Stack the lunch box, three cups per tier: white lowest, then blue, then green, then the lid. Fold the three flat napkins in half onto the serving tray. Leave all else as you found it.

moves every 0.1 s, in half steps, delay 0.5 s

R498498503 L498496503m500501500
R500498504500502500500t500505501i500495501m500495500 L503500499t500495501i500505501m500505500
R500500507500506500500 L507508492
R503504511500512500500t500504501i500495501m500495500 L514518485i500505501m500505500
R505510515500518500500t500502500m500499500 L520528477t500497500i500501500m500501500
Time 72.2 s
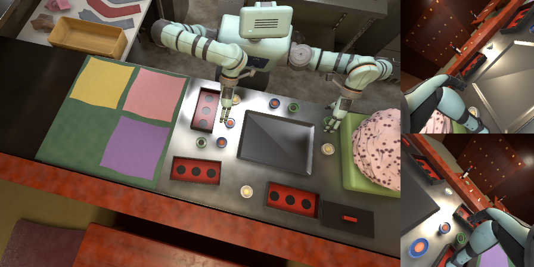C571 R525687339500600500479500402081t513490603i518589604m503590605e467654402 L624691330500600500521500598080t513510603i518411604m503410605e684685386

R508514521500526500500t500510501i500494501m500498500 L530538469t500490501i500506501m500503500
R511516525500530500500t500503500i500498500m500497500 L538548460t500498500i500502500
R513516526500532500500t500508501i500495500m500496500 L541554454t500493501i500505501m500503500
R513518526500534500500t500515501i500490501m500493500 L541554454t500503499i500499499m500501500
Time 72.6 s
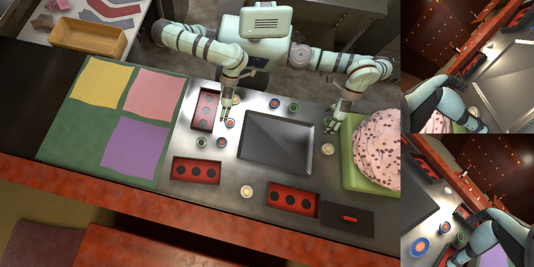C571 R526687340500600500476500403078t513494604i518584605m503585605e467653402 L625692329500600500521500598078t513506604i518416605m503415605e684685387

R511520525500536500500t500497500i500502500m500499500 L536548459t500503500
R512520528500536500500m500501500 L528540468
R512520528500534500500i500507499 L520528477t500502500
R512518528500534500500t500495499 L515516486
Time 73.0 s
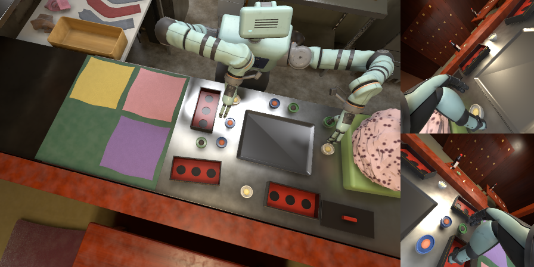C571 R528691344500600500457500410069t513500605i518580606m503583605e471651401 L632702320500600501521499598069t513500605i518420606m504418605e686684393

R512518528500536500500 L509508493
R512518528500536500500
R513520526500534500500
R513520526500534500500
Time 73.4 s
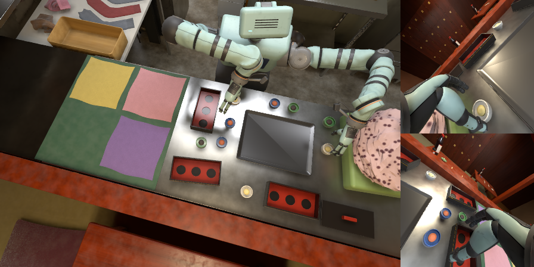C571 R531696349500600500434500425068t513500605i518580606m503581605e478648400 L640713312500600501521499598072t513503605i518419605m504418605e686684394

R510520527500534500500
R510518527500534500500
R512518528503536499500
R512520528501536498500 L498496503
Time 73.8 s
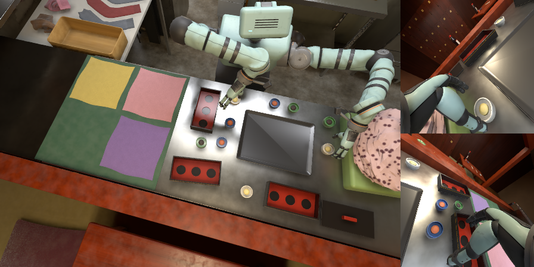C571 R534701355500600499416500446072t513497605i518582606m503581605e485647398 L642715310500600500521500598072t513503605i518419605m504418605e687684394

R513520526500534500500
R513520526500534500500
R512518528500534500500
R510518527500534500500e510528471
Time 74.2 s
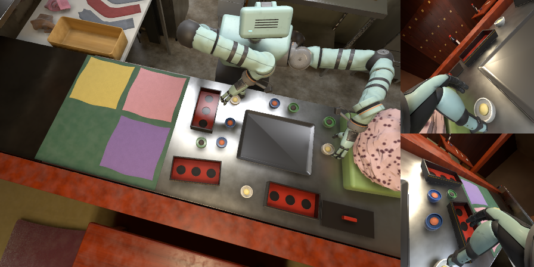C571 R537706360500600499405500470072t513497605i518582606m503581605e491647395 L642715310500600500521500598072t513503605i518419605m504418605e687684394

R509516524501530498500
R508514518501524498500
R505510515500520500500
R503506511500512500500
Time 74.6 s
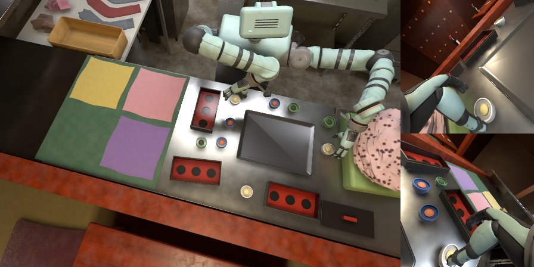C571 R540711366500600499400500497072t513497605i518582606m503581605e496650390 L642715310500600500521500598072t513503605i518419605m504418605e687684394

R500502507500506500500e505502499
hold
hold
hold
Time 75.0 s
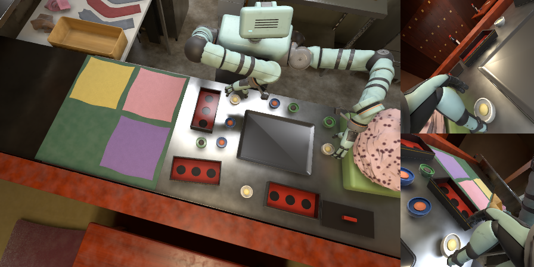C571 R542714370500600500402500518072t513497605i518582606m503581605e497655385 L642715310500600500521500598072t513503605i518419605m504418605e687684394

hold
L498496503
R497496505 L497494505
hold
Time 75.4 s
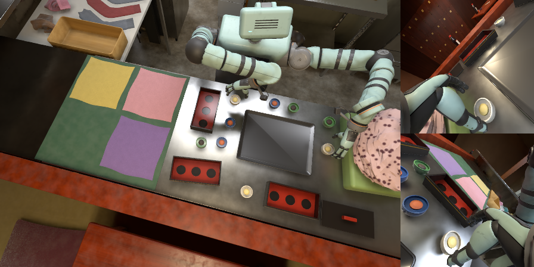C571 R543715371500600500403500522072t513497605i518582606m503581605e498656385 L642715310500600500521500598072t513503605i518419605m504418605e687685394

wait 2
R501506503 L500504504
R500516504 L500514504
R498524503501500498500 L501524503
R499530502 L499530502
R499534502 L498534503
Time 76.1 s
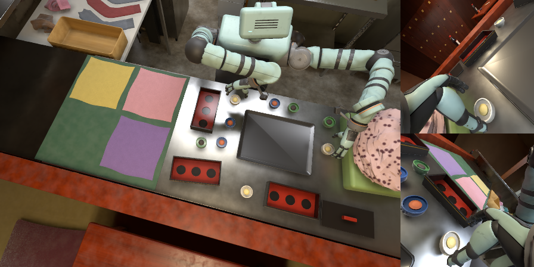C571 R542715371500600500403500522072t513497605i518582606m503581605e498656385 L641715310500600500521500598072t513503605i518419605m504418605e687684394

R500532504 L500532504
R500526504 L501526505
R500518504 L501516503
hold
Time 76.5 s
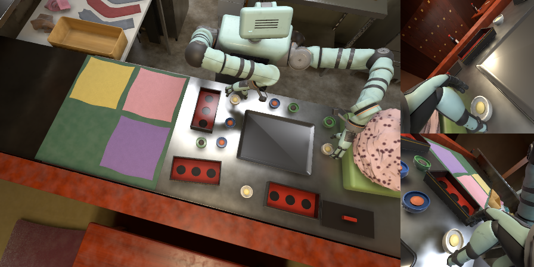C571 R543720371500600500403500522072t513497605i518582606m503581605e497659382 L642719310500600500521500598072t513503605i518419605m504418605e687684395

L498500503
hold
hold
Rt500502500i500498500m500497500 Lt500498500i500504500m500503500
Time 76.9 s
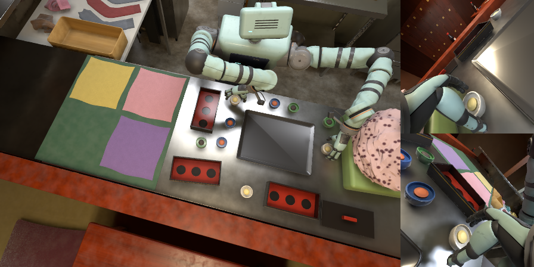C571 R543727371500600500403500522072t513497605i518582606m503581605e497664379 L642727310500600500521500598072t513503605i518419605m504418605e687683396

R499498502t500504500i500496500m500495500 Lt500496500i500506500m500505500
Rt500504500m500495500 Lt500496500i500506500m500505500
Rt500504500i500497500m500495500 Lt500496500i500507500m500505500
Rt500504500i500497500m500495500 Lt500496500i500506500m500505500
Rt500504500i500497500m500495500 Lt500496500i500506500m500505500
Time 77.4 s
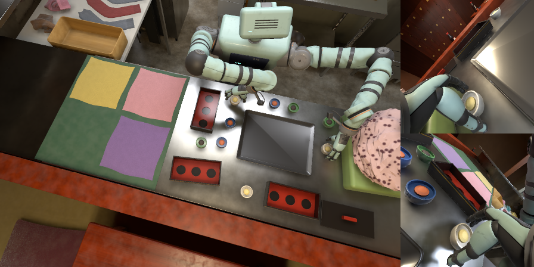C571 R543727371500600500403500522072t513497605i518582606m503581605e498665378 L642727310500600500521500598072t513503605i518419605m504418605e687683396

Ri500497500m500495500 Lt500496500i500506500m500505500
Rt500504500i500497500m500495500 Lt500496500i500506500m500505500
Ri500497500m500495500 Lt500496500i500505500m500505500
Rt500504500i500497500m500495500 Lt500496500i500505500m500505500
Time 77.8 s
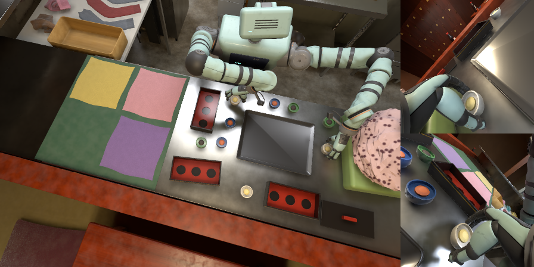C571 R543727371500600500403500522062t513502605i518577606m504575605e498665378 L642727310500600500521500598060t513498605i518427605m504424605e687683396

Rt500503500i500496500m500495500 Lt499500500i500500501m500505500
Rt500504500m500495500 Lt500501500i500499500m500505500
Rt500499500i500496500m500500499 Lm500505500
Ri500496500m500501500 Lt500495500i500504500m500501500
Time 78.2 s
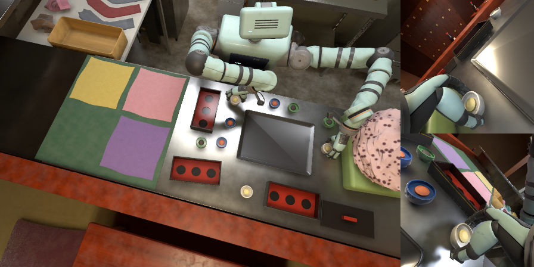C571 R543727371500600500403500522053t513506605i518574606m504570605e498665378 L642727310500600500521500598049t513494605i518434605m504430605e687683396

Ri500496500 Lt500488499i500507499m500501499
Ri500495500 Lt501483499i500510499m500502499
Ri500495500 Lt501485499
Rt500502500i500499500m500499500 Lt501485499i499510499m500506499
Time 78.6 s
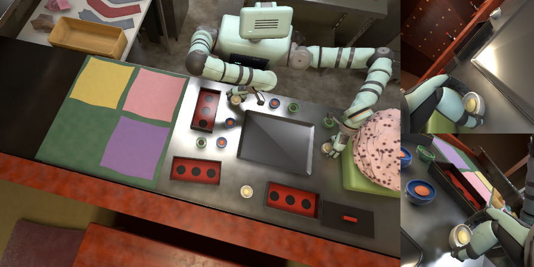C571 R543727371500600500403500522047t513508605i518570606m504565606e498665378 L642727310500600500521500598047t513494605i518434605m504435605e687683396

Rt500508499i500497499m500497499 Li499510498
Rt501514499i500494499m500496499
Rt501515499i500491498m500496499
Rt501515499i500489498m500494499
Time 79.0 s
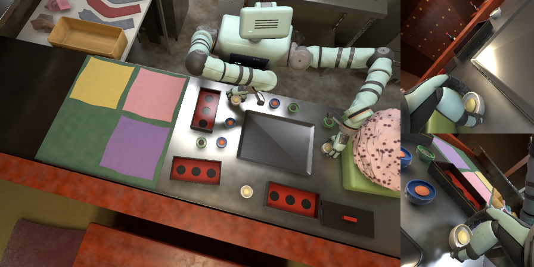C571 R543727371500600500403500522047t513506605i518565606m504567605e498665378 L642727310500600500521500598043t513492605i518436605m504435605e687683396

hold
hold
R498486503 L500484504
R498474503 L500470504
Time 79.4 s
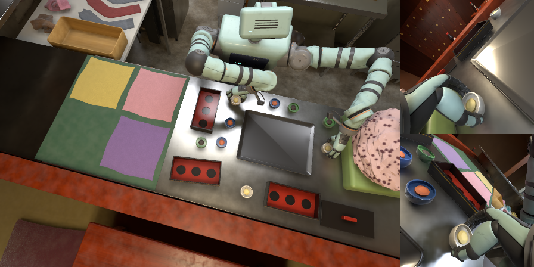C571 R543727371500600500403500522044t513509604i518565605m503565605e498665378 L642727310500600500521500598043t513492605i518437605m503435605e687683396

R498458503 L498454503
R498448503 L498442503
R494450503 L498438503
R489458503 L492442505498502499500
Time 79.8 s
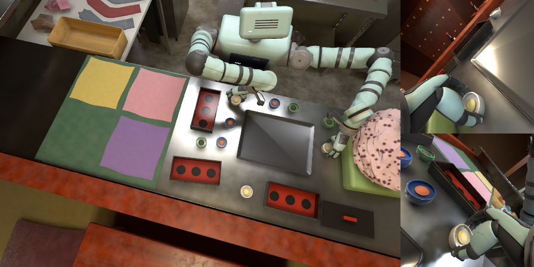C571 R543727371500600500403500522043t513509605i518564605m503564605e498665378 L642727310500600500521500598043t513492605i518437605m503435605e687683396

R476472505 L479456508498510499500
R459486506 L467468513500516500500
R444494509 L453482516500522500500
R432496509 L442492519500526500500
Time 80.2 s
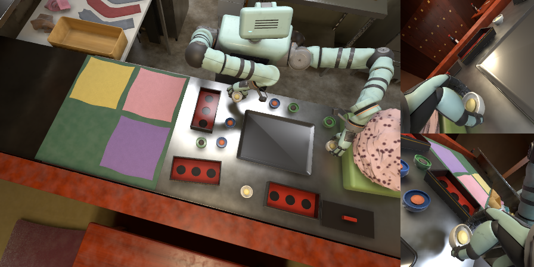C571 R543718371501600500402501522043t513509605i518564605m503564605e498659382 L642717311500600500521500598043t513492605i518437605m503436605e687683396

R422498510 L436496522500530500500
R417498511 L429496526500534500500t500485498e488522461
R426498512501502503500 L425496525500534500500e486524457
R439498508 L426498524500534500500e482528452
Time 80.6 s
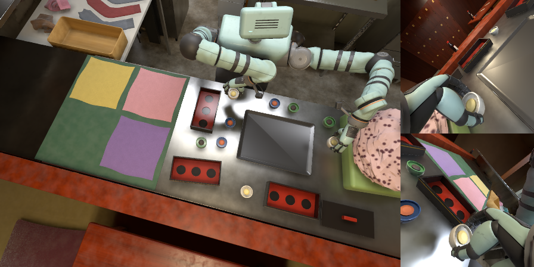C571 R536713372501600500403501522043t513509605i518564605m503564605e493654387 L637709312500600500529500596043t513492605i518437605m503436605e686686392

R456500507 L427498525499536502500e476534446
R474498505 L427496525500534500500e471530443
R486496504 L427496525500534500500
L426498526500534500500
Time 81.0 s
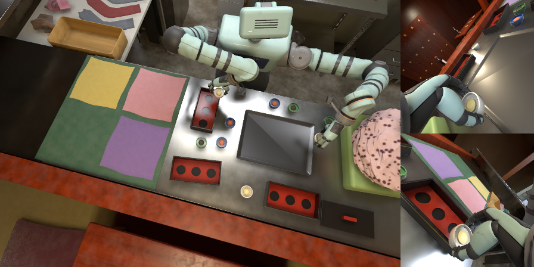C571 R519713374501600500403501522043t513509605i518564605m503564605e478653394 L622709317500600500551500586043t513492605i518437605m503436605e685690385

L427498525500534500500
L433496523502532501500
L441496521501528503500
L453496516499522502500
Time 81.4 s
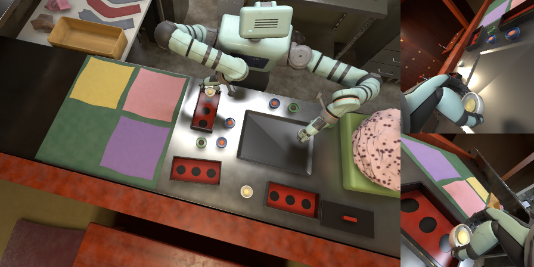C571 R511713375500600500403500523043t513509605i518564605m503564605e471653399 L606709321501600499572500569043t513492605i518437605m503436605e680696374

L467496513500516500500
L478496510500510500500
hold
hold
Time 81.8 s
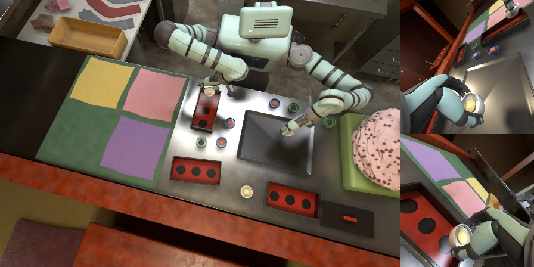C571 R511713375500600500403500523043t513509605i518564605m503564605e470653400 L590709326500600500587500549043t513492604i518437605m503436605e671700363

L499498502
hold
R499500502
R499508502
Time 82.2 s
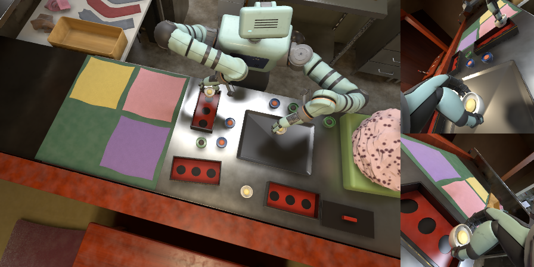C571 R511713375500600500403500523043t513509605i518564605m503564605e470653399 L584709328500600499592500539043t513492604i518437605m503436605e665701358

R501518503
R501528503e494528475
R499536502
R499532502
R498524503
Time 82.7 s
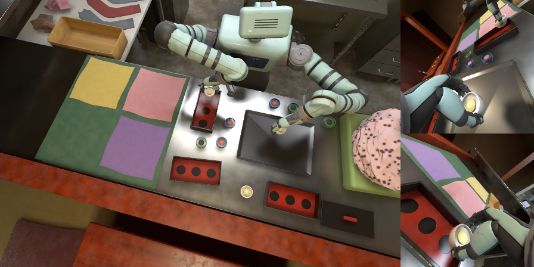C571 R511714375500600500403500523043t513509605i518564605m503564605e470653399 L584709328500600499592500539043t513492604i518437605m503436605e665701358

R500516504
R501510503
R499504502
hold
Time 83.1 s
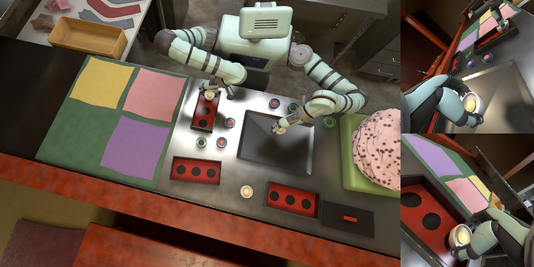C571 R511721374500600500403499523043t513509605i518564605m503564605e469658395 L584709328500600499592500539043t513492604i518437605m503436605e665701358

hold
Rt501511499i499492499m500496499
Rt500504500i500497500m500499500 Lt499485499
Rt500499500i500501500m500501500
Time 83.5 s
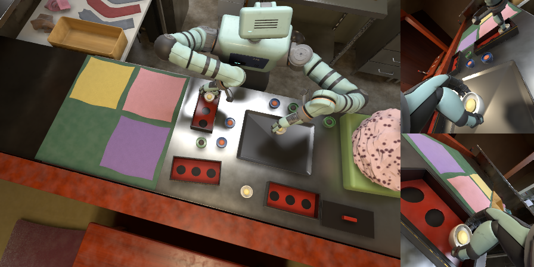C571 R511725375500600500403500523043t513509605i518564605m503564605e469661392 L584709328500600499592500539043t513492604i518437605m503436605e665701358

Rt500499500i500501500
Rt500498500i500502500m500502500
Rt500498500i500502500m500503500
Rt500495500i500507500m500507500
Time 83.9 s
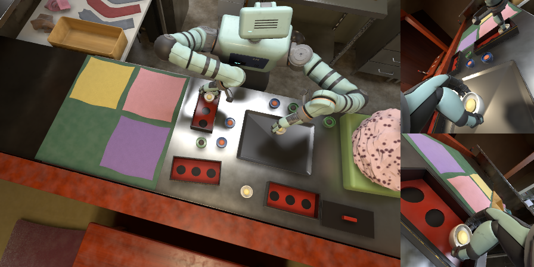C571 R511725374500600500403500523043t513508605i518565605m503564605e469661392 L584709328500600499592500539043t513492605i518437605m503436605e665701358

Rt500496500i500508500m500510500
Rt500499500m500510500
Rm500509500
hold
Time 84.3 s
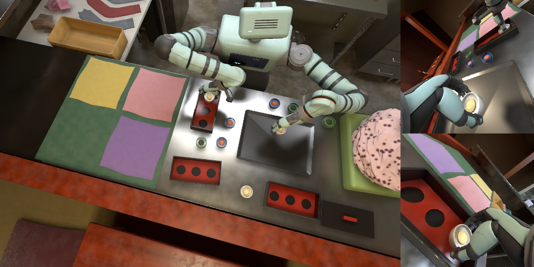C571 R511725374500600500403500523047t513506605i518567605m503566605e469661392 L584709328500600499592500539043t511492605i518437605m503435605e665701358

R501498503m500506500 Lt502485499
hold
R503498502t500497499
Rt500496499
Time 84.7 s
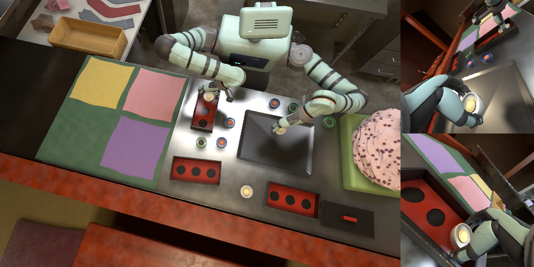C571 R511725374500600500403500523057t513504605i518574605m503573605e469661392 L584709328500600499592500539043t511492605i518437605m503435605e665701358

R502488501t500495499
R501476503t500493499
R501460503m500502500
R501452503t500496500m500497500
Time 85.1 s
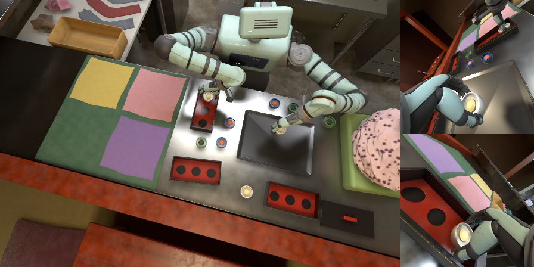C571 R511725374500600500403500523056t513507605i518575605m503576605e469661392 L584709328500600499592500539043t512492605i518437605m503436605e665701358

R498458503t500500501m500496500
R498472503t500502501m500496500
R499484502
hold
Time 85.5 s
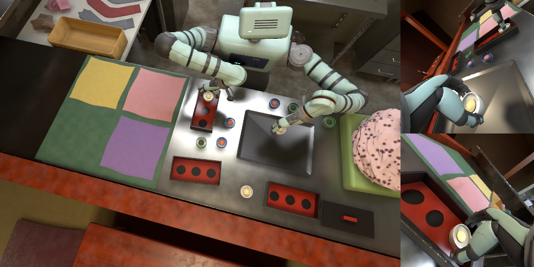C571 R511721374500600500403500523061t513504604i518575605m503579605e469660393 L584709328500600499592500539043t513492605i518437605m503436605e665701358

hold
hold
R492492498500496500500
R482484492500490500500
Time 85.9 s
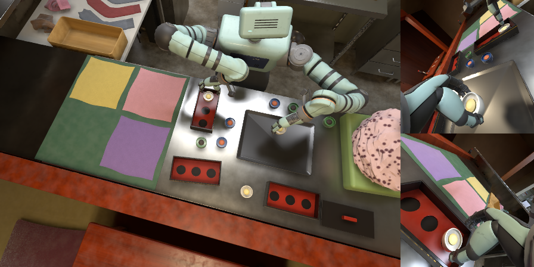C571 R512714375500600500403500523060t513502605i518575605m503575605e470654398 L584709328500600499592500539043t513492605i518437605m503436605e665701358

R470474484498486499500
R460468477498482499500
R450464463500476500500
R444464453500470500500
R446474445497466501500
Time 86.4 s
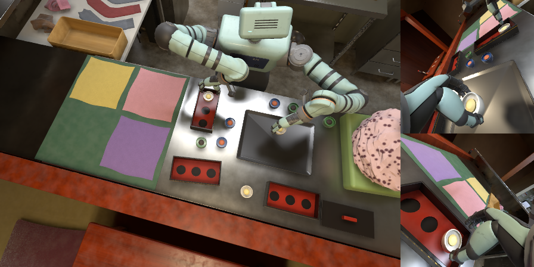C571 R511713374500600501402500522059t513503605i518575605m503575605e470653399 L584709328500600499592500539043t513492605i518437605m503436605e665701358

R449486440497464501500 L498496503
R452494435499464502500 L489496507500504500500
R454496433499466502500 L477496512500508500500
R454496436497466501500 L460496516500512500500
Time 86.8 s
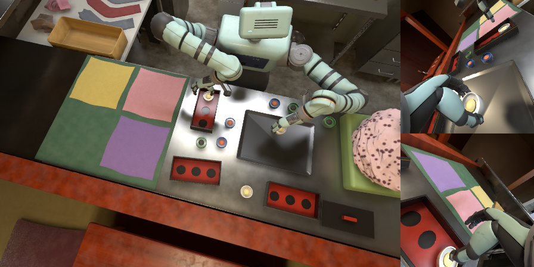C571 R503707368501600501400500508059t513503605i518575605m503575605e467650407 L584709328500600499592500539043t513492605i518437605m503436605e665701358

R454494436497464501500 L446496521500516500500
R454496436497464501500 L430498528500522500500
R452496435498464499500 L418498533500526500500
R454496433498464499500 L410498535500526500500
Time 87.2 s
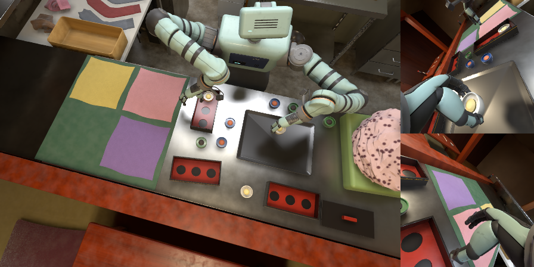C571 R491704354501600501402501481059t513503605i518575605m503575605e462651411 L583709329500600499592500538043t513492605i518437605m503436605e664701357

R455496434497466501500 L409496537499526502500e411510466
R454496436497466501500 L410496538499528502500
R457494435497464501500 L410498538502528501500
R458494438497466501500 L410500538502526501500
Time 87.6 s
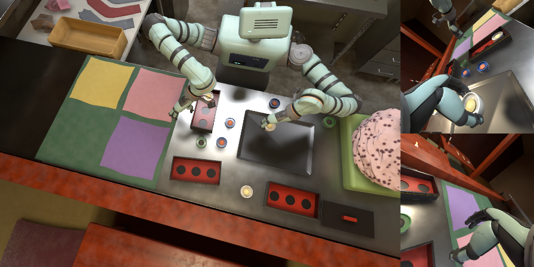C571 R481703339500600501410500456059t513503605i518575605m503575605e458656410 L571709333500600500596500526043t513492605i518437605m503436605e655701351

R459496439498468499500 L410500538499522502500
R466496447498472499500 L412502539499518502500
R473496459497476501500 L415506543499516502500
R482496471497484501500 L418508545499512502500e414512508
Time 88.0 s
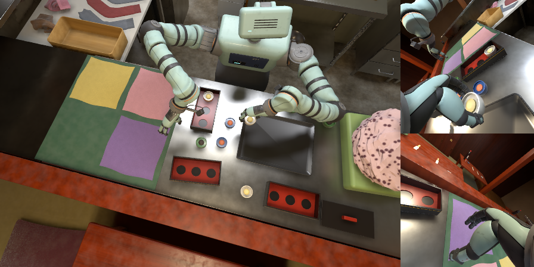C571 R471702324500600501425501434059t513503605i518575605m503575605e455661407 L551709340501600499600500505043t513492605i518437605m503436605e636702344

R491496483498490499500 L422508542501508503500
R498496492 L433506535501506503500
L449504528499504502500
L464502521499502502500
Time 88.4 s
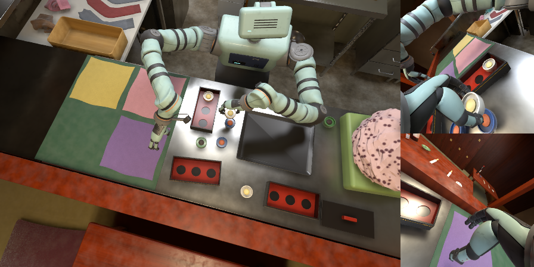C571 R462702311500600501443501418059t513503605i518575605m503575605e454666402 L530710348501600500599499488043t513492605i518437605m503436605e616701342

L477500515501502503500
L491498507
R503498502
hold
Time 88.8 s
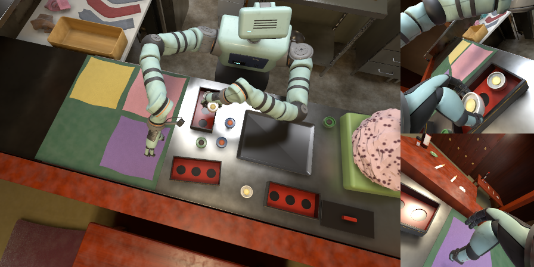C571 R458702306501600501450501413059t513503605i518575605m503575605e455668399 L512713357501600500598499480043t513492605i518437605m503436605e599701345

hold
hold
hold
R505494503
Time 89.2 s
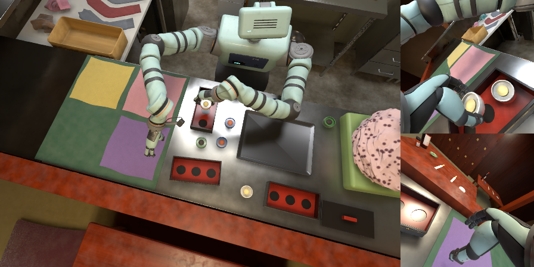C571 R458702306501600500450501413059t513503605i518575605m503575605e455668399 L506713360500600500598500478043t513492605i518437605m503436605e593701346

R508494502 L506496501
hold
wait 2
L502508501
L503522499
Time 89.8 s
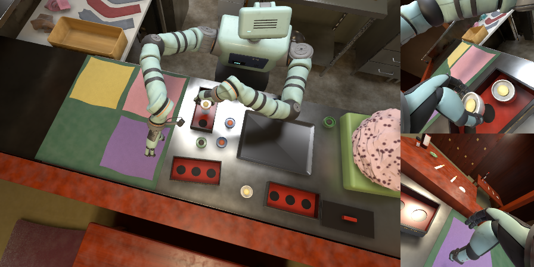C571 R459702306501600500450501413059t513503605i518575605m503575605e455668399 L506713360500600500598500478043t513492605i518437605m503436605e593702346

L503532499
L503534499
L502530501
L502520501
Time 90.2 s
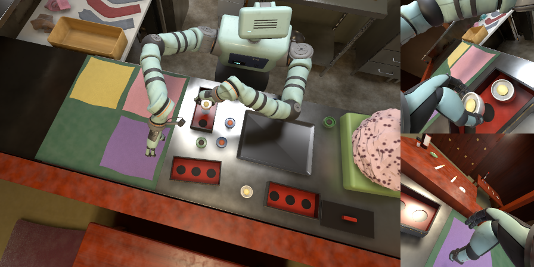C571 R459702306501600500450501413059t513503605i518575605m503575605e455668399 L507714360500600500598500479043t513492605i518437605m503436605e594702346

L502514504
L502510504
hold
L503498502498500499500t500485498m501505499
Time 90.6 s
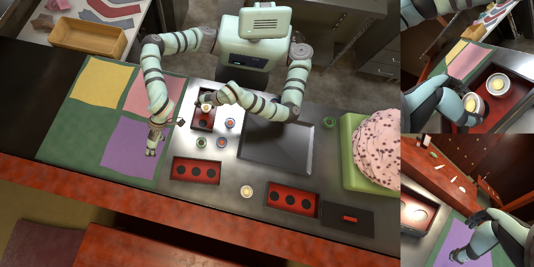C571 R459702306501600500450501413059t513503605i518575605m503575605e455668399 L507721359500600500598500479043t513492605i518437605m503436605e595707346

hold
hold
Lt500488499i500506499m500504499
L504498500t500496500i500502500m500501500
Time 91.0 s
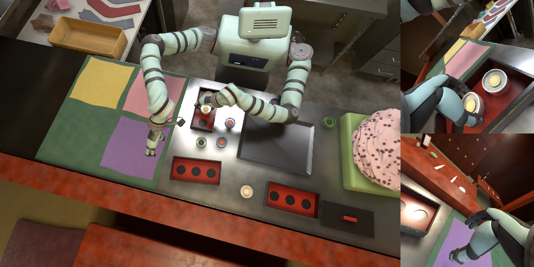C571 R459702306501600500450501413059t513503605i518575605m503575605e455668399 L507725359500600500598500479043t513492605i518437605m503436605e595710345

Lt500501500i500499500m500499500
L506496501t500501500i500499500m500499500
L506496501t500502500i500498500m500498500
Lt500502500i500498500m500498500
L504496500t500504500i500496500m500496500
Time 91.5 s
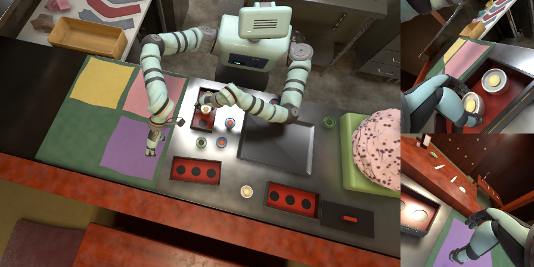C571 R459702306501600500450501413059t513503605i518575605m503575605e455668399 L507725359500600500598499479043t512492604i518437605m504436605e595709345

L504494500t500502500
L503486502t501500500i500498500m500498500
L502474504t500498500i500497500m500497500
L502460501
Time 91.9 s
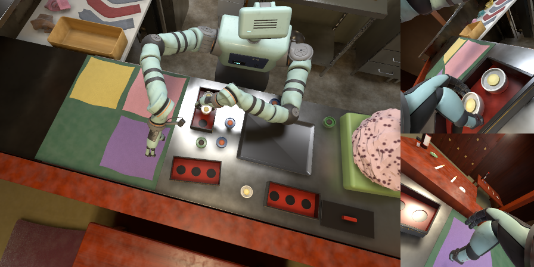C571 R459702306501600500450501413059t513503605i518575605m503575605e455668399 L507725359500600500598499479047t512494605i518435605m504433606e596710345

L502452501t500498500
L503458502
L503470502i500499500
L503482502
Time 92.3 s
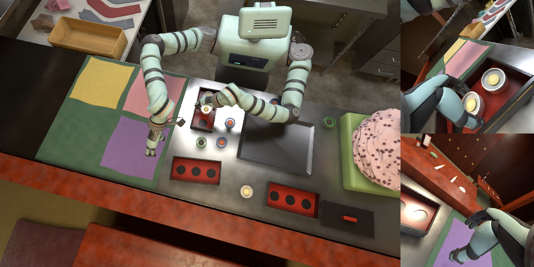C571 R459702306501600500450501413059t513503605i518575605m503575605e455668399 L508724359500600500598499478053t512496605i518431605m504430605e596709345

hold
hold
hold
L507494492500496500500t500505500i500494500m500494500
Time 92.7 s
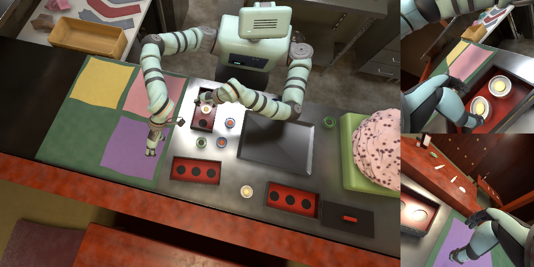C571 R459702306501600500450501413059t513503605i518575605m503575605e455668399 L507716359501600500598499479053t513494605i518429605m504428605e595702346

L514490480500492500500t500509500i500490500m500491500
L524484468501488503500
L529478454501482503500
L537476438500476500500e530494492
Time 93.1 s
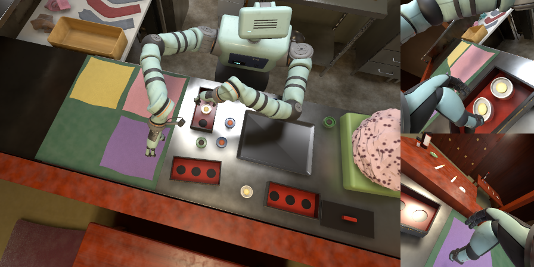C571 R459702306501600500450501413059t513503605i518575605m503575605e455668399 L508714359500600500598499479053t513494605i518428605m504428605e595701346

L541478427500470500500
L540486424500468500500
L536492424500466500500
L536496424500464500500
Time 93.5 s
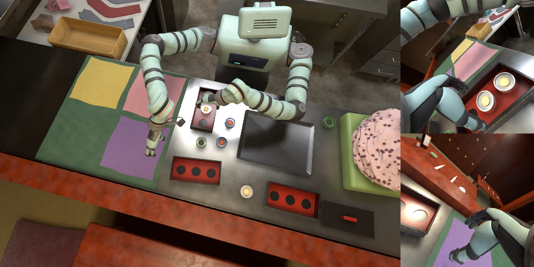C571 R459702306501600500450501413059t513503605i518575605m503575605e455668399 L511712353500600500599500486070t513502605i518419605m504420606e598700345

L536498424498464499500
L533500424498466499500
L533500424500466500500
L533498424499464502500
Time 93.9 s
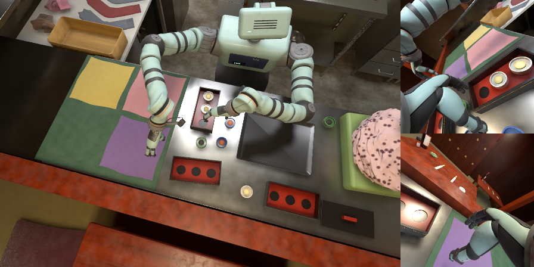C571 R459702306501600500450501413059t513503605i518575605m503575605e455668399 L519708337500600501600500509072t513503605i518418605m504419605e606698343

L533498424497464501500
L535498425498466499500
L536498424498466499500
L533498424498466499500
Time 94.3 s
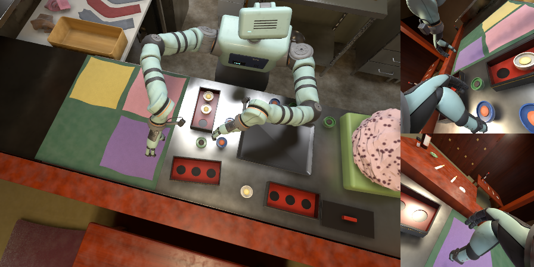C571 R459702306501600500450501413059t513503605i518575605m503575605e455668399 L526709319500600501594500535072t513503605i518418605m504419605e612697343

L533498424498464499500
L532498426497464501500
L532500426497466501500
L533506424498468499500
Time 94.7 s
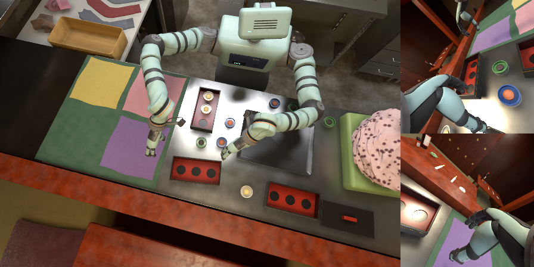C571 R459702306501600500450501413059t513503605i518575605m503575605e455668399 L533709302500600501581500559072t513503605i518418605m504419605e614695343

L530516425498470499500
L523524437497476501500
L518528453497482501500
L513522470498490499500
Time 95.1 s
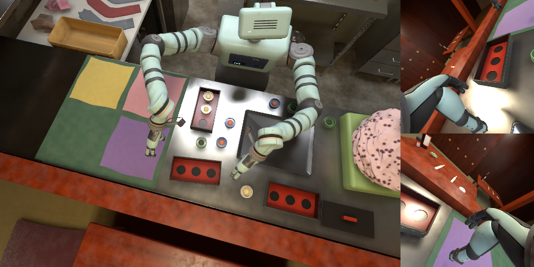C571 R459702306501600500450501413059t513503605i518575605m503575605e455668399 L540709284499600501562500578072t513503605i518418605m504419605e611693343

L511514486498494499500e422480533
L507504500e451486524
Le485500510
hold
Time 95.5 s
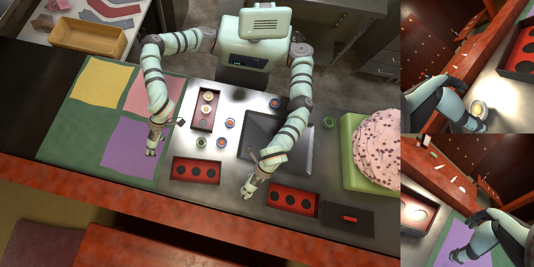C571 R459702306501600500450501413059t513503605i518575605m503575605e455668399 L546714268499600501545499590072t513503605i518418605m504419605e601691345

hold
R503496502
hold
L503504506
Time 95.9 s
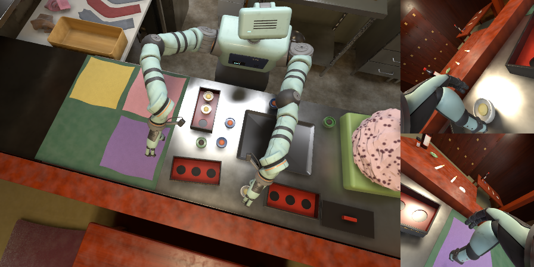C571 R459702306501600500450501413059t513503605i518575605m503575605e455668399 L548717264499600501541499591072t513503605i518418605m504419605e588688351

L503514506e533530483
L505528508e554548471
L508538510500500500500e548552473
L508536510e531542483
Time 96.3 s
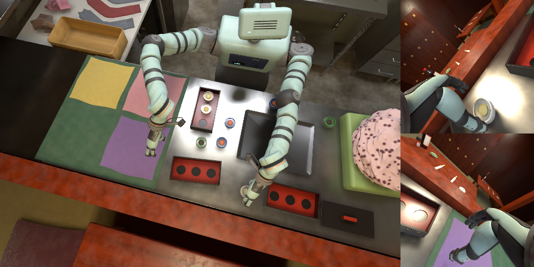C571 R459702306501600500450501413059t513503605i518575605m503575605e455668399 L548717264500600500541500591072t513503605i518418605m504419605e588688351

L506528510e516528493
L503516511
L502504508
hold
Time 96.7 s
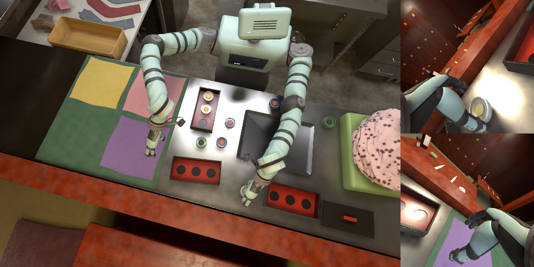C571 R459702306501600500450501413059t513503605i518575605m503575605e455668399 L548722264500600500541500591072t513503605i518418605m504419605e594693347

hold
hold
hold
L505496508
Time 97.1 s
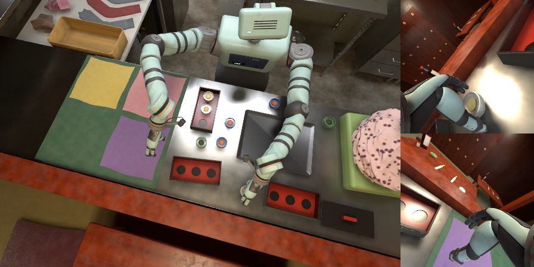C571 R459701306501600500450501413059t513503605i518575605m503575605e455668400 L548727265500600500541500591072t513503605i518418605m504419605e601700344

L504496509
hold
hold
Lt500497500i500503500m500502500
Lt500495500i500505500m500505500
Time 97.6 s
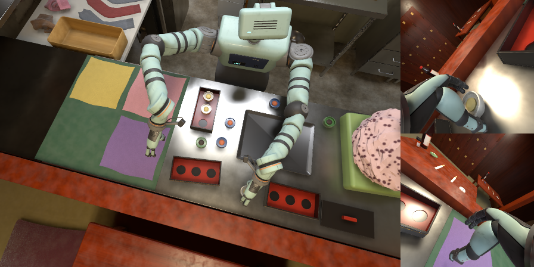C571 R459702306501600500450501413059t513503605i518575605m503575605e455668399 L548728264500600500541500591072t513503605i518418605m504419605e601700344

hold
Lt500496500i500504500m500505500
Lt500496500i500505500m500505500
Lt500495500i500505500m500505500
Li500505500m500505500
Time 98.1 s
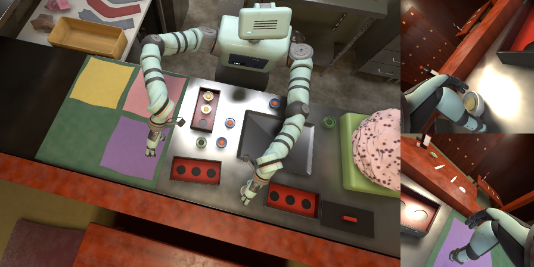C571 R459702306501600500450501413059t513503605i518575605m503575605e455668399 L548727265500600500541500591069t513502605i518420605m504420605e601701344

Lt500496500i500505500m500505500
Lt500496500i500505500m500505500
Lt500496500i500505500m500505500
Lt500496500i500505500m500505500
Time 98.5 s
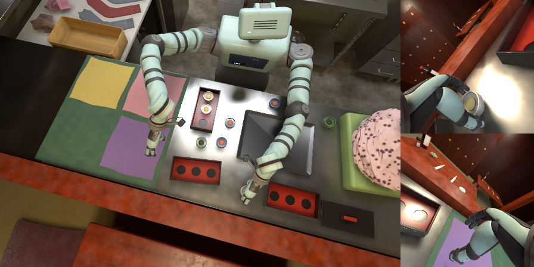C571 R459702306501600500450501413059t513503605i518575605m503575605e455668399 L548727265500600500541500591058t513496605i518426605m504426605e601701344

Lt500501500i500505500m500501500
Lt500499500i500501500
Lt500493499i500503499m500502499
Lt501486499i499505499m500504499
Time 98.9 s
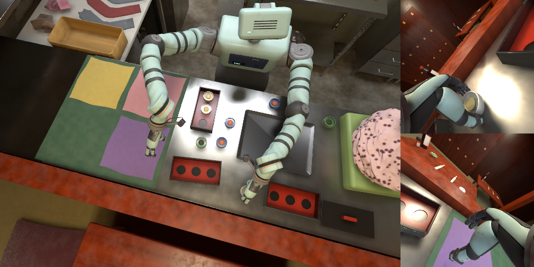C571 R459702306501600500450501413059t513503605i518575605m503575605e455668399 L548727265500600500541500591047t513492605i518432605m504432606e601701344

Lt501485499i499508499m500505499
hold
Lt500486498i500510499m500507499
hold
hold
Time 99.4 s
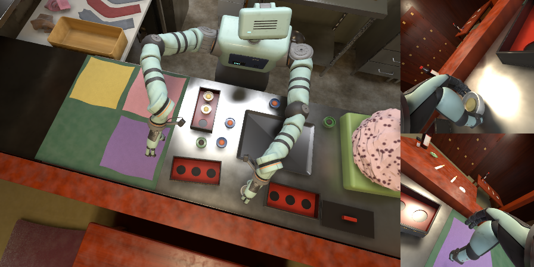C571 R459702306501600500450501413059t513503605i518575605m503575605e455668399 L548727265500600500541500591044t513491604i518434605m504434605e601701344

L505486508
L503474511
L503460515
L503450518
L499448525498504499500
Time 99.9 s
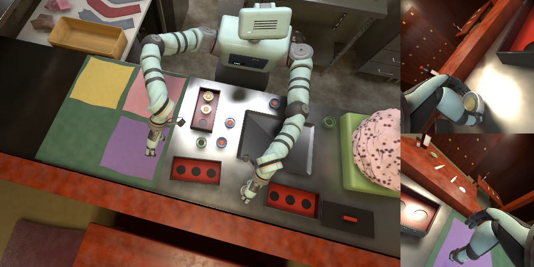C571 R459702306501600500450501413059t513503605i518575605m503575605e455668399 L548727265500600500541500591042t513490605i518435605m503434605e601701344

L494456534500510500500
L488472540500516500500
L483486545500520500500
L476494553500526500500
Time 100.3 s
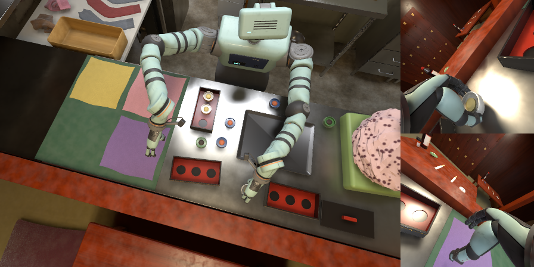C571 R459702306501600500450501413059t513503605i518575605m503575605e455668399 L548723266500600500541500591042t513490604i518435605m503434606e602699344

L473494558502530501500
L471494564502532501500
L470492566500534500500
L469494565500534500500
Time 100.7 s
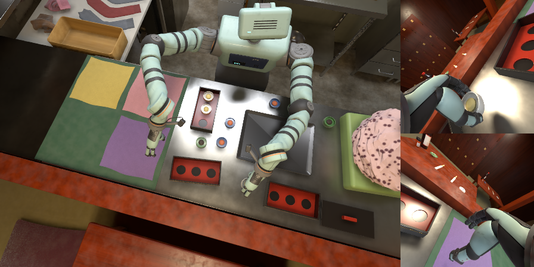C571 R459702306501600500450501413059t513503605i518575605m503575605e455668399 L546714272500600499547500588042t513490604i518436605m503434606e604696344

L468494567502536501500
L469494565502536501500
L469494565502534501500
L469494565503534499500
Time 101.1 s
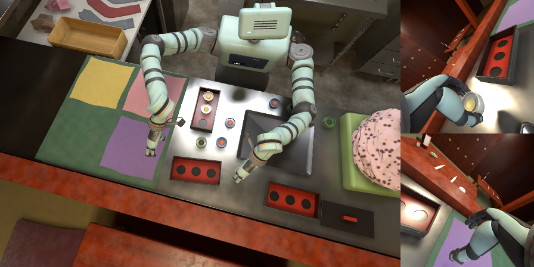C571 R459702306501600500450501413059t513503605i518575605m503575605e455668399 L540713284500600499565501576042t513490604i518436605m503434606e608700343

L469494565501534498500
L467494564500534500500
L467494564502534501500
L470492563502534501500
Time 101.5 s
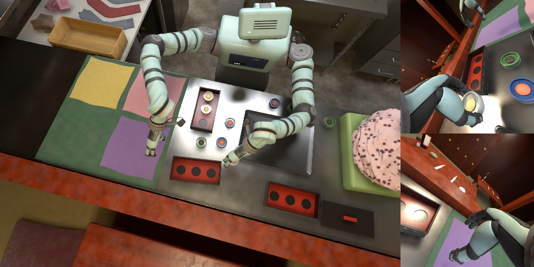C571 R459702306501600500450501413059t513503605i518575605m503575605e455668399 L532712298500600499583501556042t513490604i518436605m503434606e609703342

L471492564500534500500
L469494565500534500500
L467496564500532500500
L461500565500530500500
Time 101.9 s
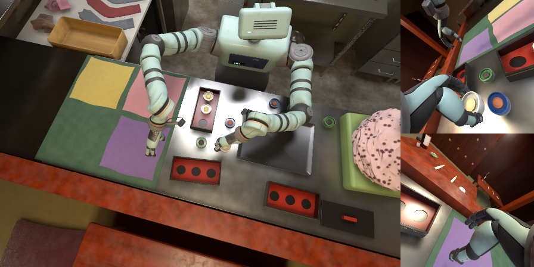C571 R459702306501600500450501413059t513503605i518575605m503575605e455668399 L525712312500600499594500533042t513490604i518436605m503434606e605704343

L457504565502530501500
L459506557502524501500
L466508545500518500500
L476506532500512500500
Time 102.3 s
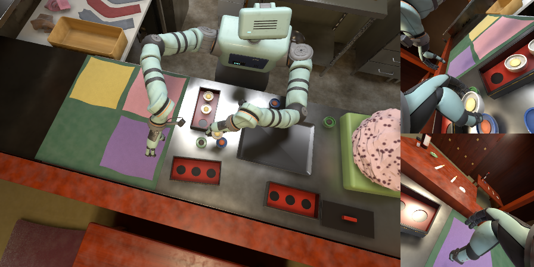C571 R459702306501600500450501413059t513503605i518575605m503575605e455668399 L517711326500600499600500507042t513490604i518436605m503434606e600704344

L485502521500506500500
L494500510499504502500
hold
L503496502
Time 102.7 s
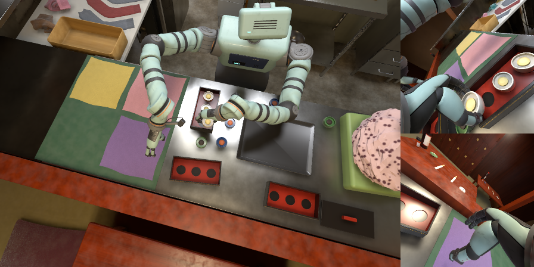C571 R459702306501600500450501413059t513503605i518575605m503575605e455668399 L507712339500600500599500485042t513490604i518436605m503434606e592705347

hold
hold
hold
L503496499
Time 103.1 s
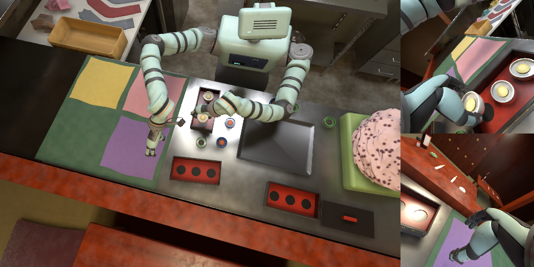C571 R459702306501600500450501413059t513503605i518575605m503575605e455668399 L503714344500600499598500479042t513490604i518436605m503434606e588706348

hold
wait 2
L503508502
L503520502
L504530500503500499500
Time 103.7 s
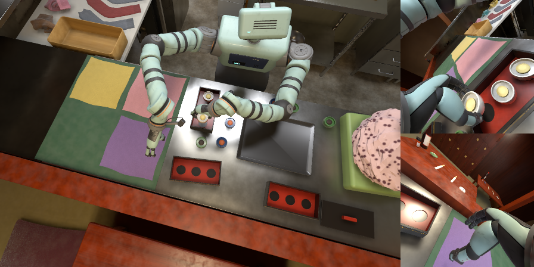C571 R459702306501600500450501413059t513503605i518575605m503575605e455668399 L503714344500600499598500479042t513490604i518436605m503434606e588706348

L504534500
L503528502
L503518502
L503514502
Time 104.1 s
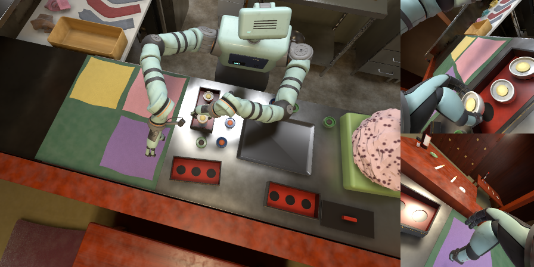C571 R459702306501600500450501413059t513503605i518575605m503575605e455668399 L503716344500600499598500479042t513490604i518436605m503434606e588706348

L503508502
L503504502
hold
hold
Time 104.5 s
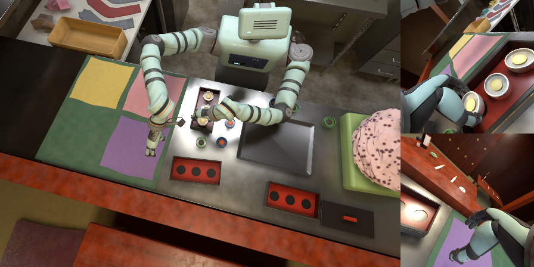C571 R459702306501600500450501413059t513503605i518575605m503575605e455668399 L503723343500600501598500479042t513490604i518436605m503434606e589712348

hold
Lt500492499i500504499m500503499
Lt500499500i500501500m500501500
Lt500501500i500499500m500499500
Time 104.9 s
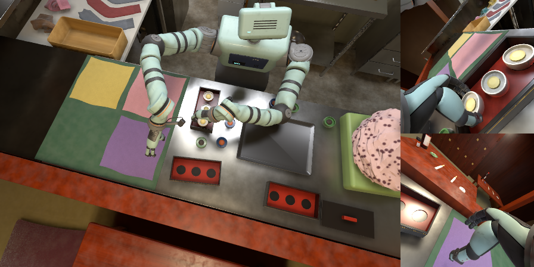C571 R459702306501600500450501413059t513503605i518575605m503575605e455668399 L503725343500600500598500479042t513490604i518436605m503434605e589714348

Lt500501500i500498500m500498500
Lt500502500i500497500m500497500
Lt500502500i500497500m500497500
Lt500503500i500495500m500494500
Lt500501500m500496500
hold
Lt500499500m500498500
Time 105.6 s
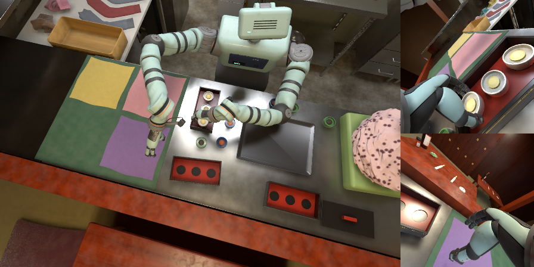C571 R459702306501600500450501413059t513503605i518575605m503575605e455668399 L503725343500600500598500479046t513492604i518434605m503433606e589714348

hold
L503496502m500499500
hold
L506496501
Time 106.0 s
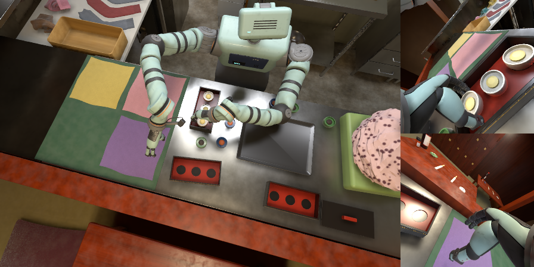C571 R459702306501600500450501413059t513503605i518575605m503575605e455668399 L503725343500600500598500479053t513495604i518429605m503429606e589714348

hold
Lm500501500
L503492502
L503480502
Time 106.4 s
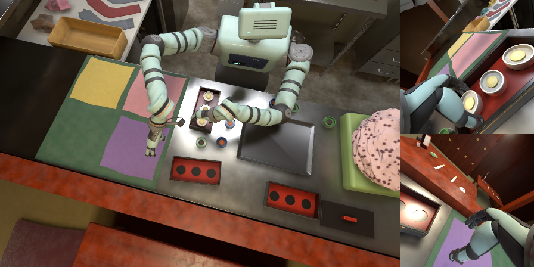C571 R459702306501600500450501413059t513503605i518575605m503575605e455668399 L503725343500600500598500479053t513494604i518428605m503427606e589714348

L503466502
L503454502
L502454504
L501464503
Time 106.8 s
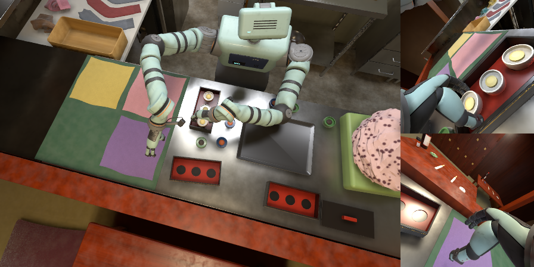C571 R459702306501600500450501413059t513503605i518575605m503575605e455668399 L504725343500600500598500479053t513493604i518428605m503427606e590714347

L502476501
hold
hold
hold
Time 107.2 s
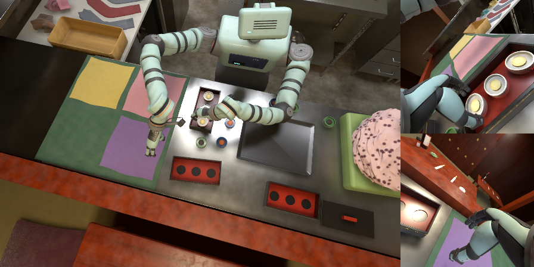C571 R459702306501600500450501413059t513503605i518575605m503575605e455668399 L504719343500600501598500479052t513493604i518428605m503428606e589709348

L507496500500496500500t500505500i499494500m500495500
L512494495499490502500t500510500i499490500m500490500
L517492487499484502500t500509500
L522490483500480500500i500495500
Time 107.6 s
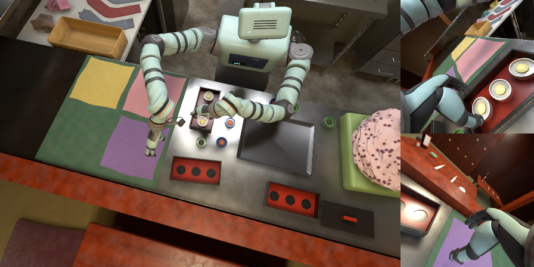C571 R459702306501600500450501413059t513503605i518575605m503575605e455668399 L504714343500600500598500479052t513493604i518428605m503428606e588705348

L528488477500476500500
L531488472500470500500
L534494466500466500500
L534500462499466502500
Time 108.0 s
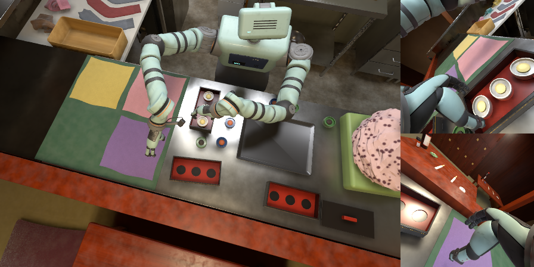C571 R459702306501600500450501413059t513503605i518575605m503575605e455668399 L505713342500600500599500484065t513499605i517421606m503422606e590705347

L535506460500466500500
L535510460500468500500
L532510461500468500500
L531510463500468500500
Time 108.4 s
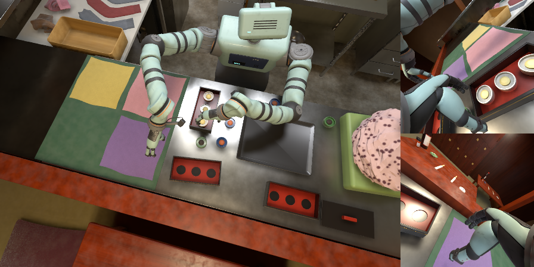C571 R459702306501600500450501413059t513503605i518575605m503575605e455668399 L511712336500600500600500505072t513503604i518418605m503418606e596704345

L528508468498474499500
L522504474498480499500
L515502483500484500500
L511500490500490500500
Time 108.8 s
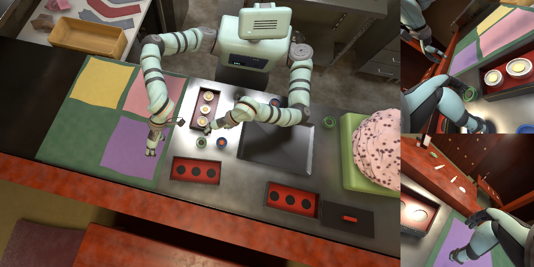C571 R459702306501600500450501413059t513503605i518575605m503575605e455668399 L518714327499600500595501530072t513503604i518418605m503418606e604704343

L506498497
L504498500
hold
hold
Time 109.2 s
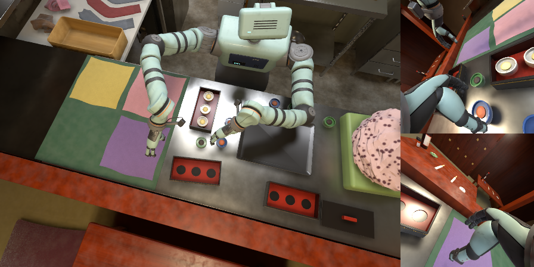C571 R459702306501600500450501413059t513503605i518575605m503575605e455668399 L523716320500600500588500547072t513503604i518418605m503418606e609704342

L502508501
L502520501
L502530501500498500500
L502534501
L502532501
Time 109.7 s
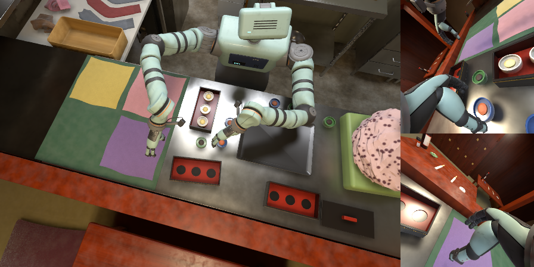C571 R459702306501600500450501413059t513503605i518575605m503575605e455668399 L524717318500600500587500550072t513503604i518418605m503418606e610704342

L502522501
L501510503
hold
hold
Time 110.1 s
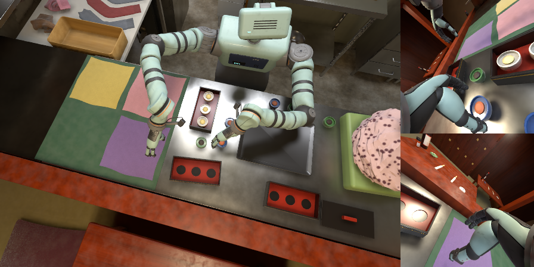C571 R459702306501600500450501413059t513503605i518575605m503575605e455668399 L524721318500600500586500550072t513503604i518418605m503418606e611707342

hold
Lt500495500i500504500m500504500
hold
Lt500495500i500504500m500504500
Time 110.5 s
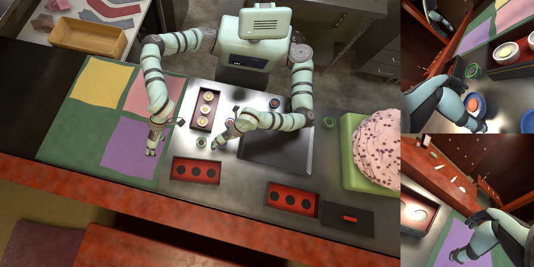C571 R459702306501600500450501413059t513503605i518575605m503575605e455668399 L524727318500600500586500551072t513503604i518418605m503418606e611711342

Lt500495500i500504500m500505500
Lt500495500i500504500m500505500
Lt500495500i500504500m500505500
Lt500495500i500504500m500505500
Lt500495500i500504500m500505500
Lt500496500i500504500m500505500
Lt500496500i500504500m500505500
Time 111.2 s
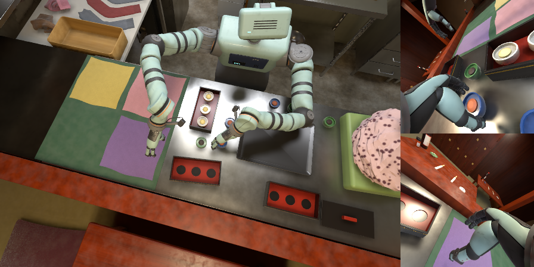C571 R459702306501600500450501413059t513503605i518575605m503575605e455668399 L524727318500600500586500551062t513498604i517423606m503423606e611711342

Lt500496500i500505500m500505500
Lt500501500i500505500m500501500
Li500505500
Lt500497500i500501500m500502499
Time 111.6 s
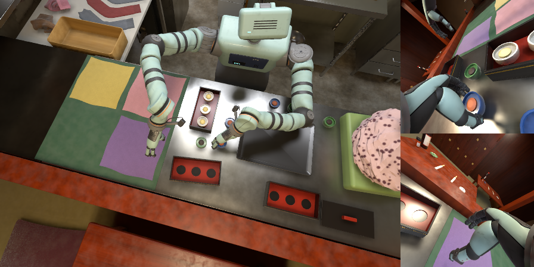C571 R459702306501600500450501413059t513503605i518575605m503575605e455668399 L524727318500600500586500551051t513492605i517428605m503429606e611711342

Lt500489499i500503499m500504499
Lt501484498i500506499m500505499
Lt501485498i500507499
Lt501485498i500509499m500507499
hold
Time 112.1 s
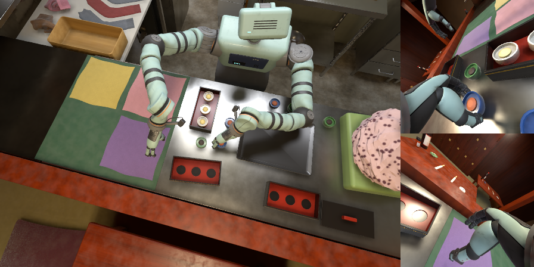C571 R459702306501600500450501413059t513503605i518575605m503575605e455668399 L524727318500600500586500551046t513492605i517434606m503432606e611711342

hold
Rt500499500i500502500
Rt500491499i500511497m500506499
Rt499479496i500524492m500517496
Rt500471488i500530486m500527491
Rt500474486i500525487m500526489
Rt499484488
Rt500492493m500512493
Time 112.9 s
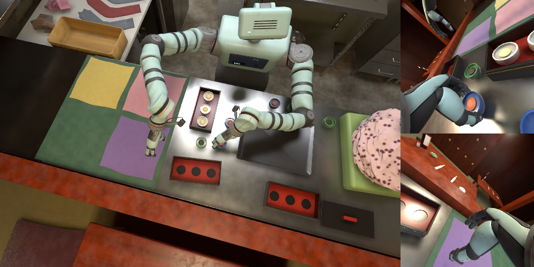C571 R459702306501600500450501413059t513503605i518575605m503575605e455668399 L524727318500600500586500551042t513489604i518434605m503433605e611711342

hold
Rt501499498m500504497
Rt500501500i500499501m500499501 L503490502
Rt500504502i499497502m500497502 L503480502
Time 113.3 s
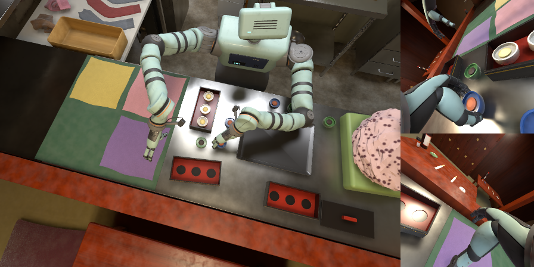C571 R459702306501600500450501413081t513476596i518604594m503599598e455668399 L524727318500600500586500551042t513489604i518434605m503433605e611711342

Rt500501501i500499500m500499500 L503466502
Rt500504503i500497502m500498500 L506454501
Rt500500501i500500501m500500501 L514450504500504500500e497482501
Rt500501501i500499501m500499501 L531460507500508500500
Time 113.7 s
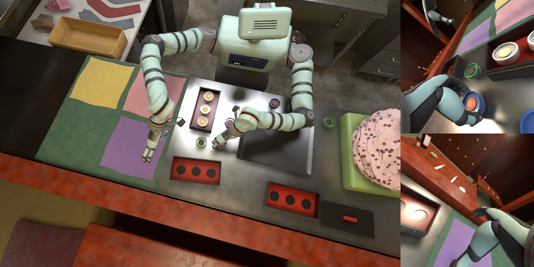C571 R459702306501600500450501413081t513469590i518610590m503610592e455668399 L524727318500600500586500551042t513489604i518434605m503433605e611711342

R507498500499498502500t500504503i500496502m500497502 L550474506500512500500
R516498496499494502500t500499500i500499500m501500500 L565484508500516500500
R529500489500490500500i500501499m500501500 L580492510500520500500
R542502483500488500500 L592494510500522500500
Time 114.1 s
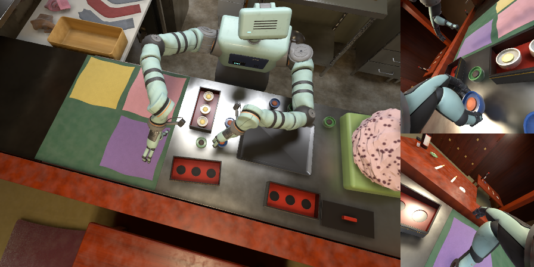C571 R459702306501600500450501413081t513471591i518608591m503608592e455668399 L524721318500600500586500551042t513489604i518434605m503433605e611707342

R556504475500484500500 L598492511501524498500
R567506470500478500500 L600492512501526498500
R574510465497474501500 L597494513501524498500e570518516
R580512463497474501500 L595494512501524498500
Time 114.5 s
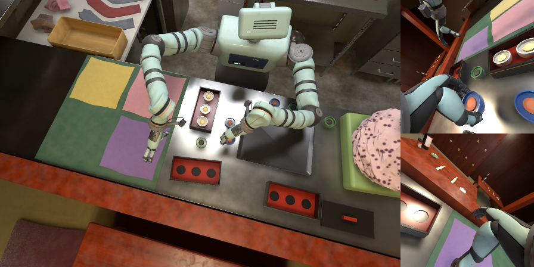C571 R460702305500600500452500412081t513474593i518605593m503606594e455668399 L534715319500600500590500543042t513489604i518434605m503433605e618706342

R577516464500476500500 L584494510501522498500
R570524467500478500500 L571494509503518499500
R558530472498482499500 L555494509503514499500
R543532479498488499500 L536494505501510498500
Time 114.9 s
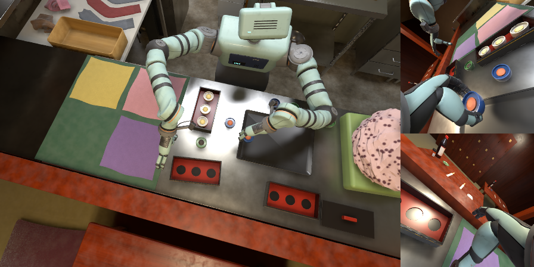C571 R472703299500600501463501407081t513471592i518607592m503608594e460669393 L554714321500600499597500526042t513489604i518434605m503433605e636709344

R530528485498492499500 L520496505499506497500
R518520490
R509510496500498500500
hold
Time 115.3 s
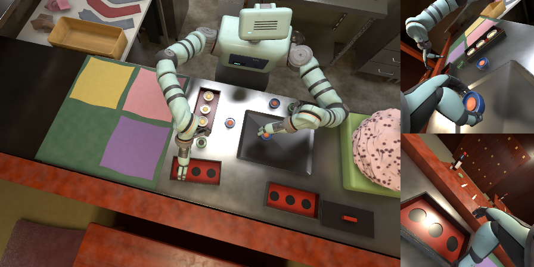C571 R489708291499600500482500402081t513471592i518607592m503608594e469673384 L573713323500600500599500510042t513489604i518434605m503433605e650711348

hold
hold
hold
hold
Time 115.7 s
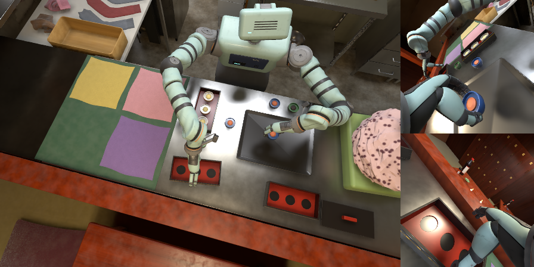C571 R496715286500600500488500401081t513471592i518607592m503608594e473677380 L578713324500600500600500505042t513489604i518434605m503433605e654710350

R497498505 L497498501
R495498504
L498496503
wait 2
R501506505
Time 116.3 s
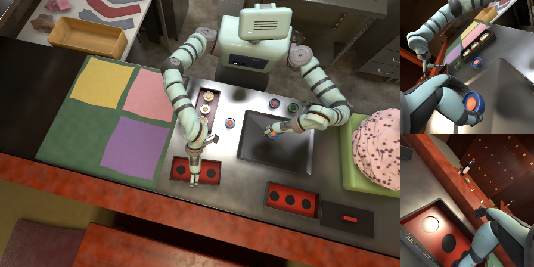C571 R497715286500600500489500401081t513471592i518607592m503608594e473677379 L578713324501600500600499505042t513489604i518434605m503433605e654710350

R501518505
R501530503
R501534503
R502530504
R500522504
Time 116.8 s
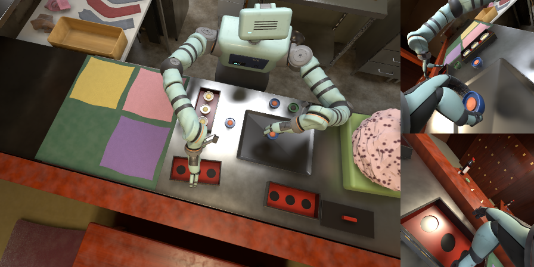C571 R496715286500600500489500401081t513471592i518607592m503608594e473677380 L578713324501600500600499505042t513489604i518434605m503433605e654710350

R500508504
hold
R501498503
R501498503
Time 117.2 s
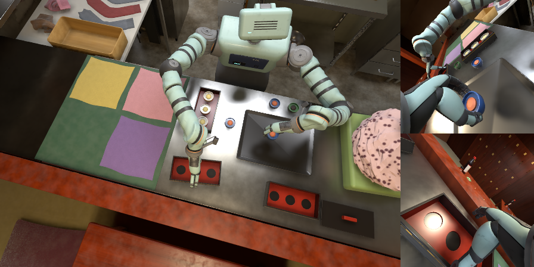C571 R496722286500600500489500401081t513471592i518607592m503608594e471680379 L578713324501600500600499505042t513489604i518434605m503433605e654710350

hold
hold
Rt500505503i500497503m500494504
hold
Rt500504503i500496503
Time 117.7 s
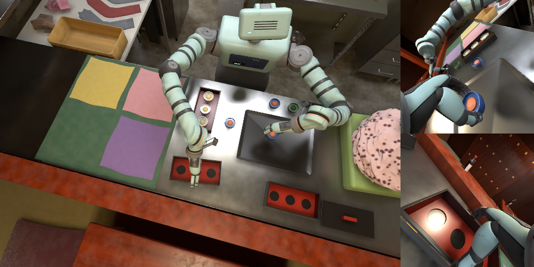C571 R497725286500600500489500401081t513471592i518607592m503608594e470681379 L578713324501600500600499505042t513489604i518434605m503433605e654710350

Ri500495504m500495504
Rt500501501i500495503m500495503
Rt500502501i500496503m500495503
Rt500503502i500495503m500495503
Rt500503502i500496503m500496503 Lt500485498i499508499m501507498
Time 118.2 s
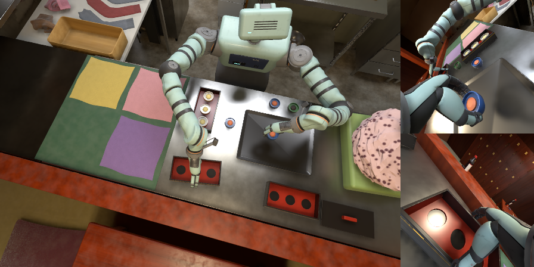C571 R497725286500600500489500401081t513474594i518605594m503604596e471681379 L578713324501600500600499505042t513489604i518434605m503433605e654710350

Rt500503502i500496503m500501499
Rt500503502i500499500m500499500
Rt500506502i500496501m500497500
Rt500511504i500492503m500495502
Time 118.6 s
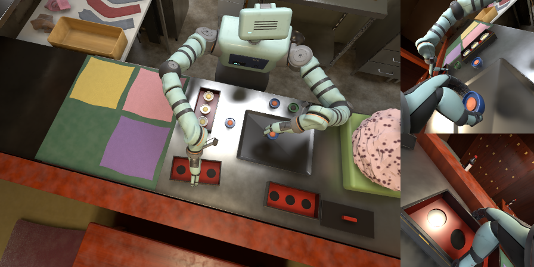C571 R497725286500600500489500401081t513477596i518600597m503598600e471681379 L578713324501600500600499505042t513489604i518434605m503433605e654710350

Rt500512504i500491503m500494501
Rt500512504i500490504m500493502
Rt500512505m500493502
hold
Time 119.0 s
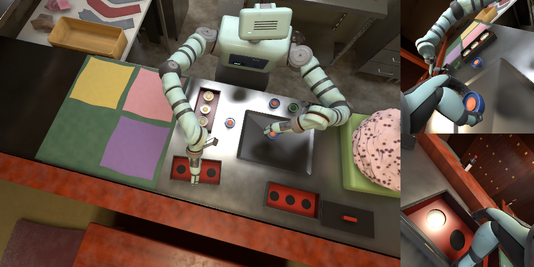C571 R497725286500600500489500401081t513479598i518597599m503597601e471681379 L578713324501600500600499505042t513489604i517434605m504434605e654710350

Rt500512504
R500494504
R500484504
R499470502
R501458503
R501450505
R500448504
R500452507498502499500
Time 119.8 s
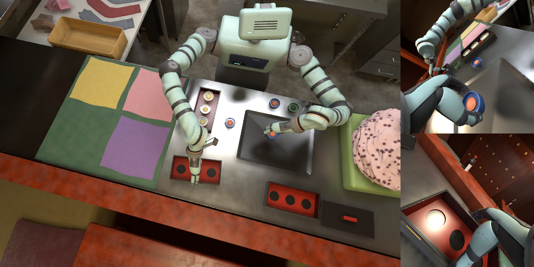C571 R497725286500600500489500401081t513482599i518595600m503595602e471681379 L578713324501600500600499505042t513489604i517434605m504434605e654710350

R501460514498506499500
R502470520500510500500
R504484525500514500500
R502492532500520500500
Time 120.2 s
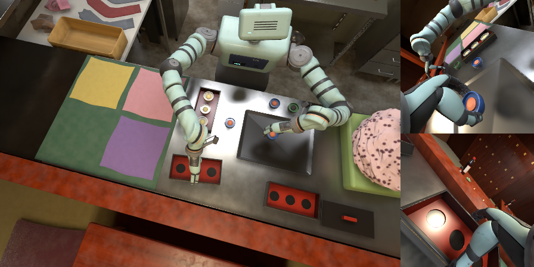C571 R497717286500600500489500401081t513482599i518596600m503595602e472678380 L578713324501600500600499505042t513489604i517434605m504434605e654710350

R504496537500524500500
R506496541500526500500
R505494542500526500500
R505494542500528500500t498511504i499490504m500493502
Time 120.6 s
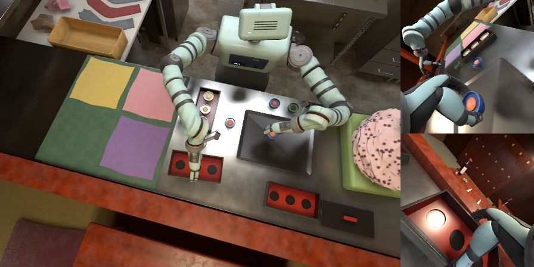C571 R497709288500600500484500401081t513482599i518596600m503595602e473674381 L578713324501600500600499505042t513489604i517434605m504434605e654710350

R507494544502528501500
R507494544503528499500
R504496544501528498500
R505496542500528500500
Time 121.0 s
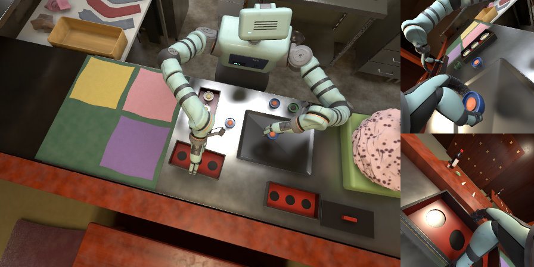C571 R498709295500600499467499405081t513482599i518596600m503595602e471669385 L578713324501600500600499505042t513489604i517434605m504434605e654710350

R507494544502528501500
R507494544502528501500
R507496544500526500500
R507496544500526500500
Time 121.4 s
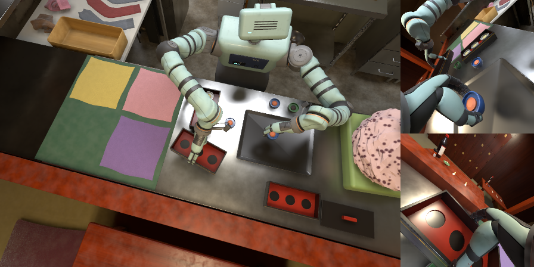C571 R499709305500600500448500415081t512481599i518595601m503594603e470664389 L578713324501600500600499505042t513489604i517434605m504434605e654710350

R505494542503528499500t501512504i500491503
R505494542503528499500
R507496544500528500500
R507494544500528500500
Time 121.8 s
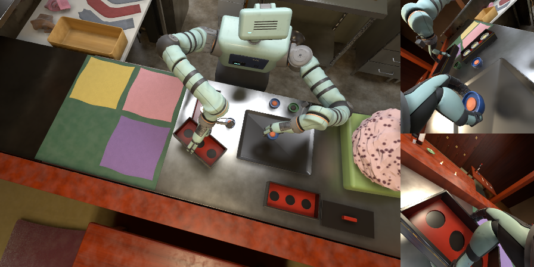C571 R500708314500600499430499428081t512481599i518595601m503594603e471660392 L578713324501600500600499505042t513489604i517434605m504434605e653710350

R505494542502528501500
R505496542502528501500
R505496542501528498500
R505494542501526498500
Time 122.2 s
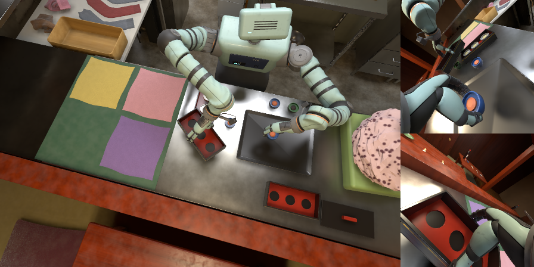C571 R502708323500600500417500444081t513481599i518595601m503594603e473656394 L578713324501600500600499505042t513489604i517434605m504434605e653710350

R505496542500528500500
R507496544500528500500
R507494544503528499500
R505494542503528499500
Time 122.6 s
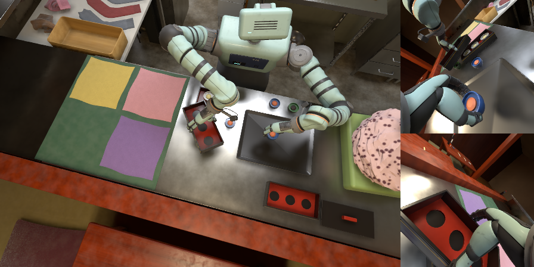C571 R503708332500600499407499464081t513481599i518595601m503594603e475653396 L578713324501600500600499505042t513489604i517434605m504434605e653710350

R505496542500528500500t498512504
R504498544500526500500
R502502543500526500500
R502506540503524499500
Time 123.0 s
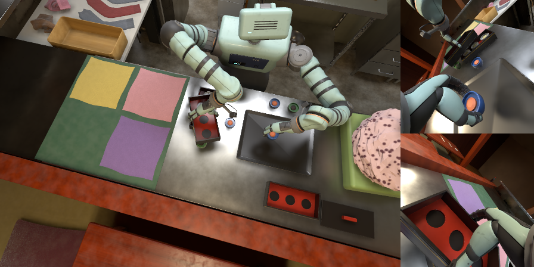C571 R504708341500600499401500485081t513481599i518595601m503594603e477651398 L578713324501600500600499505042t513489604i517434605m504434605e653710350

R500508535503518499500
R500508528500514500500
R499506521500510500500
R499504513500506500500
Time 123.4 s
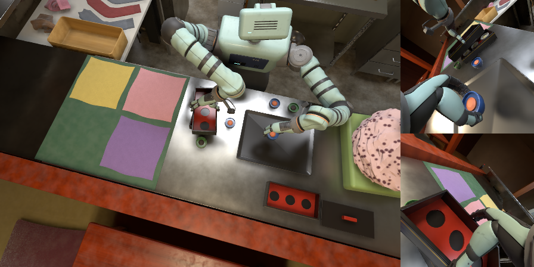C571 R506708350500600499400500506081t513481599i518595601m503594603e477649400 L578713324501600500600499505042t513489604i517434605m504434605e653710350

Rt500511504
R501496503
hold
hold
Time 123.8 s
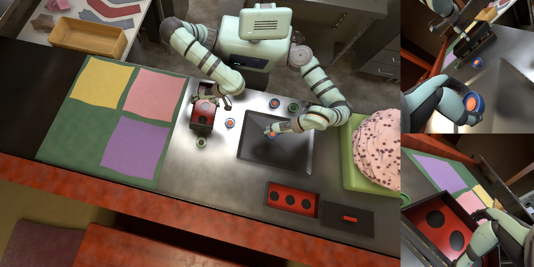C571 R506710357500600500402500521081t512481599i518595601m503594603e475650400 L578713324501600500600499505042t513489604i517434605m504434605e653710350

hold
R499500502
R499502502
R500504500499498502500
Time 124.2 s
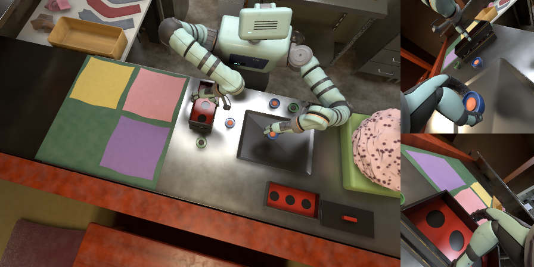C571 R506711359500600500403500524081t512481599i518595601m503594603e475650400 L578713324501600500600499505042t513489604i517434605m504434605e653710350

R500504500
R501502503
R500502504
R498504503
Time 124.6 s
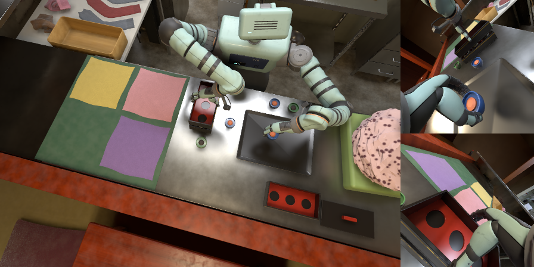C571 R506711359500600500403500524081t512481599i518595601m503594603e475650400 L578713324501600500600499505042t513489604i517434605m504434605e653710350

R499504502
R499502502
R499502502
hold
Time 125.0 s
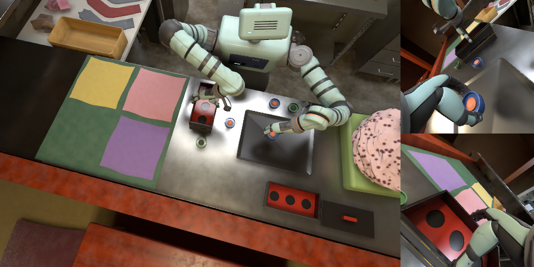C571 R506713358499600499403500523081t512481599i518595601m503594603e475651399 L578713324501600500600499505042t513489604i517434605m504434605e653710350

hold
Rt501512504i499491503
hold
R498502503t500509504i499493503m500495501
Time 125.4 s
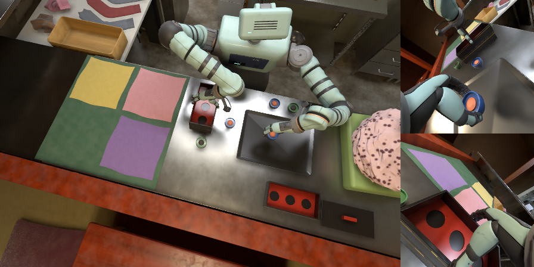C571 R506714358499600499403500523081t512481599i518595601m503594603e475652398 L578713324501600500600499505042t513489604i517434605m504434605e653710350

Rt500502501i500498501m500498500
Rt499499500i501500500m500501500
R499502502t499499499i500501499m500502499
Rt499498499i500501499m500502499
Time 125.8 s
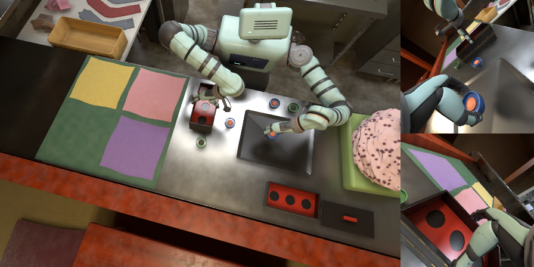C571 R506715358499600499403499523081t513481599i518595601m503594603e475652398 L578713324501600500600499505042t513489604i517434605m504434605e653710350

Rt499498498i500502498m500502498
Rt500496496i500505496m500507495
R500498504t499492492i500511492m500511492
Rt500494494i500508494
Rt500497497
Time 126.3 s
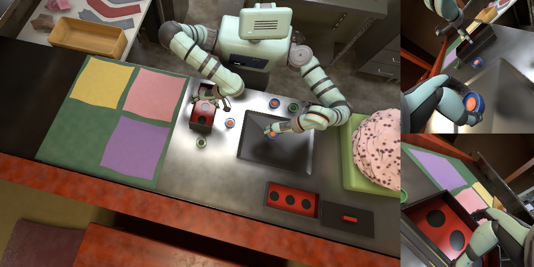C571 R506715358499600499403500523081t513479598i518597600m503596602e475652398 L578713324501600500600499505042t513489604i517434605m504434605e653710350

Rt501500500
hold
hold
R499486502
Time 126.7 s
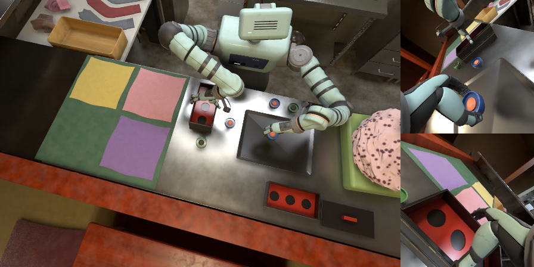C571 R506715358499600499403500523081t512474594i518603596m503602598e474652398 L578713324501600500600499505042t513489604i517434605m504434605e653710350

R499474502
R501460503
R499450502
R492448498500496500500
R484452491500492500500
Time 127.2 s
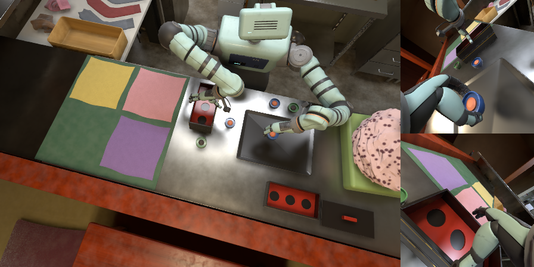C571 R506715358499600499403500523081t513471592i518607592m503608594e474652398 L578713324501600500600499505042t513489604i517434605m504434605e653710350

R473466482500486500500
R464478474500480500500
R456482465500474500500
R448484458499470502500
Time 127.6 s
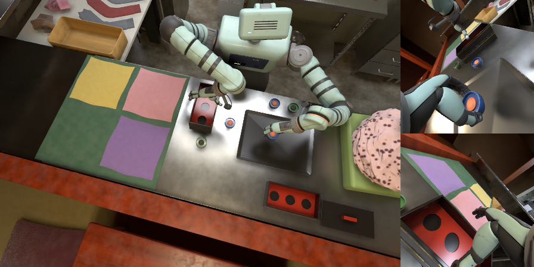C571 R506707358500600499403500523081t513471592i518607592m503608594e476648402 L578713324501600500600499505042t513489604i517434605m504434605e653710350

R445484456499468502500e465520496
R443482455500468500500e459526494
R443486455500466500500
R448492455500466500500 L498498503
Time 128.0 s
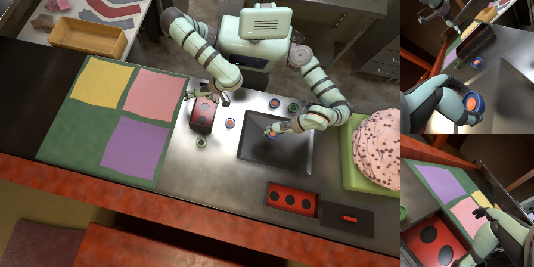C571 R501700354500600500401500512081t513471592i518607592m503608594e476645407 L578713324501600500600499505042t513489604i517434605m504434605e653710350

R456496453497466501500 L490492506500502500500
R460502453497466501500 L479486508500504500500
R462506454498466499500 L465478512500506500500
R462506454498466499500 L453472516499508502500e454490480
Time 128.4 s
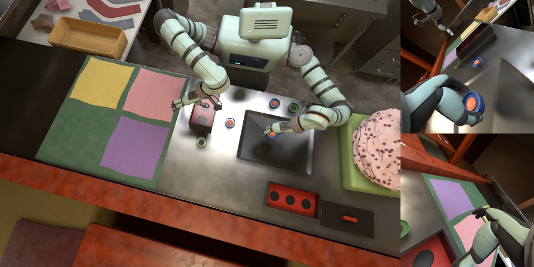C571 R489697343500600500401500489081t513471592i518607592m503608594e469648407 L578713324501600500600499505042t513489604i517434605m504434605e653710350

R462504454497468501500 L439466520501512503500e440486476
R464506455497468501500 L427462522502514501500e428478476
R465506454498466499500 L418464526500512500500e419476480
R465504454498466499500 L412472527499512502500
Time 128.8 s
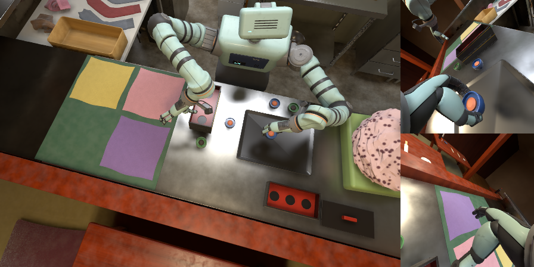C571 R479696333500600501407500463081t513471592i518607592m503608594e463653407 L575712325501600500600499504042t513489604i517434605m504434605e651709349

R465504456498468499500 L410480526499512502500
R469506458498470499500 L410490526499510502500
R475504464497474501500 L410494526499508502500
R480502472497478501500 L410496526499508502500
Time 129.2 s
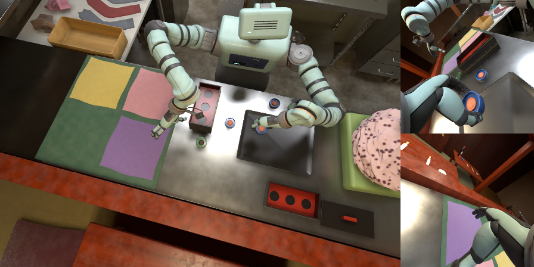C571 R470698322500600501419500441081t513471592i518607592m503608594e459658405 L562705328500600501600500495042t513489604i517434605m504434605e639705344

R486500480498484499500 L410496526499508502500
R493498489500490500500 L410496526499508502500
L413500525499506502500
R502498501 L421504523499504502500
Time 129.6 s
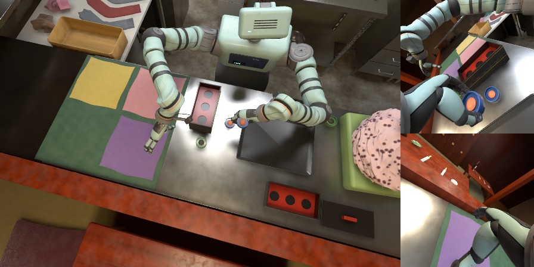C571 R462699311500600501436501423081t513471592i518607592m503608594e457664402 L542701334500600500599500486042t513489604i517434605m504434605e621700342

R503498502 L432504520
L446504517499502502500
L463502511
L477500507
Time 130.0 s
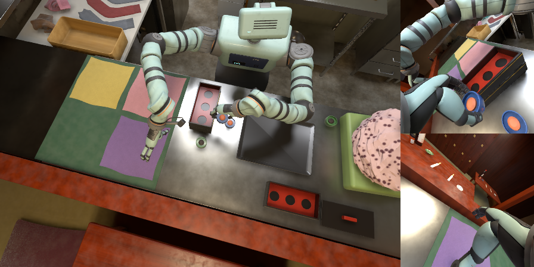C571 R458700306500600501447501415081t513471592i518607592m503608594e456666399 L521701339501600501598500480042t513489604i517434605m504434605e602697344

hold
L501498503
hold
hold
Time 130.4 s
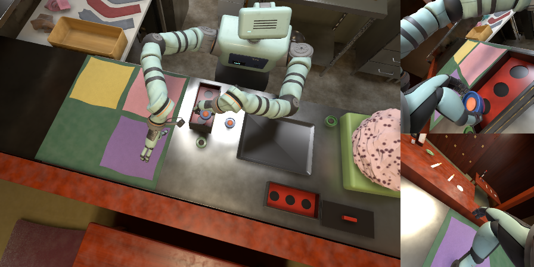C571 R458700306500600500447500415081t513471592i518607592m503608594e456667399 L505702343501600500597499477042t513489604i517434605m504434605e588695349

hold
hold
R505496503 L505494503
R508496502 L506494501
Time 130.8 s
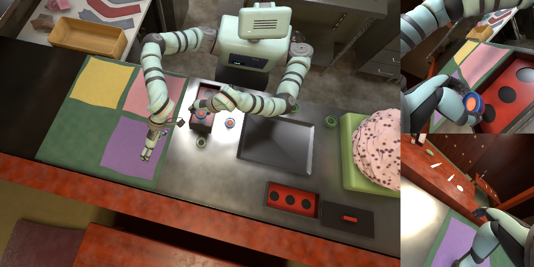C571 R458700306500600500447500415081t513471592i518607592m503608594e456667399 L502703344500600500597500477042t513489604i517434605m504434605e585695350

hold
Lt502485498
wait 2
L505508503
L507520504
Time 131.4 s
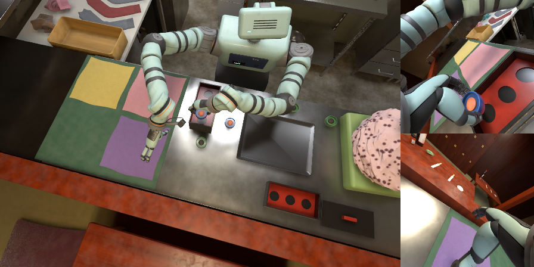C571 R459700306500600500447500415081t513471592i518607592m503608594e456666399 L502703344500600500597500477042t513489604i517434605m504434605e586695350

L506530501499502502500e504536493
L506536501
R502496501 L506530501
L503520502t499485498m500506499
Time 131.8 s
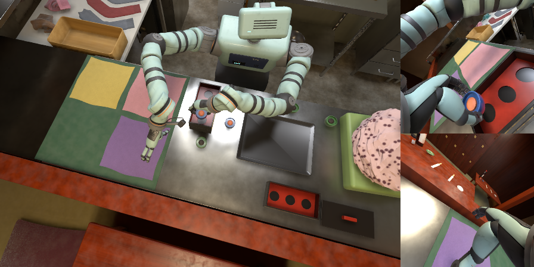C571 R459700306500600500447500415081t513471592i518607592m503608594e457666399 L502703344500600500597500477042t514489604i517434605m504434605e586695350

L502512504
L503508502
L503504502
hold
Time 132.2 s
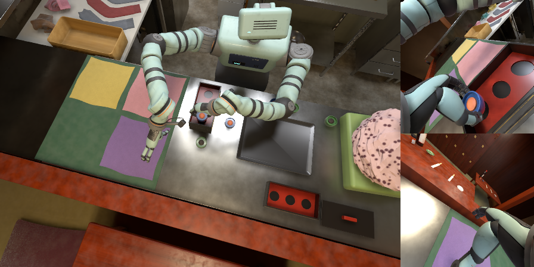C571 R459701306500600501447500415081t513471592i518607592m503608594e457667399 L503711344499600500597500476042t514489604i517434605m504434605e587701349

hold
L503496502
Lt501489499i500506499m500505499
Lt500496500i500502500m500502500
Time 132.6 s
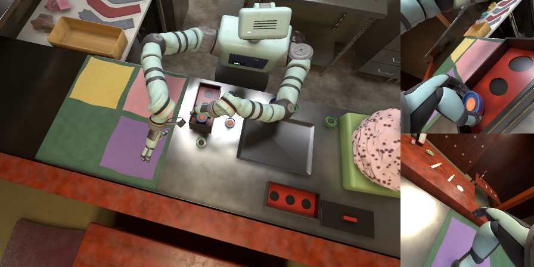C571 R459700306500600500447500415081t513471592i518607592m503608594e457667399 L503714344499600500597500476042t512489604i517434605m503433605e588704348

L504496500t500501500i500499500m500499500
Lt500501500i500498500m500498500
Lt500502500i500498500m500498500
Lt500502500i500498500m500498500
Lt500504500i500496500m500496500
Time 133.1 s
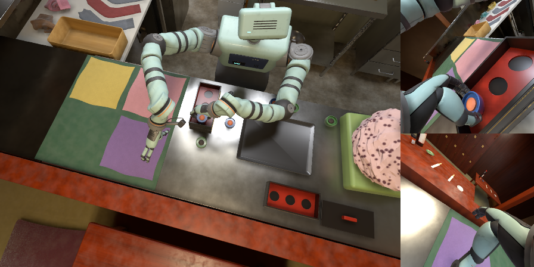C571 R459700306500600500447500415081t513471592i518607592m503608594e457667399 L503714344500600500597500476043t512489604i517434605m503433605e588704348

Lt500503500
hold
hold
hold
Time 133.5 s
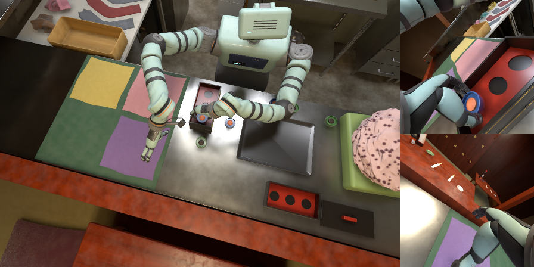C571 R459700306500600500447500415081t513471592i518607592m503608594e457667399 L503714344500600500597500476047t512491604i517432605m503431606e588704348

Lm500498500
L505498503
hold
L503496502m500498500
hold
L503494502
L503486502
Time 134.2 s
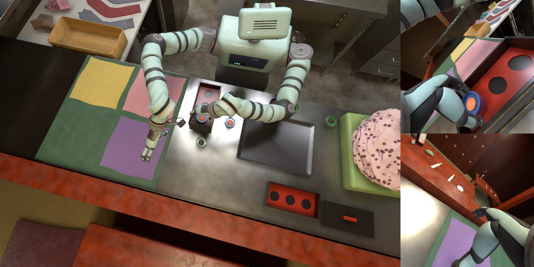C571 R459700306500600500447500415081t513471592i518607592m503608594e457667399 L503714344500600500597500476053t512494605i517428605m503429605e588704348

L503476502
L503464502m500501500
L503456502t500499500
L503460502
L501470503
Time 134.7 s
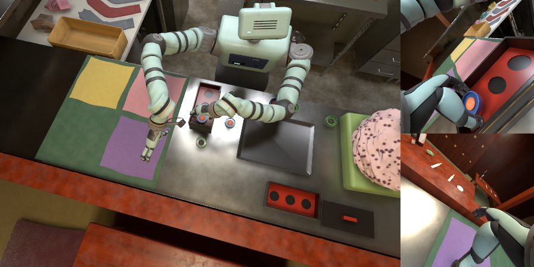C571 R459700306500600500447500415081t513471592i518607592m503608594e457667399 L503714344500600500597500476054t512495605i517428605m503427605e589704348

L501484503
L503494502
hold
hold
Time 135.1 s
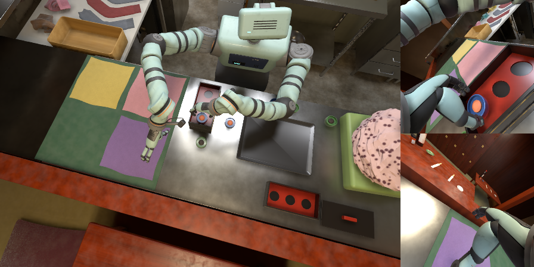C571 R459700306500600500447500415081t513471592i518607592m503608594e457667399 L503707344500600500597500476054t512495605i517428605m503427605e588699349

L511498502500496500500t501503500i500497500m500497500
L518498501500492500500t501507500i500492500m500493500
L527498502500486500500
L535498500500480500500t500505500
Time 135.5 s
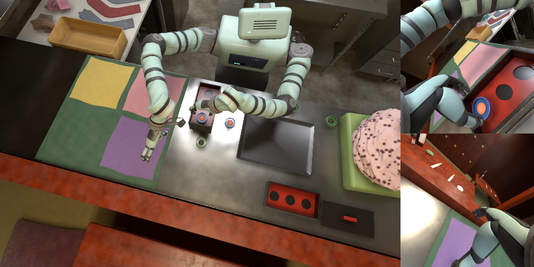C571 R459700306500600500447500415081t513471592i518607592m503608594e457667399 L503704344500600500597500476053t512494605i517428605m503427605e587696349

L544498500500474500500
L553500501502470501500
L558500500503468499500
L561500499501468498500
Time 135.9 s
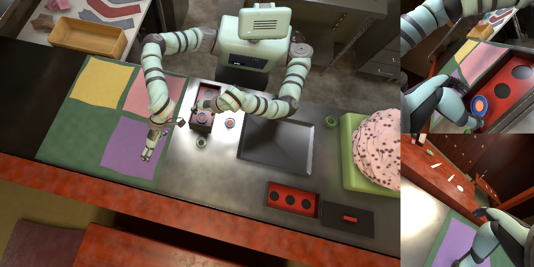C571 R459700306500600500447500415081t513471592i518607592m503608594e457667399 L506704344500600500598500481062t513498605i517423605m503423606e589697348

L558498500500468500500
L556498500501468498500
L551500500501472498500e548496498
L544502500500476500500e538502499
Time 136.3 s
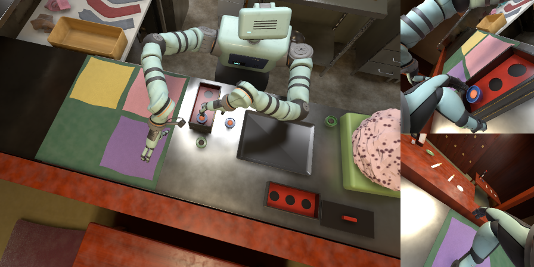C571 R459700306500600500447500415081t513471592i518607592m503608594e457667399 L515704343499600500600501502068t513501605i518420605m503421605e600698344

L535512500501482498500
L525524501501486498500
L515538502
L506548501500498500500
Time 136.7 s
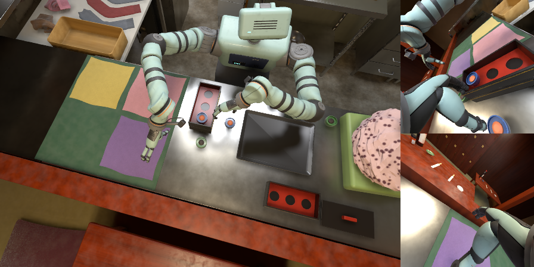C571 R459700306500600500447500415081t513471592i518607592m503608594e457667399 L528705343500600500596500526068t513501605i518420605m503421605e614695343

L502550501
L501550503
L502542504
L503532502
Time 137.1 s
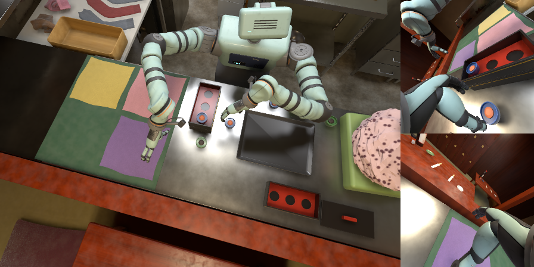C571 R459700306500600500447500415081t513471592i518607592m503608594e457667399 L535709342500600500592500539068t513501605i517420605m503421605e622696343

L502524501
L501518503
L501510503
hold
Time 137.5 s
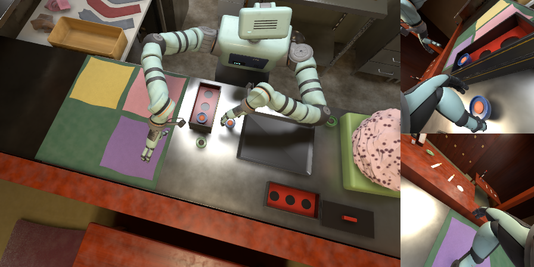C571 R459700306500600500447500415081t513471592i518607592m503608594e457667399 L535721342500600500592500539068t513501605i517420605m503421605e624704342

hold
hold
Lt500495500i500505500m500505500
hold
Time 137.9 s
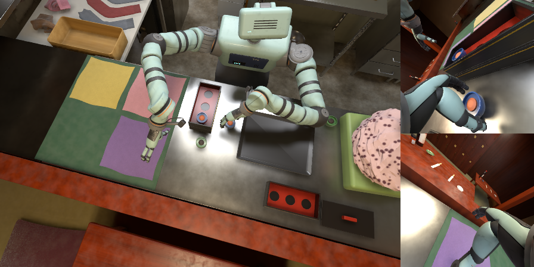C571 R459700306500600500447500415081t513471592i518607592m503608594e457667399 L535727342500600500592500539068t513501605i518420605m503421605e625708342

Li500505500
Lt500496500i500505500m500505500
Lt500496500i500505500m500505500
Lt500496500i500505500m500505500
Lt500496500i500505500m500505500
Lt500496500i500505500m500505500
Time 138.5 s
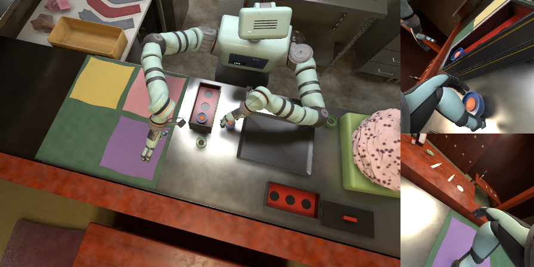C571 R459700306500600500447500415081t513471592i518607592m503608594e457667399 L535727342500600500592500539059t513497605i517425605m503425605e625709342

Lt500496500i500505500m500505500
Lt500501500i500505500m500502500
Lt500498500i500501500
Lt500492499i500503499m500502499
Lt501485499i500506499m500504499
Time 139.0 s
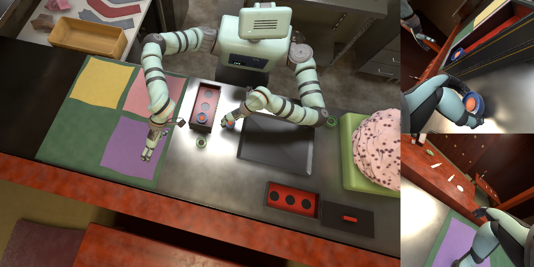C571 R459700306500600500447500415081t513471592i518607592m503608594e457667399 L535727343500600500592500539050t513493605i517431605m503431606e625709342

Lt501485499i500508499
Lt501485498i500509499m501506499
Li500510499m501507499
Lt500486498
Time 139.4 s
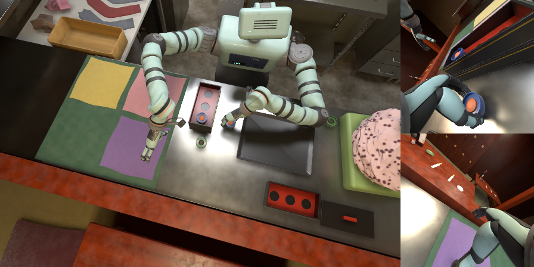C571 R459700306500600500447500415081t513471592i518607592m503608594e457667399 L535727342500600500592500539046t513493605i517435605m503433606e625709342

hold
hold
L503484502500502500500
L503470502500504500500
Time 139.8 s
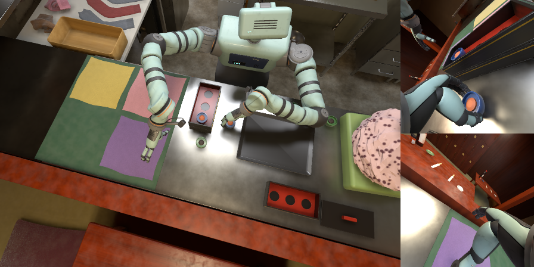C571 R459700306500600500447500415081t513471592i518607592m503608594e457667399 L535727342500600500592500539044t513490605i518434605m503433605e625709342

L502456501500508500500e491486499
R502496504 L501440503500512500500
L501426503500514500500
L501420503500514500500
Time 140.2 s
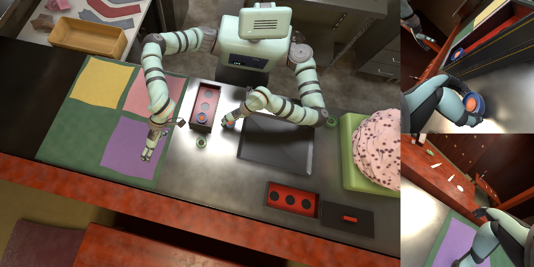C571 R459700306500600500447500415081t513471592i518607592m503608594e457667399 L535727343500600500592500539043t513491604i518435605m504434606e625709342

L497428505500514500500
L490444508499516502500
L476466516499518502500
L464486525500520500500
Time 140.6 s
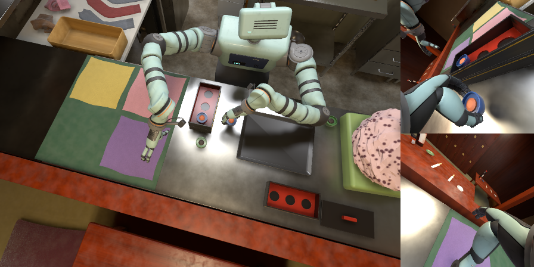C571 R459700306500600500447500415081t513471592i518607592m503608594e457667399 L535718342500600500594500533043t513491604i518435605m504434606e624704342

L449496535500526500500t502485499
L437500540500530500500e428516504
L433502542500532500500e423518508
Re506498494 L435502543499532502500e427514513
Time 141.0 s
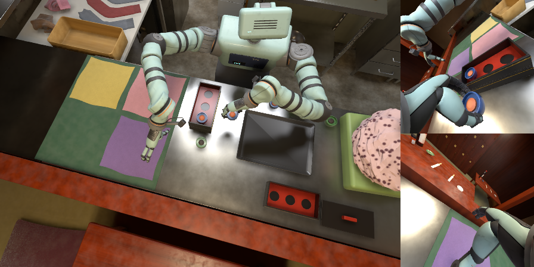C571 R459700306500600500447500415081t513471592i518607592m503608594e457667399 L534703343500600500598500522043t513491604i518435605m504434606e620695343

L444500539499528502500e437510516
L457500533499522502500
L471500522499516502500
L483498513499510502500
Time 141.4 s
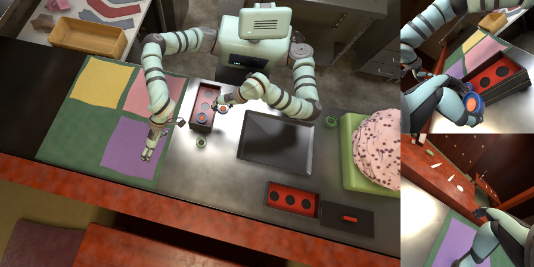C571 R459700306500600500447500415081t513471592i518607592m503608594e457667399 L522702350501600500600499503043t513491605i518435605m504434606e608695343

L493496508
hold
hold
hold
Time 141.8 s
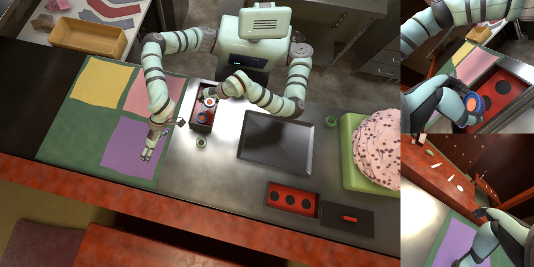C571 R459700306500600500447500415081t513471592i518607592m503608594e457666399 L509703358501600500598499481043t514491605i518435605m504434606e594696347

L503508502
L502520501502502501500t500485498m500505499
L502530501
L502534504
L502528504
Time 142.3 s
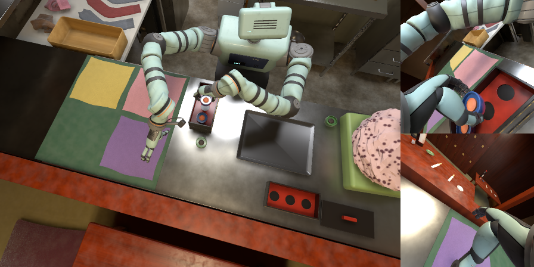C571 R459700306500600500447500415081t513471592i518607592m503608594e457666399 L506703359500600500597500477043t514491605i518435605m504434606e591696348

L503518502
L503514502
L503510502
hold
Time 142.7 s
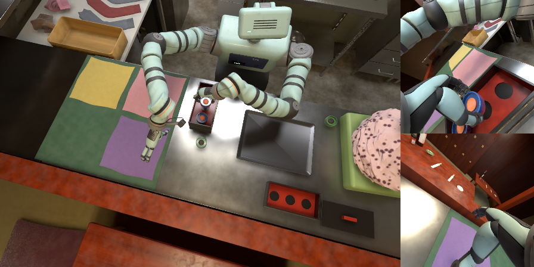C571 R459700306500600500447500415081t513471592i518607592m503608594e457666399 L506708359500600500597500476043t514491605i518435605m503434606e591700347

hold
hold
Lt500492499i500504499m500503499
L503498502t500501500i500501500m500501500
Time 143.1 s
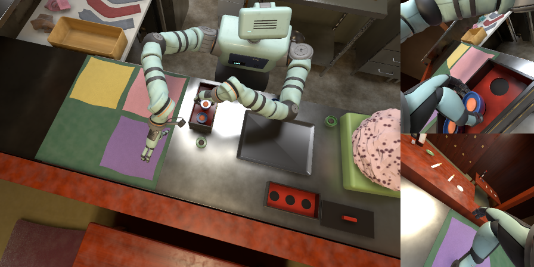C571 R459700306500600500447500415081t513471592i518607592m503608594e457666399 L506713360500600500597500476043t514491605i518435605m503434606e592704346

L506498501i500499500m500499500
Lt500501500i500498500m500498500
Lt500501500i500498500m500497500
L504496500t500503500i500497500m500497500
Lt500504500i500497500m500497500
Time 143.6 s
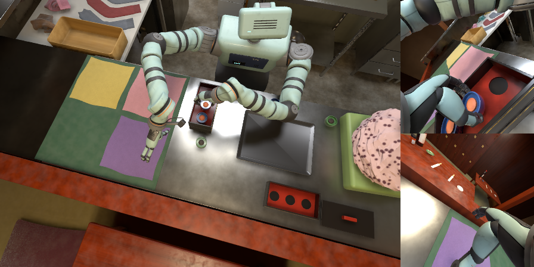C571 R459700306500600500447500415081t513471592i518607592m503608594e457666399 L506714360500600500597500476044t514491605i518435605m503434606e592705346

L503494502t500502500
L503486502t500499500i500497500m500497500
L503476502m500498500
L502464501t499498500
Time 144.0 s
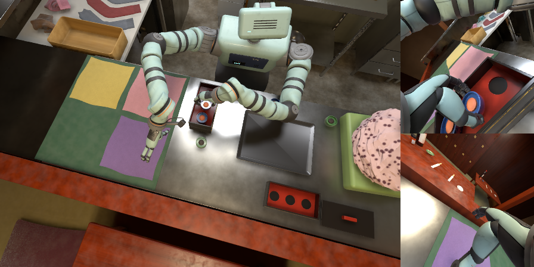C571 R459700306500600500447500415081t513471592i518607592m503608594e457666399 L507714360500600500597500476048t514493605i518432605m503431606e593705346

L502456504
L503460502
L503470502
L502484501
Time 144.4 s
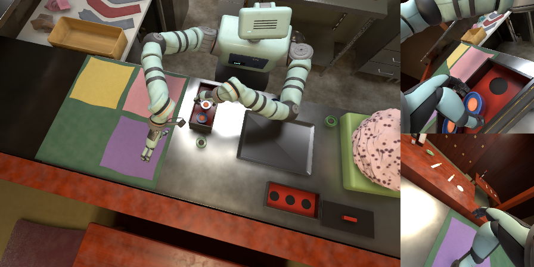C571 R459700306500600500447500415081t513471592i518607592m503608594e457666399 L507713359500600501597500476054t514495605i518429605m503428606e593704346

hold
hold
hold
L502496504e513478498
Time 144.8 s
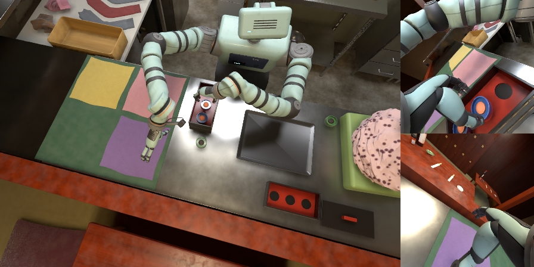C571 R459700306500600500447500415081t513471592i518607592m503608594e457666399 L507705359500600500597500476053t513494605i518428605m503428606e592698347

Le531448499
L503496502500500500500e532432505
Le529434510
Le521436515
Re503504495 Le518436520
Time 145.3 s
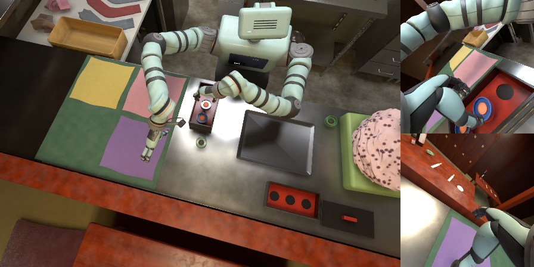C571 R459700306500600500447500415081t513471592i518607592m503608594e457666399 L507704359500600500597500476053t513494605i518428605m503428606e592697347

Le509450519
hold
hold
hold
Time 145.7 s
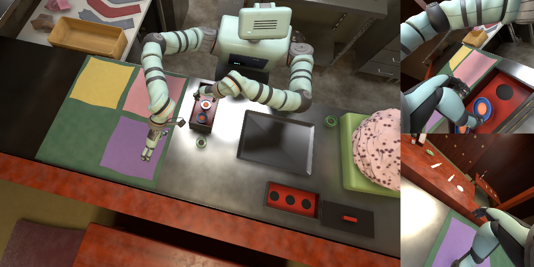C571 R459700306500600500447500415081t513471592i518607592m503608594e457666399 L507704360500600500597500476053t513494605i518428605m503428606e598683348

hold
L515498502t500502500i499498500m500498500
L528496500500498500500t500507500i499492500m500493500
L542496499t500508500i500492500m500492500
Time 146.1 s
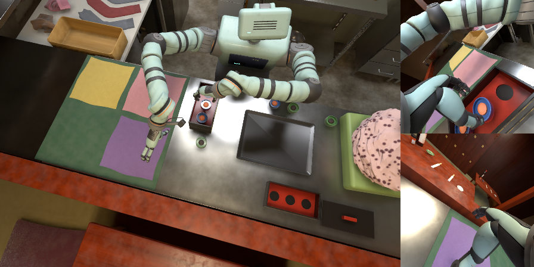C571 R459700306500600500447500415081t513471592i518607592m503608594e457666399 L507704360500600500597500476053t513494605i518428605m503428606e601672352

L557496499500498500500i500494500
L573494494500496500500e569496494
L585494494500496500500
L593494497500496500500
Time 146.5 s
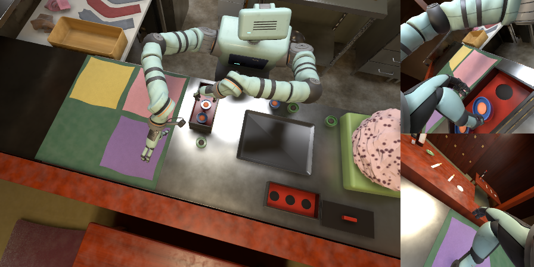C571 R459700306500600500447500415081t513471592i518607592m503608594e457666399 L508704359500600500597500476054t513494605i518428605m503427606e602672352

L595496496501496498500
L597500497499496497500
L597502504499496497500
L596506510501496498500e590512525
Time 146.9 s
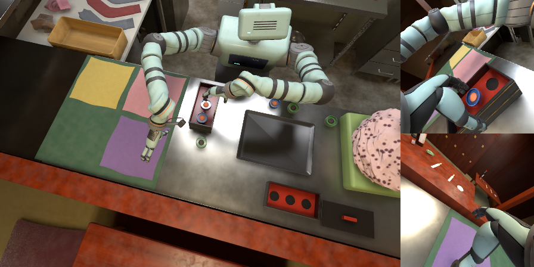C571 R459700306500600501447500415081t513471592i518607592m503608594e457666399 L520703358499600500598501478069t513501605i518420605m503420606e614671351

L593512515501496498500e588514531
L593516520e589516538
L592518522501498498500
L591518523501498498500
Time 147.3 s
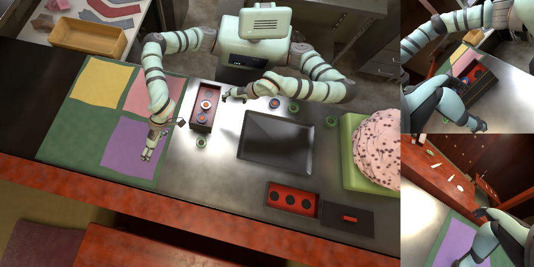C571 R459700306500600500447500415081t513471592i518607592m503608594e457666399 L540703357499600500598501482070t513502605i518420605m503419606e635672352

L588518524501498498500
L578516521501498498500
L568514519501498498500
L555520516501498498500
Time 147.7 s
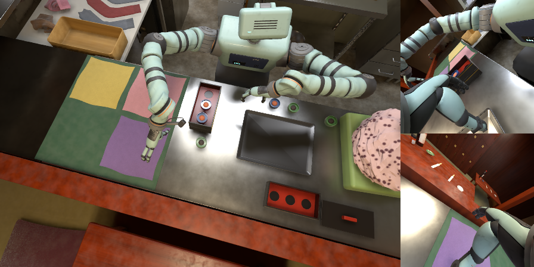C571 R459700306500600500447500415081t513471592i518607592m503608594e457666399 L561706360499600499599501484070t513502605i518420605m503419606e656675360

L542528511501498498500
L525534508
L511538504
L503536502
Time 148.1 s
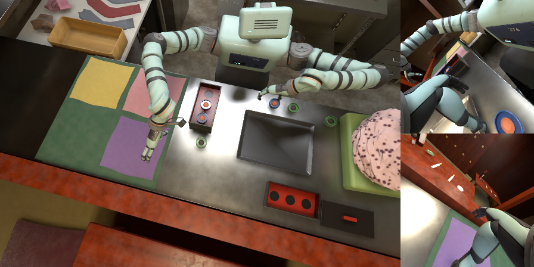C571 R459700306500600501447500415081t513471592i518607592m503608594e457666399 L580711365499600499599501486070t513502605i518420605m503419606e673680373

L501532503
L501526503
L501520503
hold
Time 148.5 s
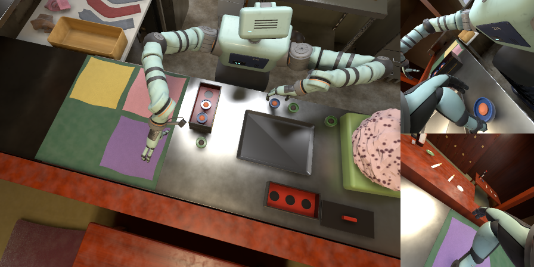C571 R459700306500600500447500415081t513471592i518607592m503608594e457666399 L589717367499600500599501488070t513502605i518420605m503419606e681682384

L499500502
hold
hold
hold
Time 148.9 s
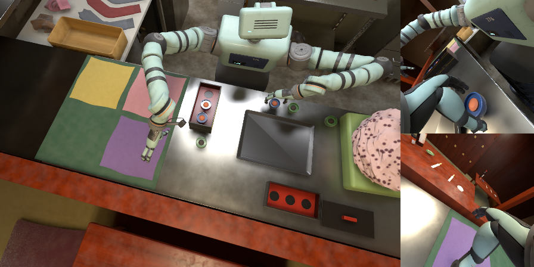C571 R459700306500600501447500415081t513471592i518607592m503608594e457666399 L590725367500600500599500488070t513502605i518420605m503419606e682684384

hold
L499498502
hold
L499498502
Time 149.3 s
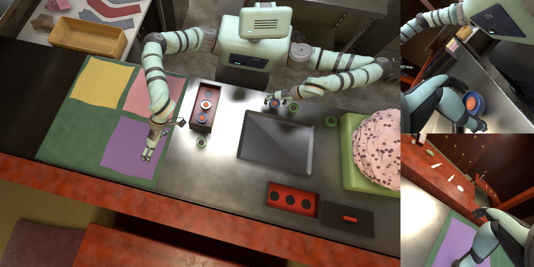C571 R459700306500600500447500415081t513471592i518607592m503608594e457666399 L590727367500600500599500488070t513502605i518420605m503419606e682684384

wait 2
Lt500495500i500505500m500504500
hold
Lm500504500
Lt500496500i500505500m500505500
Lt500496500i500505500m500505500
Lt500496500m500505500
Lt500496500i500505500m500505500
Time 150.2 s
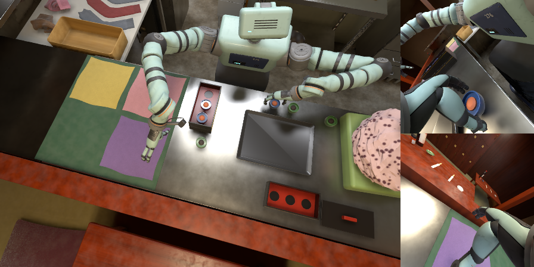C571 R459700306500600500447500415081t513471592i518607592m503608594e457666399 L590727367500600500599500488068t513501605i518420605m503420606e682684383

Lt500496500i500505500m500505500
Lt500496500i500505500m500505500
Lt500496500i500505500m500506500
Lt500501500i501500500m500506500
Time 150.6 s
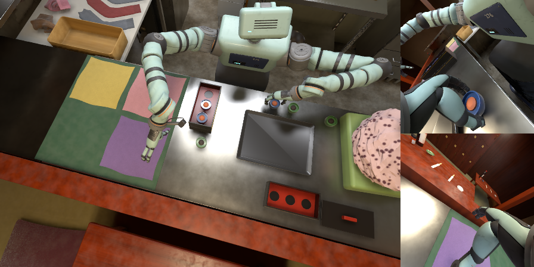C571 R459700306500600500447500415081t513471592i518607592m503608594e457666399 L590727367500600500599500488056t513496605i518427605m503426606e682684383

Lt500498500i500501500m500501500
Lt500492499i500504499m500501499
Lt500485499i499508499m500502499
Lt501485499i500509499m500504499
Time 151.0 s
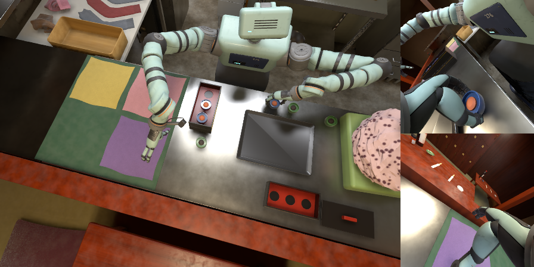C571 R459700306500600500447500415081t513471592i518607592m503608594e457666399 L590727367500600500599500488047t513492605i518432605m503432606e682684383

Lt501485499i500510499m500506499
Lt501486498
Lm501507499
hold
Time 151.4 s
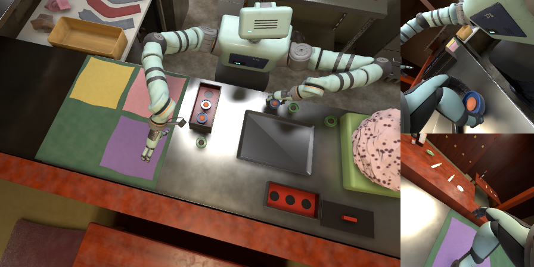C571 R459700306500600500447500415081t513471592i518607592m503608594e457666399 L590727367500600500599500488045t513491604i518434605m503433606e682684383

L499490502
L499480502
L500468504
L500452504
L492444502
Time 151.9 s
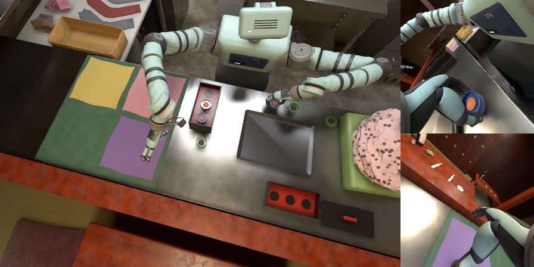C571 R459700306500600500447500415081t513471592i518607592m503608594e457666399 L590727367500600500599500488043t513490605i518435605m503434606e682684383

L478446501
L462454501500502500500e464480458
L446468501e455482446
L433476503500502500500e441484435
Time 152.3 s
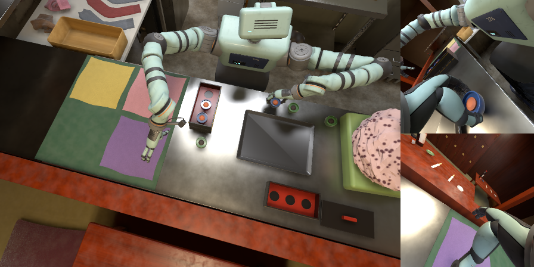C571 R459700306500600501447500415081t513471592i518607592m503608594e457666399 L589723367500600500599500488043t513490604i518435605m504434606e682684384

L422478503e430480433
L412478504500502500500
L407476503499502502500
L407476503499504502500
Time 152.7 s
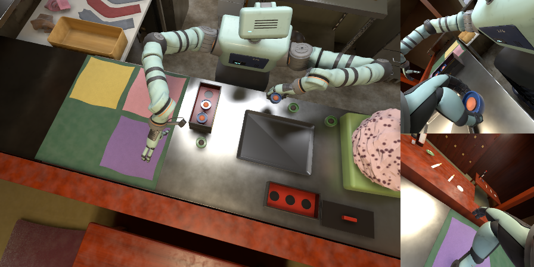C571 R459700306500600500447500415081t513471592i518607592m503608594e457666399 L585712367500600500599500487043t513490604i518435605m504434606e677680378

L408478502
L407478503499502502500
L408480506499504502500t502485498m500505498e408480478
L409484513499504502500
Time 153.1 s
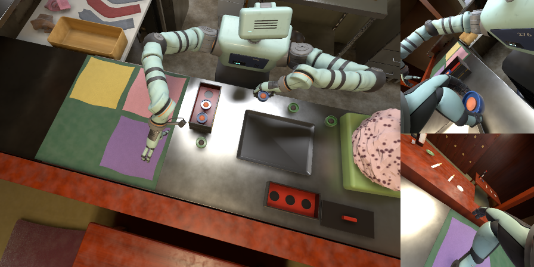C571 R459700306500600500447500415081t513471592i518607592m503608594e457666399 L568708367501600501599499486043t513490604i518435605m504434606e662675364

L409490521498504503500
L411494524498506503500
L416498525501506503500
L427500525501506503500
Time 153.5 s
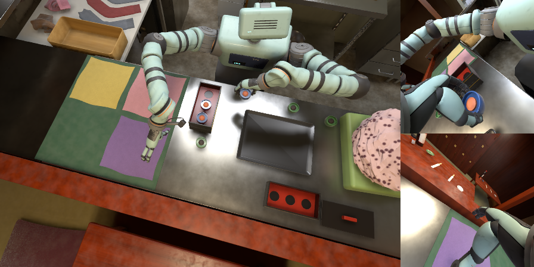C571 R459700306500600500447500415081t513471592i518607592m503608594e457666399 L547703367501600501599499483043t513490604i518435605m504434606e641670355

L442504519
L457504514499502502500
L472504509499502502500e470504503
L485504505e485502503
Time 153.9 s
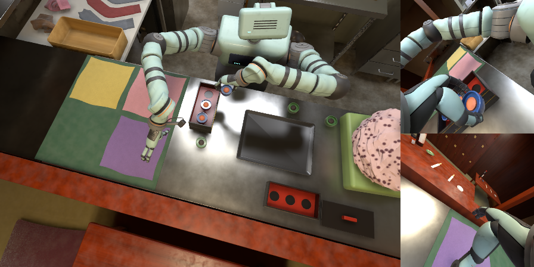C571 R459700306500600500447500415081t513471592i518607592m503608594e457666399 L526701371501600500598499480043t513490604i518435605m504434605e620666353

hold
hold
hold
hold
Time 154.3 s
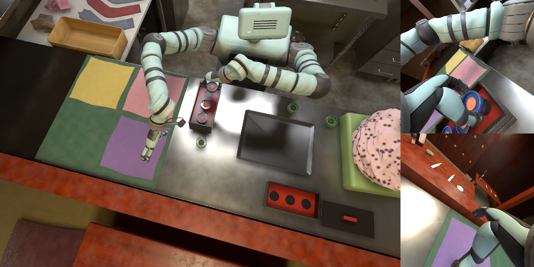C571 R459700306500600500447500415081t513471592i518607592m503608594e457666399 L512702375501600500597499477043t513490604i518435605m504434605e605667354

hold
hold
L503498502
hold
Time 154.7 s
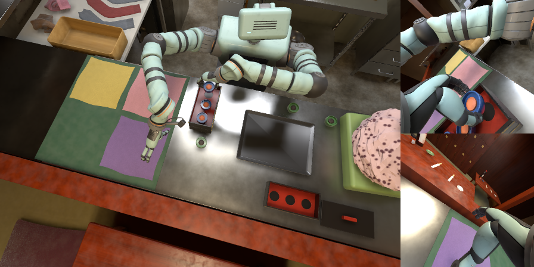C571 R459700306500600500447500415081t513471592i518607592m503608594e457666399 L510703375501600500597499476043t513490604i518435605m504434605e603666355

hold
L503496502
hold
L503498502
L503508502
L504518500
L504528500
L504534500499500502500
L503528502
L503518502
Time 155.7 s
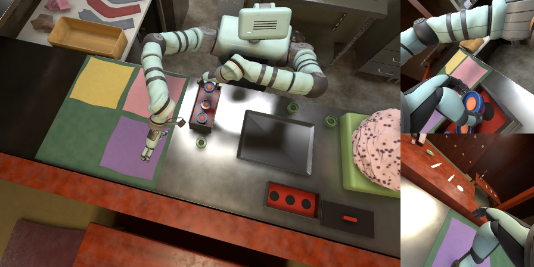C571 R459700306500600500447500415081t513471592i518607592m503608594e457666399 L510704376500600500597500476043t513490604i518435605m504434605e604667355

L502512501
L501510503
hold
hold
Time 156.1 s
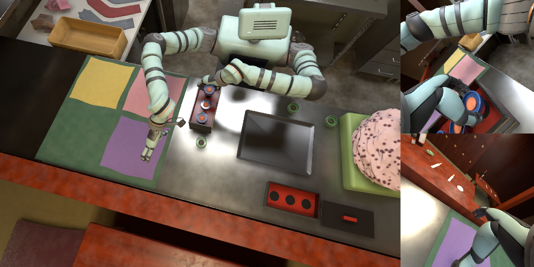C571 R459700306500600500447500415081t513471592i518607592m503608594e457666399 L511710375500600500597500476043t513490604i518435605m504434605e604669353

hold
L504498500t500492500i499505500m500503500
Lt500499500i500501500m500501500
Lt500501500i500499500m500499500
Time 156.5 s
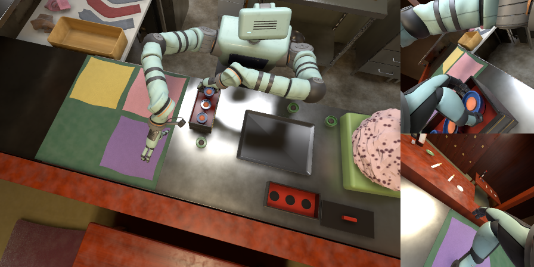C571 R459700306500600500447500415081t513471592i518607592m503608594e457666399 L510714375500600500597500476043t513490604i518435605m504434605e604671352

L503496502t500501500i500498500m500498500
Lt500502500i500498500m500497500
Lt500503500i500497500m500497500
Lt500503500i500497500m500497500
Lt500501500i500496500m500497500
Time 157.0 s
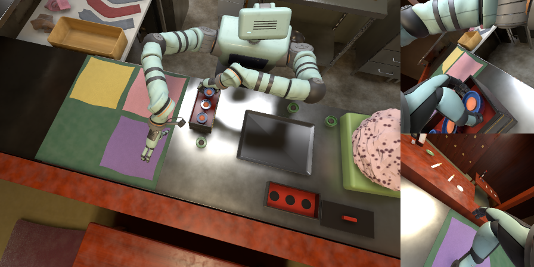C571 R459700306500600500447500415081t513471592i518607592m503608594e457666399 L511714375500600500597500476045t513491605i518434606m503434605e604671352

hold
L503498502
hold
L503496502
hold
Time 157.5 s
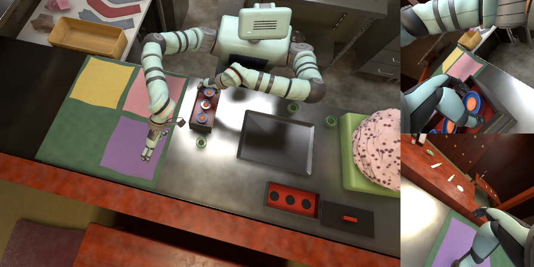C571 R459700306500600500447500415081t513471592i518607592m503608594e457666399 L511714375500600500597500476052t513495605i518430606m503430605e604671352

hold
L503492502
L503482502t500499500i499500500
L503468502
L503458502
L502458501
L502466501
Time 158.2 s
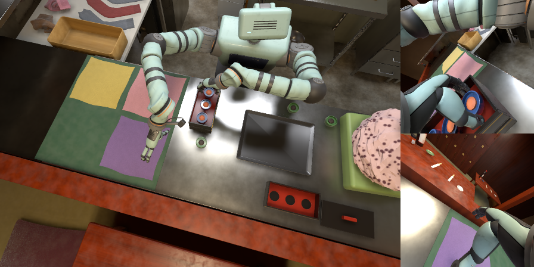C571 R459700306500600500447500415081t513471592i518607592m503608594e457666399 L511714375500600500597500476054t513495605i518428606m503428605e604671352

L503478502
L503490502
hold
hold
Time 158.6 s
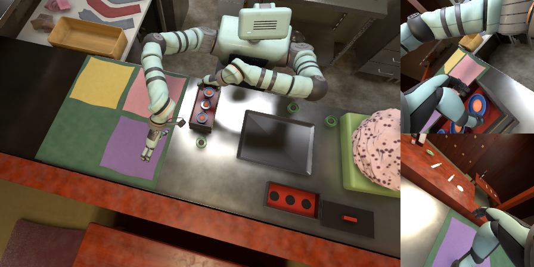C571 R459700306500600500447500415081t513471592i518607592m503608594e457666399 L511707375500600500597500476053t513494605i518428606m503428605e605669353

hold
Lt499504500i500494499m500497500
Lt499517498i500481495m500487498
Lt498528492i500470489m500477494
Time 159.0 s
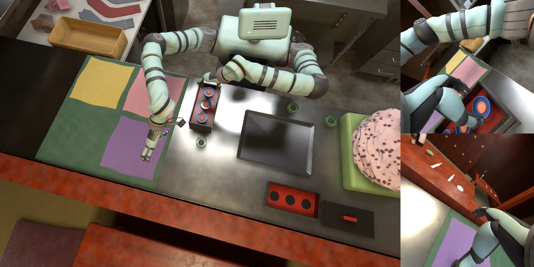C571 R459700306500600500447500415081t513471592i518607592m503608594e457666399 L511704375500600500597500476053t513494605i518428606m503428605e605667354

Lt499530488i500471488m500470490
Lt500523486i500478488m500473488
Lt501513490
Lm500491494
Lt501502497
L504496500t500498501i500503502m500502501
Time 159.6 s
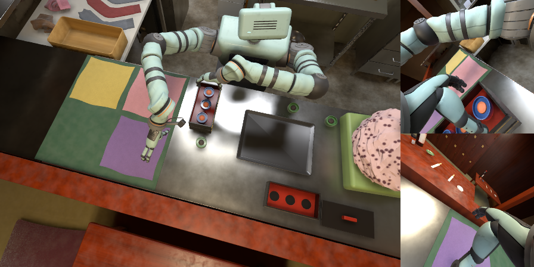C571 R459700306500600500447500415081t513471592i518607592m503608594e457666399 L511704375500600500597500476080t512513602i518406599m503412602e605667354

L509492493500496500500i500503502m500502501
L516488484502492501500t500498502m500502502
L526484471502486501500t500498501m500501500
L536478459500480500500t500495504i500504503m500502501
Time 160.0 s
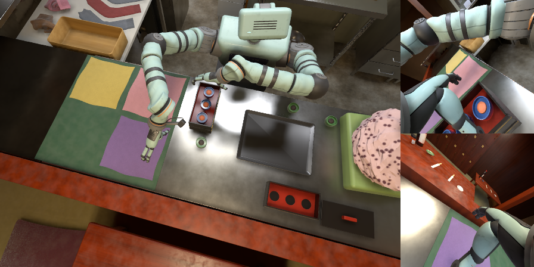C571 R459700306500600500447500415081t513471592i518607592m503608594e457666399 L511704375500600500597500476080t512531590i518390590m503390592e605667354

L547476444500476500500t500501500i500500501m500501500e552486503
L556478433500472500500t500498502i500502501m500502501
L559486428498470499500t500502499i500498499m500499501
L557498422498470499500i500499499m500499500
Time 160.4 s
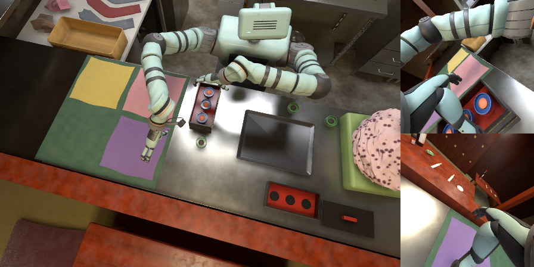C571 R459700306500600500447500415081t513471592i518607592m503608594e457666399 L513703372500600500598501480080t513529591i518393592m503392593e607667354

L557502420500470500500
L558502421500468500500t500501499
L557502422498470499500
L556502424498470499500
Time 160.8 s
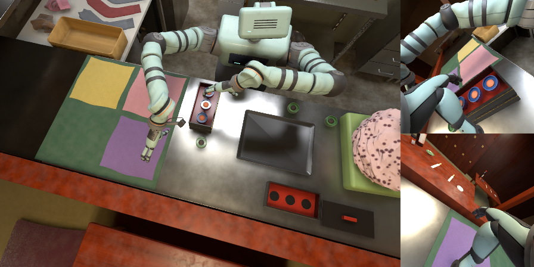C571 R459700306500600500447500415081t513471592i518607592m503608594e457666399 L524698359499600501600501500080t513527593i518394593m503393593e618664354

L556502424500470500500
L557502422500470500500
L557504422499470497500e520504505
L556504421499468497500
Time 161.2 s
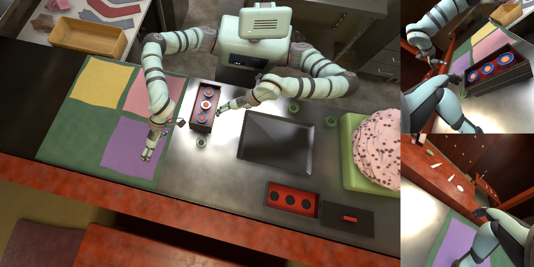C571 R459700306500600501447500415081t513471592i518607592m503608594e457666399 L536699341499600501597501524080t513528592i518393592m503392593e631666355

L556502421498468499500
L557502422498470499500
L556502424498470499500
L557502422498470499500
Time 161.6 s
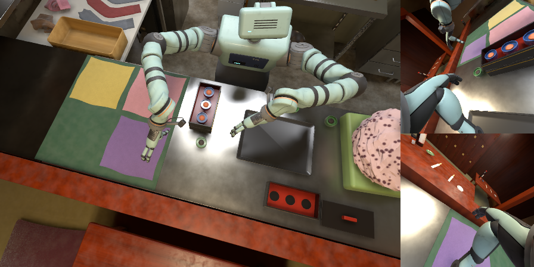C571 R459700306500600500447500415081t513471592i518607592m503608594e457666399 L549700323499600501589500545080t513528592i518393592m503392593e639668355

L556502421498470499500
L555502423497470501500
L555504423497470501500
L556502421500470500500
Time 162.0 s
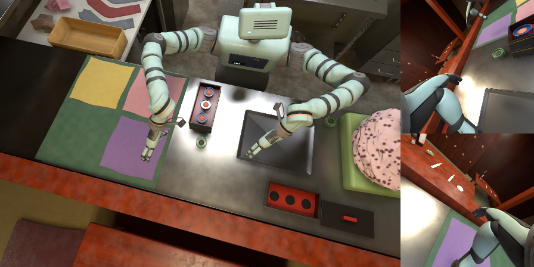C571 R459700306500600500447500415081t513471592i518607592m503608594e457666399 L561702305500600501576500565080t513528592i518393592m503392593e643669356

L556502421498468499500e465510481
L555508423498470499500e458512480
L549518429498472499500
L542532437498476499500
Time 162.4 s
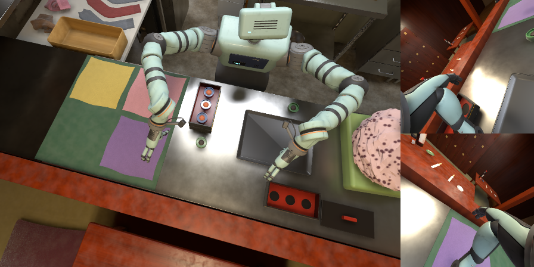C571 R459700306500600500447500415081t513471592i518607592m503608594e457666399 L574703287499600501559500581080t513528592i518393592m503392593e643672355

L533538448498482499500
L524538463498486499500
L515530479
L510518487497496501500
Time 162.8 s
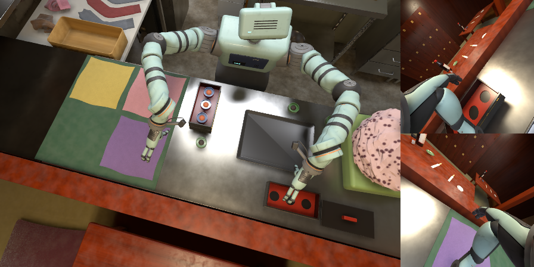C571 R459700306500600500447500415081t513471592i518607592m503608594e457666399 L587705269499600501539499592080t513528592i518393592m503392593e637674352

L505506496
L501500503498498499500
hold
hold
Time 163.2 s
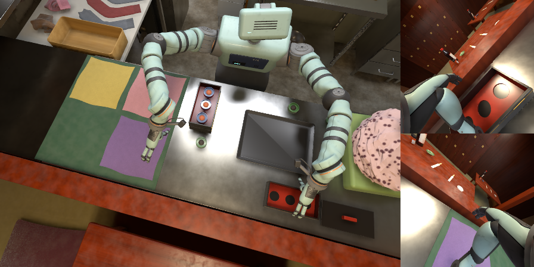C571 R459700306500600500447500415081t513471592i518607592m503608594e457666399 L594714258500600502526499597080t513528592i518393592m503392593e630680347

hold
hold
L499498506
L498498508
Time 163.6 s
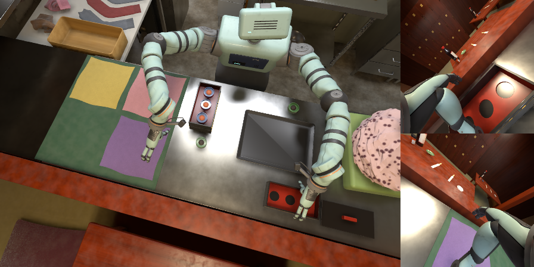C571 R459700306500600500447500415081t513471592i518607592m503608594e457666399 L594716256500600500524500597080t513528592i518393592m503392593e629682347

hold
hold
L502506504
L501518503
L501528503
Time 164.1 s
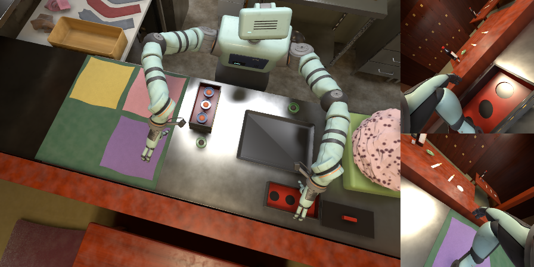C571 R459700306500600500447500415081t513471592i518607592m503608594e457666399 L594716257500600500524500597080t513528592i518393592m503392593e629682347

L501532503
L501528503
L501520503
L501508503
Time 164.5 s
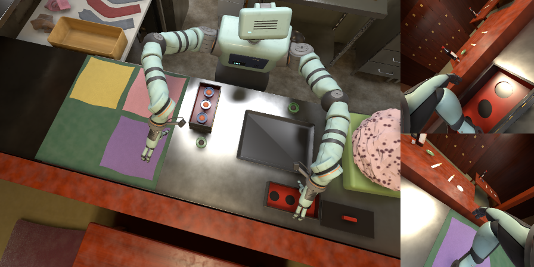C571 R459700306500600500447500415081t513471592i518607592m503608594e457666399 L594717257500600500524500597080t513528592i518393592m503392593e630682347

hold
hold
hold
L501498505t500495504i500505504m500505504
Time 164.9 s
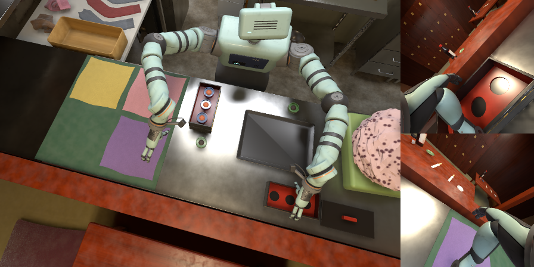C571 R459700306500600501447500415081t513471592i518607592m503608594e457666399 L594724256500600500524500597080t513528592i518393592m503392593e632685346

hold
Li500505504m500505504
Li500506504m500505504
Li500506504m500505504
Lt500498501i500506504m500506504
Lt500498501i500505503m500506503
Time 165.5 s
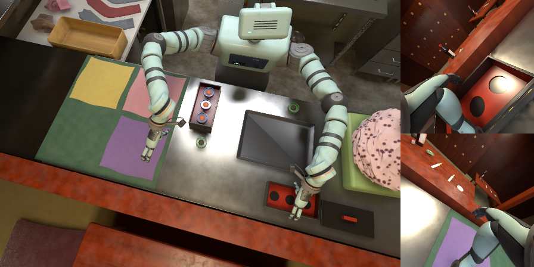C571 R459700306500600500447500415081t513471592i518607592m503608594e457666399 L594725256500600500524500597080t513528592i518394593m503393594e632686346

Lt500497502i500501500m500506503
Lt500499502m500506503
Lt500501499m500505503
Lt500496502i500505503m500501500
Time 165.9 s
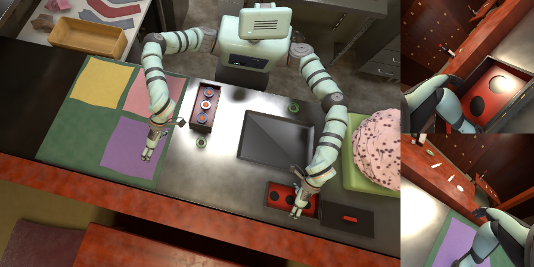C571 R459700306500600500447500415081t513471592i518607592m503608594e457666399 L594725256500600500524500597080t513523596i517401598m503399599e632686346

Lt500489504i500508504m500503500
Lt500484506i500511504m500504499
Lm500505500
Lt500485505i500512504m500507501
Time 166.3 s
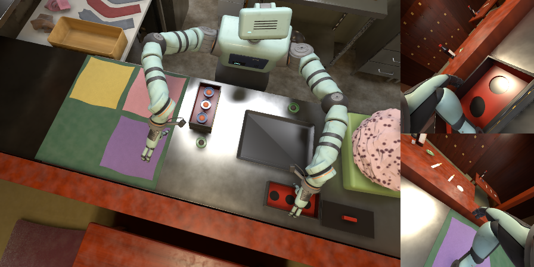C571 R459700306500600500447500415081t513471592i518607592m503608594e457666399 L594725256500600500524500597080t513522597i517403599m503405603e632686346

Lt500486505
Lm500508502
hold
hold
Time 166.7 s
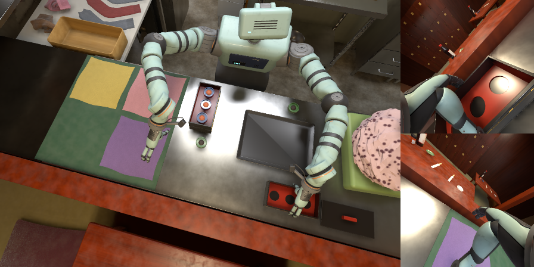C571 R459700306500600500447500415081t513471592i518607592m503608594e457666399 L594725256500600500524500597080t513520598i518405601m503406603e632686346

L500490504
L501478505
L501464510
L499456513500502500500t499487504
L492454521500506500500
L484456530498510499500
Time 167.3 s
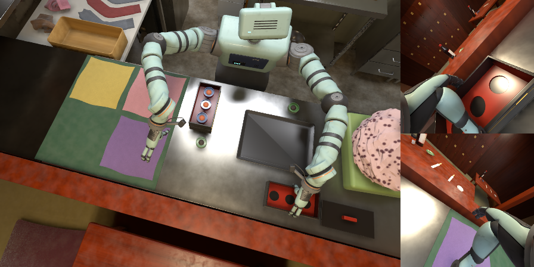C571 R459700306500600500447500415081t513471592i518607592m503608594e457666399 L594725256500600501524500597080t513519599i518405601m503406603e632686346

L479460539498514499500e510476511
L475460546500518500500e511476513
L470456552500522500500
L466460554502524501500
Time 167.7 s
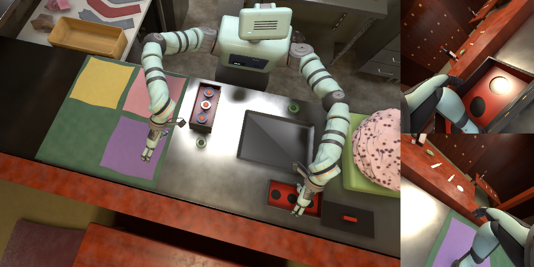C571 R459700306500600500447500415081t513471592i518607592m503608594e457666399 L593718258500600501526499597080t513519599i518405601m503406603e632683347

L461454558502524501500
L457460565500526500500
L450468568500528500500t498488504i499512504m501508502
L446480568502530501500
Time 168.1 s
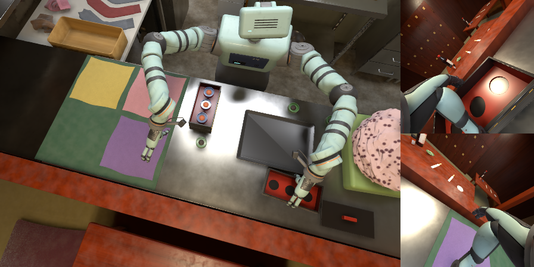C571 R459700306500600501447500415081t513471592i518607592m503608594e457665400 L588710266500600500537500593080t513519599i518405601m503406603e636677350

L444488567502530501500
L443492566500528500500e494492503
L443492566500528500500
L442492568502530501500
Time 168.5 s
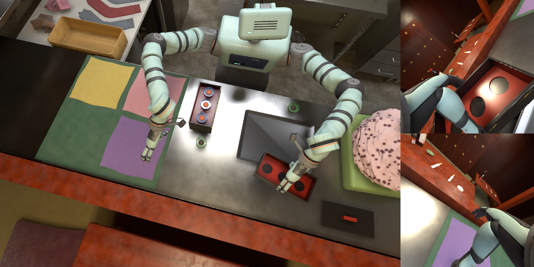C571 R459700306500600501447500415081t513471592i518607592m503608594e457666399 L579702279500600499554500584080t513519599i518405601m503406603e640673353

L442494568502530501500
L443494566500528500500
L444494564502528501500
L445494565502528501500
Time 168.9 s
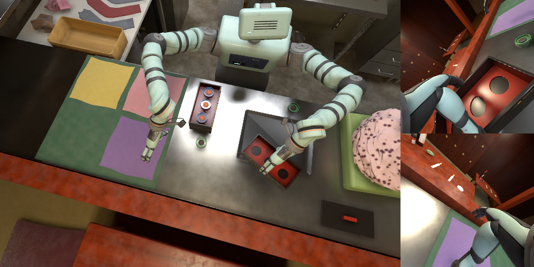C571 R459700306500600501447500415081t513471592i518607592m503608594e457666399 L566700293501600499571500570080t513519599i518405601m504406603e640671354

L444494567500528500500e469498493
L444494567500528500500t500489504i499512504m500508501e464494495
L444492564502528501500
L444494564502530501500
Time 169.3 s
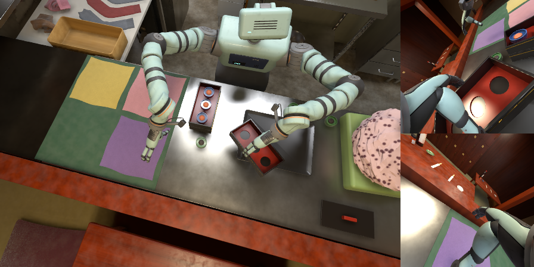C571 R459700306500600501447500415081t513471592i518607592m503608594e457666399 L553699307500600499585500552080t513519599i518405601m504406603e637670354

L445494565500528500500
L444494567500528500500
L444494567499528502500
L445494565501528503500
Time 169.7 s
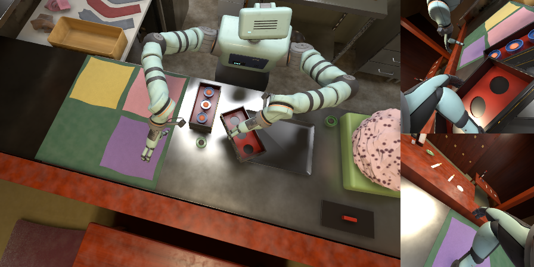C571 R459700306500600500447500415081t513471592i518607592m503608594e457666399 L540699322500600500594500533080t513519599i518405601m504406603e631669353

L445494565502528501500
L446494564500528500500e438502503
L451496559500526500500e448502506
L458500552500522500500
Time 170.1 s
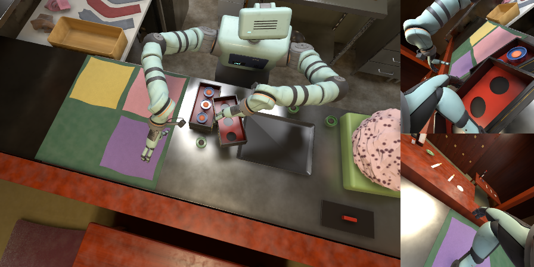C571 R459700306500600501447500415081t513471592i518607592m503608594e457666399 L527698336501600499599499511080t513520599i518406601m504407603e622669352

L466506542499516502500
L474510533501512503500
L484510523502508501500
L491506516500506500500
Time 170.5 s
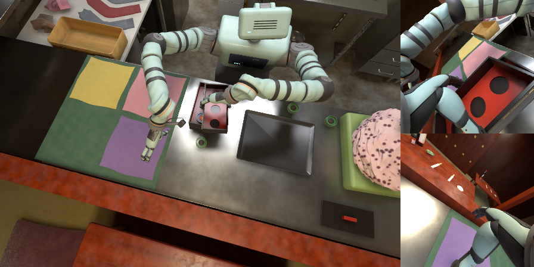C571 R459700306500600500447500415081t513471592i518607592m503608594e457666399 L515698349501600500599499489080t513520599i518406601m504407603e610669352

L498500508t498489504i500512504
hold
hold
L503496502
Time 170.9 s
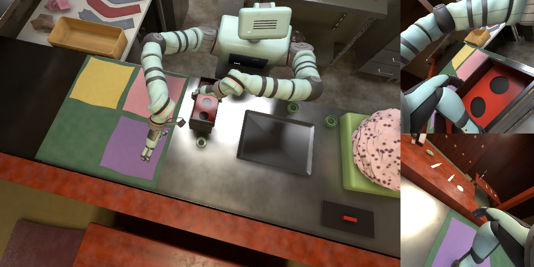C571 R459700306500600500447500415081t513471592i518607592m503608594e457666399 L507700358500600500597500478080t513520599i518406601m504407603e601670353

hold
L503496502
L504496500
hold
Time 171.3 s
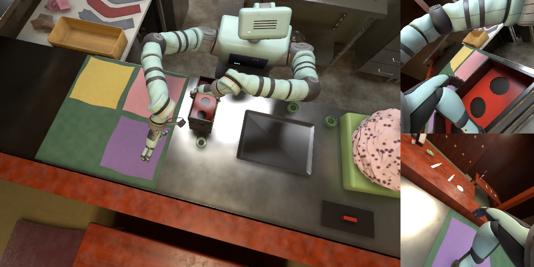C571 R459700306500600500447500415081t513471592i518607592m503608594e457666399 L506701359500600500597500476080t513520599i518406601m504407603e600671353

hold
hold
L503498502503498499500t500489504
L503498502505498499500
L502500504505498499500
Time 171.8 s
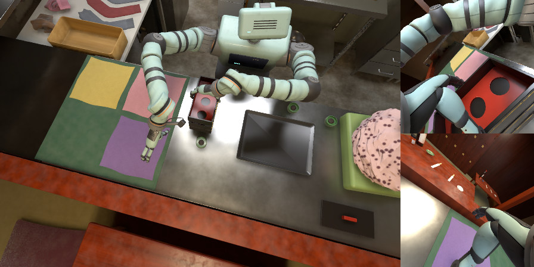C571 R459700306500600500447500415081t513471592i518607592m503608594e457666399 L506701359500600500597500476080t512520599i518406601m504407603e600671353

L501500503
L502500504503500499500
L503500502
L503502502
L503504502
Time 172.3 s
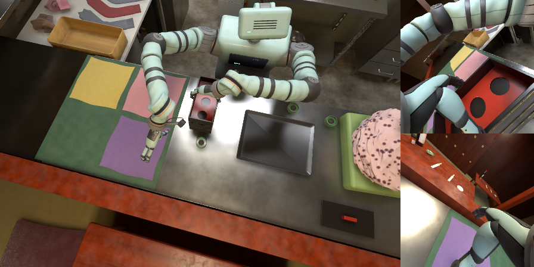C571 R459700306500600500447500415081t513471592i518607592m503608594e457666399 L506701359501600502597500477080t513520599i518406601m504407603e600671353

L503502502
L503502502
L503502502
hold
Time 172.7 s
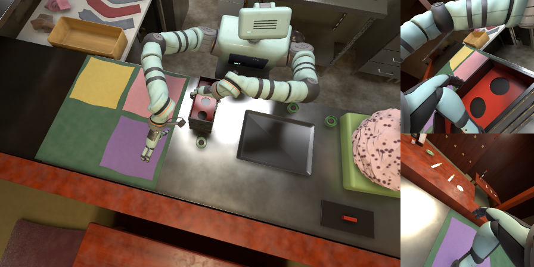C571 R459700306500600500447500415081t513471592i518607592m503608594e457666399 L506702359501600504597500477080t513520599i518406601m504407603e599672353

L502498501
Lt501489504i498511504
hold
hold
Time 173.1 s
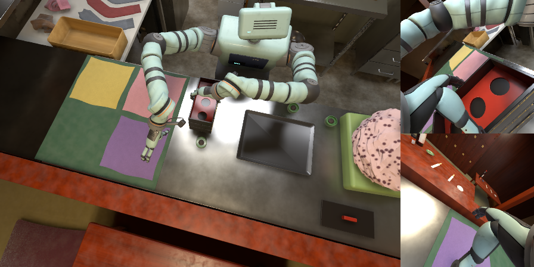C571 R459700306500600500447500415081t513471592i518607592m503608594e457666399 L506704359501600504597500477080t513520599i518406601m504407603e600673352

L503498502t499495502i499506502m500504501
L503500502t499500500i501501500m501500500
Lt499501499i501500499m500499499
Lt498502499i500499499m500499499
Lt501502498i500498499m500498498
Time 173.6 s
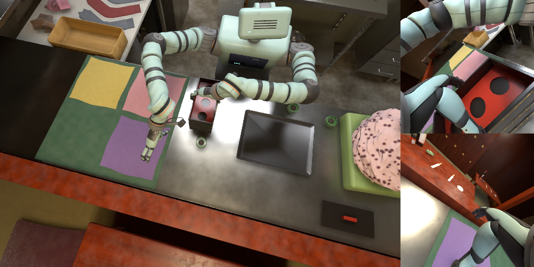C571 R459700306500600500447500415081t513471592i518607592m503608594e457666399 L506704359501600504597500477080t514520599i517405601m504407603e599673352

Lt500503498i500498499m500497498
Lt500507494i500491494m500490493
Lt499507493i500491493m500490493
Lt499504496
Lt500500499
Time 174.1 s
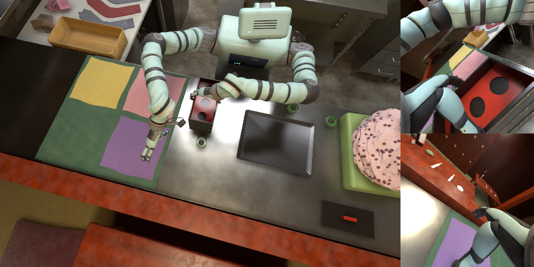C571 R459700306500600500447500415081t513471592i518607592m503608594e457666399 L506705359502600504597499477080t513522598i518403600m504405602e599673352

Lt500498501i500499499
hold
Lt500499501
L502496504
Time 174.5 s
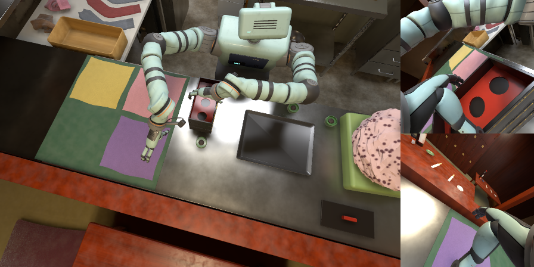C571 R459700306500600500447500415081t513471592i518607592m503608594e457666399 L506705359502600504597499477080t513529592i518395594m504396596e599673352

L502490504499500502500
L503478502497500501500
L503466502497500501500
L502454504495500501500
L502454504495500501500
L503462502496500502500
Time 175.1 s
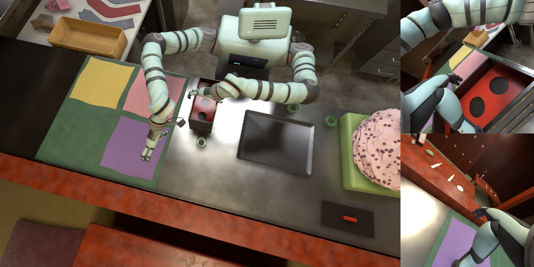C571 R459700306500600500447500415081t513471592i518607592m503608594e457666399 L506705359501600504597500477080t513527592i518393593m504394594e599673352

L503476502
hold
L503496502
hold
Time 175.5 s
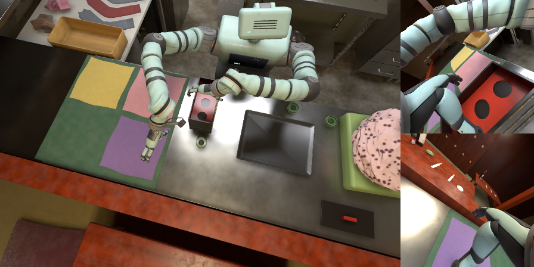C571 R459700306500600500447500415081t513471592i518607592m503608594e457666399 L506698359501600502597500477080t513527593i518393593m504394594e599670354

hold
Li500501501
Lt500497503i500505505m500502502
Lt502492507i500511509m500508506
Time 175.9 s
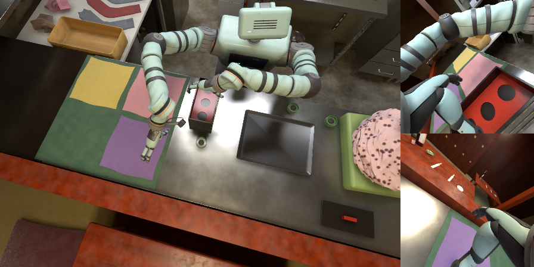C571 R459700306500600500447500415081t513471592i518607592m503608594e457666399 L506693359500600500597500477080t513527593i518393593m504394594e599668355

Lt501487509i500513509m500510508
Lt501486508i500514508m500511508
Lt501490505m500511506
Lt499494502
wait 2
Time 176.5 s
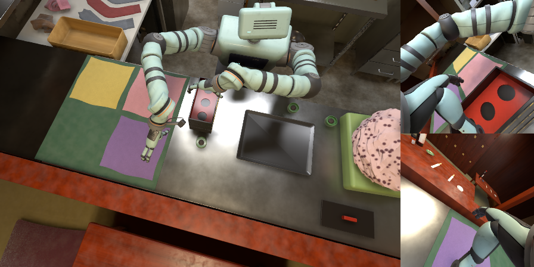C571 R459700306500600500447500415081t513471592i518607592m503608594e457666399 L506693359500600500597500477080t514523597i518399598m504398598e599668355

Ri500499501
Rt500504504i500495505m500497502
Rt502509507i500490508m500492506
Rt501514510i500485510m500487509
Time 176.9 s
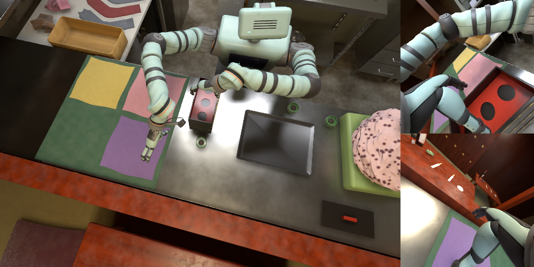C571 R459700306500600500447500415081t513471592i518607592m503608594e457666399 L506693359500600500597500477080t514511603i518412605m504410605e599668355

Rt501515509m500485510
Ri500490505
Rt499506502m500493503
hold
hold
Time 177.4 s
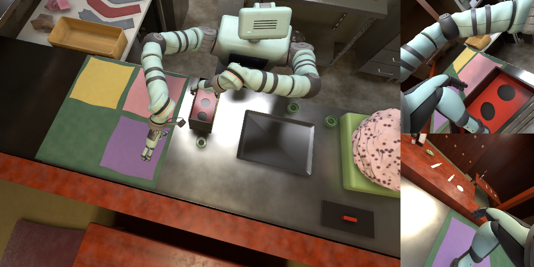C571 R459700306500600500447500415081t514476596i518601597m503603597e457666399 L506693359500600500597500477080t513510603i518412605m504410605e599668355

Rt499500500
hold
Rt500507501i500495501m500497500 Lt499493501i500502500m500502500
Rt500509501i500492501m500494500 L513496501t499492501i500505500m500505500e509494501
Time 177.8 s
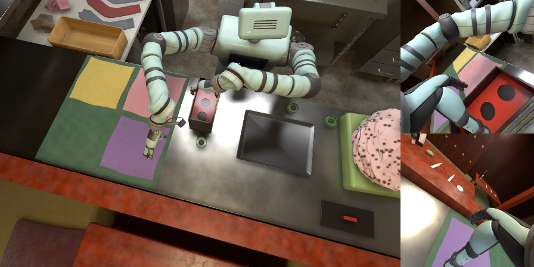C571 R459700306500600500447500415081t514489603i518589604m503590605e457666399 L506693359500600500597500477080t513510603i518412605m504410605e599668355

L525496501i500504500m500505500e521496496
Rm500494500 L542496499500498500500i500501499m500505500
L558498497500496500500m500505500
R508496502500504500500 L572496496498494499500i500497498
R511496504500508500500 L586496495500492500500t500498501i500493498m500501500
R518494506499514502500 L595496496500494500500t501493501i500497499m500501500
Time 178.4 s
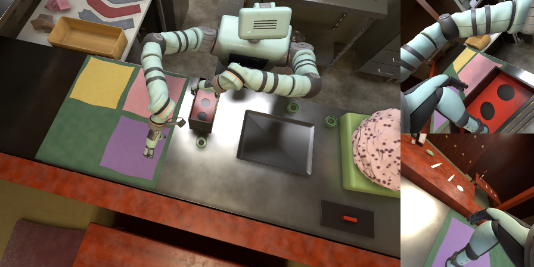C571 R459700306500600500447500415079t513495604i518585605m503587605e457666399 L507693359500600500597500477078t513505604i518416606m504412605e600667355

R525494505499520502500 L598496495501494498500t501500500i500497498e590504504
R531494507500526500500 L597500497501492498500t500501500i500499499e591504512
R537494508500530500500 L597504497501492498500i500497498
R539494509500534500500 L598510500501492498500i500497498
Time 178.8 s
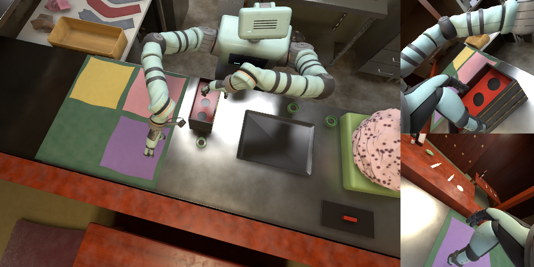C571 R459700306500600500446500416070t513498604i518581605m503581605e457666399 L519693358500600499598500480070t512502604i518421607m504418605e612667353

R539494509500534500500 L596516503501492498500i500497498
R539494509500534500500 L594520506501492498500i500497498
R539494509500536500500 L593522508499490497500t500496501i500495499m500502500
R539494509500536500500 L593522508499490497500t500490501i500499500m500504500
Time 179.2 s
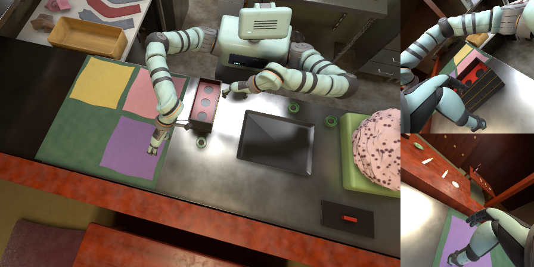C571 R464700307500600500434500425070t513498604i518581605m503581605e461664397 L539693357499600499599501486068t513500605i517421607m504419605e633667354

R539496509500534500500 L593524508501492498500t501483501i500504501m500506500e581522559
R539496509500534500500 L593524508501492498500
R538494511500534500500 L593524508501492498500t500509499i500497499m500497500
R536494510500534500500 L591524507501492498500i501497498
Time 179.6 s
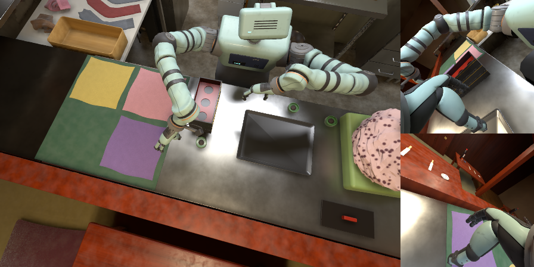C571 R472699308500600500417500445070t513498604i518581605m503581605e469660394 L560697357499600499600501492069t513502605i517421607m504419605e654672360

R534496509500534500500 L589524506501490498500i500497498
R534496509500534500500 L582520507501492498500i500498498
R536496510500534500500 L572520508501492498500i500498498
R534496509500532500500 L557528506i500497498
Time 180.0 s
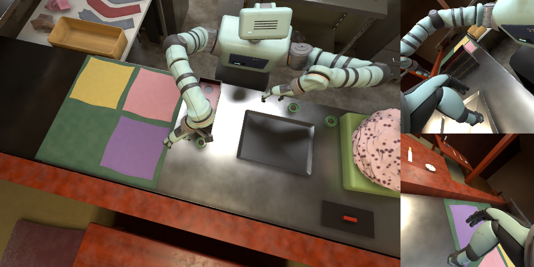C571 R481699309500600500405500469070t513498604i518581605m503581605e479658389 L581703359499600499600501500052t513488606i517423607m504424605e673677374

R530496508500530500500 L544536505501496498500
R526506511500526500500 L526540504
R522518513500522500500 L510540503
R516534516500516500500 L501536503
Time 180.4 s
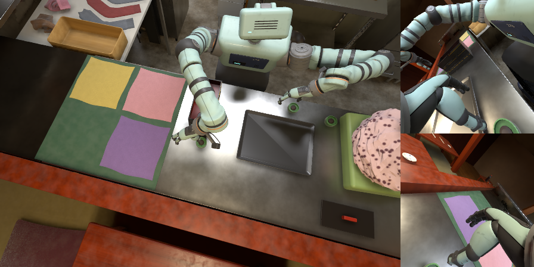C571 R489698311500600500400500496070t513498604i518581605m503581605e491658385 L601709360499600499600501506068t513501605i517422607m504420605e686683394

R514552520500512500500 L499532502498500499500
R512562523501510498500 L499526502
R510564522501508498500 L498520503
R508558518500506500500 L498510503
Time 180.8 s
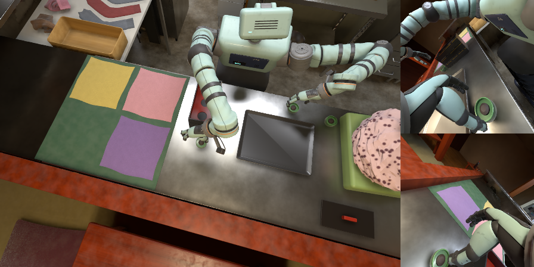C571 R497698312500600500402500519070t513498604i518581605m503581605e501661381 L611717361499600500600501510070t513502605i517420605m504420605e690685406

R505548512500504500500
R501540505
R498534503
R498528503
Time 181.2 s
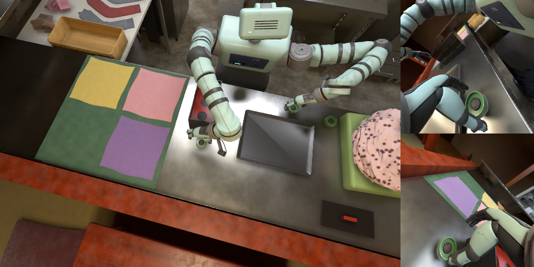C571 R501709316500600500404500529070t513498604i518581605m503581605e498663380 L611725360500600500600500510070t513502605i517419605m504420605e690685408

R498522503
R498512503
hold
hold
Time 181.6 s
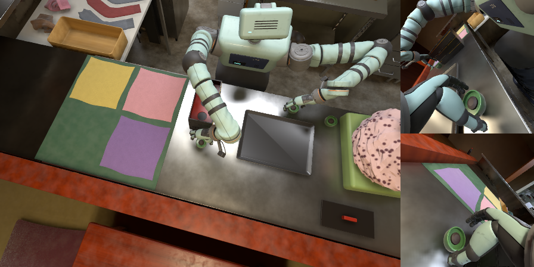C571 R502721318499600500405499532070t513498604i518581605m503581605e495666378 L611727361500600499600500510070t513502605i517419605m504420605e690685408

hold
hold
R496498502
R494498503 L496498502
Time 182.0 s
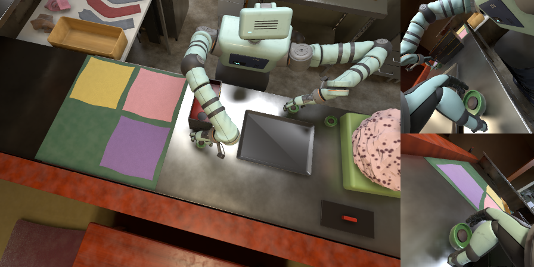C571 R502727318500600500405500532070t513498604i518581605m503581605e493669377 L611727361500600499600500510070t513502605i517419605m504420605e690685408

hold
L496496502
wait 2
Rt500506500i500495500m500496500 Lt500498500i500503500m500504500
Rt500507500i500494500m500495500 Lt500496500i500505500m500505500
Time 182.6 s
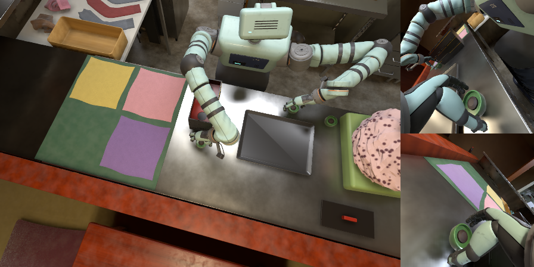C571 R502727318500600500405500532070t513498604i518581605m503581605e493669377 L611727361500600499600500510070t513502605i517419605m504420605e690685408

Rt500507500i500494500m500495500 Lm500505500
Rt500507500i500494500m500495500 Lt500497500i500504500m500505500
Rt500506500i500494500m500495500 Lt500497500i500505500m500505500
Rt500506500i500494500m500495500 Lt500497500m500505500
Rt500505500i500494500m500495500 Lt500497500i500505500m500505500
Rt500505500i500494500m500495500 Lt500497500i500505500m500505500
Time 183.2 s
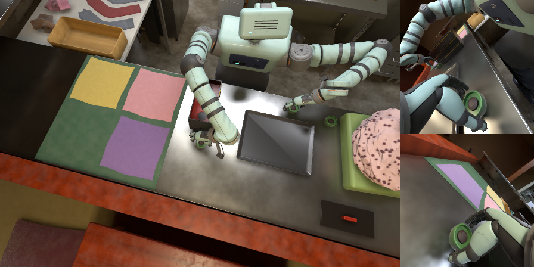C571 R502727318500600500405500532063t513502604i518577605m503578605e493669377 L611727360500600499600500510065t513501605i517422605m504423605e690685407

Rt500499500i500500501m500495500 Lt500497500m500505500
Ri500501500m500495500 Lt500497500i501505500m500505500
Rm500498500 Lt500497500i501505500m500505500
Rt500506500i500496500m499500500 Lt500497500i500505500m500505500
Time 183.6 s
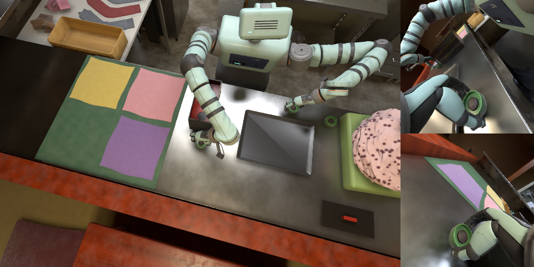C571 R502727318500600500405500532050t513509604i518570605m504573605e493669377 L611727361500600499600500510056t513497605i517427605m504428605e690685407

Rt500513499i500493499m500499499 Lt500501500i500505500m499500500
Rt501517498i499490499m500497499 Lt500496500i500502500m500501500
Rt501514498 Lt500490499i500504499m500502499
Rt501514498i499490499m500494499 Lt500484499i500507499m500504499
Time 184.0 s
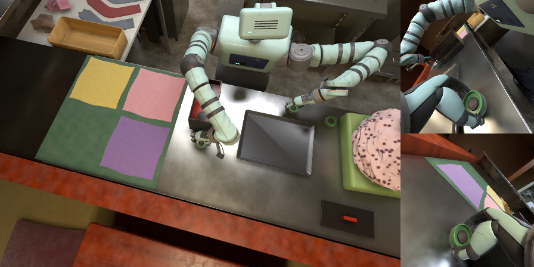C571 R502727318500600500405500532047t513509604i518569606m504568605e493669377 L611727361500600499600500510048t513494605i517432605m504434605e690685407

hold
Lt501485499i499510499m500506499
Li499511498
Lt501486498m500507498
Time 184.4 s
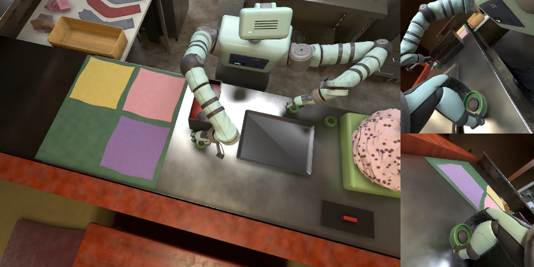C571 R502727318500600500405500532044t513512604i518567605m503568605e493669377 L611727361500600499600500510045t513494605i518436606m503436605e690685407

Lt501485498
R498494503 L499494502
R498484503 L499486502
R498472503 L498474503
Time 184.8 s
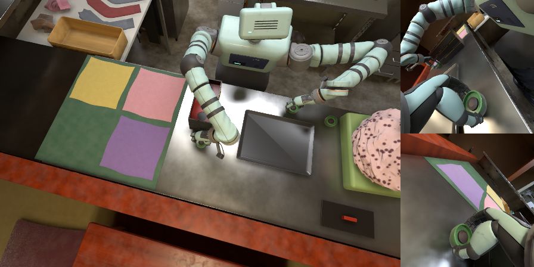C571 R502727318500600500405500532043t513512604i518567605m503567605e493669377 L611727361500600499600500510043t513491605i518435606m503436605e690685407

R498458503 L498460503
R498444503498498499500 L496448502m501505499
R499426502 L489438498500502500500
R496416502500498500500 L481436493500504500500
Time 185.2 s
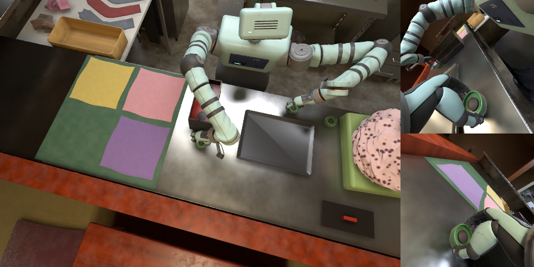C571 R502727318500600500405500532043t513512604i518567605m503567605e493669377 L611727360500600499600500510042t513492605i518437605m503438605e690685407

R498416503 L469442486500506500500
R499424502500498500500 L462448482500508500500
R499442502 L464458483500508500500
R497460505 L466466487500506500500
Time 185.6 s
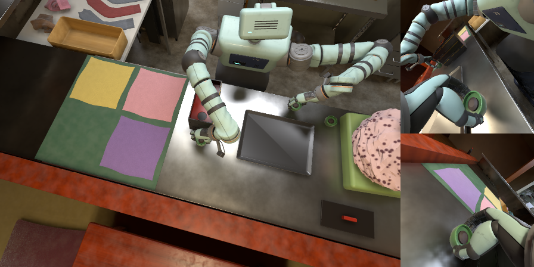C571 R502718318500600500405500532043t513512604i518567605m503567605e495665379 L611719360500600499600500510042t513492605i518437605m503438605e690685406

R498466508 L468468488500506500500e473502440
R497468517500498500500 L468466488500508500500e471512434
R499470530500496500500t499514498m501495499 L469466486501506503500e468514437
R499480546500496500500 L474472489499504502500e473510452
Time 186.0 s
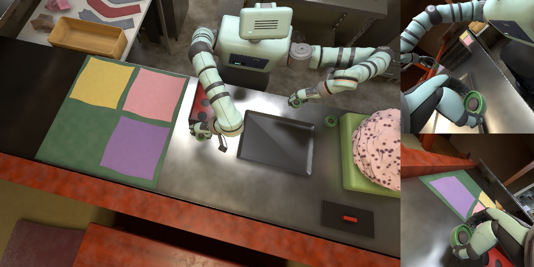C571 R502701318500600500405501531043t513512604i518567605m503567605e502659383 L605706357500600499600500505042t513492605i518437605m504438605e686683394

R499492557500496500500e452470534 L482480494500504500500e478504466
R498496566500494500500e446474536 L488486500e486502480
R499500569500494500500e452476539
R500502563500496500500
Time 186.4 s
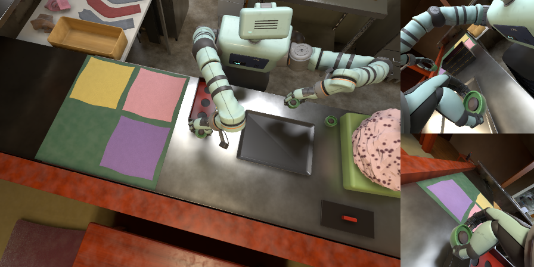C571 R501693319500600500404501530043t513512604i518567605m503567605e504656385 L598699353501600500600499500042t513492605i518437605m504438605e680683381

R502504552
R503508539503498499500t502514498
R503508527
R500504516
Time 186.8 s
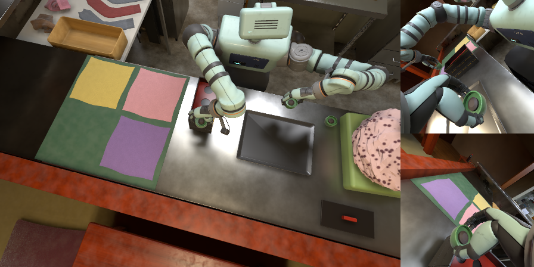C571 R501691330500600499403500526043t511512604i518566605m503568605e495648393 L594695351500600501600500497042t513492605i518437605m504438605e676684374

hold
hold
R499508502
R500520500
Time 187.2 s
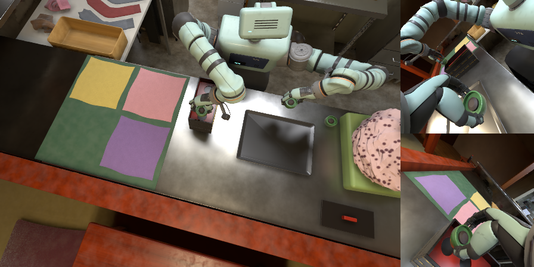C571 R502692341500600499403500523043t511512604i518566605m503568605e487644400 L594695352500600500600500497042t513492605i518437605m504438605e676684374

R501530498
R501534498
R500528500
R498520503
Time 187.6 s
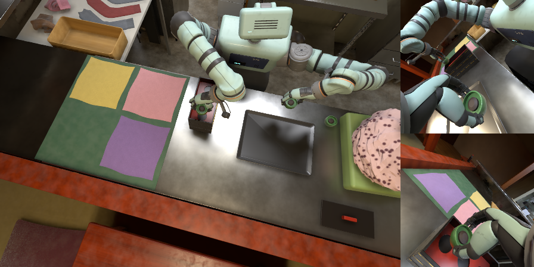C571 R502693343500600500403500523043t512512604i518566605m503567605e486644401 L594695351500600500600500497042t513492605i518437605m504438605e676684374

R498514503
R498508503
R498504503
hold
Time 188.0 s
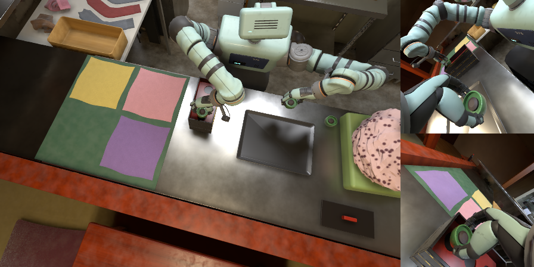C571 R503700342500600500403500523043t512512604i518566605m503567605e484647398 L594695351500600500600500497042t513492605i518437605m504438605e676684374

hold
hold
Rt501507500i500496500m500497500
Rt500501500i500499500m500499500
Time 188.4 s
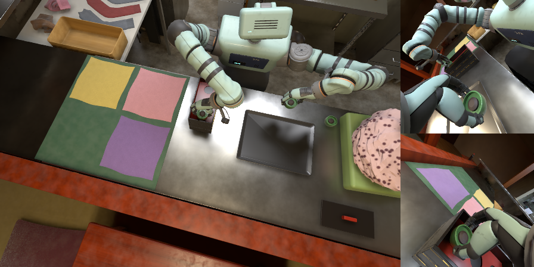C571 R503704342500600500403500523043t512512604i518566605m503567605e483649396 L594695351500600500600500497042t513492605i518437605m504438605e676684374

R499498502t500499500i500501500m500501500
Rt500499500i500502500m500502500
Rt500498500i500502500m500503500
Rt500498500i500503500m500503500
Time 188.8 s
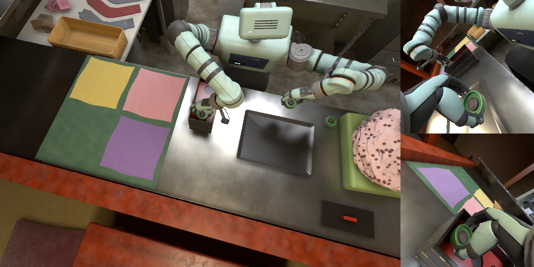C571 R503704342500600500403500523043t512512604i518566605m503567605e482649396 L594695351500600500600500497042t513492605i518437605m504438605e676684374

Rt500497500i500503500m500503500
Ri500503500m500501500
Rm500501500
hold
hold
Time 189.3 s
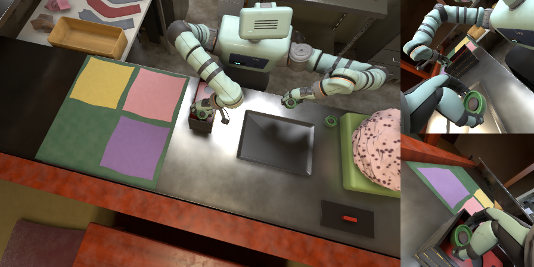C571 R503704342500600500403500523048t512509604i518569605m503570605e483649396 L594695351500600500600500497042t513492605i518437605m504438605e676684374

R501496503
hold
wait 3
R498492503
R498482503
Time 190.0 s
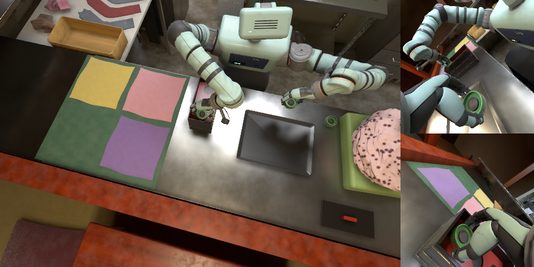C571 R503704342500600500403500523053t512507604i518572605m503572605e483649396 L594695351500600500600500497042t513492605i518437605m504438605e676684374

R498470503
R501458503
R501458503
R498466503 Lt502485498m500505499
R496478502
hold
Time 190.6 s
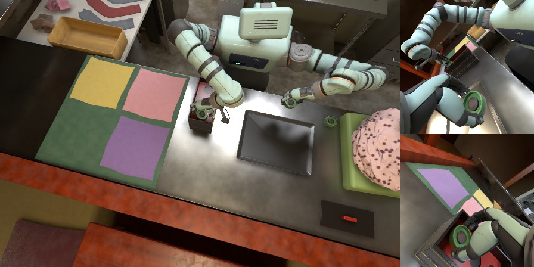C571 R503702342500600500403500523053t512507604i518572605m503572605e483648397 L594695351500600500600500497042t513492605i518437605m504438605e676684374

hold
hold
hold
R493494500498496499500
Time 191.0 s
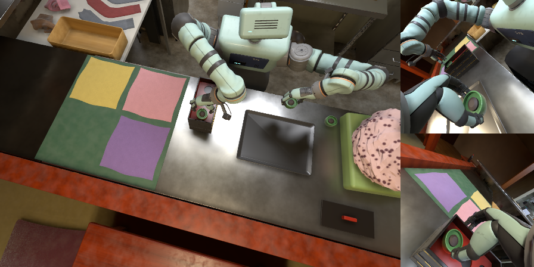C571 R503694342500600500403500523053t512507604i518572605m503572605e487645400 L594695351500600500600500497042t513492604i518437605m503438605e676684374

R487492495500492500500
R478490490500486500500
R471488483500480500500
R462484478500474500500
R457482475498470499500
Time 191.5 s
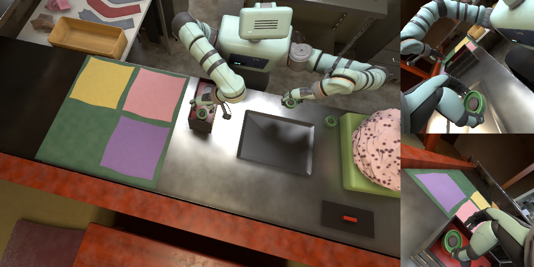C571 R503693342500600500403500523053t512507604i518572605m503572605e487645400 L594695351500600500600500497042t514492604i518437605m503438605e676684374

R452484474498466499500 Lt500485499
R451488473500466500500e457522498
R450494475499466502500e449530496 L490496506
R447500476497466501500 L477494507498502499500
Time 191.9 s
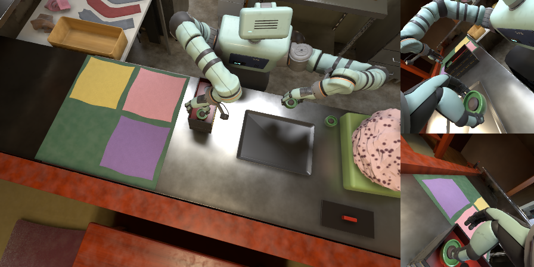C571 R498692338500600500401500510053t512507604i518572605m503572605e485645401 L594695351500600500600500497042t514492604i518437605m503438605e676684374

R447502476498466499500 L462494513498504499500
R448502478500466500500 L448492518500504500500
R448502478499466502500 L433492523500504500500
R449500477497466501500 L422490526500506500500
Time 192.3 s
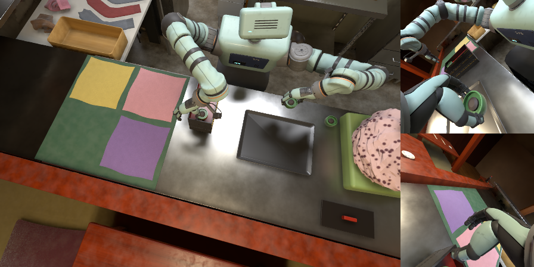C571 R488689332501600501401501484053t512507604i518572605m503572605e477647402 L593695352500600500600500497042t514492604i518437605m503438605e676684374

R449502477498466499500 L417490527499506502500
R449502477498466499500 L414490528499506502500
R450502478499466502500 L411488529499506502500
R454500480499468502500 L411488529499506502500
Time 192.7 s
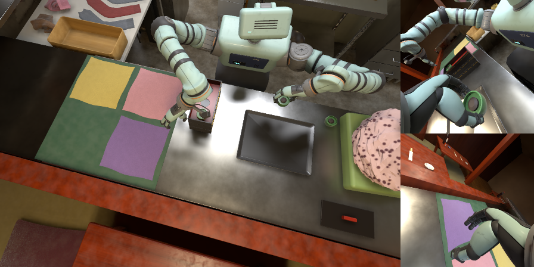C571 R476690326500600501409501459053t512507604i518572605m503572605e467652404 L584694354501600500600500495042t513492604i518437605m503438605e671683368

R461500484498472499500 L413490530499506502500
R470500487498478499500 L414490528499506502500t499484498i500509498
R480500491500484500500 L414490528501506503500
R487498495500490500500 L412494527501506503500
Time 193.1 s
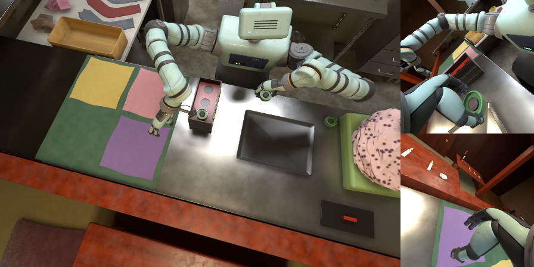C571 R465691320501600500423501436053t512507604i518572605m503572605e459657406 L565693360501600500599499490042t513492604i518437605m503438605e656680357

L413496525499506502500
L415498526499506502500
L418498526501506503500
L424498523501506503500t502485499
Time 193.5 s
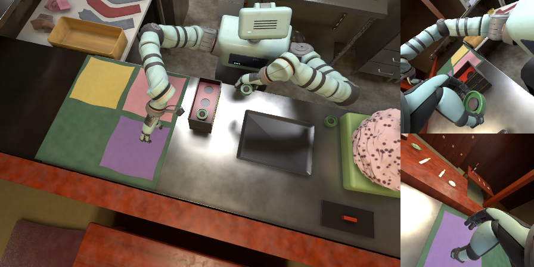C571 R456692316501600500437500422053t512507604i518572605m503572605e455662406 L545691365501600499599499485042t513492604i518437605m503438605e636675351

R502496501 L436500518499506502500
L450504514
L466506510
L481504505
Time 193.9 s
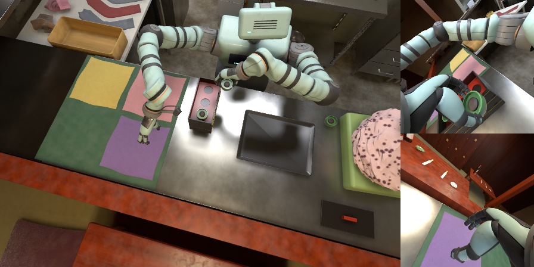C571 R455692315501600500439501420053t512507604i518572605m503572605e454663406 L525691371501600500598499480042t512492604i518437605m503437605e616672350

L494500503
hold
hold
hold
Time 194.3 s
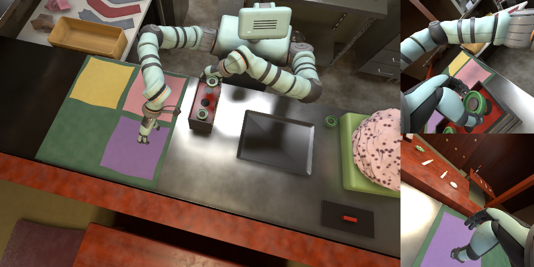C571 R455692315501600500439501421053t512507604i518572605m503572605e454663406 L511693375501600500597499477042t513492605i518437605m503438605e601672352

hold
R505496503
R508496502 L506496501
hold
hold
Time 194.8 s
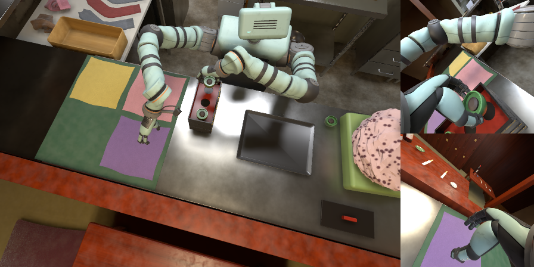C571 R455692315501600500439501421053t512507604i518572605m503572605e454663406 L509693375501600500597499477042t513492605i518437605m503438605e599672353

L503498502
hold
L503502502
L502512501
L502522501
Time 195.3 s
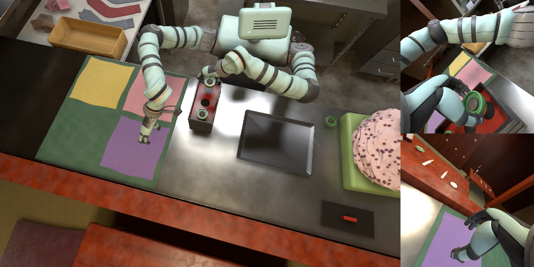C571 R455692315501600500439501421053t512507604i518572605m503572605e454663406 L510693375501600500597499477042t513492605i518437605m503438605e599673352

L500530500
L500532500501502503500
L502524501
L503516502500500500500
L503512502
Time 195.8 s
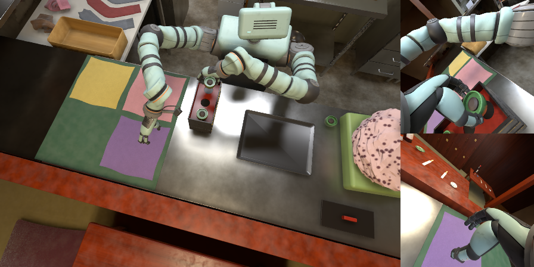C571 R455692315501600500439501421053t512507604i518572605m503572605e454663406 L510695375501600500597499477042t513492605i518437605m503438605e599673352

L502506504
hold
L502498501
hold
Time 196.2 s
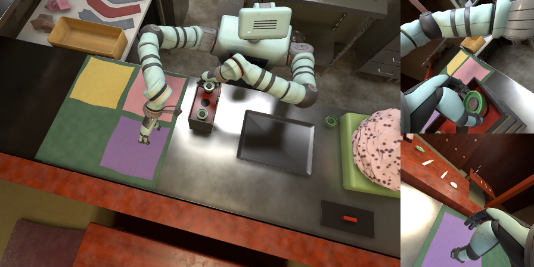C571 R455692315501600500439501421053t512507604i518572605m503572605e454663406 L509702375499600500597501476042t513492605i518437605m503438605e600678350

hold
L503496502t501491499i500505499m500503499
L506496501t500499500i500501500m500501500
Lt500501500i500499500m500499500
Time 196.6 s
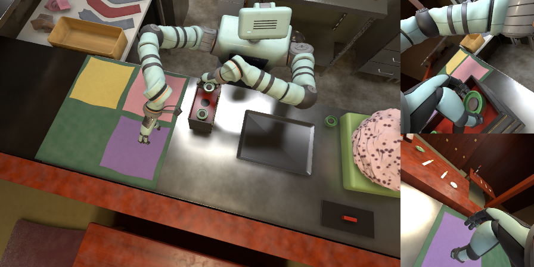C571 R455692315501600500439501421053t512507604i518572605m503572605e454663406 L509704375500600500597500476042t513492605i518436605m503438605e600679349

L506496501t500502500i500498500m500498500
L506496501t500502500i500498500m500497500
L506498501t500503500i500498500m500497500
Li500493500m500492500
L503496502t499500500i499493500
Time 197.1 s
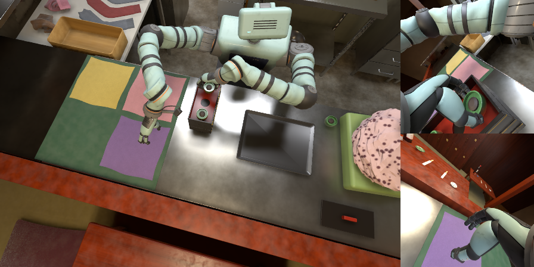C571 R455692315501600500439501421053t512507604i518572605m503572605e454663406 L510704375500600500597500476043t513493604i518436605m503437605e600679349

L503486502t500498500m500495500
L503474502i499499500
L503462502t500498500i500501500
L502456501
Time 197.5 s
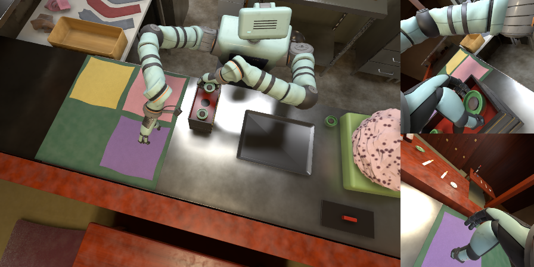C571 R455692315501600500439501421053t512507604i518572605m503572605e454663406 L510704374500600500597500476049t513495604i518433605m503434605e601679349

L501462503
L502472504
L503484502
hold
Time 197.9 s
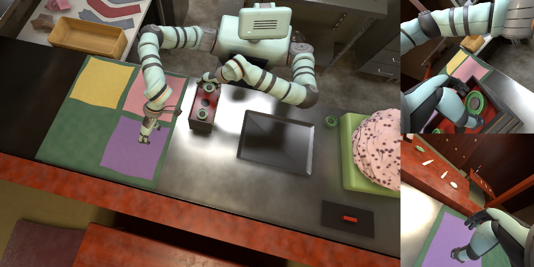C571 R455692315501600500439501421053t512507604i518572605m503572605e454663406 L511702374500600500597500476055t513495604i518427605m503428605e601678350

hold
hold
L512496495500498500500t500505500i500494500m500494500
L522496490500496500500t500508500i500492500m500491500
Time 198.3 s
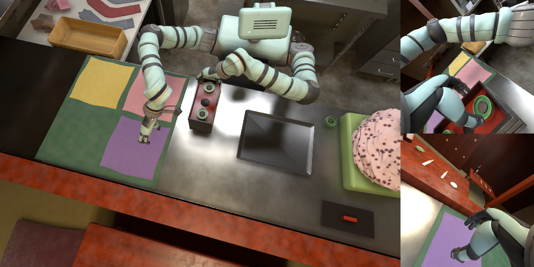C571 R455692315501600500439501421053t512507604i518572605m503572605e454663406 L510694375500600500597500476053t513494604i518428605m503428605e600674352

L537496485500492500500
L551494477500488500500m500496500e552498491
L563492468500486500500e563500491
L573492462500486500500e576500494
L580492459500484500500e580500498
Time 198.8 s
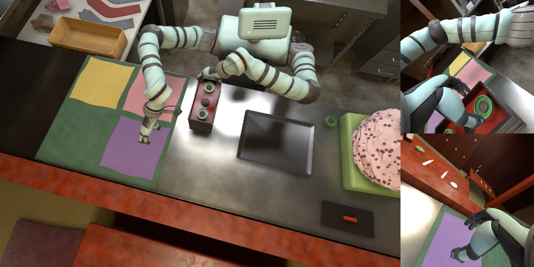C571 R455692315501600500439501421053t512507604i518572605m503572605e454663406 L511693374500600500597500477055t513495605i518427605m503427605e601673352

L583492461500482500500e581506501
L586496465501480498500
L588500468499478497500
L590504477499478497500
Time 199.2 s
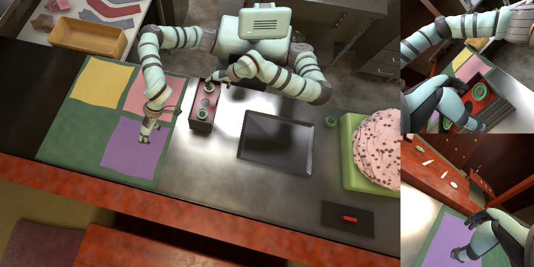C571 R455692315501600500439501421053t512507604i518572605m503572605e454663406 L521693368500600500599500485069t513502605i518420605m503419606e612673350

L592508485501476498500
L593510488500474500500
L593510488500476500500
L590510488501476498500
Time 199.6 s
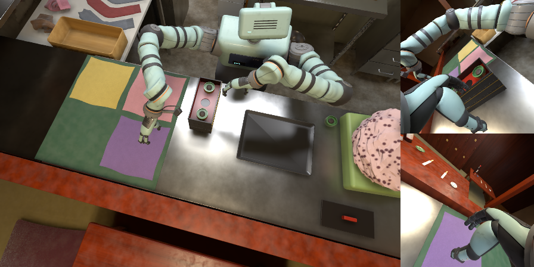C571 R455692315501600500439501421053t512507604i518572605m503572605e454663406 L539692359499600500600501499070t513502604i518420605m503419606e631674351

L590510488501474498500
R501496503 L590510488501474498500
L592510489501476498500
L592510489501476498500
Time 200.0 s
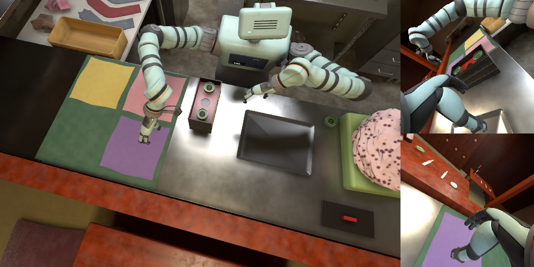C571 R456692315501600500439501421053t512507604i518572605m503572605e454663406 L560694355499600500598501518070t513502604i518420605m503419606e652676357

L590510488499476497500
L590510488499476497500
L590510488500474500500
L590510488500474500500
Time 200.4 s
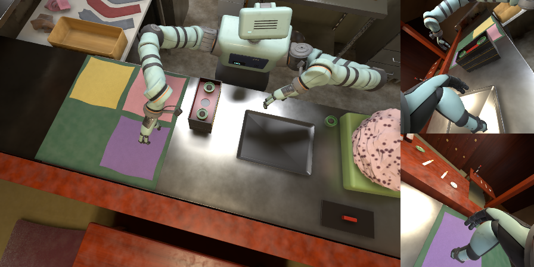C571 R456692315501600500439501421053t512507604i518572605m503572605e454663406 L580697352499600500593501536070t513502604i518420605m503419606e670679370

L590510488501476498500
L590512488499476497500
L590512488499476497500e511508564
L590512488501474498500e508512553
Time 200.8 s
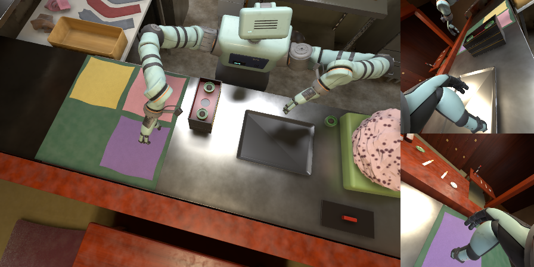C571 R456692315501600500439501421053t512507604i518572605m503572605e454663406 L600700349500600500585500553070t513502604i518420605m503419606e684682389

L588514489500474500500
L582524495498478499500
L574532497499480497500
L558534500501484498500
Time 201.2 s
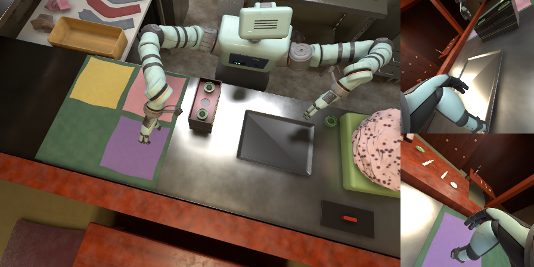C571 R456692315501600500439501421053t512507604i518572605m503572605e454663406 L621704346499600500573501568070t513502604i518420605m503419606e689682409

L545532503501488498500
L530522504499492497500
L517514503498494499500
L508506502
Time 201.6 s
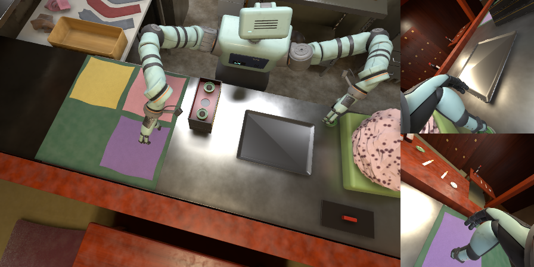C571 R456692315501600500439501421053t512507604i518572605m503572605e454663406 L640708343499600500559501581070t513502604i518420605m503419606e690685423

hold
hold
hold
hold
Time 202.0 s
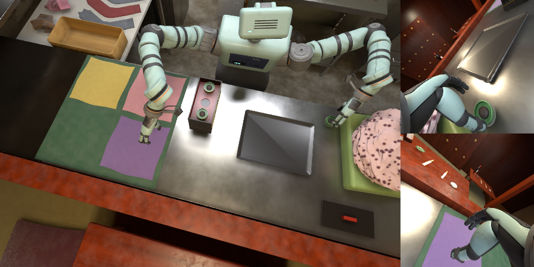C571 R456692315501600500439501421053t512507604i518572605m503572605e455663406 L651715343500600500551500586070t513502604i518420605m503419606e690685430

L498496503
L495496504
hold
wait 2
L499508502
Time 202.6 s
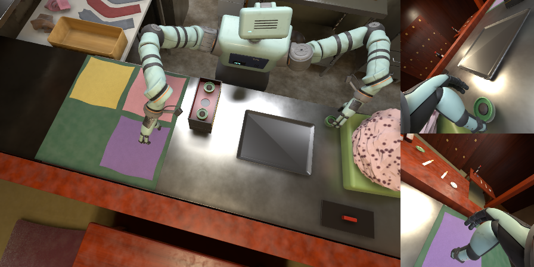C571 R456692315501600500439501421053t512507604i518572605m503572605e455663406 L652717343500600500550500587070t513502604i518420605m503419606e690686431

L499520502
L501530503e502508497
L501534503501500498500e504508498
L501530503
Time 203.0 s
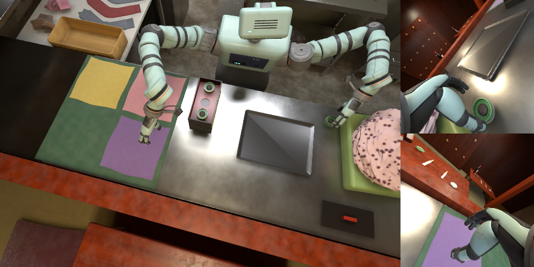C571 R456692315501600500439501421053t512507604i518572605m503572605e455663406 L652717343500600500550500587070t513502604i518420605m503419606e690686431

L501522503
L500510504
hold
hold
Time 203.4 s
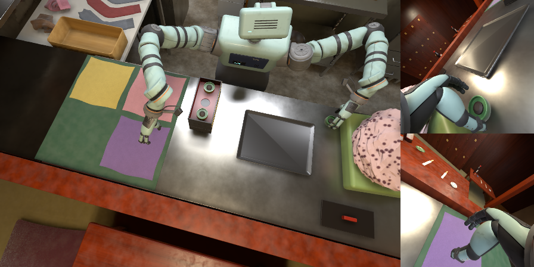C571 R456692315501600500439501421053t512507604i518572605m503572605e455663406 L652722343500600500550500587070t513502604i518420605m503419606e690686431

hold
Lt500495500i500505500m500504500
hold
Lt500495500i500505500m500504500
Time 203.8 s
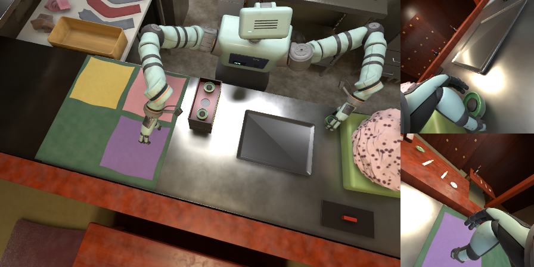C571 R456692315501600500439501421053t512507604i518572605m503572605e455663406 L652727344500600500550500587070t513502604i518420605m503419606e690687432

Lt500495500i500505500m500505500
Lt500495500i500505500m500505500
Lt500495500i500505500m500505500
Lt500496500i500505500m500505500
Lt500496500i500505500m500505500
Lt500496500i500505500m500505500
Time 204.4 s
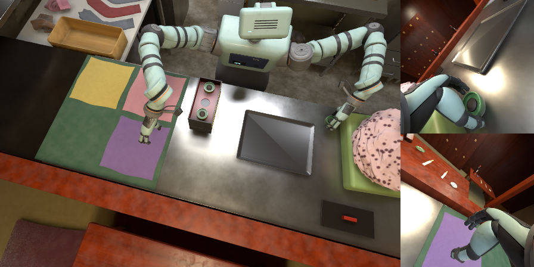C571 R456692315501600500439501421053t512507604i518572605m503572605e455663406 L652727344500600500550500587060t513497605i518425605m503423606e690687432

Lt500496500i500505500m500505500
Lt500501500i500499500m500506500
Lt500497500i500501500m500501500
Lt500491499i500505499m500501499
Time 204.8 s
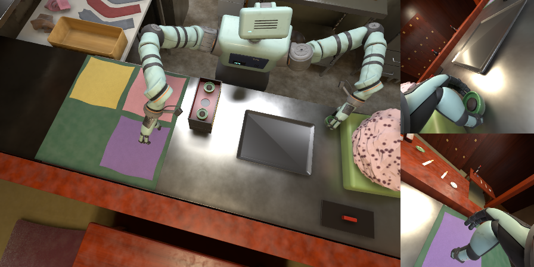C571 R456692315501600500439501421053t512507604i518572605m503572605e455663406 L652727344500600500550500587049t513492605i518431605m503429606e690687432

Lt501484499i500509499m500502499
Lm500504499
Lt501485498i500510499m500506499
hold
hold
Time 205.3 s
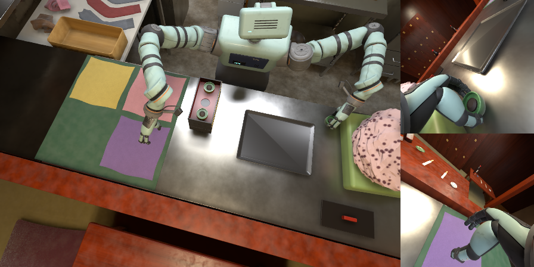C571 R456692315501600500439501421053t512507604i518572605m503572605e455663406 L652727344500600500550500587046t513492605i518433605m503433606e690687432

L499486502
L499472502
L497458501
L494448503500502500500
L479446504500506500500
L462454505500512500500
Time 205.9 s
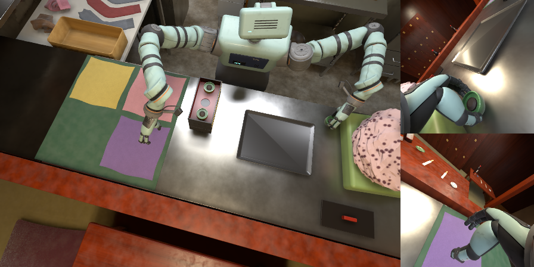C571 R456692315501600500439501421053t512507604i518572605m503572605e455663406 L652727344500600500550500587043t513490605i518434605m503433605e690687432

L447468508500516500500
L432476509499518502500e506500459
L419478511499522502500e505500445
L410478512500526500500e502494434
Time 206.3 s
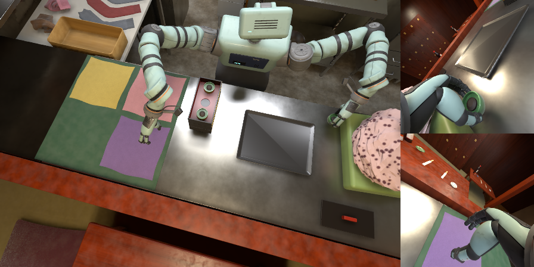C571 R456692315501600500439501421053t512507604i518572605m503572605e455663406 L652719343500600500550499586043t513490604i518434605m503434605e690686431

L407478512500528500500e495492425
L405478511499526502500
L405480511499526502500
L407478512499528502500
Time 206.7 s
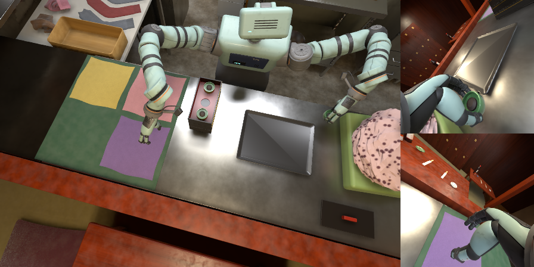C571 R456692315501600500439501421053t512507604i518572605m503572605e455663406 L640711345500600500560500580043t513490604i518434605m503434605e690685424

L407476512501528503500
L405478511502526501500
L405478511500526500500e449488401
L407478512499526502500
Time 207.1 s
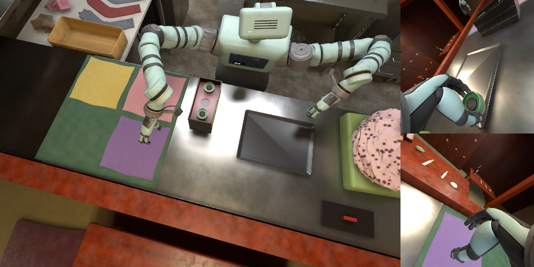C571 R456692315501600500439501421053t512507604i518572605m503572605e455663406 L620707347501600500574499567043t513490604i518434605m503434605e690683409

L406478514499526502500
L407478512499528502500
L408478511501528503500
L408478511501526503500
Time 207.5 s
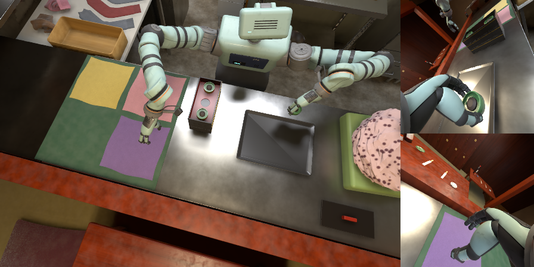C571 R456691315501600500439500421053t512507604i518572605m503572605e454663406 L599703349501600500587499550043t513490604i518434605m503434605e683682387

L407478512499526502500
L407476512499526502500
L408478511499526502500
L408478511499526502500
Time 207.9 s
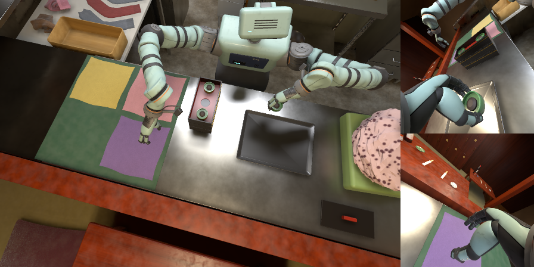C571 R456692315501600500439500421053t512507604i518572605m503572605e454663406 L578699351501600500595499531043t513490604i518434605m503434605e668679368

L408482511499524502500
L409486513499522502500e404494485
L408492515499520502500
L409496516499516502500
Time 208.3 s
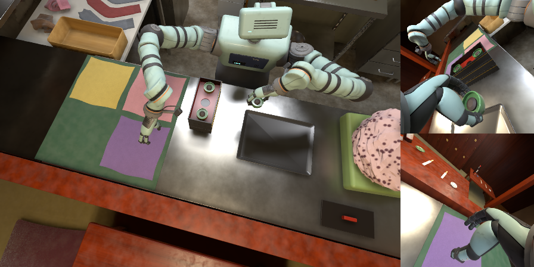C571 R456692315501600500439501421053t512507604i518572605m503572605e454663406 L557694353501600500599499511043t513490604i518434605m503434605e648676355

L415498515499514502500
L421500512500512504500
L436502511500510504500
L451502508499506502500
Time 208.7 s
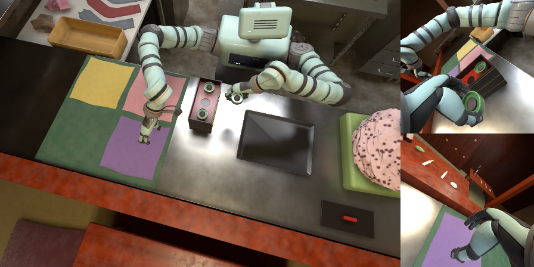C571 R456692315501600500439501421053t512507604i518572605m503572605e454663406 L536691355501600500600499492043t513490604i518434605m503434605e626674350

L466504506499504502500
L479506504
L492502502
hold
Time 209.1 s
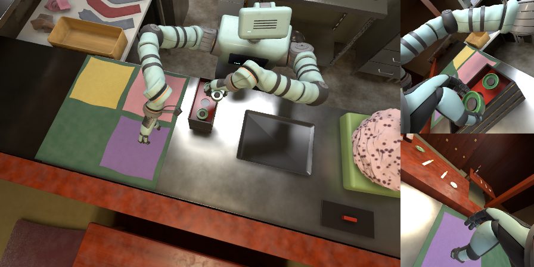C571 R455692315501600500439501421053t512507604i518572605m503572605e454663406 L516691359501600500598499480043t513490604i518434605m503434605e605674350

hold
hold
hold
hold
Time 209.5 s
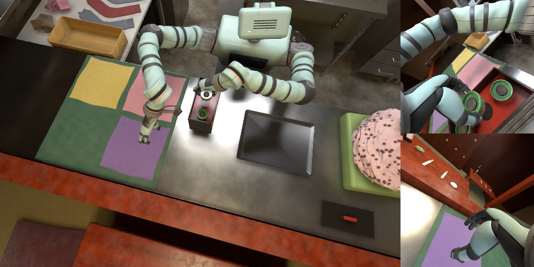C571 R455692315501600500439501421053t512507604i518572605m503572605e454663406 L506693360501600500597500476043t513490604i518434605m503434605e596675352

L506498501
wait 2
L503496502
hold
L503502502
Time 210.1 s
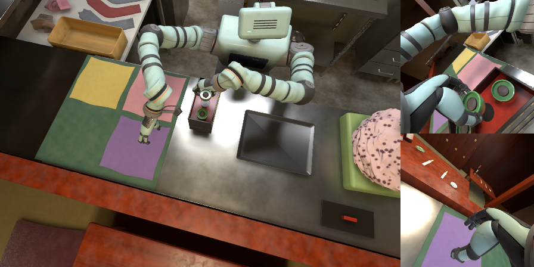C571 R455692315501600500439501421053t512507604i518572605m503572605e454663406 L506693360500600500597500476043t513490604i518434605m503434605e596675352

L504512500
L503524499500498500500
L501532498
L503530499i498510498m501505499
L503522499
L503514502
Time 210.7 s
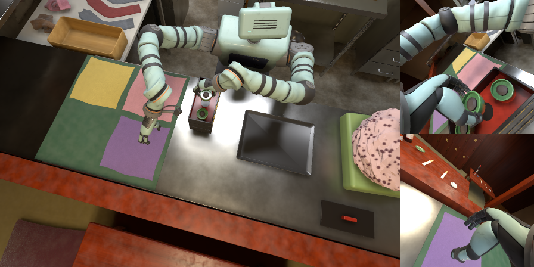C571 R455692315501600500439501421053t512507604i518572605m503572605e454663406 L507694360500600500597500476043t513490604i518434605m503434605e597676352

L502510504
L503506502
hold
hold
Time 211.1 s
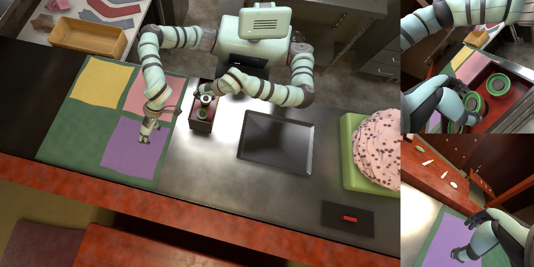C571 R455692315501600500439501421053t512507604i518572605m503572605e454663406 L507700359500600500597500477043t513490604i518434605m503434605e598679350

hold
Lt500492500i500505500m500503500
Lt500499500i500500501m500501500
Lt500501500i500499500m500499500
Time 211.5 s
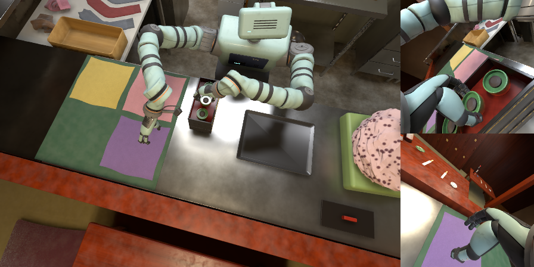C571 R455692315501600500439501421053t512507604i518572605m503572605e454663406 L507704359500600500597500477043t513490604i517434605m503434605e598681349

Lt500502500i500499500m500498500
Lt500502500i500498500m500498500
Lt500503500i500497500m500497500
Lt500503500i500497500m500497500
Lt500501500i500497500m500497500
hold
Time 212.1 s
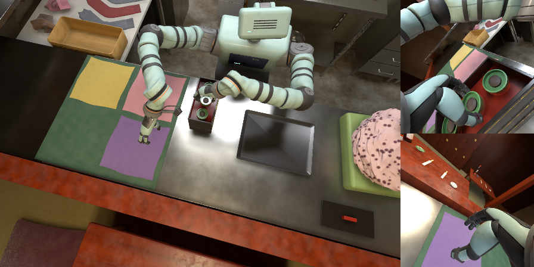C571 R455692315501600500439501421053t512507604i518572605m503572605e454663406 L507704359500600500597500477046t513491605i517433606m503433606e598681349

L503498502
L504498500
hold
L503496502
Li501500500
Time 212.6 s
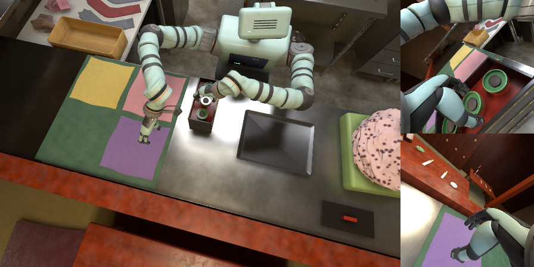C571 R455692315501600500439501421053t512507604i518572605m503572605e454663406 L507704359500600500597500477053t513494605i517429606m503429606e598681349

L503490502
L503482502
L503470502
L503458502
L502456504
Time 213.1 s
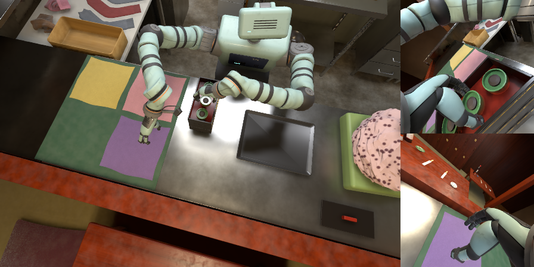C571 R455692315501600500439501421053t512507604i518572605m503572605e454663406 L507704359500600500597500477053t513494605i517428606m503428606e599681349

L502466504
L503478502
hold
hold
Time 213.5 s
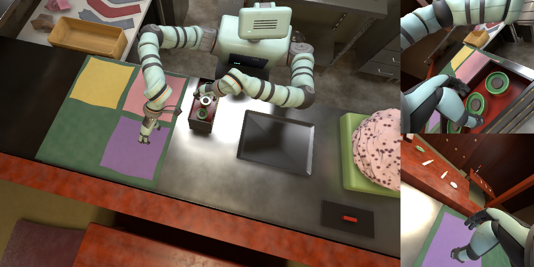C571 R455692315501600500439501421053t512507604i518572605m503572605e454663406 L507699359500600500597500477053t513494605i518428606m503428606e598680350

hold
L510496494499496502500t500495500i500504500m500505500
L520494486496490502500t500489500i500510500
L531492474496486502500m500505500e534492494
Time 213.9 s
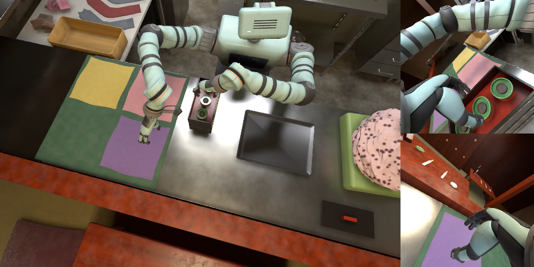C571 R455692315501600500439501421053t512507604i518572605m503572605e454663406 L507693359500600500597500477053t513494605i518428606m503428606e597676352

L542490464496482502500t500496500i500505500m500506500
L552488454494474503500t500497500i500502500m500506500
L562488446492470505500t500497499i500504499m500502499
L568492440492470502500t500499500i500501500m500502500
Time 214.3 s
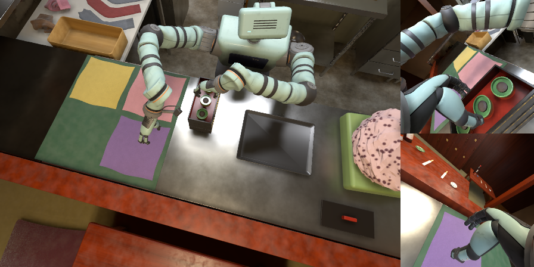C571 R455692315501600500439501421053t512507604i518572605m503572605e454663406 L508693358500600500598500479049t513492605i518430606m503430606e598676351

L570498437491472499500t500499500m500501500
L571504435491474499500
L569510434492474498500
L568510436492474498500
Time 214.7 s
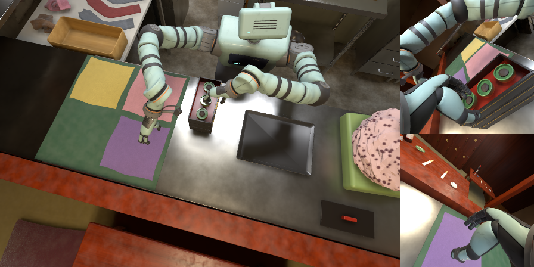C571 R455692315501600500439501421053t512507604i518572605m503572605e454663406 L518691349497600495600502496035t513485605i518438606m503437606e609673350

L568510436492476498500
L570510437493476496500
L570510437492476498500
L568510436492476498500
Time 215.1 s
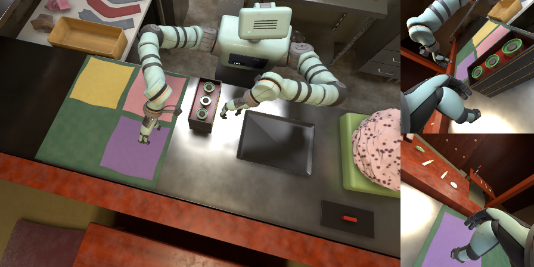C571 R455692315501600500439501421053t512507604i518572605m503572605e454663406 L533692334499599488598503517032t513483605i518439606m503438606e624674349

L568510436492474498500
L568510436492474498500
L567512437492476498500
L567510437492476498500
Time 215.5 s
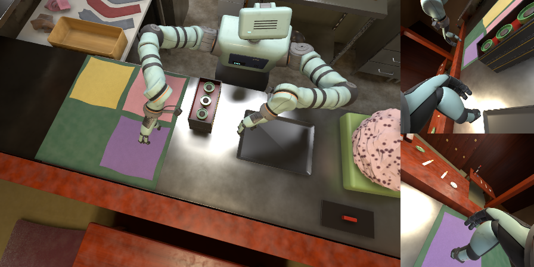C571 R456692315501600500439501421053t512507604i518572605m503572605e454663406 L548695319503599483593503536032t513483605i518439606m503438606e635676350

L568510436492474498500e519510504
L566510435492474498500e516508505
L565510436490476497500
L567510437490476497500
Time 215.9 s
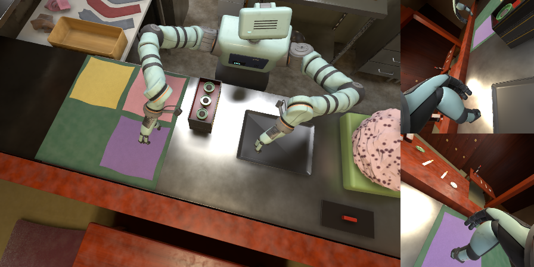C571 R456692315501600500439501421053t512507604i518572605m503572605e454663406 L563698304508597479585504553032t513483605i518439606m503438606e644678352

L568510436492474498500
L566510435492474498500
L565512436492476498500
L565512436492476498500
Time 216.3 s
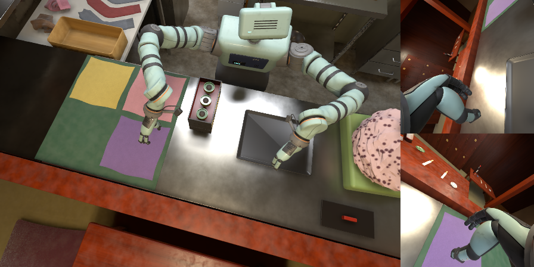C571 R456692315501600500439501421053t512507604i518572605m503572605e454663406 L579701289514596476573507568032t513483605i518439606m503438606e649680353

L568510436490476497500
L571512439490476497500
L570514444490478497500
L574518449491480495500e486514489
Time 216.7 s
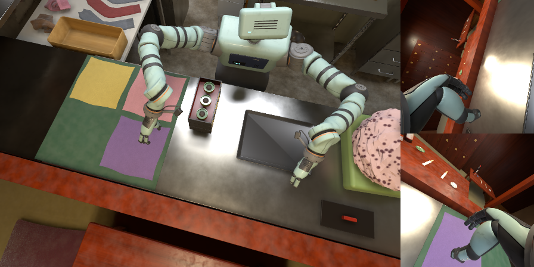C571 R456692315501600500439501421053t512507604i518572605m503572605e454663406 L594704273521594474559509580032t513483605i518438606m503438606e651683353

L578522455494482494500e486512492
L579522461494486494500
L581524464492486493500
L579526468491486495500
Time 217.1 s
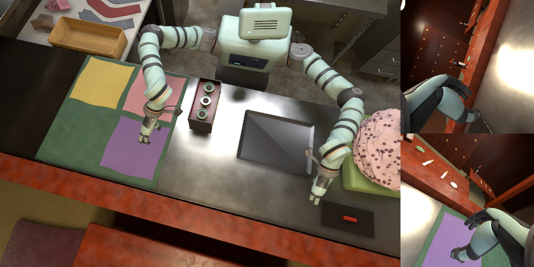C571 R456692315501600500439501421053t512507604i518572605m503572605e454663406 L610708259527592473544513589032t513483605i518438606m503438606e649686351

L575524468493488496500
L565518473494490494500
L551516481496492495500
L535510488497494498500
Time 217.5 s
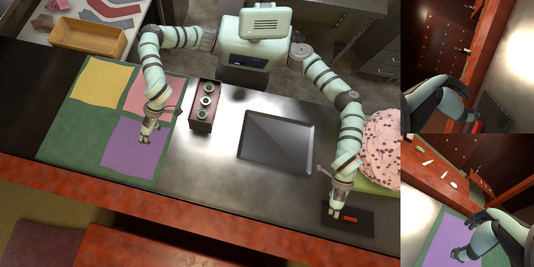C571 R456692315501600500439501421053t512507604i518572605m503572605e454663406 L628713249534590473533515593032t513483605i518438606m503438606e648689350

L521504492497496498500
L510500499
hold
L500496507
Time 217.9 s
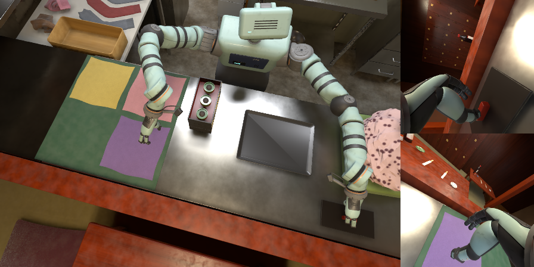C571 R456692315501600500439501421053t512507604i518572605m503572605e454663406 L644719241540588473525518595032t513483605i518438606m503438606e646694348

hold
hold
hold
L500506504
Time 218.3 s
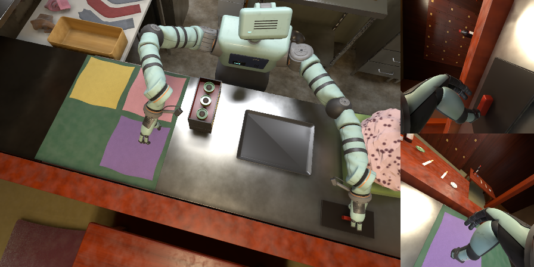C571 R456692315501600500439501421053t512507604i518572605m503572605e454663406 L648720239541587472523519595032t513483605i518438606m503438606e642696346

L502514504
L502518504
L502520504501502498500
L501516505
L500512507500500500500
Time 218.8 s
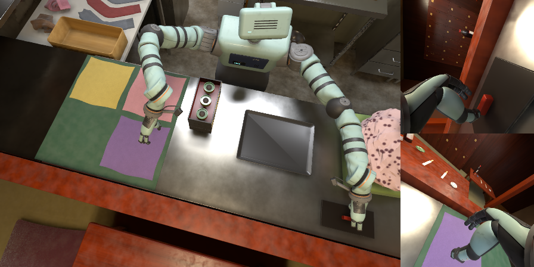C571 R456692315501600500439501421053t512507604i518572605m503572605e454663406 L648720239541587472523520595032t513483605i518438606m503438606e642696346

L499510506
L499506506
L499502506
hold
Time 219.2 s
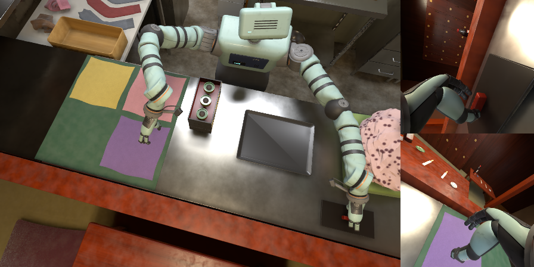C571 R456692315501600500439501421053t512507604i518572605m503572605e454663406 L649725238542587473524519595032t513483605i518438606m503438606e642698346

hold
hold
hold
L499496509
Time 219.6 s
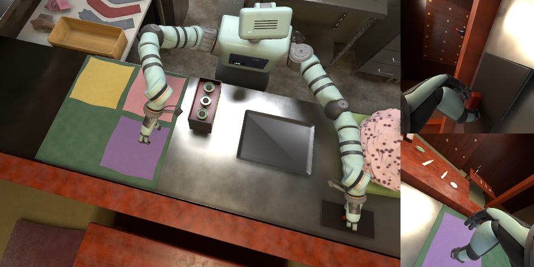C571 R456692315501600500439501421053t512507604i518572605m503572605e454663406 L649728238542587473523519595032t513483605i518438606m503438606e643699346

L496496511
hold
L498498508
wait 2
Lt500497500i500504500m500504500
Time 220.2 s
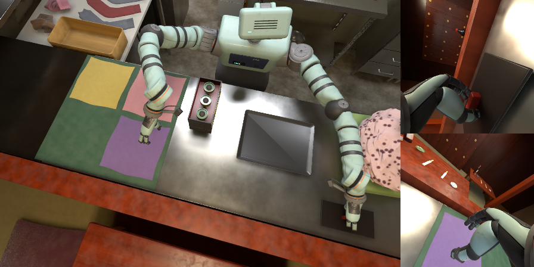C571 R456692315501600500439501421053t512507604i518572605m503572605e454663406 L649728239542587473523519595032t513483605i518438606m503438606e643699346

Lt500495500i500506500m500506500
Li500507500
Lt500495500i500507500m500506500
Lt500496500i500507500m500506500
Lt500496500i500507500m500506500
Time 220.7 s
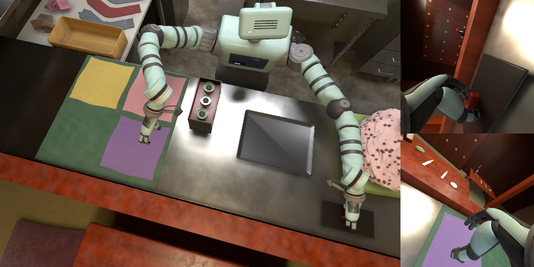C571 R456692315501600500439501421053t512507604i518572605m503572605e454663406 L649728239542587473523519595032t512483604i518438606m503438606e645699347

Lt500496500i500507499m500506499
Lt500495500i500507499m500506499
Lt500499499i500503499m500501499
Lt501491498i499506498m500502499
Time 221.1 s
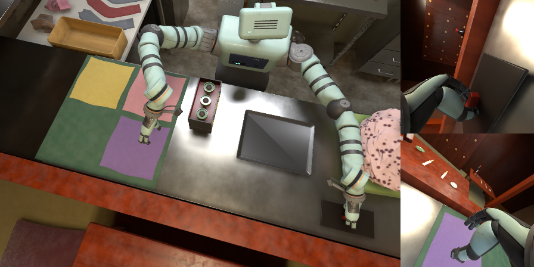C571 R456692315501600500439501421053t512507604i518572605m503572605e454663406 L649728239542587473523519595020t513478605i518445606m503444606e645699347

Lt502484495i499510496m501504498
Lt502479493i499512495m501506498
Lt502481493
Lt502481493i498514494m500507497
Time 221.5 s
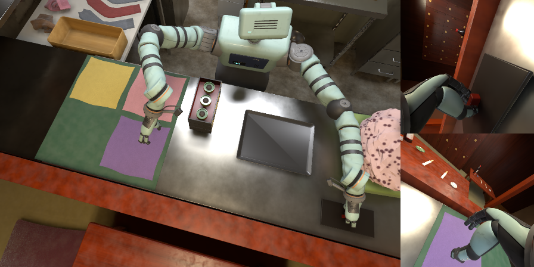C571 R456692315501600500439501421053t512507604i518572605m503572605e454663406 L649728239542587473523519595011t513475605i518452606m503450606e645699347

hold
hold
L499486506
L496476507
L492466509
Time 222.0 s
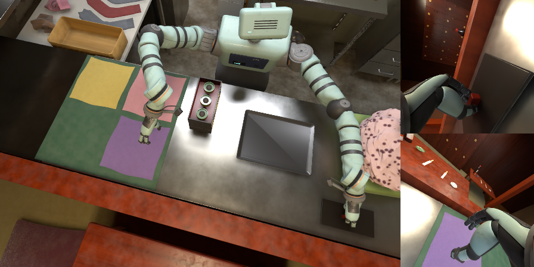C571 R456692315501600500439501421053t512507604i518572605m503572605e454663406 L649728239542587473523519595009t513473604i519453606m504450605e645699347

L488460512
L480460518500502500500
L469462521500504500500
L460470525500506500500e509482508
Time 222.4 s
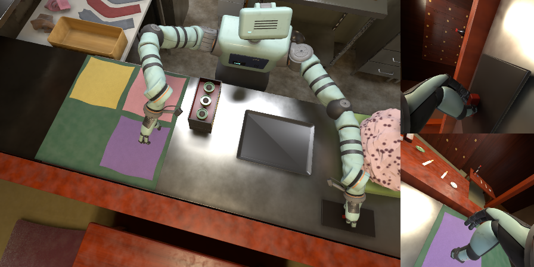C571 R456692315501600500439501421053t512507604i518572605m503572605e454663406 L649727239542587473523519595009t512473604i515452605m503451605e644699347

L452474527500506500500e508482507
L441472533500508500500e508484507
L432468537500508500500
L426466540500510500500
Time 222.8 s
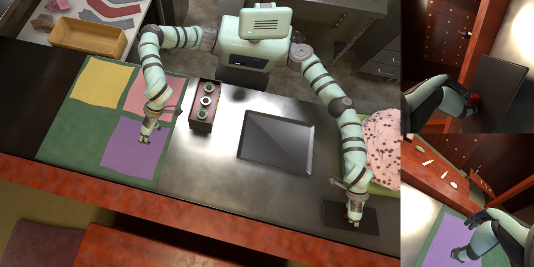C571 R456692315501600500439501421053t512507604i518572605m503572605e454663406 L646720241542587472524519595009t512473604i515452605m503452605e645695347

L420466541500512500500
L419466543502512501500
L421468547502514501500
L425472553500516500500
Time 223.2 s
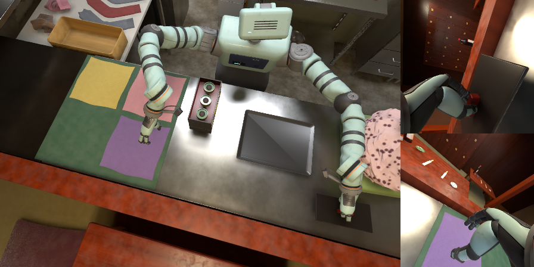C571 R456692315501600500439501421053t512507604i518572605m503572605e454663406 L635714246540587470529519594009t513473604i515452605m503452605e649691350

L426476559500520500500t501481493m500505498e501484505
L430480563501522503500e506486506
L434484568502524501500e508490510
L435486571502526501500e506492506
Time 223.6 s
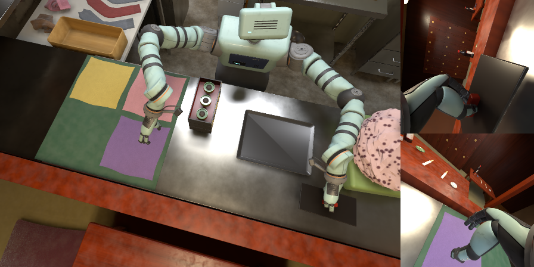C571 R456692315501600500439501421053t512507604i518572605m503572605e454663406 L618707254538586467536519591009t513474604i515452605m503452605e650687351

L436486569500528500500e506494506
L436486569500528500500e501494503
L435486571502526501500e496490502
L435486571502526501500
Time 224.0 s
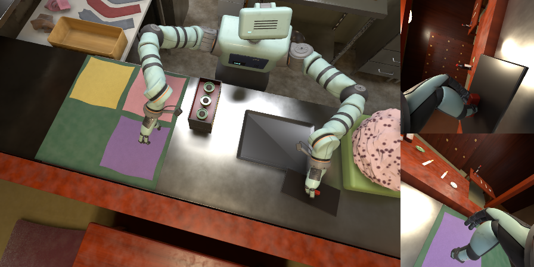C571 R456692315501600500439501421053t512507604i518572605m503572605e454662406 L601703266533586462549519585009t512473604i515452605m503452605e651684353

L436486569502528501500
L436486569502528501500
L437486572500526500500
L437486572500526500500t500481493i501515494
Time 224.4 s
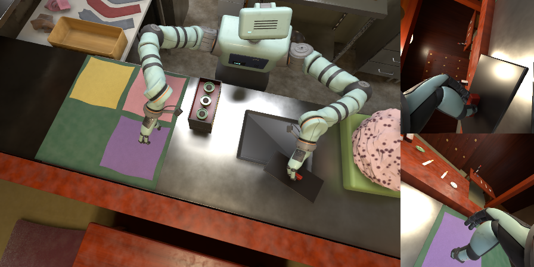C571 R456692315501600500439501421053t512507604i518572605m503572605e454663406 L587700281524586455565519573009t512473604i515452605m503452605e653681355

L436486569502528501500
L436486569502528501500
L436486569500526500500
L436486569500526500500
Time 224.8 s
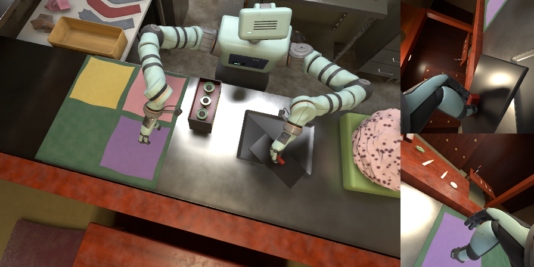C571 R456692315501600500439501421053t512507604i518572605m503572605e454663406 L572698296515586452579519559009t512473604i515452605m503452605e652679356

L437486567500526500500
L438486570500528500500
L438486570500528500500
L439486568502526501500
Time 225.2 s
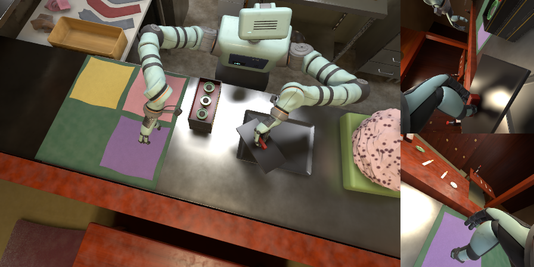C571 R456692315501600500439501421053t512507604i518572605m503572605e454663406 L557696311505586450589519542009t511473604i515453606m503451605e647677354

L437484567502526501500
L437486567500526500500
L440488567499526502500
L441488565501526503500e450494498
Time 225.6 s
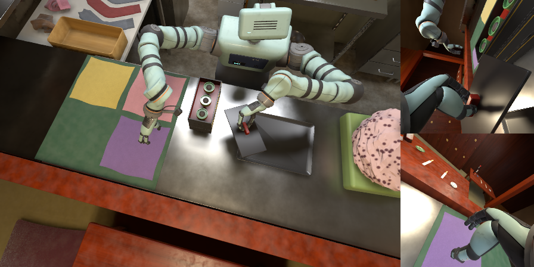C571 R456692315501600500439501421053t512507604i518572605m503572605e454663406 L542693326495586450596519523009t511473604i515453606m503451605e639674352

L446492561500524500500e450498498
L452500553500520500500e451506497
L460506541499516502500e458510496
L466508534499512502500
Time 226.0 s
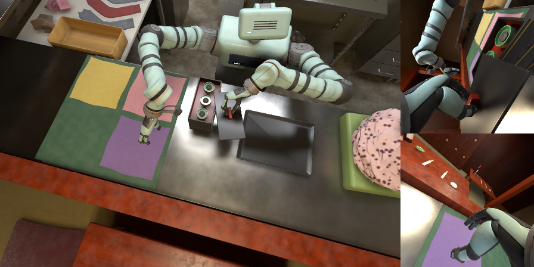C571 R456692315501600500439501421053t512507604i518572605m503572605e454663406 L527691341486587452598518503009t511474604i515453606m503451605e627672351

L474510529502510501500
L481508521
L488502516499504502500
L496500511499504502500
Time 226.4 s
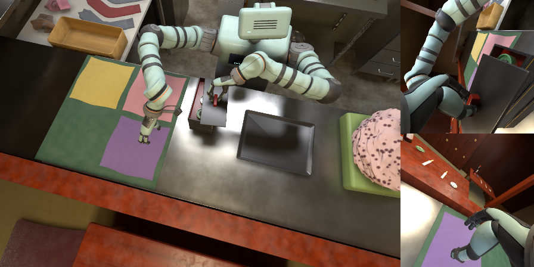C571 R455692315501600500439501421053t512507604i518572605m503572605e454663406 L514690354477587456597518486009t511474604i515453605m503451605e616671351

hold
hold
Lm500504498
hold
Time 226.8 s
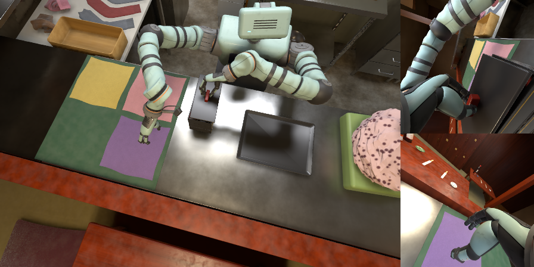C571 R455692315501600500439501421053t512507604i518572605m503572605e454663406 L507693360474587458596519479009t511474604i515453605m503451605e609672351

L502496501
hold
L503498502499500497500
L503500502500502496500
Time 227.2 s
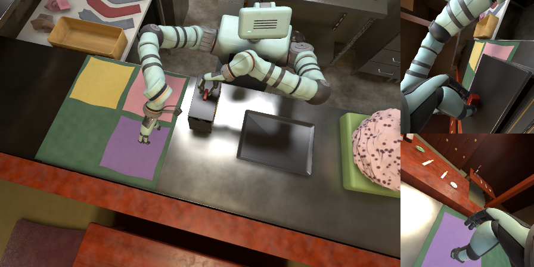C571 R455692315501600500439501421053t512507604i518572605m503572605e454663406 L506693361473586458595519477009t511474604i515453605m503451605e609672351

L502502501
L502502501499500497500
L502502501500500496500
L502500501
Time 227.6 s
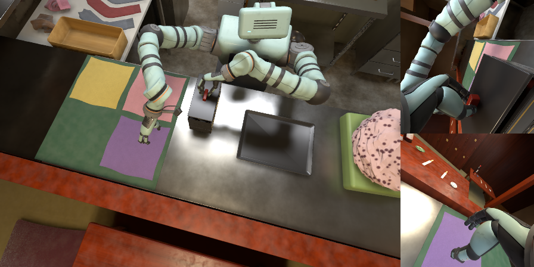C571 R455692315501600500439501421053t512507604i518572605m503572605e454663406 L506693361473586458595519477009t511473604i515453606m502451605e608672351

L503500502499502497500
L503500502499502497500
hold
hold
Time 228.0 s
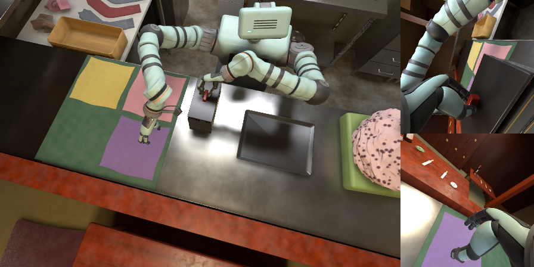C571 R455692315501600500439501421053t512507604i518572605m503572605e454663406 L506694361475587458596516476009t511473604i515453606m502451605e608672351

hold
hold
hold
L505496499
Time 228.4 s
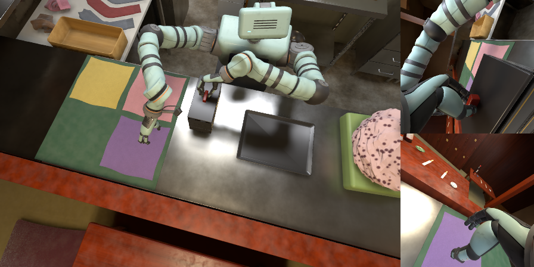C571 R455692315501600500439501421053t512507604i518572605m503572605e454663406 L506695361477588458596514475009t511473604i515453606m502451605e607672351

hold
hold
Lt503480492
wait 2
L503498502
L502502504
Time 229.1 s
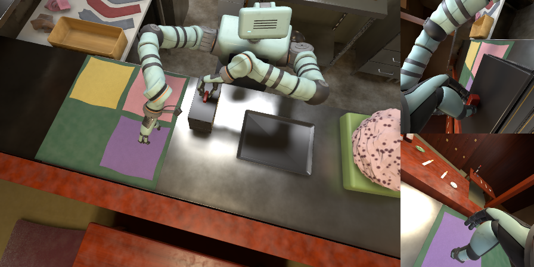C571 R455692315501600500439501421053t512507604i518572605m503572605e454663406 L507695360477588458596514475009t511473604i515453606m502451605e607672351

L502502504
L502502504
L502502504
L502502504
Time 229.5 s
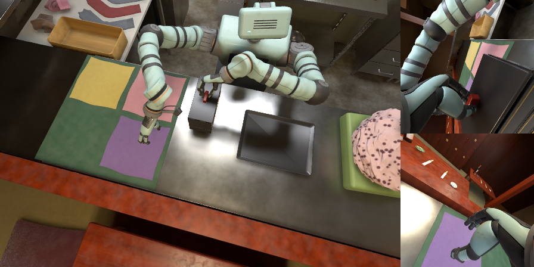C571 R455692315501600500439501421053t512507604i518572605m503572605e454663406 L507695360477588458596514475009t511473604i515453606m502451605e607672351

L502502504
L502502504
L502502504
hold
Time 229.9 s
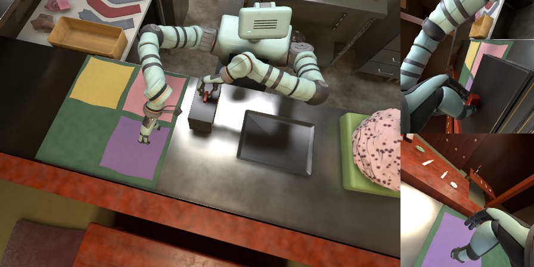C571 R455692315501600500439501421053t512507604i518572605m503572605e454663406 L506696360477588458596514475009t511473604i515453606m502451605e607673350

hold
hold
hold
L502502501
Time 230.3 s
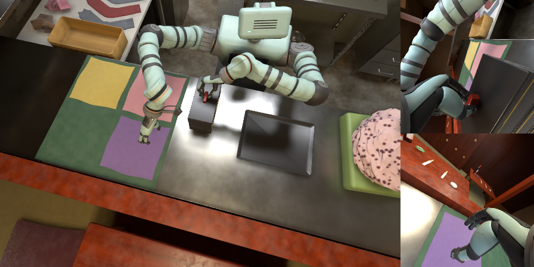C571 R455692315501600500439501421053t512507604i518572605m503572605e454663406 L506697361477588458596514475009t511473604i515453606m502451605e607673350

hold
L503504499
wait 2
Lt502486495i501512495m501504498
Lt501495499i501504499m500501500
Lt500501500i500499500m500499500
Lt500501500i499499500m500499500
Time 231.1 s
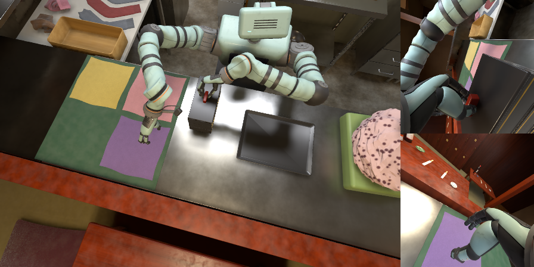C571 R455692315501600500439501421053t512507604i518572605m503572605e454663406 L506698361476588458596514475008t510473604i515452606m502451605e607674350

L502500501t500502500i499498500m500498500
Lt500503500i499498500m500498500
Lt501506500i500493499m500494499
Lt502513501i501487500m500489500
Lt503516501i502488500m501489500
Lt505517501i502492500
Lt506515500
Lt507512500
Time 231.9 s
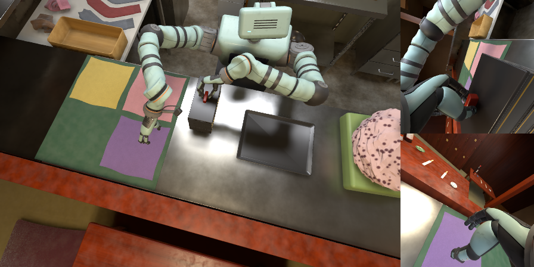C571 R455692315501600500439501421053t512507604i518572605m503572605e454663406 L506698361477588458596514476013t510475604i515450606m502448605e607674350

Lt507510500i501500500
Lt507509501i501500500
L503500499t508508501
Lt508507501
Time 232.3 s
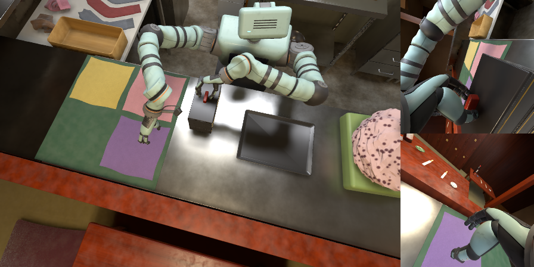C571 R455692315501600500439501421053t512507604i518572605m503572605e454663406 L506698361477588458596514475034t509484604i516437606m503437605e607674350

L504500500t507505501
L505492503t507504501
L507482504t507503501
L508470507502498501500t505500500
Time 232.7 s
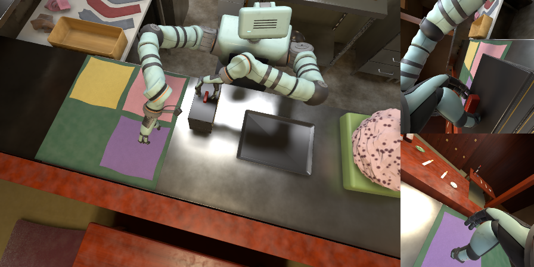C571 R455692315501600500439501421053t512507604i518572605m503572605e454663406 L506698361477588458596514475040t510489603i518437606m503436605e607673350

L507460509504498500500t497494500
L509464505508496498500t495492500
L509472501513494494500t495493500
L508472498516494493500
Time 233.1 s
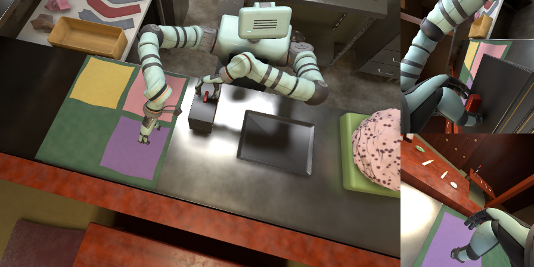C571 R455692315501600500439501421053t512507604i518572605m503572605e454663406 L506697361477588458596513475043t514492605i518437605m503436605e607673350

L509472496518492492500
L511474497517492494500
L510478499515494495500
L507484500510494494500
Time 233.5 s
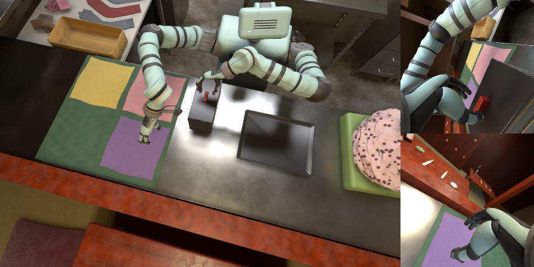C571 R455692315501600500439501421053t512507604i518572605m503572605e454663406 L508690362478589461597514478040t516490605i518437605m503436605e608669352

L504488500506496497500
hold
L503496502
hold
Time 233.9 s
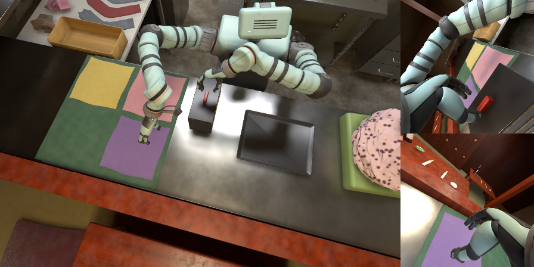C571 R455692315501600500439501421053t512507604i518572605m503572605e454663406 L509685361485595472598511485037t513486605i518437605m503436605e607666354

hold
R503498502 L503498502
L502500501
R502498501e505492496 Le501498498
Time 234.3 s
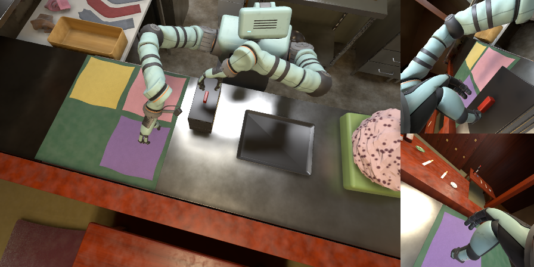C571 R455692315501600500439501421053t512507604i518572605m503572605e454663406 L510683361489597477599509488036t513486605i518437605m503436605e606665355

R502498501e504488498
Re504484498 L505498503500500500500e504492500
Re502484497 Le504492498
R503500502e502480497 Le504488500
Re504476498 Le503486502
R502502501e505476496 Le503486502
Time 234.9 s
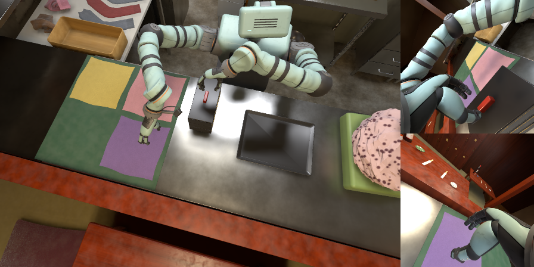C571 R455692314501600500439500421053t512507604i518572605m503572605e455662406 L510683361488597477599509488036t513486605i518437605m503436605e606665355

Re505474496 Le505482503
Re505474496 Le505482503
R503498502e506474497 Le504482505
Re508476495 Le502484504
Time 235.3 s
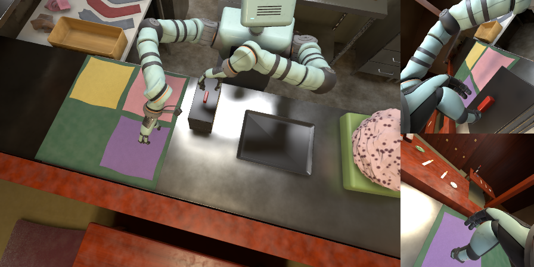C571 R455692315501600500439501421053t512507604i518572605m503572605e455657407 L510683361489597478599509488036t513486605i518437605m503436605e608661356

Re506478494 Le502484504
Re505478496 Le501482505
R502496504e505480496 L502496501e501484505
Re508482495 Le501488503
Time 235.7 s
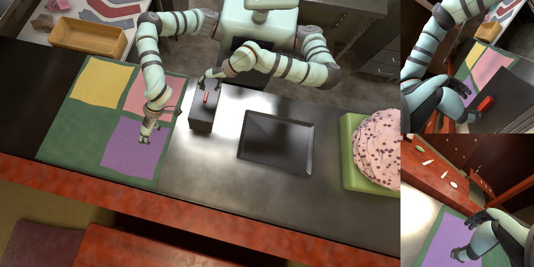C571 R455692315501600500439501421053t512507604i518572605m503572605e455650408 L510683361489597477599509488036t513486605i518437605m503436605e609656357

R503496502e508486495 Le501490503
Re505490496 L503496502e501492503
R502494501 Le503494502
hold
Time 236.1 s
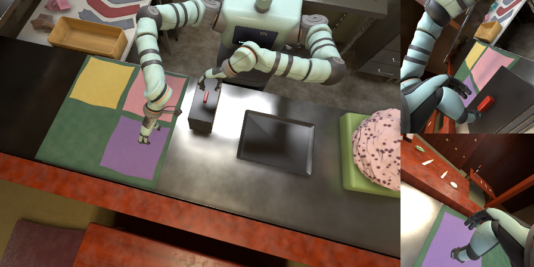C571 R455692315501600500439501421053t512507604i518572605m503572605e456644408 L510683361489597478599509488036t513486605i518437605m503436605e610651358

R502494504
hold
hold
R503494502
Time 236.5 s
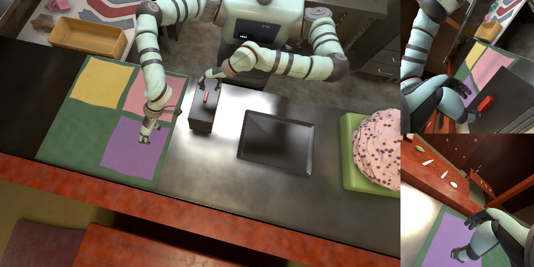C571 R455692315501600500439501421053t512507604i518572605m503572605e457640407 L510683361489597478599509488036t513486605i518437605m503436605e611648359

hold
hold
B500498500
B498492500
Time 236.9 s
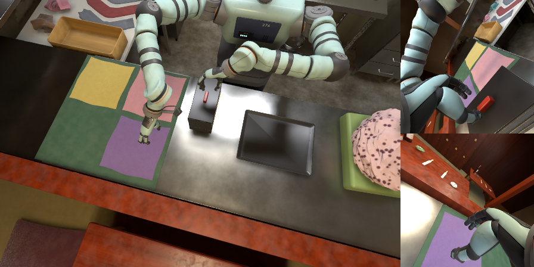C571 R455692315501600500439501421053t512507604i518572605m503572605e457640407 L510683361489597478599509488036t513486605i518437605m503436605e611648359

B496482500
B494471500
R490498508498500499500 B493462500
B491454500
B489447500
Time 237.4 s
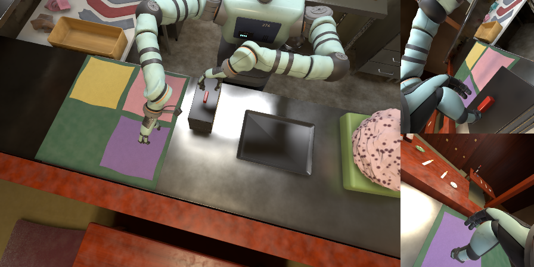C571 R455692315501600500439501421053t512507604i518572605m503572605e457640408 L510683361488597478599509488036t513486605i518437605m503436605e610647359

B488442500
R501494503 B488438500
B488436500
B487436500
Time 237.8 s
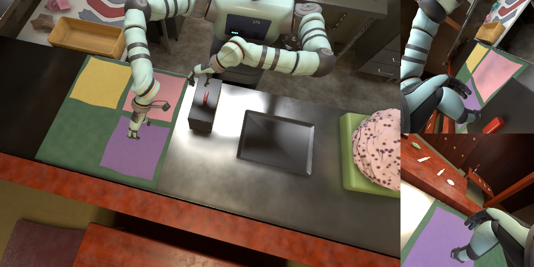C571 R442692320500600500439500421053t512507604i518572605m503572605e446640413 L497683367488597478599509488036t513486605i518437605m503436605e599647364

R501498503 B487437500
B488439500
B489443500
B490450500
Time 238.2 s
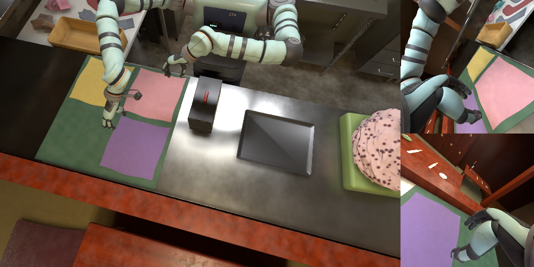C571 R417692331500600500439500421053t512507604i518572605m503572605e422640423 L472683378488597478599509488036t513486605i518437605m503436605e576647375

B491457500
B493465500
B495475501
B497485500
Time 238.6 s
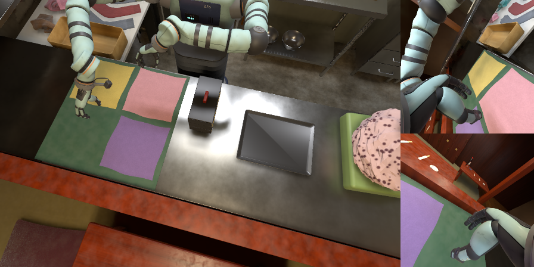C571 R391692343501600500439500421053t512507604i518572605m503572605e395640434 L445683389489597477599509488036t513486605i518437605m503436605e549647386

hold
hold
hold
hold
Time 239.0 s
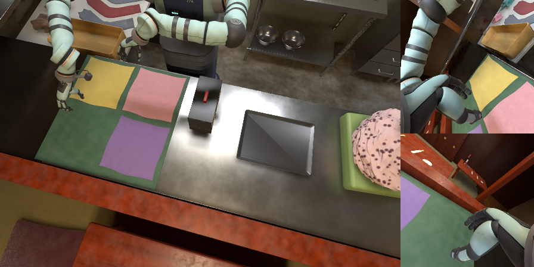C571 R374692350501600500439500420053t512507604i518572605m503572605e377640442 L428683396489597477599509488036t513486605i518437605m503436605e531647394

hold
hold
hold
hold
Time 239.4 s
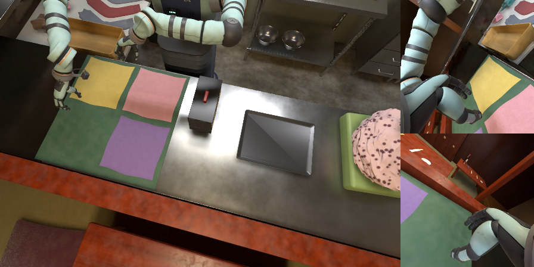C571 R373692350500600500439500421053t512507604i518572605m503572605e374640443 L427683397489597478599509488036t513486605i518437605m503436605e528647395

hold
hold
R510498511500498500500t501503500i500497500m500497500 L506498501500496500500t499503500i500496500m500497500
R518502517500496500500t501504500i500498500m500499500 L510500499502492501500t499504500i500495500m500495500
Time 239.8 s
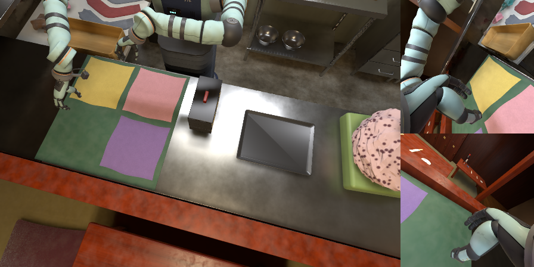C571 R372692351501600500439500421053t512507604i518572605m503572605e373640444 L426683397489597477599509488036t513486605i518437605m503436605e527647395

R529504526500494500500t501508500i500495500m500497500 L515502495503486502500
R540506535500492500500t500501500i500499500m501500500 L521506492504480500500
R551510544500490500500t500505500i500496500m500497500 L527508490504474500500
R560512552500488500500t500498500i500501500m500499500 L532508489506470501500
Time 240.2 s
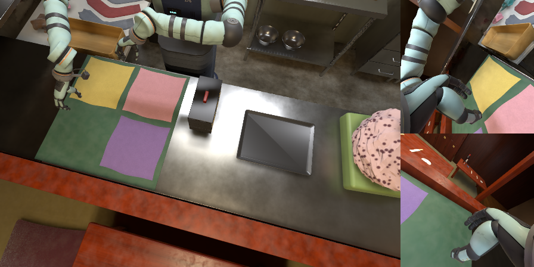C571 R372692351501600500439500420053t512507604i518572605m503572605e374640443 L427683397489597478599509488037t513486605i518437605m503436605e527647395

R566514557500486500500 L534508485506468501500
R567516560502484501500i500501500 L534510485506468501500
R567516560503484499500 L534512485507466500500
R568516558503486499500 L533510483507466500500
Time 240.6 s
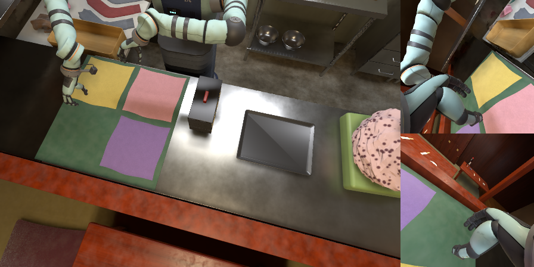C571 R379694357500600500444500417045t513512605i518568605m503570605e371638447 L430685395491597479600509501045t513489605i518432605m503431605e530646395

R568518558503486499500 L532510484506468501500
R568518558501484498500 L534510485506466501500
R565524555500486500500 L534510485506466501500
R558532548500488500500 L534510485506468501500
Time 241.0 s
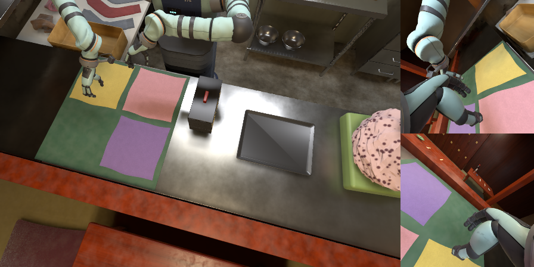C571 R393698369500600499453499411046t513511605i518569605m503569605e368636453 L437687392495598482596510526045t513489605i518432605m503431605e535643396

R549544538503488499500 L534510485509468501500
R541552529503490499500 L532510484507466500500
R533552519500494500500 L532512484507466500500
R524546514500496500500 L532512484506466501500
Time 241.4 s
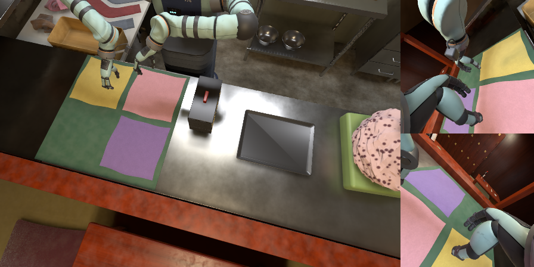C571 R408703382500600499464499407046t513510604i518569605m503569605e367635456 L445690388498599487586509551045t513489605i518432605m503431605e539641397

R517532510 L534510485506466501500
R512518507500498500500 L534512485506468501500
R506508506 L536526486507468500500
L535544488505468499500
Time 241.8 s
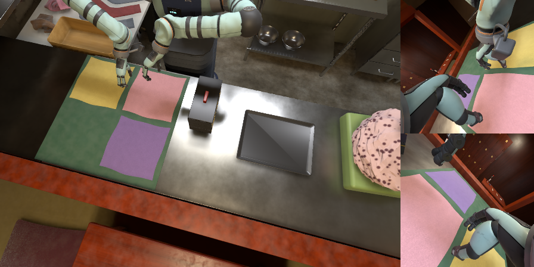C571 R418713389500600500471500404046t513510604i518569605m503569605e368638452 L452693384500600492570506571045t513489605i518432605m503431605e542639398

L531562490503472499500
L529574494502478501500
L524568495500486500500
L518556497500490500500
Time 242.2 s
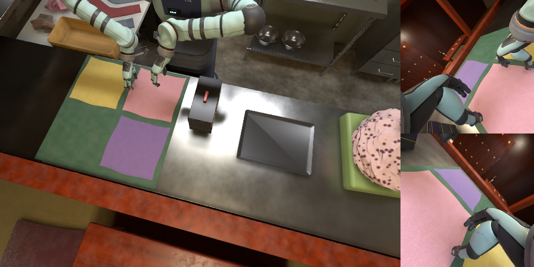C571 R421720391500600500473500404046t513510604i518569605m503569605e370641447 L459697380500600498549502587045t513489605i518432605m503431605e544637399

L513538501500492500500
L508522502
L503510502500498500500
hold
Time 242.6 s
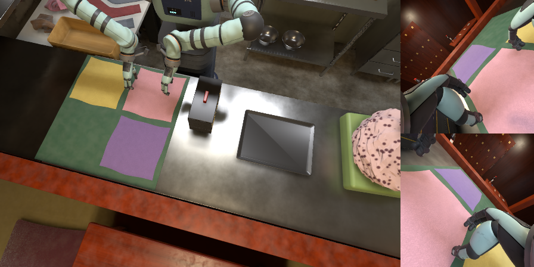C571 R421720391500600500473500404046t513510604i518569605m503569605e370641447 L466712378500600500531500595045t513489605i518432605m503431605e544641397

hold
hold
hold
hold
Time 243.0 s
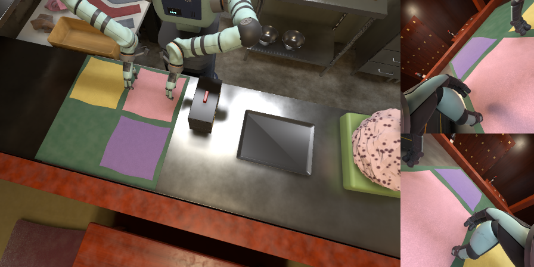C571 R421720391500600500473500404046t513510604i518569605m503569605e370641447 L468720378500600500527500596045t513489605i518432605m503431605e543647395

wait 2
R501504498 L498504499
R501514498 L498514496
R500522496 L499522495
R499526495 L498526496497500501500
R499528495499498497500e505516487 L498528496
R499526497e504514489 L499524497
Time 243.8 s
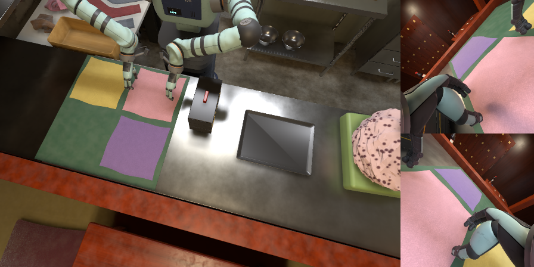C571 R421720391500600500473500404046t513510604i518569605m503569605e370641447 L468720378500600500527500596045t513489605i518432605m503431605e543647395

R500516500500500500500e503512490 L500516500
R502508501e502512492 L501510503
R502506501 L501506503
R501504503 L501504503
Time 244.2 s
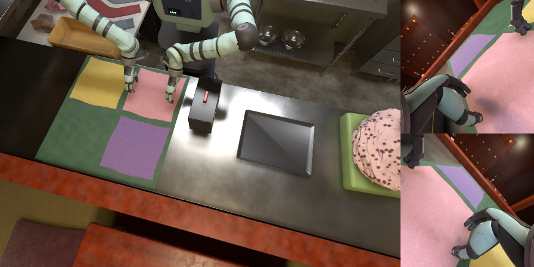C571 R420726389500600500473500404046t513510604i518569605m503569605e370644444 L467726376500600500527500596045t513489605i518432605m503431605e542651394

hold
L502500501
hold
Lt500501499
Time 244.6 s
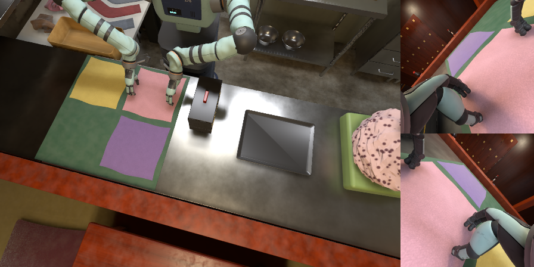C571 R420730389500600500474500404046t513510604i518569605m503569605e371647443 L467730376500600499527501596045t513489605i518432605m503431605e541654393

Rt500503500i500497500m500497500 Lt500496500i500503500m500503500
R502500501t500505500i500495500m500495500 Lt500494500i500505500m500505500
L501502503t500495500
Rt500505500i500495500m500495500 Li500505500m500505500
Rt500504500i500495500m500495500 L502502501t501500500i500506500m500505500
Rt500504500i500495500m500495500 Li500506500
Rt500505500i500494500m500495500 Li500506500m500505500
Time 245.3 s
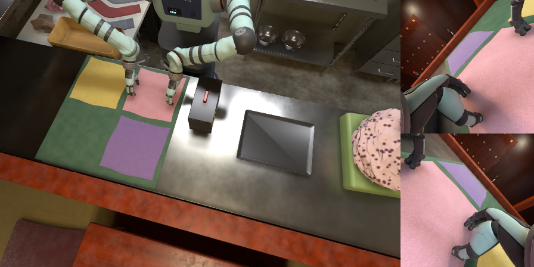C571 R420731389500600500474500404046t513511605i518569605m503569605e371647443 L467731376500600499527501596045t513490604i518432606m503432605e541655393

R501502503i500494500m500495500 Li500506500m500501500
Rt500505500i500493500m500495500 Li500507500
Rt500505500m500495500 Li500508500
Rt500506500i500492500m500494500 Lt501489499i499509498m500504499
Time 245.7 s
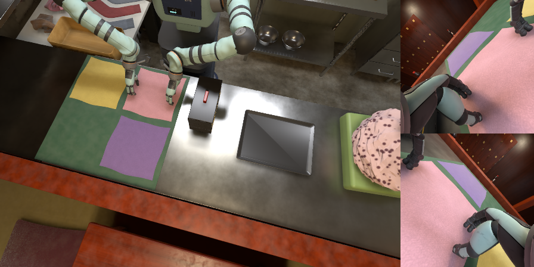C571 R420731389500600500474500404039t513514605i518566606m503564605e371647442 L466731376500600499527501596039t512489605i518438606m503435605e540655393

Rt500506499i500497499m500494499 Lt501478496i499516495m500509498
Rt500506499m500499499 Lt502470492i499522491m501512497
Rt500505500 Lt499500501i500502500m500502501
Lt499504502m500502501
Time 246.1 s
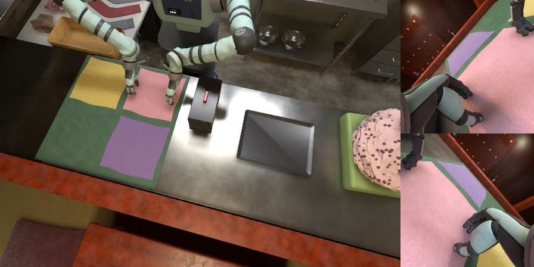C571 R420731388500600500474500404033t513516605i518563606m503561606e371647442 L466731375500600499527501596038t513490605i518442606m503437605e541655393

Rt500504500i500499500 Lt499506504m500502502
Rt500504500 Lt500500501m500503501
Rt500504500 Lt500497500m500505500
Rt500505500 Lt500495500m500503500
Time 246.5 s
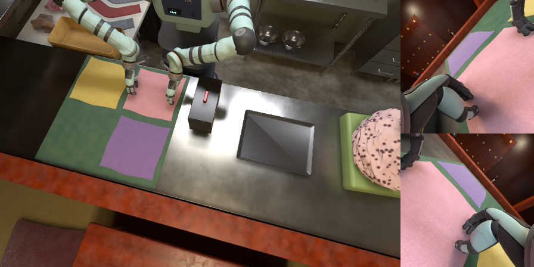C571 R420731388500600499474500404025t513522604i518560606m503558605e371647442 L466731375500600499527501596009t514471602i517455603m503444604e540655393

Rt500502499i500499500 Lm500501500
Rt501512496i500492498m500496499
Rt502522491i499485496m500493498 Lt500496500
Rt503528488i499482494m500491497 Lt500495500
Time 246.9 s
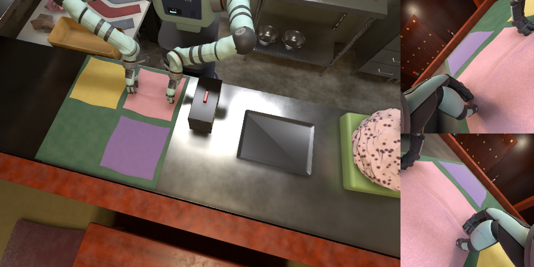C571 R420731389500600500474500404021t513526605i518560605m503559605e371647442 L467731376500600499527501596014t513473604i518449605m503445605e540655393

Rt502519491i499488496
Ri500490497 Lt500492497i500506498m500504499
Rm500497500 Lt502482492i499514495m500507497
Rt502513493i500489496 Lt503473487i499519493m500510496
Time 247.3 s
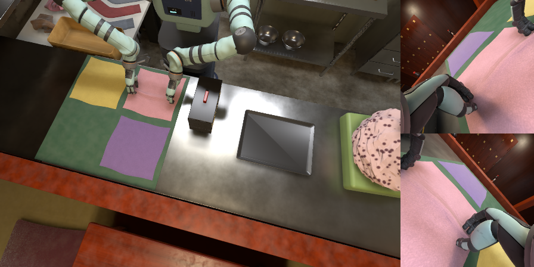C571 R420731389501600500474501404019t513526605i518559605m503558605e371647442 L467731376500600499527501596010t513470605i518448606m503445606e540655393

Rt502514493i499488496m500497500 Li499515494
Rm500497499 Lt504482490
Ri499487496 Lt502507503i501499501m500498502
Rt502515492m501496498 Lt503504503i503502501m500501502
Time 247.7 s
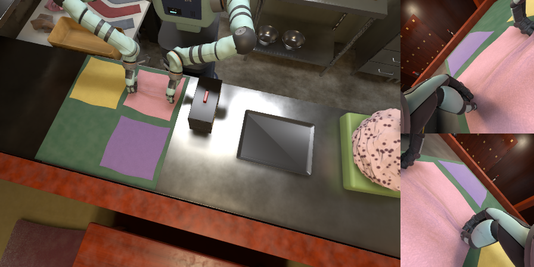C571 R420731389500600500474500404000t514541600i517551603m503550602e371648442 L467731376500600500527501596007t513468605i518449605m503447605e541655393

Rm501496499
Ri500486495 Lt502498501i501503501m500503501
Rt502516492 Lt501496500i500505499m500504500
Li500505499m500505500
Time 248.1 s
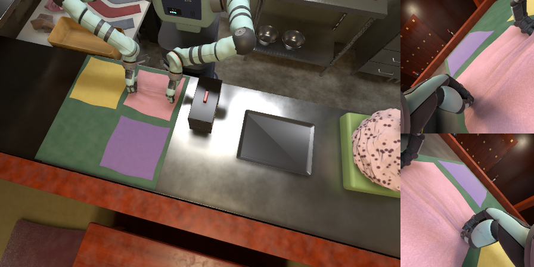C571 R420731389500600500474500404000t514541600i517551604m503549603e371647442 L466731376500600499527501596000t510458601i515455604m503453603e540655393

Rm500496498 Li500506498m500506500
Rt502517491i499486494 Li500505498m501502499
Lt503486495i498510496m501506497
Lt504476490i497516493m501509496
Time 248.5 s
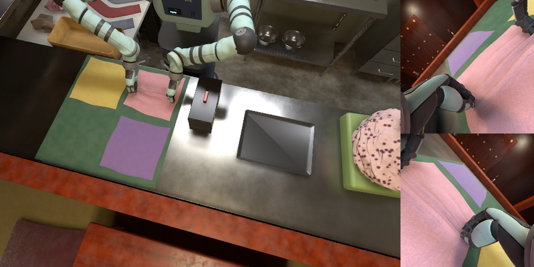C571 R420731389500600500474500404000t514541601i517551604m504548603e371647442 L467731375500600499527501596000t512463604i518456606m503454605e541655393

L501498503t504481493i498512495m500505498
L502492501t503500499i500497500m500492500
L502488501497500501500t502524502i501479502m499480501
L501486503495500501500t503526501i501475501m500479501
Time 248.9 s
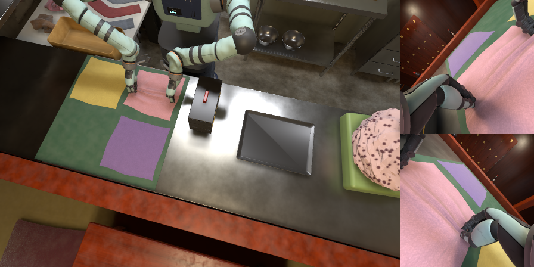C571 R420731389500600500474500404000t514541601i517551604m504548603e371647442 L467731375500600499527501596000t511463605i519458605m503456606e541655393

L501490505495500501500t502524500i500480500m501485500
L503494506t500516498i499487498m501489499
Li499494499
hold
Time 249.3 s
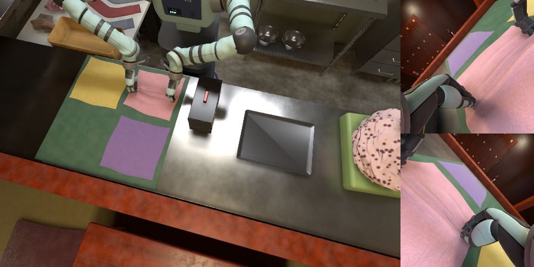C571 R420731389500600500474500404000t514541601i517551604m504548603e371647442 L467730376500600499527501596000t510461604i518457606m503454605e541654393

Lt500502500
hold
hold
hold
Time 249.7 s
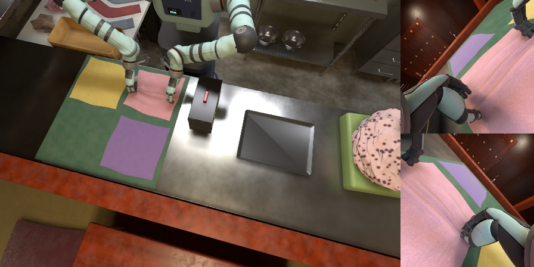C571 R420731389500600500474500404000t514541601i517551604m504548603e371647442 L467729376499600496527504596040t513487605i518434606m503434605e541653393

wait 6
L502502501
L501508503
L501510503e494504499
L502506501
L502504501
hold
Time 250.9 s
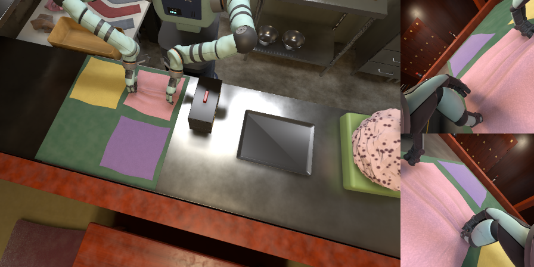C571 R420731389500600500474500404000t514541601i517551604m504548603e371647442 L467729376499600496527504596046t512490604i517432605m503431605e541653393

hold
hold
L502508501
L502510501
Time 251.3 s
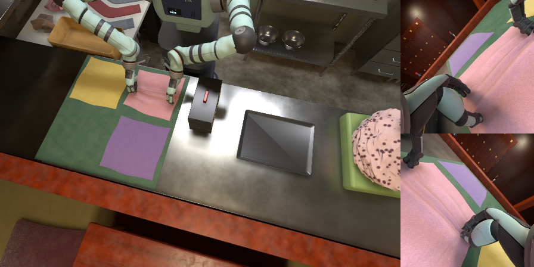C571 R420731389500600500474500404000t514541601i517551604m504549603e371648442 L467731376499600496527504596046t512490604i517432605m503431605e540654393

Lt501499501
Rm500495498
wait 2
Ri500485494 Lt501495500i500505500m500505500
hold
Li500505500m500505500
Li500506500m500505500
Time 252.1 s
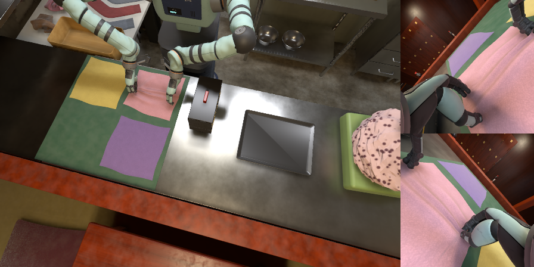C571 R420731389500600500474500404000t514541601i517551604m504549603e371648442 L467731377499600497527503596045t512490605i517432605m503431605e540654393

Li500506500m500505500
Lt501495500i500506500m500505500
Li500506500m500505500
Li500506500m500505500
Lt501499500i500506500m500505500
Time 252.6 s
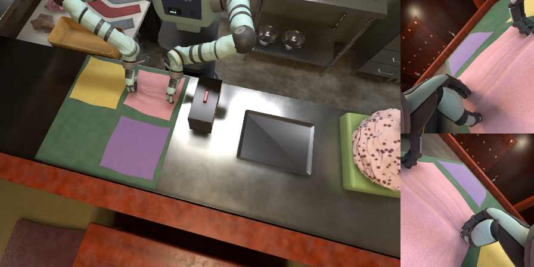C571 R420731389500600500474500404000t515542601i518551604m504548603e371648442 L467731377499600497527503596040t512489605i517436606m503436605e540654393

Li500506500m500505500
Li500506500m500505500
Li500506500m500505500
Li500507499m500505500
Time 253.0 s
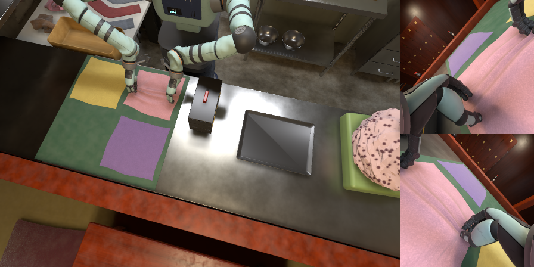C571 R420731389500600500474500404000t515542601i519551604m504548603e371648442 L467731377499600498527503596034t512489605i517443606m503442605e540654393

Li500505499m500505500
Li500503499m500505500
Lm500505500
Lm500505500
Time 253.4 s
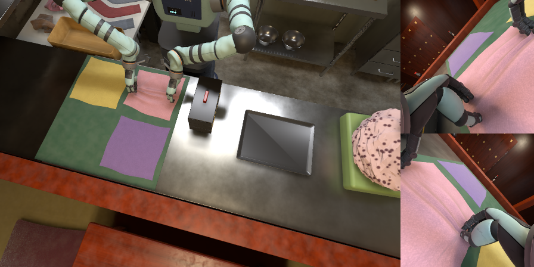C571 R420731389500600500474500404000t515542601i519551604m504548603e371648442 L467731377499600497527503596028t512490604i517449606m504448605e540654393

Lm500505500
Lm500505500
Lt501491500i500507498m500501499
Lt502480497i499513495m500504497
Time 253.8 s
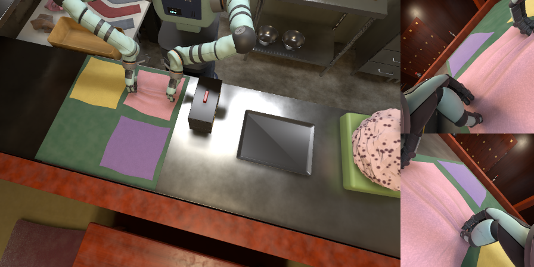C571 R420731389500600500474500404000t515542601i519551604m504548603e371648442 L467731376499600497527503596026t512491604i518451606m504453605e540654393

Lt503470493i499517492m501508495
Lt504468491i499515492m501508495
Li499510495m500506497
Lt502481494i499507498m500505499
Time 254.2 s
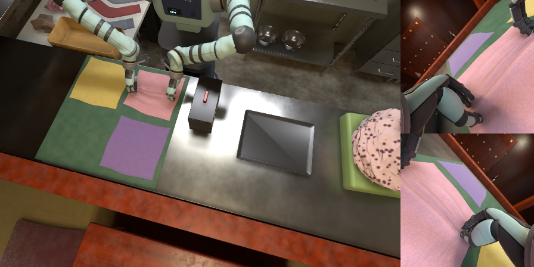C571 R420731389500600500474500404000t515542601i519551604m504548603e371648442 L467731376499600497527503596023t512490604i518452606m503458606e540654393

Lt503482494
Lt503481493i499509496m500504499
L502502497500500500500t503485496i499504498m500500501
L502494497505500499500t501501501i502487504m499481505
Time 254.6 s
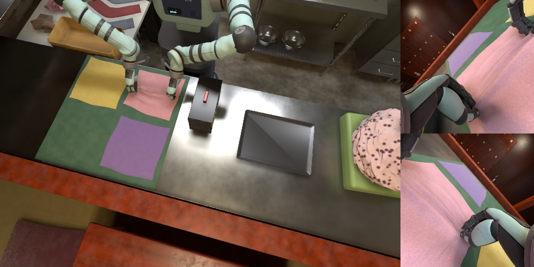C571 R420731389500600500474500404000t515542601i519551605m504548603e371648442 L467731377499600497527503596000t513475602i516467600m504465602e540654393

L503490499505500499500t501518502i502465505m499464505
L502492501503500499500t501524502i502462504m499462503
Lt500523501i499469500m500474499
Li498483498m500480497
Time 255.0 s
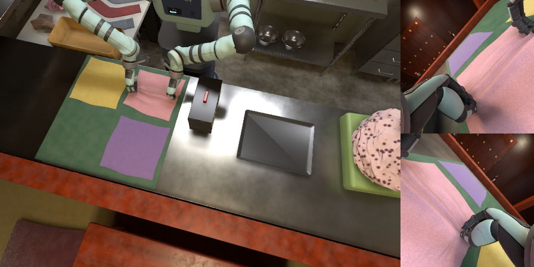C571 R420731389500600500474500404000t515542601i519551604m504548603e371648442 L467731377499600497527503596000t512473602i517467602m504468602e540654393

Lm500487498
Lm500495500
Lm500500501
Lm500503501
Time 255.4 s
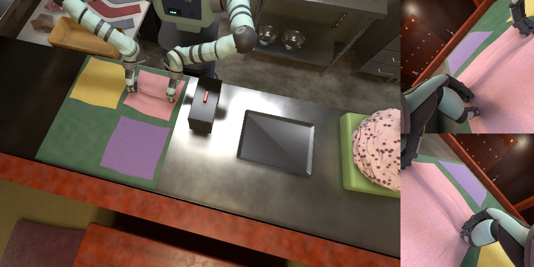C571 R420731389500600500474500404000t515541601i519551604m504548603e370648442 L467730377500600500527500596031t513485605i519440607m503440607e541653393

Lm500502500
hold
hold
hold
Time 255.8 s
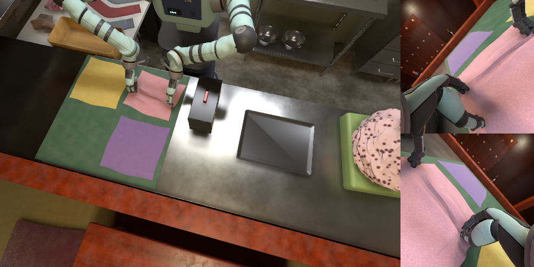C571 R420731389500600500474500404000t515541601i519551604m504548603e370647442 L467730377500600500527500596062t513497604i518424605m503420605e541653393

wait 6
L501500503
L501502503
L502502501
L502502501
hold
L502502501
hold
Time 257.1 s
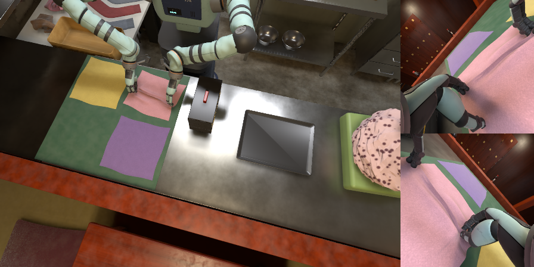C571 R420731389500600500474500404000t515541601i519551604m504548603e370647442 L467730377500600500527500596062t513498604i518424605m503423605e540653393

hold
L502500504i501499500
L503498506
L504498509
L505498515
L506498517
L507496520i499500500
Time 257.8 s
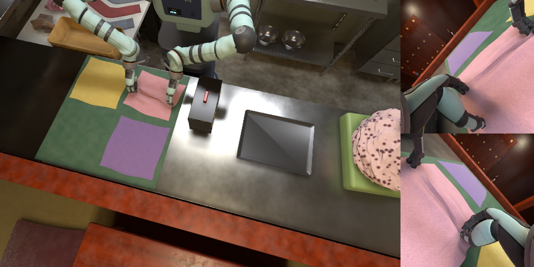C571 R420731389500600500474500404000t515541601i519551604m504548603e371648442 L467731377500600499527501596061t513498604i517424605m503423605e540654393

L507496520
L507498520
L506498517
L505498515
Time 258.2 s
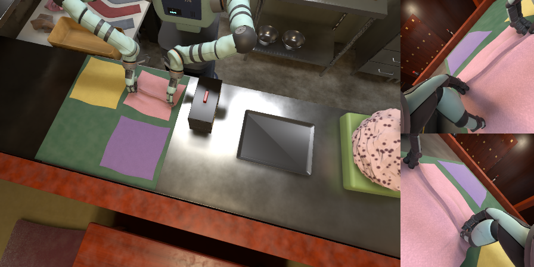C571 R420731389500600500474500404000t515541601i519551604m504548603e370647442 L467731379500600500527500596062t513498604i518423605m503423605e541653393

L504498509
hold
hold
hold
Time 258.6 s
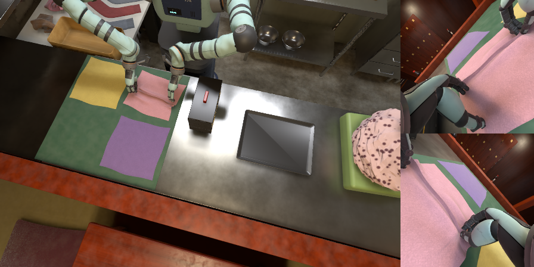C571 R420731389500600500474500404000t515541601i519551604m504548603e370648442 L469731383500600500527500596062t513498604i517423605m503423605e541653393

L500500500
L500504500502500501500
L501504503
L501506503503500499500
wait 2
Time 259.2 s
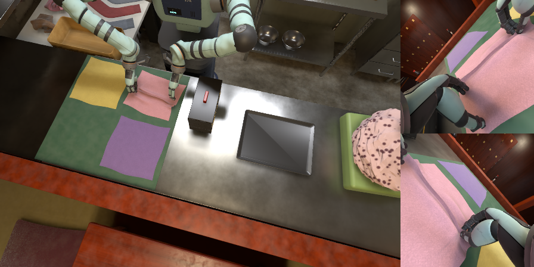C571 R420731389500600500474500404000t515541601i519551604m504548603e370647442 L469731385500600500527500596062t513498604i517423605m503423605e541652393

L502504504m501500501
L503502506i501501500m501500502
L504502509m501500502
L504504514
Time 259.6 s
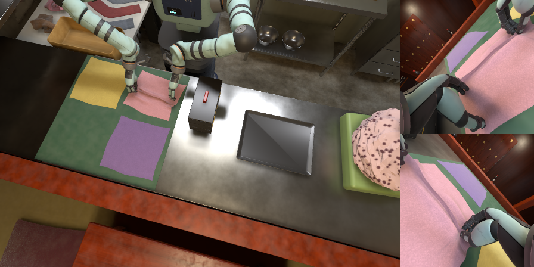C571 R420731389500600500474500404000t515542601i519551604m504548603e371648442 L469731385500600500527500596062t513498604i517423605m503424604e541653393

L505504515
L504504516m501505501
L506504517m501508500
L505504519m501511500
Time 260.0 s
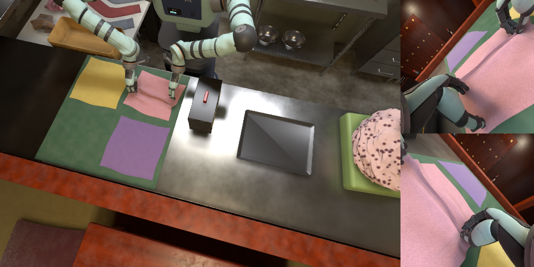C571 R420731389500600500474500404000t515541601i519551604m504548603e371648442 L469731385500600500527500596062t513498604i518423605m503422605e541652393

L506504517m501513500
L506504517m501513500
L506502517m500513500
L507502516m500513500
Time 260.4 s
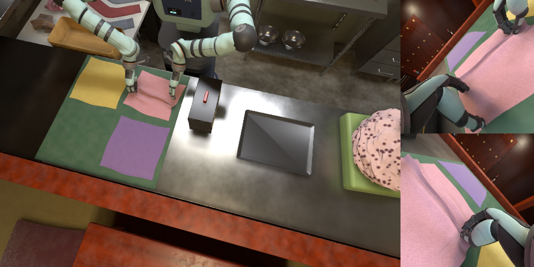C571 R420731389500600500474500404000t515541601i519551604m504548603e370648442 L470731387500600500527500596065t513498604i518424605m503415606e540652393

L505504512
L504504509m499508500
hold
L503504506
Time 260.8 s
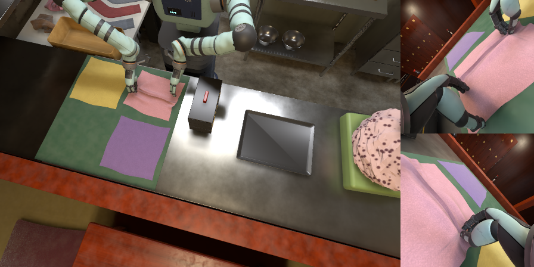C571 R420731389500600500474500404000t515541601i519551604m504548603e370648442 L471731390500600500527500596063t513498604i518424605m504420605e540652393

hold
Lm500507500
hold
L504502505m500506500
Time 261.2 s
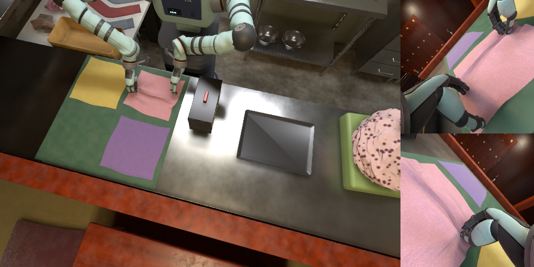C571 R420731389500600500474500404000t515541601i519551604m504548603e370647442 L471731392500600500527500596061t513498604i518424605m504425605e540651393

L502492504
L502482501
L500474493m500498500
L496472486m500494500
L494476475497498501500
L492482463m500496500
L488490453497500501500
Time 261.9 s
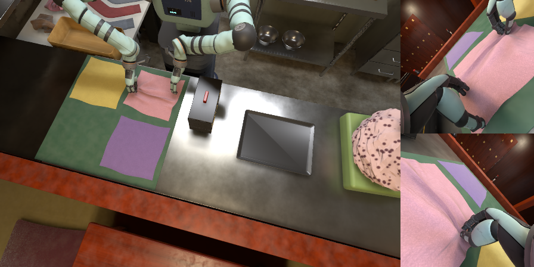C571 R420731389500600500474500404000t515541601i519551604m504548603e370648442 L471730392500600501527499596059t513498604i518424605m504428605e540651394

L486496450
L487502455
L490506462
L493512473
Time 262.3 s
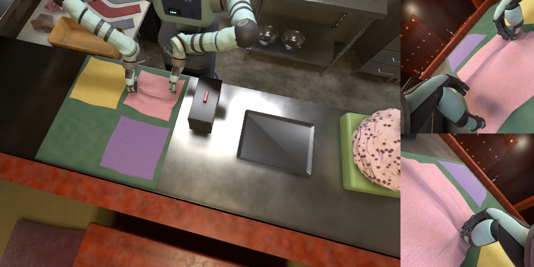C571 R420731389500600500474500404000t515541601i519551604m504548603e370648442 L470725389500600501526499596060t513498604i518424605m504425605e541648395

L497518482
L498518492
L500516500
L502514501
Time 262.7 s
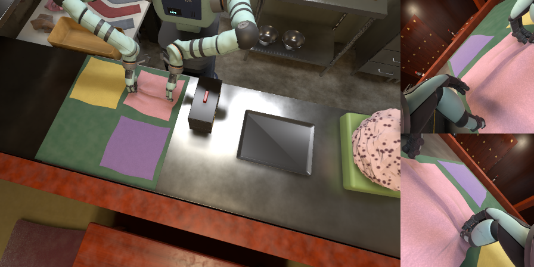C571 R420731389500600500474500404000t515541601i519551604m504548603e370647442 L467724378500600500526500597061t513498604i518424605m504424605e542650394

L502512501
Le496502500
hold
hold
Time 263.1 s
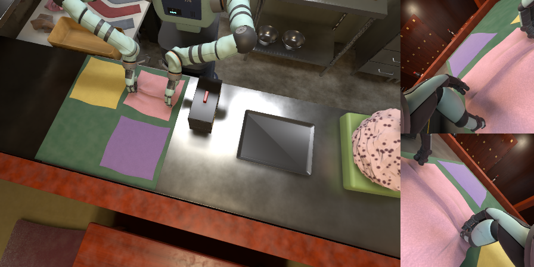C571 R420731389500600500474500404000t515541601i519551604m504548603e370647442 L466728374500600500526500597061t513498604i518424605m504424605e541654393

hold
L502502501500500500500t500494500i499506500m500506500
Lt500488500i499512500m500511500
Lt500487500i500513500m500512500
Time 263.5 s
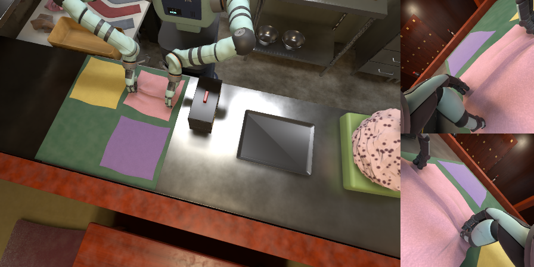C571 R420731389500600500474500404000t515541601i519551604m504548603e370647442 L466731374500600499526501596061t513498604i518424605m503424605e540655393

Lt500488500i500505500m500511500
L502502501t500501500i500504500m500505500
Lm500505500
Lt501490499i500507499m500503499
Lt502479497i500513497m500506498
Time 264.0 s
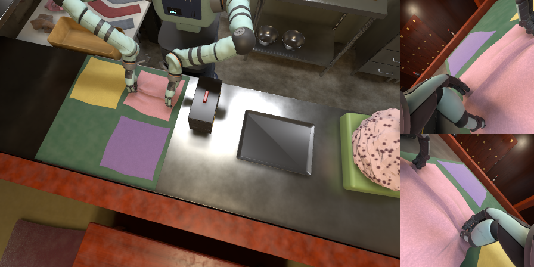C571 R420731389500600500474500404000t515542601i519551604m504548603e371647442 L466731374500600499526501596056t512496604i518429605m503426605e540655393

Lt503469494i500517496m500508498
L503502499497500501500t503471493i499515496m500509498
Lt501483495m500508499
L502498501500500500500t498515504i500486503m500496502
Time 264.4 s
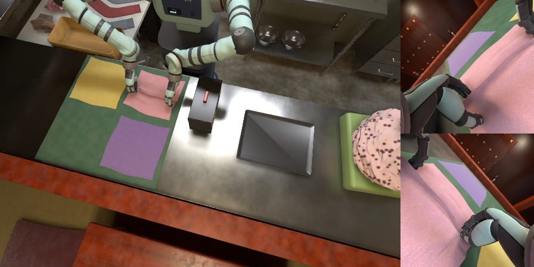C571 R420731389500600500474500404000t515541601i519551604m504548603e371647442 L466731374500600499526501596045t512493604i518436605m503434605e540655393

Lt498522506i501482504
Lt499523505i501481504
Lt499515502m500494501
Lt500513501m500498501
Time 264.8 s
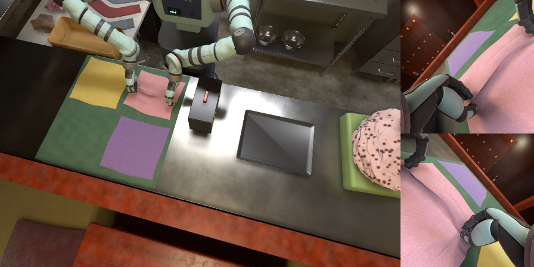C571 R420731389500600500474500404000t515541601i519551604m504548603e371647442 L466731374500600499526501596009t514468600i517452602m503441603e540655393

R502498501 L502498501
Lt500510500m500501500
Lt500507500i500501499
Li500504499
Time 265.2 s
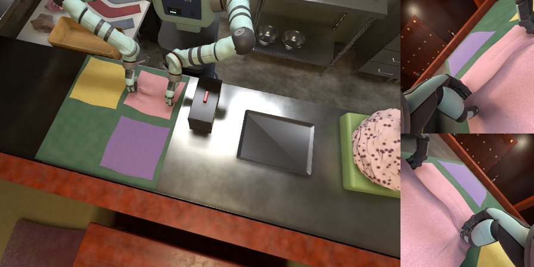C571 R420731389500600500474500404000t515541601i519551604m504548603e371647442 L466731373500600498526502596027t513478604i518438605m503439605e540655393

Lt500502500i500505499
Lt500501500
Lt500499500
Lt500498500
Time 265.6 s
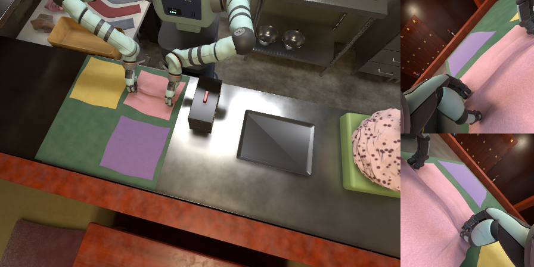C571 R420731389500600500474500404000t515541601i519551604m504548603e371647442 L466731373500600499526501596040t513487605i518433606m503437606e540655393

L502500501t500497500
L502504501t500497500
L502504504t500496500
L502504504t500495500
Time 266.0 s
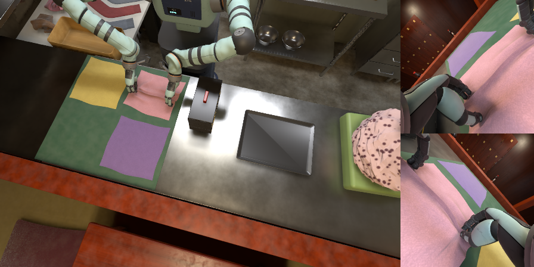C571 R420731389500600500474500404000t515541601i519551604m504548603e371647442 L466731373500600499526501596039t513489605i518437605m503438605e540655393

L502504504t500495500
L503504506t500495500
Lt500495500
L504504505
L504504505
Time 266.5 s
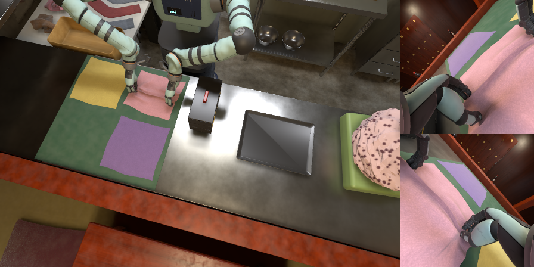C571 R420731389500600500474500404000t515542601i519551605m504548603e371647442 L466731374500600499526501596037t512487605i518438605m503437605e540655393

L504504505t501497500
L503504506
L503504506t500499500
L503504506t500501500
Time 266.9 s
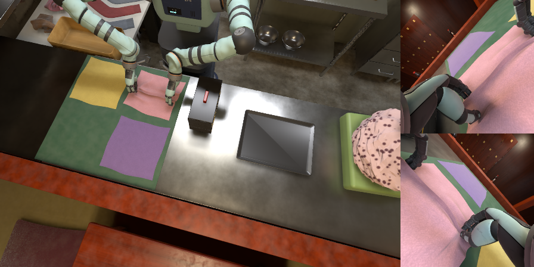C571 R420731389500600500474500404000t515542601i519551605m504548603e371647442 L466731375500600499526501596034t512484605i518438605m503437605e540655393

hold
L503504506t500504500
hold
Lt500506501
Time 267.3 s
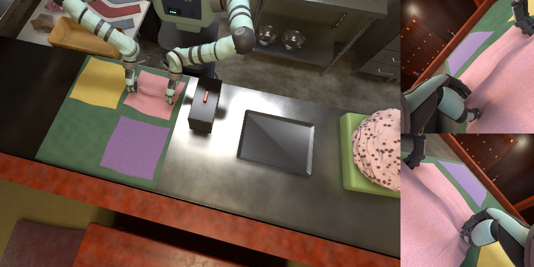C571 R420731389500600500474500404000t515542601i519551604m504548603e371647442 L466731376500600499526501596031t513481604i518438605m503437605e540655393

L503504506t500507501m500502500
hold
Lt501509501m500503500
hold
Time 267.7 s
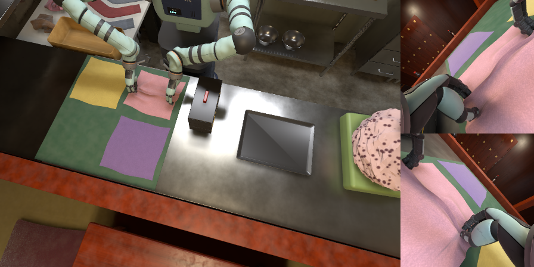C571 R420731389500600500474500404000t515541601i519551604m504548603e371647442 L466731376500600498526502596030t513479604i518437605m503436605e540655393

Lt500510501
Lt500511501
Lt500511502i500500501
hold
Lt500511501
Lt500512501m501500500
Lt500513501m500499500
hold
L501504505t500514500i500500499
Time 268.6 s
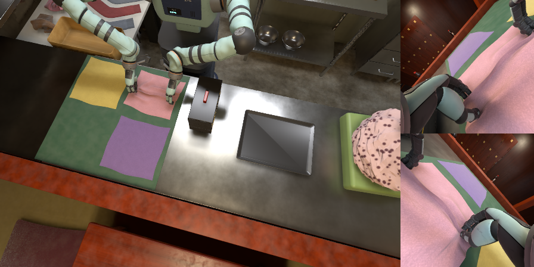C571 R420731389500600500474500404000t515541601i519551604m504548603e371647442 L466731376500600498526502596031t513481604i518437606m503438605e540654393

L503502506m500499500
hold
L502502504
hold
Lt500506500
Lt500505500
Lt499504500
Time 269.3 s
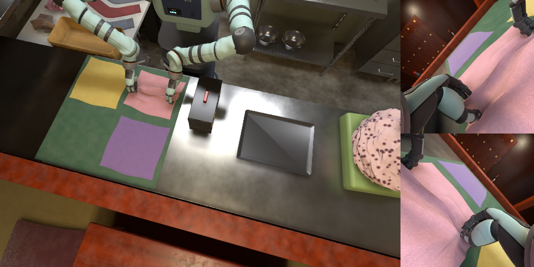C571 R420731389500600500474500404000t515541601i519551604m504548603e371647442 L466731376500600499526501596035t513486605i518438605m503438605e540654393

Lt499503501
Lt499502501
Lt499501501
Lt499500500
hold
Lt499499500
hold
Lt500498500
hold
Lt500497499
hold
Lt500496499
hold
Lt500495500
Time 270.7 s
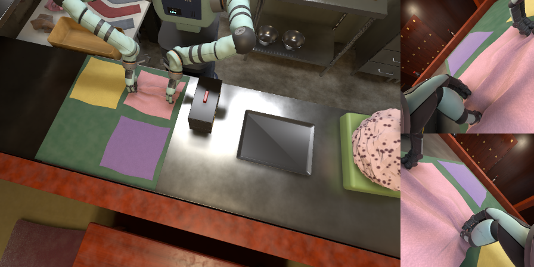C571 R420731389500600500474500404000t515542601i519551605m504548603e371647442 L466731377500600499526501596037t513487605i518438605m504437605e540654393

Lt500494500
L502500501
L502498501t500493500m500501500
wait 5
Lt499498499
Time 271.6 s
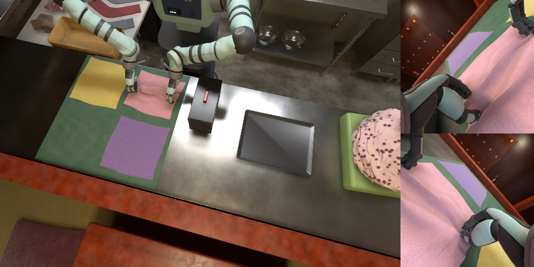C571 R420731389500600500474500404000t515541601i519551604m504548603e371647442 L467731377500600499526501596033t513484605i518437605m504437605e540654393

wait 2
Lt500500499
Lt500501500
Lt500502500m500499500
Lt500503501
hold
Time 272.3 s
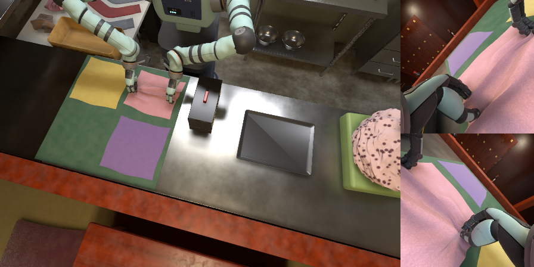C571 R420731389500600500474500404000t515541601i519551604m504548603e371647442 L467731377500600499526501596031t512481604i518437605m504438605e540654393

hold
L502498501
Lt501502500
Lt501503500
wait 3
Lt502488501i500509501m500511501
Lt502484501i501509501m499509502
Lt502484500i501509501m500510501
Li500509500m500511499
Li499510499
hold
hold
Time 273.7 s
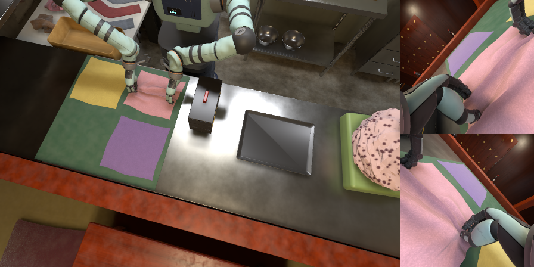C571 R420731389500600500474500404000t515541601i519551605m504548603e371647442 L467731377500600499526501596032t513483605i518439605m504438605e540654393

hold
hold
hold
hold
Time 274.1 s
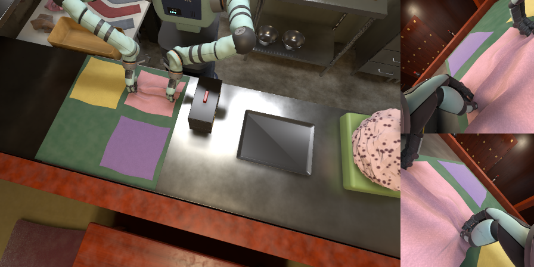C571 R420731389500600500474500404000t515541601i519551604m504548603e371647442 L466730377500600499526502596005t515469605i518449606m503452606e540654393

Lt500494498i500506497m500506495
hold
Li500506497
hold
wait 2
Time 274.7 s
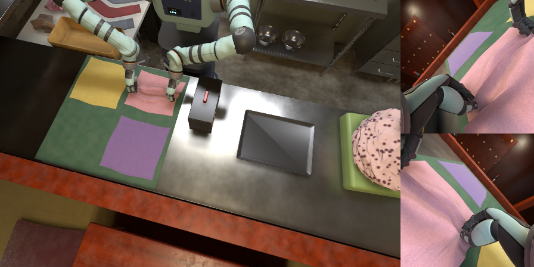C571 R420731389500600500474500404000t515541601i519551604m504548603e371647442 L467731377500600499526501596002t515468605i518453606m503454606e540654393

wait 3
R502490501 L502490501
R502480501 L500480500
R500468500 L500468500
R500458500 L502458501501498498500
R500450500499498502500 L503450499
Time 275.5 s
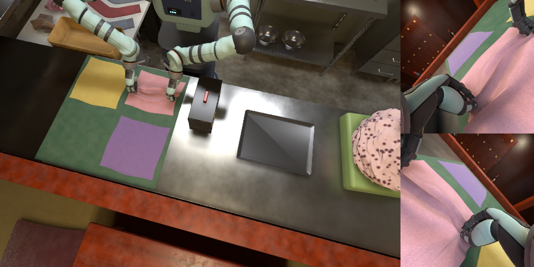C571 R420731389500600500474500404000t515541601i519551604m504548603e371647442 L467731377500600499526501596000t515467604i518455605m503458601e540654393

R501444498 L502444497
R502438492 L502440492499500502500
R505434487497500501500 L503436488497498501500
R505434484495500501500 L505434484495498501500
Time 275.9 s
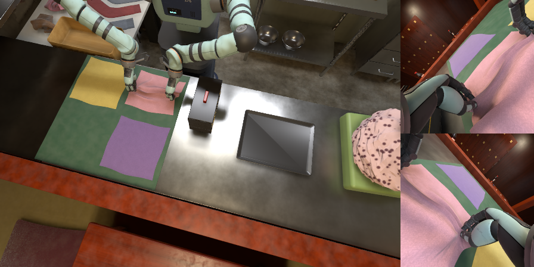C571 R420726388501600500474500404000t515542601i519551605m504548603e370645444 L467726376500600499526501597000t515467604i518455604m503459601e541652393

R503434483494498503500 L505434484495500501500
R505436484494498503500 L505436484495500501500
R504442486495500501500 L504442486495500501500
R504450486495500501500 L503450488495500501500
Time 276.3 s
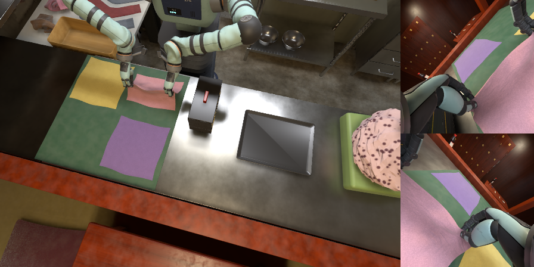C571 R420714387500600499475499403000t515542601i519551605m504547603e370639448 L467714375500600499525501597000t515467604i518455604m503459601e543645396

R503458488495500501500 L503458490495500501500
R503470495 L504468493
R502478497497500501500 L502478497
R501486498
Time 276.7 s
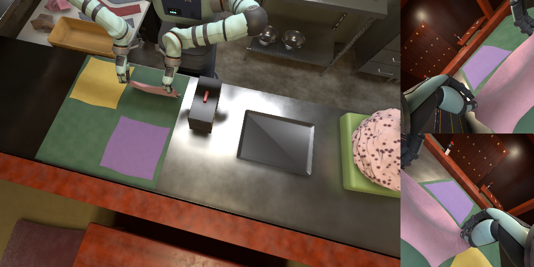C571 R421700383498600495476494403000t515542601i519551605m504547603e371633451 L467700371499600495525505597000t515467604i518455604m503459601e546638399

R502494501
hold
hold
hold
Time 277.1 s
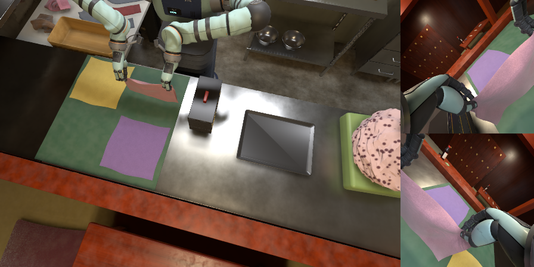C571 R421692380498600492476492403000t515542601i519551605m504547603e372630453 L468692368498600492525508597000t515467604i518455604m503459601e548635401

hold
hold
L502496501
hold
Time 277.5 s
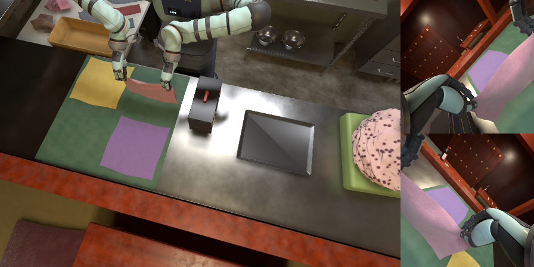C571 R421691380498600491476491403000t515542601i519551605m504547603e372630453 L468692368498600492525508597000t515467604i518455604m503459601e548634401

hold
hold
hold
hold
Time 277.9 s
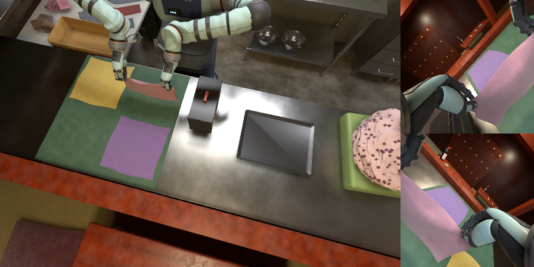C571 R421691380498600491476491403000t515542601i519551605m504547603e372630453 L468692368498600492525508597000t515467604i518455604m503459601e548634401

hold
hold
hold
hold
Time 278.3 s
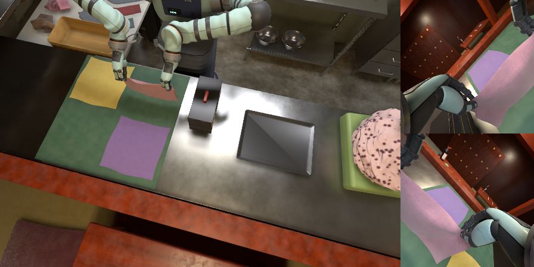C571 R421692380498600491476491403000t515542601i519551605m504547603e372630453 L468691368498600492525508597000t515467604i518455604m503459601e548634401

hold
R502490501 L502490501497500501500
R504480500 L504480500
R506472497498500499500 L505472499
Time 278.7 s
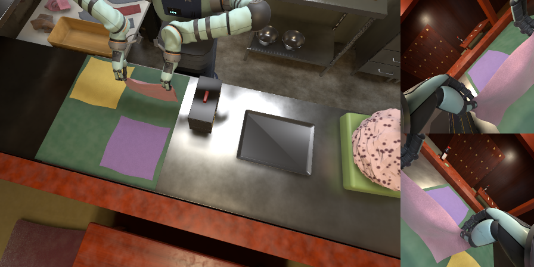C571 R421692380498600491476491403000t515542601i519551605m504547603e372630453 L468691368498600492525508597000t515467604i518455604m503459601e548634401

R508462495497500501500 L508464495
R510454494497500501500 L511454493497500501500
R511446493497500501500 L512446491495498501500
R513438489495500501500 L513440489
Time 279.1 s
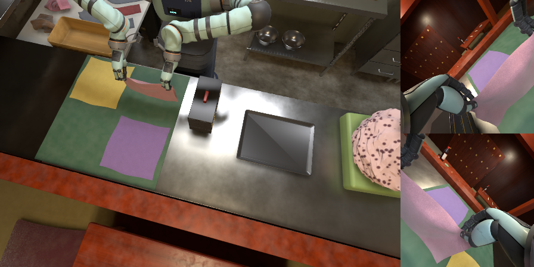C571 R421690380498600492476491403000t515542601i519551605m504547603e372630453 L468690368498600491525509596000t515467604i518455604m503459601e548634401

R515436486 L516436489497500501500
R520440482496500502500e529474494 L520438482495500501500
R526444476495500501500 L526444476
R532448470 L532448470497500501500
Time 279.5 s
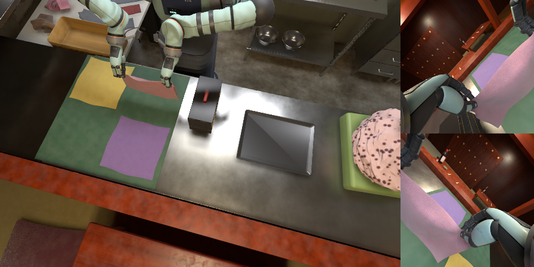C571 R423682378498599490476490404000t515542601i519551605m504547603e374627454 L469682366498599490525511596000t515467604i518455604m503459601e550631403

R534456466497500501500 L534456466497500501500
R534464466496500502500 L535464465495500501500
R533468468 L531468467
R527472474496500500500 L527472474
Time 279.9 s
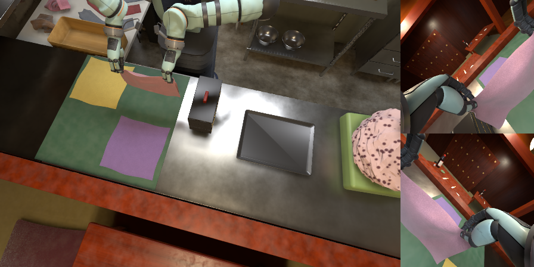C571 R426669374497599487476486404000t515541601i519551605m504547603e378622454 L473669362497599487524514596000t515467604i518455604m503459601e553628406

R521478480 L521478480
R513484487 L514484488497500501500
R509488493 L509488493
R504492498 L504492498
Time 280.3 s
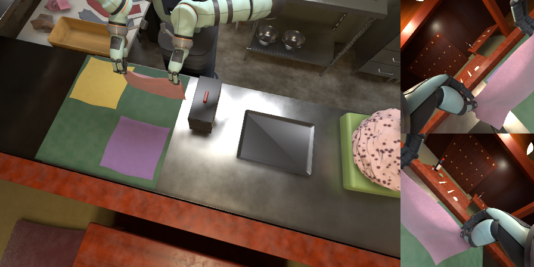C571 R434660366496599485476485404000t515541601i519551605m504547603e387619449 L480660354496599484524516596000t515467604i518455604m503459601e558628407

hold
hold
hold
hold
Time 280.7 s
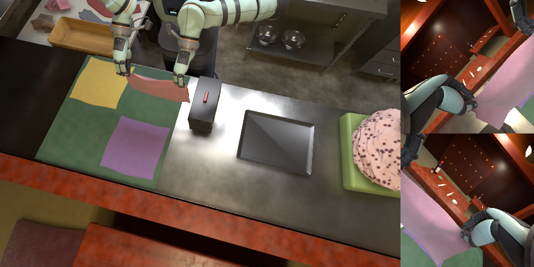C571 R438656361496599484476483404000t515541601i519551605m504547603e393618445 L485656349496599483524517596000t515467604i518455604m503459601e561629408

hold
R498498503
L500498504
hold
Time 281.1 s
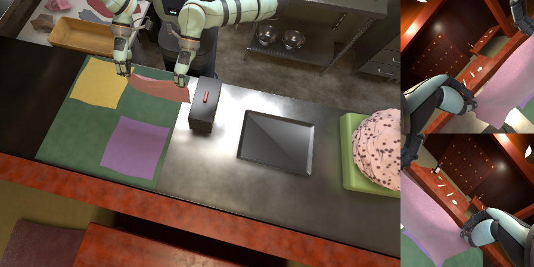C571 R438656361496599484476483404000t515541601i519551605m504547603e393618445 L485656349496598483524517595000t515467604i518455604m503459601e561629408

hold
hold
hold
B500504500
B500512500
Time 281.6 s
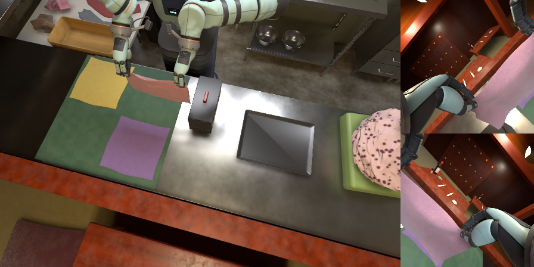C571 R438656361496599484476483404000t515541601i519551605m504547603e393618445 L485656349496598483524517595000t515467604i518455604m503459601e561629408

L503496502 B499521500
B499529500
B498536500
R509496501499500502500 B498543500
B498549500
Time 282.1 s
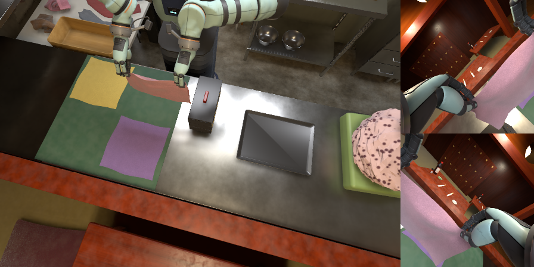C571 R438656361496599484476483404000t515541601i519551605m504547603e394618445 L485656349496598483524517595000t515467604i518455604m503459601e562629407

B498555500
B498559501
B497563501
L506498501 B497567500
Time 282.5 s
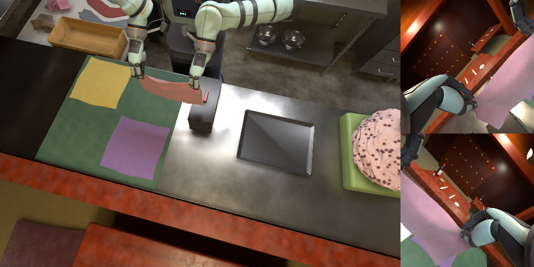C571 R453656358496599484476483404000t515541601i519551605m504547603e406618443 L499656347496599483524517595000t515467604i518455604m503459601e574629406

B497568500
B498569500
B498569500
B497566501
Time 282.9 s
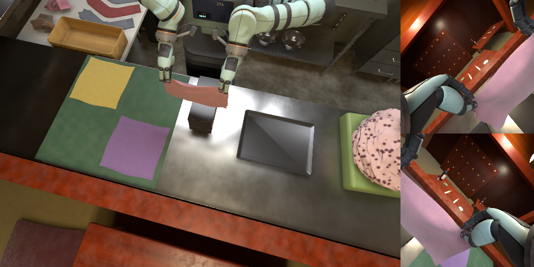C571 R477656354496598483476483404000t515541601i519551605m504547603e429618439 L524656342496598483524517596000t515467604i518455604m503459601e597629401

B497564501
B498561500
B498557500
B498551500
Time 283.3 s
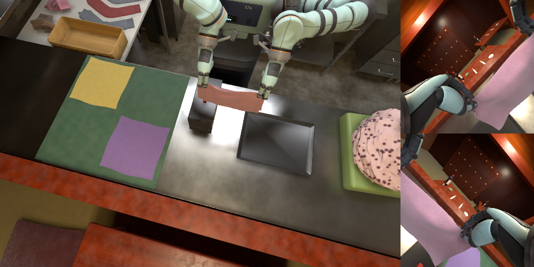C571 R508656349496598483476483404000t515541601i519551605m504547603e459618434 L555656337496598483524517595000t515467604i518455604m503459601e627629396

B498545500
B498539500
B499531500
B499523500
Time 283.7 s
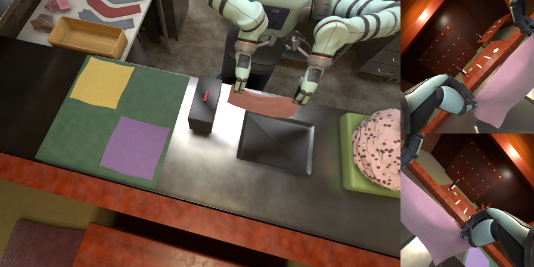C571 R536656344496598483476483404000t515541601i519551605m504547603e488618429 L583656332495598483524517596000t515467604i518455604m503459601e656629392

B499515500
B500507500
hold
hold
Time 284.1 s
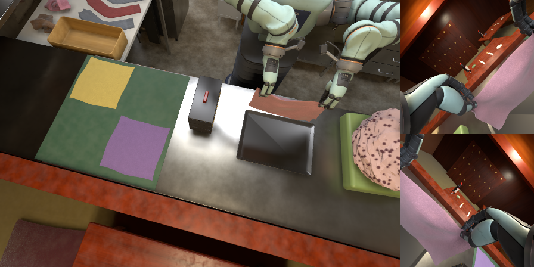C571 R556656341495598483476483404000t515541601i519551605m504547603e508618425 L602656329495598483524517596000t515467604i518455604m503459601e676629388

hold
hold
hold
hold
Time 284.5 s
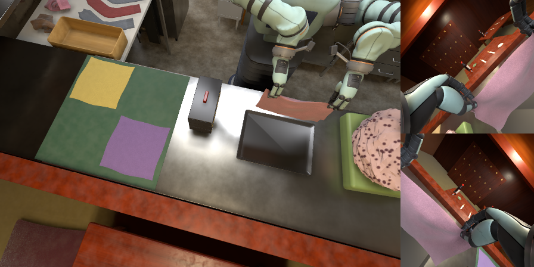C571 R561656340496598483476483404000t515541601i519551605m504547603e515618424 L608656328495598483524517596000t515467604i518455604m503459601e683628387

hold
hold
hold
hold
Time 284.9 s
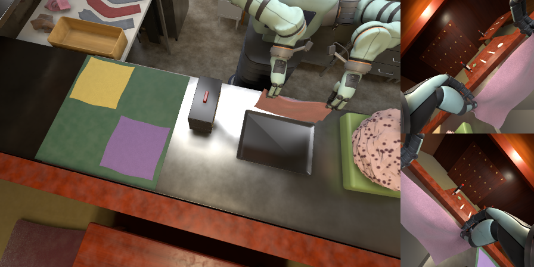C571 R560656340496599483476483404000t515541601i519551605m504547603e515618424 L607656328496598483524517596000t515467604i518455604m503459601e683629387

hold
R500502496 L502502497
R500508488 L500506488
R501514479503500499500 L499512478503500499500
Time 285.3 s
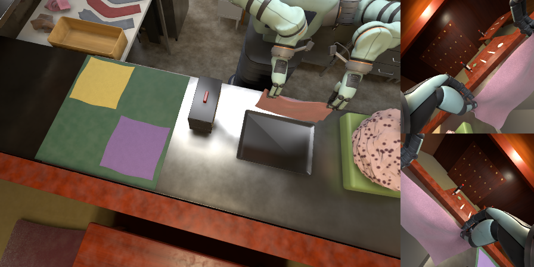C571 R560656340496598483476483404000t515541601i519551605m504547603e515618424 L607656328496598483524517596000t515467604i518455604m503459601e683629387

R501518470 L501518470
R502524462 L502524462
R500528456503500499500 L501528454503500499500
R501534447 L503534448
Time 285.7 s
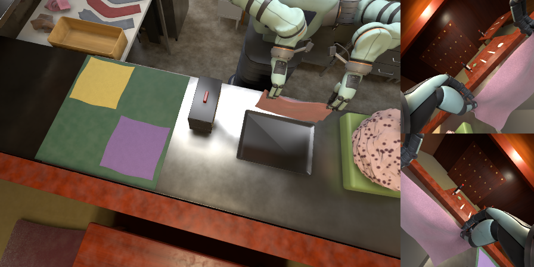C571 R560657339496599483476483404000t515541601i519551605m504547603e515618424 L607657327496599483524517596000t515467604i518455604m503459601e683629387

R502538441503500499500 L501540443503500499500
R501542440503500499500 L502544438504500498500
R498546441503500499500 L499546439503500499500
R497550442503500499500 L496548444503500499500
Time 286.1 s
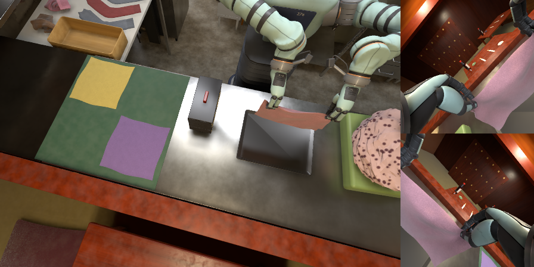C571 R561662331496599485476485404000t515542601i519551605m504547603e518621419 L607662320496599485524515596000t515467604i518455604m503459601e681632384

R497552450503500499500 L495550449503500499500
R495550458501500498500 L495550458
R494548464501500498500 L493548465501500498500
R494544471 L494544471
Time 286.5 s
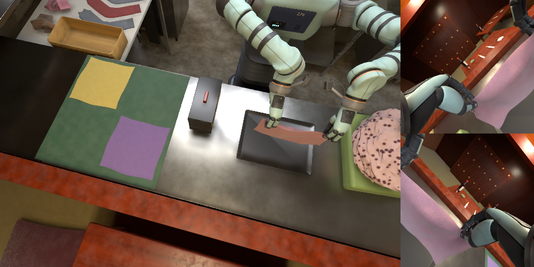C571 R561672318497599489476489404000t515542601i519551605m504547603e525630409 L608672306497599489524511596000t515467604i518455604m503459601e675639379

R493542477500500500500 L494540475500500500500
R494540483 L494540483500500500500
R496540491500500500500 L496540491
R498536499 L498534499500500500500
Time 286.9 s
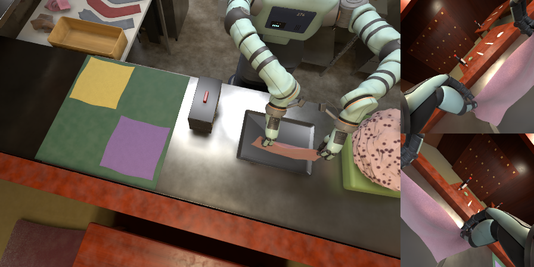C571 R560684306498600492476492403000t515542601i519551605m504547603e533641401 L607684295498600492524508597000t515467604i518455604m503459601e667648374

R500530504 L501530503
R501526510 L501526510e499510497
R501524514 L502524513e504504500
R500520516 L504518514e507506500
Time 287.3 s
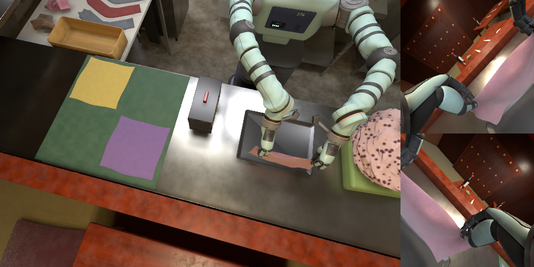C571 R559694300498600493476493403000t515542601i519551605m504547603e539651397 L605694289498600493525507597000t515467604i518455604m503459601e661655372

R501516514 L501516514e505510499
R499512509 L500514507
R498512503 L499512502
R498512499 L498510499
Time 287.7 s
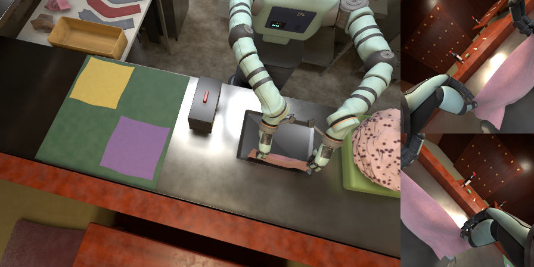C571 R559701301498600493476493403000t515542601i519551605m504547603e538654396 L606701289498600493525507597000t515467604i518455604m503459601e661658371

R499508497 L499506497
R498502499 L500502500
hold
hold
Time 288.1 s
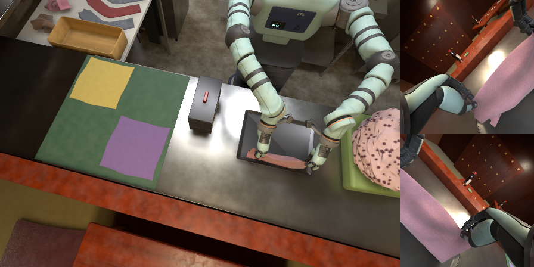C571 R559705302498600493476493403000t515542601i519551605m504547603e535655397 L606705290499600493525507597000t515467604i518455604m503459601e663659371

hold
hold
hold
R500498507
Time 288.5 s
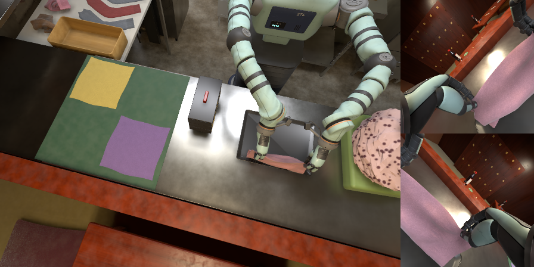C571 R559707301498600493476493403000t515542601i519551605m504547603e537657396 L606707289498600493525507597000t515467604i518455604m503459601e662661371

hold
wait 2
R498488503 L499490502
R499482502 L499482502
R499474502 L499474502
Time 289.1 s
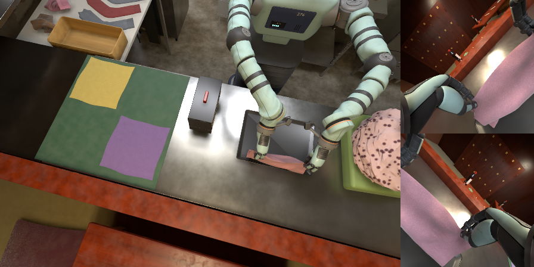C571 R559708301498600493476493403000t515542601i519551605m504547603e536657396 L606707289498600493525507597000t515467604i518455604m503459601e662661371

R499468502 L498468499
R498466499 L499466497
R498468496 L499468497
R498474496 L498474496
R498480496 L499478495
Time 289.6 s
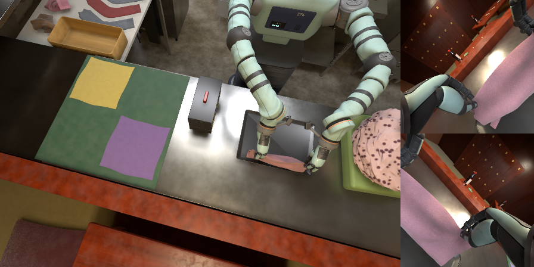C571 R559706301498600493476493403000t515542601i519551605m504547603e537656396 L605706289498600493525507597000t515467604i518455604m503459601e662660371

R497488501 L498486499
R500496507 L500496504
R502504513 L500504512
R502510517 L504510516
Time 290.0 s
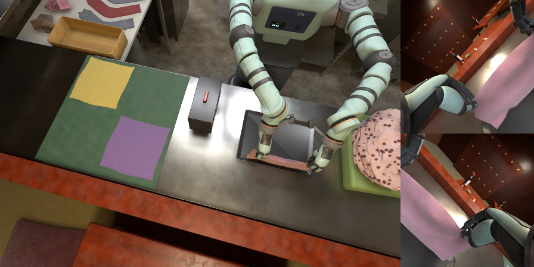C571 R558699299498600493476493403000t515542601i519551605m504547603e540655396 L605699288498600493525507597000t515467604i518455604m503459601e659658371

R501514522 L505514519
R503514523 L502514520
R502514520 L502514520
R502514520 L502514520
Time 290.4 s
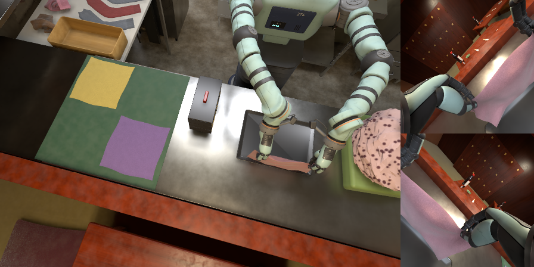C571 R558697298498600493476493403000t515542601i519551605m504547603e542655396 L605697287498600493525507597000t515467604i518455604m503459601e657658371

R502514520 L505514519
R500512519 L504514516
R501512514 L502512513
R501512510 L501512510
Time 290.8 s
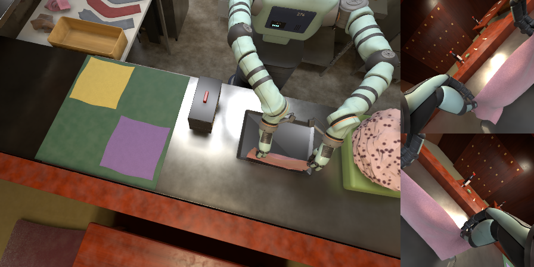C571 R559701302498600493476493403000t515542601i519551605m504547603e536653397 L606701290498600493525507597000t515467604i518455604m503459601e662658371

R500512507 L501512510
R500510507 L500508507
L500502504
hold
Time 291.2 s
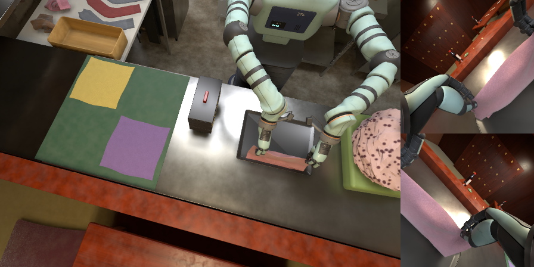C571 R560704305498600493476493403000t515542601i519551605m504547603e532652398 L606704293499600493525507597000t515467604i518455604m503459601e666658372

hold
hold
R499502509 L502502508497500501500
R501508514497500501500 L503508515495500501500
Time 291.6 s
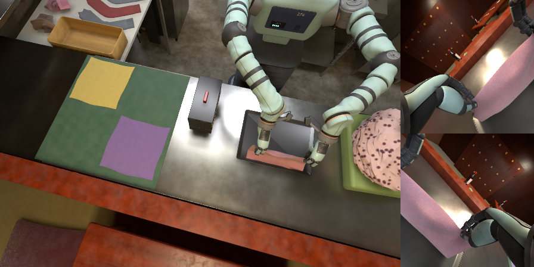C571 R560708306498600493476493403000t515542601i519551605m504547603e532653398 L607708294498600493525507597000t515467604i518455604m503459601e668659372

R504512521492500502500 L504512521494500503500e519496504
R505516526490500501500 L504516525494500503500e519496504
R505520531490500501500 L506520529492500502500e522508502
R505524531489500503500 L505524531489500503500e524510503
R504522528489500503500 L504524528489500503500e521510503
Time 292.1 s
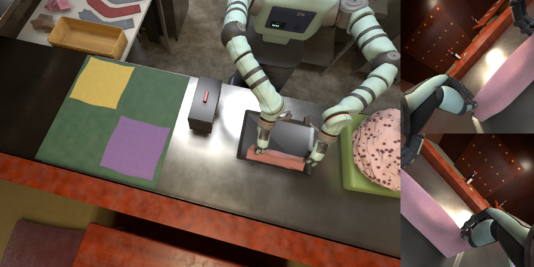C571 R560709307498600493476493403000t515542601i519551605m504547603e531653398 L607709295498600492525508597000t515467604i518455604m503459601e668659372

R506520529492500502500 L504520528491500504500e520514502
R504522528492500502500 L506522529492500502500
R504522528491500504500 L507520527490500501500
R505520526491500504500 L504520528489500503500
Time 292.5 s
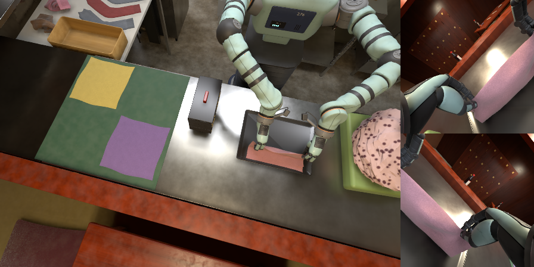C571 R561713312496599485476485404000t515542601i519551605m504547603e527651399 L608713300496599485524515596000t515467604i518455604m503459601e674659373

R504520528490500501500 L505520526491500504500
R504520528490500501500 L505520526492500502500
R505518526492500502500 L504518528493500500500
R505512524495500501500 L504512525495500501500
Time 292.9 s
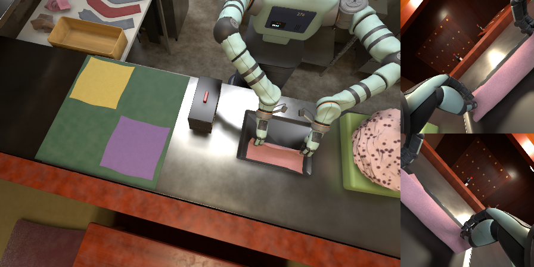C571 R562719317494597478477477406000t515542601i519551604m504547603e524650400 L609719305494597478524523594000t515467604i518455604m503459601e680661374

R504508521496500502500 L502506520495500501500
R502506520496500502500 L502506520495500501500
R502506517497500501500 L503506518
R503504515497500501500 L503506515497500501500
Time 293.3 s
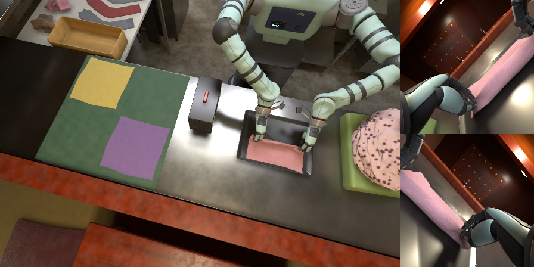C571 R563724323493595470477470408000t515542601i519551604m504547603e523651400 L610724311492595471523530592000t515467604i518455604m503459601e684665374

R501504514497500501500 L502504513
hold
R500498504 L500498504
hold
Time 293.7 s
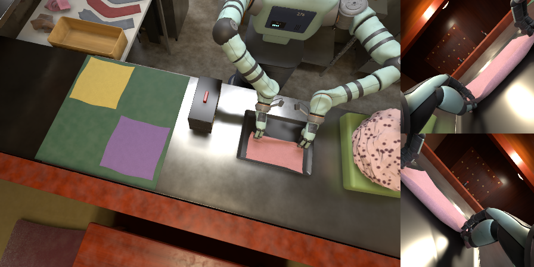C571 R564726327491594467478466409000t515542601i519551604m504547603e523651400 L611726315491594467523535591000t515467604i518455604m503459601e687668375

hold
hold
hold
R499496502
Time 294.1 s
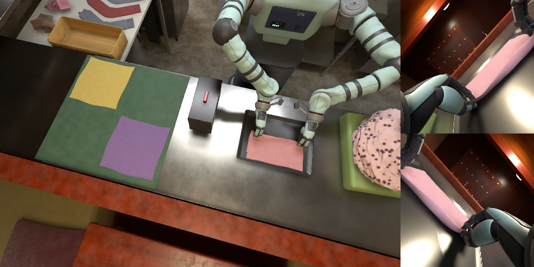C571 R565727329491594466478465409000t515542601i519551604m504547603e523651400 L611727317491594466523535591000t515467604i518455604m503459601e688670376

R500496500
hold
R499498502
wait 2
R498492496 L499494497
R496488486503500499500 L497488489504500498500
R494482475508500498500 L493482477509500496500e476476493
R492474467512500495500 L490474466511500497500
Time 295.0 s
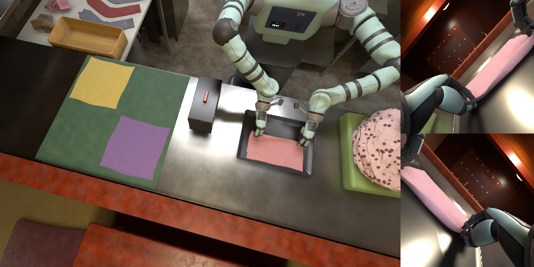C571 R565727328491594466478465409000t515542601i519551604m504547603e523651400 L611727317491594466523535591000t515467604i518455604m503459601e688670376

R489462459515500495500 L489462459514500496500
R490454454516500496500 L490454454516500496500
R488450453516500496500 L488448453516500496500
R490450454516500496500 L490448454516500496500
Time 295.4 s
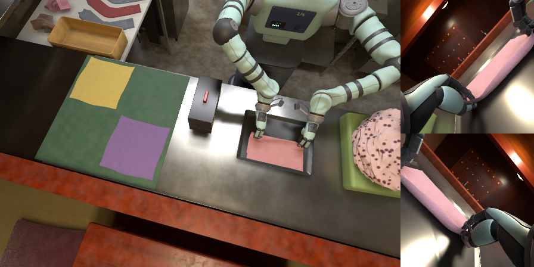C571 R564726326492594468478467408000t515542601i519551604m504547603e523651400 L611726315492594468523533592000t515467604i518455604m503459601e687669375

R490454462514500496500 L488452461514500496500
R493462468511500497500 L492460467511500497500
R492464470508500498500 L492464470509500496500
R493466473508500498500 L493464473508500498500
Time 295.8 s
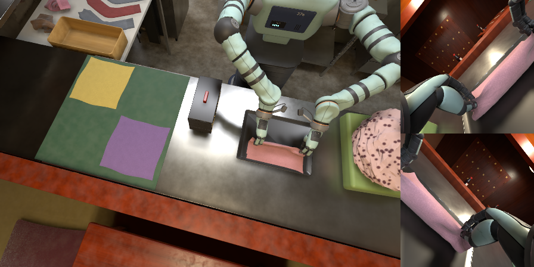C571 R562718316495598480477479405000t515542601i519551605m504547603e524650400 L609718305495598479524521595000t515467604i518455604m503459601e680662374

R494474478505500499500 L494472483505500499500
R494484483 L498484492
R495492485 L499492497
R496498486
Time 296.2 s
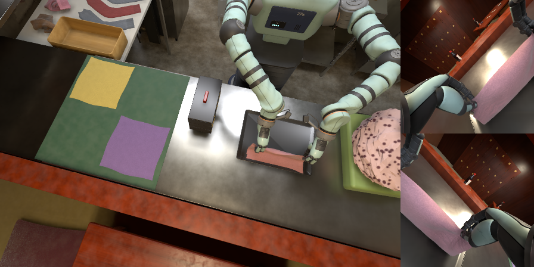C571 R560709308497599490476490403000t515542601i519551605m504547603e530651399 L607709296497599490524510596000t515467604i518455604m503459601e671658372

R498500487
R497502489
R498506499 L500502507
R499512509 L502508513
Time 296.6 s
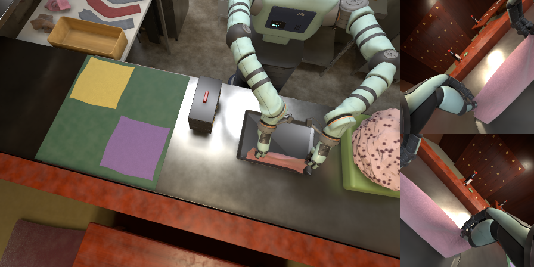C571 R559705302498600494476494403000t515542601i519551605m504547603e536654397 L606705292498600494525506597000t515467604i518455604m503459601e665658372

R499514513 L503510515
R502512513 L503508515
R499506509 L502504513
hold
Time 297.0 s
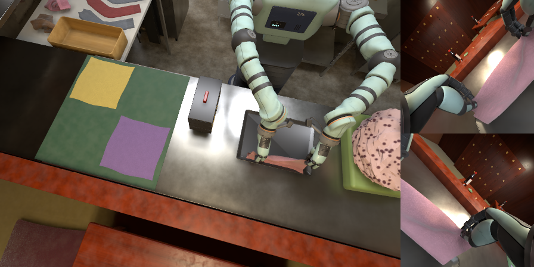C571 R559706298498600494476494403000t515542601i519551605m504547603e541658395 L606705292498600494525507597000t515467604i518455604m503459601e664658372

hold
hold
hold
hold
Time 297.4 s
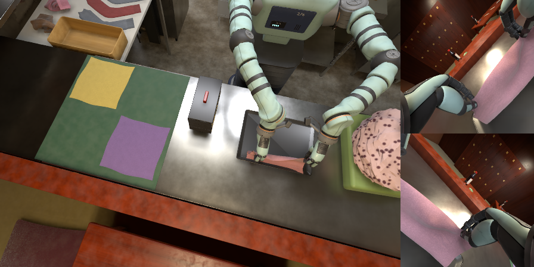C571 R559709300498600493476493403000t515542601i519551605m504547603e539659395 L607708294498600493525507597000t515467604i518455604m503459601e667658372

R499496509
hold
hold
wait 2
R498486499498500499500 L500492500497500501500
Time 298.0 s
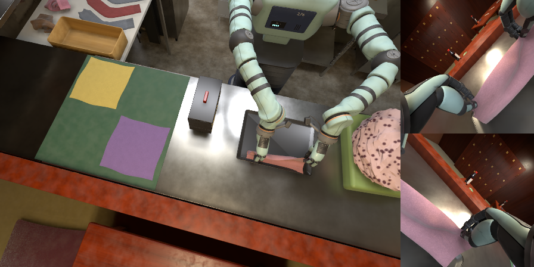C571 R559709300498600493476493403000t515542601i519551605m504547603e539659395 L607708295498600494525507597000t515467604i518455604m503459601e667658372

R497476494496500500500 L498488499
R496482491495500501500 L498490499495500501500
R496490486494500503500 L499492502492500502500
R496494484492500502500 L500494500492500502500
R496496486493500500500 L500494500495500501500
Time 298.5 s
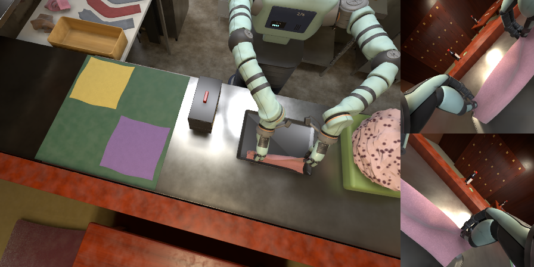C571 R559709300498600493476493403000t515542601i519551605m504547603e538658396 L607708295498600494525507597000t515467604i518455604m503459601e667658372

R500500500495500501500 L499498506496500500500
R502504517 L501502510
R499506525497500501500 L500504512497500501500
R499506525496500500500 L501506514
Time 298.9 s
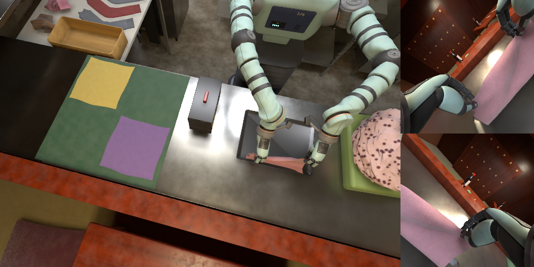C571 R558706297497599490476490403000t515542601i519551605m504547603e542660395 L606706294497599489525511596000t515467604i518455604m503459601e668658372

R503510530496500500500 L503510518497500501500e508496502
R506516534497500501500 L504516521496500502500e511498502
R506522536495500501500 L505520526495500501500e518508501
R507526539495500501500 L507524532495500501500
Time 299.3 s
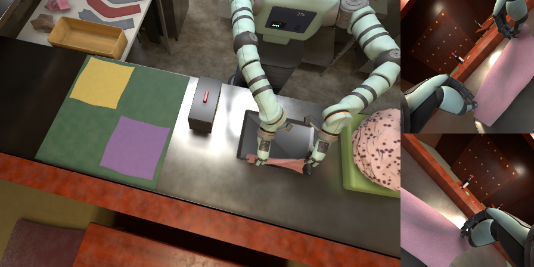C571 R558707295496599486476486404000t515542601i519551605m504547603e542660395 L607707294497599486525514596000t515467604i518455604m503459601e670658372

R505526538495500501500 L506526534495500501500
R505524538495500501500 L507526532493500500500
R506526541493500500500 L506528534492500502500
R506528541490500501500 L506530536491500504500
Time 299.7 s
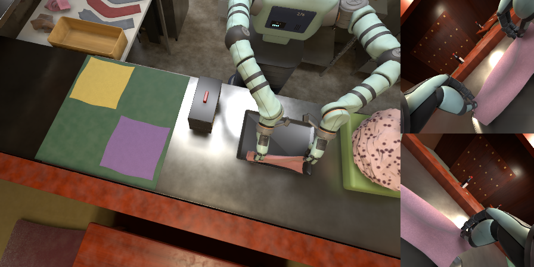C571 R559710300496598483476483404000t515542601i519551605m504547603e534655397 L607710297495599484524517596000t515467604i518455604m503459601e672657373

R508530542491500504500 L508530537489500503500
R508528542491502504500 L508530537490500501500
R508524542489500503500 L506526536492500502500
R506520541492500502500 L506520534492500502500
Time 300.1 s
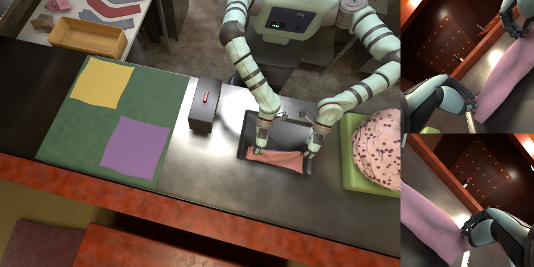C571 R561717308495597478477478405000t515542601i519551605m504547603e529652398 L609716303495598479524522595000t515467604i518455604m503459601e678659373

R505514535495500501500 L505514531493500500500e510512503
R504508528496500500500 L504508525495500501500e503506502
R502502517 Le500506500
L501500505
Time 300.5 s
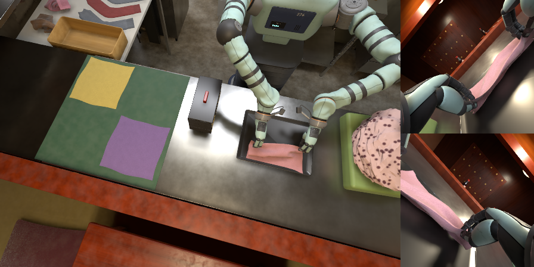C571 R562723316493595471477470408000t515542601i519551605m504547603e527651399 L610723310493595471523530592000t515467604i518455604m503459601e684664374

hold
hold
L499496502
hold
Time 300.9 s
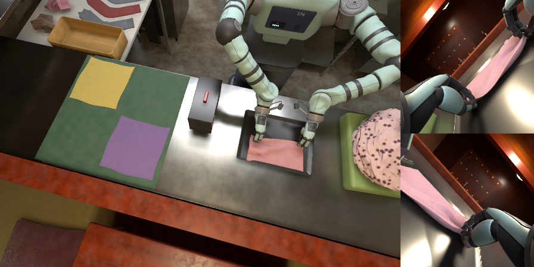C571 R564727324492593465477464409000t515542601i519551605m504547603e526651400 L611727316491593466523536591000t515467604i518455604m503459601e687667375

hold
R499498502
hold
R499498502
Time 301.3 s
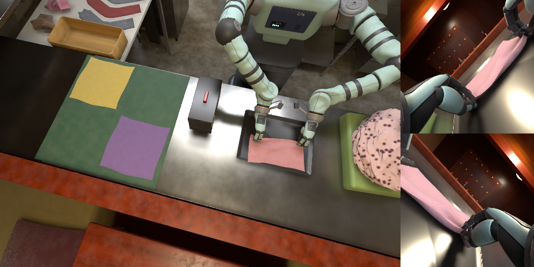C571 R564727324492593465477464409000t515542601i519551605m504547603e526651400 L612727317491593466523535591000t515467604i518455604m503459601e687667375

hold
R499498502499500502500
R501498505502500501500
R502496513 L500498504501500498500
R502496517503500499500 L500498507503500499500
R502498520 L501498510503500499500
R504498521503500499500 L501498510503500499500
R504498521 L501498510503500499500
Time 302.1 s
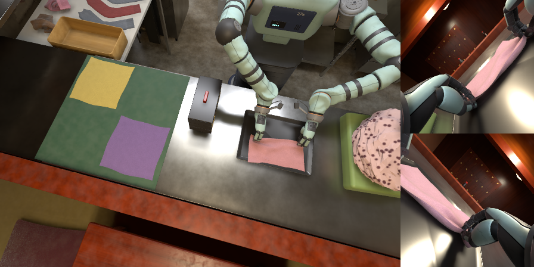C571 R564727324492593465478464409000t515542601i519551605m504547603e526651400 L611727317491593466523535591000t515467604i518455604m503459601e687667375

R502498517 L499498509
R500498512
R500498507 L500498504
R500498504502500501500
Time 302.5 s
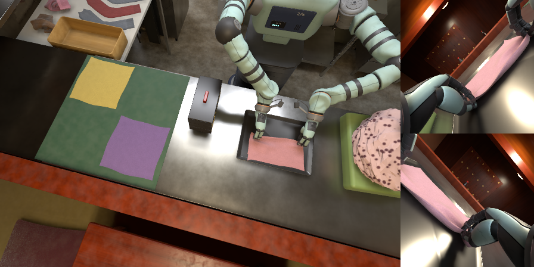C571 R564728327492594467477466409000t515542601i519551605m504547603e526650400 L612728318492594467523534591000t515467604i518455604m503459601e687667376

hold
hold
Lt497505500i499494501m500490505
Rt500508496i498490497m500500499 Lt496512500i499487501m501482505
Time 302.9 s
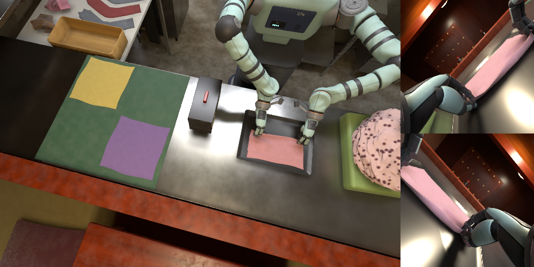C571 R565728330492594468477467408000t515542601i519551605m504547603e525649400 L612728319492594468523533592000t515467604i518455604m503459601e688667376

Rt499491501i499500499m500506501 Lt496517500i498482501m501477505
Rt498480503i499507501m500510502 Lt498514500i500489500m500488501
Rt499478503i500508500m500510502 Lt499512500i500496500m500497500
Ri500508501 Lt500510500i501501500
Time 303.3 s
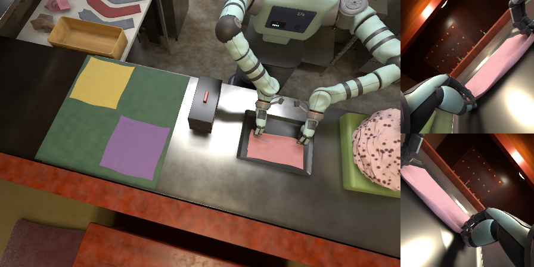C571 R565728330492595469478468408000t515542601i519551605m504547603e526648400 L612728319492594468523533592000t515467604i518455604m503459601e688667376

Ri500503500 Lt500509500m500502499
Rt500492501 Lt500509501
Rt500492501 Lt500508502
Rt500491502
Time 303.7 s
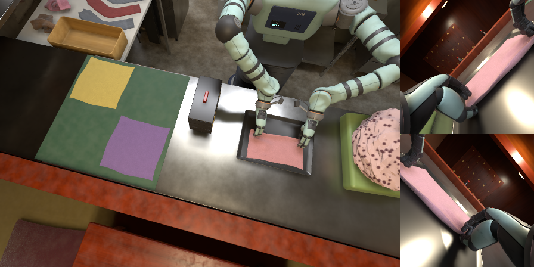C571 R565728330492595469477468408010t513531603i518554605m504554605e526648400 L612727319492594468523533592025t512477603i517440605m504439606e688667376

Rt500491502 Lt500507502
Rt499491502 Lt500507502
Rt499490501
hold
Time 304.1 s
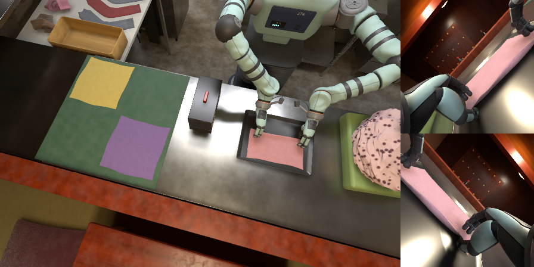C571 R565728330492595469477468408022t513524603i518559605m504559605e525648400 L612727319492594468523533592027t512480603i518441605m504441605e688667376

R500502504t500490501
R499500509 L502502508501500498500
R501498514501500498500t500490501 L503500515503500499500
R502496517 L502496517503500499500t500508501
R503494518503500499500t499491501 L502494517
R504486516505500499500t499494501 L503488518505500499500t501505501
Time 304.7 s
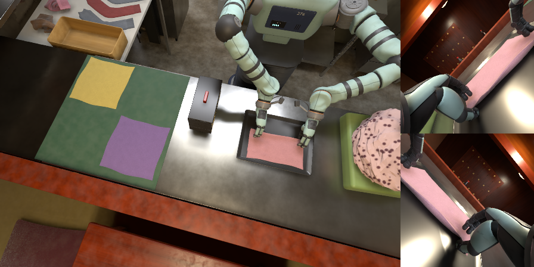C571 R565727330492595469477467408025t513522604i518559605m504559605e525648400 L612727319492594468523533592026t512480604i518441605m504441605e688666376

R503480515508500498500 L504480516508500498500t501502500
R502478517508500498500t500504500 L503474515508500498500t500496499
R501476514508500498500t501507499 L501474514508500498500t500494499
R500470507510500499500t501507499 L499472506509500496500
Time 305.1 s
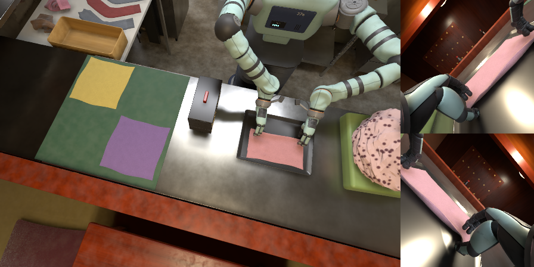C571 R565727332493595469477468408028t513518604i518559605m504559605e525647401 L612727321492595470523531592028t512482605i518441605m504441605e689666376

R498468499513500498500 L498468499512500495500
R497466494514500496500 L499466495514500496500t500498500
R499468495512500495500 L499468495513500498500e490474501
R499480497506500497500t500501500 L497478498e488478500
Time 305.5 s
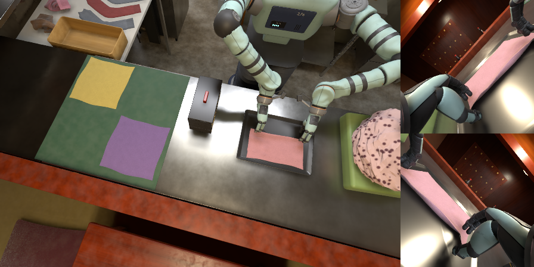C571 R566724336494596474477474406034t512512605i518559605m504559605e524644403 L613724325493596475524526594032t513486605i518441605m504441605e690662377

R499492502503500499500 L499490502503500499500e494496499
Le497502498
hold
hold
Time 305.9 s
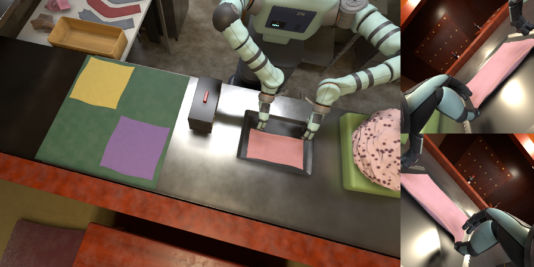C571 R566718336495598483476483404027t513519604i518559605m504559605e522639405 L613718325496598483524517595027t513481605i518441605m504441605e689657378

hold
hold
R498498496503500499500 L496500495501500498500
R495500488505500499500 L494500487504500498500
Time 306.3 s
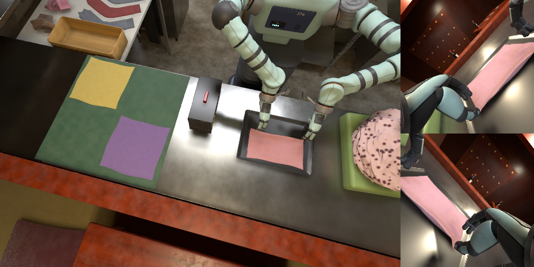C571 R566715336497599487476486404027t513520604i518559605m504559605e522638405 L613715324496599487524514596026t513480605i518441605m504441605e688654378

R496504479508500498500 L492502479508500498500
R496504472508500498500 L488504472511500497500
R496506467511500497500 L487506467511498497500
R495508465514500496500 L486508464513498498500
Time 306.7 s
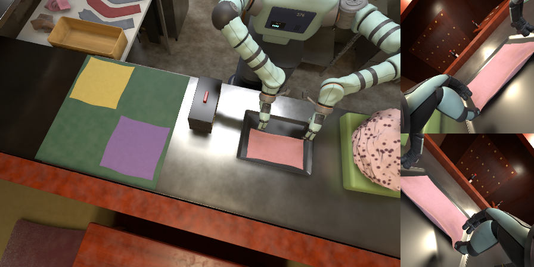C571 R566715335497599487476486404027t513520604i518559605m504559605e522639405 L613715324496599487524514596026t513480605i518441605m504441605e688654378

R493512465512500495500 L490512466511500497500
R492514470508500498500 L492514470508500498500
R494516475505500499500 L494514475505500499500
R495516481504500498500 L495514481504500498500
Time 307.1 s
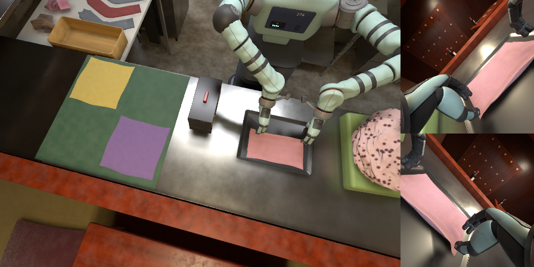C571 R566716331498600492476492403027t513520604i518559605m504559605e523641404 L612716319498600493525507597026t513480605i518441605m504441605e684655376

R496516486503500499500 L495516485503500499500
R495516488503500499500 L495518488503500499500
R497516494 L499516495
R498516499 L498514499
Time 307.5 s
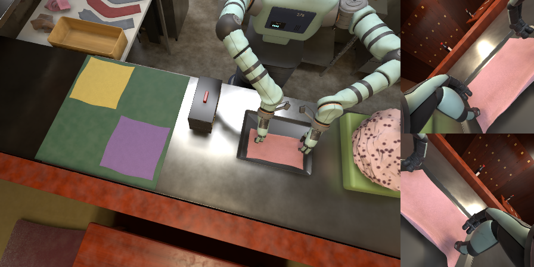C571 R564720323500600502476502403027t513520604i518559605m504559605e526648400 L609720312500600502524498597026t513480605i518441605m504441605e677658373

R499514502 L499512502
R501510503 L501510503
R501508503 L501510503
R500508504 L499508502
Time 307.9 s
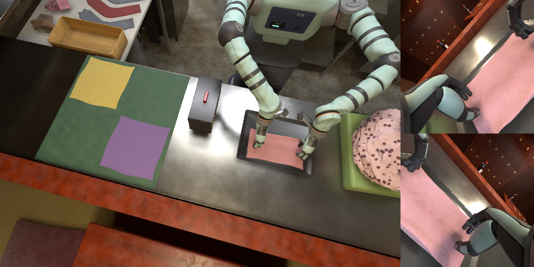C571 R564724319501600506476506403027t513520604i518559605m504559605e529653398 L608724307501600505524495597026t513480605i518441605m504441605e672662372

R500506504
L501504503m500500501
hold
Ri500500501
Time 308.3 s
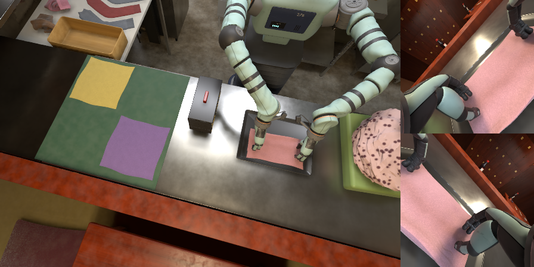C571 R563728318501600506476506403027t513520604i518559605m504559605e529656397 L608728307501600505524494597026t513480605i518441605m504441605e671664371

hold
R498502503 L500502504
R499502502 L499500502
R498502499m500500501 L499500497
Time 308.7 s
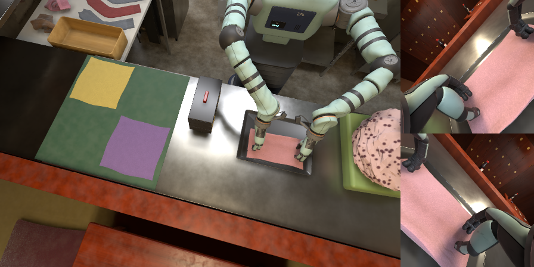C571 R564728318501600505476505403026t513520604i518558605m504558605e529657397 L608728307501600505524495597026t513480605i518442605m504442605e671665371

R496502495 L499500495i499500501
R496502491i500502500 L498500492m499498501
R496502491i500503500m500502501 L496500491
R496502491i500504500 L496500491i500498500
R496500491 L496500491
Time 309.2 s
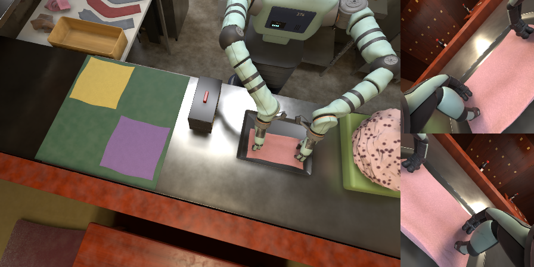C571 R564728318501600505476505403026t513520604i518557605m504558605e529657397 L608728307501600505524495597025t513480605i518442605m504442605e671665371

Rm500504501 Li501497500
Ri500503501 Lm500497501
hold
Rm499504501 Li500498500
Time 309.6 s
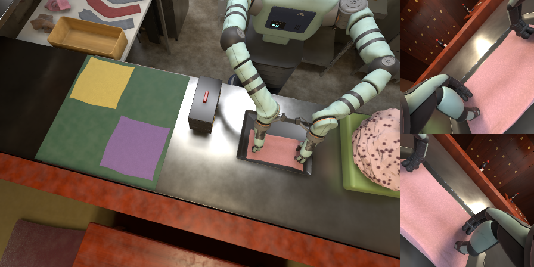C571 R563728316501600505476505403025t513520604i518557605m504557605e531658397 L608728304501600505524495597025t513480605i517443606m503442605e669666371

Lm501497500
hold
hold
Ri501501500m500502500
hold
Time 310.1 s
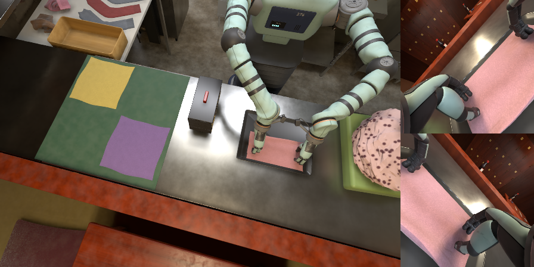C571 R563728315501600505476505403027t513520604i518559606m504559605e531659396 L607728303501600505524495597026t513480605i518441606m503442606e668666371

Lm500499501
R497500501m500501501 L500500500i501500500m500500501
R498498499i500501500 L499500497
R498498496m501500501 L499500495
R497500494 L500500493i499500500
R495500492i500499500 L497500494i499500500
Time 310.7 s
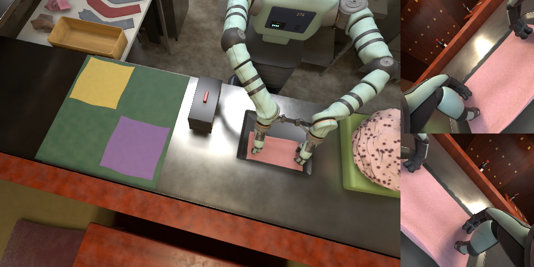C571 R563728315501600505476505403027t513520604i518559605m503560605e531659396 L607728303501600505524495597027t513480605i518441605m504440605e668666371

R497500494m500501500 L497500494
R497500494 L497500494
R497498494 L498498492m499497501
R498498496
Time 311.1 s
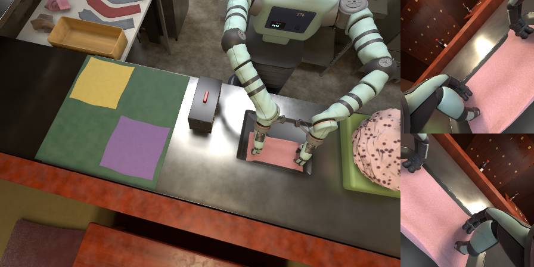C571 R562728313501600505476506403027t513520604i518560605m504559605e532659396 L607728302501600505524495597026t513480605i518441605m504442605e667666371

hold
Ri499501500
hold
Rm499502501 L501500503
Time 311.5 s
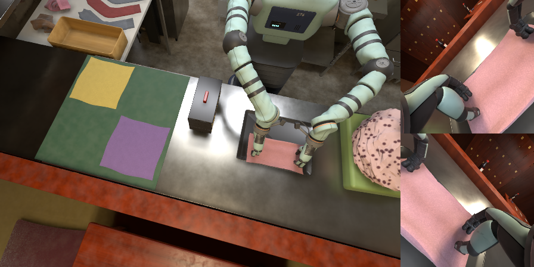C571 R562728311501600505476506403026t513520604i518558605m504558605e533661396 L606728300501600505524495597025t513480605i518442605m504442605e665667370

R500498507i500501500 L500500507
R502500513 L503500511m500497501
R504500516 L504500516
R504500521 L504500521
R503500523m500499500 L505500524m501500500e508490502
R503500523 L505500524
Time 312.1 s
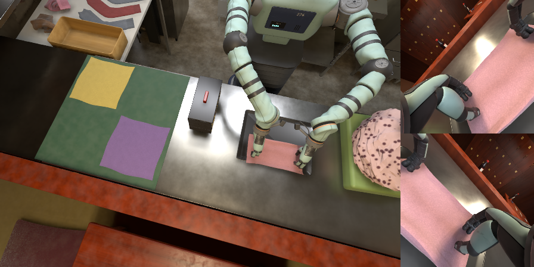C571 R562728311501600505476506403026t513520604i517558605m504559605e534662396 L606728300501600505524495597026t513480605i517441605m503442605e665668370

R505500524m501499500 L505500524m501501500
R506500522m501499500 L506500522
R506500522 L507500520m500502500
R504500521 L505500519
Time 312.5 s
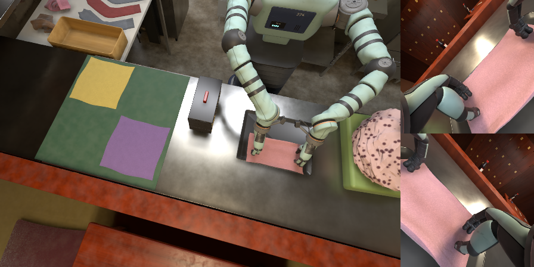C571 R562728314501600505476505403027t513520604i517559605m503560606e532659396 L607728302501600505524495597027t513480605i517441605m503439606e668666371

R503500515 L503500515
R500500512i501499500m500499500 L502500513
R500500507 Lm499501500
hold
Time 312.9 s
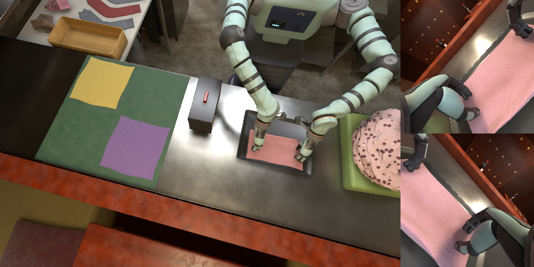C571 R563728318501600505476505403027t513520604i517559605m503559605e530656397 L608728307501600505524495597027t513480605i517441605m504440605e671664371

hold
Lm500501501
R498496503t500496500i500504500m499504500 L499498502t500503500i501497501m500497501
R498488503t500493500i499509500m499509500 L499490502t500507500i501492501m500492501
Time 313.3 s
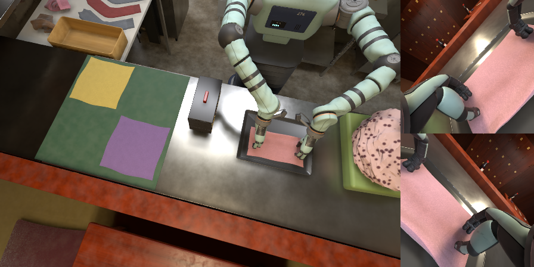C571 R564728321501600505476505403027t513520604i518559605m504559605e528654398 L609728309501600505524495597026t513480605i517441605m504441605e673663372

R496480500503500499500m499510500 L499482502503500499500i501491500m500491500
R495478492505500499500i500504500m500505500 L496478495505500499500i500495500
R495482485505500499500m501500500 L495480488505500499500m500498499
R494490475505500499500 L494488478508500498500i499501500m500501500
R492496467505500499500m500499500 L492494470508500498500
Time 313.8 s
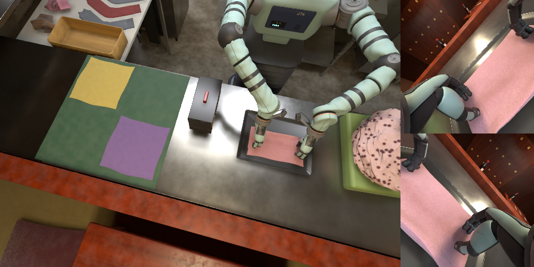C571 R564728321501600505476505403029t513518604i518560605m503560605e528654398 L609728309501600505524495597028t513481605i518440606m503441605e673663372

R491498464508500498500 L492498467506500497500
R492500467508500498500 L492500467505500499500
R493506477 L494504478503500499500
R496508486 L497508489
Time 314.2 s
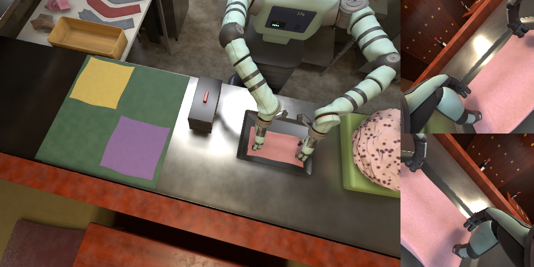C571 R563724318502600509476509403041t513513604i518566605m503566605e529654398 L608724307502600509524491597041t513487605i518434606m503433605e671662372

R499508497 L499510497500500500500
R500508504 L501510503
R499510506500502500500 L500508504
R499510506 L500508504
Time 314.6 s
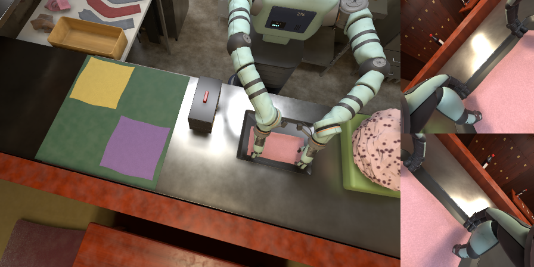C571 R561725310504599515476516404040t513513604i518566605m503566605e537662395 L606725300504599515524484596040t513487605i517434606m503434605e661666371

R499506506500500500500
Li501500500
R498506503i499500500 L501508503
hold
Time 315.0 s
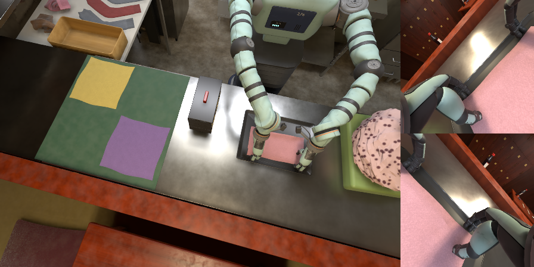C571 R561727308504599515476516404040t513513604i518566605m503566605e541666395 L606727298504599515524484596040t513487605i517434606m503434605e658669370

Lm500499500
R499506506500500500500 L500506504501500498500
R499504506495500501500i499501501m501501501 L501506505493500500500
R500502507489500503500 L501504505487500502500
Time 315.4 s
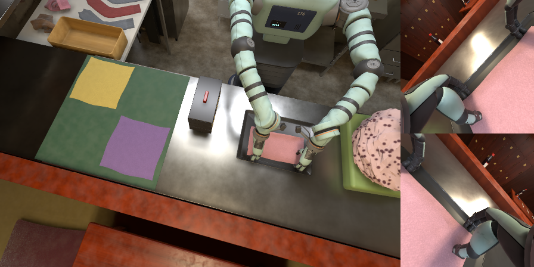C571 R561728308504599514476515404040t513513604i518566605m503566605e542667394 L606728298503599515524485596040t513487605i517435605m503435605e658669370

R500502507489500503500 L501502505489500503500
R500504507489500503500 L501502505492500502500i500499500
R499504506492500502500m500501500 L500502507493500500500
R499504506495500501500i500502500 L500502507493500500500m500499500
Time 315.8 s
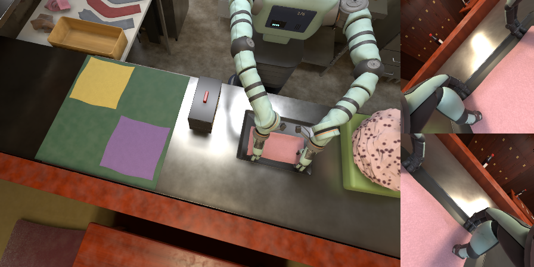C571 R561728308504599513476513404040t513513604i518565605m503565605e541667394 L606728298503599513524487596039t513487605i518435605m503435605e658669370

L500502504i500499500
R500502504500500500500i501502500
L499502502500500500500t499500500
hold
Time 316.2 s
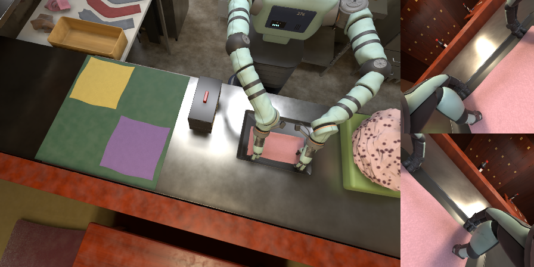C571 R561728309501600504476504403040t513513604i517565606m504565605e536663395 L606728299501600504524496597040t513487605i518435605m503434605e664668370

Rm499501500
Rt500507500 L501502503m500501500
Rt500512501
R498502503500500500500t500512501
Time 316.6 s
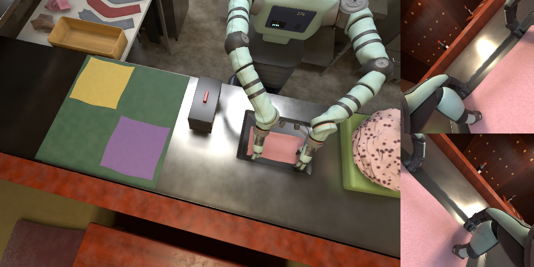C571 R561728309501600501476501403040t513513604i518566605m504566605e535662395 L606728299501600502524498597040t513487605i518434605m503434605e665667371

Rt501513500
Rt502515499 Li499500500
Lt500501499
hold
Li500501500
hold
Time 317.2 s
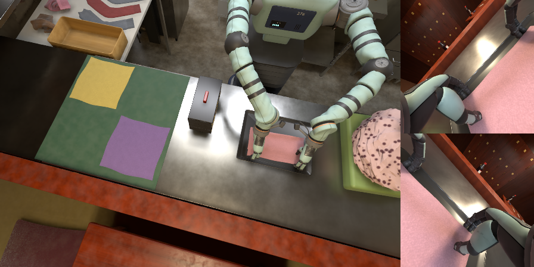C571 R561728309501600501476502403034t513520605i518566606m503567605e535662396 L606728299501600502524498597040t513487605i518434605m503434605e665667371

Lt500500501
hold
Li500501501
hold
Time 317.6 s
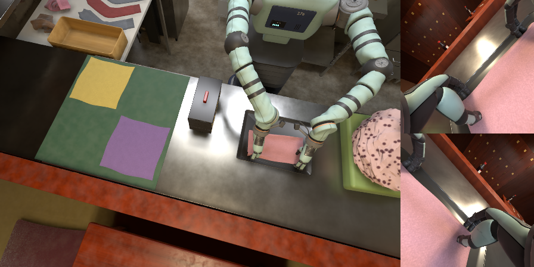C571 R561728309501600502476502403022t515532605i518567606m503567605e535662396 L606729299501600501524498597040t513487604i517434605m503435605e665668371

Lt501492500
Lt502481500
Lt502480499
Lt502482499
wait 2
Lt500497499
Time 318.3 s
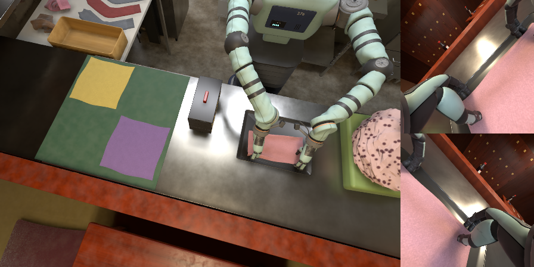C571 R561728309501600501476502403021t515533605i518567606m503567605e535662395 L606728299501600501524499597039t513486605i517434606m503435605e665667371

hold
hold
hold
hold
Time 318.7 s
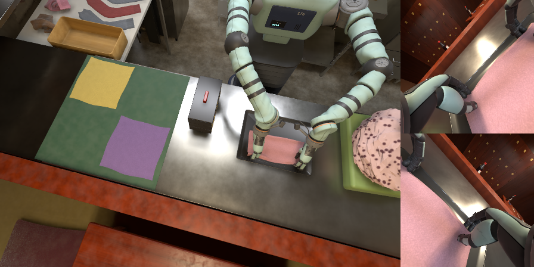C571 R561728309501600501476502403021t515533605i518567606m503567605e535662395 L606728299501600501524499597019t515467604i517435606m503435605e665667371

R501494503 L501494503500500500500
R501484503 L501484503e497486501
R500472504497500501500 L500472504497500501500e502480501
R500462512 L500462512
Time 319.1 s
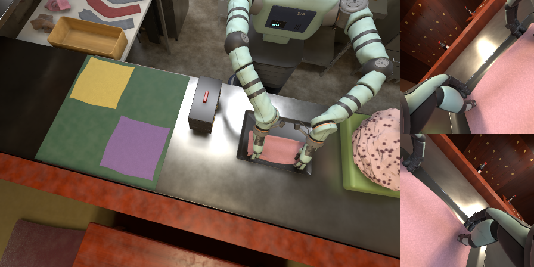C571 R561728309501600501476502403021t515533605i518567606m503567605e535662395 L606728299501600501524499597016t515464604i517435606m503435605e665667371

R501460522497500501500 L502458520497500501500
R503458527495500501500 L506458525497500501500
R502458532 L508458530497500501500
R503456534497500501500 L507458532497500501500
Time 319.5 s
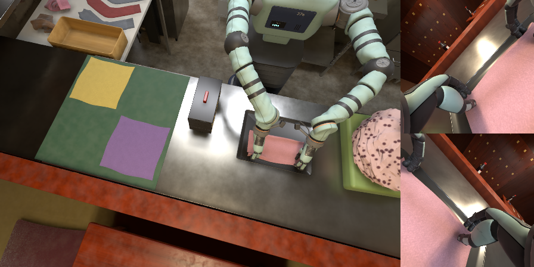C571 R561727309501600502476502403020t515534605i518567606m503567605e535661396 L606727298500600501524499597016t515464603i517435606m503435605e665666371

R505460531497500501500 L507460527496500500500
R503466527497500501500 L505464524497500501500
R501474522 L503472518499500502500
R501480514 L502482513
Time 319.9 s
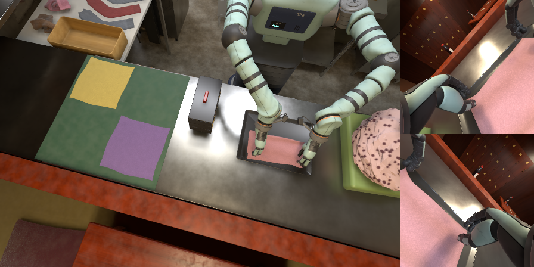C571 R562719312500600498476498403020t515534604i518567606m503567605e531653398 L607719301500600498524502597016t515464603i517435606m503435605e670660372

R500490507500500500500 L500490507
R500496504 L500496504
L501498503498500499500
hold
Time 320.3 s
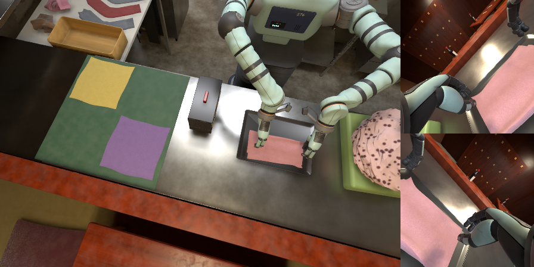C571 R562711318499600496476496403020t515534604i518567606m503567605e527644401 L609711307499600495524505597016t515464603i517435606m503435605e675654374

hold
R495490501t498489500i500492500m500493500 L495490501t498512501i500507499m500507500
R488484500t498479500i500498500m500498500 L488482500t497522501i500501499m500501500
R481476500t498476500i500504500m500504500 L479474499t498526501i500494499m500495500
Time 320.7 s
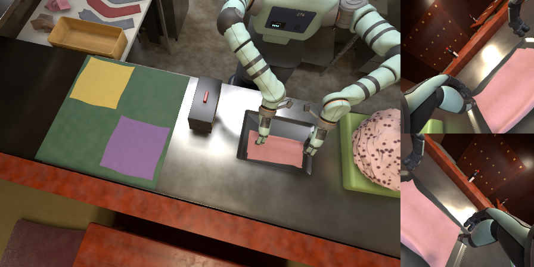C571 R563709319499600495476495403020t515534604i518567606m503567605e527642402 L609709308499600495524505597016t515464603i517435606m503435605e677653374

R475468499 L476468497500502500500m500492500
R467458497 L468460495502502501500
R463452497500502500500 L462452494
R458448496 L459448494
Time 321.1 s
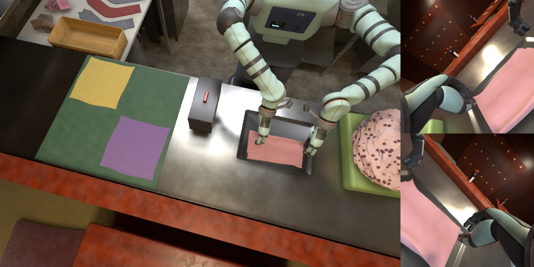C571 R562708319499600496476495403020t515533605i518566606m503566605e526642402 L609708308499600495524505597017t515465604i517436606m503436605e676653374

R457446498 L459446494500502500500
R460448497 L459446494
R463452497502502501500 L462452494
R469458498 L468458495500500500500
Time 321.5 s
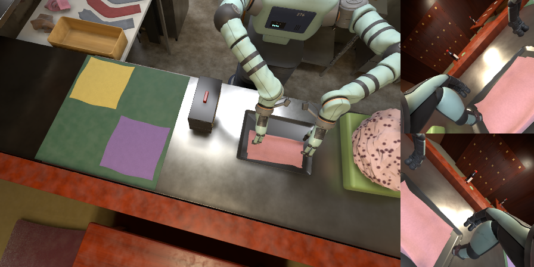C571 R557702318499600496476495403046t513510605i518569606m503569605e523640405 L603702307499600496525505597046t513490605i517431605m503431605e671651374

R475466499 L477466496
R482474499500500500500 L485474498
R490482501 L490482501
R496490502
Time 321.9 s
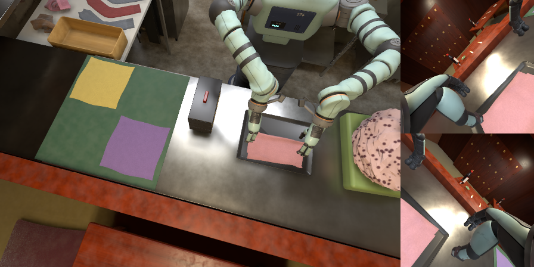C571 R548691317499600496475496403048t513509605i518569606m503570605e519636408 L594691305499600496526504597048t513491605i518430605m503430605e661648374

L501496503
hold
hold
hold
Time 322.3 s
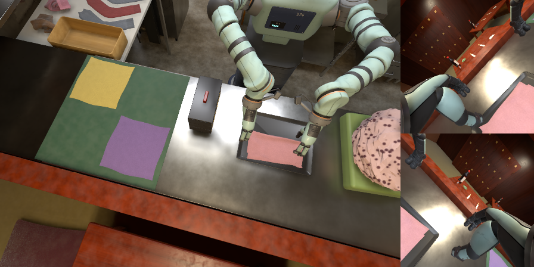C571 R542684316499600497474496403048t513509605i518569606m503570605e518635409 L588684303499600497526503597048t513491605i518430605m503430605e653646375

hold
L502496504
R502498504
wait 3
B500498500
B501493500
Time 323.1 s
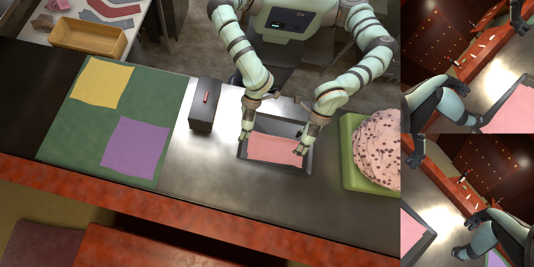C571 R541683316499600497474496403048t513509605i518569606m503570605e518634409 L588683303499600496526504597048t513491605i518430605m503430605e652646375

B502485500
R494498503 B503477500
L491498504 B503470500
B504463500
B505456500
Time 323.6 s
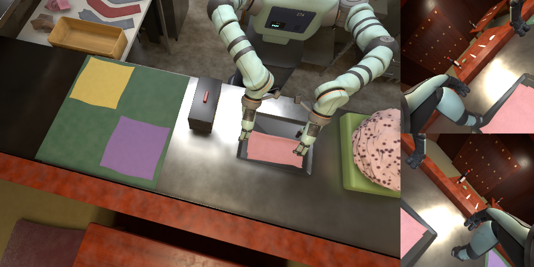C571 R541683316499600497474496403048t513509605i518569606m503570605e518634409 L587683303499600497526504597048t513491605i517430605m503430605e652646375

B506450501
L498496503501500498500 B506445501
B507441500
B507437500
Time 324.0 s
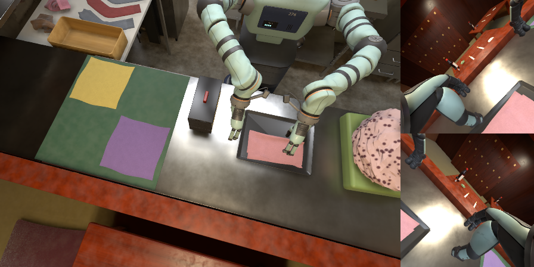C571 R530683317499600497474497403048t513509605i518569606m503570605e508634410 L576683304499600497526504597048t513491605i517430605m503430605e642646376

B508435500
B508432500
B508431500
B508431501
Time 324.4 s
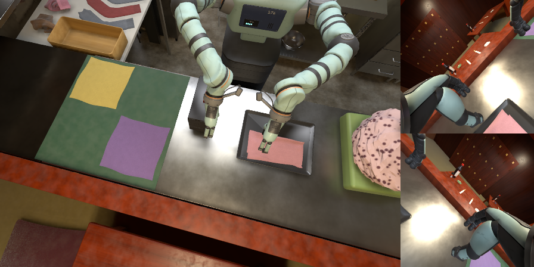C571 R507683319499600497475496403048t513509605i518569606m503570605e487634412 L554683306499600497526503597048t513491605i517430605m503430605e621646378

B508432501
B507433500
B507436500
B507440500
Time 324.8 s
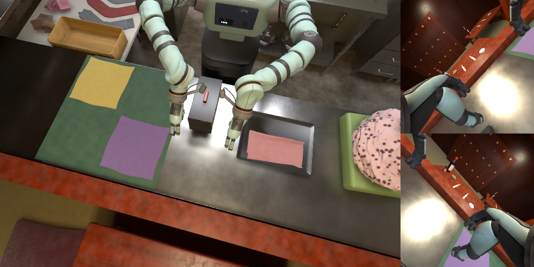C571 R477683321499600497475496403048t513509605i518569606m503570605e458634414 L524683309499600497526503597048t513491605i517430605m503430605e592646380

B507444500
B506449500
B505454501
B505460501
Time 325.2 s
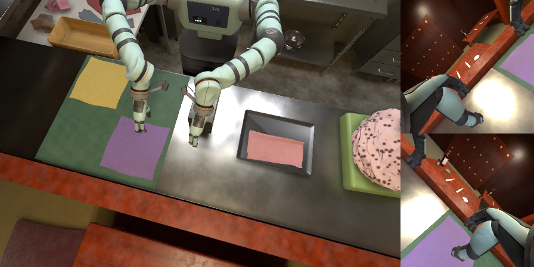C571 R447683324499600497475497403048t513509605i518569606m503570605e427634417 L493683312500600497526503597048t513491605i517430605m503430605e561646383

B504467500
B503475500
L508498502 B502482500
B501490500
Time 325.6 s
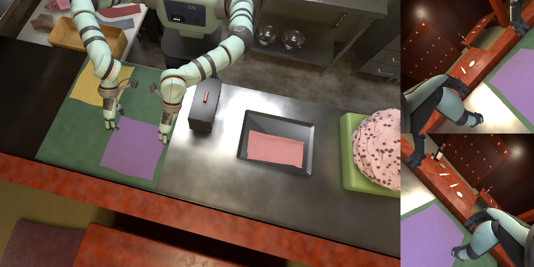C571 R422683326499600497475497403048t513509605i518569606m503570605e402634419 L469683314500600497526503597048t513491605i517430605m503430605e536646385

hold
hold
hold
hold
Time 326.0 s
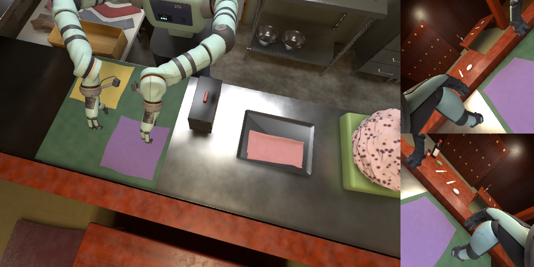C571 R409683327499600497475497403048t513509605i518569606m503570605e387634420 L455683315500600497525503597048t513491605i517430605m503430605e521646387

hold
R496506502 L496506502
R497516501 L497516501
R498526499 L499526497
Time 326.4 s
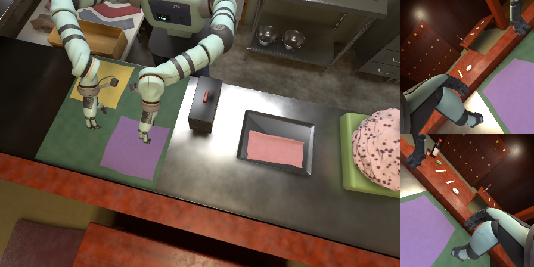C571 R408683327499600497475496403048t513509605i518569606m503570605e384634421 L455683315499600497525503597048t513491605i517430605m503430605e519646387

R498534496 L498534496502502501500
R494546494503502499500 L494546494
R492556493 L492556493
R491562492 L491562492501500498500
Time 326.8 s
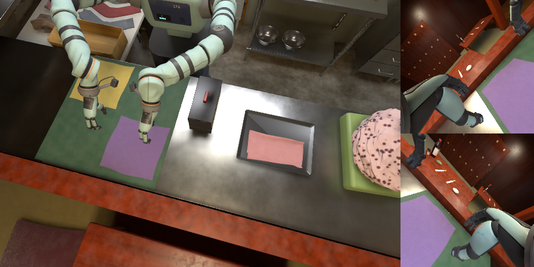C571 R408684327499600497475496403048t513509605i518569606m503570605e384635421 L454684315500600497525503597048t513491605i517430605m503430605e518646387

R491564492501500498500 L491566492503502499500
R492566493503500499500 L491566492
R494566494 L493564491
R493560496500502500500 L496560495
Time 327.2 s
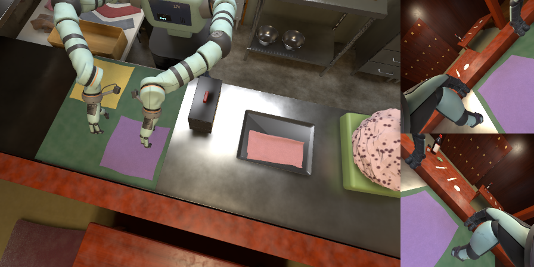C571 R406694326499600498474498403048t513509605i518569606m503570605e384639419 L453694313499600498526502596048t513491605i517430605m503430605e517651386

R497554498 L498554499500500500500
R497544501 L499546502
R499536502 L499536502
R499526502 L501524503
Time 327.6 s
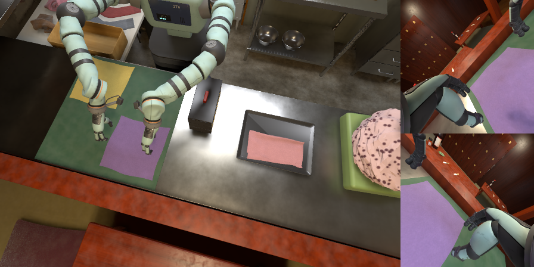C571 R404709323500600500474500403048t513509605i518569606m503570605e384647415 L450709311500600500527501596048t513491605i518430605m503430605e513660384

R499516502 L501516503
R501506503
hold
hold
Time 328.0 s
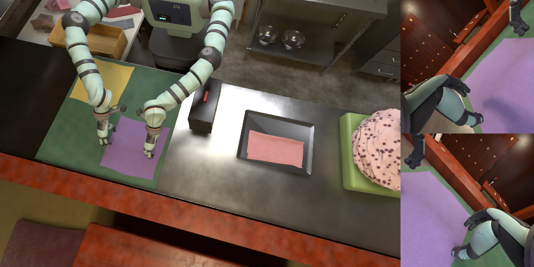C571 R403721322500600500473500404048t513509605i518569606m503570605e384654413 L450721309500600500527500596048t513491605i517430605m503430605e510668384

hold
hold
hold
R500502504 L501502505e492502502
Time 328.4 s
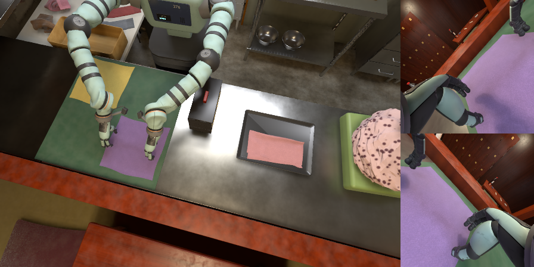C571 R403725322500600500473500404048t513509605i518569606m503570605e384657412 L449725309500600500527500596048t513491605i517430605m503430605e509671384

R500508504 L501508505e491502504
R501512503 L502512504
R502514504 L502514504
R502516504 L502514504
R502514504 L502514504
R502510504 L502512504
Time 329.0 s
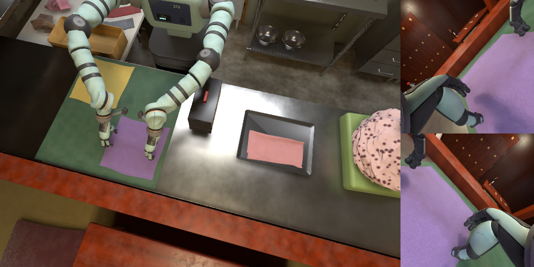C571 R403725322500600500473500404048t513509605i518569606m503570605e384658412 L449725309500600500527500596048t513491605i517430605m503430605e509670384

R501508503 L504508505
hold
L501500505
Rm501500500
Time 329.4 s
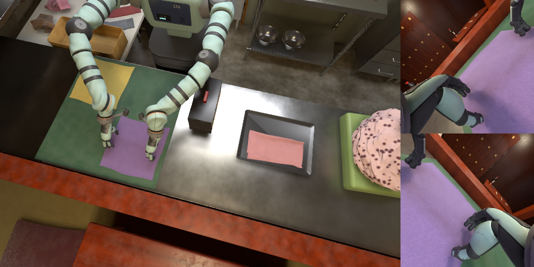C571 R403729322500600500473500404048t513509605i518569606m503570605e385660412 L449729309500600500527500596048t513491605i517430605m503430605e508672385

hold
hold
Ri499500499
R501502503497500501500 L502500504498498499500
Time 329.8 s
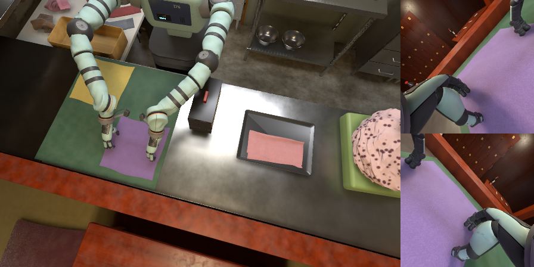C571 R403731322500600499473499404048t513509604i518569606m503570605e385661411 L450731309500600500527501596047t513490605i517430605m503430605e508673385

Lt499501499
hold
Ri500500501
L501500503t499502500
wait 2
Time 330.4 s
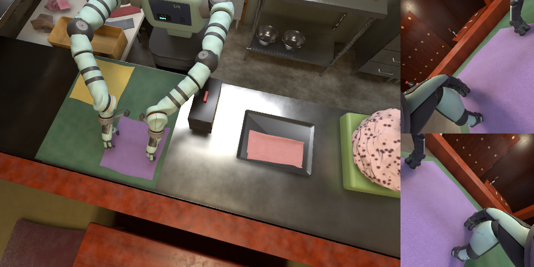C571 R403731322500600499473499404048t513509604i517569605m504570605e385661411 L450731309500600499526501596047t513490605i517430605m503430605e507673385

L502500504t501492500i500507500m500506500
Lt502487500i500512500m500512500
hold
R501502503
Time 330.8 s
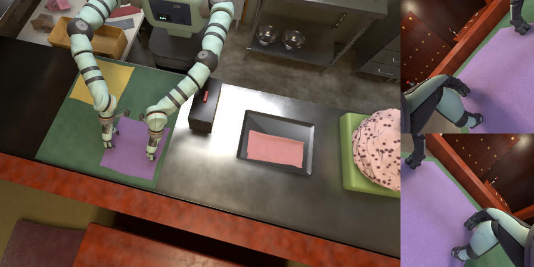C571 R403731322500600499473499404048t513509604i517570606m504570605e385661411 L450731309500600499526501597048t512491604i517430605m503430605e507673385

Lt501493500
hold
hold
hold
Rt501499500
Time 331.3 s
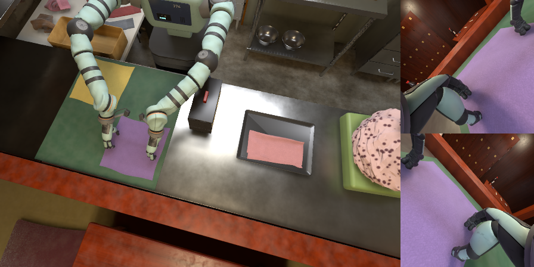C571 R403731322500600499473499404048t513509604i517569606m504570605e385661411 L450731309500600499526501596033t513485604i517440605m503439605e507673385

hold
hold
Rt502512500i501489499m499491500
Ri501489500
Ri500490500m500491500
Rm500494500
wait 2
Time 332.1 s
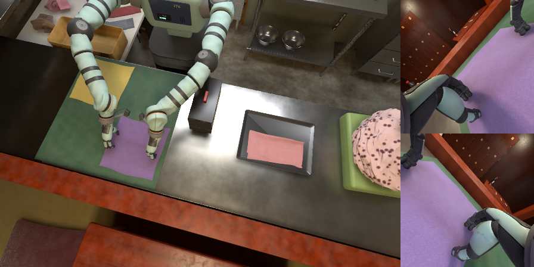C571 R403731322500600499473498404047t513510604i517569606m504569605e385661411 L450731309500600499526501596029t513484605i517442605m503442605e507673385

hold
hold
hold
R500502500500500500500
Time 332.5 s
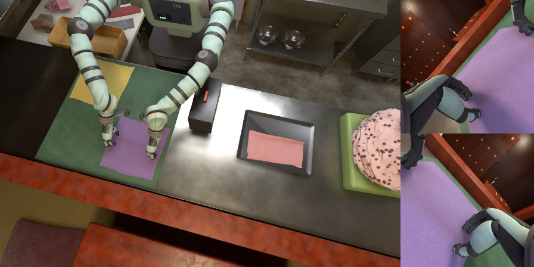C571 R403731323500600499473499404032t513514605i518558606m503559605e385661411 L450731310500600499526501596028t513483605i517442605m503442605e507674385

R500502500503500499500 L500500500500502500500
hold
R498502499501502498500 L502500501502500501500
R500500500
Rt501503500
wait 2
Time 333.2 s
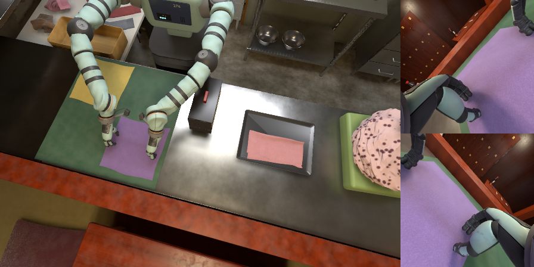C571 R403731323500600500474500404029t513516605i517557606m503558605e385661411 L450731309500600499527500596027t513482605i517442605m503442605e507674385

hold
Li500507500m500506500
Li501509500m500509501
Lm500510501
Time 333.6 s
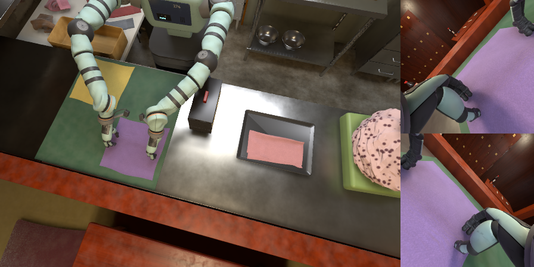C571 R403731322501600500473501404024t514520605i517556605m503557605e385662411 L450731309500600500527500596027t513482605i517442605m503442605e507674385

Li500508500m500508500
hold
hold
Li500501500
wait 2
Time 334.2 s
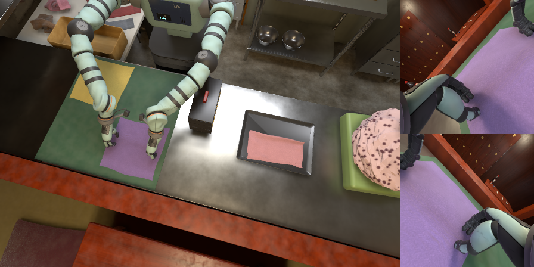C571 R403731322501600500473501404024t514520605i517556605m503557605e385662411 L449730309500600500527500596018t514480605i518450605m503448606e507674385

hold
Rt499504500i500497500m500498500
Rt499506500i500495500m500495500
hold
Ri500494500m500495500
Rt499503499i500495500m500495500 L502500504
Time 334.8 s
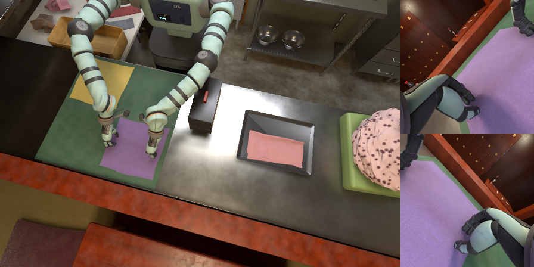C571 R403731322501600500473501404024t514520605i517556605m503557605e385661411 L449731309500600500527500596013t514478604i518454605m503452606e507674385

Ri500495500m500495500
Ri500494500m500495500
Ri500494500m500495500
Ri500493499m500495500
Ri500492498m500495500
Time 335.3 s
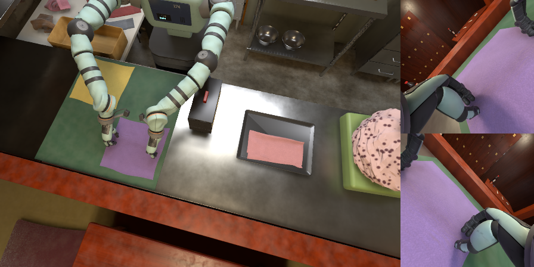C571 R404731322501600501473501404018t513522605i517551605m503552605e385661411 L450731309500600500527500596012t514478604i518454605m503452606e507674385

Rm500495500
Rt500503499i500498499m500499499
Rt500508499i500497499m501497499
Rt501512497i499495498m501496498
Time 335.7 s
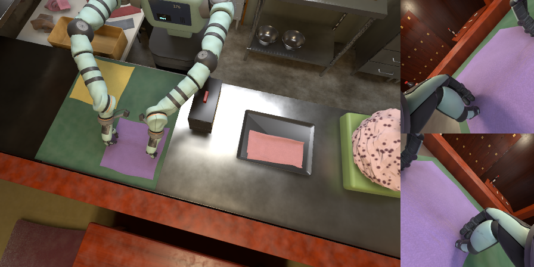C571 R403731322501600500473501404011t513523605i517546606m503546605e385661411 L449731309500600500527500596012t514478604i518454605m503453606e507674385

hold
Rt501508498m500496499
Ri500496498
Rm500498499
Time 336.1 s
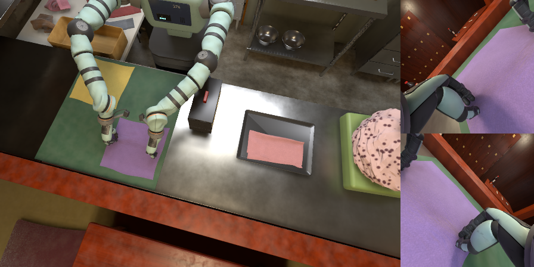C571 R403731322501600500473500404004t513524604i517539604m503543606e385661411 L449731309500600500527500596012t514478604i518454605m503453605e507674385

Rt501507498i500495498m500498499
hold
hold
Rt501507498i499494497
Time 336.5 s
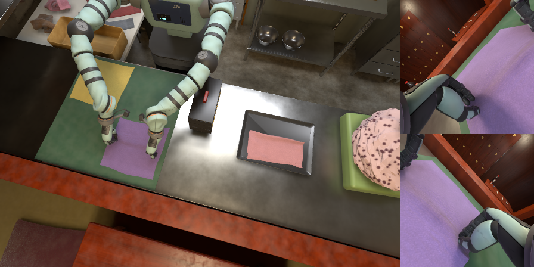C571 R403731322501600500473501404000t512530603i517537604m504540604e385661411 L449731309500600500527500596012t514478604i518454605m503453605e507674385

hold
Rm500498500
hold
hold
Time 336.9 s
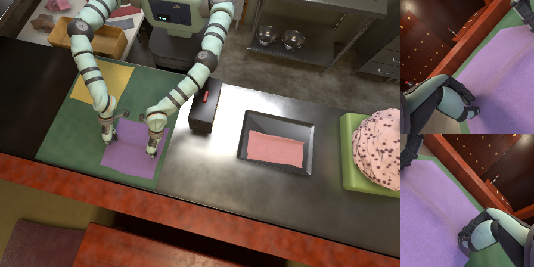C571 R403731322501600501473501404000t512531603i518538604m504539604e385661411 L449731309500600500527500596012t514478604i518454605m503453606e507674385

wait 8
R501490503 L503492506
R501484503 L503486506503500499500
R502478504 L501480505
R502478504m500499499 L501478505
R501484503 L501484505
Ri499498499m500501499 L501492505
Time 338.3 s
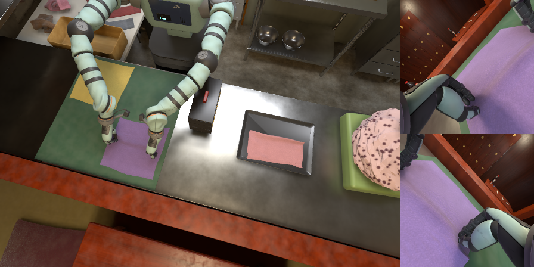C571 R403731322501600501473501404000t512531603i518537604m504538604e385661411 L449731309500600500527500596012t514478604i518454605m503453605e507674385

hold
hold
R502492508502500501500i499497499 L502492508t499496500i500492500m500492500
R502488513t501495502i500508502m500511503 L505486512t499502500i500487500m500487500
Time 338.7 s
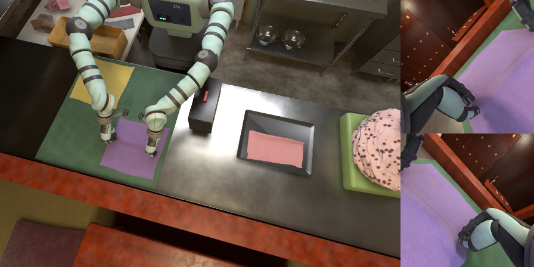C571 R403728322501600501473501404000t512531603i518537604m504538604e385659412 L450728309500600501527499596011t514478604i518454605m503454605e507672385

R504486514503498499500t500476504i502529504m499526505 L506484513503500499500t499508500i500482500m500486500
R505486512t501462501i502539502m500541502 L506486513t499515500i500481500m500482500
Rt500466499i500539499 Lt500518500i500481500m500481500
R500496504i499525497 Lt500519500i500481500m500480500
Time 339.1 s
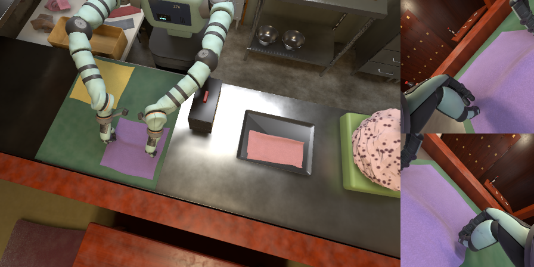C571 R403727322501600501473501404000t512532603i518539604m503539604e385659412 L449727309500600501527499596011t514478604i518454605m503454605e507672385

Rt500491498m500511497 Lt500517500i500486500m500482500
Lt500512500i500490500
Rm500504499 Li500494499
hold
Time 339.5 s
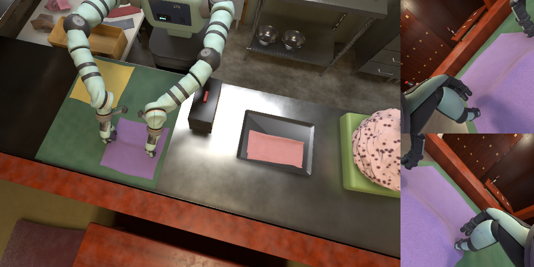C571 R404725324501600502474502404035t512514607i519560609m503562608e384657412 L450725311501600503527497596033t513484605i518437606m503439605e509669384

Li500499500
hold
hold
hold
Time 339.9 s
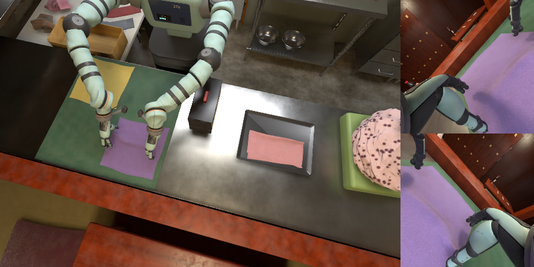C571 R404725324501600502474503404078t512494604i518585606m503584605e384657412 L450725311501600503527497596075t513505605i518417606m503417606e510669384

hold
hold
hold
hold
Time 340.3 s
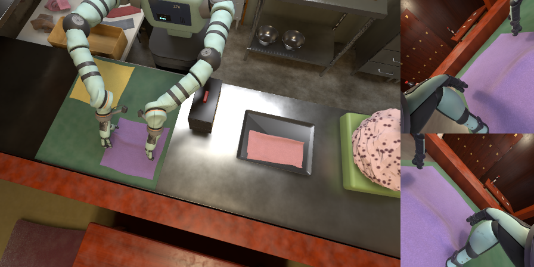C571 R404725324501600502474503404080t513493604i518585606m503586605e384657412 L450725311501600503527497596080t513507604i518414605m503415606e510669384

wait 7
Lt502492501
Lt502487501
Lt502487501
Lt502487500
Lt501490499
Lt501493499
hold
hold
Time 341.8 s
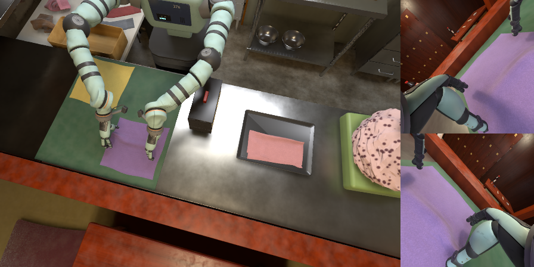C571 R404725324501600502474503404080t513493604i518585606m503586605e384657412 L450725311501600503527497596073t514500605i518414605m503415606e510669384

hold
Rt502510501
Rt503520502
Rt503520502
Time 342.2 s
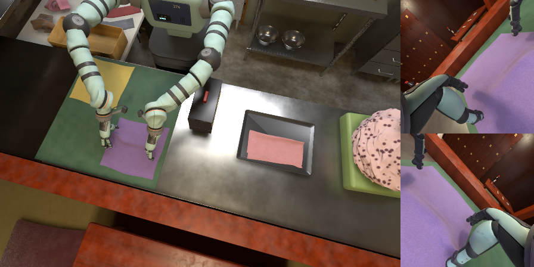C571 R404725324501600502474503404080t513493604i518585606m503586605e384657412 L450725311501600503527497596059t516487605i518414605m503415606e510669384

Rt503519500
Rt502513499
hold
hold
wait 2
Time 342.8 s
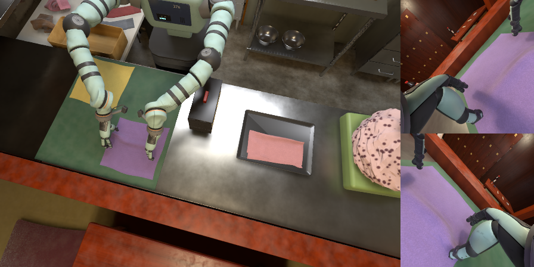C571 R404725324501600502474503404065t515508606i518585606m503586605e384657412 L450725311501600503527497596059t516486605i518414605m503415606e510669384

R503500502 L501502505
R506506501497502501500 L501508505497500501500
R506512501 L502512504
R506514501 L502514504497500501500
R503514502 L500514504
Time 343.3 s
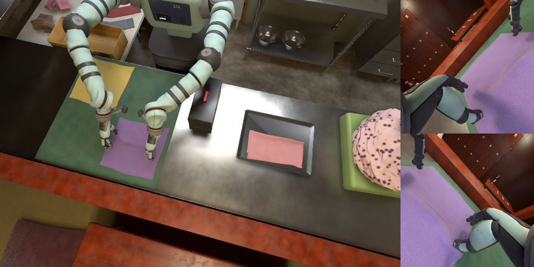C571 R404725324501600502474503404052t517521605i518585606m503586605e384657412 L450725311501600503527497596059t516486605i518414605m503415606e510669384

R502512504 L500512504
R501510503 L502510504
R501508503 L502506504
L501502505
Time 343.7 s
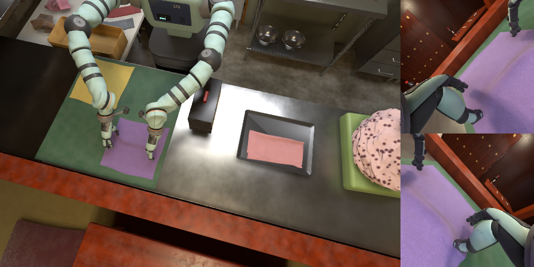C571 R404727324501600501473501404052t517521605i518585606m503586605e384658412 L450727311500600501527499596059t516486605i518414605m503415606e510670384

hold
hold
L501500503
hold
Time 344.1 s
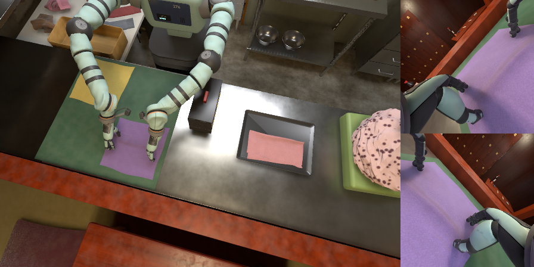C571 R405731323501600501473502404052t517521605i518585606m503586605e385660411 L450731311500600501527499596059t516486605i518414605m503415606e510672384

hold
hold
L502500504503500499500
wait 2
Ri500504498m500494500
Ri501497501m500486501
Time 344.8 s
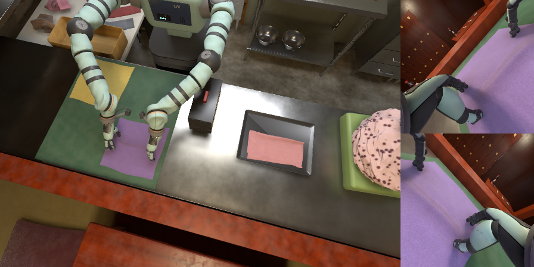C571 R405731323501600501473501404052t517521605i518585606m503586605e385660411 L450731311500600500527500596059t516486605i518414605m503414605e510673384

Ri501497501m500486500
Ri501498501m500487500
Ri500499500m500488500
R501500503500500500500
Ri500501500
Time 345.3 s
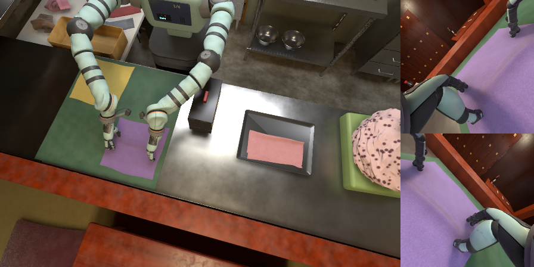C571 R405731323501600501473501404051t517521605i518586605m503584605e385660411 L450731311500600501527499596059t516486605i518414605m503414605e509673384

Ri500504499
R501500505i500504499
Ri500502500
hold
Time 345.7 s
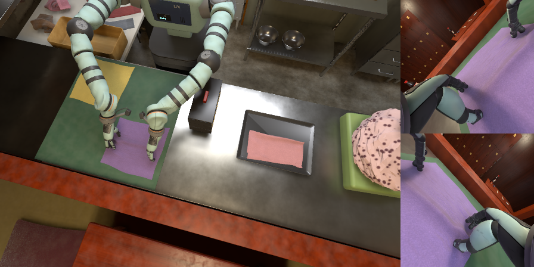C571 R405731323500600501473501404043t517521605i518581607m503573605e385660411 L450731311500600501527499596059t516486605i518414605m503414605e509673384

Ri500499500
Ri500497501 Li500496499m501506500
Li500502500m500514500
Ri500497501 Li500504501
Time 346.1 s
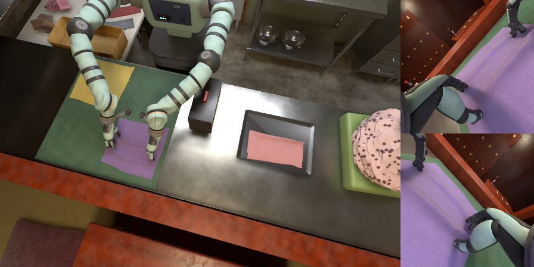C571 R405731323500600501473501404043t517521605i518583606m503571606e385660411 L450731311500600501527499596059t516486605i518414605m503414605e509673384

Ri500500499 Li500503501m500513500
Ri500502500 L501500505503500499500i501499500m500512500
Lm500510500
Ri500503499 Li501500500
Ri500499500 Li500501500
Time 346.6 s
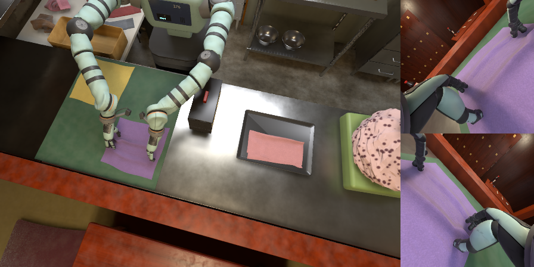C571 R405731323500600501473501404042t517521605i518581607m503571606e385660411 L450731311500600501527499596057t516486605i518415606m503418605e509673384

Ri500497501
Ri500495501 Li500503500
Ri500497501 Li500505501
Ri500500499 Li500506501
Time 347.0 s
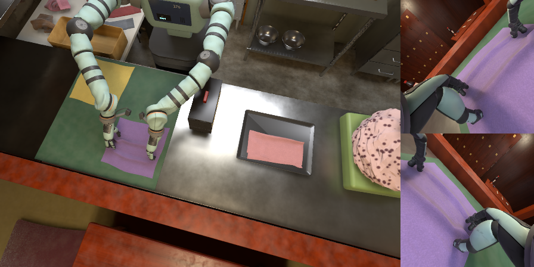C571 R405731323500600501473501404042t517521605i518582607m503571606e385660411 L450731311500600501527499596051t516486605i519416606m503427605e509673384

Ri500500499 Li500507501
Ri500503499 Li500505500
Ri500506499 L504498505i500505500
R501498503 Li499506500
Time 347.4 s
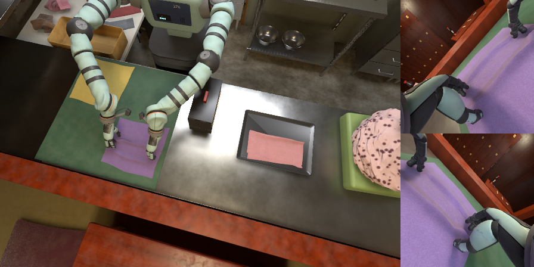C571 R405731323500600501473501404041t517521605i518579607m503570606e385660411 L450731311500600501527499596050t516486605i518418606m503429605e509673384

Li499507500
Ri500503499 Li499507500
R501498505 Li500507500
Li500507500
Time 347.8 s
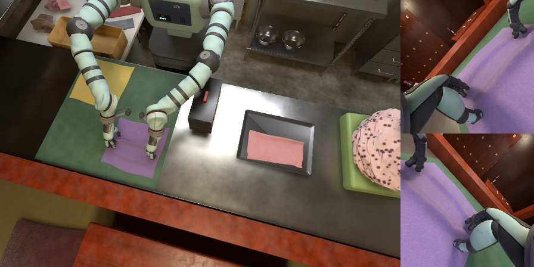C571 R405731323500600501473501404040t517521605i518578607m503570606e385660411 L450731311500600501527499596047t516486605i519421606m503432605e509673384

hold
Li500506499
Li500506499
hold
hold
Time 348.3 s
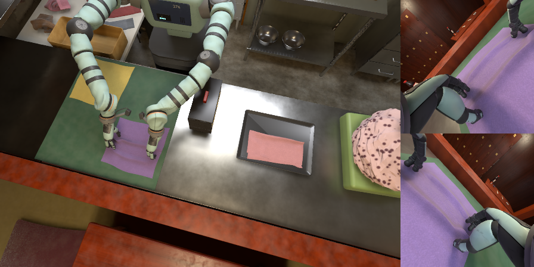C571 R405731323500600501473501404041t517521605i518581607m503569606e385660411 L450731311501600502527498596044t516486605i518426606m503433605e509673384

Li500505500m500506500
Li501506501m500506502
Li501506501m500506502
Li500506501m500507502
R501498503 Li500506501m500508501
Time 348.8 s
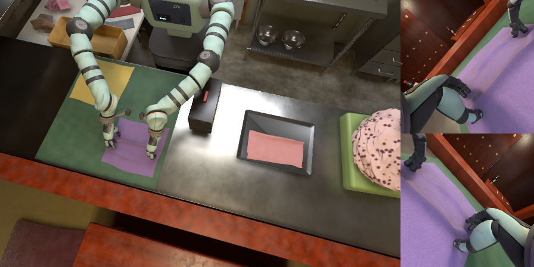C571 R405731323500600501473501404041t517521605i518581607m503569606e385660411 L450731311501600502527498596040t516486605i518432605m503433605e509673384

Li500506500m500509500
Li500507500m500510499
Li499508499m500511499
Li499508499m500511498
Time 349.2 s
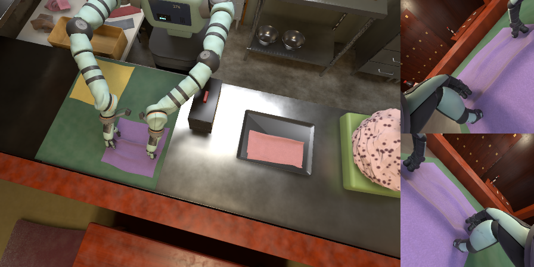C571 R405731323501600501473501404041t517521605i518581607m503569606e385660411 L450730311501600502527498596036t516486605i519438606m503435607e509673384

Lm501511498
Lm501511497
Lm501510498
hold
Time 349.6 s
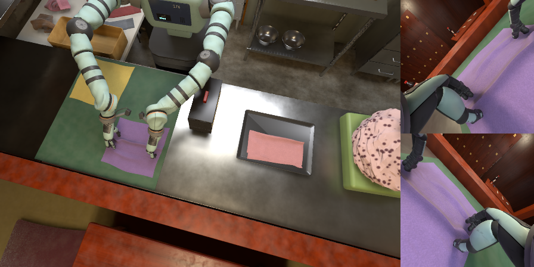C571 R405731323501600501473501404041t517521605i518581607m503568606e385660411 L450730311501600501527499596032t516486605i519445607m503438608e509673384

hold
hold
R501496503
hold
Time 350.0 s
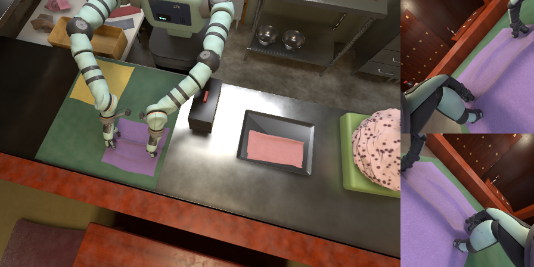C571 R405731323501600501473501404041t517521605i518581607m503568606e385660411 L450730311501600501527498596024t516486605i518453606m503446607e509673384

hold
hold
Ri500506498m500494500
Ri501500500m500493502
Ri501486502
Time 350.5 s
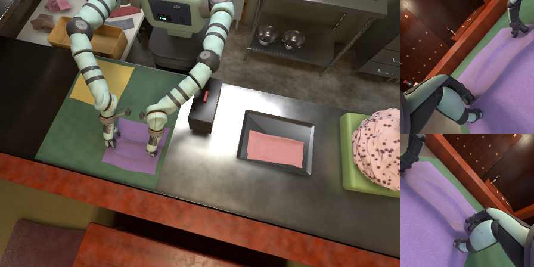C571 R405730323501600501473501404040t517521605i518581607m503567606e385660411 L450731311501600502527498596021t516486605i518453606m504452606e509673384

Rm500493501
Ri501486502m500491500
R501500505i500487500m500490499
Ri500489499m500490498
Ri499489499m500490498
hold
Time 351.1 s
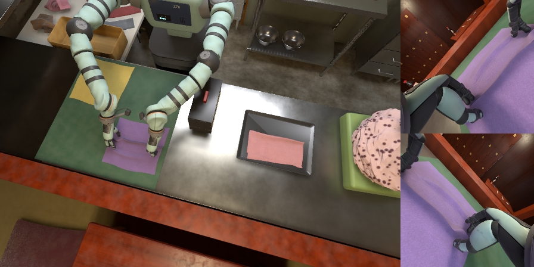C571 R405730323501600501473501404037t517521605i519578607m503563607e385660411 L450731311501600502527498596021t516486605i518453606m504452606e509673384

Ri499491498
hold
hold
Ri499494498
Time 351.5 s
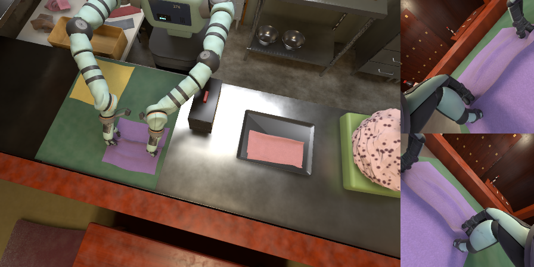C571 R405730323500600501473501404024t517521605i519562609m503554607e385660411 L450731311501600502527498596021t516486605i518453606m504452606e509673384

hold
Rt496505500i500492499m500497500 Lt497494500i500503500m500504500
Rt496507500i500494500m500494500 Lt497492500i500506500m500506500
Rt496508499i500494499 Lt497492500
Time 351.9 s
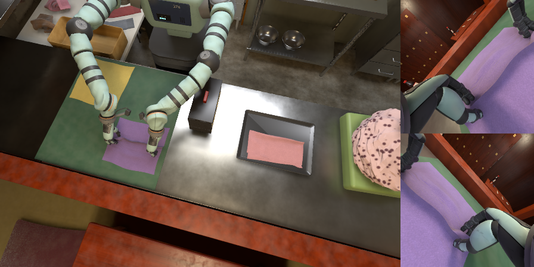C571 R405730323501600501473501404016t517521605i518553607m503547606e385660411 L450731311501600502527498596021t516486605i518453606m504452606e509673384

Rt498508499i500493498m500494499 Lt499493500i500506499m500501499
Rt500508499m500495499 Lt499493500i500505499
Lt500494500
Rt501508498i499496498m501497499 Lt500493500
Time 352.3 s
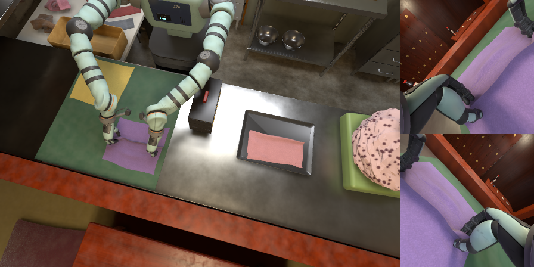C571 R405730323501600501473501404012t516522605i518547606m503547606e385660411 L450731311501600502527498596020t516485605i518453606m504452606e509673384

Rt502518494i498488495m501493497 Lt500492499
Rt503527488i497482491m502490495 Lt500491499
Rt504530486i497480490m502489494 Lt501488496i499505498m500503498
Lt502478492i498512495m500507497
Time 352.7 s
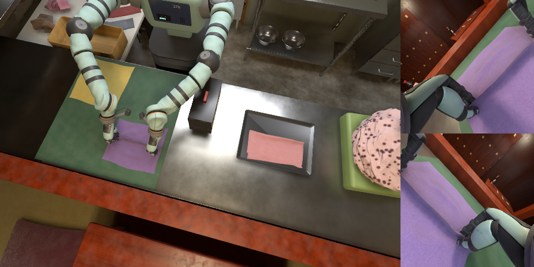C571 R405730323501600501473501404000t512528605i518540605m503541606e385660411 L450731311501600502527498596006t513476605i518460605m504455605e509673384

Lt503472487i497517491m500510496
hold
Lt503472487i498517491
hold
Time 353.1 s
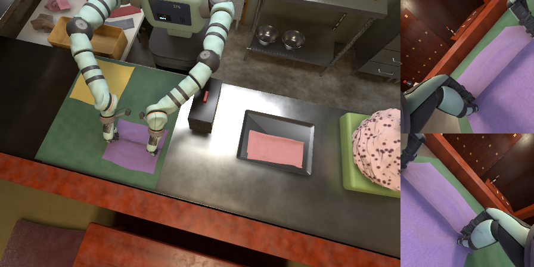C571 R405730323501600501473501404000t512529605i517540605m502540606e385660411 L450731311501600502527498596003t513473605i518460605m504455605e509673384

Rt505532485 Li497517491
Lm502508496
Li497518490
Lt503471486
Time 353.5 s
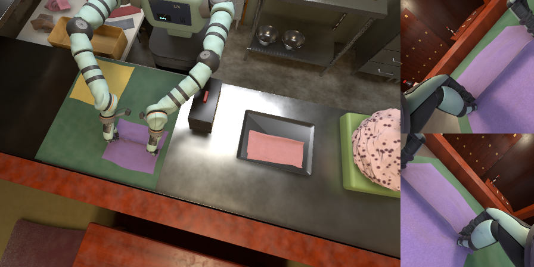C571 R405730323501600501473501404000t512528605i518537604m502539605e385660411 L450731311501600502527498596000t513470605i518461605m503458604e509673384

hold
hold
hold
hold
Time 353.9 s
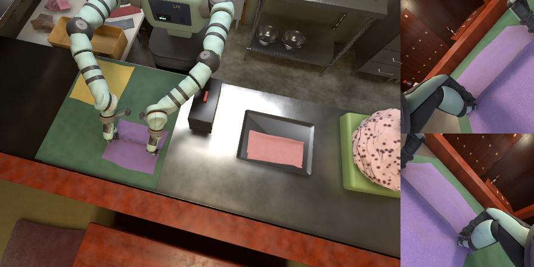C571 R405730323501600501473501404000t511528605i518536603m502539605e385660411 L450731311501600502527498596000t513470605i518461605m503458604e509673384

hold
hold
hold
hold
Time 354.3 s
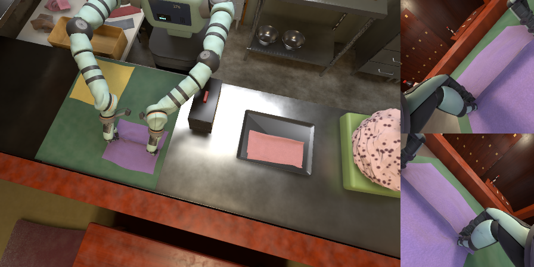C571 R405730323501600501473501404000t511528605i518536603m502539606e385660411 L450731311501600502527498596000t513470605i518461605m504458605e509673384

hold
hold
hold
hold
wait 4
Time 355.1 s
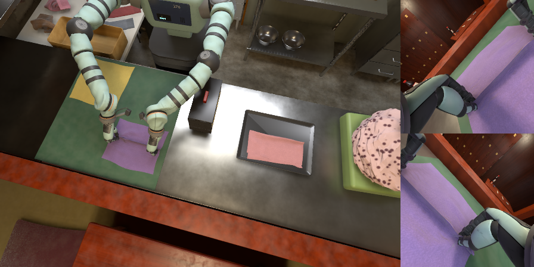C571 R405730323501600501473501404000t511529605i518536603m502539606e385660411 L450731311501600502527498596000t513470605i518461605m504458605e509673384

Rt505530486
hold
hold
hold
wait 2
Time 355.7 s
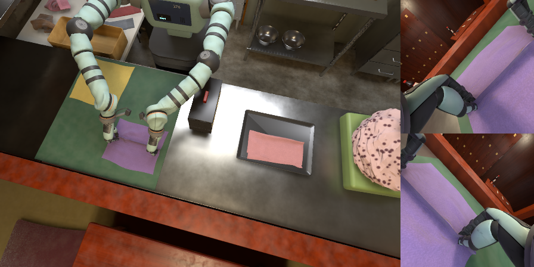C571 R405730323501600501473501404000t511530605i518538604m502539606e385660411 L450731311501600502527498596000t513470605i518461605m504458605e509673384

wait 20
Rm503489493
hold
hold
hold
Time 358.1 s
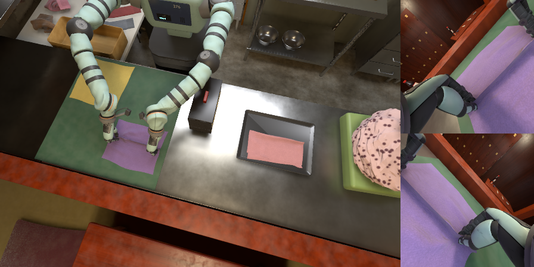C571 R405730323501600501473501404000t511531605i518539604m502540606e385660411 L450731311501600502527498596000t513470605i518461605m504458605e509673384

hold
hold
Rm502488493
hold
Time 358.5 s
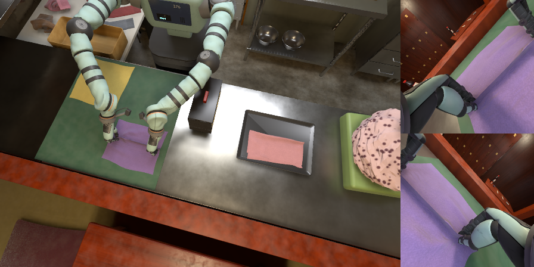C571 R405730323501600501473501404000t511531605i518539605m503540607e385660411 L450731311501600502527498596000t513470605i518461605m504458605e509673384

hold
hold
hold
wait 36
R501492503 L502490504
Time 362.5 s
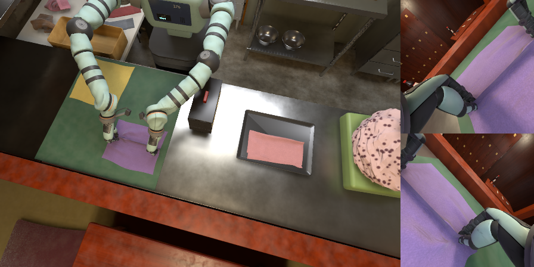C571 R405730323501600501473501404000t511532604i518539605m503541607e385660411 L450731311501600502527498596000t513470605i518461605m504458605e509673384

R500482504 L502480504
R500470504 L502470504497500501500
R501464505497498501500 L502462504
R502458508 L503456502
R500452507 L503454502499502502500
R502448508499500502500 L504448505497502501500
R504442509497500501500 L508442507496500500500e511466502
R506438510497500501500 L512436512496498502500
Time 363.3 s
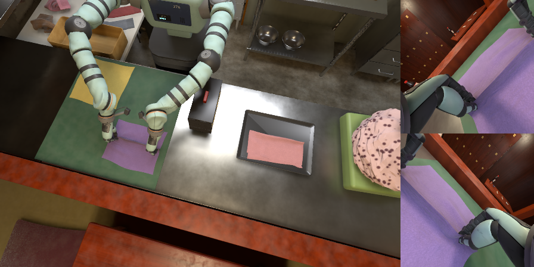C571 R405727323501600501473501404000t511532604i518539605m503541607e385658412 L450727311501600501527499596000t513470605i518461605m504458605e510671384

R509436512495498501500 L511434516496498502500
R510434515 L514434515495500501500
R510434515496500502500 L514432515495500501500
R511432516495500501500 L515432518495498501500
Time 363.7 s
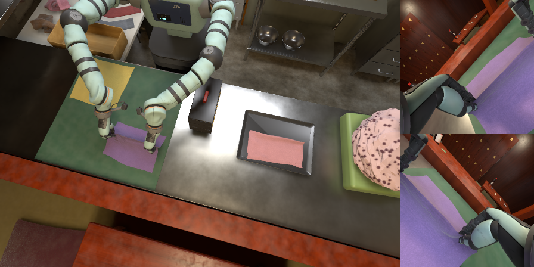C571 R405718324500600499473499404000t511532604i518539605m503541607e383652414 L450718311500600500528500596000t513470605i518461605m504458605e512666384

R515432518495498501500 L518432520
R517434522 L520434521496500500500
R519434523497498501500 L524436523495500501500e528462512
R522436525495498501500 L527436525
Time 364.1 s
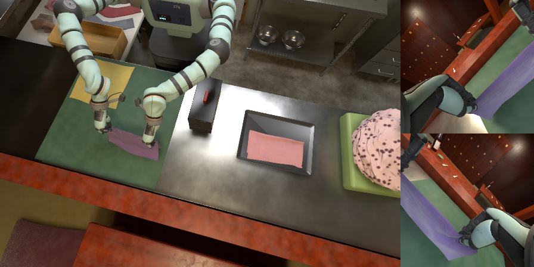C571 R407704326499600496474496404000t511532604i518539605m503541607e382644417 L452704313499600496527504596000t513470605i518461605m504459605e518657384

R525438529495500501500 L529438526497498501500
R525440529497500501500 L529440529496498500500
R525440529497500501500 L529438529496500500500
R525440529497500501500 L529438526497500501500
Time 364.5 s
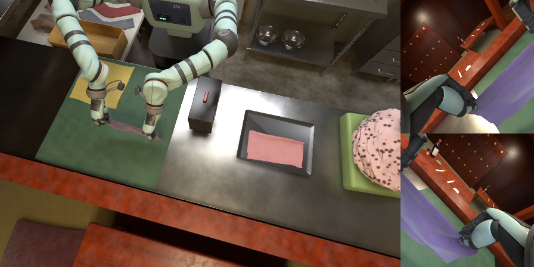C571 R410690329498600493475492404000t511532604i518539605m503541607e382635421 L455690316498600493526508596000t513470605i518461605m504459605e524649386

R524440526496500502500 L529440526497500501500
R522444525496498502500 L527446525496500500500
R519452523497498501500 L522452522
R514460520 L519458518497500501500
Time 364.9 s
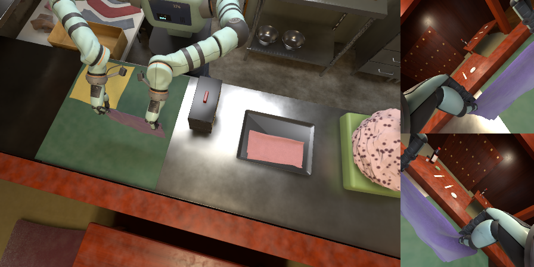C571 R415677334498599489475489404000t511532604i518539605m503541607e383627426 L461677322497599489525511596000t513470605i518461605m504459605e532640389

R510468515497500501500 L516466516
R507474511 L512476512
R504482509 L509482508
R501490505
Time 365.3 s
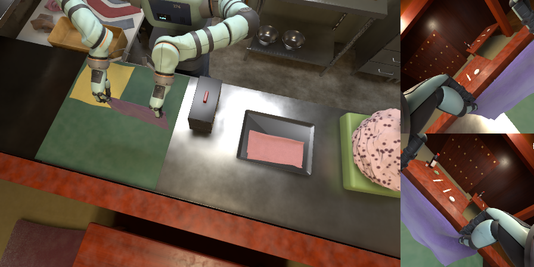C571 R421664340496599486476486404000t511532604i518539605m503541607e385621430 L466665327496599486525514596000t514470605i518461605m504459605e539634393

hold
L502496501
hold
hold
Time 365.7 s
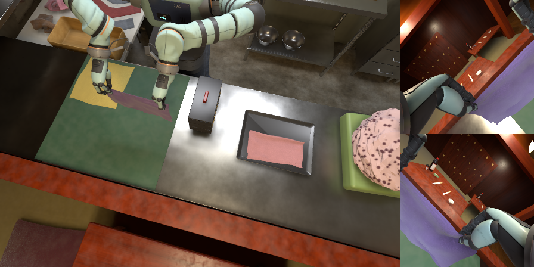C571 R424657343496599485476484404000t511532604i518539604m503541607e386617433 L469658330496599485525516595000t514470605i518461605m504459605e542631395

hold
hold
B500501500
B499506500
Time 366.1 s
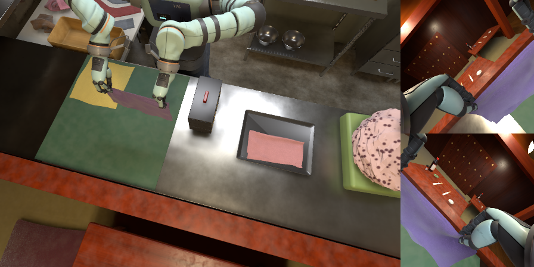C571 R424656343496599485476484404000t511532604i518539604m503541607e387617433 L470657330496599485525515596000t514470605i518461605m504459605e542631396

B498514500
B497522500
B497529500
B496537500
B495543501
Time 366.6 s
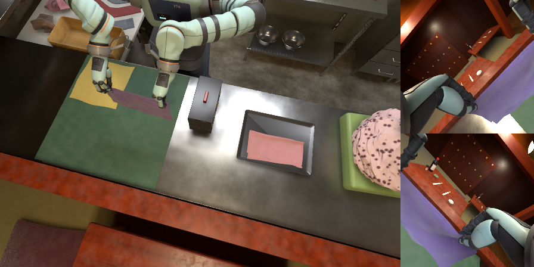C571 R424656343496599485476484404000t511532604i518539604m503541607e387617433 L470657331496599485525515596000t514470605i518461605m504459605e542631396

B494548501
B493554500
B493558500
B493562501
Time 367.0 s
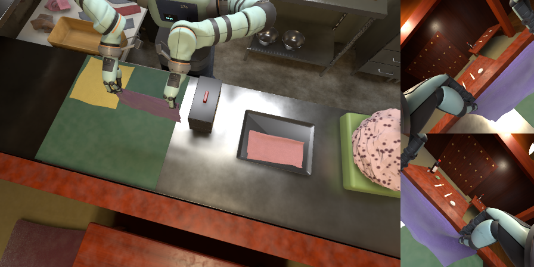C571 R435656342496599485476484404000t511532604i518539604m503541607e396617432 L480656330496599485525515596000t514470605i518461605m504459605e552631395

B492565501
B492567500
B492569500
B492570501
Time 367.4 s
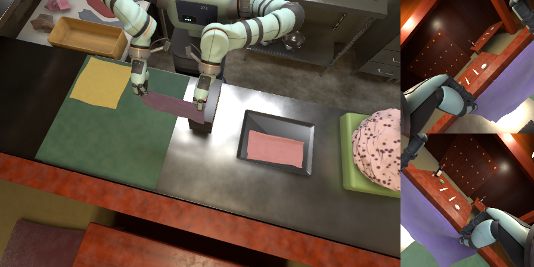C571 R457656340496599485476484404000t511532604i518539604m503541607e417617431 L503657328496599485525515596000t514470605i518461605m504459605e573631393

B492569501
B492567501
B492565500
B492562500
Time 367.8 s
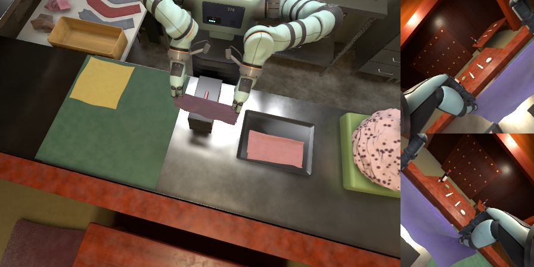C571 R488656338496599485476484404000t511532604i518539604m503541607e446617428 L533657325496599485525515596000t514470605i518461605m504459605e602631391

B493558501
B494553501
B494548500
B495542500
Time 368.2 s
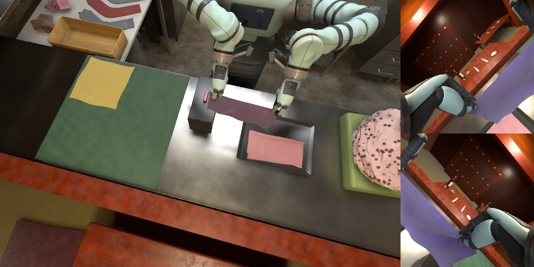C571 R519656335496599485476484404000t511532604i518539604m503541607e477617425 L565657323496599485525515596000t514470605i518461605m504459605e633631389

L496496502498498499500 B496535501
B496529500
R491498504 L495498504 B497522500
B498514500
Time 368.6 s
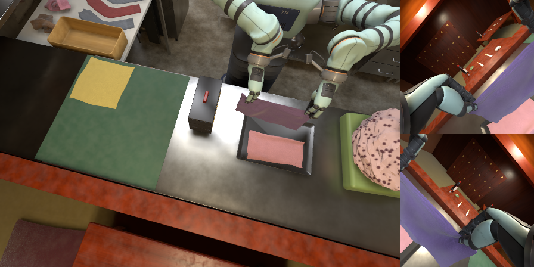C571 R545656333496599485477484404000t511532604i518539604m503541607e503617423 L591657321495599485525515596000t514470605i518461604m504459605e659631387

hold
hold
hold
hold
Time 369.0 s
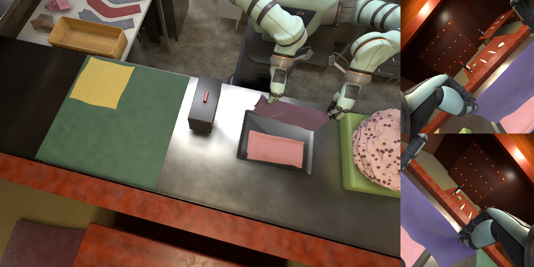C571 R560656332496599485477484404000t511532604i518539604m503541607e520617422 L606657320496599485524516596000t514470605i518461604m504459605e675631386

hold
hold
R505496503 L505496503
hold
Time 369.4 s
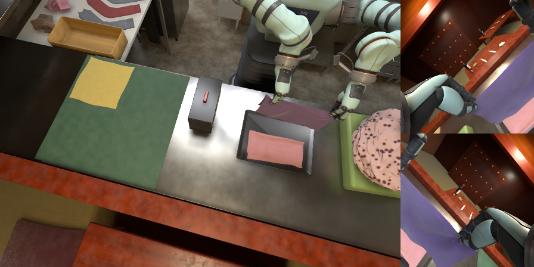C571 R562656332496599485477484404000t511532604i518539604m503541607e523617422 L607657320496599485524516596000t514470605i518461604m504459605e679630386

hold
hold
hold
hold
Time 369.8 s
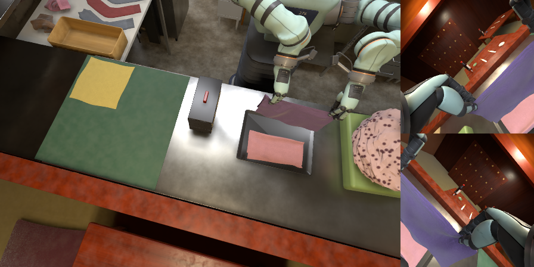C571 R562656332496599485477484404000t511532604i518539604m503541607e523617422 L608657320496599485524516596000t514470605i518461604m504459605e679631386

hold
L501498503
hold
hold
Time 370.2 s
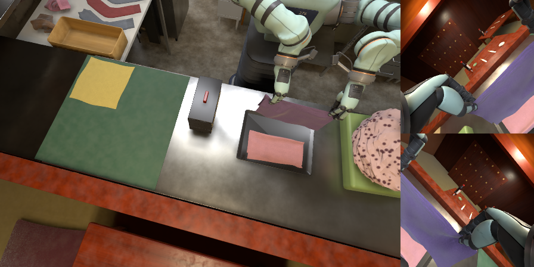C571 R562656332496599485477484404000t511532604i518539604m503541607e524617422 L607656320496599485524516596000t514470605i518461604m504459605e679630386

hold
hold
hold
hold
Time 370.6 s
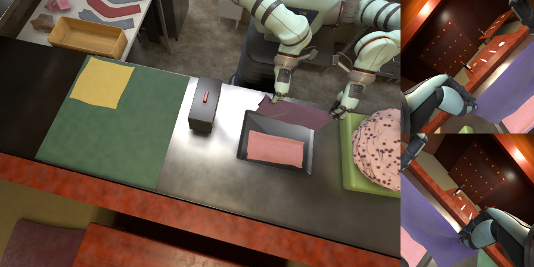C571 R562656332496599485477484404000t511532604i518539604m503541607e524617422 L607656320496599485524516596000t514470605i518461604m504459605e679630386

R498504496 L502502497
R499510490 L502508489
R500516481 L502516480
R499520474503500499500 L502520473503500499500
R500526468 L501526466
R502532462503500499500 L502532462
R501538454 L503538455503500499500
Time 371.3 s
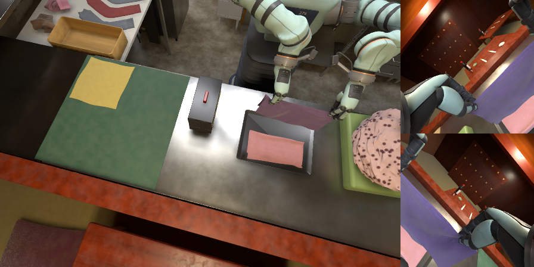C571 R562657332496599485477484404000t511532604i518539604m503541607e524617422 L607657320496599485524516596000t514470605i518461604m504459605e679631386

R501542447503500499500 L503540448
R502546445 L504544446503500499500
R501548447501500498500 L503548448504500498500
R499550455503500499500 L500552456
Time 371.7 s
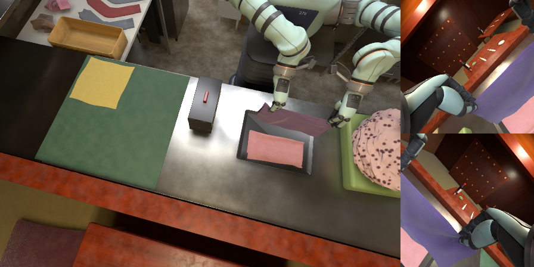C571 R562661326497599486476486404000t511532604i518539604m503541607e526621417 L607662314496599486524514596000t514470605i518461605m504459605e677634383

R497552461 L499552462501500498500
R497552470503500499500 L498548471503500499500
R496548479 L496546479
R495542485 L496540486500500500500
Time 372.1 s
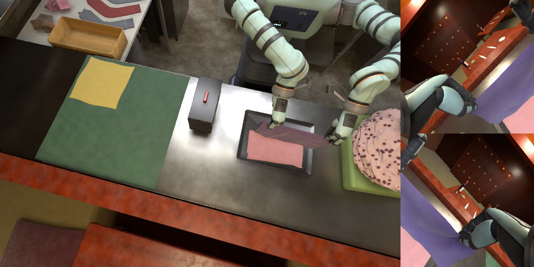C571 R563671314497599489476489404000t511532604i518539604m503541607e533630408 L608671303497599489524512596000t514470605i518461605m504459605e671641379

R496536491500500500500 L498532492501500498500
R498530499 L500530500
R499528506500500500500 L500526507500500500500
R502524517 L503522515
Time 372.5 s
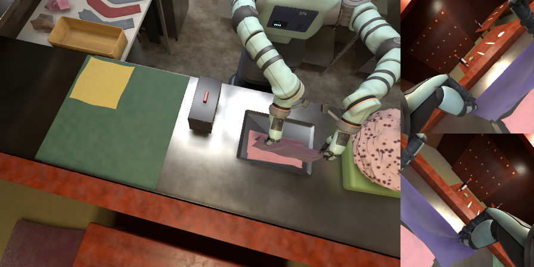C571 R562682305498600492476492403000t511532604i518539604m503541607e540641401 L608682294498600492524508597000t514470605i518461605m504459605e664649375

R502520524 L505520524e517500498
R503518527 L505516526
R503516527 L505516526
R504518525 L505518524
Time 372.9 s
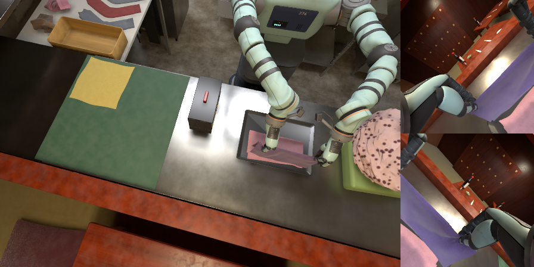C571 R562691302498600493476493403000t511532604i518539605m503541607e542648399 L607691291498600493524507597000t514470605i518461605m504459605e661654374

R505518524 L506518522
R504518525500500500500 L505518524499500502500
R502518524497500501500 L505518526497500501500
R504516528495500501500 L504516528496500500500
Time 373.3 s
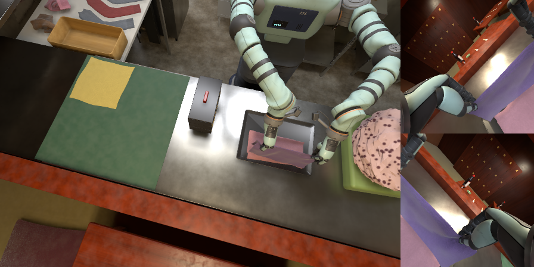C571 R562696306498600493476492403000t511532604i518539605m503541607e537646400 L608696294498600493524508597000t514470605i518461605m504459605e667654374

R505514531495500501500 L506514529495500501500
R505514531496498500500 L506514529495500501500
R503514530495500501500 L506516529495500501500
R503516527495500501500 L505516526495500501500
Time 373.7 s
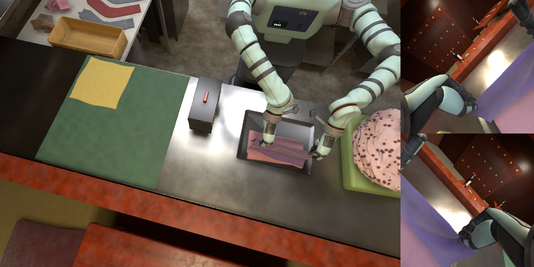C571 R563701310498600492476492403000t511532604i518539605m503541607e534644401 L609701299497600492524508597000t514470605i518461605m504459605e672654375

R504518525495500501500 L505516526495500501500
R503518523495500501500 L506518522495500501500
R504516521 L503518518
R502514517497500501500 L503512515497500501500
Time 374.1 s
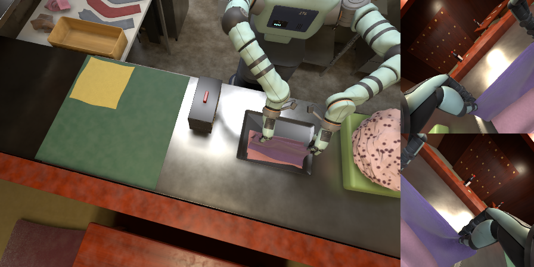C571 R565705316497599488476488404000t511532604i518539605m503541607e530642403 L610705305497599488524512596000t514470605i518461605m504459605e678654376

R499510513496500502500 L502508513497500501500
R499504509 L501504510
R500500504
hold
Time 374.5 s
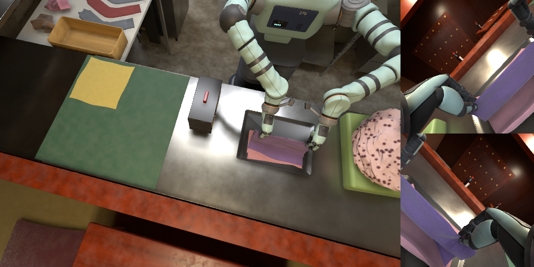C571 R566710321496599484476483404000t511532604i518539605m503541607e529640404 L611710309496599483524517596000t514470605i518461605m504459605e682656377

hold
hold
hold
hold
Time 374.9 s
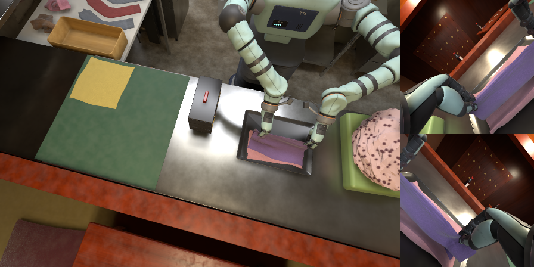C571 R566712323495598482476481405000t511532604i518539605m503541607e528640404 L612712312495598482524519595000t514470605i518461604m504459605e684657377

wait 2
R498490496 L498490496
R495482488501500498500 L497482489e488494497
R494474483 L496472479e479486497
R493468477 L495466474e479488497
R492464474502500501500 L495462474501500498500e477494496
R492466474503500499500 L494462475503500499500
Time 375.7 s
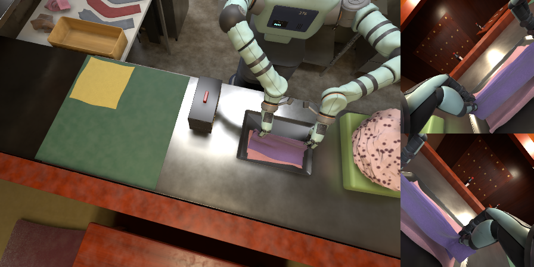C571 R566712323495598482476481405000t511532604i518539604m503541607e528641404 L612712312495598482524519595000t514470605i518461604m504459605e684657377

R492464474 L495460474
R493466477500500500500 L495462476501500498500
R494466475500500500500 L494466475501500498500
R494470475502500501500 L495472474
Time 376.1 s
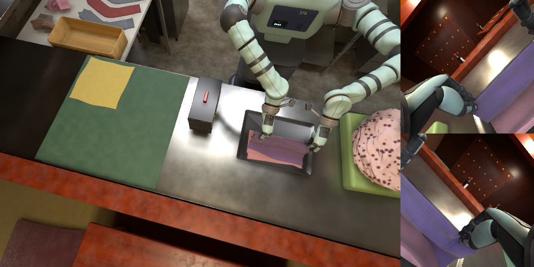C571 R565707318496598483476482405000t511532604i518539605m503541607e529640404 L611707306495598483524518595000t514470605i518461604m504459605e681654377

R492480474 L495480474
R492486474500500500500 L494490475
R494492475 L496494479
R493496480 L496496486
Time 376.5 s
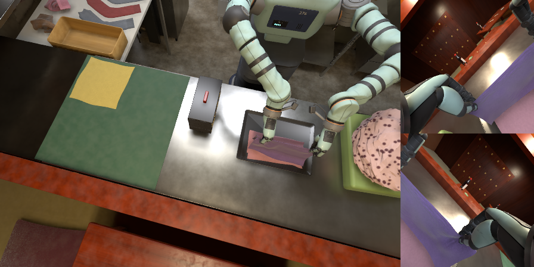C571 R564700312496599484476484404000t511532604i518539605m502541607e531641403 L609699300496599485524516596000t514470605i518461605m504459605e676653376

R494496483 L497496494
R495494485
hold
hold
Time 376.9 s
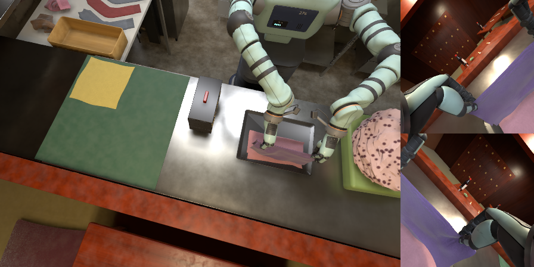C571 R562696305496599486476485404000t511532604i518539605m502541607e535644401 L608696294496599485524515596000t514470605i518461605m504459605e670654375

hold
hold
hold
hold
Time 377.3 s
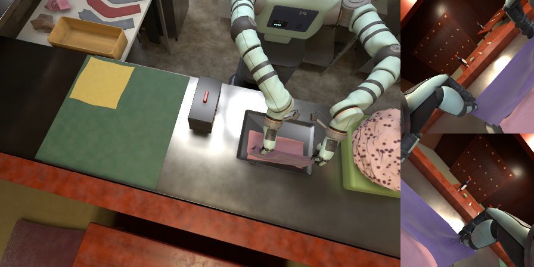C571 R561696301496599486476485404000t510532604i518539605m502541607e539648399 L607696292496599485524516596000t514470605i518461605m504459605e668655374

hold
hold
hold
hold
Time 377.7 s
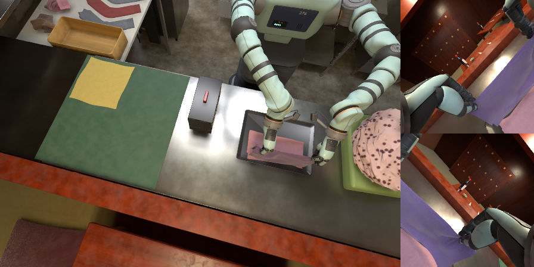C571 R561696301496599485476485404000t510532604i518539605m502541607e539648399 L607696292496599485524516596000t514470605i518461605m504459605e668655374

hold
hold
hold
hold
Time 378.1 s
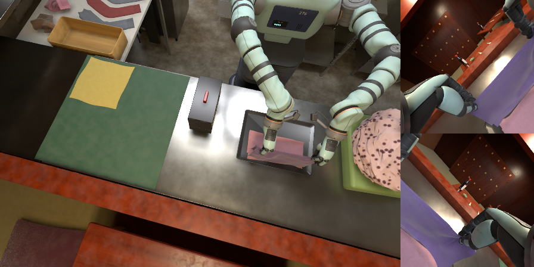C571 R561696301496599485476485404000t510532604i518539604m502541607e539648399 L607696292496599485524516596000t514470605i518461605m504459605e668655374

hold
hold
hold
hold
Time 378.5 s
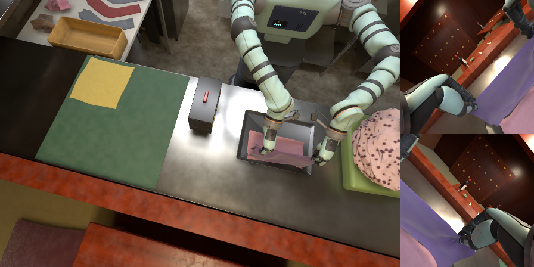C571 R561696301496599485476485404000t510532604i518539604m502541607e539648399 L608696292496599485524516596000t514470605i518461605m504459605e668655374

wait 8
R497496501498498499500 L501496503500498500500
R498496496498494499500 L501496503500494500500
R496496495497492501500 L499494502497492501500
R496496495497492501500 L499494502497492501500
R496494495500492500500 L499494502498492499500
R498496496500492500500 L499494502498492499500
R498496496497492501500 L501496503497494501500
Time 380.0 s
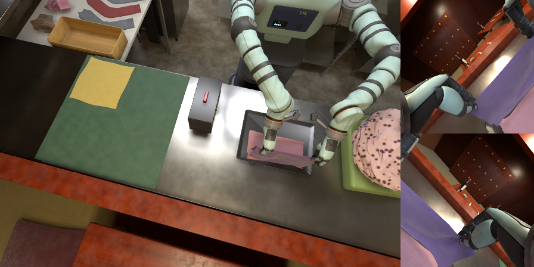C571 R561696300496599485476484404000t510532604i518539604m502541607e539648399 L608696292496599485523516596000t514470605i518461605m504459605e668655374

R499494495497492501500 L501496503497494501500m500508496
R499494495497492501500 L499494502498492499500
R496496495497492501500 L499494502498492499500
R497496498497494501500 L500496504497494501500
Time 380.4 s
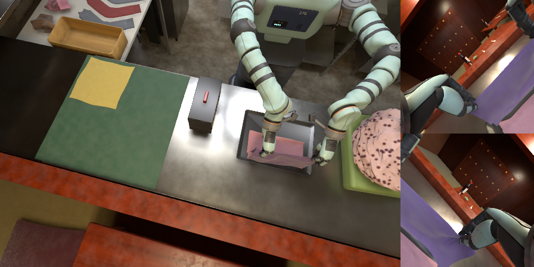C571 R561696298497599484482484403000t510532604i518539604m502541607e539650398 L607695291497599483517517597000t514470605i518461605m504459605e666654374

R497498501497494501500 L501500510499494502500t502470486
R502502508 L504504514
R503504518498498499500 L504506516498498499500
R501506522 L504506521
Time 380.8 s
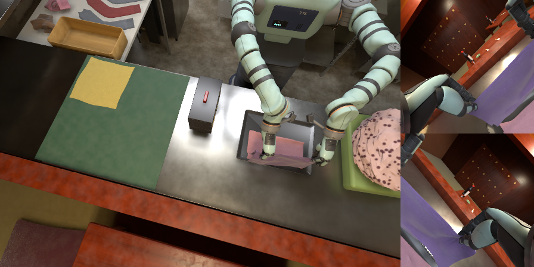C571 R561695296498598482488482402000t510532604i518539604m502541607e540653397 L607695291498598482512519598000t514470605i518461605m503459604e665653374

R501508522497498501500 L503508523497500501500e511494502
R502510520 L503510518
R502514517 L504514514
R501516514 L503516511
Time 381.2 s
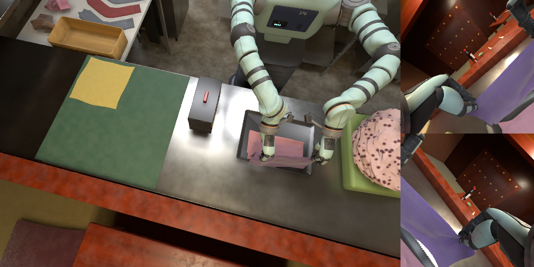C571 R561696295498598481492481402000t510532604i518539604m502541607e539654397 L607696292498598481508519598000t514470605i518461605m503460604e666653375

R502518513 L503518511
R501516514 L504516514
R502516517 L503514518
R502512520 L504512521
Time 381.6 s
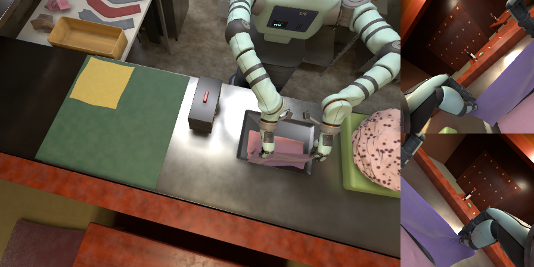C571 R561698298498598479493479402000t510532604i518539604m502541607e534651399 L608698296498598479507521597000t514470605i518461605m503460604e669652375

R503510523 L506510525
R503506527500502500500 L506506525500504500500
R503504530500504500500 L506504525500508500500
R505502531500506500500 L507504523498510499500
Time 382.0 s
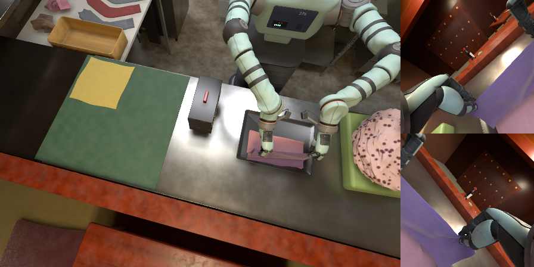C571 R562702301498598479493479402000t510532604i518539604m502541607e532651399 L609703298498598479507521597000t514470605i518461605m503460604e671653375

R505502531500508500500 L506504522498510499500
R505502531498508499500 L506504522500510500500
R503502530498506499500 L506504522500510500500
R503502530499506502500 L506504522500510500500
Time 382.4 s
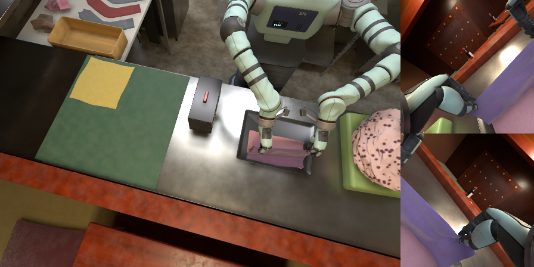C571 R562706305498598479492479403000t510532604i518539604m502541607e530649400 L609706302498598479508521597000t514470605i518461605m503460604e674653375

R503500530499508502500 L505504524500510500500
R506500529500508500500 L506506522498508499500
R506502529500508500500 L506508517500506500500
R504504528500506500500 L504506509
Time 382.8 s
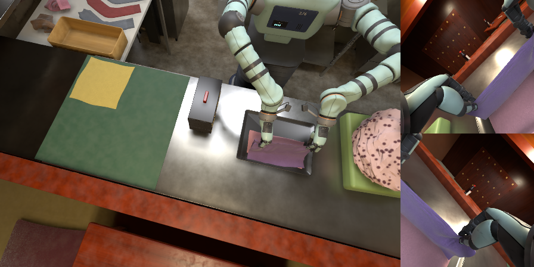C571 R564707311497598478487478403000t510532604i518539604m502541607e528645402 L611707307496598478516522596000t514470605i518461605m503460604e679653376

R503506527502506501500 L500500504
R502506524502506501500
R502506520
R502502513
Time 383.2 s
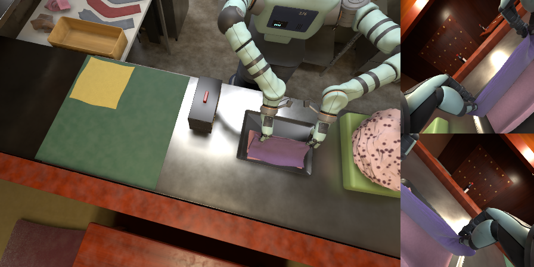C571 R565708317496597478482477404000t510532604i518539604m502541607e527642404 L612709311495597478522523595000t514470605i518461605m503460604e684653377

hold
hold
hold
R500498504 L501498503
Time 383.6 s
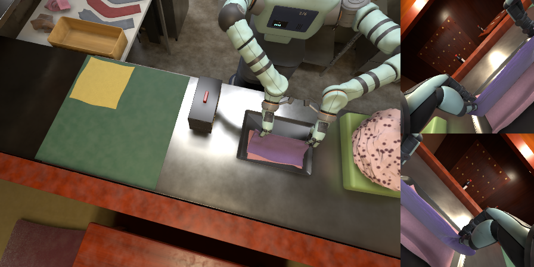C571 R566709322495597478477478405000t510532604i518539604m503541607e528640404 L612710312494597478524522595000t514470605i518461605m503460604e684654378

R501504510497500501500 L501504510497500501500
R502512517 L504512516
R502518520497500501500 L505516519497500501500
R501520522497500501500 L503520523496500500500e503508499
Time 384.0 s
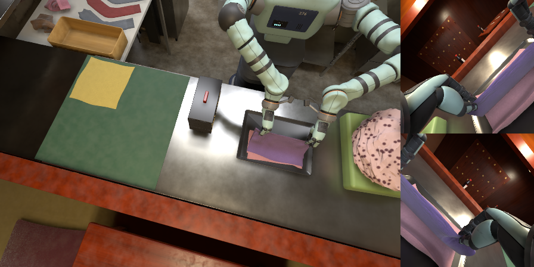C571 R566710323495598479477478405000t510532604i518539604m503541607e528640404 L612710312494597478524522595000t514470605i518461605m503460604e684654378

R502520524496500500500 L505522524496500500500
R502520524496500500500 L506520522497500501500
R503522523496500502500 L504520521496500502500
R502522520495500501500 L504522521495500501500
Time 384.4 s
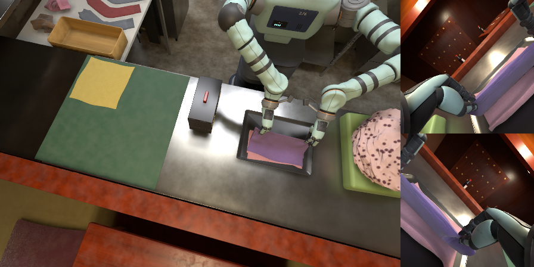C571 R567712325494597477477477406000t510532604i518539604m503541607e528640404 L612712314494597477523524594000t514470605i518461605m503460604e686655378

R502522520495500501500 L505520519495500501500
R504520521495500501500 L505520519495500501500
R504518521 L504518521496500500500
R501516522497500501500 L503518523497500501500
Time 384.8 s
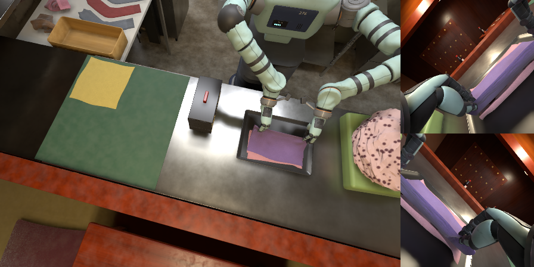C571 R568717330494596474477473406000t510532604i518539604m503541607e527641404 L613718318493596474523527594000t514470605i518461605m503460604e687657378

R500512519497500501500 L503512518497500501500
R501508514497500501500 L503508515
R501504510 L502502508498500499500
hold
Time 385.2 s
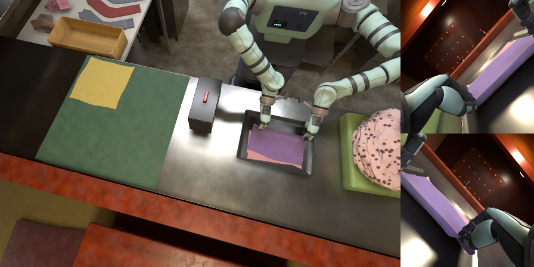C571 R569723334493595470477469408000t510532604i518539604m503541607e528643403 L614723322492595470523531592000t514470605i518461605m503460604e690661378

hold
hold
R498488496502500501500 L498488496503500499500
R494478490503500499500 L495478488505500499500
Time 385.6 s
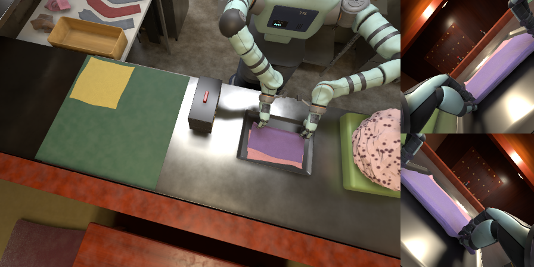C571 R569726337492595469477468408000t510532604i518539604m503541607e529644402 L615726325492595469523532592000t514470605i518461605m503460604e691664378

R493468484505500499500 L495466481505500499500e487470499
R492462479508500498500 L494458478508500498500e482466499
R492456474509500496500 L494454475508500498500
R492454474509500496500 L494452475511500497500
R492454474510498499500 L494448475511500497500
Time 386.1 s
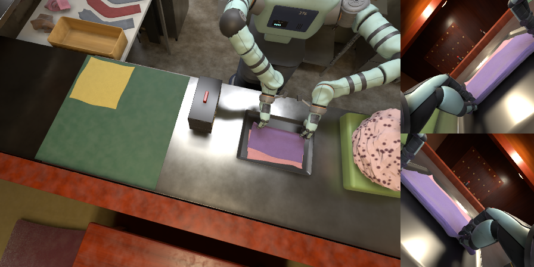C571 R569725336492595469477468408000t510532604i518539604m503541607e529644402 L615725324493595470523531592000t514470605i518461605m503460604e691663378

R493450477510498499500 L494446478511498497500m501508496
R493448480509498496500 L496446484511496497500
R494448483511498497500 L498444492511496497500
R496448491511496497500 L500446504508496498500
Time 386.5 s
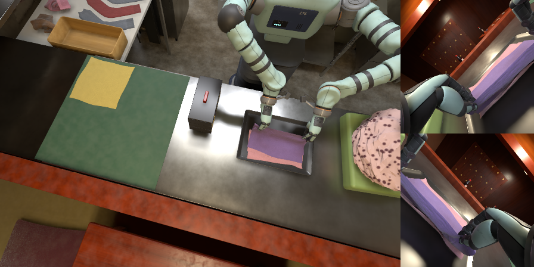C571 R568717331494597476476475406000t510532604i518539604m503541607e527641404 L613717319494597476523525594000t514470605i518461605m503460604e688657378

R499446502508494498500 L504450514508496498500
R501448510508494498500 L506454522508496498500
R501452514508496498500 L504460528508496498500
R503464523508496498500 L507472532508496498500
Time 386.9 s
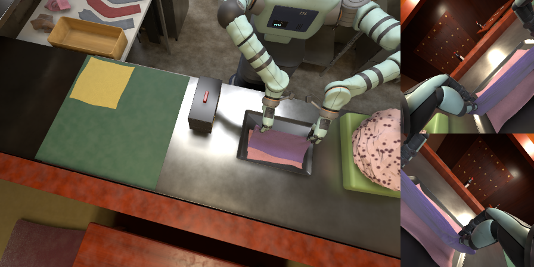C571 R567708326496599483477483404000t510532604i518539604m503541607e527637406 L612706315496599485522516596000t514470605i518461605m502460604e684650379

R504474528508494498500 L507480532507496500500t502470486e505476512
R505484531507494500500 L506490534505496499500e502482508
R504492533507496500500 L506496534506496497500
R504500528505498499500 L507502527505496499500
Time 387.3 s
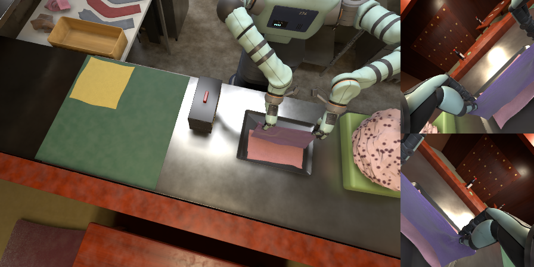C571 R567697326498600491480490402000t510532604i518539604m502541607e526633408 L613696318498600491519509598000t514470605i518460605m502460605e684644381

R504506521505498499500 L506508522504498500500
R503508515 L503508518
R501506514503498499500 L504508514503500499500
R501502510 L503504511
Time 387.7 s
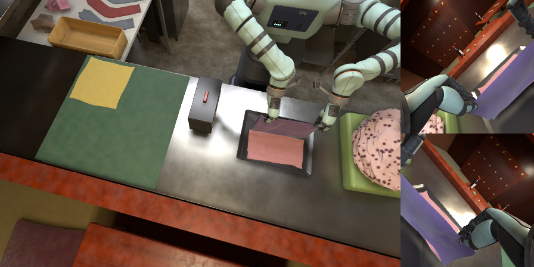C571 R568693332499600496484496401000t510532604i518539604m502541607e524630411 L614693325499600496516504599000t514469605i518460605m502460605e685639383

hold
hold
hold
hold
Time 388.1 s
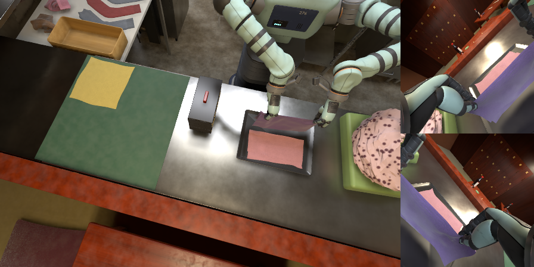C571 R569695336500600499485499401000t510532604i518539604m502541607e523629412 L615695329499600499515501599000t514469605i518460605m502460605e687639384

R498498503
hold
hold
hold
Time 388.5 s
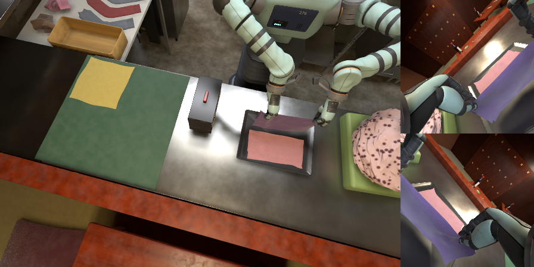C571 R569695337500600500486500401000t510532604i518539604m502541607e522629412 L616695330500600500515501599000t514469605i518460605m502462604e687639384

hold
hold
R501500510500502500500 L501498505500502500500
R503502515500506500500 L502502508500504500500
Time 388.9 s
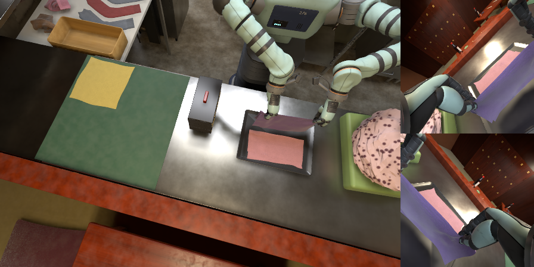C571 R569695337500600500486500401000t510532604i518539604m502541607e522629412 L616695330500600500515500599000t514469605i519460605m502462604e687639384

R502500517500506500500 L503502511500506500500
R502502520500504500500 L502502513500506500500
R502502520500506500500 L500502512500506500500
R502502520500506500500 L501502510500506500500
R502502520500506500500 L500504507500506500500
R503504518 L500504504500506500500
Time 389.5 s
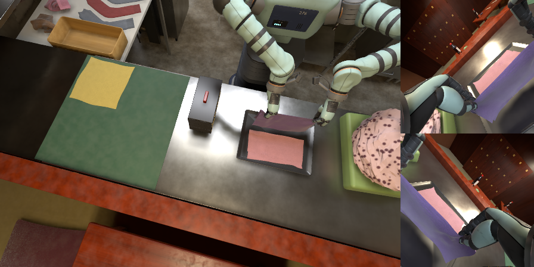C571 R569696339500600500483500402000t510532604i518539604m502541607e523628413 L616696331500600500517500599000t514469605i519460605m502462604e688639384

R499504509502502501500 L499504497
R498506499 L498506492501500498500
R497506494501502498500 L497506489503500499500
R494508490501502498500 L497506489
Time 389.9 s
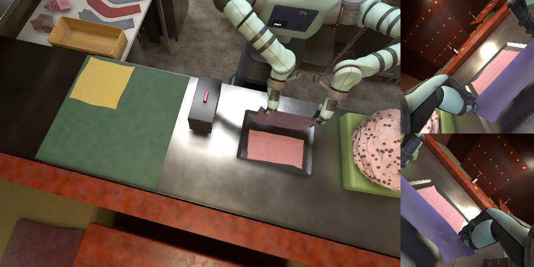C571 R570697343500600500479500402000t510532604i518539604m502541607e523627413 L616697333500600500522500598000t514469605i519460605m502462604e690640385

R496510491 L499510495
R498514496502500501500 L500514500501500498500
R499514502503500499500 L501514503
R500516504 L500514504502500501500
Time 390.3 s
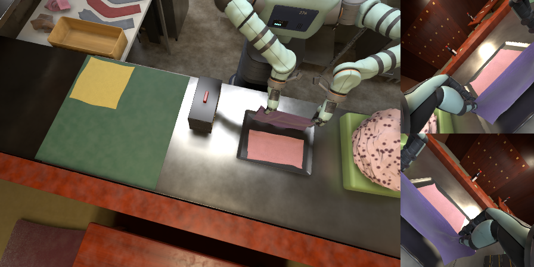C571 R570699343500600501477501403000t510532604i518539604m502541607e523627413 L616699331500600501524499597000t514469605i519460605m502462604e689641384

R498518503 L500516504503500499500
R499516502502500501500 L500516500
R498514496504500500500 L499514495503500499500
R496512491505500499500 L497510489504500500500
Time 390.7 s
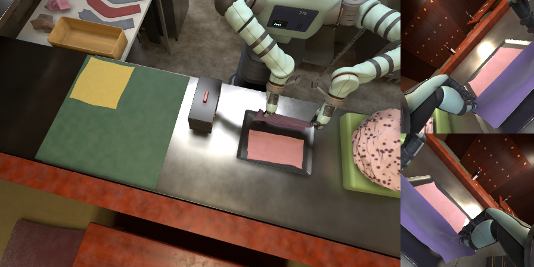C571 R570702341500600502476502403000t510532604i518539604m502541607e524629411 L616702330501600502524498597000t514469605i519460605m502462604e688643383

R495510488 L496508486503500499500
R495510485504500498500 L496510486504500498500
R495510485504500498500 L496510486
R494512487504500500500 L496510486503500499500
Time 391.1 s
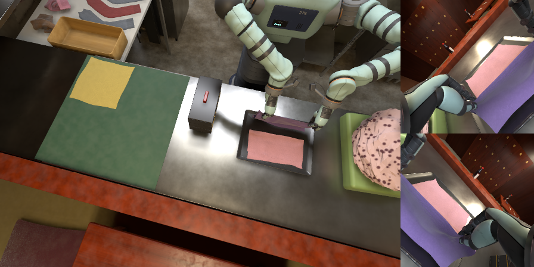C571 R570706341501600503476504403000t510532604i518539604m502541607e524631410 L616706330501600504524496597000t514469605i519460605m502462604e688645382

R495512488504500500500 L496510486504500500500
R496512486504498498500 L496512486504500500500
R496512486504498498500 L498510487504500498500
R495508488503500499500 L497508489
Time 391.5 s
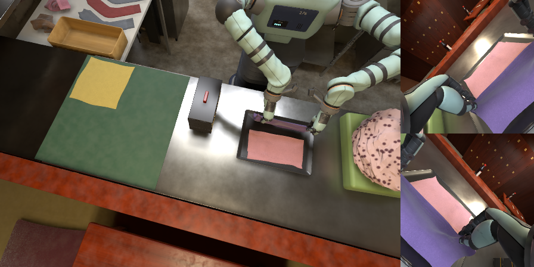C571 R569709338502600507476507403000t510532604i518539604m502541607e525635408 L615709326502600507524492597000t514468605i519459605m502462604e685647380

R498504496 L498504496500500500500
hold
L501496503500500500500
L501496503
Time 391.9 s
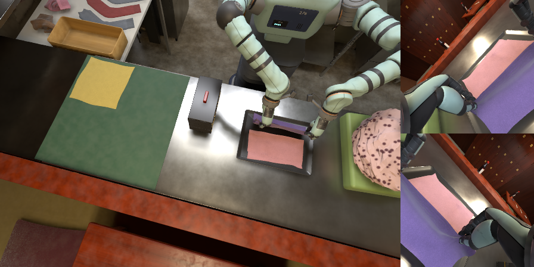C571 R568712334503599511476511404000t510532604i518539604m502541607e526638405 L614712323502599511524489597000t514468605i519459605m502462604e683650378

hold
hold
R499486506497500501500 L501488505497500501500
R501476510 L501476510
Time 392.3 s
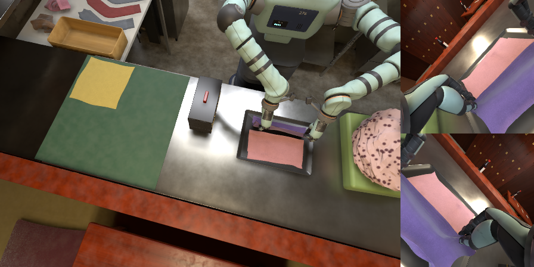C571 R568714333503599512476512404000t510532604i518539604m502541607e527640404 L614714322503599511524488596000t514468605i519459605m502462604e681651377

R501466514495500501500 L503464515495500501500
R502458517492500502500 L504458516492500502500
R503456518492500502500 L503456518492500502500
R503458518494500503500 L503458518493500500500
R502462520495500501500 L505462519495500501500
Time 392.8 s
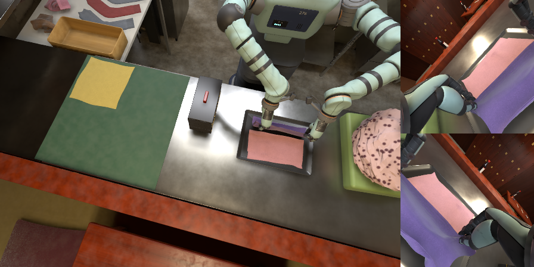C571 R568713333503599511476511404000t510532604i518539604m502541607e526640405 L614713322503599511524489596000t514468605i519459605m502462604e681650378

R503464523495500501500 L504462521495500501500e512476514
R504466525495500501500e502474517 L504466525495500501500
R504472528 L504472528496500500500
R504482528497500501500 L506480529
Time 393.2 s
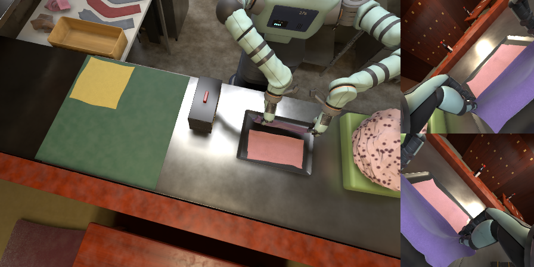C571 R569705336502600506476506403000t510532604i518539604m502541607e525634408 L614705325501600506524494597000t514468605i519459605m502462604e685646380

R504492528 L506490529
R504496525 L506496525
R503498523 L506498522
R503498523 L504498521
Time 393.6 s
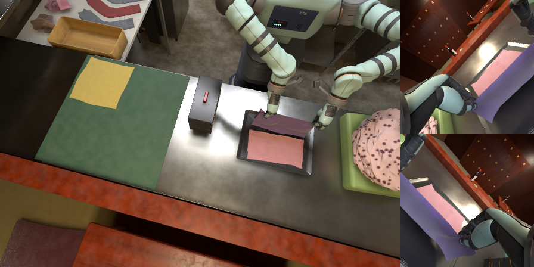C571 R570697340500600501476501403000t510532604i518539604m502541607e525628412 L615697329500600501524499597000t514468605i519459605m502462604e688641383

R502498520 L502498520
R502496513
L501496505
hold
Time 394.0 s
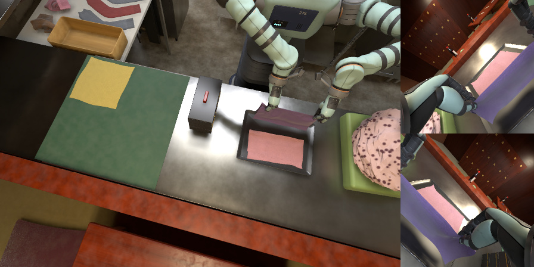C571 R571695346500600500475499403000t510532604i518539604m502541607e524624415 L617695334500600500524500597000t514468605i519459605m502462604e691639386

hold
R498498503 L499498502
hold
hold
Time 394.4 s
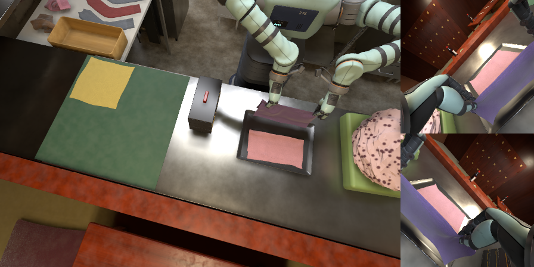C571 R572695349500600500475500403000t510532604i518539604m502541607e523623416 L617695338500600500524500597000t514468605i519459605m502462604e692638387

hold
hold
hold
hold
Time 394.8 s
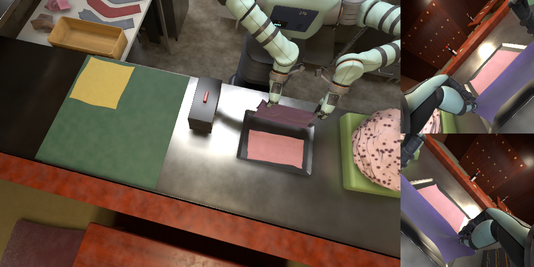C571 R572695349500600500475500403000t510532604i518539604m502541607e523623416 L617695338500600500524500597000t514468605i519459605m502462604e692638387

hold
hold
hold
R500498512 L502496513
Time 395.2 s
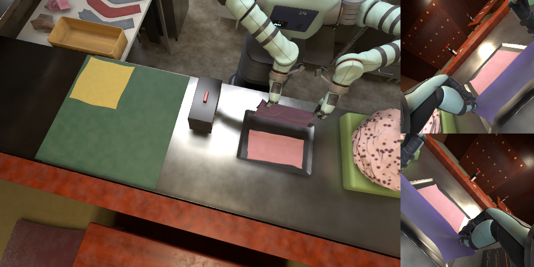C571 R572695349500600500475500403000t510532604i518539604m502541607e523623416 L617695338500600500524500597000t514468605i519459605m502462604e692638387

R503498523 L504496521
R504496528 L505496526499500502500
R505496531 L507496532
R505496531 L507496532
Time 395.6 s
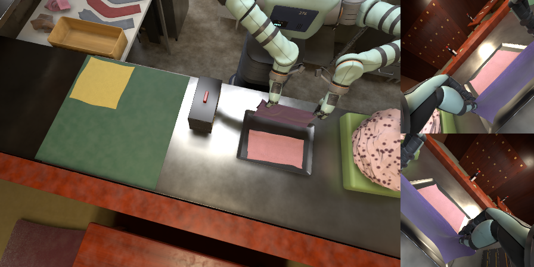C571 R572695349500600500475500403000t510532604i518539604m502541607e523623416 L617695338500600500524500597000t514468605i519459605m502462604e692638386

R506498529 L506500529
R505506526 L504506525
R503514523 L504512521
R502516517 L504516516
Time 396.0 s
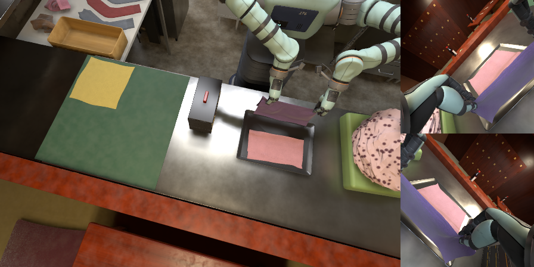C571 R573695353500600500475500403000t510532604i518539604m502541607e523622418 L618695342500600500524500597000t514468605i519459605m502462604e694637388

R500516512 L501516510
R497512498 L498512499
R495506485 L496506486
R493500480501498498500 L494502478501500498500
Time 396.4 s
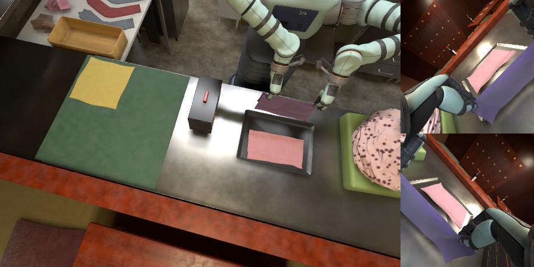C571 R574696359500600500476499403000t510532604i518539604m502541607e523620419 L619696348500600500524500597000t514468605i519459605m502462604e696637389

R493498477 L494498478
R493498477 L494496478
R493498477500500500500 L494496475502500501500
R494498475 L494498475
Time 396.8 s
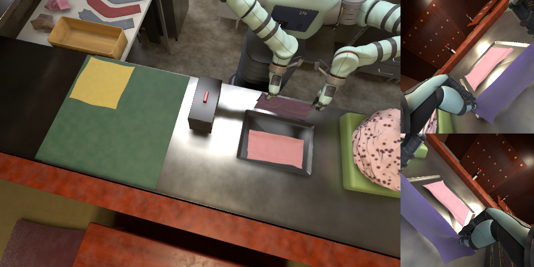C571 R574700360500600500475500403000t510532604i518539604m502541607e523622418 L620700348500600500524500597000t514468605i519459605m502462604e696638389

R494498475500500500500 L495498476500500500500
R494498478 L495498476
R494498478500500500500 L494498478500500500500
R493498480503500499500 L493498480
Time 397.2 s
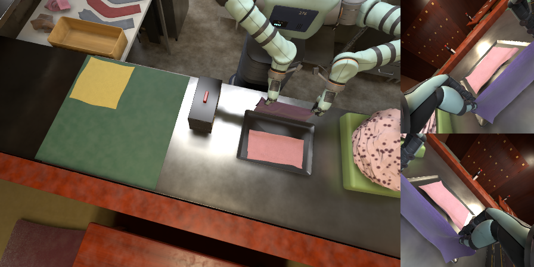C571 R573701354501600501476501403000t510532604i518539604m502541607e522624416 L618700343500600501524499597000t514468605i519459605m502462604e694639387

R493498480 L495498481500500500500
R493498480 L495498481
R495498481 L495498481500500500500
R496498484500500500500 L497498482
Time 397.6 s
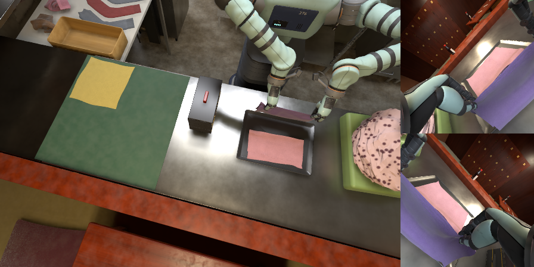C571 R572701348500600501476502403000t510532604i518539604m502541607e523626414 L617701337500600502524498597000t514468605i519459605m502462604e692641385

R495498485 L497498485500500500500
L498498492
L498498499500500500500
hold
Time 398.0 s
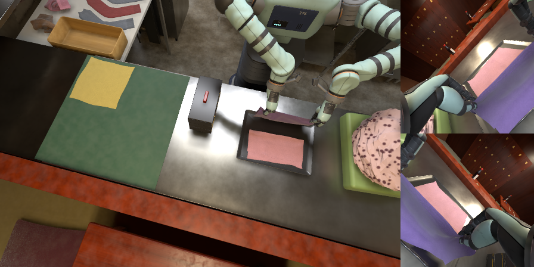C571 R570701343501600503476503403000t510532604i518539604m502541607e524628412 L616701332500600503524497597000t514468605i519459605m502462604e689642383

hold
R499498502
L501496503
hold
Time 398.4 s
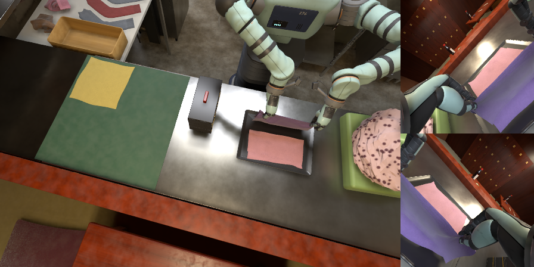C571 R570701340501600503476503403000t510532604i518539604m502541607e525630411 L615701329501600503524497597000t514468605i519459605m502462604e688643382

hold
hold
R498500503500498500500 L501500505500498500500
R498504503500496500500 L502504508500496500500e492498498
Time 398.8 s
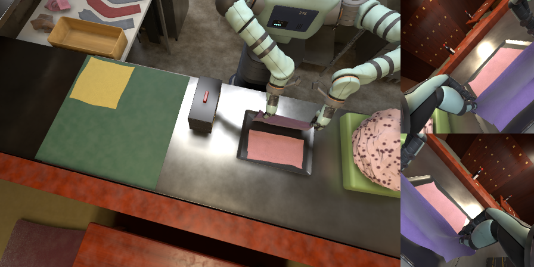C571 R570701340501600503476503403000t510532604i518539604m502541607e525630411 L615701329500600503524497597000t514468605i519459605m502462604e688643382

R499506502500496500500 L502506508500496500500e492498498
R499508502500496500500 L499506509500496500500
R498510503500496500500 L501508510500496500500
R500510504500496500500 L501508510500496500500
R500510504 L502508508
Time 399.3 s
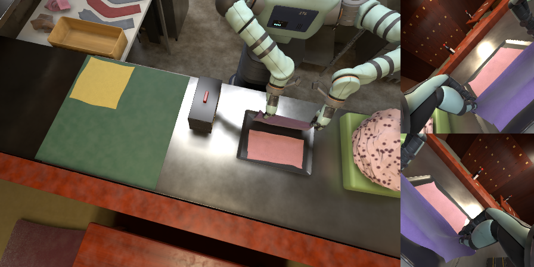C571 R570702340501600503477503403000t510532604i518539604m502541607e525630411 L615702329500600504524496597000t514468605i519459605m502462604e688643382

R499510502501498498500 L500508507
R498510496503500499500 L499508502501500498500
R495510492503500499500 L499508495
R495512488505502499500 L499508490503500499500
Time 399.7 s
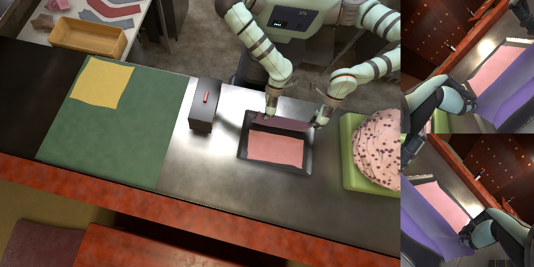C571 R570704340501600503480503402000t510532604i518539604m502541607e524631410 L616704330500600504520496598000t514468605i519459605m502462604e687643382

R496512486 L497508489504500500500
R495512488503502499500 L496510486504502500500
R495512488503502499500 L496510486503502499500
R497510489503502499500 L496510486504502498500
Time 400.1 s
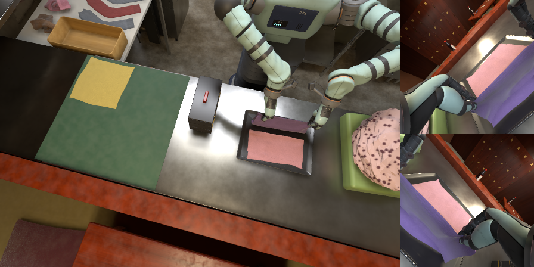C571 R570707340501600505481505402000t510532604i518539604m502541607e524633409 L616706331501600504519496598000t514468605i519459605m502462604e687644382

R496510491503502499500 L496510486
R496506495503500499500 L496510486503502499500
L497508489
hold
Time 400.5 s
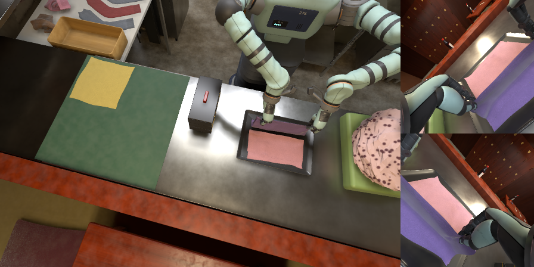C571 R569710336502600508479508403000t510532604i518539604m502541607e525636407 L615709328501600507520493598000t514468605i519459605m502462604e685646380

R500496504
L501496503
hold
R499498502 L499500502
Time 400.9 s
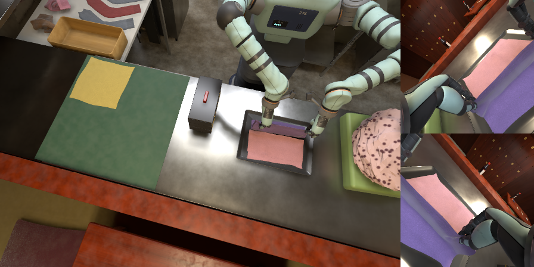C571 R568713334502599510478511403000t510532604i518539604m502541607e526639405 L614712324502599510521490597000t514468605i519459605m502462604e683649379

R498504496 L498504496
R496510491503500499500 L498508492503500499500
R495512488 L498512487
R495512488 L496512486503500499500
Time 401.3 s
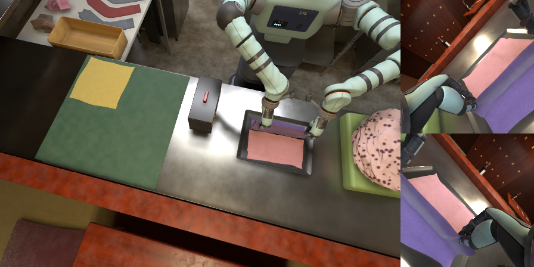C571 R568713334502599510478511403000t510532604i518539604m502541607e526639405 L614713324502599510521490597000t514468605i519459605m502462604e682649378

R496514486503500499500 L496514486503500499500
R496514486 L496514486503500499500
R495514488503500499500 L496512486503500499500
R495514488503500499500 L497512489503500499500
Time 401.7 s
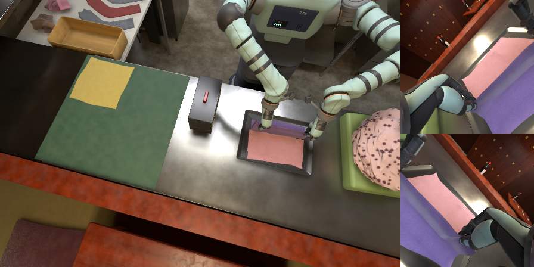C571 R568714333503599511478512403000t510532604i518539604m502541607e527640404 L614714323502599511521489597000t514468605i519459605m502462604e681650378

R495512488503500499500 L497512489
R496510491503500499500 L497512489501500498500
R497510494 L498510492503500499500
R497508494501500498500 L499506495
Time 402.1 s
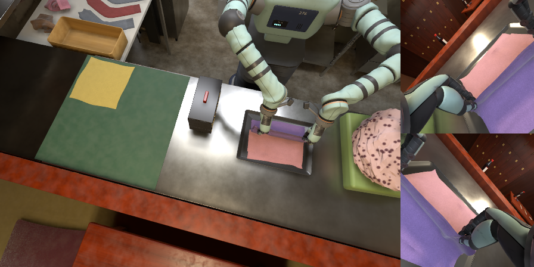C571 R568718329503599513478514403000t510532604i518539604m502541607e528645402 L613718319503599514521486597000t514468605i519459605m502462604e678654376

L499502497
hold
hold
hold
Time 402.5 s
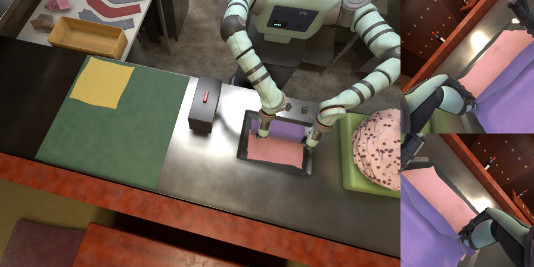C571 R567721326504599516478517404000t510532604i518539604m502541607e530649400 L613721316504599516521484596000t514468605i519459605m502462604e675657375

hold
R499498502
R496498502
L499496502
hold
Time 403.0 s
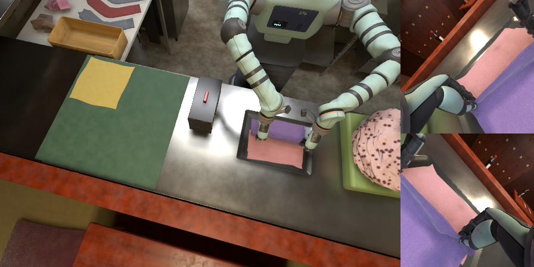C571 R567723325504599517478517404000t510532604i518539604m502541607e530650400 L612723314504599517521483596000t514468605i519459605m502462604e674658374

hold
hold
Rt506524489i497485492m502490493 L501498503t502475488i497517491m502504497
Rt504510495i499498498m501501497 Lt500489495i499504497m501495500
Rt503494500i500514502m501510498 L501498503t499506499i500488500m500487501
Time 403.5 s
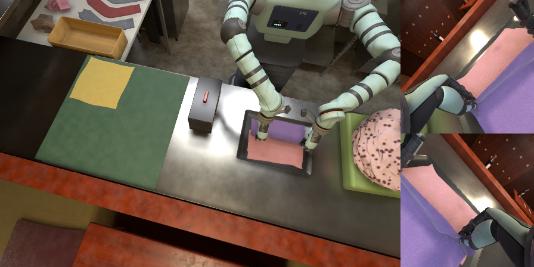C571 R566723325504599517478517404000t510532604i518539604m502541607e530651400 L612723314504599517521483596000t514468605i519459605m502462604e674658374

R498498503t503488500i500518501m501516499 Lt499512500i500483500m500485501
Rt503485501i499519500m501515499 Lt499515501i499483500m500483501
Rt501490501i499511499 Lt499510501i499489500
Rt500496500i500504499m500504500 Lt500504500i499497500m500495500
hold
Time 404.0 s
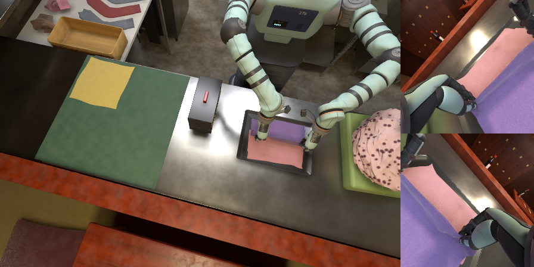C571 R566723325504599517478517404000t510533604i518541605m502544606e530651400 L612723314504599517521483596000t514467604i519457605m504459604e674658374

R501498503i500499500m500499500
Rm500499500 L500498504
hold
R500498504
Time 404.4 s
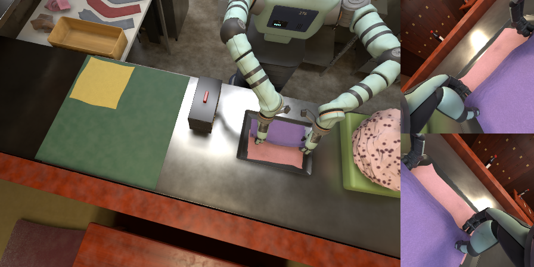C571 R566723325504599517478517404027t513520604i517560605m504559605e530651400 L612723314504599517521483596027t512480605i518440605m504441605e674658374

L501498503
R500498504502500501500 L500500504
R500498500 L499498502
R498494496497500501500 L499492495
R497490494 L496490491
R498490492497502501500 L496490491497502501500
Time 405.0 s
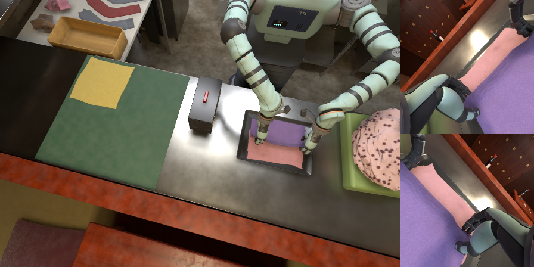C571 R566723325504598517478517404026t513520604i518559605m503559605e530651400 L612723315504599517521483596026t513480604i518441605m503441605e674658374

R496490491497502501500 L496488491496502500500
R497486489497500501500 L495486488496500500500
R497484489495500501500 L496484486495500501500
R497482489495502501500 L496482486495502501500
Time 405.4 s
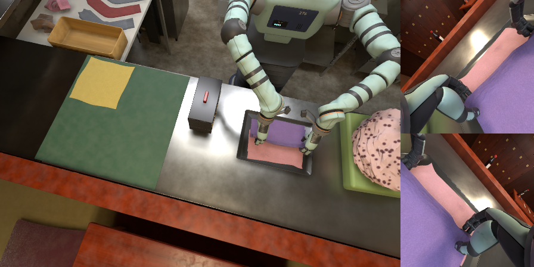C571 R566723324504599516478517404026t513520604i517559605m503559605e531651399 L612723313504599517521483596026t513480604i518441605m504441605e673659374

R496482491495502501500 L496482486495502501500
R497482494 L497482489
R497482494495502501500 L498482492495502501500
R497482494495502501500 L498480492
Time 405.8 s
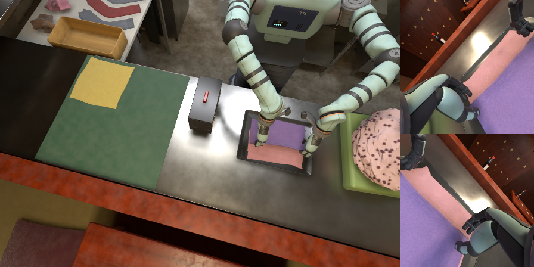C571 R565721321503599515478515404026t513520604i517559605m503559605e532651399 L611721310504599514522485596026t513480604i518441605m504441605e672659374

R498484496 L498484496497500501500
R500490500497500501500
L499496502
hold
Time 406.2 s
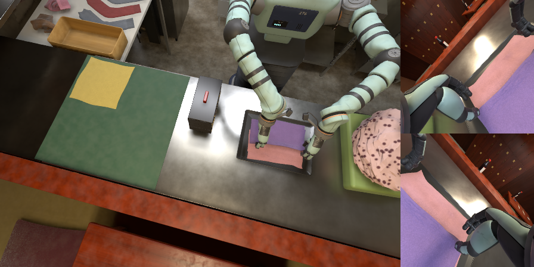C571 R565718318502599511476511404026t513520604i517559605m503559605e533651399 L611718307503599511523489597026t513480604i518441605m503441605e670659374

hold
R495502497498500499500 L501488505497500501500
R491508488496500500500 L502480508
R489514484495500501500 L501474510495500501500
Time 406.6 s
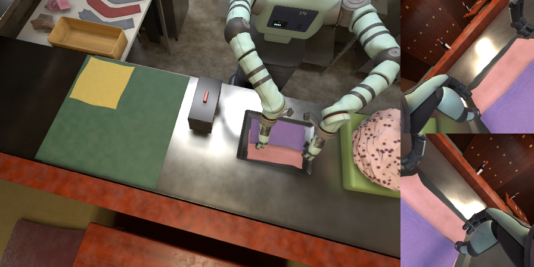C571 R564716317502600509476509403026t513520604i517559605m503559605e534650399 L610715305502600509524491597026t513480604i518441605m504441605e670658374

R486516480494500503500 L500468507495500501500e506482506
R486516480492500502500 L500466507495500501500e502482504
R486516480493500500500 L501468510495500501500e505486503
R487518483493500500500 L501468510496500500500e504486505
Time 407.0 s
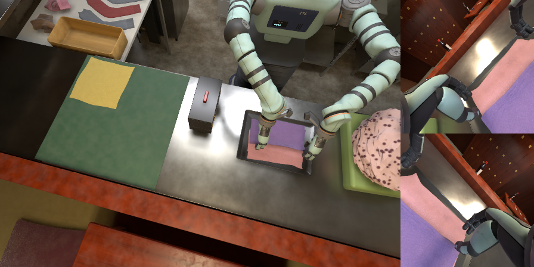C571 R564716316502600508476508403026t513520604i517559605m503559605e534650399 L610714306502600508524492597026t513480604i518441605m504441605e671658374

R489520487495500501500 L500468507496500500500
R492520493 L500472507495500501500
R497516498497500501500 L502480508
R497512501 L501486505
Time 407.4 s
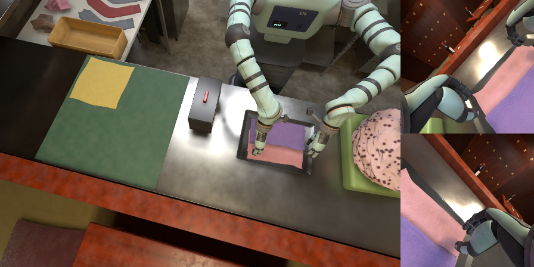C571 R561721310501600503475503403026t513520604i517559605m503559605e535655398 L611708307501600504524496597026t513480604i518441605m504441605e673653375

R498512503
R500508504
R500504504
R500502504
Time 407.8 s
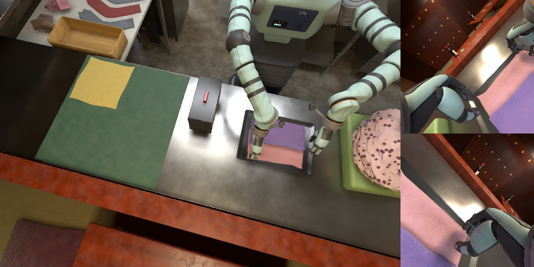C571 R559725307500600500476500403026t513520604i517559605m503558605e536660396 L611702308500600500524500597026t513480604i518441605m504441605e675650376

hold
Rt500502500i500499500m500499500
Rt501506499i500497499m500498499
Rt501510498i500494499m500497499
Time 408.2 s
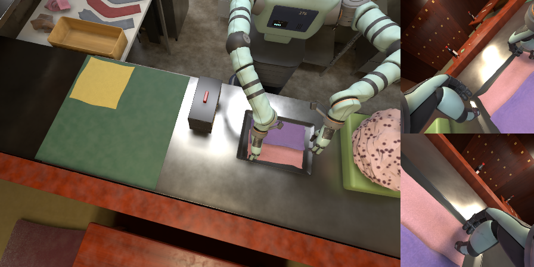C571 R559728307500600500475500403026t513520604i517559605m503558605e537662396 L611702308500600500524500597026t513480604i518441605m504441605e675649377

hold
Rt500505499i500497500
Rt500500501i500500501
Rt500497501i500501501m500499501
hold
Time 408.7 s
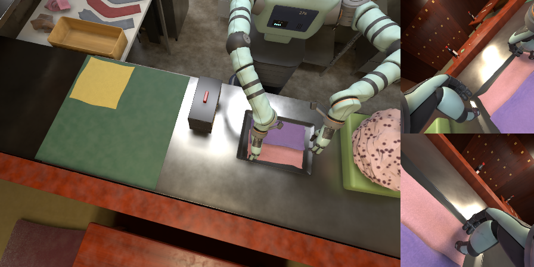C571 R559728307500600500475500403024t513521604i517558605m503558605e537663396 L611702308500600500524500597026t513480604i518441605m503441605e675649377

Rt500503501
Ri500501500
hold
hold
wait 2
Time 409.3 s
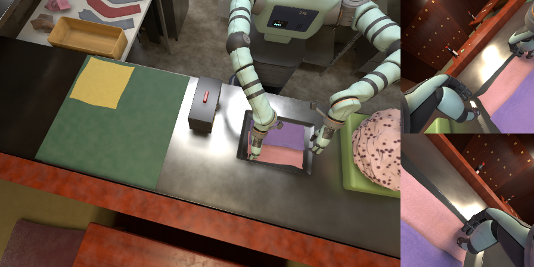C571 R559729307500600499475499403015t513527603i517554605m503555605e537663396 L611702308500600500524500597026t513480604i518441605m504441605e675649377

hold
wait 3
R498498503
R499496502
hold
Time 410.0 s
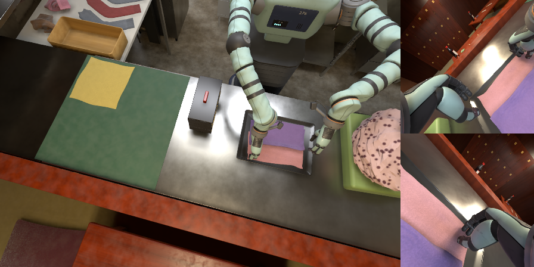C571 R559728307500600500475500403012t513530604i517554605m503555605e537663396 L611702308500600500524500597026t513480604i518441605m504441605e675649377

R500494504
R500486504500498500500
R500480504
R500476504
R499472506
R502466513
R507458520
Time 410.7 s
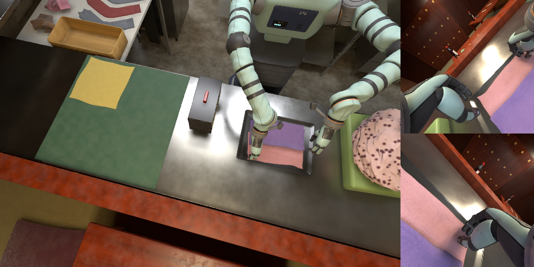C571 R559728307500600500475500403011t513531604i517554605m503555605e537662396 L611702308500600500524500597026t513480604i518441605m504441605e675649377

R510452527
R512452530
R512452530
R513452529
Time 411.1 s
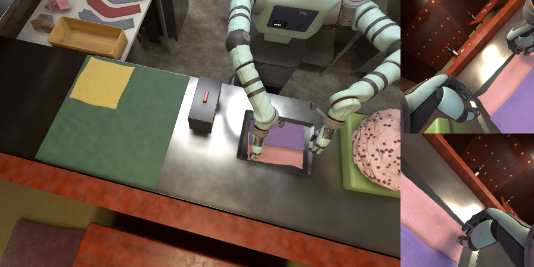C571 R559724307500600500476500403011t513531604i517554605m503555605e536660397 L611702308500600500524500597026t513480604i518441605m504441605e675649377

R513454529
R512456528
R510462522
R507472516
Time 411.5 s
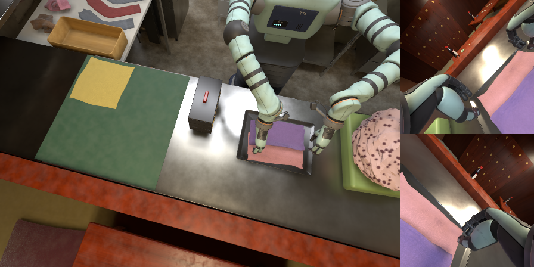C571 R561714311500600499476499403011t513531604i517554605m503555605e533650399 L611702308500600500524500597026t513480604i518441605m503441605e675649377

R503486511
hold
hold
R495490509t499492500i500501500m500501500 L495488509t500503500i500497500m500497500
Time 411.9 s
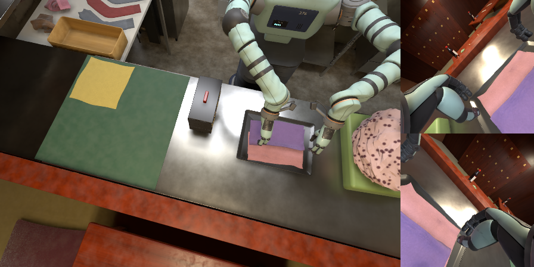C571 R564705317500600499476499403011t513531604i517554605m503555605e531642402 L611702308500600500524500597026t513480604i518441605m504441605e675649377

R490478517t499487500i500507500m500506500 L492478518t500509500i500491500m500491500
R483466529t499482500i500512500m500512500 L484466530t500514500i500486500m500486500
R478458538t500481500i500516500m500516500 L480456537t500517500i500483500m500483500
R474448545t500480500i500518500m500518500 L475446543t500518500i500483500m500483500
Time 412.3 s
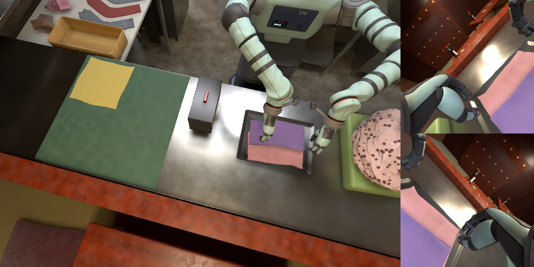C571 R565701319500600500476500403011t513531604i517554605m503555605e531639404 L611702308500600500524500597026t513480604i518441605m504441605e675649377

R469444549t500480500i500518500m500518500 L470446547i500488500
R463452550i500513500m500513500 L466452550
R459464550502502501500 L460462548
R451478552 L452478550500502500500
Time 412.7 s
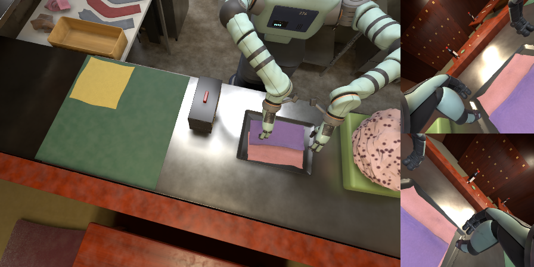C571 R563698322500600500476500403027t512520604i518560605m503560605e528636406 L609698311500600500524500597041t513487604i518434605m503434605e675646378

R442488554 L443490553
R433492558 L434494556e452480507
R427494561 L426494563e441478509
R425494565 L425494565
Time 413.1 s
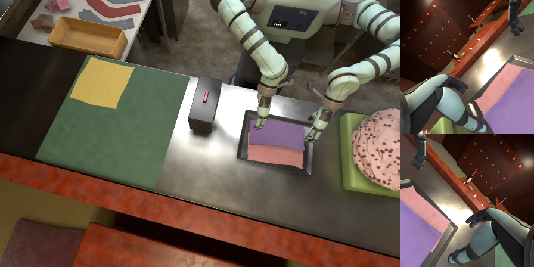C571 R556687332500600499476499403071t512497605i518581605m503581605e519627415 L602687321500600500524500597075t513504604i518417605m503417605e674639380

R424494566e445504570 L426494566
R426494566502502501500 L427494564
R429496565 L428494562500502500500
R427496564 L428496562
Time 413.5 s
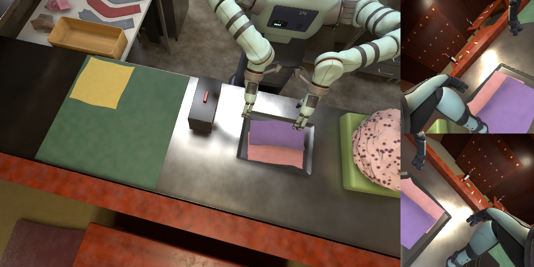C571 R544684344500600499475499403076t512495604i518584605m503583605e507624427 L590684332500600500525500597076t513505604i518416605m503417605e666634382

R427494564 L428494562
R428494562 L430494563
R432494560502502501500 L435494559
R444494551 L446496549
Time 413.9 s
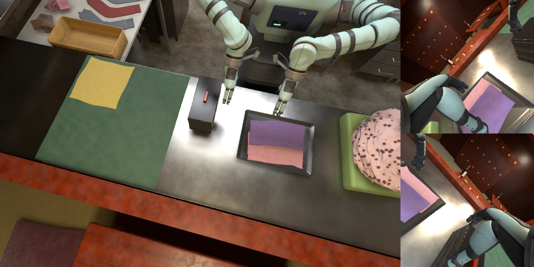C571 R527683358500600499475499403076t512495604i518584605m503583605e493625443 L573684346500600500525500597076t513505604i518416605m503417605e652630385

R455496541 L458496540501502503500
R469496528 L471496529
R482496519 L483496518
R492496509 L495498509500500500500
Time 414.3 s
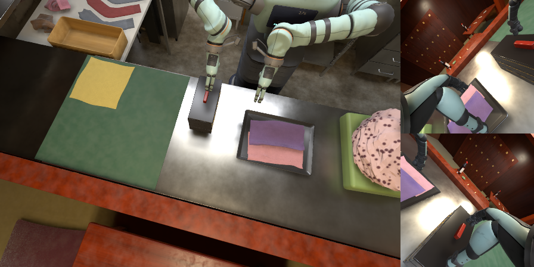C571 R510683372500600499475499403076t512495604i518584605m503583605e483633461 L556683359501600500525500597076t513505604i518416605m503417605e637628390

L500498504
hold
L503496502
hold
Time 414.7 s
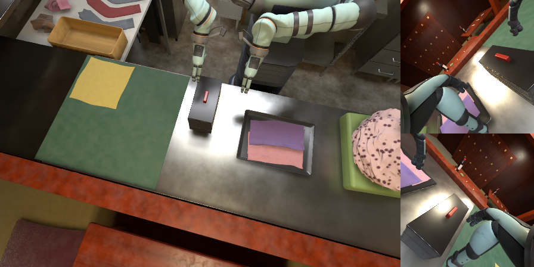C571 R500683381500600500474500403076t512495604i518584605m503583605e478641473 L545683369500600500526500597076t513505604i518416605m503417605e627628395

hold
R505496503
R506494501 L506496501
hold
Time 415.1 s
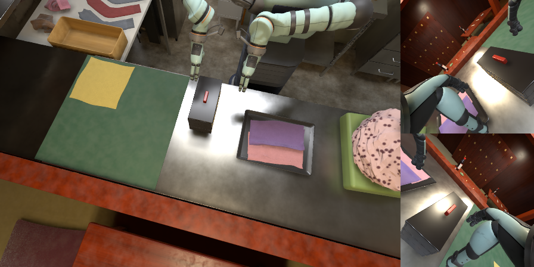C571 R498683382500600500474500403076t512495604i518584605m503583605e478642474 L544683369500600500526500597076t513505604i518416605m503417605e625629396

hold
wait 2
B500496500
B500490500
B500483500
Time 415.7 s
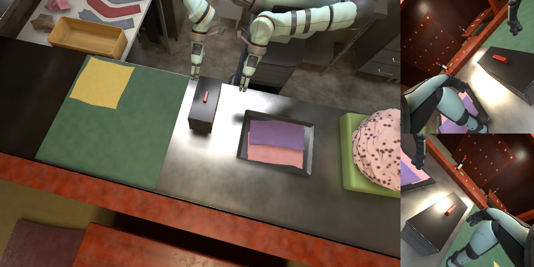C571 R499682382500600500474500403076t512495604i518584605m503583605e478642474 L545683369500600500526500597076t513505604i518416605m503417605e626628396

B500476500
B499469500
B499462500
B500457500
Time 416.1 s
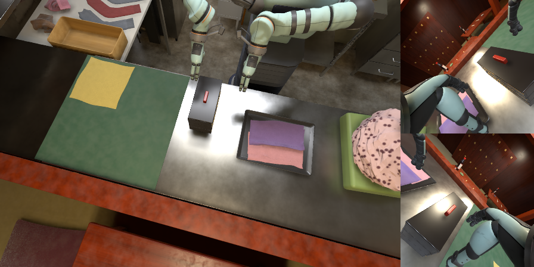C571 R498682382499600500474500403076t512495604i518584605m503583605e477642474 L544683369500600500526500597076t513505604i518416605m503417605e625628396

B500452500
B499447500
B499442500
B499439500
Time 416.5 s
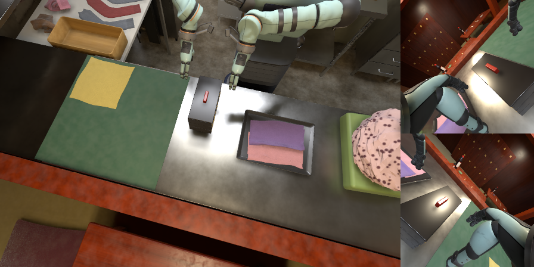C571 R486682384499600500474500403076t512495604i518584605m503583605e467642476 L532683372500600500526500597076t513505604i518416605m503417605e615629398

B499437500
B499434500
B499433500
B499432500
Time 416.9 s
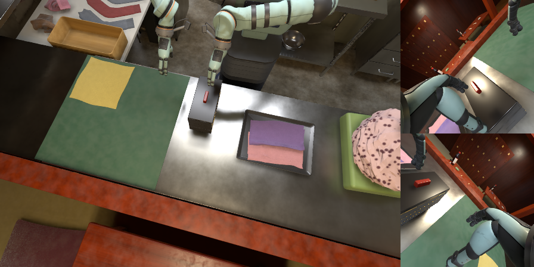C571 R464682389499600500474500403076t512495604i518584605m503583605e447642481 L510683376500600500526500597076t513505604i518416605m503417605e594629403

B500432500
B500433500
B499435500
B499438500
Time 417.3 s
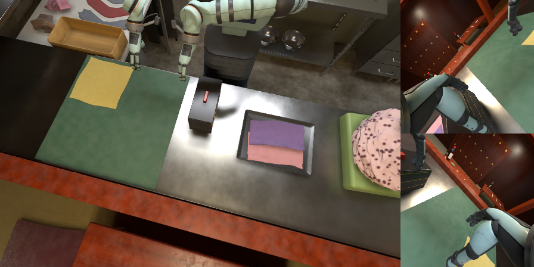C571 R436682395499600500474500403076t512495604i518584605m503583605e419642486 L482683383500600500526500597076t513505604i518416605m503417605e567629408

L505496503 B499441500
B499444500
R506496501500500500500 B499448500
B500453500
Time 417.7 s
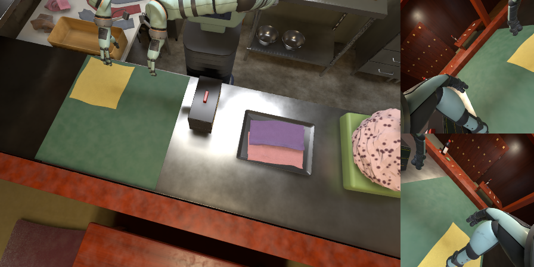C571 R406683401500600500474500403076t512495604i518584605m503583605e390642492 L452683388500600500526500597076t513505604i518416605m503417605e537628414

B500459500
B500466500
B499472500
R508494502 B499478500
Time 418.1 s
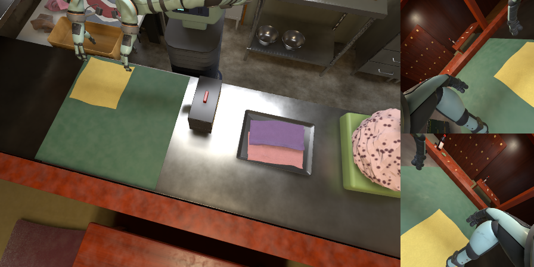C571 R381682406500600500474500403076t512495604i518584605m503583605e363642498 L427683394500600500526500597076t513505604i518416605m503417605e511628420

B500485500
B500492500
hold
hold
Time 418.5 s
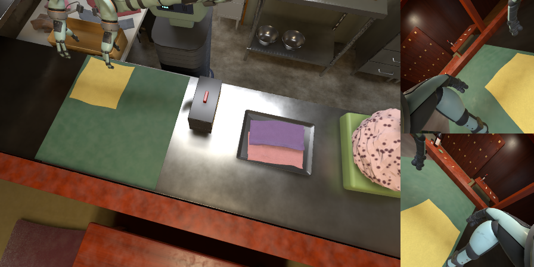C571 R364683410500600500474500403076t512495604i518584605m503583605e345642501 L409683397500600500526500597076t513505604i518416605m503417605e493628423

hold
hold
hold
hold
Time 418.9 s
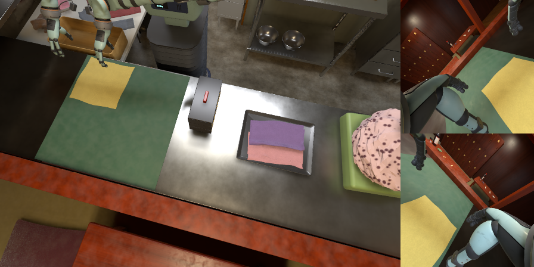C571 R358683411500600500474500403076t512495604i518584605m503583605e338642503 L404683399500600500526500597076t513505604i518416605m503417605e486628425

hold
hold
hold
R502506501 L502508501
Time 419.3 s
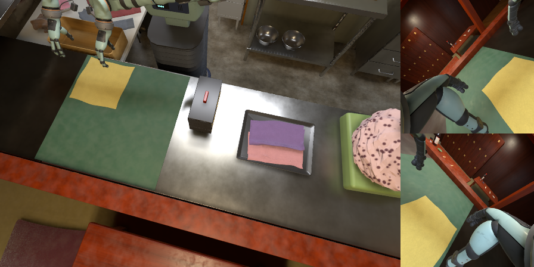C571 R359682411500600500474500403076t512495604i518584605m503583605e338642503 L405683399500600500526500597076t513505604i518416605m503417605e486629425

R498520499 L498520499
R497538498 L497536498
R495552497 L494552494
R492566493 L492566493502500501500
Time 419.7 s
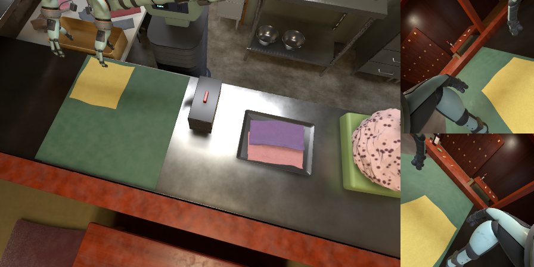C571 R359683411500600500474500403076t512495604i518584605m503583605e338642503 L404683399500600500526500597076t513505604i518416605m503417605e486629425

R491576492501502498500 L493576491
R491580492e495512476 L492580490
R491580492 L491582492500502500500
R492578493500500500500 L491578495
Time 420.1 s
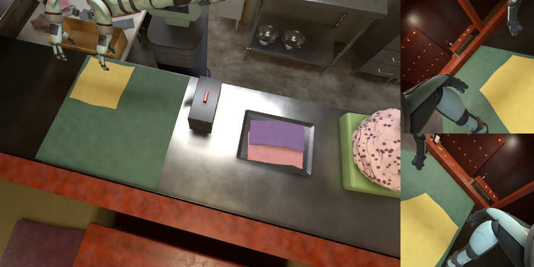C571 R358689410500600500474500403076t512495604i518584605m503583605e338643503 L404689398500600500526500597076t513505604i518416605m503417605e484631424

R494572494 L494572494500500500500
R497558498 L498560496502500501500
R500546500 L500546500
R502534501 L502536501
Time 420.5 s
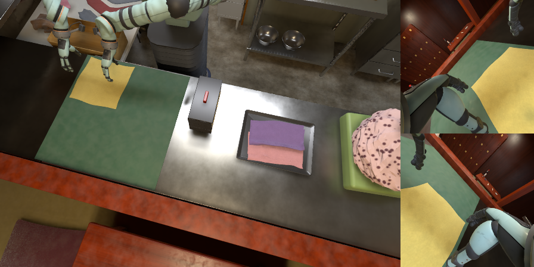C571 R355707408501600501473501404076t512495604i518584605m503583605e337644499 L401707396500600501526499597076t513505604i518416605m503417605e480641422

R502526504 L503528502
R503520502 L503520502
R502514501 L503514502
R502508501 L503508502
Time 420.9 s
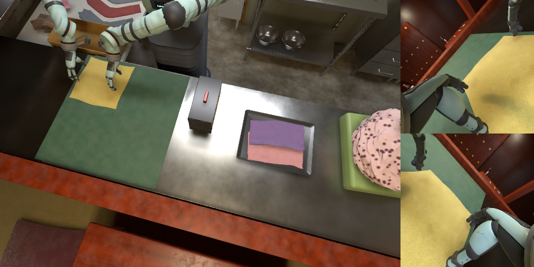C571 R354723407501600502473502404076t512495604i518584605m503583605e337647493 L399723394500600502527498596076t513505604i518416605m503417605e477651420

R503504502 L502504501
hold
hold
L503498502m500499500
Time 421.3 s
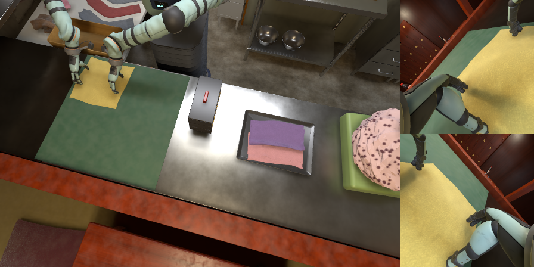C571 R354729407501600501473501404076t512495604i518584605m503583605e337648490 L399729394500600502527498596076t513505604i518416605m503417605e476656420

hold
hold
R502496504 L502498504
R503496506 L504498505
R504498509 L505498508
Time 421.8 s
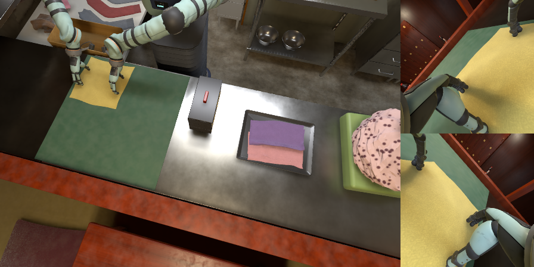C571 R354730407501600501473501404076t512495604i518584605m503583605e337649489 L399730394500600502527498596076t513505604i518416605m503417605e475657420

R504498509 L506498510m501500501
R504496509 L506498510
R506496510 L506498510m500503501
R506496510 L505498512
R506496510 L505498512m500506501
R504496509 L505498512m500506500
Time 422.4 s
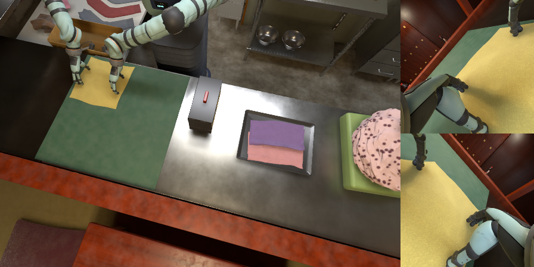C571 R354731408501600501473501404077t512495604i518584605m503584605e336649490 L399731395500600502527498596077t513505604i518416605m503415605e475657420

R504498509 L506498510m500507500
R505498512 L506498510e495496504
R505496512 L506498510m500505500
R506496510 L505498512
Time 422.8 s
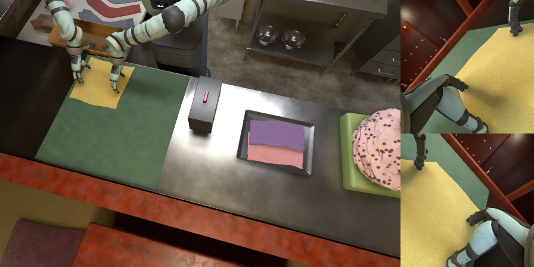C571 R354731409501600501473501404077t512495604i518584605m503584605e336649491 L400730396500600502527499596078t513505604i518416605m504412605e476656420

R506496510 L505498512
R504496509 L506498510m500503501
R504498509 L506498510
hold
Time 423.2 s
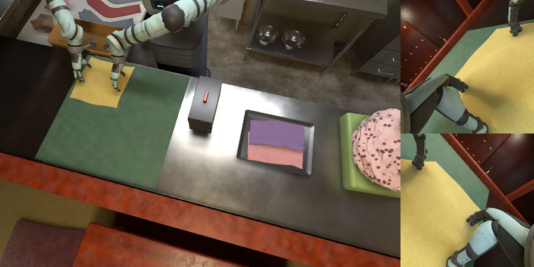C571 R355731411500600501473501404077t512495604i518584605m503585605e336649493 L400730398500600502527498596076t513505604i518416605m504416605e475654420

hold
R503496502
hold
Rm500498500
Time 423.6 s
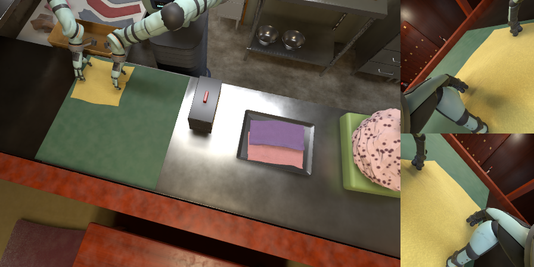C571 R355730413501600501473501404077t512495604i518584605m503584605e336649495 L401731400500600502527498596076t513505604i518416605m504417605e475653421

R502492501
R500490496
R498492487
R497494482
R496496479m500501500
R496496479
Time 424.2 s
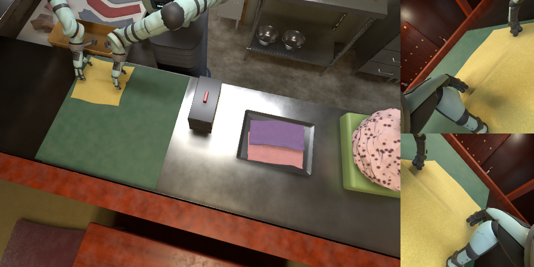C571 R356731414501600501473501404077t512495604i518584605m503584605e336649495 L401730401500600502527498596076t513505604i518416605m504416605e475653421

R498498487 Lm499503500
R502502497500500500500
R502502501
R502502501
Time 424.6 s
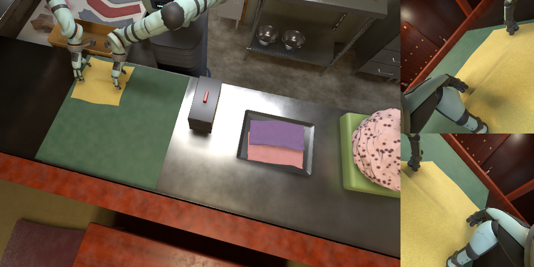C571 R355729411501600501473501404076t512495604i518584605m503583605e336649493 L401730401500600502527498596076t513505604i518416605m504416605e475653421

hold
hold
R502498504
R505498508 Lm500502501
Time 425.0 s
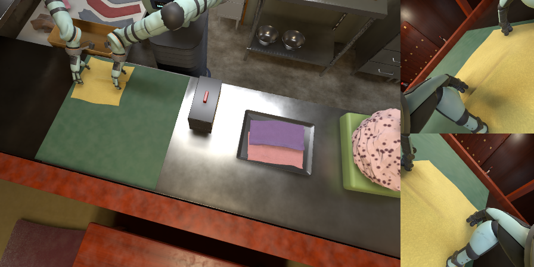C571 R354730408501600502473502404077t512495604i518584605m503584605e336649490 L401730401500600502527498596076t513505604i518416605m503417605e475653421

R506498510
R506498510
R506498510m501498501
R504498509m501497501
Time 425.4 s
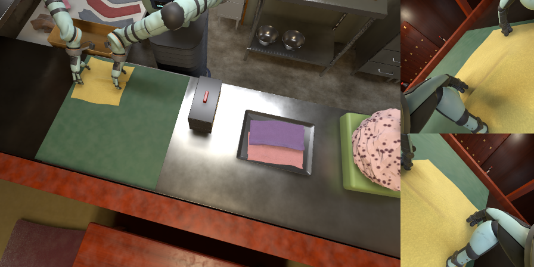C571 R354731408501600501473501404077t512495604i518584605m503584605e336649490 L401730401500600502527498596076t513505604i518416605m503417605e475653421

R503498511
R505498512m500495500 Lm500501500
R506498510m500494500
R506498510
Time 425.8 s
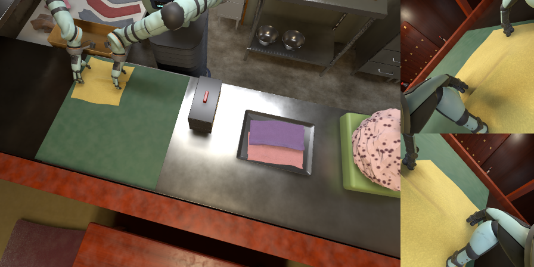C571 R354731409501600501473501404078t512495604i518584605m503586605e336649491 L401730401500600502527498596076t513505604i518416605m503417606e475653421

R506498510m500495501 L504498505
R506498510 L505498508
R505498512 L504498509
R505498512 L504498509
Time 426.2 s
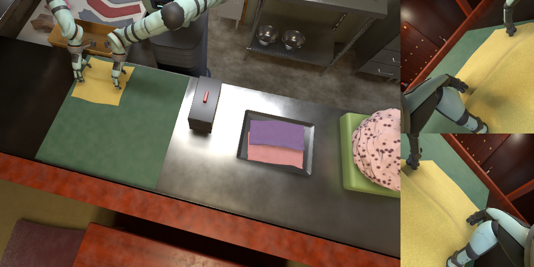C571 R355731411501600501473501404078t512495604i518584605m504586605e336650493 L401730401500600502527498596076t513505604i518416605m503417605e475653421

Rm500495501
hold
Rm500495500
Lm500504500
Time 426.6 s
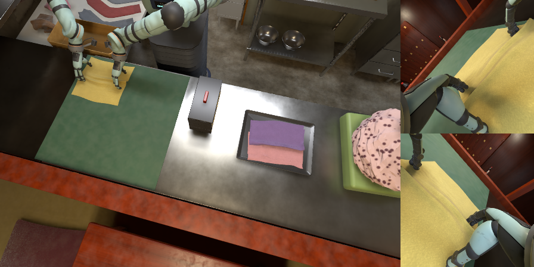C571 R355731413501600501473501404077t512495604i518584605m504585605e336650495 L401730402500600502527498596077t513505604i518416605m503415605e475653421

Rm499495500
R501500498
R500500493
R499498490
R499498490m500499501
R497500489m500502501
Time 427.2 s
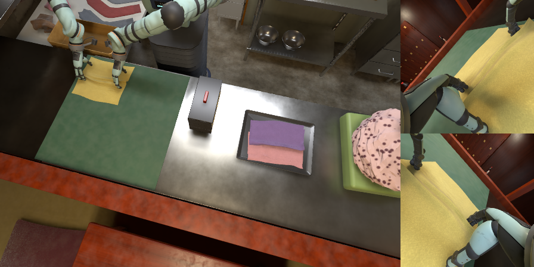C571 R356731414501600501473501404076t512495604i518584605m504583605e335650496 L402730402500600502527498596076t513505604i518416605m503416605e475652421

R497500489m500505500 Lm501502501
R498500487m499509500 Lm501501501
R498498487m499511500
R500494493m500511500
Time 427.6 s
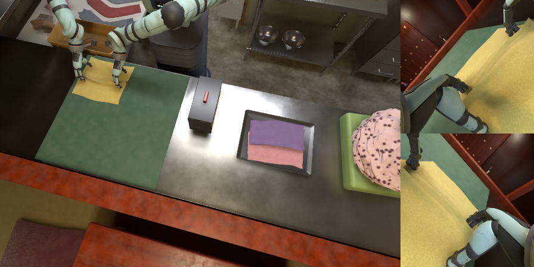C571 R355731412501600501473501404074t512495604i518584605m503578605e336650494 L402730402500600502527498596076t513505604i518416605m503417605e475653421

R502488501m500509500
R505488512m500504500
R508492521m500499500 Lm500499500
R508496526m500497500 Lm500498500
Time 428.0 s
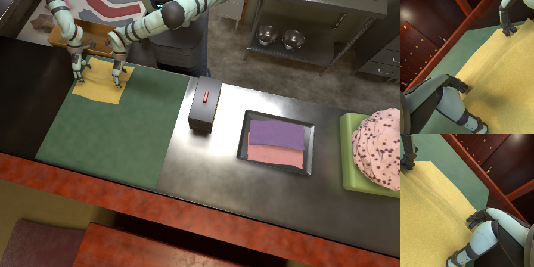C571 R355731410501600501473501404073t512495604i518584605m503577605e336650492 L402730403500600502527498596075t513505604i518416605m504417606e475653421

R508498526
R506500517 Lm500498500
R503502506
R503504502
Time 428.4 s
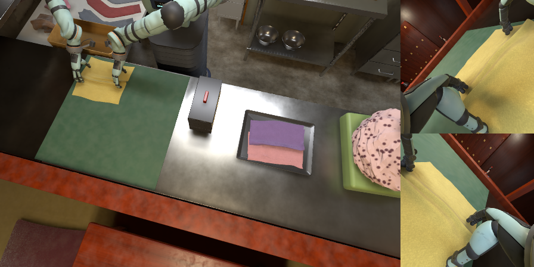C571 R355729411501600501473502404078t512495604i518584605m503587605e336649493 L402730402500600502527498596075t513505604i518416605m504419606e475652421

R502506504m500499500 Lm500498500
R502502504
R504500505 Lm500497500
R503500506m500498500
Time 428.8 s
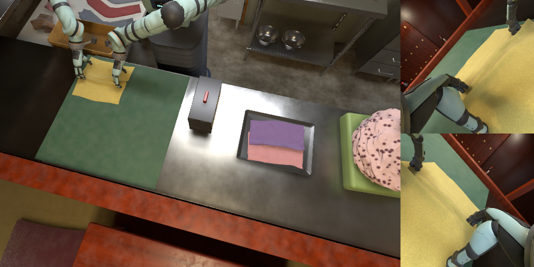C571 R356730415501600501473501404077t512495604i518584605m503585605e335650497 L402730403500600502527498596075t513505604i518416605m503417605e475652421

R504498509
R505498512m501496501 Lm501496499
R505498512m501496501
R506498510m500495501
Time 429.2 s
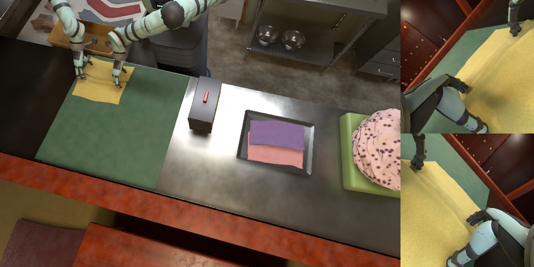C571 R356731415501600501473501404077t512495604i518584605m503585605e335650497 L402730402500600502527498596075t513505604i518416605m503418605e475652421

R506498510 Lm500498500
R506498510m500494501
R505498512
R505500512m500494500 Lm500500501
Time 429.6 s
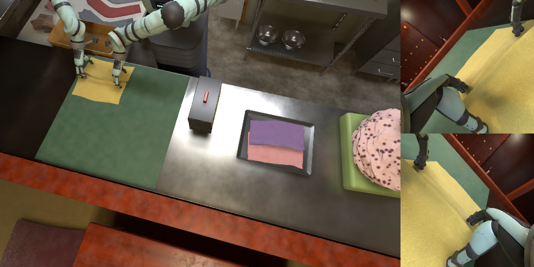C571 R356731417501600501473501404078t512495604i518584605m504586605e335650498 L402730402500600502527498596076t513505604i518416605m504416605e475652421

R506500510m500495500
hold
Lm499500500
Lm499501500
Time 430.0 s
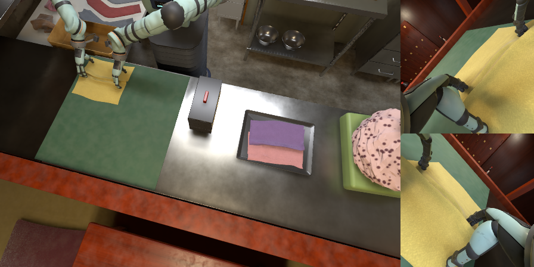C571 R357731419501600501473501404077t512495604i518584605m503585605e335650500 L402731402500600502527498596077t513505604i518416605m504415605e475653421

Rm500495501
Rt500503500i500496500m500494500 Lt500497500i500502500m500502500
R502496501t500505500i500494500 L502496501t500495500i500505500m500505500
R499494497t500505500i500494500 L503494499t500495500
R499492495t500505500i500494500m500494500 L502494497498500499500t500495500i500504500m500505500
R500494496t500505500i500494500m500495500 Lt500495500i500504500m500505500
R502496497499500502500t500505500i500494500m500495500 L501496498t500495500i500504500m500505500
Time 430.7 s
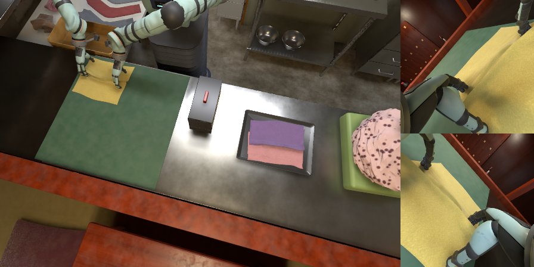C571 R357731420501600501473501404077t512495604i518584605m503584605e335651501 L401730402500600502527498596076t513505604i518416605m504415605e475652421

R501496494t500505500i500494500m500495500 L500498496t500495500i500504500m500505500
R501496494t500505500i500494500m500495500 L500498496t500495500i500504500m500505500
R500496496t500505500i500495500m500495500 L502496497t500496500i500504500m500505500
R500496496t500505500i500495500m500495500 L501496498t500496500i500504500m500505500
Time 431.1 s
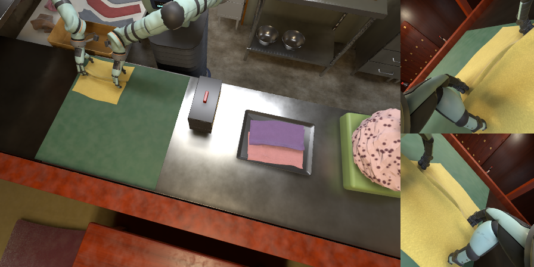C571 R357730419501600501473502404065t513500604i518577605m504578605e335651501 L401730402501600501527499596066t513500605i518422606m504420605e475652421

R500496496t500505500i500495500m500495500 L501498498t500496500i500504500m500505500
R500498496t500505500i500495500m500495500 L503498499499500502500t500496500i500504500m500505500
R500498496t500504500i500495500m500495500 Lt500496500i500505500m500505500
R500496496t500504500i500495500m500495500 Lt500496500i500505500m500505500
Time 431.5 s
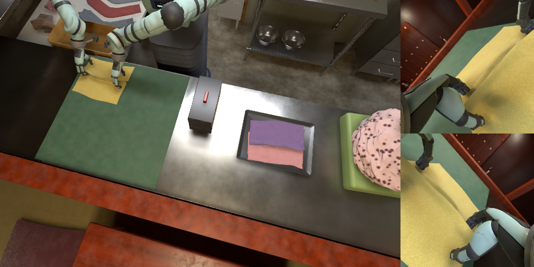C571 R357730418500600501473501404052t513506604i517570605m504572605e335650499 L401730401501600501527499596055t513494605i517426606m504426605e475653421

R500496496497500501500t500504500i500496500m500495500 L502496501t500496500i500505500m500505500
R500496496t500504500i500496500m500495500 Lt500496500i500505500m500505500
R500496496t500504500i500496500m500495500 L503496502498500499500t500496500i500506500m500505500
Rt500504500i500496500m500495500 Lt500496500i500506500m500505500
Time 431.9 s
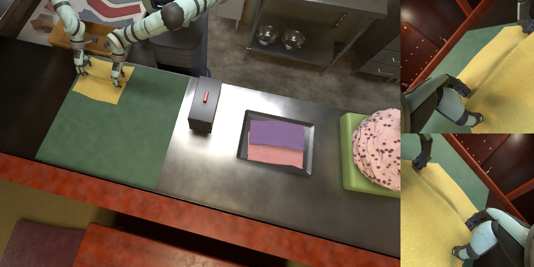C571 R356730416500600501473501404041t513511604i517564605m504566605e335650498 L401730400500600501527499596045t513490605i517431606m504432605e475653421

Rt500505500i500496500m500495500 Lt500496500i500506500m500505500
Rt500505500i500496500m500495500 Lt500496500i500506500m500505500
Rt500505500i500495500m500495500 Lt500495500i500506500m500505500
Rt500505500i500495500m500495500 Lt500495500i500506500m500505500
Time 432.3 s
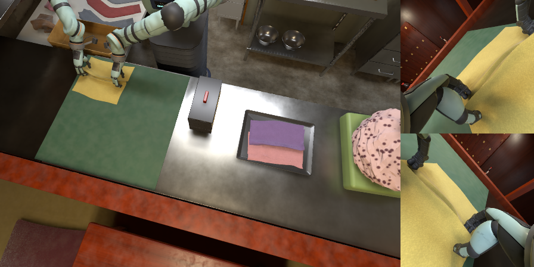C571 R356730415500600500473500404031t513516604i517558605m504560605e335650497 L401730400500600501527499596035t513485605i517437606m504438605e475653421

Rt500505500i500495500m500495500 Lt500495500i500506500m500505500
Rt500505500i500495500m500495500 Lt500495500i500506500m500505500
Rt500505500i500495500m500495500 Lt500495500i500506500m500505500
Rt500505500i500495500m500495500 Lt500495500i500507500m500505500
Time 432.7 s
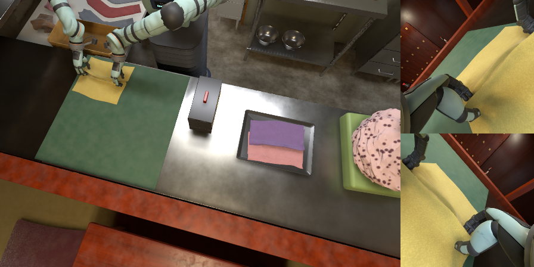C571 R355730414500600500473500404021t513521605i517554605m504554605e335650497 L401730400501600500527500596024t513481605i517444606m504444605e475653421

Rt500505500i500495500m500495500 Lt500495500i500507499m500505500
Rt500505500i500494499m500495500 Lt500495500i500507499m500505500
Rt500505500i500494499m500495500 Lt500494500i500506498m500505500
Rt500506500m500495500 Lt500494500m500505500
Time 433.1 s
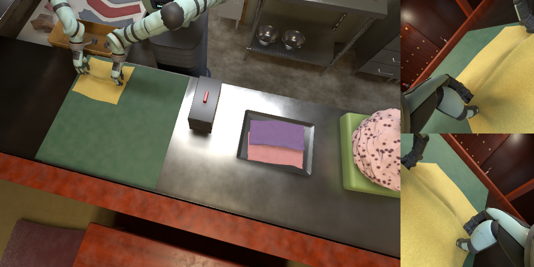C571 R355730414500600500473500404009t513526605i517548605m504548605e335650497 L401730400501600500527500596013t513476605i517451606m504450605e475653421

Rt500508499 Lt500497499i500502499m500506499
R503498502t501514495i499492497m500495497 L502498501t501486496i499508497m500504498
Rt502524490i498485494m501491495 Lt502475490i498515493m500507495
Rt504532484i497480489m501488492 L502498504t503467485i497519490m500509494
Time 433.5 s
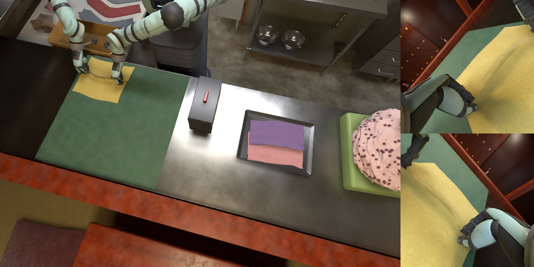C571 R355730414500600500473500404000t513531605i518543606m504543606e335650497 L401730400501600500527500596001t513470605i518458606m504455606e475653421

hold
Ri497481490m499489493
hold
hold
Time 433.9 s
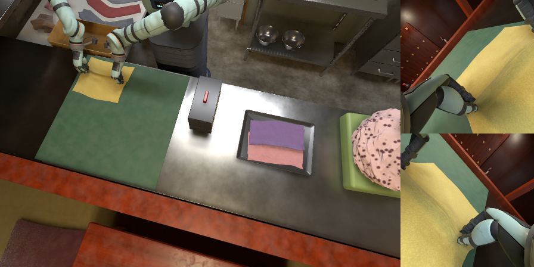C571 R356730414500600500473500404000t513531606i518542605m503541607e335650497 L401730400501600500527500596000t513471606i518460605m504459606e475653421

hold
R502490501 L502492501
R502484501 L502484501t503469485
R503480502 L502480501
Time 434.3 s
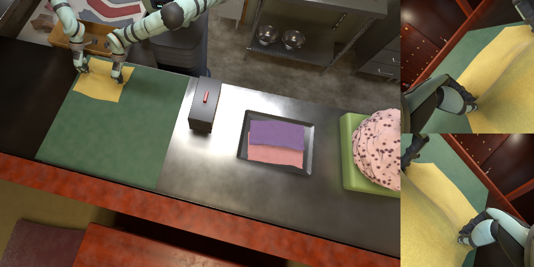C571 R356730414500600500473500404000t513532605i518541605m504540606e335650497 L401730400501600500527500596000t513470606i518460605m507459605e475653421

R503478502 L503478502
R502472501 L503472502499500502500
R503466499 L502466501
R502460497 L503462499
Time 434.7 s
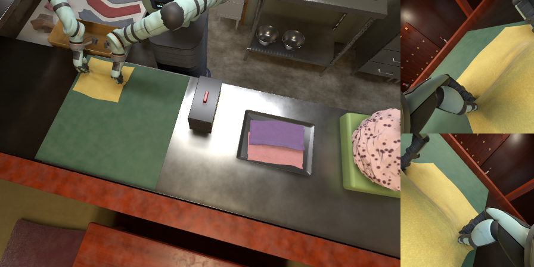C571 R356730414500600500473500404000t512532605i518541605m503540606e335650497 L401730400501600500527500596000t513470606i518459605m507459605e475653421

R502458497497502501500 L503458499500502500500
R502456497 L502456501
R502454497 L503456499497502501500
R501456498 L503456499
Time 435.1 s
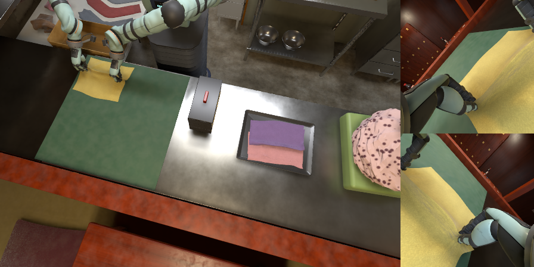C571 R356725414500600500473500404000t512532605i518541605m503540606e335650499 L401725400500600500527500596000t513470606i518459605m507459605e476650421

R502454497497502501500 L503454499
R501448494 L502448497
R502442492 L503442495499500502500
R503442490499498502500 L504442493497498501500
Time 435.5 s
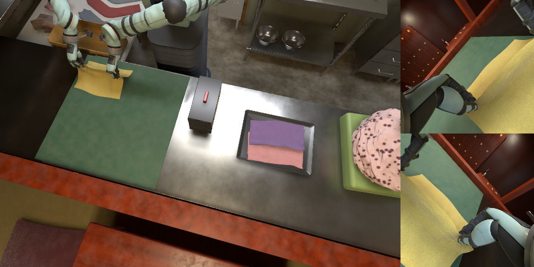C571 R356717413500600499472499404000t512532605i518541605m503540606e336649502 L401717399500600500528500596000t513470606i518459605m507459605e478646421

R503442490 L504442493
R502444492 L504446493
R502448492498498499500 L504450493499498502500
R502460492 L503460495
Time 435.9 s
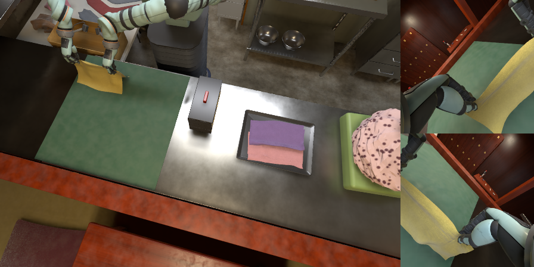C571 R355707412500600498471498404000t512532605i518541605m503540606e336648504 L400707398500600499528501596000t513470606i518459605m507459605e480641422

R504474498 L504474498
R503486499499500502500 L503486499
hold
L502496504
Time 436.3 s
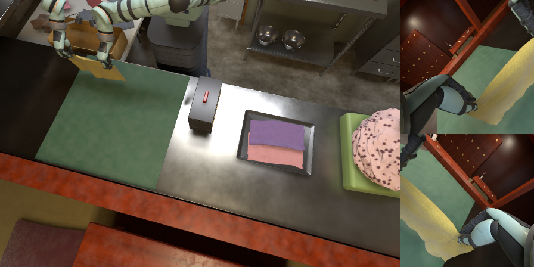C571 R355695410499600497472497404000t512532605i518541605m503540606e337646503 L401695397500600498527502596000t513470606i518459605m507459605e482636423

hold
hold
hold
hold
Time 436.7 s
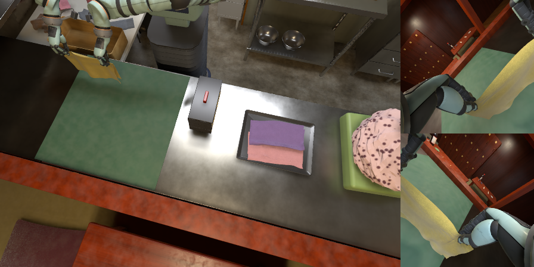C571 R355689408499600497473497404000t512532605i518541605m503540606e337645503 L401689395499600497527503596000t513470606i518459605m507459605e482634424

hold
hold
hold
hold
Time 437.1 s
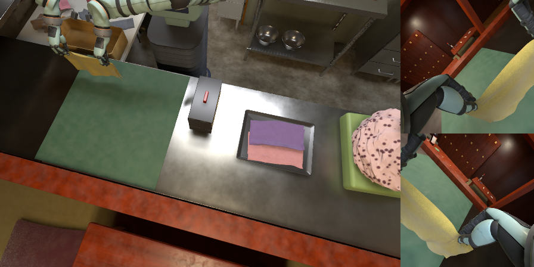C571 R355689408499600496473496404000t512532605i518541605m503540606e337645503 L401689396499600497527503596000t513470606i518459605m507459605e482634424

hold
hold
hold
hold
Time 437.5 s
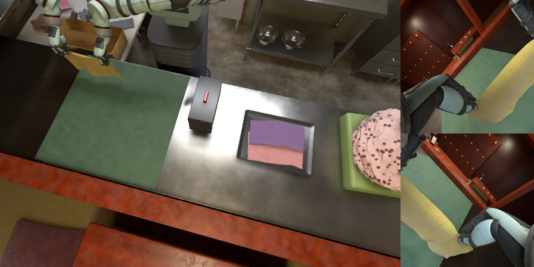C571 R355689408499600496473496404000t512532605i518541605m503540606e337645503 L401689395499600497527503596000t513470606i518459605m507459605e482634424

hold
hold
hold
hold
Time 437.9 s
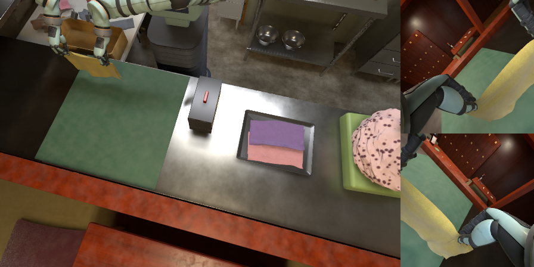C571 R355689408499600496473496404000t512532605i518541605m503540606e337645503 L401689396499600497527503596000t513470606i518459605m507459605e482634424

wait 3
R507486500 L507488500
R512474495 L512476495
R519460491 L519462491
R527450486 L527450486497500501500
R531440483497498501500 L531440483
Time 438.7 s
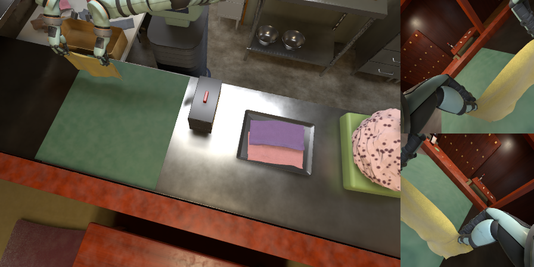C571 R355689408499600496473496404000t512532605i518541605m503540606e337645503 L401689395499600497527503596000t513470606i518459605m507459605e482634424

R532434482 L533434483
R536432479 L537432480498498499500
R542434476 L541436478
R551444472 L553446473
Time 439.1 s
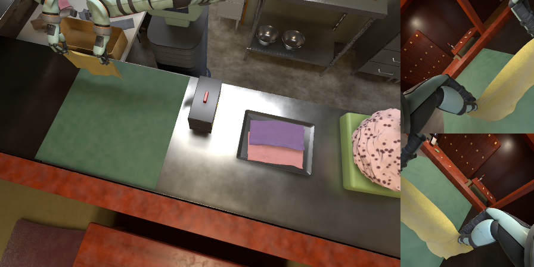C571 R357684407499600496473496404000t512532605i518541605m503540606e337644501 L403684394499600497527503596000t513470606i518459605m507459605e485632424

R562456469 L564456470
R572470468e530466448 L572470468
R576484466497498501500 L575482468
R576488466 L577488469
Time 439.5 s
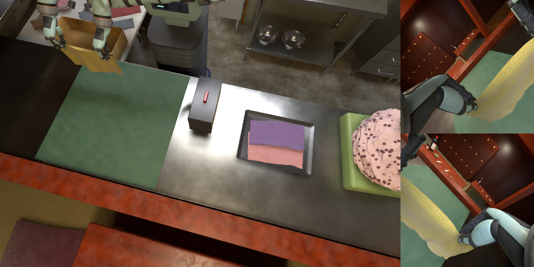C571 R364671402499600495474495404000t512532605i518541605m503540606e339639494 L409671390499600496526505596000t513470606i518459605m507459605e492626423

R575488468 L577488469500498500500
R577488469 L577488469
R577488469 L577488469
R577488469 L577488469
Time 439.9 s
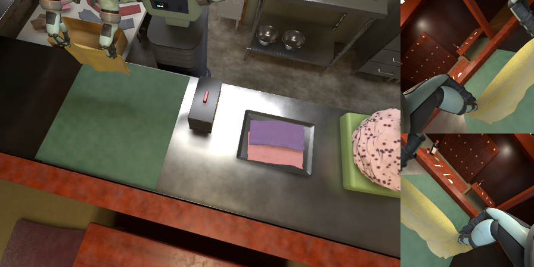C571 R377662395499600496474496404000t512532605i518541605m503540606e345632482 L422662383499600495526505596000t513470606i518459605m507459605e504623421

R577488469500498500500 L578488467
R575490468 L575490468
R572490468 L574490469498498499500
R565490473 L565490473
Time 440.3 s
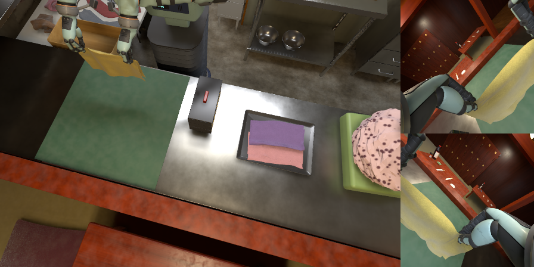C571 R393660387499600495475495403000t512532605i518541605m503540606e353627470 L439660375499600495525505597000t513470606i518459605m507459605e519623418

R554492479 L553490480
R537492485 L538492487e523504504
R523494493 L523494493e512500503
R510496499 L509494496
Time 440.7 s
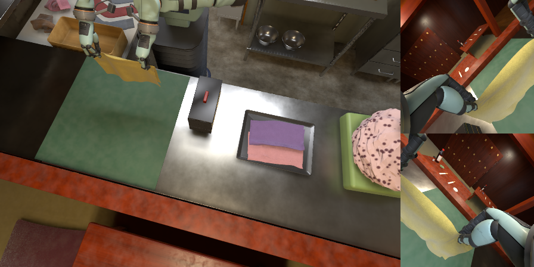C571 R410658379498600496475495403000t512532605i518541605m503540606e365623459 L456658367499600495525505597000t513470606i518459605m507459605e533625417

L502496501
hold
hold
hold
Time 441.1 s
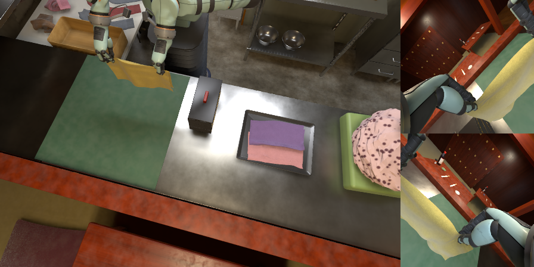C571 R422657374498600496475495403000t512532605i518541605m503540606e375622452 L468657362499600495525505597000t513470606i518459605m507459605e541627418

hold
L498498503
R498496503
L498496503
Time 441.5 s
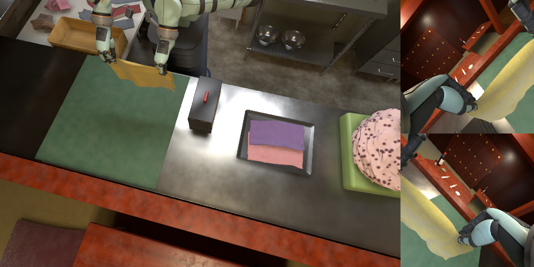C571 R424656373499600495475495403000t512532605i518541605m503540606e376621451 L469656361499600495525505597000t513470606i518459605m507459605e542627418

R499498502
hold
hold
hold
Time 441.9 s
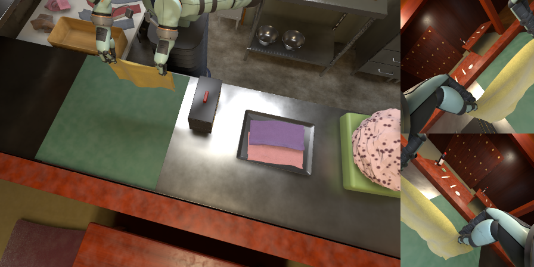C571 R424656373499600495475495403000t512532605i518541605m503540606e376621451 L469656361499600495525505597000t513470606i518459605m507459605e542627418

hold
B500504500
B500511500
B500518500
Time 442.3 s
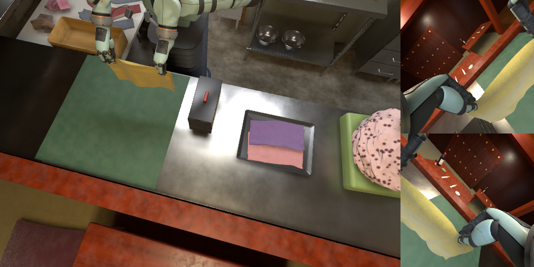C571 R423657373499600495475495403000t512532605i518541605m503540606e376621451 L469656361499600495525505597000t513470606i518459605m507459605e542627418

B501526500
B501533500
B501540500
B501546500
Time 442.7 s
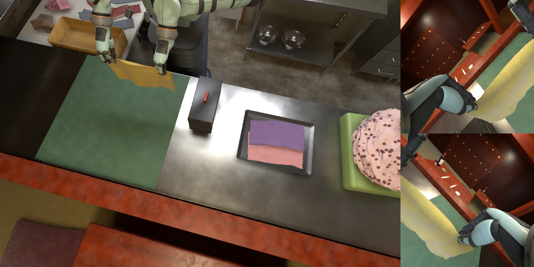C571 R423657373499600495475495403000t512532605i518541605m503540606e377621451 L469656361499600495525505597000t513470606i518459605m507459605e543627418

B501551500
B501556500
B501561500
B501564499
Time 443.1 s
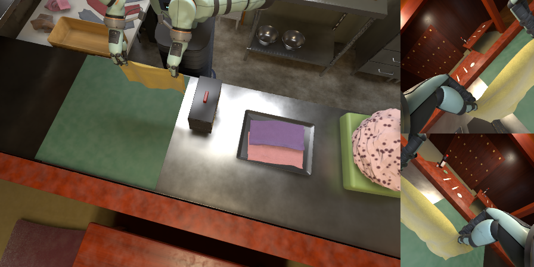C571 R436657370499600495475495403000t512532605i518541605m503540606e388621448 L482656358499600495525505597000t513470606i518459605m507459605e554627416

B502567499
B502568500
B501570500
B501569500
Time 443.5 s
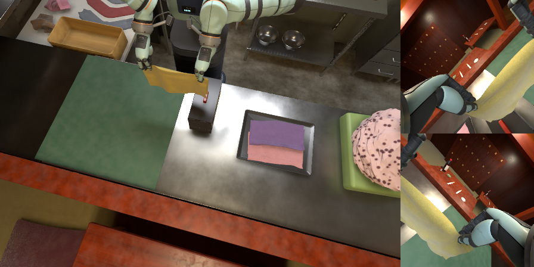C571 R459657365499600495475495403000t512532605i518541605m503540606e409621444 L505656354499600495525505597000t513470606i518459605m507459605e575627411

B502569500
B502568500
L499498502 B501565500
B501562500
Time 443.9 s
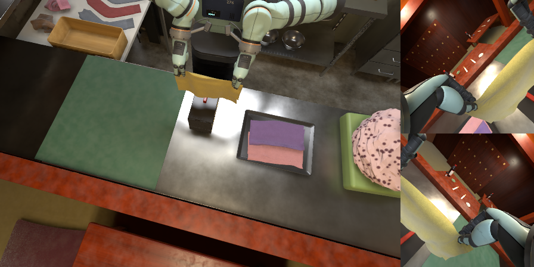C571 R489657358499600495475495403000t512532605i518541605m503540606e438621437 L535656347499600495525505597000t513470606i518459605m507459605e604627405

B501558500
L495496504500500500500 B501554500
B501548500
B501542500
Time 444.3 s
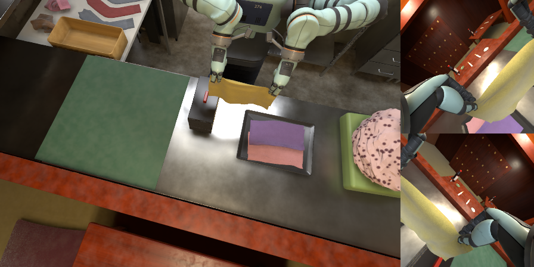C571 R519656352499600495475495403000t512532605i518541605m503540606e468621431 L565656340499600495525505597000t513470606i518459605m507459605e634627398

B501536500
B501529500
B501522500
B500514500
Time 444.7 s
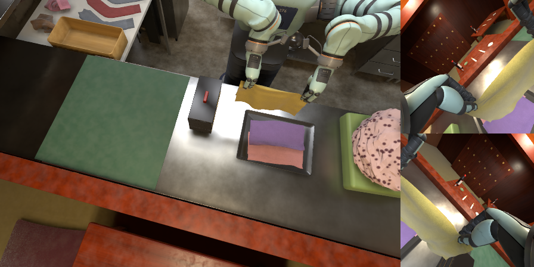C571 R544656347498600495475495403000t512532605i518541605m503540606e494621425 L590656335499600495525505597000t513470606i518459605m507459605e660627392

B500506500
hold
hold
hold
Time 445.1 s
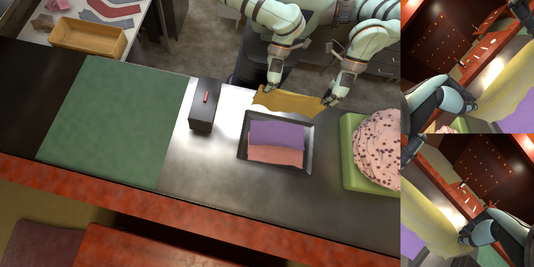C571 R559657343498600495475495403000t512532605i518541605m503540606e510621422 L605657331499600495525505597000t513470606i518459605m507459605e676627389

hold
hold
hold
hold
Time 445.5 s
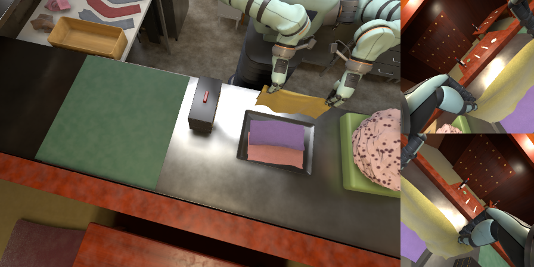C571 R561656343499600495475495403000t512532605i518541605m503540606e514621421 L606656331499600495525505597000t513470606i518459605m507459605e679627388

hold
hold
hold
hold
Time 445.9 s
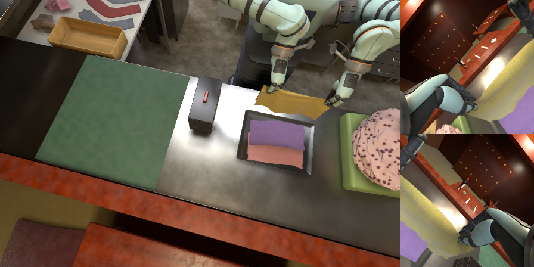C571 R561657343499600495475495403000t512532605i518541605m503540606e514621421 L606656331499600495525505597000t513470606i518459605m507459605e679627388

hold
hold
R504508505 L504508505
R505522508 L507522509
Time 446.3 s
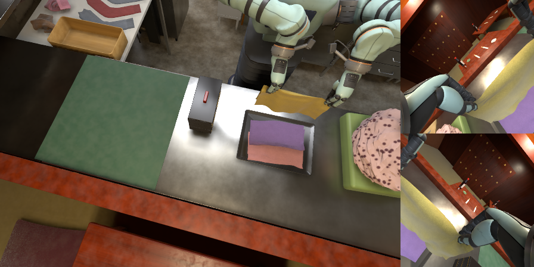C571 R560657343499600495475495403000t512532605i518541605m503540606e514621421 L606656331499600495525505597000t513470606i518459605m507459605e679627388

R509538508503500499500 L511536509503500499500
R514552511 L514550511
R518564513503498499500 L518564513504498500500
R520570514505498499500 L520570514505498499500
R520572514505500499500 L520572517505500499500
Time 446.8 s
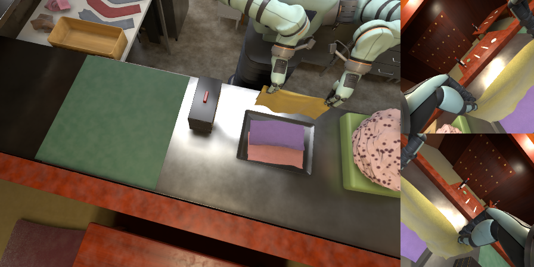C571 R561657343499600495475495403000t512532605i518541605m503540606e514622421 L607657331499600495525505597000t513470606i518459605m507459605e680627388

R519572516504500498500 L520572517
R517568515504498498500 L517568515503500499500
R514560511 L515560514505500499500
R508548507503500499500 L509548508505498499500
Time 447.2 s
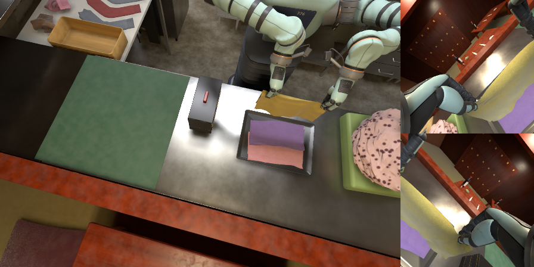C571 R564669345499600497476497403000t512532605i518541605m503540606e513625418 L610669333499600497524503597000t513470606i518459605m507459605e685631387

R502534501505500499500 L505536503
R500524496 L499526497503498499500
R499516490 L498516492
R494508487500498500500 L495508488
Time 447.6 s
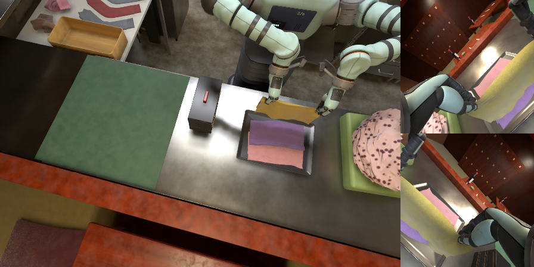C571 R568686348500600500476500403000t512532605i518541605m503540606e513631414 L614685336500600500524500597000t513470605i518459605m507459605e690637386

R493504484 L495502485
R496502484 L496500484
R496502484 L496502484
R496502484 L496502484
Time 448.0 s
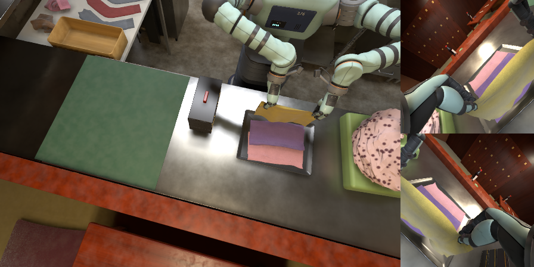C571 R570695347501600503477503403000t512532605i518541605m503540606e513635411 L615695337501600503523497597000t513470605i518459605m507459605e691641384

R496502484 L496502484
R496502484 L496502484
R495502485 L496502484
R495502485 L495502485
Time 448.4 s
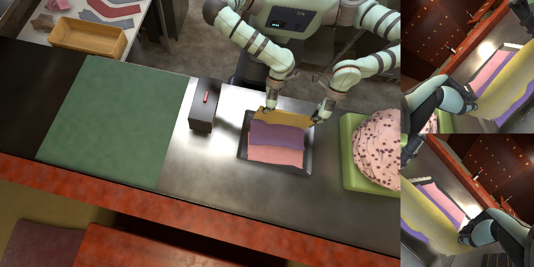C571 R569697344501600504478504403000t512532605i518541605m503540606e514637409 L615697333501600503523497597000t513470605i518459605m507459605e689643383

R496500486 L495500488
R497498494 L497498494
L500498500
hold
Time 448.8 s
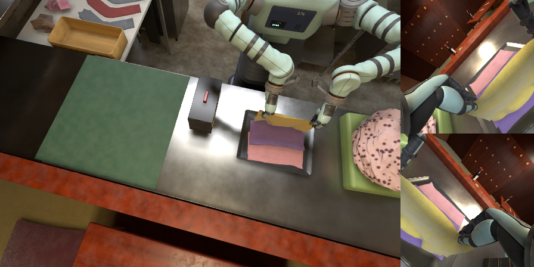C571 R568698339501600504477504403000t512532605i518541605m503540606e515639408 L614698328501600503523497597000t513470605i518459605m507459605e687644381

hold
hold
hold
hold
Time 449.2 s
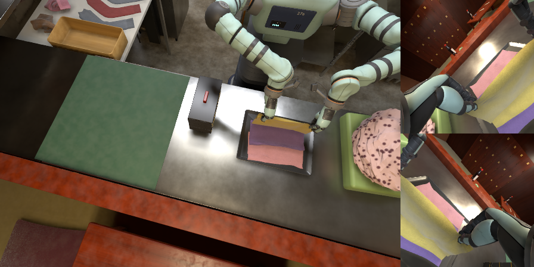C571 R567699336501600504478504403000t512532605i518541605m503540606e516640407 L613699325501600503523497597000t513470605i518459605m507459605e685645380

hold
hold
R502500508 L499498509
R502502513 L501502514501500498500
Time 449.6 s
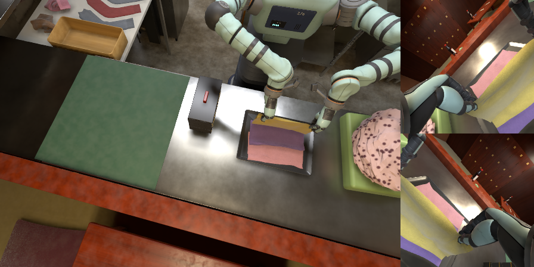C571 R567699336501600503478504403000t512532605i518541605m503540606e516640407 L613699325501600503523497597000t513470605i518459605m507459605e685646380

R501502514503500499500 L503502515503500499500
R503502515 L501502514
R503504515 L502504513
R502506513 L503506511501500498500
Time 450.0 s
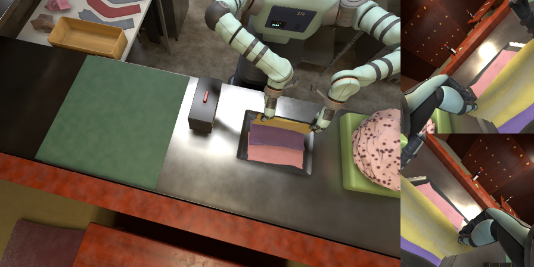C571 R567699336501600503478504403000t512532605i518541605m503540606e516640407 L613699325501600503523497597000t513470605i518459605m507459605e685646380

R500508507 L500506507
R498508499503500499500 L499508502
R497508494 L499508495502500501500
R498508492 L497508489503500499500
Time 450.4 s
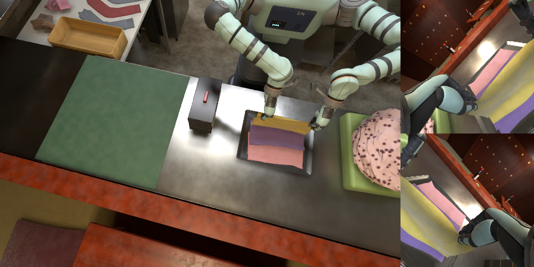C571 R568700339501600505478505403000t512532605i518541605m503540606e515640407 L613700328501600504523496597000t513469605i518459605m507459605e686645381

R497506489503500499500 L495508488503500499500
R495506488 L496508491503500499500
R497508489503500499500 L497506489503500499500
R497510489 L497506489
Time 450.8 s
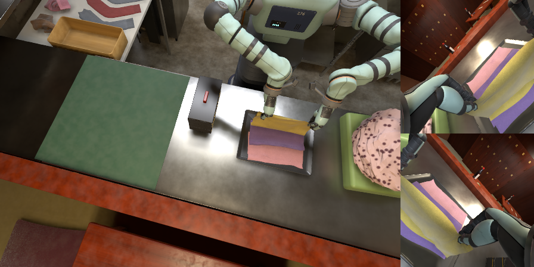C571 R568702340501600506478506403000t512532605i518541605m503540606e515641407 L614702329502600505523495597000t513469605i518459605m507459605e686646380

R495510488501500498500 L495510488503500499500
R497510489501500498500 L496512486
R497512489503500499500 L497512489e485504494
R497512489 L496512491500500500500e485508494
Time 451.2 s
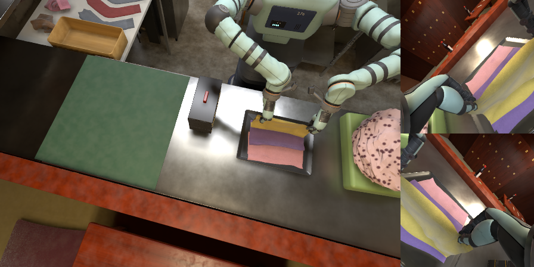C571 R567704337502600507478508403000t512532605i518541605m503540606e516643406 L613705326502600507523492597000t514469605i518459605m507459605e684648379

R496512491 L497510489503500499500e486516492
R495512488500500500500 L497512489e486516492
R497510489503500499500 L497510489
R498508492 L498508492500500500500
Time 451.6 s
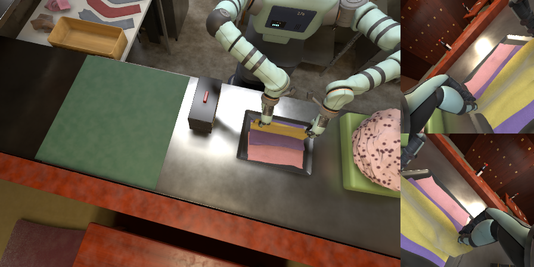C571 R566707334502600509478510403000t512532605i518541605m503540606e517646404 L612707323502600510522490597000t514469605i518459605m507459605e682650378

R498504496 L498504496
hold
hold
hold
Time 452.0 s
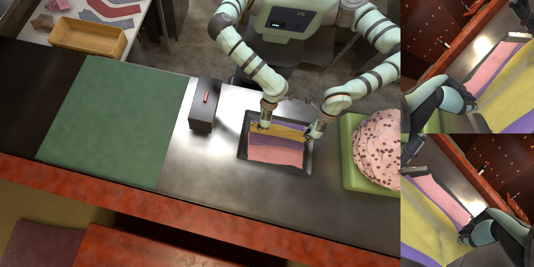C571 R566711331502599511478511403000t512532605i518541605m503540606e519649402 L612711320503599511523489597000t514469605i518459605m507459605e679652376

R498502496 L499502497503500499500
R497506489503500499500 L497506489
R496510486 L495510485503500499500
R496512486503500499500 L497512485503500499500
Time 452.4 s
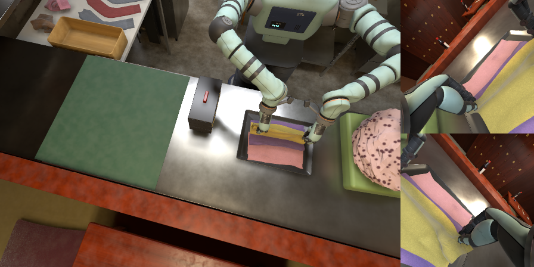C571 R565713329503599512478512403000t512532605i518541605m503540606e520650401 L611713318503599511523488597000t514469605i518459605m507459605e678653376

R495512485 L496510486
R496510486503502499500 L496510486503500499500
R495510488 L496510486
R495512488501500498500 L496510486
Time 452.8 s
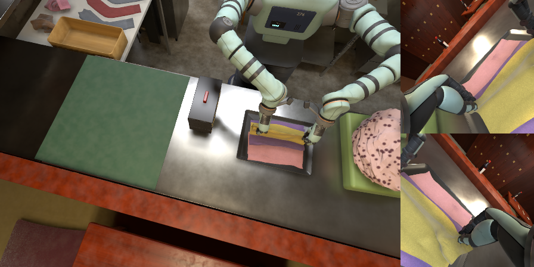C571 R565713328503599513478513403000t512532605i518541605m503540606e521651401 L611713317503599513523487597000t514469605i518459605m507459605e677654375

R497510489 L495510488500500500500
R496508491500500500500 L494508490
R498508492502500501500 L498508492501500498500
R499506495 L499506495
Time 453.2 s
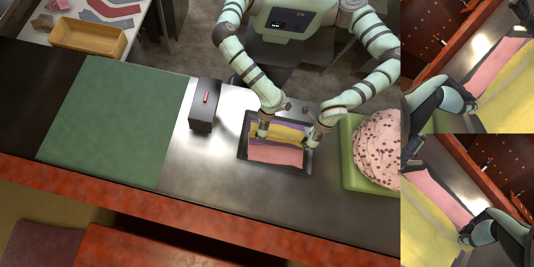C571 R564717324504599515477516404000t512532605i518541605m503540606e523655399 L610717313503599515523484596000t514469605i518459605m507459605e673657374

R499502497 L499502497500500500500i496520489
hold
hold
hold
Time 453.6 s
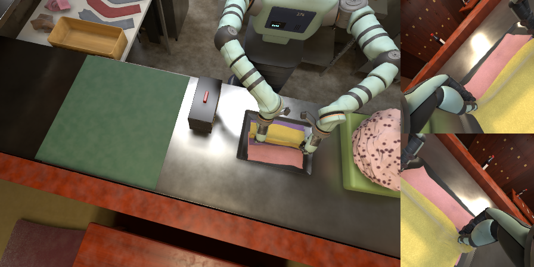C571 R564720321504599516477517404000t512532605i518541605m503540606e525658398 L609720310504599516523484596000t514469605i518459605m507459605e670660373

R498498503t503527487i497484492m502492495 Lt502473487i497517491m497508495
Rt502512494i499498498m501503498 L499498502t501487494i499504497m497499498
Rt501494499i500512500m500513500 L499500502t499504498i500488500m498487500
R501500503t500488499i500517500m501516500 Lt500511499i500483500m500487499
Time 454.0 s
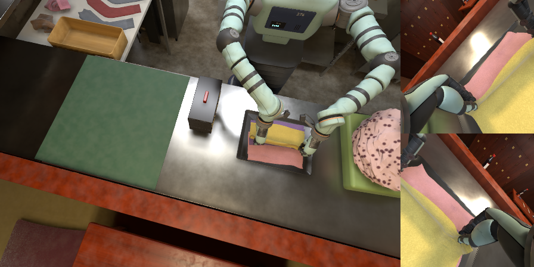C571 R564721319504598517477517404000t512532605i518541605m503540606e527659397 L609721308504599517523483596000t514469605i519459605m507459605e669661372

Rt500484500i499518499m501516500 L501498503t500513500i499482500m500484500
R500500504t500489500i499511500m501510500 L501498503t500510501i499489500m500491500
Rt500496500i500504500m501504500 L500500504t500504500i499497500
R499498502 Lm500499500
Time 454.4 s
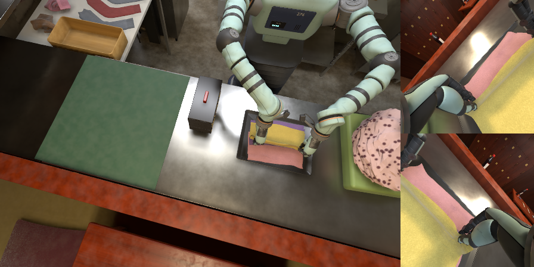C571 R563721319504598517477517404000t512533605i518542605m502542605e527659397 L609721308504599517523483596000t513469605i518458605m503457605e669662372

R498496499i500499500 L498496499i500501500m500501500
R497494494 L500492493
R496492491497500501500 L498492492497500501500
R498492492 L496492491
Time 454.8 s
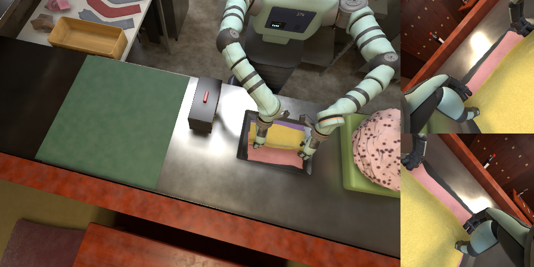C571 R563722319504598517477517404027t513520604i517560605m503559605e527660397 L609722308504599517523483596027t513480604i518440605m503441605e669662372

R496488491497500501500 L497488489497500501500
R495484488495500501500 L498484487495500501500
R496482486495500501500 L496484486495500501500
R495482488495500501500 L495482488495500501500
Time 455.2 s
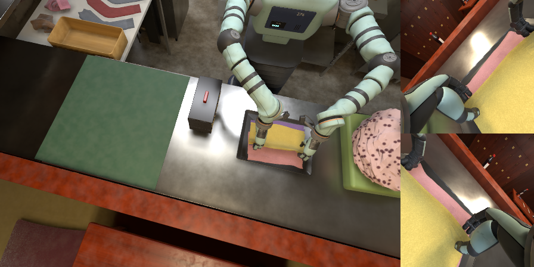C571 R563721318504599517477517404027t513520604i518559605m504559605e528660397 L609721307504599516523483596026t513480604i517441605m503441605e668662372

R496480491495500501500 L496478491495500501500
R499474495493500500500 L499474495493500500500
R498472499493500500500 L499472497493500500500
R499470502492500502500 L500470500492500502500
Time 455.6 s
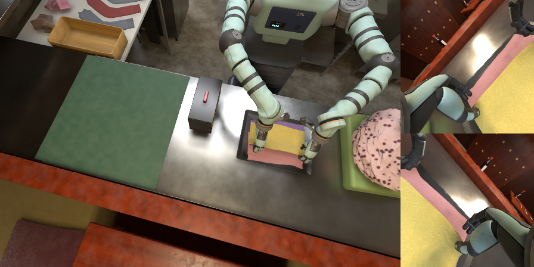C571 R562719315503599514477514404027t513520604i517559605m504559605e530660396 L608719304503599514523486596026t513480604i518441605m503442605e666662372

R500466507492500502500 L501466510492500502500
R503462515492500502500 L502462517492500502500
R504458521492500502500 L503460518492500502500e515474506
R502462520492500502500 L505460519492500502500
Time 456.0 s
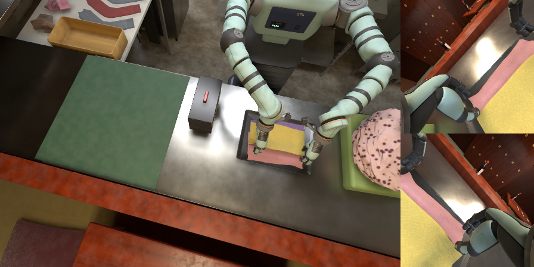C571 R562715312502600509477510403027t513520604i517559605m504559605e531659396 L608715301503600509523490597026t513480604i518441605m503442605e665661372

R502476513 L501474514
R500492507 L500492507
hold
L500498500
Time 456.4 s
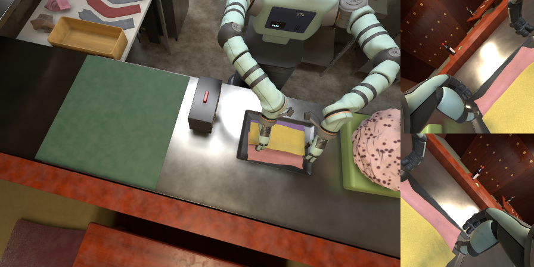C571 R562708313500600503477503403027t513520604i517559605m504559605e528654398 L608708302501600503523497597026t513480604i518441605m503442605e669657373

hold
hold
hold
R500494504 L500496504
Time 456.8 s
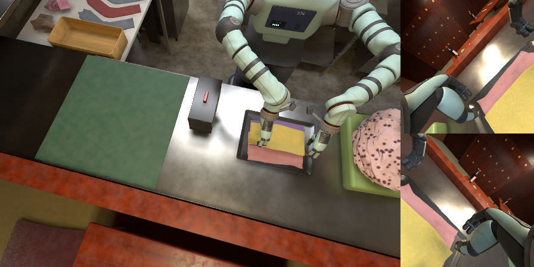C571 R562704315500600500477500403027t513520604i517559605m504559605e526650400 L608704304500600500523500597026t513480604i518441605m503442605e672653374

hold
hold
hold
R501490510t500494500i500506500m500507500 L501488510t500506500i500493500m500493500
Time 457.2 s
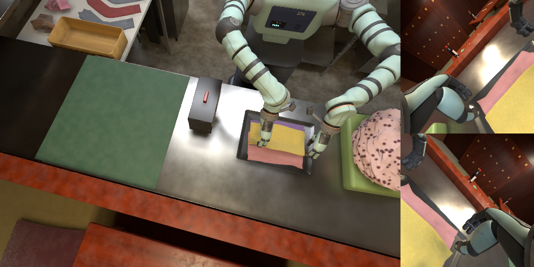C571 R562704315500600501477500403027t513520604i517559605m504559605e526650400 L608704304500600500523500597026t513480604i518441605m503442605e672653374

R500480519497500501500t500488500i500512500m500512500 L503478518497500501500t500512500i500488500m500487500
R502468529t500483500i500516500m500517500 L506466529t500517500i500483500m500483500
R502458536497500501500t500481500i500518500m500518500 L508458537t500519500i500482500m500482500
R504448544497500501500t500481500i500518500m500518500 L511450544497500501500t500519499i500485500m500482500
R505444551t500485499i500514499m500515500 L512444551t500515499i500489500m500485500
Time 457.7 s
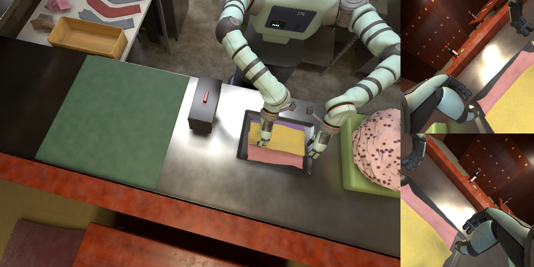C571 R562704315500600501477501403027t513520604i517559605m504559605e526649400 L608704304500600500523500597026t513480604i518441605m503442605e672653374

R504448560498500499500 L516448560497500501500i500492499
R502456568497500501500e466472531 L517458566i500495499
R500464574e466476531 L518466571497500501500
R499472576500498500500e468472535 L516470575
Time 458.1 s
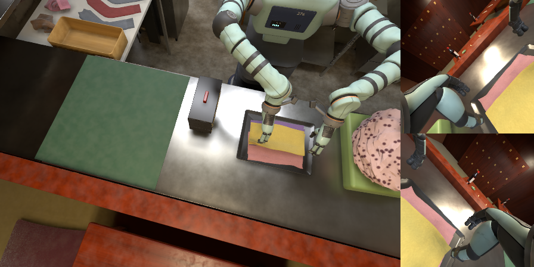C571 R563698320499600498477498403058t513505605i518575605m504575605e522644403 L610698309500600499523501597058t513496604i518425605m503425605e676649376

R501474577498498499500 L518472576500498500500
R500474579 L518474576500498500500
R500474579499500502500 L518474576500498500500
R501474577499498502500 L518474576500498500500
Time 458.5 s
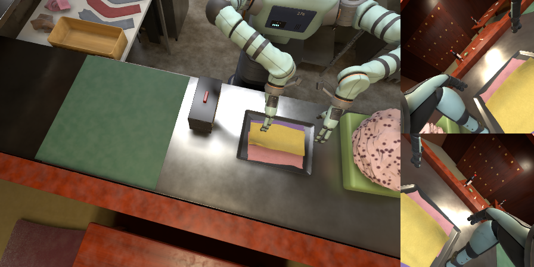C571 R564687333499600496477496403081t513490603i518589604m503589605e516635410 L613688321499600496523504597080t513510603i518412605m503411605e685641382

R502474575 L518474576
R500476574500500500500 L517474573498500499500
R500478567 L515476562
R500482556500498500500 L513480552500498500500
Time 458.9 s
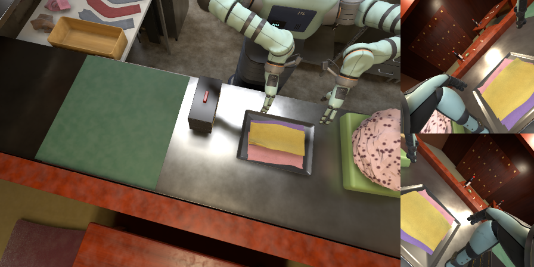C571 R564681349499600494478494403081t513490603i518589604m503590605e508629418 L617682337498600494522506597080t513511603i518411604m503410605e694636389

R501486538 L508486537
R499490525502500501500 L504490525
R499494513 L502494513
L501496505
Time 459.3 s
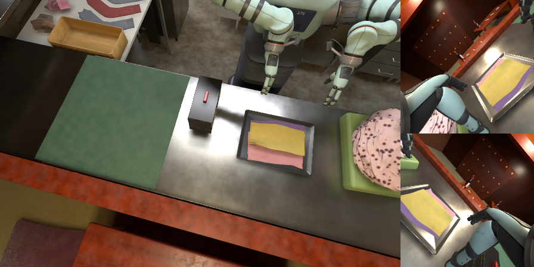C571 R564676366499600492479492403081t513490603i518589604m503590605e504624427 L621677354498600492522508597080t513511603i518411604m503410605e700631396

hold
hold
hold
hold
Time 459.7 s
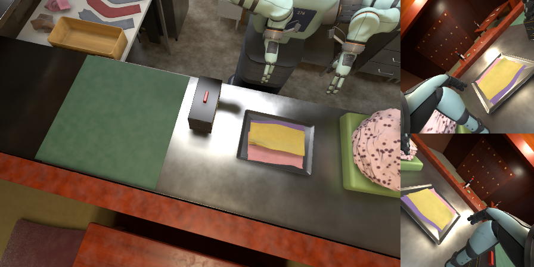C571 R564674375499600492480491402081t513490603i518589604m503590605e501621432 L623674362498600492521509597080t513511603i518411604m503410605e703629400

hold
hold
L499498502
R500498500 L500498500
L500498500
L499498502
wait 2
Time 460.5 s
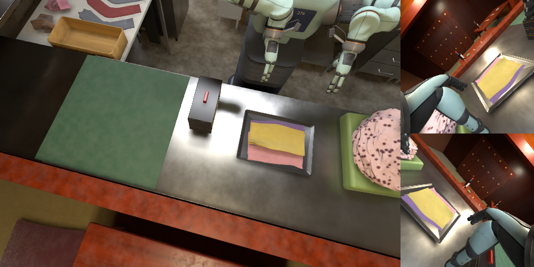C571 R564674375499600492479492402081t513490603i518589604m503590605e501621432 L623674362498600492521508597080t513511603i518411604m503410605e703629400

hold
hold
hold
hold
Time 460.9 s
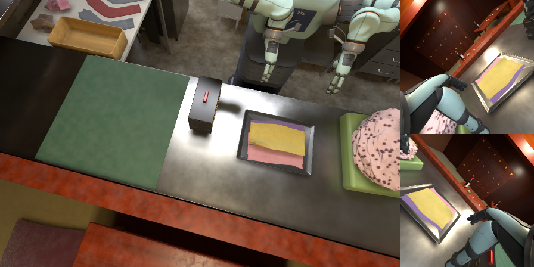C571 R564674375499600492479492402081t513490603i518589604m503590605e502621432 L623674362498600492521508597080t513511603i518411604m503410605e703629400

hold
hold
hold
hold
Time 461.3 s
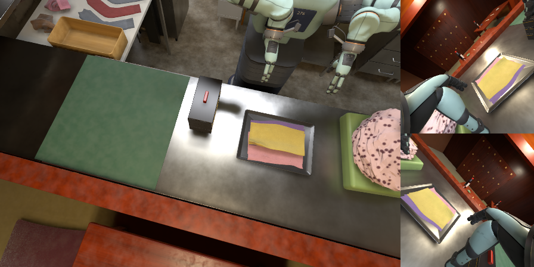C571 R564674375499600492479492402081t513490603i518589604m503590605e502621432 L623674362498600492521508597080t513511603i518411604m503410605e703629400

hold
hold
hold
hold
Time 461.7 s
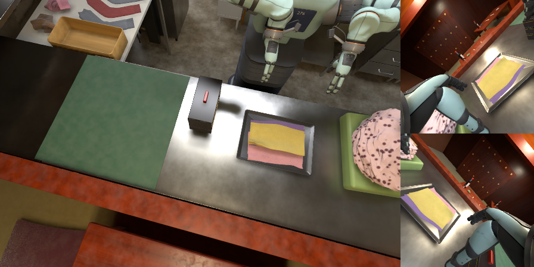C571 R564674375499600492479492402081t513490603i518589604m503590605e502621432 L623674362498600492521508597080t513511603i518411604m503410605e703629400

done
